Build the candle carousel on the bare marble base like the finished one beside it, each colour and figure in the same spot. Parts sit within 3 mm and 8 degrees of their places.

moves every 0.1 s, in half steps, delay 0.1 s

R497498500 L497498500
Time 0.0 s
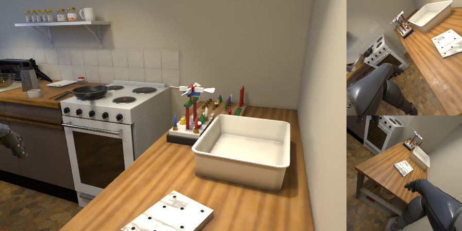C519 R451576292500600500537500593096t515488623i521606624m504606625r487607622l472604602e423585225 L398575380500600500463500407096t515512623i521394624m504394625r487393622l472396602e340570316

hold
R497500497 Li501500500r500511501l500502501
R497500497 L497500497i502500500m501500500r500542494l502524507
Li502500500m502500500r502563467l506554496
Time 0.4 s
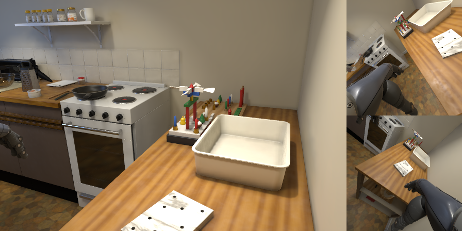C519 R451576292500600500537500593096t515488623i521606624m504606625r487607622l472604602e423585225 L398575380500600500463500407096t515512623i522395624m504394625r487412622l472404606e340570316

Lr503549448l507560467
Ll505536455
Ll501509467
Ll500499485
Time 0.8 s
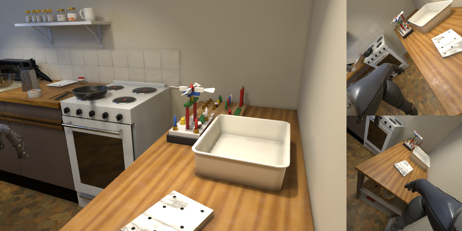C519 R451576292500600500537500593096t515488623i521606624m504606625r487607622l472604602e423585225 L398575380500600500463500407096t515512623i523394624m506394625r490461571l479462566e340570316

Lt500499500i500502501m500501500r500499495
L497496500t500491501i500512501m500509500l500499497
Lt500488501i500514501m500512500
L496496498t500486501i501511500m500512500
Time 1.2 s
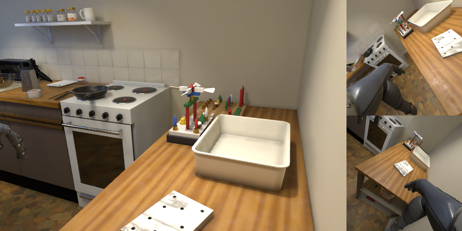C519 R451576292500600500537500593096t515488623i521606624m504606625r487607622l472604602e423585225 L398575380500600500463500407090t515506624i523403626m506400625r490460566l478461560e340570316

Lt500488500i501510500m500512500
Lt500488500i500511500m500512500
L499498498t500487500i500511500m500512500
Lt500489500i500510500m500512500
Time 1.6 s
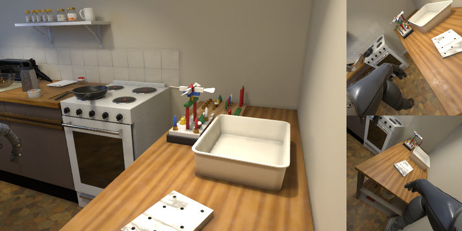C519 R451576292500600500537500593096t515488623i521606624m504606625r487607622l472604602e423585225 L398575380500600500463499407055t515488624i524419626m506417625r490460566l478461559e340570316

Li500503499m500503499
R497492500e503494500 L497492500t500502500i500502500m500501500e500494500
R496478498e503478500 L497478500t500499500i500502500m500502500e500480500
R497462497e504464499 L496462498t501482496i499511498m500511498r500500498l501500499e501464502
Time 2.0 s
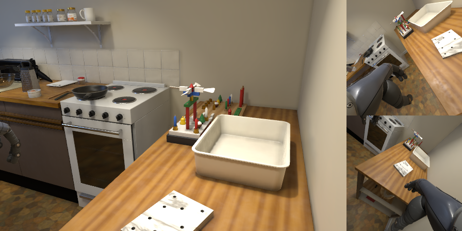C519 R451574292500600500537500593096t515488623i521606624m504606625r487607622l472604602e424583225 L398572380500600500463500407045t515484624i524424626m506423625r490460566l478461559e340568316

R497452497e511454498 L497452497t500497500i500501500m500503500r499500500l501500500e503456503
R497448500e520452499 L497448497r500500501e504454505
R497454500e513456500 L499454498r500500501l500500501e503456503
R497460500e498460501 L497462500e500460500
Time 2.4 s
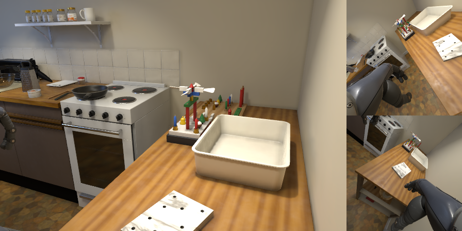C519 R451564292500600500537500593096t515488623i521606624m504606625r487607622l472604602e427573224 L398562380500600500463500407039t515480624i524426625m506426625r490460566l479461559e340558317

R497472500e474468504 L496472498e495464497
hold
hold
R497498497 L497500500
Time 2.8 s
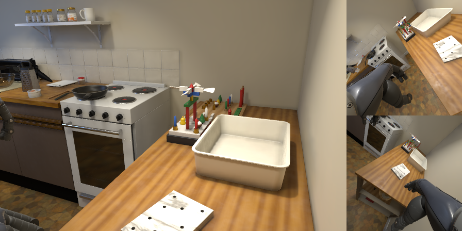C519 R451560292500600500537500593096t515488623i521606624m504606625r487607622l472604602e423569225 L398559380500600500463500407040t515481624i524426625m506426625r490460566l479461560e340554316

hold
hold
hold
L490494506502498499500
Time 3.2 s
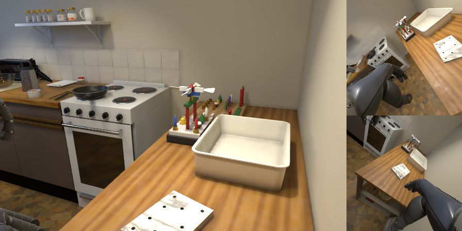C519 R451560292500600500537500593096t515488623i521606624m504606625r487607622l472604602e424569225 L398559380499600500463499407040t515481624i524426625m506426625r490460566l479461560e340554316

L476488524503494497500
L454480545505488496500e499494508
L430474566506482495500e499492511
L404468585508478493500e496490517
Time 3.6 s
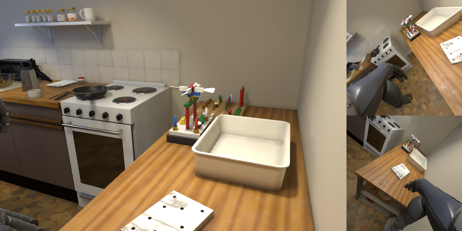C519 R451560292500600500537500593096t515488623i521606624m504606625r487607622l472604602e423569225 L389555390502600503471503404040t515481624i524426625m506426625r490460566l479461560e339553318

L376464596509472492500e493488522
L346464598510466494500e488488526
L317466594512462495500e485486529
L291474582510458497500e485482531
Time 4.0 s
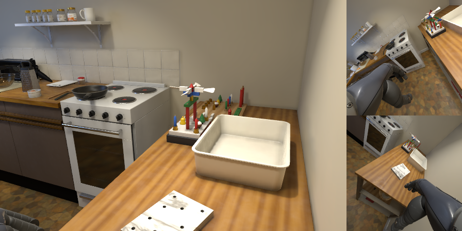C519 R451560292500600500537500593096t515488623i521606624m504606625r487607622l472604602e423569225 L357547411505599511496511401040t515481624i524426625m506426625r490460566l479461560e337550323

L272482563509454498500e483480533
L257492540504452499500e479480534
L251504511501452502500e475478535
L256518483498452501500e473478533
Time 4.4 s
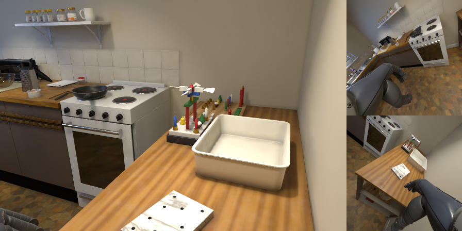C519 R451560292500600500537500593096t515488623i521606624m504606625r487607622l472604602e423569225 L312545421503599515526514405040t515481624i524426625m506426625r490460566l479461560e334547329

L269528455496454501500e474478531
L288538434493456501500e472478529
L315544419490460501500e472480526
L345546412489466499500e473482523
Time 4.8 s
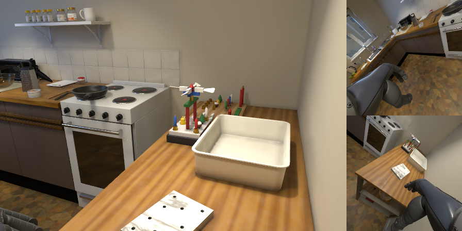C519 R451560292500600500537500593096t515488623i521606624m504606625r487607622l472604602e423569225 L263553411499599511557510418040t515481624i524426625m506426625r490460566l479461560e327542336

L375546412489470499500e474484519
L401542419489474499500e479486515
L427536428490480498500e482488513
L450528445493486498500e487492509
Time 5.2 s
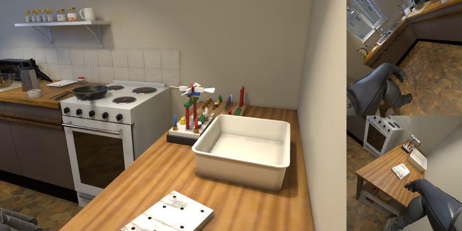C519 R451560292500600500537500593096t515488623i521606624m504606625r487607622l472604602e424569224 L236564391500600502574502433040t515481624i524426625m506426625r490460566l479461560e320537341

L472518464494492500500e491494505
L487506482497496500500
L496500493
hold
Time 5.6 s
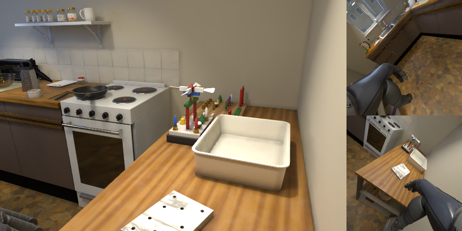C519 R451560292500600500537500593096t515488623i521606624m504606625r487607622l472604602e424569225 L232566386501600500576499436040t515481624i524426625m506426625r490460566l479461560e319536342

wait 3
L500498497
hold
L500498497
hold
hold
L500498497
B502503498
B504506495
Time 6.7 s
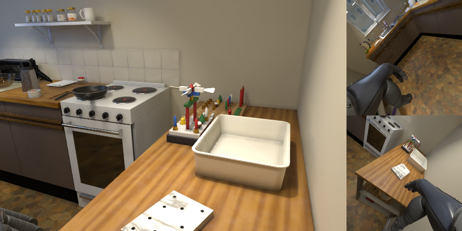C519 R451560292500600500537500593096t515488623i521606624m504606625r487607622l472604602e424569225 L232566386500600500576500436040t515481624i524426625m506426625r490460566l479461560e319537342

B506509492
B508512490
B510516488
B512519485
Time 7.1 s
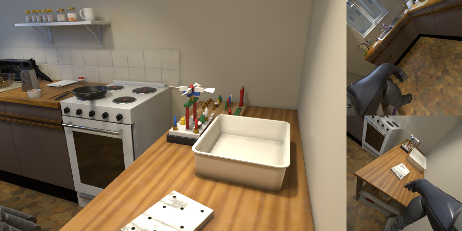C519 R449560294500600500540500592096t515488623i521606624m504606625r487607622l472604602e419569228 L233566395500600500574500433040t515481624i524426625m506426625r490460566l479461560e319537348

B514521483
B516523480
B518526478
B520529476
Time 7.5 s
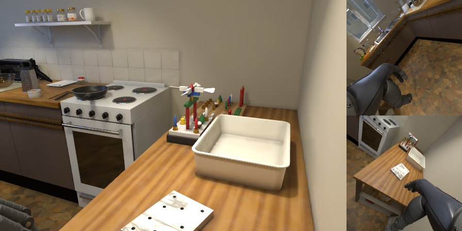C519 R445560298500600500545500589096t515488623i521606624m504606625r487607622l472604602e412569234 L235566411500600500570500429040t515481624i524426625m506426625r490460566l479461560e318537360

B522532474
B524535471
B525537469
B527539467
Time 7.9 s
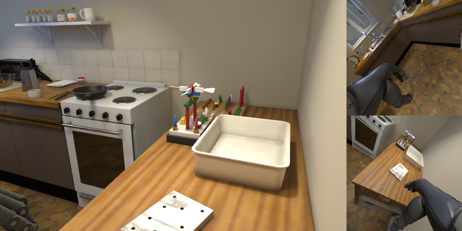C519 R440560305500600500553500585096t515488623i521606624m504606625r487607622l472604602e401569243 L241566436500600500564500423040t515481624i524426625m506426625r490460566l479461560e319537378

B529542466
B530544464
B531546462
B533548460
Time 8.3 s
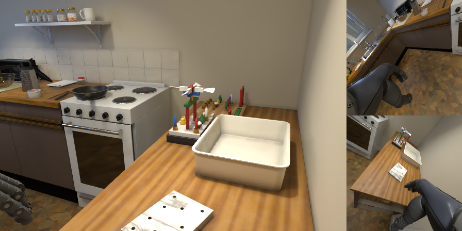C519 R434560314500600500562500579096t515488623i521606624m504606625r487607622l472604602e388569257 L250566466500600500555500416040t515481624i524426625m506426625r490460566l479461560e321537400

B535550459
B536551457
B537552456
B539554454
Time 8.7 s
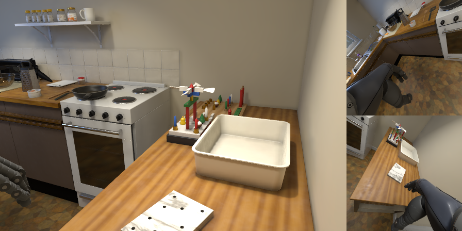C519 R428560326500600500572500570096t515488623i521606624m504606625r487607622l472604602e375569275 L266566500500600500543499410040t515481624i524426625m506426625r490460566l479461560e328537425

B540556453
B540557452
B541558452
B542559451
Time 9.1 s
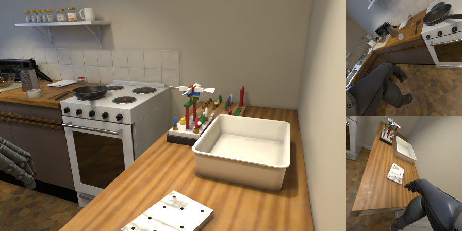C519 R423560339500600500581500559096t515488623i521606624m504606625r487607622l472604602e364569297 L289566536500600500530500405040t515481624i524426625m506426625r490460566l479461560e339537452

L499498498 B542559450
B543560449
B543561449
B543561449
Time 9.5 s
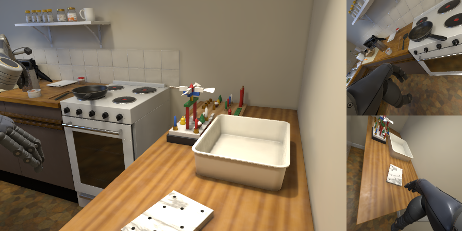C519 R421560354500600500589500545096t515488623i521606624m504606625r487607622l472604602e356569321 L318566569500600500515500401040t515481624i524426625m506426625r490460566l479461560e355537479

B544561449
B544561449
B544561448
B543561448
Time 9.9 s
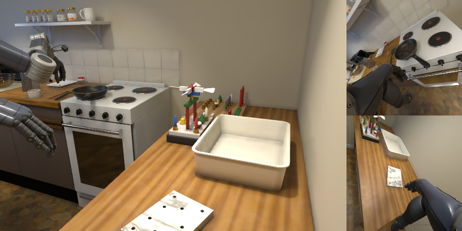C519 R420560368500600500595500533096t515488623i521606624m504606625r487607622l472604602e352569341 L349566595500600499501499400040t515481624i524426625m506426625r490460566l479461560e370537497

B543561449
B543560450
B543559450
B542559451
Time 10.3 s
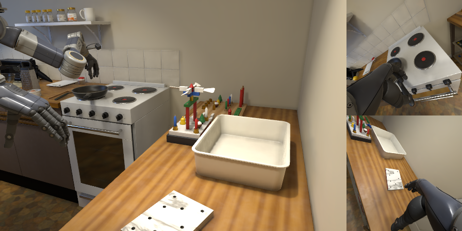C519 R422560383500600500598500517096t515488623i521606624m504606625r487607622l472604602e350569367 L387566618500600499485499401040t515481624i524426625m506426625r490460566l479461560e393537519

B540558452
B540557453
B539555453
B538554454
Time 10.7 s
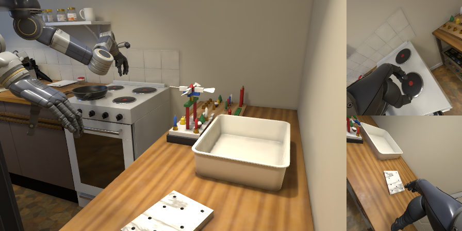C519 R426560397500600500600500503096t515488623i521606624m504606625r487607622l472604602e353569392 L426566635500600499471499404040t515481624i524426625m506426625r490460566l479461560e417537536

B537552456
B536551458
B535549459
B533548460
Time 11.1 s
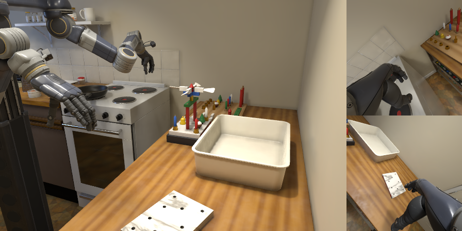C519 R432560409500600500599500489096t515488623i521606624m504606625r487607622l472604602e358569414 L464566645500600500458499409040t515481624i524426625m506426625r490460566l479461560e442537548

B531546462
B530543464
B529541466
B527539468
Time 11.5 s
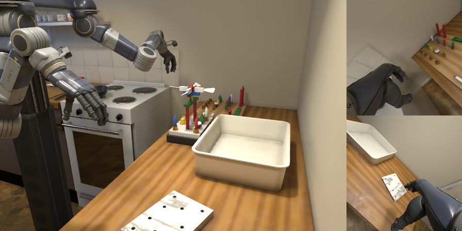C519 R438560418500600500598500478096t515488623i521606624m504606625r487607622l472604602e365569433 L497566649500600499448499415040t515481624i524426625m506426625r490460566l479461560e464537555

B525537470
B523534471
B521531473
B519529476
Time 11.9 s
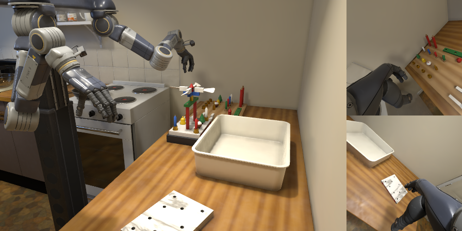C519 R444560426500600500595500468096t515488623i521606624m504606625r487607622l472604602e374569450 L526566650499600500439499420040t515481624i524426625m506426625r490460566l479461560e486537560

B518526479
B516524481
B514521483
B512518485
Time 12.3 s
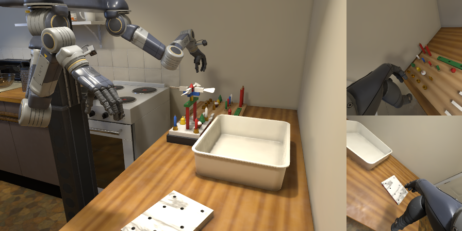C519 R447560430500600500593500463096t515488623i521606624m504606625r487607622l472604602e379569456 L541566649500600500435499424040t515481624i524426625m506426625r490460566l479461560e496537561

B510514488
B507511491
B505509493
B504506495
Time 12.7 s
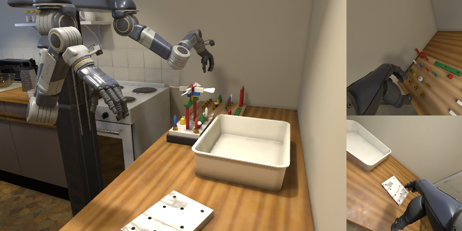C519 R450560432500600500591500460096t515488623i521606624m504606625r487607622l472604602e383569462 L552566648500600500433499426040t515481624i524426625m506426625r490460566l479461560e505537562

hold
hold
hold
hold
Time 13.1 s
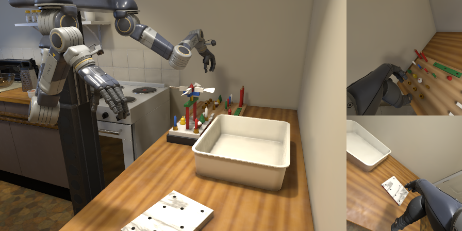C519 R450560433500600500591500459096t515488623i521606624m504606625r487607622l472604602e383569463 L553566647500600500432499426040t515481624i524426625m506426625r490460566l479461560e505537562

hold
hold
E501500
E514504
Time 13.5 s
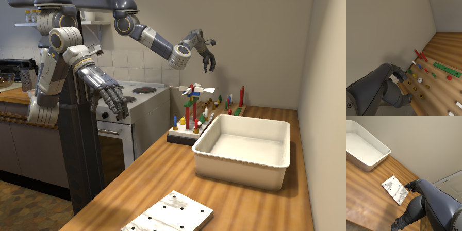C519 R450560433500600500591500459096t515488623i521606624m504606625r487607622l472604602e383569463 L553566647500600500432500426040t515481624i524426625m506426625r490460566l479461560e505537562

E541511
E574520
E598527
E605529
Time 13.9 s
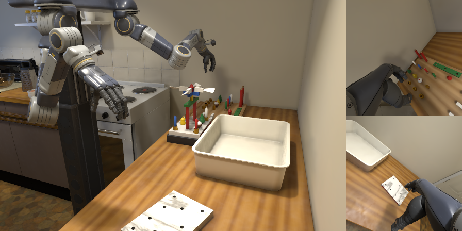C519 R450560432500600500591500459096t515488623i521606624m504606625r487607622l472604602e383569463 L553566647500600500432500426040t515481624i524426625m506426625r490460566l479461560e505537562

E592525
E562517
hold
hold
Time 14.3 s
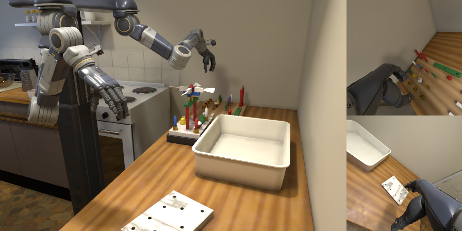C519 R450560433500600500591500459096t515488623i521606624m504606625r487607622l472604602e383569463 L553566647500600500432500426040t515481624i524426625m506426625r490460566l479461560e505537562

hold
hold
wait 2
R494488491500506500500 L495514505500508500500t500498500i500502500m500502500
R491474479500512500500 L493534509500518500500t500494499i500503499l500500499
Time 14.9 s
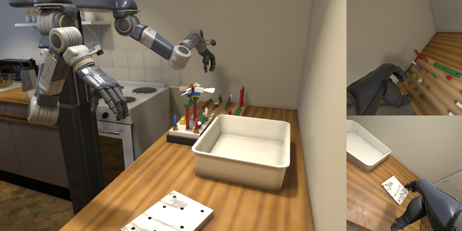C519 R450560432500600500591500459096t515488623i521606624m504606625r487607622l472604602e383568461 L553566647500600500432500427040t515481624i524426625m506426625r490460566l479461560e505537563

R484472462500518500500 L490554514500530500500t500499500i500502500l500501500
R477474443500524500500 L490570516500538500500
R469478424500530500500 L487586520500546498500t500502500
R466482412500534500500e482476462 L487596522500552498500e480532554
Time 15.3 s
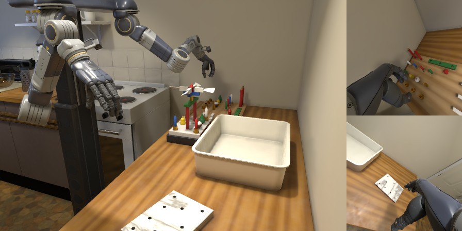C519 R446554422500600500583501445096t515488623i521606624m504606625r487607622l472604602e380563450 L551580650499600500416499446036t515479624i524428625m506428625r490460566l478462560e502544570

R465486406500536500500e482476466 L488602524500552498500l500499500e482526562
R462488405498536500500e487478470 L488604524500554498500e481522568
R464492404498536500500e489480471 L487604522500554500500e482518576
R464494404498536500500e491480471 L489598520500552500500l501500500e483510580
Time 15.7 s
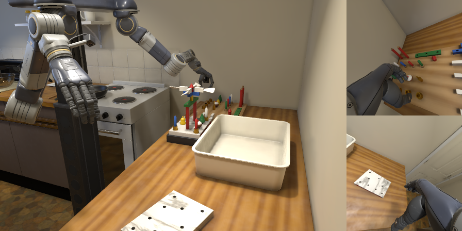C519 R439551401500600501566501424096t515488623i521606624m504606625r487607622l472604602e377558443 L549602656500600500401500484036t515479624i524428625m506428625r490460566l478461560e498549585

R465498406498534500500e494482475 L490580516502542498500e483502570
R465504410498534500500e497484480 L492558511502530498500
R470512428498528500500e500490488 L495536507500516500500
R480516451498520500500 L496522503500506500500
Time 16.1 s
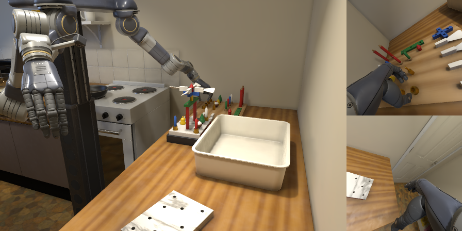C519 R432551381500600500544501410096t515488623i521606624m504606625r487607622l472604602e376554438 L548619659500600500401500512036t515479624i524428625m506428625r490460566l479461560e495549598

R490518473498512500500
R494516489500508500500 L498502500
R496510499
hold
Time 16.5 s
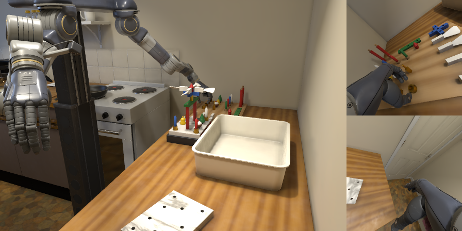C519 R430555376500600501536501407096t515488623i521606624m504606625r487607622l472604602e377555439 L548621659500600500401500513036t515479624i524428625m506428625r490460566l479461560e494549599

R498500500
hold
L498502498t500496500i500505500m500504500
L498516498
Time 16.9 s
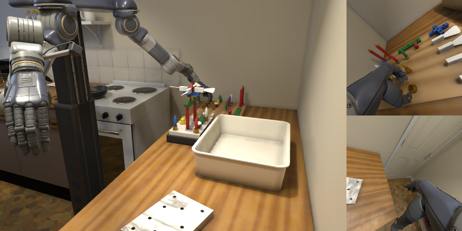C519 R430555376500600500536500407096t515488623i521606624m504606625r487607622l472604602e377555439 L547621659500600500401500513034t515478624i524429626m506429625r490460566l479461560e494549598

L497532496t500496500i500506500m500505500
L495532497t500497500i500506500m501505500
L496522499t500497500i500506500m501505500
L498510500t500497500i500506500m500505500
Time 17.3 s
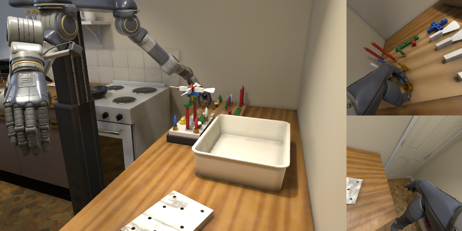C519 R430555376500600500536500407096t515488623i521606624m504606625r487607622l472604602e377555439 L547627658500600500401500513024t515474624i524436626m506435625r490460566l479461560e493550600

Lt500496500i500506500m500505500
L498500500t500496500i500501500m500505500
Lt500496500m500499500
Lt500495499i499505499m500503499r500500499l500500499
Lt501490497i498509497m499506497r500500497l500500497
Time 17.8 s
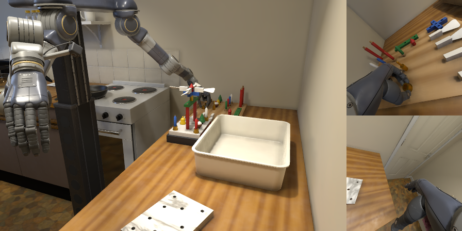C519 R430555376499600500536500407096t515488623i521606624m504606625r487607622l472604602e377555439 L547628658500600500401500513017t515471624i524439626m507438626r490460566l479461560e492550600

Lt501487496i498511497m499509497
Lt501486496m499508497r500500497l501500497
Lt501482494i498511496m500509496r500500497
Lt503469486i497517492m500515492r500500497l501499498
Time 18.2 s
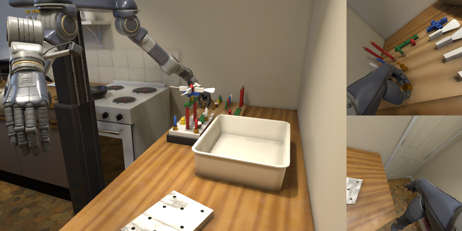C519 R430555376500600500536500407096t515488623i521606624m504606625r487607622l472604602e377555439 L547628658500600500401500513014t515470624i524441626m506440625r490460563l479461557e492550600

L494500503t505461479i496522489m499520489r500500497l500500498
L492498503t505461480r500500497l500500498
L488498504l500500498
L481500509i499523489r500499498l500499498
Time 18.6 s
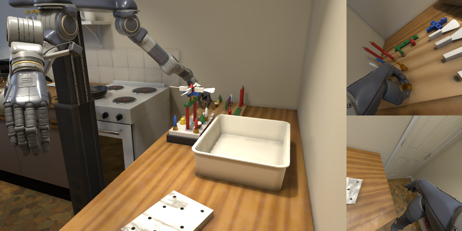C519 R430555376499600500536501407096t515488623i521606624m504606625r487607622l472604602e377555439 L547628658500600499401500513013t515468624i520441625m509439625r490460559l479460553e492550600

L472500513
L460500517
L451500520i495521490m494524487r500499499l500499499
L445500523
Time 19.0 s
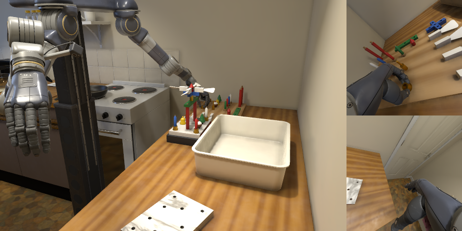C519 R430555376499600500536501407096t515488623i521606624m504606625r487607622l472604602e377555439 L543628659501600499401501513012t514467623i525443625m511438625r490459557l479459552e491551600

L443500525
L443500525t508462480i502524489m497522488r499499499
L445500523
L445500523
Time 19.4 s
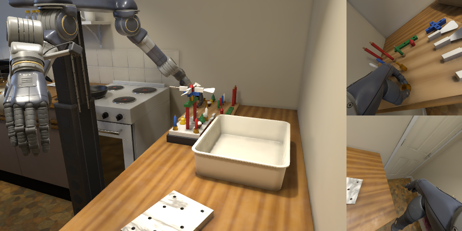C519 R430555376500600500536500407096t515488623i521606624m504606625r487607622l472604602e377555439 L534628663501600499401501513013t514468623i518441625m507438625r490459557l478459551e489553602

L441500524e492502511
L441500524
L443500523
L447500521
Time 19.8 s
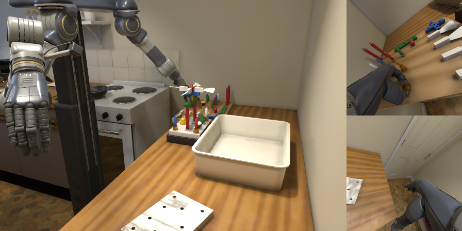C519 R430555376499600500536501407096t515488623i521606624m504606625r487607622l472604602e377555439 L524628667501600499401501513013t515467623i520441625m508438625r490458556l478459551e487554604

L453500520
L460500517
L469500511
L483500507t505463481i499523490m497523488r500499500
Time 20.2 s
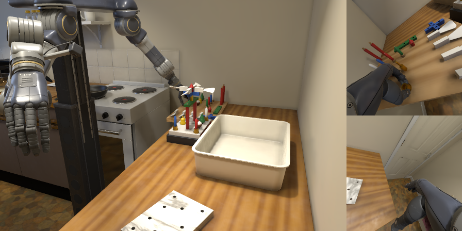C519 R430555376499600500536500407096t515488623i521606624m504606625r487607622l472604602e377555439 L516628670501600499401501513013t515467623i520441625m508438625r490458556l478459551e484554607

L492500503
hold
L496500503t505463480i496518492
Li496513494
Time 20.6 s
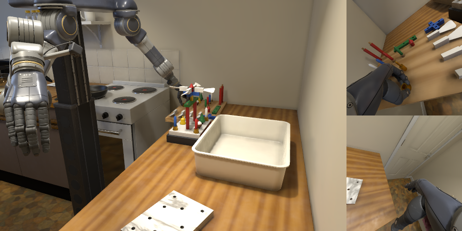C519 R430555376500600500536500407096t515488623i521606624m504606625r487607622l472604602e377555439 L515628671500600499401500513010t515467623i525446624m506438625r490457556l478459551e484554607

hold
Lt503473488i497510496m499519491
Lt501490497i499504498m500507497
Lt500501500i500500499m500500499
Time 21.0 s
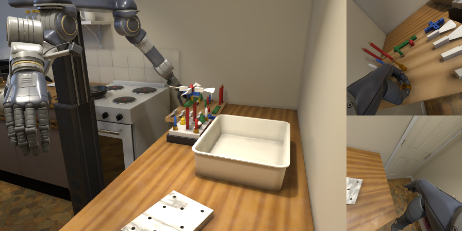C519 R430555376500600500536501407096t515488623i521606624m504606625r487607622l472604602e377555439 L515628671500600500401500513010t516466623i525445625m506438625r490457556l478459551e484554607

Lt500502500i500499500m500498500
L498500500t500503500i500498500m500497500
Lt500504500i500497500m500497500
Lt500509501i501486500m500491500r500501502l500501501
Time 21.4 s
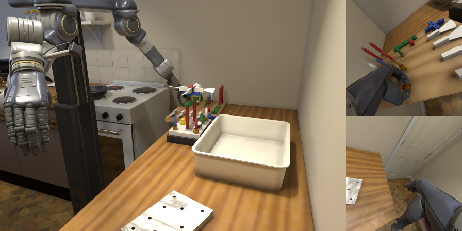C519 R430555376500600500536500407096t515488623i521606624m504606625r487607622l472604602e377555439 L514628671500600500401500513016t515469623i525442625m506434625r490457556l478459551e484554607

Lt500507501i499484500m500493500r500502506l501502505
Li498489501m500498500r500500505l500501504
Li498498501r500501503l500501503
Lr500500502l500500502
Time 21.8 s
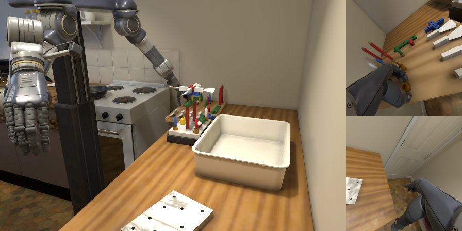C519 R430555376500600500536500407096t515488623i521606624m504606625r487607622l472604602e377555439 L514628671500600500401500513034t515477624i524427625m506428625r490459561l478460555e484554607

Li500502500r500500502
L498498500r500500502l501500502
Lr500500502
Lr500500502l500500502
Lt500497500i500505500m500504500r500501502l500500502
L501500504t500496500i500506500m500505500
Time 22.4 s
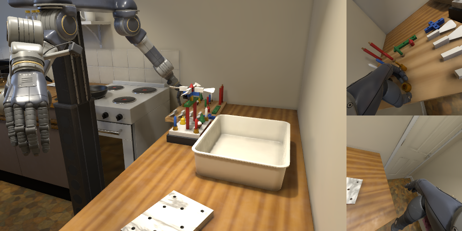C519 R430555376500600500536500407096t515488623i521606624m504606625r487607622l472604602e377555439 L515628671500600500401500513033t515477624i524429626m506429625r490459565l478461559e484554607

L501500506t500496500i500506500m500505500
Lt500496500i500506500m500505500
Lt500497500i500506500m500505500
Lt499497500i500506500m500505500
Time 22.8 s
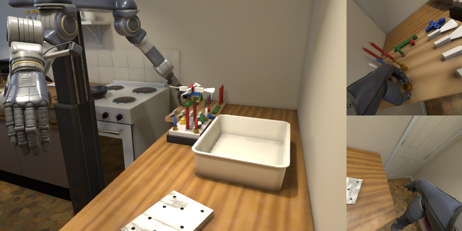C519 R430555376500600500536500407096t515488623i521606624m504606625r487607622l472604602e377555439 L515628672500600500401500513020t516472624i524437626m506436626r490460566l478461560e484554607

Lt499496500i500501499m500505499
Lt500499500i499503499m500501499
L498500500t501493498i499506498m500503498r500500499l501500499
Lt502487496i499509497m500506497r500500497l501500497
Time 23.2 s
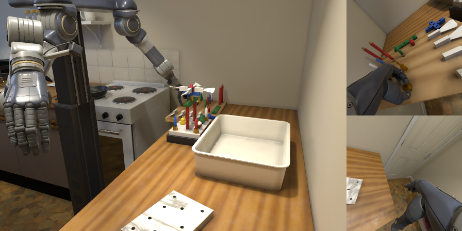C519 R430555376500600500536500407096t515488623i521606624m504606625r487607622l472604602e377555439 L515628672500600500401500513017t515471625i524439626m506439625r490460566l478461560e484554607

Lt502488497i499507498m500505498
Lt501488497i498508498m500506498r500500497l501500497
Lr500500497
L498496500t502487497r500500497l500500498
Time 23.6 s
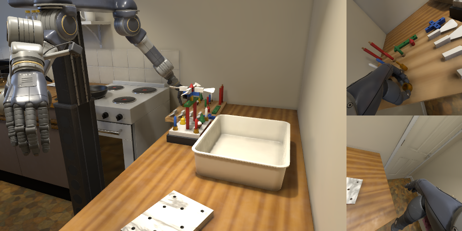C519 R430555376500600500536500407096t515488623i521606624m504606625r487607622l472604602e377555439 L515628672500600500401500513015t515470624i524440626m507440625r490460562l479461556e484554607

L498482500t502487496r500500497l500500498
L500464500r500500497l500500498
L504444499500502500500r500499497l500499498
L515428493e526486486
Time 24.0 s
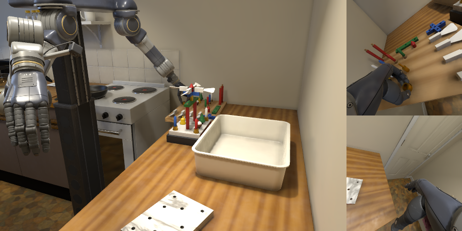C519 R430555376500600500536500407096t515488623i521606624m504606625r487607622l472604602e377555439 L516621672500600500401500513015t515470624i524440626m507440625r490460558l479460553e485554606

L542418483500506500500t502485495i498510496m499507497l500499498e535480478
L570416470500510500500t502483495r500499499e539478476
L586422458500512500500l500499499e540478471
L593432448500512500500r499499499l500499499e538476470
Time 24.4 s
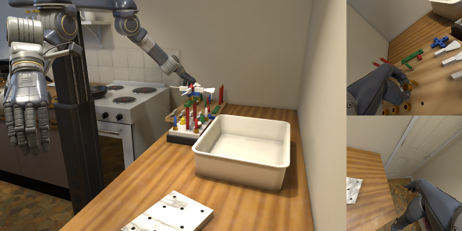C519 R430555376499600500536500407096t515488623i521606624m504606625r487607622l472604602e377555439 L527605667500600500402500519015t515470624i524440626m506440625r490459557l478459551e491550602

L596440442498514500500r499499499e533476468
L595446438500514500500e531476469
L592452430500514498500e530478463
L589454425500514498500e528478461
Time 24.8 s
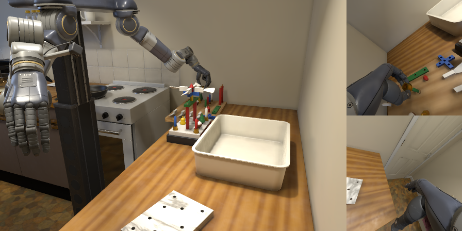C519 R430555376499600500536500407096t515488623i521606624m504606625r487607622l472604602e377555439 L551591651500600500405500530015t515470624i524440626m506440625r490458556l478458551e501544592

L586458419500512500500e524478460
L583458414500512498500e522478460
L576460407498514498500e520478458
L571462403500514500500e517478457
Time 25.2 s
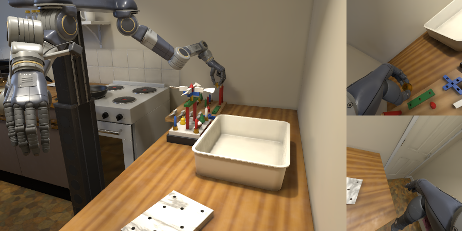C519 R430555376499600500536500407096t515488623i521606624m504606625r487607622l472604602e377555439 L569582632500600500408500539015t515470624i524440626m506440625r490458556l478458551e506539583

L567464398500514500500
L560466393500512498500
L551470390500512498500
L545472387500514500500
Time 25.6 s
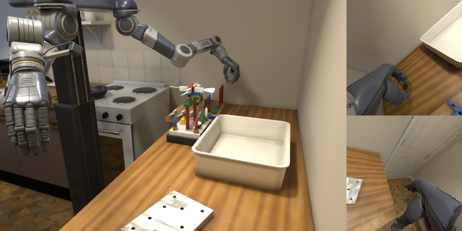C519 R430555376499600500536500407096t515488623i521606624m504606625r487607622l472604602e377555439 L583575609500600500412500548015t515470624i524440626m506440625r490458556l478458551e508536573

L538474382500514500500
L529476380498512498500e499486443
L521480379498512498500e495488442
L514480376500514498500e491490445
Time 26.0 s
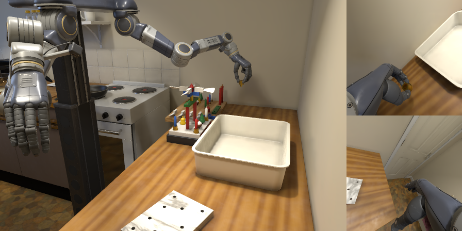C519 R430555376499600500536500407096t515488623i521606624m504606625r487607622l472604602e377555439 L591570582500600500418500557015t515470624i524440626m506440625r490458556l478458551e507533561

L506484375500514500500
L496490375500512500500
L486494377500512500500
L478496376498514500500
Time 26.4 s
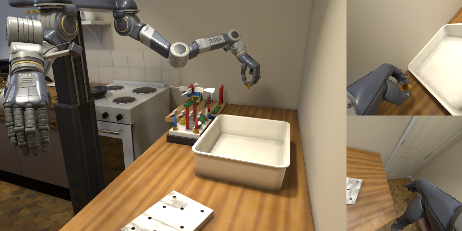C519 R430555376499600500536501407096t515488623i521606624m504606625r487607622l472604602e377555439 L591568554500600500424500565015t515470624i524440626m506440625r490458556l478458551e502533549

L472498377498514498500e469504446
L468500380500514498500e465502447
L462502380500512500500e464504451
L459502383500512500500e462504455
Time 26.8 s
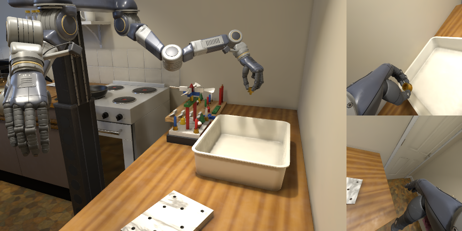C519 R430555376500600500536501407096t515488623i521606624m504606625r487607622l472604602e377555439 L585568530500600500430500572015t515470624i524440626m506440625r490458556l478458551e497534540

L453504384498514500500
L449504387498514500500
L444504390500512500500
L440504390500512500500
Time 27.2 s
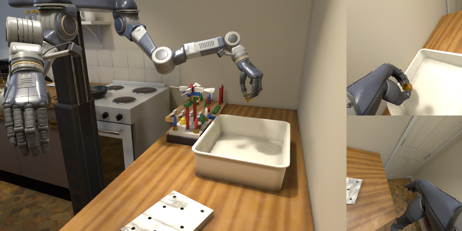C519 R430555376500600500536501407096t515488623i521606624m504606625r487607622l472604602e377555439 L573570501500600500438500579015t515470624i524440626m506440625r490458556l478458551e485536529

L434506393500514500500e456500467
L430508396498514500500e456498469
L427508398498512500500e457502473
L424508403500512500500e458502476
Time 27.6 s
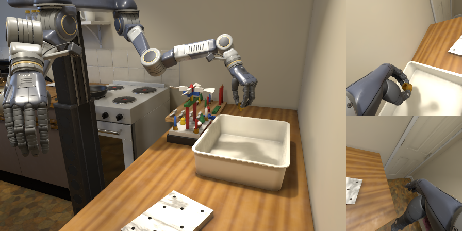C519 R430555375500600500536501407096t515488623i521606624m504606625r487607622l472604602e377555439 L558572477500600500447500585015t515470624i524440626m506440625r490458556l478458551e475537522

L418508406500512500500e456502479
L414508409498512500500e456500481
L411510411498514500500
L407510416500514500500
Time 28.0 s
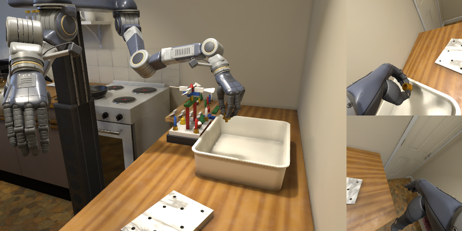C519 R430555376500600500536501407096t515488623i521606624m504606625r487607622l472604602e377555439 L542574458500600500454500589015t515470624i524440626m506440625r490458556l478458551e467537519

L402514423500512500500
L399516427498512500500
L397522429498512500500
L396526436500512500500e458500491
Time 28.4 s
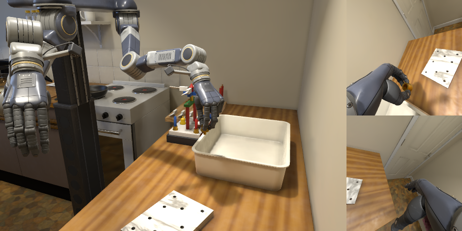C519 R430555376500600500536501407096t515488623i521606624m504606625r487607622l472604602e377555439 L521577440500600500463500593015t515470624i524440626m506440625r490458556l478458551e458539517

L400536443500512500500e459500495
L407544452498510500500
L437548472498506500500
L468546489
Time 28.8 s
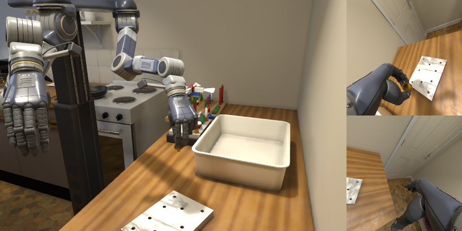C519 R429555375500600500536501407096t515488623i521606624m504606625r487607622l472604602e377555439 L500586428500600500470500595015t515470624i524440626m506440625r490458556l478458551e449539516

L489534498
L498522502
L501510504
L499502504500502500500
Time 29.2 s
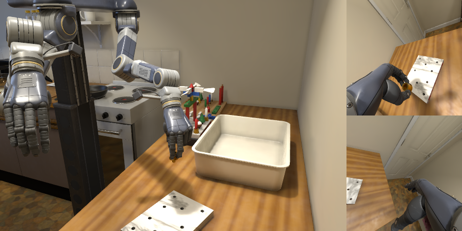C519 R430555376499600500536501407096t515488623i521606624m504606625r487607622l472604602e377555439 L498594427500600500470500596015t515470624i524440626m506440625r490458556l478458551e449541517

hold
hold
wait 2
L501496506
hold
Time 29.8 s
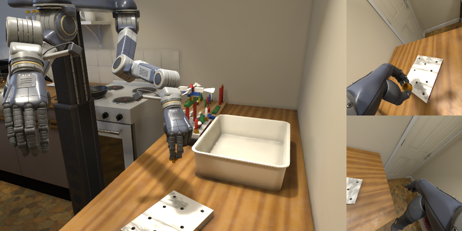C519 R430555376500600500536501407096t515488623i521606624m504606625r487607622l472604602e377555439 L498594427500600500471500596015t515470624i524440626m506440625r490458556l478458551e449541517

hold
hold
L499498504
R499506504e498508500 L499506504e500504498
R499518504e498522500 L499518504e500518498
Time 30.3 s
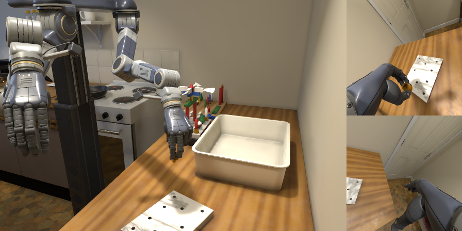C519 R430555376500600500536501407096t515488623i521606624m504606625r487607622l472604602e377556439 L498594427500600500471500596015t515470624i524440626m506440625r490458556l478458551e448542517

R498532502e500536500 L498532502e502532498
R498544502e501544504 L498544502e504540499
R500550502e501548508 L500550502t501483495m500506498r500499500e504540499
R500544502e501544504 L499544504e504540499
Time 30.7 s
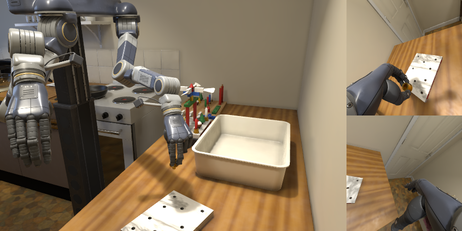C519 R429563376500600500536501407096t515488623i521606624m504606625r487607622l472604602e377562440 L498601427500600500471500596015t515470624i524440626m506440625r490458556l478458551e449548517

R499538504e500540500 L499536504e502538500
R499536504e498538500 L498534502i499509497m500507497e502536498
R499536504e498538498 L498534502e502536498
R498536502e500540498 L498536502e502538498
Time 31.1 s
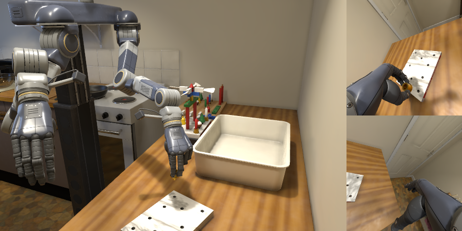C519 R430573376500600500536500407096t515488623i521606624m504606625r487607622l472604602e377574440 L498611427500600500471500596015t514470624i524440626m506440625r490457556l478458551e449559517

R498538502e500542500 L498540502e502540500
R498538502e500540500 L498538502e502538500
R499536504e500538498 L501534504e502538498
R499526504e499534492 L501526504e500536498
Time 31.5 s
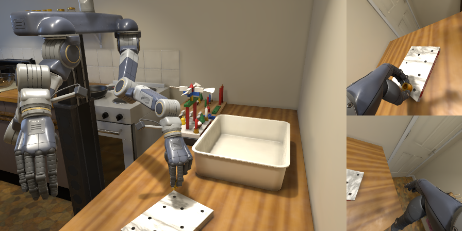C519 R430581376500600500536500407096t515488623i521606624m504606625r487607622l472604602e377580440 L498619427500600500471500596015t514470624i524440625m506440625r490457556l478458551e449566517

R498512502e499522492 L498514502e500524498
Re499506496
hold
R499500504 Lt503483495
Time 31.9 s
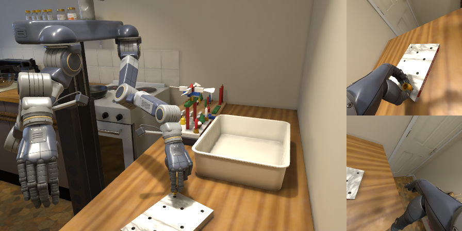C519 R429585375500600500536500407096t515488623i521606624m504606625r487607622l472604602e377585439 L498623427500600500471500596015t514470624i524440625m506440625r490457556l478458551e448571517

hold
hold
L499502504
L499506504500500498500
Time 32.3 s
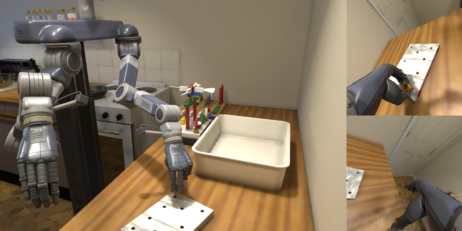C519 R429585376500600500536501407096t515488623i521606624m504606625r487607622l472604602e377585439 L498623427500600500471500596015t515470624i524440626m506440625r490457556l478458551e449571517

L499508504498500498500
L496508503
L498508502
L498508502
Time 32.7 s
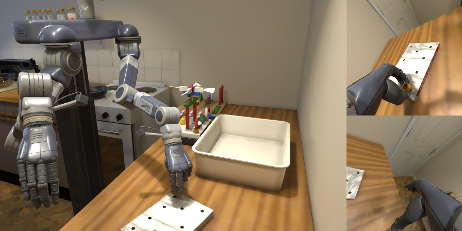C519 R429585376500600500536501407096t515488623i521606624m504606625r487607622l472604602e377585439 L498625427500600499471501596015t515469624i524441625m506439625r490457556l478458551e448572518

L499508504
L499510504
L501508504
L501508504
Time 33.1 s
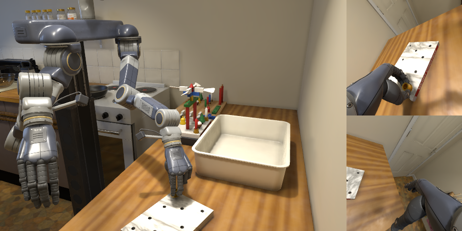C519 R429585376500600500536501407096t515488623i521606624m504606625r487607622l472604602e377585439 L498628427500600499471501596014t515469624i525441625m506439626r490457556l478458551e449572518

L499508504
hold
hold
Lt503479493i498511497m499511496
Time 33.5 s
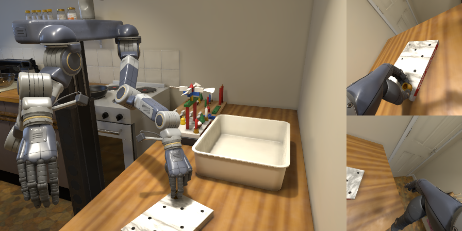C519 R429585376500600500536501407096t515488623i521606624m504606625r487607622l472604602e377585439 L498629427500600499471501596014t516469624i525441626m506439625r490457556l478458551e449573518

Lt505467485i496517493m499517492l501500501
L495502509t506460479i495521491m499520489
L494502513500502500500m499520489
L491500520t505460479i497524490m500522489
L488500528502504500500t502464480i498527488m504521489
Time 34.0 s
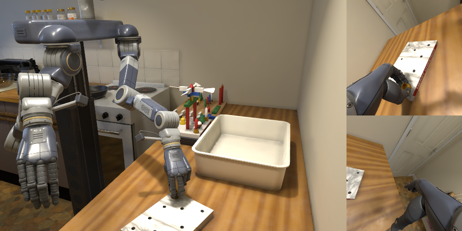C519 R429586375500600501536501407096t515488623i521606624m504606625r487607622l472604602e377585439 L497629428501600498472502596009t521463622i520438626m502440625r490457556l479458551e447574519

L482502537502506500500t498467481i499530486l500500499
L475502545502508500500
L472502553502510502500t495470483i494525488m502525486
L471504557502510502500
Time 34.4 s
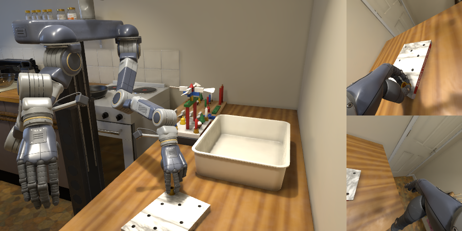C519 R430585375500600501536501407096t515488623i521606624m504606625r487607622l472604602e377585439 L493628434502600497476503597005t523460621i525441626m502439626r490457556l478458551e443579523

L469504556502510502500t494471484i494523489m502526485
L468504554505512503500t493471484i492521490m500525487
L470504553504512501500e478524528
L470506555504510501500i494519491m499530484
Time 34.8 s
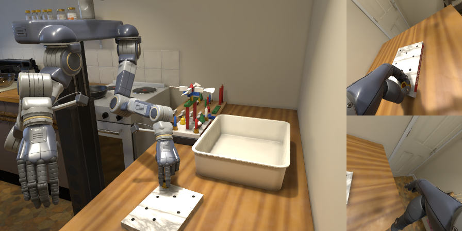C519 R430585375500600500536501407096t515488623i521606624m504606625r487607622l472604602e377585439 L487628445502600497485503599000t518459621i524456620m507431628r490457556l478458551e436587532

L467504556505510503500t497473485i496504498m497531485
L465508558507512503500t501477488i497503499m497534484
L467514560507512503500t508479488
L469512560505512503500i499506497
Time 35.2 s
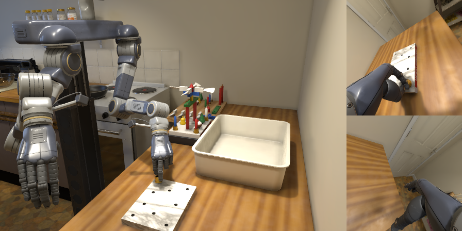C519 R429585376500600500536501407096t515488623i521606624m504606625r487607622l472604602e377585439 L482627454502600496492504600000t510449617i520457620m507428629r490457556l478458551e433593540

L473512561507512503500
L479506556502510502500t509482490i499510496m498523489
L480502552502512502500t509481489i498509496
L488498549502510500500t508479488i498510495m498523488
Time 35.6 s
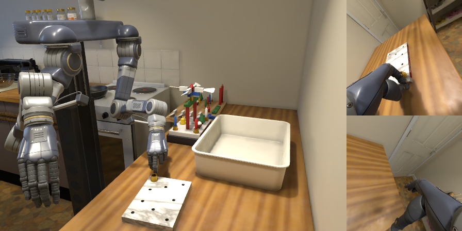C519 R429585376500600500536501407096t515488623i521606624m504606625r487607622l472604602e377585439 L478629465501600498499502600000t511448617i520458620m507443625r490457556l478458551e433597549

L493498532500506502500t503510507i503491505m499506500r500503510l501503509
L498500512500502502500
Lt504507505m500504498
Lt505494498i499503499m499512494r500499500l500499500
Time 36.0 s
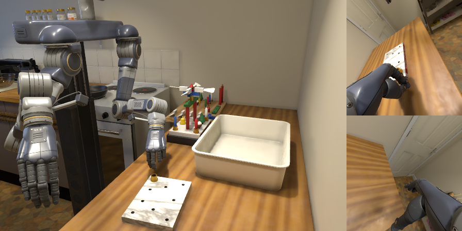C519 R429585376500600500536501407096t515488623i521606624m504606625r487607622l472604602e377585439 L476629470500600499503501600000t512451621i523453624m507444628r490460565l479461559e433599554

Lt504500500i500501500m499509495r500500498l501500498
L498488502t503506501i501497501m499505497r500500498l501500498
L498472502t503517502i503486502m499494498r500501500l501500500
L501458494500498500500t503527503i502477502m500483500r500500502l500500502
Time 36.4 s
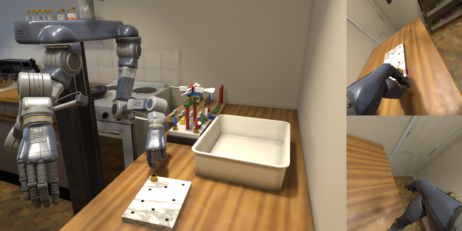C519 R429585376500600500536501407096t515488623i521606624m504606625r487607622l472604602e377585439 L476627470500600499503501600000t512451621i523453624m506444627r490460564l479461557e433599554

L503450481500492500500t503527503i503476502m500483499
L507460454500486500500i500486500
L511476427502480500500i499494499m500497499
L510492425502480500500
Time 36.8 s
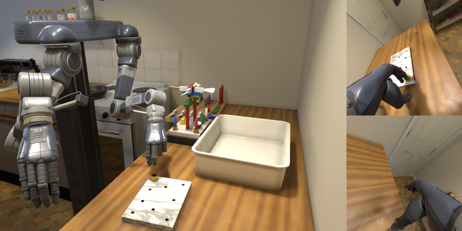C519 R429585376500600500536500407096t515488623i521606624m504606625r487607622l472604602e377585439 L478618460500600500493500600037t516479624i525428626m506427626r490460566l479461559e433593542

L507504446500486500500i499500500
L504512473500492500500t499499501
L501516494e493496495
L498512502498498498500
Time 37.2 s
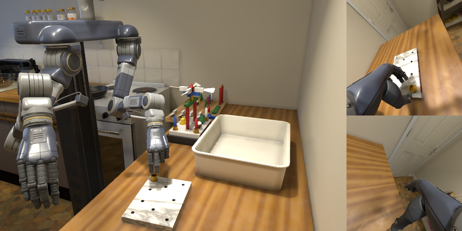C519 R429585376500600500536501407096t515488623i521606624m504606625r487607622l472604602e377585439 L479621452500600501486499599037t515479624i524428626m506427626r490460566l479461559e433590537

hold
hold
hold
hold
L498518500t500495500i500506500m500506500
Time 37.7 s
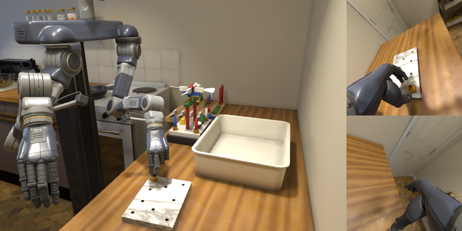C519 R429585376500600500536501407096t515488623i521606624m504606625r487607622l472604602e377585439 L479621452500600500485500599036t515478624i524428626m506427626r490460566l479461559e432590537

L498536500
L498536500t500495500i500506500m500506500
L498524500t500496500i500506500m500506500
L498512502t500496500i500506500m500506500
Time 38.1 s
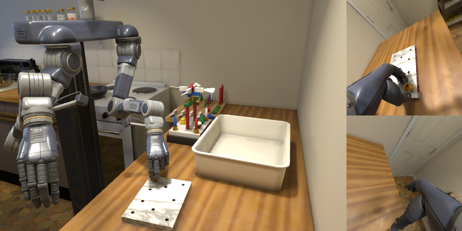C519 R429585376500600500536501407096t515488623i521606624m504606625r487607622l472604602e377585439 L479628452500600500485500599024t515473624i524434626m506434626r490460566l479461559e433592539

Lt500495500i499506500m500506500
Lt500495500i499507500m500506500
Lt500497499i499503499m500502499
Lt501490497i499505498m500504497r500500499l500500499
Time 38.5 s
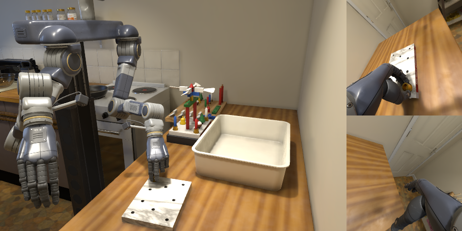C519 R429585376500600500536501407096t515488623i521606624m504606625r487607622l472604602e377585439 L479629452500600500485500599016t515471625i524440626m506439626r490460566l479461559e433592539

Lt502483495i499507497m500507496r500500497l500500497
Lt502482494i499508497m500508496
Lt502482495i498509497m500509497r500500497l501499497
Lt502478492i498512496m499511495r500500497
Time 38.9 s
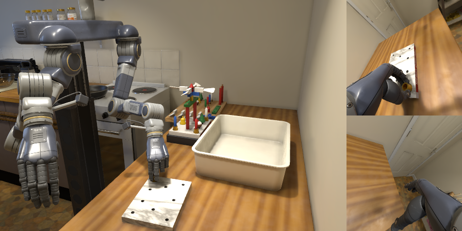C519 R429585376500600500536501407096t515488623i521606624m504606625r487607622l472604602e377585439 L479629452500600500485500599014t515469624i524441626m506440625r490460563l479461557e433592539

Lt504466484i496518492m499518491l501499498
L499498504t505459478i496522490m498521488r500500497l500500498
L497498507m498522488l500500498
L498498511t506458478i497523490r500499497l500500498
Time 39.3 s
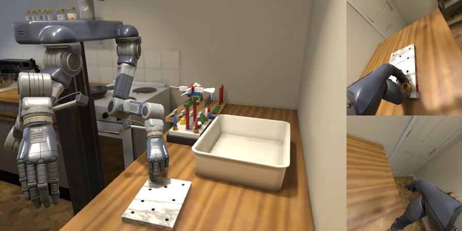C519 R429585376500600500536501407096t515488623i521606624m504606625r487607622l472604602e377585439 L479629452500600500485500599014t515469624i522440626m508440625r490460560l479460554e433592540

L499498518t506459478i499524489l500499498
L498498527
L496500537t504462480i498526488r500499499l500499499
L494500548
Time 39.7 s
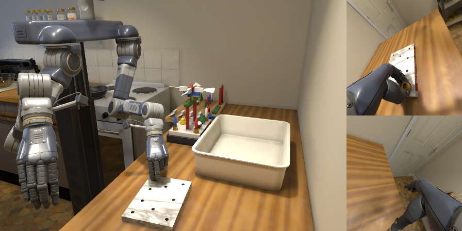C519 R429586375500600501536501407096t515488623i521606624m504606625r487607622l472604602e377585439 L478629453500600499485501599011t516465623i521438626m503440626r490459557l479459552e432593542

L491500556t502464480i498528487r500499499
L492500560
L492500560
L491500558t502464481i495526488r499499499
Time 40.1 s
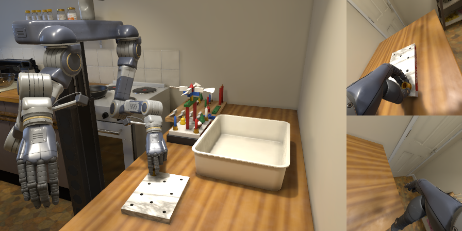C519 R429585376500600500536501407096t515488623i521606624m504606625r487607622l472604602e377585439 L477629463501600499485502599010t516465623i524439626m503440626r490458556l478459551e432597551

L491500558
L491500558
L491500560t502466482i492523489m502524486
L491500558
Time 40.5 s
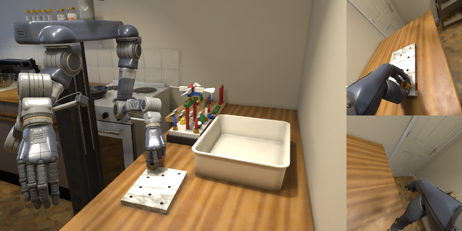C519 R430585375500600501536501407096t515488623i521606624m504606625r487607622l472604602e377585439 L475629473501600499485501599008t514463623i528441625m503439626r490457556l478459551e434601562

L493500556
L494500550t506467482i495525488m501525487r500499500
L495500541
L495502531
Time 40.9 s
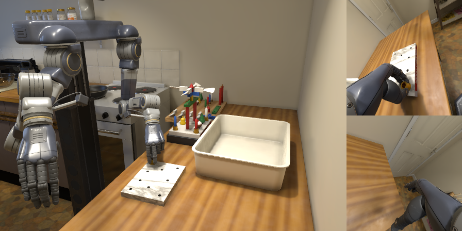C519 R429585376500600501536501407096t515488623i521606624m504606625r487607622l472604602e377585439 L474629484501600499485502599010t512463623i526441625m505437627r490457556l478459551e438603576

L497502517i492523489m498527485
L497502507t507467482m498526486
Lm498528484
L499500504
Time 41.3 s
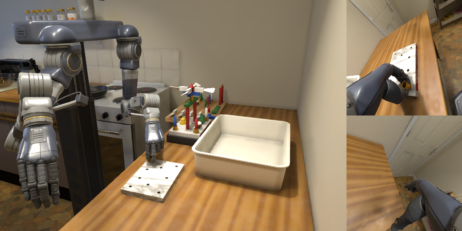C519 R429585376500600500536501407096t515488623i521606624m504606625r487607622l472604602e377585439 L474629486501600499485501599009t511463623i528443625m507437626r490457556l478459551e438603577

Lt509466482
hold
Lt507473488i493517492m500521489
Lt502490497i497506498m501507497
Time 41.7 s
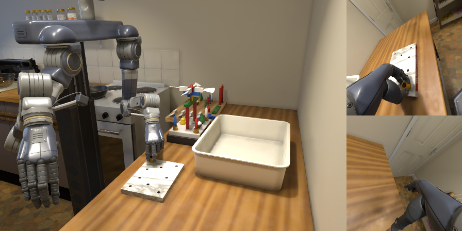C519 R429585376500600500536501407096t515488623i521606624m504606625r487607622l472604602e377585439 L474629486500600500485500599009t511464623i527443625m505438626r490457556l478459551e438603577

L500498502t499500500i501500500m502498501
Lt499501499i502499499m503495501
Lt499502499i501497499m501496500
L498498502t500503500i500496500m501496500
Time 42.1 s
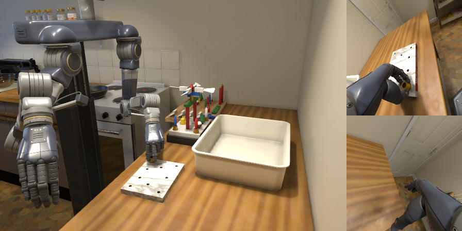C519 R429585376500600500536501407096t515488623i521606624m504606625r487607622l472604602e377585439 L474629486500600500485500599014t511467623i528441625m503435626r490457556l478459551e438603576

Lt502511501i499488501m502491500r500502503l500500503
Lt503510501i498490500m502495499r500501503l500501503
Lt503507501i497493500r500502506l501502506
Li497498500r500500504
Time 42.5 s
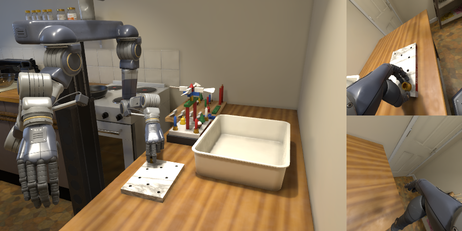C519 R429585376500600500536501407096t515488623i521606624m504606625r487607622l472604602e377585439 L474629486500600500485500599031t513475624i527431625m505428626r490458559l478459553e438603576

Lr500500504l500500503
Lt501500500r500500502l500500502
Lr500500502
hold
Lr500501501l501500501
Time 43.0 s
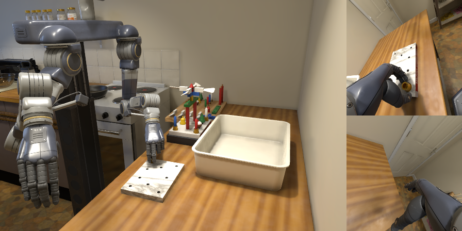C519 R429585376500600500536501407096t515488623i521606624m504606625r487607622l472604602e377585439 L474629486500600500485500599034t515478624i524429625m506429625r490459565l478461559e438603576

R498494502 L498496502r500501501
R498482502e500484500 L498484502e500484498
R500466502e500466500 L498466502e500466498
R499452504e500456498 L498454502e499458496
R499448504e501454494 L498450502e499458492
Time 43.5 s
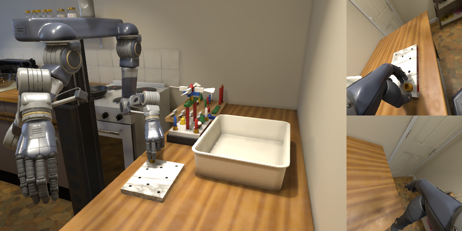C519 R430580375500600500536501407096t515488623i521606624m504606625r487607622l472604602e377579438 L474623486500600500485500599034t515478624i524429625m506429625r490460566l479461560e438597576

R498452502e501456496 L500452502e499460494
R498458502e500460500 L500458502e500460498
R498458502e500460500 L500460502e500460498
R501460504e500460500 L498462502e500460500
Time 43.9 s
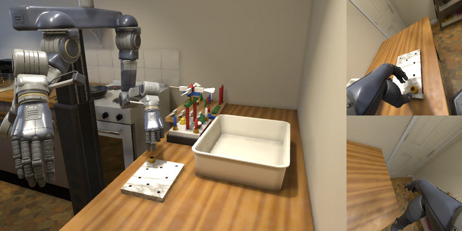C519 R429571376500600500536501407096t515488623i521606624m504606625r487607622l472604602e377572438 L474614486500600500485500599034t515478624i524429625m506429625r490460566l479461560e438591575

R501468504e501466506 L499470504e501460506
R498484502e502480510 L499486504e501472506
Re499494504 Le500490502
hold
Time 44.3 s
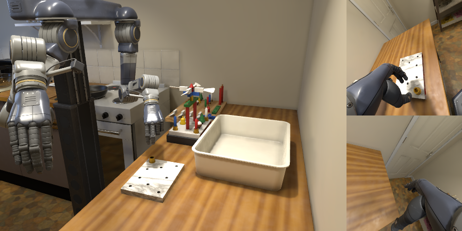C519 R429565376500600500536500407096t515488623i521606624m504606625r487607622l472604602e377565439 L474608486500600500485500599034t515478624i524429625m506429625r490460566l479461560e438583576

hold
hold
L498480502t500501500i500499500m500499500
L503460504
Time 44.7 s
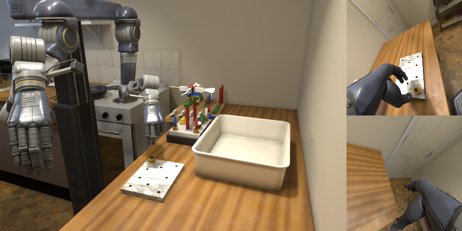C519 R429565375500600500536501407096t515488623i521606624m504606625r487607622l472604602e377565439 L474608486500600500485500599034t515478624i524429625m506428625r490460566l479461560e438583576

L518446499500498500500
L539438494500494500500
L571434487500490500500
L599436486500486500500
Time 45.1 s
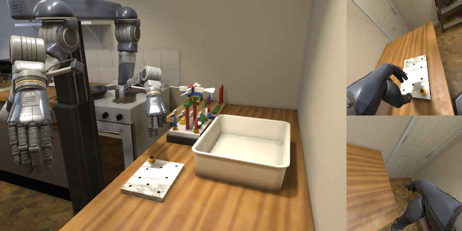C519 R429565376500600500536500407096t515488623i521606624m504606625r487607622l472604602e377565439 L478598485500600500483500599036t515479624i524428625m506428625r490460566l479461560e435582566

L616446491500484500500
L623454498500484500500
L625460506500484500500
L624464514500484498500e568450430
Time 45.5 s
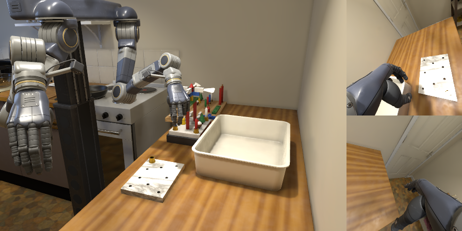C519 R430565375500600500536501407096t515488623i521606624m504606625r487607622l472604602e377565439 L506585482499600500471500596036t515479624i524428625m506428625r490460566l479461560e445571537

L624466525500484498500e572450446
L621468531500484498500e579452461
L620472541500484498500e583456476
R499498504 L617474550500484498500e583456489
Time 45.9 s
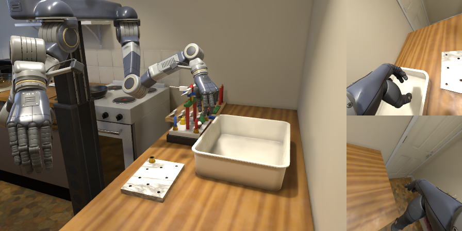C519 R429565375500600500536500407096t515488623i521606624m504606625r487607622l472604602e377565439 L530579487500600500461500592036t515479624i524428625m506428625r490460566l479461560e458562528

L613474561498484498500e583456499
L609476570498484498500e582458507
L602478579500484500500
L595480584500484500500
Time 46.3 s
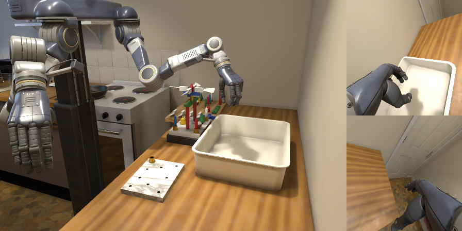C519 R430565376500600500536501407096t515488623i521606624m504606625r487607622l472604602e377565439 L556573499500600500450500587036t515479624i524428625m506428625r490460566l479461560e476553528

L588482593500484498500
L581484602500486498500
L572486610500486498500e562468545
L563488615500484498500e554470546
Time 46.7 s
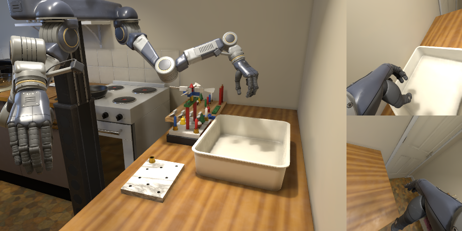C519 R429565376500600500536501407096t515488623i521606624m504606625r487607622l472604602e377565439 L578569522499600500440500580036t515479624i524428625m506428625r490460566l479461560e496544538

L552490619500484498500
L542494623500484500500
L533496626500486500500
L521500630500486500500
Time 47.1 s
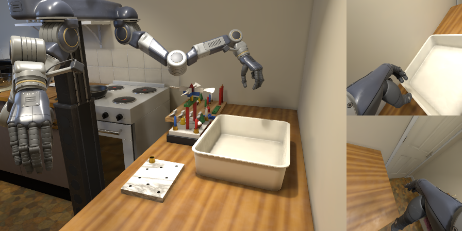C519 R429565376500600500536501407096t515488623i521606624m504606625r487607622l472604602e377565439 L588568544500600500432500573036t515479624i524428625m506428625r490460566l479461560e503540547

L511504632500484498500e525492555
L503506633500484498500
L495510632502486500500
L489514629502486500500
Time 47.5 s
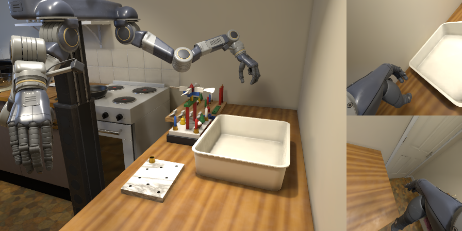C519 R430565376500600500536501407096t515488623i521606624m504606625r487607622l472604602e377565439 L592569573500600499424501565036t515479624i524428625m506428625r490460566l479461560e509539560

L480518629500484500500
L474520628500484500500
L466522625500486500500
L459524622500486500500e498506553
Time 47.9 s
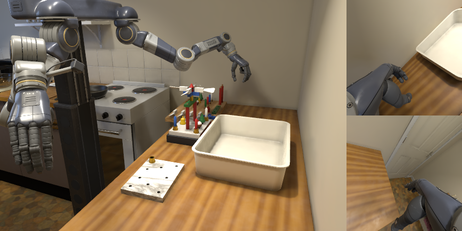C519 R430565376500600500536501407096t515488623i521606624m504606625r487607622l472604602e377565439 L588573602500600500417500555036t515479624i524428625m506428625r490460566l479461560e511540574

L450528619500484500500e496508551
L446528616502484500500e491510554
L439530613502486500500e487512555
L434532608500486500500
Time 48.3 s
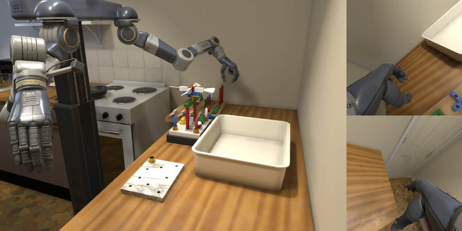C519 R430565376500600500536500407096t515488623i521606624m504606625r487607622l472604602e377565439 L578579628500600500411501545036t515479624i524428625m506428625r490460566l479461560e509542586

L428534603500484500500
L423534600500484500500
L418538596500486502500
L414538593500486502500
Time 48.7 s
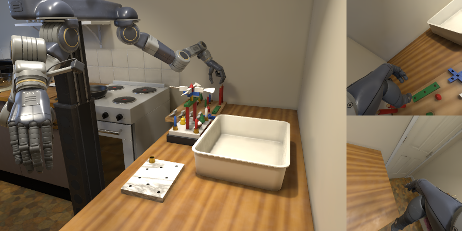C519 R430565376500600500536500407096t515488623i521606624m504606625r487607622l472604602e377565439 L561588654500600499406501534036t515479624i524428625m506428625r490460566l479461560e503546601

L409542586502484500500e473514543
L408546580502484500500
L405550574500484500500
L404556568500486500500
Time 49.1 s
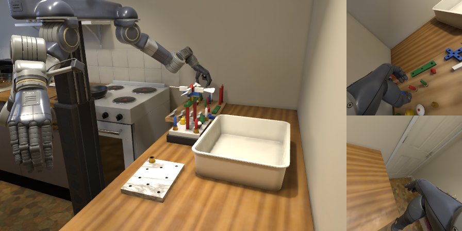C519 R430565376500600500536500407096t515488623i521606624m504606625r487607622l472604602e377565439 L541597673500600500403500522036t515479624i524428625m506428625r490460566l479461560e496550611

L410566559500486500500
L419572550500488500500
L442566532502492500500
L470554515
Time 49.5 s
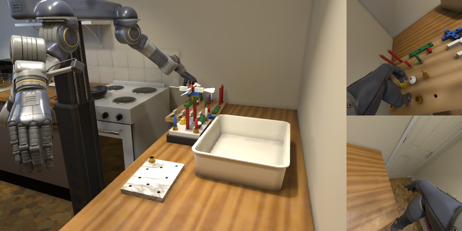C519 R430565376500600500536500407096t515488623i521606624m504606625r487607622l472604602e377565439 L524610684500600499401500514036t515479624i524428625m506428625r490460566l479461560e488553617

L488538504
L496524501
L500510500
hold
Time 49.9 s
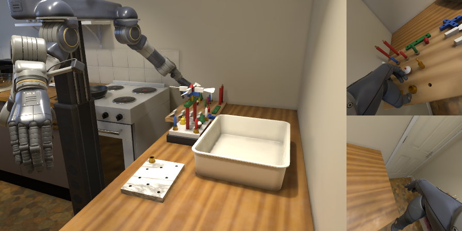C519 R430565376499600500536501407096t515488623i521606624m504606625r487607622l472604602e377565439 L521620686500600500401500512036t515479624i524428625m506428625r490460566l479461560e484555619

hold
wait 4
L498498498
hold
hold
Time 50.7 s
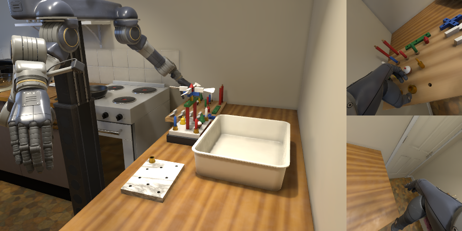C519 R430565376499600500536500407096t515488623i521606624m504606625r487607622l472604602e377565439 L521620686500600500401500512036t515479624i524428625m506428625r490460566l479461560e484555619

hold
L498520498t500495500i500504500m500505500
L498536498500498500500
L496536501i500504500m500505500
L498526500t500497500i500504500m500505500
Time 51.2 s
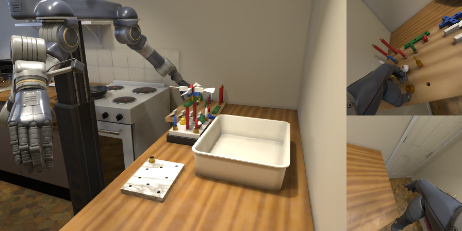C519 R430565376500600500536500407096t515488623i521606624m504606625r487607622l472604602e377565439 L520625685500600500401500511028t515474624i524431625m506432625r490460566l479461560e483556620

Lt500497500i500504500m500505500
L498502498t500497500i500504500m500505500
Lt500496500i500504500m500505500
Lt500496500i500504500m500505500
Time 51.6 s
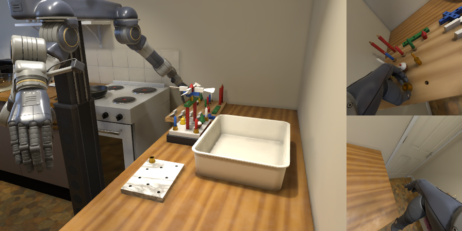C519 R430565376499600500536500407096t515488623i521606624m504606625r487607622l472604602e377565439 L520628685500600500401500511020t515471624i524436625m506438625r490460566l479461560e482556620

Lt500501500i500504500m500500499
Li500504500m500499499
Li500505500
Lt500498500i500501500
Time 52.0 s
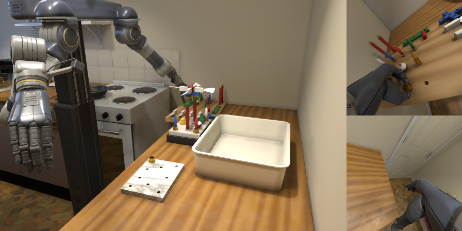C519 R430565376499600500536500407096t515488623i521606624m504606625r487607622l472604602e377565439 L521628685500600500401500511018t515472624i524440625m506438625r490460566l479461560e482556620

Lt501493499i499501499m500502499l500500499
Lt501490498i499502499m500504499r500500497l500500497
Li499504499
Li499505498m500504498r500500497l501500497
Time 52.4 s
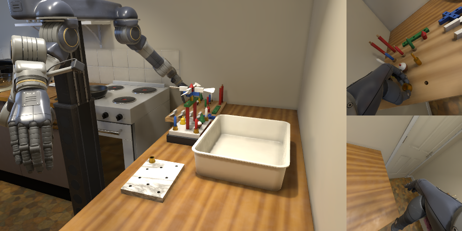C519 R430565376499600500536500407096t515488623i521606624m504606625r487607622l472604602e377565439 L520628685500600500401500511016t515470624i524441625m506438625r490460565l479461558e482556620

Lt500490497i499506498m500505498r500500497l501499498
Lt501489497m500505498l501499498
Lr500500497l500500498
L498496500l500500498
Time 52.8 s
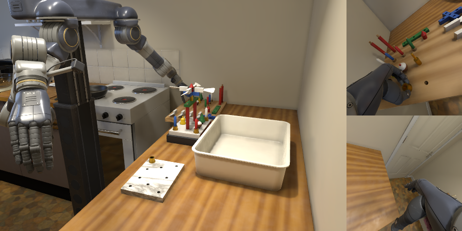C519 R430565376499600500536500407096t515488623i521606624m504606625r487607622l472604602e377565439 L520628685500600500401500511015t515470624i524441625m506439625r490460560l479460555e482556620

L498482500r500499497l500500498e512492498
L498462500e517494493
L506442497500502500500l500499498e522492488
L516428489
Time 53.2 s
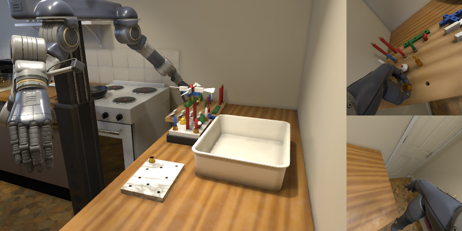C519 R430565376499600500536500407096t515488623i521606624m504606625r487607622l472604602e377565439 L521622685500600500401500512015t515470624i524442625m506439625r490459557l479460552e485555618

L543418475500506500500t501487497i498506498m500506498r500499499
L568416459500510500500t501486496i498507498m500507498l500499499
L586424446498514500500t501484495i498508497m499508497r499499499
L591436437498514500500i499508497r499499499
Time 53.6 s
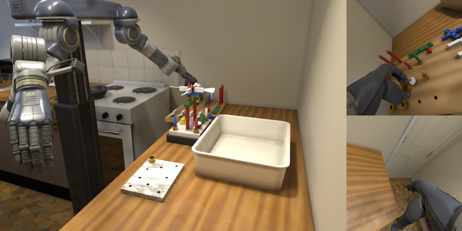C519 R430565376499600500536500407096t515488623i521606624m504606625r487607622l472604602e377565439 L530607680500600500401500516015t515469624i523441625m507439625r490458557l478459551e492553613

L590444429500514500500
L589448423500514500500e539480453
L586452417500514500500e537478453
L583454412500516498500e533480452
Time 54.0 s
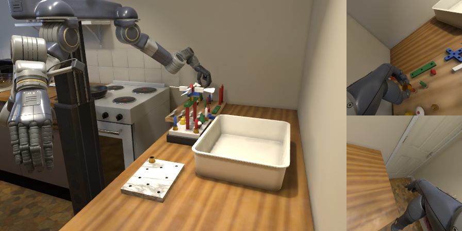C519 R430565376499600500536500407096t515488623i521606624m504606625r487607622l472604602e377565439 L553593662500600500404500528014t515469624i524442625m506439625r490457556l478458551e502547602

L578458408500516498500
L576460405498514500500
L569460400498514500500
L564462394500514498500
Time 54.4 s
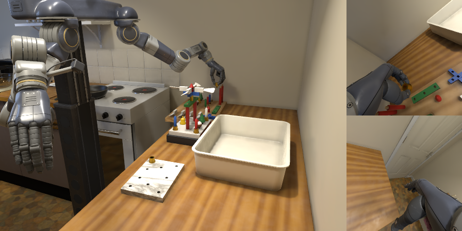C519 R430565376499600500536500407096t515488623i521606624m504606625r487607622l472604602e377565439 L568585644500600500407500538014t515469624i524442625m506439625r490457556l478458551e506545594

L557464391500514498500
L553464388500514500500
L546468385500514500500e513482441
L540472382500516500500
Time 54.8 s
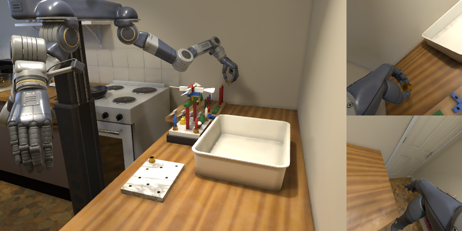C519 R430565376499600500536500407096t515488623i521606624m504606625r487607622l472604602e377565439 L582577620500600500412500547014t515469624i524442625m506439625r490457556l478458551e510542582

L533472379500516498500
L527474378500514498500
L518478375498514500500
L512480374498514500500
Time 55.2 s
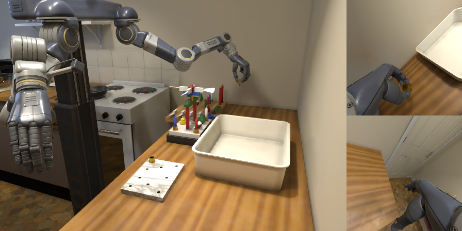C519 R430565376499600500536500407096t515488623i521606624m504606625r487607622l472604602e377565439 L591571590500600500419500558014t515469624i524442625m506439625r490457556l478458551e510540566

L506484373500514498500e488494437
L498486373500514498500
L487490372498514500500
L482494373500516500500
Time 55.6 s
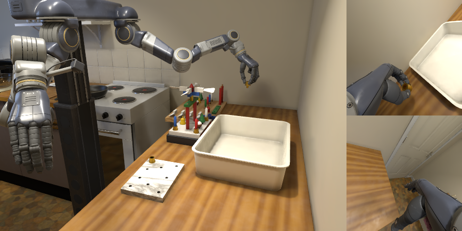C519 R430565376499600500536500407096t515488623i521606624m504606625r487607622l472604602e377565439 L592568565500600500425500566014t515469624i524442625m506439625r490457556l478458551e507539556

L474500375500516500500
L468504378498514500500e467506445
L462508380498514500500e463508445
L457510381500514500500e462510451
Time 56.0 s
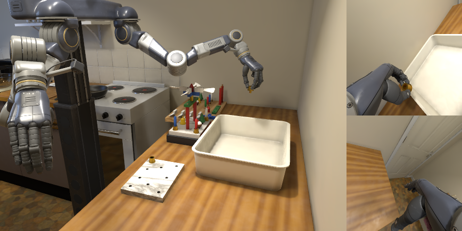C519 R429565376500600500536501407096t515488623i521606624m504606625r487607622l472604602e377565439 L586568533500600500434500575014t515469624i524442625m506439625r490457556l478458551e499541541

L451516384500514500500e458514456
L447518385500514500500e455514459
L440522390500514500500e453516463
L436522393498514500500t500490497i499504498m500506497e452516467
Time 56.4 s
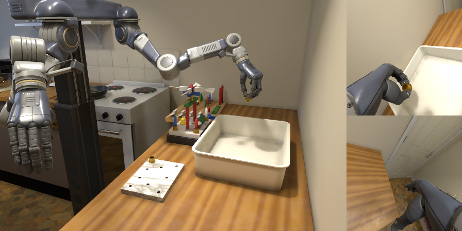C519 R429565376500600500536501407096t515488623i521606624m504606625r487607622l472604602e377565439 L576572510500600500441500581014t515469624i524442625m506439625r490457556l478458551e491544533

L431526398498516500500e451518471
L427528400498514500500e449518474
L422530403500514500500e448518476
L418532408500514500500e448518480
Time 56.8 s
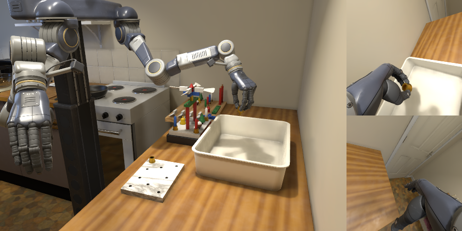C519 R429565376500600500536501407096t515488623i521606624m504606625r487607622l472604602e377565439 L562578487500600500450500587015t515470624i524442625m506439625r490457556l478458551e480548526

L415534412498514500500e447518484
L411534415498514500500
L406536420500514500500
L405538424500514498500
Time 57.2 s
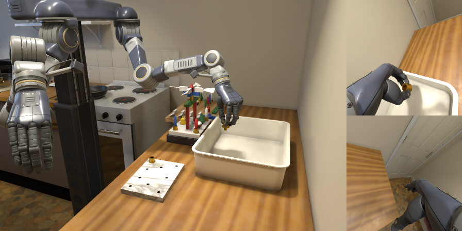C519 R429565376500600500536501407096t515488623i521606624m504606625r487607622l472604602e377565439 L543586466500600500460500592015t515470624i524442625m506439625r490457556l478458551e468552523

L402540431498514500500
L398540435498514500500
L395544440500514500500e451512498
L394546444500514500500e451508500
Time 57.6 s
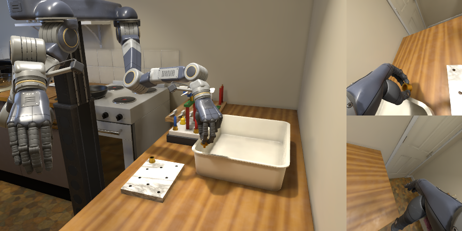C519 R429565376500600500536501407096t515488623i521606624m504606625r487607622l472604602e377565439 L519596448500600500471500596015t515470624i524442625m506439625r490457556l478458551e454558523

L392548449498512500500
L393554454498512500500
L399562464500512500500
L410566470500512500500
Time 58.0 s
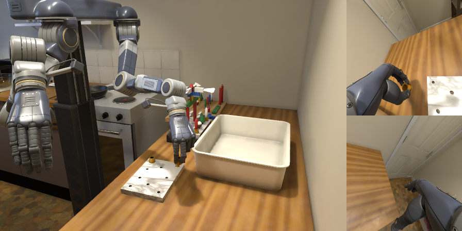C519 R429565376500600500536501407096t515488623i521606624m504606625r487607622l472604602e377565439 L498606438500600500479500598015t515470624i524442625m506439625r490457556l478458551e447560524

L438562482t500488496i499505499
L468550493498504500500t500486496i499506499m500507497
L488536500t501484495i499507498m500508496
L498524502t500490497i499504498m500506497
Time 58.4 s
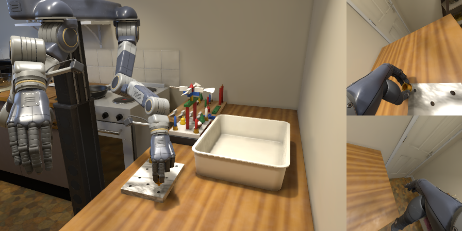C519 R429565376500600500536501407096t515488623i521606624m504606625r487607622l472604602e377565439 L484621433500600500486500599014t514469624i524442625m506439625r490457556l478458551e444562526

L501510504
Li499504499
Lt501489497i499504499m500506498
hold
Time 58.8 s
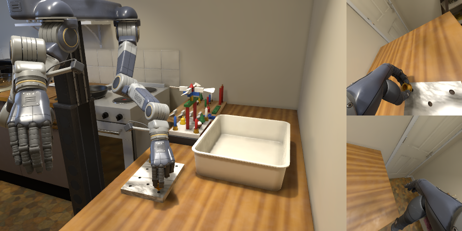C519 R430565376500600500536501407096t515488623i521606624m504606625r487607622l472604602e377565439 L484623433500600500486500599015t514470624i524442625m506439624r490457556l478458551e444562526

hold
hold
L499498504
L499498506
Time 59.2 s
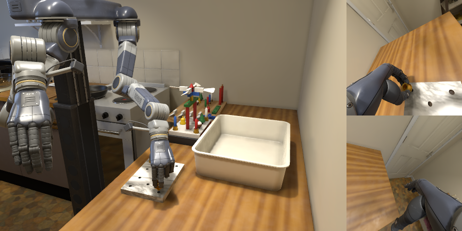C519 R429565376500600500536501407096t515488623i521606624m504606625r487607622l472604602e377565439 L484623433500600500486500599015t514470624i524442625m506439625r490457556l478458551e444562526

hold
hold
hold
L500500502
L499504504500500498500
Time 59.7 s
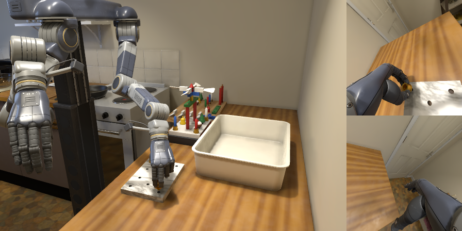C519 R429565376500600500536501407096t515488623i521606624m504606625r487607622l472604602e377565439 L484623433500600500486500599015t514470624i524442625m506439625r490457556l478458551e444562526

L497506507
L497508505
L498508502
L500508502
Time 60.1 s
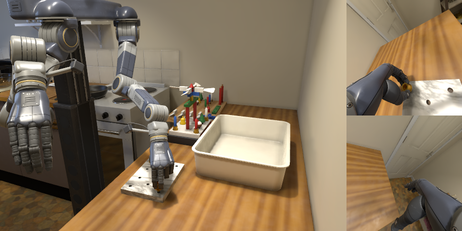C519 R429565376500600500536501407096t515488623i521606624m504606625r487607622l472604602e377565439 L484626434500600500486500599015t514470624i524442625m506439625r490457556l478458551e444563527

L500508502
L498508502
L499506504
L501506504
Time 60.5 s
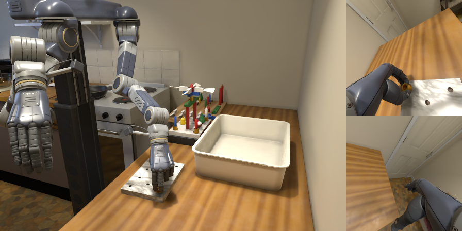C519 R429565376500600500536501407096t515488623i521606624m504606625r487607622l472604602e377565439 L484627433500600500486500599015t514470624i524442625m506439625r490457556l478458551e445562526

L499508504
L498504502
hold
hold
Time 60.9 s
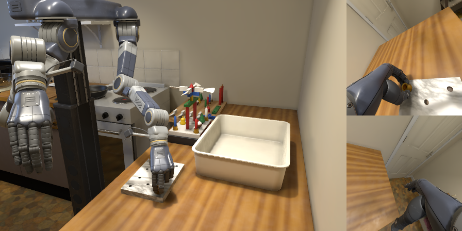C519 R429565376500600500536501407096t515488623i521606624m504606625r487607622l472604602e377565439 L484629433500600500486500599015t514470624i524442625m506439625r490457556l478458551e445562527

Lt502491498i499503499
Lt501496499i500501499m500502499
Lt500501500i500499500m500499500
Lt499502500i500498500m500498500
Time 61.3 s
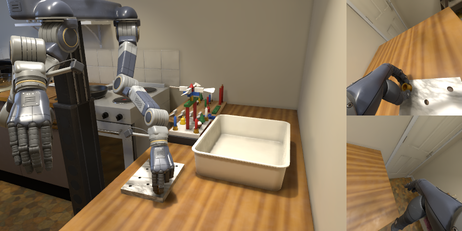C519 R429565376500600500536501407096t515488623i521606624m504606625r487607622l472604602e377565439 L484629433501600500486500599017t515471624i524441625m506438625r490457556l478458551e445562526

Lt499503500i500497500m500497500
Lt500504500i500496500m500496500
Li500493500m500496500r500500503l500502503
L500494502t501501500m500497500r500501504
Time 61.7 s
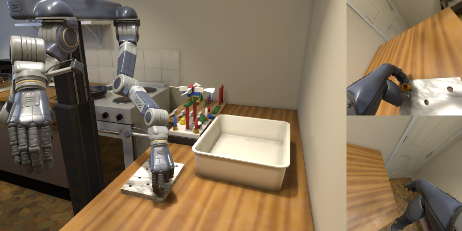C519 R429565376500600500536501407096t515488623i521606624m504606625r487607622l472604602e377565439 L484629433500600500486500599024t514474624i524437625m506434625r490457556l478458551e445562526

L501482504t501504500i500492500m500494500r500502507l501502506
L501468504l501500504
L513452508500496500500t500503500r500499503l501500502e489498496
L532438513500494500500r500500502l500500502e493494495
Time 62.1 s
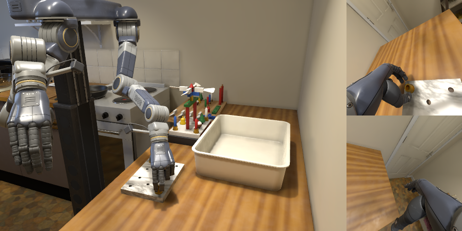C519 R429565376500600500536501407096t515488623i521606624m504606625r487607622l472604602e377565439 L484624434501600500485500599035t515478624i524428625m506428625r490459563l478460557e444563527

L561428525500488500500r500500502e507492493
L587426535500484500500l500500502
L598430543500482500500r500500501
L601434548500480500500r500501501
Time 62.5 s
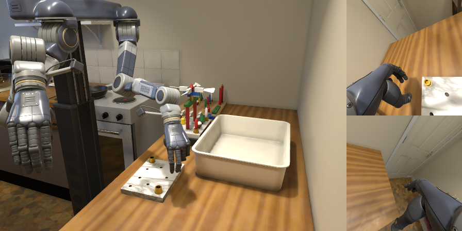C519 R429565376500600500536501407096t515488623i521606624m504606625r487607622l472604602e377565439 L499609439501600499476501597036t515478624i524428625m506428625r490459565l478460559e445562525

L602436552500480500500l501501501
L600440557500480500500
L597444563500480500500e539478488
L596446568500478500500
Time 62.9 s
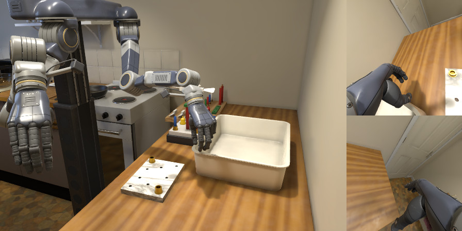C519 R429565376500600500536501407096t515488623i521606624m504606625r487607622l472604602e377565439 L525594452501600499459501591036t515478624i524428625m506428625r490460566l479461560e455558523

L595448572502478500500
L593448576502480500500
L588448581500480500500
L585450586500478498500
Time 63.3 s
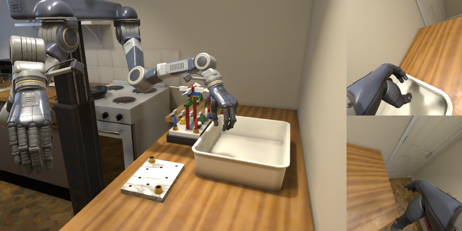C519 R429565376500600500536501407096t515488623i521606624m504606625r487607622l472604602e377565439 L543584466500600500447500585036t515478624i524428625m506428625r490460566l479461560e463554522

L581452588500478498500e547476503
L578454593500478500500e549472504
L574456597500478500500e552474510
L571458602500478500500e553476516
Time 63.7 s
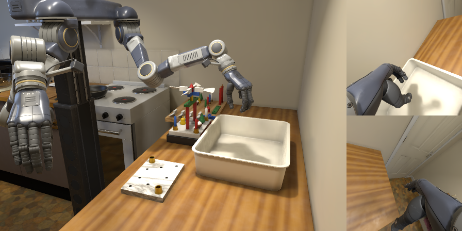C519 R429565376500600500536501407096t515488623i521606624m504606625r487607622l472604602e377565439 L563573488501600499432501573036t515479624i524428625m506428625r490460566l479461560e476548524

L566462607500478500500e552478518
L562464609500478500500e550478522
L557468612500478500500e549480527
L553472615502478500500e548480531
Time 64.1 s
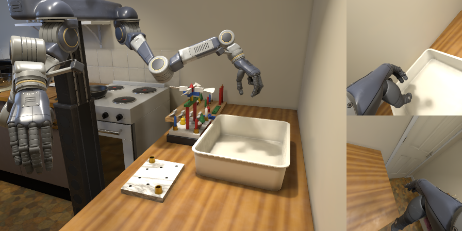C519 R430565376500600500536501407096t515488623i521606624m504606625r487607622l472604602e377565439 L576566509501600499422501562036t515478624i524428625m506428625r490460566l479461560e485545528

L548476620502478500500e544484533
L542480623500478500500e545484537
L537484626500478500500e541488540
L533488626500476500500e539488542
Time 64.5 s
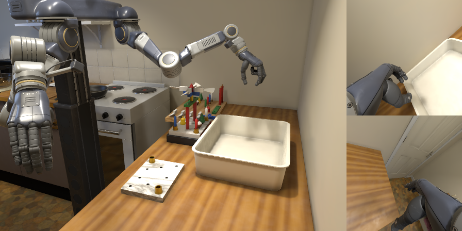C519 R429565376500600500536501407096t515488623i521606624m504606625r487607622l472604602e377565439 L587561538500600500411500546036t515478624i524428625m506428625r490460566l479461560e497540537

L525494628500476500500
L519498629500478500500
L513500630500478500500
L507500631500478500500
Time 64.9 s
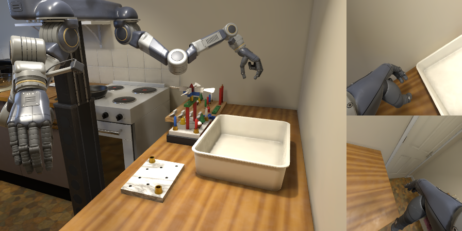C519 R429565376500600500536501407096t515488623i521606624m504606625r487607622l472604602e377565439 L592560566500600500405500530036t515478624i524428625m506428625r490460566l479461560e504539548

L501502632502476498500e524494547
L495502631502476498500
L486502628500478500500
L480504629500478500500
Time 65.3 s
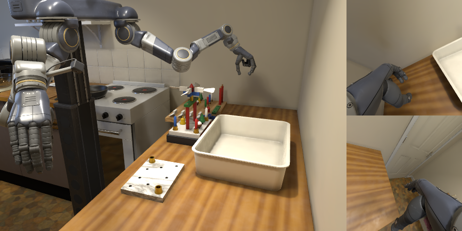C519 R430565376500600500536501407096t515488623i521606624m504606625r487607622l472604602e377565439 L591561595500600500401500513036t515479624i524428625m506428625r490460566l479461560e509538559

L474506628500476500500
L470506626500476500500e513496553
L464504625500478500500e510494551
L457504622502478500500e507496554
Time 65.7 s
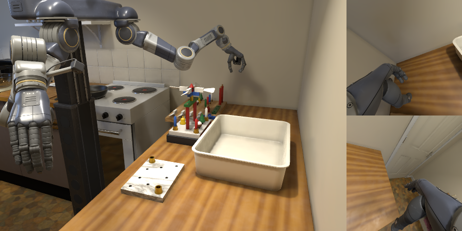C519 R430565376500600500536501407096t515488623i521606624m504606625r487607622l472604602e377565439 L585562623501600500400500495036t515479624i524428625m506428625r490460566l479461560e511538571

L450506619502476500500
L444506618500476500500
L438508615500478500500
L435508612500478500500
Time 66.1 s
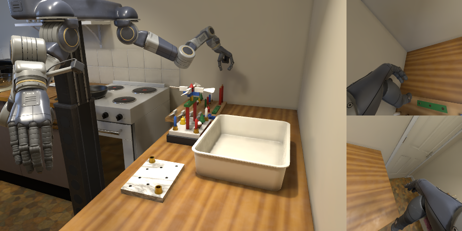C519 R430565376500600500536501407096t515488623i521606624m504606625r487607622l472604602e377565439 L573564649501600500403500478036t515478624i524428625m506428625r490460566l479461560e511538584

L430510608500476502500e494498552
L424512604500476502500e492498550
L419520598502478500500e488506549
L416530595502478500500
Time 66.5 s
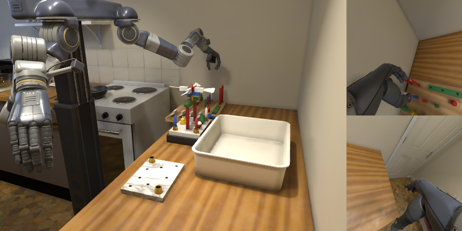C519 R430565376500600500536500407096t515488623i521606624m504606625r487607622l472604602e377565439 L560566669500600500407500463036t515479624i524428625m506428625r490460566l479461560e510538593

L415542589500478500500
L416552580500478500500
L418568570500480500500
L425582561500484500500
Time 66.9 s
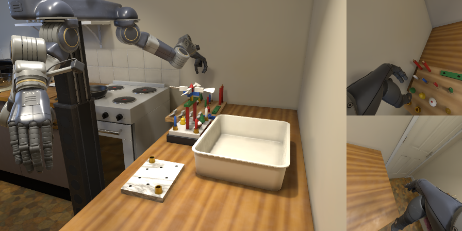C519 R430565376500600500536500407096t515488623i521606624m504606625r487607622l472604602e377565439 L539579690500600500416500446036t515478624i524428625m506428625r490460566l479461560e503544605

L435596549502486500500e471530521
L448606539502488500500
L462614526500492500500
L472614517500494500500
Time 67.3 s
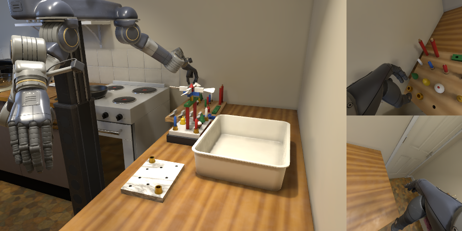C519 R430565376500600500536500407096t515488623i521606624m504606625r487607622l472604602e377565439 L528602699500600499421500439036t515478624i524428625m506428625r490460566l479461560e496550610

L483594509
L492566501
L498540498
L498526500
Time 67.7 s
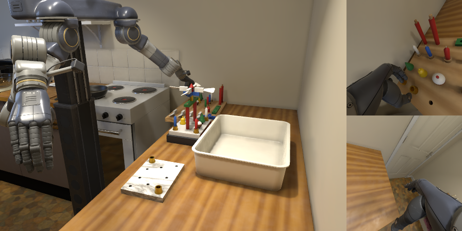C519 R430565376500600500536500407096t515488623i521606624m504606625r487607622l472604602e377565439 L526618700500600499421499438036t515479624i524428625m506428625r490460566l479461560e492554612

L500512500
hold
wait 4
L498498498
L495498497
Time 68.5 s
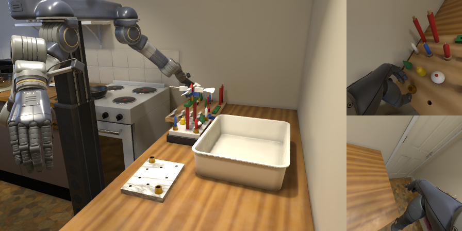C519 R430565376500600500536500407096t515488623i521606624m504606625r487607622l472604602e377565439 L526620700500600500421500438036t515479624i524428625m506428625r490460566l479461560e491555612

L498500498
hold
L498498500
L498500500t500497500i500502500m500503500
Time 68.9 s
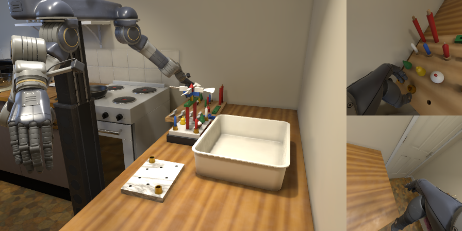C519 R430565376500600500536500407096t515488623i521606624m504606625r487607622l472604602e377565439 L526620699500600500421500438036t515479624i524428625m506428625r490460566l479461560e491555612

L498516498t500496500i500504500m500504500
L498534500t500496500m500504500
L498536500t500496500i500504500m500504500
L498526500t500497500i500504500m500504500
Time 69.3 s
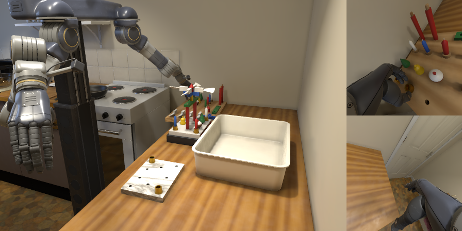C519 R430565376500600500536500407096t515488623i521606624m504606625r487607622l472604602e377565439 L526626699500600500421500438027t515474624i524432625m506433625r490460566l479461560e489556613

L498512500t500497500i500504500m500504500
Lt500497500i500504500m500504500
L498498500t500496500i500504500m500504500
Lt500496500i500504500m500504500
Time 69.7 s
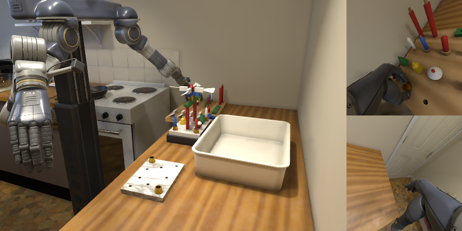C519 R430565376500600500536500407096t515488623i521606624m504606625r487607622l472604602e377565439 L526628699500600500421500438019t515471624i524437625m506437625r490460566l479461560e488556613

Lt500501500i500504500m500499500
Li500504500m500499500
Lt500495499i499500500m500502499
Lt501488497i499503498m500506498r500499498l500499498
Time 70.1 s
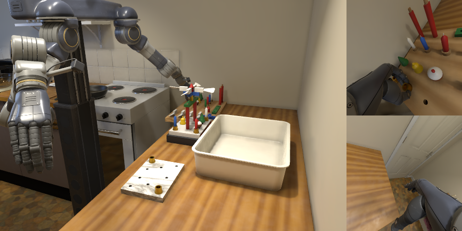C519 R430565376499600500536500407096t515488623i521606624m504606625r487607622l472604602e377565439 L526628699500600500421500438018t515471624i524440626m506437625r490460566l479461560e488556613

Lt500490498r500500497l501500497
Lt500491498i499504499r500500497l501500497
Lt500490497i499505499m500506498r500500497l501500497
Lt500489497r500500497
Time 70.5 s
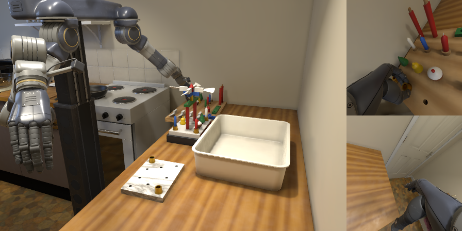C519 R430565376500600500536500407096t515488623i521606624m504606625r487607622l472604602e377565439 L526628699500600500421500438015t515469624i523439625m506438625r490460563l479461557e488556613

Lm500507498r500500497l500500498
Lt500488496i499505498r500500497l500500498
Lm499507497l500499498
L498498500t501487496r500499497l500499498
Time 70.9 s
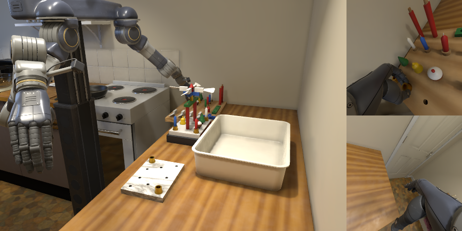C519 R430565376500600500536500407096t515488623i521606624m504606625r487607622l472604602e377565439 L526628699500600500421500438015t515469624i523440625m506438625r490460559l479460553e488556613

L498484500l500499498e511494494
L498464500i500506498m500507497e516490489
L500440498r500499499l500499499
L502422498t500486496i499506498m500508497
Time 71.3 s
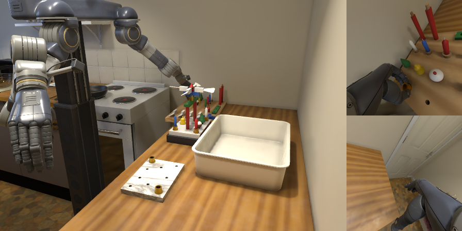C519 R430565376499600500536500407096t515488623i521606624m504606625r487607622l472604602e377565439 L526621699500600500421500438014t516469624i524440625m506438625r490459557l478459551e491555611

L507400493500502500500t500484495r500498499
L516382487500504500500m500509496
L531378477500508500500i499506498e538464486
L546382468500512500500e540458485
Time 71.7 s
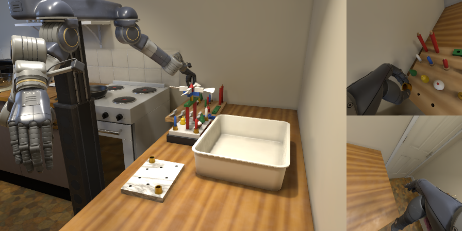C519 R430565376499600500536500407096t515488623i521606624m504606625r487607622l472604602e377565439 L529600697500600500420500440014t515468624i523440625m506438625r490457556l478459551e496552609

L557394454498516500500e538460482
L568406444498520500500
L576420433500522500500
L579434424500524500500
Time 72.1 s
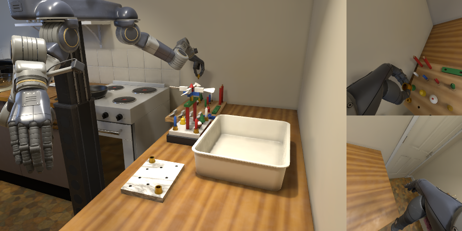C519 R430565376499600500536500407096t515488623i521606624m504606625r487607622l472604602e377565439 L543578687500600500413500451014t515468624i524440625m506438625r490457556l478459551e504544604

L581450414500526500500
L580460408500526500500e523480454
L579470402498526500500e520482450
L574478397498528498500e514490451
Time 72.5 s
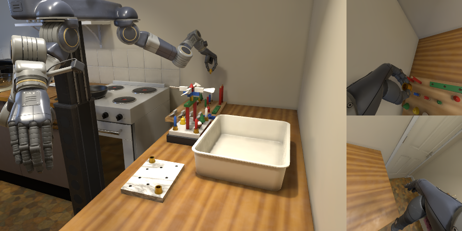C519 R430565376499600500536500407096t515488623i521606624m504606625r487607622l472604602e377565439 L563567664499600500404500471014t515468624i524440625m506438625r490457556l478459551e510538592

L570484392500528498500e510498448
L565488390500528500500e507496446
L559490387500526500500
L552488384500526500500
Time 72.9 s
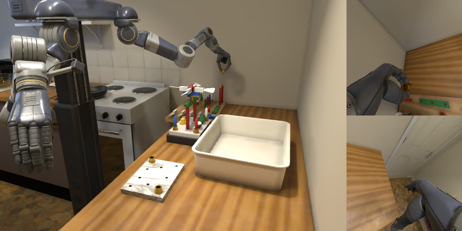C519 R430565376499600500536500407096t515488623i521606624m504606625r487607622l472604602e377565439 L578564640500600501400500491014t515468624i524440625m506438625r490457556l478459551e512538581

L545490379498528500500
L541490378498528498500
L535490377500526498500
L529490376500526500500e495494444
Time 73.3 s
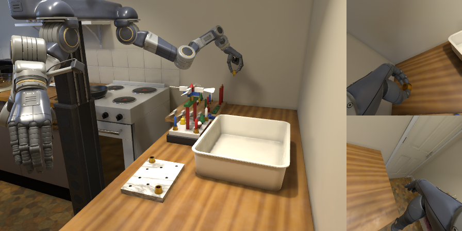C519 R430565376499600500536500407096t515488623i521606624m504606625r487607622l472604602e377565439 L588562613500600501401500512014t515468624i524440625m506438625r490457556l478459551e511538569

L522492373498528500500e493492444
L518492372498528500500e489496447
L512492372500526500500e485500448
L504492372500526498500e483500448
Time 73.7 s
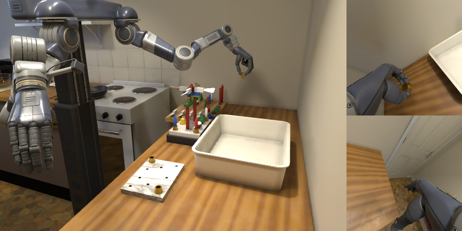C519 R430565376499600500536501407096t515488623i521606624m504606625r487607622l472604602e377565439 L592561584500600501405499532014t515468624i524440625m506438625r490457556l478459551e509537557

L496494373498528498500e480502451
L491496372498528500500e480500453
L484498373500526500500e478500451
L478498374500526500500e474502454
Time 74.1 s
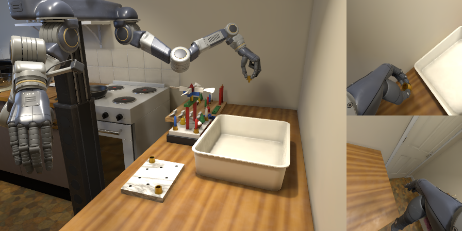C519 R429565376500600500536501407096t515488623i521606624m504606625r487607622l472604602e377565439 L591560559500600500413500549014t515468624i524440625m506438625r490457556l478459551e506537549

L470502375500528500500e470504454
L464506376498528500500e469506456
L457508381498526500500e463510457
L451512384500526500500e461512460
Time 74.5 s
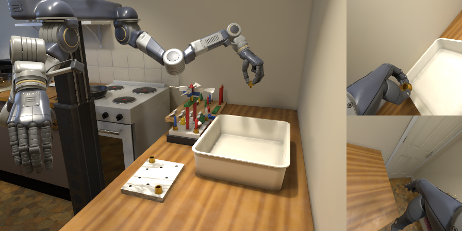C519 R429565376500600500536501407096t515488623i521606624m504606625r487607622l472604602e377565439 L583562528500600500427500568014t515468624i524440625m506438625r490457556l478459551e497539536

L443516386500528500500e457514462
L438520391498528500500e456514465
L432524395498526500500t501484495i499505499m499510495
L427526398498526500500
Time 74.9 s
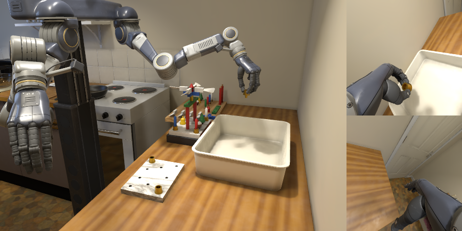C519 R429565376500600500536501407096t515488623i521606624m504606625r487607622l472604602e377565439 L570566502500600500442500582014t515468624i524440625m506438625r490457556l478459551e486543528

L422528403500526500500
L416528408500526500500
L411532413498528500500e446518478
L408534418498528500500
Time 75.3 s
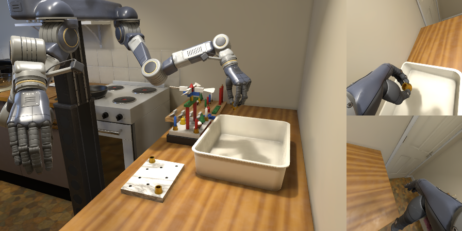C519 R429565376500600500536501407096t515488623i521606624m504606625r487607622l472604602e377565439 L554572484500600500458500591014t515468624i523440625m506439625r490457556l478459551e478547524

L404536422500526500500
L401538429500526500500
L398538433498526500500
L395538438498526500500e445520497
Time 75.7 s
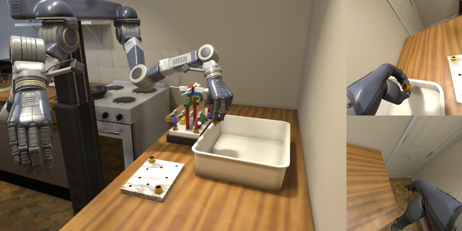C519 R429565376500600500536501407096t515488623i521606624m504606625r487607622l472604602e377565439 L530582464500600500479500598014t515468624i523440625m506439625r490457556l478459551e462554522

L389540443500526500500
L388540449500526500500
L385540456500528500500
L384542460500528500500
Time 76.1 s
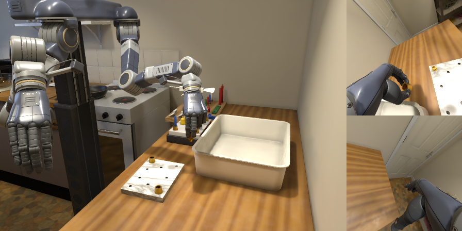C519 R429565376500600500536501407096t515488623i521606624m504606625r487607622l472604602e377565439 L509590453500600500497500600014t515468624i523440625m506439625r490457556l478459551e453558523

L383546466498528502500
L384548472498526502500e454518516
L383552478500526500500
L384556482500526500500
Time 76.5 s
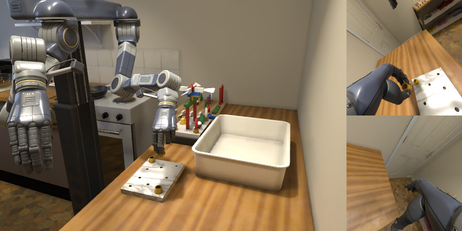C519 R429565376500600500536501407096t515488623i521606624m504606625r487607622l472604602e377565439 L483600446500600500518500598014t515468624i523440625m506439625r490457556l478459551e442563527

L391564489500524500500
L402570496498522500500
L433564499498516500500
L466554501
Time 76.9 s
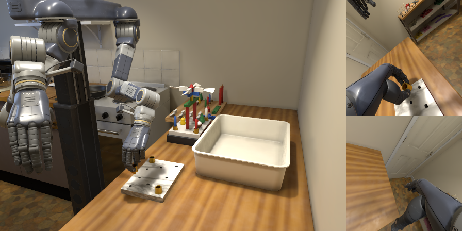C519 R429565376500600500536501407096t515488623i521606624m504606625r487607622l472604602e377565439 L461615443500600500535500594014t515468624i523440625m506439625r490457556l478459551e435567533

L488538502500502500500
L496526503
L500510502e497496494
hold
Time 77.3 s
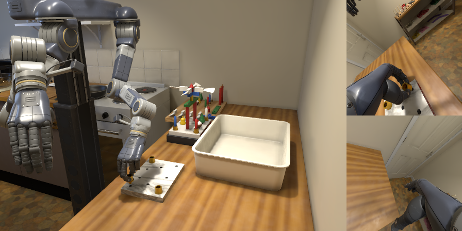C519 R430565376500600500536501407096t515488623i521606624m504606625r487607622l472604602e377565439 L458624443500600500537499593014t515468624i523440625m506439625r490457556l478459551e435568534

Lt499484495m500509496
hold
hold
hold
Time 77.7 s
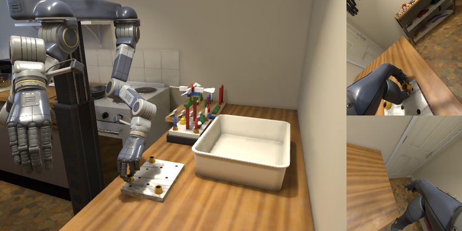C519 R429565376500600500536501407096t515488623i521606624m504606625r487607622l472604602e377565439 L458623443500600500537500593014t515468624i523440625m506438625r490457556l478459551e435568534

hold
L501498504
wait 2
L499500504
hold
L498500502500500502500
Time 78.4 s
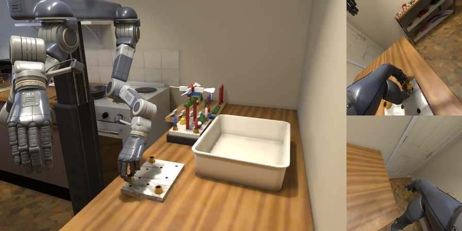C519 R429565376500600500536501407096t515488623i521606624m504606625r487607622l472604602e377565439 L458623443500600500537500593014t515468624i523440625m506438625r490457556l478459551e435569534

L498504502499500504500
L497508505499500504500
L497508505
L498508502
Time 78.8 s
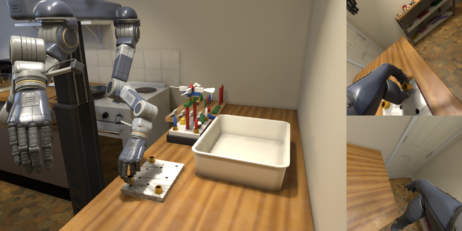C519 R429565376500600500536501407096t515488623i521606624m504606625r487607622l472604602e377565439 L458625443498600500537501593014t515468624i523440625m506438625r490457556l478459551e435569534

L500508502
L500508502
L498508502
L498508502t501484495
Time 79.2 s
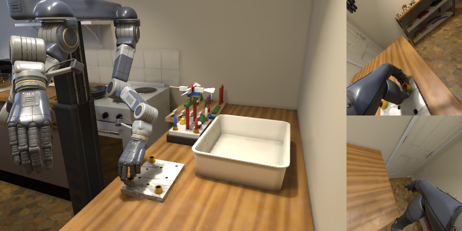C519 R429565376500600500536501407096t515488623i521606624m504606625r487607622l472604602e377565439 L458627443498600500537501593014t514468624i523440625m506438625r490457556l478459551e436569534

L499508504
L500506502
L500504502
hold
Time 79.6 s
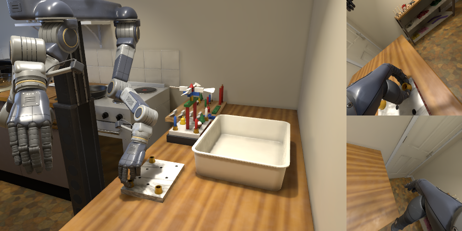C519 R429565376500600500536501407096t515488623i521606624m504606625r487607622l472604602e377565439 L458629443498600500537501593014t515468624i523440625m506438625r490457556l478459551e436569534

hold
L499498504t500492498i500502499m500505498
Lt500501500i500501500m500501500
L498498502t500502500i500499500m500499500
Lt500503500i500497500m500498500
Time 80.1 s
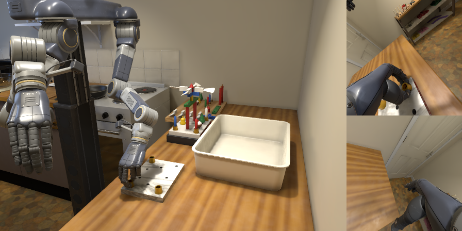C519 R429565376500600500536501407096t515488623i521606624m504606625r487607622l472604602e377565439 L458629443498600500537501593017t515470624i524440625m506437625r490457556l478459551e436569534

Lt500503500i500496500m500496500
Lt500504500i500494500m500495500r500501502l500501501
Lt500502500i500495500m500497500r500503503l501503503
L498496502t500503500i500495500m500497500r500502506l501502505
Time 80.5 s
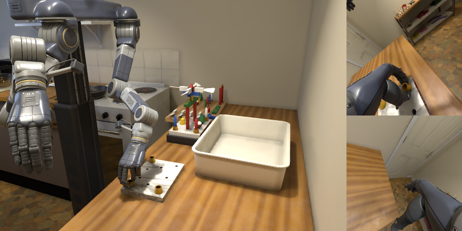C519 R429565376500600500536501407096t515488623i521606624m504606625r487607622l472604602e377565439 L458629443498600500537501593026t515474624i524433625m506432625r490459558l478460552e436569534

L498482502t500505500i500494500m500495500r500501504
L503466504i500496500m500496500l500500502
L519450503500496500500r500500502l500500502
L537438504500490500500
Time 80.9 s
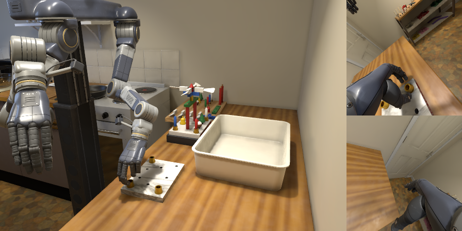C519 R429565376500600500536501407096t515488623i521606624m504606625r487607622l472604602e377565439 L460622444498600500536501593036t514479624i524428625m506428625r490460562l479461556e436568534

L568430505500482500500r500500502
L593428509498478500500r500500502l500500502e520482474
L606432517498474500500r500500502e526480473
L609438523500472500500e532480475
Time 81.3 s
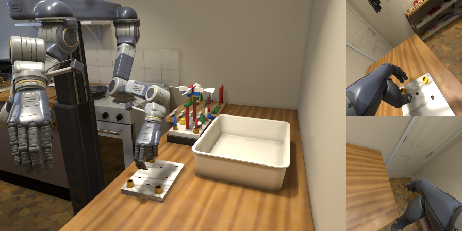C519 R429565376500600500536501407096t515488623i521606624m504606625r487607622l472604602e377565439 L475609445498600499523502597036t514479624i524428625m506428625r490460565l478461559e438567531

L612444528500472500500e537480476
L613446532498472500500e541478477
L611448537498472500500
L610452543500472498500
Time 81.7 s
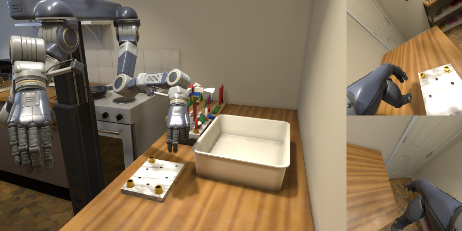C519 R429565376500600500536501407096t515488623i521606624m504606625r487607622l472604602e377565439 L500597451498600497501503600036t514479624i524428625m506428625r490460565l478461559e446562526

L609454549500472498500
L606452554498470498500
L603454560498470498500e547476490
L600454565500472500500e549472490
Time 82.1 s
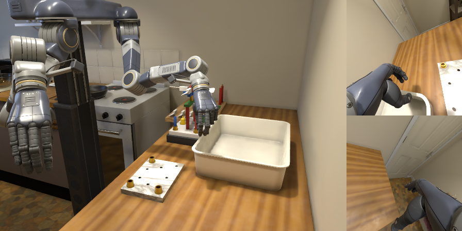C519 R430565376500600500536501407096t515488623i521606624m504606625r487607622l472604602e377565439 L527586463499600496476504597036t514479624i524428625m506428625r490460565l478461559e459557523

L598454569500472500500e552474496
L595456574500472498500e553476500
L592458580498472498500e551476504
L589460585498472498500e552476508
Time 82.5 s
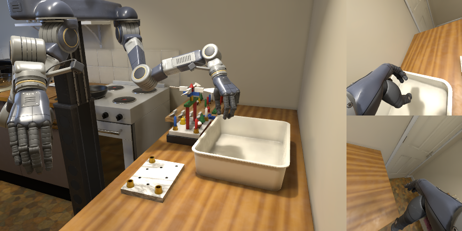C519 R429565376500600500536501407096t515488623i521606624m504606625r487607622l472604602e377565439 L549576479500600495456504590036t514479624i524428625m506428625r490460565l478461559e470551523

L583460590500472498500e553476512
L580464594500472498500e553478516
L577466599500472498500e552480520
L572470604500472498500e550480522
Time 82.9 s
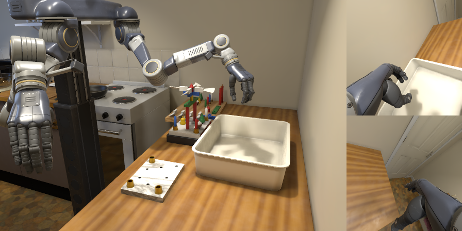C519 R429565376500600500536501407096t515488623i521606624m504606625r487607622l472604602e377565439 L567568499502600495438506578036t514479624i524428625m506428625r490460565l478461559e481547526

L564472607500472498500e547482525
L558474610500470498500e545482527
L553478615500470498500e546484531
L550480620500472498500e542486534
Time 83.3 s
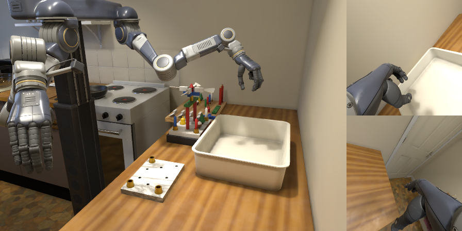C519 R429565376500600500536501407096t515488623i521606624m504606625r487607622l472604602e377565439 L581563523504600495422506563036t514479624i524428625m506428625r490460565l478461559e491543532

L542486623500472498500e538490536
L536490624500472498500e535492539
L528492625500470498500e533494539
L523496628500470498500e529498542
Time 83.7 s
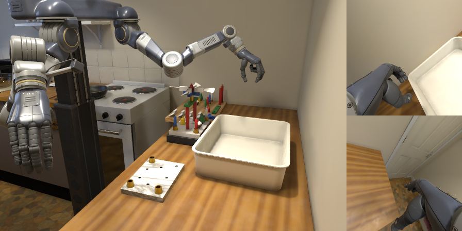C519 R429565376500600500536501407096t515488623i521606624m504606625r487607622l472604602e377565439 L589561546506600496412507547036t514479624i524428625m506428625r490460565l478461559e497541538

L517500629500472498500e527498542
L511500630500472498500e525498545
L507500631500470498500e523498545
L503504629500470500500e522496547
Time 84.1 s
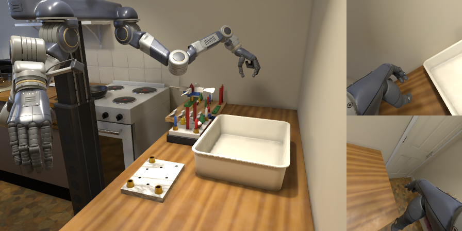C519 R429565376500600500536501407096t515488623i521606624m504606625r487607622l472604602e377565439 L593561578508600497403509523036t514479624i524428625m506428625r490460565l478461559e505541550

L496504628502472500500e520496547
L490502629502472498500e518498548
L484504628500472498500e516498548
L480504627500470498500
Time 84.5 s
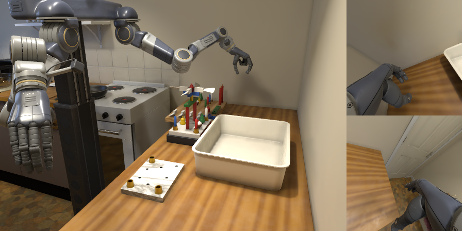C519 R430565376500600500536501407096t515488623i521606624m504606625r487607622l472604602e377565439 L592561602509600499401509505036t514479624i524428625m506428625r490460565l478461559e508540558

L476504627502470498500
L472506626502472498500
L465506623502472498500
L459506622500472500500e506494552
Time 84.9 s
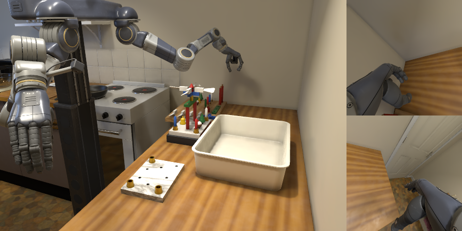C519 R430565376500600500536501407096t515488623i521606624m504606625r487607622l472604602e377565439 L587563630511599501402511483036t514479624i524428625m506428625r490460565l478461559e510540570

L455506621500472500500e504492552
L450504617502472498500e500496553
L446506614502472498500e498498551
L439508613502472500500e496496553
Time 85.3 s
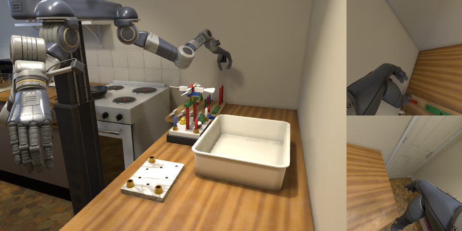C519 R430565376500600500536500407096t515488623i521606624m504606625r487607622l472604602e377565439 L575565660511599504409511460036t514479624i524428625m506428625r490460565l478461559e511539585

L435510610502472500500
L430516607502474498500
L426524603502474498500
L425532597502474500500
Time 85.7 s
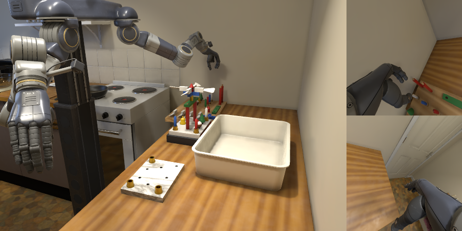C519 R430565376500600500536500407096t515488623i521606624m504606625r487607622l472604602e377565439 L560568684511599507419513442036t514479624i524428625m506428625r490460565l478461559e508539597

L423544589502474500500e480510542
L420554584502476500500
L423566575502478500500
L430580566502480500500
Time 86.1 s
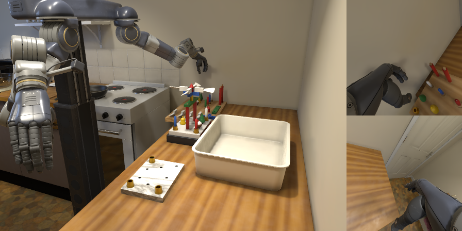C519 R430565376500600500536500407096t515488623i521606624m504606625r487607622l472604602e377565439 L544580703509599509431513429036t514479624i524428625m506428625r490460565l478461559e503543607

L440596554502482498500
L448606543502486500500
L462612528502490500500e469526521
L475612518500492500500
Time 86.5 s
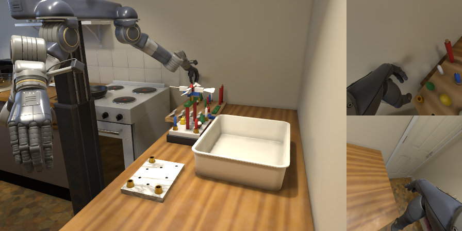C519 R430565376500600500536500407096t515488623i521606624m504606625r487607622l472604602e377565439 L533604712508599511440514422036t514479624i524428625m506428625r490460565l478461559e495549613

L487590508
L492562501
L498538500
L498522498502500500500
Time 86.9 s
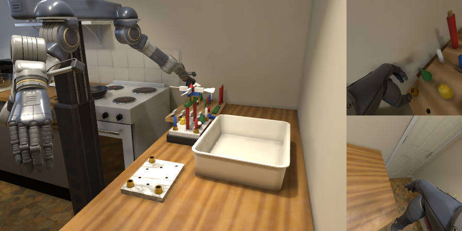C519 R430565376500600500536500407096t515488623i521606624m504606625r487607622l472604602e377565439 L531619714508599511441513420036t514479624i524428625m506428625r490460565l478461559e490552617

L498510498
hold
hold
hold
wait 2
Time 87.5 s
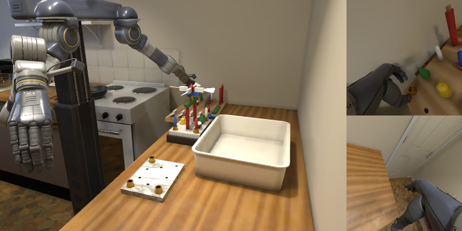C519 R430565376500600500536500407096t515488623i521606624m504606625r487607622l472604602e377565439 L531621714508599511441514420036t514479624i524428625m506428625r490460565l478461559e489552617

hold
L496498499
hold
L498498498
hold
L498502500t501496500i500504500m500504500
L498518500t501495500m500505500
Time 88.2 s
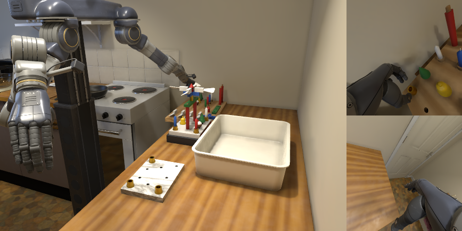C519 R430565376500600500536500407096t515488623i521606624m504606625r487607622l472604602e377565439 L531620713508599511441514420036t514479624i524428625m506428625r490460565l478461559e489552617

L498532500i500505500m500505500
L498534498t500496500i500505500m500505500
L498524500t500497500i500505500m500505500
L498512500t500497500i500505500m500505500
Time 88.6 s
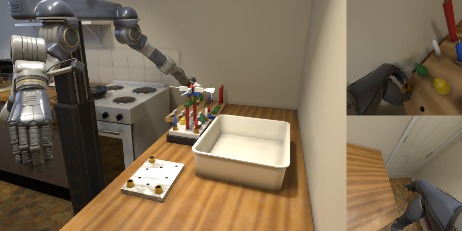C519 R430565376500600500536500407096t515488623i521606624m504606625r487607622l472604602e377565439 L531627713508599511441514420023t515473624i524435625m506435625r490460565l478461559e487553619

Lt500496500i500505500m500505500
Lt500496500i500505500m500505500
Lt499500500i500501500m500501500
Lt500494498i499503498m500503498
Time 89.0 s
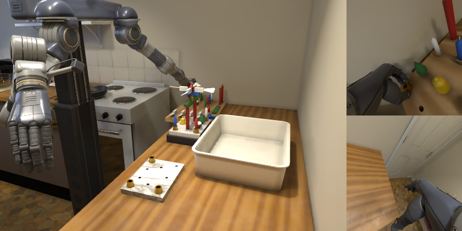C519 R430565376499600500536500407096t515488623i521606624m504606625r487607622l472604602e377565439 L531628713508599511441514420017t515471625i524439626m506439626r490460565l478461559e486553620

Lt501487496i498506498m500506497r500500497l501499498
Lt502483494i498508497m500507496
Lr500500497l501499497
L498496500t501484496i499509498m499508497r500500497
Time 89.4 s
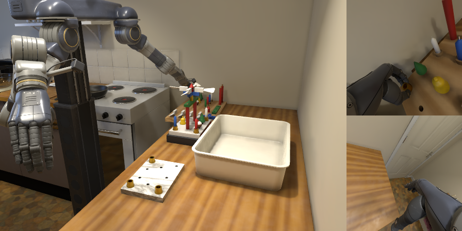C519 R430565376499600500536500407096t515488623i521606624m504606625r487607622l472604602e377565439 L531628713508599511441514420015t515469624i523439625m506440625r490460563l479460557e486553620

L498482500i499509497l500500498
L500464500r500500497l500500498
L502444498
L507426493t501484495i498507498r500499497l500499498
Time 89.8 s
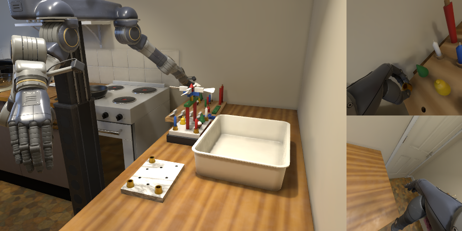C519 R430565376499600500536500407096t515488623i521606624m504606625r487607622l472604602e377565439 L531621713508599511441514420014t515469624i524441625m505441625r491460559l479460554e489553617

L525410478500502500500e542486459
L546404460500504500500r499499498l500499498e549482450
L561412441500504500500e547484442
L572426430500504500500
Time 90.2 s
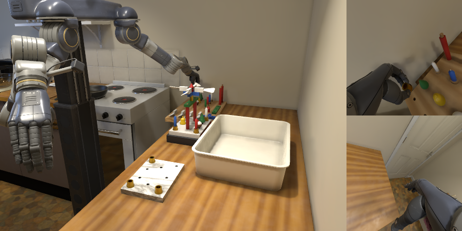C519 R430565376499600500536500407096t515488623i521606624m504606625r487607622l472604602e377565439 L539604707508599512440514422014t515469624i523440625m505440625r490459557l478459552e496550610

L577438423498504500500i499508497r500499499l500499499
L578448417498506500500
L575454411500506498500
L572460405500506498500e519492432
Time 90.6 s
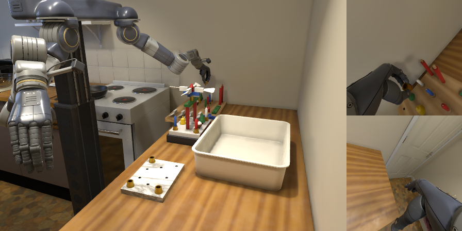C519 R430565376499600500536500407096t515488623i521606624m504606625r487607622l472604602e377565439 L556591689509599511437514424014t515469624i524440625m505441625r490458556l478458551e504548596

L569466402500506500500e517490432
L565468398500506500500
L560472395498506500500
L558472393498506500500
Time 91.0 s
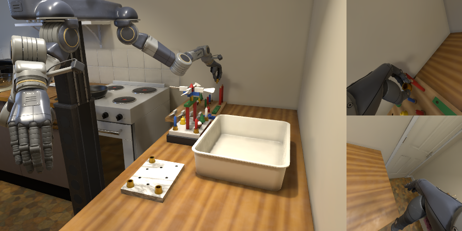C519 R430565376499600500536500407096t515488623i521606624m504606625r487607622l472604602e377565439 L571584667510599511434515427014t515469624i524440625m505441625r490458556l478458551e507547581

L553474390500506500500
L549474387500506500500
L542476384500506500500e494492436
L538474382500506500500
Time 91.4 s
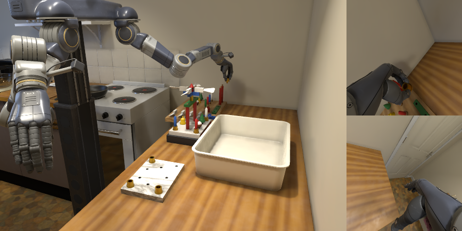C519 R430565376499600500536500407096t515488623i521606624m504606625r487607622l472604602e377565439 L583578642510599510430514430014t515469624i524440625m505441625r490458556l478458551e506547567

L531476381498506500500
L528478382500506500500
L523480381500506500500
L517482378500506500500e479494447
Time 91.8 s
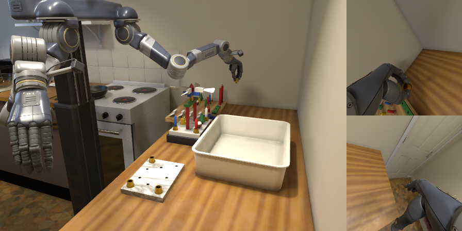C519 R430565376499600500536500407096t515488623i521606624m504606625r487607622l472604602e377565439 L590573616511599510427515433014t515469624i524440625m505441625r490458556l478458551e503546554

L512482376498506500500e477492447
L508484377498508500500e476492453
L503486378500508500500e475494455
L498486377500506500500t500484494r500499500
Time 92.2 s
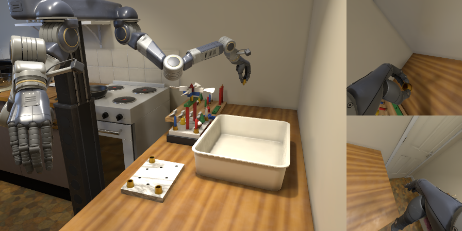C519 R430565376500600500536501407096t515488623i521606624m504606625r487607622l472604602e377565439 L593570585511599509424514437014t515469624i524440625m505441625r490458556l478458551e496545540

L494490375498506500500
L488492376498506500500
L483494379500506500500
L479496380500506500500e470492462
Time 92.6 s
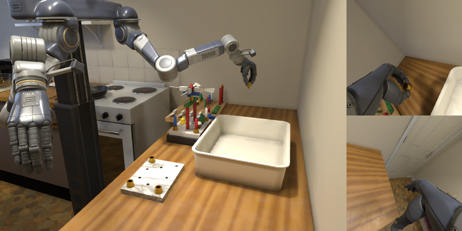C519 R429565376500600500536501407096t515488623i521606624m504606625r487607622l472604602e377565439 L591568557512599509421515440014t515469624i524440625m505440625r490457556l478458551e489545532

L471500381500506500500e468490463
L462504380498508500500
L455506386498508502500
L446510391500506502500
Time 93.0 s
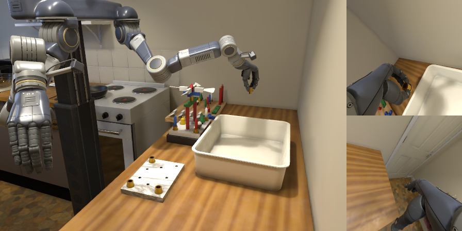C519 R429565376500600500536501407096t515488623i521606624m504606625r487607622l472604602e377565439 L583569530512599508418514445014t515469624i524440625m505440625r490457556l478458551e480544524

L438514394500506500500
L429518400498506500500e447508474
L422520407498506500500e444508477
L415522412500506500500e443514483
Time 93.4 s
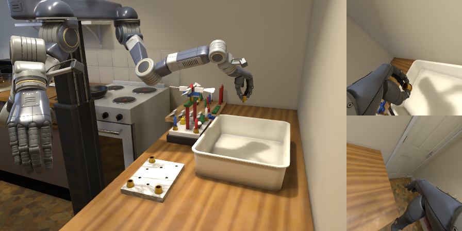C519 R429565376500600500536501407096t515488623i521606624m504606625r487607622l472604602e377565439 L571572509512599507416514448014t515469624i524440625m505440625r490457556l478458551e472546520

L408526420500506500500e440518490
L405530426500506500500e439520496
L400534435500506502500e437520500
L396538444498506502500
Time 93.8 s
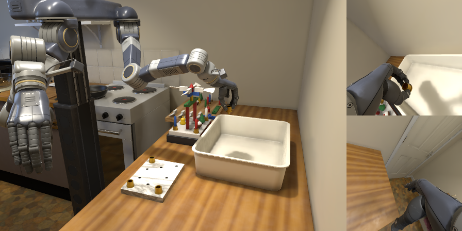C519 R429565376500600500536501407096t515488623i521606624m504606625r487607622l472604602e377565439 L550579491513599507414515452014t515469624i524440625m505440625r490457556l478458551e458550518

L391540453498506500500
L390544459500506500500
L391550467500506502500
L394558473500506502500
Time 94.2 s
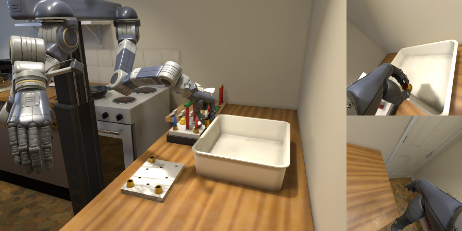C519 R429565376500600500536501407096t515488623i521606624m504606625r487607622l472604602e377565439 L523590480513599506411514456014t515469624i524440625m505440625r490457556l478458551e440559523

L399570480500506500500e448526531
L406580485500506500500
L424592492
L445596497498502502500
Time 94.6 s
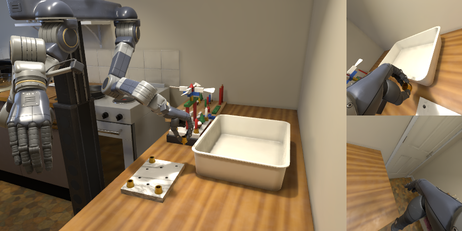C519 R429565376500600500536501407096t515488623i521606624m504606625r487607622l472604602e377565439 L505605476514599506410515460014t515469624i524440625m505440625r490457556l478458551e432563528

L469582499498502502500
L488558500
L496536503
L498522502
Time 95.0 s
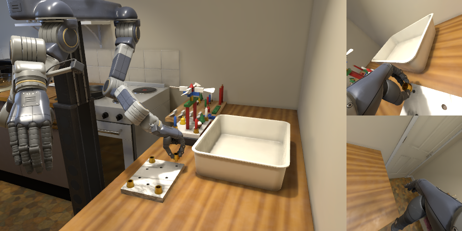C519 R430565376500600500536501407096t515488623i521606624m504606625r487607622l472604602e377565439 L499621475513599505409514460014t515469624i524440625m505440625r490457556l478458551e432567532

L498510502
hold
hold
hold
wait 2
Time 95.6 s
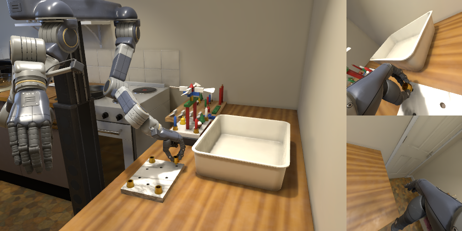C519 R429565376500600500536501407096t515488623i521606624m504606625r487607622l472604602e377565439 L499623475513599505409514460014t515469624i524440625m505440625r490457556l478458551e432567533

L501498504
hold
L501498504
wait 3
L500502502t500485496m501507497
L501508504500500502500
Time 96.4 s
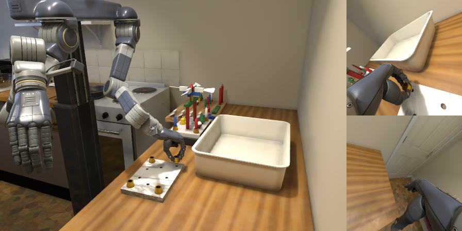C519 R429565376500600500536501407096t515488623i521606624m504606625r487607622l472604602e377565439 L500623476513599505409514460014t515469624i524440625m505440625r490457556l478458551e433567533

L501510504
L500508502
L498508500
L498508502
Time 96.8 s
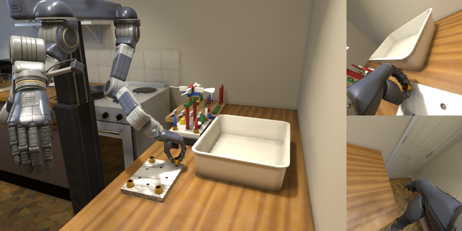C519 R429565376500600500536501407096t515488623i521606624m504606625r487607622l472604602e377565439 L500626476512599506409513460014t514469624i524441625m507440625r490457556l478458551e433567532

L498508502
L498508502
L500508502
L501508504
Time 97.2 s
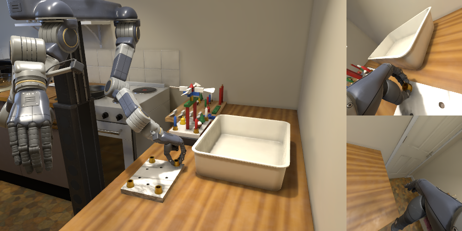C519 R429565376500600500536501407096t515488623i521606624m504606625r487607622l472604602e377565439 L500628475512599506409513460014t514469624i524441625m507440625r490457556l478458551e434567532

L499506504
Lt502484495
hold
hold
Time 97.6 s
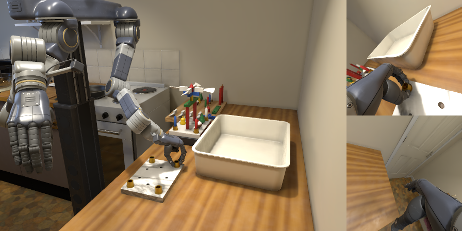C519 R429565376500600500536501407096t515488623i521606624m504606625r487607622l472604602e377565439 L500629476512599505409513460014t515469624i524441625m507440625r490457556l478458551e434567532

L498498502t501489497i499506498m500505498
Lt500497499i500502499m500502499
Lt500501500i500499500m500499500
Lt500502500i500498500m500498500
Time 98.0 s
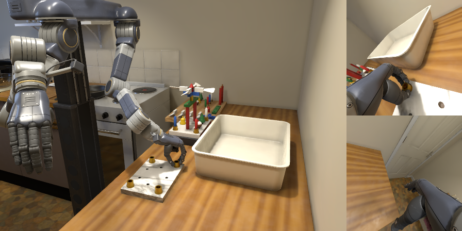C519 R429565376500600500536501407096t515488623i521606624m504606625r487607622l472604602e377565439 L500629476512599506409513460016t515470624i524440625m507439625r490457556l478458551e434567532

Lt500503500i499497500m500497500
Lt500504500i500495500m500495500
Lt500504500i500494500m500494500r500502503l500500503
L500496502t500502500i500495500r500502506l501502505
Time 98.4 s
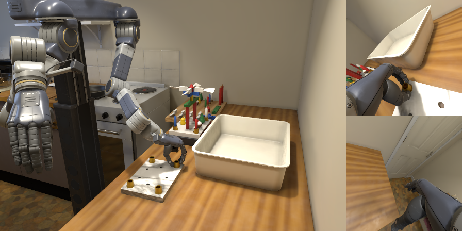C519 R429565376500600500536501407096t515488623i521606624m504606625r487607622l472604602e377565439 L500629476512599506409513460022t515473624i524436625m507436625r490457556l478458551e434567532

L500482502t500505500i499493500m500494500r500502506l501503506
L501464504r500500502e487494496
L503444504i500497500r500500502l500500502
L507424503r500500502l500500502
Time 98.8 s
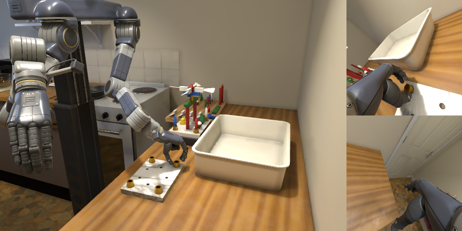C519 R430565376500600500536501407096t515488623i521606624m504606625r487607622l472604602e377565439 L500624476512599506409513460036t514479624i523427625m507428625r490459562l479461557e432566532

L523402504
L540388508r500500502
L561390512500498500500r500500502
L576398516e527466457
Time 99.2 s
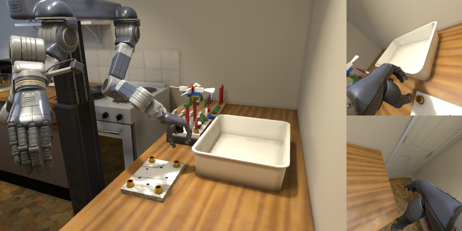C519 R429565376500600500536501407096t515488623i521606624m504606625r487607622l472604602e377565439 L505605476512599505409513460037t514479624i524427625m507428625r490460564l479461559e432564530

L589410522500496502500
L598422527
L605432536500498500500
L606440544498496500500
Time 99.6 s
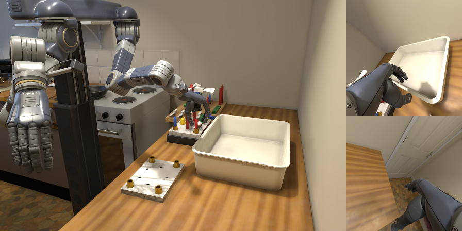C519 R429565376500600500536501407096t515488623i521606624m504606625r487607622l472604602e377565439 L527583481510599506410512458037t514479624i524427625m507428625r490460566l479461559e444555519

L608448551498496500500
L607454558e568464485
L602458567498498500500
L597460575498496500500
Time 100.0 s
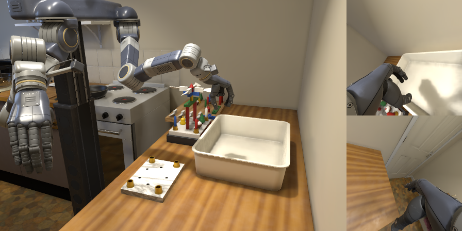C519 R430565376500600500536501407096t515488623i521606624m504606625r487607622l472604602e377565439 L551572492509599505411510456037t514479624i524427625m507428625r490460566l479461559e459547516

L593466584500496500500
L588468591500496500500
L579472599498496500500e561476514
L573476604498496500500e558478519
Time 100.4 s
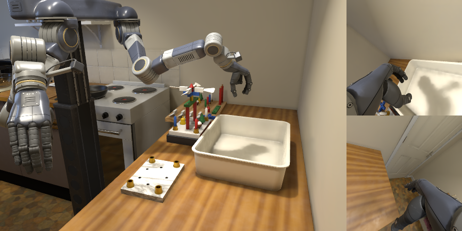C519 R430565376500600500536501407096t515488623i521606624m504606625r487607622l472604602e377565439 L571565511508600505412509453037t514479624i524427625m507428625r490460566l479461559e474542519

L565480611e557484525
L555484617498498500500e553488530
L546488622498496500500e550490532
L539492625e548492535
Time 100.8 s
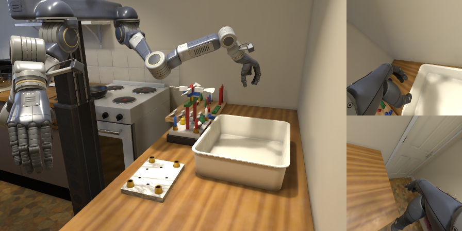C519 R429565376500600500536501407096t515488623i521606624m504606625r487607622l472604602e377565439 L585561535506600504413507451037t514479624i524427625m507428625r490460566l479461559e486539525

L531494627500496500500e545496537
L521498630500496500500e543498540
L513500632498496500500e539498540
L507502631498496500500e540496544
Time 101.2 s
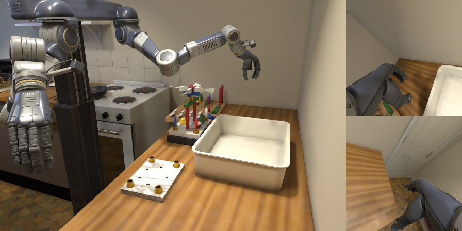C519 R429565376500600500536501407096t515488623i521606624m504606625r487607622l472604602e377565439 L591560559506600504414507449037t514479624i524427625m507428625r490460566l479461559e493538531

L503500631500496500500e538496547
L497502632500496502500e536494549
L489502631
L485502630498496500500
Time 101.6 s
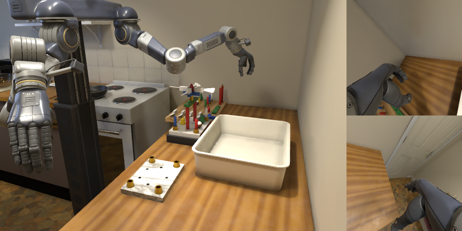C519 R429565376500600500536501407096t515488623i521606624m504606625r487607622l472604602e377565439 L592561588504600503415505447037t514479624i524427625m507428625r490460566l479461559e502537541

L478502629
L472502628500496500500
L466502627500496502500e526490561
L462504626498496502500e524486563
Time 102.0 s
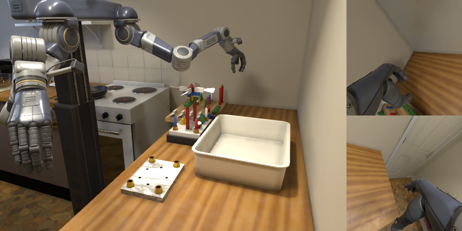C519 R430565376500600500536501407096t515488623i521606624m504606625r487607622l472604602e377565439 L588562616504600502417504445037t514479624i524427625m507428625r490460566l479461559e508537554

L455504623e521488566
L450504619500496500500
L444506618500496500500
L440510615500496502500
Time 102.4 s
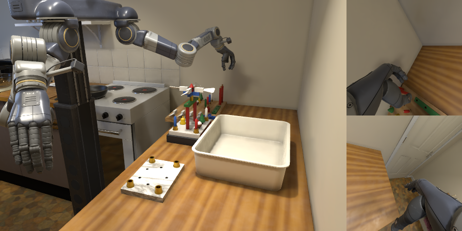C519 R430565376500600500536501407096t515488623i521606624m504606625r487607622l472604602e377565439 L577563646502600502418503442037t514479624i524427625m507428625r490460566l479461559e513534573

L435518610
L430526607498496500500e497498569
L427540601498496500500
L428550593
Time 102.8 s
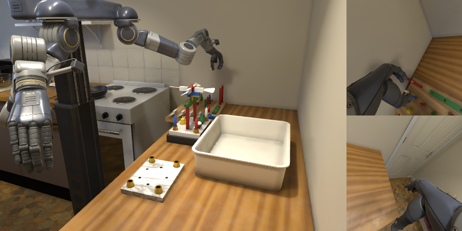C519 R430565376500600500536500407096t515488623i521606624m504606625r487607622l472604602e377565439 L563568670501600501420501440037t514479624i524427625m507428625r490460566l479461559e512534589

L430568582500498502500
L435584571500496502500
L444598556e472532541
L454608542500498500500e471534533
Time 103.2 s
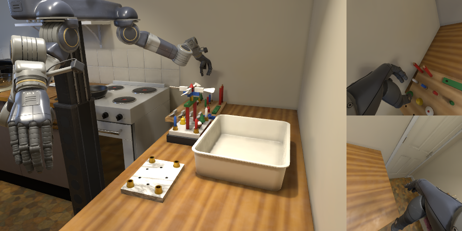C519 R430565376500600500536500407096t515488623i521606624m504606625r487607622l472604602e377565439 L550581686500600500421500439037t514479624i524427625m507428625r490460566l479461559e508539599

L466614530e468536527
L477614518e467536524
L487592508e474528516
L494564503
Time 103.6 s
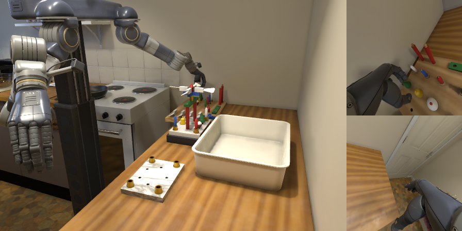C519 R430565376500600500536500407096t515488623i521606624m504606625r487607622l472604602e377565439 L542609693500600500421500438037t514479624i524427625m507428625r490460566l479461559e500547607

L498538500
L498522500
L498510498
hold
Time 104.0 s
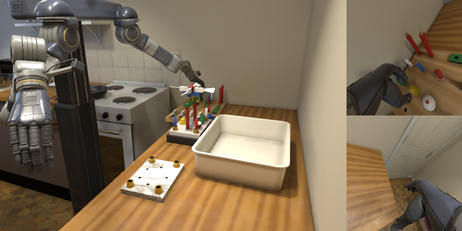C519 R430565376500600500536500407096t515488623i521606624m504606625r487607622l472604602e377565439 L542617694500600500421500438037t514479624i524427625m507428625r490460566l479461559e498549608

hold
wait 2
L498500498
hold
hold
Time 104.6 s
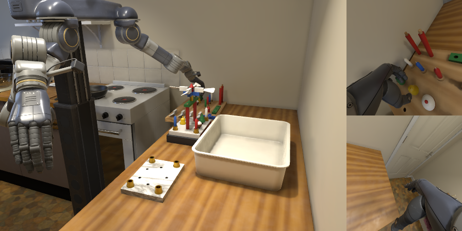C519 R430565376500600500536500407096t515488623i521606624m504606625r487607622l472604602e377565439 L542617693500600500421500438037t514479624i524427625m507428625r490460566l479461559e498549608

hold
L498518498t501495500i500504500m500505500
L498538498
L498540500i500504500m500505500
L498526500t500496500i500504500m500505500
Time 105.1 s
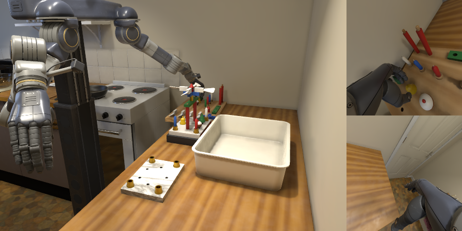C519 R430565376500600500536500407096t515488623i521606624m504606625r487607622l472604602e377565439 L542622693500600500421500438030t515476624i524430625m507431625r490460566l479461559e497551609

L498514500i500504500m500505500
Lt500497500i500504500m500505500
Lt500496500i500504500m500505500
Lt500496500i500504500m500501500
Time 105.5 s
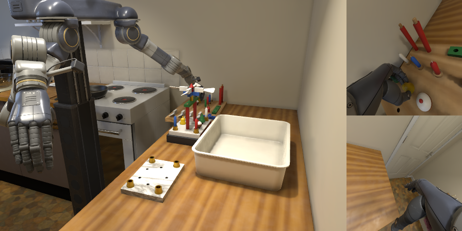C519 R430565376500600500536500407096t515488623i521606624m504606625r487607622l472604602e377565439 L542626693500600500422500438021t515472624i524436625m507437626r490460566l479461559e495551610

L498498498t500501500i500505500
Li500503500
Lt500494498i499501499m499505498
Lt501488498i499503499m499506498r500500497l500500498
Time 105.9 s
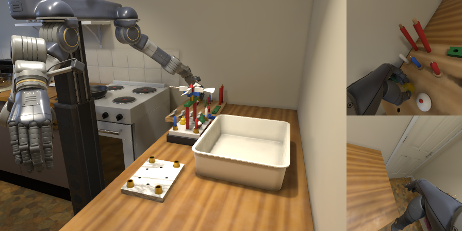C519 R430565376499600500536500407096t515488623i521606624m504606625r487607622l472604602e377565439 L542625693500600500421500438020t515473624i524439626m507438626r490460566l479461559e495551610

Li499503499l501500497
Lt500491498i499504499r500500497
Li499505498m500506497r500500497l501499498
Lr500500497l500500498
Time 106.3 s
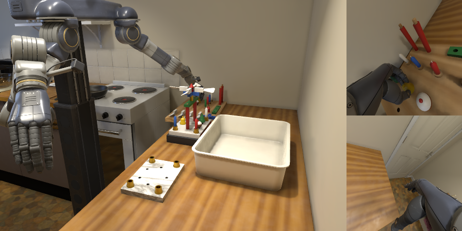C519 R430565376500600500536500407096t515488623i521606624m504606625r487607622l472604602e377565439 L542626693500600500421500438017t515470625i523438625m506438626r490460563l479461557e495551610

Lt500491498m500506498r500500497l500500498
Lt500490497r500500497l500500498
Ll500499498
L498496500t500489497m500506498r500499498l500499498
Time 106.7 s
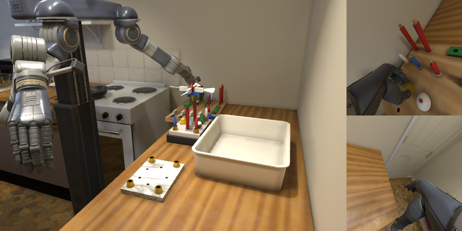C519 R430565376500600500536500407096t515488623i521606624m504606625r487607622l472604602e377565439 L542626693500600500421500438017t515471624i523439625m506439625r490460559l479460554e495551610

L498482500l500499498
L500464500m500507497r499499498
L503444495t500489497r499499499l500499499
L512428486500504500500e528480475
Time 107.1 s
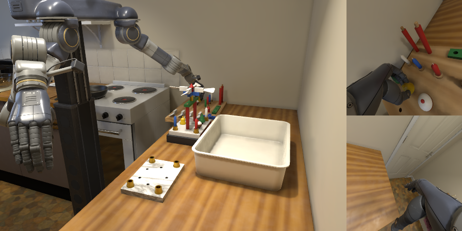C519 R430565376499600500536500407096t515488623i521606624m504606625r487607622l472604602e377565439 L542622693500600500421500438017t515470624i523439625m506439626r490459557l478459552e496551609

L535420464500512500500
L556420442498518500500t500487497i499505499r500498499
L569428426498522500500
L572438417500524500500
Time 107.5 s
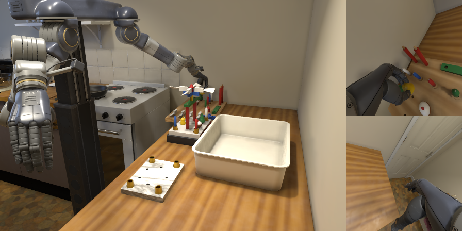C519 R430565376499600500536500407096t515488623i521606624m504606625r487607622l472604602e377565439 L550606686500600500417500445017t515470624i523439625m506439625r490458556l478458551e503547601

L571446412500524500500e526482447
L568450408500526500500e524480448
L565452402498526500500e516484447
L561456399498526500500e512486447
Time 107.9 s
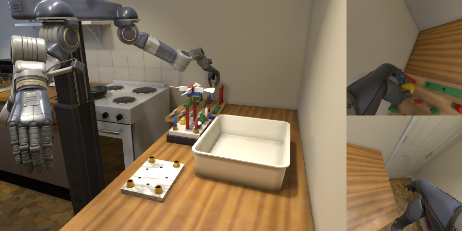C519 R430565376499600500536500407096t515488623i521606624m504606625r487607622l472604602e377565439 L566593666500600500408500461017t515470625i523439625m506439625r490457556l478458551e508543589

L556458396500526500500e509488446
L551462392500526500500e507488446
L549464389498528500500e504488447
L545464387498528498500e504486449
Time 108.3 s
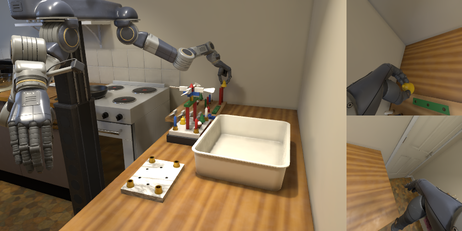C519 R430565376499600500536500407096t515488623i521606624m504606625r487607622l472604602e377565439 L580583640500600500402500483017t515470625i523439625m506439625r490457556l478458551e511540575

L538466386500526498500
L532468383500526500500
L527470380498528500500
L523470379498528500500
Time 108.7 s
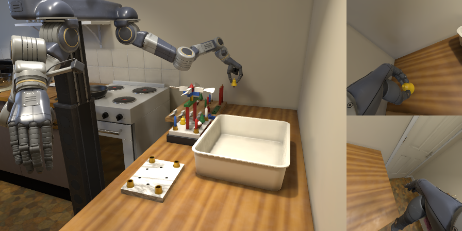C519 R430565376499600500536500407096t515488623i521606624m504606625r487607622l472604602e377565439 L589576614500600500400500503017t515470625i523439625m506439625r490457556l478458551e510538563

L517474380500528500500e491486447
L513478378500528500500
L506480375498528500500
L500482374498528500500
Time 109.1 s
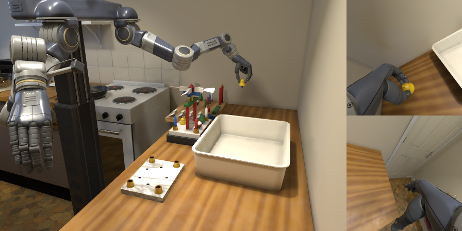C519 R430565376499600500536500407096t515488623i521606624m504606625r487607622l472604602e377565439 L592571590500600500402500522017t515470625i523439625m506439625r490457556l478458551e508536554

L494484375500526500500
L490488376500526500500e476496451
L484494377498528500500e474494452
L478496376498528500500e470498454
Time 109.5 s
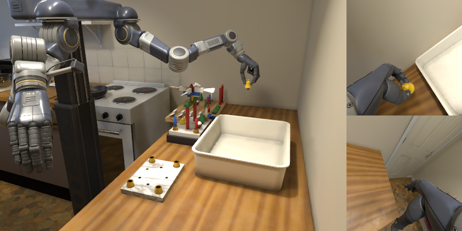C519 R430565376500600500536501407096t515488623i521606624m504606625r487607622l472604602e377565439 L592568562500600501409500541017t515470625i523439625m506439625r490457556l478458551e503536543

L470500379500528500500e467504457
L463504382500528500500e465506459
L457508383498528500500e461508460
L449508387498528500500e459508462
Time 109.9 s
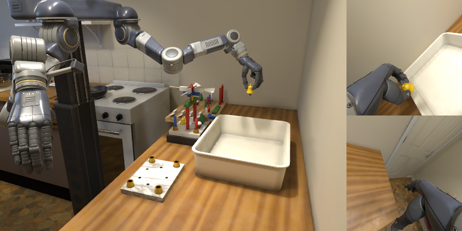C519 R429565376500600500536501407096t515488623i521606624m504606625r487607622l472604602e377565439 L585569531500600500422500562017t515470625i523439625m506439625r490457556l478458551e494537531

L442512390498528500500e453512463
L436514395500528500500e452514467
L429518400500528500500e449516470
L424518403498528500500e447516472
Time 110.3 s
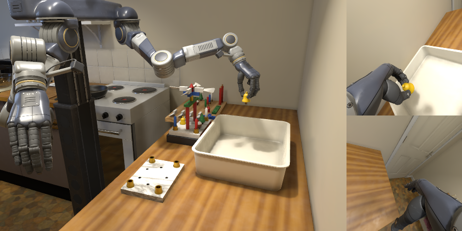C519 R429565376500600500536501407096t515488623i521606624m504606625r487607622l472604602e377565439 L573571510500600500435500576017t515470625i523439625m506439625r490457556l478458551e485539525

L418522408498528500500e445518474
L415522412500528500500e444520479
L410526417500528500500e441522483
L405526424498528500500e439522488
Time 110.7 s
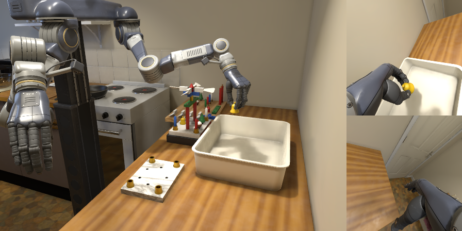C519 R429565376500600500536501407096t515488623i521606624m504606625r487607622l472604602e377565439 L553577486500600500455500589017t515470625i523439625m506439625r490457556l478458551e469545518

L400530431498528500500e438524494
L396532436500528500500e439524498
L395534440500528500500e439524502
L394538446500528500500e440526506
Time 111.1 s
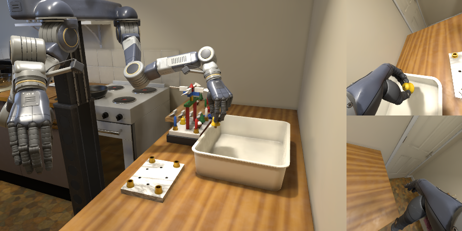C519 R429565376500600500536501407096t515488623i521606624m504606625r487607622l472604602e377565439 L531584470500600500475500597017t515470625i523439625m506439625r490457556l478458551e455551518

L391544455500528502500e441528512
L392550459498528502500e444528517
L395560466498526500500
L402572473500524500500
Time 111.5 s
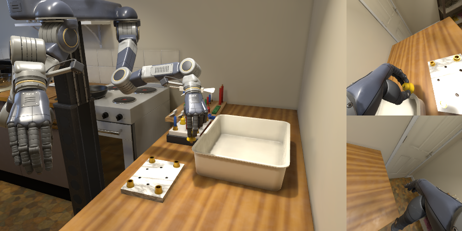C519 R429565376500600500536501407096t515488623i521606624m504606625r487607622l472604602e377565439 L510593460500600500494500600017t515470625i523439625m506439625r490457556l478458551e445556520

L418584481500522500500
L435590488500516500500
L461578496498510500500e489516518
L484560501
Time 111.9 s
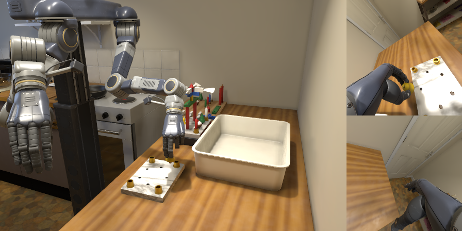C519 R429565376500600500536501407096t515488623i521606624m504606625r487607622l472604602e377565439 L491613455500600501511499599017t515470625i523439625m506439626r490457556l478458551e437564528

L494538501
L498524502500500500500
Lt500487496i500504499m499508497
hold
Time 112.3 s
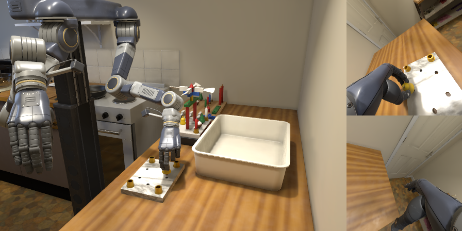C519 R430565376500600500536501407096t515488623i521606624m504606625r487607622l472604602e377565439 L490621455500600500511500599017t515470625i523439625m506439625r490457556l478458551e437564529

hold
hold
L501498504
hold
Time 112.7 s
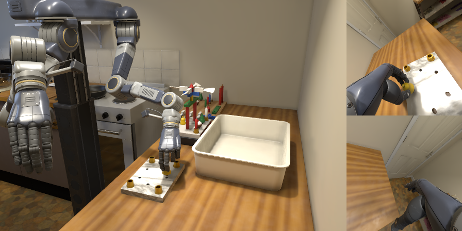C519 R429565376500600500536501407096t515488623i521606624m504606625r487607622l472604602e377565439 L490621455500600500512500599016t515470624i524439625m506438626r490457556l478458551e437564529

L501498504
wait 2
L499500504
L499504504500500502500
L498508502503500504500
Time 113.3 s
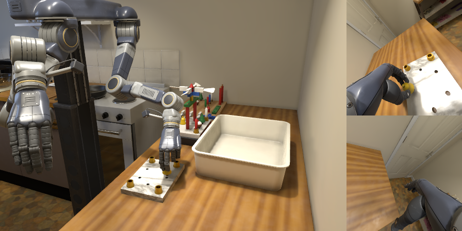C519 R429565376500600500536501407096t515488623i521606624m504606625r487607622l472604602e377565439 L490621455500600500511500599016t515470624i524439625m506438626r490457556l478458551e437565529

L498508502
L498508502
L498510502
L498508502
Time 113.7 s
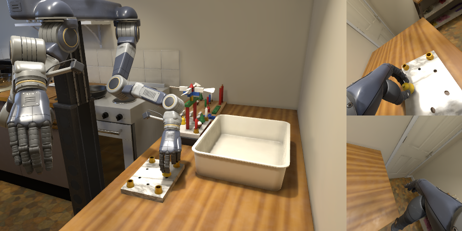C519 R429565376500600500536501407096t515488623i521606624m504606625r487607622l472604602e377565439 L490623455498600501511499599016t515470624i524439625m506438626r490457556l478458551e438564529

L498508502
L498508502
L499508504
L501508504
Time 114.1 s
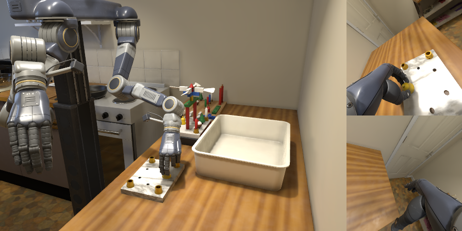C519 R429565376500600500536501407096t515488623i521606624m504606625r487607622l472604602e377565439 L490626455498600501512499599016t515470624i524439625m506438626r490457556l478458551e439565529

L500506502
L498502502
hold
hold
hold
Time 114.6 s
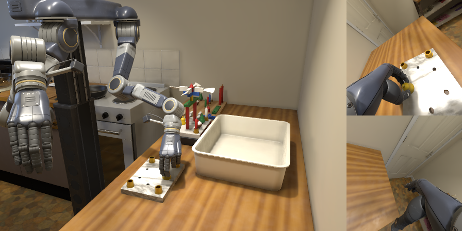C519 R429565376500600500536501407096t515488623i521606624m504606625r487607622l472604602e377565439 L490627455498600501511499599016t515470624i524439625m506438626r490457556l478458551e439565529

hold
L498500502
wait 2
Lt500494498i500502499m500504498
Lt501500500i500500501m500501500
L498498502t500501500i500498500m500498500
Lt500502500i500497500m500497500
Lt500503500i500496500m500496500
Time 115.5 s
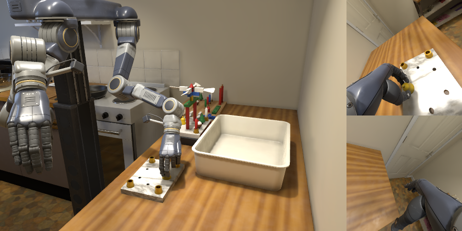C519 R429565376500600500536501407096t515488623i521606624m504606625r487607622l472604602e377565439 L490627455498600501512499599020t515472624i524437626m506437626r490457556l478458551e439565529

Lt500506500i500493500m500493500r500501502l500501501
Lt500504500m500495500r500504504l500500503
L499496504t500501500i500498500m500498500r500501505l500501504
L499484504t500507500i500492500m501492500r500501503l501503504
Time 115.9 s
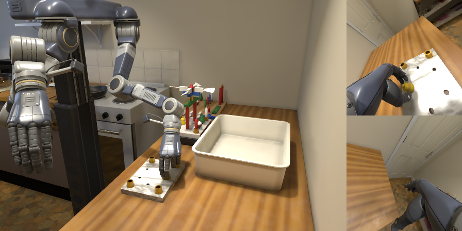C519 R429565376500600500536501407096t515488623i521606624m504606625r487607622l472604602e377565439 L490626455498600501512499599031t515476624i524431626m506430626r490459560l478459554e439565529

L500470502t500509500i500490500m501490500r500499504l501502505
L509450503500498500500
L519434507500496500500r500500503e499484482
L547424515500492500500l500500501e514476473
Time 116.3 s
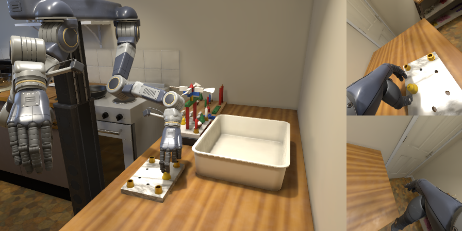C519 R429565376500600500536501407096t515488623i521606624m504606625r487607622l472604602e377565439 L492616456499600501510499599049t515485624i524421626m507421626r490459564l479461559e438563528

L577422522500488500500r500500502e535472468
L596426531500484500500r500501501
L603434536500482500500r500501501
L606440542500482500500
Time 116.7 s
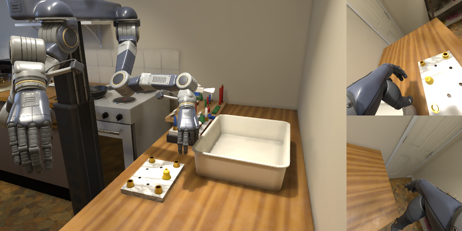C519 R429565376500600500536501407096t515488623i521606624m504606625r487607622l472604602e377565439 L509602460498600501500499600050t515485624i524421626m507420626r490460565l478461559e444559523

L605444548500482500500
L602448554500482500500e567464487
L601450561500480500500e568462493
L598452565500480500500e569466501
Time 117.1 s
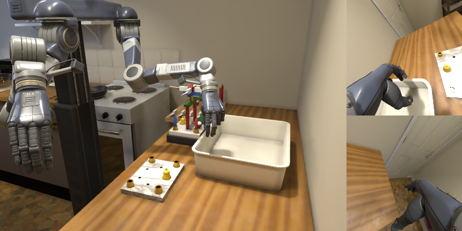C519 R429565376500600500536501407096t515488623i521606624m504606625r487607622l472604602e377565439 L532591471498600500486499599050t515485624i524421626m507420626r490460566l478461559e459552519

L596454570500482498500e570470509
L593458576500482498500e569470513
L590460581500482500500e570468519
L585462588500482500500e567470526
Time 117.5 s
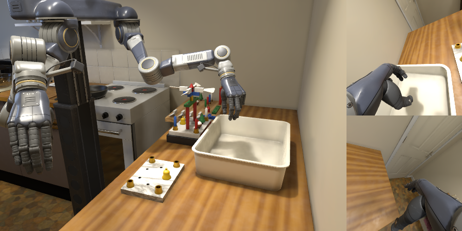C519 R429565376500600500536501407096t515488623i521606624m504606625r487607622l472604602e377565439 L556580489498600500471499596050t515485624i524421626m507420626r490460566l478461559e478543522

L580464592500482498500e564474530
L575468599500480498500e560474533
L571470602500480500500
L564474607500482500500
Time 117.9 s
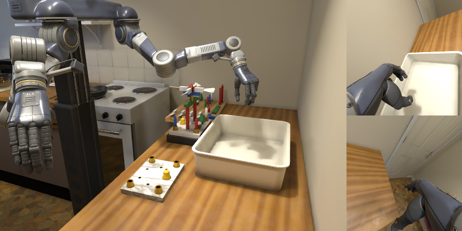C519 R429565376500600500536501407096t515488623i521606624m504606625r487607622l472604602e377565439 L573573509498600500457500590050t515485624i524421626m507420626r490460566l478461559e492537529

L559478612500482500500
L553480615500480498500
L545484618500480498500e542482548
L538488622500482500500
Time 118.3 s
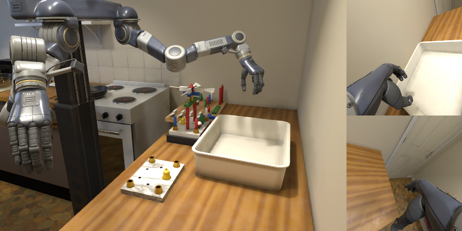C519 R430565376500600500536501407096t515488623i521606624m504606625r487607622l472604602e377565439 L585569534499600499444500583050t515485624i524421626m507420626r490460566l478461559e502534540

L532492624500482500500
L522498626502482500500
L516500627500482498500
L509504628500480498500e523496555
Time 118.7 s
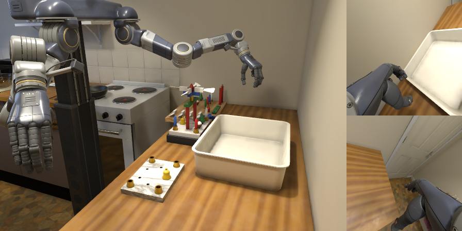C519 R430565376500600500536501407096t515488623i521606624m504606625r487607622l472604602e377565439 L591568562499600499433500575050t515485624i524421626m507420626r490460566l478461559e509532553

L501510630500480500500e519496556
L494512627502482500500e516500558
L488514626502482500500
L480518625500480500500
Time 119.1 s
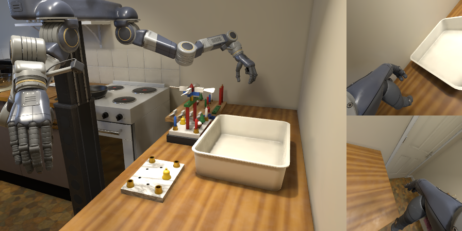C519 R430565376500600500536500407096t515488623i521606624m504606625r487607622l472604602e377565439 L591571590499600500423500564050t515485624i524421626m507420626r490460566l478461559e513533566

L473522624500480500500
L467524623500482500500
L463524620502482500500
L454526617502482500500e496508551
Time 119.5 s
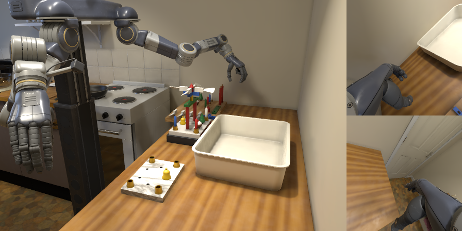C519 R430565376500600500536501407096t515488623i521606624m504606625r487607622l472604602e377565439 L585576613499600499416500554050t515485624i524421626m507420626r490460566l478461559e513535576

L449530614500482500500
L443532609500480500500
L438534605500480500500
L433536602502482500500
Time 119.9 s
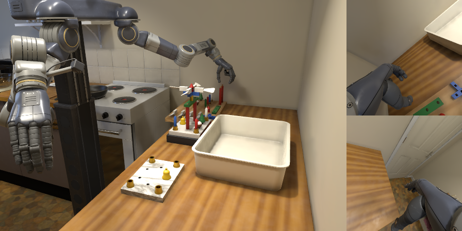C519 R430565376500600500536500407096t515488623i521606624m504606625r487607622l472604602e377565439 L572584641499600499408500539050t515485624i524421626m507420626r490460566l478461559e510538591

L429538599502482500500e481514548
L424542595500482500500e477514548
L421544590500482500500e473518549
L420550584500482500500e471520545
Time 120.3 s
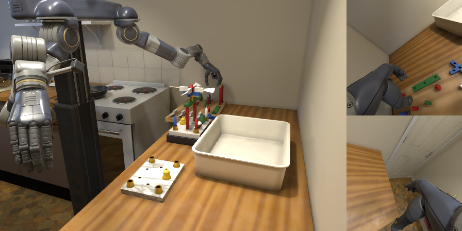C519 R430565376500600500536500407096t515488623i521606624m504606625r487607622l472604602e377565439 L559592660499600499404500528050t515485624i524421626m507420626r490460566l478461559e507541599

L419556578502482500500e469520544
L422566567502484500500e466522540
L428572556500486500500
L451566538500490500500
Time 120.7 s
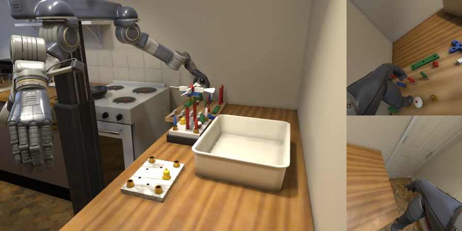C519 R430565376500600500536500407096t515488623i521606624m504606625r487607622l472604602e377565439 L542605676500600500401500515050t515485624i524421626m507420626r490460566l478461559e500545609

L475552518502494500500
L489538506
L496524501
L498510498
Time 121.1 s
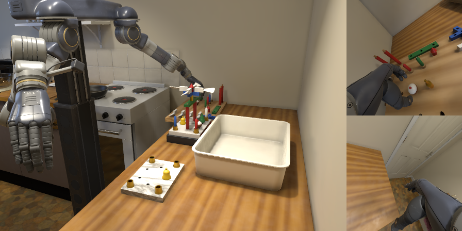C519 R430565376500600500536500407096t515488623i521606624m504606625r487607622l472604602e377565439 L537616680500600500401500511050t515485624i524421626m507420626r490460566l478461559e494549614

L498502500
hold
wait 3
L500498498
L499498496
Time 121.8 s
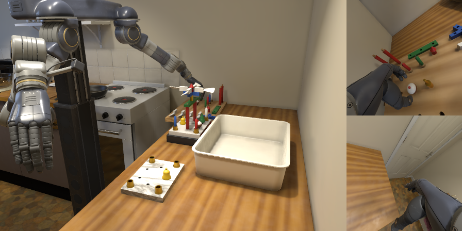C519 R430565376500600500536500407096t515488623i521606624m504606625r487607622l472604602e377565439 L537617680500600500401500511050t515485624i524421626m507420626r490460566l478461559e494549615

hold
hold
hold
L498522500t500495500i500506499m500506499
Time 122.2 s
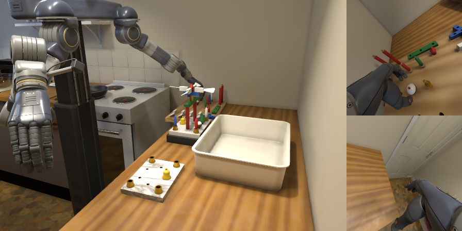C519 R430565376500600500536500407096t515488623i521606624m504606625r487607622l472604602e377565439 L537617679500600500401500511050t515485624i524421626m507420626r490460566l478461559e494550614

L498542500
L496542501t500495500i500505500m500506500
L498528500500500498500t500496500i500504500m500505500
L498514500t500496500i500504500m500505500
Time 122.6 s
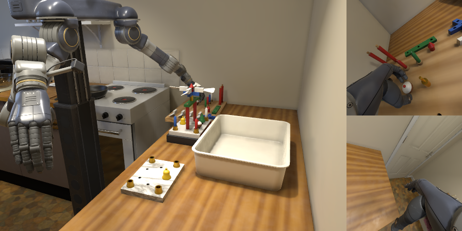C519 R430565376500600500536500407096t515488623i521606624m504606625r487607622l472604602e377565439 L537625679500600500401500511037t515480624i524427625m507428625r490460566l478461559e491551617

Lt500496500i500504500m500505500
Lt500496500i500504500m500505500
Lt500501500i500504500m499500500
Lt500501500i500504501m500499500
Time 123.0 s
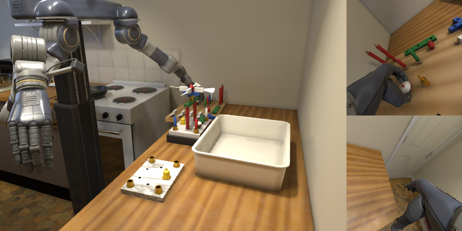C519 R430565376500600500536500407096t515488623i521606624m504606625r487607622l472604602e377565439 L537626679500600500401500511031t515478625i524432625m506432626r490460566l478461559e490551617

Li499502501
Lt501493499i499501499m500504499
Lt501489498i499502498m500506498r500500497l501499498
Lt501493499i500501499m500503499
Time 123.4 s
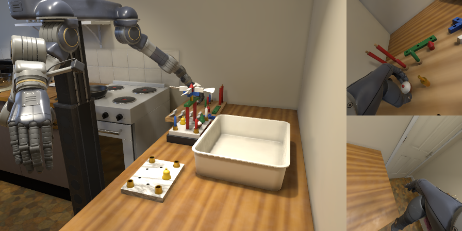C519 R430565376499600500536500407096t515488623i521606624m504606625r487607622l472604602e377565439 L537626679500600500401500511030t515477624i524433626m506432625r490460566l478461559e490551617

Lt500493499i500503499m500503499r500500497l501500497
L498490498t500492498i500504499m500504499r500500497l500500498
L498474500r500500497l500500498
L502456498r500500497l500500498
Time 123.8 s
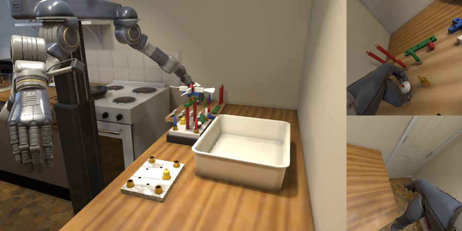C519 R430565376499600500536500407096t515488623i521606624m504606625r487607622l472604602e377565439 L537623679500600500401500511029t515476624i524433625m507432625r490460561l479460555e491551616

L507436495500502500500t500492499r500500497l500499498e527484481
L523422480500506500500e537478476
L546416460500512500500m499505499r500499498l500499498
L566420443500518500500t501490498i499504499m499505498l500499498
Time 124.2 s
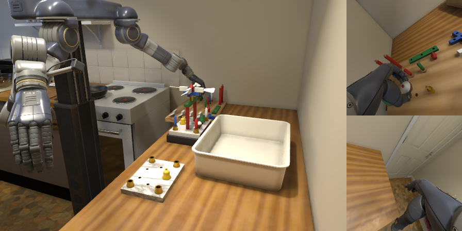C519 R430565376500600500536500407096t515488623i521606624m504606625r487607622l472604602e377565439 L541610676501600500401501514029t515476624i524433625m507432625r490460558l478459553e496548612

L576428431498522500500t501492498r500499499
L577436423498522500500i499503499r499499499
L576444417500522500500t500492499m500504499r499499499
L573448413500524500500r500498499e529474457
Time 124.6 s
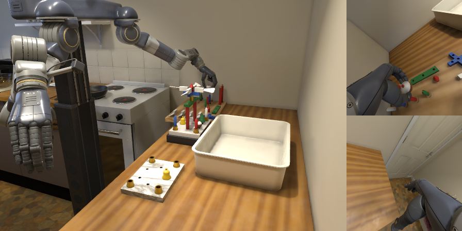C519 R430565376499600500536500407096t515488623i521606624m504606625r487607622l472604602e377565439 L560594658500600500405500532029t515477624i524433625m506432625r490459557l478458551e505543601

L570452408500524500500e529472457
L567456402500524500500e523478456
L563458399498524500500e517480455
L556460398498522498500e517478455
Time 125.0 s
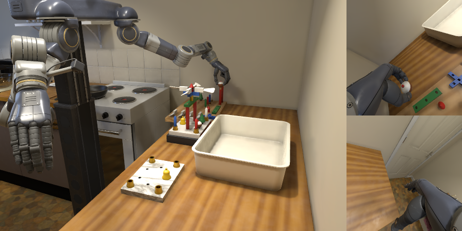C519 R430565376499600500536500407096t515488623i521606624m504606625r487607622l472604602e377565439 L573585639500600500412499547029t515476625i524433625m506432625r490457556l478458551e510538593

L551462392500522498500
L547464389500524500500
L540466386500524500500
L534468385500524498500
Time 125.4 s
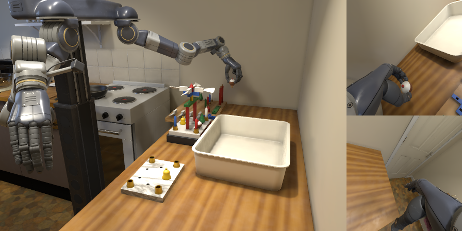C519 R430565376499600500536500407096t515488623i521606624m504606625r487607622l472604602e377565439 L585577615499600500422500562029t515476625i524433625m506432625r490457556l478458551e513534583

L530472382498524498500
L523476379498524500500
L517476378500522500500t499492498i500503500e501482443
L508480377500522500500
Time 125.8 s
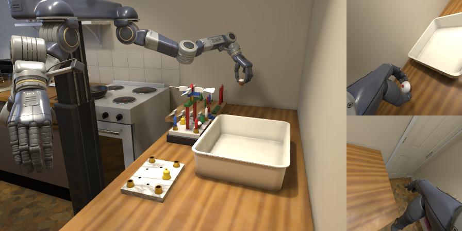C519 R430565376499600500536500407096t515488623i521606624m504606625r487607622l472604602e377565439 L591571589500600500434500575029t515476625i524433625m506432625r490457556l478458551e514531572

L502484374500524500500
L494486375498524500500
L488490376498524498500
L480496378500524498500e483498442
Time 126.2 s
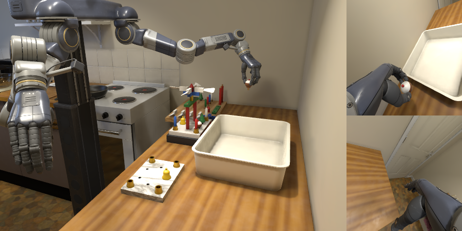C519 R430565376500600500536501407096t515488623i521606624m504606625r487607622l472604602e377565439 L592568561500600500449500586029t514476624i524433625m506432625r490457556l478458551e512529559

L472500379500524500500e478498441
L462502380498524500500e475504443
L455506384498524500500e469508444
L446510389500524500500
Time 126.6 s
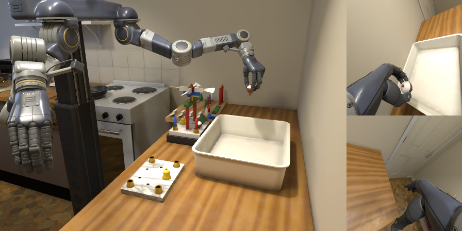C519 R430565376500600500536501407096t515488623i521606624m504606625r487607622l472604602e377565439 L584569530500600500468500595028t514476624i524433625m506432625r490457556l478458551e505530543

L438514394500524500500
L431518398500522500500
L424520403498522500500
L417522410498524500500e444524452
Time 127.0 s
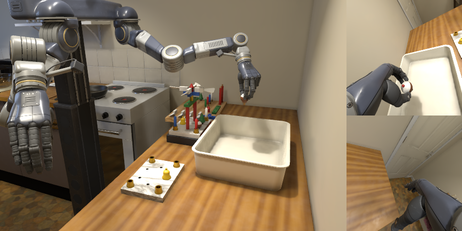C519 R429565376500600500536501407096t515488623i521606624m504606625r487607622l472604602e377565439 L569573507500600500485500599028t514476624i524433625m506432625r490457556l478458551e494536531

L411524415500524500500e440522455
L406526422500524500500e437526462
L401530429500524500500e434530468
L398532435500524502500t501493499i499504499e431532475
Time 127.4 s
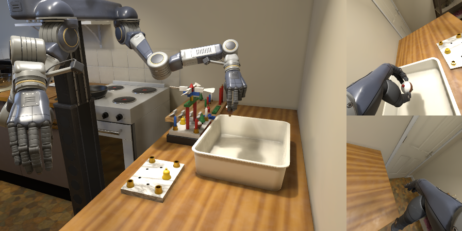C519 R429565376500600500536501407096t515488623i521606624m504606625r487607622l472604602e377565439 L552578491500600500501500600028t514476624i524433625m506432625r490457556l478458551e483540524

L393532442498524502500e428532481
L391534451498524500500e425536488
L390536457500524500500e424536494
L387538464500526500500e425536500
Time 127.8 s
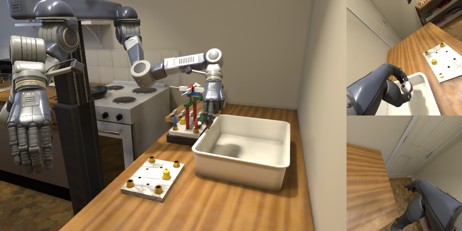C519 R429565376500600500536501407096t515488623i521606624m504606625r487607622l472604602e377565439 L525587477500600500522500598028t514476624i524433625m506432625r490457556l478458551e462550519

L384540470500526500500e424536508
L383542476500524502500e426536516
L384544482500524502500e427536524
L385550490498526500500e430536532
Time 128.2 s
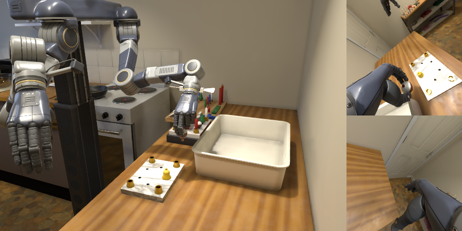C519 R429565376500600500536501407096t515488623i521606624m504606625r487607622l472604602e377565439 L503595471500600500537500593028t514476624i524433625m506432625r490457556l478458551e449557521

L386554496498526500500e435536539
L393562501500524500500e444536543
L404570507500522500500e453534548
L428568508500516502500
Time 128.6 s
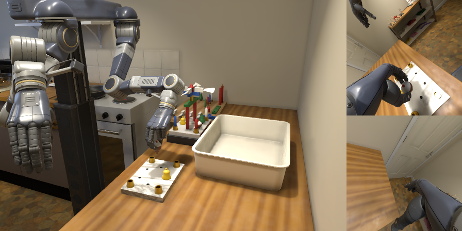C519 R429565376500600500536501407096t515488623i521606624m504606625r487607622l472604602e377565439 L476610470500600500556500583028t514476624i524433625m506432625r490457556l478458551e432567533

L461558506500508502500
L483544505500504500500
L494530503
L498516502
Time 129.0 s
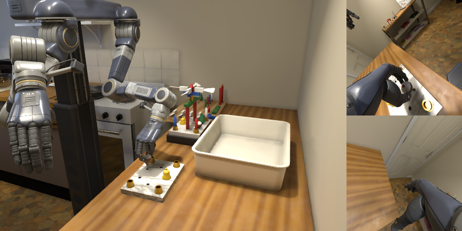C519 R430565376500600500536501407096t515488623i521606624m504606625r487607622l472604602e377565439 L470620471500600500560500580028t514476624i524433625m506432625r490457556l478458551e430570537

L500506502
hold
hold
Lt502493499
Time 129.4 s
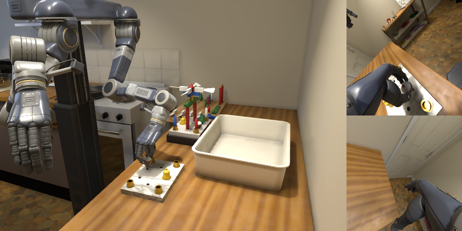C519 R429565376500600500536501407096t515488623i521606624m504606625r487607622l472604602e377565439 L471621471500600500560500580028t514476624i524433625m506432625r490457556l478458551e431570537

hold
L499498504
hold
hold
hold
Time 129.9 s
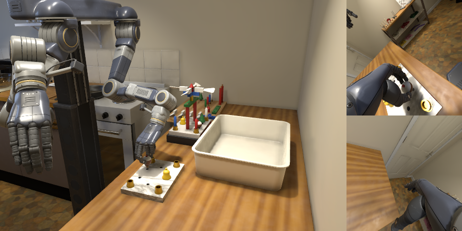C519 R429565376500600500536501407096t515488623i521606624m504606625r487607622l472604602e377565439 L471621471500600500560500580028t515476625i524433625m506433625r490457556l478458551e430570538

L501502504498500500500
L499506504
L498508502496500501500
L498508500
L498510502
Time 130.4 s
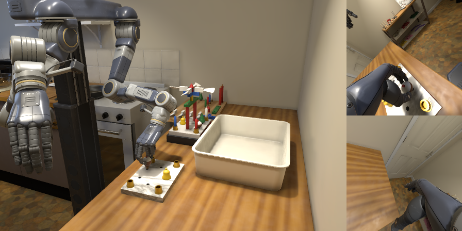C519 R429565376500600500536501407096t515488623i521606624m504606625r487607622l472604602e377565439 L471623471500600499560501580028t515476625i524433625m506433625r490457556l478458551e431570538

L498510502t500493499
L498510502
L499508504
L501508504
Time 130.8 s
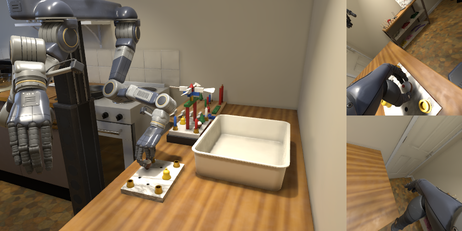C519 R429565376500600500536501407096t515488623i521606624m504606625r487607622l472604602e377565439 L470625471499600498560502580028t515476625i524433625m506433625r490457556l478458551e431571539

L500508502
L500506502
L498504502t499492498
Lt499491498i499504499m501504499
Lt500490498i499505499m501505499
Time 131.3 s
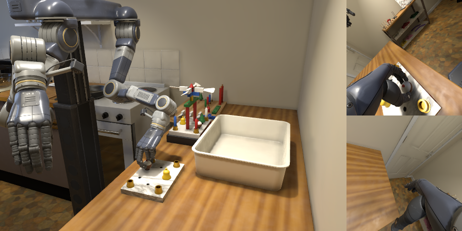C519 R429565376500600500536500407096t515488623i521606624m504606625r487607622l472604602e377565439 L470626471500600498560502580028t515476625i524433625m506433625r490457556l478458551e431571539

Lt500489498
Lt500493499i500503499m500503499
Lt500499500i500501500m499500500
L499500504t500501500i500498500m500499500
Lt500502500i500497500m500497500
Lt500503500i500496500m500496500
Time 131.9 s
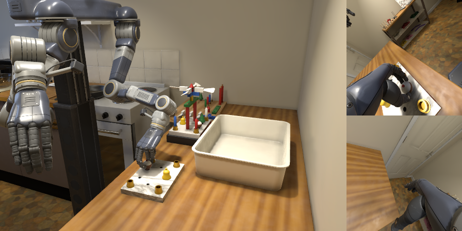C519 R429565376500600500536501407096t515488623i521606624m504606625r487607622l472604602e377565439 L470627471500600498560502580031t514478625i524432625m506432625r490457556l478458551e431571539

L500500502t500506500i500494500m500493500r500501501l500501501
Lt501504500i500494500m500494500r500502504l500502504
Ll500501503
Lr500501506l501502503
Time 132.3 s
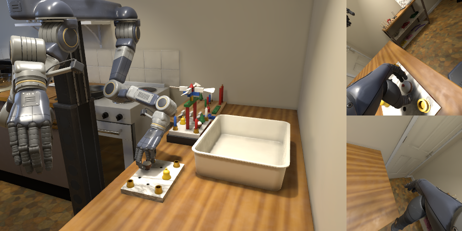C519 R429565376500600500536501407096t515488623i521606624m504606625r487607622l472604602e377565439 L471627471499600498560502580043t515483625i524425625m506425625r490459559l478460554e431571539

L498492502t500498500i500501500m500501500r500501505l501501504
L498478502r500500504e494494491
L502462502r500500502l500499503e494490487
L508444501500498500500m500501500r500500502l500500502e497488482
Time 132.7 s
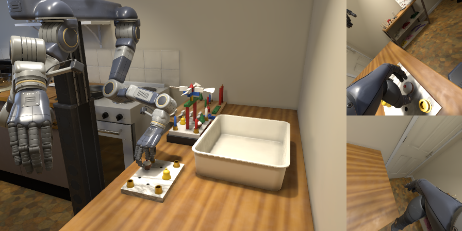C519 R429565376500600500536501407096t515488623i521606624m504606625r487607622l472604602e377565439 L471622471500600498560502580041t515481625i524426625m506425625r490460565l479461558e430570538

L526428500500494500500
L559422499502486500500
L587422498500480500500
L604430501500478500500e556460446
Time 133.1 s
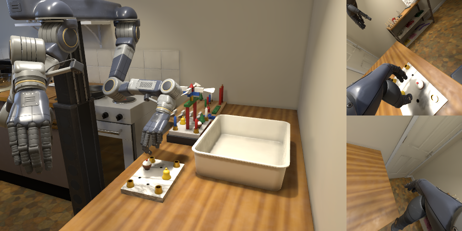C519 R429565376500600500536501407096t515488623i521606624m504606625r487607622l472604602e377565439 L483606470500600498552502586040t515481625i524426625m506426625r490460566l479461560e435565530

L610440506500476500500e565456449
L614446514500476500500
L613450520500476500500
L614452526500476500500
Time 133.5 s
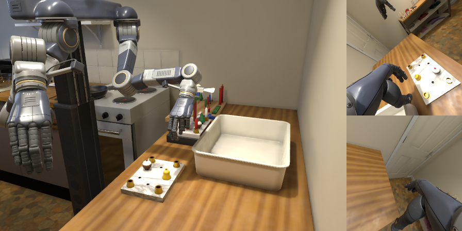C519 R429565376500600500536501407096t515488623i521606624m504606625r487607622l472604602e377565439 L508594472500600498535502594040t515481625i524426625m506426625r490460566l479461560e451557521

L613456534500476500500
L612458541500476498500e578458491
L609458545500476498500
L606460552500478500500
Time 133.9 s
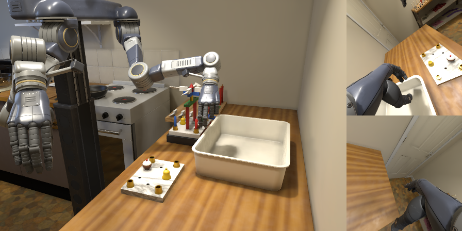C519 R430565376500600500536501407096t515488623i521606624m504606625r487607622l472604602e377565439 L530586479500600498520502598040t515481625i524426625m506426625r490460566l479461560e464550520

L605462560500478500500
L602464569500476498500
L597466575500476498500e571464527
L592468580500478498500e570462533
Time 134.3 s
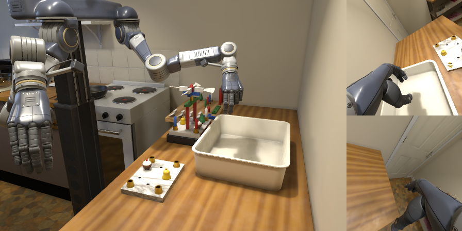C519 R430565376500600500536501407096t515488623i521606624m504606625r487607622l472604602e377565439 L556577494500600499500501600040t515481625i524426625m506426625r490460566l479461560e485540525

L587470585500478500500e566466542
L580474594500476500500e562470547
L575476601500476498500
L568478607500478498500
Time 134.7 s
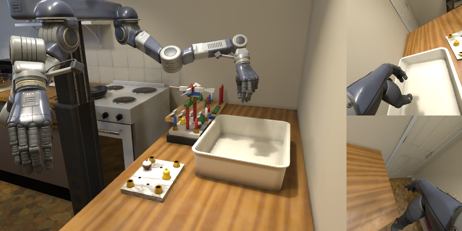C519 R429565376500600500536501407096t515488623i521606624m504606625r487607622l472604602e377565439 L572572512500600499485501599040t515481625i524426625m506426625r490460566l479461560e496535532

L560482610500478500500
L553486615500478500500
L545488618500478500500
L536492622500478500500e530484558
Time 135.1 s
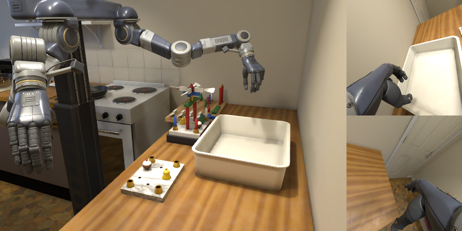C519 R429565376500600500536501407096t515488623i521606624m504606625r487607622l472604602e377565439 L587568539500600499466501594040t515481625i524426625m506426625r490460566l479461560e508530549

L528496625502476500500e525488557
L518500625502476500500e519498558
L510502626500478500500e514500559
L502506627500478498500e513502557
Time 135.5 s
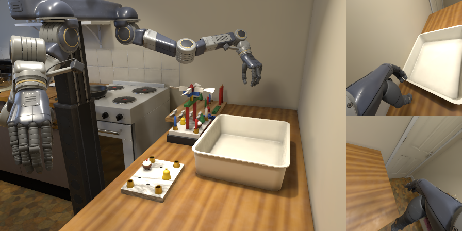C519 R429565376500600500536501407096t515488623i521606624m504606625r487607622l472604602e377565439 L592568566500600499450501587040t515481625i524426625m506426625r490460566l479461560e513529561

L494510629500478500500e507504556
L486514626500478500500e505508556
L478516625500478500500e501512555
L471518622502476500500e500514549
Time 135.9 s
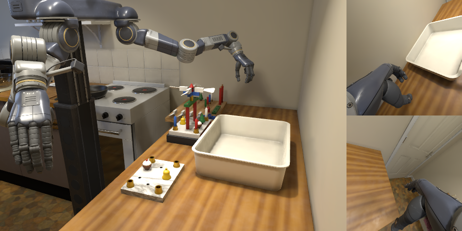C519 R430565376500600500536500407096t515488623i521606624m504606625r487607622l472604602e377565439 L590571591500600499438501578040t515481625i524426625m506426625r490460566l479461560e514530571

L465522619502476500500e495518547
L456526617500478500500e494516548
L448530614500478500500
L441534609500478500500
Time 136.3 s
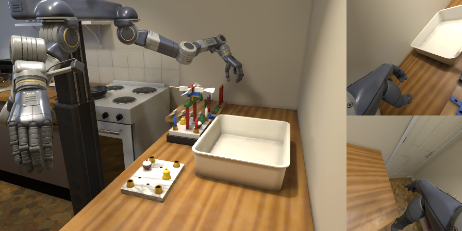C519 R430565376500600500536500407096t515488623i521606624m504606625r487607622l472604602e377565439 L580577620501600499424501565040t515481625i524426625m506426625r490460566l479461560e513534584

L438536603500478500500
L433540598500478502500
L428546593502478502500
L425552587502478500500e479528534
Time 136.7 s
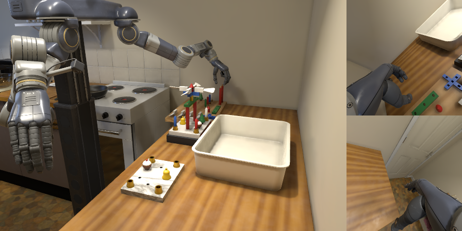C519 R430565376500600500536500407096t515488623i521606624m504606625r487607622l472604602e377565439 L568585639500600499415500552040t515481625i524426625m506426625r490460566l479461560e510539591

L426560579500480500500e477526532
L432572568500482500500e475528532
L445576551500486500500
L466564530500492500500
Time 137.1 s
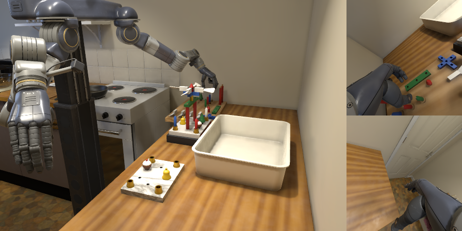C519 R430565376500600500536500407096t515488623i521606624m504606625r487607622l472604602e377565439 L553600656500600499408501539040t515481625i524426625m506426625r490460566l479461560e505545599

L485548510
L494532501502498500500
L498518500
L498508498
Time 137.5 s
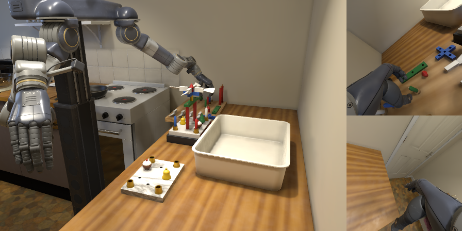C519 R430565376499600500536500407096t515488623i521606624m504606625r487607622l472604602e377565439 L550610658500600500407501537040t515481625i524426625m506426625r490460566l479461560e501550601

hold
hold
hold
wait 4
L498524500t500495500i500504500m500505500
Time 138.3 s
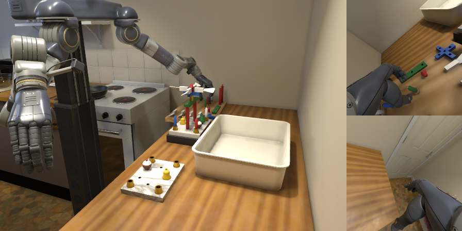C519 R430565376500600500536500407096t515488623i521606624m504606625r487607622l472604602e377565439 L550610658500600500407500537040t515481625i524426625m506426625r490460566l479461560e501550601

L498550500
L498550498t500495500i500504500m500505500
L498532500500500500500t500495500i500504500m500505500
L498516500t500495500i500504500m500505500
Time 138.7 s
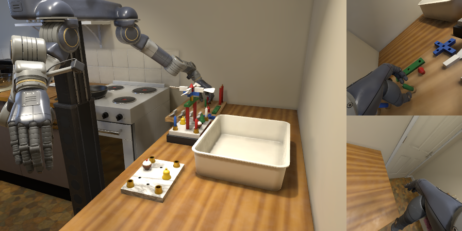C519 R430565376500600500536500407096t515488623i521606624m504606625r487607622l472604602e377565439 L550619658500600500407500537030t515475625i524430625m506431625r490460566l479461560e499552603

Lt500495500i500504500m500505500
Lt500495500i500504500m500505500
Lt500495500i500504500m500505500
Lt500495500i500504500m500505500
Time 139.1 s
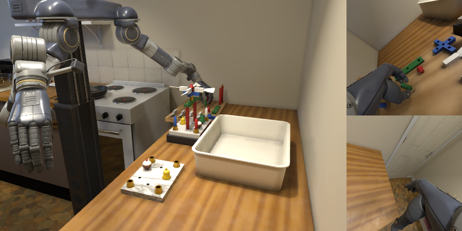C519 R430565376500600500536500407096t515488623i521606624m504606625r487607622l472604602e377565439 L550620658500600500407500537018t515469625i524435625m506438625r490460566l479461560e498552604

Lt500495500i500504500m500505500
Lt500495500i500504500m500505500
Lt500500499i500504500m500501499
Li500504500m500500499
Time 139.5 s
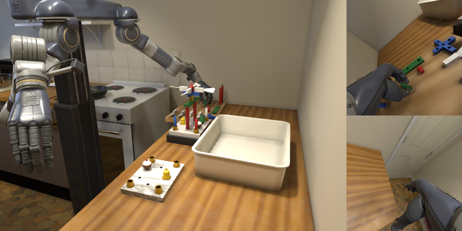C519 R430565376500600500536500407096t515488623i521606624m504606625r487607622l472604602e377565439 L550620658500600500407500537009t515466625i524441625m506442626r490460566l479461560e498552604

Li500505500
Li500505500
Li500501500
Lt501493498i499501499m500503499r500500499l500500499
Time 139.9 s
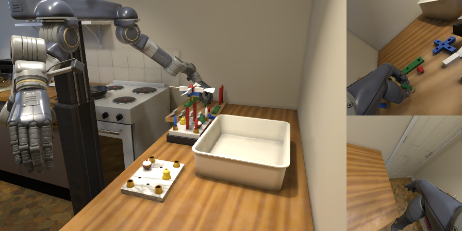C519 R430565376500600500536500407096t515488623i521606624m504606625r487607622l472604602e377565439 L550620658500600500407500537009t515467624i524445626m506442625r490460566l479461560e498552604

Lt501491498i499502499m500504499r500500497l501500497
Lt501491498i499503499
Lt501491498i499505498m500504498r500500497l501499497
Lt501490497i499506497m499506497r500500497l501499497
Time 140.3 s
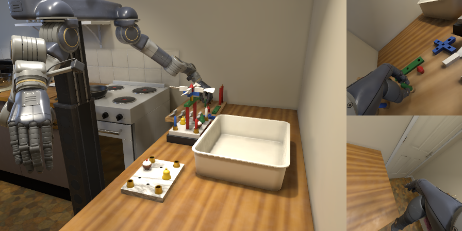C519 R430565376500600500536500407096t515488623i521606624m504606625r487607622l472604602e377565439 L550620658500600500407500537006t516465624i524444626m506442625r490460563l479461557e498552604

hold
Li499505498r500500497l500500498
L498496500m500505498l500500498
L498482500r499500497l500500498
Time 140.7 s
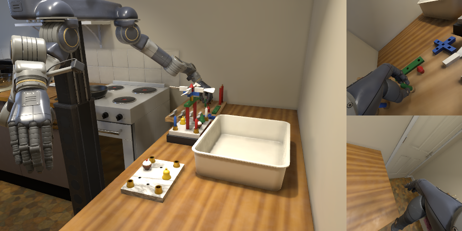C519 R430565376500600500536500407096t515488623i521606624m504606625r487607622l472604602e377565439 L550620658500600500407500537006t516464624i524445625m506443625r491460559l479460554e498552604

L500464498
L503442495500502500500e520482485
L510426488500504500500t500490497r500499499l500499499
L531414469500506500500
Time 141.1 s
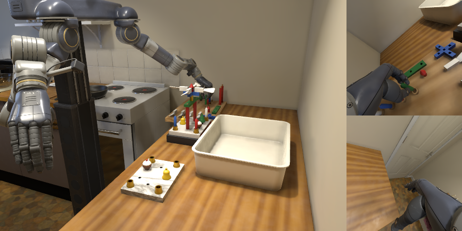C519 R430565376500600500536500407096t515488623i521606624m504606625r487607622l472604602e377565439 L551609657500600500407500538006t515464624i524445625m506443625r490460558l479460552e502549600

L553410449500510500500t500489496m500506497l500499499
L566416433500514500500t501490497m500505498r500499499l500499499
L570430420498514502500
L571440412498516500500r500498499e527466457
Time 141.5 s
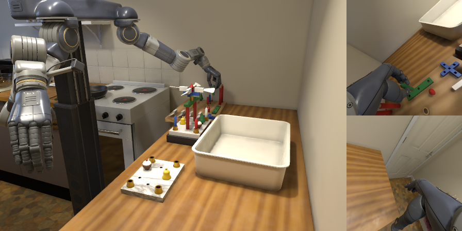C519 R430565376499600500536500407096t515488623i521606624m504606625r487607622l472604602e377565439 L563593645500600500411500545006t515464624i524445625m506443625r490459557l478459551e506545594

L568444408500516500500m500505497
L563448403500516500500
L560454397500516500500
L555458392498516498500
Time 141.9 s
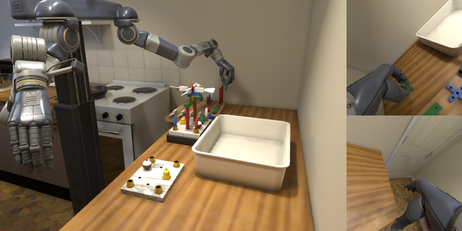C519 R430565376499600500536500407096t515488623i521606624m504606625r487607622l472604602e377565439 L580580621499600500418499557006t515464624i524445625m506443625r490457556l478458551e512537582

L547462387498516498500
L540466382500516498500e507478442
L533470381500518500500
L525474378500518500500
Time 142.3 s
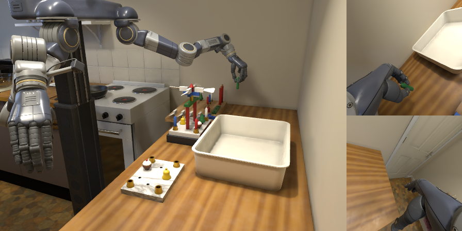C519 R430565376499600500536500407096t515488623i521606624m504606625r487607622l472604602e377565439 L589573599500600500424500565006t515464624i524445625m506443625r490457556l478458551e513534573

L516478376500516500500
L508480373500516498500
L500484374500516498500e488494437
L492492374498516500500e482496438
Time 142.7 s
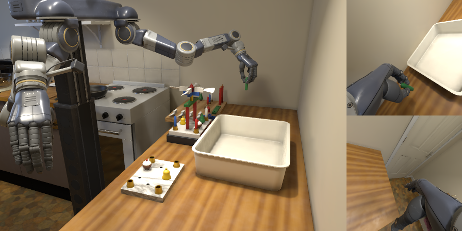C519 R430565376499600500536501407096t515488623i521606624m504606625r487607622l472604602e377565439 L592569571500600500434500575006t515464624i524445625m506443625r490457556l478458551e512532560

L485494373498516500500e478498441
L476498376500518500500e472504442
L470502377500518500500e469508444
L464506378498516500500e465510445
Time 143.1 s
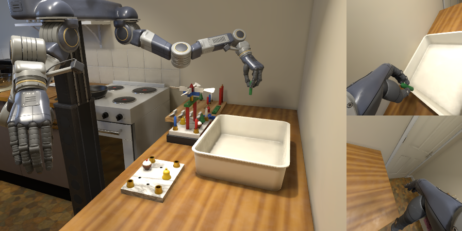C519 R430565376500600500536501407096t515488623i521606624m504606625r487607622l472604602e377565439 L588568543500600500444500583006t515464624i524445625m506443625r490457556l478458551e507532546

L458508381498516500500e461508446
L453510384500516500500
L447514385500516500500
L441516388498518500500
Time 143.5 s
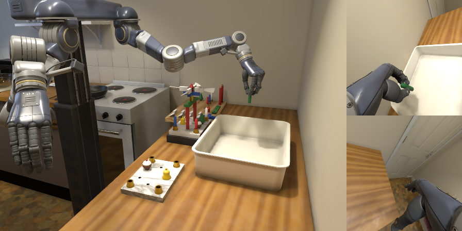C519 R429565376500600500536501407096t515488623i521606624m504606625r487607622l472604602e377565439 L578571512500600500456500590006t515464624i524445625m506443625r490457556l478458551e495535531

L436518393498518500500
L432520395500516500500e449510460
L429520398500516498500e445510462
L421522401498516500500e446514468
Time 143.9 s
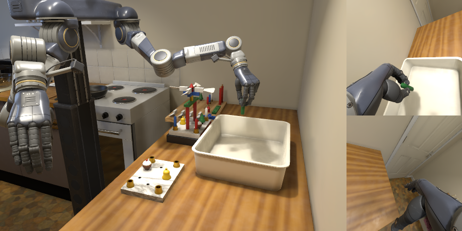C519 R429565376500600500536501407096t515488623i521606624m504606625r487607622l472604602e377565439 L563575488500600500468500595006t515464624i524445625m506443625r490457556l478458551e483538523

L418526406498516500500e445516472
L415526410500516500500
L411528415500516500500
L406528420500516500500
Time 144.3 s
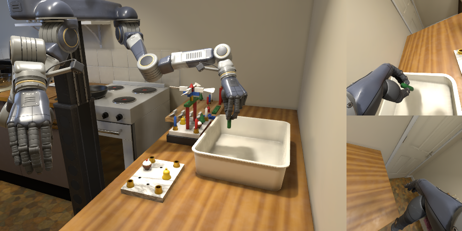C519 R429565376500600500536501407096t515488623i521606624m504606625r487607622l472604602e377565439 L544581468500600500480500598006t515464624i524445625m506443625r490457556l478458551e471542517

L403530425498516500500
L399530427498516500500e443512487
L396534432500518500500e443510489
L395534438500516500500e445514497
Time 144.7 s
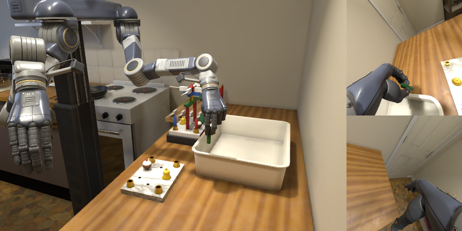C519 R429565376500600500536501407096t515488623i521606624m504606625r487607622l472604602e377565439 L525588453500600500491500600006t515464624i524445625m506443625r490457556l478458551e461545516

L394538444498516500500e447516500
L390542449498516500500
L389548453500516500500
L394554460500514500500
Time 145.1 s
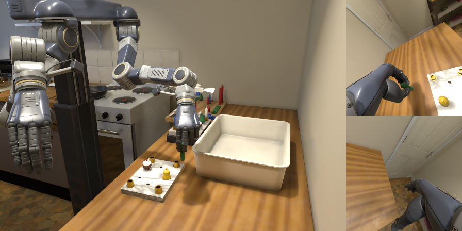C519 R429565376500600500536501407096t515488623i521606624m504606625r487607622l472604602e377565439 L499598438500600500505500600006t515464624i524445625m506443625r490457556l478458551e446550516

L406560471498512500500
L437558484498508500500
L468550493500504500500
L490536500500502500500
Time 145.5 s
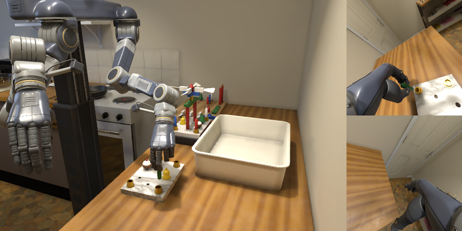C519 R429565376500600500536501407096t515488623i521606624m504606625r487607622l472604602e377565439 L484610434500600500511500599006t515464624i524445625m506443625r490457556l478458551e442554518

L498524502
L498510502
hold
L499498504
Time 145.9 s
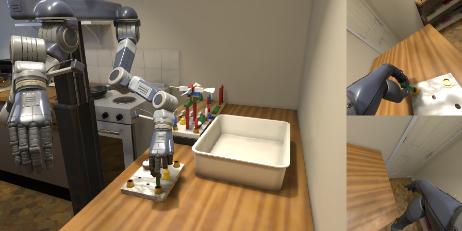C519 R430565376500600500536501407096t515488623i521606624m504606625r487607622l472604602e377565439 L484614433500600500511500599006t515464624i524445625m506443625r490457556l478458551e443554519

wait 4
L501498504
hold
hold
hold
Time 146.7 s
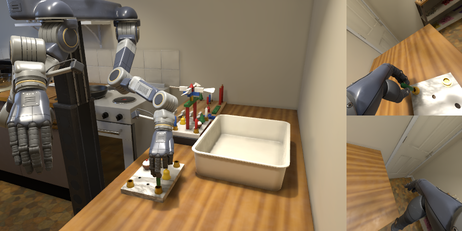C519 R429565376500600500536501407096t515488623i521606624m504606625r487607622l472604602e377565439 L484614434500600500511500599006t515464624i524445625m506443625r490457556l478458551e443555519

L497504507
L497508507498500502500
L499506504
hold
hold
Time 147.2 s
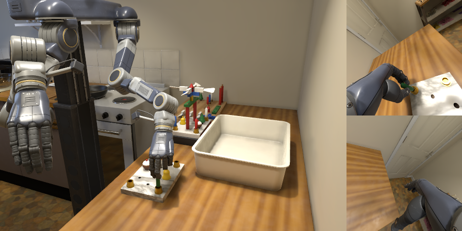C519 R429565376500600500536501407096t515488623i521606624m504606625r487607622l472604602e377565439 L484616434499600500511501599006t515464624i524445625m506443625r490457556l478458551e443555520

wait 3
L499500504
L499502504
L498504502
L498504502
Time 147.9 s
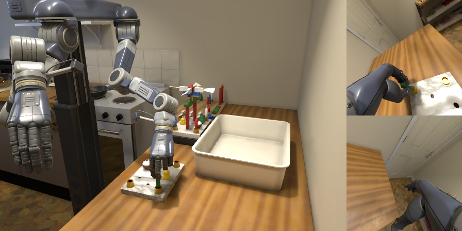C519 R429565376500600500536501407096t515488623i521606624m504606625r487607622l472604602e377565439 L484616434499600500511501599006t515464624i524445625m506443625r490457556l478458551e443555520

L498506502
L499508504
L499508504
L498506502
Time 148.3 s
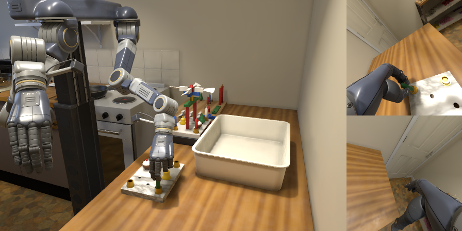C519 R429565376500600500536501407096t515488623i521606624m504606625r487607622l472604602e377565439 L484618434499600500511501599006t515464624i524445625m506443625r490457556l478458551e443556520

L500506502
L500508502
L498508502
hold
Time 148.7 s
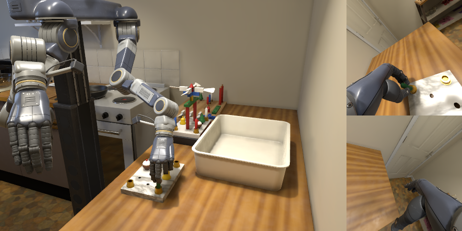C519 R429565376500600500536501407096t515488623i521606624m504606625r487607622l472604602e377565439 L484620434499600500511501599006t515464624i524445625m506443625r490457556l478458551e444556520

L498500502
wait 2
Lt501492498i499503499m500504499
Lt500497500i500501500m500501500
L499496504t500501500i500499500m500499500
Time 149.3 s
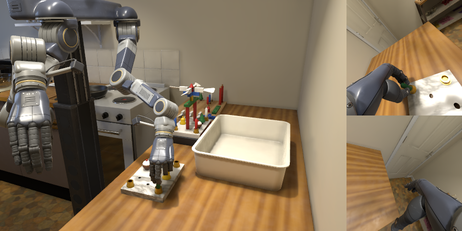C519 R429565376500600500536501407096t515488623i521606624m504606625r487607622l472604602e377565439 L484621434499600500511501599006t515464624i524444625m507442625r490457556l478458551e445556520

Lt500502500i500498500m500498500
Lt500503499i500497499m500497499
Lt500504500i500496500m500496500
Lt500505500i500493500m500495500r500500503l500501504
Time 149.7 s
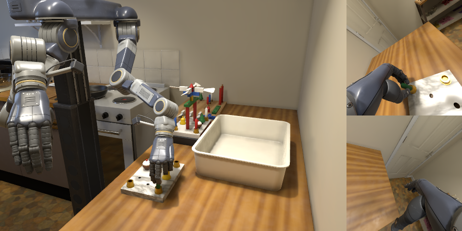C519 R429565376500600500536501407096t515488623i521606624m504606625r487607622l472604602e377565439 L484620434499600500511501599012t515467624i524442625m507439625r490457556l478458551e444556520

Lr500501504l500501503
Lr500502507l501502505
L498490502t500506500i500494500m500494500r500501504l500500503
L498476502r499499503l500500503e493490493
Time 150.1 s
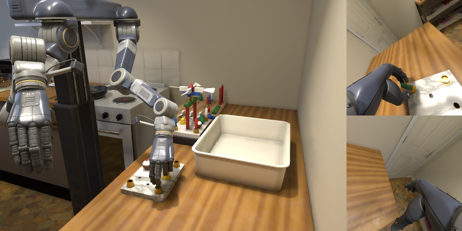C519 R429565376500600500536501407096t515488623i521606624m504606625r487607622l472604602e377565439 L484620434499600500511501599021t515471624i524435625m507435625r490459561l478460555e444556520

L503456504r500500502l500500502e488488490
L511438506500498500500r500500502e490488489
L535428515500490500500l500500501e498486490
L569426525500482500500r500501501l501500501
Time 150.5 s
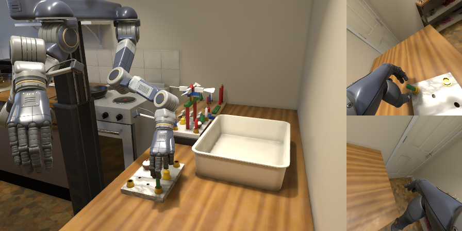C519 R429565376500600500536501407096t515488623i521606624m504606625r487607622l472604602e377565439 L485612434499600499511501599032t515476624i524430625m507430625r490459564l478460558e442554519

L595432537500476500500r500501501
L605442546500472500500r500501501
L606450552500470500500l500501501
L604454556500470500500e539482490
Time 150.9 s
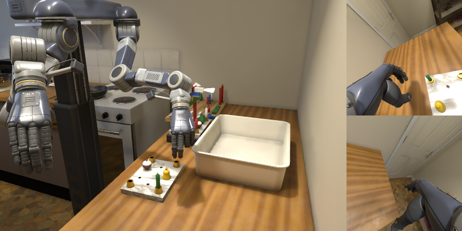C519 R430565376500600500536501407096t515488623i521606624m504606625r487607622l472604602e377565439 L507596443499600499491501600032t515477624i524430625m507430625r490460566l479460559e449551517

L603458560502470500500e541480491
L602462567502470500500e544484497
L599462573500470498500e545486501
L596464578500470498500e545486503
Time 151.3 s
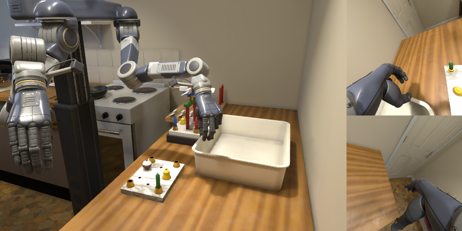C519 R429565376500600500536501407096t515488623i521606624m504606625r487607622l472604602e377565439 L527588454499600499471500596032t515477624i524430625m507430625r490460566l479461560e455548515

L594466580500470500500e547484504
L589468585500470500500e550484506
L585468590500470500500e548484508
L582468594500470500500e549486512
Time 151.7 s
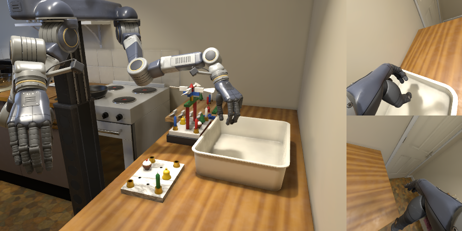C519 R429565376500600500536501407096t515488623i521606624m504606625r487607622l472604602e377565439 L548581471499600499450501586032t515477624i524430625m507430625r490460566l479461560e465545517

L577472599500468500500e547488515
L573472602502468498500e545486515
L570474604502470498500e548486519
L564478609500470500500e548488523
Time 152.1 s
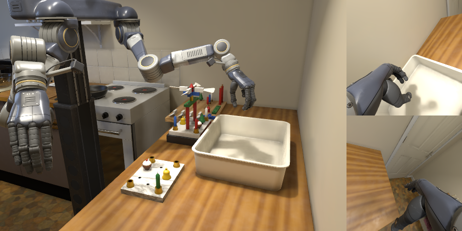C519 R429565376500600500536501407096t515488623i521606624m504606625r487607622l472604602e377565439 L568574495500600499429500570032t515477624i524430625m507430625r490460566l479461560e478541521

L559480612500468500500e547490525
L555480615500468500500e545488525
L549482618500470500500e543488527
L544486621500470500500e542490532
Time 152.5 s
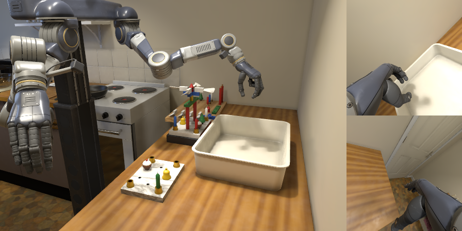C519 R429565376500600500536501407096t515488623i521606624m504606625r487607622l472604602e377565439 L581570519500600499414500551032t515477624i524430625m507430625r490460566l479461560e488539526

L538488623502468500500e540492534
L532492624502468498500e538496536
L526496625500468498500e534496537
L522498626500470500500e535496541
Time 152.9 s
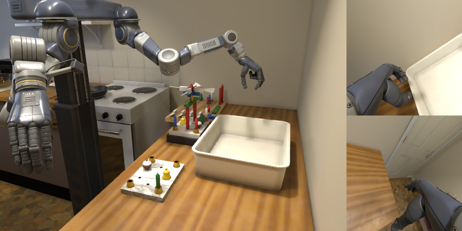C519 R429565376500600500536501407096t515488623i521606624m504606625r487607622l472604602e377565439 L589568546500600499404500529032t515477624i524430625m507430625r490460566l479461560e496537534

L517500629500470500500e535496543
L513502630502468500500e531498544
L507504629502468500500e530498546
L502506627500468500500e528498548
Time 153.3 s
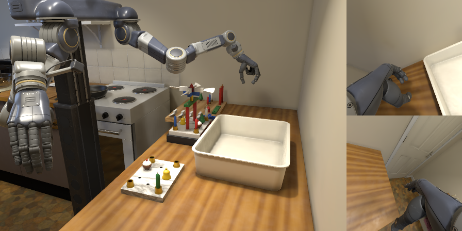C519 R429565376500600500536501407096t515488623i521606624m504606625r487607622l472604602e377565439 L593568571500600499400500509032t515477624i524430625m507430625r490460566l479461560e502537541

L496508628500470500500e527500552
L492508629500470500500e522500551
L488510628502468500500e520500551
L484512626502468500500e519500554
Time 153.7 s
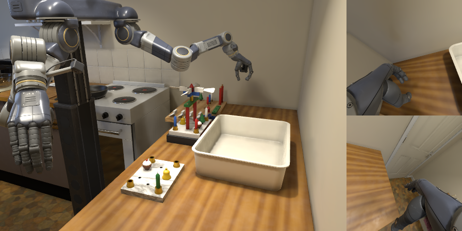C519 R429565376500600500536501407096t515488623i521606624m504606625r487607622l472604602e377565439 L593570599500600499401500485032t515477624i524430625m507430625r490460566l479461560e507536552

L478514625500470500500e515500556
L471514624500470498500e513500557
L467516623502470500500
L463518621502470500500
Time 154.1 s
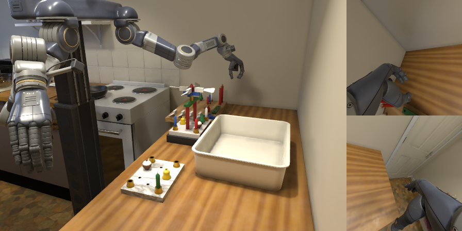C519 R430565376500600500536501407096t515488623i521606624m504606625r487607622l472604602e377565439 L588573626500600499407500462032t515477624i524430625m507430625r490460566l479461560e511536564

L461520620500470500500
L454524617500470500500
L449528614502472500500
L445536610502472500500e495506558
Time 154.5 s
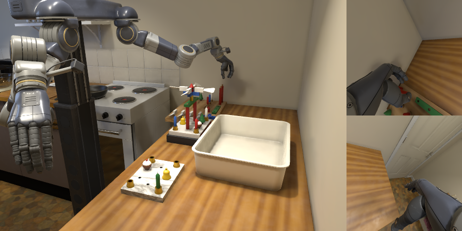C519 R430565376500600500536501407096t515488623i521606624m504606625r487607622l472604602e377565439 L578579656500600500420500440032t515477624i524430625m507430625r490460566l479461560e512538582

L444544604500472500500e491506556
L443556596500474500500e485514557
L445572584502478500500e478522552
L454586566502482500500
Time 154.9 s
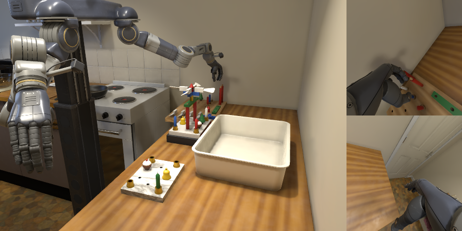C519 R430565376500600500536500407096t515488623i521606624m504606625r487607622l472604602e377565439 L566590678500600500434500425032t515477624i524430625m507430625r490460566l479461560e509540595

L469584544500486500500
L481568521
L491546506
L496530499
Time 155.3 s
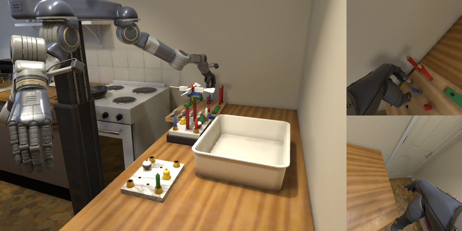C519 R430565376500600500536500407096t515488623i521606624m504606625r487607622l472604602e377565439 L561606686499600499440499420032t515477624i524430625m507430625r490460566l479461560e505544601

L500516498
hold
hold
hold
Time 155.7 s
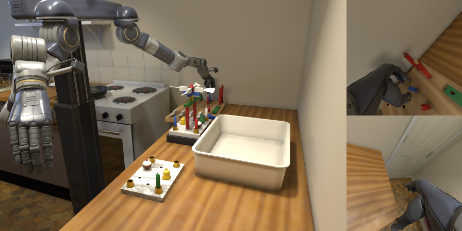C519 R430565376500600500536500407096t515488623i521606624m504606625r487607622l472604602e377565439 L561610686500600500440500420032t515477624i524430625m507430625r490460566l479461560e503546602

hold
hold
L496498499
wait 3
L498526500t500496500i500503500m500504500
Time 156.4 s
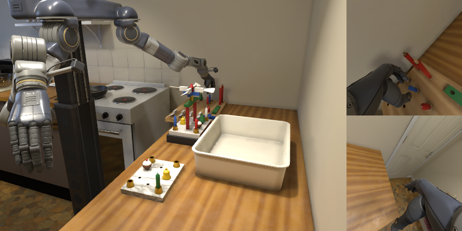C519 R430565376500600500536500407096t515488623i521606624m504606625r487607622l472604602e377565439 L560610686500600500440500420032t515477624i524430625m507430625r490460566l479461560e503546602

L498550498
L498548498500498498500t500496500i500503500m500504500
L498532500t500496500i500503500m500504500
L496518501i500503500m500504500
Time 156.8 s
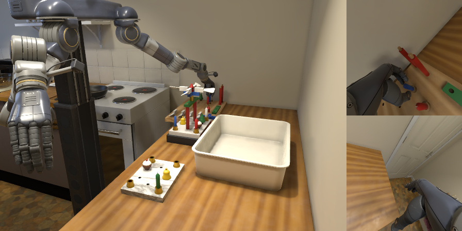C519 R430565376500600500536500407096t515488623i521606624m504606625r487607622l472604602e377565439 L561619686500600500441500420024t515472624i524434625m507434625r490460566l479461560e500548605

Lt500497500i500503500m500504500
Lt500497500i500503500m500505500
Lt500497500i500503500m500505500
Lt500497500i500503500m500505500
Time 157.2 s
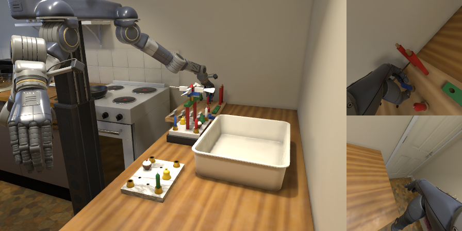C519 R430565376500600500536500407096t515488623i521606624m504606625r487607622l472604602e377565439 L560621686500600500441500420016t515469624i524437625m507439625r490460566l479461560e500548605

Lt500496500i500504500m500505500
Lm500505500
Lt500501500i500504500m499500500
Li500504501
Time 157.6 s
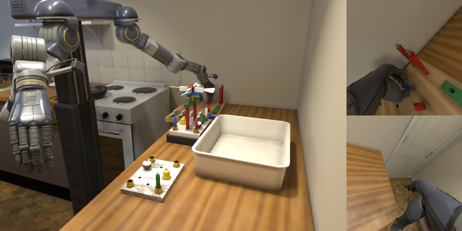C519 R430565376500600500536500407096t515488623i521606624m504606625r487607622l472604602e377565439 L560620686500600500441500420009t515466625i524442625m507444626r490460566l479461560e500548605

hold
Lt500499500m500501500
Lt500493498i499503498m500504498r500500499l500500499
Lt501489497i498504498m500505498r500500497l501500497
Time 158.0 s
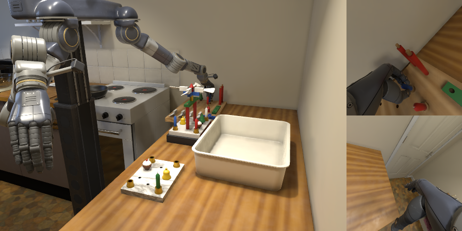C519 R430565376500600500536500407096t515488623i521606624m504606625r487607622l472604602e377565439 L560620686500600500441500420009t515468624i524444626m506444625r490460566l479461560e500548605

L498498500t501491497
Lt501490497i499505498r500500497l501499497
Lt501489497i499506498m500505498r500500497l501499497
Lr500500497
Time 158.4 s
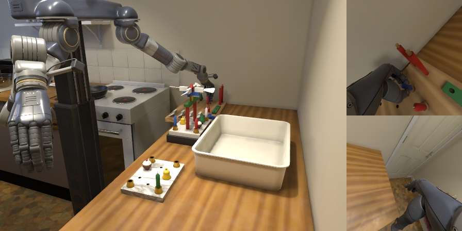C519 R430565376500600500536500407096t515488623i521606624m504606625r487607622l472604602e377565439 L560621686500600500441500420006t515465624i523444626m506445625r490460563l479461556e500548605

L498496500r500500497l500500498
L498482500i499506497r500500497l500500498
L498464498
L498444498e522486474
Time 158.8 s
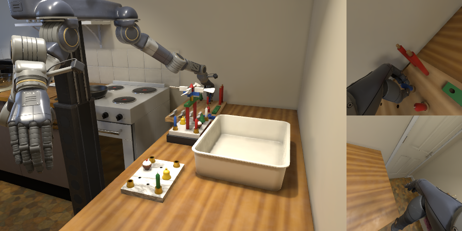C519 R430565376499600500536500407096t515488623i521606624m504606625r487607622l472604602e377565439 L560618686500600500441500419006t515465624i524444625m506445625r491460559l479460553e501548603

L499426496r499499499l500499499
L505402491500502500500
L510384484500506500500
L516380473500508502500m500506497r500499499l500499499
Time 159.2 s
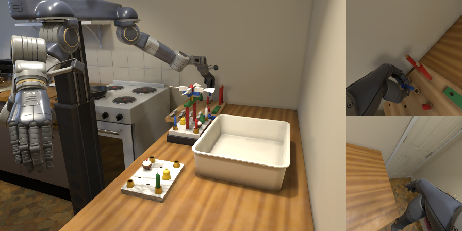C519 R430565376500600500536500407096t515488623i521606624m504606625r487607622l472604602e377565439 L561603685501600500440500420006t515465624i524444625m506445625r490459558l479459552e505544598

L524384462500512502500t501487496i498507498e529454469
L536394446500516500500t501486495m500507496r500499499
L541406430498520500500t501485495i498508497m499508496r500498499
L547422417498522500500
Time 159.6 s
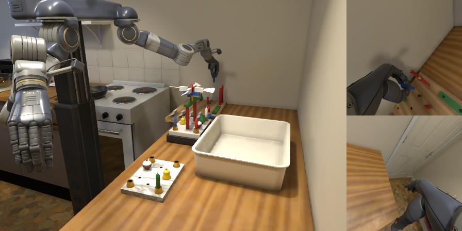C519 R430565376500600500536500407096t515488623i521606624m504606625r487607622l472604602e377565439 L567578677500600501433501426005t515465624i524444625m506445625r490459557l478458551e512536591

L550438407500526500500
L550456397500528500500t501488496i499507498m500506497
L549468389500528500500t500490497i499505498m500505497e507486440
L544480385500530500500e502490437
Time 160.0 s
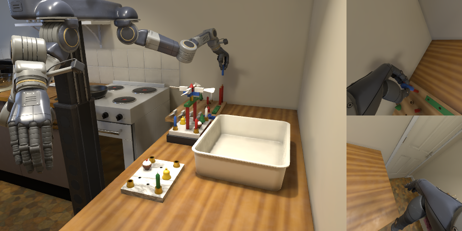C519 R430565376499600500536500407096t515488623i521606624m504606625r487607622l472604602e377565439 L578564656500600500420500440005t515465624i524444625m506445625r490457556l478458551e514531580

L538490382498532500500
L533494381498530500500m500505498
L529496380500530500500
L525498378500530500500
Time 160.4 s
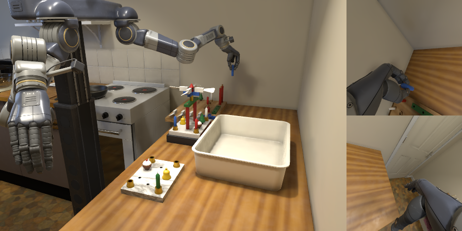C519 R430565376499600500536500407096t515488623i521606624m504606625r487607622l472604602e377565439 L587561630500600500409500460005t515465624i524444625m506445625r490457556l478458551e514531566

L521498377498532500500e484498442
L515496378498532500500
L510494377500532500500
L504498376500530500500
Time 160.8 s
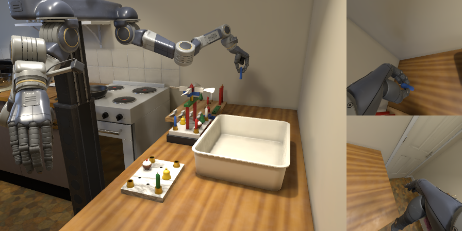C519 R430565376499600500536500407096t515488623i521606624m504606625r487607622l472604602e377565439 L593561599500600500401500485006t515465624i524444625m506445625r490457556l478458551e509532551

L500498376498530500500
L496496377498532500500e474496450
L490498376500532500500
L486498377500532498500
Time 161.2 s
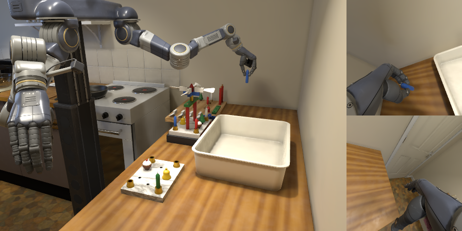C519 R430565376500600500536501407096t515488623i521606624m504606625r487607622l472604602e377565439 L593560575500600500400500506006t515465624i524444625m506445625r490457556l478458551e504532542

L480500378498532500500
L475500381498532500500e467500459
L469502381500532500500e465500459
L461506383500530500500e461508462
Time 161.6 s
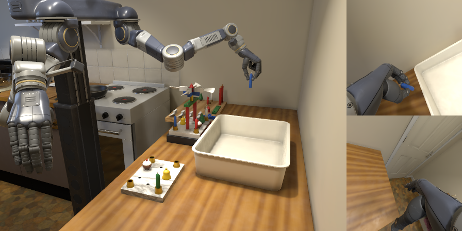C519 R429565376500600500536501407096t515488623i521606624m504606625r487607622l472604602e377565439 L588560544500600500406500533006t515465624i524444625m506445625r490457556l478458551e495534530

L451512386498530500500e458514464
L442516394498532500500e452514465
L435520397498532500500e448518468
L428524404500532500500e445522470
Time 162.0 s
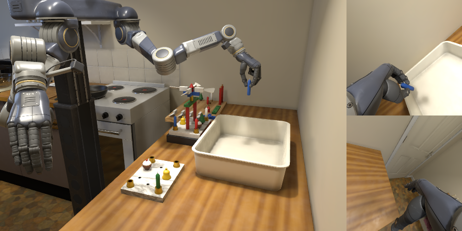C519 R429565376500600500536501407096t515488623i521606624m504606625r487607622l472604602e377565439 L577563518500600500416500555006t515465624i524444625m506445625r490457556l478458551e484537522

L421528410500532500500e441526475
L416532416498530500500e436530480
L411536423500530502500e435532486
L404538432500530502500e432534491
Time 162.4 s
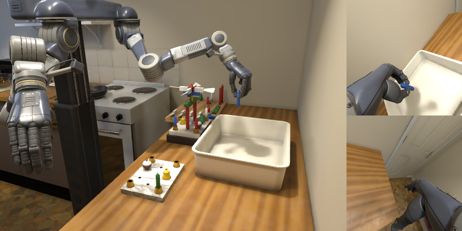C519 R429565376500600500536501407096t515488623i521606624m504606625r487607622l472604602e377565439 L560570498501600500431500573006t515465624i524444625m506445625r490457556l478458551e469544518

L401542439498530500500e429538497
L396546448498530500500e426540506
L396550456500530500500e427540514
L395554462500530500500
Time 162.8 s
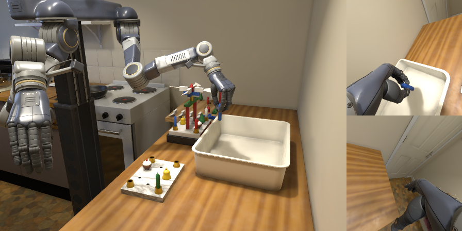C519 R429565376500600500536501407096t515488623i521606624m504606625r487607622l472604602e377565439 L537580485500600500450500587006t515465624i524444625m506445625r490457556l478458551e452553519

L394558469500530502500
L395562475500530502500
L398568480500528502500e438542542
L409574486498526500500t501490497i499504499m500506497e445538547
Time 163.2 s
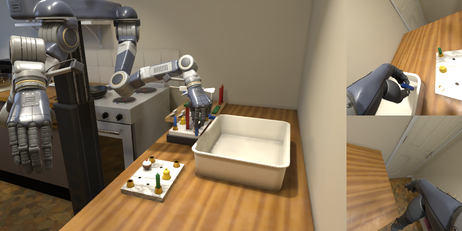C519 R429565376500600500536501407096t515488623i521606624m504606625r487607622l472604602e377565439 L517592478500600500468500595006t515465624i524444625m506445625r490457556l478458551e441561525

L422578492498524500500e457536549
L449570498500514500500
L476556500500506502500
L492536501i499505498
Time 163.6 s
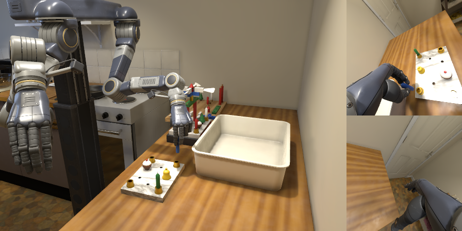C519 R429565376500600500536501407096t515488623i521606624m504606625r487607622l472604602e377565439 L500610476500600500484500599006t515465624i524444626m506445625r490457556l478458551e431569536

L498522502
L498510502
hold
hold
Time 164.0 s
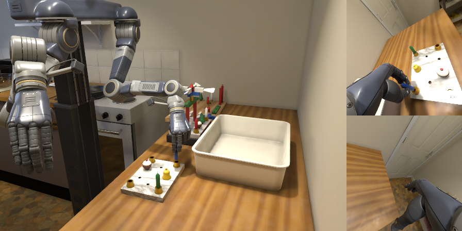C519 R430565376500600500536501407096t515488623i521606624m504606625r487607622l472604602e377565439 L499614476500600500485500599006t515465624i524444625m506445625r490457556l478458551e432570537

hold
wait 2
L501500504
hold
L501498504
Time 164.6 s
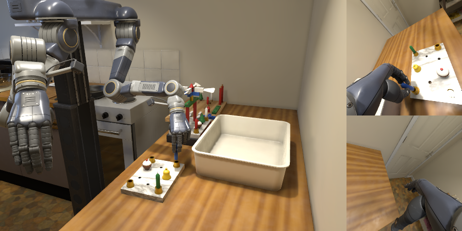C519 R429565376500600500536501407096t515488623i521606624m504606625r487607622l472604602e377565439 L500614476500600500485500599006t515465624i524444625m506445625r490457556l478458551e432570537

hold
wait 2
L498502502
L498504502500500498500
L499506504
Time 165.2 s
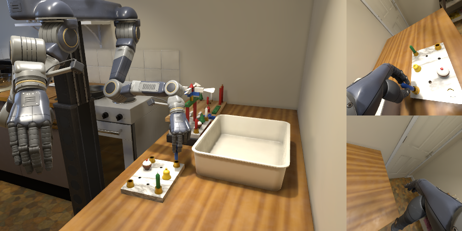C519 R429565376500600500536501407096t515488623i521606624m504606625r487607622l472604602e377565439 L500614476500600500485500599006t515465624i524444625m506445625r490457556l478458551e432570537

L499508504502500498500
L498506502
hold
hold
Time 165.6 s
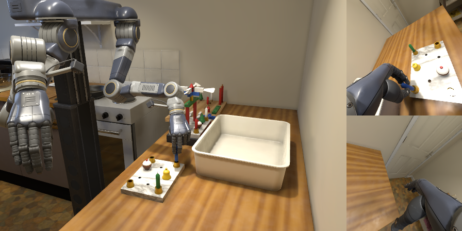C519 R429565376500600500536501407096t515488623i521606624m504606625r487607622l472604602e377565439 L500616476501600501485499599006t515465624i524444625m506445625r490457556l478458551e431571538

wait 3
L498502502
hold
L498504502
L498506502
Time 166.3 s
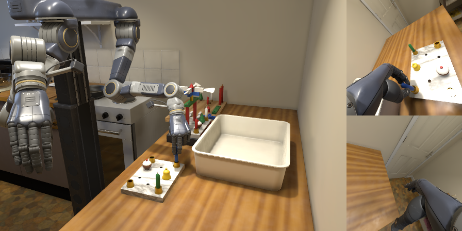C519 R429565376500600500536501407096t515488623i521606624m504606625r487607622l472604602e377565439 L500616476501600501485499599006t515465624i524444625m506445625r490457556l478458551e431571538

L498508502
L500508502
L500508502
L499506504
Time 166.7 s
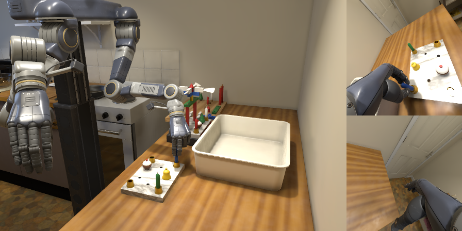C519 R429565376500600500536501407096t515488623i521606624m504606625r487607622l472604602e377565439 L500619476501600501485499599006t515465624i524444625m506445625r490457556l478458551e432571539

L499506504
L498508502
L498508502
L500506502
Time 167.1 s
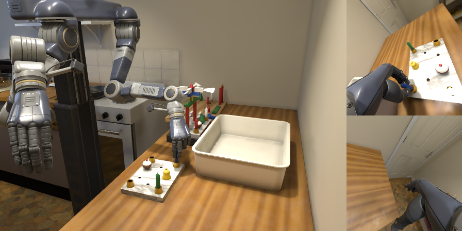C519 R429565376500600500536501407096t515488623i521606624m504606625r487607622l472604602e377565439 L500620476501600501485499599006t515465624i524444625m506445625r490457556l478458551e432572540

hold
hold
hold
L498498502t500495498i499502499m500503498
Lt499500500i500501500m500501500
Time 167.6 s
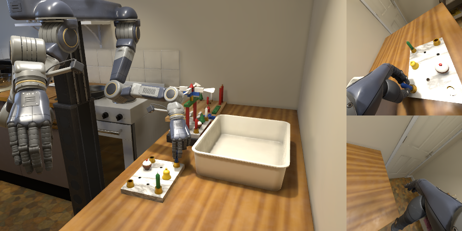C519 R429565376500600500536501407096t515488623i521606624m504606625r487607622l472604602e377565439 L500621476501600501485499599006t515465624i524444625m506445625r490457556l478458551e432572540

Lt500501500i500499500m500499500
Lt500502500i500497500m500497500
Lt500503500i500496500m500496500
Lt500506500i500492500m500491500r500501502l500501501
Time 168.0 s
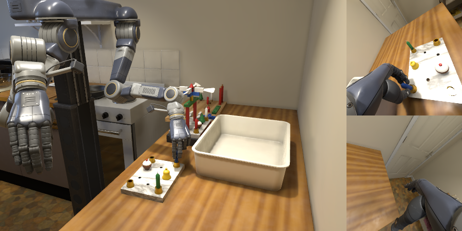C519 R429565376500600500536501407096t515488623i521606624m504606625r487607622l472604602e377565439 L500621476501600501485499599012t515468624i524441625m506442625r490457556l478458551e432572540

Lt500504500i500494500m500493500r500500504l501503503
L498494502r500501503l501502505
L498482502t500505500i499494500m500494500r500502506l500501503e496492490
L500466502l500500502e497488484
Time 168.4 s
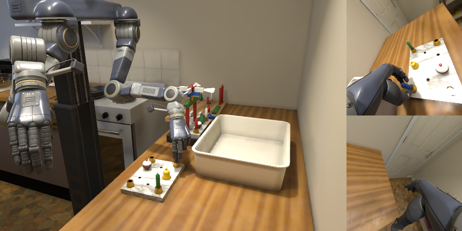C519 R429565376500600500536501407096t515488623i521606624m504606625r487607622l472604602e377565439 L500619476501600501485499599024t515473624i524434625m506434625r490459561l479461555e432571539

L505446503r500499503l500500502e501486480
L517428505500496500500r500500502e509482470
L548418508500490500500r500500502l500500502e527470453
L579416514500484500500e549460441
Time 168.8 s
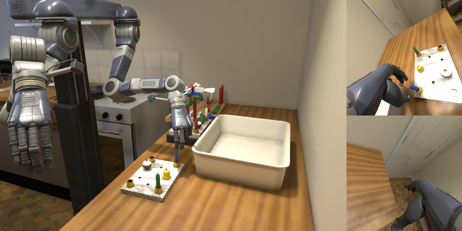C519 R429565376500600500536501407096t515488623i521606624m504606625r487607622l472604602e377565439 L505605476501600501482500598031t515476624i523430625m506430625r490459565l478461557e434567532

L599422521500482500500r500501501l501500502e566456443
L606432527500480500500e575454451
L609440535500478500500e581454461
L610446541500478500500e585454472
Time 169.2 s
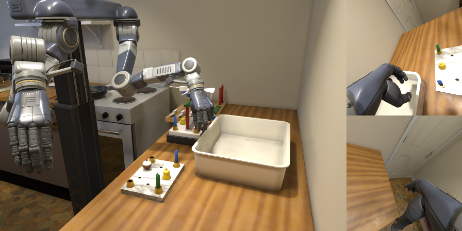C519 R430565376500600500536501407096t515488623i521606624m504606625r487607622l472604602e377565439 L525591481501600501469499595032t515476624i523430625m506430625r490460566l479461559e445560524

L609450547500478500500e586456482
L608452553500478498500e586458492
L604456564500478498500e584460503
L599460571500478498500e581462511
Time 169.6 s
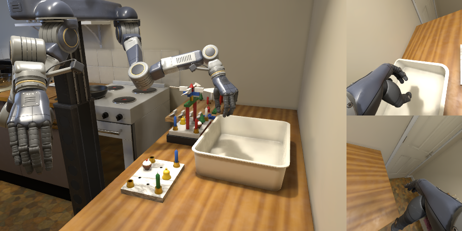C519 R429565376500600500536500407096t515488623i521606624m504606625r487607622l472604602e377565439 L552579493500600501452499588032t515476624i523430625m506430625r490460566l479461559e469548520

L594464580498478500500e578464518
L589468589498478500500e577466526
L582470596500478498500e570470531
L575474601500478498500e565474536
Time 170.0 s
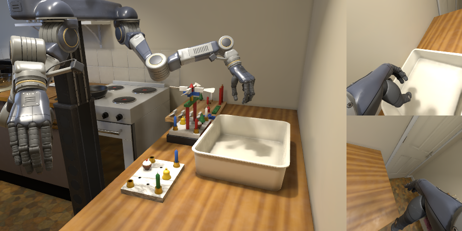C519 R430565376500600500536501407096t515488623i521606624m504606625r487607622l472604602e377565439 L570573509500600501439499579032t515476624i523430625m506430625r490460566l479461559e482542523

L566478609500478498500e562480543
L559482614500478500500e556480546
L550488620500478500500e550484549
L542492623500478498500e544488550
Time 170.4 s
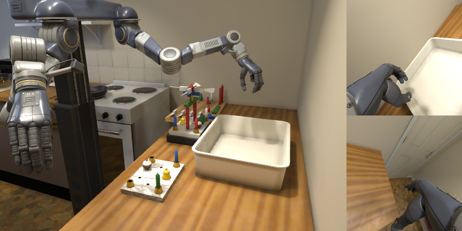C519 R429565376500600500536501407096t515488623i521606624m504606625r487607622l472604602e377565439 L585569533500600501427499568032t515476624i523430625m506430625r490460566l479461559e495536532

L533494626500478498500e539492550
L523498628500478500500e537494553
L515502631500478500500e531496554
L509504630500478500500e527498554
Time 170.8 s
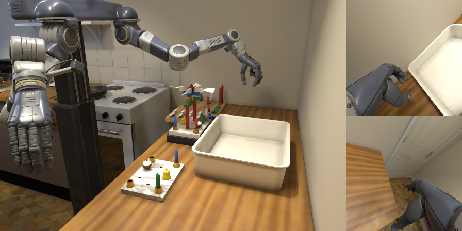C519 R429565376500600500536501407096t515488623i521606624m504606625r487607622l472604602e377565439 L591568560500600501416499555032t515476624i523430625m506430625r490460566l479461559e504534543

L501508632500478500500e523500555
L495512631500478500500e521500555
L490514629500478500500
L484518626500478500500
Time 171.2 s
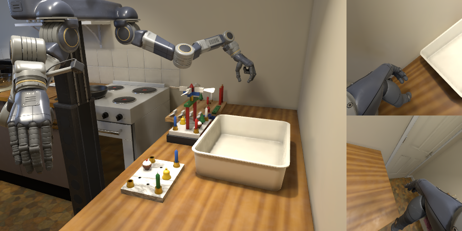C519 R430565376500600500536501407096t515488623i521606624m504606625r487607622l472604602e377565439 L592571592500600500408500538032t515476624i523430625m506430625r490460566l479461559e511534559

L476522625500478498500
L469524624502478498500
L463526623502478500500e505506556
L459528620500478500500
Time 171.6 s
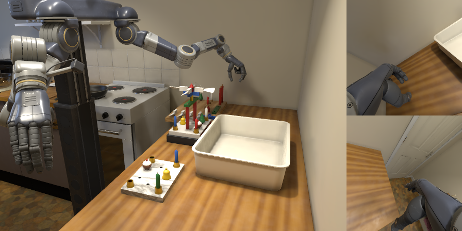C519 R430565376500600500536501407096t515488623i521606624m504606625r487607622l472604602e377565439 L587575616500600500403500524032t515476624i523430625m506430625r490460566l479461559e512537568

L454530617500478500500
L447534614500478500500
L443538611500478500500
L438540607500480500500e491510554
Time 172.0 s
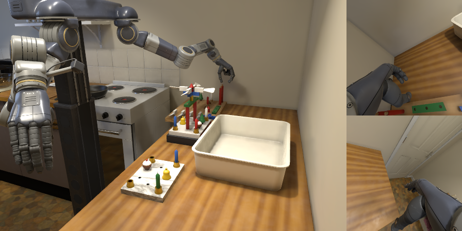C519 R430565376500600500536501407096t515488623i521606624m504606625r487607622l472604602e377565439 L575584645500600500400500505032t515476624i523430625m506430625r490460566l479461559e511540585

L435546600500480500500
L434552594502480500500
L434566584502482500500
L440574570500484500500
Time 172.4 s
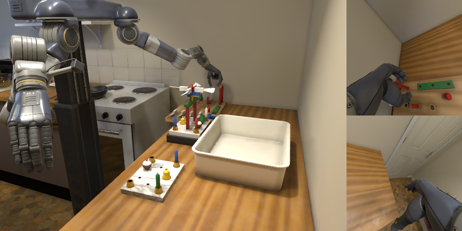C519 R430565376500600500536500407096t515488623i521606624m504606625r487607622l472604602e377565439 L562594664500600500400500492032t515476624i523430625m506430625r490460566l479461559e508542593

L461566547500490500500
L479554522502494500500
L493538505
L498524500e499500504
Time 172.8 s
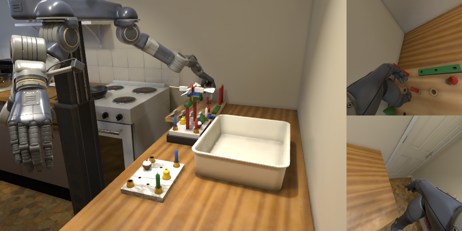C519 R430565376500600500536500407096t515488623i521606624m504606625r487607622l472604602e377565439 L555609672500600500401500485032t515476624i523430625m506430625r490460566l479461559e502548601

L498510500e503496504
hold
hold
hold
hold
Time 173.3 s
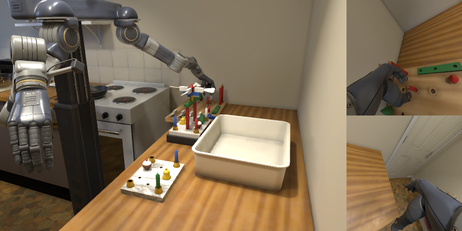C519 R430565376500600500536500407096t515488623i521606624m504606625r487607622l472604602e377565439 L555610672500600500401500485032t515476624i523430625m506430625r490460566l479461559e503547601

hold
L498498498
hold
L498500498
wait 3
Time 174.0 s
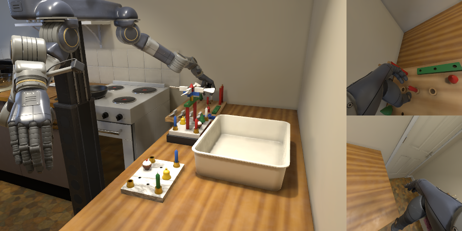C519 R430565376500600500536500407096t515488623i521606624m504606625r487607622l472604602e377565439 L555610672500600500401500485032t515476624i523430625m506430625r490460566l479461559e503547601

L498524500t500496500i500505500m500504500
L498548500
L496548501t500496500i500505500m500504500
L498534500t500497500i500505500m500504500
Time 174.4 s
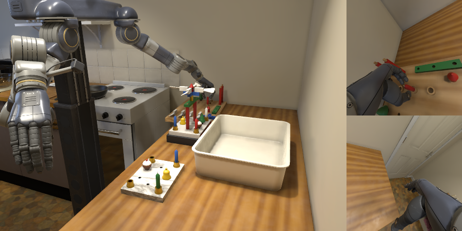C519 R430565376500600500536500407096t515488623i521606624m504606625r487607622l472604602e377565439 L555617672500600500401500485024t515473624i523434625m506433625r490460566l479461559e501549602

L498518500t500497500i500505500m500504500
Lt500497500i500505500m500504500
Lt500497500i500505500m500504500
Lt500497500i500505500m500504500
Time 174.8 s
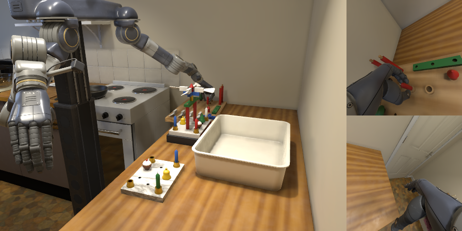C519 R430565376500600500536500407096t515488623i521606624m504606625r487607622l472604602e377565439 L555621672500600500401500485014t515469624i523441626m506439625r490460566l479461559e500550604

Lt500496500i500505500m500505500
Lt500496500i500506500m500505500
Lt500501500i500503500m500505500
Lt500497499i499502499m500501499
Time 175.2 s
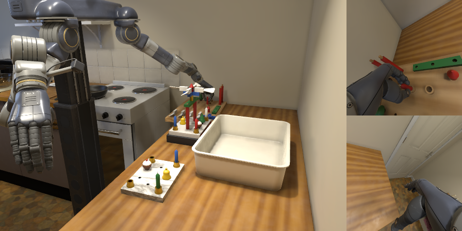C519 R430565376500600500536500407096t515488623i521606624m504606625r487607622l472604602e377565439 L555620672500600500401500485008t515467625i524445626m506443626r490460566l479461559e500550604

Lt501489497i499504498m500503498r500499498l500500499
Lt502482494i499507497m500505497r500500497l500500497
Lt502483494i498508497m500507497r500500497
Lt502484494i498509496m499508496r500500497l501499497
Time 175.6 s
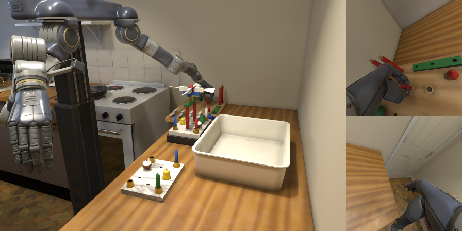C519 R430565376500600500536500407096t515488623i521606624m504606625r487607622l472604602e377565439 L555621672500600500401500485005t515465624i524446626m507444625r490460563l479461557e500550604

Lt501485495r500500497
Lr500500497l501499498
Li498508497r500500497l500500498
hold
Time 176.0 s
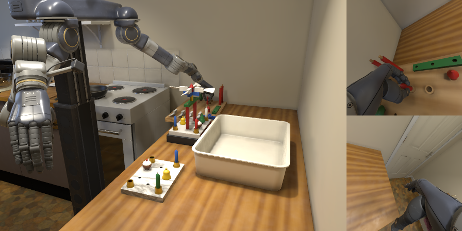C519 R430565376500600500536500407096t515488623i521606624m504606625r487607622l472604602e377565439 L555621672500600500401500485004t515465624i524447625m506444625r491460560l479460554e500550604

Lt502484495r500499497l500500498
L498496498
L498482498
L498464498r499499499l500499499
L502444498498502500500
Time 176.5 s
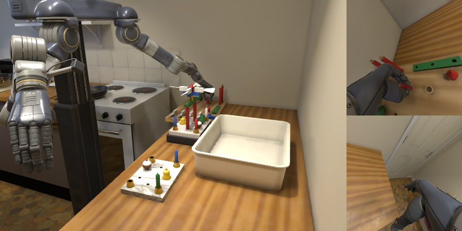C519 R430565376500600500536500407096t515488623i521606624m504606625r487607622l472604602e377565439 L555619672500600500401500485004t515464624i524447625m506444625r491459557l479460552e500550603

L508430489498504500500
L527418465500510500500m500509496r500498499l500499499e527474469
L547414442500516500500e532470458
L558422422500520500500e529472455
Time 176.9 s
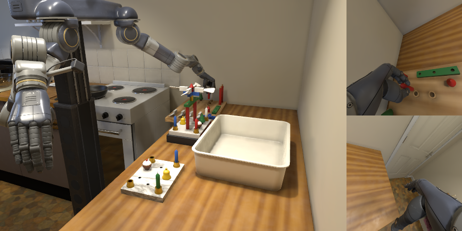C519 R430565376500600500536500407096t515488623i521606624m504606625r487607622l472604602e377565439 L560602667500600500400500491004t515464624i525447625m506444625r490457556l478458551e506544596

L561434411500522500500
L560442405500524500500
L557448402498526500500
L554452398498526500500
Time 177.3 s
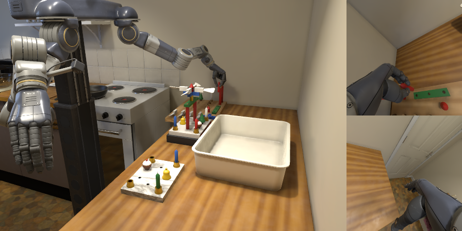C519 R430565376499600500536500407096t515488623i521606624m504606625r487607622l472604602e377565439 L573588647500600500400500508004t515464624i525447625m506443625r490457556l478458551e510540585

L552456394500524500500e514478449
L545460389500524500500
L540462386498526498500
L534464385498526498500
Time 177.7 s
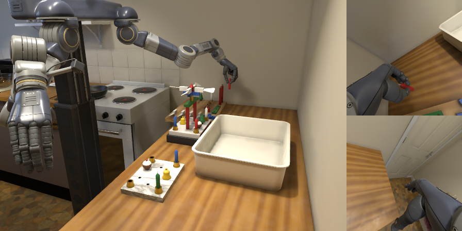C519 R430565376499600500536500407096t515488623i521606624m504606625r487607622l472604602e377565439 L583580626500600500403500524004t515464624i525447625m506443625r490457556l478458551e512537576

L530468382500526500500
L523472381500526500500e497484446
L519474377498526500500
L512478376498526500500
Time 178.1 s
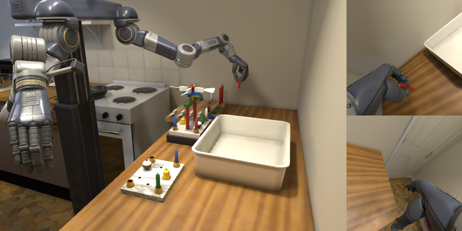C519 R430565376500600500536500407096t515488623i521606624m504606625r487607622l472604602e377565439 L591572596500600500411500546004t515464624i525447625m506443625r490457556l478458551e512534562

L506482375500526500500
L498484377500526498500
L492486376500526498500e485492446
L486492377500526500500e481492446
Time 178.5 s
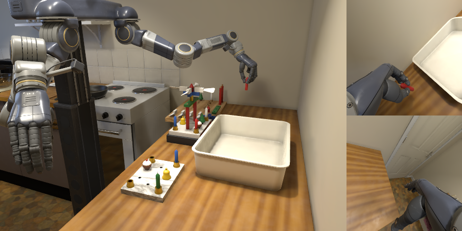C519 R430565376499600500536501407096t515488623i521606624m504606625r487607622l472604602e377565439 L592569572500600500420500560004t515464624i525447625m506443625r490457556l478458551e509533554

L480496376498526500500t503485494e478498451
L472500379498526500500e472502452
L463502382500526500500e468506451
L453506386500526500500e461510450
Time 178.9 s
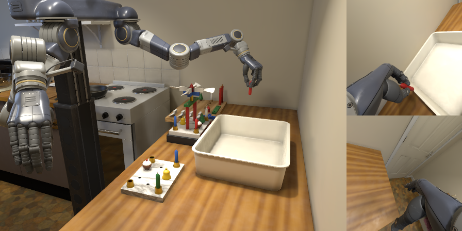C519 R430565376500600500536501407096t515488623i521606624m504606625r487607622l472604602e377565439 L588568544500600500434500575004t516464624i525447625m506444625r490457556l478458551e504533542

L442510390498526500500e458514452
L432510395498526500500e450518453
L425512401500526500500e446520454
L416518408500526500500e440524457
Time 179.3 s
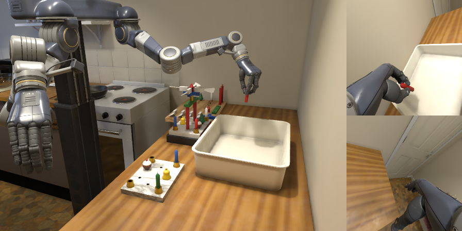C519 R429565376500600500536501407096t515488623i521606624m504606625r487607622l472604602e377565439 L574570516500600500452500588004t516464623i525447625m506444625r490457556l478458551e490537528

L411520415498526500500e437526464
L405522424498526500500e432528468
L398524431500526502500
L393526440500528502500
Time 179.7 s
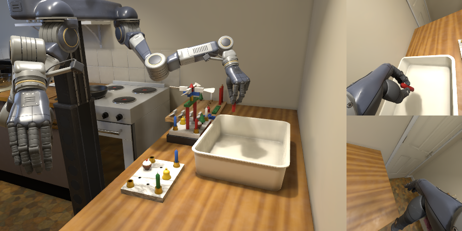C519 R429565376500600500536501407096t515488623i521606624m504606625r487607622l472604602e377565439 L557574499500600499468501595004t516464623i525447625m506444625r490457556l478458551e479542522

L390528447500528500500
L386530458500526500500e418536493
L383532466498526500500e417536499
L380534475498528502500e419538511
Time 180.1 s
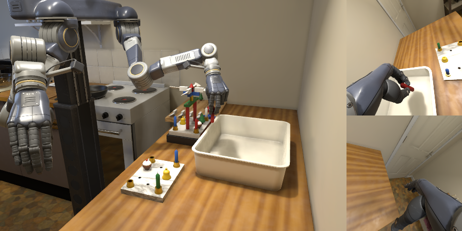C519 R429565376500600500536501407096t515488623i521606624m504606625r487607622l472604602e377565439 L533581487500600500489500599004t516464623i525447625m506444625r490457556l478458551e461551519

L379536481500528502500e421540523
L381538489500528500500e420540531
L380542497500528500500
L383546505500528502500
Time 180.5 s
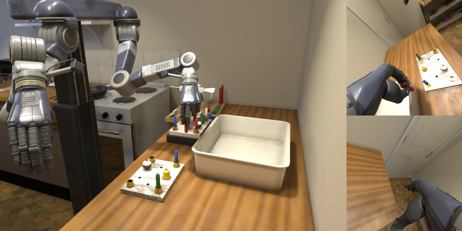C519 R429565376500600500536501407096t515488623i521606624m504606625r487607622l472604602e377565439 L503590482501600499512500599004t516464623i525447625m506444625r490457556l478458551e438562527

L386554510500526502500e433540563
L397564515500526502500e440538570
L412570518500524500500e457536574
L444564515500514500500t502485495i497508497m500510495
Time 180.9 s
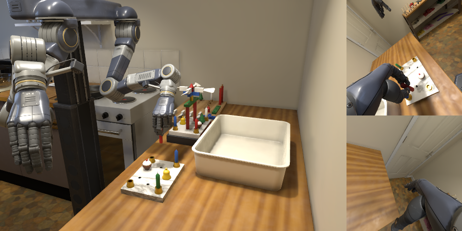C519 R429565376500600500536501407096t515488623i521606624m504606625r487607622l472604602e377565439 L480603484500600500532500595004t516464623i525447625m506444625r490457556l478458551e425571542

L473552508500506502500
L490536504
L498524502
hold
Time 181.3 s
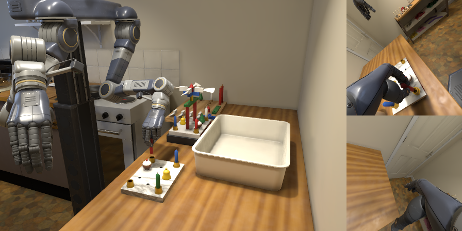C519 R430565376500600500536501407096t515488623i521606624m504606625r487607622l472604602e377565439 L474613485500600500537500593004t516465624i524447625m507444625r490457556l478458551e424574548

L498502502
hold
hold
hold
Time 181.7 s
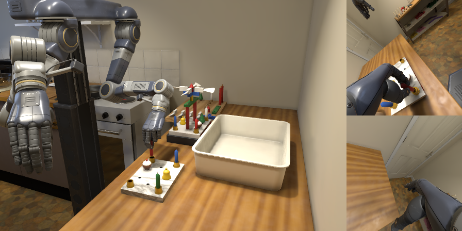C519 R429565376500600500536501407096t515488623i521606624m504606625r487607622l472604602e377565439 L474614485499600500536500593004t516465624i524447625m507444625r490457556l478458551e424574548

hold
L501498504
hold
L499500504
L499500504
hold
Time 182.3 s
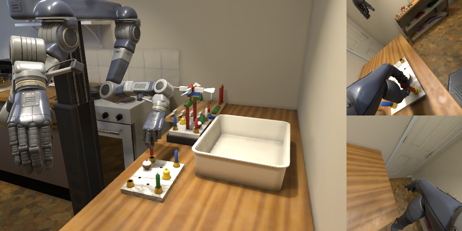C519 R429565376500600500536501407096t515488623i521606624m504606625r487607622l472604602e377565439 L474614485499600500536500593004t516465624i524447625m507444625r490457556l478458551e424574548

hold
L499504504498500498500
L499510504496500499500
hold
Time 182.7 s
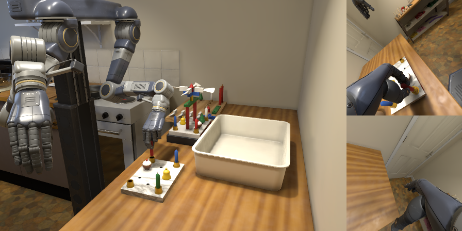C519 R429565376500600500536501407096t515488623i521606624m504606625r487607622l472604602e377565439 L474615485500600499536501593004t516465624i524447625m507444625r490457556l478458551e424575550

hold
L498500502
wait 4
L498502502498500500500
L498504502
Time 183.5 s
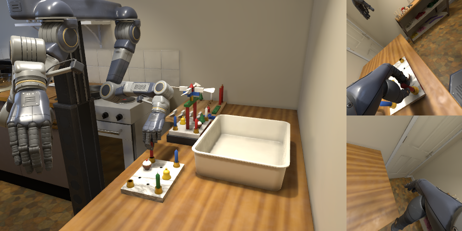C519 R429565376500600500536501407096t515488623i521606624m504606625r487607622l472604602e377565439 L474616485500600498536502593004t516465624i524447625m507444625r490457556l478458551e424575550

L498504502
L498504502
L498506502
L498508502
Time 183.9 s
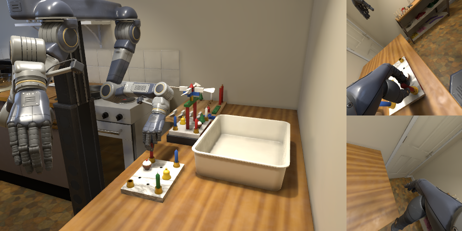C519 R429565376500600500536501407096t515488623i521606624m504606625r487607622l472604602e377565439 L474618485500600498536502593004t516465624i524447625m507444625r490457556l478458551e424575551

L498508502
L498508502e497498494
L498508502
L498508502
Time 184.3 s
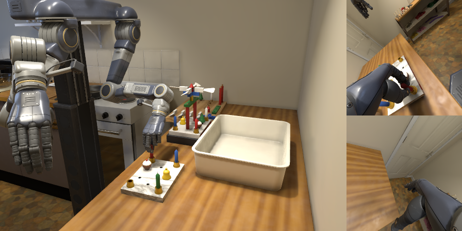C519 R429565376500600500536501407096t515488623i521606624m504606625r487607622l472604602e377565439 L474619485500600498536502593004t516465624i524447625m507444625r490457556l478458551e424575551

L498508502
L498506502
hold
Li498507497
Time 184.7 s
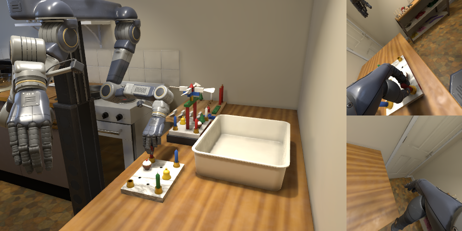C519 R429565376500600500536501407096t515488623i521606624m504606625r487607622l472604602e377565439 L474621485500600498536502593004t516465624i524447625m507444625r490457556l478458551e423575551

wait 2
Lt501492498i499503499m499505498
L498498502t500501500i500500501m500501500
Lt500501500i500499500m500498500
Lt500502500i500497500m501497500
Lt500503500i500495500m500496500
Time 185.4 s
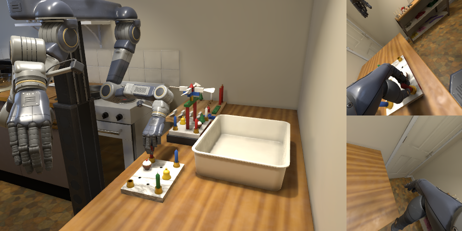C519 R429565376500600500536501407096t515488623i521606624m504606625r487607622l472604602e377565439 L474621485500600498536502593007t515467624i524446626m507443625r490457556l478458551e423575551

Lt500507500i500488500m500493500r500501502l500501501
Lt500505500i500491500r500504504l501502505
L499496504t500501500i500496500m500498500r500501505l500501504
L501484504t500507500i500491500m500492500r500501503l501502504
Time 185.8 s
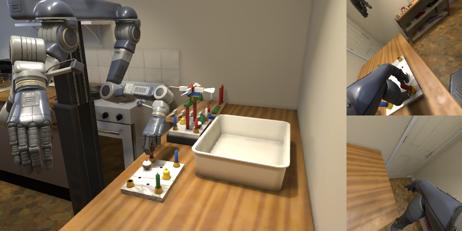C519 R429565376500600500536501407096t515488623i521606624m504606625r487607622l472604602e377565439 L474621485500600498536502593022t515473624i524435626m507435625r490459559l479460554e423575551

L500468502t500514500i500484500m500484500r500499504l500501504
L504448499l501501504
L514432498500496500500r500500503l500500502e504484461
L545424493498486502500l500500502e516472437
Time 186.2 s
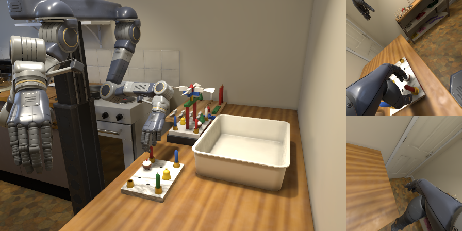C519 R429565376500600500536501407096t515488623i521606624m504606625r487607622l472604602e377565439 L474614485500600497536502593047t515484624i524422626m507422625r490459563l479461558e424575549

L577422488498476502500r500500502l500500501e536464421
L602428490498470500500r500501501e552460421
L612438494498468500500r500501501e561458427
L615448500496468501500e567458439
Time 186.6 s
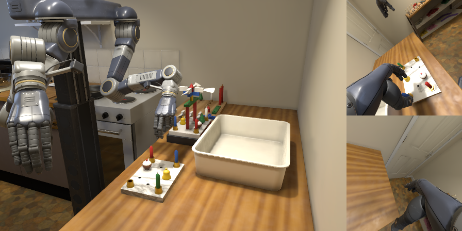C519 R429565376500600500536501407096t515488623i521606624m504606625r487607622l472604602e377565439 L493596482499600496518504598052t515487624i524420626m507419625r490460566l478461560e434565530

L617452507496468499500e571458450
L618456515498468498500e575460462
L619460521498468498500e578460471
L619462531496470499500e580462479
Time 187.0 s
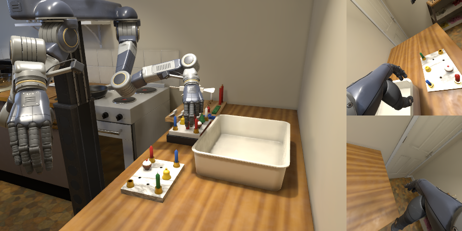C519 R429565376500600500536501407096t515488623i521606624m504606625r487607622l472604602e377565439 L519586484500600494494506600052t515487624i524420626m507419625r490460566l479461560e451556521

L616464538496470499500e579462487
L613466547498470498500e576464496
L608466555497470496500e576466504
L604468566495468497500e573470513
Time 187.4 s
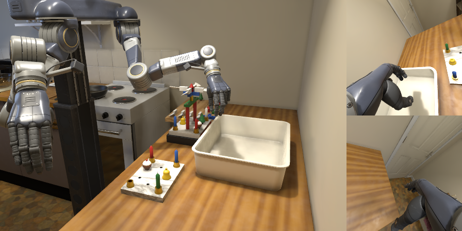C519 R430565376500600500536501407096t515488623i521606624m504606625r487607622l472604602e377565439 L542579491502600493474508596052t515487624i524420626m507419625r490460566l479461560e464550519

L601472575498468498500e570472519
L594474582498470498500e569472523
L587476589497470496500e563474526
L582478596497470496500e558478531
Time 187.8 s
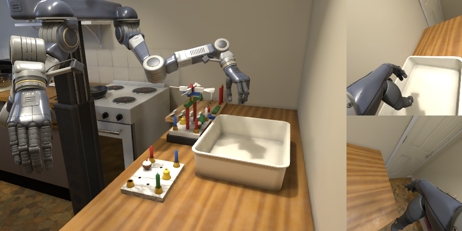C519 R429565376500600500536501407096t515488623i521606624m504606625r487607622l472604602e377565439 L565573506504600491453510588052t515487624i524420626m507419625r490460566l479461560e480543523

L573482604497470496500e557482537
L564484609497470496500e551486540
L557488614498470498500e545488541
L546492620498470498500e541492542
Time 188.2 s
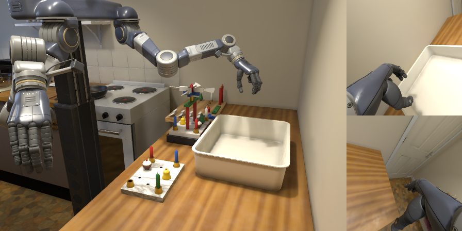C519 R429565376500600500536501407096t515488623i521606624m504606625r487607622l472604602e377565439 L583569531509599491432513572052t515487624i524420626m507419625r490460566l479461560e495538533

L536494624497470496500e535494541
L527496627499470496500e531498542
L519500629500470498500e527500542
L513502630500470498500e525500545
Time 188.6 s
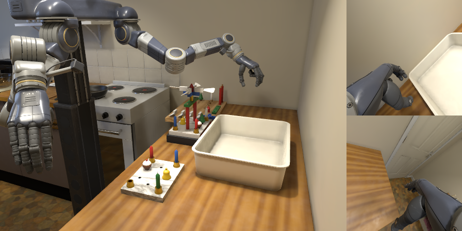C519 R429565376500600500536501407096t515488623i521606624m504606625r487607622l472604602e377565439 L591568558512599492418515555052t515487624i524420626m507419625r490460566l479461560e502537543

L509504628499470496500e523500545
L503506629499470496500e522502547
L501508630500470498500e520502549
L496508628500470498500e518502552
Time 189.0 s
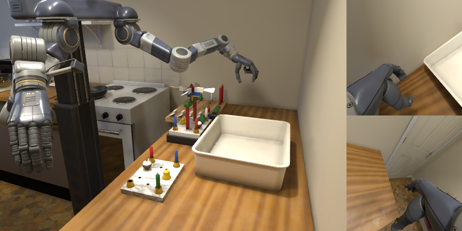C519 R429565376500600500536501407096t515488623i521606624m504606625r487607622l472604602e377565439 L593569583516599494409517537052t515487624i524420626m507419625r490460566l479461560e506537550

L490508627499470496500e517502552
L484510628499470496500e515500552
L482510627499470496500e513500555
L476510625500470498500e511500555
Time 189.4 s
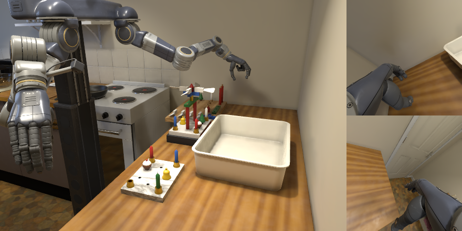C519 R430565376500600500536501407096t515488623i521606624m504606625r487607622l472604602e377565439 L592571611519598497403519515052t515487624i524420626m507419625r490460566l479461560e510538562

L471512624502472498500e507502556
L467512623501472496500e505502556
L461514622501472496500e503502556
L456514618502472498500e499502557
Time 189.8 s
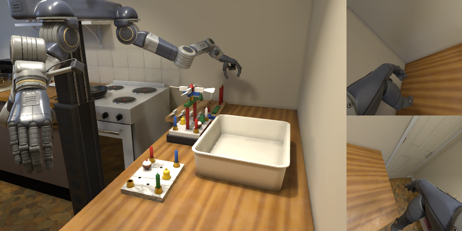C519 R430565376500600500536500407096t515488623i521606624m504606625r487607622l472604602e377565439 L586574639521598501402521493052t515487624i524420626m507419625r490460566l479461560e512538575

L452514617502470498500e497502557
L448518616500470498500e493502558
L441520613502472498500e491504558
L437520610502474498500e487504555
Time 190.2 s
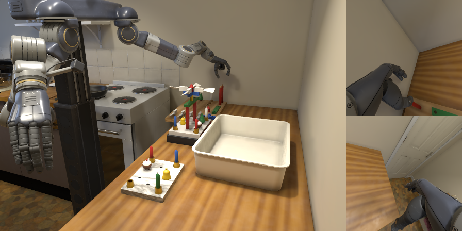C519 R430565376500600500536500407096t515488623i521606624m504606625r487607622l472604602e377565439 L575578668521597507407522470052t515487624i524420626m507419625r490460566l479461560e511538591

L434524606502474498500e483506555
L429528603502472498500e480508554
L427536597502472498500e478510552
L427546589502476498500e473512549
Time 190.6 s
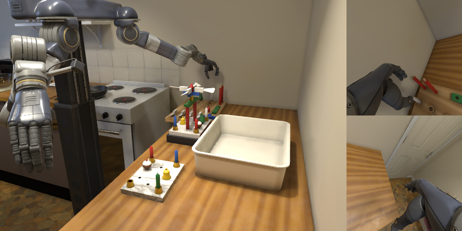C519 R430565376500600500536500407096t515488623i521606624m504606625r487607622l472604602e377565439 L560584692521597512416524452052t515487624i524420626m507419625r490460566l479461560e506540603

L432552578502478498500e469516548
L450552553502484498500e473516533
L470548527502492500500
L487536510502496500500
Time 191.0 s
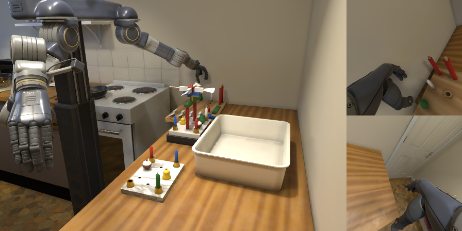C519 R430565376500600500536500407096t515488623i521606624m504606625r487607622l472604602e377565439 L548596706521597515424526441052t515487624i524420626m507419625r490460566l479461560e500543612

L496524503
L498512498
L498502498
hold
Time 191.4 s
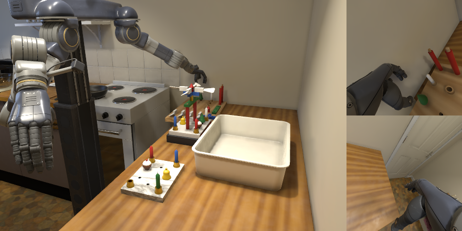C519 R430565376499600500536501407096t515488623i521606624m504606625r487607622l472604602e377565439 L547601707520597516424526440052t515487624i524420626m507419625r490460566l479461560e499544612

hold
hold
hold
L498498498
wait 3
R498504500 L496502501
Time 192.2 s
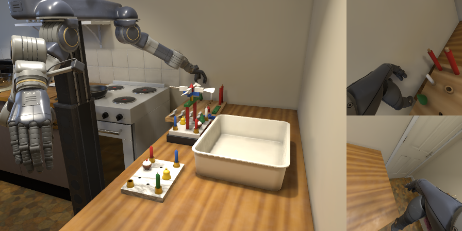C519 R430565376500600500536500407096t515488623i521606624m504606625r487607622l472604602e377565439 L547601707520597516424526440052t515487624i524420626m507419625r490460566l479461560e499544612

R498516500e502516498 L496514501e502516500
R498532500e501534496 L498530500e502532500
R498542500e502544498 L500542498e502542500
R498544498e500544502 L500542500e500542500
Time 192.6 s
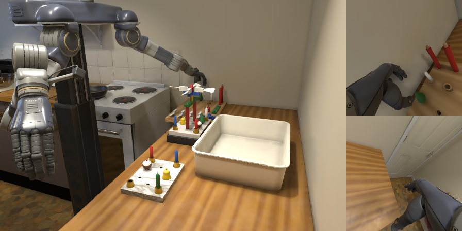C519 R430571376499600500536501407096t515488623i521606624m504606625r487607622l472604602e377571439 L547607707520597516424526440052t515487624i524420626m507419625r490460566l479461560e499550612

R498540498e500540498 L498538500e500542500
R496526501e499530496 L496526501e502532498
R496510501
hold
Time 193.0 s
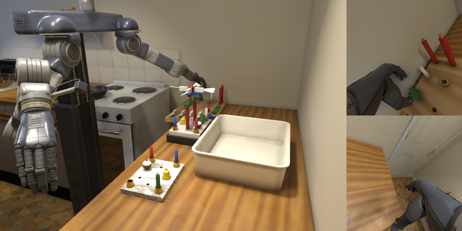C519 R430577376500600500536500407096t515488623i521606624m504606625r487607622l472604602e377577439 L547613707520597516424526440052t515487624i524420626m507419625r490460566l479461560e499556612

hold
hold
hold
L498524500t500495500i500505500m499505500
L498548500
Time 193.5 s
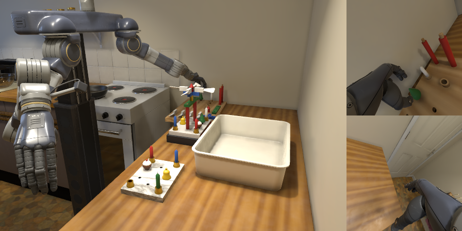C519 R430577376499600500536500407096t515488623i521606624m504606625r487607622l472604602e377577439 L547613707520597516424526440052t515486624i524420626m507419625r490460566l479461560e499557612

L498554500t500495500i500505500m500505500
L498548500t500496500i500506500m500505500
L498538498t500497500i500506500m500505500
L498526498t500497500i500506500m500505500
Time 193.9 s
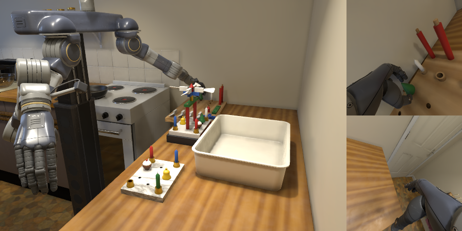C519 R430577376500600500536500407096t515488623i521606624m504606625r487607622l472604602e377577439 L547625707520597516424526440038t515480624i524428626m506427625r490460566l479461560e495560615

L498512498t500497500i500506500m500505500
Lt500497500i500507500m500505500
L498498500t500496500i500507500m500505500
Lt500498500i499502499m500501499
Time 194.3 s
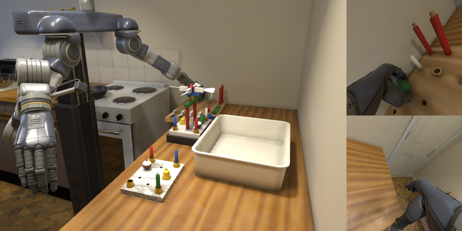C519 R430577376499600500536500407096t515488623i521606624m504606625r487607622l472604602e377577439 L547627707520597516424526440030t515478624i524434626m506432626r490460566l479461560e494561616

Lt500493499i499503499m500502499r500500499l500500499
Lt501488497i499505498m500504498r500500497l501500497
Lt501487497i499506498m500505498
Lt501487497i499508498m500507498r500500497l501499497
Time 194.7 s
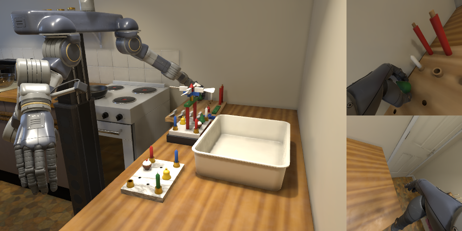C519 R430577376500600500536500407096t515488623i521606624m504606625r487607622l472604602e377578439 L547627707520597516424526440028t515477624i524435626m506433625r490460565l479461558e494561616

L498496500r500500497
L498482500r500500497l500500498
L498462500r500500497l500500498
L500440498
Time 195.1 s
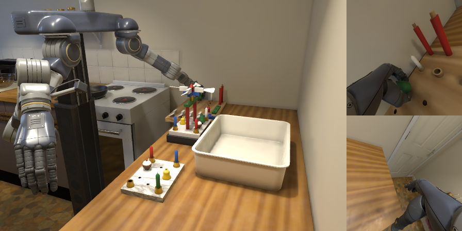C519 R430577376499600500536500407096t515488623i521606624m504606625r487607622l472604602e377577439 L547625707520597516424526440027t515476624i524435626m506433625r490460560l479461555e495560614

L501420496r500499497l500499498e531476479
L509398491500504500500e537466476
L515382481500508500500e537460476
L527380467498510500500t501487497r499499499l500499499e536460472
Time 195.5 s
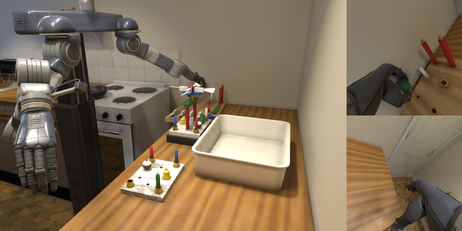C519 R430577376499600500536500407096t515488623i521606624m504606625r487607622l472604602e377578439 L548609706521596516424526441027t515477624i524435626m506433625r491459558l479460553e501556611

L537384455498514500500e534458470
L547396442500518500500e531462467
L556410430500522500500r500498499l500499499e526466463
L562426417500526500500e524472460
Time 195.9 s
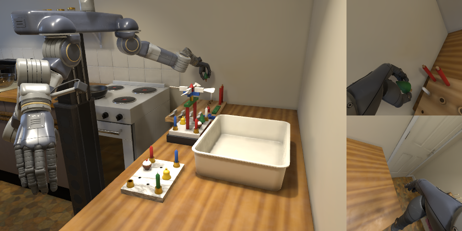C519 R430577376500600500536500407096t515488623i521606624m504606625r487607622l472604602e377577439 L556584697522597514418526449027t515477624i524435626m506433625r490459557l478459552e508547604

L562436407500528500500e523474456
L561450401498530500500
L558460395498530500500
R498498500 L555470390500532500500
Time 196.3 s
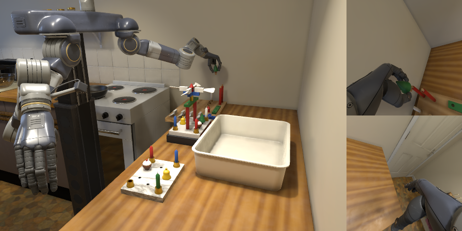C519 R430577376499600500536500407096t515488623i521606624m504606625r487607622l472604602e377578439 L572569673524597508408526470027t515477624i524435626m506433625r490457556l478458551e514541591

L553478386500532500500
L548484383498532500500e507494444
L541488380498532498500e505494441
L537488379500534498500e501498443
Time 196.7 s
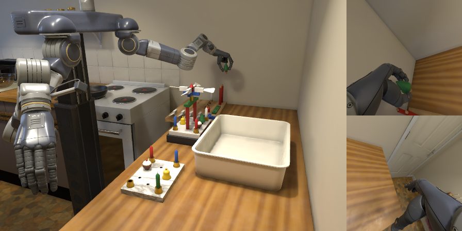C519 R430577376499600500536500407096t515488623i521606624m504606625r487607622l472604602e377578439 L584565648525597502404525492027t515477624i524435626m506433625r490457556l478458551e515540579

L533490377500534500500e497500444
L527490378500534500500e495498446
L523490377498534500500
L516492374498534500500
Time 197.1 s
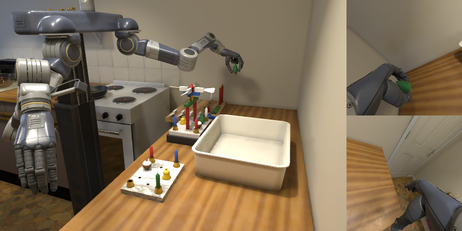C519 R430577376500600500536500407096t515488623i521606624m504606625r487607622l472604602e377577439 L591563620526597496405526517027t515477624i524435626m506433625r490457556l478458551e514540567

L512492372500532500500
L508492373500532500500e487500447
L504494374498534500500e488494451
L498494375498536500500e484496452
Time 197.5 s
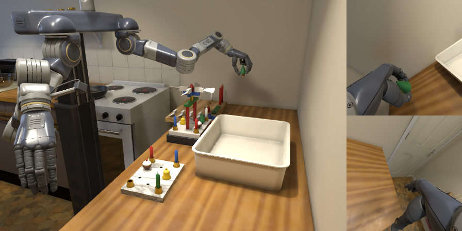C519 R430577376499600500536501407096t515488623i521606624m504606625r487607622l472604602e377578439 L594561591523597490412526541027t515477624i524435626m506433625r490457556l478458551e511541555

L492494374498534500500e482498452
L488494374500534500500e480498453
L484496375500534500500e479498455
L480498374498534500500e477500457
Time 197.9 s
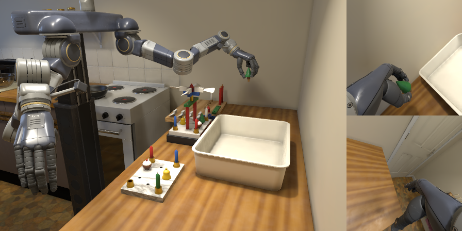C519 R430577376500600500536500407096t515488623i521606624m504606625r487607622l472604602e377577439 L592561566520597485424525560027t515477624i524435626m506433625r490457556l478458551e508540547

L474500375498534500500e477500459
L466504378500536500500e473504460
L460508381500536500500e471504460
L453512384498534500500e467508461
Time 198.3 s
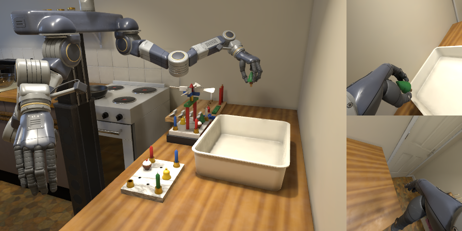C519 R430577376500600500536501407096t515488623i521606624m504606625r487607622l472604602e377578439 L587561538515597480442525578027t515477624i524435626m506433625r490457556l478458551e503541537

L444516390498534500500e463510461
L436520393500534500500e459514462
L432522395498534500500e458516464
L426526403498534500500e456518467
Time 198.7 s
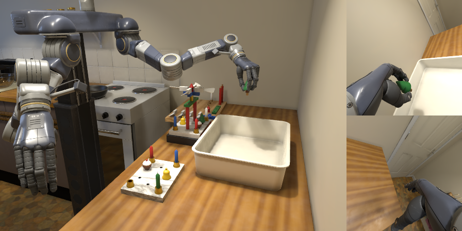C519 R430577376500600500536501407096t515488623i521606624m504606625r487607622l472604602e377577439 L575565512509597477464525590027t515477624i524435626m506433625r490457556l478458551e494543528

L420528408500534500500e454518469
L415530412500534500500e451520471
L410532417498534500500e449522474
L405536424498534500500e448524478
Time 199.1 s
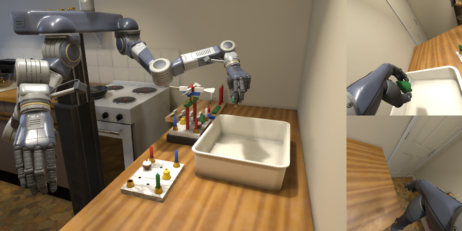C519 R429577376500600500536501407096t515488623i521606624m504606625r487607622l472604602e377578439 L555572488502597475492525596027t515477624i524435626m506433625r490457556l478458551e481549520

L401538429500534500500e446524480
L398540435500534500500e445526485
L395542442498534500500e443526489
L392544449498534500500
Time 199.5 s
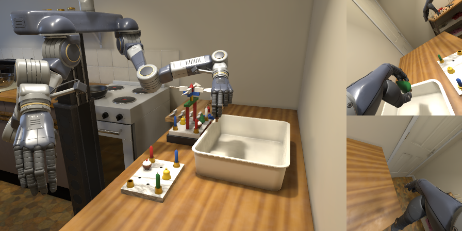C519 R429577376500600500536501407096t515488623i521606624m504606625r487607622l472604602e377578439 L535580474497597475514525596027t515477624i524435626m506433625r490457556l478458551e471553516

L389544453500534500500
L388544459500536502500
L387544464500536502500
L386548470500534500500e444524503
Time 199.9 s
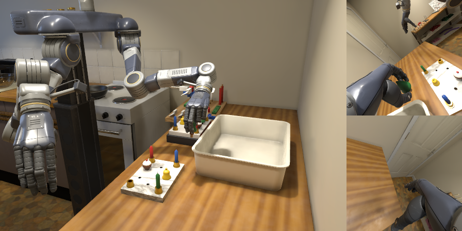C519 R429577376500600500536501407096t515488623i521606624m504606625r487607622l472604602e377577439 L508591462489597477542526587027t515477624i524435626m506433625r490457556l478458551e455561516

L385552476500534500500e442524507
L386556482498536500500e450526514
L389560488498534500500e455526520
L398570494500532500500e461528522
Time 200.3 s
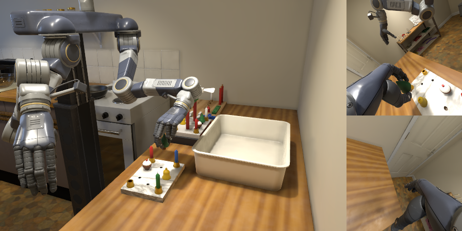C519 R429577376500600500536501407096t515488623i521606624m504606625r487607622l472604602e377577439 L485601457484597480561526575027t515477624i524435626m506433625r490457556l478458551e446566518

L409574501500528500500e471526521
L439568502500518502500
L470554503500510502500
L490538504
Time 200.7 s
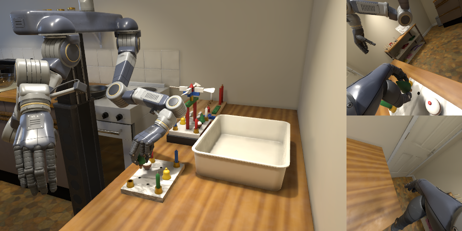C519 R429577376500600500536501407096t515488623i521606624m504606625r487607622l472604602e377577439 L466617456480597484575526561027t515477624i524435626m506433625r490457556l478458551e439571523

L497524505
L498510502
Lt502486497m500506498
hold
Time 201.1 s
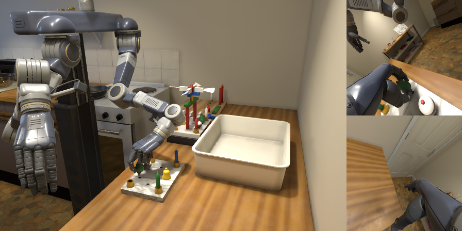C519 R430577376500600500536501407096t515488623i521606624m504606625r487607622l472604602e377577439 L465623456479597484576526560027t515477624i524435626m506433625r490457556l478458551e440573524

hold
hold
hold
L501498504
hold
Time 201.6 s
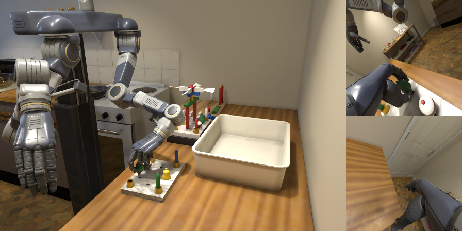C519 R430577376500600500536501407096t515488623i521606624m504606625r487607622l472604602e377577439 L465623456479597484576526560027t516477624i524435626m506433625r490457556l478458551e440573524

hold
hold
L499500504501500494500
L497502505502500489500
L494506503502500489500
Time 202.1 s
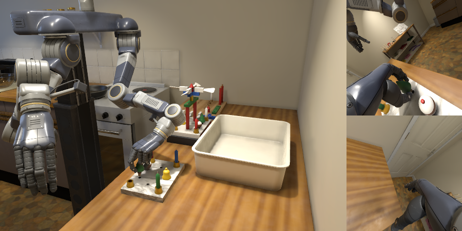C519 R430577376500600500536501407096t515488623i521606624m504606625r487607622l472604602e377577439 L465623456481597485576524560027t516477624i524435626m506433625r490457556l478458551e439573524

L497508505502500489500
L499504504
hold
hold
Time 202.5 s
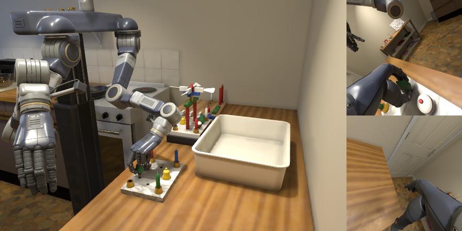C519 R429577376500600500536501407096t515488623i521606624m504606625r487607622l472604602e377577439 L465625457488598486578518561027t516477624i524435626m506433625r490457556l478458551e437574526

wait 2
L498500502
L498500500500500498500
L498502502
L498504502
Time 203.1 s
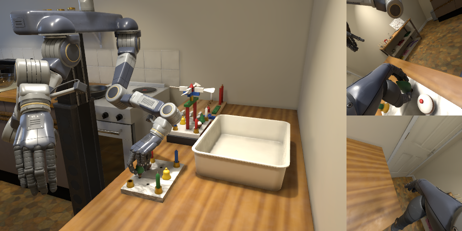C519 R429577376500600500536501407096t515488623i521606624m504606625r487607622l472604602e377577439 L465625456488598486578518561027t516477624i524435626m506433625r490457556l478458551e437574526

L498506502
L498506502
L499508504
L499508504
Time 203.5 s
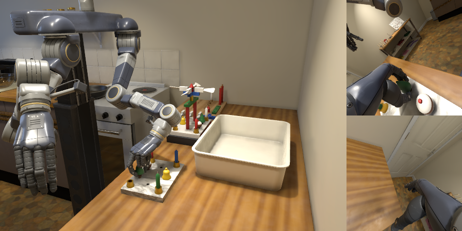C519 R429577376500600500536501407096t515488623i521606624m504606625r487607622l472604602e377577439 L465627456488598486578518561027t516477624i524435626m506433625r490457556l478458551e437574526

L500508502
L500510502
L498508502
hold
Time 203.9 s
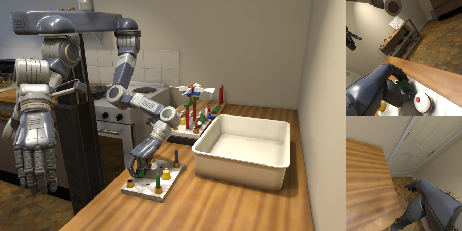C519 R429577376500600500536501407096t515488623i521606624m504606625r487607622l472604602e377577439 L465629456488598486578518561027t516477624i524435626m507433625r490457556l478458551e438575526

hold
L498498502t500493499i499504499m500503500
Lt501500500i500501500m500501500
Lt500501500i500498500m500499500
Lt500502500i500497500m500497500
Lt500503500i500496500m500496500
Lt500506500i500491500m500493500r500501502l500501501
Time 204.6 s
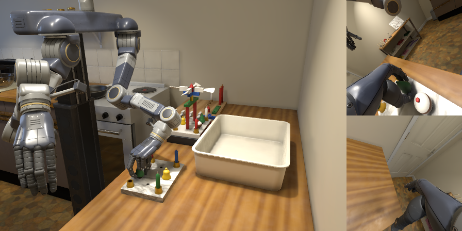C519 R429577376500600500536501407096t515488623i521606624m504606625r487607622l472604602e377577439 L465629456488598486578518561032t516479624i524432626m507431626r490457556l478458551e438575526

Lt499503500r500503503l501502504
L499496504t499499500i499496500m500497500r500501505l500501503
L499482504r500501503l501502505
L500466502r500500502l500500503e492490489
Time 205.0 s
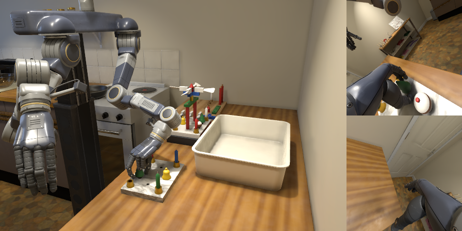C519 R429577376500600500536501407096t515488623i521606624m504606625r487607622l472604602e377577439 L465628457488598486578518561042t515482624i524425626m507425626r490459560l478459554e437575526

L508444501500498500500r500500502l500500503e492484485
L518428501500492500500r500500502l500500502e497482482
L549420502500482500500r500500502e513476478
L582418505500474502500r500500502e530470471
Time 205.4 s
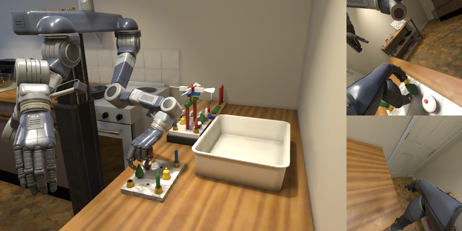C519 R429577376500600500536501407096t515488623i521606624m504606625r487607622l472604602e377577439 L468615456489598486575517564041t515480624i524425626m507425626r490459563l478460558e437571523

L603424510500468502500r500500502l501500501e544468471
L610432515500464500500r500500502e548468474
L613438520500464500500
L612444527498464500500l500501501
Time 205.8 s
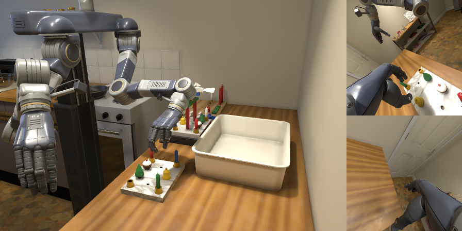C519 R430577376500600500536501407096t515488623i521606624m504606625r487607622l472604602e377577439 L491599458492598483556518581041t515480624i524425626m507425626r490459565l479460559e447564517

L613448534498464500500
L612450539498462500500
L611452545500462500500e558466493
L610452551500464500500e558466497
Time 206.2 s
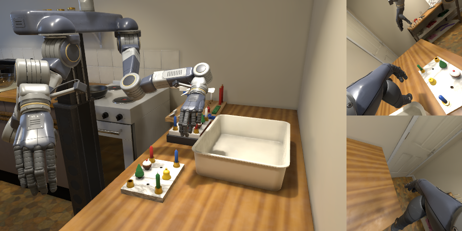C519 R429577376500600500536501407096t515488623i521606624m504606625r487607622l472604602e377577439 L513589464496598481535519592041t515480624i524425626m507425626r490459566l479461560e457560516

L606452556498464500500e561468502
L603456562500464500500e560472509
L600456569500464500500e558470511
L597458573498464498500
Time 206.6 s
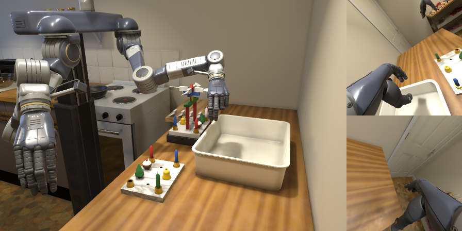C519 R430577376500600500536501407096t515488623i521606624m504606625r487607622l472604602e377577439 L538579476501598480508520598041t515480624i524425626m507425626r490459566l478461560e470553516

L592460580498466498500
L589462585500466500500
L586464591500464500500e552472524
L580468596500464498500
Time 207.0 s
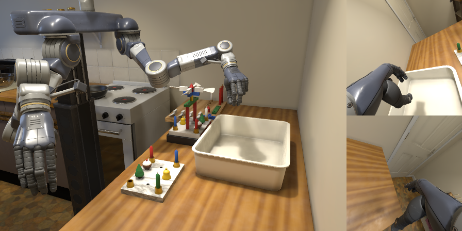C519 R429577376500600500536501407096t515488623i521606624m504606625r487607622l472604602e377578439 L559571493506598480482520596041t515480624i524425626m507425626r490459566l478461560e483548521

L573470602498464498500
L568472609498464500500
L561476614500464500500e542484536
L555480617500464498500e538484534
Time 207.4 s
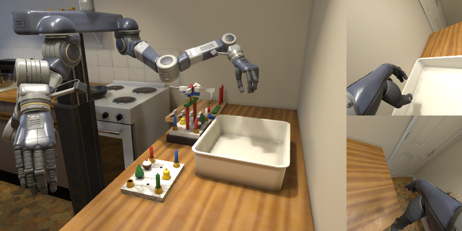C519 R429577376500600500536501407096t515488623i521606624m504606625r487607622l472604602e377578439 L576564515511598482456521587041t515480624i524425626m507425626r490459566l478461560e494543528

L548484620500464498500e534488535
L540488623500464500500
L532492624498464500500
L525496628500464498500
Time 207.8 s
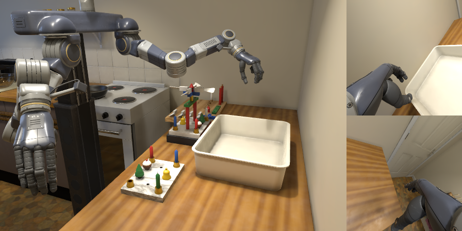C519 R429577376500600500536501407096t515488623i521606624m504606625r487607622l472604602e377578439 L588561544516598486432522570041t515480624i524425626m507425626r490459566l478461560e503541538

L519500629500464498500e524498539
L515500629500464498500e525494541
L511498630500464500500e523496545
L509498630500464500500e522498547
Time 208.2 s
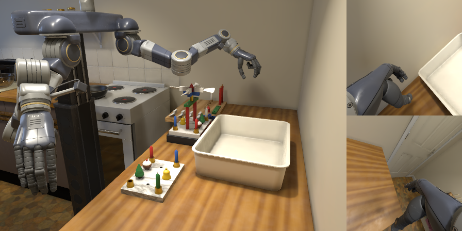C519 R430577376500600500536501407096t515488623i521606624m504606625r487607622l472604602e377577439 L593560572520597490416523548041t515480624i524425626m507425626r490459566l478461560e509540547

L505498631500466498500e522494549
L501498630500466498500
L497496630500464498500
L492496629500464500500
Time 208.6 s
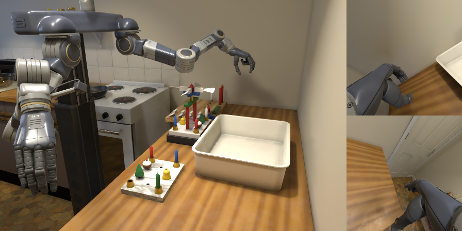C519 R430577376500600500536501407096t515488623i521606624m504606625r487607622l472604602e377578439 L594560601523597495406523524041t515480624i524425626m507425626r490459566l478461560e513539559

L489498629500466500500e515490556
L484498628500466498500
L480498627500466498500
L476496627502466498500
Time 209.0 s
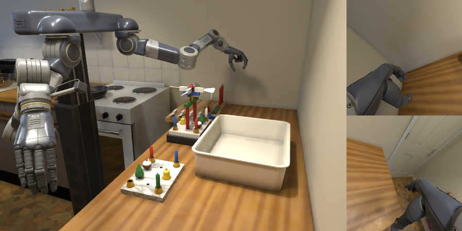C519 R430577376500600500536500407096t515488623i521606624m504606625r487607622l472604602e377578439 L592560626524597500403524502041t515480624i524425626m507425626r490459566l478461560e515538569

L472496626502468498500e504492560
L468500625500468498500e502488561
L463508621500468498500
L457518620502468500500
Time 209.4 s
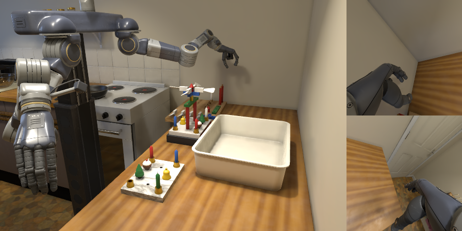C519 R430577376500600500536500407096t515488623i521606624m504606625r487607622l472604602e377578439 L586560658524597506407525475041t515480624i524425626m507425626r490459566l478461560e516536586

L452530615502468500500
L451542609500470500500
L451560599500474498500e481520548
L452576589502476498500e480526542
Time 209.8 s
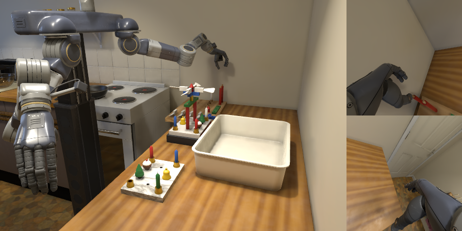C519 R430577376500600500536500407096t515488623i521606624m504606625r487607622l472604602e377578439 L577566680522597511414525456041t515480624i524425626m507425626r490459566l478461560e514538596

L457594572502480500500e477536534
L462608555502484500500e475544530
L474614539502488500500e472546525
L481612523500492500500e471542523
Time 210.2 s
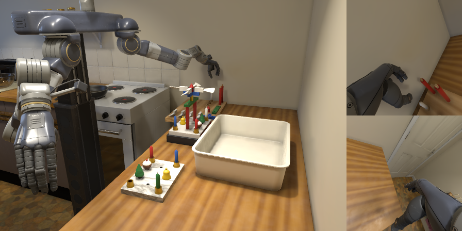C519 R430577376500600500536500407096t515488623i521606624m504606625r487607622l472604602e377577439 L568587697520597515422525443041t515480624i524425626m507425626r490459566l478461560e509546605

L490592512e475532518
L495564505e482520513
L498540500
L498522498
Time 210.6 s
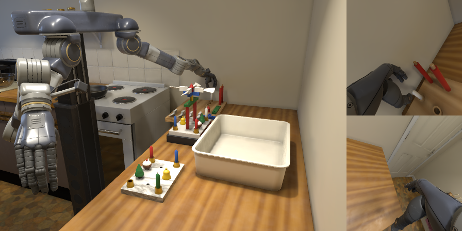C519 R430577376499600500536500407096t515488623i521606624m504606625r487607622l472604602e377577439 L566607700520597515424525441041t515480624i524425626m507425626r490459566l478461560e503553609

L498510498
hold
hold
hold
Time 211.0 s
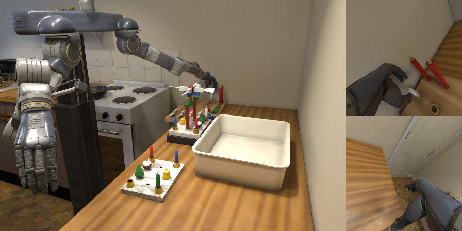C519 R430577376499600500536500407096t515488623i521606624m504606625r487607622l472604602e377577439 L566611700520597516424525441041t515480624i524425626m507425626r490459566l478461560e502554610

hold
hold
L496498499
L495498497
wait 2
L498498500
L498502500t500496500i500506500m500505500
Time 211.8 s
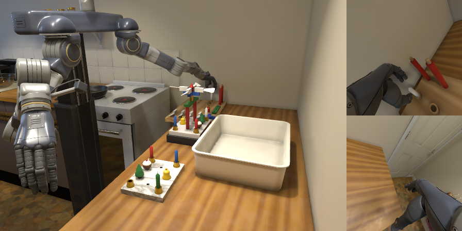C519 R430577376500600500536500407096t515488623i521606624m504606625r487607622l472604602e377577439 L565611700520597516424525441041t515480624i524425626m507425626r490459566l478461560e502554610

L498524500t500495500i500507500m500506500
L498546500i500507500m500506500
L498546500500498498500t500496500i500507500m500506500
L498532500t500496500i500507500m500506500
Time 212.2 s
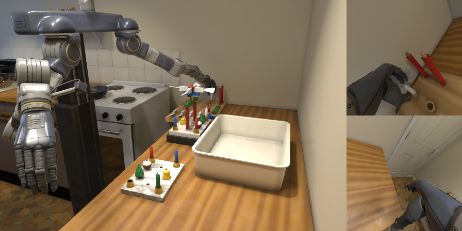C519 R430577376500600500536500407096t515488623i521606624m504606625r487607622l472604602e377577439 L566618700520597516424526440027t515475624i524434626m507433626r490459566l478461560e500556612

L498516498t500496500i500507500m500506500
L498504498t500496500i500507500m500506500
Lt500495500i500507499m500506500
Lt500495500i500507499m500506500
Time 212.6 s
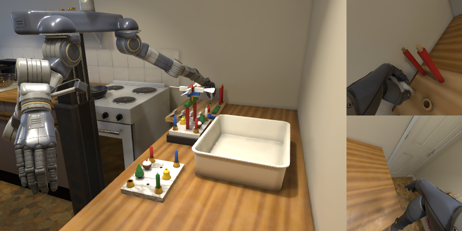C519 R430577376500600500536500407096t515488623i521606624m504606625r487607622l472604602e377577439 L566621700520597516424526440016t515471625i524442626m507440626r490459566l478461560e499557613

Lt500495500i500506500m500506500
Lt499495500i500505500m500506500
Lt500496499i499502499m500503499l500500499
Lt501489496i498503497m499505496r500500498l501499498
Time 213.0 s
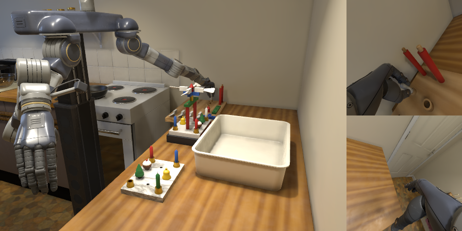C519 R430577376500600500536500407096t515488623i521606624m504606625r487607622l472604602e377577439 L566621700520597516424526440007t515468625i524448626m507444627r490459566l478461560e499557613

Lt502482494i498506497m499507495r500500497l501500497
Lt501482494i498507497m499508496r500500497l501500497
Li498508497m499509496r500500497
Lr500500497l501500497
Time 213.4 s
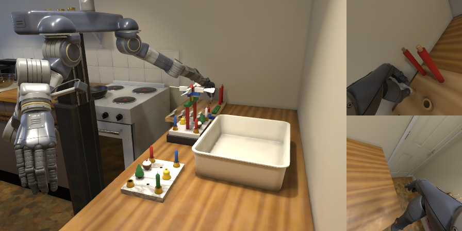C519 R430577376500600500536500407096t515488623i521606624m504606625r487607622l472604602e377577439 L566621700520597516424526440005t516466624i523447625m506444626r490459562l479461557e499557613

L498494500r500500497
L498480500r500500497l500500498
L500462500r500499497l500500498
L500442498
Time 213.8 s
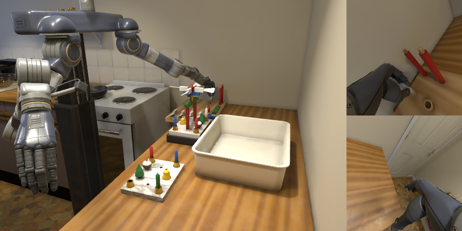C519 R430577376499600500536500407096t515488623i521606624m504606625r487607622l472604602e377577439 L566617700520597516424526440005t516466624i523447625m505445625r490459558l479461553e500556611

L499424496500502500500e526476475
L504400489500504500500r499499499l500499499e532466473
L509382480500506500500e533460468
L519378467500508500500
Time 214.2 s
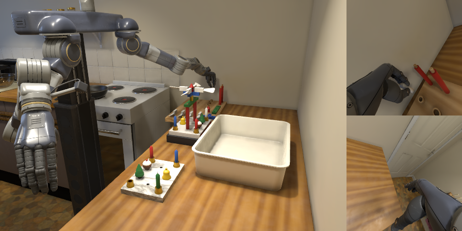C519 R430577376499600500536500407096t515488623i521606624m504606625r487607622l472604602e377577439 L567596698521596516423526442004t516465624i523448625m505445625r490458557l479460552e507549605

L527384453500512500500t500485495r500499499l500499499
L534398436500516500500
L540412421500518500500
L546428407500522500500e522472448
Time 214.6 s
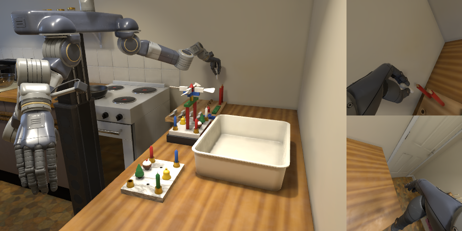C519 R430577376499600500536500407096t515488623i521606624m504606625r487607622l472604602e377577439 L574576686523596514418527450004t516465624i523448625m505445625r490457556l478459551e511544599

L547442399498526500500e518474446
L543456392498528500500e513482443
L540468386500528500500e508494438
L537478380500528500500e504500435
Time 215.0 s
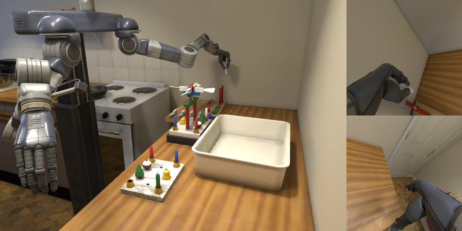C519 R430577376499600500536500407096t515488623i521606624m504606625r487607622l472604602e377577439 L584564663525596509410526466004t516465624i523448625m505445625r490457556l478459551e515539587

L531488378500528500500t499485495l500499500e502502437
L525494378498528500500e498502436
L523496377498530500500
L518496375500530500500
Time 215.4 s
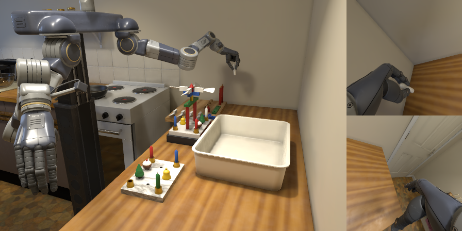C519 R430577376499600500536500407096t515488623i521606624m504606625r487607622l472604602e377578439 L591562636526597504404526487004t515465624i523448625m505445626r490457556l478458551e515539572

L514496376500530500500
L510496375498530500500e484504442
L506496375498532500500e483500442
L502496374500532500500e481502444
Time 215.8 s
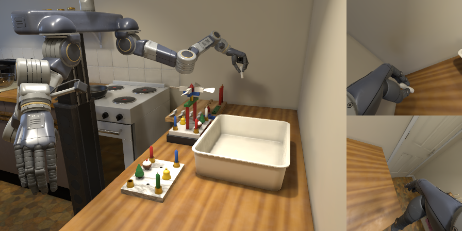C519 R430577376500600500536500407096t515488623i521606624m504606625r487607622l472604602e377577439 L594561607526597498404526509004t515465624i523448625m505445626r490457556l478458551e512541558

L498498375500530500500e477506445
L494498373498532500500e476506449
L490496376498532500500e474504452
L486498377500532500500e472504454
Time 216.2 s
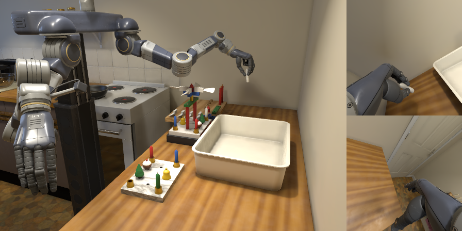C519 R430577376500600500536501407096t515488623i521606624m504606625r487607622l472604602e377578439 L594561579525596492409526532004t515465624i523448625m505445626r490457556l478458551e507542546

L482498377500532500500e473502456
L480498378498532500500t498485494e471502458
L476500376498532500500e471502460
L470502379500532500500e467504461
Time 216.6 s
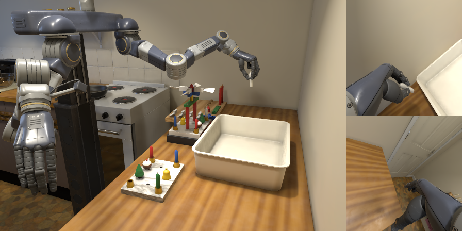C519 R430577376500600500536501407096t515488623i521606624m504606625r487607622l472604602e377578439 L590560551522597486419526553004t514465624i523448625m505444626r490457556l478458551e501543536

L464504380500532500500t500486495m500511494e466506463
L457508383500532500500e464508465
L451512386498532500500e462508466
L446514389498532500500e458510468
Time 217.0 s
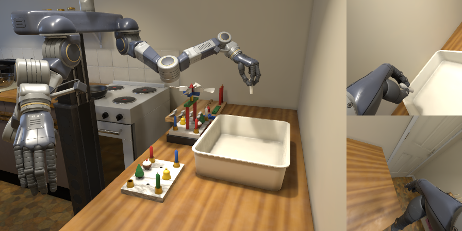C519 R430577376500600500536501407096t515488623i521606624m504606625r487607622l472604602e377578439 L582562524518597482434526571003t513465623i523449625m505443626r490457556l478458551e493545528

L438516393500532500500e457512471
L433518397500532500500e453514471
L429520400498530500500e453514473
L424522405498530500500t502486496e452516477
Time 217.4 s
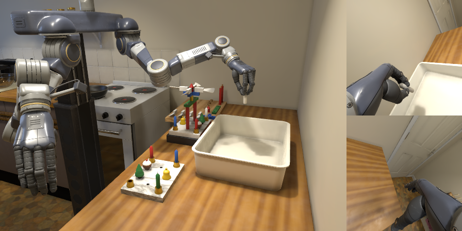C519 R429578376500600500536501407096t515488623i521606624m504606625r487607622l472604602e377578439 L568566499513597478453526585003t513465623i523449625m505443626r490457556l478458551e483547520

L419524410500532500500e452516479
L413526415500532500500e450516482
L408528418500532502500e449518486
L404528422498532502500e448520490
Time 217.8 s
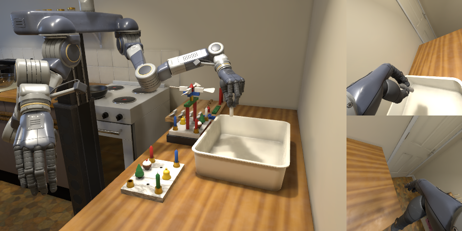C519 R429577376500600500536501407096t515488623i521606624m504606625r487607622l472604602e377577439 L547572476506597475478525594004t513465624i523449625m505444626r490457556l478458551e468552515

L401532429498532500500e448520492
L398532435498532500500t503486495i499505498m500512494e446520494
L395532440500532500500e447520496
L394532444500532500500e447520500
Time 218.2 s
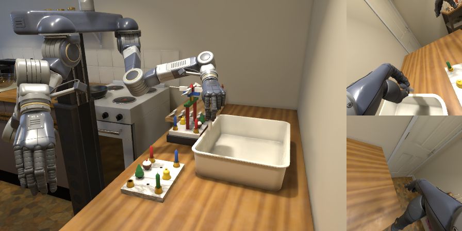C519 R429577376500600500536501407096t515488623i521606624m504606625r487607622l472604602e377578439 L524580461500597474501526597003t514465624i523449625m505444626r490457556l478458551e456557514

L390532449500532500500e448518502
L387534453500532500500e448518506
L384536460498532500500e449520510
L383538466498532500500e451520512
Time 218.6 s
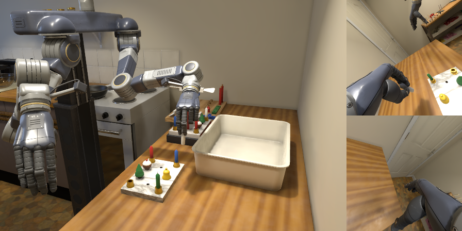C519 R429577376500600500536501407096t515488623i521606624m504606625r487607622l472604602e377577439 L502587451495597475522525594003t514465624i523449625m505444626r490457556l478458551e447560514

L384542472500532502500e454520514
L385546478500532502500e456522517
L386550482500532500500e459522521
L393558489500530500500e463522524
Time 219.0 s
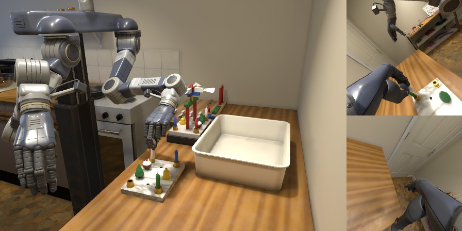C519 R429577376500600500536501407096t515488623i521606624m504606625r487607622l472604602e377578439 L477597445488597477544526586003t514465624i523449625m505444626r490457556l478458551e436565518

L406564495500526500500e472522525
L437560500498516500500e485518519
L468550501498508500500
L488538502
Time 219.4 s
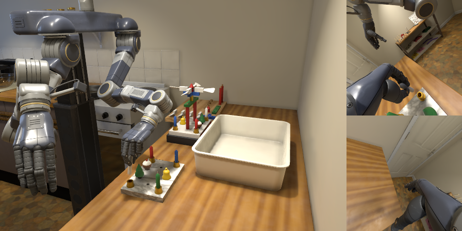C519 R429577376500600500536501407096t515488623i521606624m504606625r487607622l472604602e377577439 L459611443485597479558526577003t514465624i523449625m505444626r490457556l478458551e429570524

L496524503
L500510502
Lt503486496i499506498m500513493
hold
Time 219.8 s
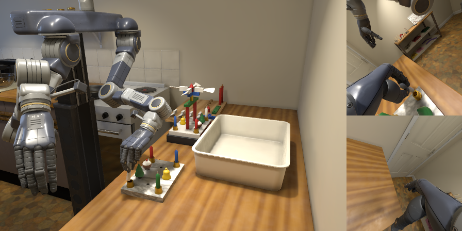C519 R430577376500600500536501407096t515488623i521606624m504606625r487607622l472604602e377577439 L458615443485597479558526577003t514465624i523449625m505444626r490457556l478458551e430571525

L501498504
hold
hold
hold
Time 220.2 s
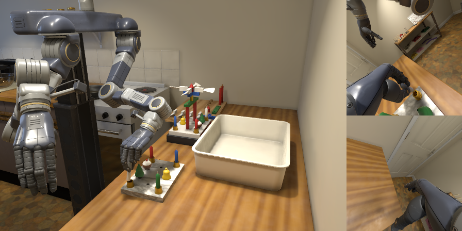C519 R429577376500600500536501407096t515488623i521606624m504606625r487607622l472604602e377577439 L459615443485597479558526577003t516465624i524449625m505445625r490457556l478458551e430571525

L501500506
hold
L499498504t500485495i498507497m501511494
hold
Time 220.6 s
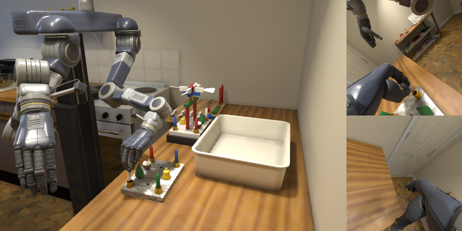C519 R429577376500600500536501407096t515488623i521606624m504606625r487607622l472604602e377577439 L459615444485597479558526577003t516465624i524449625m505445625r490457556l478458551e430572525

hold
L496498503506500497500m500510495
L496500501511500494500
L496500501515500492500
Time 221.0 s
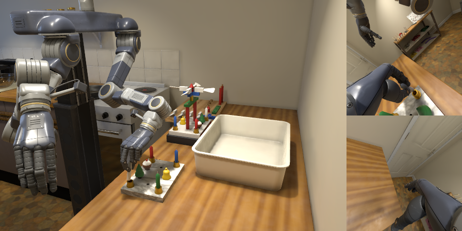C519 R430577376500600500536501407096t515488623i521606624m504606625r487607622l472604602e377577439 L459615444487598483558521578004t515465624i524449625m507444626r490457556l478458551e430571524

L496502503515500490500
L496504503513500490500
L496504503513500492500
hold
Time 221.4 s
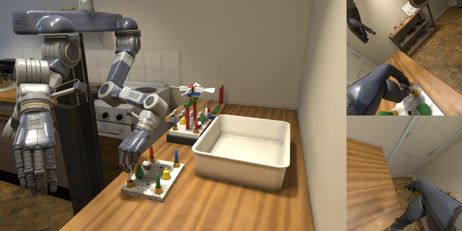C519 R429577376500600500536501407096t515488623i521606624m504606625r487607622l472604602e377577439 L458616444494600494559509580004t515465624i524450625m507444626r490457556l478458551e430570523

L498500502502500498500
hold
hold
hold
L498498502502500498500
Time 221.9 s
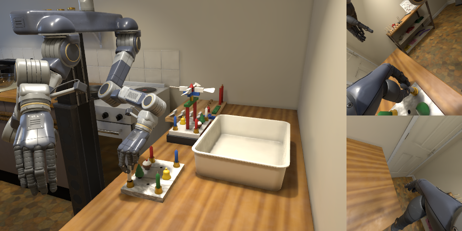C519 R429577376500600500536501407096t515488623i521606624m504606625r487607622l472604602e377577439 L458616444495600495560507580004t515465624i524450625m507444626r490457556l478458551e430570523

L498500500503500493500
L498502498503500493500
L498502500
L498504502
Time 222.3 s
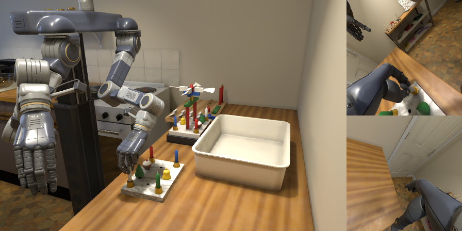C519 R429577376500600500536501407096t515488623i521606624m504606625r487607622l472604602e377577439 L458617444498600497560504580004t515465624i524450625m507444626r490457556l478458551e430570523

L499506504
L499508504
L498508502
L498508502
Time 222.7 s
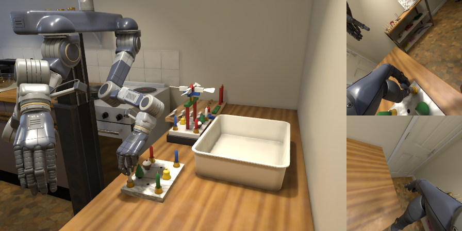C519 R430577376500600500536501407096t515488623i521606624m504606625r487607622l472604602e377577439 L458619444498600497560504580004t515465624i524450625m507444626r490457556l478458551e430570524

L498508502
L498508502
L498508502
hold
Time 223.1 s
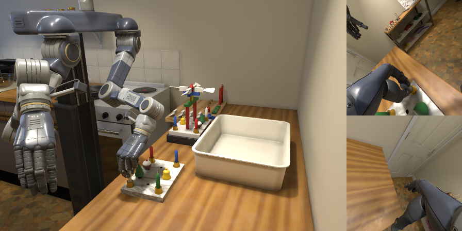C519 R429577376500600500536501407096t515488623i521606624m504606625r487607622l472604602e377577439 L458621444498600497560504580004t515465624i524450625m507444626r490457556l478458551e430571524

hold
L501500504
hold
Lt502485495i498505498m498511494
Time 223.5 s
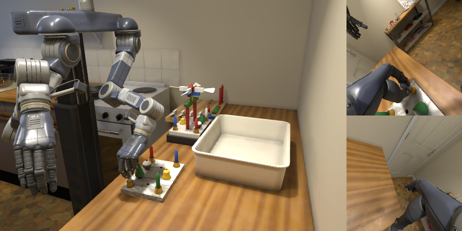C519 R429577376500600500536501407096t515488623i521606624m504606625r487607622l472604602e377577439 L458621444498600497560504580004t515465624i524450625m507444626r490457556l478458551e430571524

Lt501492498i499503499m499506497
L498498502t500501500i500501500m501500500
Lt500502500i500499500m501498500
Lt500503500i500497500m501497500
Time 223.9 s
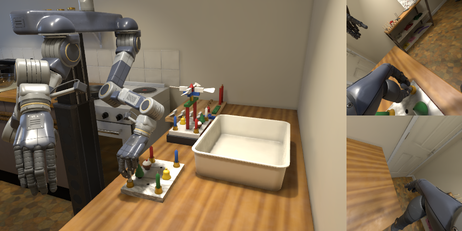C519 R429577376500600500536501407096t515488623i521606624m504606625r487607622l472604602e377577439 L458621444498600497560504580006t515467624i524449625m507443626r490457556l478458551e430571524

Lt500503500i500496500m500497500
Lt500507500i501487501m500492500r500501502l500501501
Lt500504500i500488500r500503503l500500503
Lt500501500m499496500r500502506l500501503
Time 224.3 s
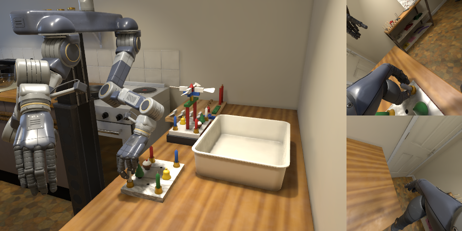C519 R429577376500600500536501407096t515488623i521606624m504606625r487607622l472604602e377577439 L458621444498600497560504580019t515472624i525440626m507436626r490458557l478459552e430571524

Li499497500r500501504l501502506
Lm499501499r500500503
L498498502r500500502
Lr500500502l500500502
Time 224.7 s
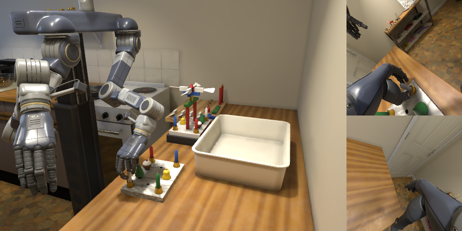C519 R429577376500600500536501407096t515488623i521606624m504606625r487607622l472604602e377577439 L458621444498600497560504580022t515472624i524435625m506435625r490460563l478461558e430571524

Lr500500502
Lr500500502
L498496502t500504500i500496500m500496500r500500502
L498482502t500507500i500493500m500493500l501500500
L500466502e492488489
L507448503500498500500e493482485
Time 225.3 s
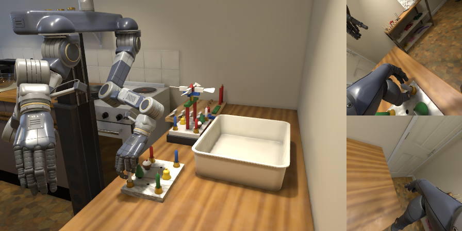C519 R430577376500600500536501407096t515488623i521606624m504606625r487607622l472604602e377577439 L458619444498600497560504580029t515475625i524431625m506431625r490460566l478461559e430571524

L519434503500494500500e499480484
L554428506500486500500e515476477
L589430510500476500500e532472473
L607438513500468500500e542472473
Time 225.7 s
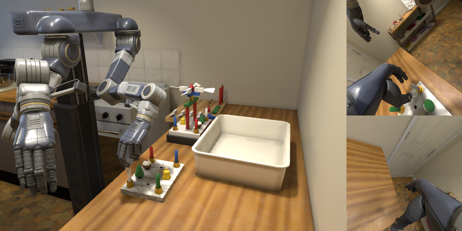C519 R429577376500600500536501407096t515488623i521606624m504606625r487607622l472604602e377577439 L466604444498600496553504585036t515479624i524428626m506428625r490460566l479461559e432565518

L614448518500466500500e547474476
L616456526500466500500e549478480
L615460532502466500500e552478483
L614464538502466498500e555478487
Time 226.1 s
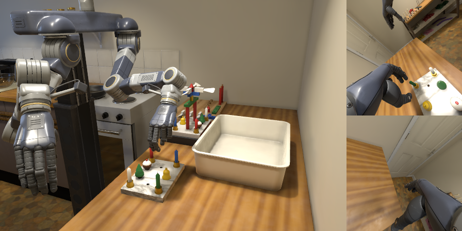C519 R430578376500600500536501407096t515488623i521606624m504606625r487607622l472604602e377578439 L488594447499600496533504594036t515479624i524428626m506428625r490460566l479461559e440561515

L614466542500466498500e555478491
L613468549500466500500e556478493
L610470553500466500500
L607470560500466500500
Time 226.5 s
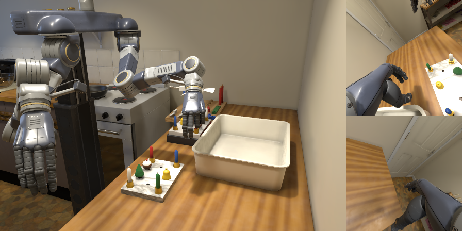C519 R429577376500600500536501407096t515488623i521606624m504606625r487607622l472604602e377578439 L517586457500600497504503600036t515479624i524428626m506428625r490460566l479461559e455555513

L604468564500466498500
L601470571502466498500e556478505
L599470575502466500500e556474507
L594472580500466500500e557480513
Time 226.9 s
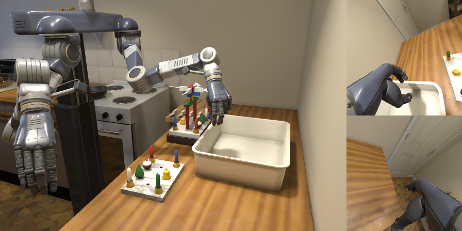C519 R430577376500600500536501407096t515488623i521606624m504606625r487607622l472604602e377578439 L540580472501600498478502598036t515479624i524428626m506428625r490460566l479461559e468551514

L591474585500466500500e555482517
L585476590500468500500e554482520
L582476594500468498500e554482522
L577478601500466498500e551488526
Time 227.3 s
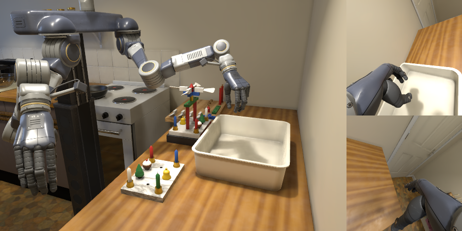C519 R430577376500600500536501407096t515488623i521606624m504606625r487607622l472604602e377577439 L558575488501600498457502590036t515479624i524428626m506428625r490460566l479461559e477548517

L572478604502466500500e551484528
L566482607502466500500e550486530
L561484612500466500500e546488533
L555484615500468500500e544488535
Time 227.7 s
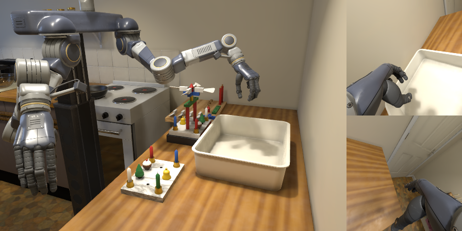C519 R429577376500600500536501407096t515488623i521606624m504606625r487607622l472604602e377577439 L576571513501600499433502574036t515479624i524428626m506428625r490460566l479461559e490544525

L549488618500468500500e543490538
L542492621500466500500e539494538
L536492624500466500500e537494541
L530494623500466500500e535496543
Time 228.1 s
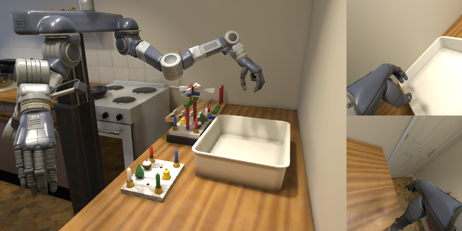C519 R430577376500600500536501407096t515488623i521606624m504606625r487607622l472604602e377578439 L586568535501600499418502557036t515479624i524428626m506428625r490460566l479461559e497542531

L524498626502468500500e531498544
L518500627502468500500e529498544
L515500627500466500500e530498548
L511502628500466500500e528496548
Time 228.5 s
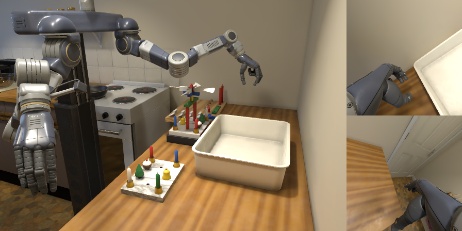C519 R430577376500600500536501407096t515488623i521606624m504606625r487607622l472604602e377578439 L592568566501600500405501532036t515479624i524428626m506428625r490460566l479461559e506541543

L507504629500468500500
L505506629500468500500
L500506628502468500500
L496508628502468500500
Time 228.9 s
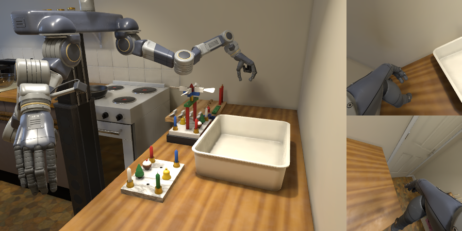C519 R430577376500600500536501407096t515488623i521606624m504606625r487607622l472604602e377578439 L594569591501600499401501510036t515479624i524428626m506428625r490460566l479461559e510541552

L494508629500468500500e518492560
L490508627500468500500e516490560
L488508626500468500500e513492565
L484510626500468500500e509494569
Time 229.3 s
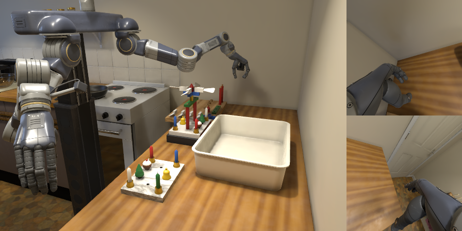C519 R430577376500600500536501407096t515488623i521606624m504606625r487607622l472604602e377578439 L593571622500600500401500483036t515479624i524428626m506428625r490460566l479461559e515539570

L480512625502470500500e505496570
L475516624502470500500e501498571
L471518622500470500500e496498574
L465526619500470500500e491500572
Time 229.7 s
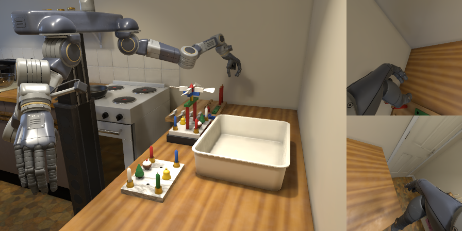C519 R430577376500600500536500407096t515488623i521606624m504606625r487607622l472604602e377578439 L589574646500600500407500463036t515479624i524428626m506428625r490460566l479461559e516539582

L462532616502472500500
L460546604502474498500
L462558589500478498500
L475558557500486500500
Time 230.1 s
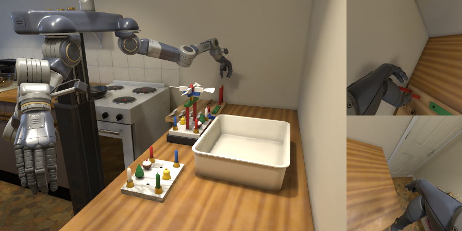C519 R430577376500600500536500407096t515488623i521606624m504606625r487607622l472604602e377577439 L581584674500600500418500442036t515479624i524428626m506428625r490460566l479461559e512540601

L486548529502494500500
L493534507502498500500
L496520501
L498510498
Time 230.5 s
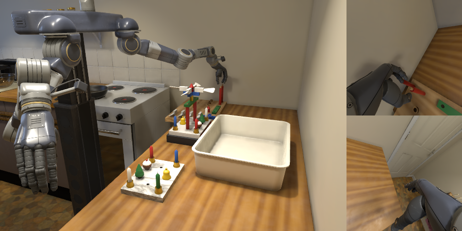C519 R430577376500600500536500407096t515488623i521606624m504606625r487607622l472604602e377577439 L578593680500600500421500438036t515479624i524428626m506428625r490460566l479461559e510543604

hold
hold
hold
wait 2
L497496496
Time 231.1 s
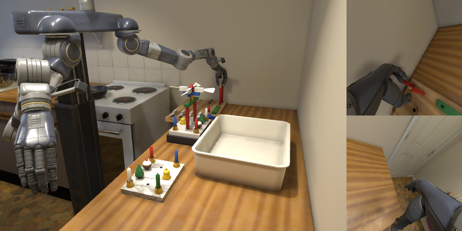C519 R430577376500600500536500407096t515488623i521606624m504606625r487607622l472604602e377577439 L578594680500600500421500438036t515479624i524428626m506428625r490460566l479461559e509544604

hold
hold
hold
L498522500t500495500i500505500m500504500
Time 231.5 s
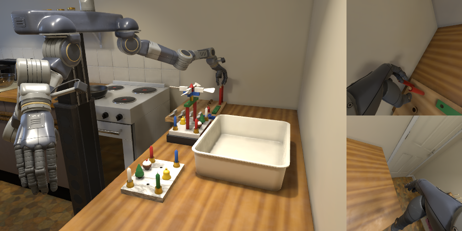C519 R430577376500600500536500407096t515488623i521606624m504606625r487607622l472604602e377577439 L578594679500600500421500438036t515479624i524428626m506428625r490460566l479461559e510544603

L498544500t500494500
L498550500t500494500i500506500m500504500
L498542500t500495500i500506500m500504500
L498532500t500496500i500506500m500504500
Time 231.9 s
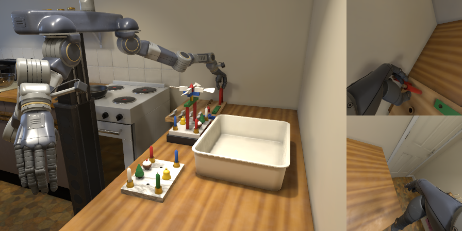C519 R430577376500600500536500407096t515488623i521606624m504606625r487607622l472604602e377577439 L578603679500600500421500438025t515472625i524434626m506433625r490460566l479461559e508547605

L496522501t500496500i500506500m500504500
L496510499t500496500i500506500m500504500
L498502498t500495500i500506500m500504500
Lt500495500i500506500m500504500
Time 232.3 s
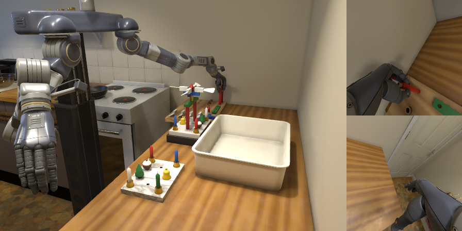C519 R430577376500600500536500407096t515488623i521606624m504606625r487607622l472604602e377577439 L578607679500600500421500438013t515467625i524442626m506438625r490460566l479461559e507549606

Lt500499499i500502499m501500500
L498498500t501493498i499504498m500502499r500500499
Lt501486495i498506497m500505497r500500497l500500497
Lt502482494i498509497m499508497
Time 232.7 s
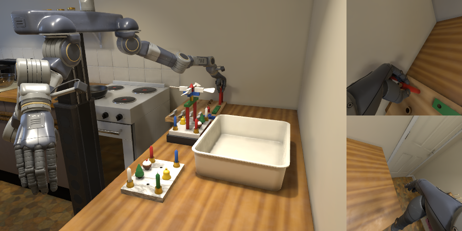C519 R430577376499600500536500407096t515488623i521606624m504606625r487607622l472604602e377577439 L578607679500600500421500438010t515466624i524443625m506439625r490460565l479461559e507549606

Lr500500497
L498494500m500508497r500500497l501499498
L498480500l501499498
L498462498r500500497l501499498
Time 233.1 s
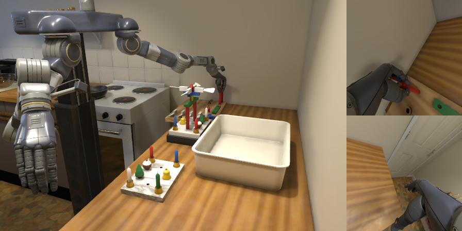C519 R430577376499600500536500407096t515488623i521606624m504606625r487607622l472604602e377577439 L578606679500600500421500438008t515465624i524445625m506439625r490460561l479460555e507548606

L501442492l500500498e517478481
L505428481500504500500r500499497l500500498
L518422450500512500500
L531424418498520500500r500499498l500499498
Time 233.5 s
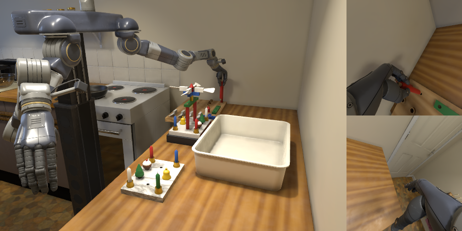C519 R430577376499600500536500407096t515488623i521606624m504606625r487607622l472604602e377577439 L580592674500600500419500442008t515465624i524445625m506439625r490459558l479460553e511544599

L536436395500524500500
L534450387500526500500
L531460381500528502500r499499499l500499499e513490427
L527464380498530500500e509488428
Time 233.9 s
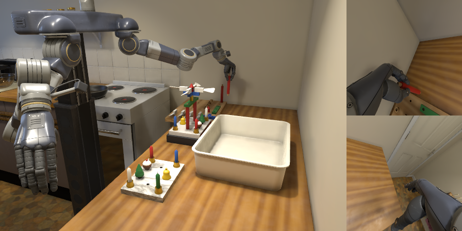C519 R430577376499600500536500407096t515488623i521606624m504606625r487607622l472604602e377577439 L589580650500600501409500459008t515465624i524445625m506439625r490459557l478458551e515542583

L523470377498530500500e503494429
L519474377500530500500e497500432
L514476376500530500500e493500432
L510478375498530500500e492498437
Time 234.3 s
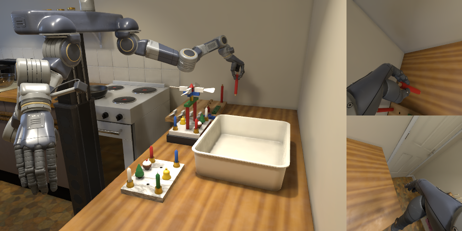C519 R430577376499600500536500407096t515488623i521606624m504606625r487607622l472604602e377577439 L593574622500600500402501481008t515465624i524445625m506439625r490458556l478458551e514541567

L506480373498530500500e488498437
L504482374500530500500e484500438
L500484372500532500500e482500440
L496486373498532502500e479500445
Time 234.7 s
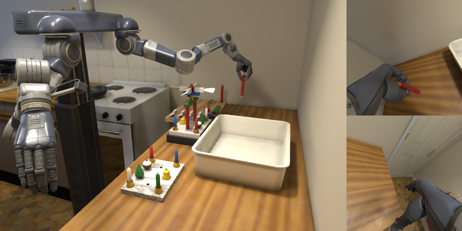C519 R430577376499600500536501407096t515488623i521606624m504606625r487607622l472604602e377578439 L595570594500600500400500504008t515465624i524445625m506439625r490458556l478458551e511541553

L492488374498532500500i498507497m499509496r500499500e477498447
L490490374500532500500e476500449
L486494375500532500500e474502452
L482494375498534500500e472500454
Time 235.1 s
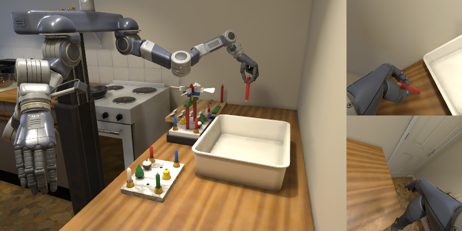C519 R430577376500600500536501407096t515488623i521606624m504606625r487607622l472604602e377577439 L593568569500600501403500525008t515465624i524445625m505439625r490458556l478458551e506541544

L478496376498534500500e473496456
L472498377500532500500
L466500378500532500500
L460500379498532500500
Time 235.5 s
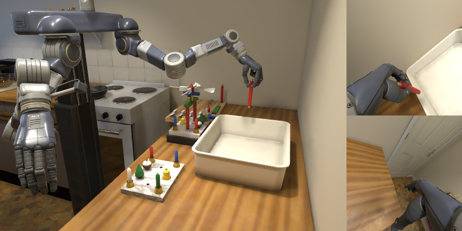C519 R430577376500600500536501407096t515488623i521606624m504606625r487607622l472604602e377577439 L588568541500600501413500549008t515465624i524445625m505439625r490457556l478458551e500542534

L453498382498532500500e463502461
L447498385498534500500e459498460
L439498388500534500500e459498462
L434498391500532500500e458504466
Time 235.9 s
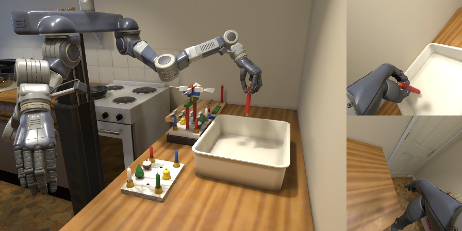C519 R429577376500600500536501407096t515488623i521606624m504606625r487607622l472604602e377578439 L575568511500600500430500571008t515465624i524445625m505439625r490457556l478458551e488543523

L428498396498532500500e454506469
L423498401498534500500e457502471
L416498406500534500500e451504471
L410500409500532500500e447504472
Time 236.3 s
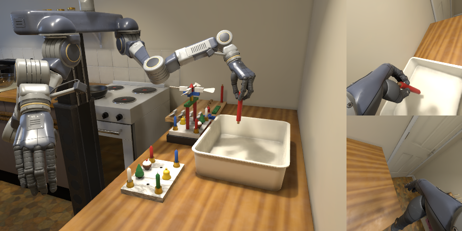C519 R430577376500600500536501407096t515488623i521606624m504606625r487607622l472604602e377578439 L559568488500600500450500587008t515465624i524445625m505439625r490457556l478458551e477544516

L407500414500532502500
L402498419498534502500
L397498426498534500500
L394498432500534500500e443506483
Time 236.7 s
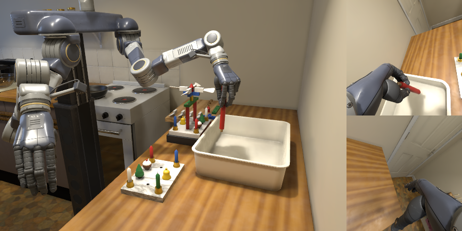C519 R429577376500600500536501407096t515488623i521606624m504606625r487607622l472604602e377578439 L537568469500600500474500596008t515465624i524445625m505439625r490457556l478458551e465546511

L390500437500534500500e441502485
L387502439498534500500e442506489
L384508446500534502500e442512495
L381514454500534502500e441516499
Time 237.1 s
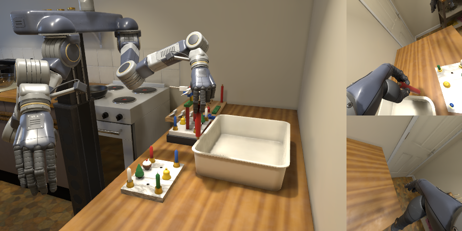C519 R429578376500600500536501407096t515488623i521606624m504606625r487607622l472604602e377577439 L516568457500600500496500600008t515465624i524445625m505439625r490457556l478458551e455547509

L382524460498534500500e440520504
L383536466498534500500e439524510
L388552473500532500500
L398568482500528500500
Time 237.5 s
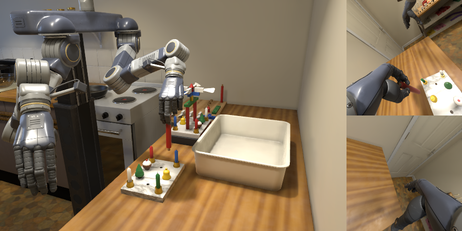C519 R429577376500600500536501407096t515488623i521606624m504606625r487607622l472604602e377577439 L490575448500600500522500597008t515465624i524445625m505439625r490457556l478458551e441552510

L421588488500522502500
L444598495500516502500e474544528
L469586499e483534523
L488562502498502500500e495522517
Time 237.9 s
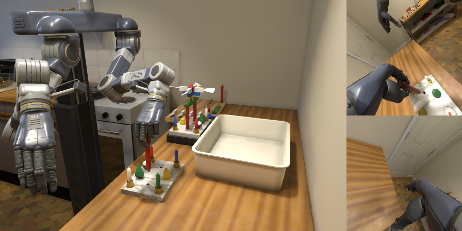C519 R430578376500600500536501407096t515488623i521606624m504606625r487607622l472604602e377578439 L474597445500600501537499593008t515465624i524445625m505439625r490457556l478458551e432563517

L496540503t501485495m501510496
L498524502
L500510502
hold
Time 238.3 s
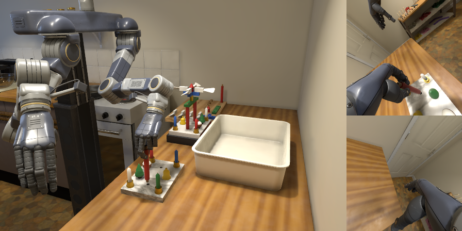C519 R429577376500600500536501407096t515488623i521606624m504606625r487607622l472604602e377577439 L474603445500600500537500593008t515465624i524445625m507439625r490457556l478458551e432565519

hold
L499498504
hold
L497502505498500498500
L497506507495500497500
L499510506495500497500
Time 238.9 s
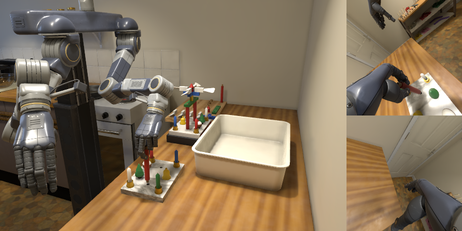C519 R429577376500600500536501407096t515488623i521606624m504606625r487607622l472604602e377577439 L474603445500600499537501593008t515465624i524445625m507439625r490457556l478458551e431566519

L499510504
L498508502
L498508502
L499510504
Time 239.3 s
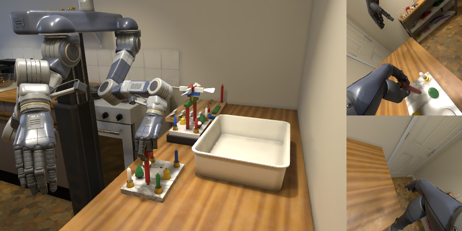C519 R429577376500600500536501407096t515488623i521606624m504606625r487607622l472604602e377577439 L473606445501600497537502593008t515465624i524445625m507439625r490457556l478458551e431567521

L499508504
L498508502
L500508502
L500506502
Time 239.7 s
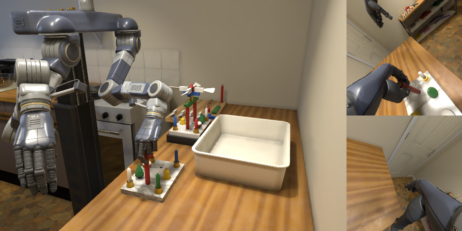C519 R429577376500600500536501407096t515488623i521606624m504606625r487607622l472604602e377577439 L473608446501600498537502593008t515465624i524445625m507439625r490457556l478458551e431568522

hold
Lt502485495i498506498m499510495
hold
Li498505498
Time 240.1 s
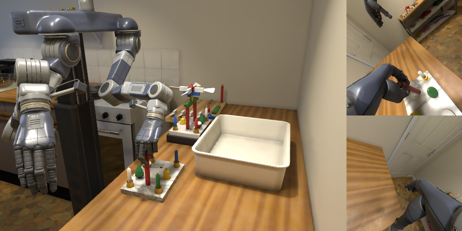C519 R429577376500600500536501407096t515488623i521606624m504606625r487607622l472604602e377577439 L474609445501600497537502593008t515465624i524445625m506439625r490457556l478458551e431568522

Lt501493498i499503499m500505498
L498498502t500501500i501500500m501500500
Lt500502500i500499500m501498500
Lt500502500i500497500m500497500
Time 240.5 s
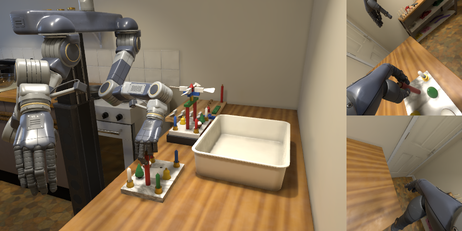C519 R429577376500600500536501407096t515488623i521606624m504606625r487607622l472604602e377577439 L473608445501600498537502593011t515467624i525444625m507438625r490457556l478458551e431568522

Lt500503500i500496500m500496500
L499498504t500506500i500490500m500494500r500501502l500501502
Lm500496500r500501504l500501503
Lm500499500r500503505l501502506
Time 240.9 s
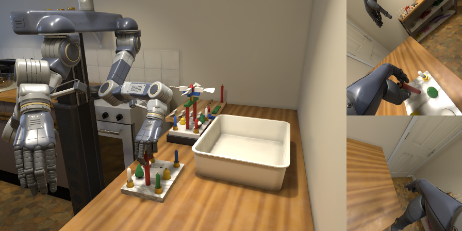C519 R429577376500600500536501407096t515488623i521606624m504606625r487607622l472604602e377577439 L473608446501600498537502593022t515471624i524437625m507432625r490458557l478458552e431568522

Lr500501506l500501503
Li499499500
L501498504r500499503l500500502
Lr500500502
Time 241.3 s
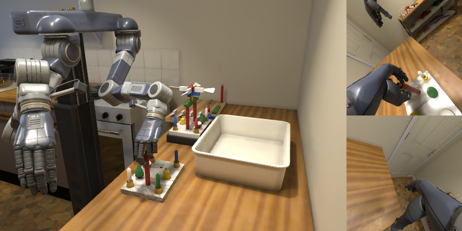C519 R429577376500600500536501407096t515488623i521606624m504606625r487607622l472604602e377577439 L473608446501600498537502593026t515473624i524433625m507432625r490460564l478460556e431569522

Lr500500502
L499500504l501500501
hold
L498494502t500505500i500495500m500495500
L498480502l500501501
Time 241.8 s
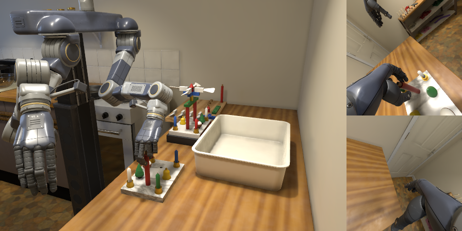C519 R429577376500600500536501407096t515488623i521606624m504606625r487607622l472604602e377577439 L474609446501600498537502593026t515474624i523433625m507432625r490459566l479460558e431569522

L501464504
L509444505500498500500e501478480
L527432506498492500500e508470474
L563430512498482502500e526468472
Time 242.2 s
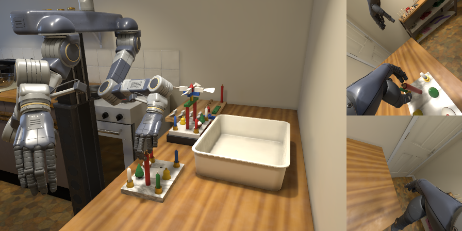C519 R429577376500600500536501407096t515488623i521606624m504606625r487607622l472604602e377577439 L475599446501600497536502593036t515478624i523428625m507427625r490460566l478461559e431565518

L595436521498474502500e544468471
L612448530498470500500e553472475
L617458536498468500500e556474483
L618464542496466501500e559478486
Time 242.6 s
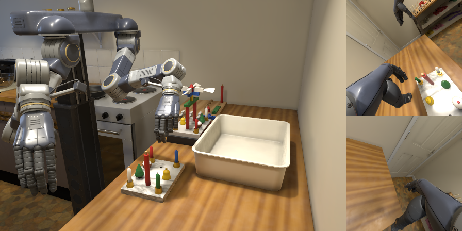C519 R430577376500600500536501407096t515488623i521606624m504606625r487607622l472604602e377577439 L496587451501600496516504599036t515478624i523428625m507427625r490460566l478461559e442558513

L615468548496466501500e559480490
L612472555498468498500e558482495
L611474559498468498500e559480499
L608476566496466499500e559482503
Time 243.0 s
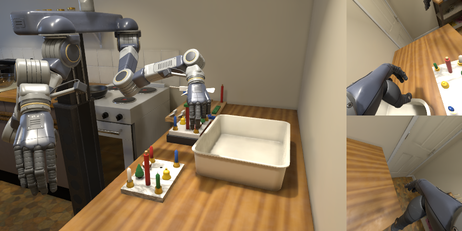C519 R429577376500600500536501407096t515488623i521606624m504606625r487607622l472604602e377578439 L522580461502600494491506599036t515478624i523428625m507427625r490460566l478461559e455554512

L605478572496466499500e558484507
L602480577498468498500e558484509
L598480581498468498500e559486513
L593480588498468498500e557486515
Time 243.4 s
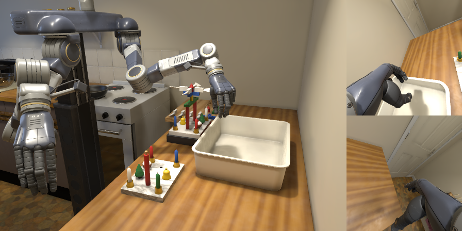C519 R430577376500600500536501407096t515488623i521606624m504606625r487607622l472604602e377577439 L543576474504600493469508595036t515478624i523428625m507427625r490460566l478461559e464551513

L588480593498468498500e555484517
L583482598498466498500
L579484601495466497500
L574486606497468496500
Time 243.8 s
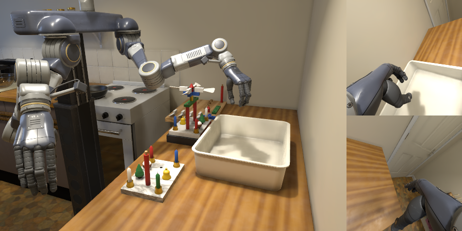C519 R430577376500600500536501407096t515488623i521606624m504606625r487607622l472604602e377577439 L563572494506599492447510584036t515478624i523428625m507427625r490460566l478461559e477548517

L567486611498468498500e549486527
L561488614498468498500e545486527
L553490617498468498500e544492531
L548490620499468496500e540496534
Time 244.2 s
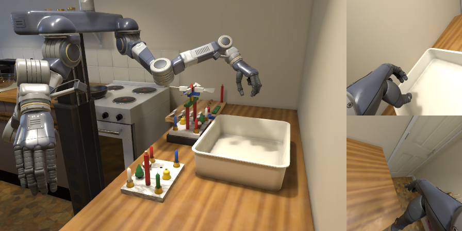C519 R430577376500600500536501407096t515488623i521606624m504606625r487607622l472604602e377578439 L578569518510599492428513568036t515478624i523428625m507427625r490460566l478461559e487546523

L542492623499468496500e538496536
L535496626498468498500e536496537
L527498627497468496500e534498537
L523498628499468496500e533500539
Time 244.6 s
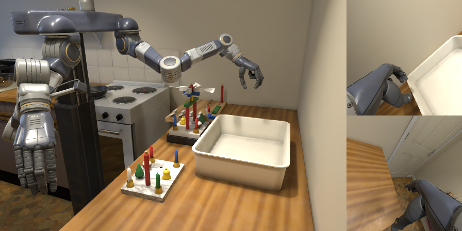C519 R429577376500600500536501407096t515488623i521606624m504606625r487607622l472604602e377578439 L589568548514599493412515546036t515478624i523428625m507427625r490460566l478461559e498545533

L519498629500468498500e533498543
L517500629500468498500e532498546
L515500629499468496500e530496546
L511500630499470496500e528496550
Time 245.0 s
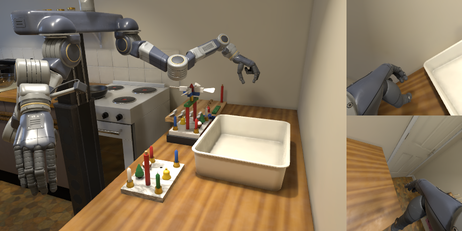C519 R430577376500600500536501407096t515488623i521606624m504606625r487607622l472604602e377578439 L593568572517599496405517526036t515478624i523428625m507427625r490460566l478461559e503545540

L509500630499470496500e529494554
L507500631501470496500e527494556
L505500629502470498500e526492559
L502500627500470498500
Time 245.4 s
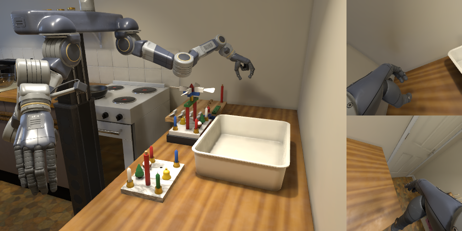C519 R430577376500600500536501407096t515488623i521606624m504606625r487607622l472604602e377578439 L596568605520598500402520501036t515478624i523428625m507427625r490460566l478461559e511543556

L498500628499470496500
L494500629501470496500
L492500629501472496500e513490569
L490500629502472498500e511482571
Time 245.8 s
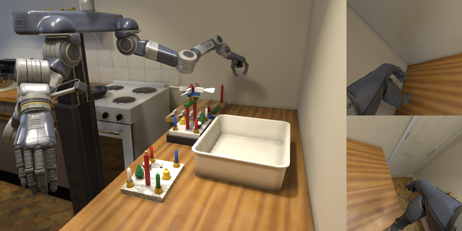C519 R430577376500600500536501407096t515488623i521606624m504606625r487607622l472604602e377577439 L596569633521598505405522479036t515478624i523428625m507427625r490460566l478461559e515541571

L486500628502472498500
L480506627501472496500
L474508626501474496500
L469514622502474498500
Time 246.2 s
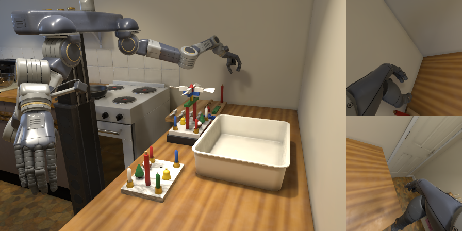C519 R430577376500600500536501407096t515488623i521606624m504606625r487607622l472604602e377577439 L593570661521597510412524459036t515478624i523428625m507427625r490460566l478461559e515539588

L465522619502474498500
L463536611502476498500e481498570
L465548597502480498500
L476548563502486498500
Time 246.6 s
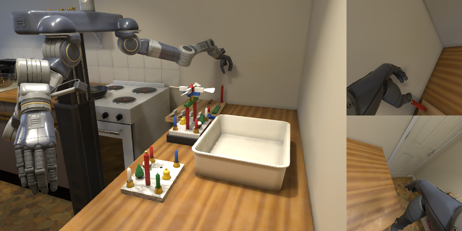C519 R430577376500600500536500407096t515488623i521606624m504606625r487607622l472604602e377577439 L587575684520597514420524445036t515478624i523428625m507427625r490460566l478461559e512538601

L485546531
L493534509502498500500
L496522501
L497510496
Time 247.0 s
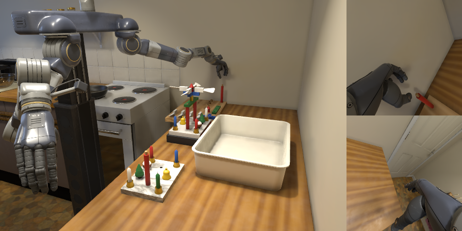C519 R430577376499600500536500407096t515488623i521606624m504606625r487607622l472604602e377577439 L583585694520597516424525440036t515478624i523428625m507427625r490460566l478461559e508542608

hold
hold
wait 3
L498496498
hold
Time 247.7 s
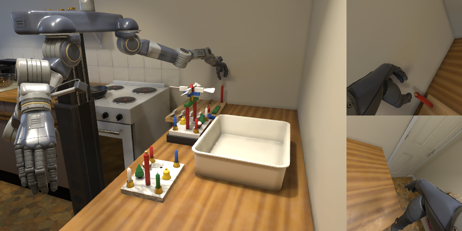C519 R430577376499600500536500407096t515488623i521606624m504606625r487607622l472604602e377577439 L583586694520597516424526440036t515478624i523428625m507427625r490460566l478461559e508542608

hold
L496498499
R498506500 L496504499
R498520500e500518500 L498518498e500518498
R498532500e499534496 L498532500e500534500
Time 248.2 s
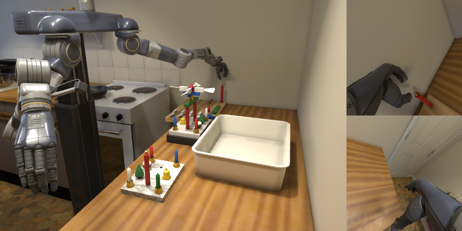C519 R430578376499600500536500407096t515488623i521606624m504606625r487607622l472604602e377579440 L583587693520597516424526440036t515478624i523428625m507427625r490460566l478461559e508544607

R498536498e499540494 L498536500e502540500
R498528498e499530496 L498528500e502532500
R496516501e500516500 L498514500e500518500
R496504501
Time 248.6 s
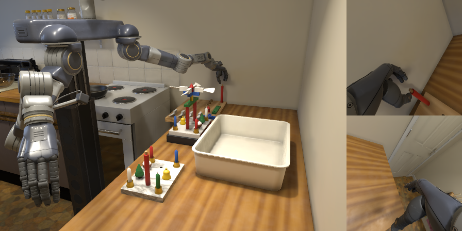C519 R430585376499600500536500407096t515488623i521606624m504606625r487607622l472604602e377586439 L583594693520597516424526440036t515478624i523428625m507427625r490460566l478461559e509550607

L496498501
hold
hold
L498522498t500497500i500502500m500502500
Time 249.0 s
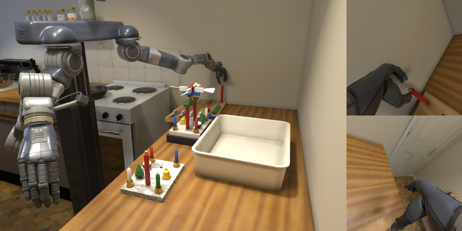C519 R429585376500600500536500407096t515488623i521606624m504606625r487607622l472604602e377586439 L583594693520597516424526440036t515478624i523428625m507427625r490460566l478461559e509550607

L496544499t500494500i500504500m500505500
L496548501i500504500
L498542498t500496500i500504500m500505500
L498534498t500496500i500504500m500505500
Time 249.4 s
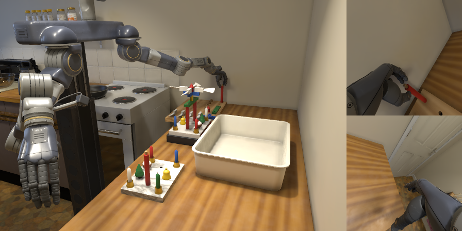C519 R430586376499600500536500407096t515488623i521606624m504606625r487607622l472604602e377586439 L583602693520597516424526440027t515474624i523431625m507432625r490460566l478461559e507553609

L496524501i500504500m500505500
L498510500t500496500i500504500m500505500
Lt500496500i500504500m500505500
L498498498t500496500i500504500m500505500
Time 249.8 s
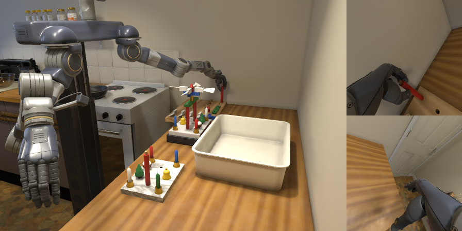C519 R430586376500600500536500407096t515488623i521606624m504606625r487607622l472604602e377586439 L583607693520597516424526440018t515469624i523436625m507438625r490460566l478461559e506555610

Lt500501500i500505500m499500500
Li500505500
Lt500495499i500501500m500503499
Lt501487497i499502499m500506498r500500498l501500498
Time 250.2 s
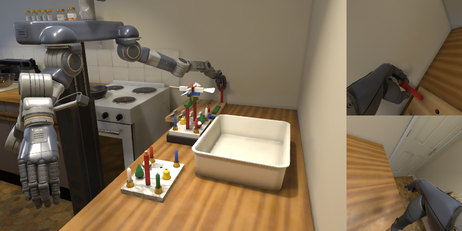C519 R430586376500600500536500407096t515488623i521606624m504606625r487607622l472604602e377586439 L583607693520597516424526440015t515470625i524441626m506439625r490460566l478461559e506555610

Lr500500497
Lt501487496i499505497m500506497r500500497l501499497
Lm500507497r500500497
Li499506498r500500497l500500498
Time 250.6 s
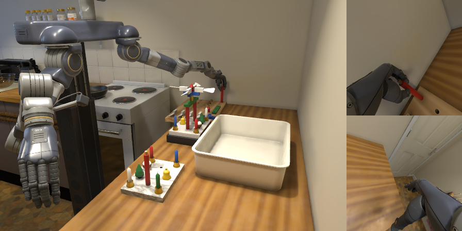C519 R430586376499600500536500407096t515488623i521606624m504606625r487607622l472604602e377586439 L583608693520597516424526440011t515466624i523440625m506440625r490460564l479461557e506555610

Lr500500497l500500498
Lr500500497l500500498
Lr500499497l500499498
Lt501487496r500499497l500499498
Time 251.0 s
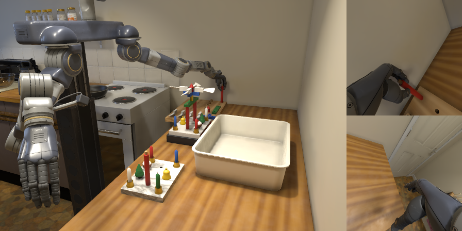C519 R430586376500600500536500407096t515488623i521606624m504606625r487607622l472604602e377586439 L583608693520597516424525440011t515466624i523440625m507441625r490460560l479460554e506555610

L498494500m499508497l500499498
L498480500t501486496i499507498r500499498
L498460498l500499499
L498436498t501486495r500499499
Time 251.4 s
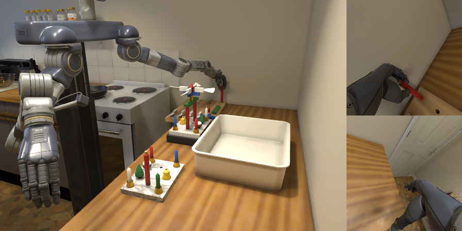C519 R430586376499600500536500407096t515488623i521606624m504606625r487607622l472604602e377586439 L583606693520597516424525440011t515466624i523440625m506441625r490459557l478459552e506555610

L497418496t501485495r499499499e519468483
L502396488500502498500e523458478
L506380477500504498500e524452476
L514378459500508500500i498508497m500508496r500499500
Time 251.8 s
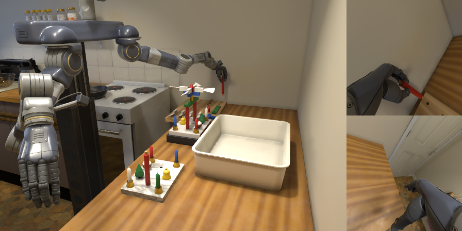C519 R430586376499600500536500407096t515488623i521606624m504606625r487607622l472604602e377586439 L584589692521597516424526441010t515466624i524440625m506441625r490457556l478458551e510549605

L519386442500512502500
L524402421500516500500
L527420404500520500500
L529442390500524500500e517476432
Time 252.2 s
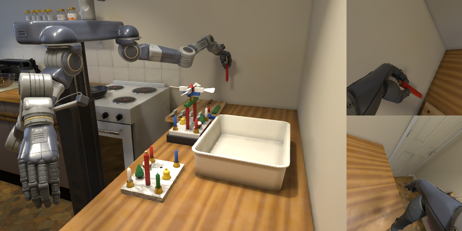C519 R430586376499600500536500407096t515488623i521606624m504606625r487607622l472604602e377586439 L589562677523596514418527449010t515466624i523441625m506442625r490457556l478458551e516538594

L527460380498526500500
L522480375498526500500
L516492374500526500500
L512504372500526500500
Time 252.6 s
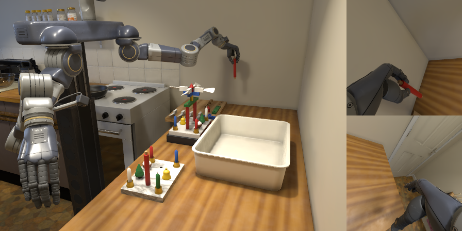C519 R430586376499600500536500407096t515488623i521606624m504606625r487607622l472604602e377586439 L595555650525596509410526466010t515466624i523441625m506442625r490457556l478458551e517538577

L508510373500528500500e491514420
L504510372498528500500
L499510370498528502500
L498510373500530502500
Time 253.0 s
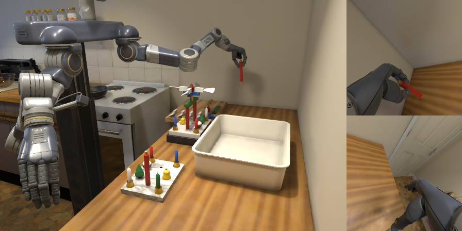C519 R430586376499600500536500407096t515488623i521606624m504606625r487607622l472604602e377586439 L597557621526596504405526485010t515466624i523441625m506442625r490457556l478458551e514542559

L494510373500530500500e475514433
L492508374498530500500e471508432
L489506372498530500500e472508442
L485506373500530500500e469512444
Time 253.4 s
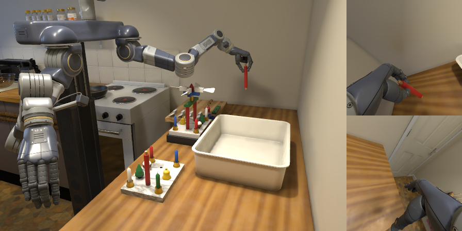C519 R430586376499600500536500407096t515488623i521606624m504606625r487607622l472604602e377586439 L596559592526596498404526507010t515466624i523441625m506442625r490457556l478458551e508545545

L484506373500532500500e467510447
L482502373498532500500e468506452
L480502376498532500500e466506455
L476500376500530500500e465504457
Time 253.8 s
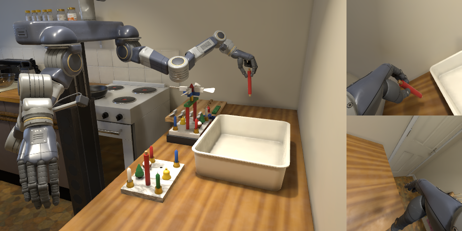C519 R429586376500600500536501407096t515488623i521606624m504606625r487607622l472604602e377586439 L592560563525596492408526530010t515466624i523441625m506442625r490457556l478458551e501547533

L472502377500530500500e463506459
L466502378498532500500e463502461
L456504379498532502500
L447502385500532500500
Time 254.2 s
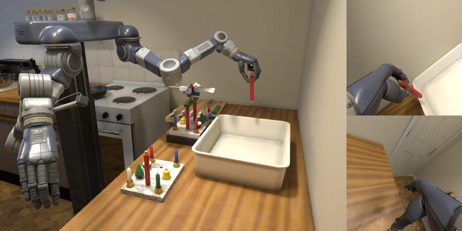C519 R429586376500600500536501407096t515488623i521606624m504606625r487607622l472604602e377586439 L585561535522597486418526551010t515466624i523441625m506442625r490457556l478458551e492548524

L438506391500532500500e450512464
L428508396498532500500e448512466
L421510399498532500500e444514468
L414512409500532500500e441516471
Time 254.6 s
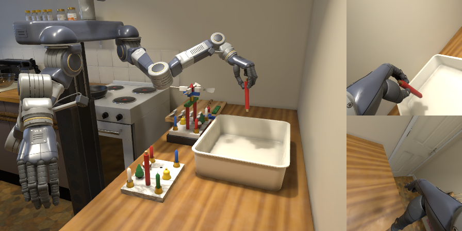C519 R429586376500600500536501407096t515488623i521606624m504606625r487607622l472604602e377586439 L571563510518597481433526569010t515466624i523441625m506442625r490457556l478458551e479551516

L407514414500532502500e439518475
L400514421498532500500e436520478
L395514430498532500500e432522483
L391518439500534500500t500484494m500507497e431524489
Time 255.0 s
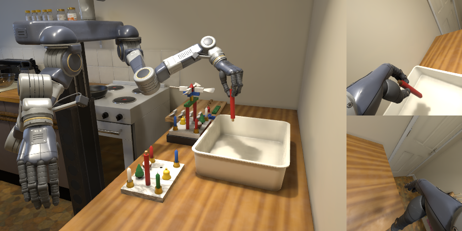C519 R429586376500600500536501407096t515488623i521606624m504606625r487607622l472604602e377586439 L550566491513596477452526583010t515466624i523441625m506442625r490457556l478458551e464556511

L386520446500534502500e430524493
L381522454500534502500e427528498
L380524463500532502500e426530504
L380530471500534500500e425532512
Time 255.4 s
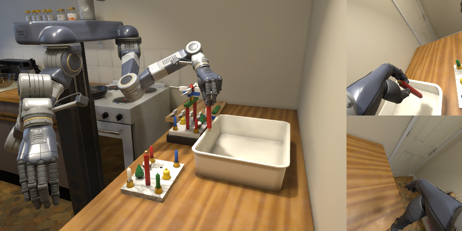C519 R429586376500600500536501407096t515488623i521606624m504606625r487607622l472604602e377586439 L524571479507597475474526593010t515466624i523441625m506442625r490457556l478458551e448563511

L379538477498534500500e424536520
L382550485498532502500e426542530
L389562492500532502500e429546540
L406578497500528500500e437550549
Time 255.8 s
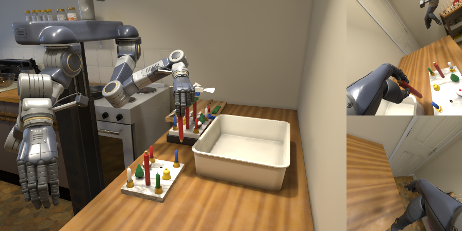C519 R429586376500600500536501407096t515488623i521606624m504606625r487607622l472604602e377586439 L501579474502596474495526596010t515466624i523441625m506442625r490457556l478458551e435569515

L427590502500522500500e448552555
L458582505500512502500e467540546
L483562505500506502500e485526531
L494542503e493514517
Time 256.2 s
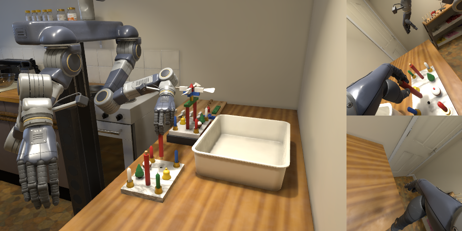C519 R429586376500600500536501407096t515488623i521606624m504606625r487607622l472604602e377586439 L485596474497597474511526596010t515466624i523441625m506442625r490457556l478458551e423580526

L498526502500500500500
L500510502
hold
hold
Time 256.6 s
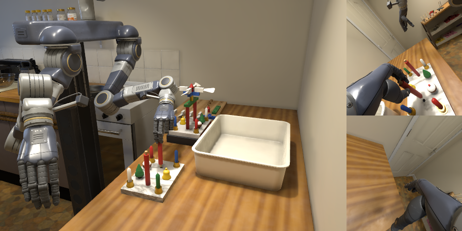C519 R429586376500600500536501407096t515488623i521606624m504606625r487607622l472604602e377586439 L484603474497597474511526596010t515466624i523441625m506442625r490457556l478458551e422582529

hold
hold
hold
L499500504
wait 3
L500500502504500499500
L501502504508500501500
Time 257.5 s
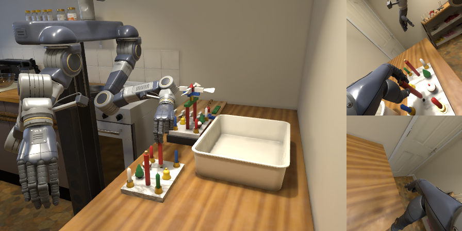C519 R429586376500600500536501407096t515488623i521606624m504606625r487607622l472604602e377586439 L484603474497597475511526596010t515466624i523441625m506442625r490457556l478458551e422582529

L499504504510500500500
L498506502508500501500
L498504502504500499500
hold
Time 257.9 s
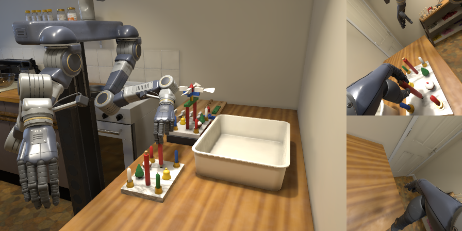C519 R429586376500600500536501407096t515488623i521606624m504606625r487607622l472604602e377586439 L484605474496598481511519598010t515466624i523441625m506442625r490457556l478458551e423582529

hold
L498498502500500500500
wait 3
L500500500502500500500
L500502498
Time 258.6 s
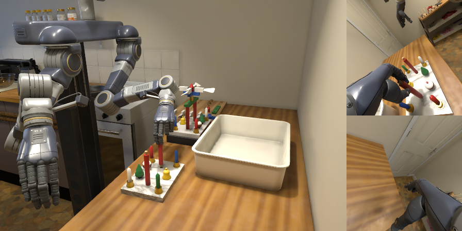C519 R429586376500600500536501407096t515488623i521606624m504606625r487607622l472604602e377586439 L484605474497598482511519598010t515466624i523441625m506442625r490457556l478458551e423582529

L498504500
L498506502
L499508504
L499508504
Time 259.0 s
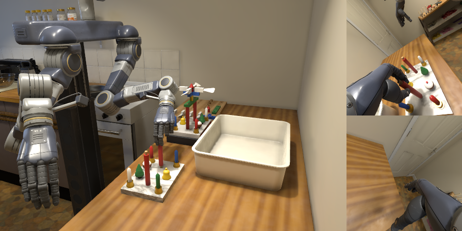C519 R429586376500600500536501407096t515488623i521606624m504606625r487607622l472604602e377586439 L484606474497598483511518598010t515466624i523441625m506442625r490457556l478458551e423582529

L500508502
L500508502
L498508502
L498506502
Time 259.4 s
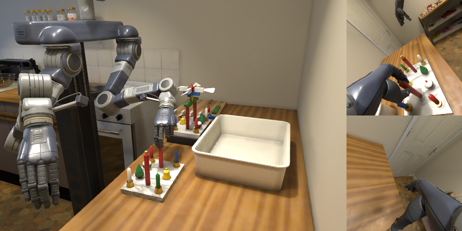C519 R429586376500600500536501407096t515488623i521606624m504606625r487607622l472604602e377586439 L485608474497598482511518598010t515466624i523441625m506442625r490457556l478458551e423583530

hold
hold
Lt500492498i500503499m500504499
Lt500501500i500501500m500501500
Lt500502500i500499500m500499500
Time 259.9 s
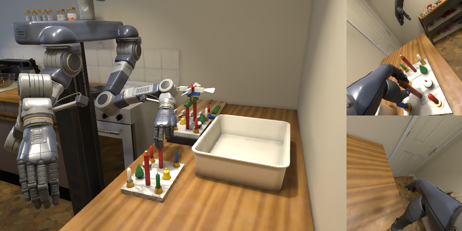C519 R429586376500600500536501407096t515488623i521606624m504606625r487607622l472604602e377586439 L485609474497598482511518598011t515467624i524440625m506441625r490457556l478458551e423583530

Lt500502500i499497500m500497500
Lt500503500i500496500m500496500
L498498502t500505500i500494500m500493500r500501502l500501501
Lr500500504l500500503
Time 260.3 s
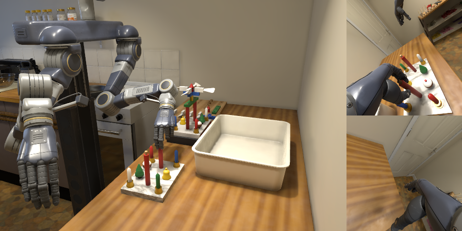C519 R429586376500600500536501407096t515488623i521606624m504606625r487607622l472604602e377586439 L485609474497598483511518598020t515471624i523436625m506436625r490457557l478458551e423583530

L498496502r500501504l500501503
R498488502e500490500 L498490502l501502506e499486496
R498474502e500476500 L498474502r500503504e499472496
R500460502e502462498 L498460502r500502504l500500503e501462496
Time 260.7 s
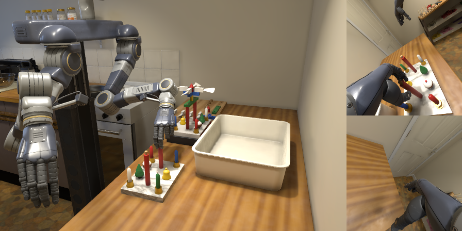C519 R429583376500600500536501407096t515488623i521606624m504606625r487607622l472604602e377583439 L484606474497598482511518598026t515473624i523433625m506433625r490459562l478461557e423580530

R499448504e501454494 L499450504l500500502e503456495
R499446504e501452494 L501448504r500500502e503456495
R499452504e499456496 L500454502r500500502e504458497
R500460502e500460500 L498462502e502460500
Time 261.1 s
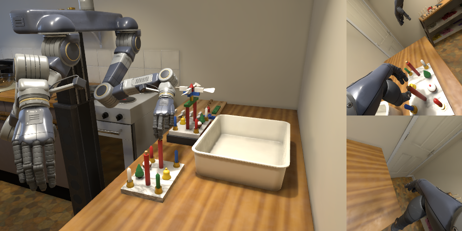C519 R429572376500600500536501407096t515488623i521606624m504606625r487607622l472604602e377573438 L485595474497598482511518598026t515474624i523433625m506433625r490460565l478461559e423571529

R498460502e500460500 L498460502l501500500e500460500
R498460502e500462502 L498460502e502460500
R498466502e501464506 L499466504e500462502
R499482504e502476510 L499482504e501472504
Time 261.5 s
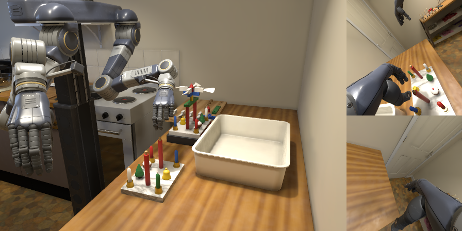C519 R429565375500600500536500407096t515488623i521606624m504606625r487607622l472604602e377567438 L484588474497598482511518598026t515474624i523433625m506433625r490460566l479461559e423564529

R499494504
hold
hold
hold
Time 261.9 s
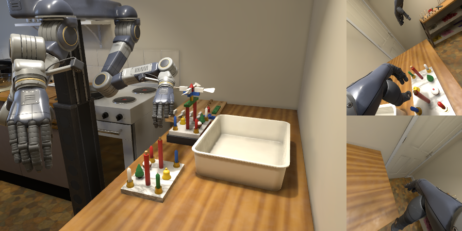C519 R429564376500600500536501407096t515488623i521606624m504606625r487607622l472604602e377564439 L484587474497598482511518598026t515474624i523433625m506433625r490460566l479461559e423561530

L498494502t500501500i500499500m500499500
L498480502t500509500i500491500m500491500
L501464504500500502500
L509446503500498502500
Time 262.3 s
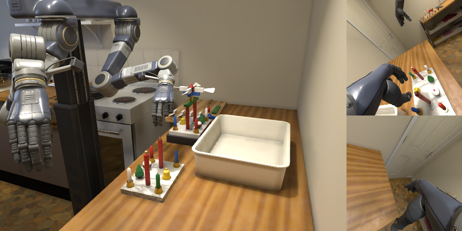C519 R429564376500600500536501407096t515488623i521606624m504606625r487607622l472604602e377564439 L484583474496598483511518598040t515480624i523426625m506426625r490460566l479461559e424560528

L523434502500496500500
L561438502502490500500e549460450
L598448506502482500500e572454446
L620464513502478500500e586460458
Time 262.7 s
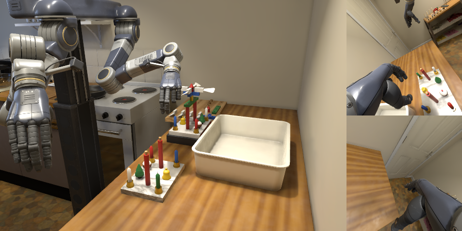C519 R429564376500600500536500407096t515488623i521606624m504606625r487607622l472604602e377564439 L494571474497599483505517598044t515482624i523424625m506424625r490460566l479461559e429555522

L625480520502478500500e589466471
L624490529502478500500e589470484
L621494537502478498500e588474494
L618496544502480498500e587476502
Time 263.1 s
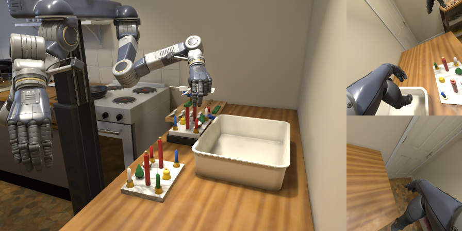C519 R430564376500600500536501407096t515488623i521606624m504606625r487607622l472604602e377564439 L525567480500599485487514598044t515482624i523424625m506424625r490460566l479461559e454545514

L615498550502480500500e586476508
L613498559502478500500e583478515
L608498568502478498500e581480523
L604498576502480498500e580480530
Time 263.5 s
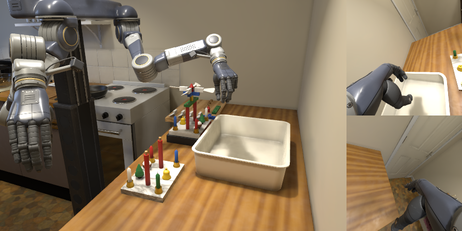C519 R430564376500600500536501407096t515488623i521606624m504606625r487607622l472604602e377564439 L551567492502599487472513595044t515482624i523424625m506424625r490460566l479461559e473540518

L597500584502480500500e576480534
L590500591502480500500e573482541
L584498596502480500500e568482546
L577498603502480500500e565480548
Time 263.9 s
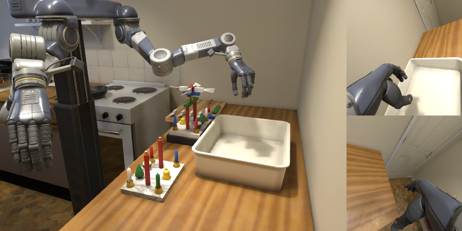C519 R430564376500600500536500407096t515488623i521606624m504606625r487607622l472604602e377564439 L571568511503599490458511590044t515482624i523424625m506424625r490460566l479461559e489536527

L568500609502480500500
L559498614502480500500
L552500619502480500500
L542498623502480500500e544488558
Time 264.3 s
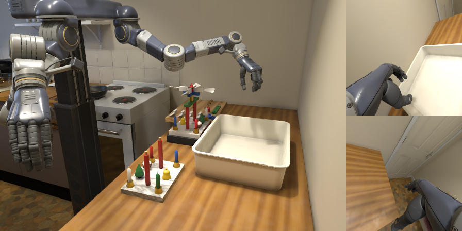C519 R430564376500600500536501407096t515488623i521606624m504606625r487607622l472604602e377564439 L584568532504600492446509584044t515482624i523424625m506424625r490460566l479461559e499533536

L535498626502480500500e540486558
L525500628502480500500e534492559
L515506627502482500500e528496558
L507510629502482502500
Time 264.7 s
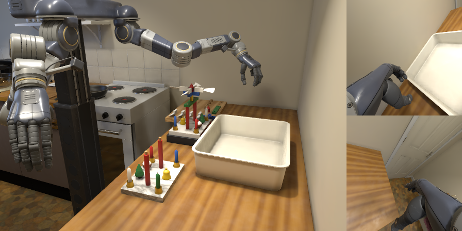C519 R430564376500600500536501407096t515488623i521606624m504606625r487607622l472604602e377564439 L592568563505600494433508574044t515482624i523424625m506424625r490460566l479461559e509531552

L499512630500480502500
L490520627500480502500
L484526626502480502500
L477534623502482500500e505510554
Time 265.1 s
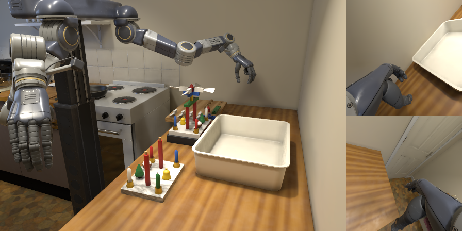C519 R430564376500600500536501407096t515488623i521606624m504606625r487607622l472604602e377564439 L591572588504600495424506564044t515482624i523424625m506424625r490460566l479461559e512532562

L470540618502482500500
L464548613502482502500
L459554608502482502500
L453562601502482502500
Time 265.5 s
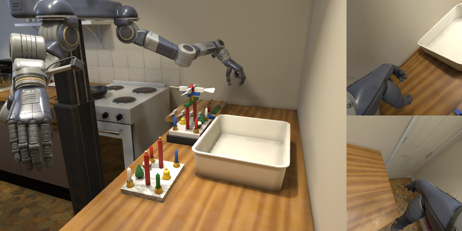C519 R430564376500600500536500407096t515488623i521606624m504606625r487607622l472604602e377564439 L584582614504600497415505553044t515482624i523424625m506424625r490460566l479461559e512536575

L449570595502484502500
L445576588502484502500
L446582582502484502500e483526543
L452590568500488502500
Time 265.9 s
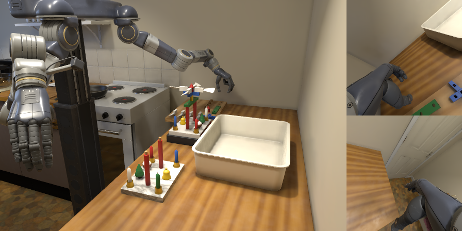C519 R430564376500600500536500407096t515488623i521606624m504606625r487607622l472604602e377564439 L573598634503600498409503542044t515482624i523424625m506424625r490460566l479461559e508543585

L460592555500490500500
L473580535502492500500
L484560517
L494538503
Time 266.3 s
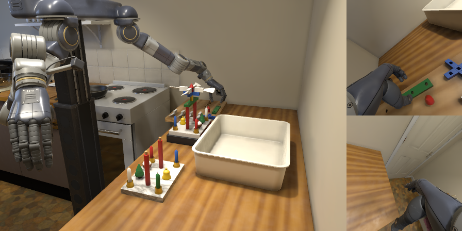C519 R430564376500600500536500407096t515488623i521606624m504606625r487607622l472604602e377564439 L566616644502600499407502535044t515482624i523424625m506424625r490460566l479461559e503548595

L498522500
L500508500
L498502500
hold
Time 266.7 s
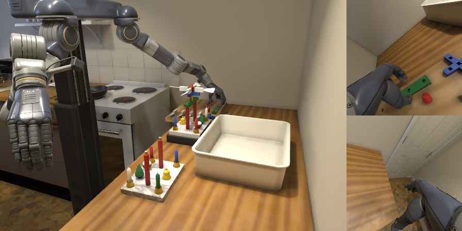C519 R430564376499600500536501407096t515488623i521606624m504606625r487607622l472604602e377564439 L566621645502600499407502536044t515482624i523424625m506424625r490460566l479461559e502549597

hold
hold
hold
L498498498
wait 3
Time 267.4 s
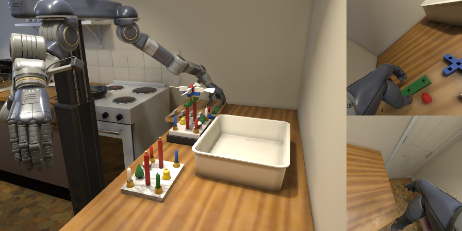C519 R430564376500600500536500407096t515488623i521606624m504606625r487607622l472604602e377564439 L566621644502600499407502535044t515482624i523424625m506424625r490460566l479461559e502550597

L496518501t500495500i500505500m500505500
L496536501
L498534500t500495500i500505500m500505500
L498524500t500496500i500505500m500505500
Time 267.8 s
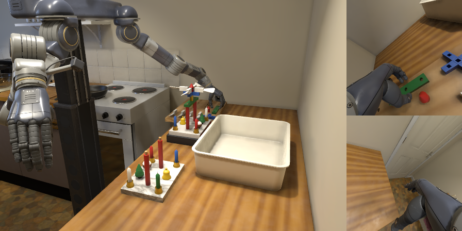C519 R430564376500600500536500407096t515488623i521606624m504606625r487607622l472604602e377564439 L566626644502600499407502536035t515478624i523428625m506428625r490460566l479461559e501550598

L498512500t500496500i500505500m500505500
Lt500496500i500505500m500505500
Lt500496500i500505500m500505500
L498498500t500500499i501500500m500501500
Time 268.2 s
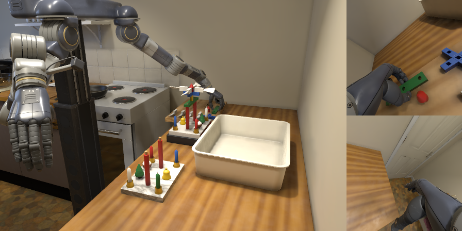C519 R430564376500600500536500407096t515488623i521606624m504606625r487607622l472604602e377564439 L566629644502600499407502536026t515475625i524434626m506434626r490460566l479461559e500551600

Lt500493498i500502499m500502498r500500499
Lt501486496i499505498m500505497r500500497l500500497
Lt501482496i499508498m500508497
Lt502484496r500500497
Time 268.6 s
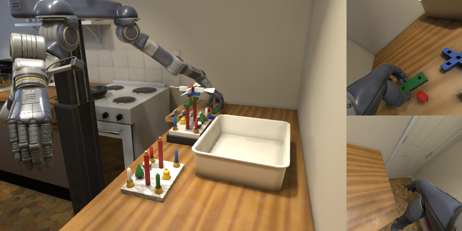C519 R430564376500600500536500407096t515488623i521606624m504606625r487607622l472604602e377564439 L566629644502600499407502536024t515473624i524434625m507434625r490460563l479460557e500551600

L498496500i499508498r500500497l501499498
L498480500l501499498
L500462498m499508497r500500497l501499498
L505444491t501485496l500500498e521486468
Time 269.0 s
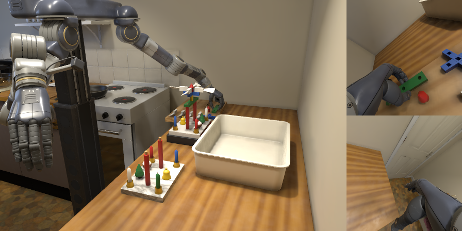C519 R430564376500600500536500407096t515488623i521606624m504606625r487607622l472604602e377564439 L566625644502600499407502535023t515473624i524434625m507434625r490460560l479459555e501551598

L513428482r500499497l500500498
L526410463
L538400445l500499498
L543402430
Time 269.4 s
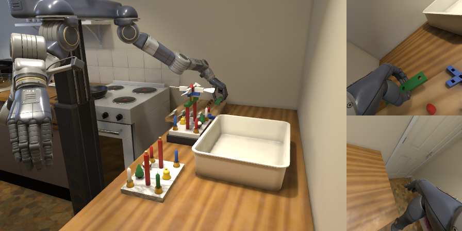C519 R430564376499600500536500407096t515488623i521606624m504606625r487607622l472604602e377564439 L571609638503600499407503535023t515473624i524434625m506434625r490459558l479459553e505547590

L546408422r500499499
L547416415e518468436
L546422411e516466437
L543428404r499499499
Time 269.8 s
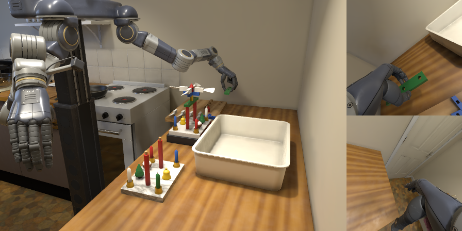C519 R430564376499600500536500407096t515488623i521606624m504606625r487607622l472604602e377564439 L581590621502600499407503535023t515473624i524434625m506434625r490459557l478459551e509542576

L538434397
L533442391
L528450386
L519456381e485484430
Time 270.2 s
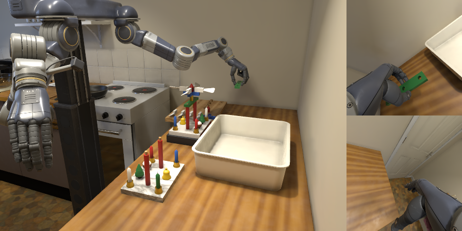C519 R430564376500600500536500407096t515488623i521606624m504606625r487607622l472604602e377564439 L590576597502600499407502535023t515473624i524434625m506434625r490458556l478458551e510537562

L513464378e478486429
L504474376e471494432
L498480375e465500433
L490486374e459504436
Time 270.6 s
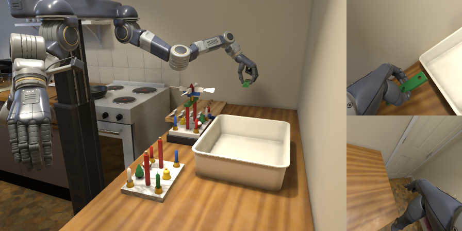C519 R430564376499600500536501407096t515488623i521606624m504606625r487607622l472604602e377564439 L592569570502600499407502535023t515473624i524434625m506434625r490458556l478458551e505535546

L484490375e454506439
L474496377e450508443
L466500378e445510446
L458502381e441510449
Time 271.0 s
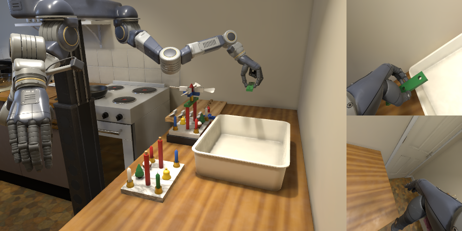C519 R430564376500600500536501407096t515488623i521606624m504606625r487607622l472604602e377564439 L587568538502600499406502535023t515473624i524434625m506434625r490458556l478458551e491537529

L451504384e436514454
L443504388e432516458
L436504391498500500500e431514463
L428504396e428514467
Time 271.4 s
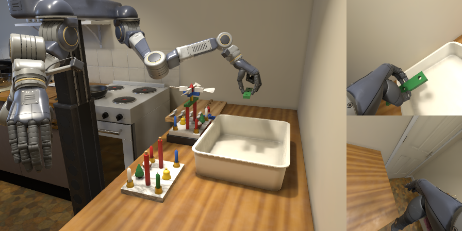C519 R429564376500600500536501407096t515488623i521606624m504606625r487607622l472604602e377564439 L577569515502600499407502535023t515473624i524434625m506434625r490458556l478458551e480539522

L423506399e427514473
L416508404e424516480
L411508411e425516486
L405508416e423518490
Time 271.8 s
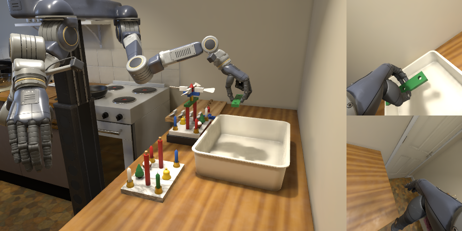C519 R429564376500600500536501407096t515488623i521606624m504606625r487607622l472604602e377564439 L557571490502600499406503535023t515473624i524434625m506434625r490458556l478458551e459544515

L402508421e424516496
L395508428e423516502
L392510434e424516506
L387512441e425518512
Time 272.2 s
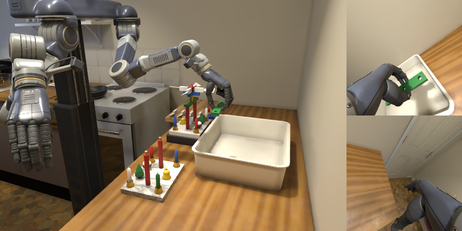C519 R429564376500600500536501407096t515488623i521606624m504606625r487607622l472604602e377564439 L537572475503600499406503535023t515473624i524434625m506434625r490458556l478458551e446547515

L384512446e428516518
L381514454e431516523
L380518461e434518529
L379524467e439518534
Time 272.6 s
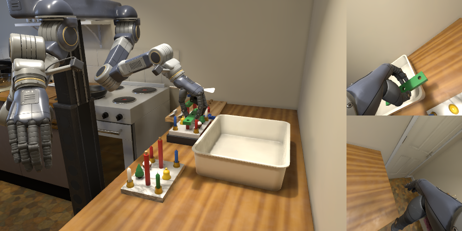C519 R429564376500600500536501407096t515488623i521606624m504606625r487607622l472604602e377564439 L508576462503600499406503535023t515473624i524434625m506434625r490458556l478458551e426552521

L378530473e443518538
L383540480e450522543
L396548486e460524541
L430552495
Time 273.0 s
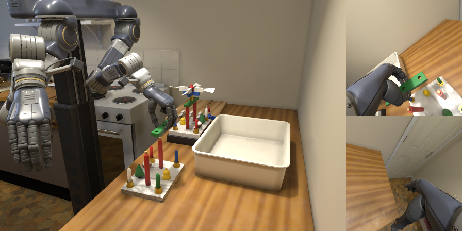C519 R429564376500600500536501407096t515488623i521606624m504606625r487607622l472604602e377564439 L485584457503600499406503535023t515473624i524435625m506434625r490458556l478458551e417556528

L465548500
L488536502
L496524503
L498512502
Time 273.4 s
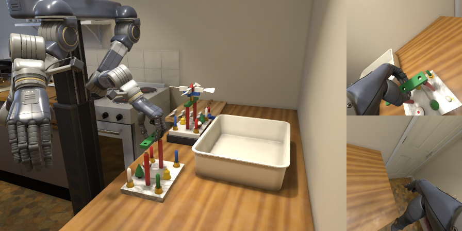C519 R430564376500600500536501407096t515488623i521606624m504606625r487607622l472604602e377564439 L478594457502600499406503535023t515473624i524435625m506434625r490458556l478458551e414561534

L498502502500498500500
hold
hold
hold
hold
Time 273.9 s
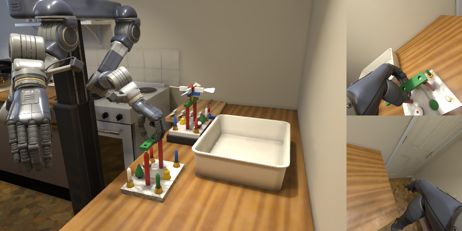C519 R429564376500600500536501407096t515488623i521606624m504606625r487607622l472604602e377564439 L478594457502600499406502534023t515473624i524435625m506434625r490458556l478458551e414561534

L501498504
L501498506
hold
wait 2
L498502502
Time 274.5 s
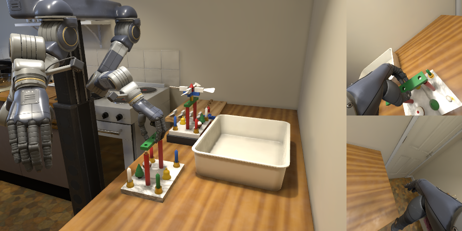C519 R429564376500600500536501407096t515488623i521606624m504606625r487607622l472604602e377564439 L478594457502600499406502534023t515473624i524435625m506434625r490458556l478458551e414561534

L498506502500502502500
L498508502498504502500
L501508504
L499508504
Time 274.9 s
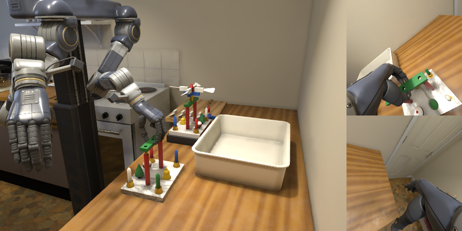C519 R429564376500600500536501407096t515488623i521606624m504606625r487607622l472604602e377564439 L478596457501600498407502536023t515473624i524435625m506434625r490458556l478458551e414561535

L498508502i498509497r500499500
L498510502
L498510502
L499508504
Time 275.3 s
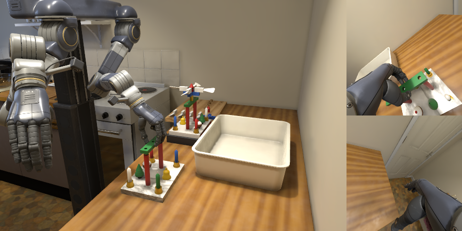C519 R429564376500600500536501407096t515488623i521606624m504606625r487607622l472604602e377564439 L478598457501600498407502536023t515473624i523435625m506435625r490457556l478458551e415562536

L499506504
L499506504
hold
hold
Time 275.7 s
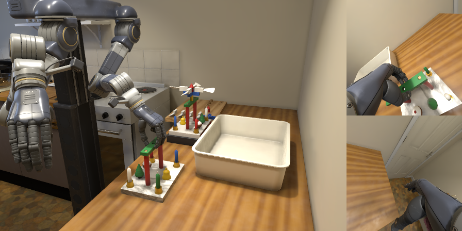C519 R429564376500600500536501407096t515488623i521606624m504606625r487607622l472604602e377564439 L478600457501600498407502536023t515473624i523435625m506435625r490457556l478458551e415563536

Lt501486496i500508498m500506498
L500496502t500494499i500503499m500503499
Lt500501500i500499500m500499500
Lt500502500i499498500m500498500
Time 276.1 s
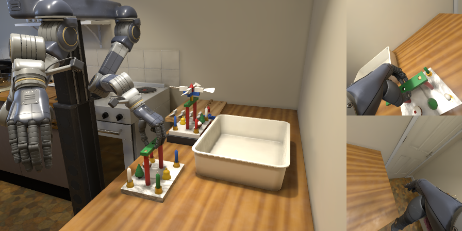C519 R429564376500600500536501407096t515488623i521606624m504606625r487607622l472604602e377564439 L478600457501600498407502536024t515474624i523434625m506434625r490457556l478458551e415563536

Lt500502500i499497500m500497500
Lt500503500i500496500m500496500
Lt500504500i500496500m500495500r500502502l500501502
L498498502i501496500m500496500r500501504l500501503
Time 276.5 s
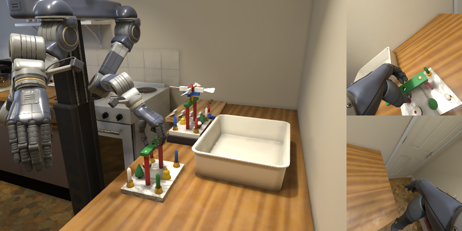C519 R429564376500600500536501407096t515488623i521606624m504606625r487607622l472604602e377564439 L478600457501600498407502536032t515477624i523430625m506430625r490457556l478459551e415563536

R498488502e500488500 L498490502r500503505l501503504e497484496
R498472502e500474500 L498474502r500501506l501501505e497468496
R499458504e500460498 L498458502e499458496
R499450504e499454494 L499450504r500499503l500500503e499456496
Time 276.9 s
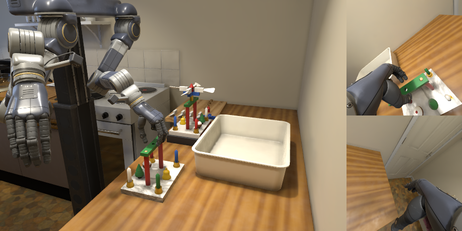C519 R429559376500600500536501407096t515488623i521606624m504606625r487607622l472604602e377559439 L478594457501600498407502536037t515479624i524427625m506427625r490460564l479461557e415557536

R499448504e501454492 L499448504r500500502e499456496
R500454502e501458496 L499456504e501458496
R500458502e500460500 L498460502e502458498
R498460502e500460502 L498460502e502458498
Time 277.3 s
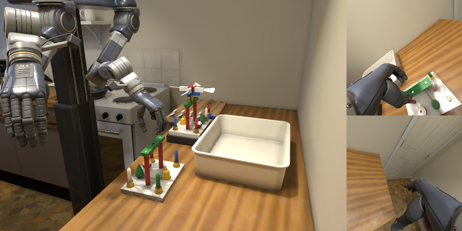C519 R430549376500600500536501407096t515488623i521606624m504606625r487607622l472604602e377551438 L478585457501600498407502536037t515479624i524427625m506427625r490460565l478461559e414550535

R499460504e500460502 L499460504l501500501e502458498
R499460504e500460502 L499462504e502458500
R499466504e499464506 L498468502e502460500
R498482502e499478506 L498482502e502474500
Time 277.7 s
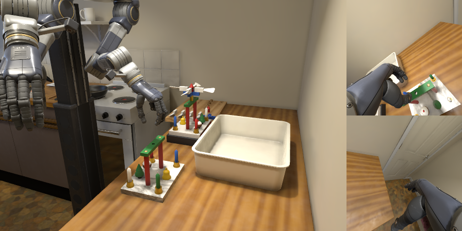C519 R430540376500600500536500407096t515488623i521606624m504606625r487607622l472604602e377541438 L478576457501600498407502536037t515479624i524427625m506427625r490460566l479461560e414539536

hold
hold
L500498502
hold
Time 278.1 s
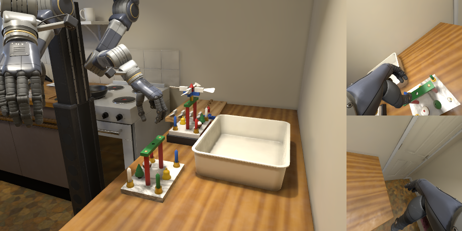C519 R429540375500600500536501407096t515488623i521606624m504606625r487607622l472604602e377540439 L478576457501600498407502536037t515479624i524427625m506427625r490460566l479461560e415538536

hold
L499486504
L501472506500498500500
L519460505
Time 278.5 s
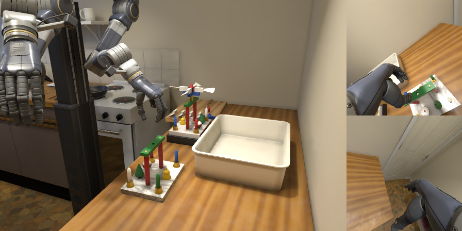C519 R430540376500600500536501407096t515488623i521606624m504606625r487607622l472604602e377540439 L478574457501600498407502536037t515479624i524427625m506427625r490460566l479461560e415538536

L544456507500496500500
L575460512500494500500
L604468520500490500500
L620480527500490500500e552478455
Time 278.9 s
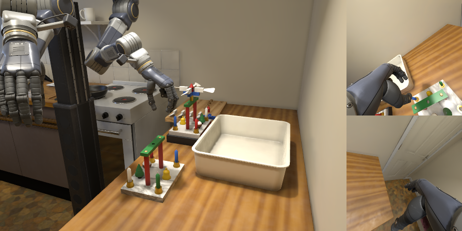C519 R429540375500600500536501407096t515488623i521606624m504606625r487607622l472604602e377540439 L494565459501600499405501531037t515479624i524427625m506427625r490460566l479461560e420534528

L621488535500490500500e556478460
L618494542500490500500e562484468
L617498548500490500500e565488475
L614500556500490498500e566488481
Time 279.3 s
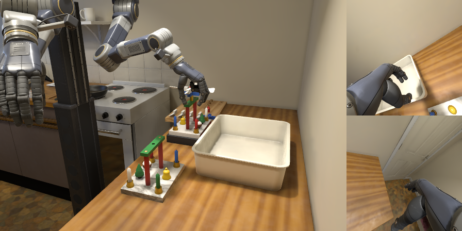C519 R430540375500600500536501407096t515488623i521606624m504606625r487607622l472604602e377540439 L518563466500600499403500525037t515479624i524427625m506427625r490460566l479461560e430531522

L611502561500490498500e566488485
R499498504 L606504566500490500500
L605502572500490498500
L600502579500490498500
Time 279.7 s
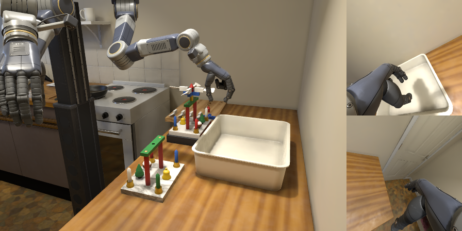C519 R430540376500600500536501407096t515488623i521606624m504606625r487607622l472604602e377540439 L545564481501600500401501516037t515479624i524427625m506427625r490460566l479461560e449528518

L595502584498490500500e567488503
L590502591498490500500e566486506
L584504596500490498500e565490514
L577504601500490498500e564492518
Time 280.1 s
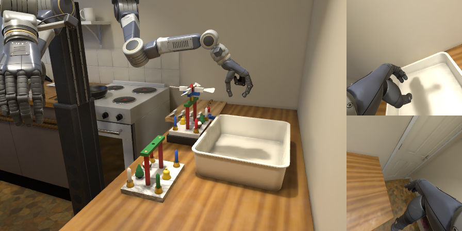C519 R430540376500600500536501407096t515488623i521606624m504606625r487607622l472604602e377540439 L564565498500600499400500510037t515479624i524427625m506427625r490460566l479461560e460526519

L572502606500490500500
L565502611500490500500
L559502614500490498500
L551502617500490498500e556494532
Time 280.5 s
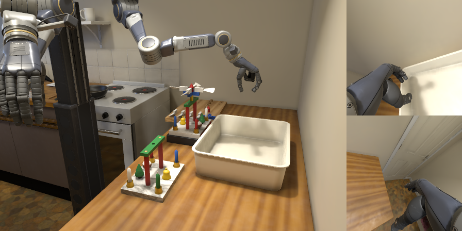C519 R430540376500600500536501407096t515488623i521606624m504606625r487607622l472604602e377540439 L581566524500600499400500501037t515479624i524427625m506427625r490460566l479461560e477524526

L546502620500492500500e554490532
L536500624500492500500e550492536
L528500625502490500500e545496541
L518504627502490500500e541500542
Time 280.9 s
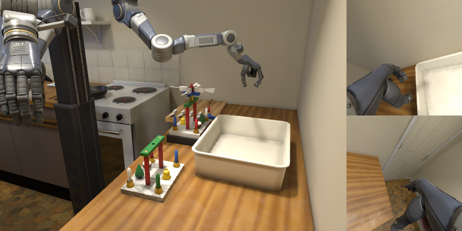C519 R430540376500600500536501407096t515488623i521606624m504606625r487607622l472604602e377540439 L590567551500600500400500494037t515479624i524427625m506427625r490460566l479461560e488523534

L511506628500490500500e538502545
L503508629500490500500e534502545
L495510631500490498500e530504546
L484512628500490498500e526506546
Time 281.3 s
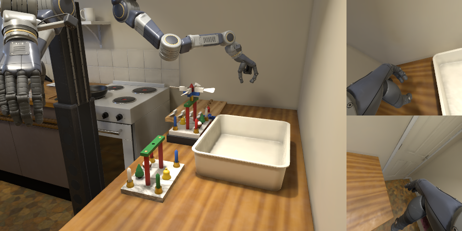C519 R430540376500600500536501407096t515488623i521606624m504606625r487607622l472604602e377540439 L591569578500600500401500487037t515479624i524427625m506427625r490460566l479461560e496523543

L478514627500490500500e522508549
L469518622500492500500e518510548
L461522620500492500500
L452522617500490500500
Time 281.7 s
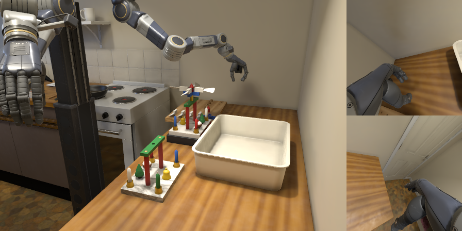C519 R430540376500600500536501407096t515488623i521606624m504606625r487607622l472604602e377540439 L585573605500600500402500481037t515479624i524427625m506427625r490460566l479461560e500526554

L446524614500490500500
L439528609500490500500e503516544
L432528606500490500500e501514542
L425532599500490500500e495518543
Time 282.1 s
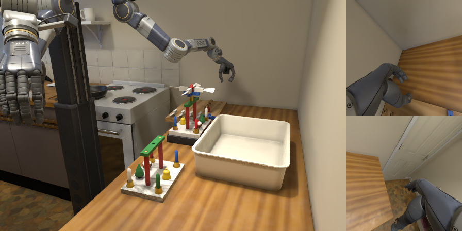C519 R430540376500600500536501407096t515488623i521606624m504606625r487607622l472604602e377540439 L572579630500600499404500473037t515479624i524427625m506427625r490460566l479461560e500529564

L420534594500490500500e491520544
L415538589502492500500e489522542
L412540585502492500500
L409546577500490502500
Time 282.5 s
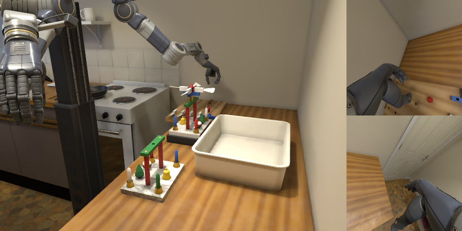C519 R430540376500600500536501407096t515488623i521606624m504606625r487607622l472604602e377540439 L556586647501600500405501468037t515479624i524427625m506427625r490460566l479461560e499533571

L408552572500490502500
L413564561500492500500e478520538
L421574551500492500500
L445570535500494500500
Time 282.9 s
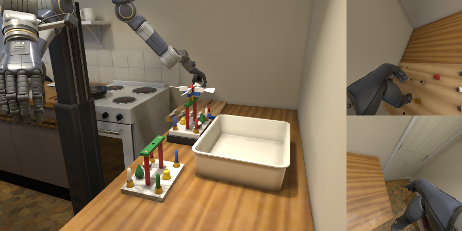C519 R430540376500600500536500407096t515488623i521606624m504606625r487607622l472604602e377540439 L537599662500600500408500461037t515479624i524427625m506427625r490460566l479461560e494538581

L468558517
L487540506
L496526501
L498514500
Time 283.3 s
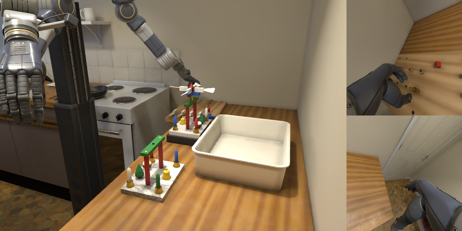C519 R430540376500600500536500407096t515488623i521606624m504606625r487607622l472604602e377540439 L531610666500600500409500460037t515479624i524427625m506427625r490460566l479461560e490541586

hold
hold
hold
L498500500500498500500
L498506500t500495500i500504500m500505500
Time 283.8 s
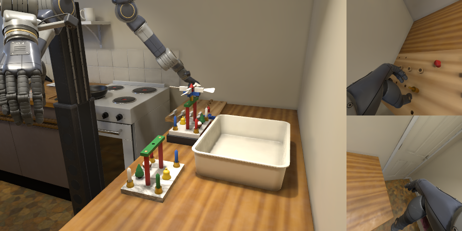C519 R430540376500600500536500407096t515488623i521606624m504606625r487607622l472604602e377540439 L531612665500600500409500459037t515479624i524427625m506427625r490460566l479461560e489541586

L500528500
L500548500i500504500m500505500
L498552500t500496500i500504500m500505500
L498546502i500504500m500505500e497500519
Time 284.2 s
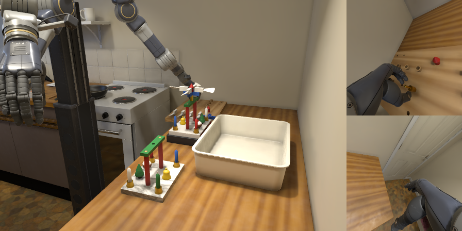C519 R430540376500600500536501407096t515488623i521606624m504606625r487607622l472604602e377540439 L531620665500600500409500459026t515474624i524432625m506434625r490460566l479461560e488542589

L498534502t500496500i500504500m500505500e499498516
L498522500t500496500i500504500m500505500e498500511
L498510498t500496500i500504500m500505500
Lt500496500i500504500m500505500
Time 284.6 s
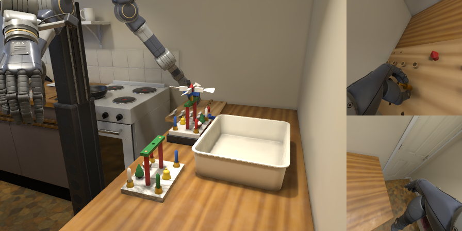C519 R430540376500600500536500407096t515488623i521606624m504606625r487607622l472604602e377540439 L531626665500600500409500459016t515469624i524437625m506440625r490460566l479461560e487542591

Lt500496500i500504500m500505500
Lt500501500i500504500m500499500
Li500505500m500499499
Lt500493498i500501499m500504498l500500499
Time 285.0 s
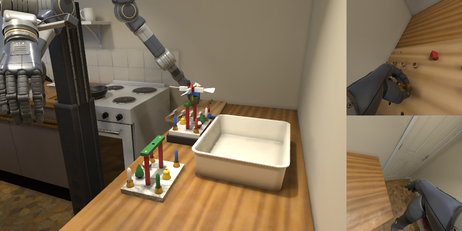C519 R430540376500600500536500407096t515488623i521606624m504606625r487607622l472604602e377540439 L531626665500600500409500459014t515470625i524441626m506441625r490460566l479461560e487542591

Lt501486496i499503498m500508497r500500497l500500498
Lt501487497i499502499m500506498l501500497
Lt501488497i499504499m499507498r500500497
Li499505498r500500497l501499497
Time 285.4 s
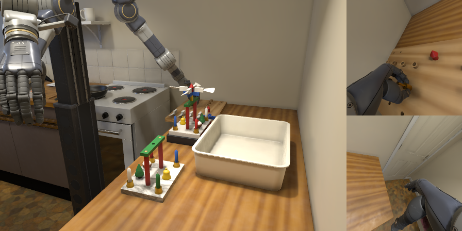C519 R430540376500600500536500407096t515488623i521606624m504606625r487607622l472604602e377540439 L531626665500600500409500459011t515467624i524440625m507442625r490460563l479461557e487542591

L498500500
Lm500507497r500500497l500500498
Lr500499497l500500498
hold
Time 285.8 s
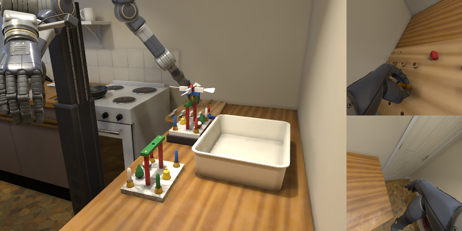C519 R430540376500600500536500407096t515488623i521606624m504606625r487607622l472604602e377540439 L531626665500600500409500459010t516467624i524441625m506442626r490460560l479461554e487542591

Lr500499498l500499498
hold
L498488500
L498470500r500499499l500499499
L504448497500502500500
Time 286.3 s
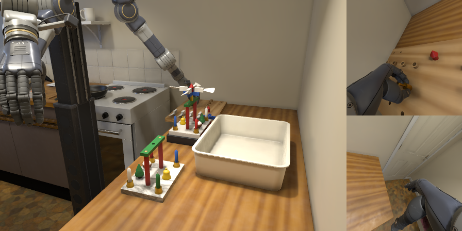C519 R430540376500600500536500407096t515488623i521606624m504606625r487607622l472604602e377540439 L531624665500600500409500459011t516467624i524441625m507442626r490459557l479460552e488542590

L509430492t500488496r499499499l500499499
L531416481500508500500t500486495m499508496r499499499e521486468
L559410464500514500500t501484494i499506498m499509495e529478469
L577416449500518500500t501483494i499507498m499510495e531476467
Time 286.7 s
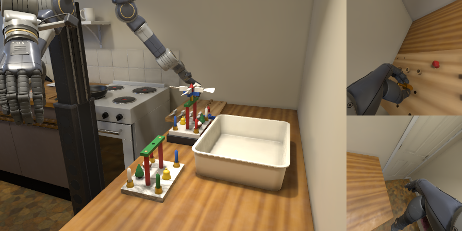C519 R430540376500600500536500407096t515488623i521606624m504606625r487607622l472604602e377540439 L534611663500600500408500461010t516467624i524441625m506442626r490458556l478458551e490541585

L585426440500520500500e529476469
L588434431498522498500t500484495e525476470
L585440425498522498500e523476470
L582446418500522500500e521476468
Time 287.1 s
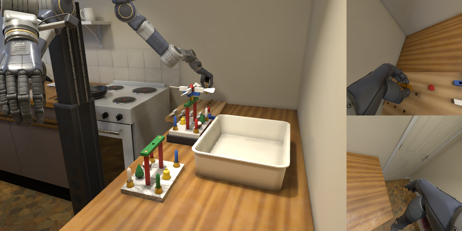C519 R430540376499600500536501407096t515488623i521606624m504606625r487607622l472604602e377540439 L555593648500600500402500478010t516466624i524441625m506443625r490457556l478458551e497535576

L581450412500522500500e519476467
L576454407500522500500e517476467
L571456403500522500500e515478465
L564458396498522498500e510480464
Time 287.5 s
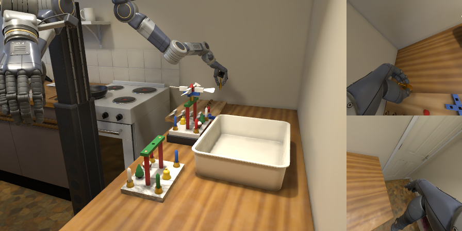C519 R430540376500600500536500407096t515488623i521606624m504606625r487607622l472604602e377540439 L573582628500600500400500494009t516466624i524441625m506443625r490457556l478458551e501529568

L557462391498522498500e506480463
L551464388500522500500e503480459
L542468384500522500500e502484459
L533470381500522498500i498509497m500507497e497486458
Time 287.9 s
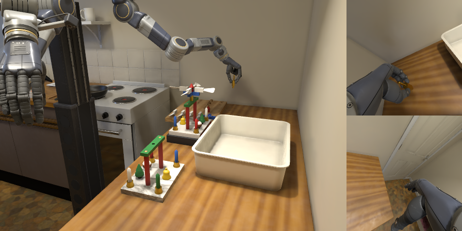C519 R430540376499600500536500407096t515488623i521606624m504606625r487607622l472604602e377540439 L586574604500600500401500511008t516466624i525440625m505445624r490457556l478458551e502526559

L527474378500522498500e493486457
L518478375498522500500
L510482373498522500500
L502486372500522500500
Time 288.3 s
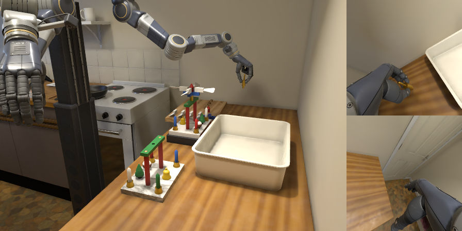C519 R430540376499600500536501407096t515488623i521606624m504606625r487607622l472604602e377540439 L591569576500600500404500528008t515466624i525440625m505445625r490457556l478458551e499523549

L494490373500522500500e479496455
L482494375498522500500e474496454
L474496375498524498500e469500456
L464498378500524498500e463506459
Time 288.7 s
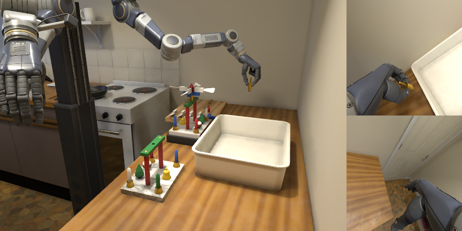C519 R430540376500600500536501407096t515488623i521606624m504606625r487607622l472604602e377540439 L590568551500600500409500542008t515465624i525440625m505445624r490457556l478458551e495523542

L456500379500522500500e459506460
L447500383500522500500e455510463
L439500388500522500500i497510496m500505497e452510465
L432502393498522500500e450510468
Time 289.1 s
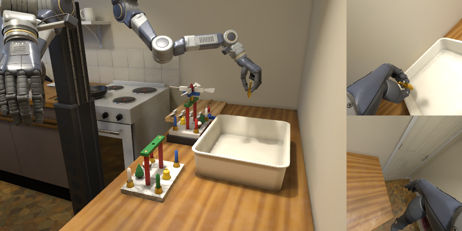C519 R430540376500600500536501407096t515488623i521606624m504606625r487607622l472604602e377540439 L579568520500600500419500559008t515465624i525440625m505445624r490457556l478458551e482526531

L427502396498522500500e447510470
L419504402500522500500e443512473
L414502407500522500500
L407502412498524500500
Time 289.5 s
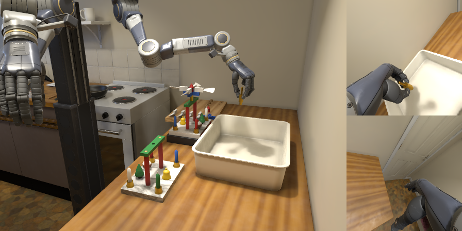C519 R430540376500600500536501407096t515488623i521606624m504606625r487607622l472604602e377540439 L565569500501600500429500570008t515465624i524440625m505445624r490457556l478458551e472528526

L402504419498524502500
L397504426500524502500e436514492
L392504432500524500500e432514495
L387504437500524500500
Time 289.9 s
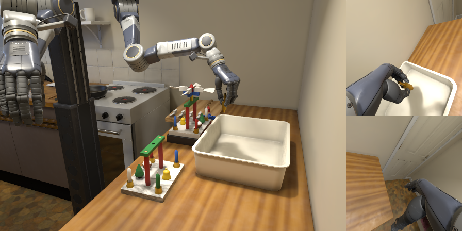C519 R430540376500600500536501407096t515488623i521606624m504606625r487607622l472604602e377540439 L541570479500600500444500583008t515465624i524440625m505445624r490457556l478458551e454533523

L384504444500522500500
L383506452498524500500
L380510459498524502500
L377514465500524502500e439520526
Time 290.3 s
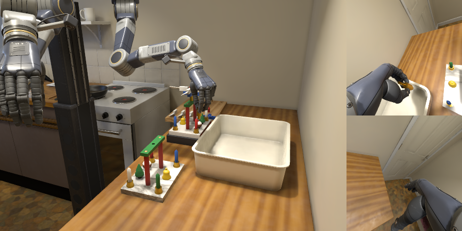C519 R429540375500600500536501407096t515488623i521606624m504606625r487607622l472604602e377540439 L515572466501600500460501592008t515465624i524440625m505445624r490457556l478458551e439539528

L376520471500524500500e440520532
L379530479500524500500e450524543
L386542486500524500500e459526549
L416548493500518500500
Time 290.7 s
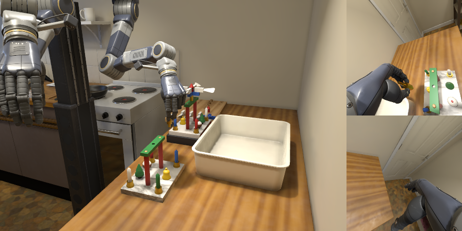C519 R429540375500600500536501407096t515488623i521606624m504606625r487607622l472604602e377540439 L488577460501600500478500597008t515465624i524440625m505445624r490457556l478458551e428544538

L453548499500508502500
L482540501498504502500
L494528503
L498514502
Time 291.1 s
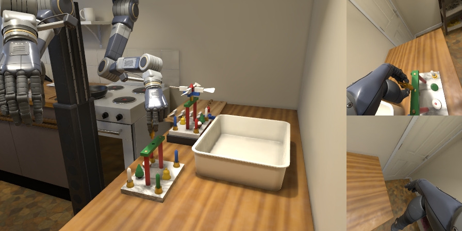C519 R430540376500600500536501407096t515488623i521606624m504606625r487607622l472604602e377540439 L479587459500600500484500599008t515465624i524440625m505445624r490457556l478458551e427547543

hold
hold
Lt502485495i498512496m501505498
hold
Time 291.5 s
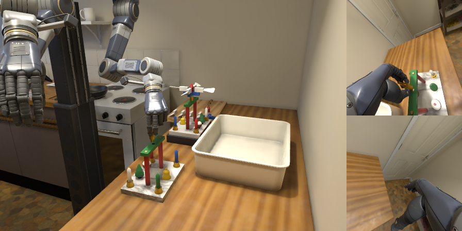C519 R429540376500600500536501407096t515488623i521606624m504606625r487607622l472604602e377540439 L479589459500600500484500599008t515465624i524440625m505445624r490457556l478458551e427547543

L501498504
hold
L501498506
hold
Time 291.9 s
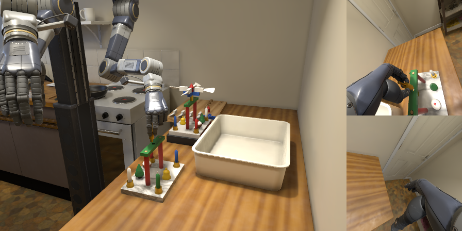C519 R430540376500600500536501407096t515488623i521606624m504606625r487607622l472604602e377540439 L479588459500600500484500599008t515466624i524440625m507445625r490457556l478458551e427547543

hold
L501500504500500498500
L503502506499500496500
L503504506497500494500
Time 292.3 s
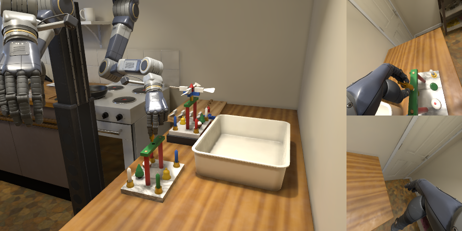C519 R429540376500600500536501407096t515488623i521606624m504606625r487607622l472604602e377540439 L479589460501600500484501599008t515466624i524440625m507445625r490457556l478458551e427548544

L503506504
L501504504498500498500
hold
Lm499504498
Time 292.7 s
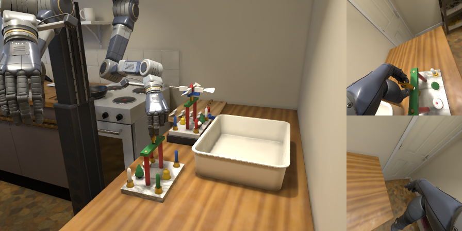C519 R430540376500600500536501407096t515488623i521606624m504606625r487607622l472604602e377540439 L480590460503600498484502599008t515466624i524440625m507445625r490457556l478458551e427548545

hold
hold
hold
hold
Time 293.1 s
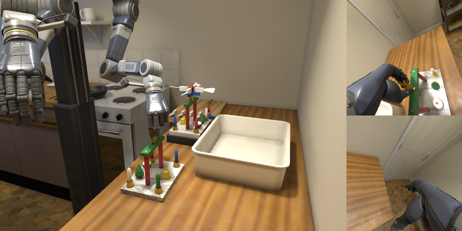C519 R430540376500600500536501407096t515488623i521606624m504606625r487607622l472604602e377540439 L480590460503600498484503599008t515465624i524440625m506445625r490457556l478458551e427549545

L498500502
hold
L498498502
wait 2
L498498502
L496500503498500500500
L496502503t502486495i497513495
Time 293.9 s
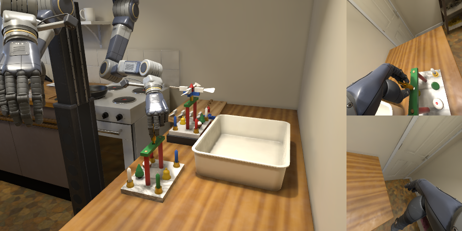C519 R430540376500600500536501407096t515488623i521606624m504606625r487607622l472604602e377540439 L480590460503600498484503599008t515465624i524440625m506445625r490457556l478458551e427549546

L498504502498500502500
L498506502
L498506502
L500508502
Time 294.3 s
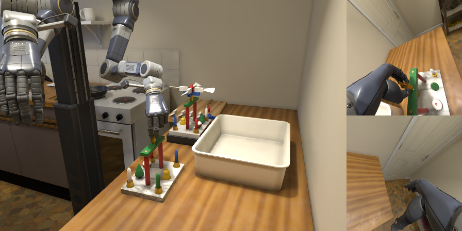C519 R430540376500600500536501407096t515488623i521606624m504606625r487607622l472604602e377540439 L480591460502600497484503599008t515466624i524440625m506445624r490457556l478458551e427549546

L500508502
L499508504
L499508504
L498506502
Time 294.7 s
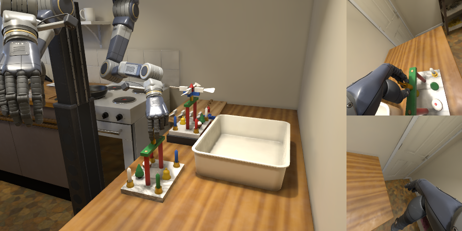C519 R430540376500600500536501407096t515488623i521606624m504606625r487607622l472604602e377540439 L480594460502600497484503599008t515466624i524440625m506445624r490457556l478458551e428549546

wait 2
Lt502489497i498509497m500502499
L498498502t501496499i499503499m500501500
Lt500501500i500499500m500499500
Lt500502500i500498500m500498500
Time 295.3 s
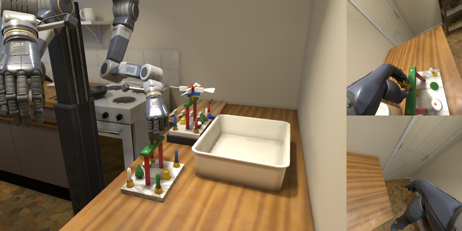C519 R430540376500600500536501407096t515488623i521606624m504606625r487607622l472604602e377540439 L480594460502600497484503599009t515466624i524439625m505445625r490457556l478458551e428549546

Lt500503500i500497500m500496500
Lt500504500i500496500m500495500
Lt500506500i500495500m500490501r500500503l501502502
L499494504t500504500i500497500r500501504l501503503
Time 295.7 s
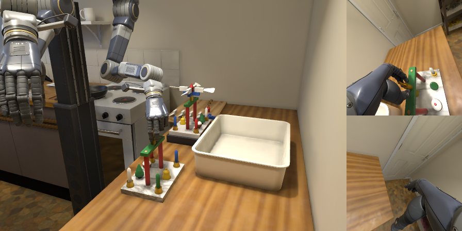C519 R430540376500600500536501407096t515488623i521606624m504606625r487607622l472604602e377540439 L480594460502600497484503599016t515470624i524436625m505441624r490457556l478458551e428549546

L501482504t500510500i500491500m501486500r501503504l500501504
L501466504t500514500i500486500m501484500r500502505l500501503e492492487
L509446503r500501505
L523434504500498500500t500507500r500499503l501500502
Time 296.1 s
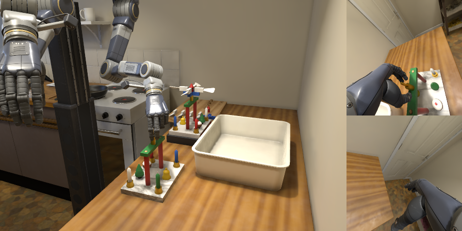C519 R430540376500600500536501407096t515488623i521606624m504606625r487607622l472604602e377540439 L480590460502600497484504599041t515481624i524425626m506425625r490460561l478461555e427549545

L562436510500496500500r500500502l501500502
L598446515500496500500r500500502
L615458522500496500500l500500502e557466436
L620470529500496500500e564464445
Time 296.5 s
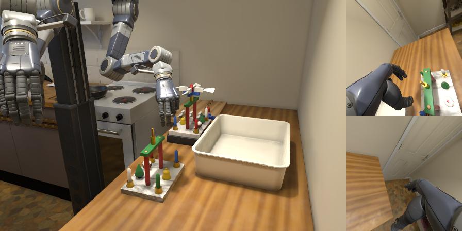C519 R429540376500600500536500407096t515488623i521606624m504606625r487607622l472604602e377540439 L493577461502600497482504598054t515488624i524419625m506419625r490460565l479461558e432544536

L620480537500496500500e574468458
L617484544502496500500l500500501e580470469
L616486550502494500500e583470476
L613488557500494500500e585470486
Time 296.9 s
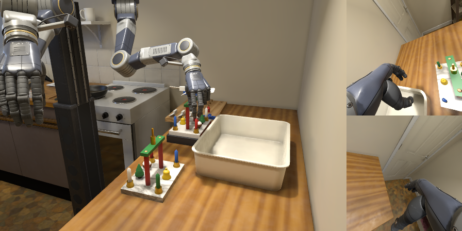C519 R430540375500600500536501407096t515488623i521606624m504606625r487607622l472604602e377540439 L519572468502600498479503598054t515488624i524419625m506419625r490460566l478461559e448537526

L610490563500496500500e586472496
L607492570500496500500e586472506
L604492576500494500500e585472515
L597492584e582472521
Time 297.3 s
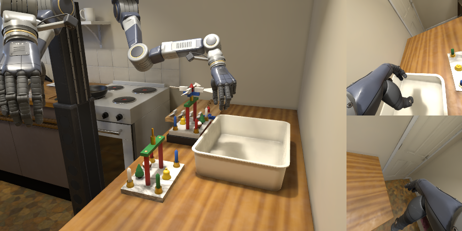C519 R430540376500600500536501407096t515488623i521606624m504606625r487607622l472604602e377540439 L544570481501600498476502597054t515488624i524419625m506419625r490460566l478461560e467531525

L591492589500496498500e582472529
L586492593500494498500e579472538
L581494598e576472544
L573496604500496500500
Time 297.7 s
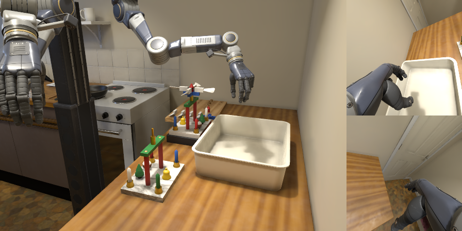C519 R430540376500600500536501407096t515488623i521606624m504606625r487607622l472604602e377540439 L565569500501600498472502596054t515488624i524419625m506419625r490460566l478461560e484525532

L568494609500496500500
L563494611500496500500
L553496617500494500500
L546496620502494500500
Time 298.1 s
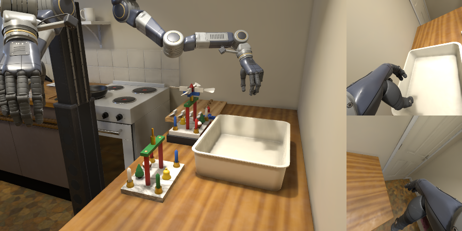C519 R430540376500600500536501407096t515488623i521606624m504606625r487607622l472604602e377540439 L582568526501600498469502595054t515488624i524419625m506419625r490460566l478461560e502518549

L536496622502496500500
L528498625500496500500
L518500627500496500500e531472580
L509504628500496500500
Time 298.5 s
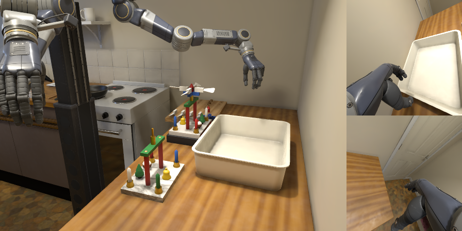C519 R430540376500600500536501407096t515488623i521606624m504606625r487607622l472604602e377540439 L590568550501600499466501594054t515488624i524419625m506419625r490460566l478461560e509514562

L496512626500496500500
L482518625502496500500
L464526617502496500500
L451538609500496500500
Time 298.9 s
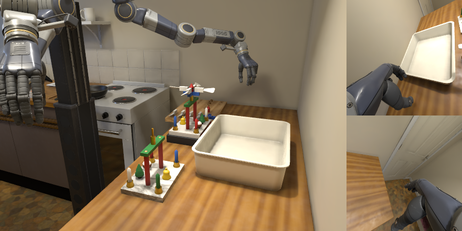C519 R430540376500600500536501407096t515488623i521606624m504606625r487607622l472604602e377540439 L589571581501600500463501593054t515488624i524419625m506419625r490460566l478461560e511513580

L434550594500496502500
L421560578500496502500
L412570559e464560490
L410576543502498500500e461560482
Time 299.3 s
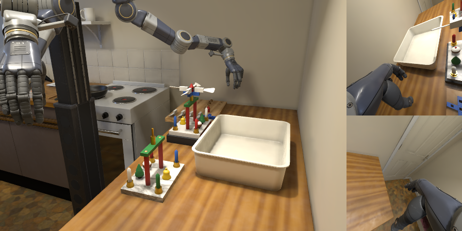C519 R430540376500600500536500407096t515488623i521606624m504606625r487607622l472604602e377540439 L574583600500600499460501592054t515488624i524419625m506419625r490460566l478461560e505525582

L412584530
L417590524500498502500
L428598520
L444598515
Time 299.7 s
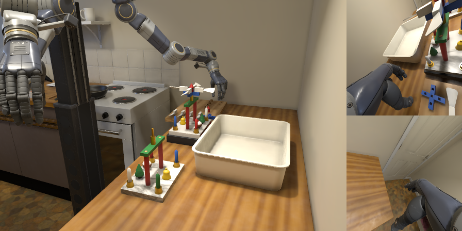C519 R430540376500600500536500407096t515488623i521606624m504606625r487607622l472604602e377540439 L557600606500600500459500591054t515488624i524419625m506419625r490460566l478461560e497535581

L467580509
L485556505
L494536501
L498522500
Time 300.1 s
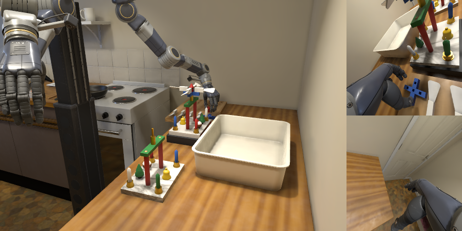C519 R430540376500600500536500407096t515488623i521606624m504606625r487607622l472604602e377540439 L549619608500600500459500591054t515488624i524419625m506419625r490460566l478461560e492539586

L500508500
hold
hold
hold
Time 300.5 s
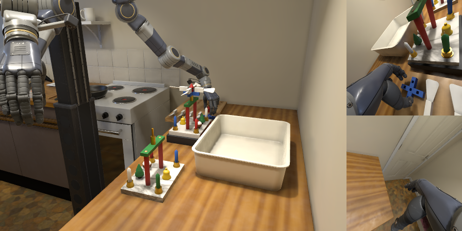C519 R430540376500600500536501407096t515488623i521606624m504606625r487607622l472604602e377540439 L549621608500600500459500591054t515488624i524419625m506419625r490460566l478461560e492539587

hold
hold
L498500500
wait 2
L498502500t500499500i500501500m500501500
L498518500t500495500i500505500m500505500
L498532500t500495500
L498532500t500495500i500505500m500505500
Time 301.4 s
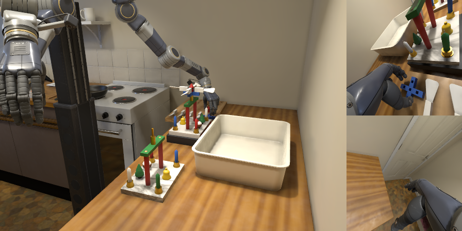C519 R430540376500600500536501407096t515488623i521606624m504606625r487607622l472604602e377540439 L549624608500600500459500591048t515485624i524422625m506422625r490460566l478461560e492538590

L500524502t500496500i500505500m500505500
L498514500t500496500i500505500m500505500
Lt500496500i500505500m500505500
Lt500496500i500505500m500505500
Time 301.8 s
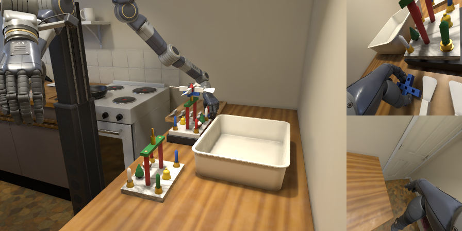C519 R430540376500600500536500407096t515488623i521606624m504606625r487607622l472604602e377540439 L549628608500600500459500591037t515480624i524428625m506428625r490460566l478461560e492537594

Lt500501500i500505500m500505500
Lt500494499i500502499m500502499r500500499
Lt501486497i499504498m500503498r500500497l501499498
Lt502480495i499506498m499505497
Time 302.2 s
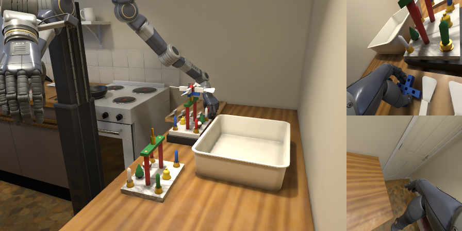C519 R430540376500600500536501407096t515488623i521606624m504606625r487607622l472604602e377540439 L549628608500600500459500591035t515481624i524431626m507431625r490460566l478461560e492537594

Lt501483497m499507498r500500497l501499497
L498496500t501485497i499508499m499509498r500500497
L498482500r500500497l500500498
L500464500r500500497l500500498
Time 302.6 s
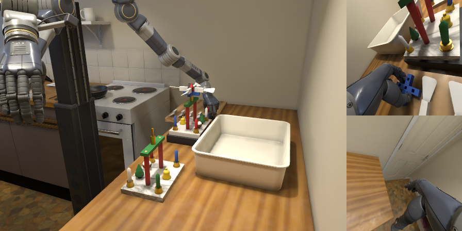C519 R430540376500600500536500407096t515488623i521606624m504606625r487607622l472604602e377540439 L549628608500600500459500591031t515477624i523431625m506431625r490460562l479460556e492538592

L506444499i500508498r500500497l500500498
L515426495e513496457
L535410492r500499498l500499498e523480464
L555398487e533468478
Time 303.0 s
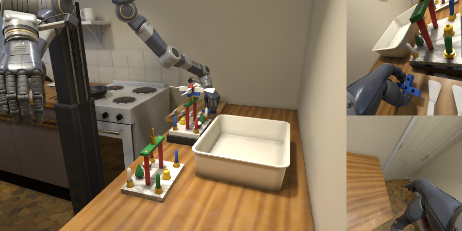C519 R430540376500600500536500407096t515488623i521606624m504606625r487607622l472604602e377540439 L552614607500600500459500591031t515477624i523431625m506431625r490460559l479460554e495537583

L568396481500500500500e539458490
L575402478t500484496r500499498l500499498e542450497
L582408470
L583414462
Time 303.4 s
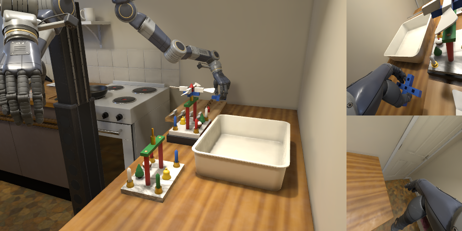C519 R430540376500600500536500407096t515488623i521606624m504606625r487607622l472604602e377540439 L566595603500600500459500591031t515477624i523432625m506431625r490459557l478459552e501530582

L579420447r499498499
L572428430
L560440409
L546450395
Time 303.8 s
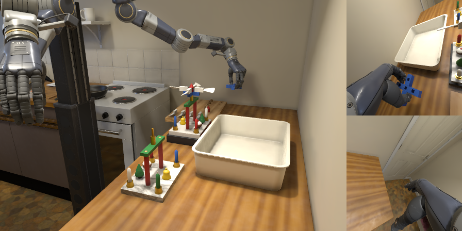C519 R430540376500600500536500407096t515488623i521606624m504606625r487607622l472604602e377540439 L583577592500600500459500591031t515477624i523432625m506431625r490457555l478458551e510517582

L530464384
L517472378
L502482376
L488490376e478510416
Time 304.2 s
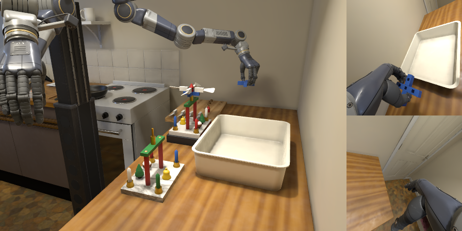C519 R430540376499600500536500407096t515488623i521606624m504606625r487607622l472604602e377540439 L591569567500600500459500591031t515477624i523432625m506431625r490457555l478458551e511513570

L476496376e470516414
L468498378e463518419
L458498381
L451496384
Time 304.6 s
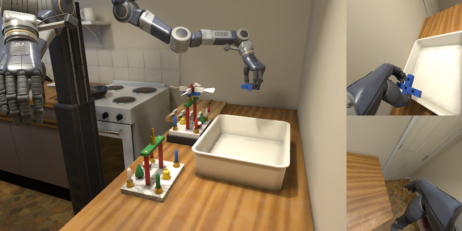C519 R430540376500600500536501407096t515488623i521606624m504606625r487607622l472604602e377540439 L586568536500600500459500591031t515477624i523432625m506431625r490457555l478458551e502518548

L441498388
L436498393
L430496396e434520444
L423496401e431518446
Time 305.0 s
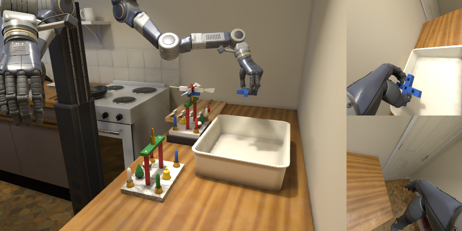C519 R430540376500600500536501407096t515488623i521606624m504606625r487607622l472604602e377540439 L574567510500600500459500591031t515477624i523432625m506431625r490457555l478458551e488524534

L416496406e426520453
L413496411e423520464
L408494418e423520472
L402494423e420522479
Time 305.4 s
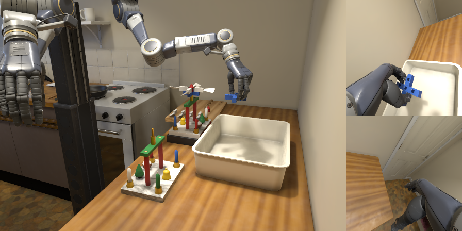C519 R429540375500600500536501407096t515488623i521606624m504606625r487607622l472604602e377540439 L558567491500600500459500591031t515477624i523432625m506431625r490457555l478458551e475527527

L395494428e419522485
L392496434e418520491
L389496441
L386494447
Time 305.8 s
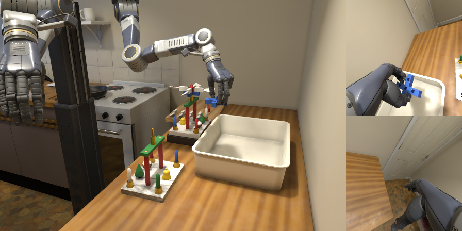C519 R429540376500600500536501407096t515488623i521606624m504606625r487607622l472604602e377540439 L532566473501600500459500591031t515477624i523432625m506431625r490457555l478458551e452534523

L383496454
L380500461
L377506467e424520529
L376512473e427518534
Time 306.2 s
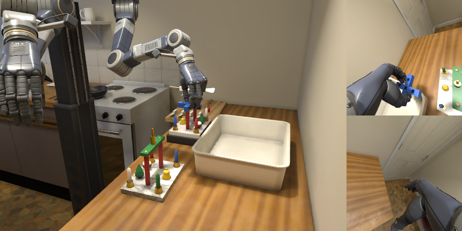C519 R429540376500600500536501407096t515488623i521606624m504606625r487607622l472604602e377540439 L510565464500600500459500591031t515477624i523432625m506431625r490457555l478458551e439538527

L381522481
L393534487
L428542493
L465544500
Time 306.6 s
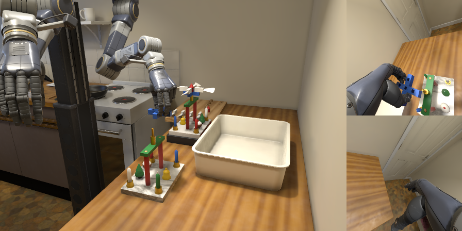C519 R429540376500600500536501407096t515488623i521606624m504606625r487607622l472604602e377540439 L484570458501600500459500591031t515477624i523432625m506431625r490457555l478458551e425543537

L488536504
L496524503
hold
L498502502
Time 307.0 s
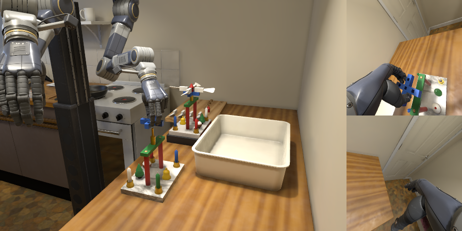C519 R430540376499600500536501407096t515488623i521606624m504606625r487607622l472604602e377540439 L479579458500600500459500591031t515477624i523432625m506431625r490457555l478458551e424546542

hold
hold
L501498504
hold
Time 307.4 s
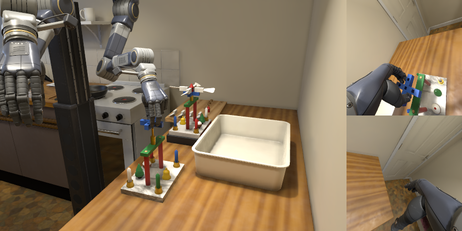C519 R429540376500600500536501407096t515488623i521606624m504606625r487607622l472604602e377540439 L479579458500600500459500591031t515477624i523432625m506431625r490457555l478458551e424546542

L501498504
L501498504
hold
hold
L499498504500498500500
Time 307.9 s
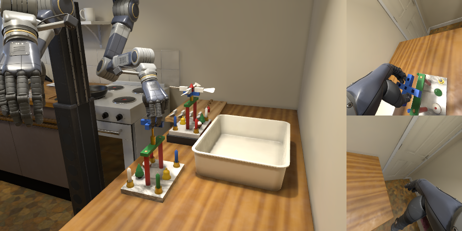C519 R430540376500600500536501407096t515488623i521606624m504606625r487607622l472604602e377540439 L479579458500600500459500591031t515477624i523432625m506431625r490457555l478458551e425546542

L499502504498498500500
L499508504
L501510504
L500510502
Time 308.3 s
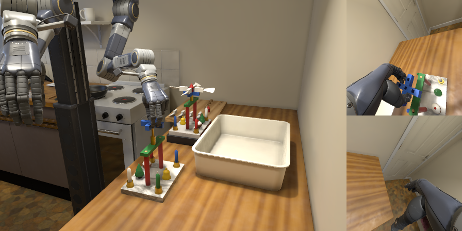C519 R430540376500600500536501407096t515488623i521606624m504606625r487607622l472604602e377540439 L480580458500600500458500591031t515477624i523432625m506431625r490457555l478458551e425547543

L498510502
L498508502
L498508502e496498499
L499508504t502484496i500507498m499509496e496498499
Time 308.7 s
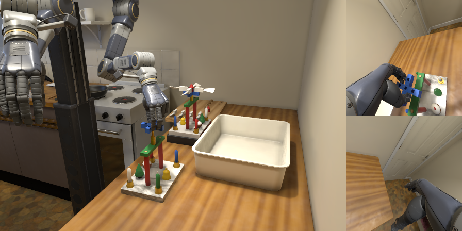C519 R430540376500600500536501407096t515488623i521606624m504606625r487607622l472604602e377540439 L480582458500600500458500591031t515477624i523432625m506431625r490457555l478458551e425547543

L499508504
L499510504
L498510502
L498510502
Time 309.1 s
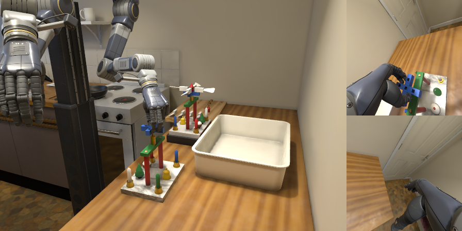C519 R429540376500600500536501407096t515488623i521606624m504606625r487607622l472604602e377540439 L480585458500600500458500591031t515477624i523432625m506432625r490457555l478458551e424547544

L500508502
L499508504
L499508504
L498510502
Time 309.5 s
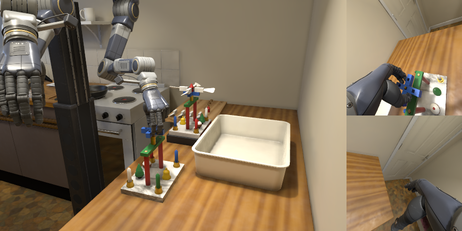C519 R430540376500600500536501407096t515488623i521606624m504606625r487607622l472604602e377540439 L480587459500600500458500591031t515478624i523432625m506432624r490457555l478458551e425548545

L500508502
L498508502
hold
hold
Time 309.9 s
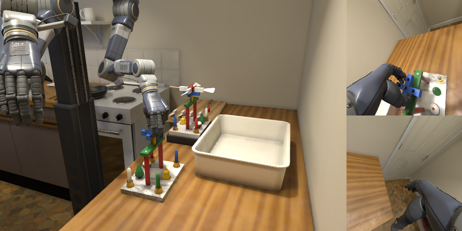C519 R430540376500600500536501407096t515488623i521606624m504606625r487607622l472604602e377540439 L480589458500600500458500591031t515478624i523432625m506432624r490457555l478458551e425548545

hold
Lt500484496i500506499m500507498
hold
hold
L498500502
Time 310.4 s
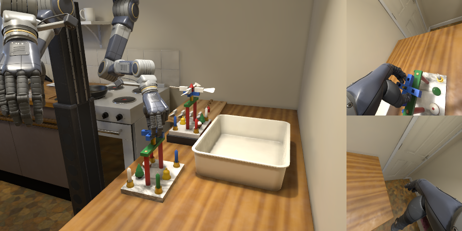C519 R430540376500600500536501407096t515488623i521606624m504606625r487607622l472604602e377540439 L480589458500600500458500591031t515477624i523431625m507431625r490457555l478458551e425548545

hold
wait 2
L498496502t500491498i500504499m499505498
Lt500499500i500501500m500501500
Lt500501500i500499500m500499500
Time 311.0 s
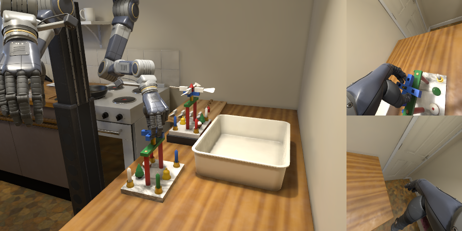C519 R430540376500600500536501407096t515488623i521606624m504606625r487607622l472604602e377540439 L479589458500600500458500591033t515478624i523431625m506430625r490457555l478458551e425548545

L499498504t500502500i500497500m500497500
Lt500503500i500496500m500496500
Lt500506500i500492500m500493500r500501502l500501501
Lm500494500r500501504l500502504
L498496502t500499500i501500500m499500500r500502507l501503504
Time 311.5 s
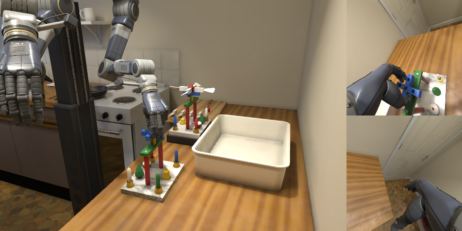C519 R430540376500600500536501407096t515488623i521606624m504606625r487607622l472604602e377540439 L479589458500600500458500591044t514483624i523424625m507424625r490458557l478459551e425548545

L498482502i500503500m500503500r500501504l501501505
L505466503500498500500r500500504
L523454504500496500500i500501500m500501500r500500502l500500503
L548448508500494500500r500500502
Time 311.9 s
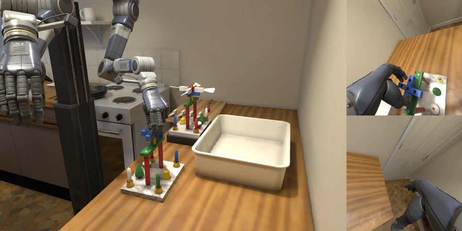C519 R430540376500600500536501407096t515488623i521606624m504606625r487607622l472604602e377540439 L480585458500600500457500590041t515481624i523426625m506426625r490459562l478460557e425547544

L581450513500490500500r500500502l500500502e520474450
L607458521500486500500e533470444
L618470530500484500500r500501501l501500501e548472448
L621478535500484500500r500501501e556476457
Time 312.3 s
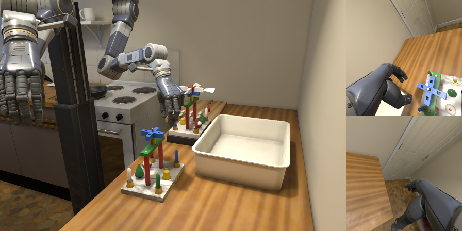C519 R429540375500600500536501407096t515488623i521606624m504606625r487607622l472604602e377540439 L500574461500600500449500586041t515481624i524426625m506426625r490459565l478461559e433541532

L618484542500484500500e561476464
L615486548500484498500e564478471
L612488555500484498500e566478479
L609492561500486498500e568478485
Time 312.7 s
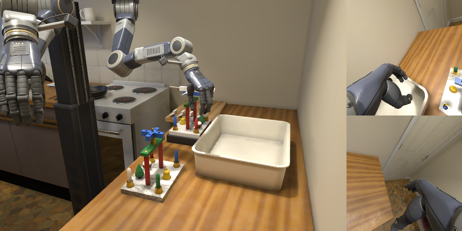C519 R430540376500600500536501407096t515488623i521606624m504606625r487607622l472604602e377540439 L523571469500600500441500580041t515481624i524426625m506426625r490460566l479461560e443537526

L606492568500486498500e569480491
L603494574500484500500e570480497
L600494579500484500500e571480503
L595492584500486498500e570482509
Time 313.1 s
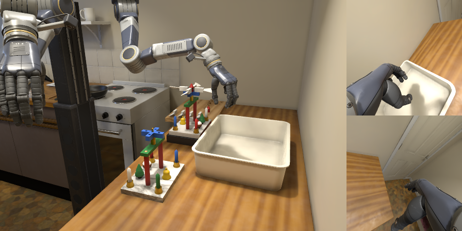C519 R430540376500600500536501407096t515488623i521606624m504606625r487607622l472604602e377540439 L547570483500600500432500573041t515481624i524426625m506426625r490460566l479461560e458533524

L588494591500486498500e567484513
L583494598500484498500e566482518
L577494603500484498500
L570494606500486500500
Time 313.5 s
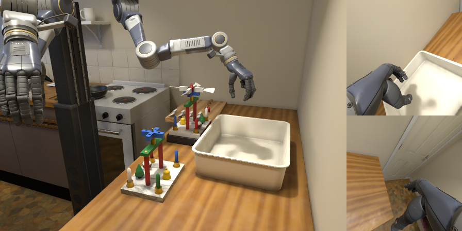C519 R430540376500600500536501407096t515488623i521606624m504606625r487607622l472604602e377540439 L567569502500600500424500565041t515481624i524426625m506426625r490460566l479461560e473529527

L562496609500486500500
L557496614500486498500e554486536
L549496618500486498500e550484536
L544496621500484500500e549486541
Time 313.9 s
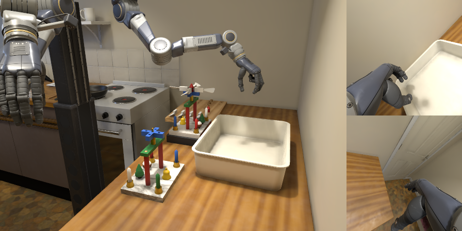C519 R430540376500600500536501407096t515488623i521606624m504606625r487607622l472604602e377540439 L583568529500600500417500555041t515481624i524426625m506426625r490460566l479461560e489525536

L534498624500484500500e546490545
L524500626500486500500e540494548
L516502627500486500500e534496549
L509506628500486500500e531498552
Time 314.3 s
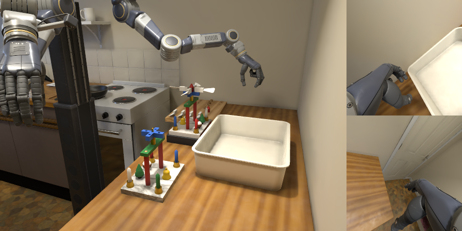C519 R430540376500600500536501407096t515488623i521606624m504606625r487607622l472604602e377540439 L590568553500600500412500547041t515481624i524426625m506426625r490460566l479461560e496524544

L500508628500486500500e524500551
L490514627500486500500e518502550
L480520625500486500500
L471526622502486500500
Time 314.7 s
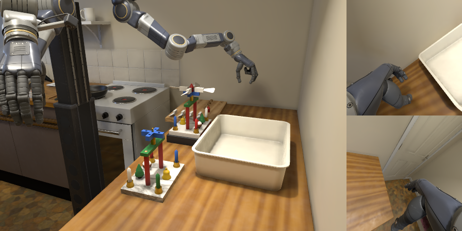C519 R430540376500600500536501407096t515488623i521606624m504606625r487607622l472604602e377540439 L590571584500600500407500536041t515481624i524426625m506426625r490460566l479461560e502524558

L460532618502486500500
L451536613500486500500
L444542606500486500500e494518537
L437550599500486500500e489522534
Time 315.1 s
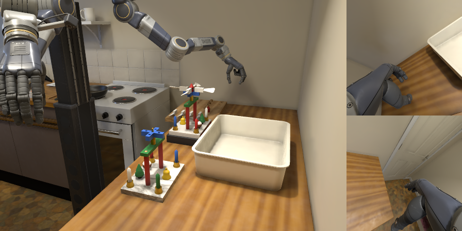C519 R430540376500600500536501407096t515488623i521606624m504606625r487607622l472604602e377540439 L583577606500600500404500527041t515481624i524426625m506426625r490460566l479461560e502528566

L430556590500488500500e481528531
L426562583502488500500e477530532
L425568575502488500500e475530530
L428576568500488500500e475528530
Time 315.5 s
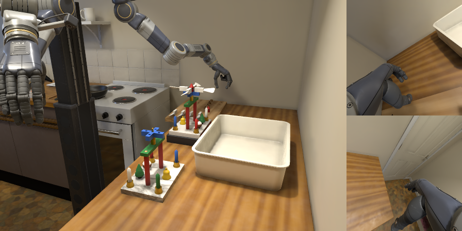C519 R430540376500600500536500407096t515488623i521606624m504606625r487607622l472604602e377540439 L568589627500600500401500517041t515481624i524426625m506426625r490460566l479461560e498533573

L436586557500490500500e477524532
L446588543500492500500e479520532
L465576524
L484556511
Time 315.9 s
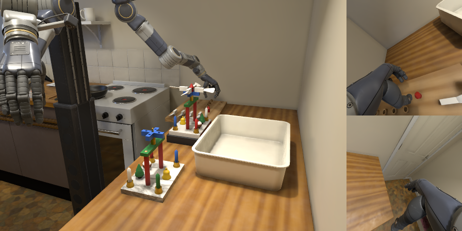C519 R430540376500600500536500407096t515488623i521606624m504606625r487607622l472604602e377540439 L553610640500600500400500509041t515481624i524426625m506426625r490460566l479461560e492539582

L494534503
L498520500
L500510500
hold
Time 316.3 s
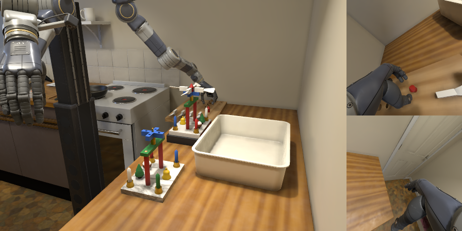C519 R430540376500600500536501407096t515488623i521606624m504606625r487607622l472604602e377540439 L553617640500600500400500509041t515481624i524426625m506426625r490460566l479461560e491540584

L498498500
hold
L498506500t500495500i500505500m500505500
L498530500
L498550500i500505500m500505500
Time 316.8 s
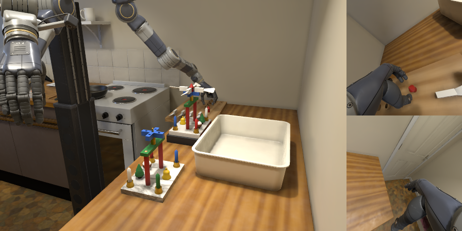C519 R430540376500600500536500407096t515488623i521606624m504606625r487607622l472604602e377540439 L553618640500600500400500509038t515480624i524427625m506427625r490460566l479461560e491540584

L498546502t500496500i500505500m500505500
L500532502t500496500i500505500m500505500
L500514500t500496500i500505500m500505500
L498502500t500496500i500505500m500505500
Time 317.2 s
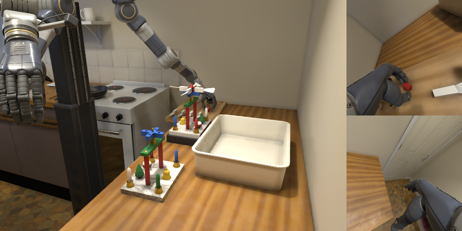C519 R430540376500600500536500407096t515488623i521606624m504606625r487607622l472604602e377540439 L553628640500600500400500509024t515474624i524435625m506435625r490460566l479461560e490540590

Lt500496500i500505500m500505500
Lt500496500i500506500m500505500
L498500500t500496500i500506500m500505500
Lt500501500i500501500m500505500
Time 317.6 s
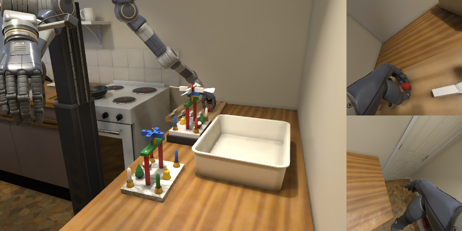C519 R430540376500600500536501407096t515488623i521606624m504606625r487607622l472604602e377540439 L553628640500600500400500509015t515470625i524441626m506441626r490460566l479461560e490540590

Lt501497499i499503499m500501499
Lt501489497i499505498m500502498r500500499l500500499
Lt502483495i499508497m500504497r500500497l500500497
Lt501484495i498508497m500506497l501500497
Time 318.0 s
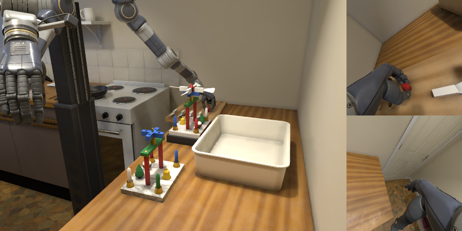C519 R430540376500600500536500407096t515488623i521606624m504606625r487607622l472604602e377540439 L553628640500600500400500509013t515469624i524442626m506442625r490460565l479461559e490540590

Li498509497r500500497
Lt502485496r500500497l501499498
Lm499507497l500500498
L498500498r500500497l500500498
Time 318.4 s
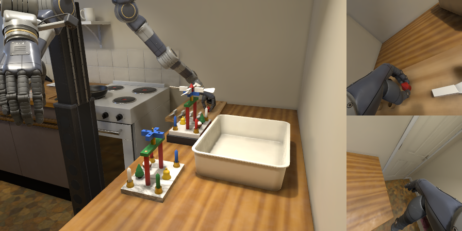C519 R430540376500600500536500407096t515488623i521606624m504606625r487607622l472604602e377540439 L553628640500600500400500509012t515468624i524442626m507442625r490460561l479460556e490540590

Lt502484495l500500498
Li498510496r500499497l500499498
Ll500499498
Lt502483495r500499498l500499498
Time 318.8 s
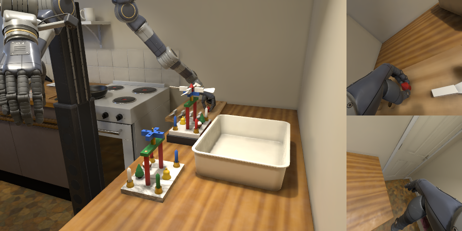C519 R430540376500600500536500407096t515488623i521606624m504606625r487607622l472604602e377540439 L553628640500600500400500509011t515468624i525442625m506443625r490459558l478460553e490540590

L498488500
L498470500
L504450497i497509497r499499499l500499499
L513434490500502500500e515492465
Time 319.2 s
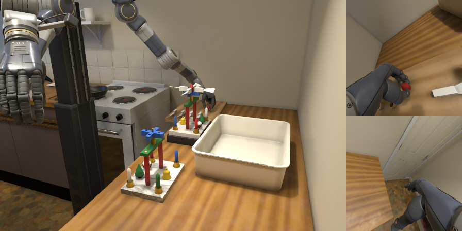C519 R430540376500600500536500407096t515488623i521606624m504606625r487607622l472604602e377540439 L553625640500600500400500509010t515468624i525443625m506443625r490459557l478459551e490540588

L529418477500506500500e520484462
L545406462500510500500e524480462
L559404450500514500500
L565410439500516500500
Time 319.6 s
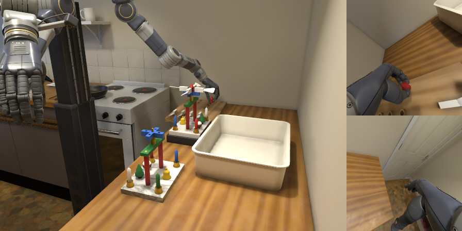C519 R430540376500600500536500407096t515488623i521606624m504606625r487607622l472604602e377540439 L559608635500600501401500513011t515468624i524442626m506442625r490458556l478458551e494538580

L568416430498518500500
L569422424498518500500
L566428418500518500500e527466469
L561434411500518500500e525466468
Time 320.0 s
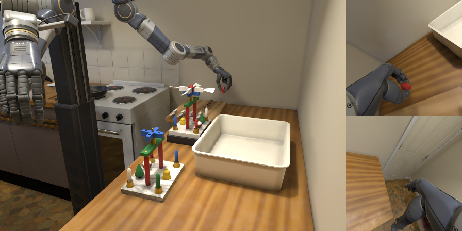C519 R430540376499600500536501407096t515488623i521606624m504606625r487607622l472604602e377540439 L574589620500600500403500526011t515468624i524442626m506442625r490458556l478458551e499532573

L553440402498520498500e519468465
L546448395500520498500
L539456388500520500500
L530462382500522500500
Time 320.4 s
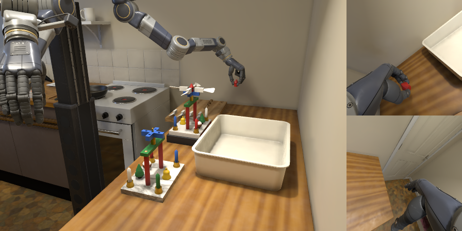C519 R430540376500600500536500407096t515488623i521606624m504606625r487607622l472604602e377540439 L586576598500600500408500540011t515468624i524442626m506442625r490458556l478458551e503525565

L519468379498522500500
L510474377498520498500
L502482374500520498500e488490449
L492488374500522500500e484490450
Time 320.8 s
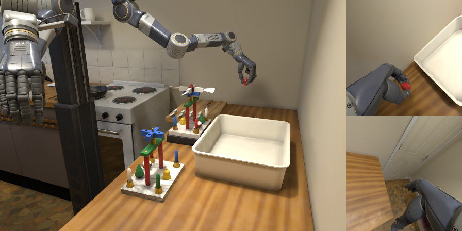C519 R430540376500600500536500407096t515488623i521606624m504606625r487607622l472604602e377540439 L592569568500600500417500556011t515468624i524442626m506442625r490458556l478458551e502522553

L482492375498522500500e478496453
L474496377498522500500t501484495i498511496r500499500e474502454
L464498380500522500500e468506452
L457498381500522500500e462506453
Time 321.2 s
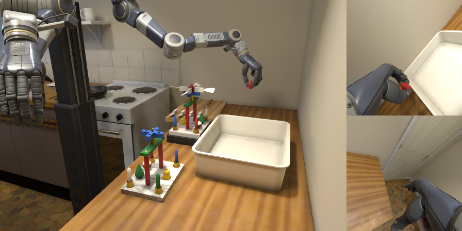C519 R430540376499600500536501407096t515488623i521606624m504606625r487607622l472604602e377540439 L588568543500600500426500567011t515468624i524442626m506442625r490458556l478458551e497522544

L447498385500522500500e458508456
L439498388498522500500e455510459
L432496393498522500500e451510461
L427496398500522500500e450510464
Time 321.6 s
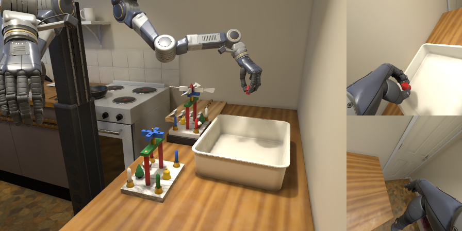C519 R430540376500600500536501407096t515488623i521606624m504606625r487607622l472604602e377540439 L577567517500600500439500579011t515468624i525442626m506442625r490457556l478458551e488524534

L422496403500522500500e446512468
L414496409498522500500e443512471
L409494413498522500500
L402494419500522500500
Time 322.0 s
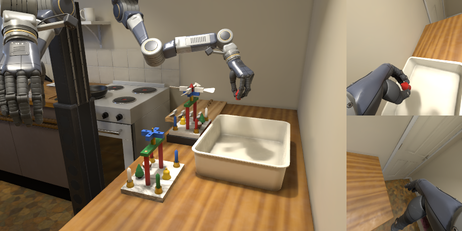C519 R430540376500600500536501407096t515488623i521606624m504606625r487607622l472604602e377540439 L558566492501600500455501589011t515468624i525442626m506442625r490457556l478458551e472528525

L397494426500522500500
L394494432500522502500e437514486
L390494437498524502500e436512490
L386496444498524500500e435516496
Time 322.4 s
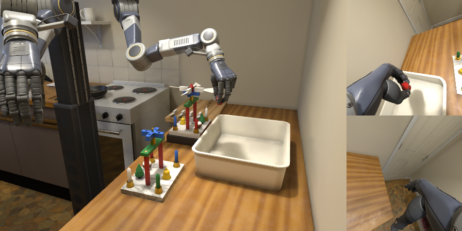C519 R429540376500600500536501407096t515488623i521606624m504606625r487607622l472604602e377540439 L535565475500600500470500595011t515468624i525442626m506442625r490457556l478458551e457532523

L383496452500524500500e434518505
L378498459500524502500e437518510
L377502465500524502500e438520516
L376508471500524500500e439522524
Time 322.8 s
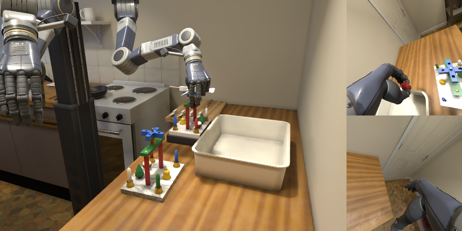C519 R429540376500600500536501407096t515488623i521606624m504606625r487607622l472604602e377540439 L509565464500600500488500599011t515468624i525442626m506442625r490457556l478458551e442536525

L379516477500524500500e442524532
L384528484500522500500e450526539
L410540492498518502500e464524538
L449544500498510502500
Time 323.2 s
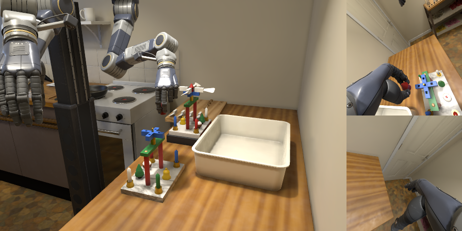C519 R429540376500600500536501407096t515488623i521606624m504606625r487607622l472604602e377540439 L486569460501600500504500600011t515468624i525442626m506442625r490457556l478458551e433541531

L480540503
L496530503
L500516502500500500500t500484495m500506498
L498504502
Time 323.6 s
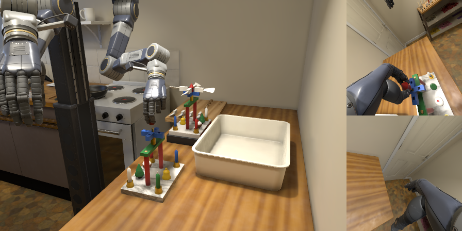C519 R430540376500600500536501407096t515488623i521606624m504606625r487607622l472604602e377540439 L479577459500600500508500600011t515468624i525442626m506442625r490457556l478458551e430544537

hold
hold
hold
L501500504
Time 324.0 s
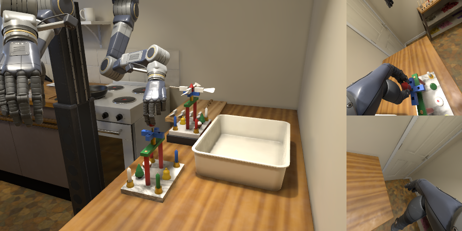C519 R429540376500600500536501407096t515488623i521606624m504606625r487607622l472604602e377540439 L479578459500600500508500600011t514468624i525442626m506442625r490457556l478458551e430544537

hold
L501500506
Lt502485495m500508496
hold
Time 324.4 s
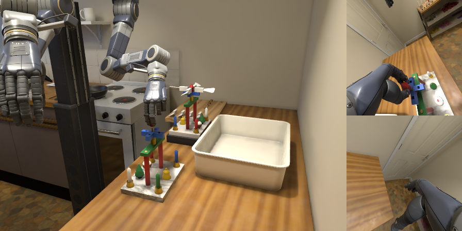C519 R430540376500600500536501407096t515488623i521606624m504606625r487607622l472604602e377540439 L479578460500600500508500600011t514468624i525442626m506442625r490457556l478458551e430545537

hold
L498500502
L499504504494500503500
L499508506491500506500
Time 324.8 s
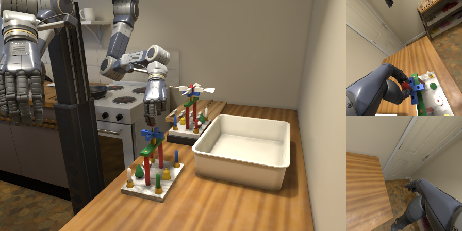C519 R429540376500600500536501407096t515488623i521606624m504606625r487607622l472604602e377540439 L479579460499600498508502600011t514468624i524443626m506442625r490457556l478458551e430545538

L501510506492500503500
L501510504
L498510502
L498508502
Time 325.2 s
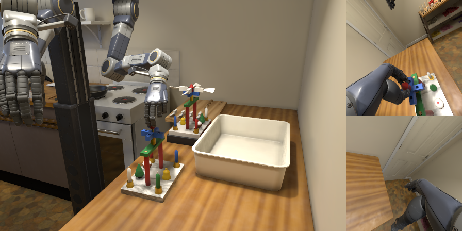C519 R430540376500600500536501407096t515488623i521606624m504606625r487607622l472604602e377540439 L479581460498600495508505600011t514468624i524443626m506442625r490457556l478458551e431546540

L499508504
L499510504
L498510502
L500508502
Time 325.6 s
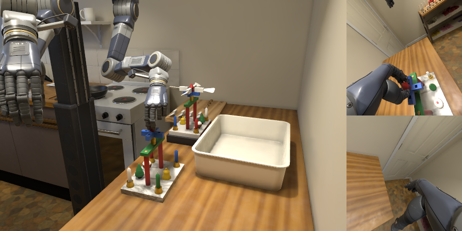C519 R429540376500600500536501407096t515488623i521606624m504606625r487607622l472604602e377540439 L479583460498600495508505600011t514468624i524443626m506442625r490457556l478458551e431547540

L500504502
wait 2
Lt501491498i498506498m500504499
L499498504t500499500i500501500m500501500
Lt500501500i500499500m500499500
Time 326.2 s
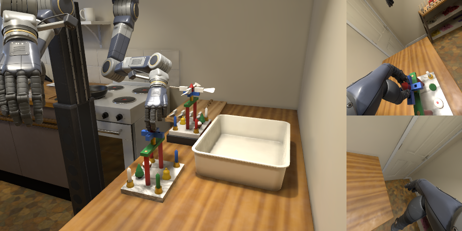C519 R429540376500600500536501407096t515488623i521606624m504606625r487607622l472604602e377540439 L479584460498600495508505600011t514468624i524442626m506442625r490457556l478458551e431547541

Lt500502500i500497500m500497500
Lt500503500i500496500m500496500
Lt500507500i500490500m500492500r500501502l500501501
Lt501507500i500490500m500490500l500502504
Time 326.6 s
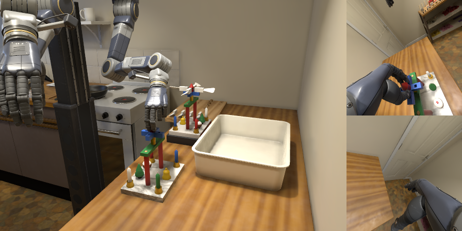C519 R430540376500600500536501407096t515488623i521606624m504606625r487607622l472604602e377540439 L479584460498600495508505600019t514472624i525438626m506438625r490457556l478458551e431547541

L498498502t501504500i499493500r500502506l501503504
Lr500501504l501501505
L496496501
Lr500500502l501500503
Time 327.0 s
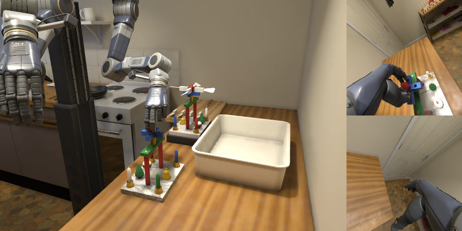C519 R430540376500600500536501407096t515488623i521606624m504606625r487607622l472604602e377540439 L479584460498600495508505600033t515477624i524429626m506429626r490459562l478461556e431547541

Lr500500502l501501502
Lr500500502l500500502
Lr500500502
L499490504r500500502l500500501
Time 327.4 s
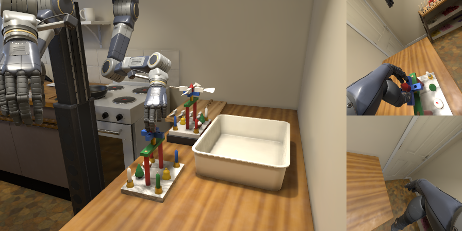C519 R429540376500600500536501407096t515488623i521606624m504606625r487607622l472604602e377540439 L479584460498600495508505600033t515477624i524429626m506429626r490459564l478461559e431547541

L498476502
L504458501e496488478
L513440504500498500500e501482469
L540438508500494500500e516476461
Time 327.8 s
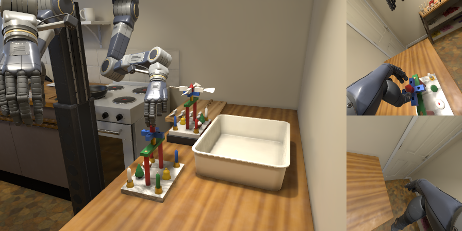C519 R429540376500600500536501407096t515488623i521606624m504606625r487607622l472604602e377540439 L480575460498600495508506600033t515477624i524429626m506429626r490459565l478461560e431545537

L579446512500488500500e537470452
L610460519500484500500e555468451
L622476525502482500500e564470457
L621488533502482500500e568472469
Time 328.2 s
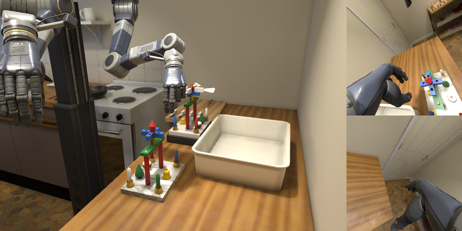C519 R429540375500600500536501407096t515488623i521606624m504606625r487607622l472604602e377540439 L498567462498600495498505600033t515477624i524429626m506429626r490459565l478461560e437540529

L620494539500482500500e569474477
L617496546500482498500e570476485
L614498553500482498500e572478492
L611500559500482498500e573478500
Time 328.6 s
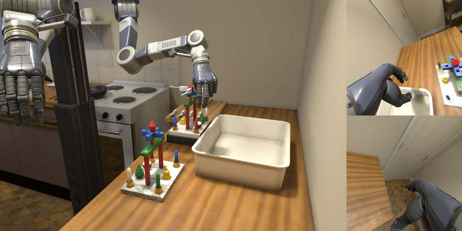C519 R430540376500600500536501407096t515488623i521606624m504606625r487607622l472604602e377540439 L528566472499600495483504598033t515477624i524429626m506429626r490459565l478461560e457533524

L608502566500482500500e572478507
L605502572500482500500e573478511
L600502577502484498500e572480517
L595502584502484498500e569480523
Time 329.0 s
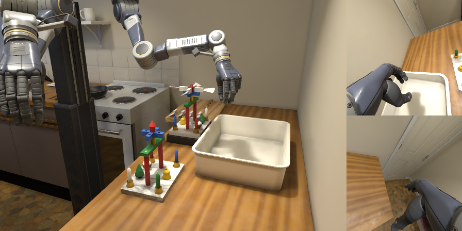C519 R430540376500600500536501407096t515488623i521606624m504606625r487607622l472604602e377540439 L552567487499600496470504595033t515477624i524429626m506429626r490459566l478461560e473528526

L590502591500482498500e568480530
L582500596500482500500e564482534
L577500599500484500500e563482538
L572500604500484500500e560482543
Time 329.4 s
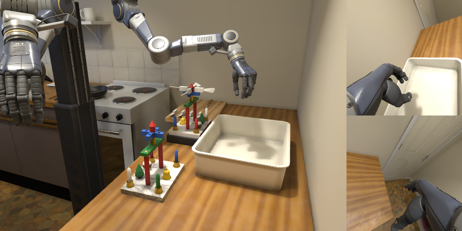C519 R429540376500600500536501407096t515488623i521606624m504606625r487607622l472604602e377540439 L569567504500600496460503591033t515477624i524429626m506429626r490459566l478461560e484525531

L566500609502484498500e554484548
L559500614502484498500e549486551
L551500617500484500500e547484553
L542500621500482500500
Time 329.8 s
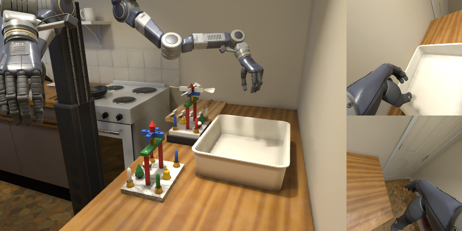C519 R430540376500600500536501407096t515488623i521606624m504606625r487607622l472604602e377540439 L584568532500600497448503585033t515477624i524429626m506429626r490459566l478461560e498521544

L534500622502482500500
L526500623502484500500
L516500627500484500500
L504504627500484500500
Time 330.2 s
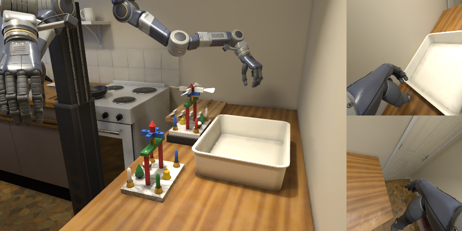C519 R430540376500600500536501407096t515488623i521606624m504606625r487607622l472604602e377540439 L590568555500600498438502579033t515477624i524429626m506429626r490459566l478461560e504520554

L490508627502484500500e512502547
L476512625502484500500e504508540
L465516621502484500500e498516539
L452522615500484500500e494522535
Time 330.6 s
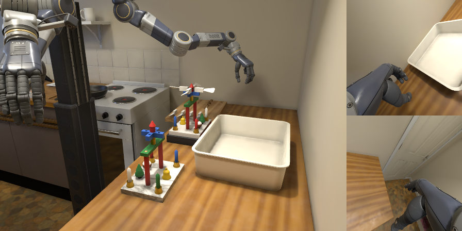C519 R430540376500600500536501407096t515488623i521606624m504606625r487607622l472604602e377540439 L587571586501600498428502569033t515477624i524429626m506429626r490459566l478461560e506522567

L443526609500484500500
L431528602502486502500
L422532596502486502500
L413536587500484500500
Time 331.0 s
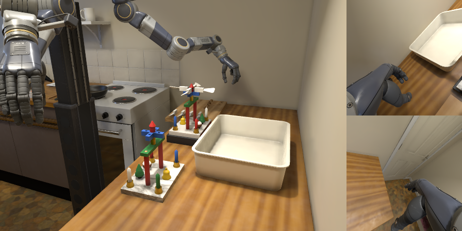C519 R430540376500600500536501407096t515488623i521606624m504606625r487607622l472604602e377540439 L572577609501600499420501561033t515477624i524429626m506429626r490459566l478461560e502529573

L405538578500484500500e471536511
L399542567500486502500e469534507
L396544557500486502500e462538504
L392548548502486502500e456540501
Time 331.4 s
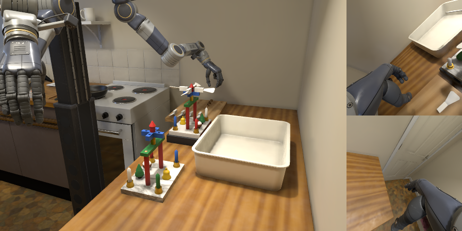C519 R430540376500600500536500407096t515488623i521606624m504606625r487607622l472604602e377540439 L554585622501600499415501552033t515477624i524429626m506429626r490459566l478461560e497535574

L391552540502486502500e453540499
L392558534500488500500e451538498
L395564527500488500500
L402572520500486502500
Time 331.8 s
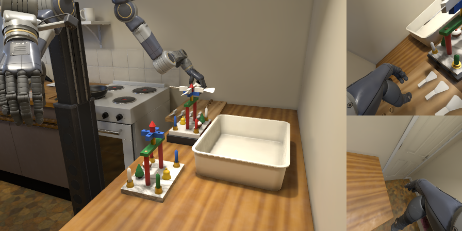C519 R430540376500600500536501407096t515488623i521606624m504606625r487607622l472604602e377540439 L527599631501600500409501542033t515477624i524429626m506429626r490459566l478461560e483546574

L413580512500488502500
L434578507500492500500e461520498
L462564504500496500500e480510501
L484546503e490504504
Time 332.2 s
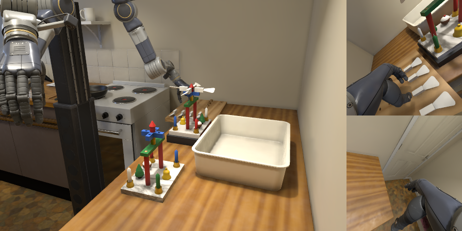C519 R429540376500600500536501407096t515488623i521606624m504606625r487607622l472604602e377540439 L513615633501600500407501536033t515477624i524429626m506429626r490459566l478461560e475551574

L496532501e496502503
L500518500
L498506500500498500500
hold
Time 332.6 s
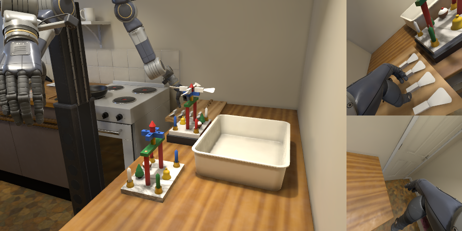C519 R430540376499600500536501407096t515488623i521606624m504606625r487607622l472604602e377540439 L513620633500600500407500536033t515477624i524429626m506429626r490459566l478461560e474551575

L498498502500500500500
hold
hold
L500520502t500495500i500507500m500505500
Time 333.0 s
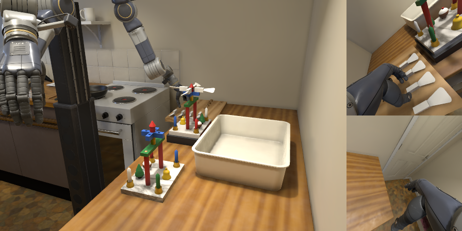C519 R430540376500600500536500407096t515488623i521606624m504606625r487607622l472604602e377540439 L512620633500600500406500535033t515477624i524429626m506429626r490459566l478461560e474551575

L500536502
L498536502t500495500i500507500m500505500
L498526502t500495500i500507500m500506500
Lt500496500i500507500m500505500
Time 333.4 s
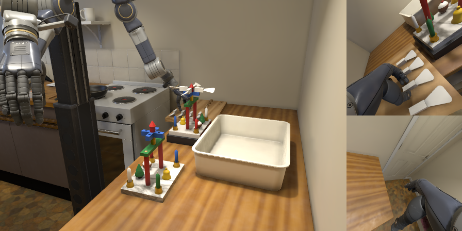C519 R430540376500600500536501407096t515488623i521606624m504606625r487607622l472604602e377540439 L513627633500600500406500535019t515471624i524438626m506436626r490459566l478461560e474551577

Lt500496500i500508499m500506500
L498500500t500495500i500508499m500506500
Lt500500499i500502500m500506500
Lt501495499i499503499m500502499
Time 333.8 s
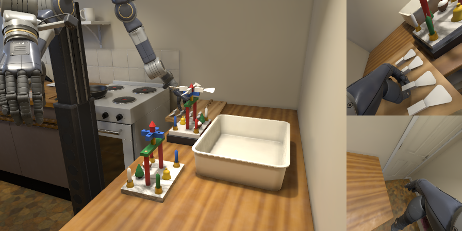C519 R430540376500600500536501407096t515488623i521606624m504606625r487607622l472604602e377540439 L513627633500600500406500535012t515469625i525444626m506442626r490459566l478461560e474551577

Lt502485496i498507497m500505497r500500498l501499498
Lt503477492i497511495m500508494r500500497
L498500502t503476491i497512495m500510494r500500497l501500497
L498496502i497513495m499511495r500500497l501500498
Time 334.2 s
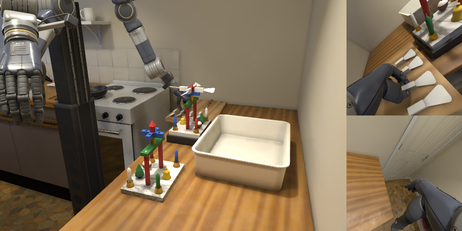C519 R430540376500600500536500407096t515488623i521606624m504606625r487607622l472604602e377540439 L513628633500600500406500535009t515467624i524444626m507442625r490459563l479460557e474551577

L500482502r500500497l501500498
L500462502r500500497l500500498
L504442501l500500498e508496485
L514426500r500499497l500500498e516492485
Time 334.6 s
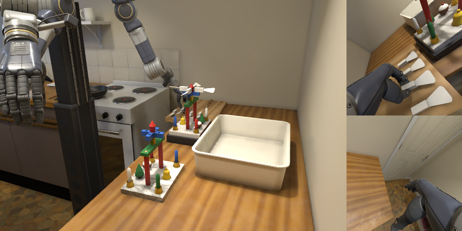C519 R430540376500600500536500407096t515488623i521606624m504606625r487607622l472604602e377540439 L513620634500600500406500535009t515467624i524444626m506442625r490459560l479460554e474551575

L544414497e528484487
L572410492r500499498l500499498e541476491
L593416487e551470492
L602426479e553468491
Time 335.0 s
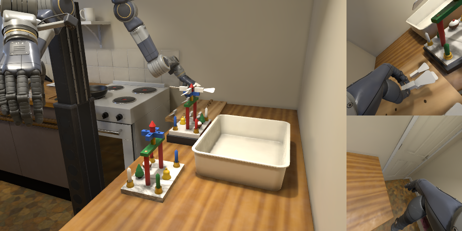C519 R430540376500600500536500407096t515488623i521606624m504606625r487607622l472604602e377540439 L527601632500600500406500535009t515467624i524444626m506442625r490458557l478460552e483546573

L607434473i497514494r500499499l500499499e549464490
L606440465e547462488
L606444456e542462483
L605448449e540462481
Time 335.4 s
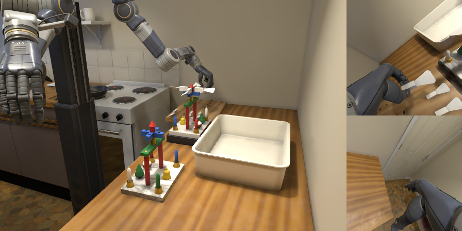C519 R430540376499600500536500407096t515488623i521606624m504606625r487607622l472604602e377540439 L551588624500600500406500535009t515467624i524445626m506442625r490458556l478459551e493538570

L602452439e533464478
L596454430e528466473
L588458419e523468468
L581460410e517468465
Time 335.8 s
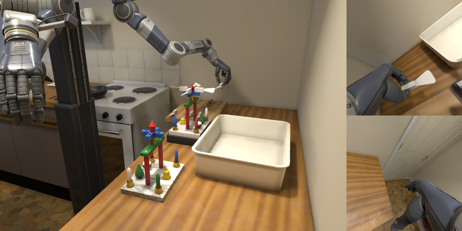C519 R430540376500600500536500407096t515488623i521606624m504606625r487607622l472604602e377540439 L573578608499600500406499535009t515467624i524445626m506442625r490458556l478459551e499530564

L571464401e510472460
L560468395e505476457
L549472387
L537476380
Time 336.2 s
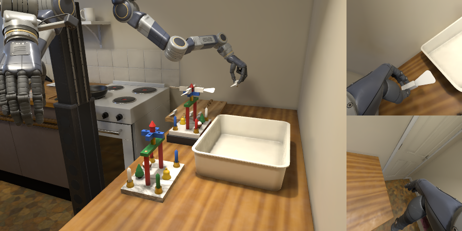C519 R430540376500600500536501407096t515488623i521606624m504606625r487607622l472604602e377540439 L586572588499600500406499535009t515467624i524445626m506442625r490458556l478459551e501526558

L525480376
L512484376
L498490375e471496444
L486494375e462498441
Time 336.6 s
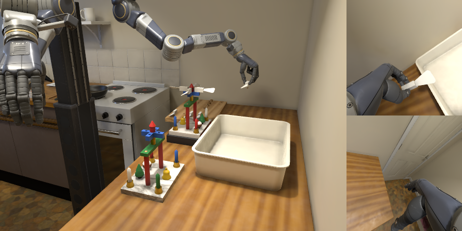C519 R430540376500600500536501407096t515488623i521606624m504606625r487607622l472604602e377540439 L591568557500600500406500535009t515467624i524445626m506442625r490458556l478459551e495524543

L474496375e455504447
L464496378e450506451
L457496381e446508454
L449498385e444508456
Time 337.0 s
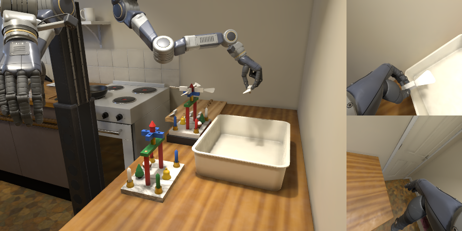C519 R429540376500600500536501407096t515488623i521606624m504606625r487607622l472604602e377540439 L584567529500600500406500535009t515467624i524445626m506442625r490458556l478459551e484525532

L441498388e441508461
L436496391e440506465
L428496396e438508469
L423496399e437508474
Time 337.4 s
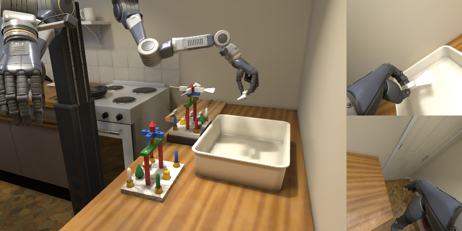C519 R429540375500600500536501407096t515488623i521606624m504606625r487607622l472604602e377540439 L570566504500600500406500535009t515467624i524445626m506442625r490458556l478459551e470527524

L418494404e436506478
L412494409e434506482
L405494414e433506488
L400494419e434506492
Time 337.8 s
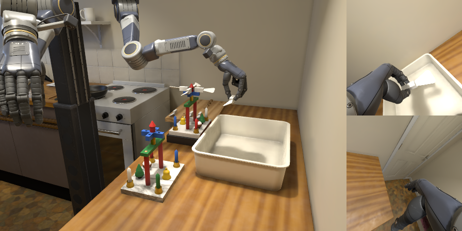C519 R429540376500600500536501407096t515488623i521606624m504606625r487607622l472604602e377540439 L553566485500600500406500535009t515467624i524445626m506442625r490458556l478459551e459529521

L397494427e435506496
L392494432e435506498
L389494437e434506505
L386496444t502477492r499499499e437504508
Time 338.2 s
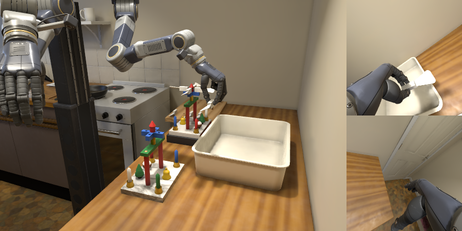C519 R429540376500600500536501407096t515488623i521606624m504606625r487607622l472604602e377540439 L530564469500600500406500535009t515467624i524445626m506442625r490458556l478459551e444531520

L383498450e439504512
L379500455e440506516
L377504463e442506519
L376510469
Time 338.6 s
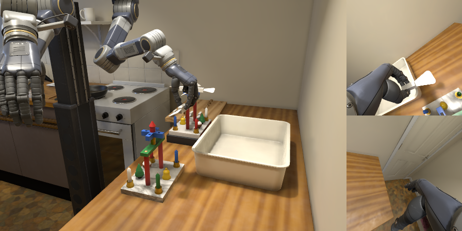C519 R429540376500600500536501407096t515488623i521606624m504606625r487607622l472604602e377540439 L501565456500600500406500535009t514467624i524445626m506442625r490457556l478459551e426533524

L379522477
L390534483
L426540492
L461544498
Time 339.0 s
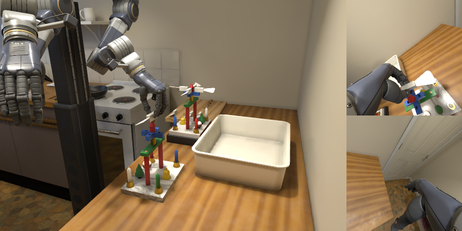C519 R429540376500600500536501407096t515488623i521606624m504606625r487607622l472604602e377540439 L479570452500600500406500535009t514467624i524445626m506442625r490457556l478459551e419535530

L486536500
L496524503
L501510504
hold
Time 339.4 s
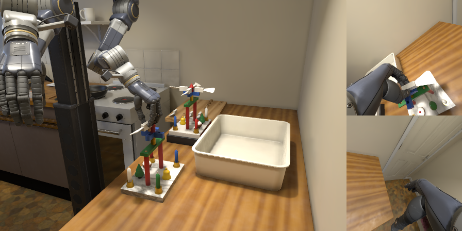C519 R430540376499600500536501407096t515488623i521606624m504606625r487607622l472604602e377540439 L476577452500600500406500535009t514467624i524445626m506442625r490457556l478459551e418537533

L498500502
hold
hold
L501498504498494500500
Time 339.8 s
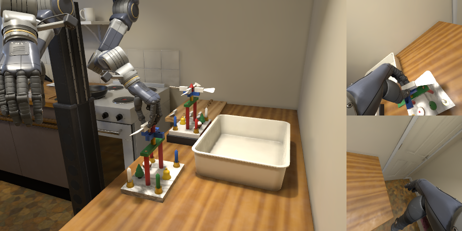C519 R429540376500600500536501407096t515488623i521606624m504606625r487607622l472604602e377540439 L476578452500600500406500535009t514467624i524445626m506442625r490457556l478459551e419538533

L501500504496488501500e495492493
L498504502496486503500
L498506502498486502500
hold
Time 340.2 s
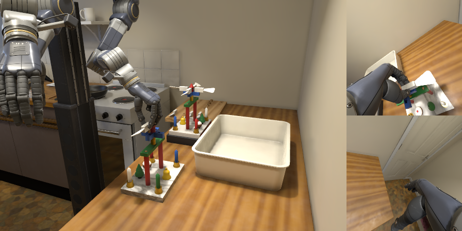C519 R430540376500600500536501407096t515488623i521606624m504606625r487607622l472604602e377540439 L476579452499600498403499526009t514467624i524445626m506442625r490457556l478459551e418536531

hold
L499500504
hold
hold
L498498502
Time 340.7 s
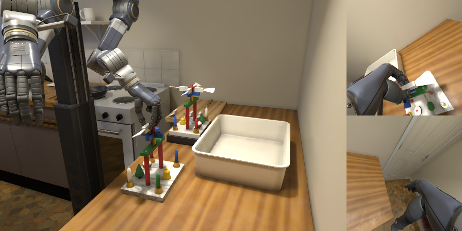C519 R430540376500600500536501407096t515488623i521606624m504606625r487607622l472604602e377540439 L476579452499600499403499525009t514467624i524445626m506442625r490457556l478459551e418536531

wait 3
L500500502498498500500t503477491m500509496
L500502502
L501504504
L499504504
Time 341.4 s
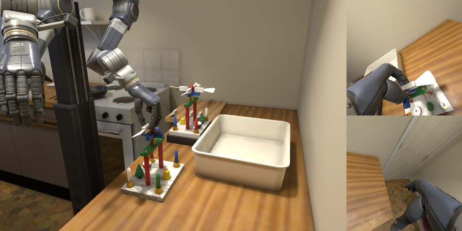C519 R430540376500600500536501407096t515488623i521606624m504606625r487607622l472604602e377540439 L477579451498600498403499524009t515467624i524445626m506442625r490457556l478459551e418536531

L499506504
L498508502
L500510502
L500508502
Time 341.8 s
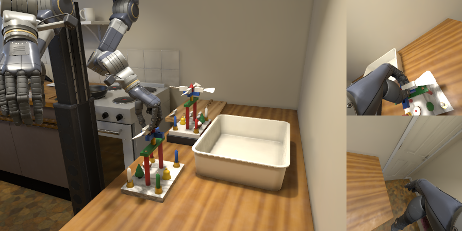C519 R430540376500600500536501407096t515488623i521606624m504606625r487607622l472604602e377540439 L477581452498600498403499524009t515467624i524445626m506442625r490457556l478459551e419537532

L500508502
L500508502500498500500
hold
hold
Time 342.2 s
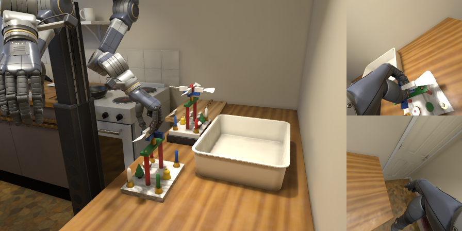C519 R430540376500600500536501407096t515488623i521606624m504606625r487607622l472604602e377540439 L477584452498600498403499523009t515467624i524445626m506442625r490457556l478459551e419537532

hold
Lt501488497i499507498m500505498
L499496504t501500500i500501500m500501500
Lt500501500i500499500m500499500
Lt500502500i499497500m500497500
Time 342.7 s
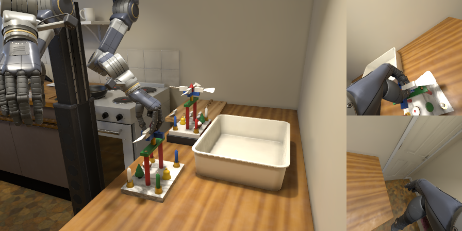C519 R430540376500600500536501407096t515488623i521606624m504606625r487607622l472604602e377540439 L477583452498600498403499523010t515468625i524444626m507441626r490457556l478459551e419537532

Lt500503499i500496499m500496499
Lt500506499i500490499m500493499r500501502l500501501
Lt500503500i500492500m500495500r501504503l500501504
L498496502i500494500m500496500r500501505l500501503
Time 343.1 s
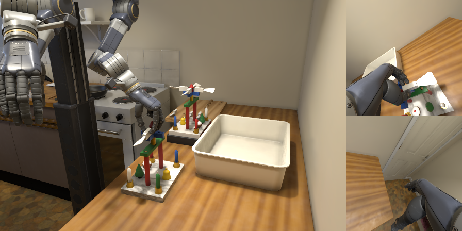C519 R430540376500600500536501407096t515488623i521606624m504606625r487607622l472604602e377540439 L477583452498600498403499523020t515472624i524439625m506437625r490457556l478459551e419537532

L498482502t500502500i500496500m500497500r500501504l501501505
L503466504r500499505l501500503
L521452505l500500503
L546446509500498500500r500500502l500500502
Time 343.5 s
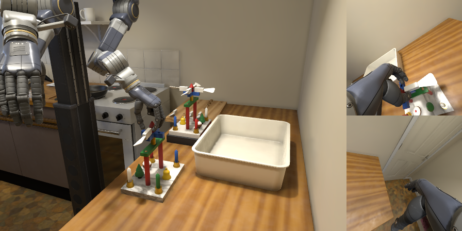C519 R430540376500600500536501407096t515488623i521606624m504606625r487607622l472604602e377540439 L477580452498600498403499523029t515475624i524431625m507432625r490459562l478460557e419536531

L582448517500494500500r500500502e523478468
L609456525500492500500e537478464
L621466533500494498500r500500502e549482466
L622476539500494498500r500501501l501501501e554486471
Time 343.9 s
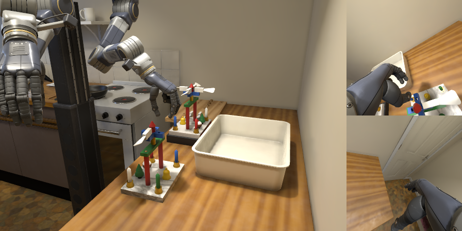C519 R429540376500600500536501407096t515488623i521606624m504606625r487607622l472604602e377540439 L497568455498600498402499519030t515476624i524431625m507432625r490459565l478460559e427531523

L621480547500492500500e559486474
L618484554500492500500e562486480
L615488558500494498500e563488486
L612492565500494498500e565488489
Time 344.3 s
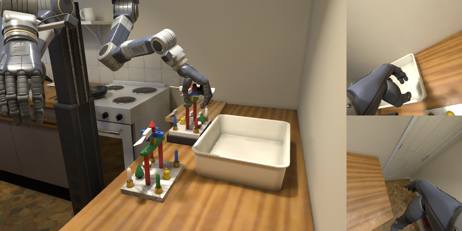C519 R430540376500600500536501407096t515488623i521606624m504606625r487607622l472604602e377540439 L524564465498600498401499514030t515476624i524431625m507431625r490460566l479461560e440528518

L609492574500494498500e566490493
L606490578500494498500e566488497
L601490583500492500500e567488501
L595492588500492500500e566490506
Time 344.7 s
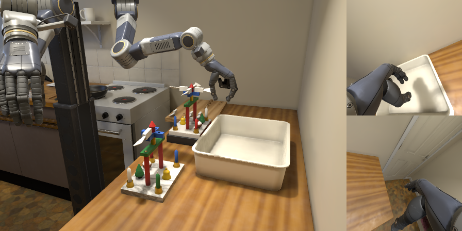C519 R430540376500600500536501407096t515488623i521606624m504606625r487607622l472604602e377540439 L545563479499600499401499510030t515476624i524431625m507431625r490460566l479461560e451527518

L588494595500494498500e564490510
L583492602500494498500e563490514
L578492607500494498500e564490518
L572494610500494500500e564490522
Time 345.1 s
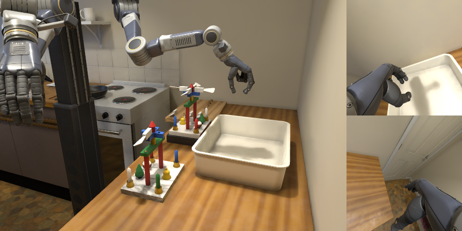C519 R430540376500600500536501407096t515488623i521606624m504606625r487607622l472604602e377540439 L568561502499600499400499505030t515476624i524431625m507431625r490460566l479461560e469524521

L565494613500492500500e561492527
L560496618500492498500e557492529
L552496621500494498500
L544496625500494500500
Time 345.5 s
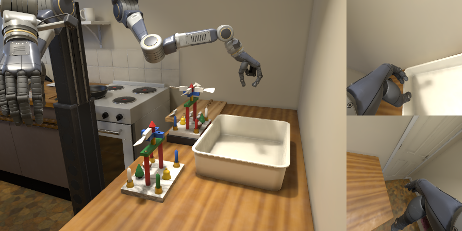C519 R430540376500600500536501407096t515488623i521606624m504606625r487607622l472604602e377540439 L581561523499600499400499500030t515476624i524431625m507431625r490460566l479461560e479522525

L537498628500494500500
L529498629500494498500e547494539
L517500631500492498500e541496538
L505500633502492500500e535500541
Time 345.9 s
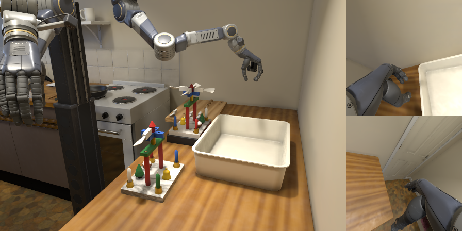C519 R430540376500600500536501407096t515488623i521606624m504606625r487607622l472604602e377540439 L590560554500600498400500495030t515476624i524431625m507431625r490460566l479461560e492521536

L489502633502494500500e529504542
L477502631500494500500
L462504626500494500500
L449504622500494500500
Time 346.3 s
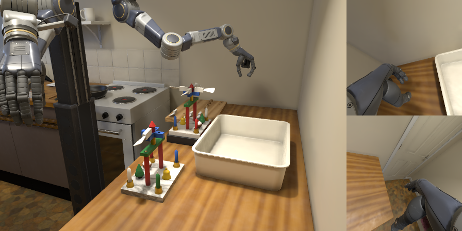C519 R430540376500600500536501407096t515488623i521606624m504606625r487607622l472604602e377540439 L588561583500600499401500490030t515476624i524431625m507431625r490460566l479461560e497523545

L436506616500494500500
L426506609500494500500e501518528
L413508599500494500500e496520523
L403508591500494500500e489524522
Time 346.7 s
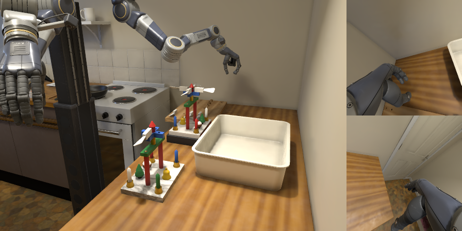C519 R430540376500600500536501407096t515488623i521606624m504606625r487607622l472604602e377540439 L576562605500600499401500486030t515476624i524431625m507431625r490460566l479461560e497526550

L395510580502494500500e485528521
L390512569500494502500
L384518557500494502500
L380524548500494500500e468536513
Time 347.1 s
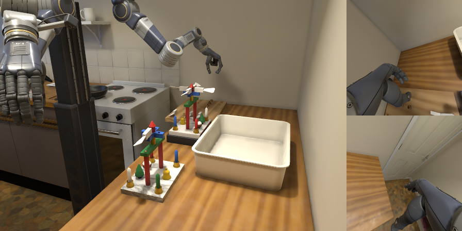C519 R430540376500600500536501407096t515488623i521606624m504606625r487607622l472604602e377540439 L553564622500600500402500481030t515476624i524431625m507431625r490460566l479461560e494533555

L380540538500494500500e459538507
L387556528500494502500e448542504
L400576520500494502500e439542498
L413594514e436536492
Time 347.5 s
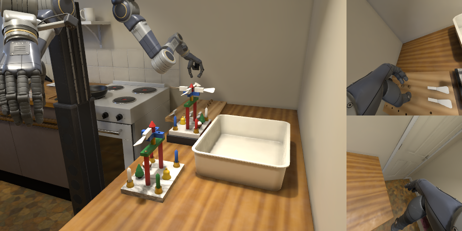C519 R430540376500600500536500407096t515488623i521606624m504606625r487607622l472604602e377540439 L525575631500600500403500476030t515476624i524431625m507431625r490460566l479461560e481544557

L430608507500496500500e443526489
L448618504e458516489
L464622504e471512497
L478618502e480510503
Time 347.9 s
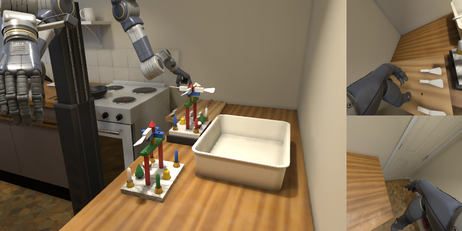C519 R429540376500600500536501407096t515488623i521606624m504606625r487607622l472604602e377540439 L512596632501600500403501474030t515476624i524431625m507431625r490460566l479461560e472548555

L488596500
L494568501
L496542503
L498524502
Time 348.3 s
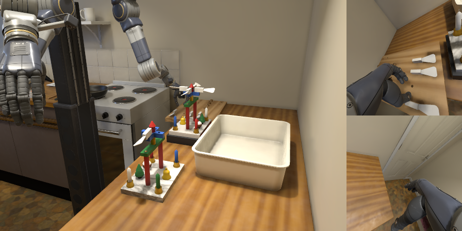C519 R430540376500600500536501407096t515488623i521606624m504606625r487607622l472604602e377540439 L509617632500600500403500474030t515476624i524431625m507431625r490460566l479461560e469550556

L500512500
hold
hold
hold
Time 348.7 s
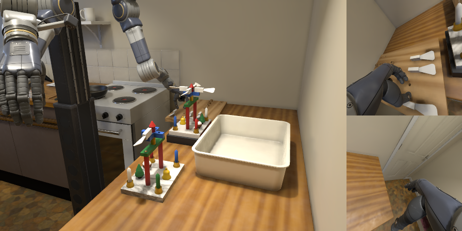C519 R430540376500600500536501407096t515488623i521606624m504606625r487607622l472604602e377540439 L509621632500600500403500474030t515476624i524431625m507431625r490460566l479461560e468550557

L498512502
L500524502
L498530502
L492530503
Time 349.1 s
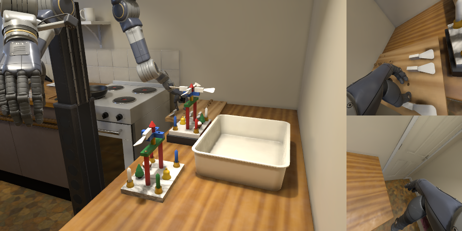C519 R430540376500600500536501407096t515488623i521606624m504606625r487607622l472604602e377540439 L509624632500600500403500474030t515476624i524431625m507431625r490460566l479461560e467551558

L483518507
L473506506
L466502505
L466500503
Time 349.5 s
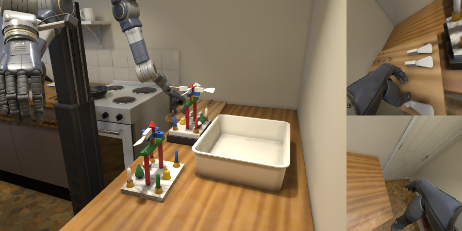C519 R430540376500600500536501407096t515488623i521606624m504606625r487607622l472604602e377540439 L504628633501600500403501474030t515476624i524431625m507431625r490460566l479461560e465552559

L465500500
L467500495
L467500495
L466500493
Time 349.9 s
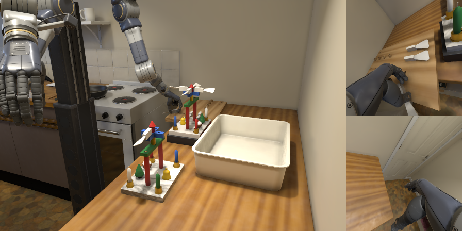C519 R430540376500600500536501407096t515488623i521606624m504606625r487607622l472604602e377540439 L498628633501600500403501474030t515476624i524431625m507431625r490460566l479461560e465552558

L466500493
L467500495
L467500499
L469500507
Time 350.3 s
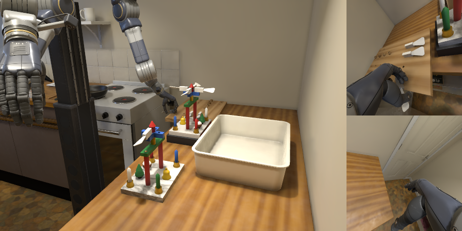C519 R430540376500600500536501407096t515488623i521606624m504606625r487607622l472604602e377540439 L490628631501600500403501474030t515476624i524431625m507431625r490460566l479461560e465551557

L473500519
L482500527
L493500530
L499502529
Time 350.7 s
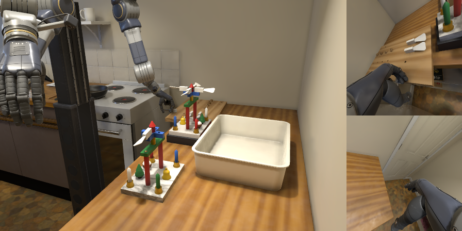C519 R430540376500600500536501407096t515488623i521606624m504606625r487607622l472604602e377540439 L486627635501600500403501474030t515476624i524431625m507431625r490460566l479461560e463553559

L502502522
L499500516500498502500m499498501
L496498511m499496501
L493496505
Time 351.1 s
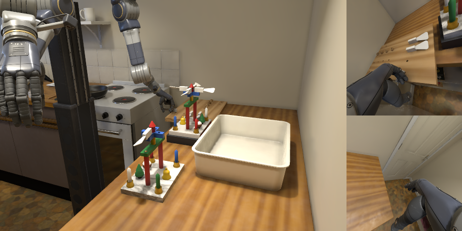C519 R429540375500600501536501407096t515488623i521606624m504606625r487607622l472604602e377540439 L486627638500600500403500474029t515476624i524431625m507433625r490460566l479461560e458555563

L494490503m499496501
L496482503m499497501
L498472500
L500468498m500501500
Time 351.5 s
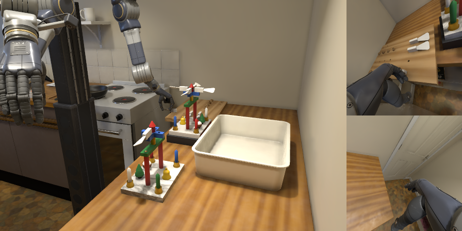C519 R430540376500600500536500407096t515488623i521606624m504606625r487607622l472604602e377540439 L485624638500600500404500474031t515476624i524431625m506429626r490460566l479461560e459554562

L500478500
hold
hold
hold
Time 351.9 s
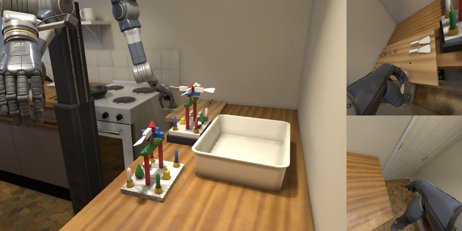C519 R430540376500600500536501407096t515488623i521606624m504606625r487607622l472604602e377540439 L485621638500600500404500474030t515476624i524431625m506430626r490460566l479461560e461554561

hold
hold
L498502500
hold
hold
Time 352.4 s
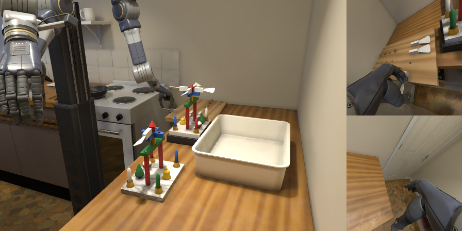C519 R430540376500600500536501407096t515488623i521606624m504606625r487607622l472604602e377540439 L485621638500600500404500474030t515476624i524431625m506430626r490460566l479461560e461554561

hold
L499492496500498498500
L496486488500496498500
L495492483500494500500
L495502485
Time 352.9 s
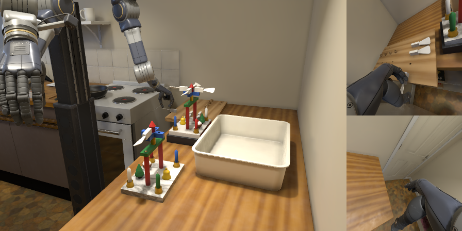C519 R430540376500600500536500407096t515488623i521606624m504606625r487607622l472604602e377540439 L485619636501600500404501472030t515476624i524431625m506431626r490460566l479461560e465552558

L496508490
L498510498
L498508502
hold
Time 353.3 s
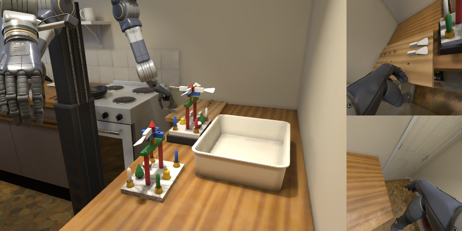C519 R430540376500600500536501407096t515488623i521606624m504606625r487607622l472604602e377540439 L485621634500600500404500471030t515476624i524431625m506431626r490460566l479461560e466551557

hold
hold
L500514502
L498526502
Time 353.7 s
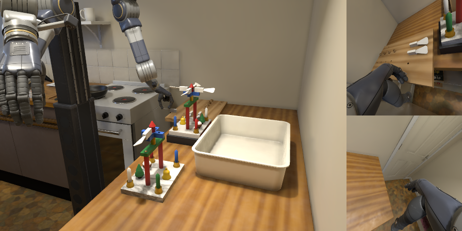C519 R430540376500600500536501407096t515488623i521606624m504606625r487607622l472604602e377540439 L485622634500600500404500471030t515476624i524431625m506431626r490460566l479461560e465552557

L499530506500498500500
L502528510
L503518520
L507508529
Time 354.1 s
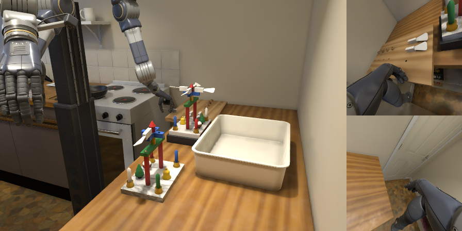C519 R430540376500600500536501407096t515488623i521606624m504606625r487607622l472604602e377540439 L485627635500600500405500470030t515476624i524431625m506431626r490460566l479461560e464552559

L510502535
L510500537
L514500534
L513500528
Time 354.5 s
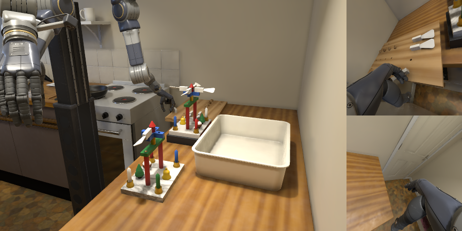C519 R429540375500600501536501407096t515488623i521606624m504606625r487607622l472604602e377540439 L487628642500600500405500470030t515476624i524431625m506431626r490460566l479461560e456556565

L509500519
L506500511
L499498506
L492494501
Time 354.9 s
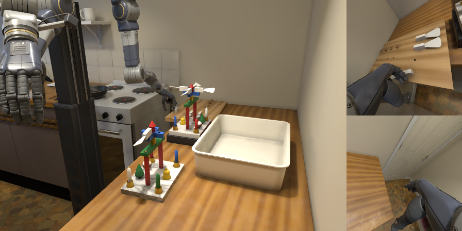C519 R430540376500600500536501407096t515488623i521606624m504606625r487607622l472604602e377540439 L489628646500600500405500470030t515476624i524431625m506431626r490460566l479461560e448557569

L492488501
L494482503
L496474501
L498468500
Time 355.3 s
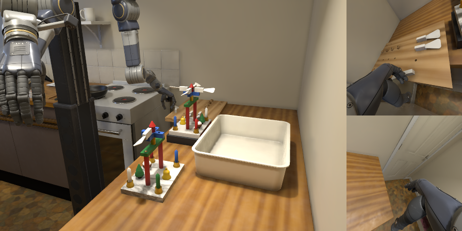C519 R430540376500600500536501407096t515488623i521606624m504606625r487607622l472604602e377540439 L488625646500600500405500470030t515476624i524431625m506431626r490460566l479461560e450557568

L500478500
hold
hold
hold
Le508500501
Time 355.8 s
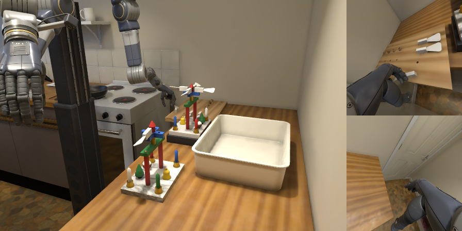C519 R430540376500600500536501407096t515488623i521606624m504606625r487607622l472604602e377540439 L488621646500600500405500470030t515476624i524431625m506431626r490460566l479461560e453557567

Le524496500
Le542492499
L498500500e553488502
Le558486505
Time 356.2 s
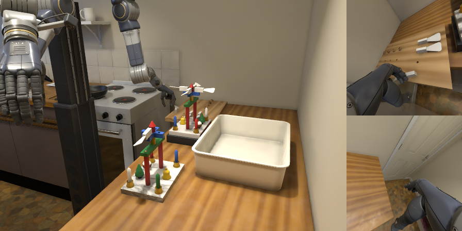C519 R430540376500600500536500407096t515488623i521606624m504606625r487607622l472604602e377540439 L488621646500600500405500470030t515476624i524431625m506431626r490460566l479461560e458556567

Le560484509
Le561480512
Le549482512
hold
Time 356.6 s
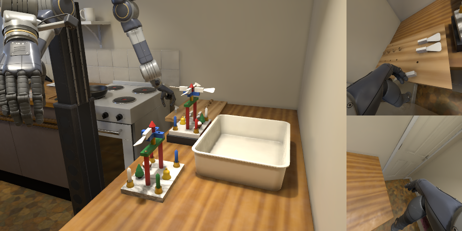C519 R430540376500600500536501407096t515488623i521606624m504606625r487607622l472604602e377540439 L488621646500600500405500470030t515476624i524431625m506431626r490460566l479461560e471552569

hold
hold
L510492498500512500500
L521484495500524500500
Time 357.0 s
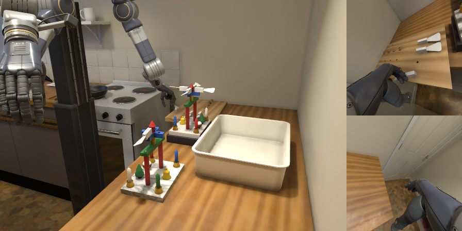C519 R430540376500600500536501407096t515488623i521606624m504606625r487607622l472604602e377540439 L488621646500600500405500470030t515476624i524431625m506431626r490460566l479461560e474551569

L537484490500534500500e490506512
L547486488500540500500e495504519
L543496489500538500500e497502521
L533506491500530500500
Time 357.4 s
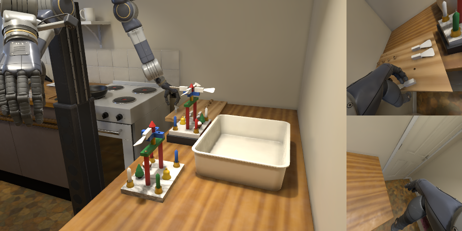C519 R430540376500600500536501407096t515488623i521606624m504606625r487607622l472604602e377540439 L496618643500600500400500494030t515476624i524431625m506431626r490460566l479461560e471552572

L517512495498518500500
L504514499
L500508502500500498500
hold
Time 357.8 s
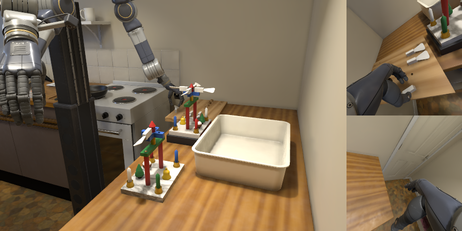C519 R430540376500600500536501407096t515488623i521606624m504606625r487607622l472604602e377540439 L500620642499600500400499509030t515476624i524431625m506431626r490460566l479461560e471552575

L498500502
hold
L498504500t500497501i500504500m500505500
L498520500t500496501i500505500
L498534502t500495500i500505500m500506500
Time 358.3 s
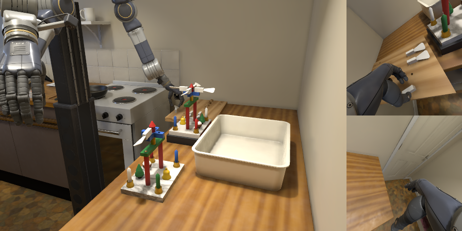C519 R430540376500600500536501407096t515488623i521606624m504606625r487607622l472604602e377540439 L501620642500600500400500508028t515475624i524432625m506432626r490460566l479461560e471552575

L498534502t500494500i500505500m500506500
L500526502t500494500i500505500m500506500
L500514502t500495500i500505500m500506500
Lt500494500i500506500m500506500
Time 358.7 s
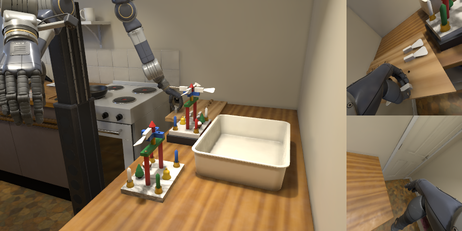C519 R430540376500600500536501407096t515488623i521606624m504606625r487607622l472604602e377540439 L501627642500600500400500508014t515468625i524439626m506440626r490460566l479461560e471552577

L498500500t500499499i500506499m500501499
Lt501494498i499502499m500504498
Lt502484495i498505498m500507496r500500498l500499498
Lt503476492i498508497m499511495r500500497l501500497
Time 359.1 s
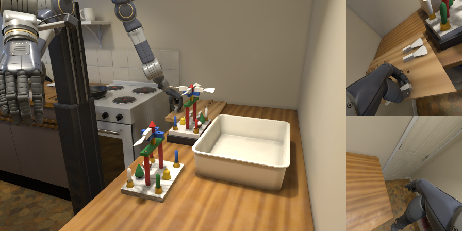C519 R430540376500600500536501407096t515488623i521606624m504606625r487607622l472604602e377540439 L501628642500600500400500508011t515468625i524442626m506442626r490460566l479461560e471552577

Lt503475490i498511495m499512494r500500497l501500497
Lr500500497l501500497
L498496502t502477491i498512496r500500497
L498482502i498512496m499513494r500500497l500500498
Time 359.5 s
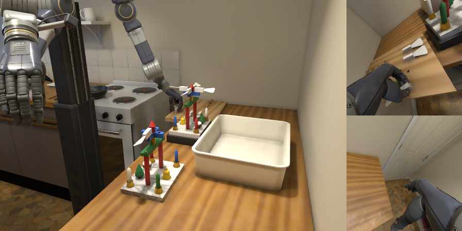C519 R430540376500600500536500407096t515488623i521606624m504606625r487607622l472604602e377540439 L501628642500600500400500508009t515465624i523442625m507442626r490460562l479461556e471552577

L500464500r500500497l500500498
L506444501500502500500e510496486
L516426501r500499498l500499498e518492487
L547414501e531486489
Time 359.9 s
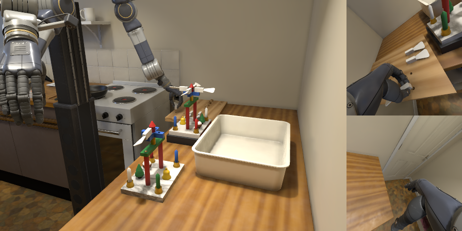C519 R430540376500600500536500407096t515488623i521606624m504606625r487607622l472604602e377540439 L501620642500600500400500509009t515466624i524442626m507442626r490460559l479461553e472552575

L579412497500502500500e543478493
L600420492500504500500r499499498l500499499e552472494
L607430485e554470493
L612438476498502500500e549468490
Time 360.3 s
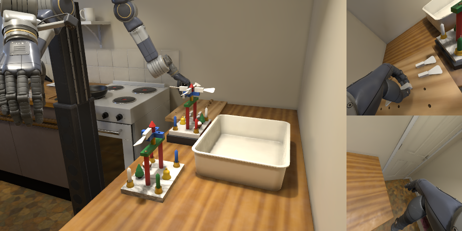C519 R430540376500600500536500407096t515488623i521606624m504606625r487607622l472604602e377540439 L517602641500600500401500510009t515466624i524442626m507442626r490459557l479459552e480548573

L613444470500504500500r500498499l500499499e544466487
L611450462e542466483
L610454452500502498500e539466478
L606456442500504498500e533466476
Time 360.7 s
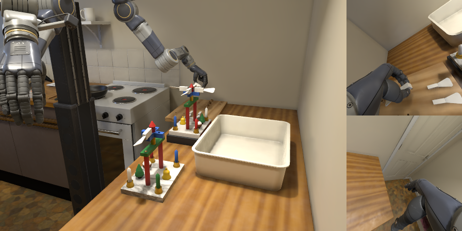C519 R430540376500600500536500407096t515488623i521606624m504606625r487607622l472604602e377540439 L542589634499600500401499513009t515466624i524442626m507442626r490457556l478458551e490540570

L603458435e528466473
L597460426500504500500e525468470
L592462418e521470466
L583464410500502498500e514472463
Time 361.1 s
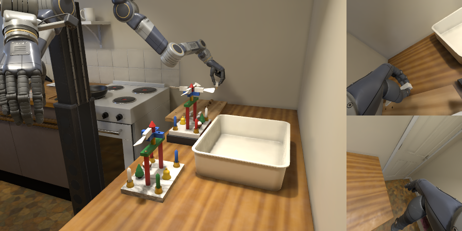C519 R430540376499600500536501407096t515488623i521606624m504606625r487607622l472604602e377540439 L565580620499600500401499515009t515466624i524442626m507442626r490457556l478458550e497533565

L575466401500504498500e508474460
L566470394e503476459
L557472389500502498500e499478456
L546474383500504498500
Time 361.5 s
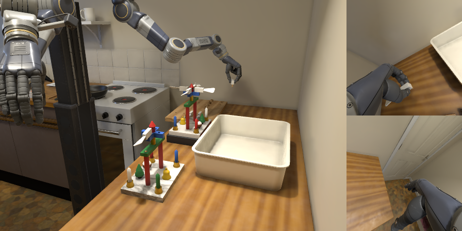C519 R430540376500600500536500407096t515488623i521606624m504606625r487607622l472604602e377540439 L584573595500600500402500518009t515466624i524442626m507442626r490457556l478458550e499526554

L535478379
L522482375500502500500
L510486373500504500500
L496490373e469496448
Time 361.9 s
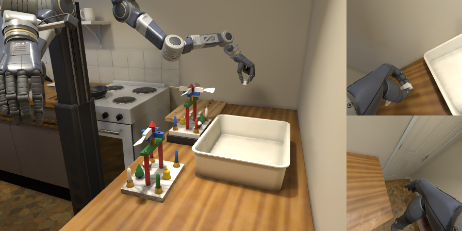C519 R430540376499600500536501407096t515488623i521606624m504606625r487607622l472604602e377540439 L591568567500600500402500520009t515466624i524442626m507442626r490457556l478458550e495524544

L486494375500504498500e463496445
L474496375e457500448
L462496377500504500500
L451496382
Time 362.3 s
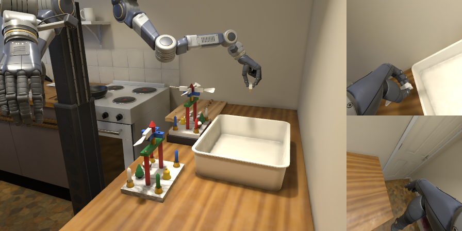C519 R430540376500600500536501407096t515488623i521606624m504606625r487607622l472604602e377540439 L588567543500600500403500522009t515466624i524442626m507442626r490457556l478458550e488524534

L443496386498504500500
L435496389e439506463
L428496394500502500500e435504464
L421496399500504500500e432508470
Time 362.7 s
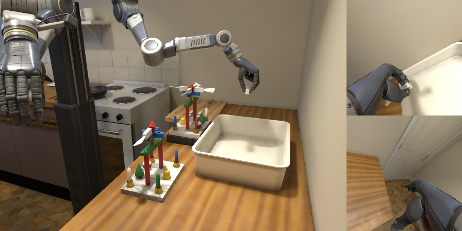C519 R430540376500600500536501407096t515488623i521606624m504606625r487607622l472604602e377540439 L574566513500600500403500525009t515466624i524442626m507442626r490457556l478458550e471527524

L414496407e432510479
L407494412500504502500e429510485
L401494417e427510489
L397494426498504500500e424512496
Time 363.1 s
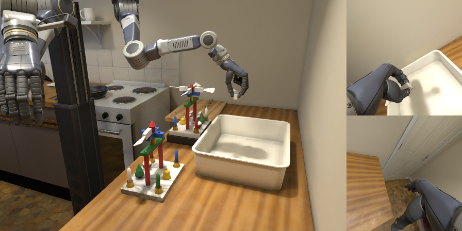C519 R429540375500600500536501407096t515488623i521606624m504606625r487607622l472604602e377540439 L557566494500600500404500527009t515466624i524442626m507442626r490457556l478458550e458529521

L390494433498504500500e423512502
L385494440500504502500e424512508
L382494446500504502500e427512512
L379494455500504500500e428514520
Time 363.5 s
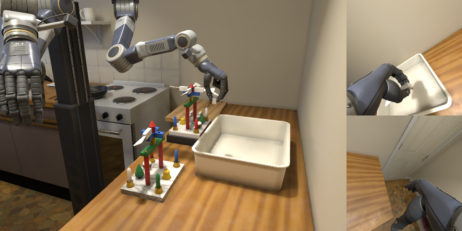C519 R429540376500600500536501407096t515488623i521606624m504606625r487607622l472604602e377540439 L530564477500600500405500530009t515466624i524442626m507442626r490457556l478458550e437533522

L376498461500504500500e429514526
L373502468500504502500
L373510476500504502500
L378522483
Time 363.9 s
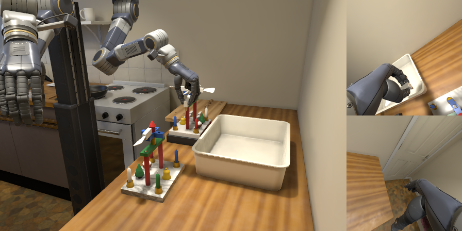C519 R429540376500600500536501407096t515488623i521606624m504606625r487607622l472604602e377540439 L503565468500600500406500533009t515466624i524442626m507442626r490457556l478458550e421537530

L389534492500504500500
L423542498e472516539
L462546502t501477491
L486538502500500502500
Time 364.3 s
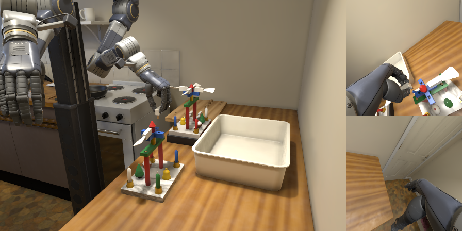C519 R429540376500600500536501407096t515488623i521606624m504606625r487607622l472604602e377540439 L482573466501600500406501535009t515466624i524442626m507442626r490457556l478458550e415541540

L496526503
L498512502
hold
hold
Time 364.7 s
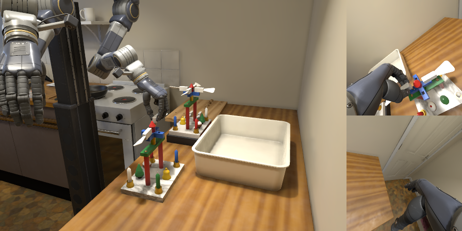C519 R430540375499600500536501407096t515488623i521606624m504606625r487607622l472604602e377540439 L482578466500600500406500534009t515466624i523442625m507442626r490457556l478458550e415542541

hold
hold
hold
L500498502
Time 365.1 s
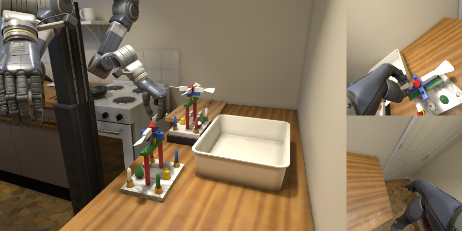C519 R429540376500600500536501407096t515488623i521606624m504606625r487607622l472604602e377540439 L482577466500600500406500535009t515466624i523442625m507442626r490457556l478458550e415542541

L500496502
hold
hold
hold
L499500504504500497500
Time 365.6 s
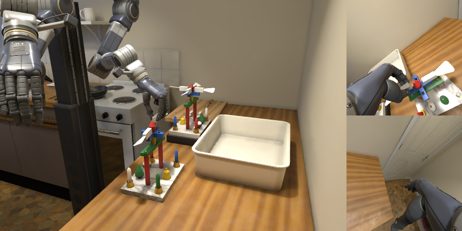C519 R429540376500600500536501407096t515488623i521606624m504606625r487607622l472604602e377540439 L482577466500600500406500535009t515466624i523442625m507442626r490457556l478458550e415542541

L498502502506502497500
L498506500506502497500
L498508500506502497500
L500506502
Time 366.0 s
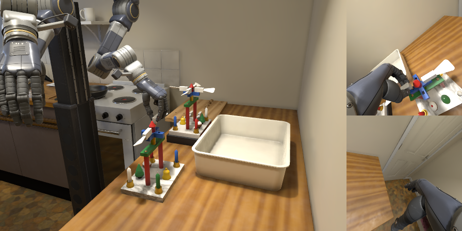C519 R430540376500600500536501407096t515488623i521606624m504606625r487607622l472604602e377540439 L482578466502600504407501536009t515466624i523442625m507442626r490457556l478458550e416542540

hold
hold
hold
L498498502500500498500
hold
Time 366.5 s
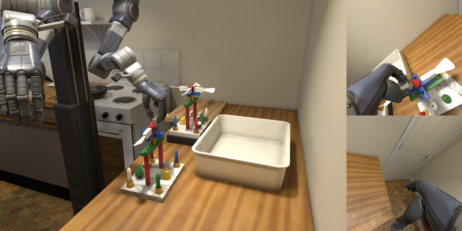C519 R430540376500600500536501407096t515488623i521606624m504606625r487607622l472604602e377540439 L482579466503600505407501536009t515466624i523442625m507442626r490457556l478458550e416542540

hold
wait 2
L499500504
L497502505
L498504502
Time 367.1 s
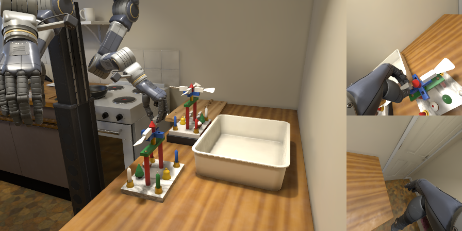C519 R430540376500600500536501407096t515488623i521606624m504606625r487607622l472604602e377540439 L482579466503600505407501536009t515466624i523442625m507442626r490457556l478458550e416542540

L498506502
L499508504
L499510504498500500500
L500510502
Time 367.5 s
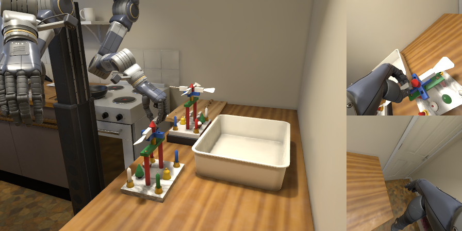C519 R430540376500600500536501407096t515488623i521606624m504606625r487607622l472604602e377540439 L482581466503600505407501536008t515466624i523442625m507442626r490457556l478458550e416543541

L500508502
L499508504
L499506504
hold
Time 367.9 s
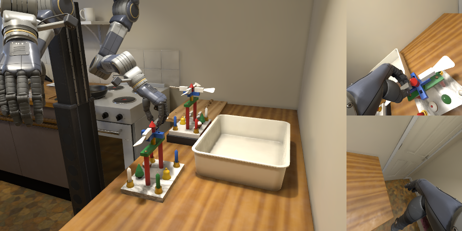C519 R430540376500600500536501407096t515488623i521606624m504606625r487607622l472604602e377540439 L482583466503600504407501536008t515466624i523442625m507442626r490457556l478458550e417543542

hold
hold
Lt501489496i499506498m499507497
Lt499500500i500501500m500501500
Lt500501500i500498500m500498500
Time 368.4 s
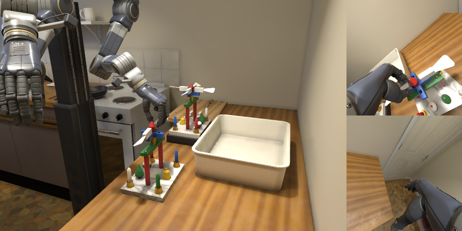C519 R430540376500600500536501407096t515488623i521606624m504606625r487607622l472604602e377540439 L482583466503600504407501536010t514467625i524442626m507442626r490457556l478458550e417543542

Lt500502500i500497500m500497500
Lt500503500i500496500m500496500
Lt500506500i500493500m500493500r500501502l500501501
Lt501504500i500495500r500503503l501502505
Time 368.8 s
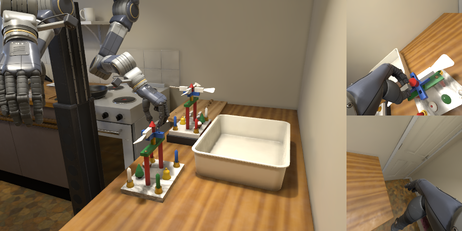C519 R430540376500600500536501407096t515488623i521606624m504606625r487607622l472604602e377540439 L482583466503600504407501536019t514471625i524437626m507437626r490457556l478458551e417543542

L498494502t501501500i500498500m500498500r500502506l500501504
L501482504t500503500i500497500m500497500r500501504l500500504
L503466504m500497499l501501504
L521454505t500502500r500500502
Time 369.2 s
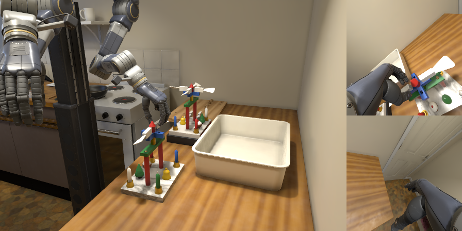C519 R430540376500600500536501407096t515488623i521606624m504606625r487607622l472604602e377540439 L482581466503600504407501536026t515474625i524433626m507433626r490460561l478460556e417543542

L545446505r500500502l501501503e506478465
L581454509r500500502e523476454
L610464517r500500502e542476449
L624476525r500500502e555480453
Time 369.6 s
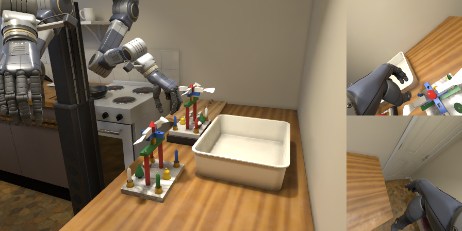C519 R429540376500600500536500407096t515488623i521606624m504606625r487607622l472604602e377540439 L495570467503600504407501536029t515475625i524432626m507431625r490460564l479461559e419539535

L625484532r500500502e562482458
L622490539498500500500e565484465
L619494546e570484472
L616496554e573486478
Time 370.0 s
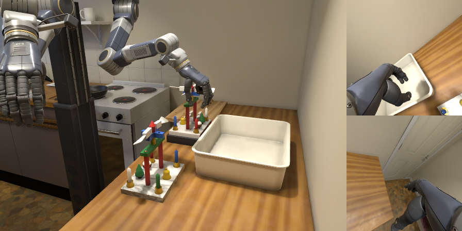C519 R430540376500600500536501407096t515488623i521606624m504606625r487607622l472604602e377540439 L526567475502600504407500536029t515475625i524432626m507431625r490460566l479461559e436534524

L613498561e576486484
L610500567e578486491
L607500576498500498500e579486497
L601500583e578486504
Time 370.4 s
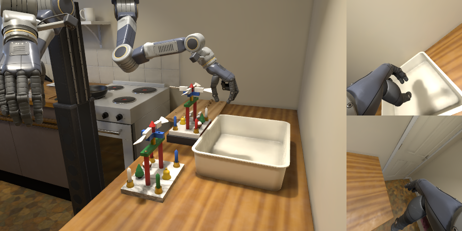C519 R430540376500600500536500407096t515488623i521606624m504606625r487607622l472604602e377540439 L551568489502600503407501536029t515475625i524432626m507431625r490460566l479461559e454531521

L593498588498500500500e579486510
L586498595e578486516
L581498602e577486522
L574500608e574486529
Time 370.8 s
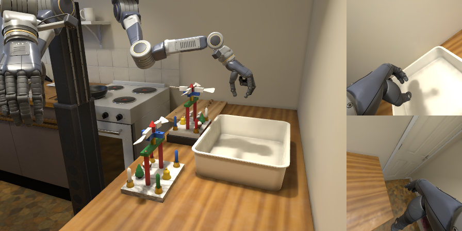C519 R430540376500600500536501407096t515488623i521606624m504606625r487607622l472604602e377540439 L569568506501600503407500536029t515475625i524432626m507431625r490460566l479461559e467528523

L569500610e570486533
L559500616498498500500e567488540
L552498621e566490544
L542498625e560490547
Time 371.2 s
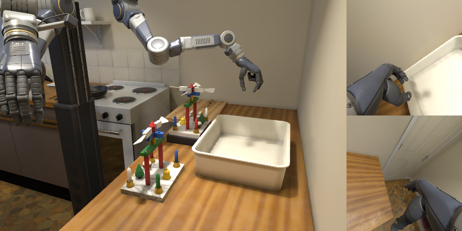C519 R430540376500600500536501407096t515488623i521606624m504606625r487607622l472604602e377540439 L585568534501600502407500536029t515475625i524432626m507431625r490460566l479461559e486525533

L533500626e555492552
L523500628e549492555
L513502632498500500500e545492555
L499508632e538496557
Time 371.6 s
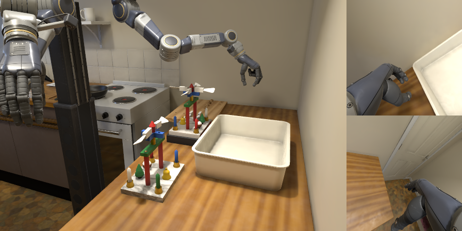C519 R430540376500600500536501407096t515488623i521606624m504606625r487607622l472604602e377540439 L591568562501600501407500536029t515475625i524432626m507431625r490460566l479461559e497523545

L487514630e530504558
L474520626e519510556
L461526622e513514553
L446532614
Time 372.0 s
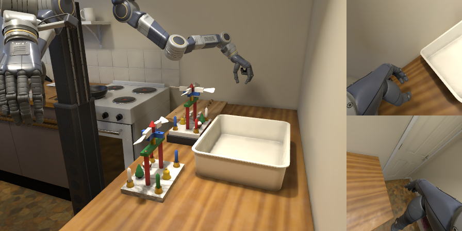C519 R430540376500600500536501407096t515488623i521606624m504606625r487607622l472604602e377540439 L586572590501600501407501536029t515475625i524432626m507431625r490460566l479461559e501525557

L432540604
L422548592500500502500
L413556579e478534528
L405560566e471536519
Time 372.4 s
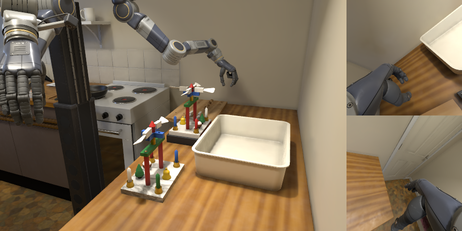C519 R430540376500600500536501407096t515488623i521606624m504606625r487607622l472604602e377540439 L572581608500600501407500536029t515475625i524432626m507431625r490460566l479461559e499531563

L401566554498500500500e464540516
L402574546e458542515
L407580539e456540515
L418588530e458536515
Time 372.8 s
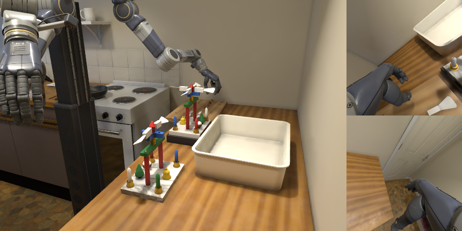C519 R430540376500600500536501407096t515488623i521606624m504606625r487607622l472604602e377540439 L549599621500600500407500536029t515475625i524432626m507431625r490460566l479461559e488542568

L433594523e464528518
L456582515e476518516
L479560505
L492540501
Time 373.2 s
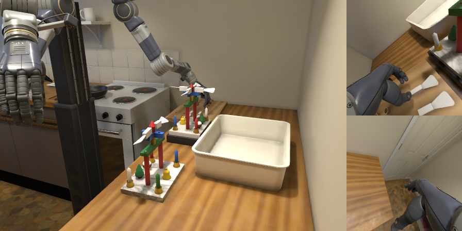C519 R430540376500600500536500407096t515488623i521606624m504606625r487607622l472604602e377540439 L539615624500600500407500536029t515475625i524432626m507431625r490460566l479461559e483546571

L498524500
L498512500
hold
hold
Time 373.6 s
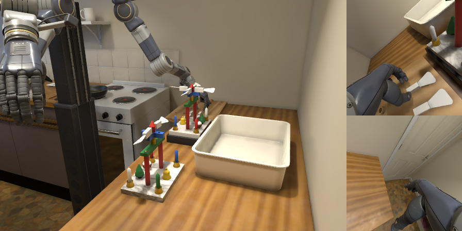C519 R430540376500600500536501407096t515488623i521606624m504606625r487607622l472604602e377540439 L538620624500600500407500536029t515475625i524432626m507431625r490460566l479461559e482546572

hold
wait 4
L498518500t500494500i500506500m499505500
L498536500
L498536502t500494500i500506500m500505500
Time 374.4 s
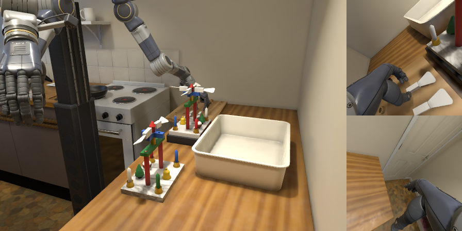C519 R430540376500600500536501407096t515488623i521606624m504606625r487607622l472604602e377540439 L538622624500600500407500536027t515474625i524433626m507432625r490460566l479461559e482547573

L500526502t500495500i500506500m500505500
Lt500495500i500506500m500505500
L498502500t500495500i500506500m500505500
L498500500t500500499i500502499m500505500
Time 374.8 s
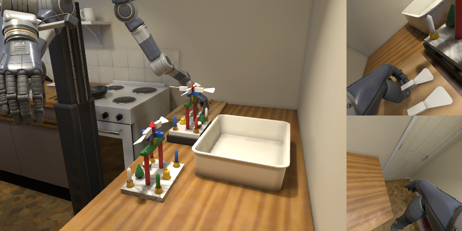C519 R430540376500600500536500407096t515488623i521606624m504606625r487607622l472604602e377540439 L539628624500600500407500536013t515467625i524441626m506439625r490460566l479461559e482547575

Lt500496499i500503499m500501500
Lt501487496i499506498m500503498r500500499l500500499
Lt502478493i498510497m500506496r500500497l500500497
Lt503474490i497513495m499510495
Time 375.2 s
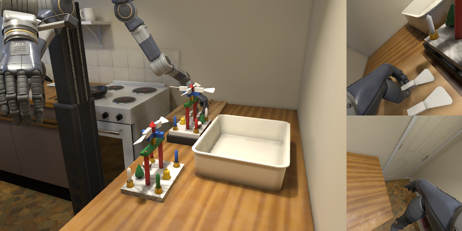C519 R430540376500600500536501407096t515488623i521606624m504606625r487607622l472604602e377540439 L538628624500600500407500536010t515467625i524442626m506441625r490460566l479461559e482547575

Lt503476491r500500497l501499497
L500496500r500500497
L500482502r500500497l501499498
L500464502r500500497l500500498
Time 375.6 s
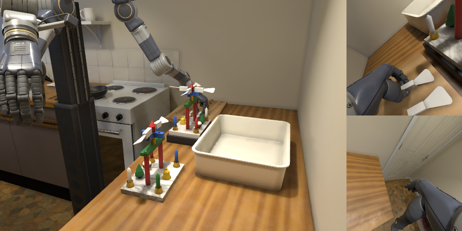C519 R430540376500600500536500407096t515488623i521606624m504606625r487607622l472604602e377540439 L539627624500600500407500536009t514465624i524443626m506441625r490460562l479460555e482547575

L504442499500502500500e507494481
L512424496r500499497l500500498e515490477
L533408491500506500500e525482482
L558398483500510500500e539472490
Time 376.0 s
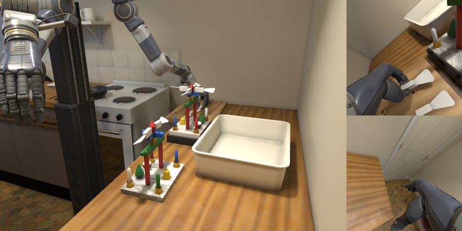C519 R430540376500600500536500407096t515488623i521606624m504606625r487607622l472604602e377540439 L541613623500600500407500537009t514465625i524443626m506441625r490459558l479460553e485545570

L578402471498512502500t504476491r499499499l500499499e548462494
L588412466498514502500e551456500
L593420459500516500500e551454500
L594426452500516498500r500499499l500499499e549452500
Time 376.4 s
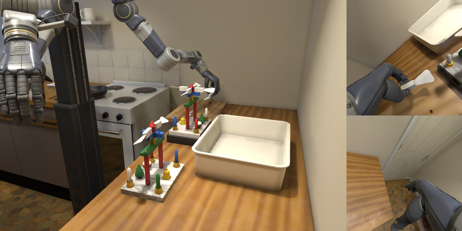C519 R430540376500600500536501407096t515488623i521606624m504606625r487607622l472604602e377540439 L559593616499600500411499546009t514465625i524443626m506441625r490458557l478459552e496536570

L591432439500516498500e542452497
L586438427500516500500e538452494
L577444413500518500500
L567450402500520498500
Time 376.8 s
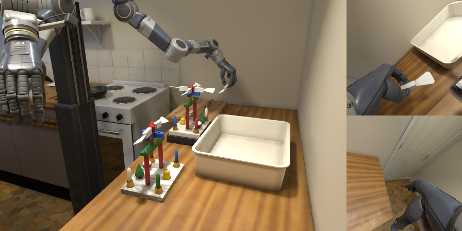C519 R430540376500600500536500407096t515488623i521606624m504606625r487607622l472604602e377540439 L579578602499600500418499557009t514465625i524443626m506441625r490458556l478458551e504525568

L555460392500520498500
L542466384500520500500
L527474378498522500500
L512480374498522498500e499480454
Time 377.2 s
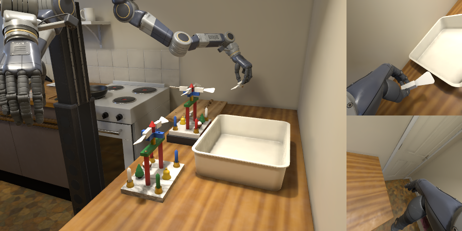C519 R430540376499600500536500407096t515488623i521606624m504606625r487607622l472604602e377540439 L589571580499600501426499568009t514465625i524443626m506441625r490458556l478458551e506521564

L500486372500522498500
L487492370500522498500
L476494374500522500500
L464496376498522500500
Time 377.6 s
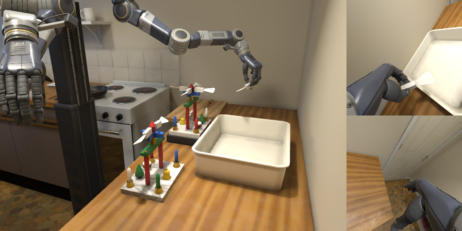C519 R430540376500600500536501407096t515488623i521606624m504606625r487607622l472604602e377540439 L590568548500600501441499580009t514465625i524443626m506441625r490458556l478458551e503518550

L454496380498522500500e467506445
L447498383500522500500e462506443
L439498386500522500500e457508446
L431496390498522500500e452510451
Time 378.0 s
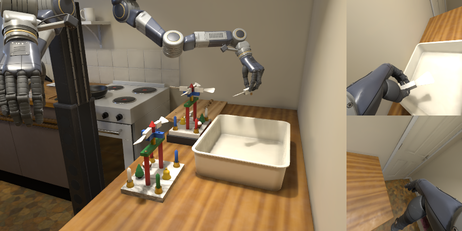C519 R430540376500600500536501407096t515488623i521606624m504606625r487607622l472604602e377540439 L581567524500600501453499588009t514465625i524443626m506441625r490458556l478458551e496520540

L425494397498522500500e448512456
L417496402500522500500e445514458
L410496407500522500500e441514461
L405494412498524500500
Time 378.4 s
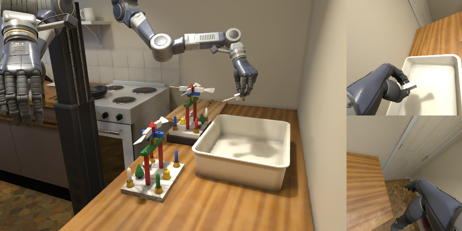C519 R430540376500600500536501407096t515488623i521606624m504606625r487607622l472604602e377540439 L563566498500600501471499596009t514465625i524443626m506441625r490458556l478458551e481524528

L400494421498524500500
L395494426500522500500
L390494433500522500500e432516479
L385494440500524502500e430514483
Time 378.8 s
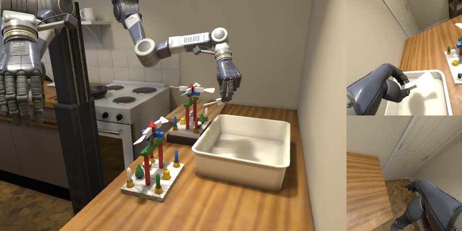C519 R430540376500600500536501407096t515488623i521606624m504606625r487607622l472604602e377540439 L540565480501600500488500599009t514465625i524443626m506441625r490458556l478458551e465528523

L382494446500524502500e432516491
L379496455500524502500e431518499
L376496461498524500500e430520505
L373500468498524500500e429522511
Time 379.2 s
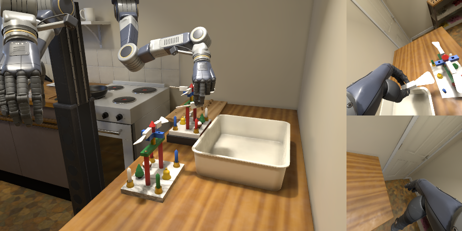C519 R429540375500600500536501407096t515488623i521606624m504606625r487607622l472604602e377540439 L517564469500600501504499600009t514465625i524443626m506441625r490458556l478458551e453531522

L373504476500524502500e432522519
L372510482500526502500e437522526
L377522490500526500500e441526536
L388534498500522500500e448530541
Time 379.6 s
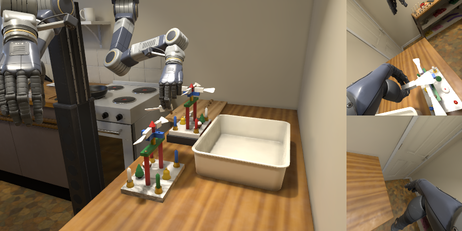C519 R429540376500600500536501407096t515488623i521606624m504606625r487607622l472604602e377540439 L486566462500600500525500597009t514465625i524443626m506441625r490458556l478458551e434538529

L423542500500514502500
L460544502500508502500
L485538505
L497526505
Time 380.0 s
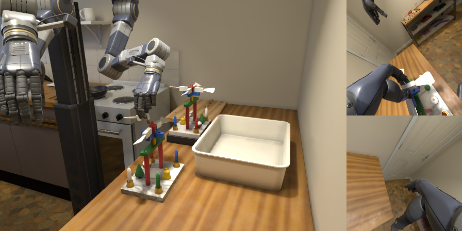C519 R429540376500600500536501407096t515488623i521606624m504606625r487607622l472604602e377540439 L471575462500600501535499594009t514465625i524443626m506441625r490458556l478458551e429543535

L500512502498500500500t505477491i497514494m500510495r500499500
hold
hold
hold
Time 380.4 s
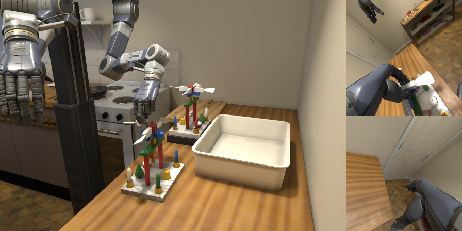C519 R430540376500600500536501407096t515488623i521606624m504606625r487607622l472604602e377540439 L471578462500600500535500594009t515466625i524443626m506441625r490457556l478458551e430544536

hold
hold
L501498504
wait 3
L501498504503498508500
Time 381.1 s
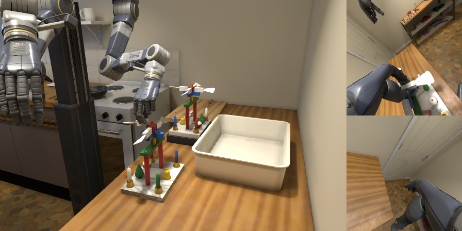C519 R430540376500600500536501407096t515488623i521606624m504606625r487607622l472604602e377540439 L472578462500600500535500594009t515465625i524443626m506441625r490457556l478458551e430544536

L501498504506498513500
L502500502507498517500
L502504502507498517500
L500506502507496517500
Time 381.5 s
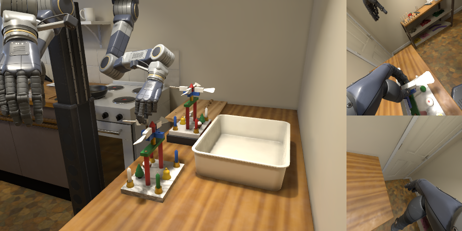C519 R430540376500600500536501407096t515488623i521606624m504606625r487607622l472604602e377540439 L472578462490599504533499594009t515465625i524443626m506441625r490457556l478458551e432542533

L500506502505496515500
L501504504504498510500
hold
L498498502
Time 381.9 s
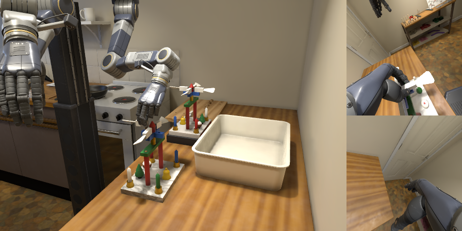C519 R430540376500600500536501407096t515488623i521606624m504606625r487607622l472604602e377540439 L472579462480598508531499595009t515465625i524443626m506441625r490457556l478458551e435540530

hold
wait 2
L498500502500500502500
L500500502501500506500
L502500502501500506500
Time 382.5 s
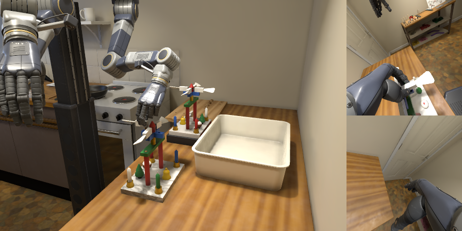C519 R430540376500600500536501407096t515488623i521606624m504606625r487607622l472604602e377540439 L472579462479597508532499595009t515465625i524443626m506441625r490457556l478458551e435540529

L500504502
L498506502
L498508502
L498508502e499494496
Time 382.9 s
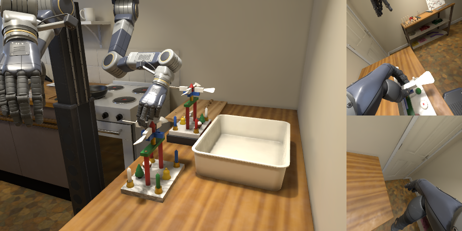C519 R430540376500600500536501407096t515488623i521606624m504606625r487607622l472604602e377540439 L472581462477597509532499595009t515465625i524443626m506441625r490457556l478458551e436539529

L499510504
L498510502500500500500
L498510502
L500506502
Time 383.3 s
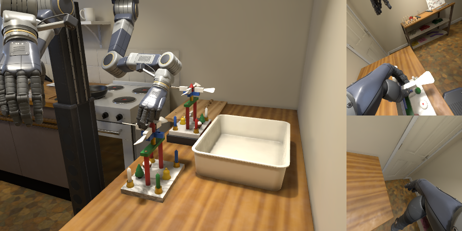C519 R429540376500600500536501407096t515488623i521606624m504606625r487607622l472604602e377540439 L472583462477597509532499595009t515465625i524443626m506441625r490457556l478458551e436539529

hold
hold
hold
L499498504t501488496i499507498m500505498
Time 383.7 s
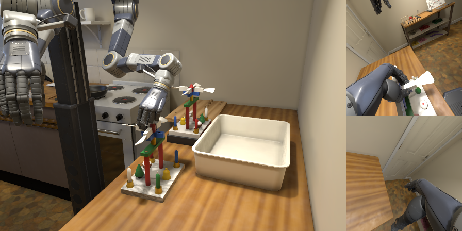C519 R429540376500600500536501407096t515488623i521606624m504606625r487607622l472604602e377540439 L472584461477597509532499595009t515466625i524443626m506442624r490457556l478458551e436539529

Lt501500500i500501500m500501500
L498498502t500501500i500498500m500499500
Lt500502500i500497500m500497500
Lt500503500i500496500m500496500
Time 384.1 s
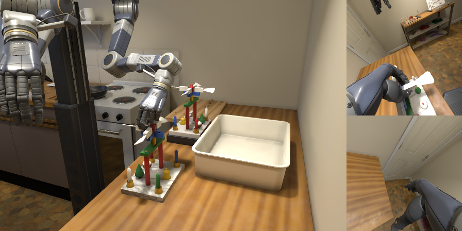C519 R430540376500600500536501407096t515488623i521606624m504606625r487607622l472604602e377540439 L472583462477597509532499595013t515468625i524440626m507440625r490457556l478458551e436539529

Lt500506499i500493499m500493500r500501502l500501501
Lt500504499m500495500r500500504l501503503
L498494502r500501504l500501504
L499480504t500503500i500496500m500497500r500503504l500501503
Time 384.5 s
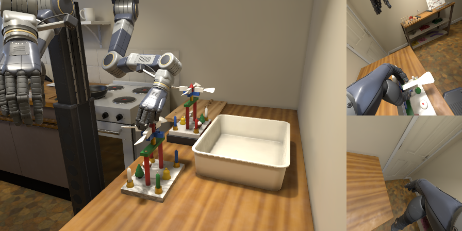C519 R430540376500600500536501407096t515488623i521606624m504606625r487607622l472604602e377540439 L472583461477597509532499595024t515473624i524434625m507434625r490458560l478460554e436539529

L505466503500498500500r500503504l500499504
L523454502500496500500r500502503l501501504
L549448504500492498500r500500502
L584452507500486498500r500500502l501501502
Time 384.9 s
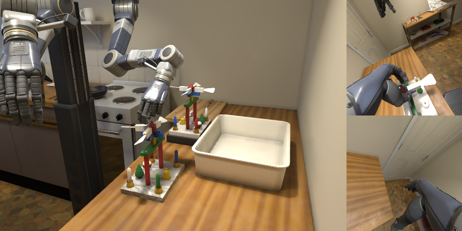C519 R429540376500600500536501407096t515488623i521606624m504606625r487607622l472604602e377540439 L477574462478597508528499596029t515475624i524431625m507431625r490461564l479461558e439536526

L611464510500482498500e562468468
L623476519499480496500r500499501l500500501e569468475
L624484527497480494500r500499501e572472484
L623490535497480494500
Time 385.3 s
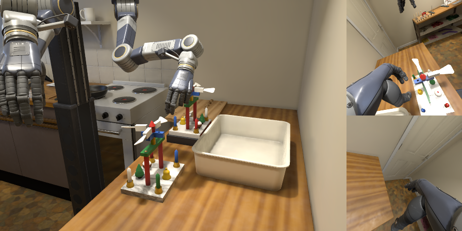C519 R430540375500600500536501407096t515488623i521606624m504606625r487607622l472604602e377540439 L500569464479598505516499599030t515475624i524431625m507431625r490460565l479461559e449531521

L620494541499478496500
L617496548499480496500
L616498554499480494500
L613498561499480494500
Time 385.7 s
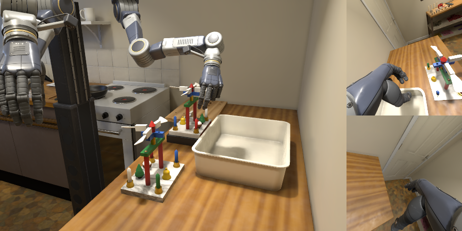C519 R429540376500600500536500407096t515488623i521606624m504606625r487607622l472604602e377540439 L530568474481598501499499600030t515475624i524431625m507431625r490460566l479461560e470525523

L610498567499480496500e575474524
L605498574501480496500e572472529
L600498581501482494500e569476537
L593498588499482494500e566480542
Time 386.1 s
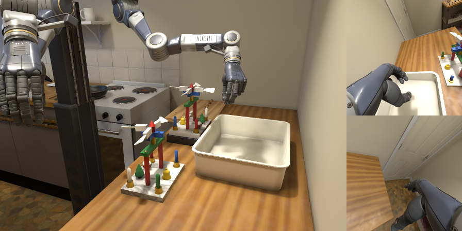C519 R430540376500600500536501407096t515488623i521606624m504606625r487607622l472604602e377540439 L554568490485599499484499599030t515475624i524431625m507431625r490460566l479461560e486520529

L588498595499480496500
L583498600501480496500
L577498603501482496500
L570500608501482496500
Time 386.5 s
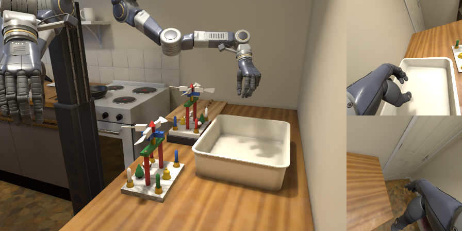C519 R430540376500600500536501407096t515488623i521606624m504606625r487607622l472604602e377540439 L571568508487599497471499596030t515475624i524431625m507431625r490460566l479461560e496517537

L563500613501482496500
L554498619501482496500
L546498622501482496500
L538498623501482496500e528486558
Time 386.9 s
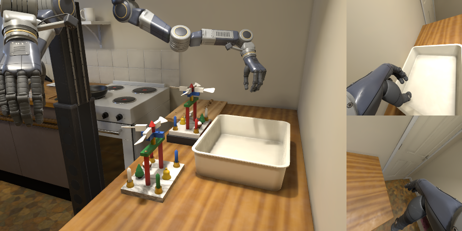C519 R430540376500600500536501407096t515488623i521606624m504606625r487607622l472604602e377540439 L585568533490599496459499591030t515475624i524431625m507431625r490460566l479461560e506514551

L530498625501482496500
L518500627501482496500
L507504631501482496500
L492510629502482498500
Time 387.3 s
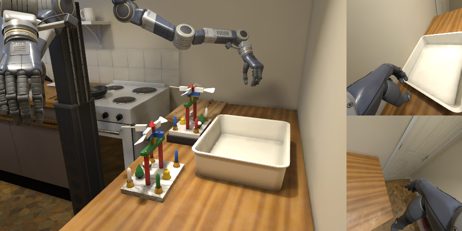C519 R430540376500600500536501407096t515488623i521606624m504606625r487607622l472604602e377540439 L591568564494600496445500583030t515475624i524431625m507431625r490460566l479461560e510514567

L478514627504482497500
L463522621504482497500
L450530615502482498500e483532521
L434536604502484498500e478538512
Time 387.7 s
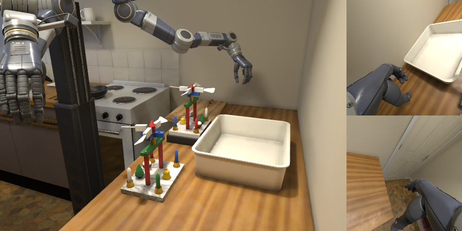C519 R430540376500600500536500407096t515488623i521606624m504606625r487607622l472604602e377540439 L586572588496600497435500576030t515475624i524431625m507431625r490460566l479461560e509518572

L422542592504484497500e470548503
L411552577502486498500e463554498
L403556564502488500500e457554497
L399562551502488500500e450556492
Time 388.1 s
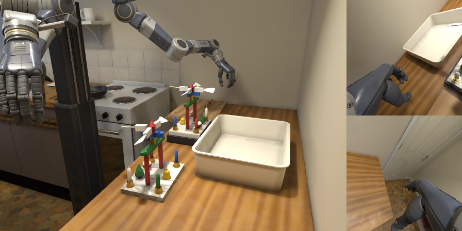C519 R430540376500600500536500407096t515488623i521606624m504606625r487607622l472604602e377540439 L566584609499600498426500567030t515475624i524431625m507431625r490460566l479461560e500532573

L397566539502488500500e445554489
L398574533502490500500e442552489
L405580527502490500500e442546491
L416590520502490500500e444540495
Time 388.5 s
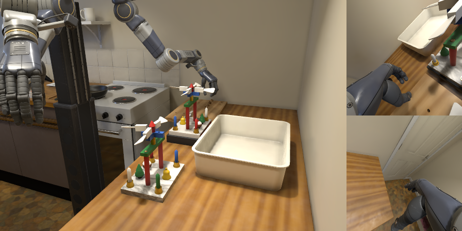C519 R430540376500600500536501407096t515488623i521606624m504606625r487607622l472604602e377540439 L546598615500600499421500561030t515475624i524431625m507431625r490460566l479461560e490541572

L431592513502492500500e453530499
L457578507
L480558503
L494538503
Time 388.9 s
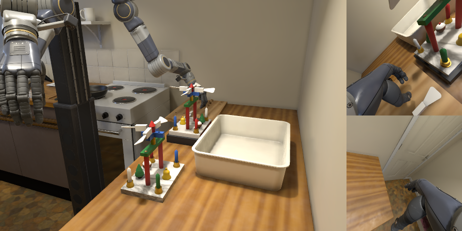C519 R430540376500600500536501407096t515488623i521606624m504606625r487607622l472604602e377540439 L534617618500600500418500558030t515475624i524431625m507431625r490460566l479461560e480548572

L496524503
L498510500
hold
hold
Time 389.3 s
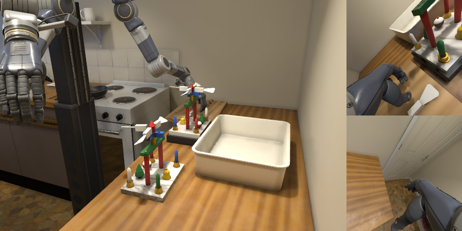C519 R430540376500600500536501407096t515488623i521606624m504606625r487607622l472604602e377540439 L534621618500600500418500558030t515475624i524431625m507431625r490460566l479461560e480548573

hold
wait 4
L498514500
L496526501
L494530503
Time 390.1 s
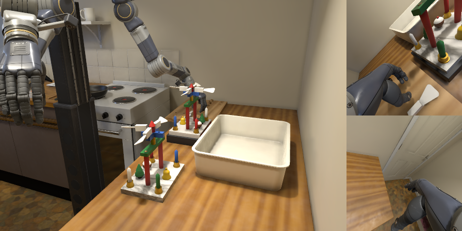C519 R430540376500600500536501407096t515488623i521606624m504606625r487607622l472604602e377540439 L534622618500600500418500558030t515475624i524431625m507431625r490460566l479461560e480548573

L493528505
L481518505
L471506507
L467500511
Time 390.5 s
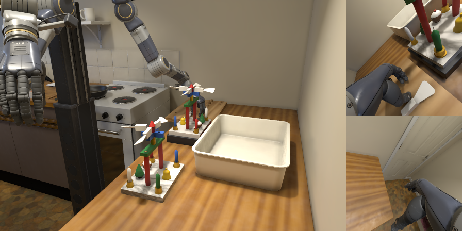C519 R430540376500600500536501407096t515488623i521606624m504606625r487607622l472604602e377540439 L532628618500600500418500558030t515475624i524431625m507431625r490460566l479461560e479549575

L466500516
L471500521
L476500526e506498513
L476500528e508496515
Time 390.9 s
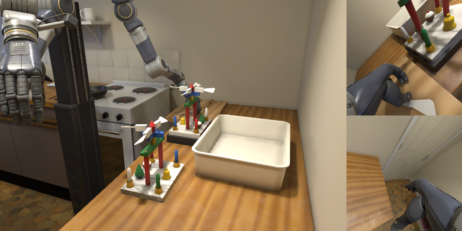C519 R429540376500600500536501407096t515488623i521606624m504606625r487607622l472604602e377540439 L524628622500600500418500558030t515475624i524431625m507431625r490460566l479461560e477550577

L476500526
L476500524
L473500523
L471498521
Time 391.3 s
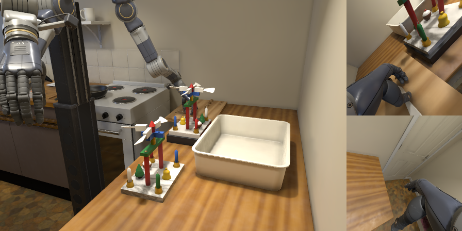C519 R430540376500600500536501407096t515488623i521606624m504606625r487607622l472604602e377540439 L519628627500600500418500558030t515475624i524431625m507431625r490460566l479461560e477550580

L471498521
L471500523
L474502525
L482500527
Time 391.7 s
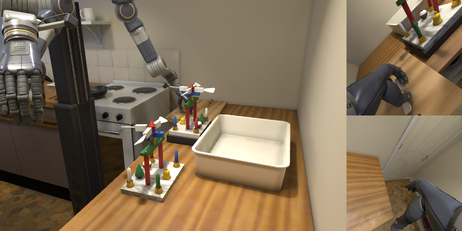C519 R430540376500600500536501407096t515488623i521606624m504606625r487607622l472604602e377540439 L513628632500600500418500558030t515475624i524431625m507431625r490460566l479461560e476550584

L493498532
L507498531
L519500527
L524500520
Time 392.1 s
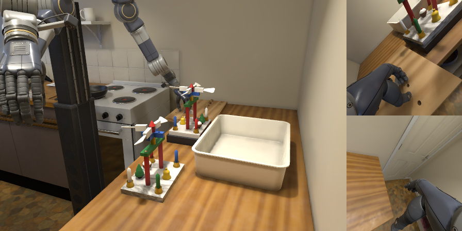C519 R430540376500600500536501407096t515488623i521606624m504606625r487607622l472604602e377540439 L513628638500600500418500558030t515475624i524431625m507431625r490460566l479461560e479548590

L523500515
L518498509
L511498506
L501498504
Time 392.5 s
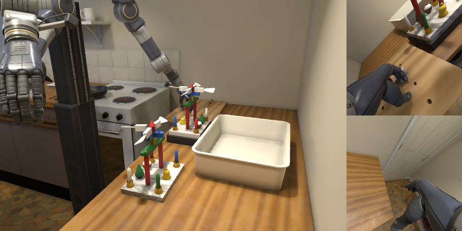C519 R430540376500600500536501407096t515488623i521606624m504606625r487607622l472604602e377540439 L517628641500600500418500558030t515475624i524431625m507431625r490460566l479461560e480546593

L492494503
L492488503
L494480501
L496472501
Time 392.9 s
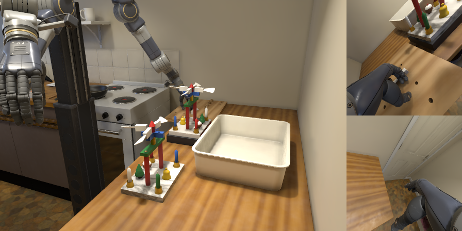C519 R430540376500600500536500407096t515488623i521606624m504606625r487607622l472604602e377540439 L517626642500600500418500558030t515475624i524431625m507431625r490460566l479461560e481546593

L498468500e510498486
L498478500
hold
hold
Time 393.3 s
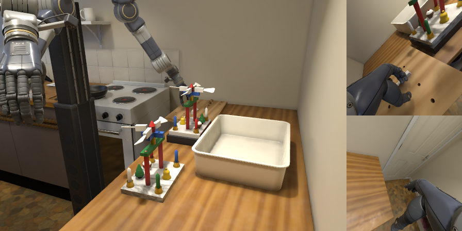C519 R430540376500600500536500407096t515488623i521606624m504606625r487607622l472604602e377540439 L517621642500600500418500558030t515475624i524431625m507431625r490460566l479461560e482546591

hold
L507490493500492500500
L518482483500486498500
L530482471500480498500
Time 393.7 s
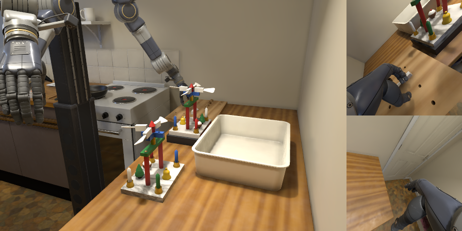C519 R430540376500600500536500407096t515488623i521606624m504606625r487607622l472604602e377540439 L519619640500600500415500553030t515475624i524431625m507431625r490460566l479461560e482547587

L537486464500476500500
L533496466500478500500
L526506473500482500500
L514512488500490500500
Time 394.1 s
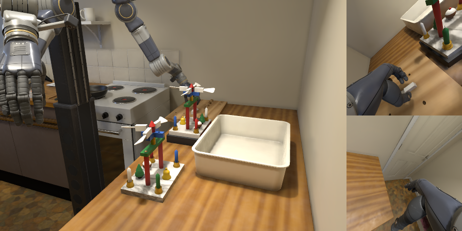C519 R430540376499600500536501407096t515488623i521606624m504606625r487607622l472604602e377540439 L526618633500600500408500539030t515475624i524431625m507431625r490460566l479461560e480548577

L504516497
hold
hold
hold
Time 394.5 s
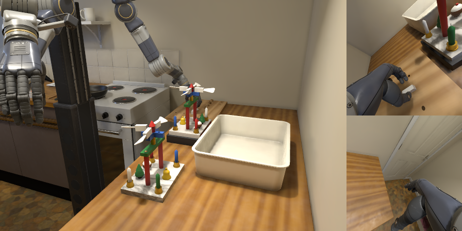C519 R430540376500600500536500407096t515488623i521606624m504606625r487607622l472604602e377540439 L527620632500600500407500538030t515475624i524431625m507431625r490460566l479461560e480548577

hold
L498520500500498500500t500496500i500504500m500504500
L500538500
L500536502t500496500i500504500m500504500e506496513
L500524502t500496500i500504500m500504500
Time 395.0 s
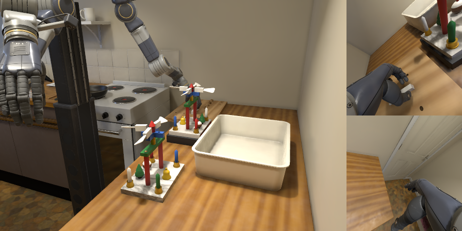C519 R430540376500600500536501407096t515488623i521606624m504606625r487607622l472604602e377540439 L527624632500600500407500537024t515473624i524434625m507434625r490460566l479461560e480548578

L498512500t500496500i500504500m500504500
Lt500496500i500504500m500504500
Lt500496500i500504500m500504500
Lt500496500i500504500m500504500
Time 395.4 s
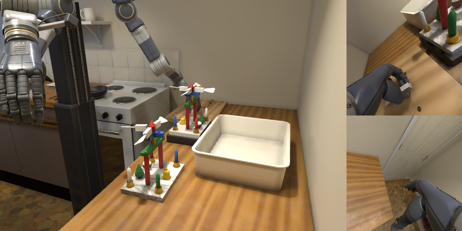C519 R430540376500600500536500407096t515488623i521606624m504606625r487607622l472604602e377540439 L527628632500600500407500537014t515468624i524439625m507439625r490460566l479461560e481548580

Lt500501500i500505500m500502500
Lt500495498i499502499
Lt501485495i498505498m499505497r500500497l500500498
Lt502477492i498507497m499509496l501500497
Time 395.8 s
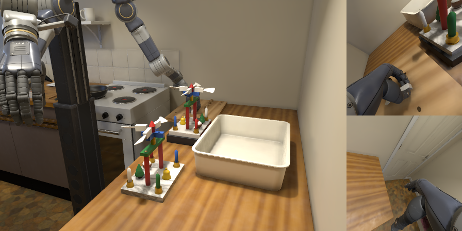C519 R430540376500600500536501407096t515488623i521606624m504606625r487607622l472604602e377540439 L527628632500600500407500537011t515467624i524442625m507441625r490460566l479461560e481548579

L498498502t503478492i498510496m499509495r500500497
L500484502i498511496m499510495r500500497l501499497
L500464500r500500497
L504444499t502479492r500500497l500500498
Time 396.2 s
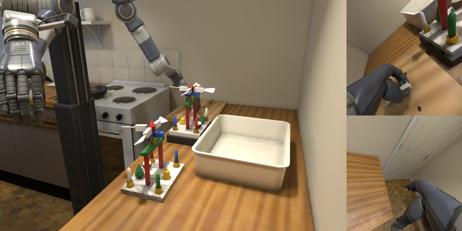C519 R430540376500600500536500407096t515488623i521606624m504606625r487607622l472604602e377540439 L527625632500600500407500537009t515465624i523441625m506441625r490460561l479460556e480548578

L510430498500502498500r500500497l500500498
L535416492498506498500e526484488
L561406486498510500500r500499498l500499498e543472493
L581410477500514500500e548466496
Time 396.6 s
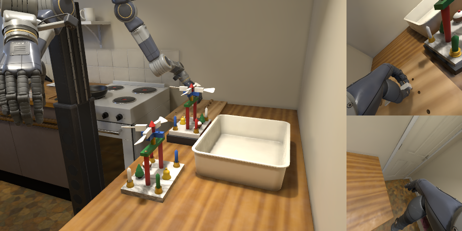C519 R429540376500600500536500407096t515488623i521606624m504606625r487607622l472604602e377540439 L533609631501600500408501540009t515465624i523441625m505441625r491460558l479460553e485545575

L591420471500516500500
L595428462500518500500r499499499l500499499
L596434456500518500500
L595440448498516500500
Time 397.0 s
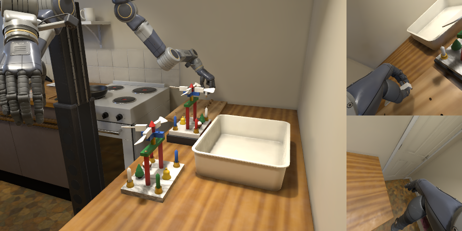C519 R430540376499600500536501407096t515488623i521606624m504606625r487607622l472604602e377540439 L553592623500600500414500551009t515465624i523441625m505441625r490459557l478459552e495537575

L594444440500516500500r500499499e544452495
L588448431500518498500e541452489
L582450420500518498500
L573456411500518500500
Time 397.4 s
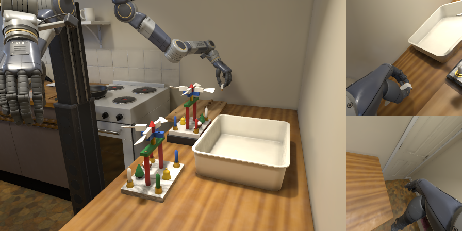C519 R430540376500600500536500407096t515488623i521606624m504606625r487607622l472604602e377540439 L574580609500600500421500562009t515465624i523441625m505441625r490458556l478458551e504527573

L565460402500520500500
L554464394500520498500
L543468388500520498500
L532474383500520498500
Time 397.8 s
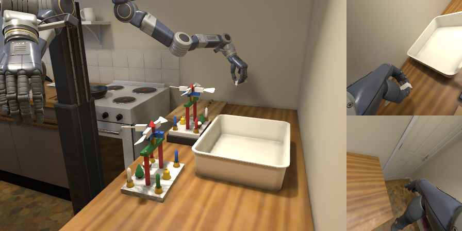C519 R430540376500600500536500407096t515488623i521606624m504606625r487607622l472604602e377540439 L586573590499600500430500572009t515465624i523441625m505441625r490458556l478458551e507521570

L519480379498520498500e505476457
L507484377498520498500
L496488375500520498500
L482494377500520500500
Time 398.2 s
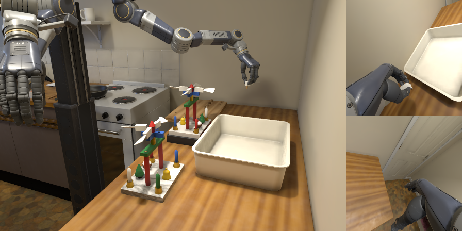C519 R430540376499600500536500407096t515488623i521606624m504606625r487607622l472604602e377540439 L591568563500600500442500582009t515465624i523441625m505441625r490458556l478458551e508517561

L472496379500520500500
L463496382500522500500
L455496384498522500500
L447496387498520500500t501480492m500510496r500499499e467504445
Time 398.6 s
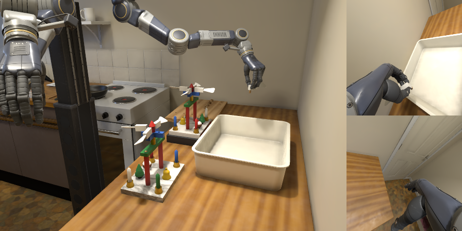C519 R430540376500600500536501407096t515488623i521606624m504606625r487607622l472604602e377540439 L585567532500600500458500591009t515465624i523441625m505441625r490458556l478458551e501519546

L442496390498520500500e462504443
L436496395500522500500e460508452
L429496398500522500500e454510455
L422494403498520500500e450510455
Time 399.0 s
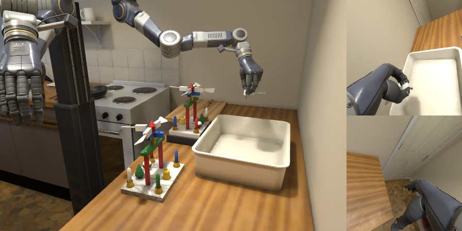C519 R430540376500600500536501407096t515488623i521606624m504606625r487607622l472604602e377540439 L572566508500600500473500596009t514465624i523441625m506441625r490457556l478458551e491520534

L416494408498520500500e447512458
L411494413500522500500
L408494418500522500500
L403494425500522500500
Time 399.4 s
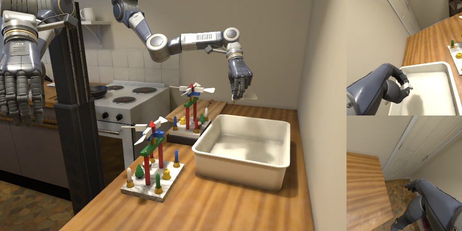C519 R429540376500600500536501407096t515488623i521606624m504606625r487607622l472604602e377540439 L556565489500600500487500599009t514465624i523441625m506441625r490457556l478458551e481523527

L397494429500522500500
L394492436498522500500e435512476
L389494443498522502500e434510480
L386496447500522502500e433514488
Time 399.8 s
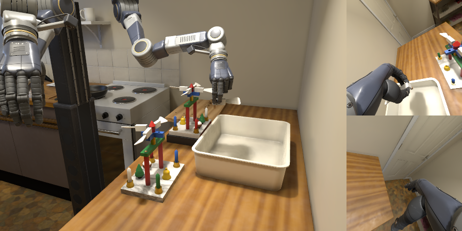C519 R430540376500600500536501407096t515488623i521606624m504606625r487607622l472604602e377540439 L534564473501600500504500600009t514465624i523441625m506441625r490457556l478458551e467527522

L383500454500522500500e435518496
L382504460500522500500e434520503
L381510467500522500500e437520508
L384524474500522502500e440524516
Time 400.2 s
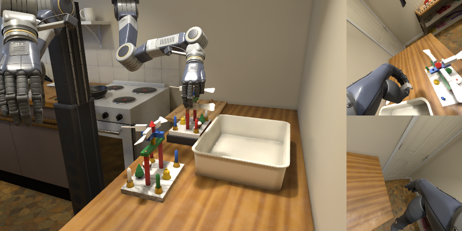C519 R429540376500600500536501407096t515488623i521606624m504606625r487607622l472604602e377540439 L505565461501600500522500597009t514465624i523441625m506441625r490457556l478458551e448532522

L396536480498520502500e449524520
L432542491498514500500
L467542497500506500500
L488536502t503481493m500511494
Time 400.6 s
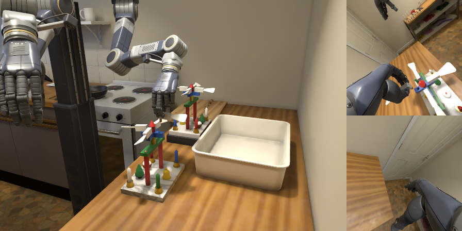C519 R429540376500600500536501407096t515488623i521606624m504606625r487607622l472604602e377540439 L487571457500600499534500594009t514465624i523441625m506441625r490457556l478458551e440536525

L498524502
L501510504
hold
hold
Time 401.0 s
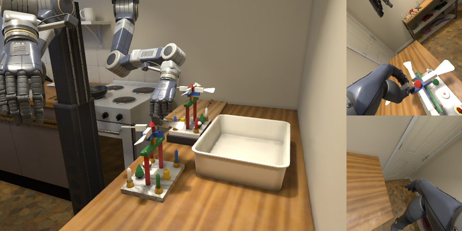C519 R430540376499600500536501407096t515488623i521606624m504606625r487607622l472604602e377540439 L486577456500600500535500594009t515465624i523441625m507441625r490457556l478458551e440538527

hold
hold
hold
hold
hold
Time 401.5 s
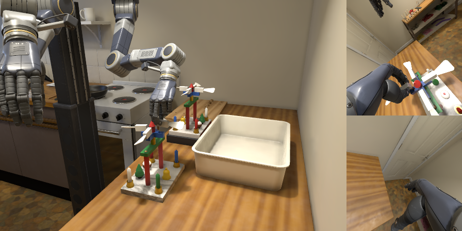C519 R430540376500600500536501407096t515488623i521606624m504606625r487607622l472604602e377540439 L486577457500600500534500594009t515465624i523441625m507441625r490457556l478458551e440538527

L499498504
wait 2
L497506505495498497500
L497510507493494493500
L497506509495494493500
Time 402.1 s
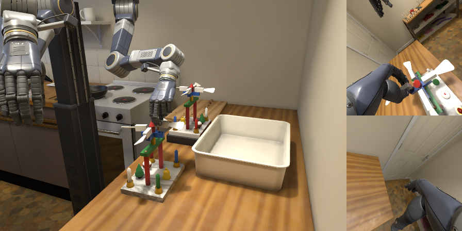C519 R430540375500600500536501407096t515488623i521606624m504606625r487607622l472604602e377540439 L486578457501600498533501594009t515465624i523441625m507441625r490457556l478458551e439539528

hold
hold
hold
hold
L498500502
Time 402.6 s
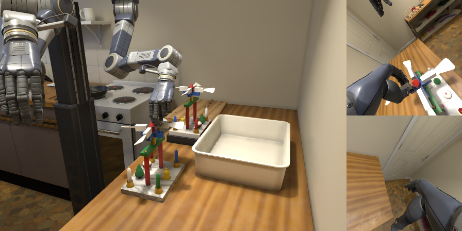C519 R429540376500600500536501407096t515488623i521606624m504606625r487607622l472604602e377540439 L485579457504600497531502595009t515465624i523441625m507441625r490457556l478458551e437541531

L498500502498502500500
L497502505
L499504504
L498506502
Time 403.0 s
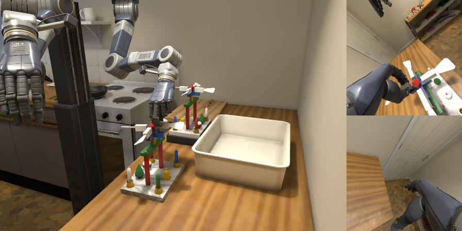C519 R430540376500600500536501407096t515488623i521606624m504606625r487607622l472604602e377540439 L485579457504600496532503595009t515465624i523441625m507441625r490457556l478458551e437541531

L498508502
L498510502
L500508502498502500500
L500508502498504500500
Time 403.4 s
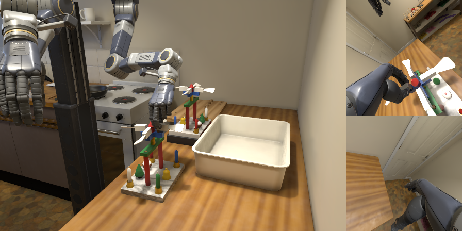C519 R430540376500600500536501407096t515488623i521606624m504606625r487607622l472604602e377540439 L485581457504600496532503595009t515465624i523441625m507441625r490457556l478458551e437541531

L500508502500504500500
L500506502500504500500
L500502502
hold
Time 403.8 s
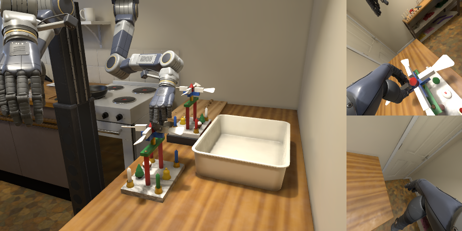C519 R430540376500600500536501407096t515488623i521606624m504606625r487607622l472604602e377540439 L486583457503600495535503594009t515465624i523441625m507441625r490457556l478458551e438541531

hold
L498496502t502490497i500505498m499506498
Lt500499500i500501500m500501500
Lt500501500i500498500m500498500
Lt500502500i499497500m500497500
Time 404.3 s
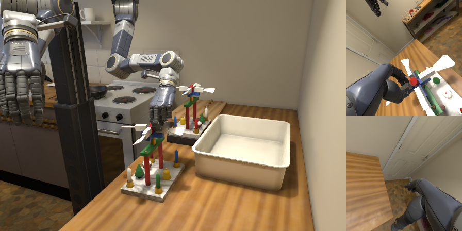C519 R429540376500600500536501407096t515488623i521606624m504606625r487607622l472604602e377540439 L486583457503600495535503593010t515466624i524441625m507441625r490457556l478458551e439541531

Lt500503500i499496500m500496500
Lt500505500i500495500m500495500r500501502l500501502
Lr500502506l500502504
Lm499498500r500501504l500501503
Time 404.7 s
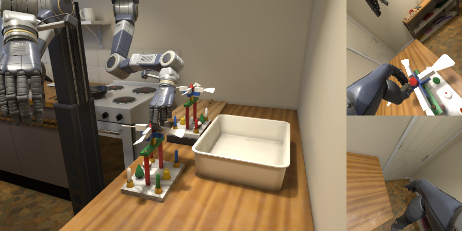C519 R430540376500600500536501407096t515488623i521606624m504606625r487607622l472604602e377540439 L486583457503600495535503593019t515470624i523436625m507436625r490457556l478459552e439541531

L499494504m499499500r500503504l501502503
L499480504r500502504l501502503
L503464504l501501503
L521452507500494500500e506482477
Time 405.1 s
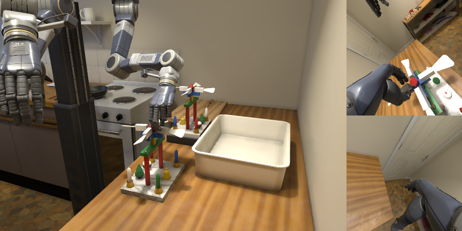C519 R430540376500600500536501407096t515488623i521606624m504606625r487607622l472604602e377540439 L486580457503600495535503593023t514472624i523434625m506434625r490461563l479462557e439541530

L548448510500486500500r500500502l500500501
L582452519500478500500r500499501l500500501
L608464529500472500500r500499501
L620478537500470500500r500499501l500499501
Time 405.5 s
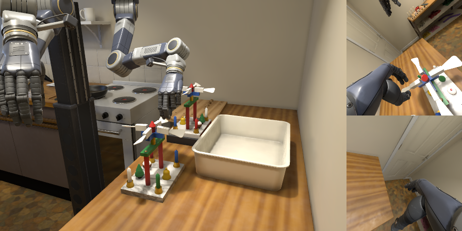C519 R429540375500600500536501407096t515488623i521606624m504606625r487607622l472604602e377540439 L499570459504600496523503597023t514472624i523434625m506434625r490460565l479462559e446536525

L620486543500468500500e560474482
L617490550500468500500e559474486
L612494555500470500500
L610498563502470500500
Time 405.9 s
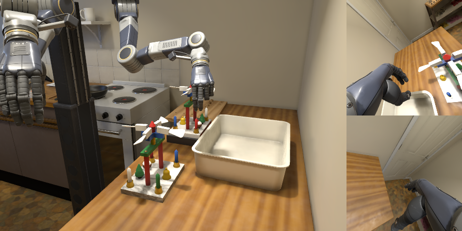C519 R430540376500600500536501407096t515488623i521606624m504606625r487607622l472604602e377540439 L526567469504600497500503600023t514472624i523434625m506434625r490460566l478461560e459531523

L608498570502468500500
L605498574500468500500
L600500581500470500500e557482515
L593500588500470498500e555482517
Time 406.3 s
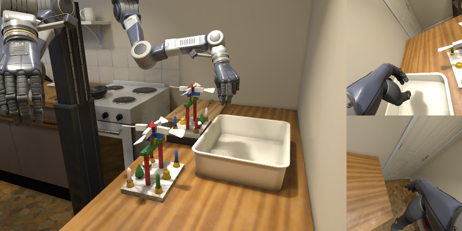C519 R430540376500600500536501407096t515488623i521606624m504606625r487607622l472604602e377540439 L550567484504600499476502597023t514472624i523434625m506434625r490460566l478461560e473528526

L588498593500470498500e554484522
L583500598500470500500e553488528
L577498603500472500500e554488532
L570498608500472500500e548488535
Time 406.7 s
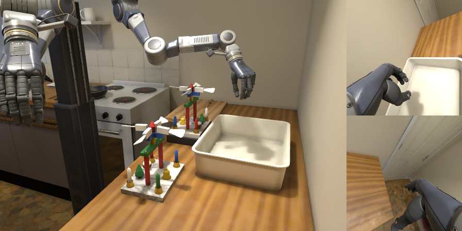C519 R429540376500600500536501407096t515488623i521606624m504606625r487607622l472604602e377540439 L569568504503600500455502589023t514472624i523434625m506434625r490460566l478461560e484525531

L565500611500470500500e544490535
L557500616500470500500e543492538
L549498618500472500500e539492540
L542498621500472500500e535492541
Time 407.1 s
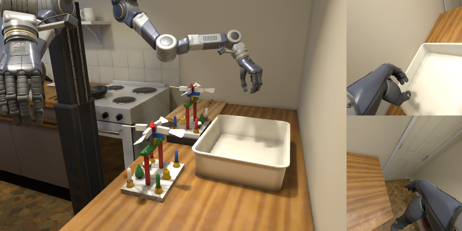C519 R430540376500600500536501407096t515488623i521606624m504606625r487607622l472604602e377540439 L582568526503600500438502579023t514472624i523434625m506434625r490460566l478461560e492523537

L535500626500470500500
L527500627500470500500
L517500629500472500500
L507504629500472500500e519500540
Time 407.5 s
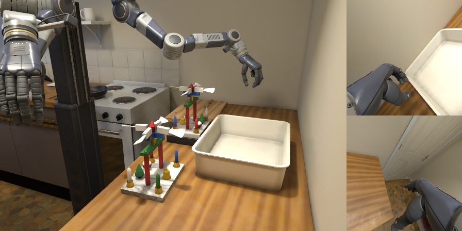C519 R430540376500600500536501407096t515488623i521606624m504606625r487607622l472604602e377540439 L591568556502600501421502561023t514472624i523434625m506434625r490460566l478461560e500523550

L497508630500472500500e516502538
L489510629502472500500e510506539
L480514627502470500500e506510539
L469516624500470500500e504512536
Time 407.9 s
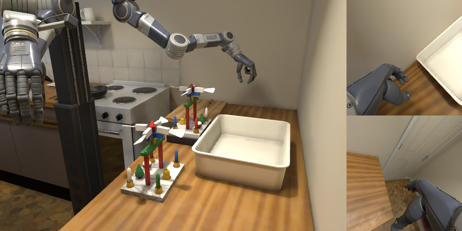C519 R430540376500600500536501407096t515488623i521606624m504606625r487607622l472604602e377540439 L591570581502600501411502545023t514472624i523434625m506434625r490460566l478461560e502523556

L461520622500472500500
L454522619500472500500
L448522616500470500500
L439526611500470500500
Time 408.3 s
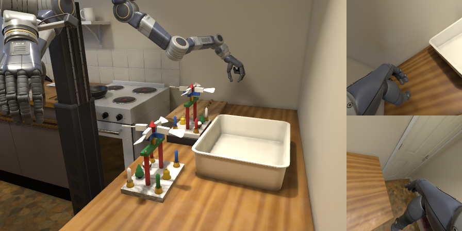C519 R430540376500600500536501407096t515488623i521606624m504606625r487607622l472604602e377540439 L582575611502600501402502522023t514472624i523434625m506434625r490460566l478461560e502528566

L432528606500472502500e492516528
L425530601500472502500e492514526
L418532596500470500500e486520525
L413534589500470500500e481524523
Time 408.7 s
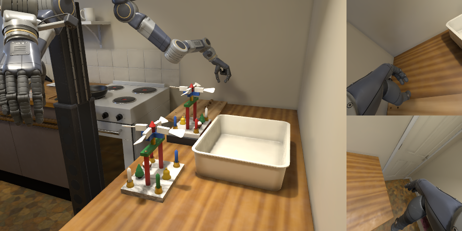C519 R430540376500600500536500407096t515488623i521606624m504606625r487607622l472604602e377540439 L566581634501600501400501499023t514472624i523434625m506434625r490460566l478461560e499532572

L408536584500470500500e481522521
L403536578500470500500e481522519
L400536573500470500500e479522520
L397538567500470502500e477522518
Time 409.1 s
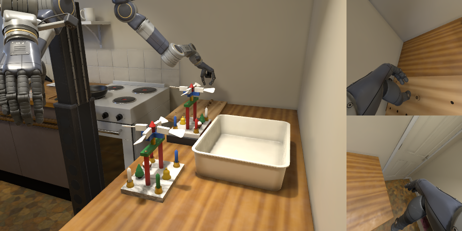C519 R430540376500600500536500407096t515488623i521606624m504606625r487607622l472604602e377540439 L549588650501600501402501479023t514472624i523434625m506434625r490460566l478461560e496536576

L394540562500468502500e476522516
L391544554498468500500e474524514
L388548546498468500500e472524513
L389554540500468500500e471522509
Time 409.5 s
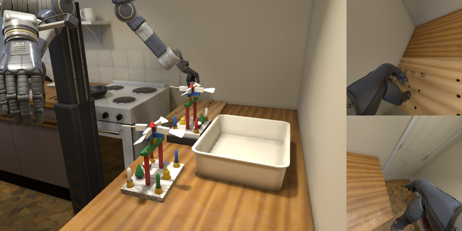C519 R430540376500600500536501407096t515488623i521606624m504606625r487607622l472604602e377540439 L526597663500600500410500456023t514472624i523434625m506434625r490460566l478461560e491541580

L394560533500470500500e469520509
L403570524500472500500e469520509
L418576517500476500500e471520509
L445568511500486500500e477514510
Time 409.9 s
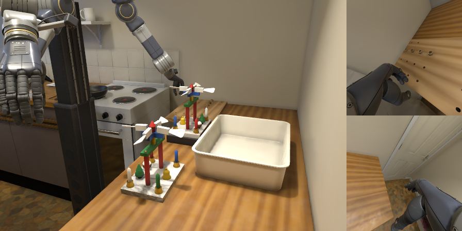C519 R430540376500600500536500407096t515488623i521606624m504606625r487607622l472604602e377540439 L503611671500600500422500437023t514472624i523434625m506434625r490460566l478461560e484545582

L472554504500492500500
L490538502
L498524500
hold
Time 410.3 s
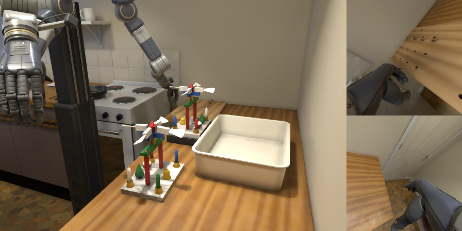C519 R430540376500600500536501407096t515488623i521606624m504606625r487607622l472604602e377540439 L495624672500600500428500431023t514472624i523434625m506434625r490460566l478461560e480548585

L500502500
hold
hold
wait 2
L498500500
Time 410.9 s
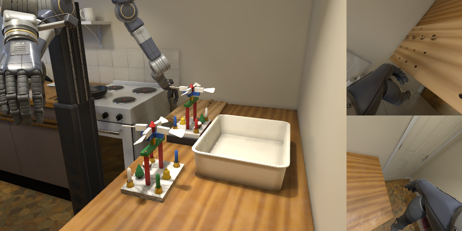C519 R430540376500600500536501407096t515488623i521606624m504606625r487607622l472604602e377540439 L495625672500600500427500431023t514472624i523434625m506434625r490460566l478461560e480548585

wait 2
Lt501499500
Lt501495500i501505500m500505500
Lt500495500
Lt500496500i500505500m500505500
Lt500496500i500505500m500505500
Lt500496500i500505500m500505500
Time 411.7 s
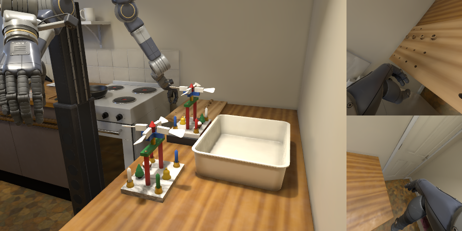C519 R430540376500600500536500407096t515488623i521606624m504606625r487607622l472604602e377540439 L495625672500600500427500431013t515467624i524440625m506439625r490460566l478461560e480548585

Lt500496500i500505500m500505500
Lt500496500i500505500m500505500
Lt500496500i500506500m500505500
Lt500496500m500505500
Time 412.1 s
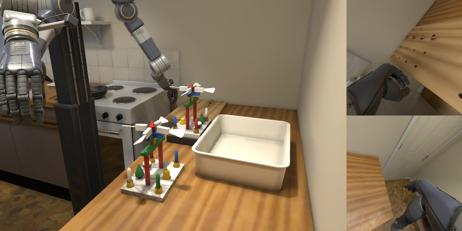C519 R430540376500600500536500407096t515488623i521606624m504606625r487607622l472604602e377540439 L495625672500600500427500431003t515463624i524445626m506445625r490460566l478461560e480548585

Lt500496500m500503500
Lt500497499i499503499m500502499
Lt501489496i498506498m500505497r500500498l500500498
Lt502482492i497509496m499509495r500500497l501500497
Lt501491497i499504498m499504498l501499497
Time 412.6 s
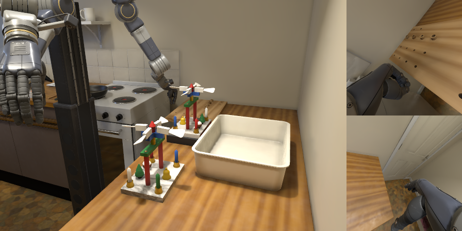C519 R430540376500600500536500407096t515488623i521606624m504606625r487607622l472604602e377540439 L495625672500600500427500431000t515458624i524450626m506450625r490460565l478461559e480548585

Lt500498499i500501499m500501500r500500497l501499497
L500510500r500500497
L500526502l500500498
L500536502r499499498
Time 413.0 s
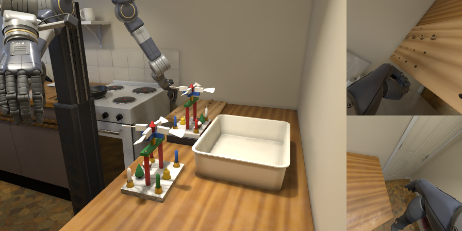C519 R430540376500600500536501407096t515488623i521606624m504606625r487607622l472604602e377540439 L495626672500600500427500431000t515458624i524450625m506450625r490460561l479460555e479548586

L502540502r499499499
L514530498r500499500
L527514492l500500501
L538504486e514494488
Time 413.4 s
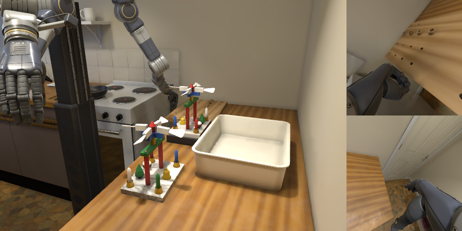C519 R430540376500600500536500407096t515488623i521606624m504606625r487607622l472604602e377540439 L497633672500600500428500431000t515458624i524450625m507450625r490459560l479460554e478548588

L540500483e518492487
L551500478
L559500474
L561500474t501495499
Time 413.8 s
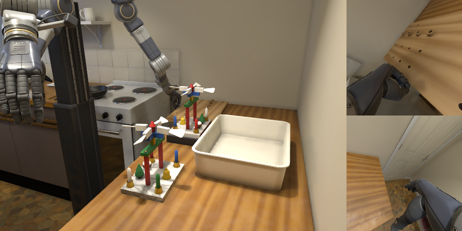C519 R429539376500600500536500407096t515488623i521606624m504606625r487607622l472604602e377540439 L504634669500600501428500430000t514461624i522454623m506451625r490459560l478460555e481547585

L563500476
L563500476t501495499i501496502
L561498476t501495498i502495502
L559500476
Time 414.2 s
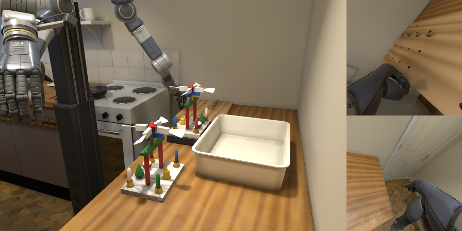C519 R429540376500600500536500407096t515488623i521606624m504606625r487607622l472604602e377540439 L513634665500600501428500431000t513461624i522455623m506451625r490459560l478460555e484546582

L557500477t501496498e523484494
L559500474
L561500474
L559500474
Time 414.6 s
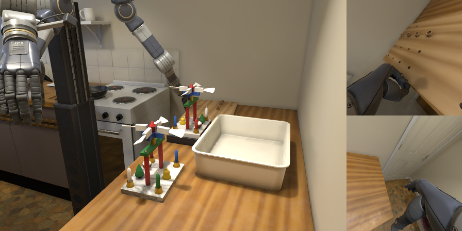C519 R429540376500600500536500407096t515488623i521606624m504606625r487607622l472604602e377540439 L521634662500600501428500430000t513462624i522456623m506451625r490459560l478460555e487544581

L557500477t501495499i503493503
L547500480t501496499
L540500481
L520500489
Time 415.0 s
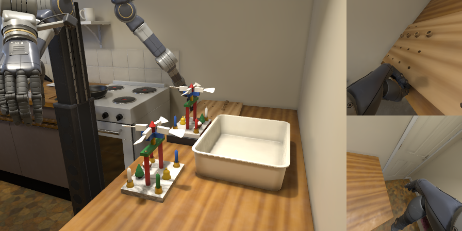C519 R429540376500600500536500407096t515488623i521606624m504606625r487607622l472604602e377540439 L529634659500600501428500431000t513462624i522456623m506451625r490459560l478460555e490542581

L501500496498502500500i503492502
L485492507
L479478509500500500500t500497499i501496501
L481462507i500500501e507494481
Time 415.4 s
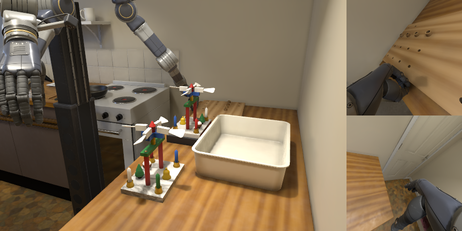C519 R430540376499600500536501407096t515488623i521606624m504606625r487607622l472604602e377540439 L530632659500600500427500432000t514461624i525449625m506451625r490459560l478460555e490542579

L487450504i499501500e515488477
L494458503
L496480501i499501499
L498496500
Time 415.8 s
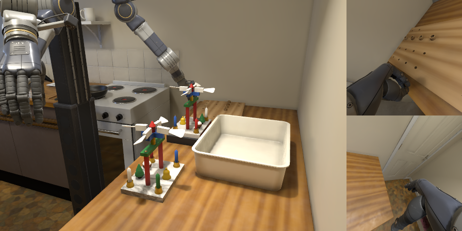C519 R429540376500600500536500407096t515488623i521606624m504606625r487607622l472604602e377540439 L527624659500600500427500431000t514460623i524450625m506450625r490459560l478460555e492540576

Lt499497499i500501500
Li500501500
hold
L498496502t499498499
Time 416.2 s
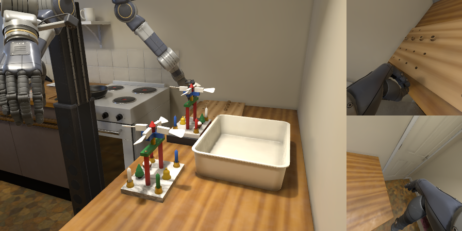C519 R430540376500600500536501407096t515488623i521606624m504606625r487607622l472604602e377540439 L527624659500600500427500431000t514460623i524450625m506450625r490459560l478460555e491540576

L494482503t499504500i500494501m500495500r500500502l501500501
L490466504t499514501i501484502m501484501l500500502
L481452507t499519501i501480501m501480501
L472440513i500484499m500484500r500500502l500500502e510490488
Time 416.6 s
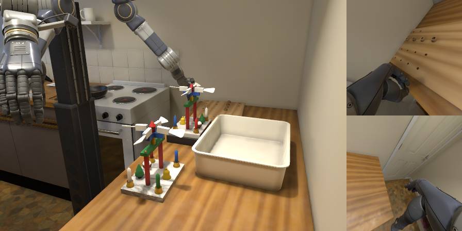C519 R430540376500600500536500407096t515488623i521606624m504606625r487607622l472604602e377540439 L526619660500600500427500431014t513469624i524440626m507440626r490459562l478460556e492539574

L460424517t501507500i499492499e513488492
L455416520m499497500r500500502l500500502e512488498
L451416520e511490504
L453420520t501500500r500501502l500501501e512490510
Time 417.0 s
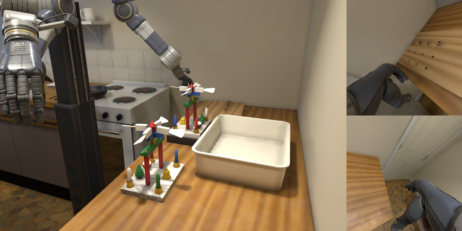C519 R430540376500600500536500407096t515488623i521606624m504606625r487607622l472604602e377540439 L519604663500600501427500431036t513479624i524429625m507428625r490459564l478460558e494538572

L462438516e510492513
L472458513t501499500e508494513
L479476509
L487488506
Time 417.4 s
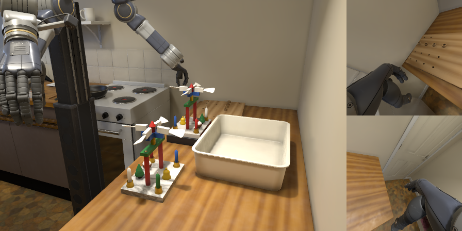C519 R430540376500600500536500407096t515488623i521606624m504606625r487607622l472604602e377540439 L510590667500600500427500431036t514479624i524428625m506428626r490460566l478461559e496536575

L492496503
L496498503
hold
hold
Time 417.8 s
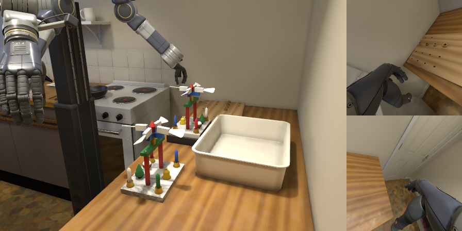C519 R430540376500600500536500407096t515488623i521606624m504606625r487607622l472604602e377540439 L509589667500600500427500431036t515479624i524428625m506428626r490460566l478461559e496536576

hold
hold
hold
hold
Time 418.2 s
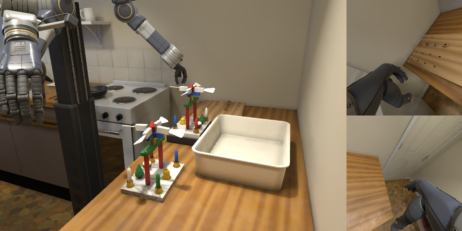C519 R430540376500600500536500407096t515488623i521606624m504606625r487607622l472604602e377540439 L509589667500600500427500431036t515479624i524428625m506428626r490460566l478461559e496536576

hold
hold
hold
hold
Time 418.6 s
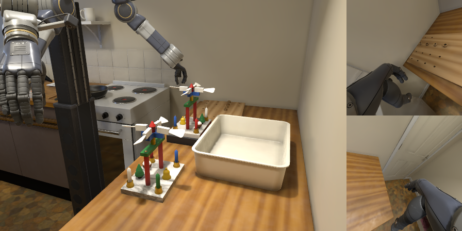C519 R430540376500600500536500407096t515488623i521606624m504606625r487607622l472604602e377540439 L509589667500600500427500431036t515479624i524428625m506428626r490460566l478461559e496536576

done
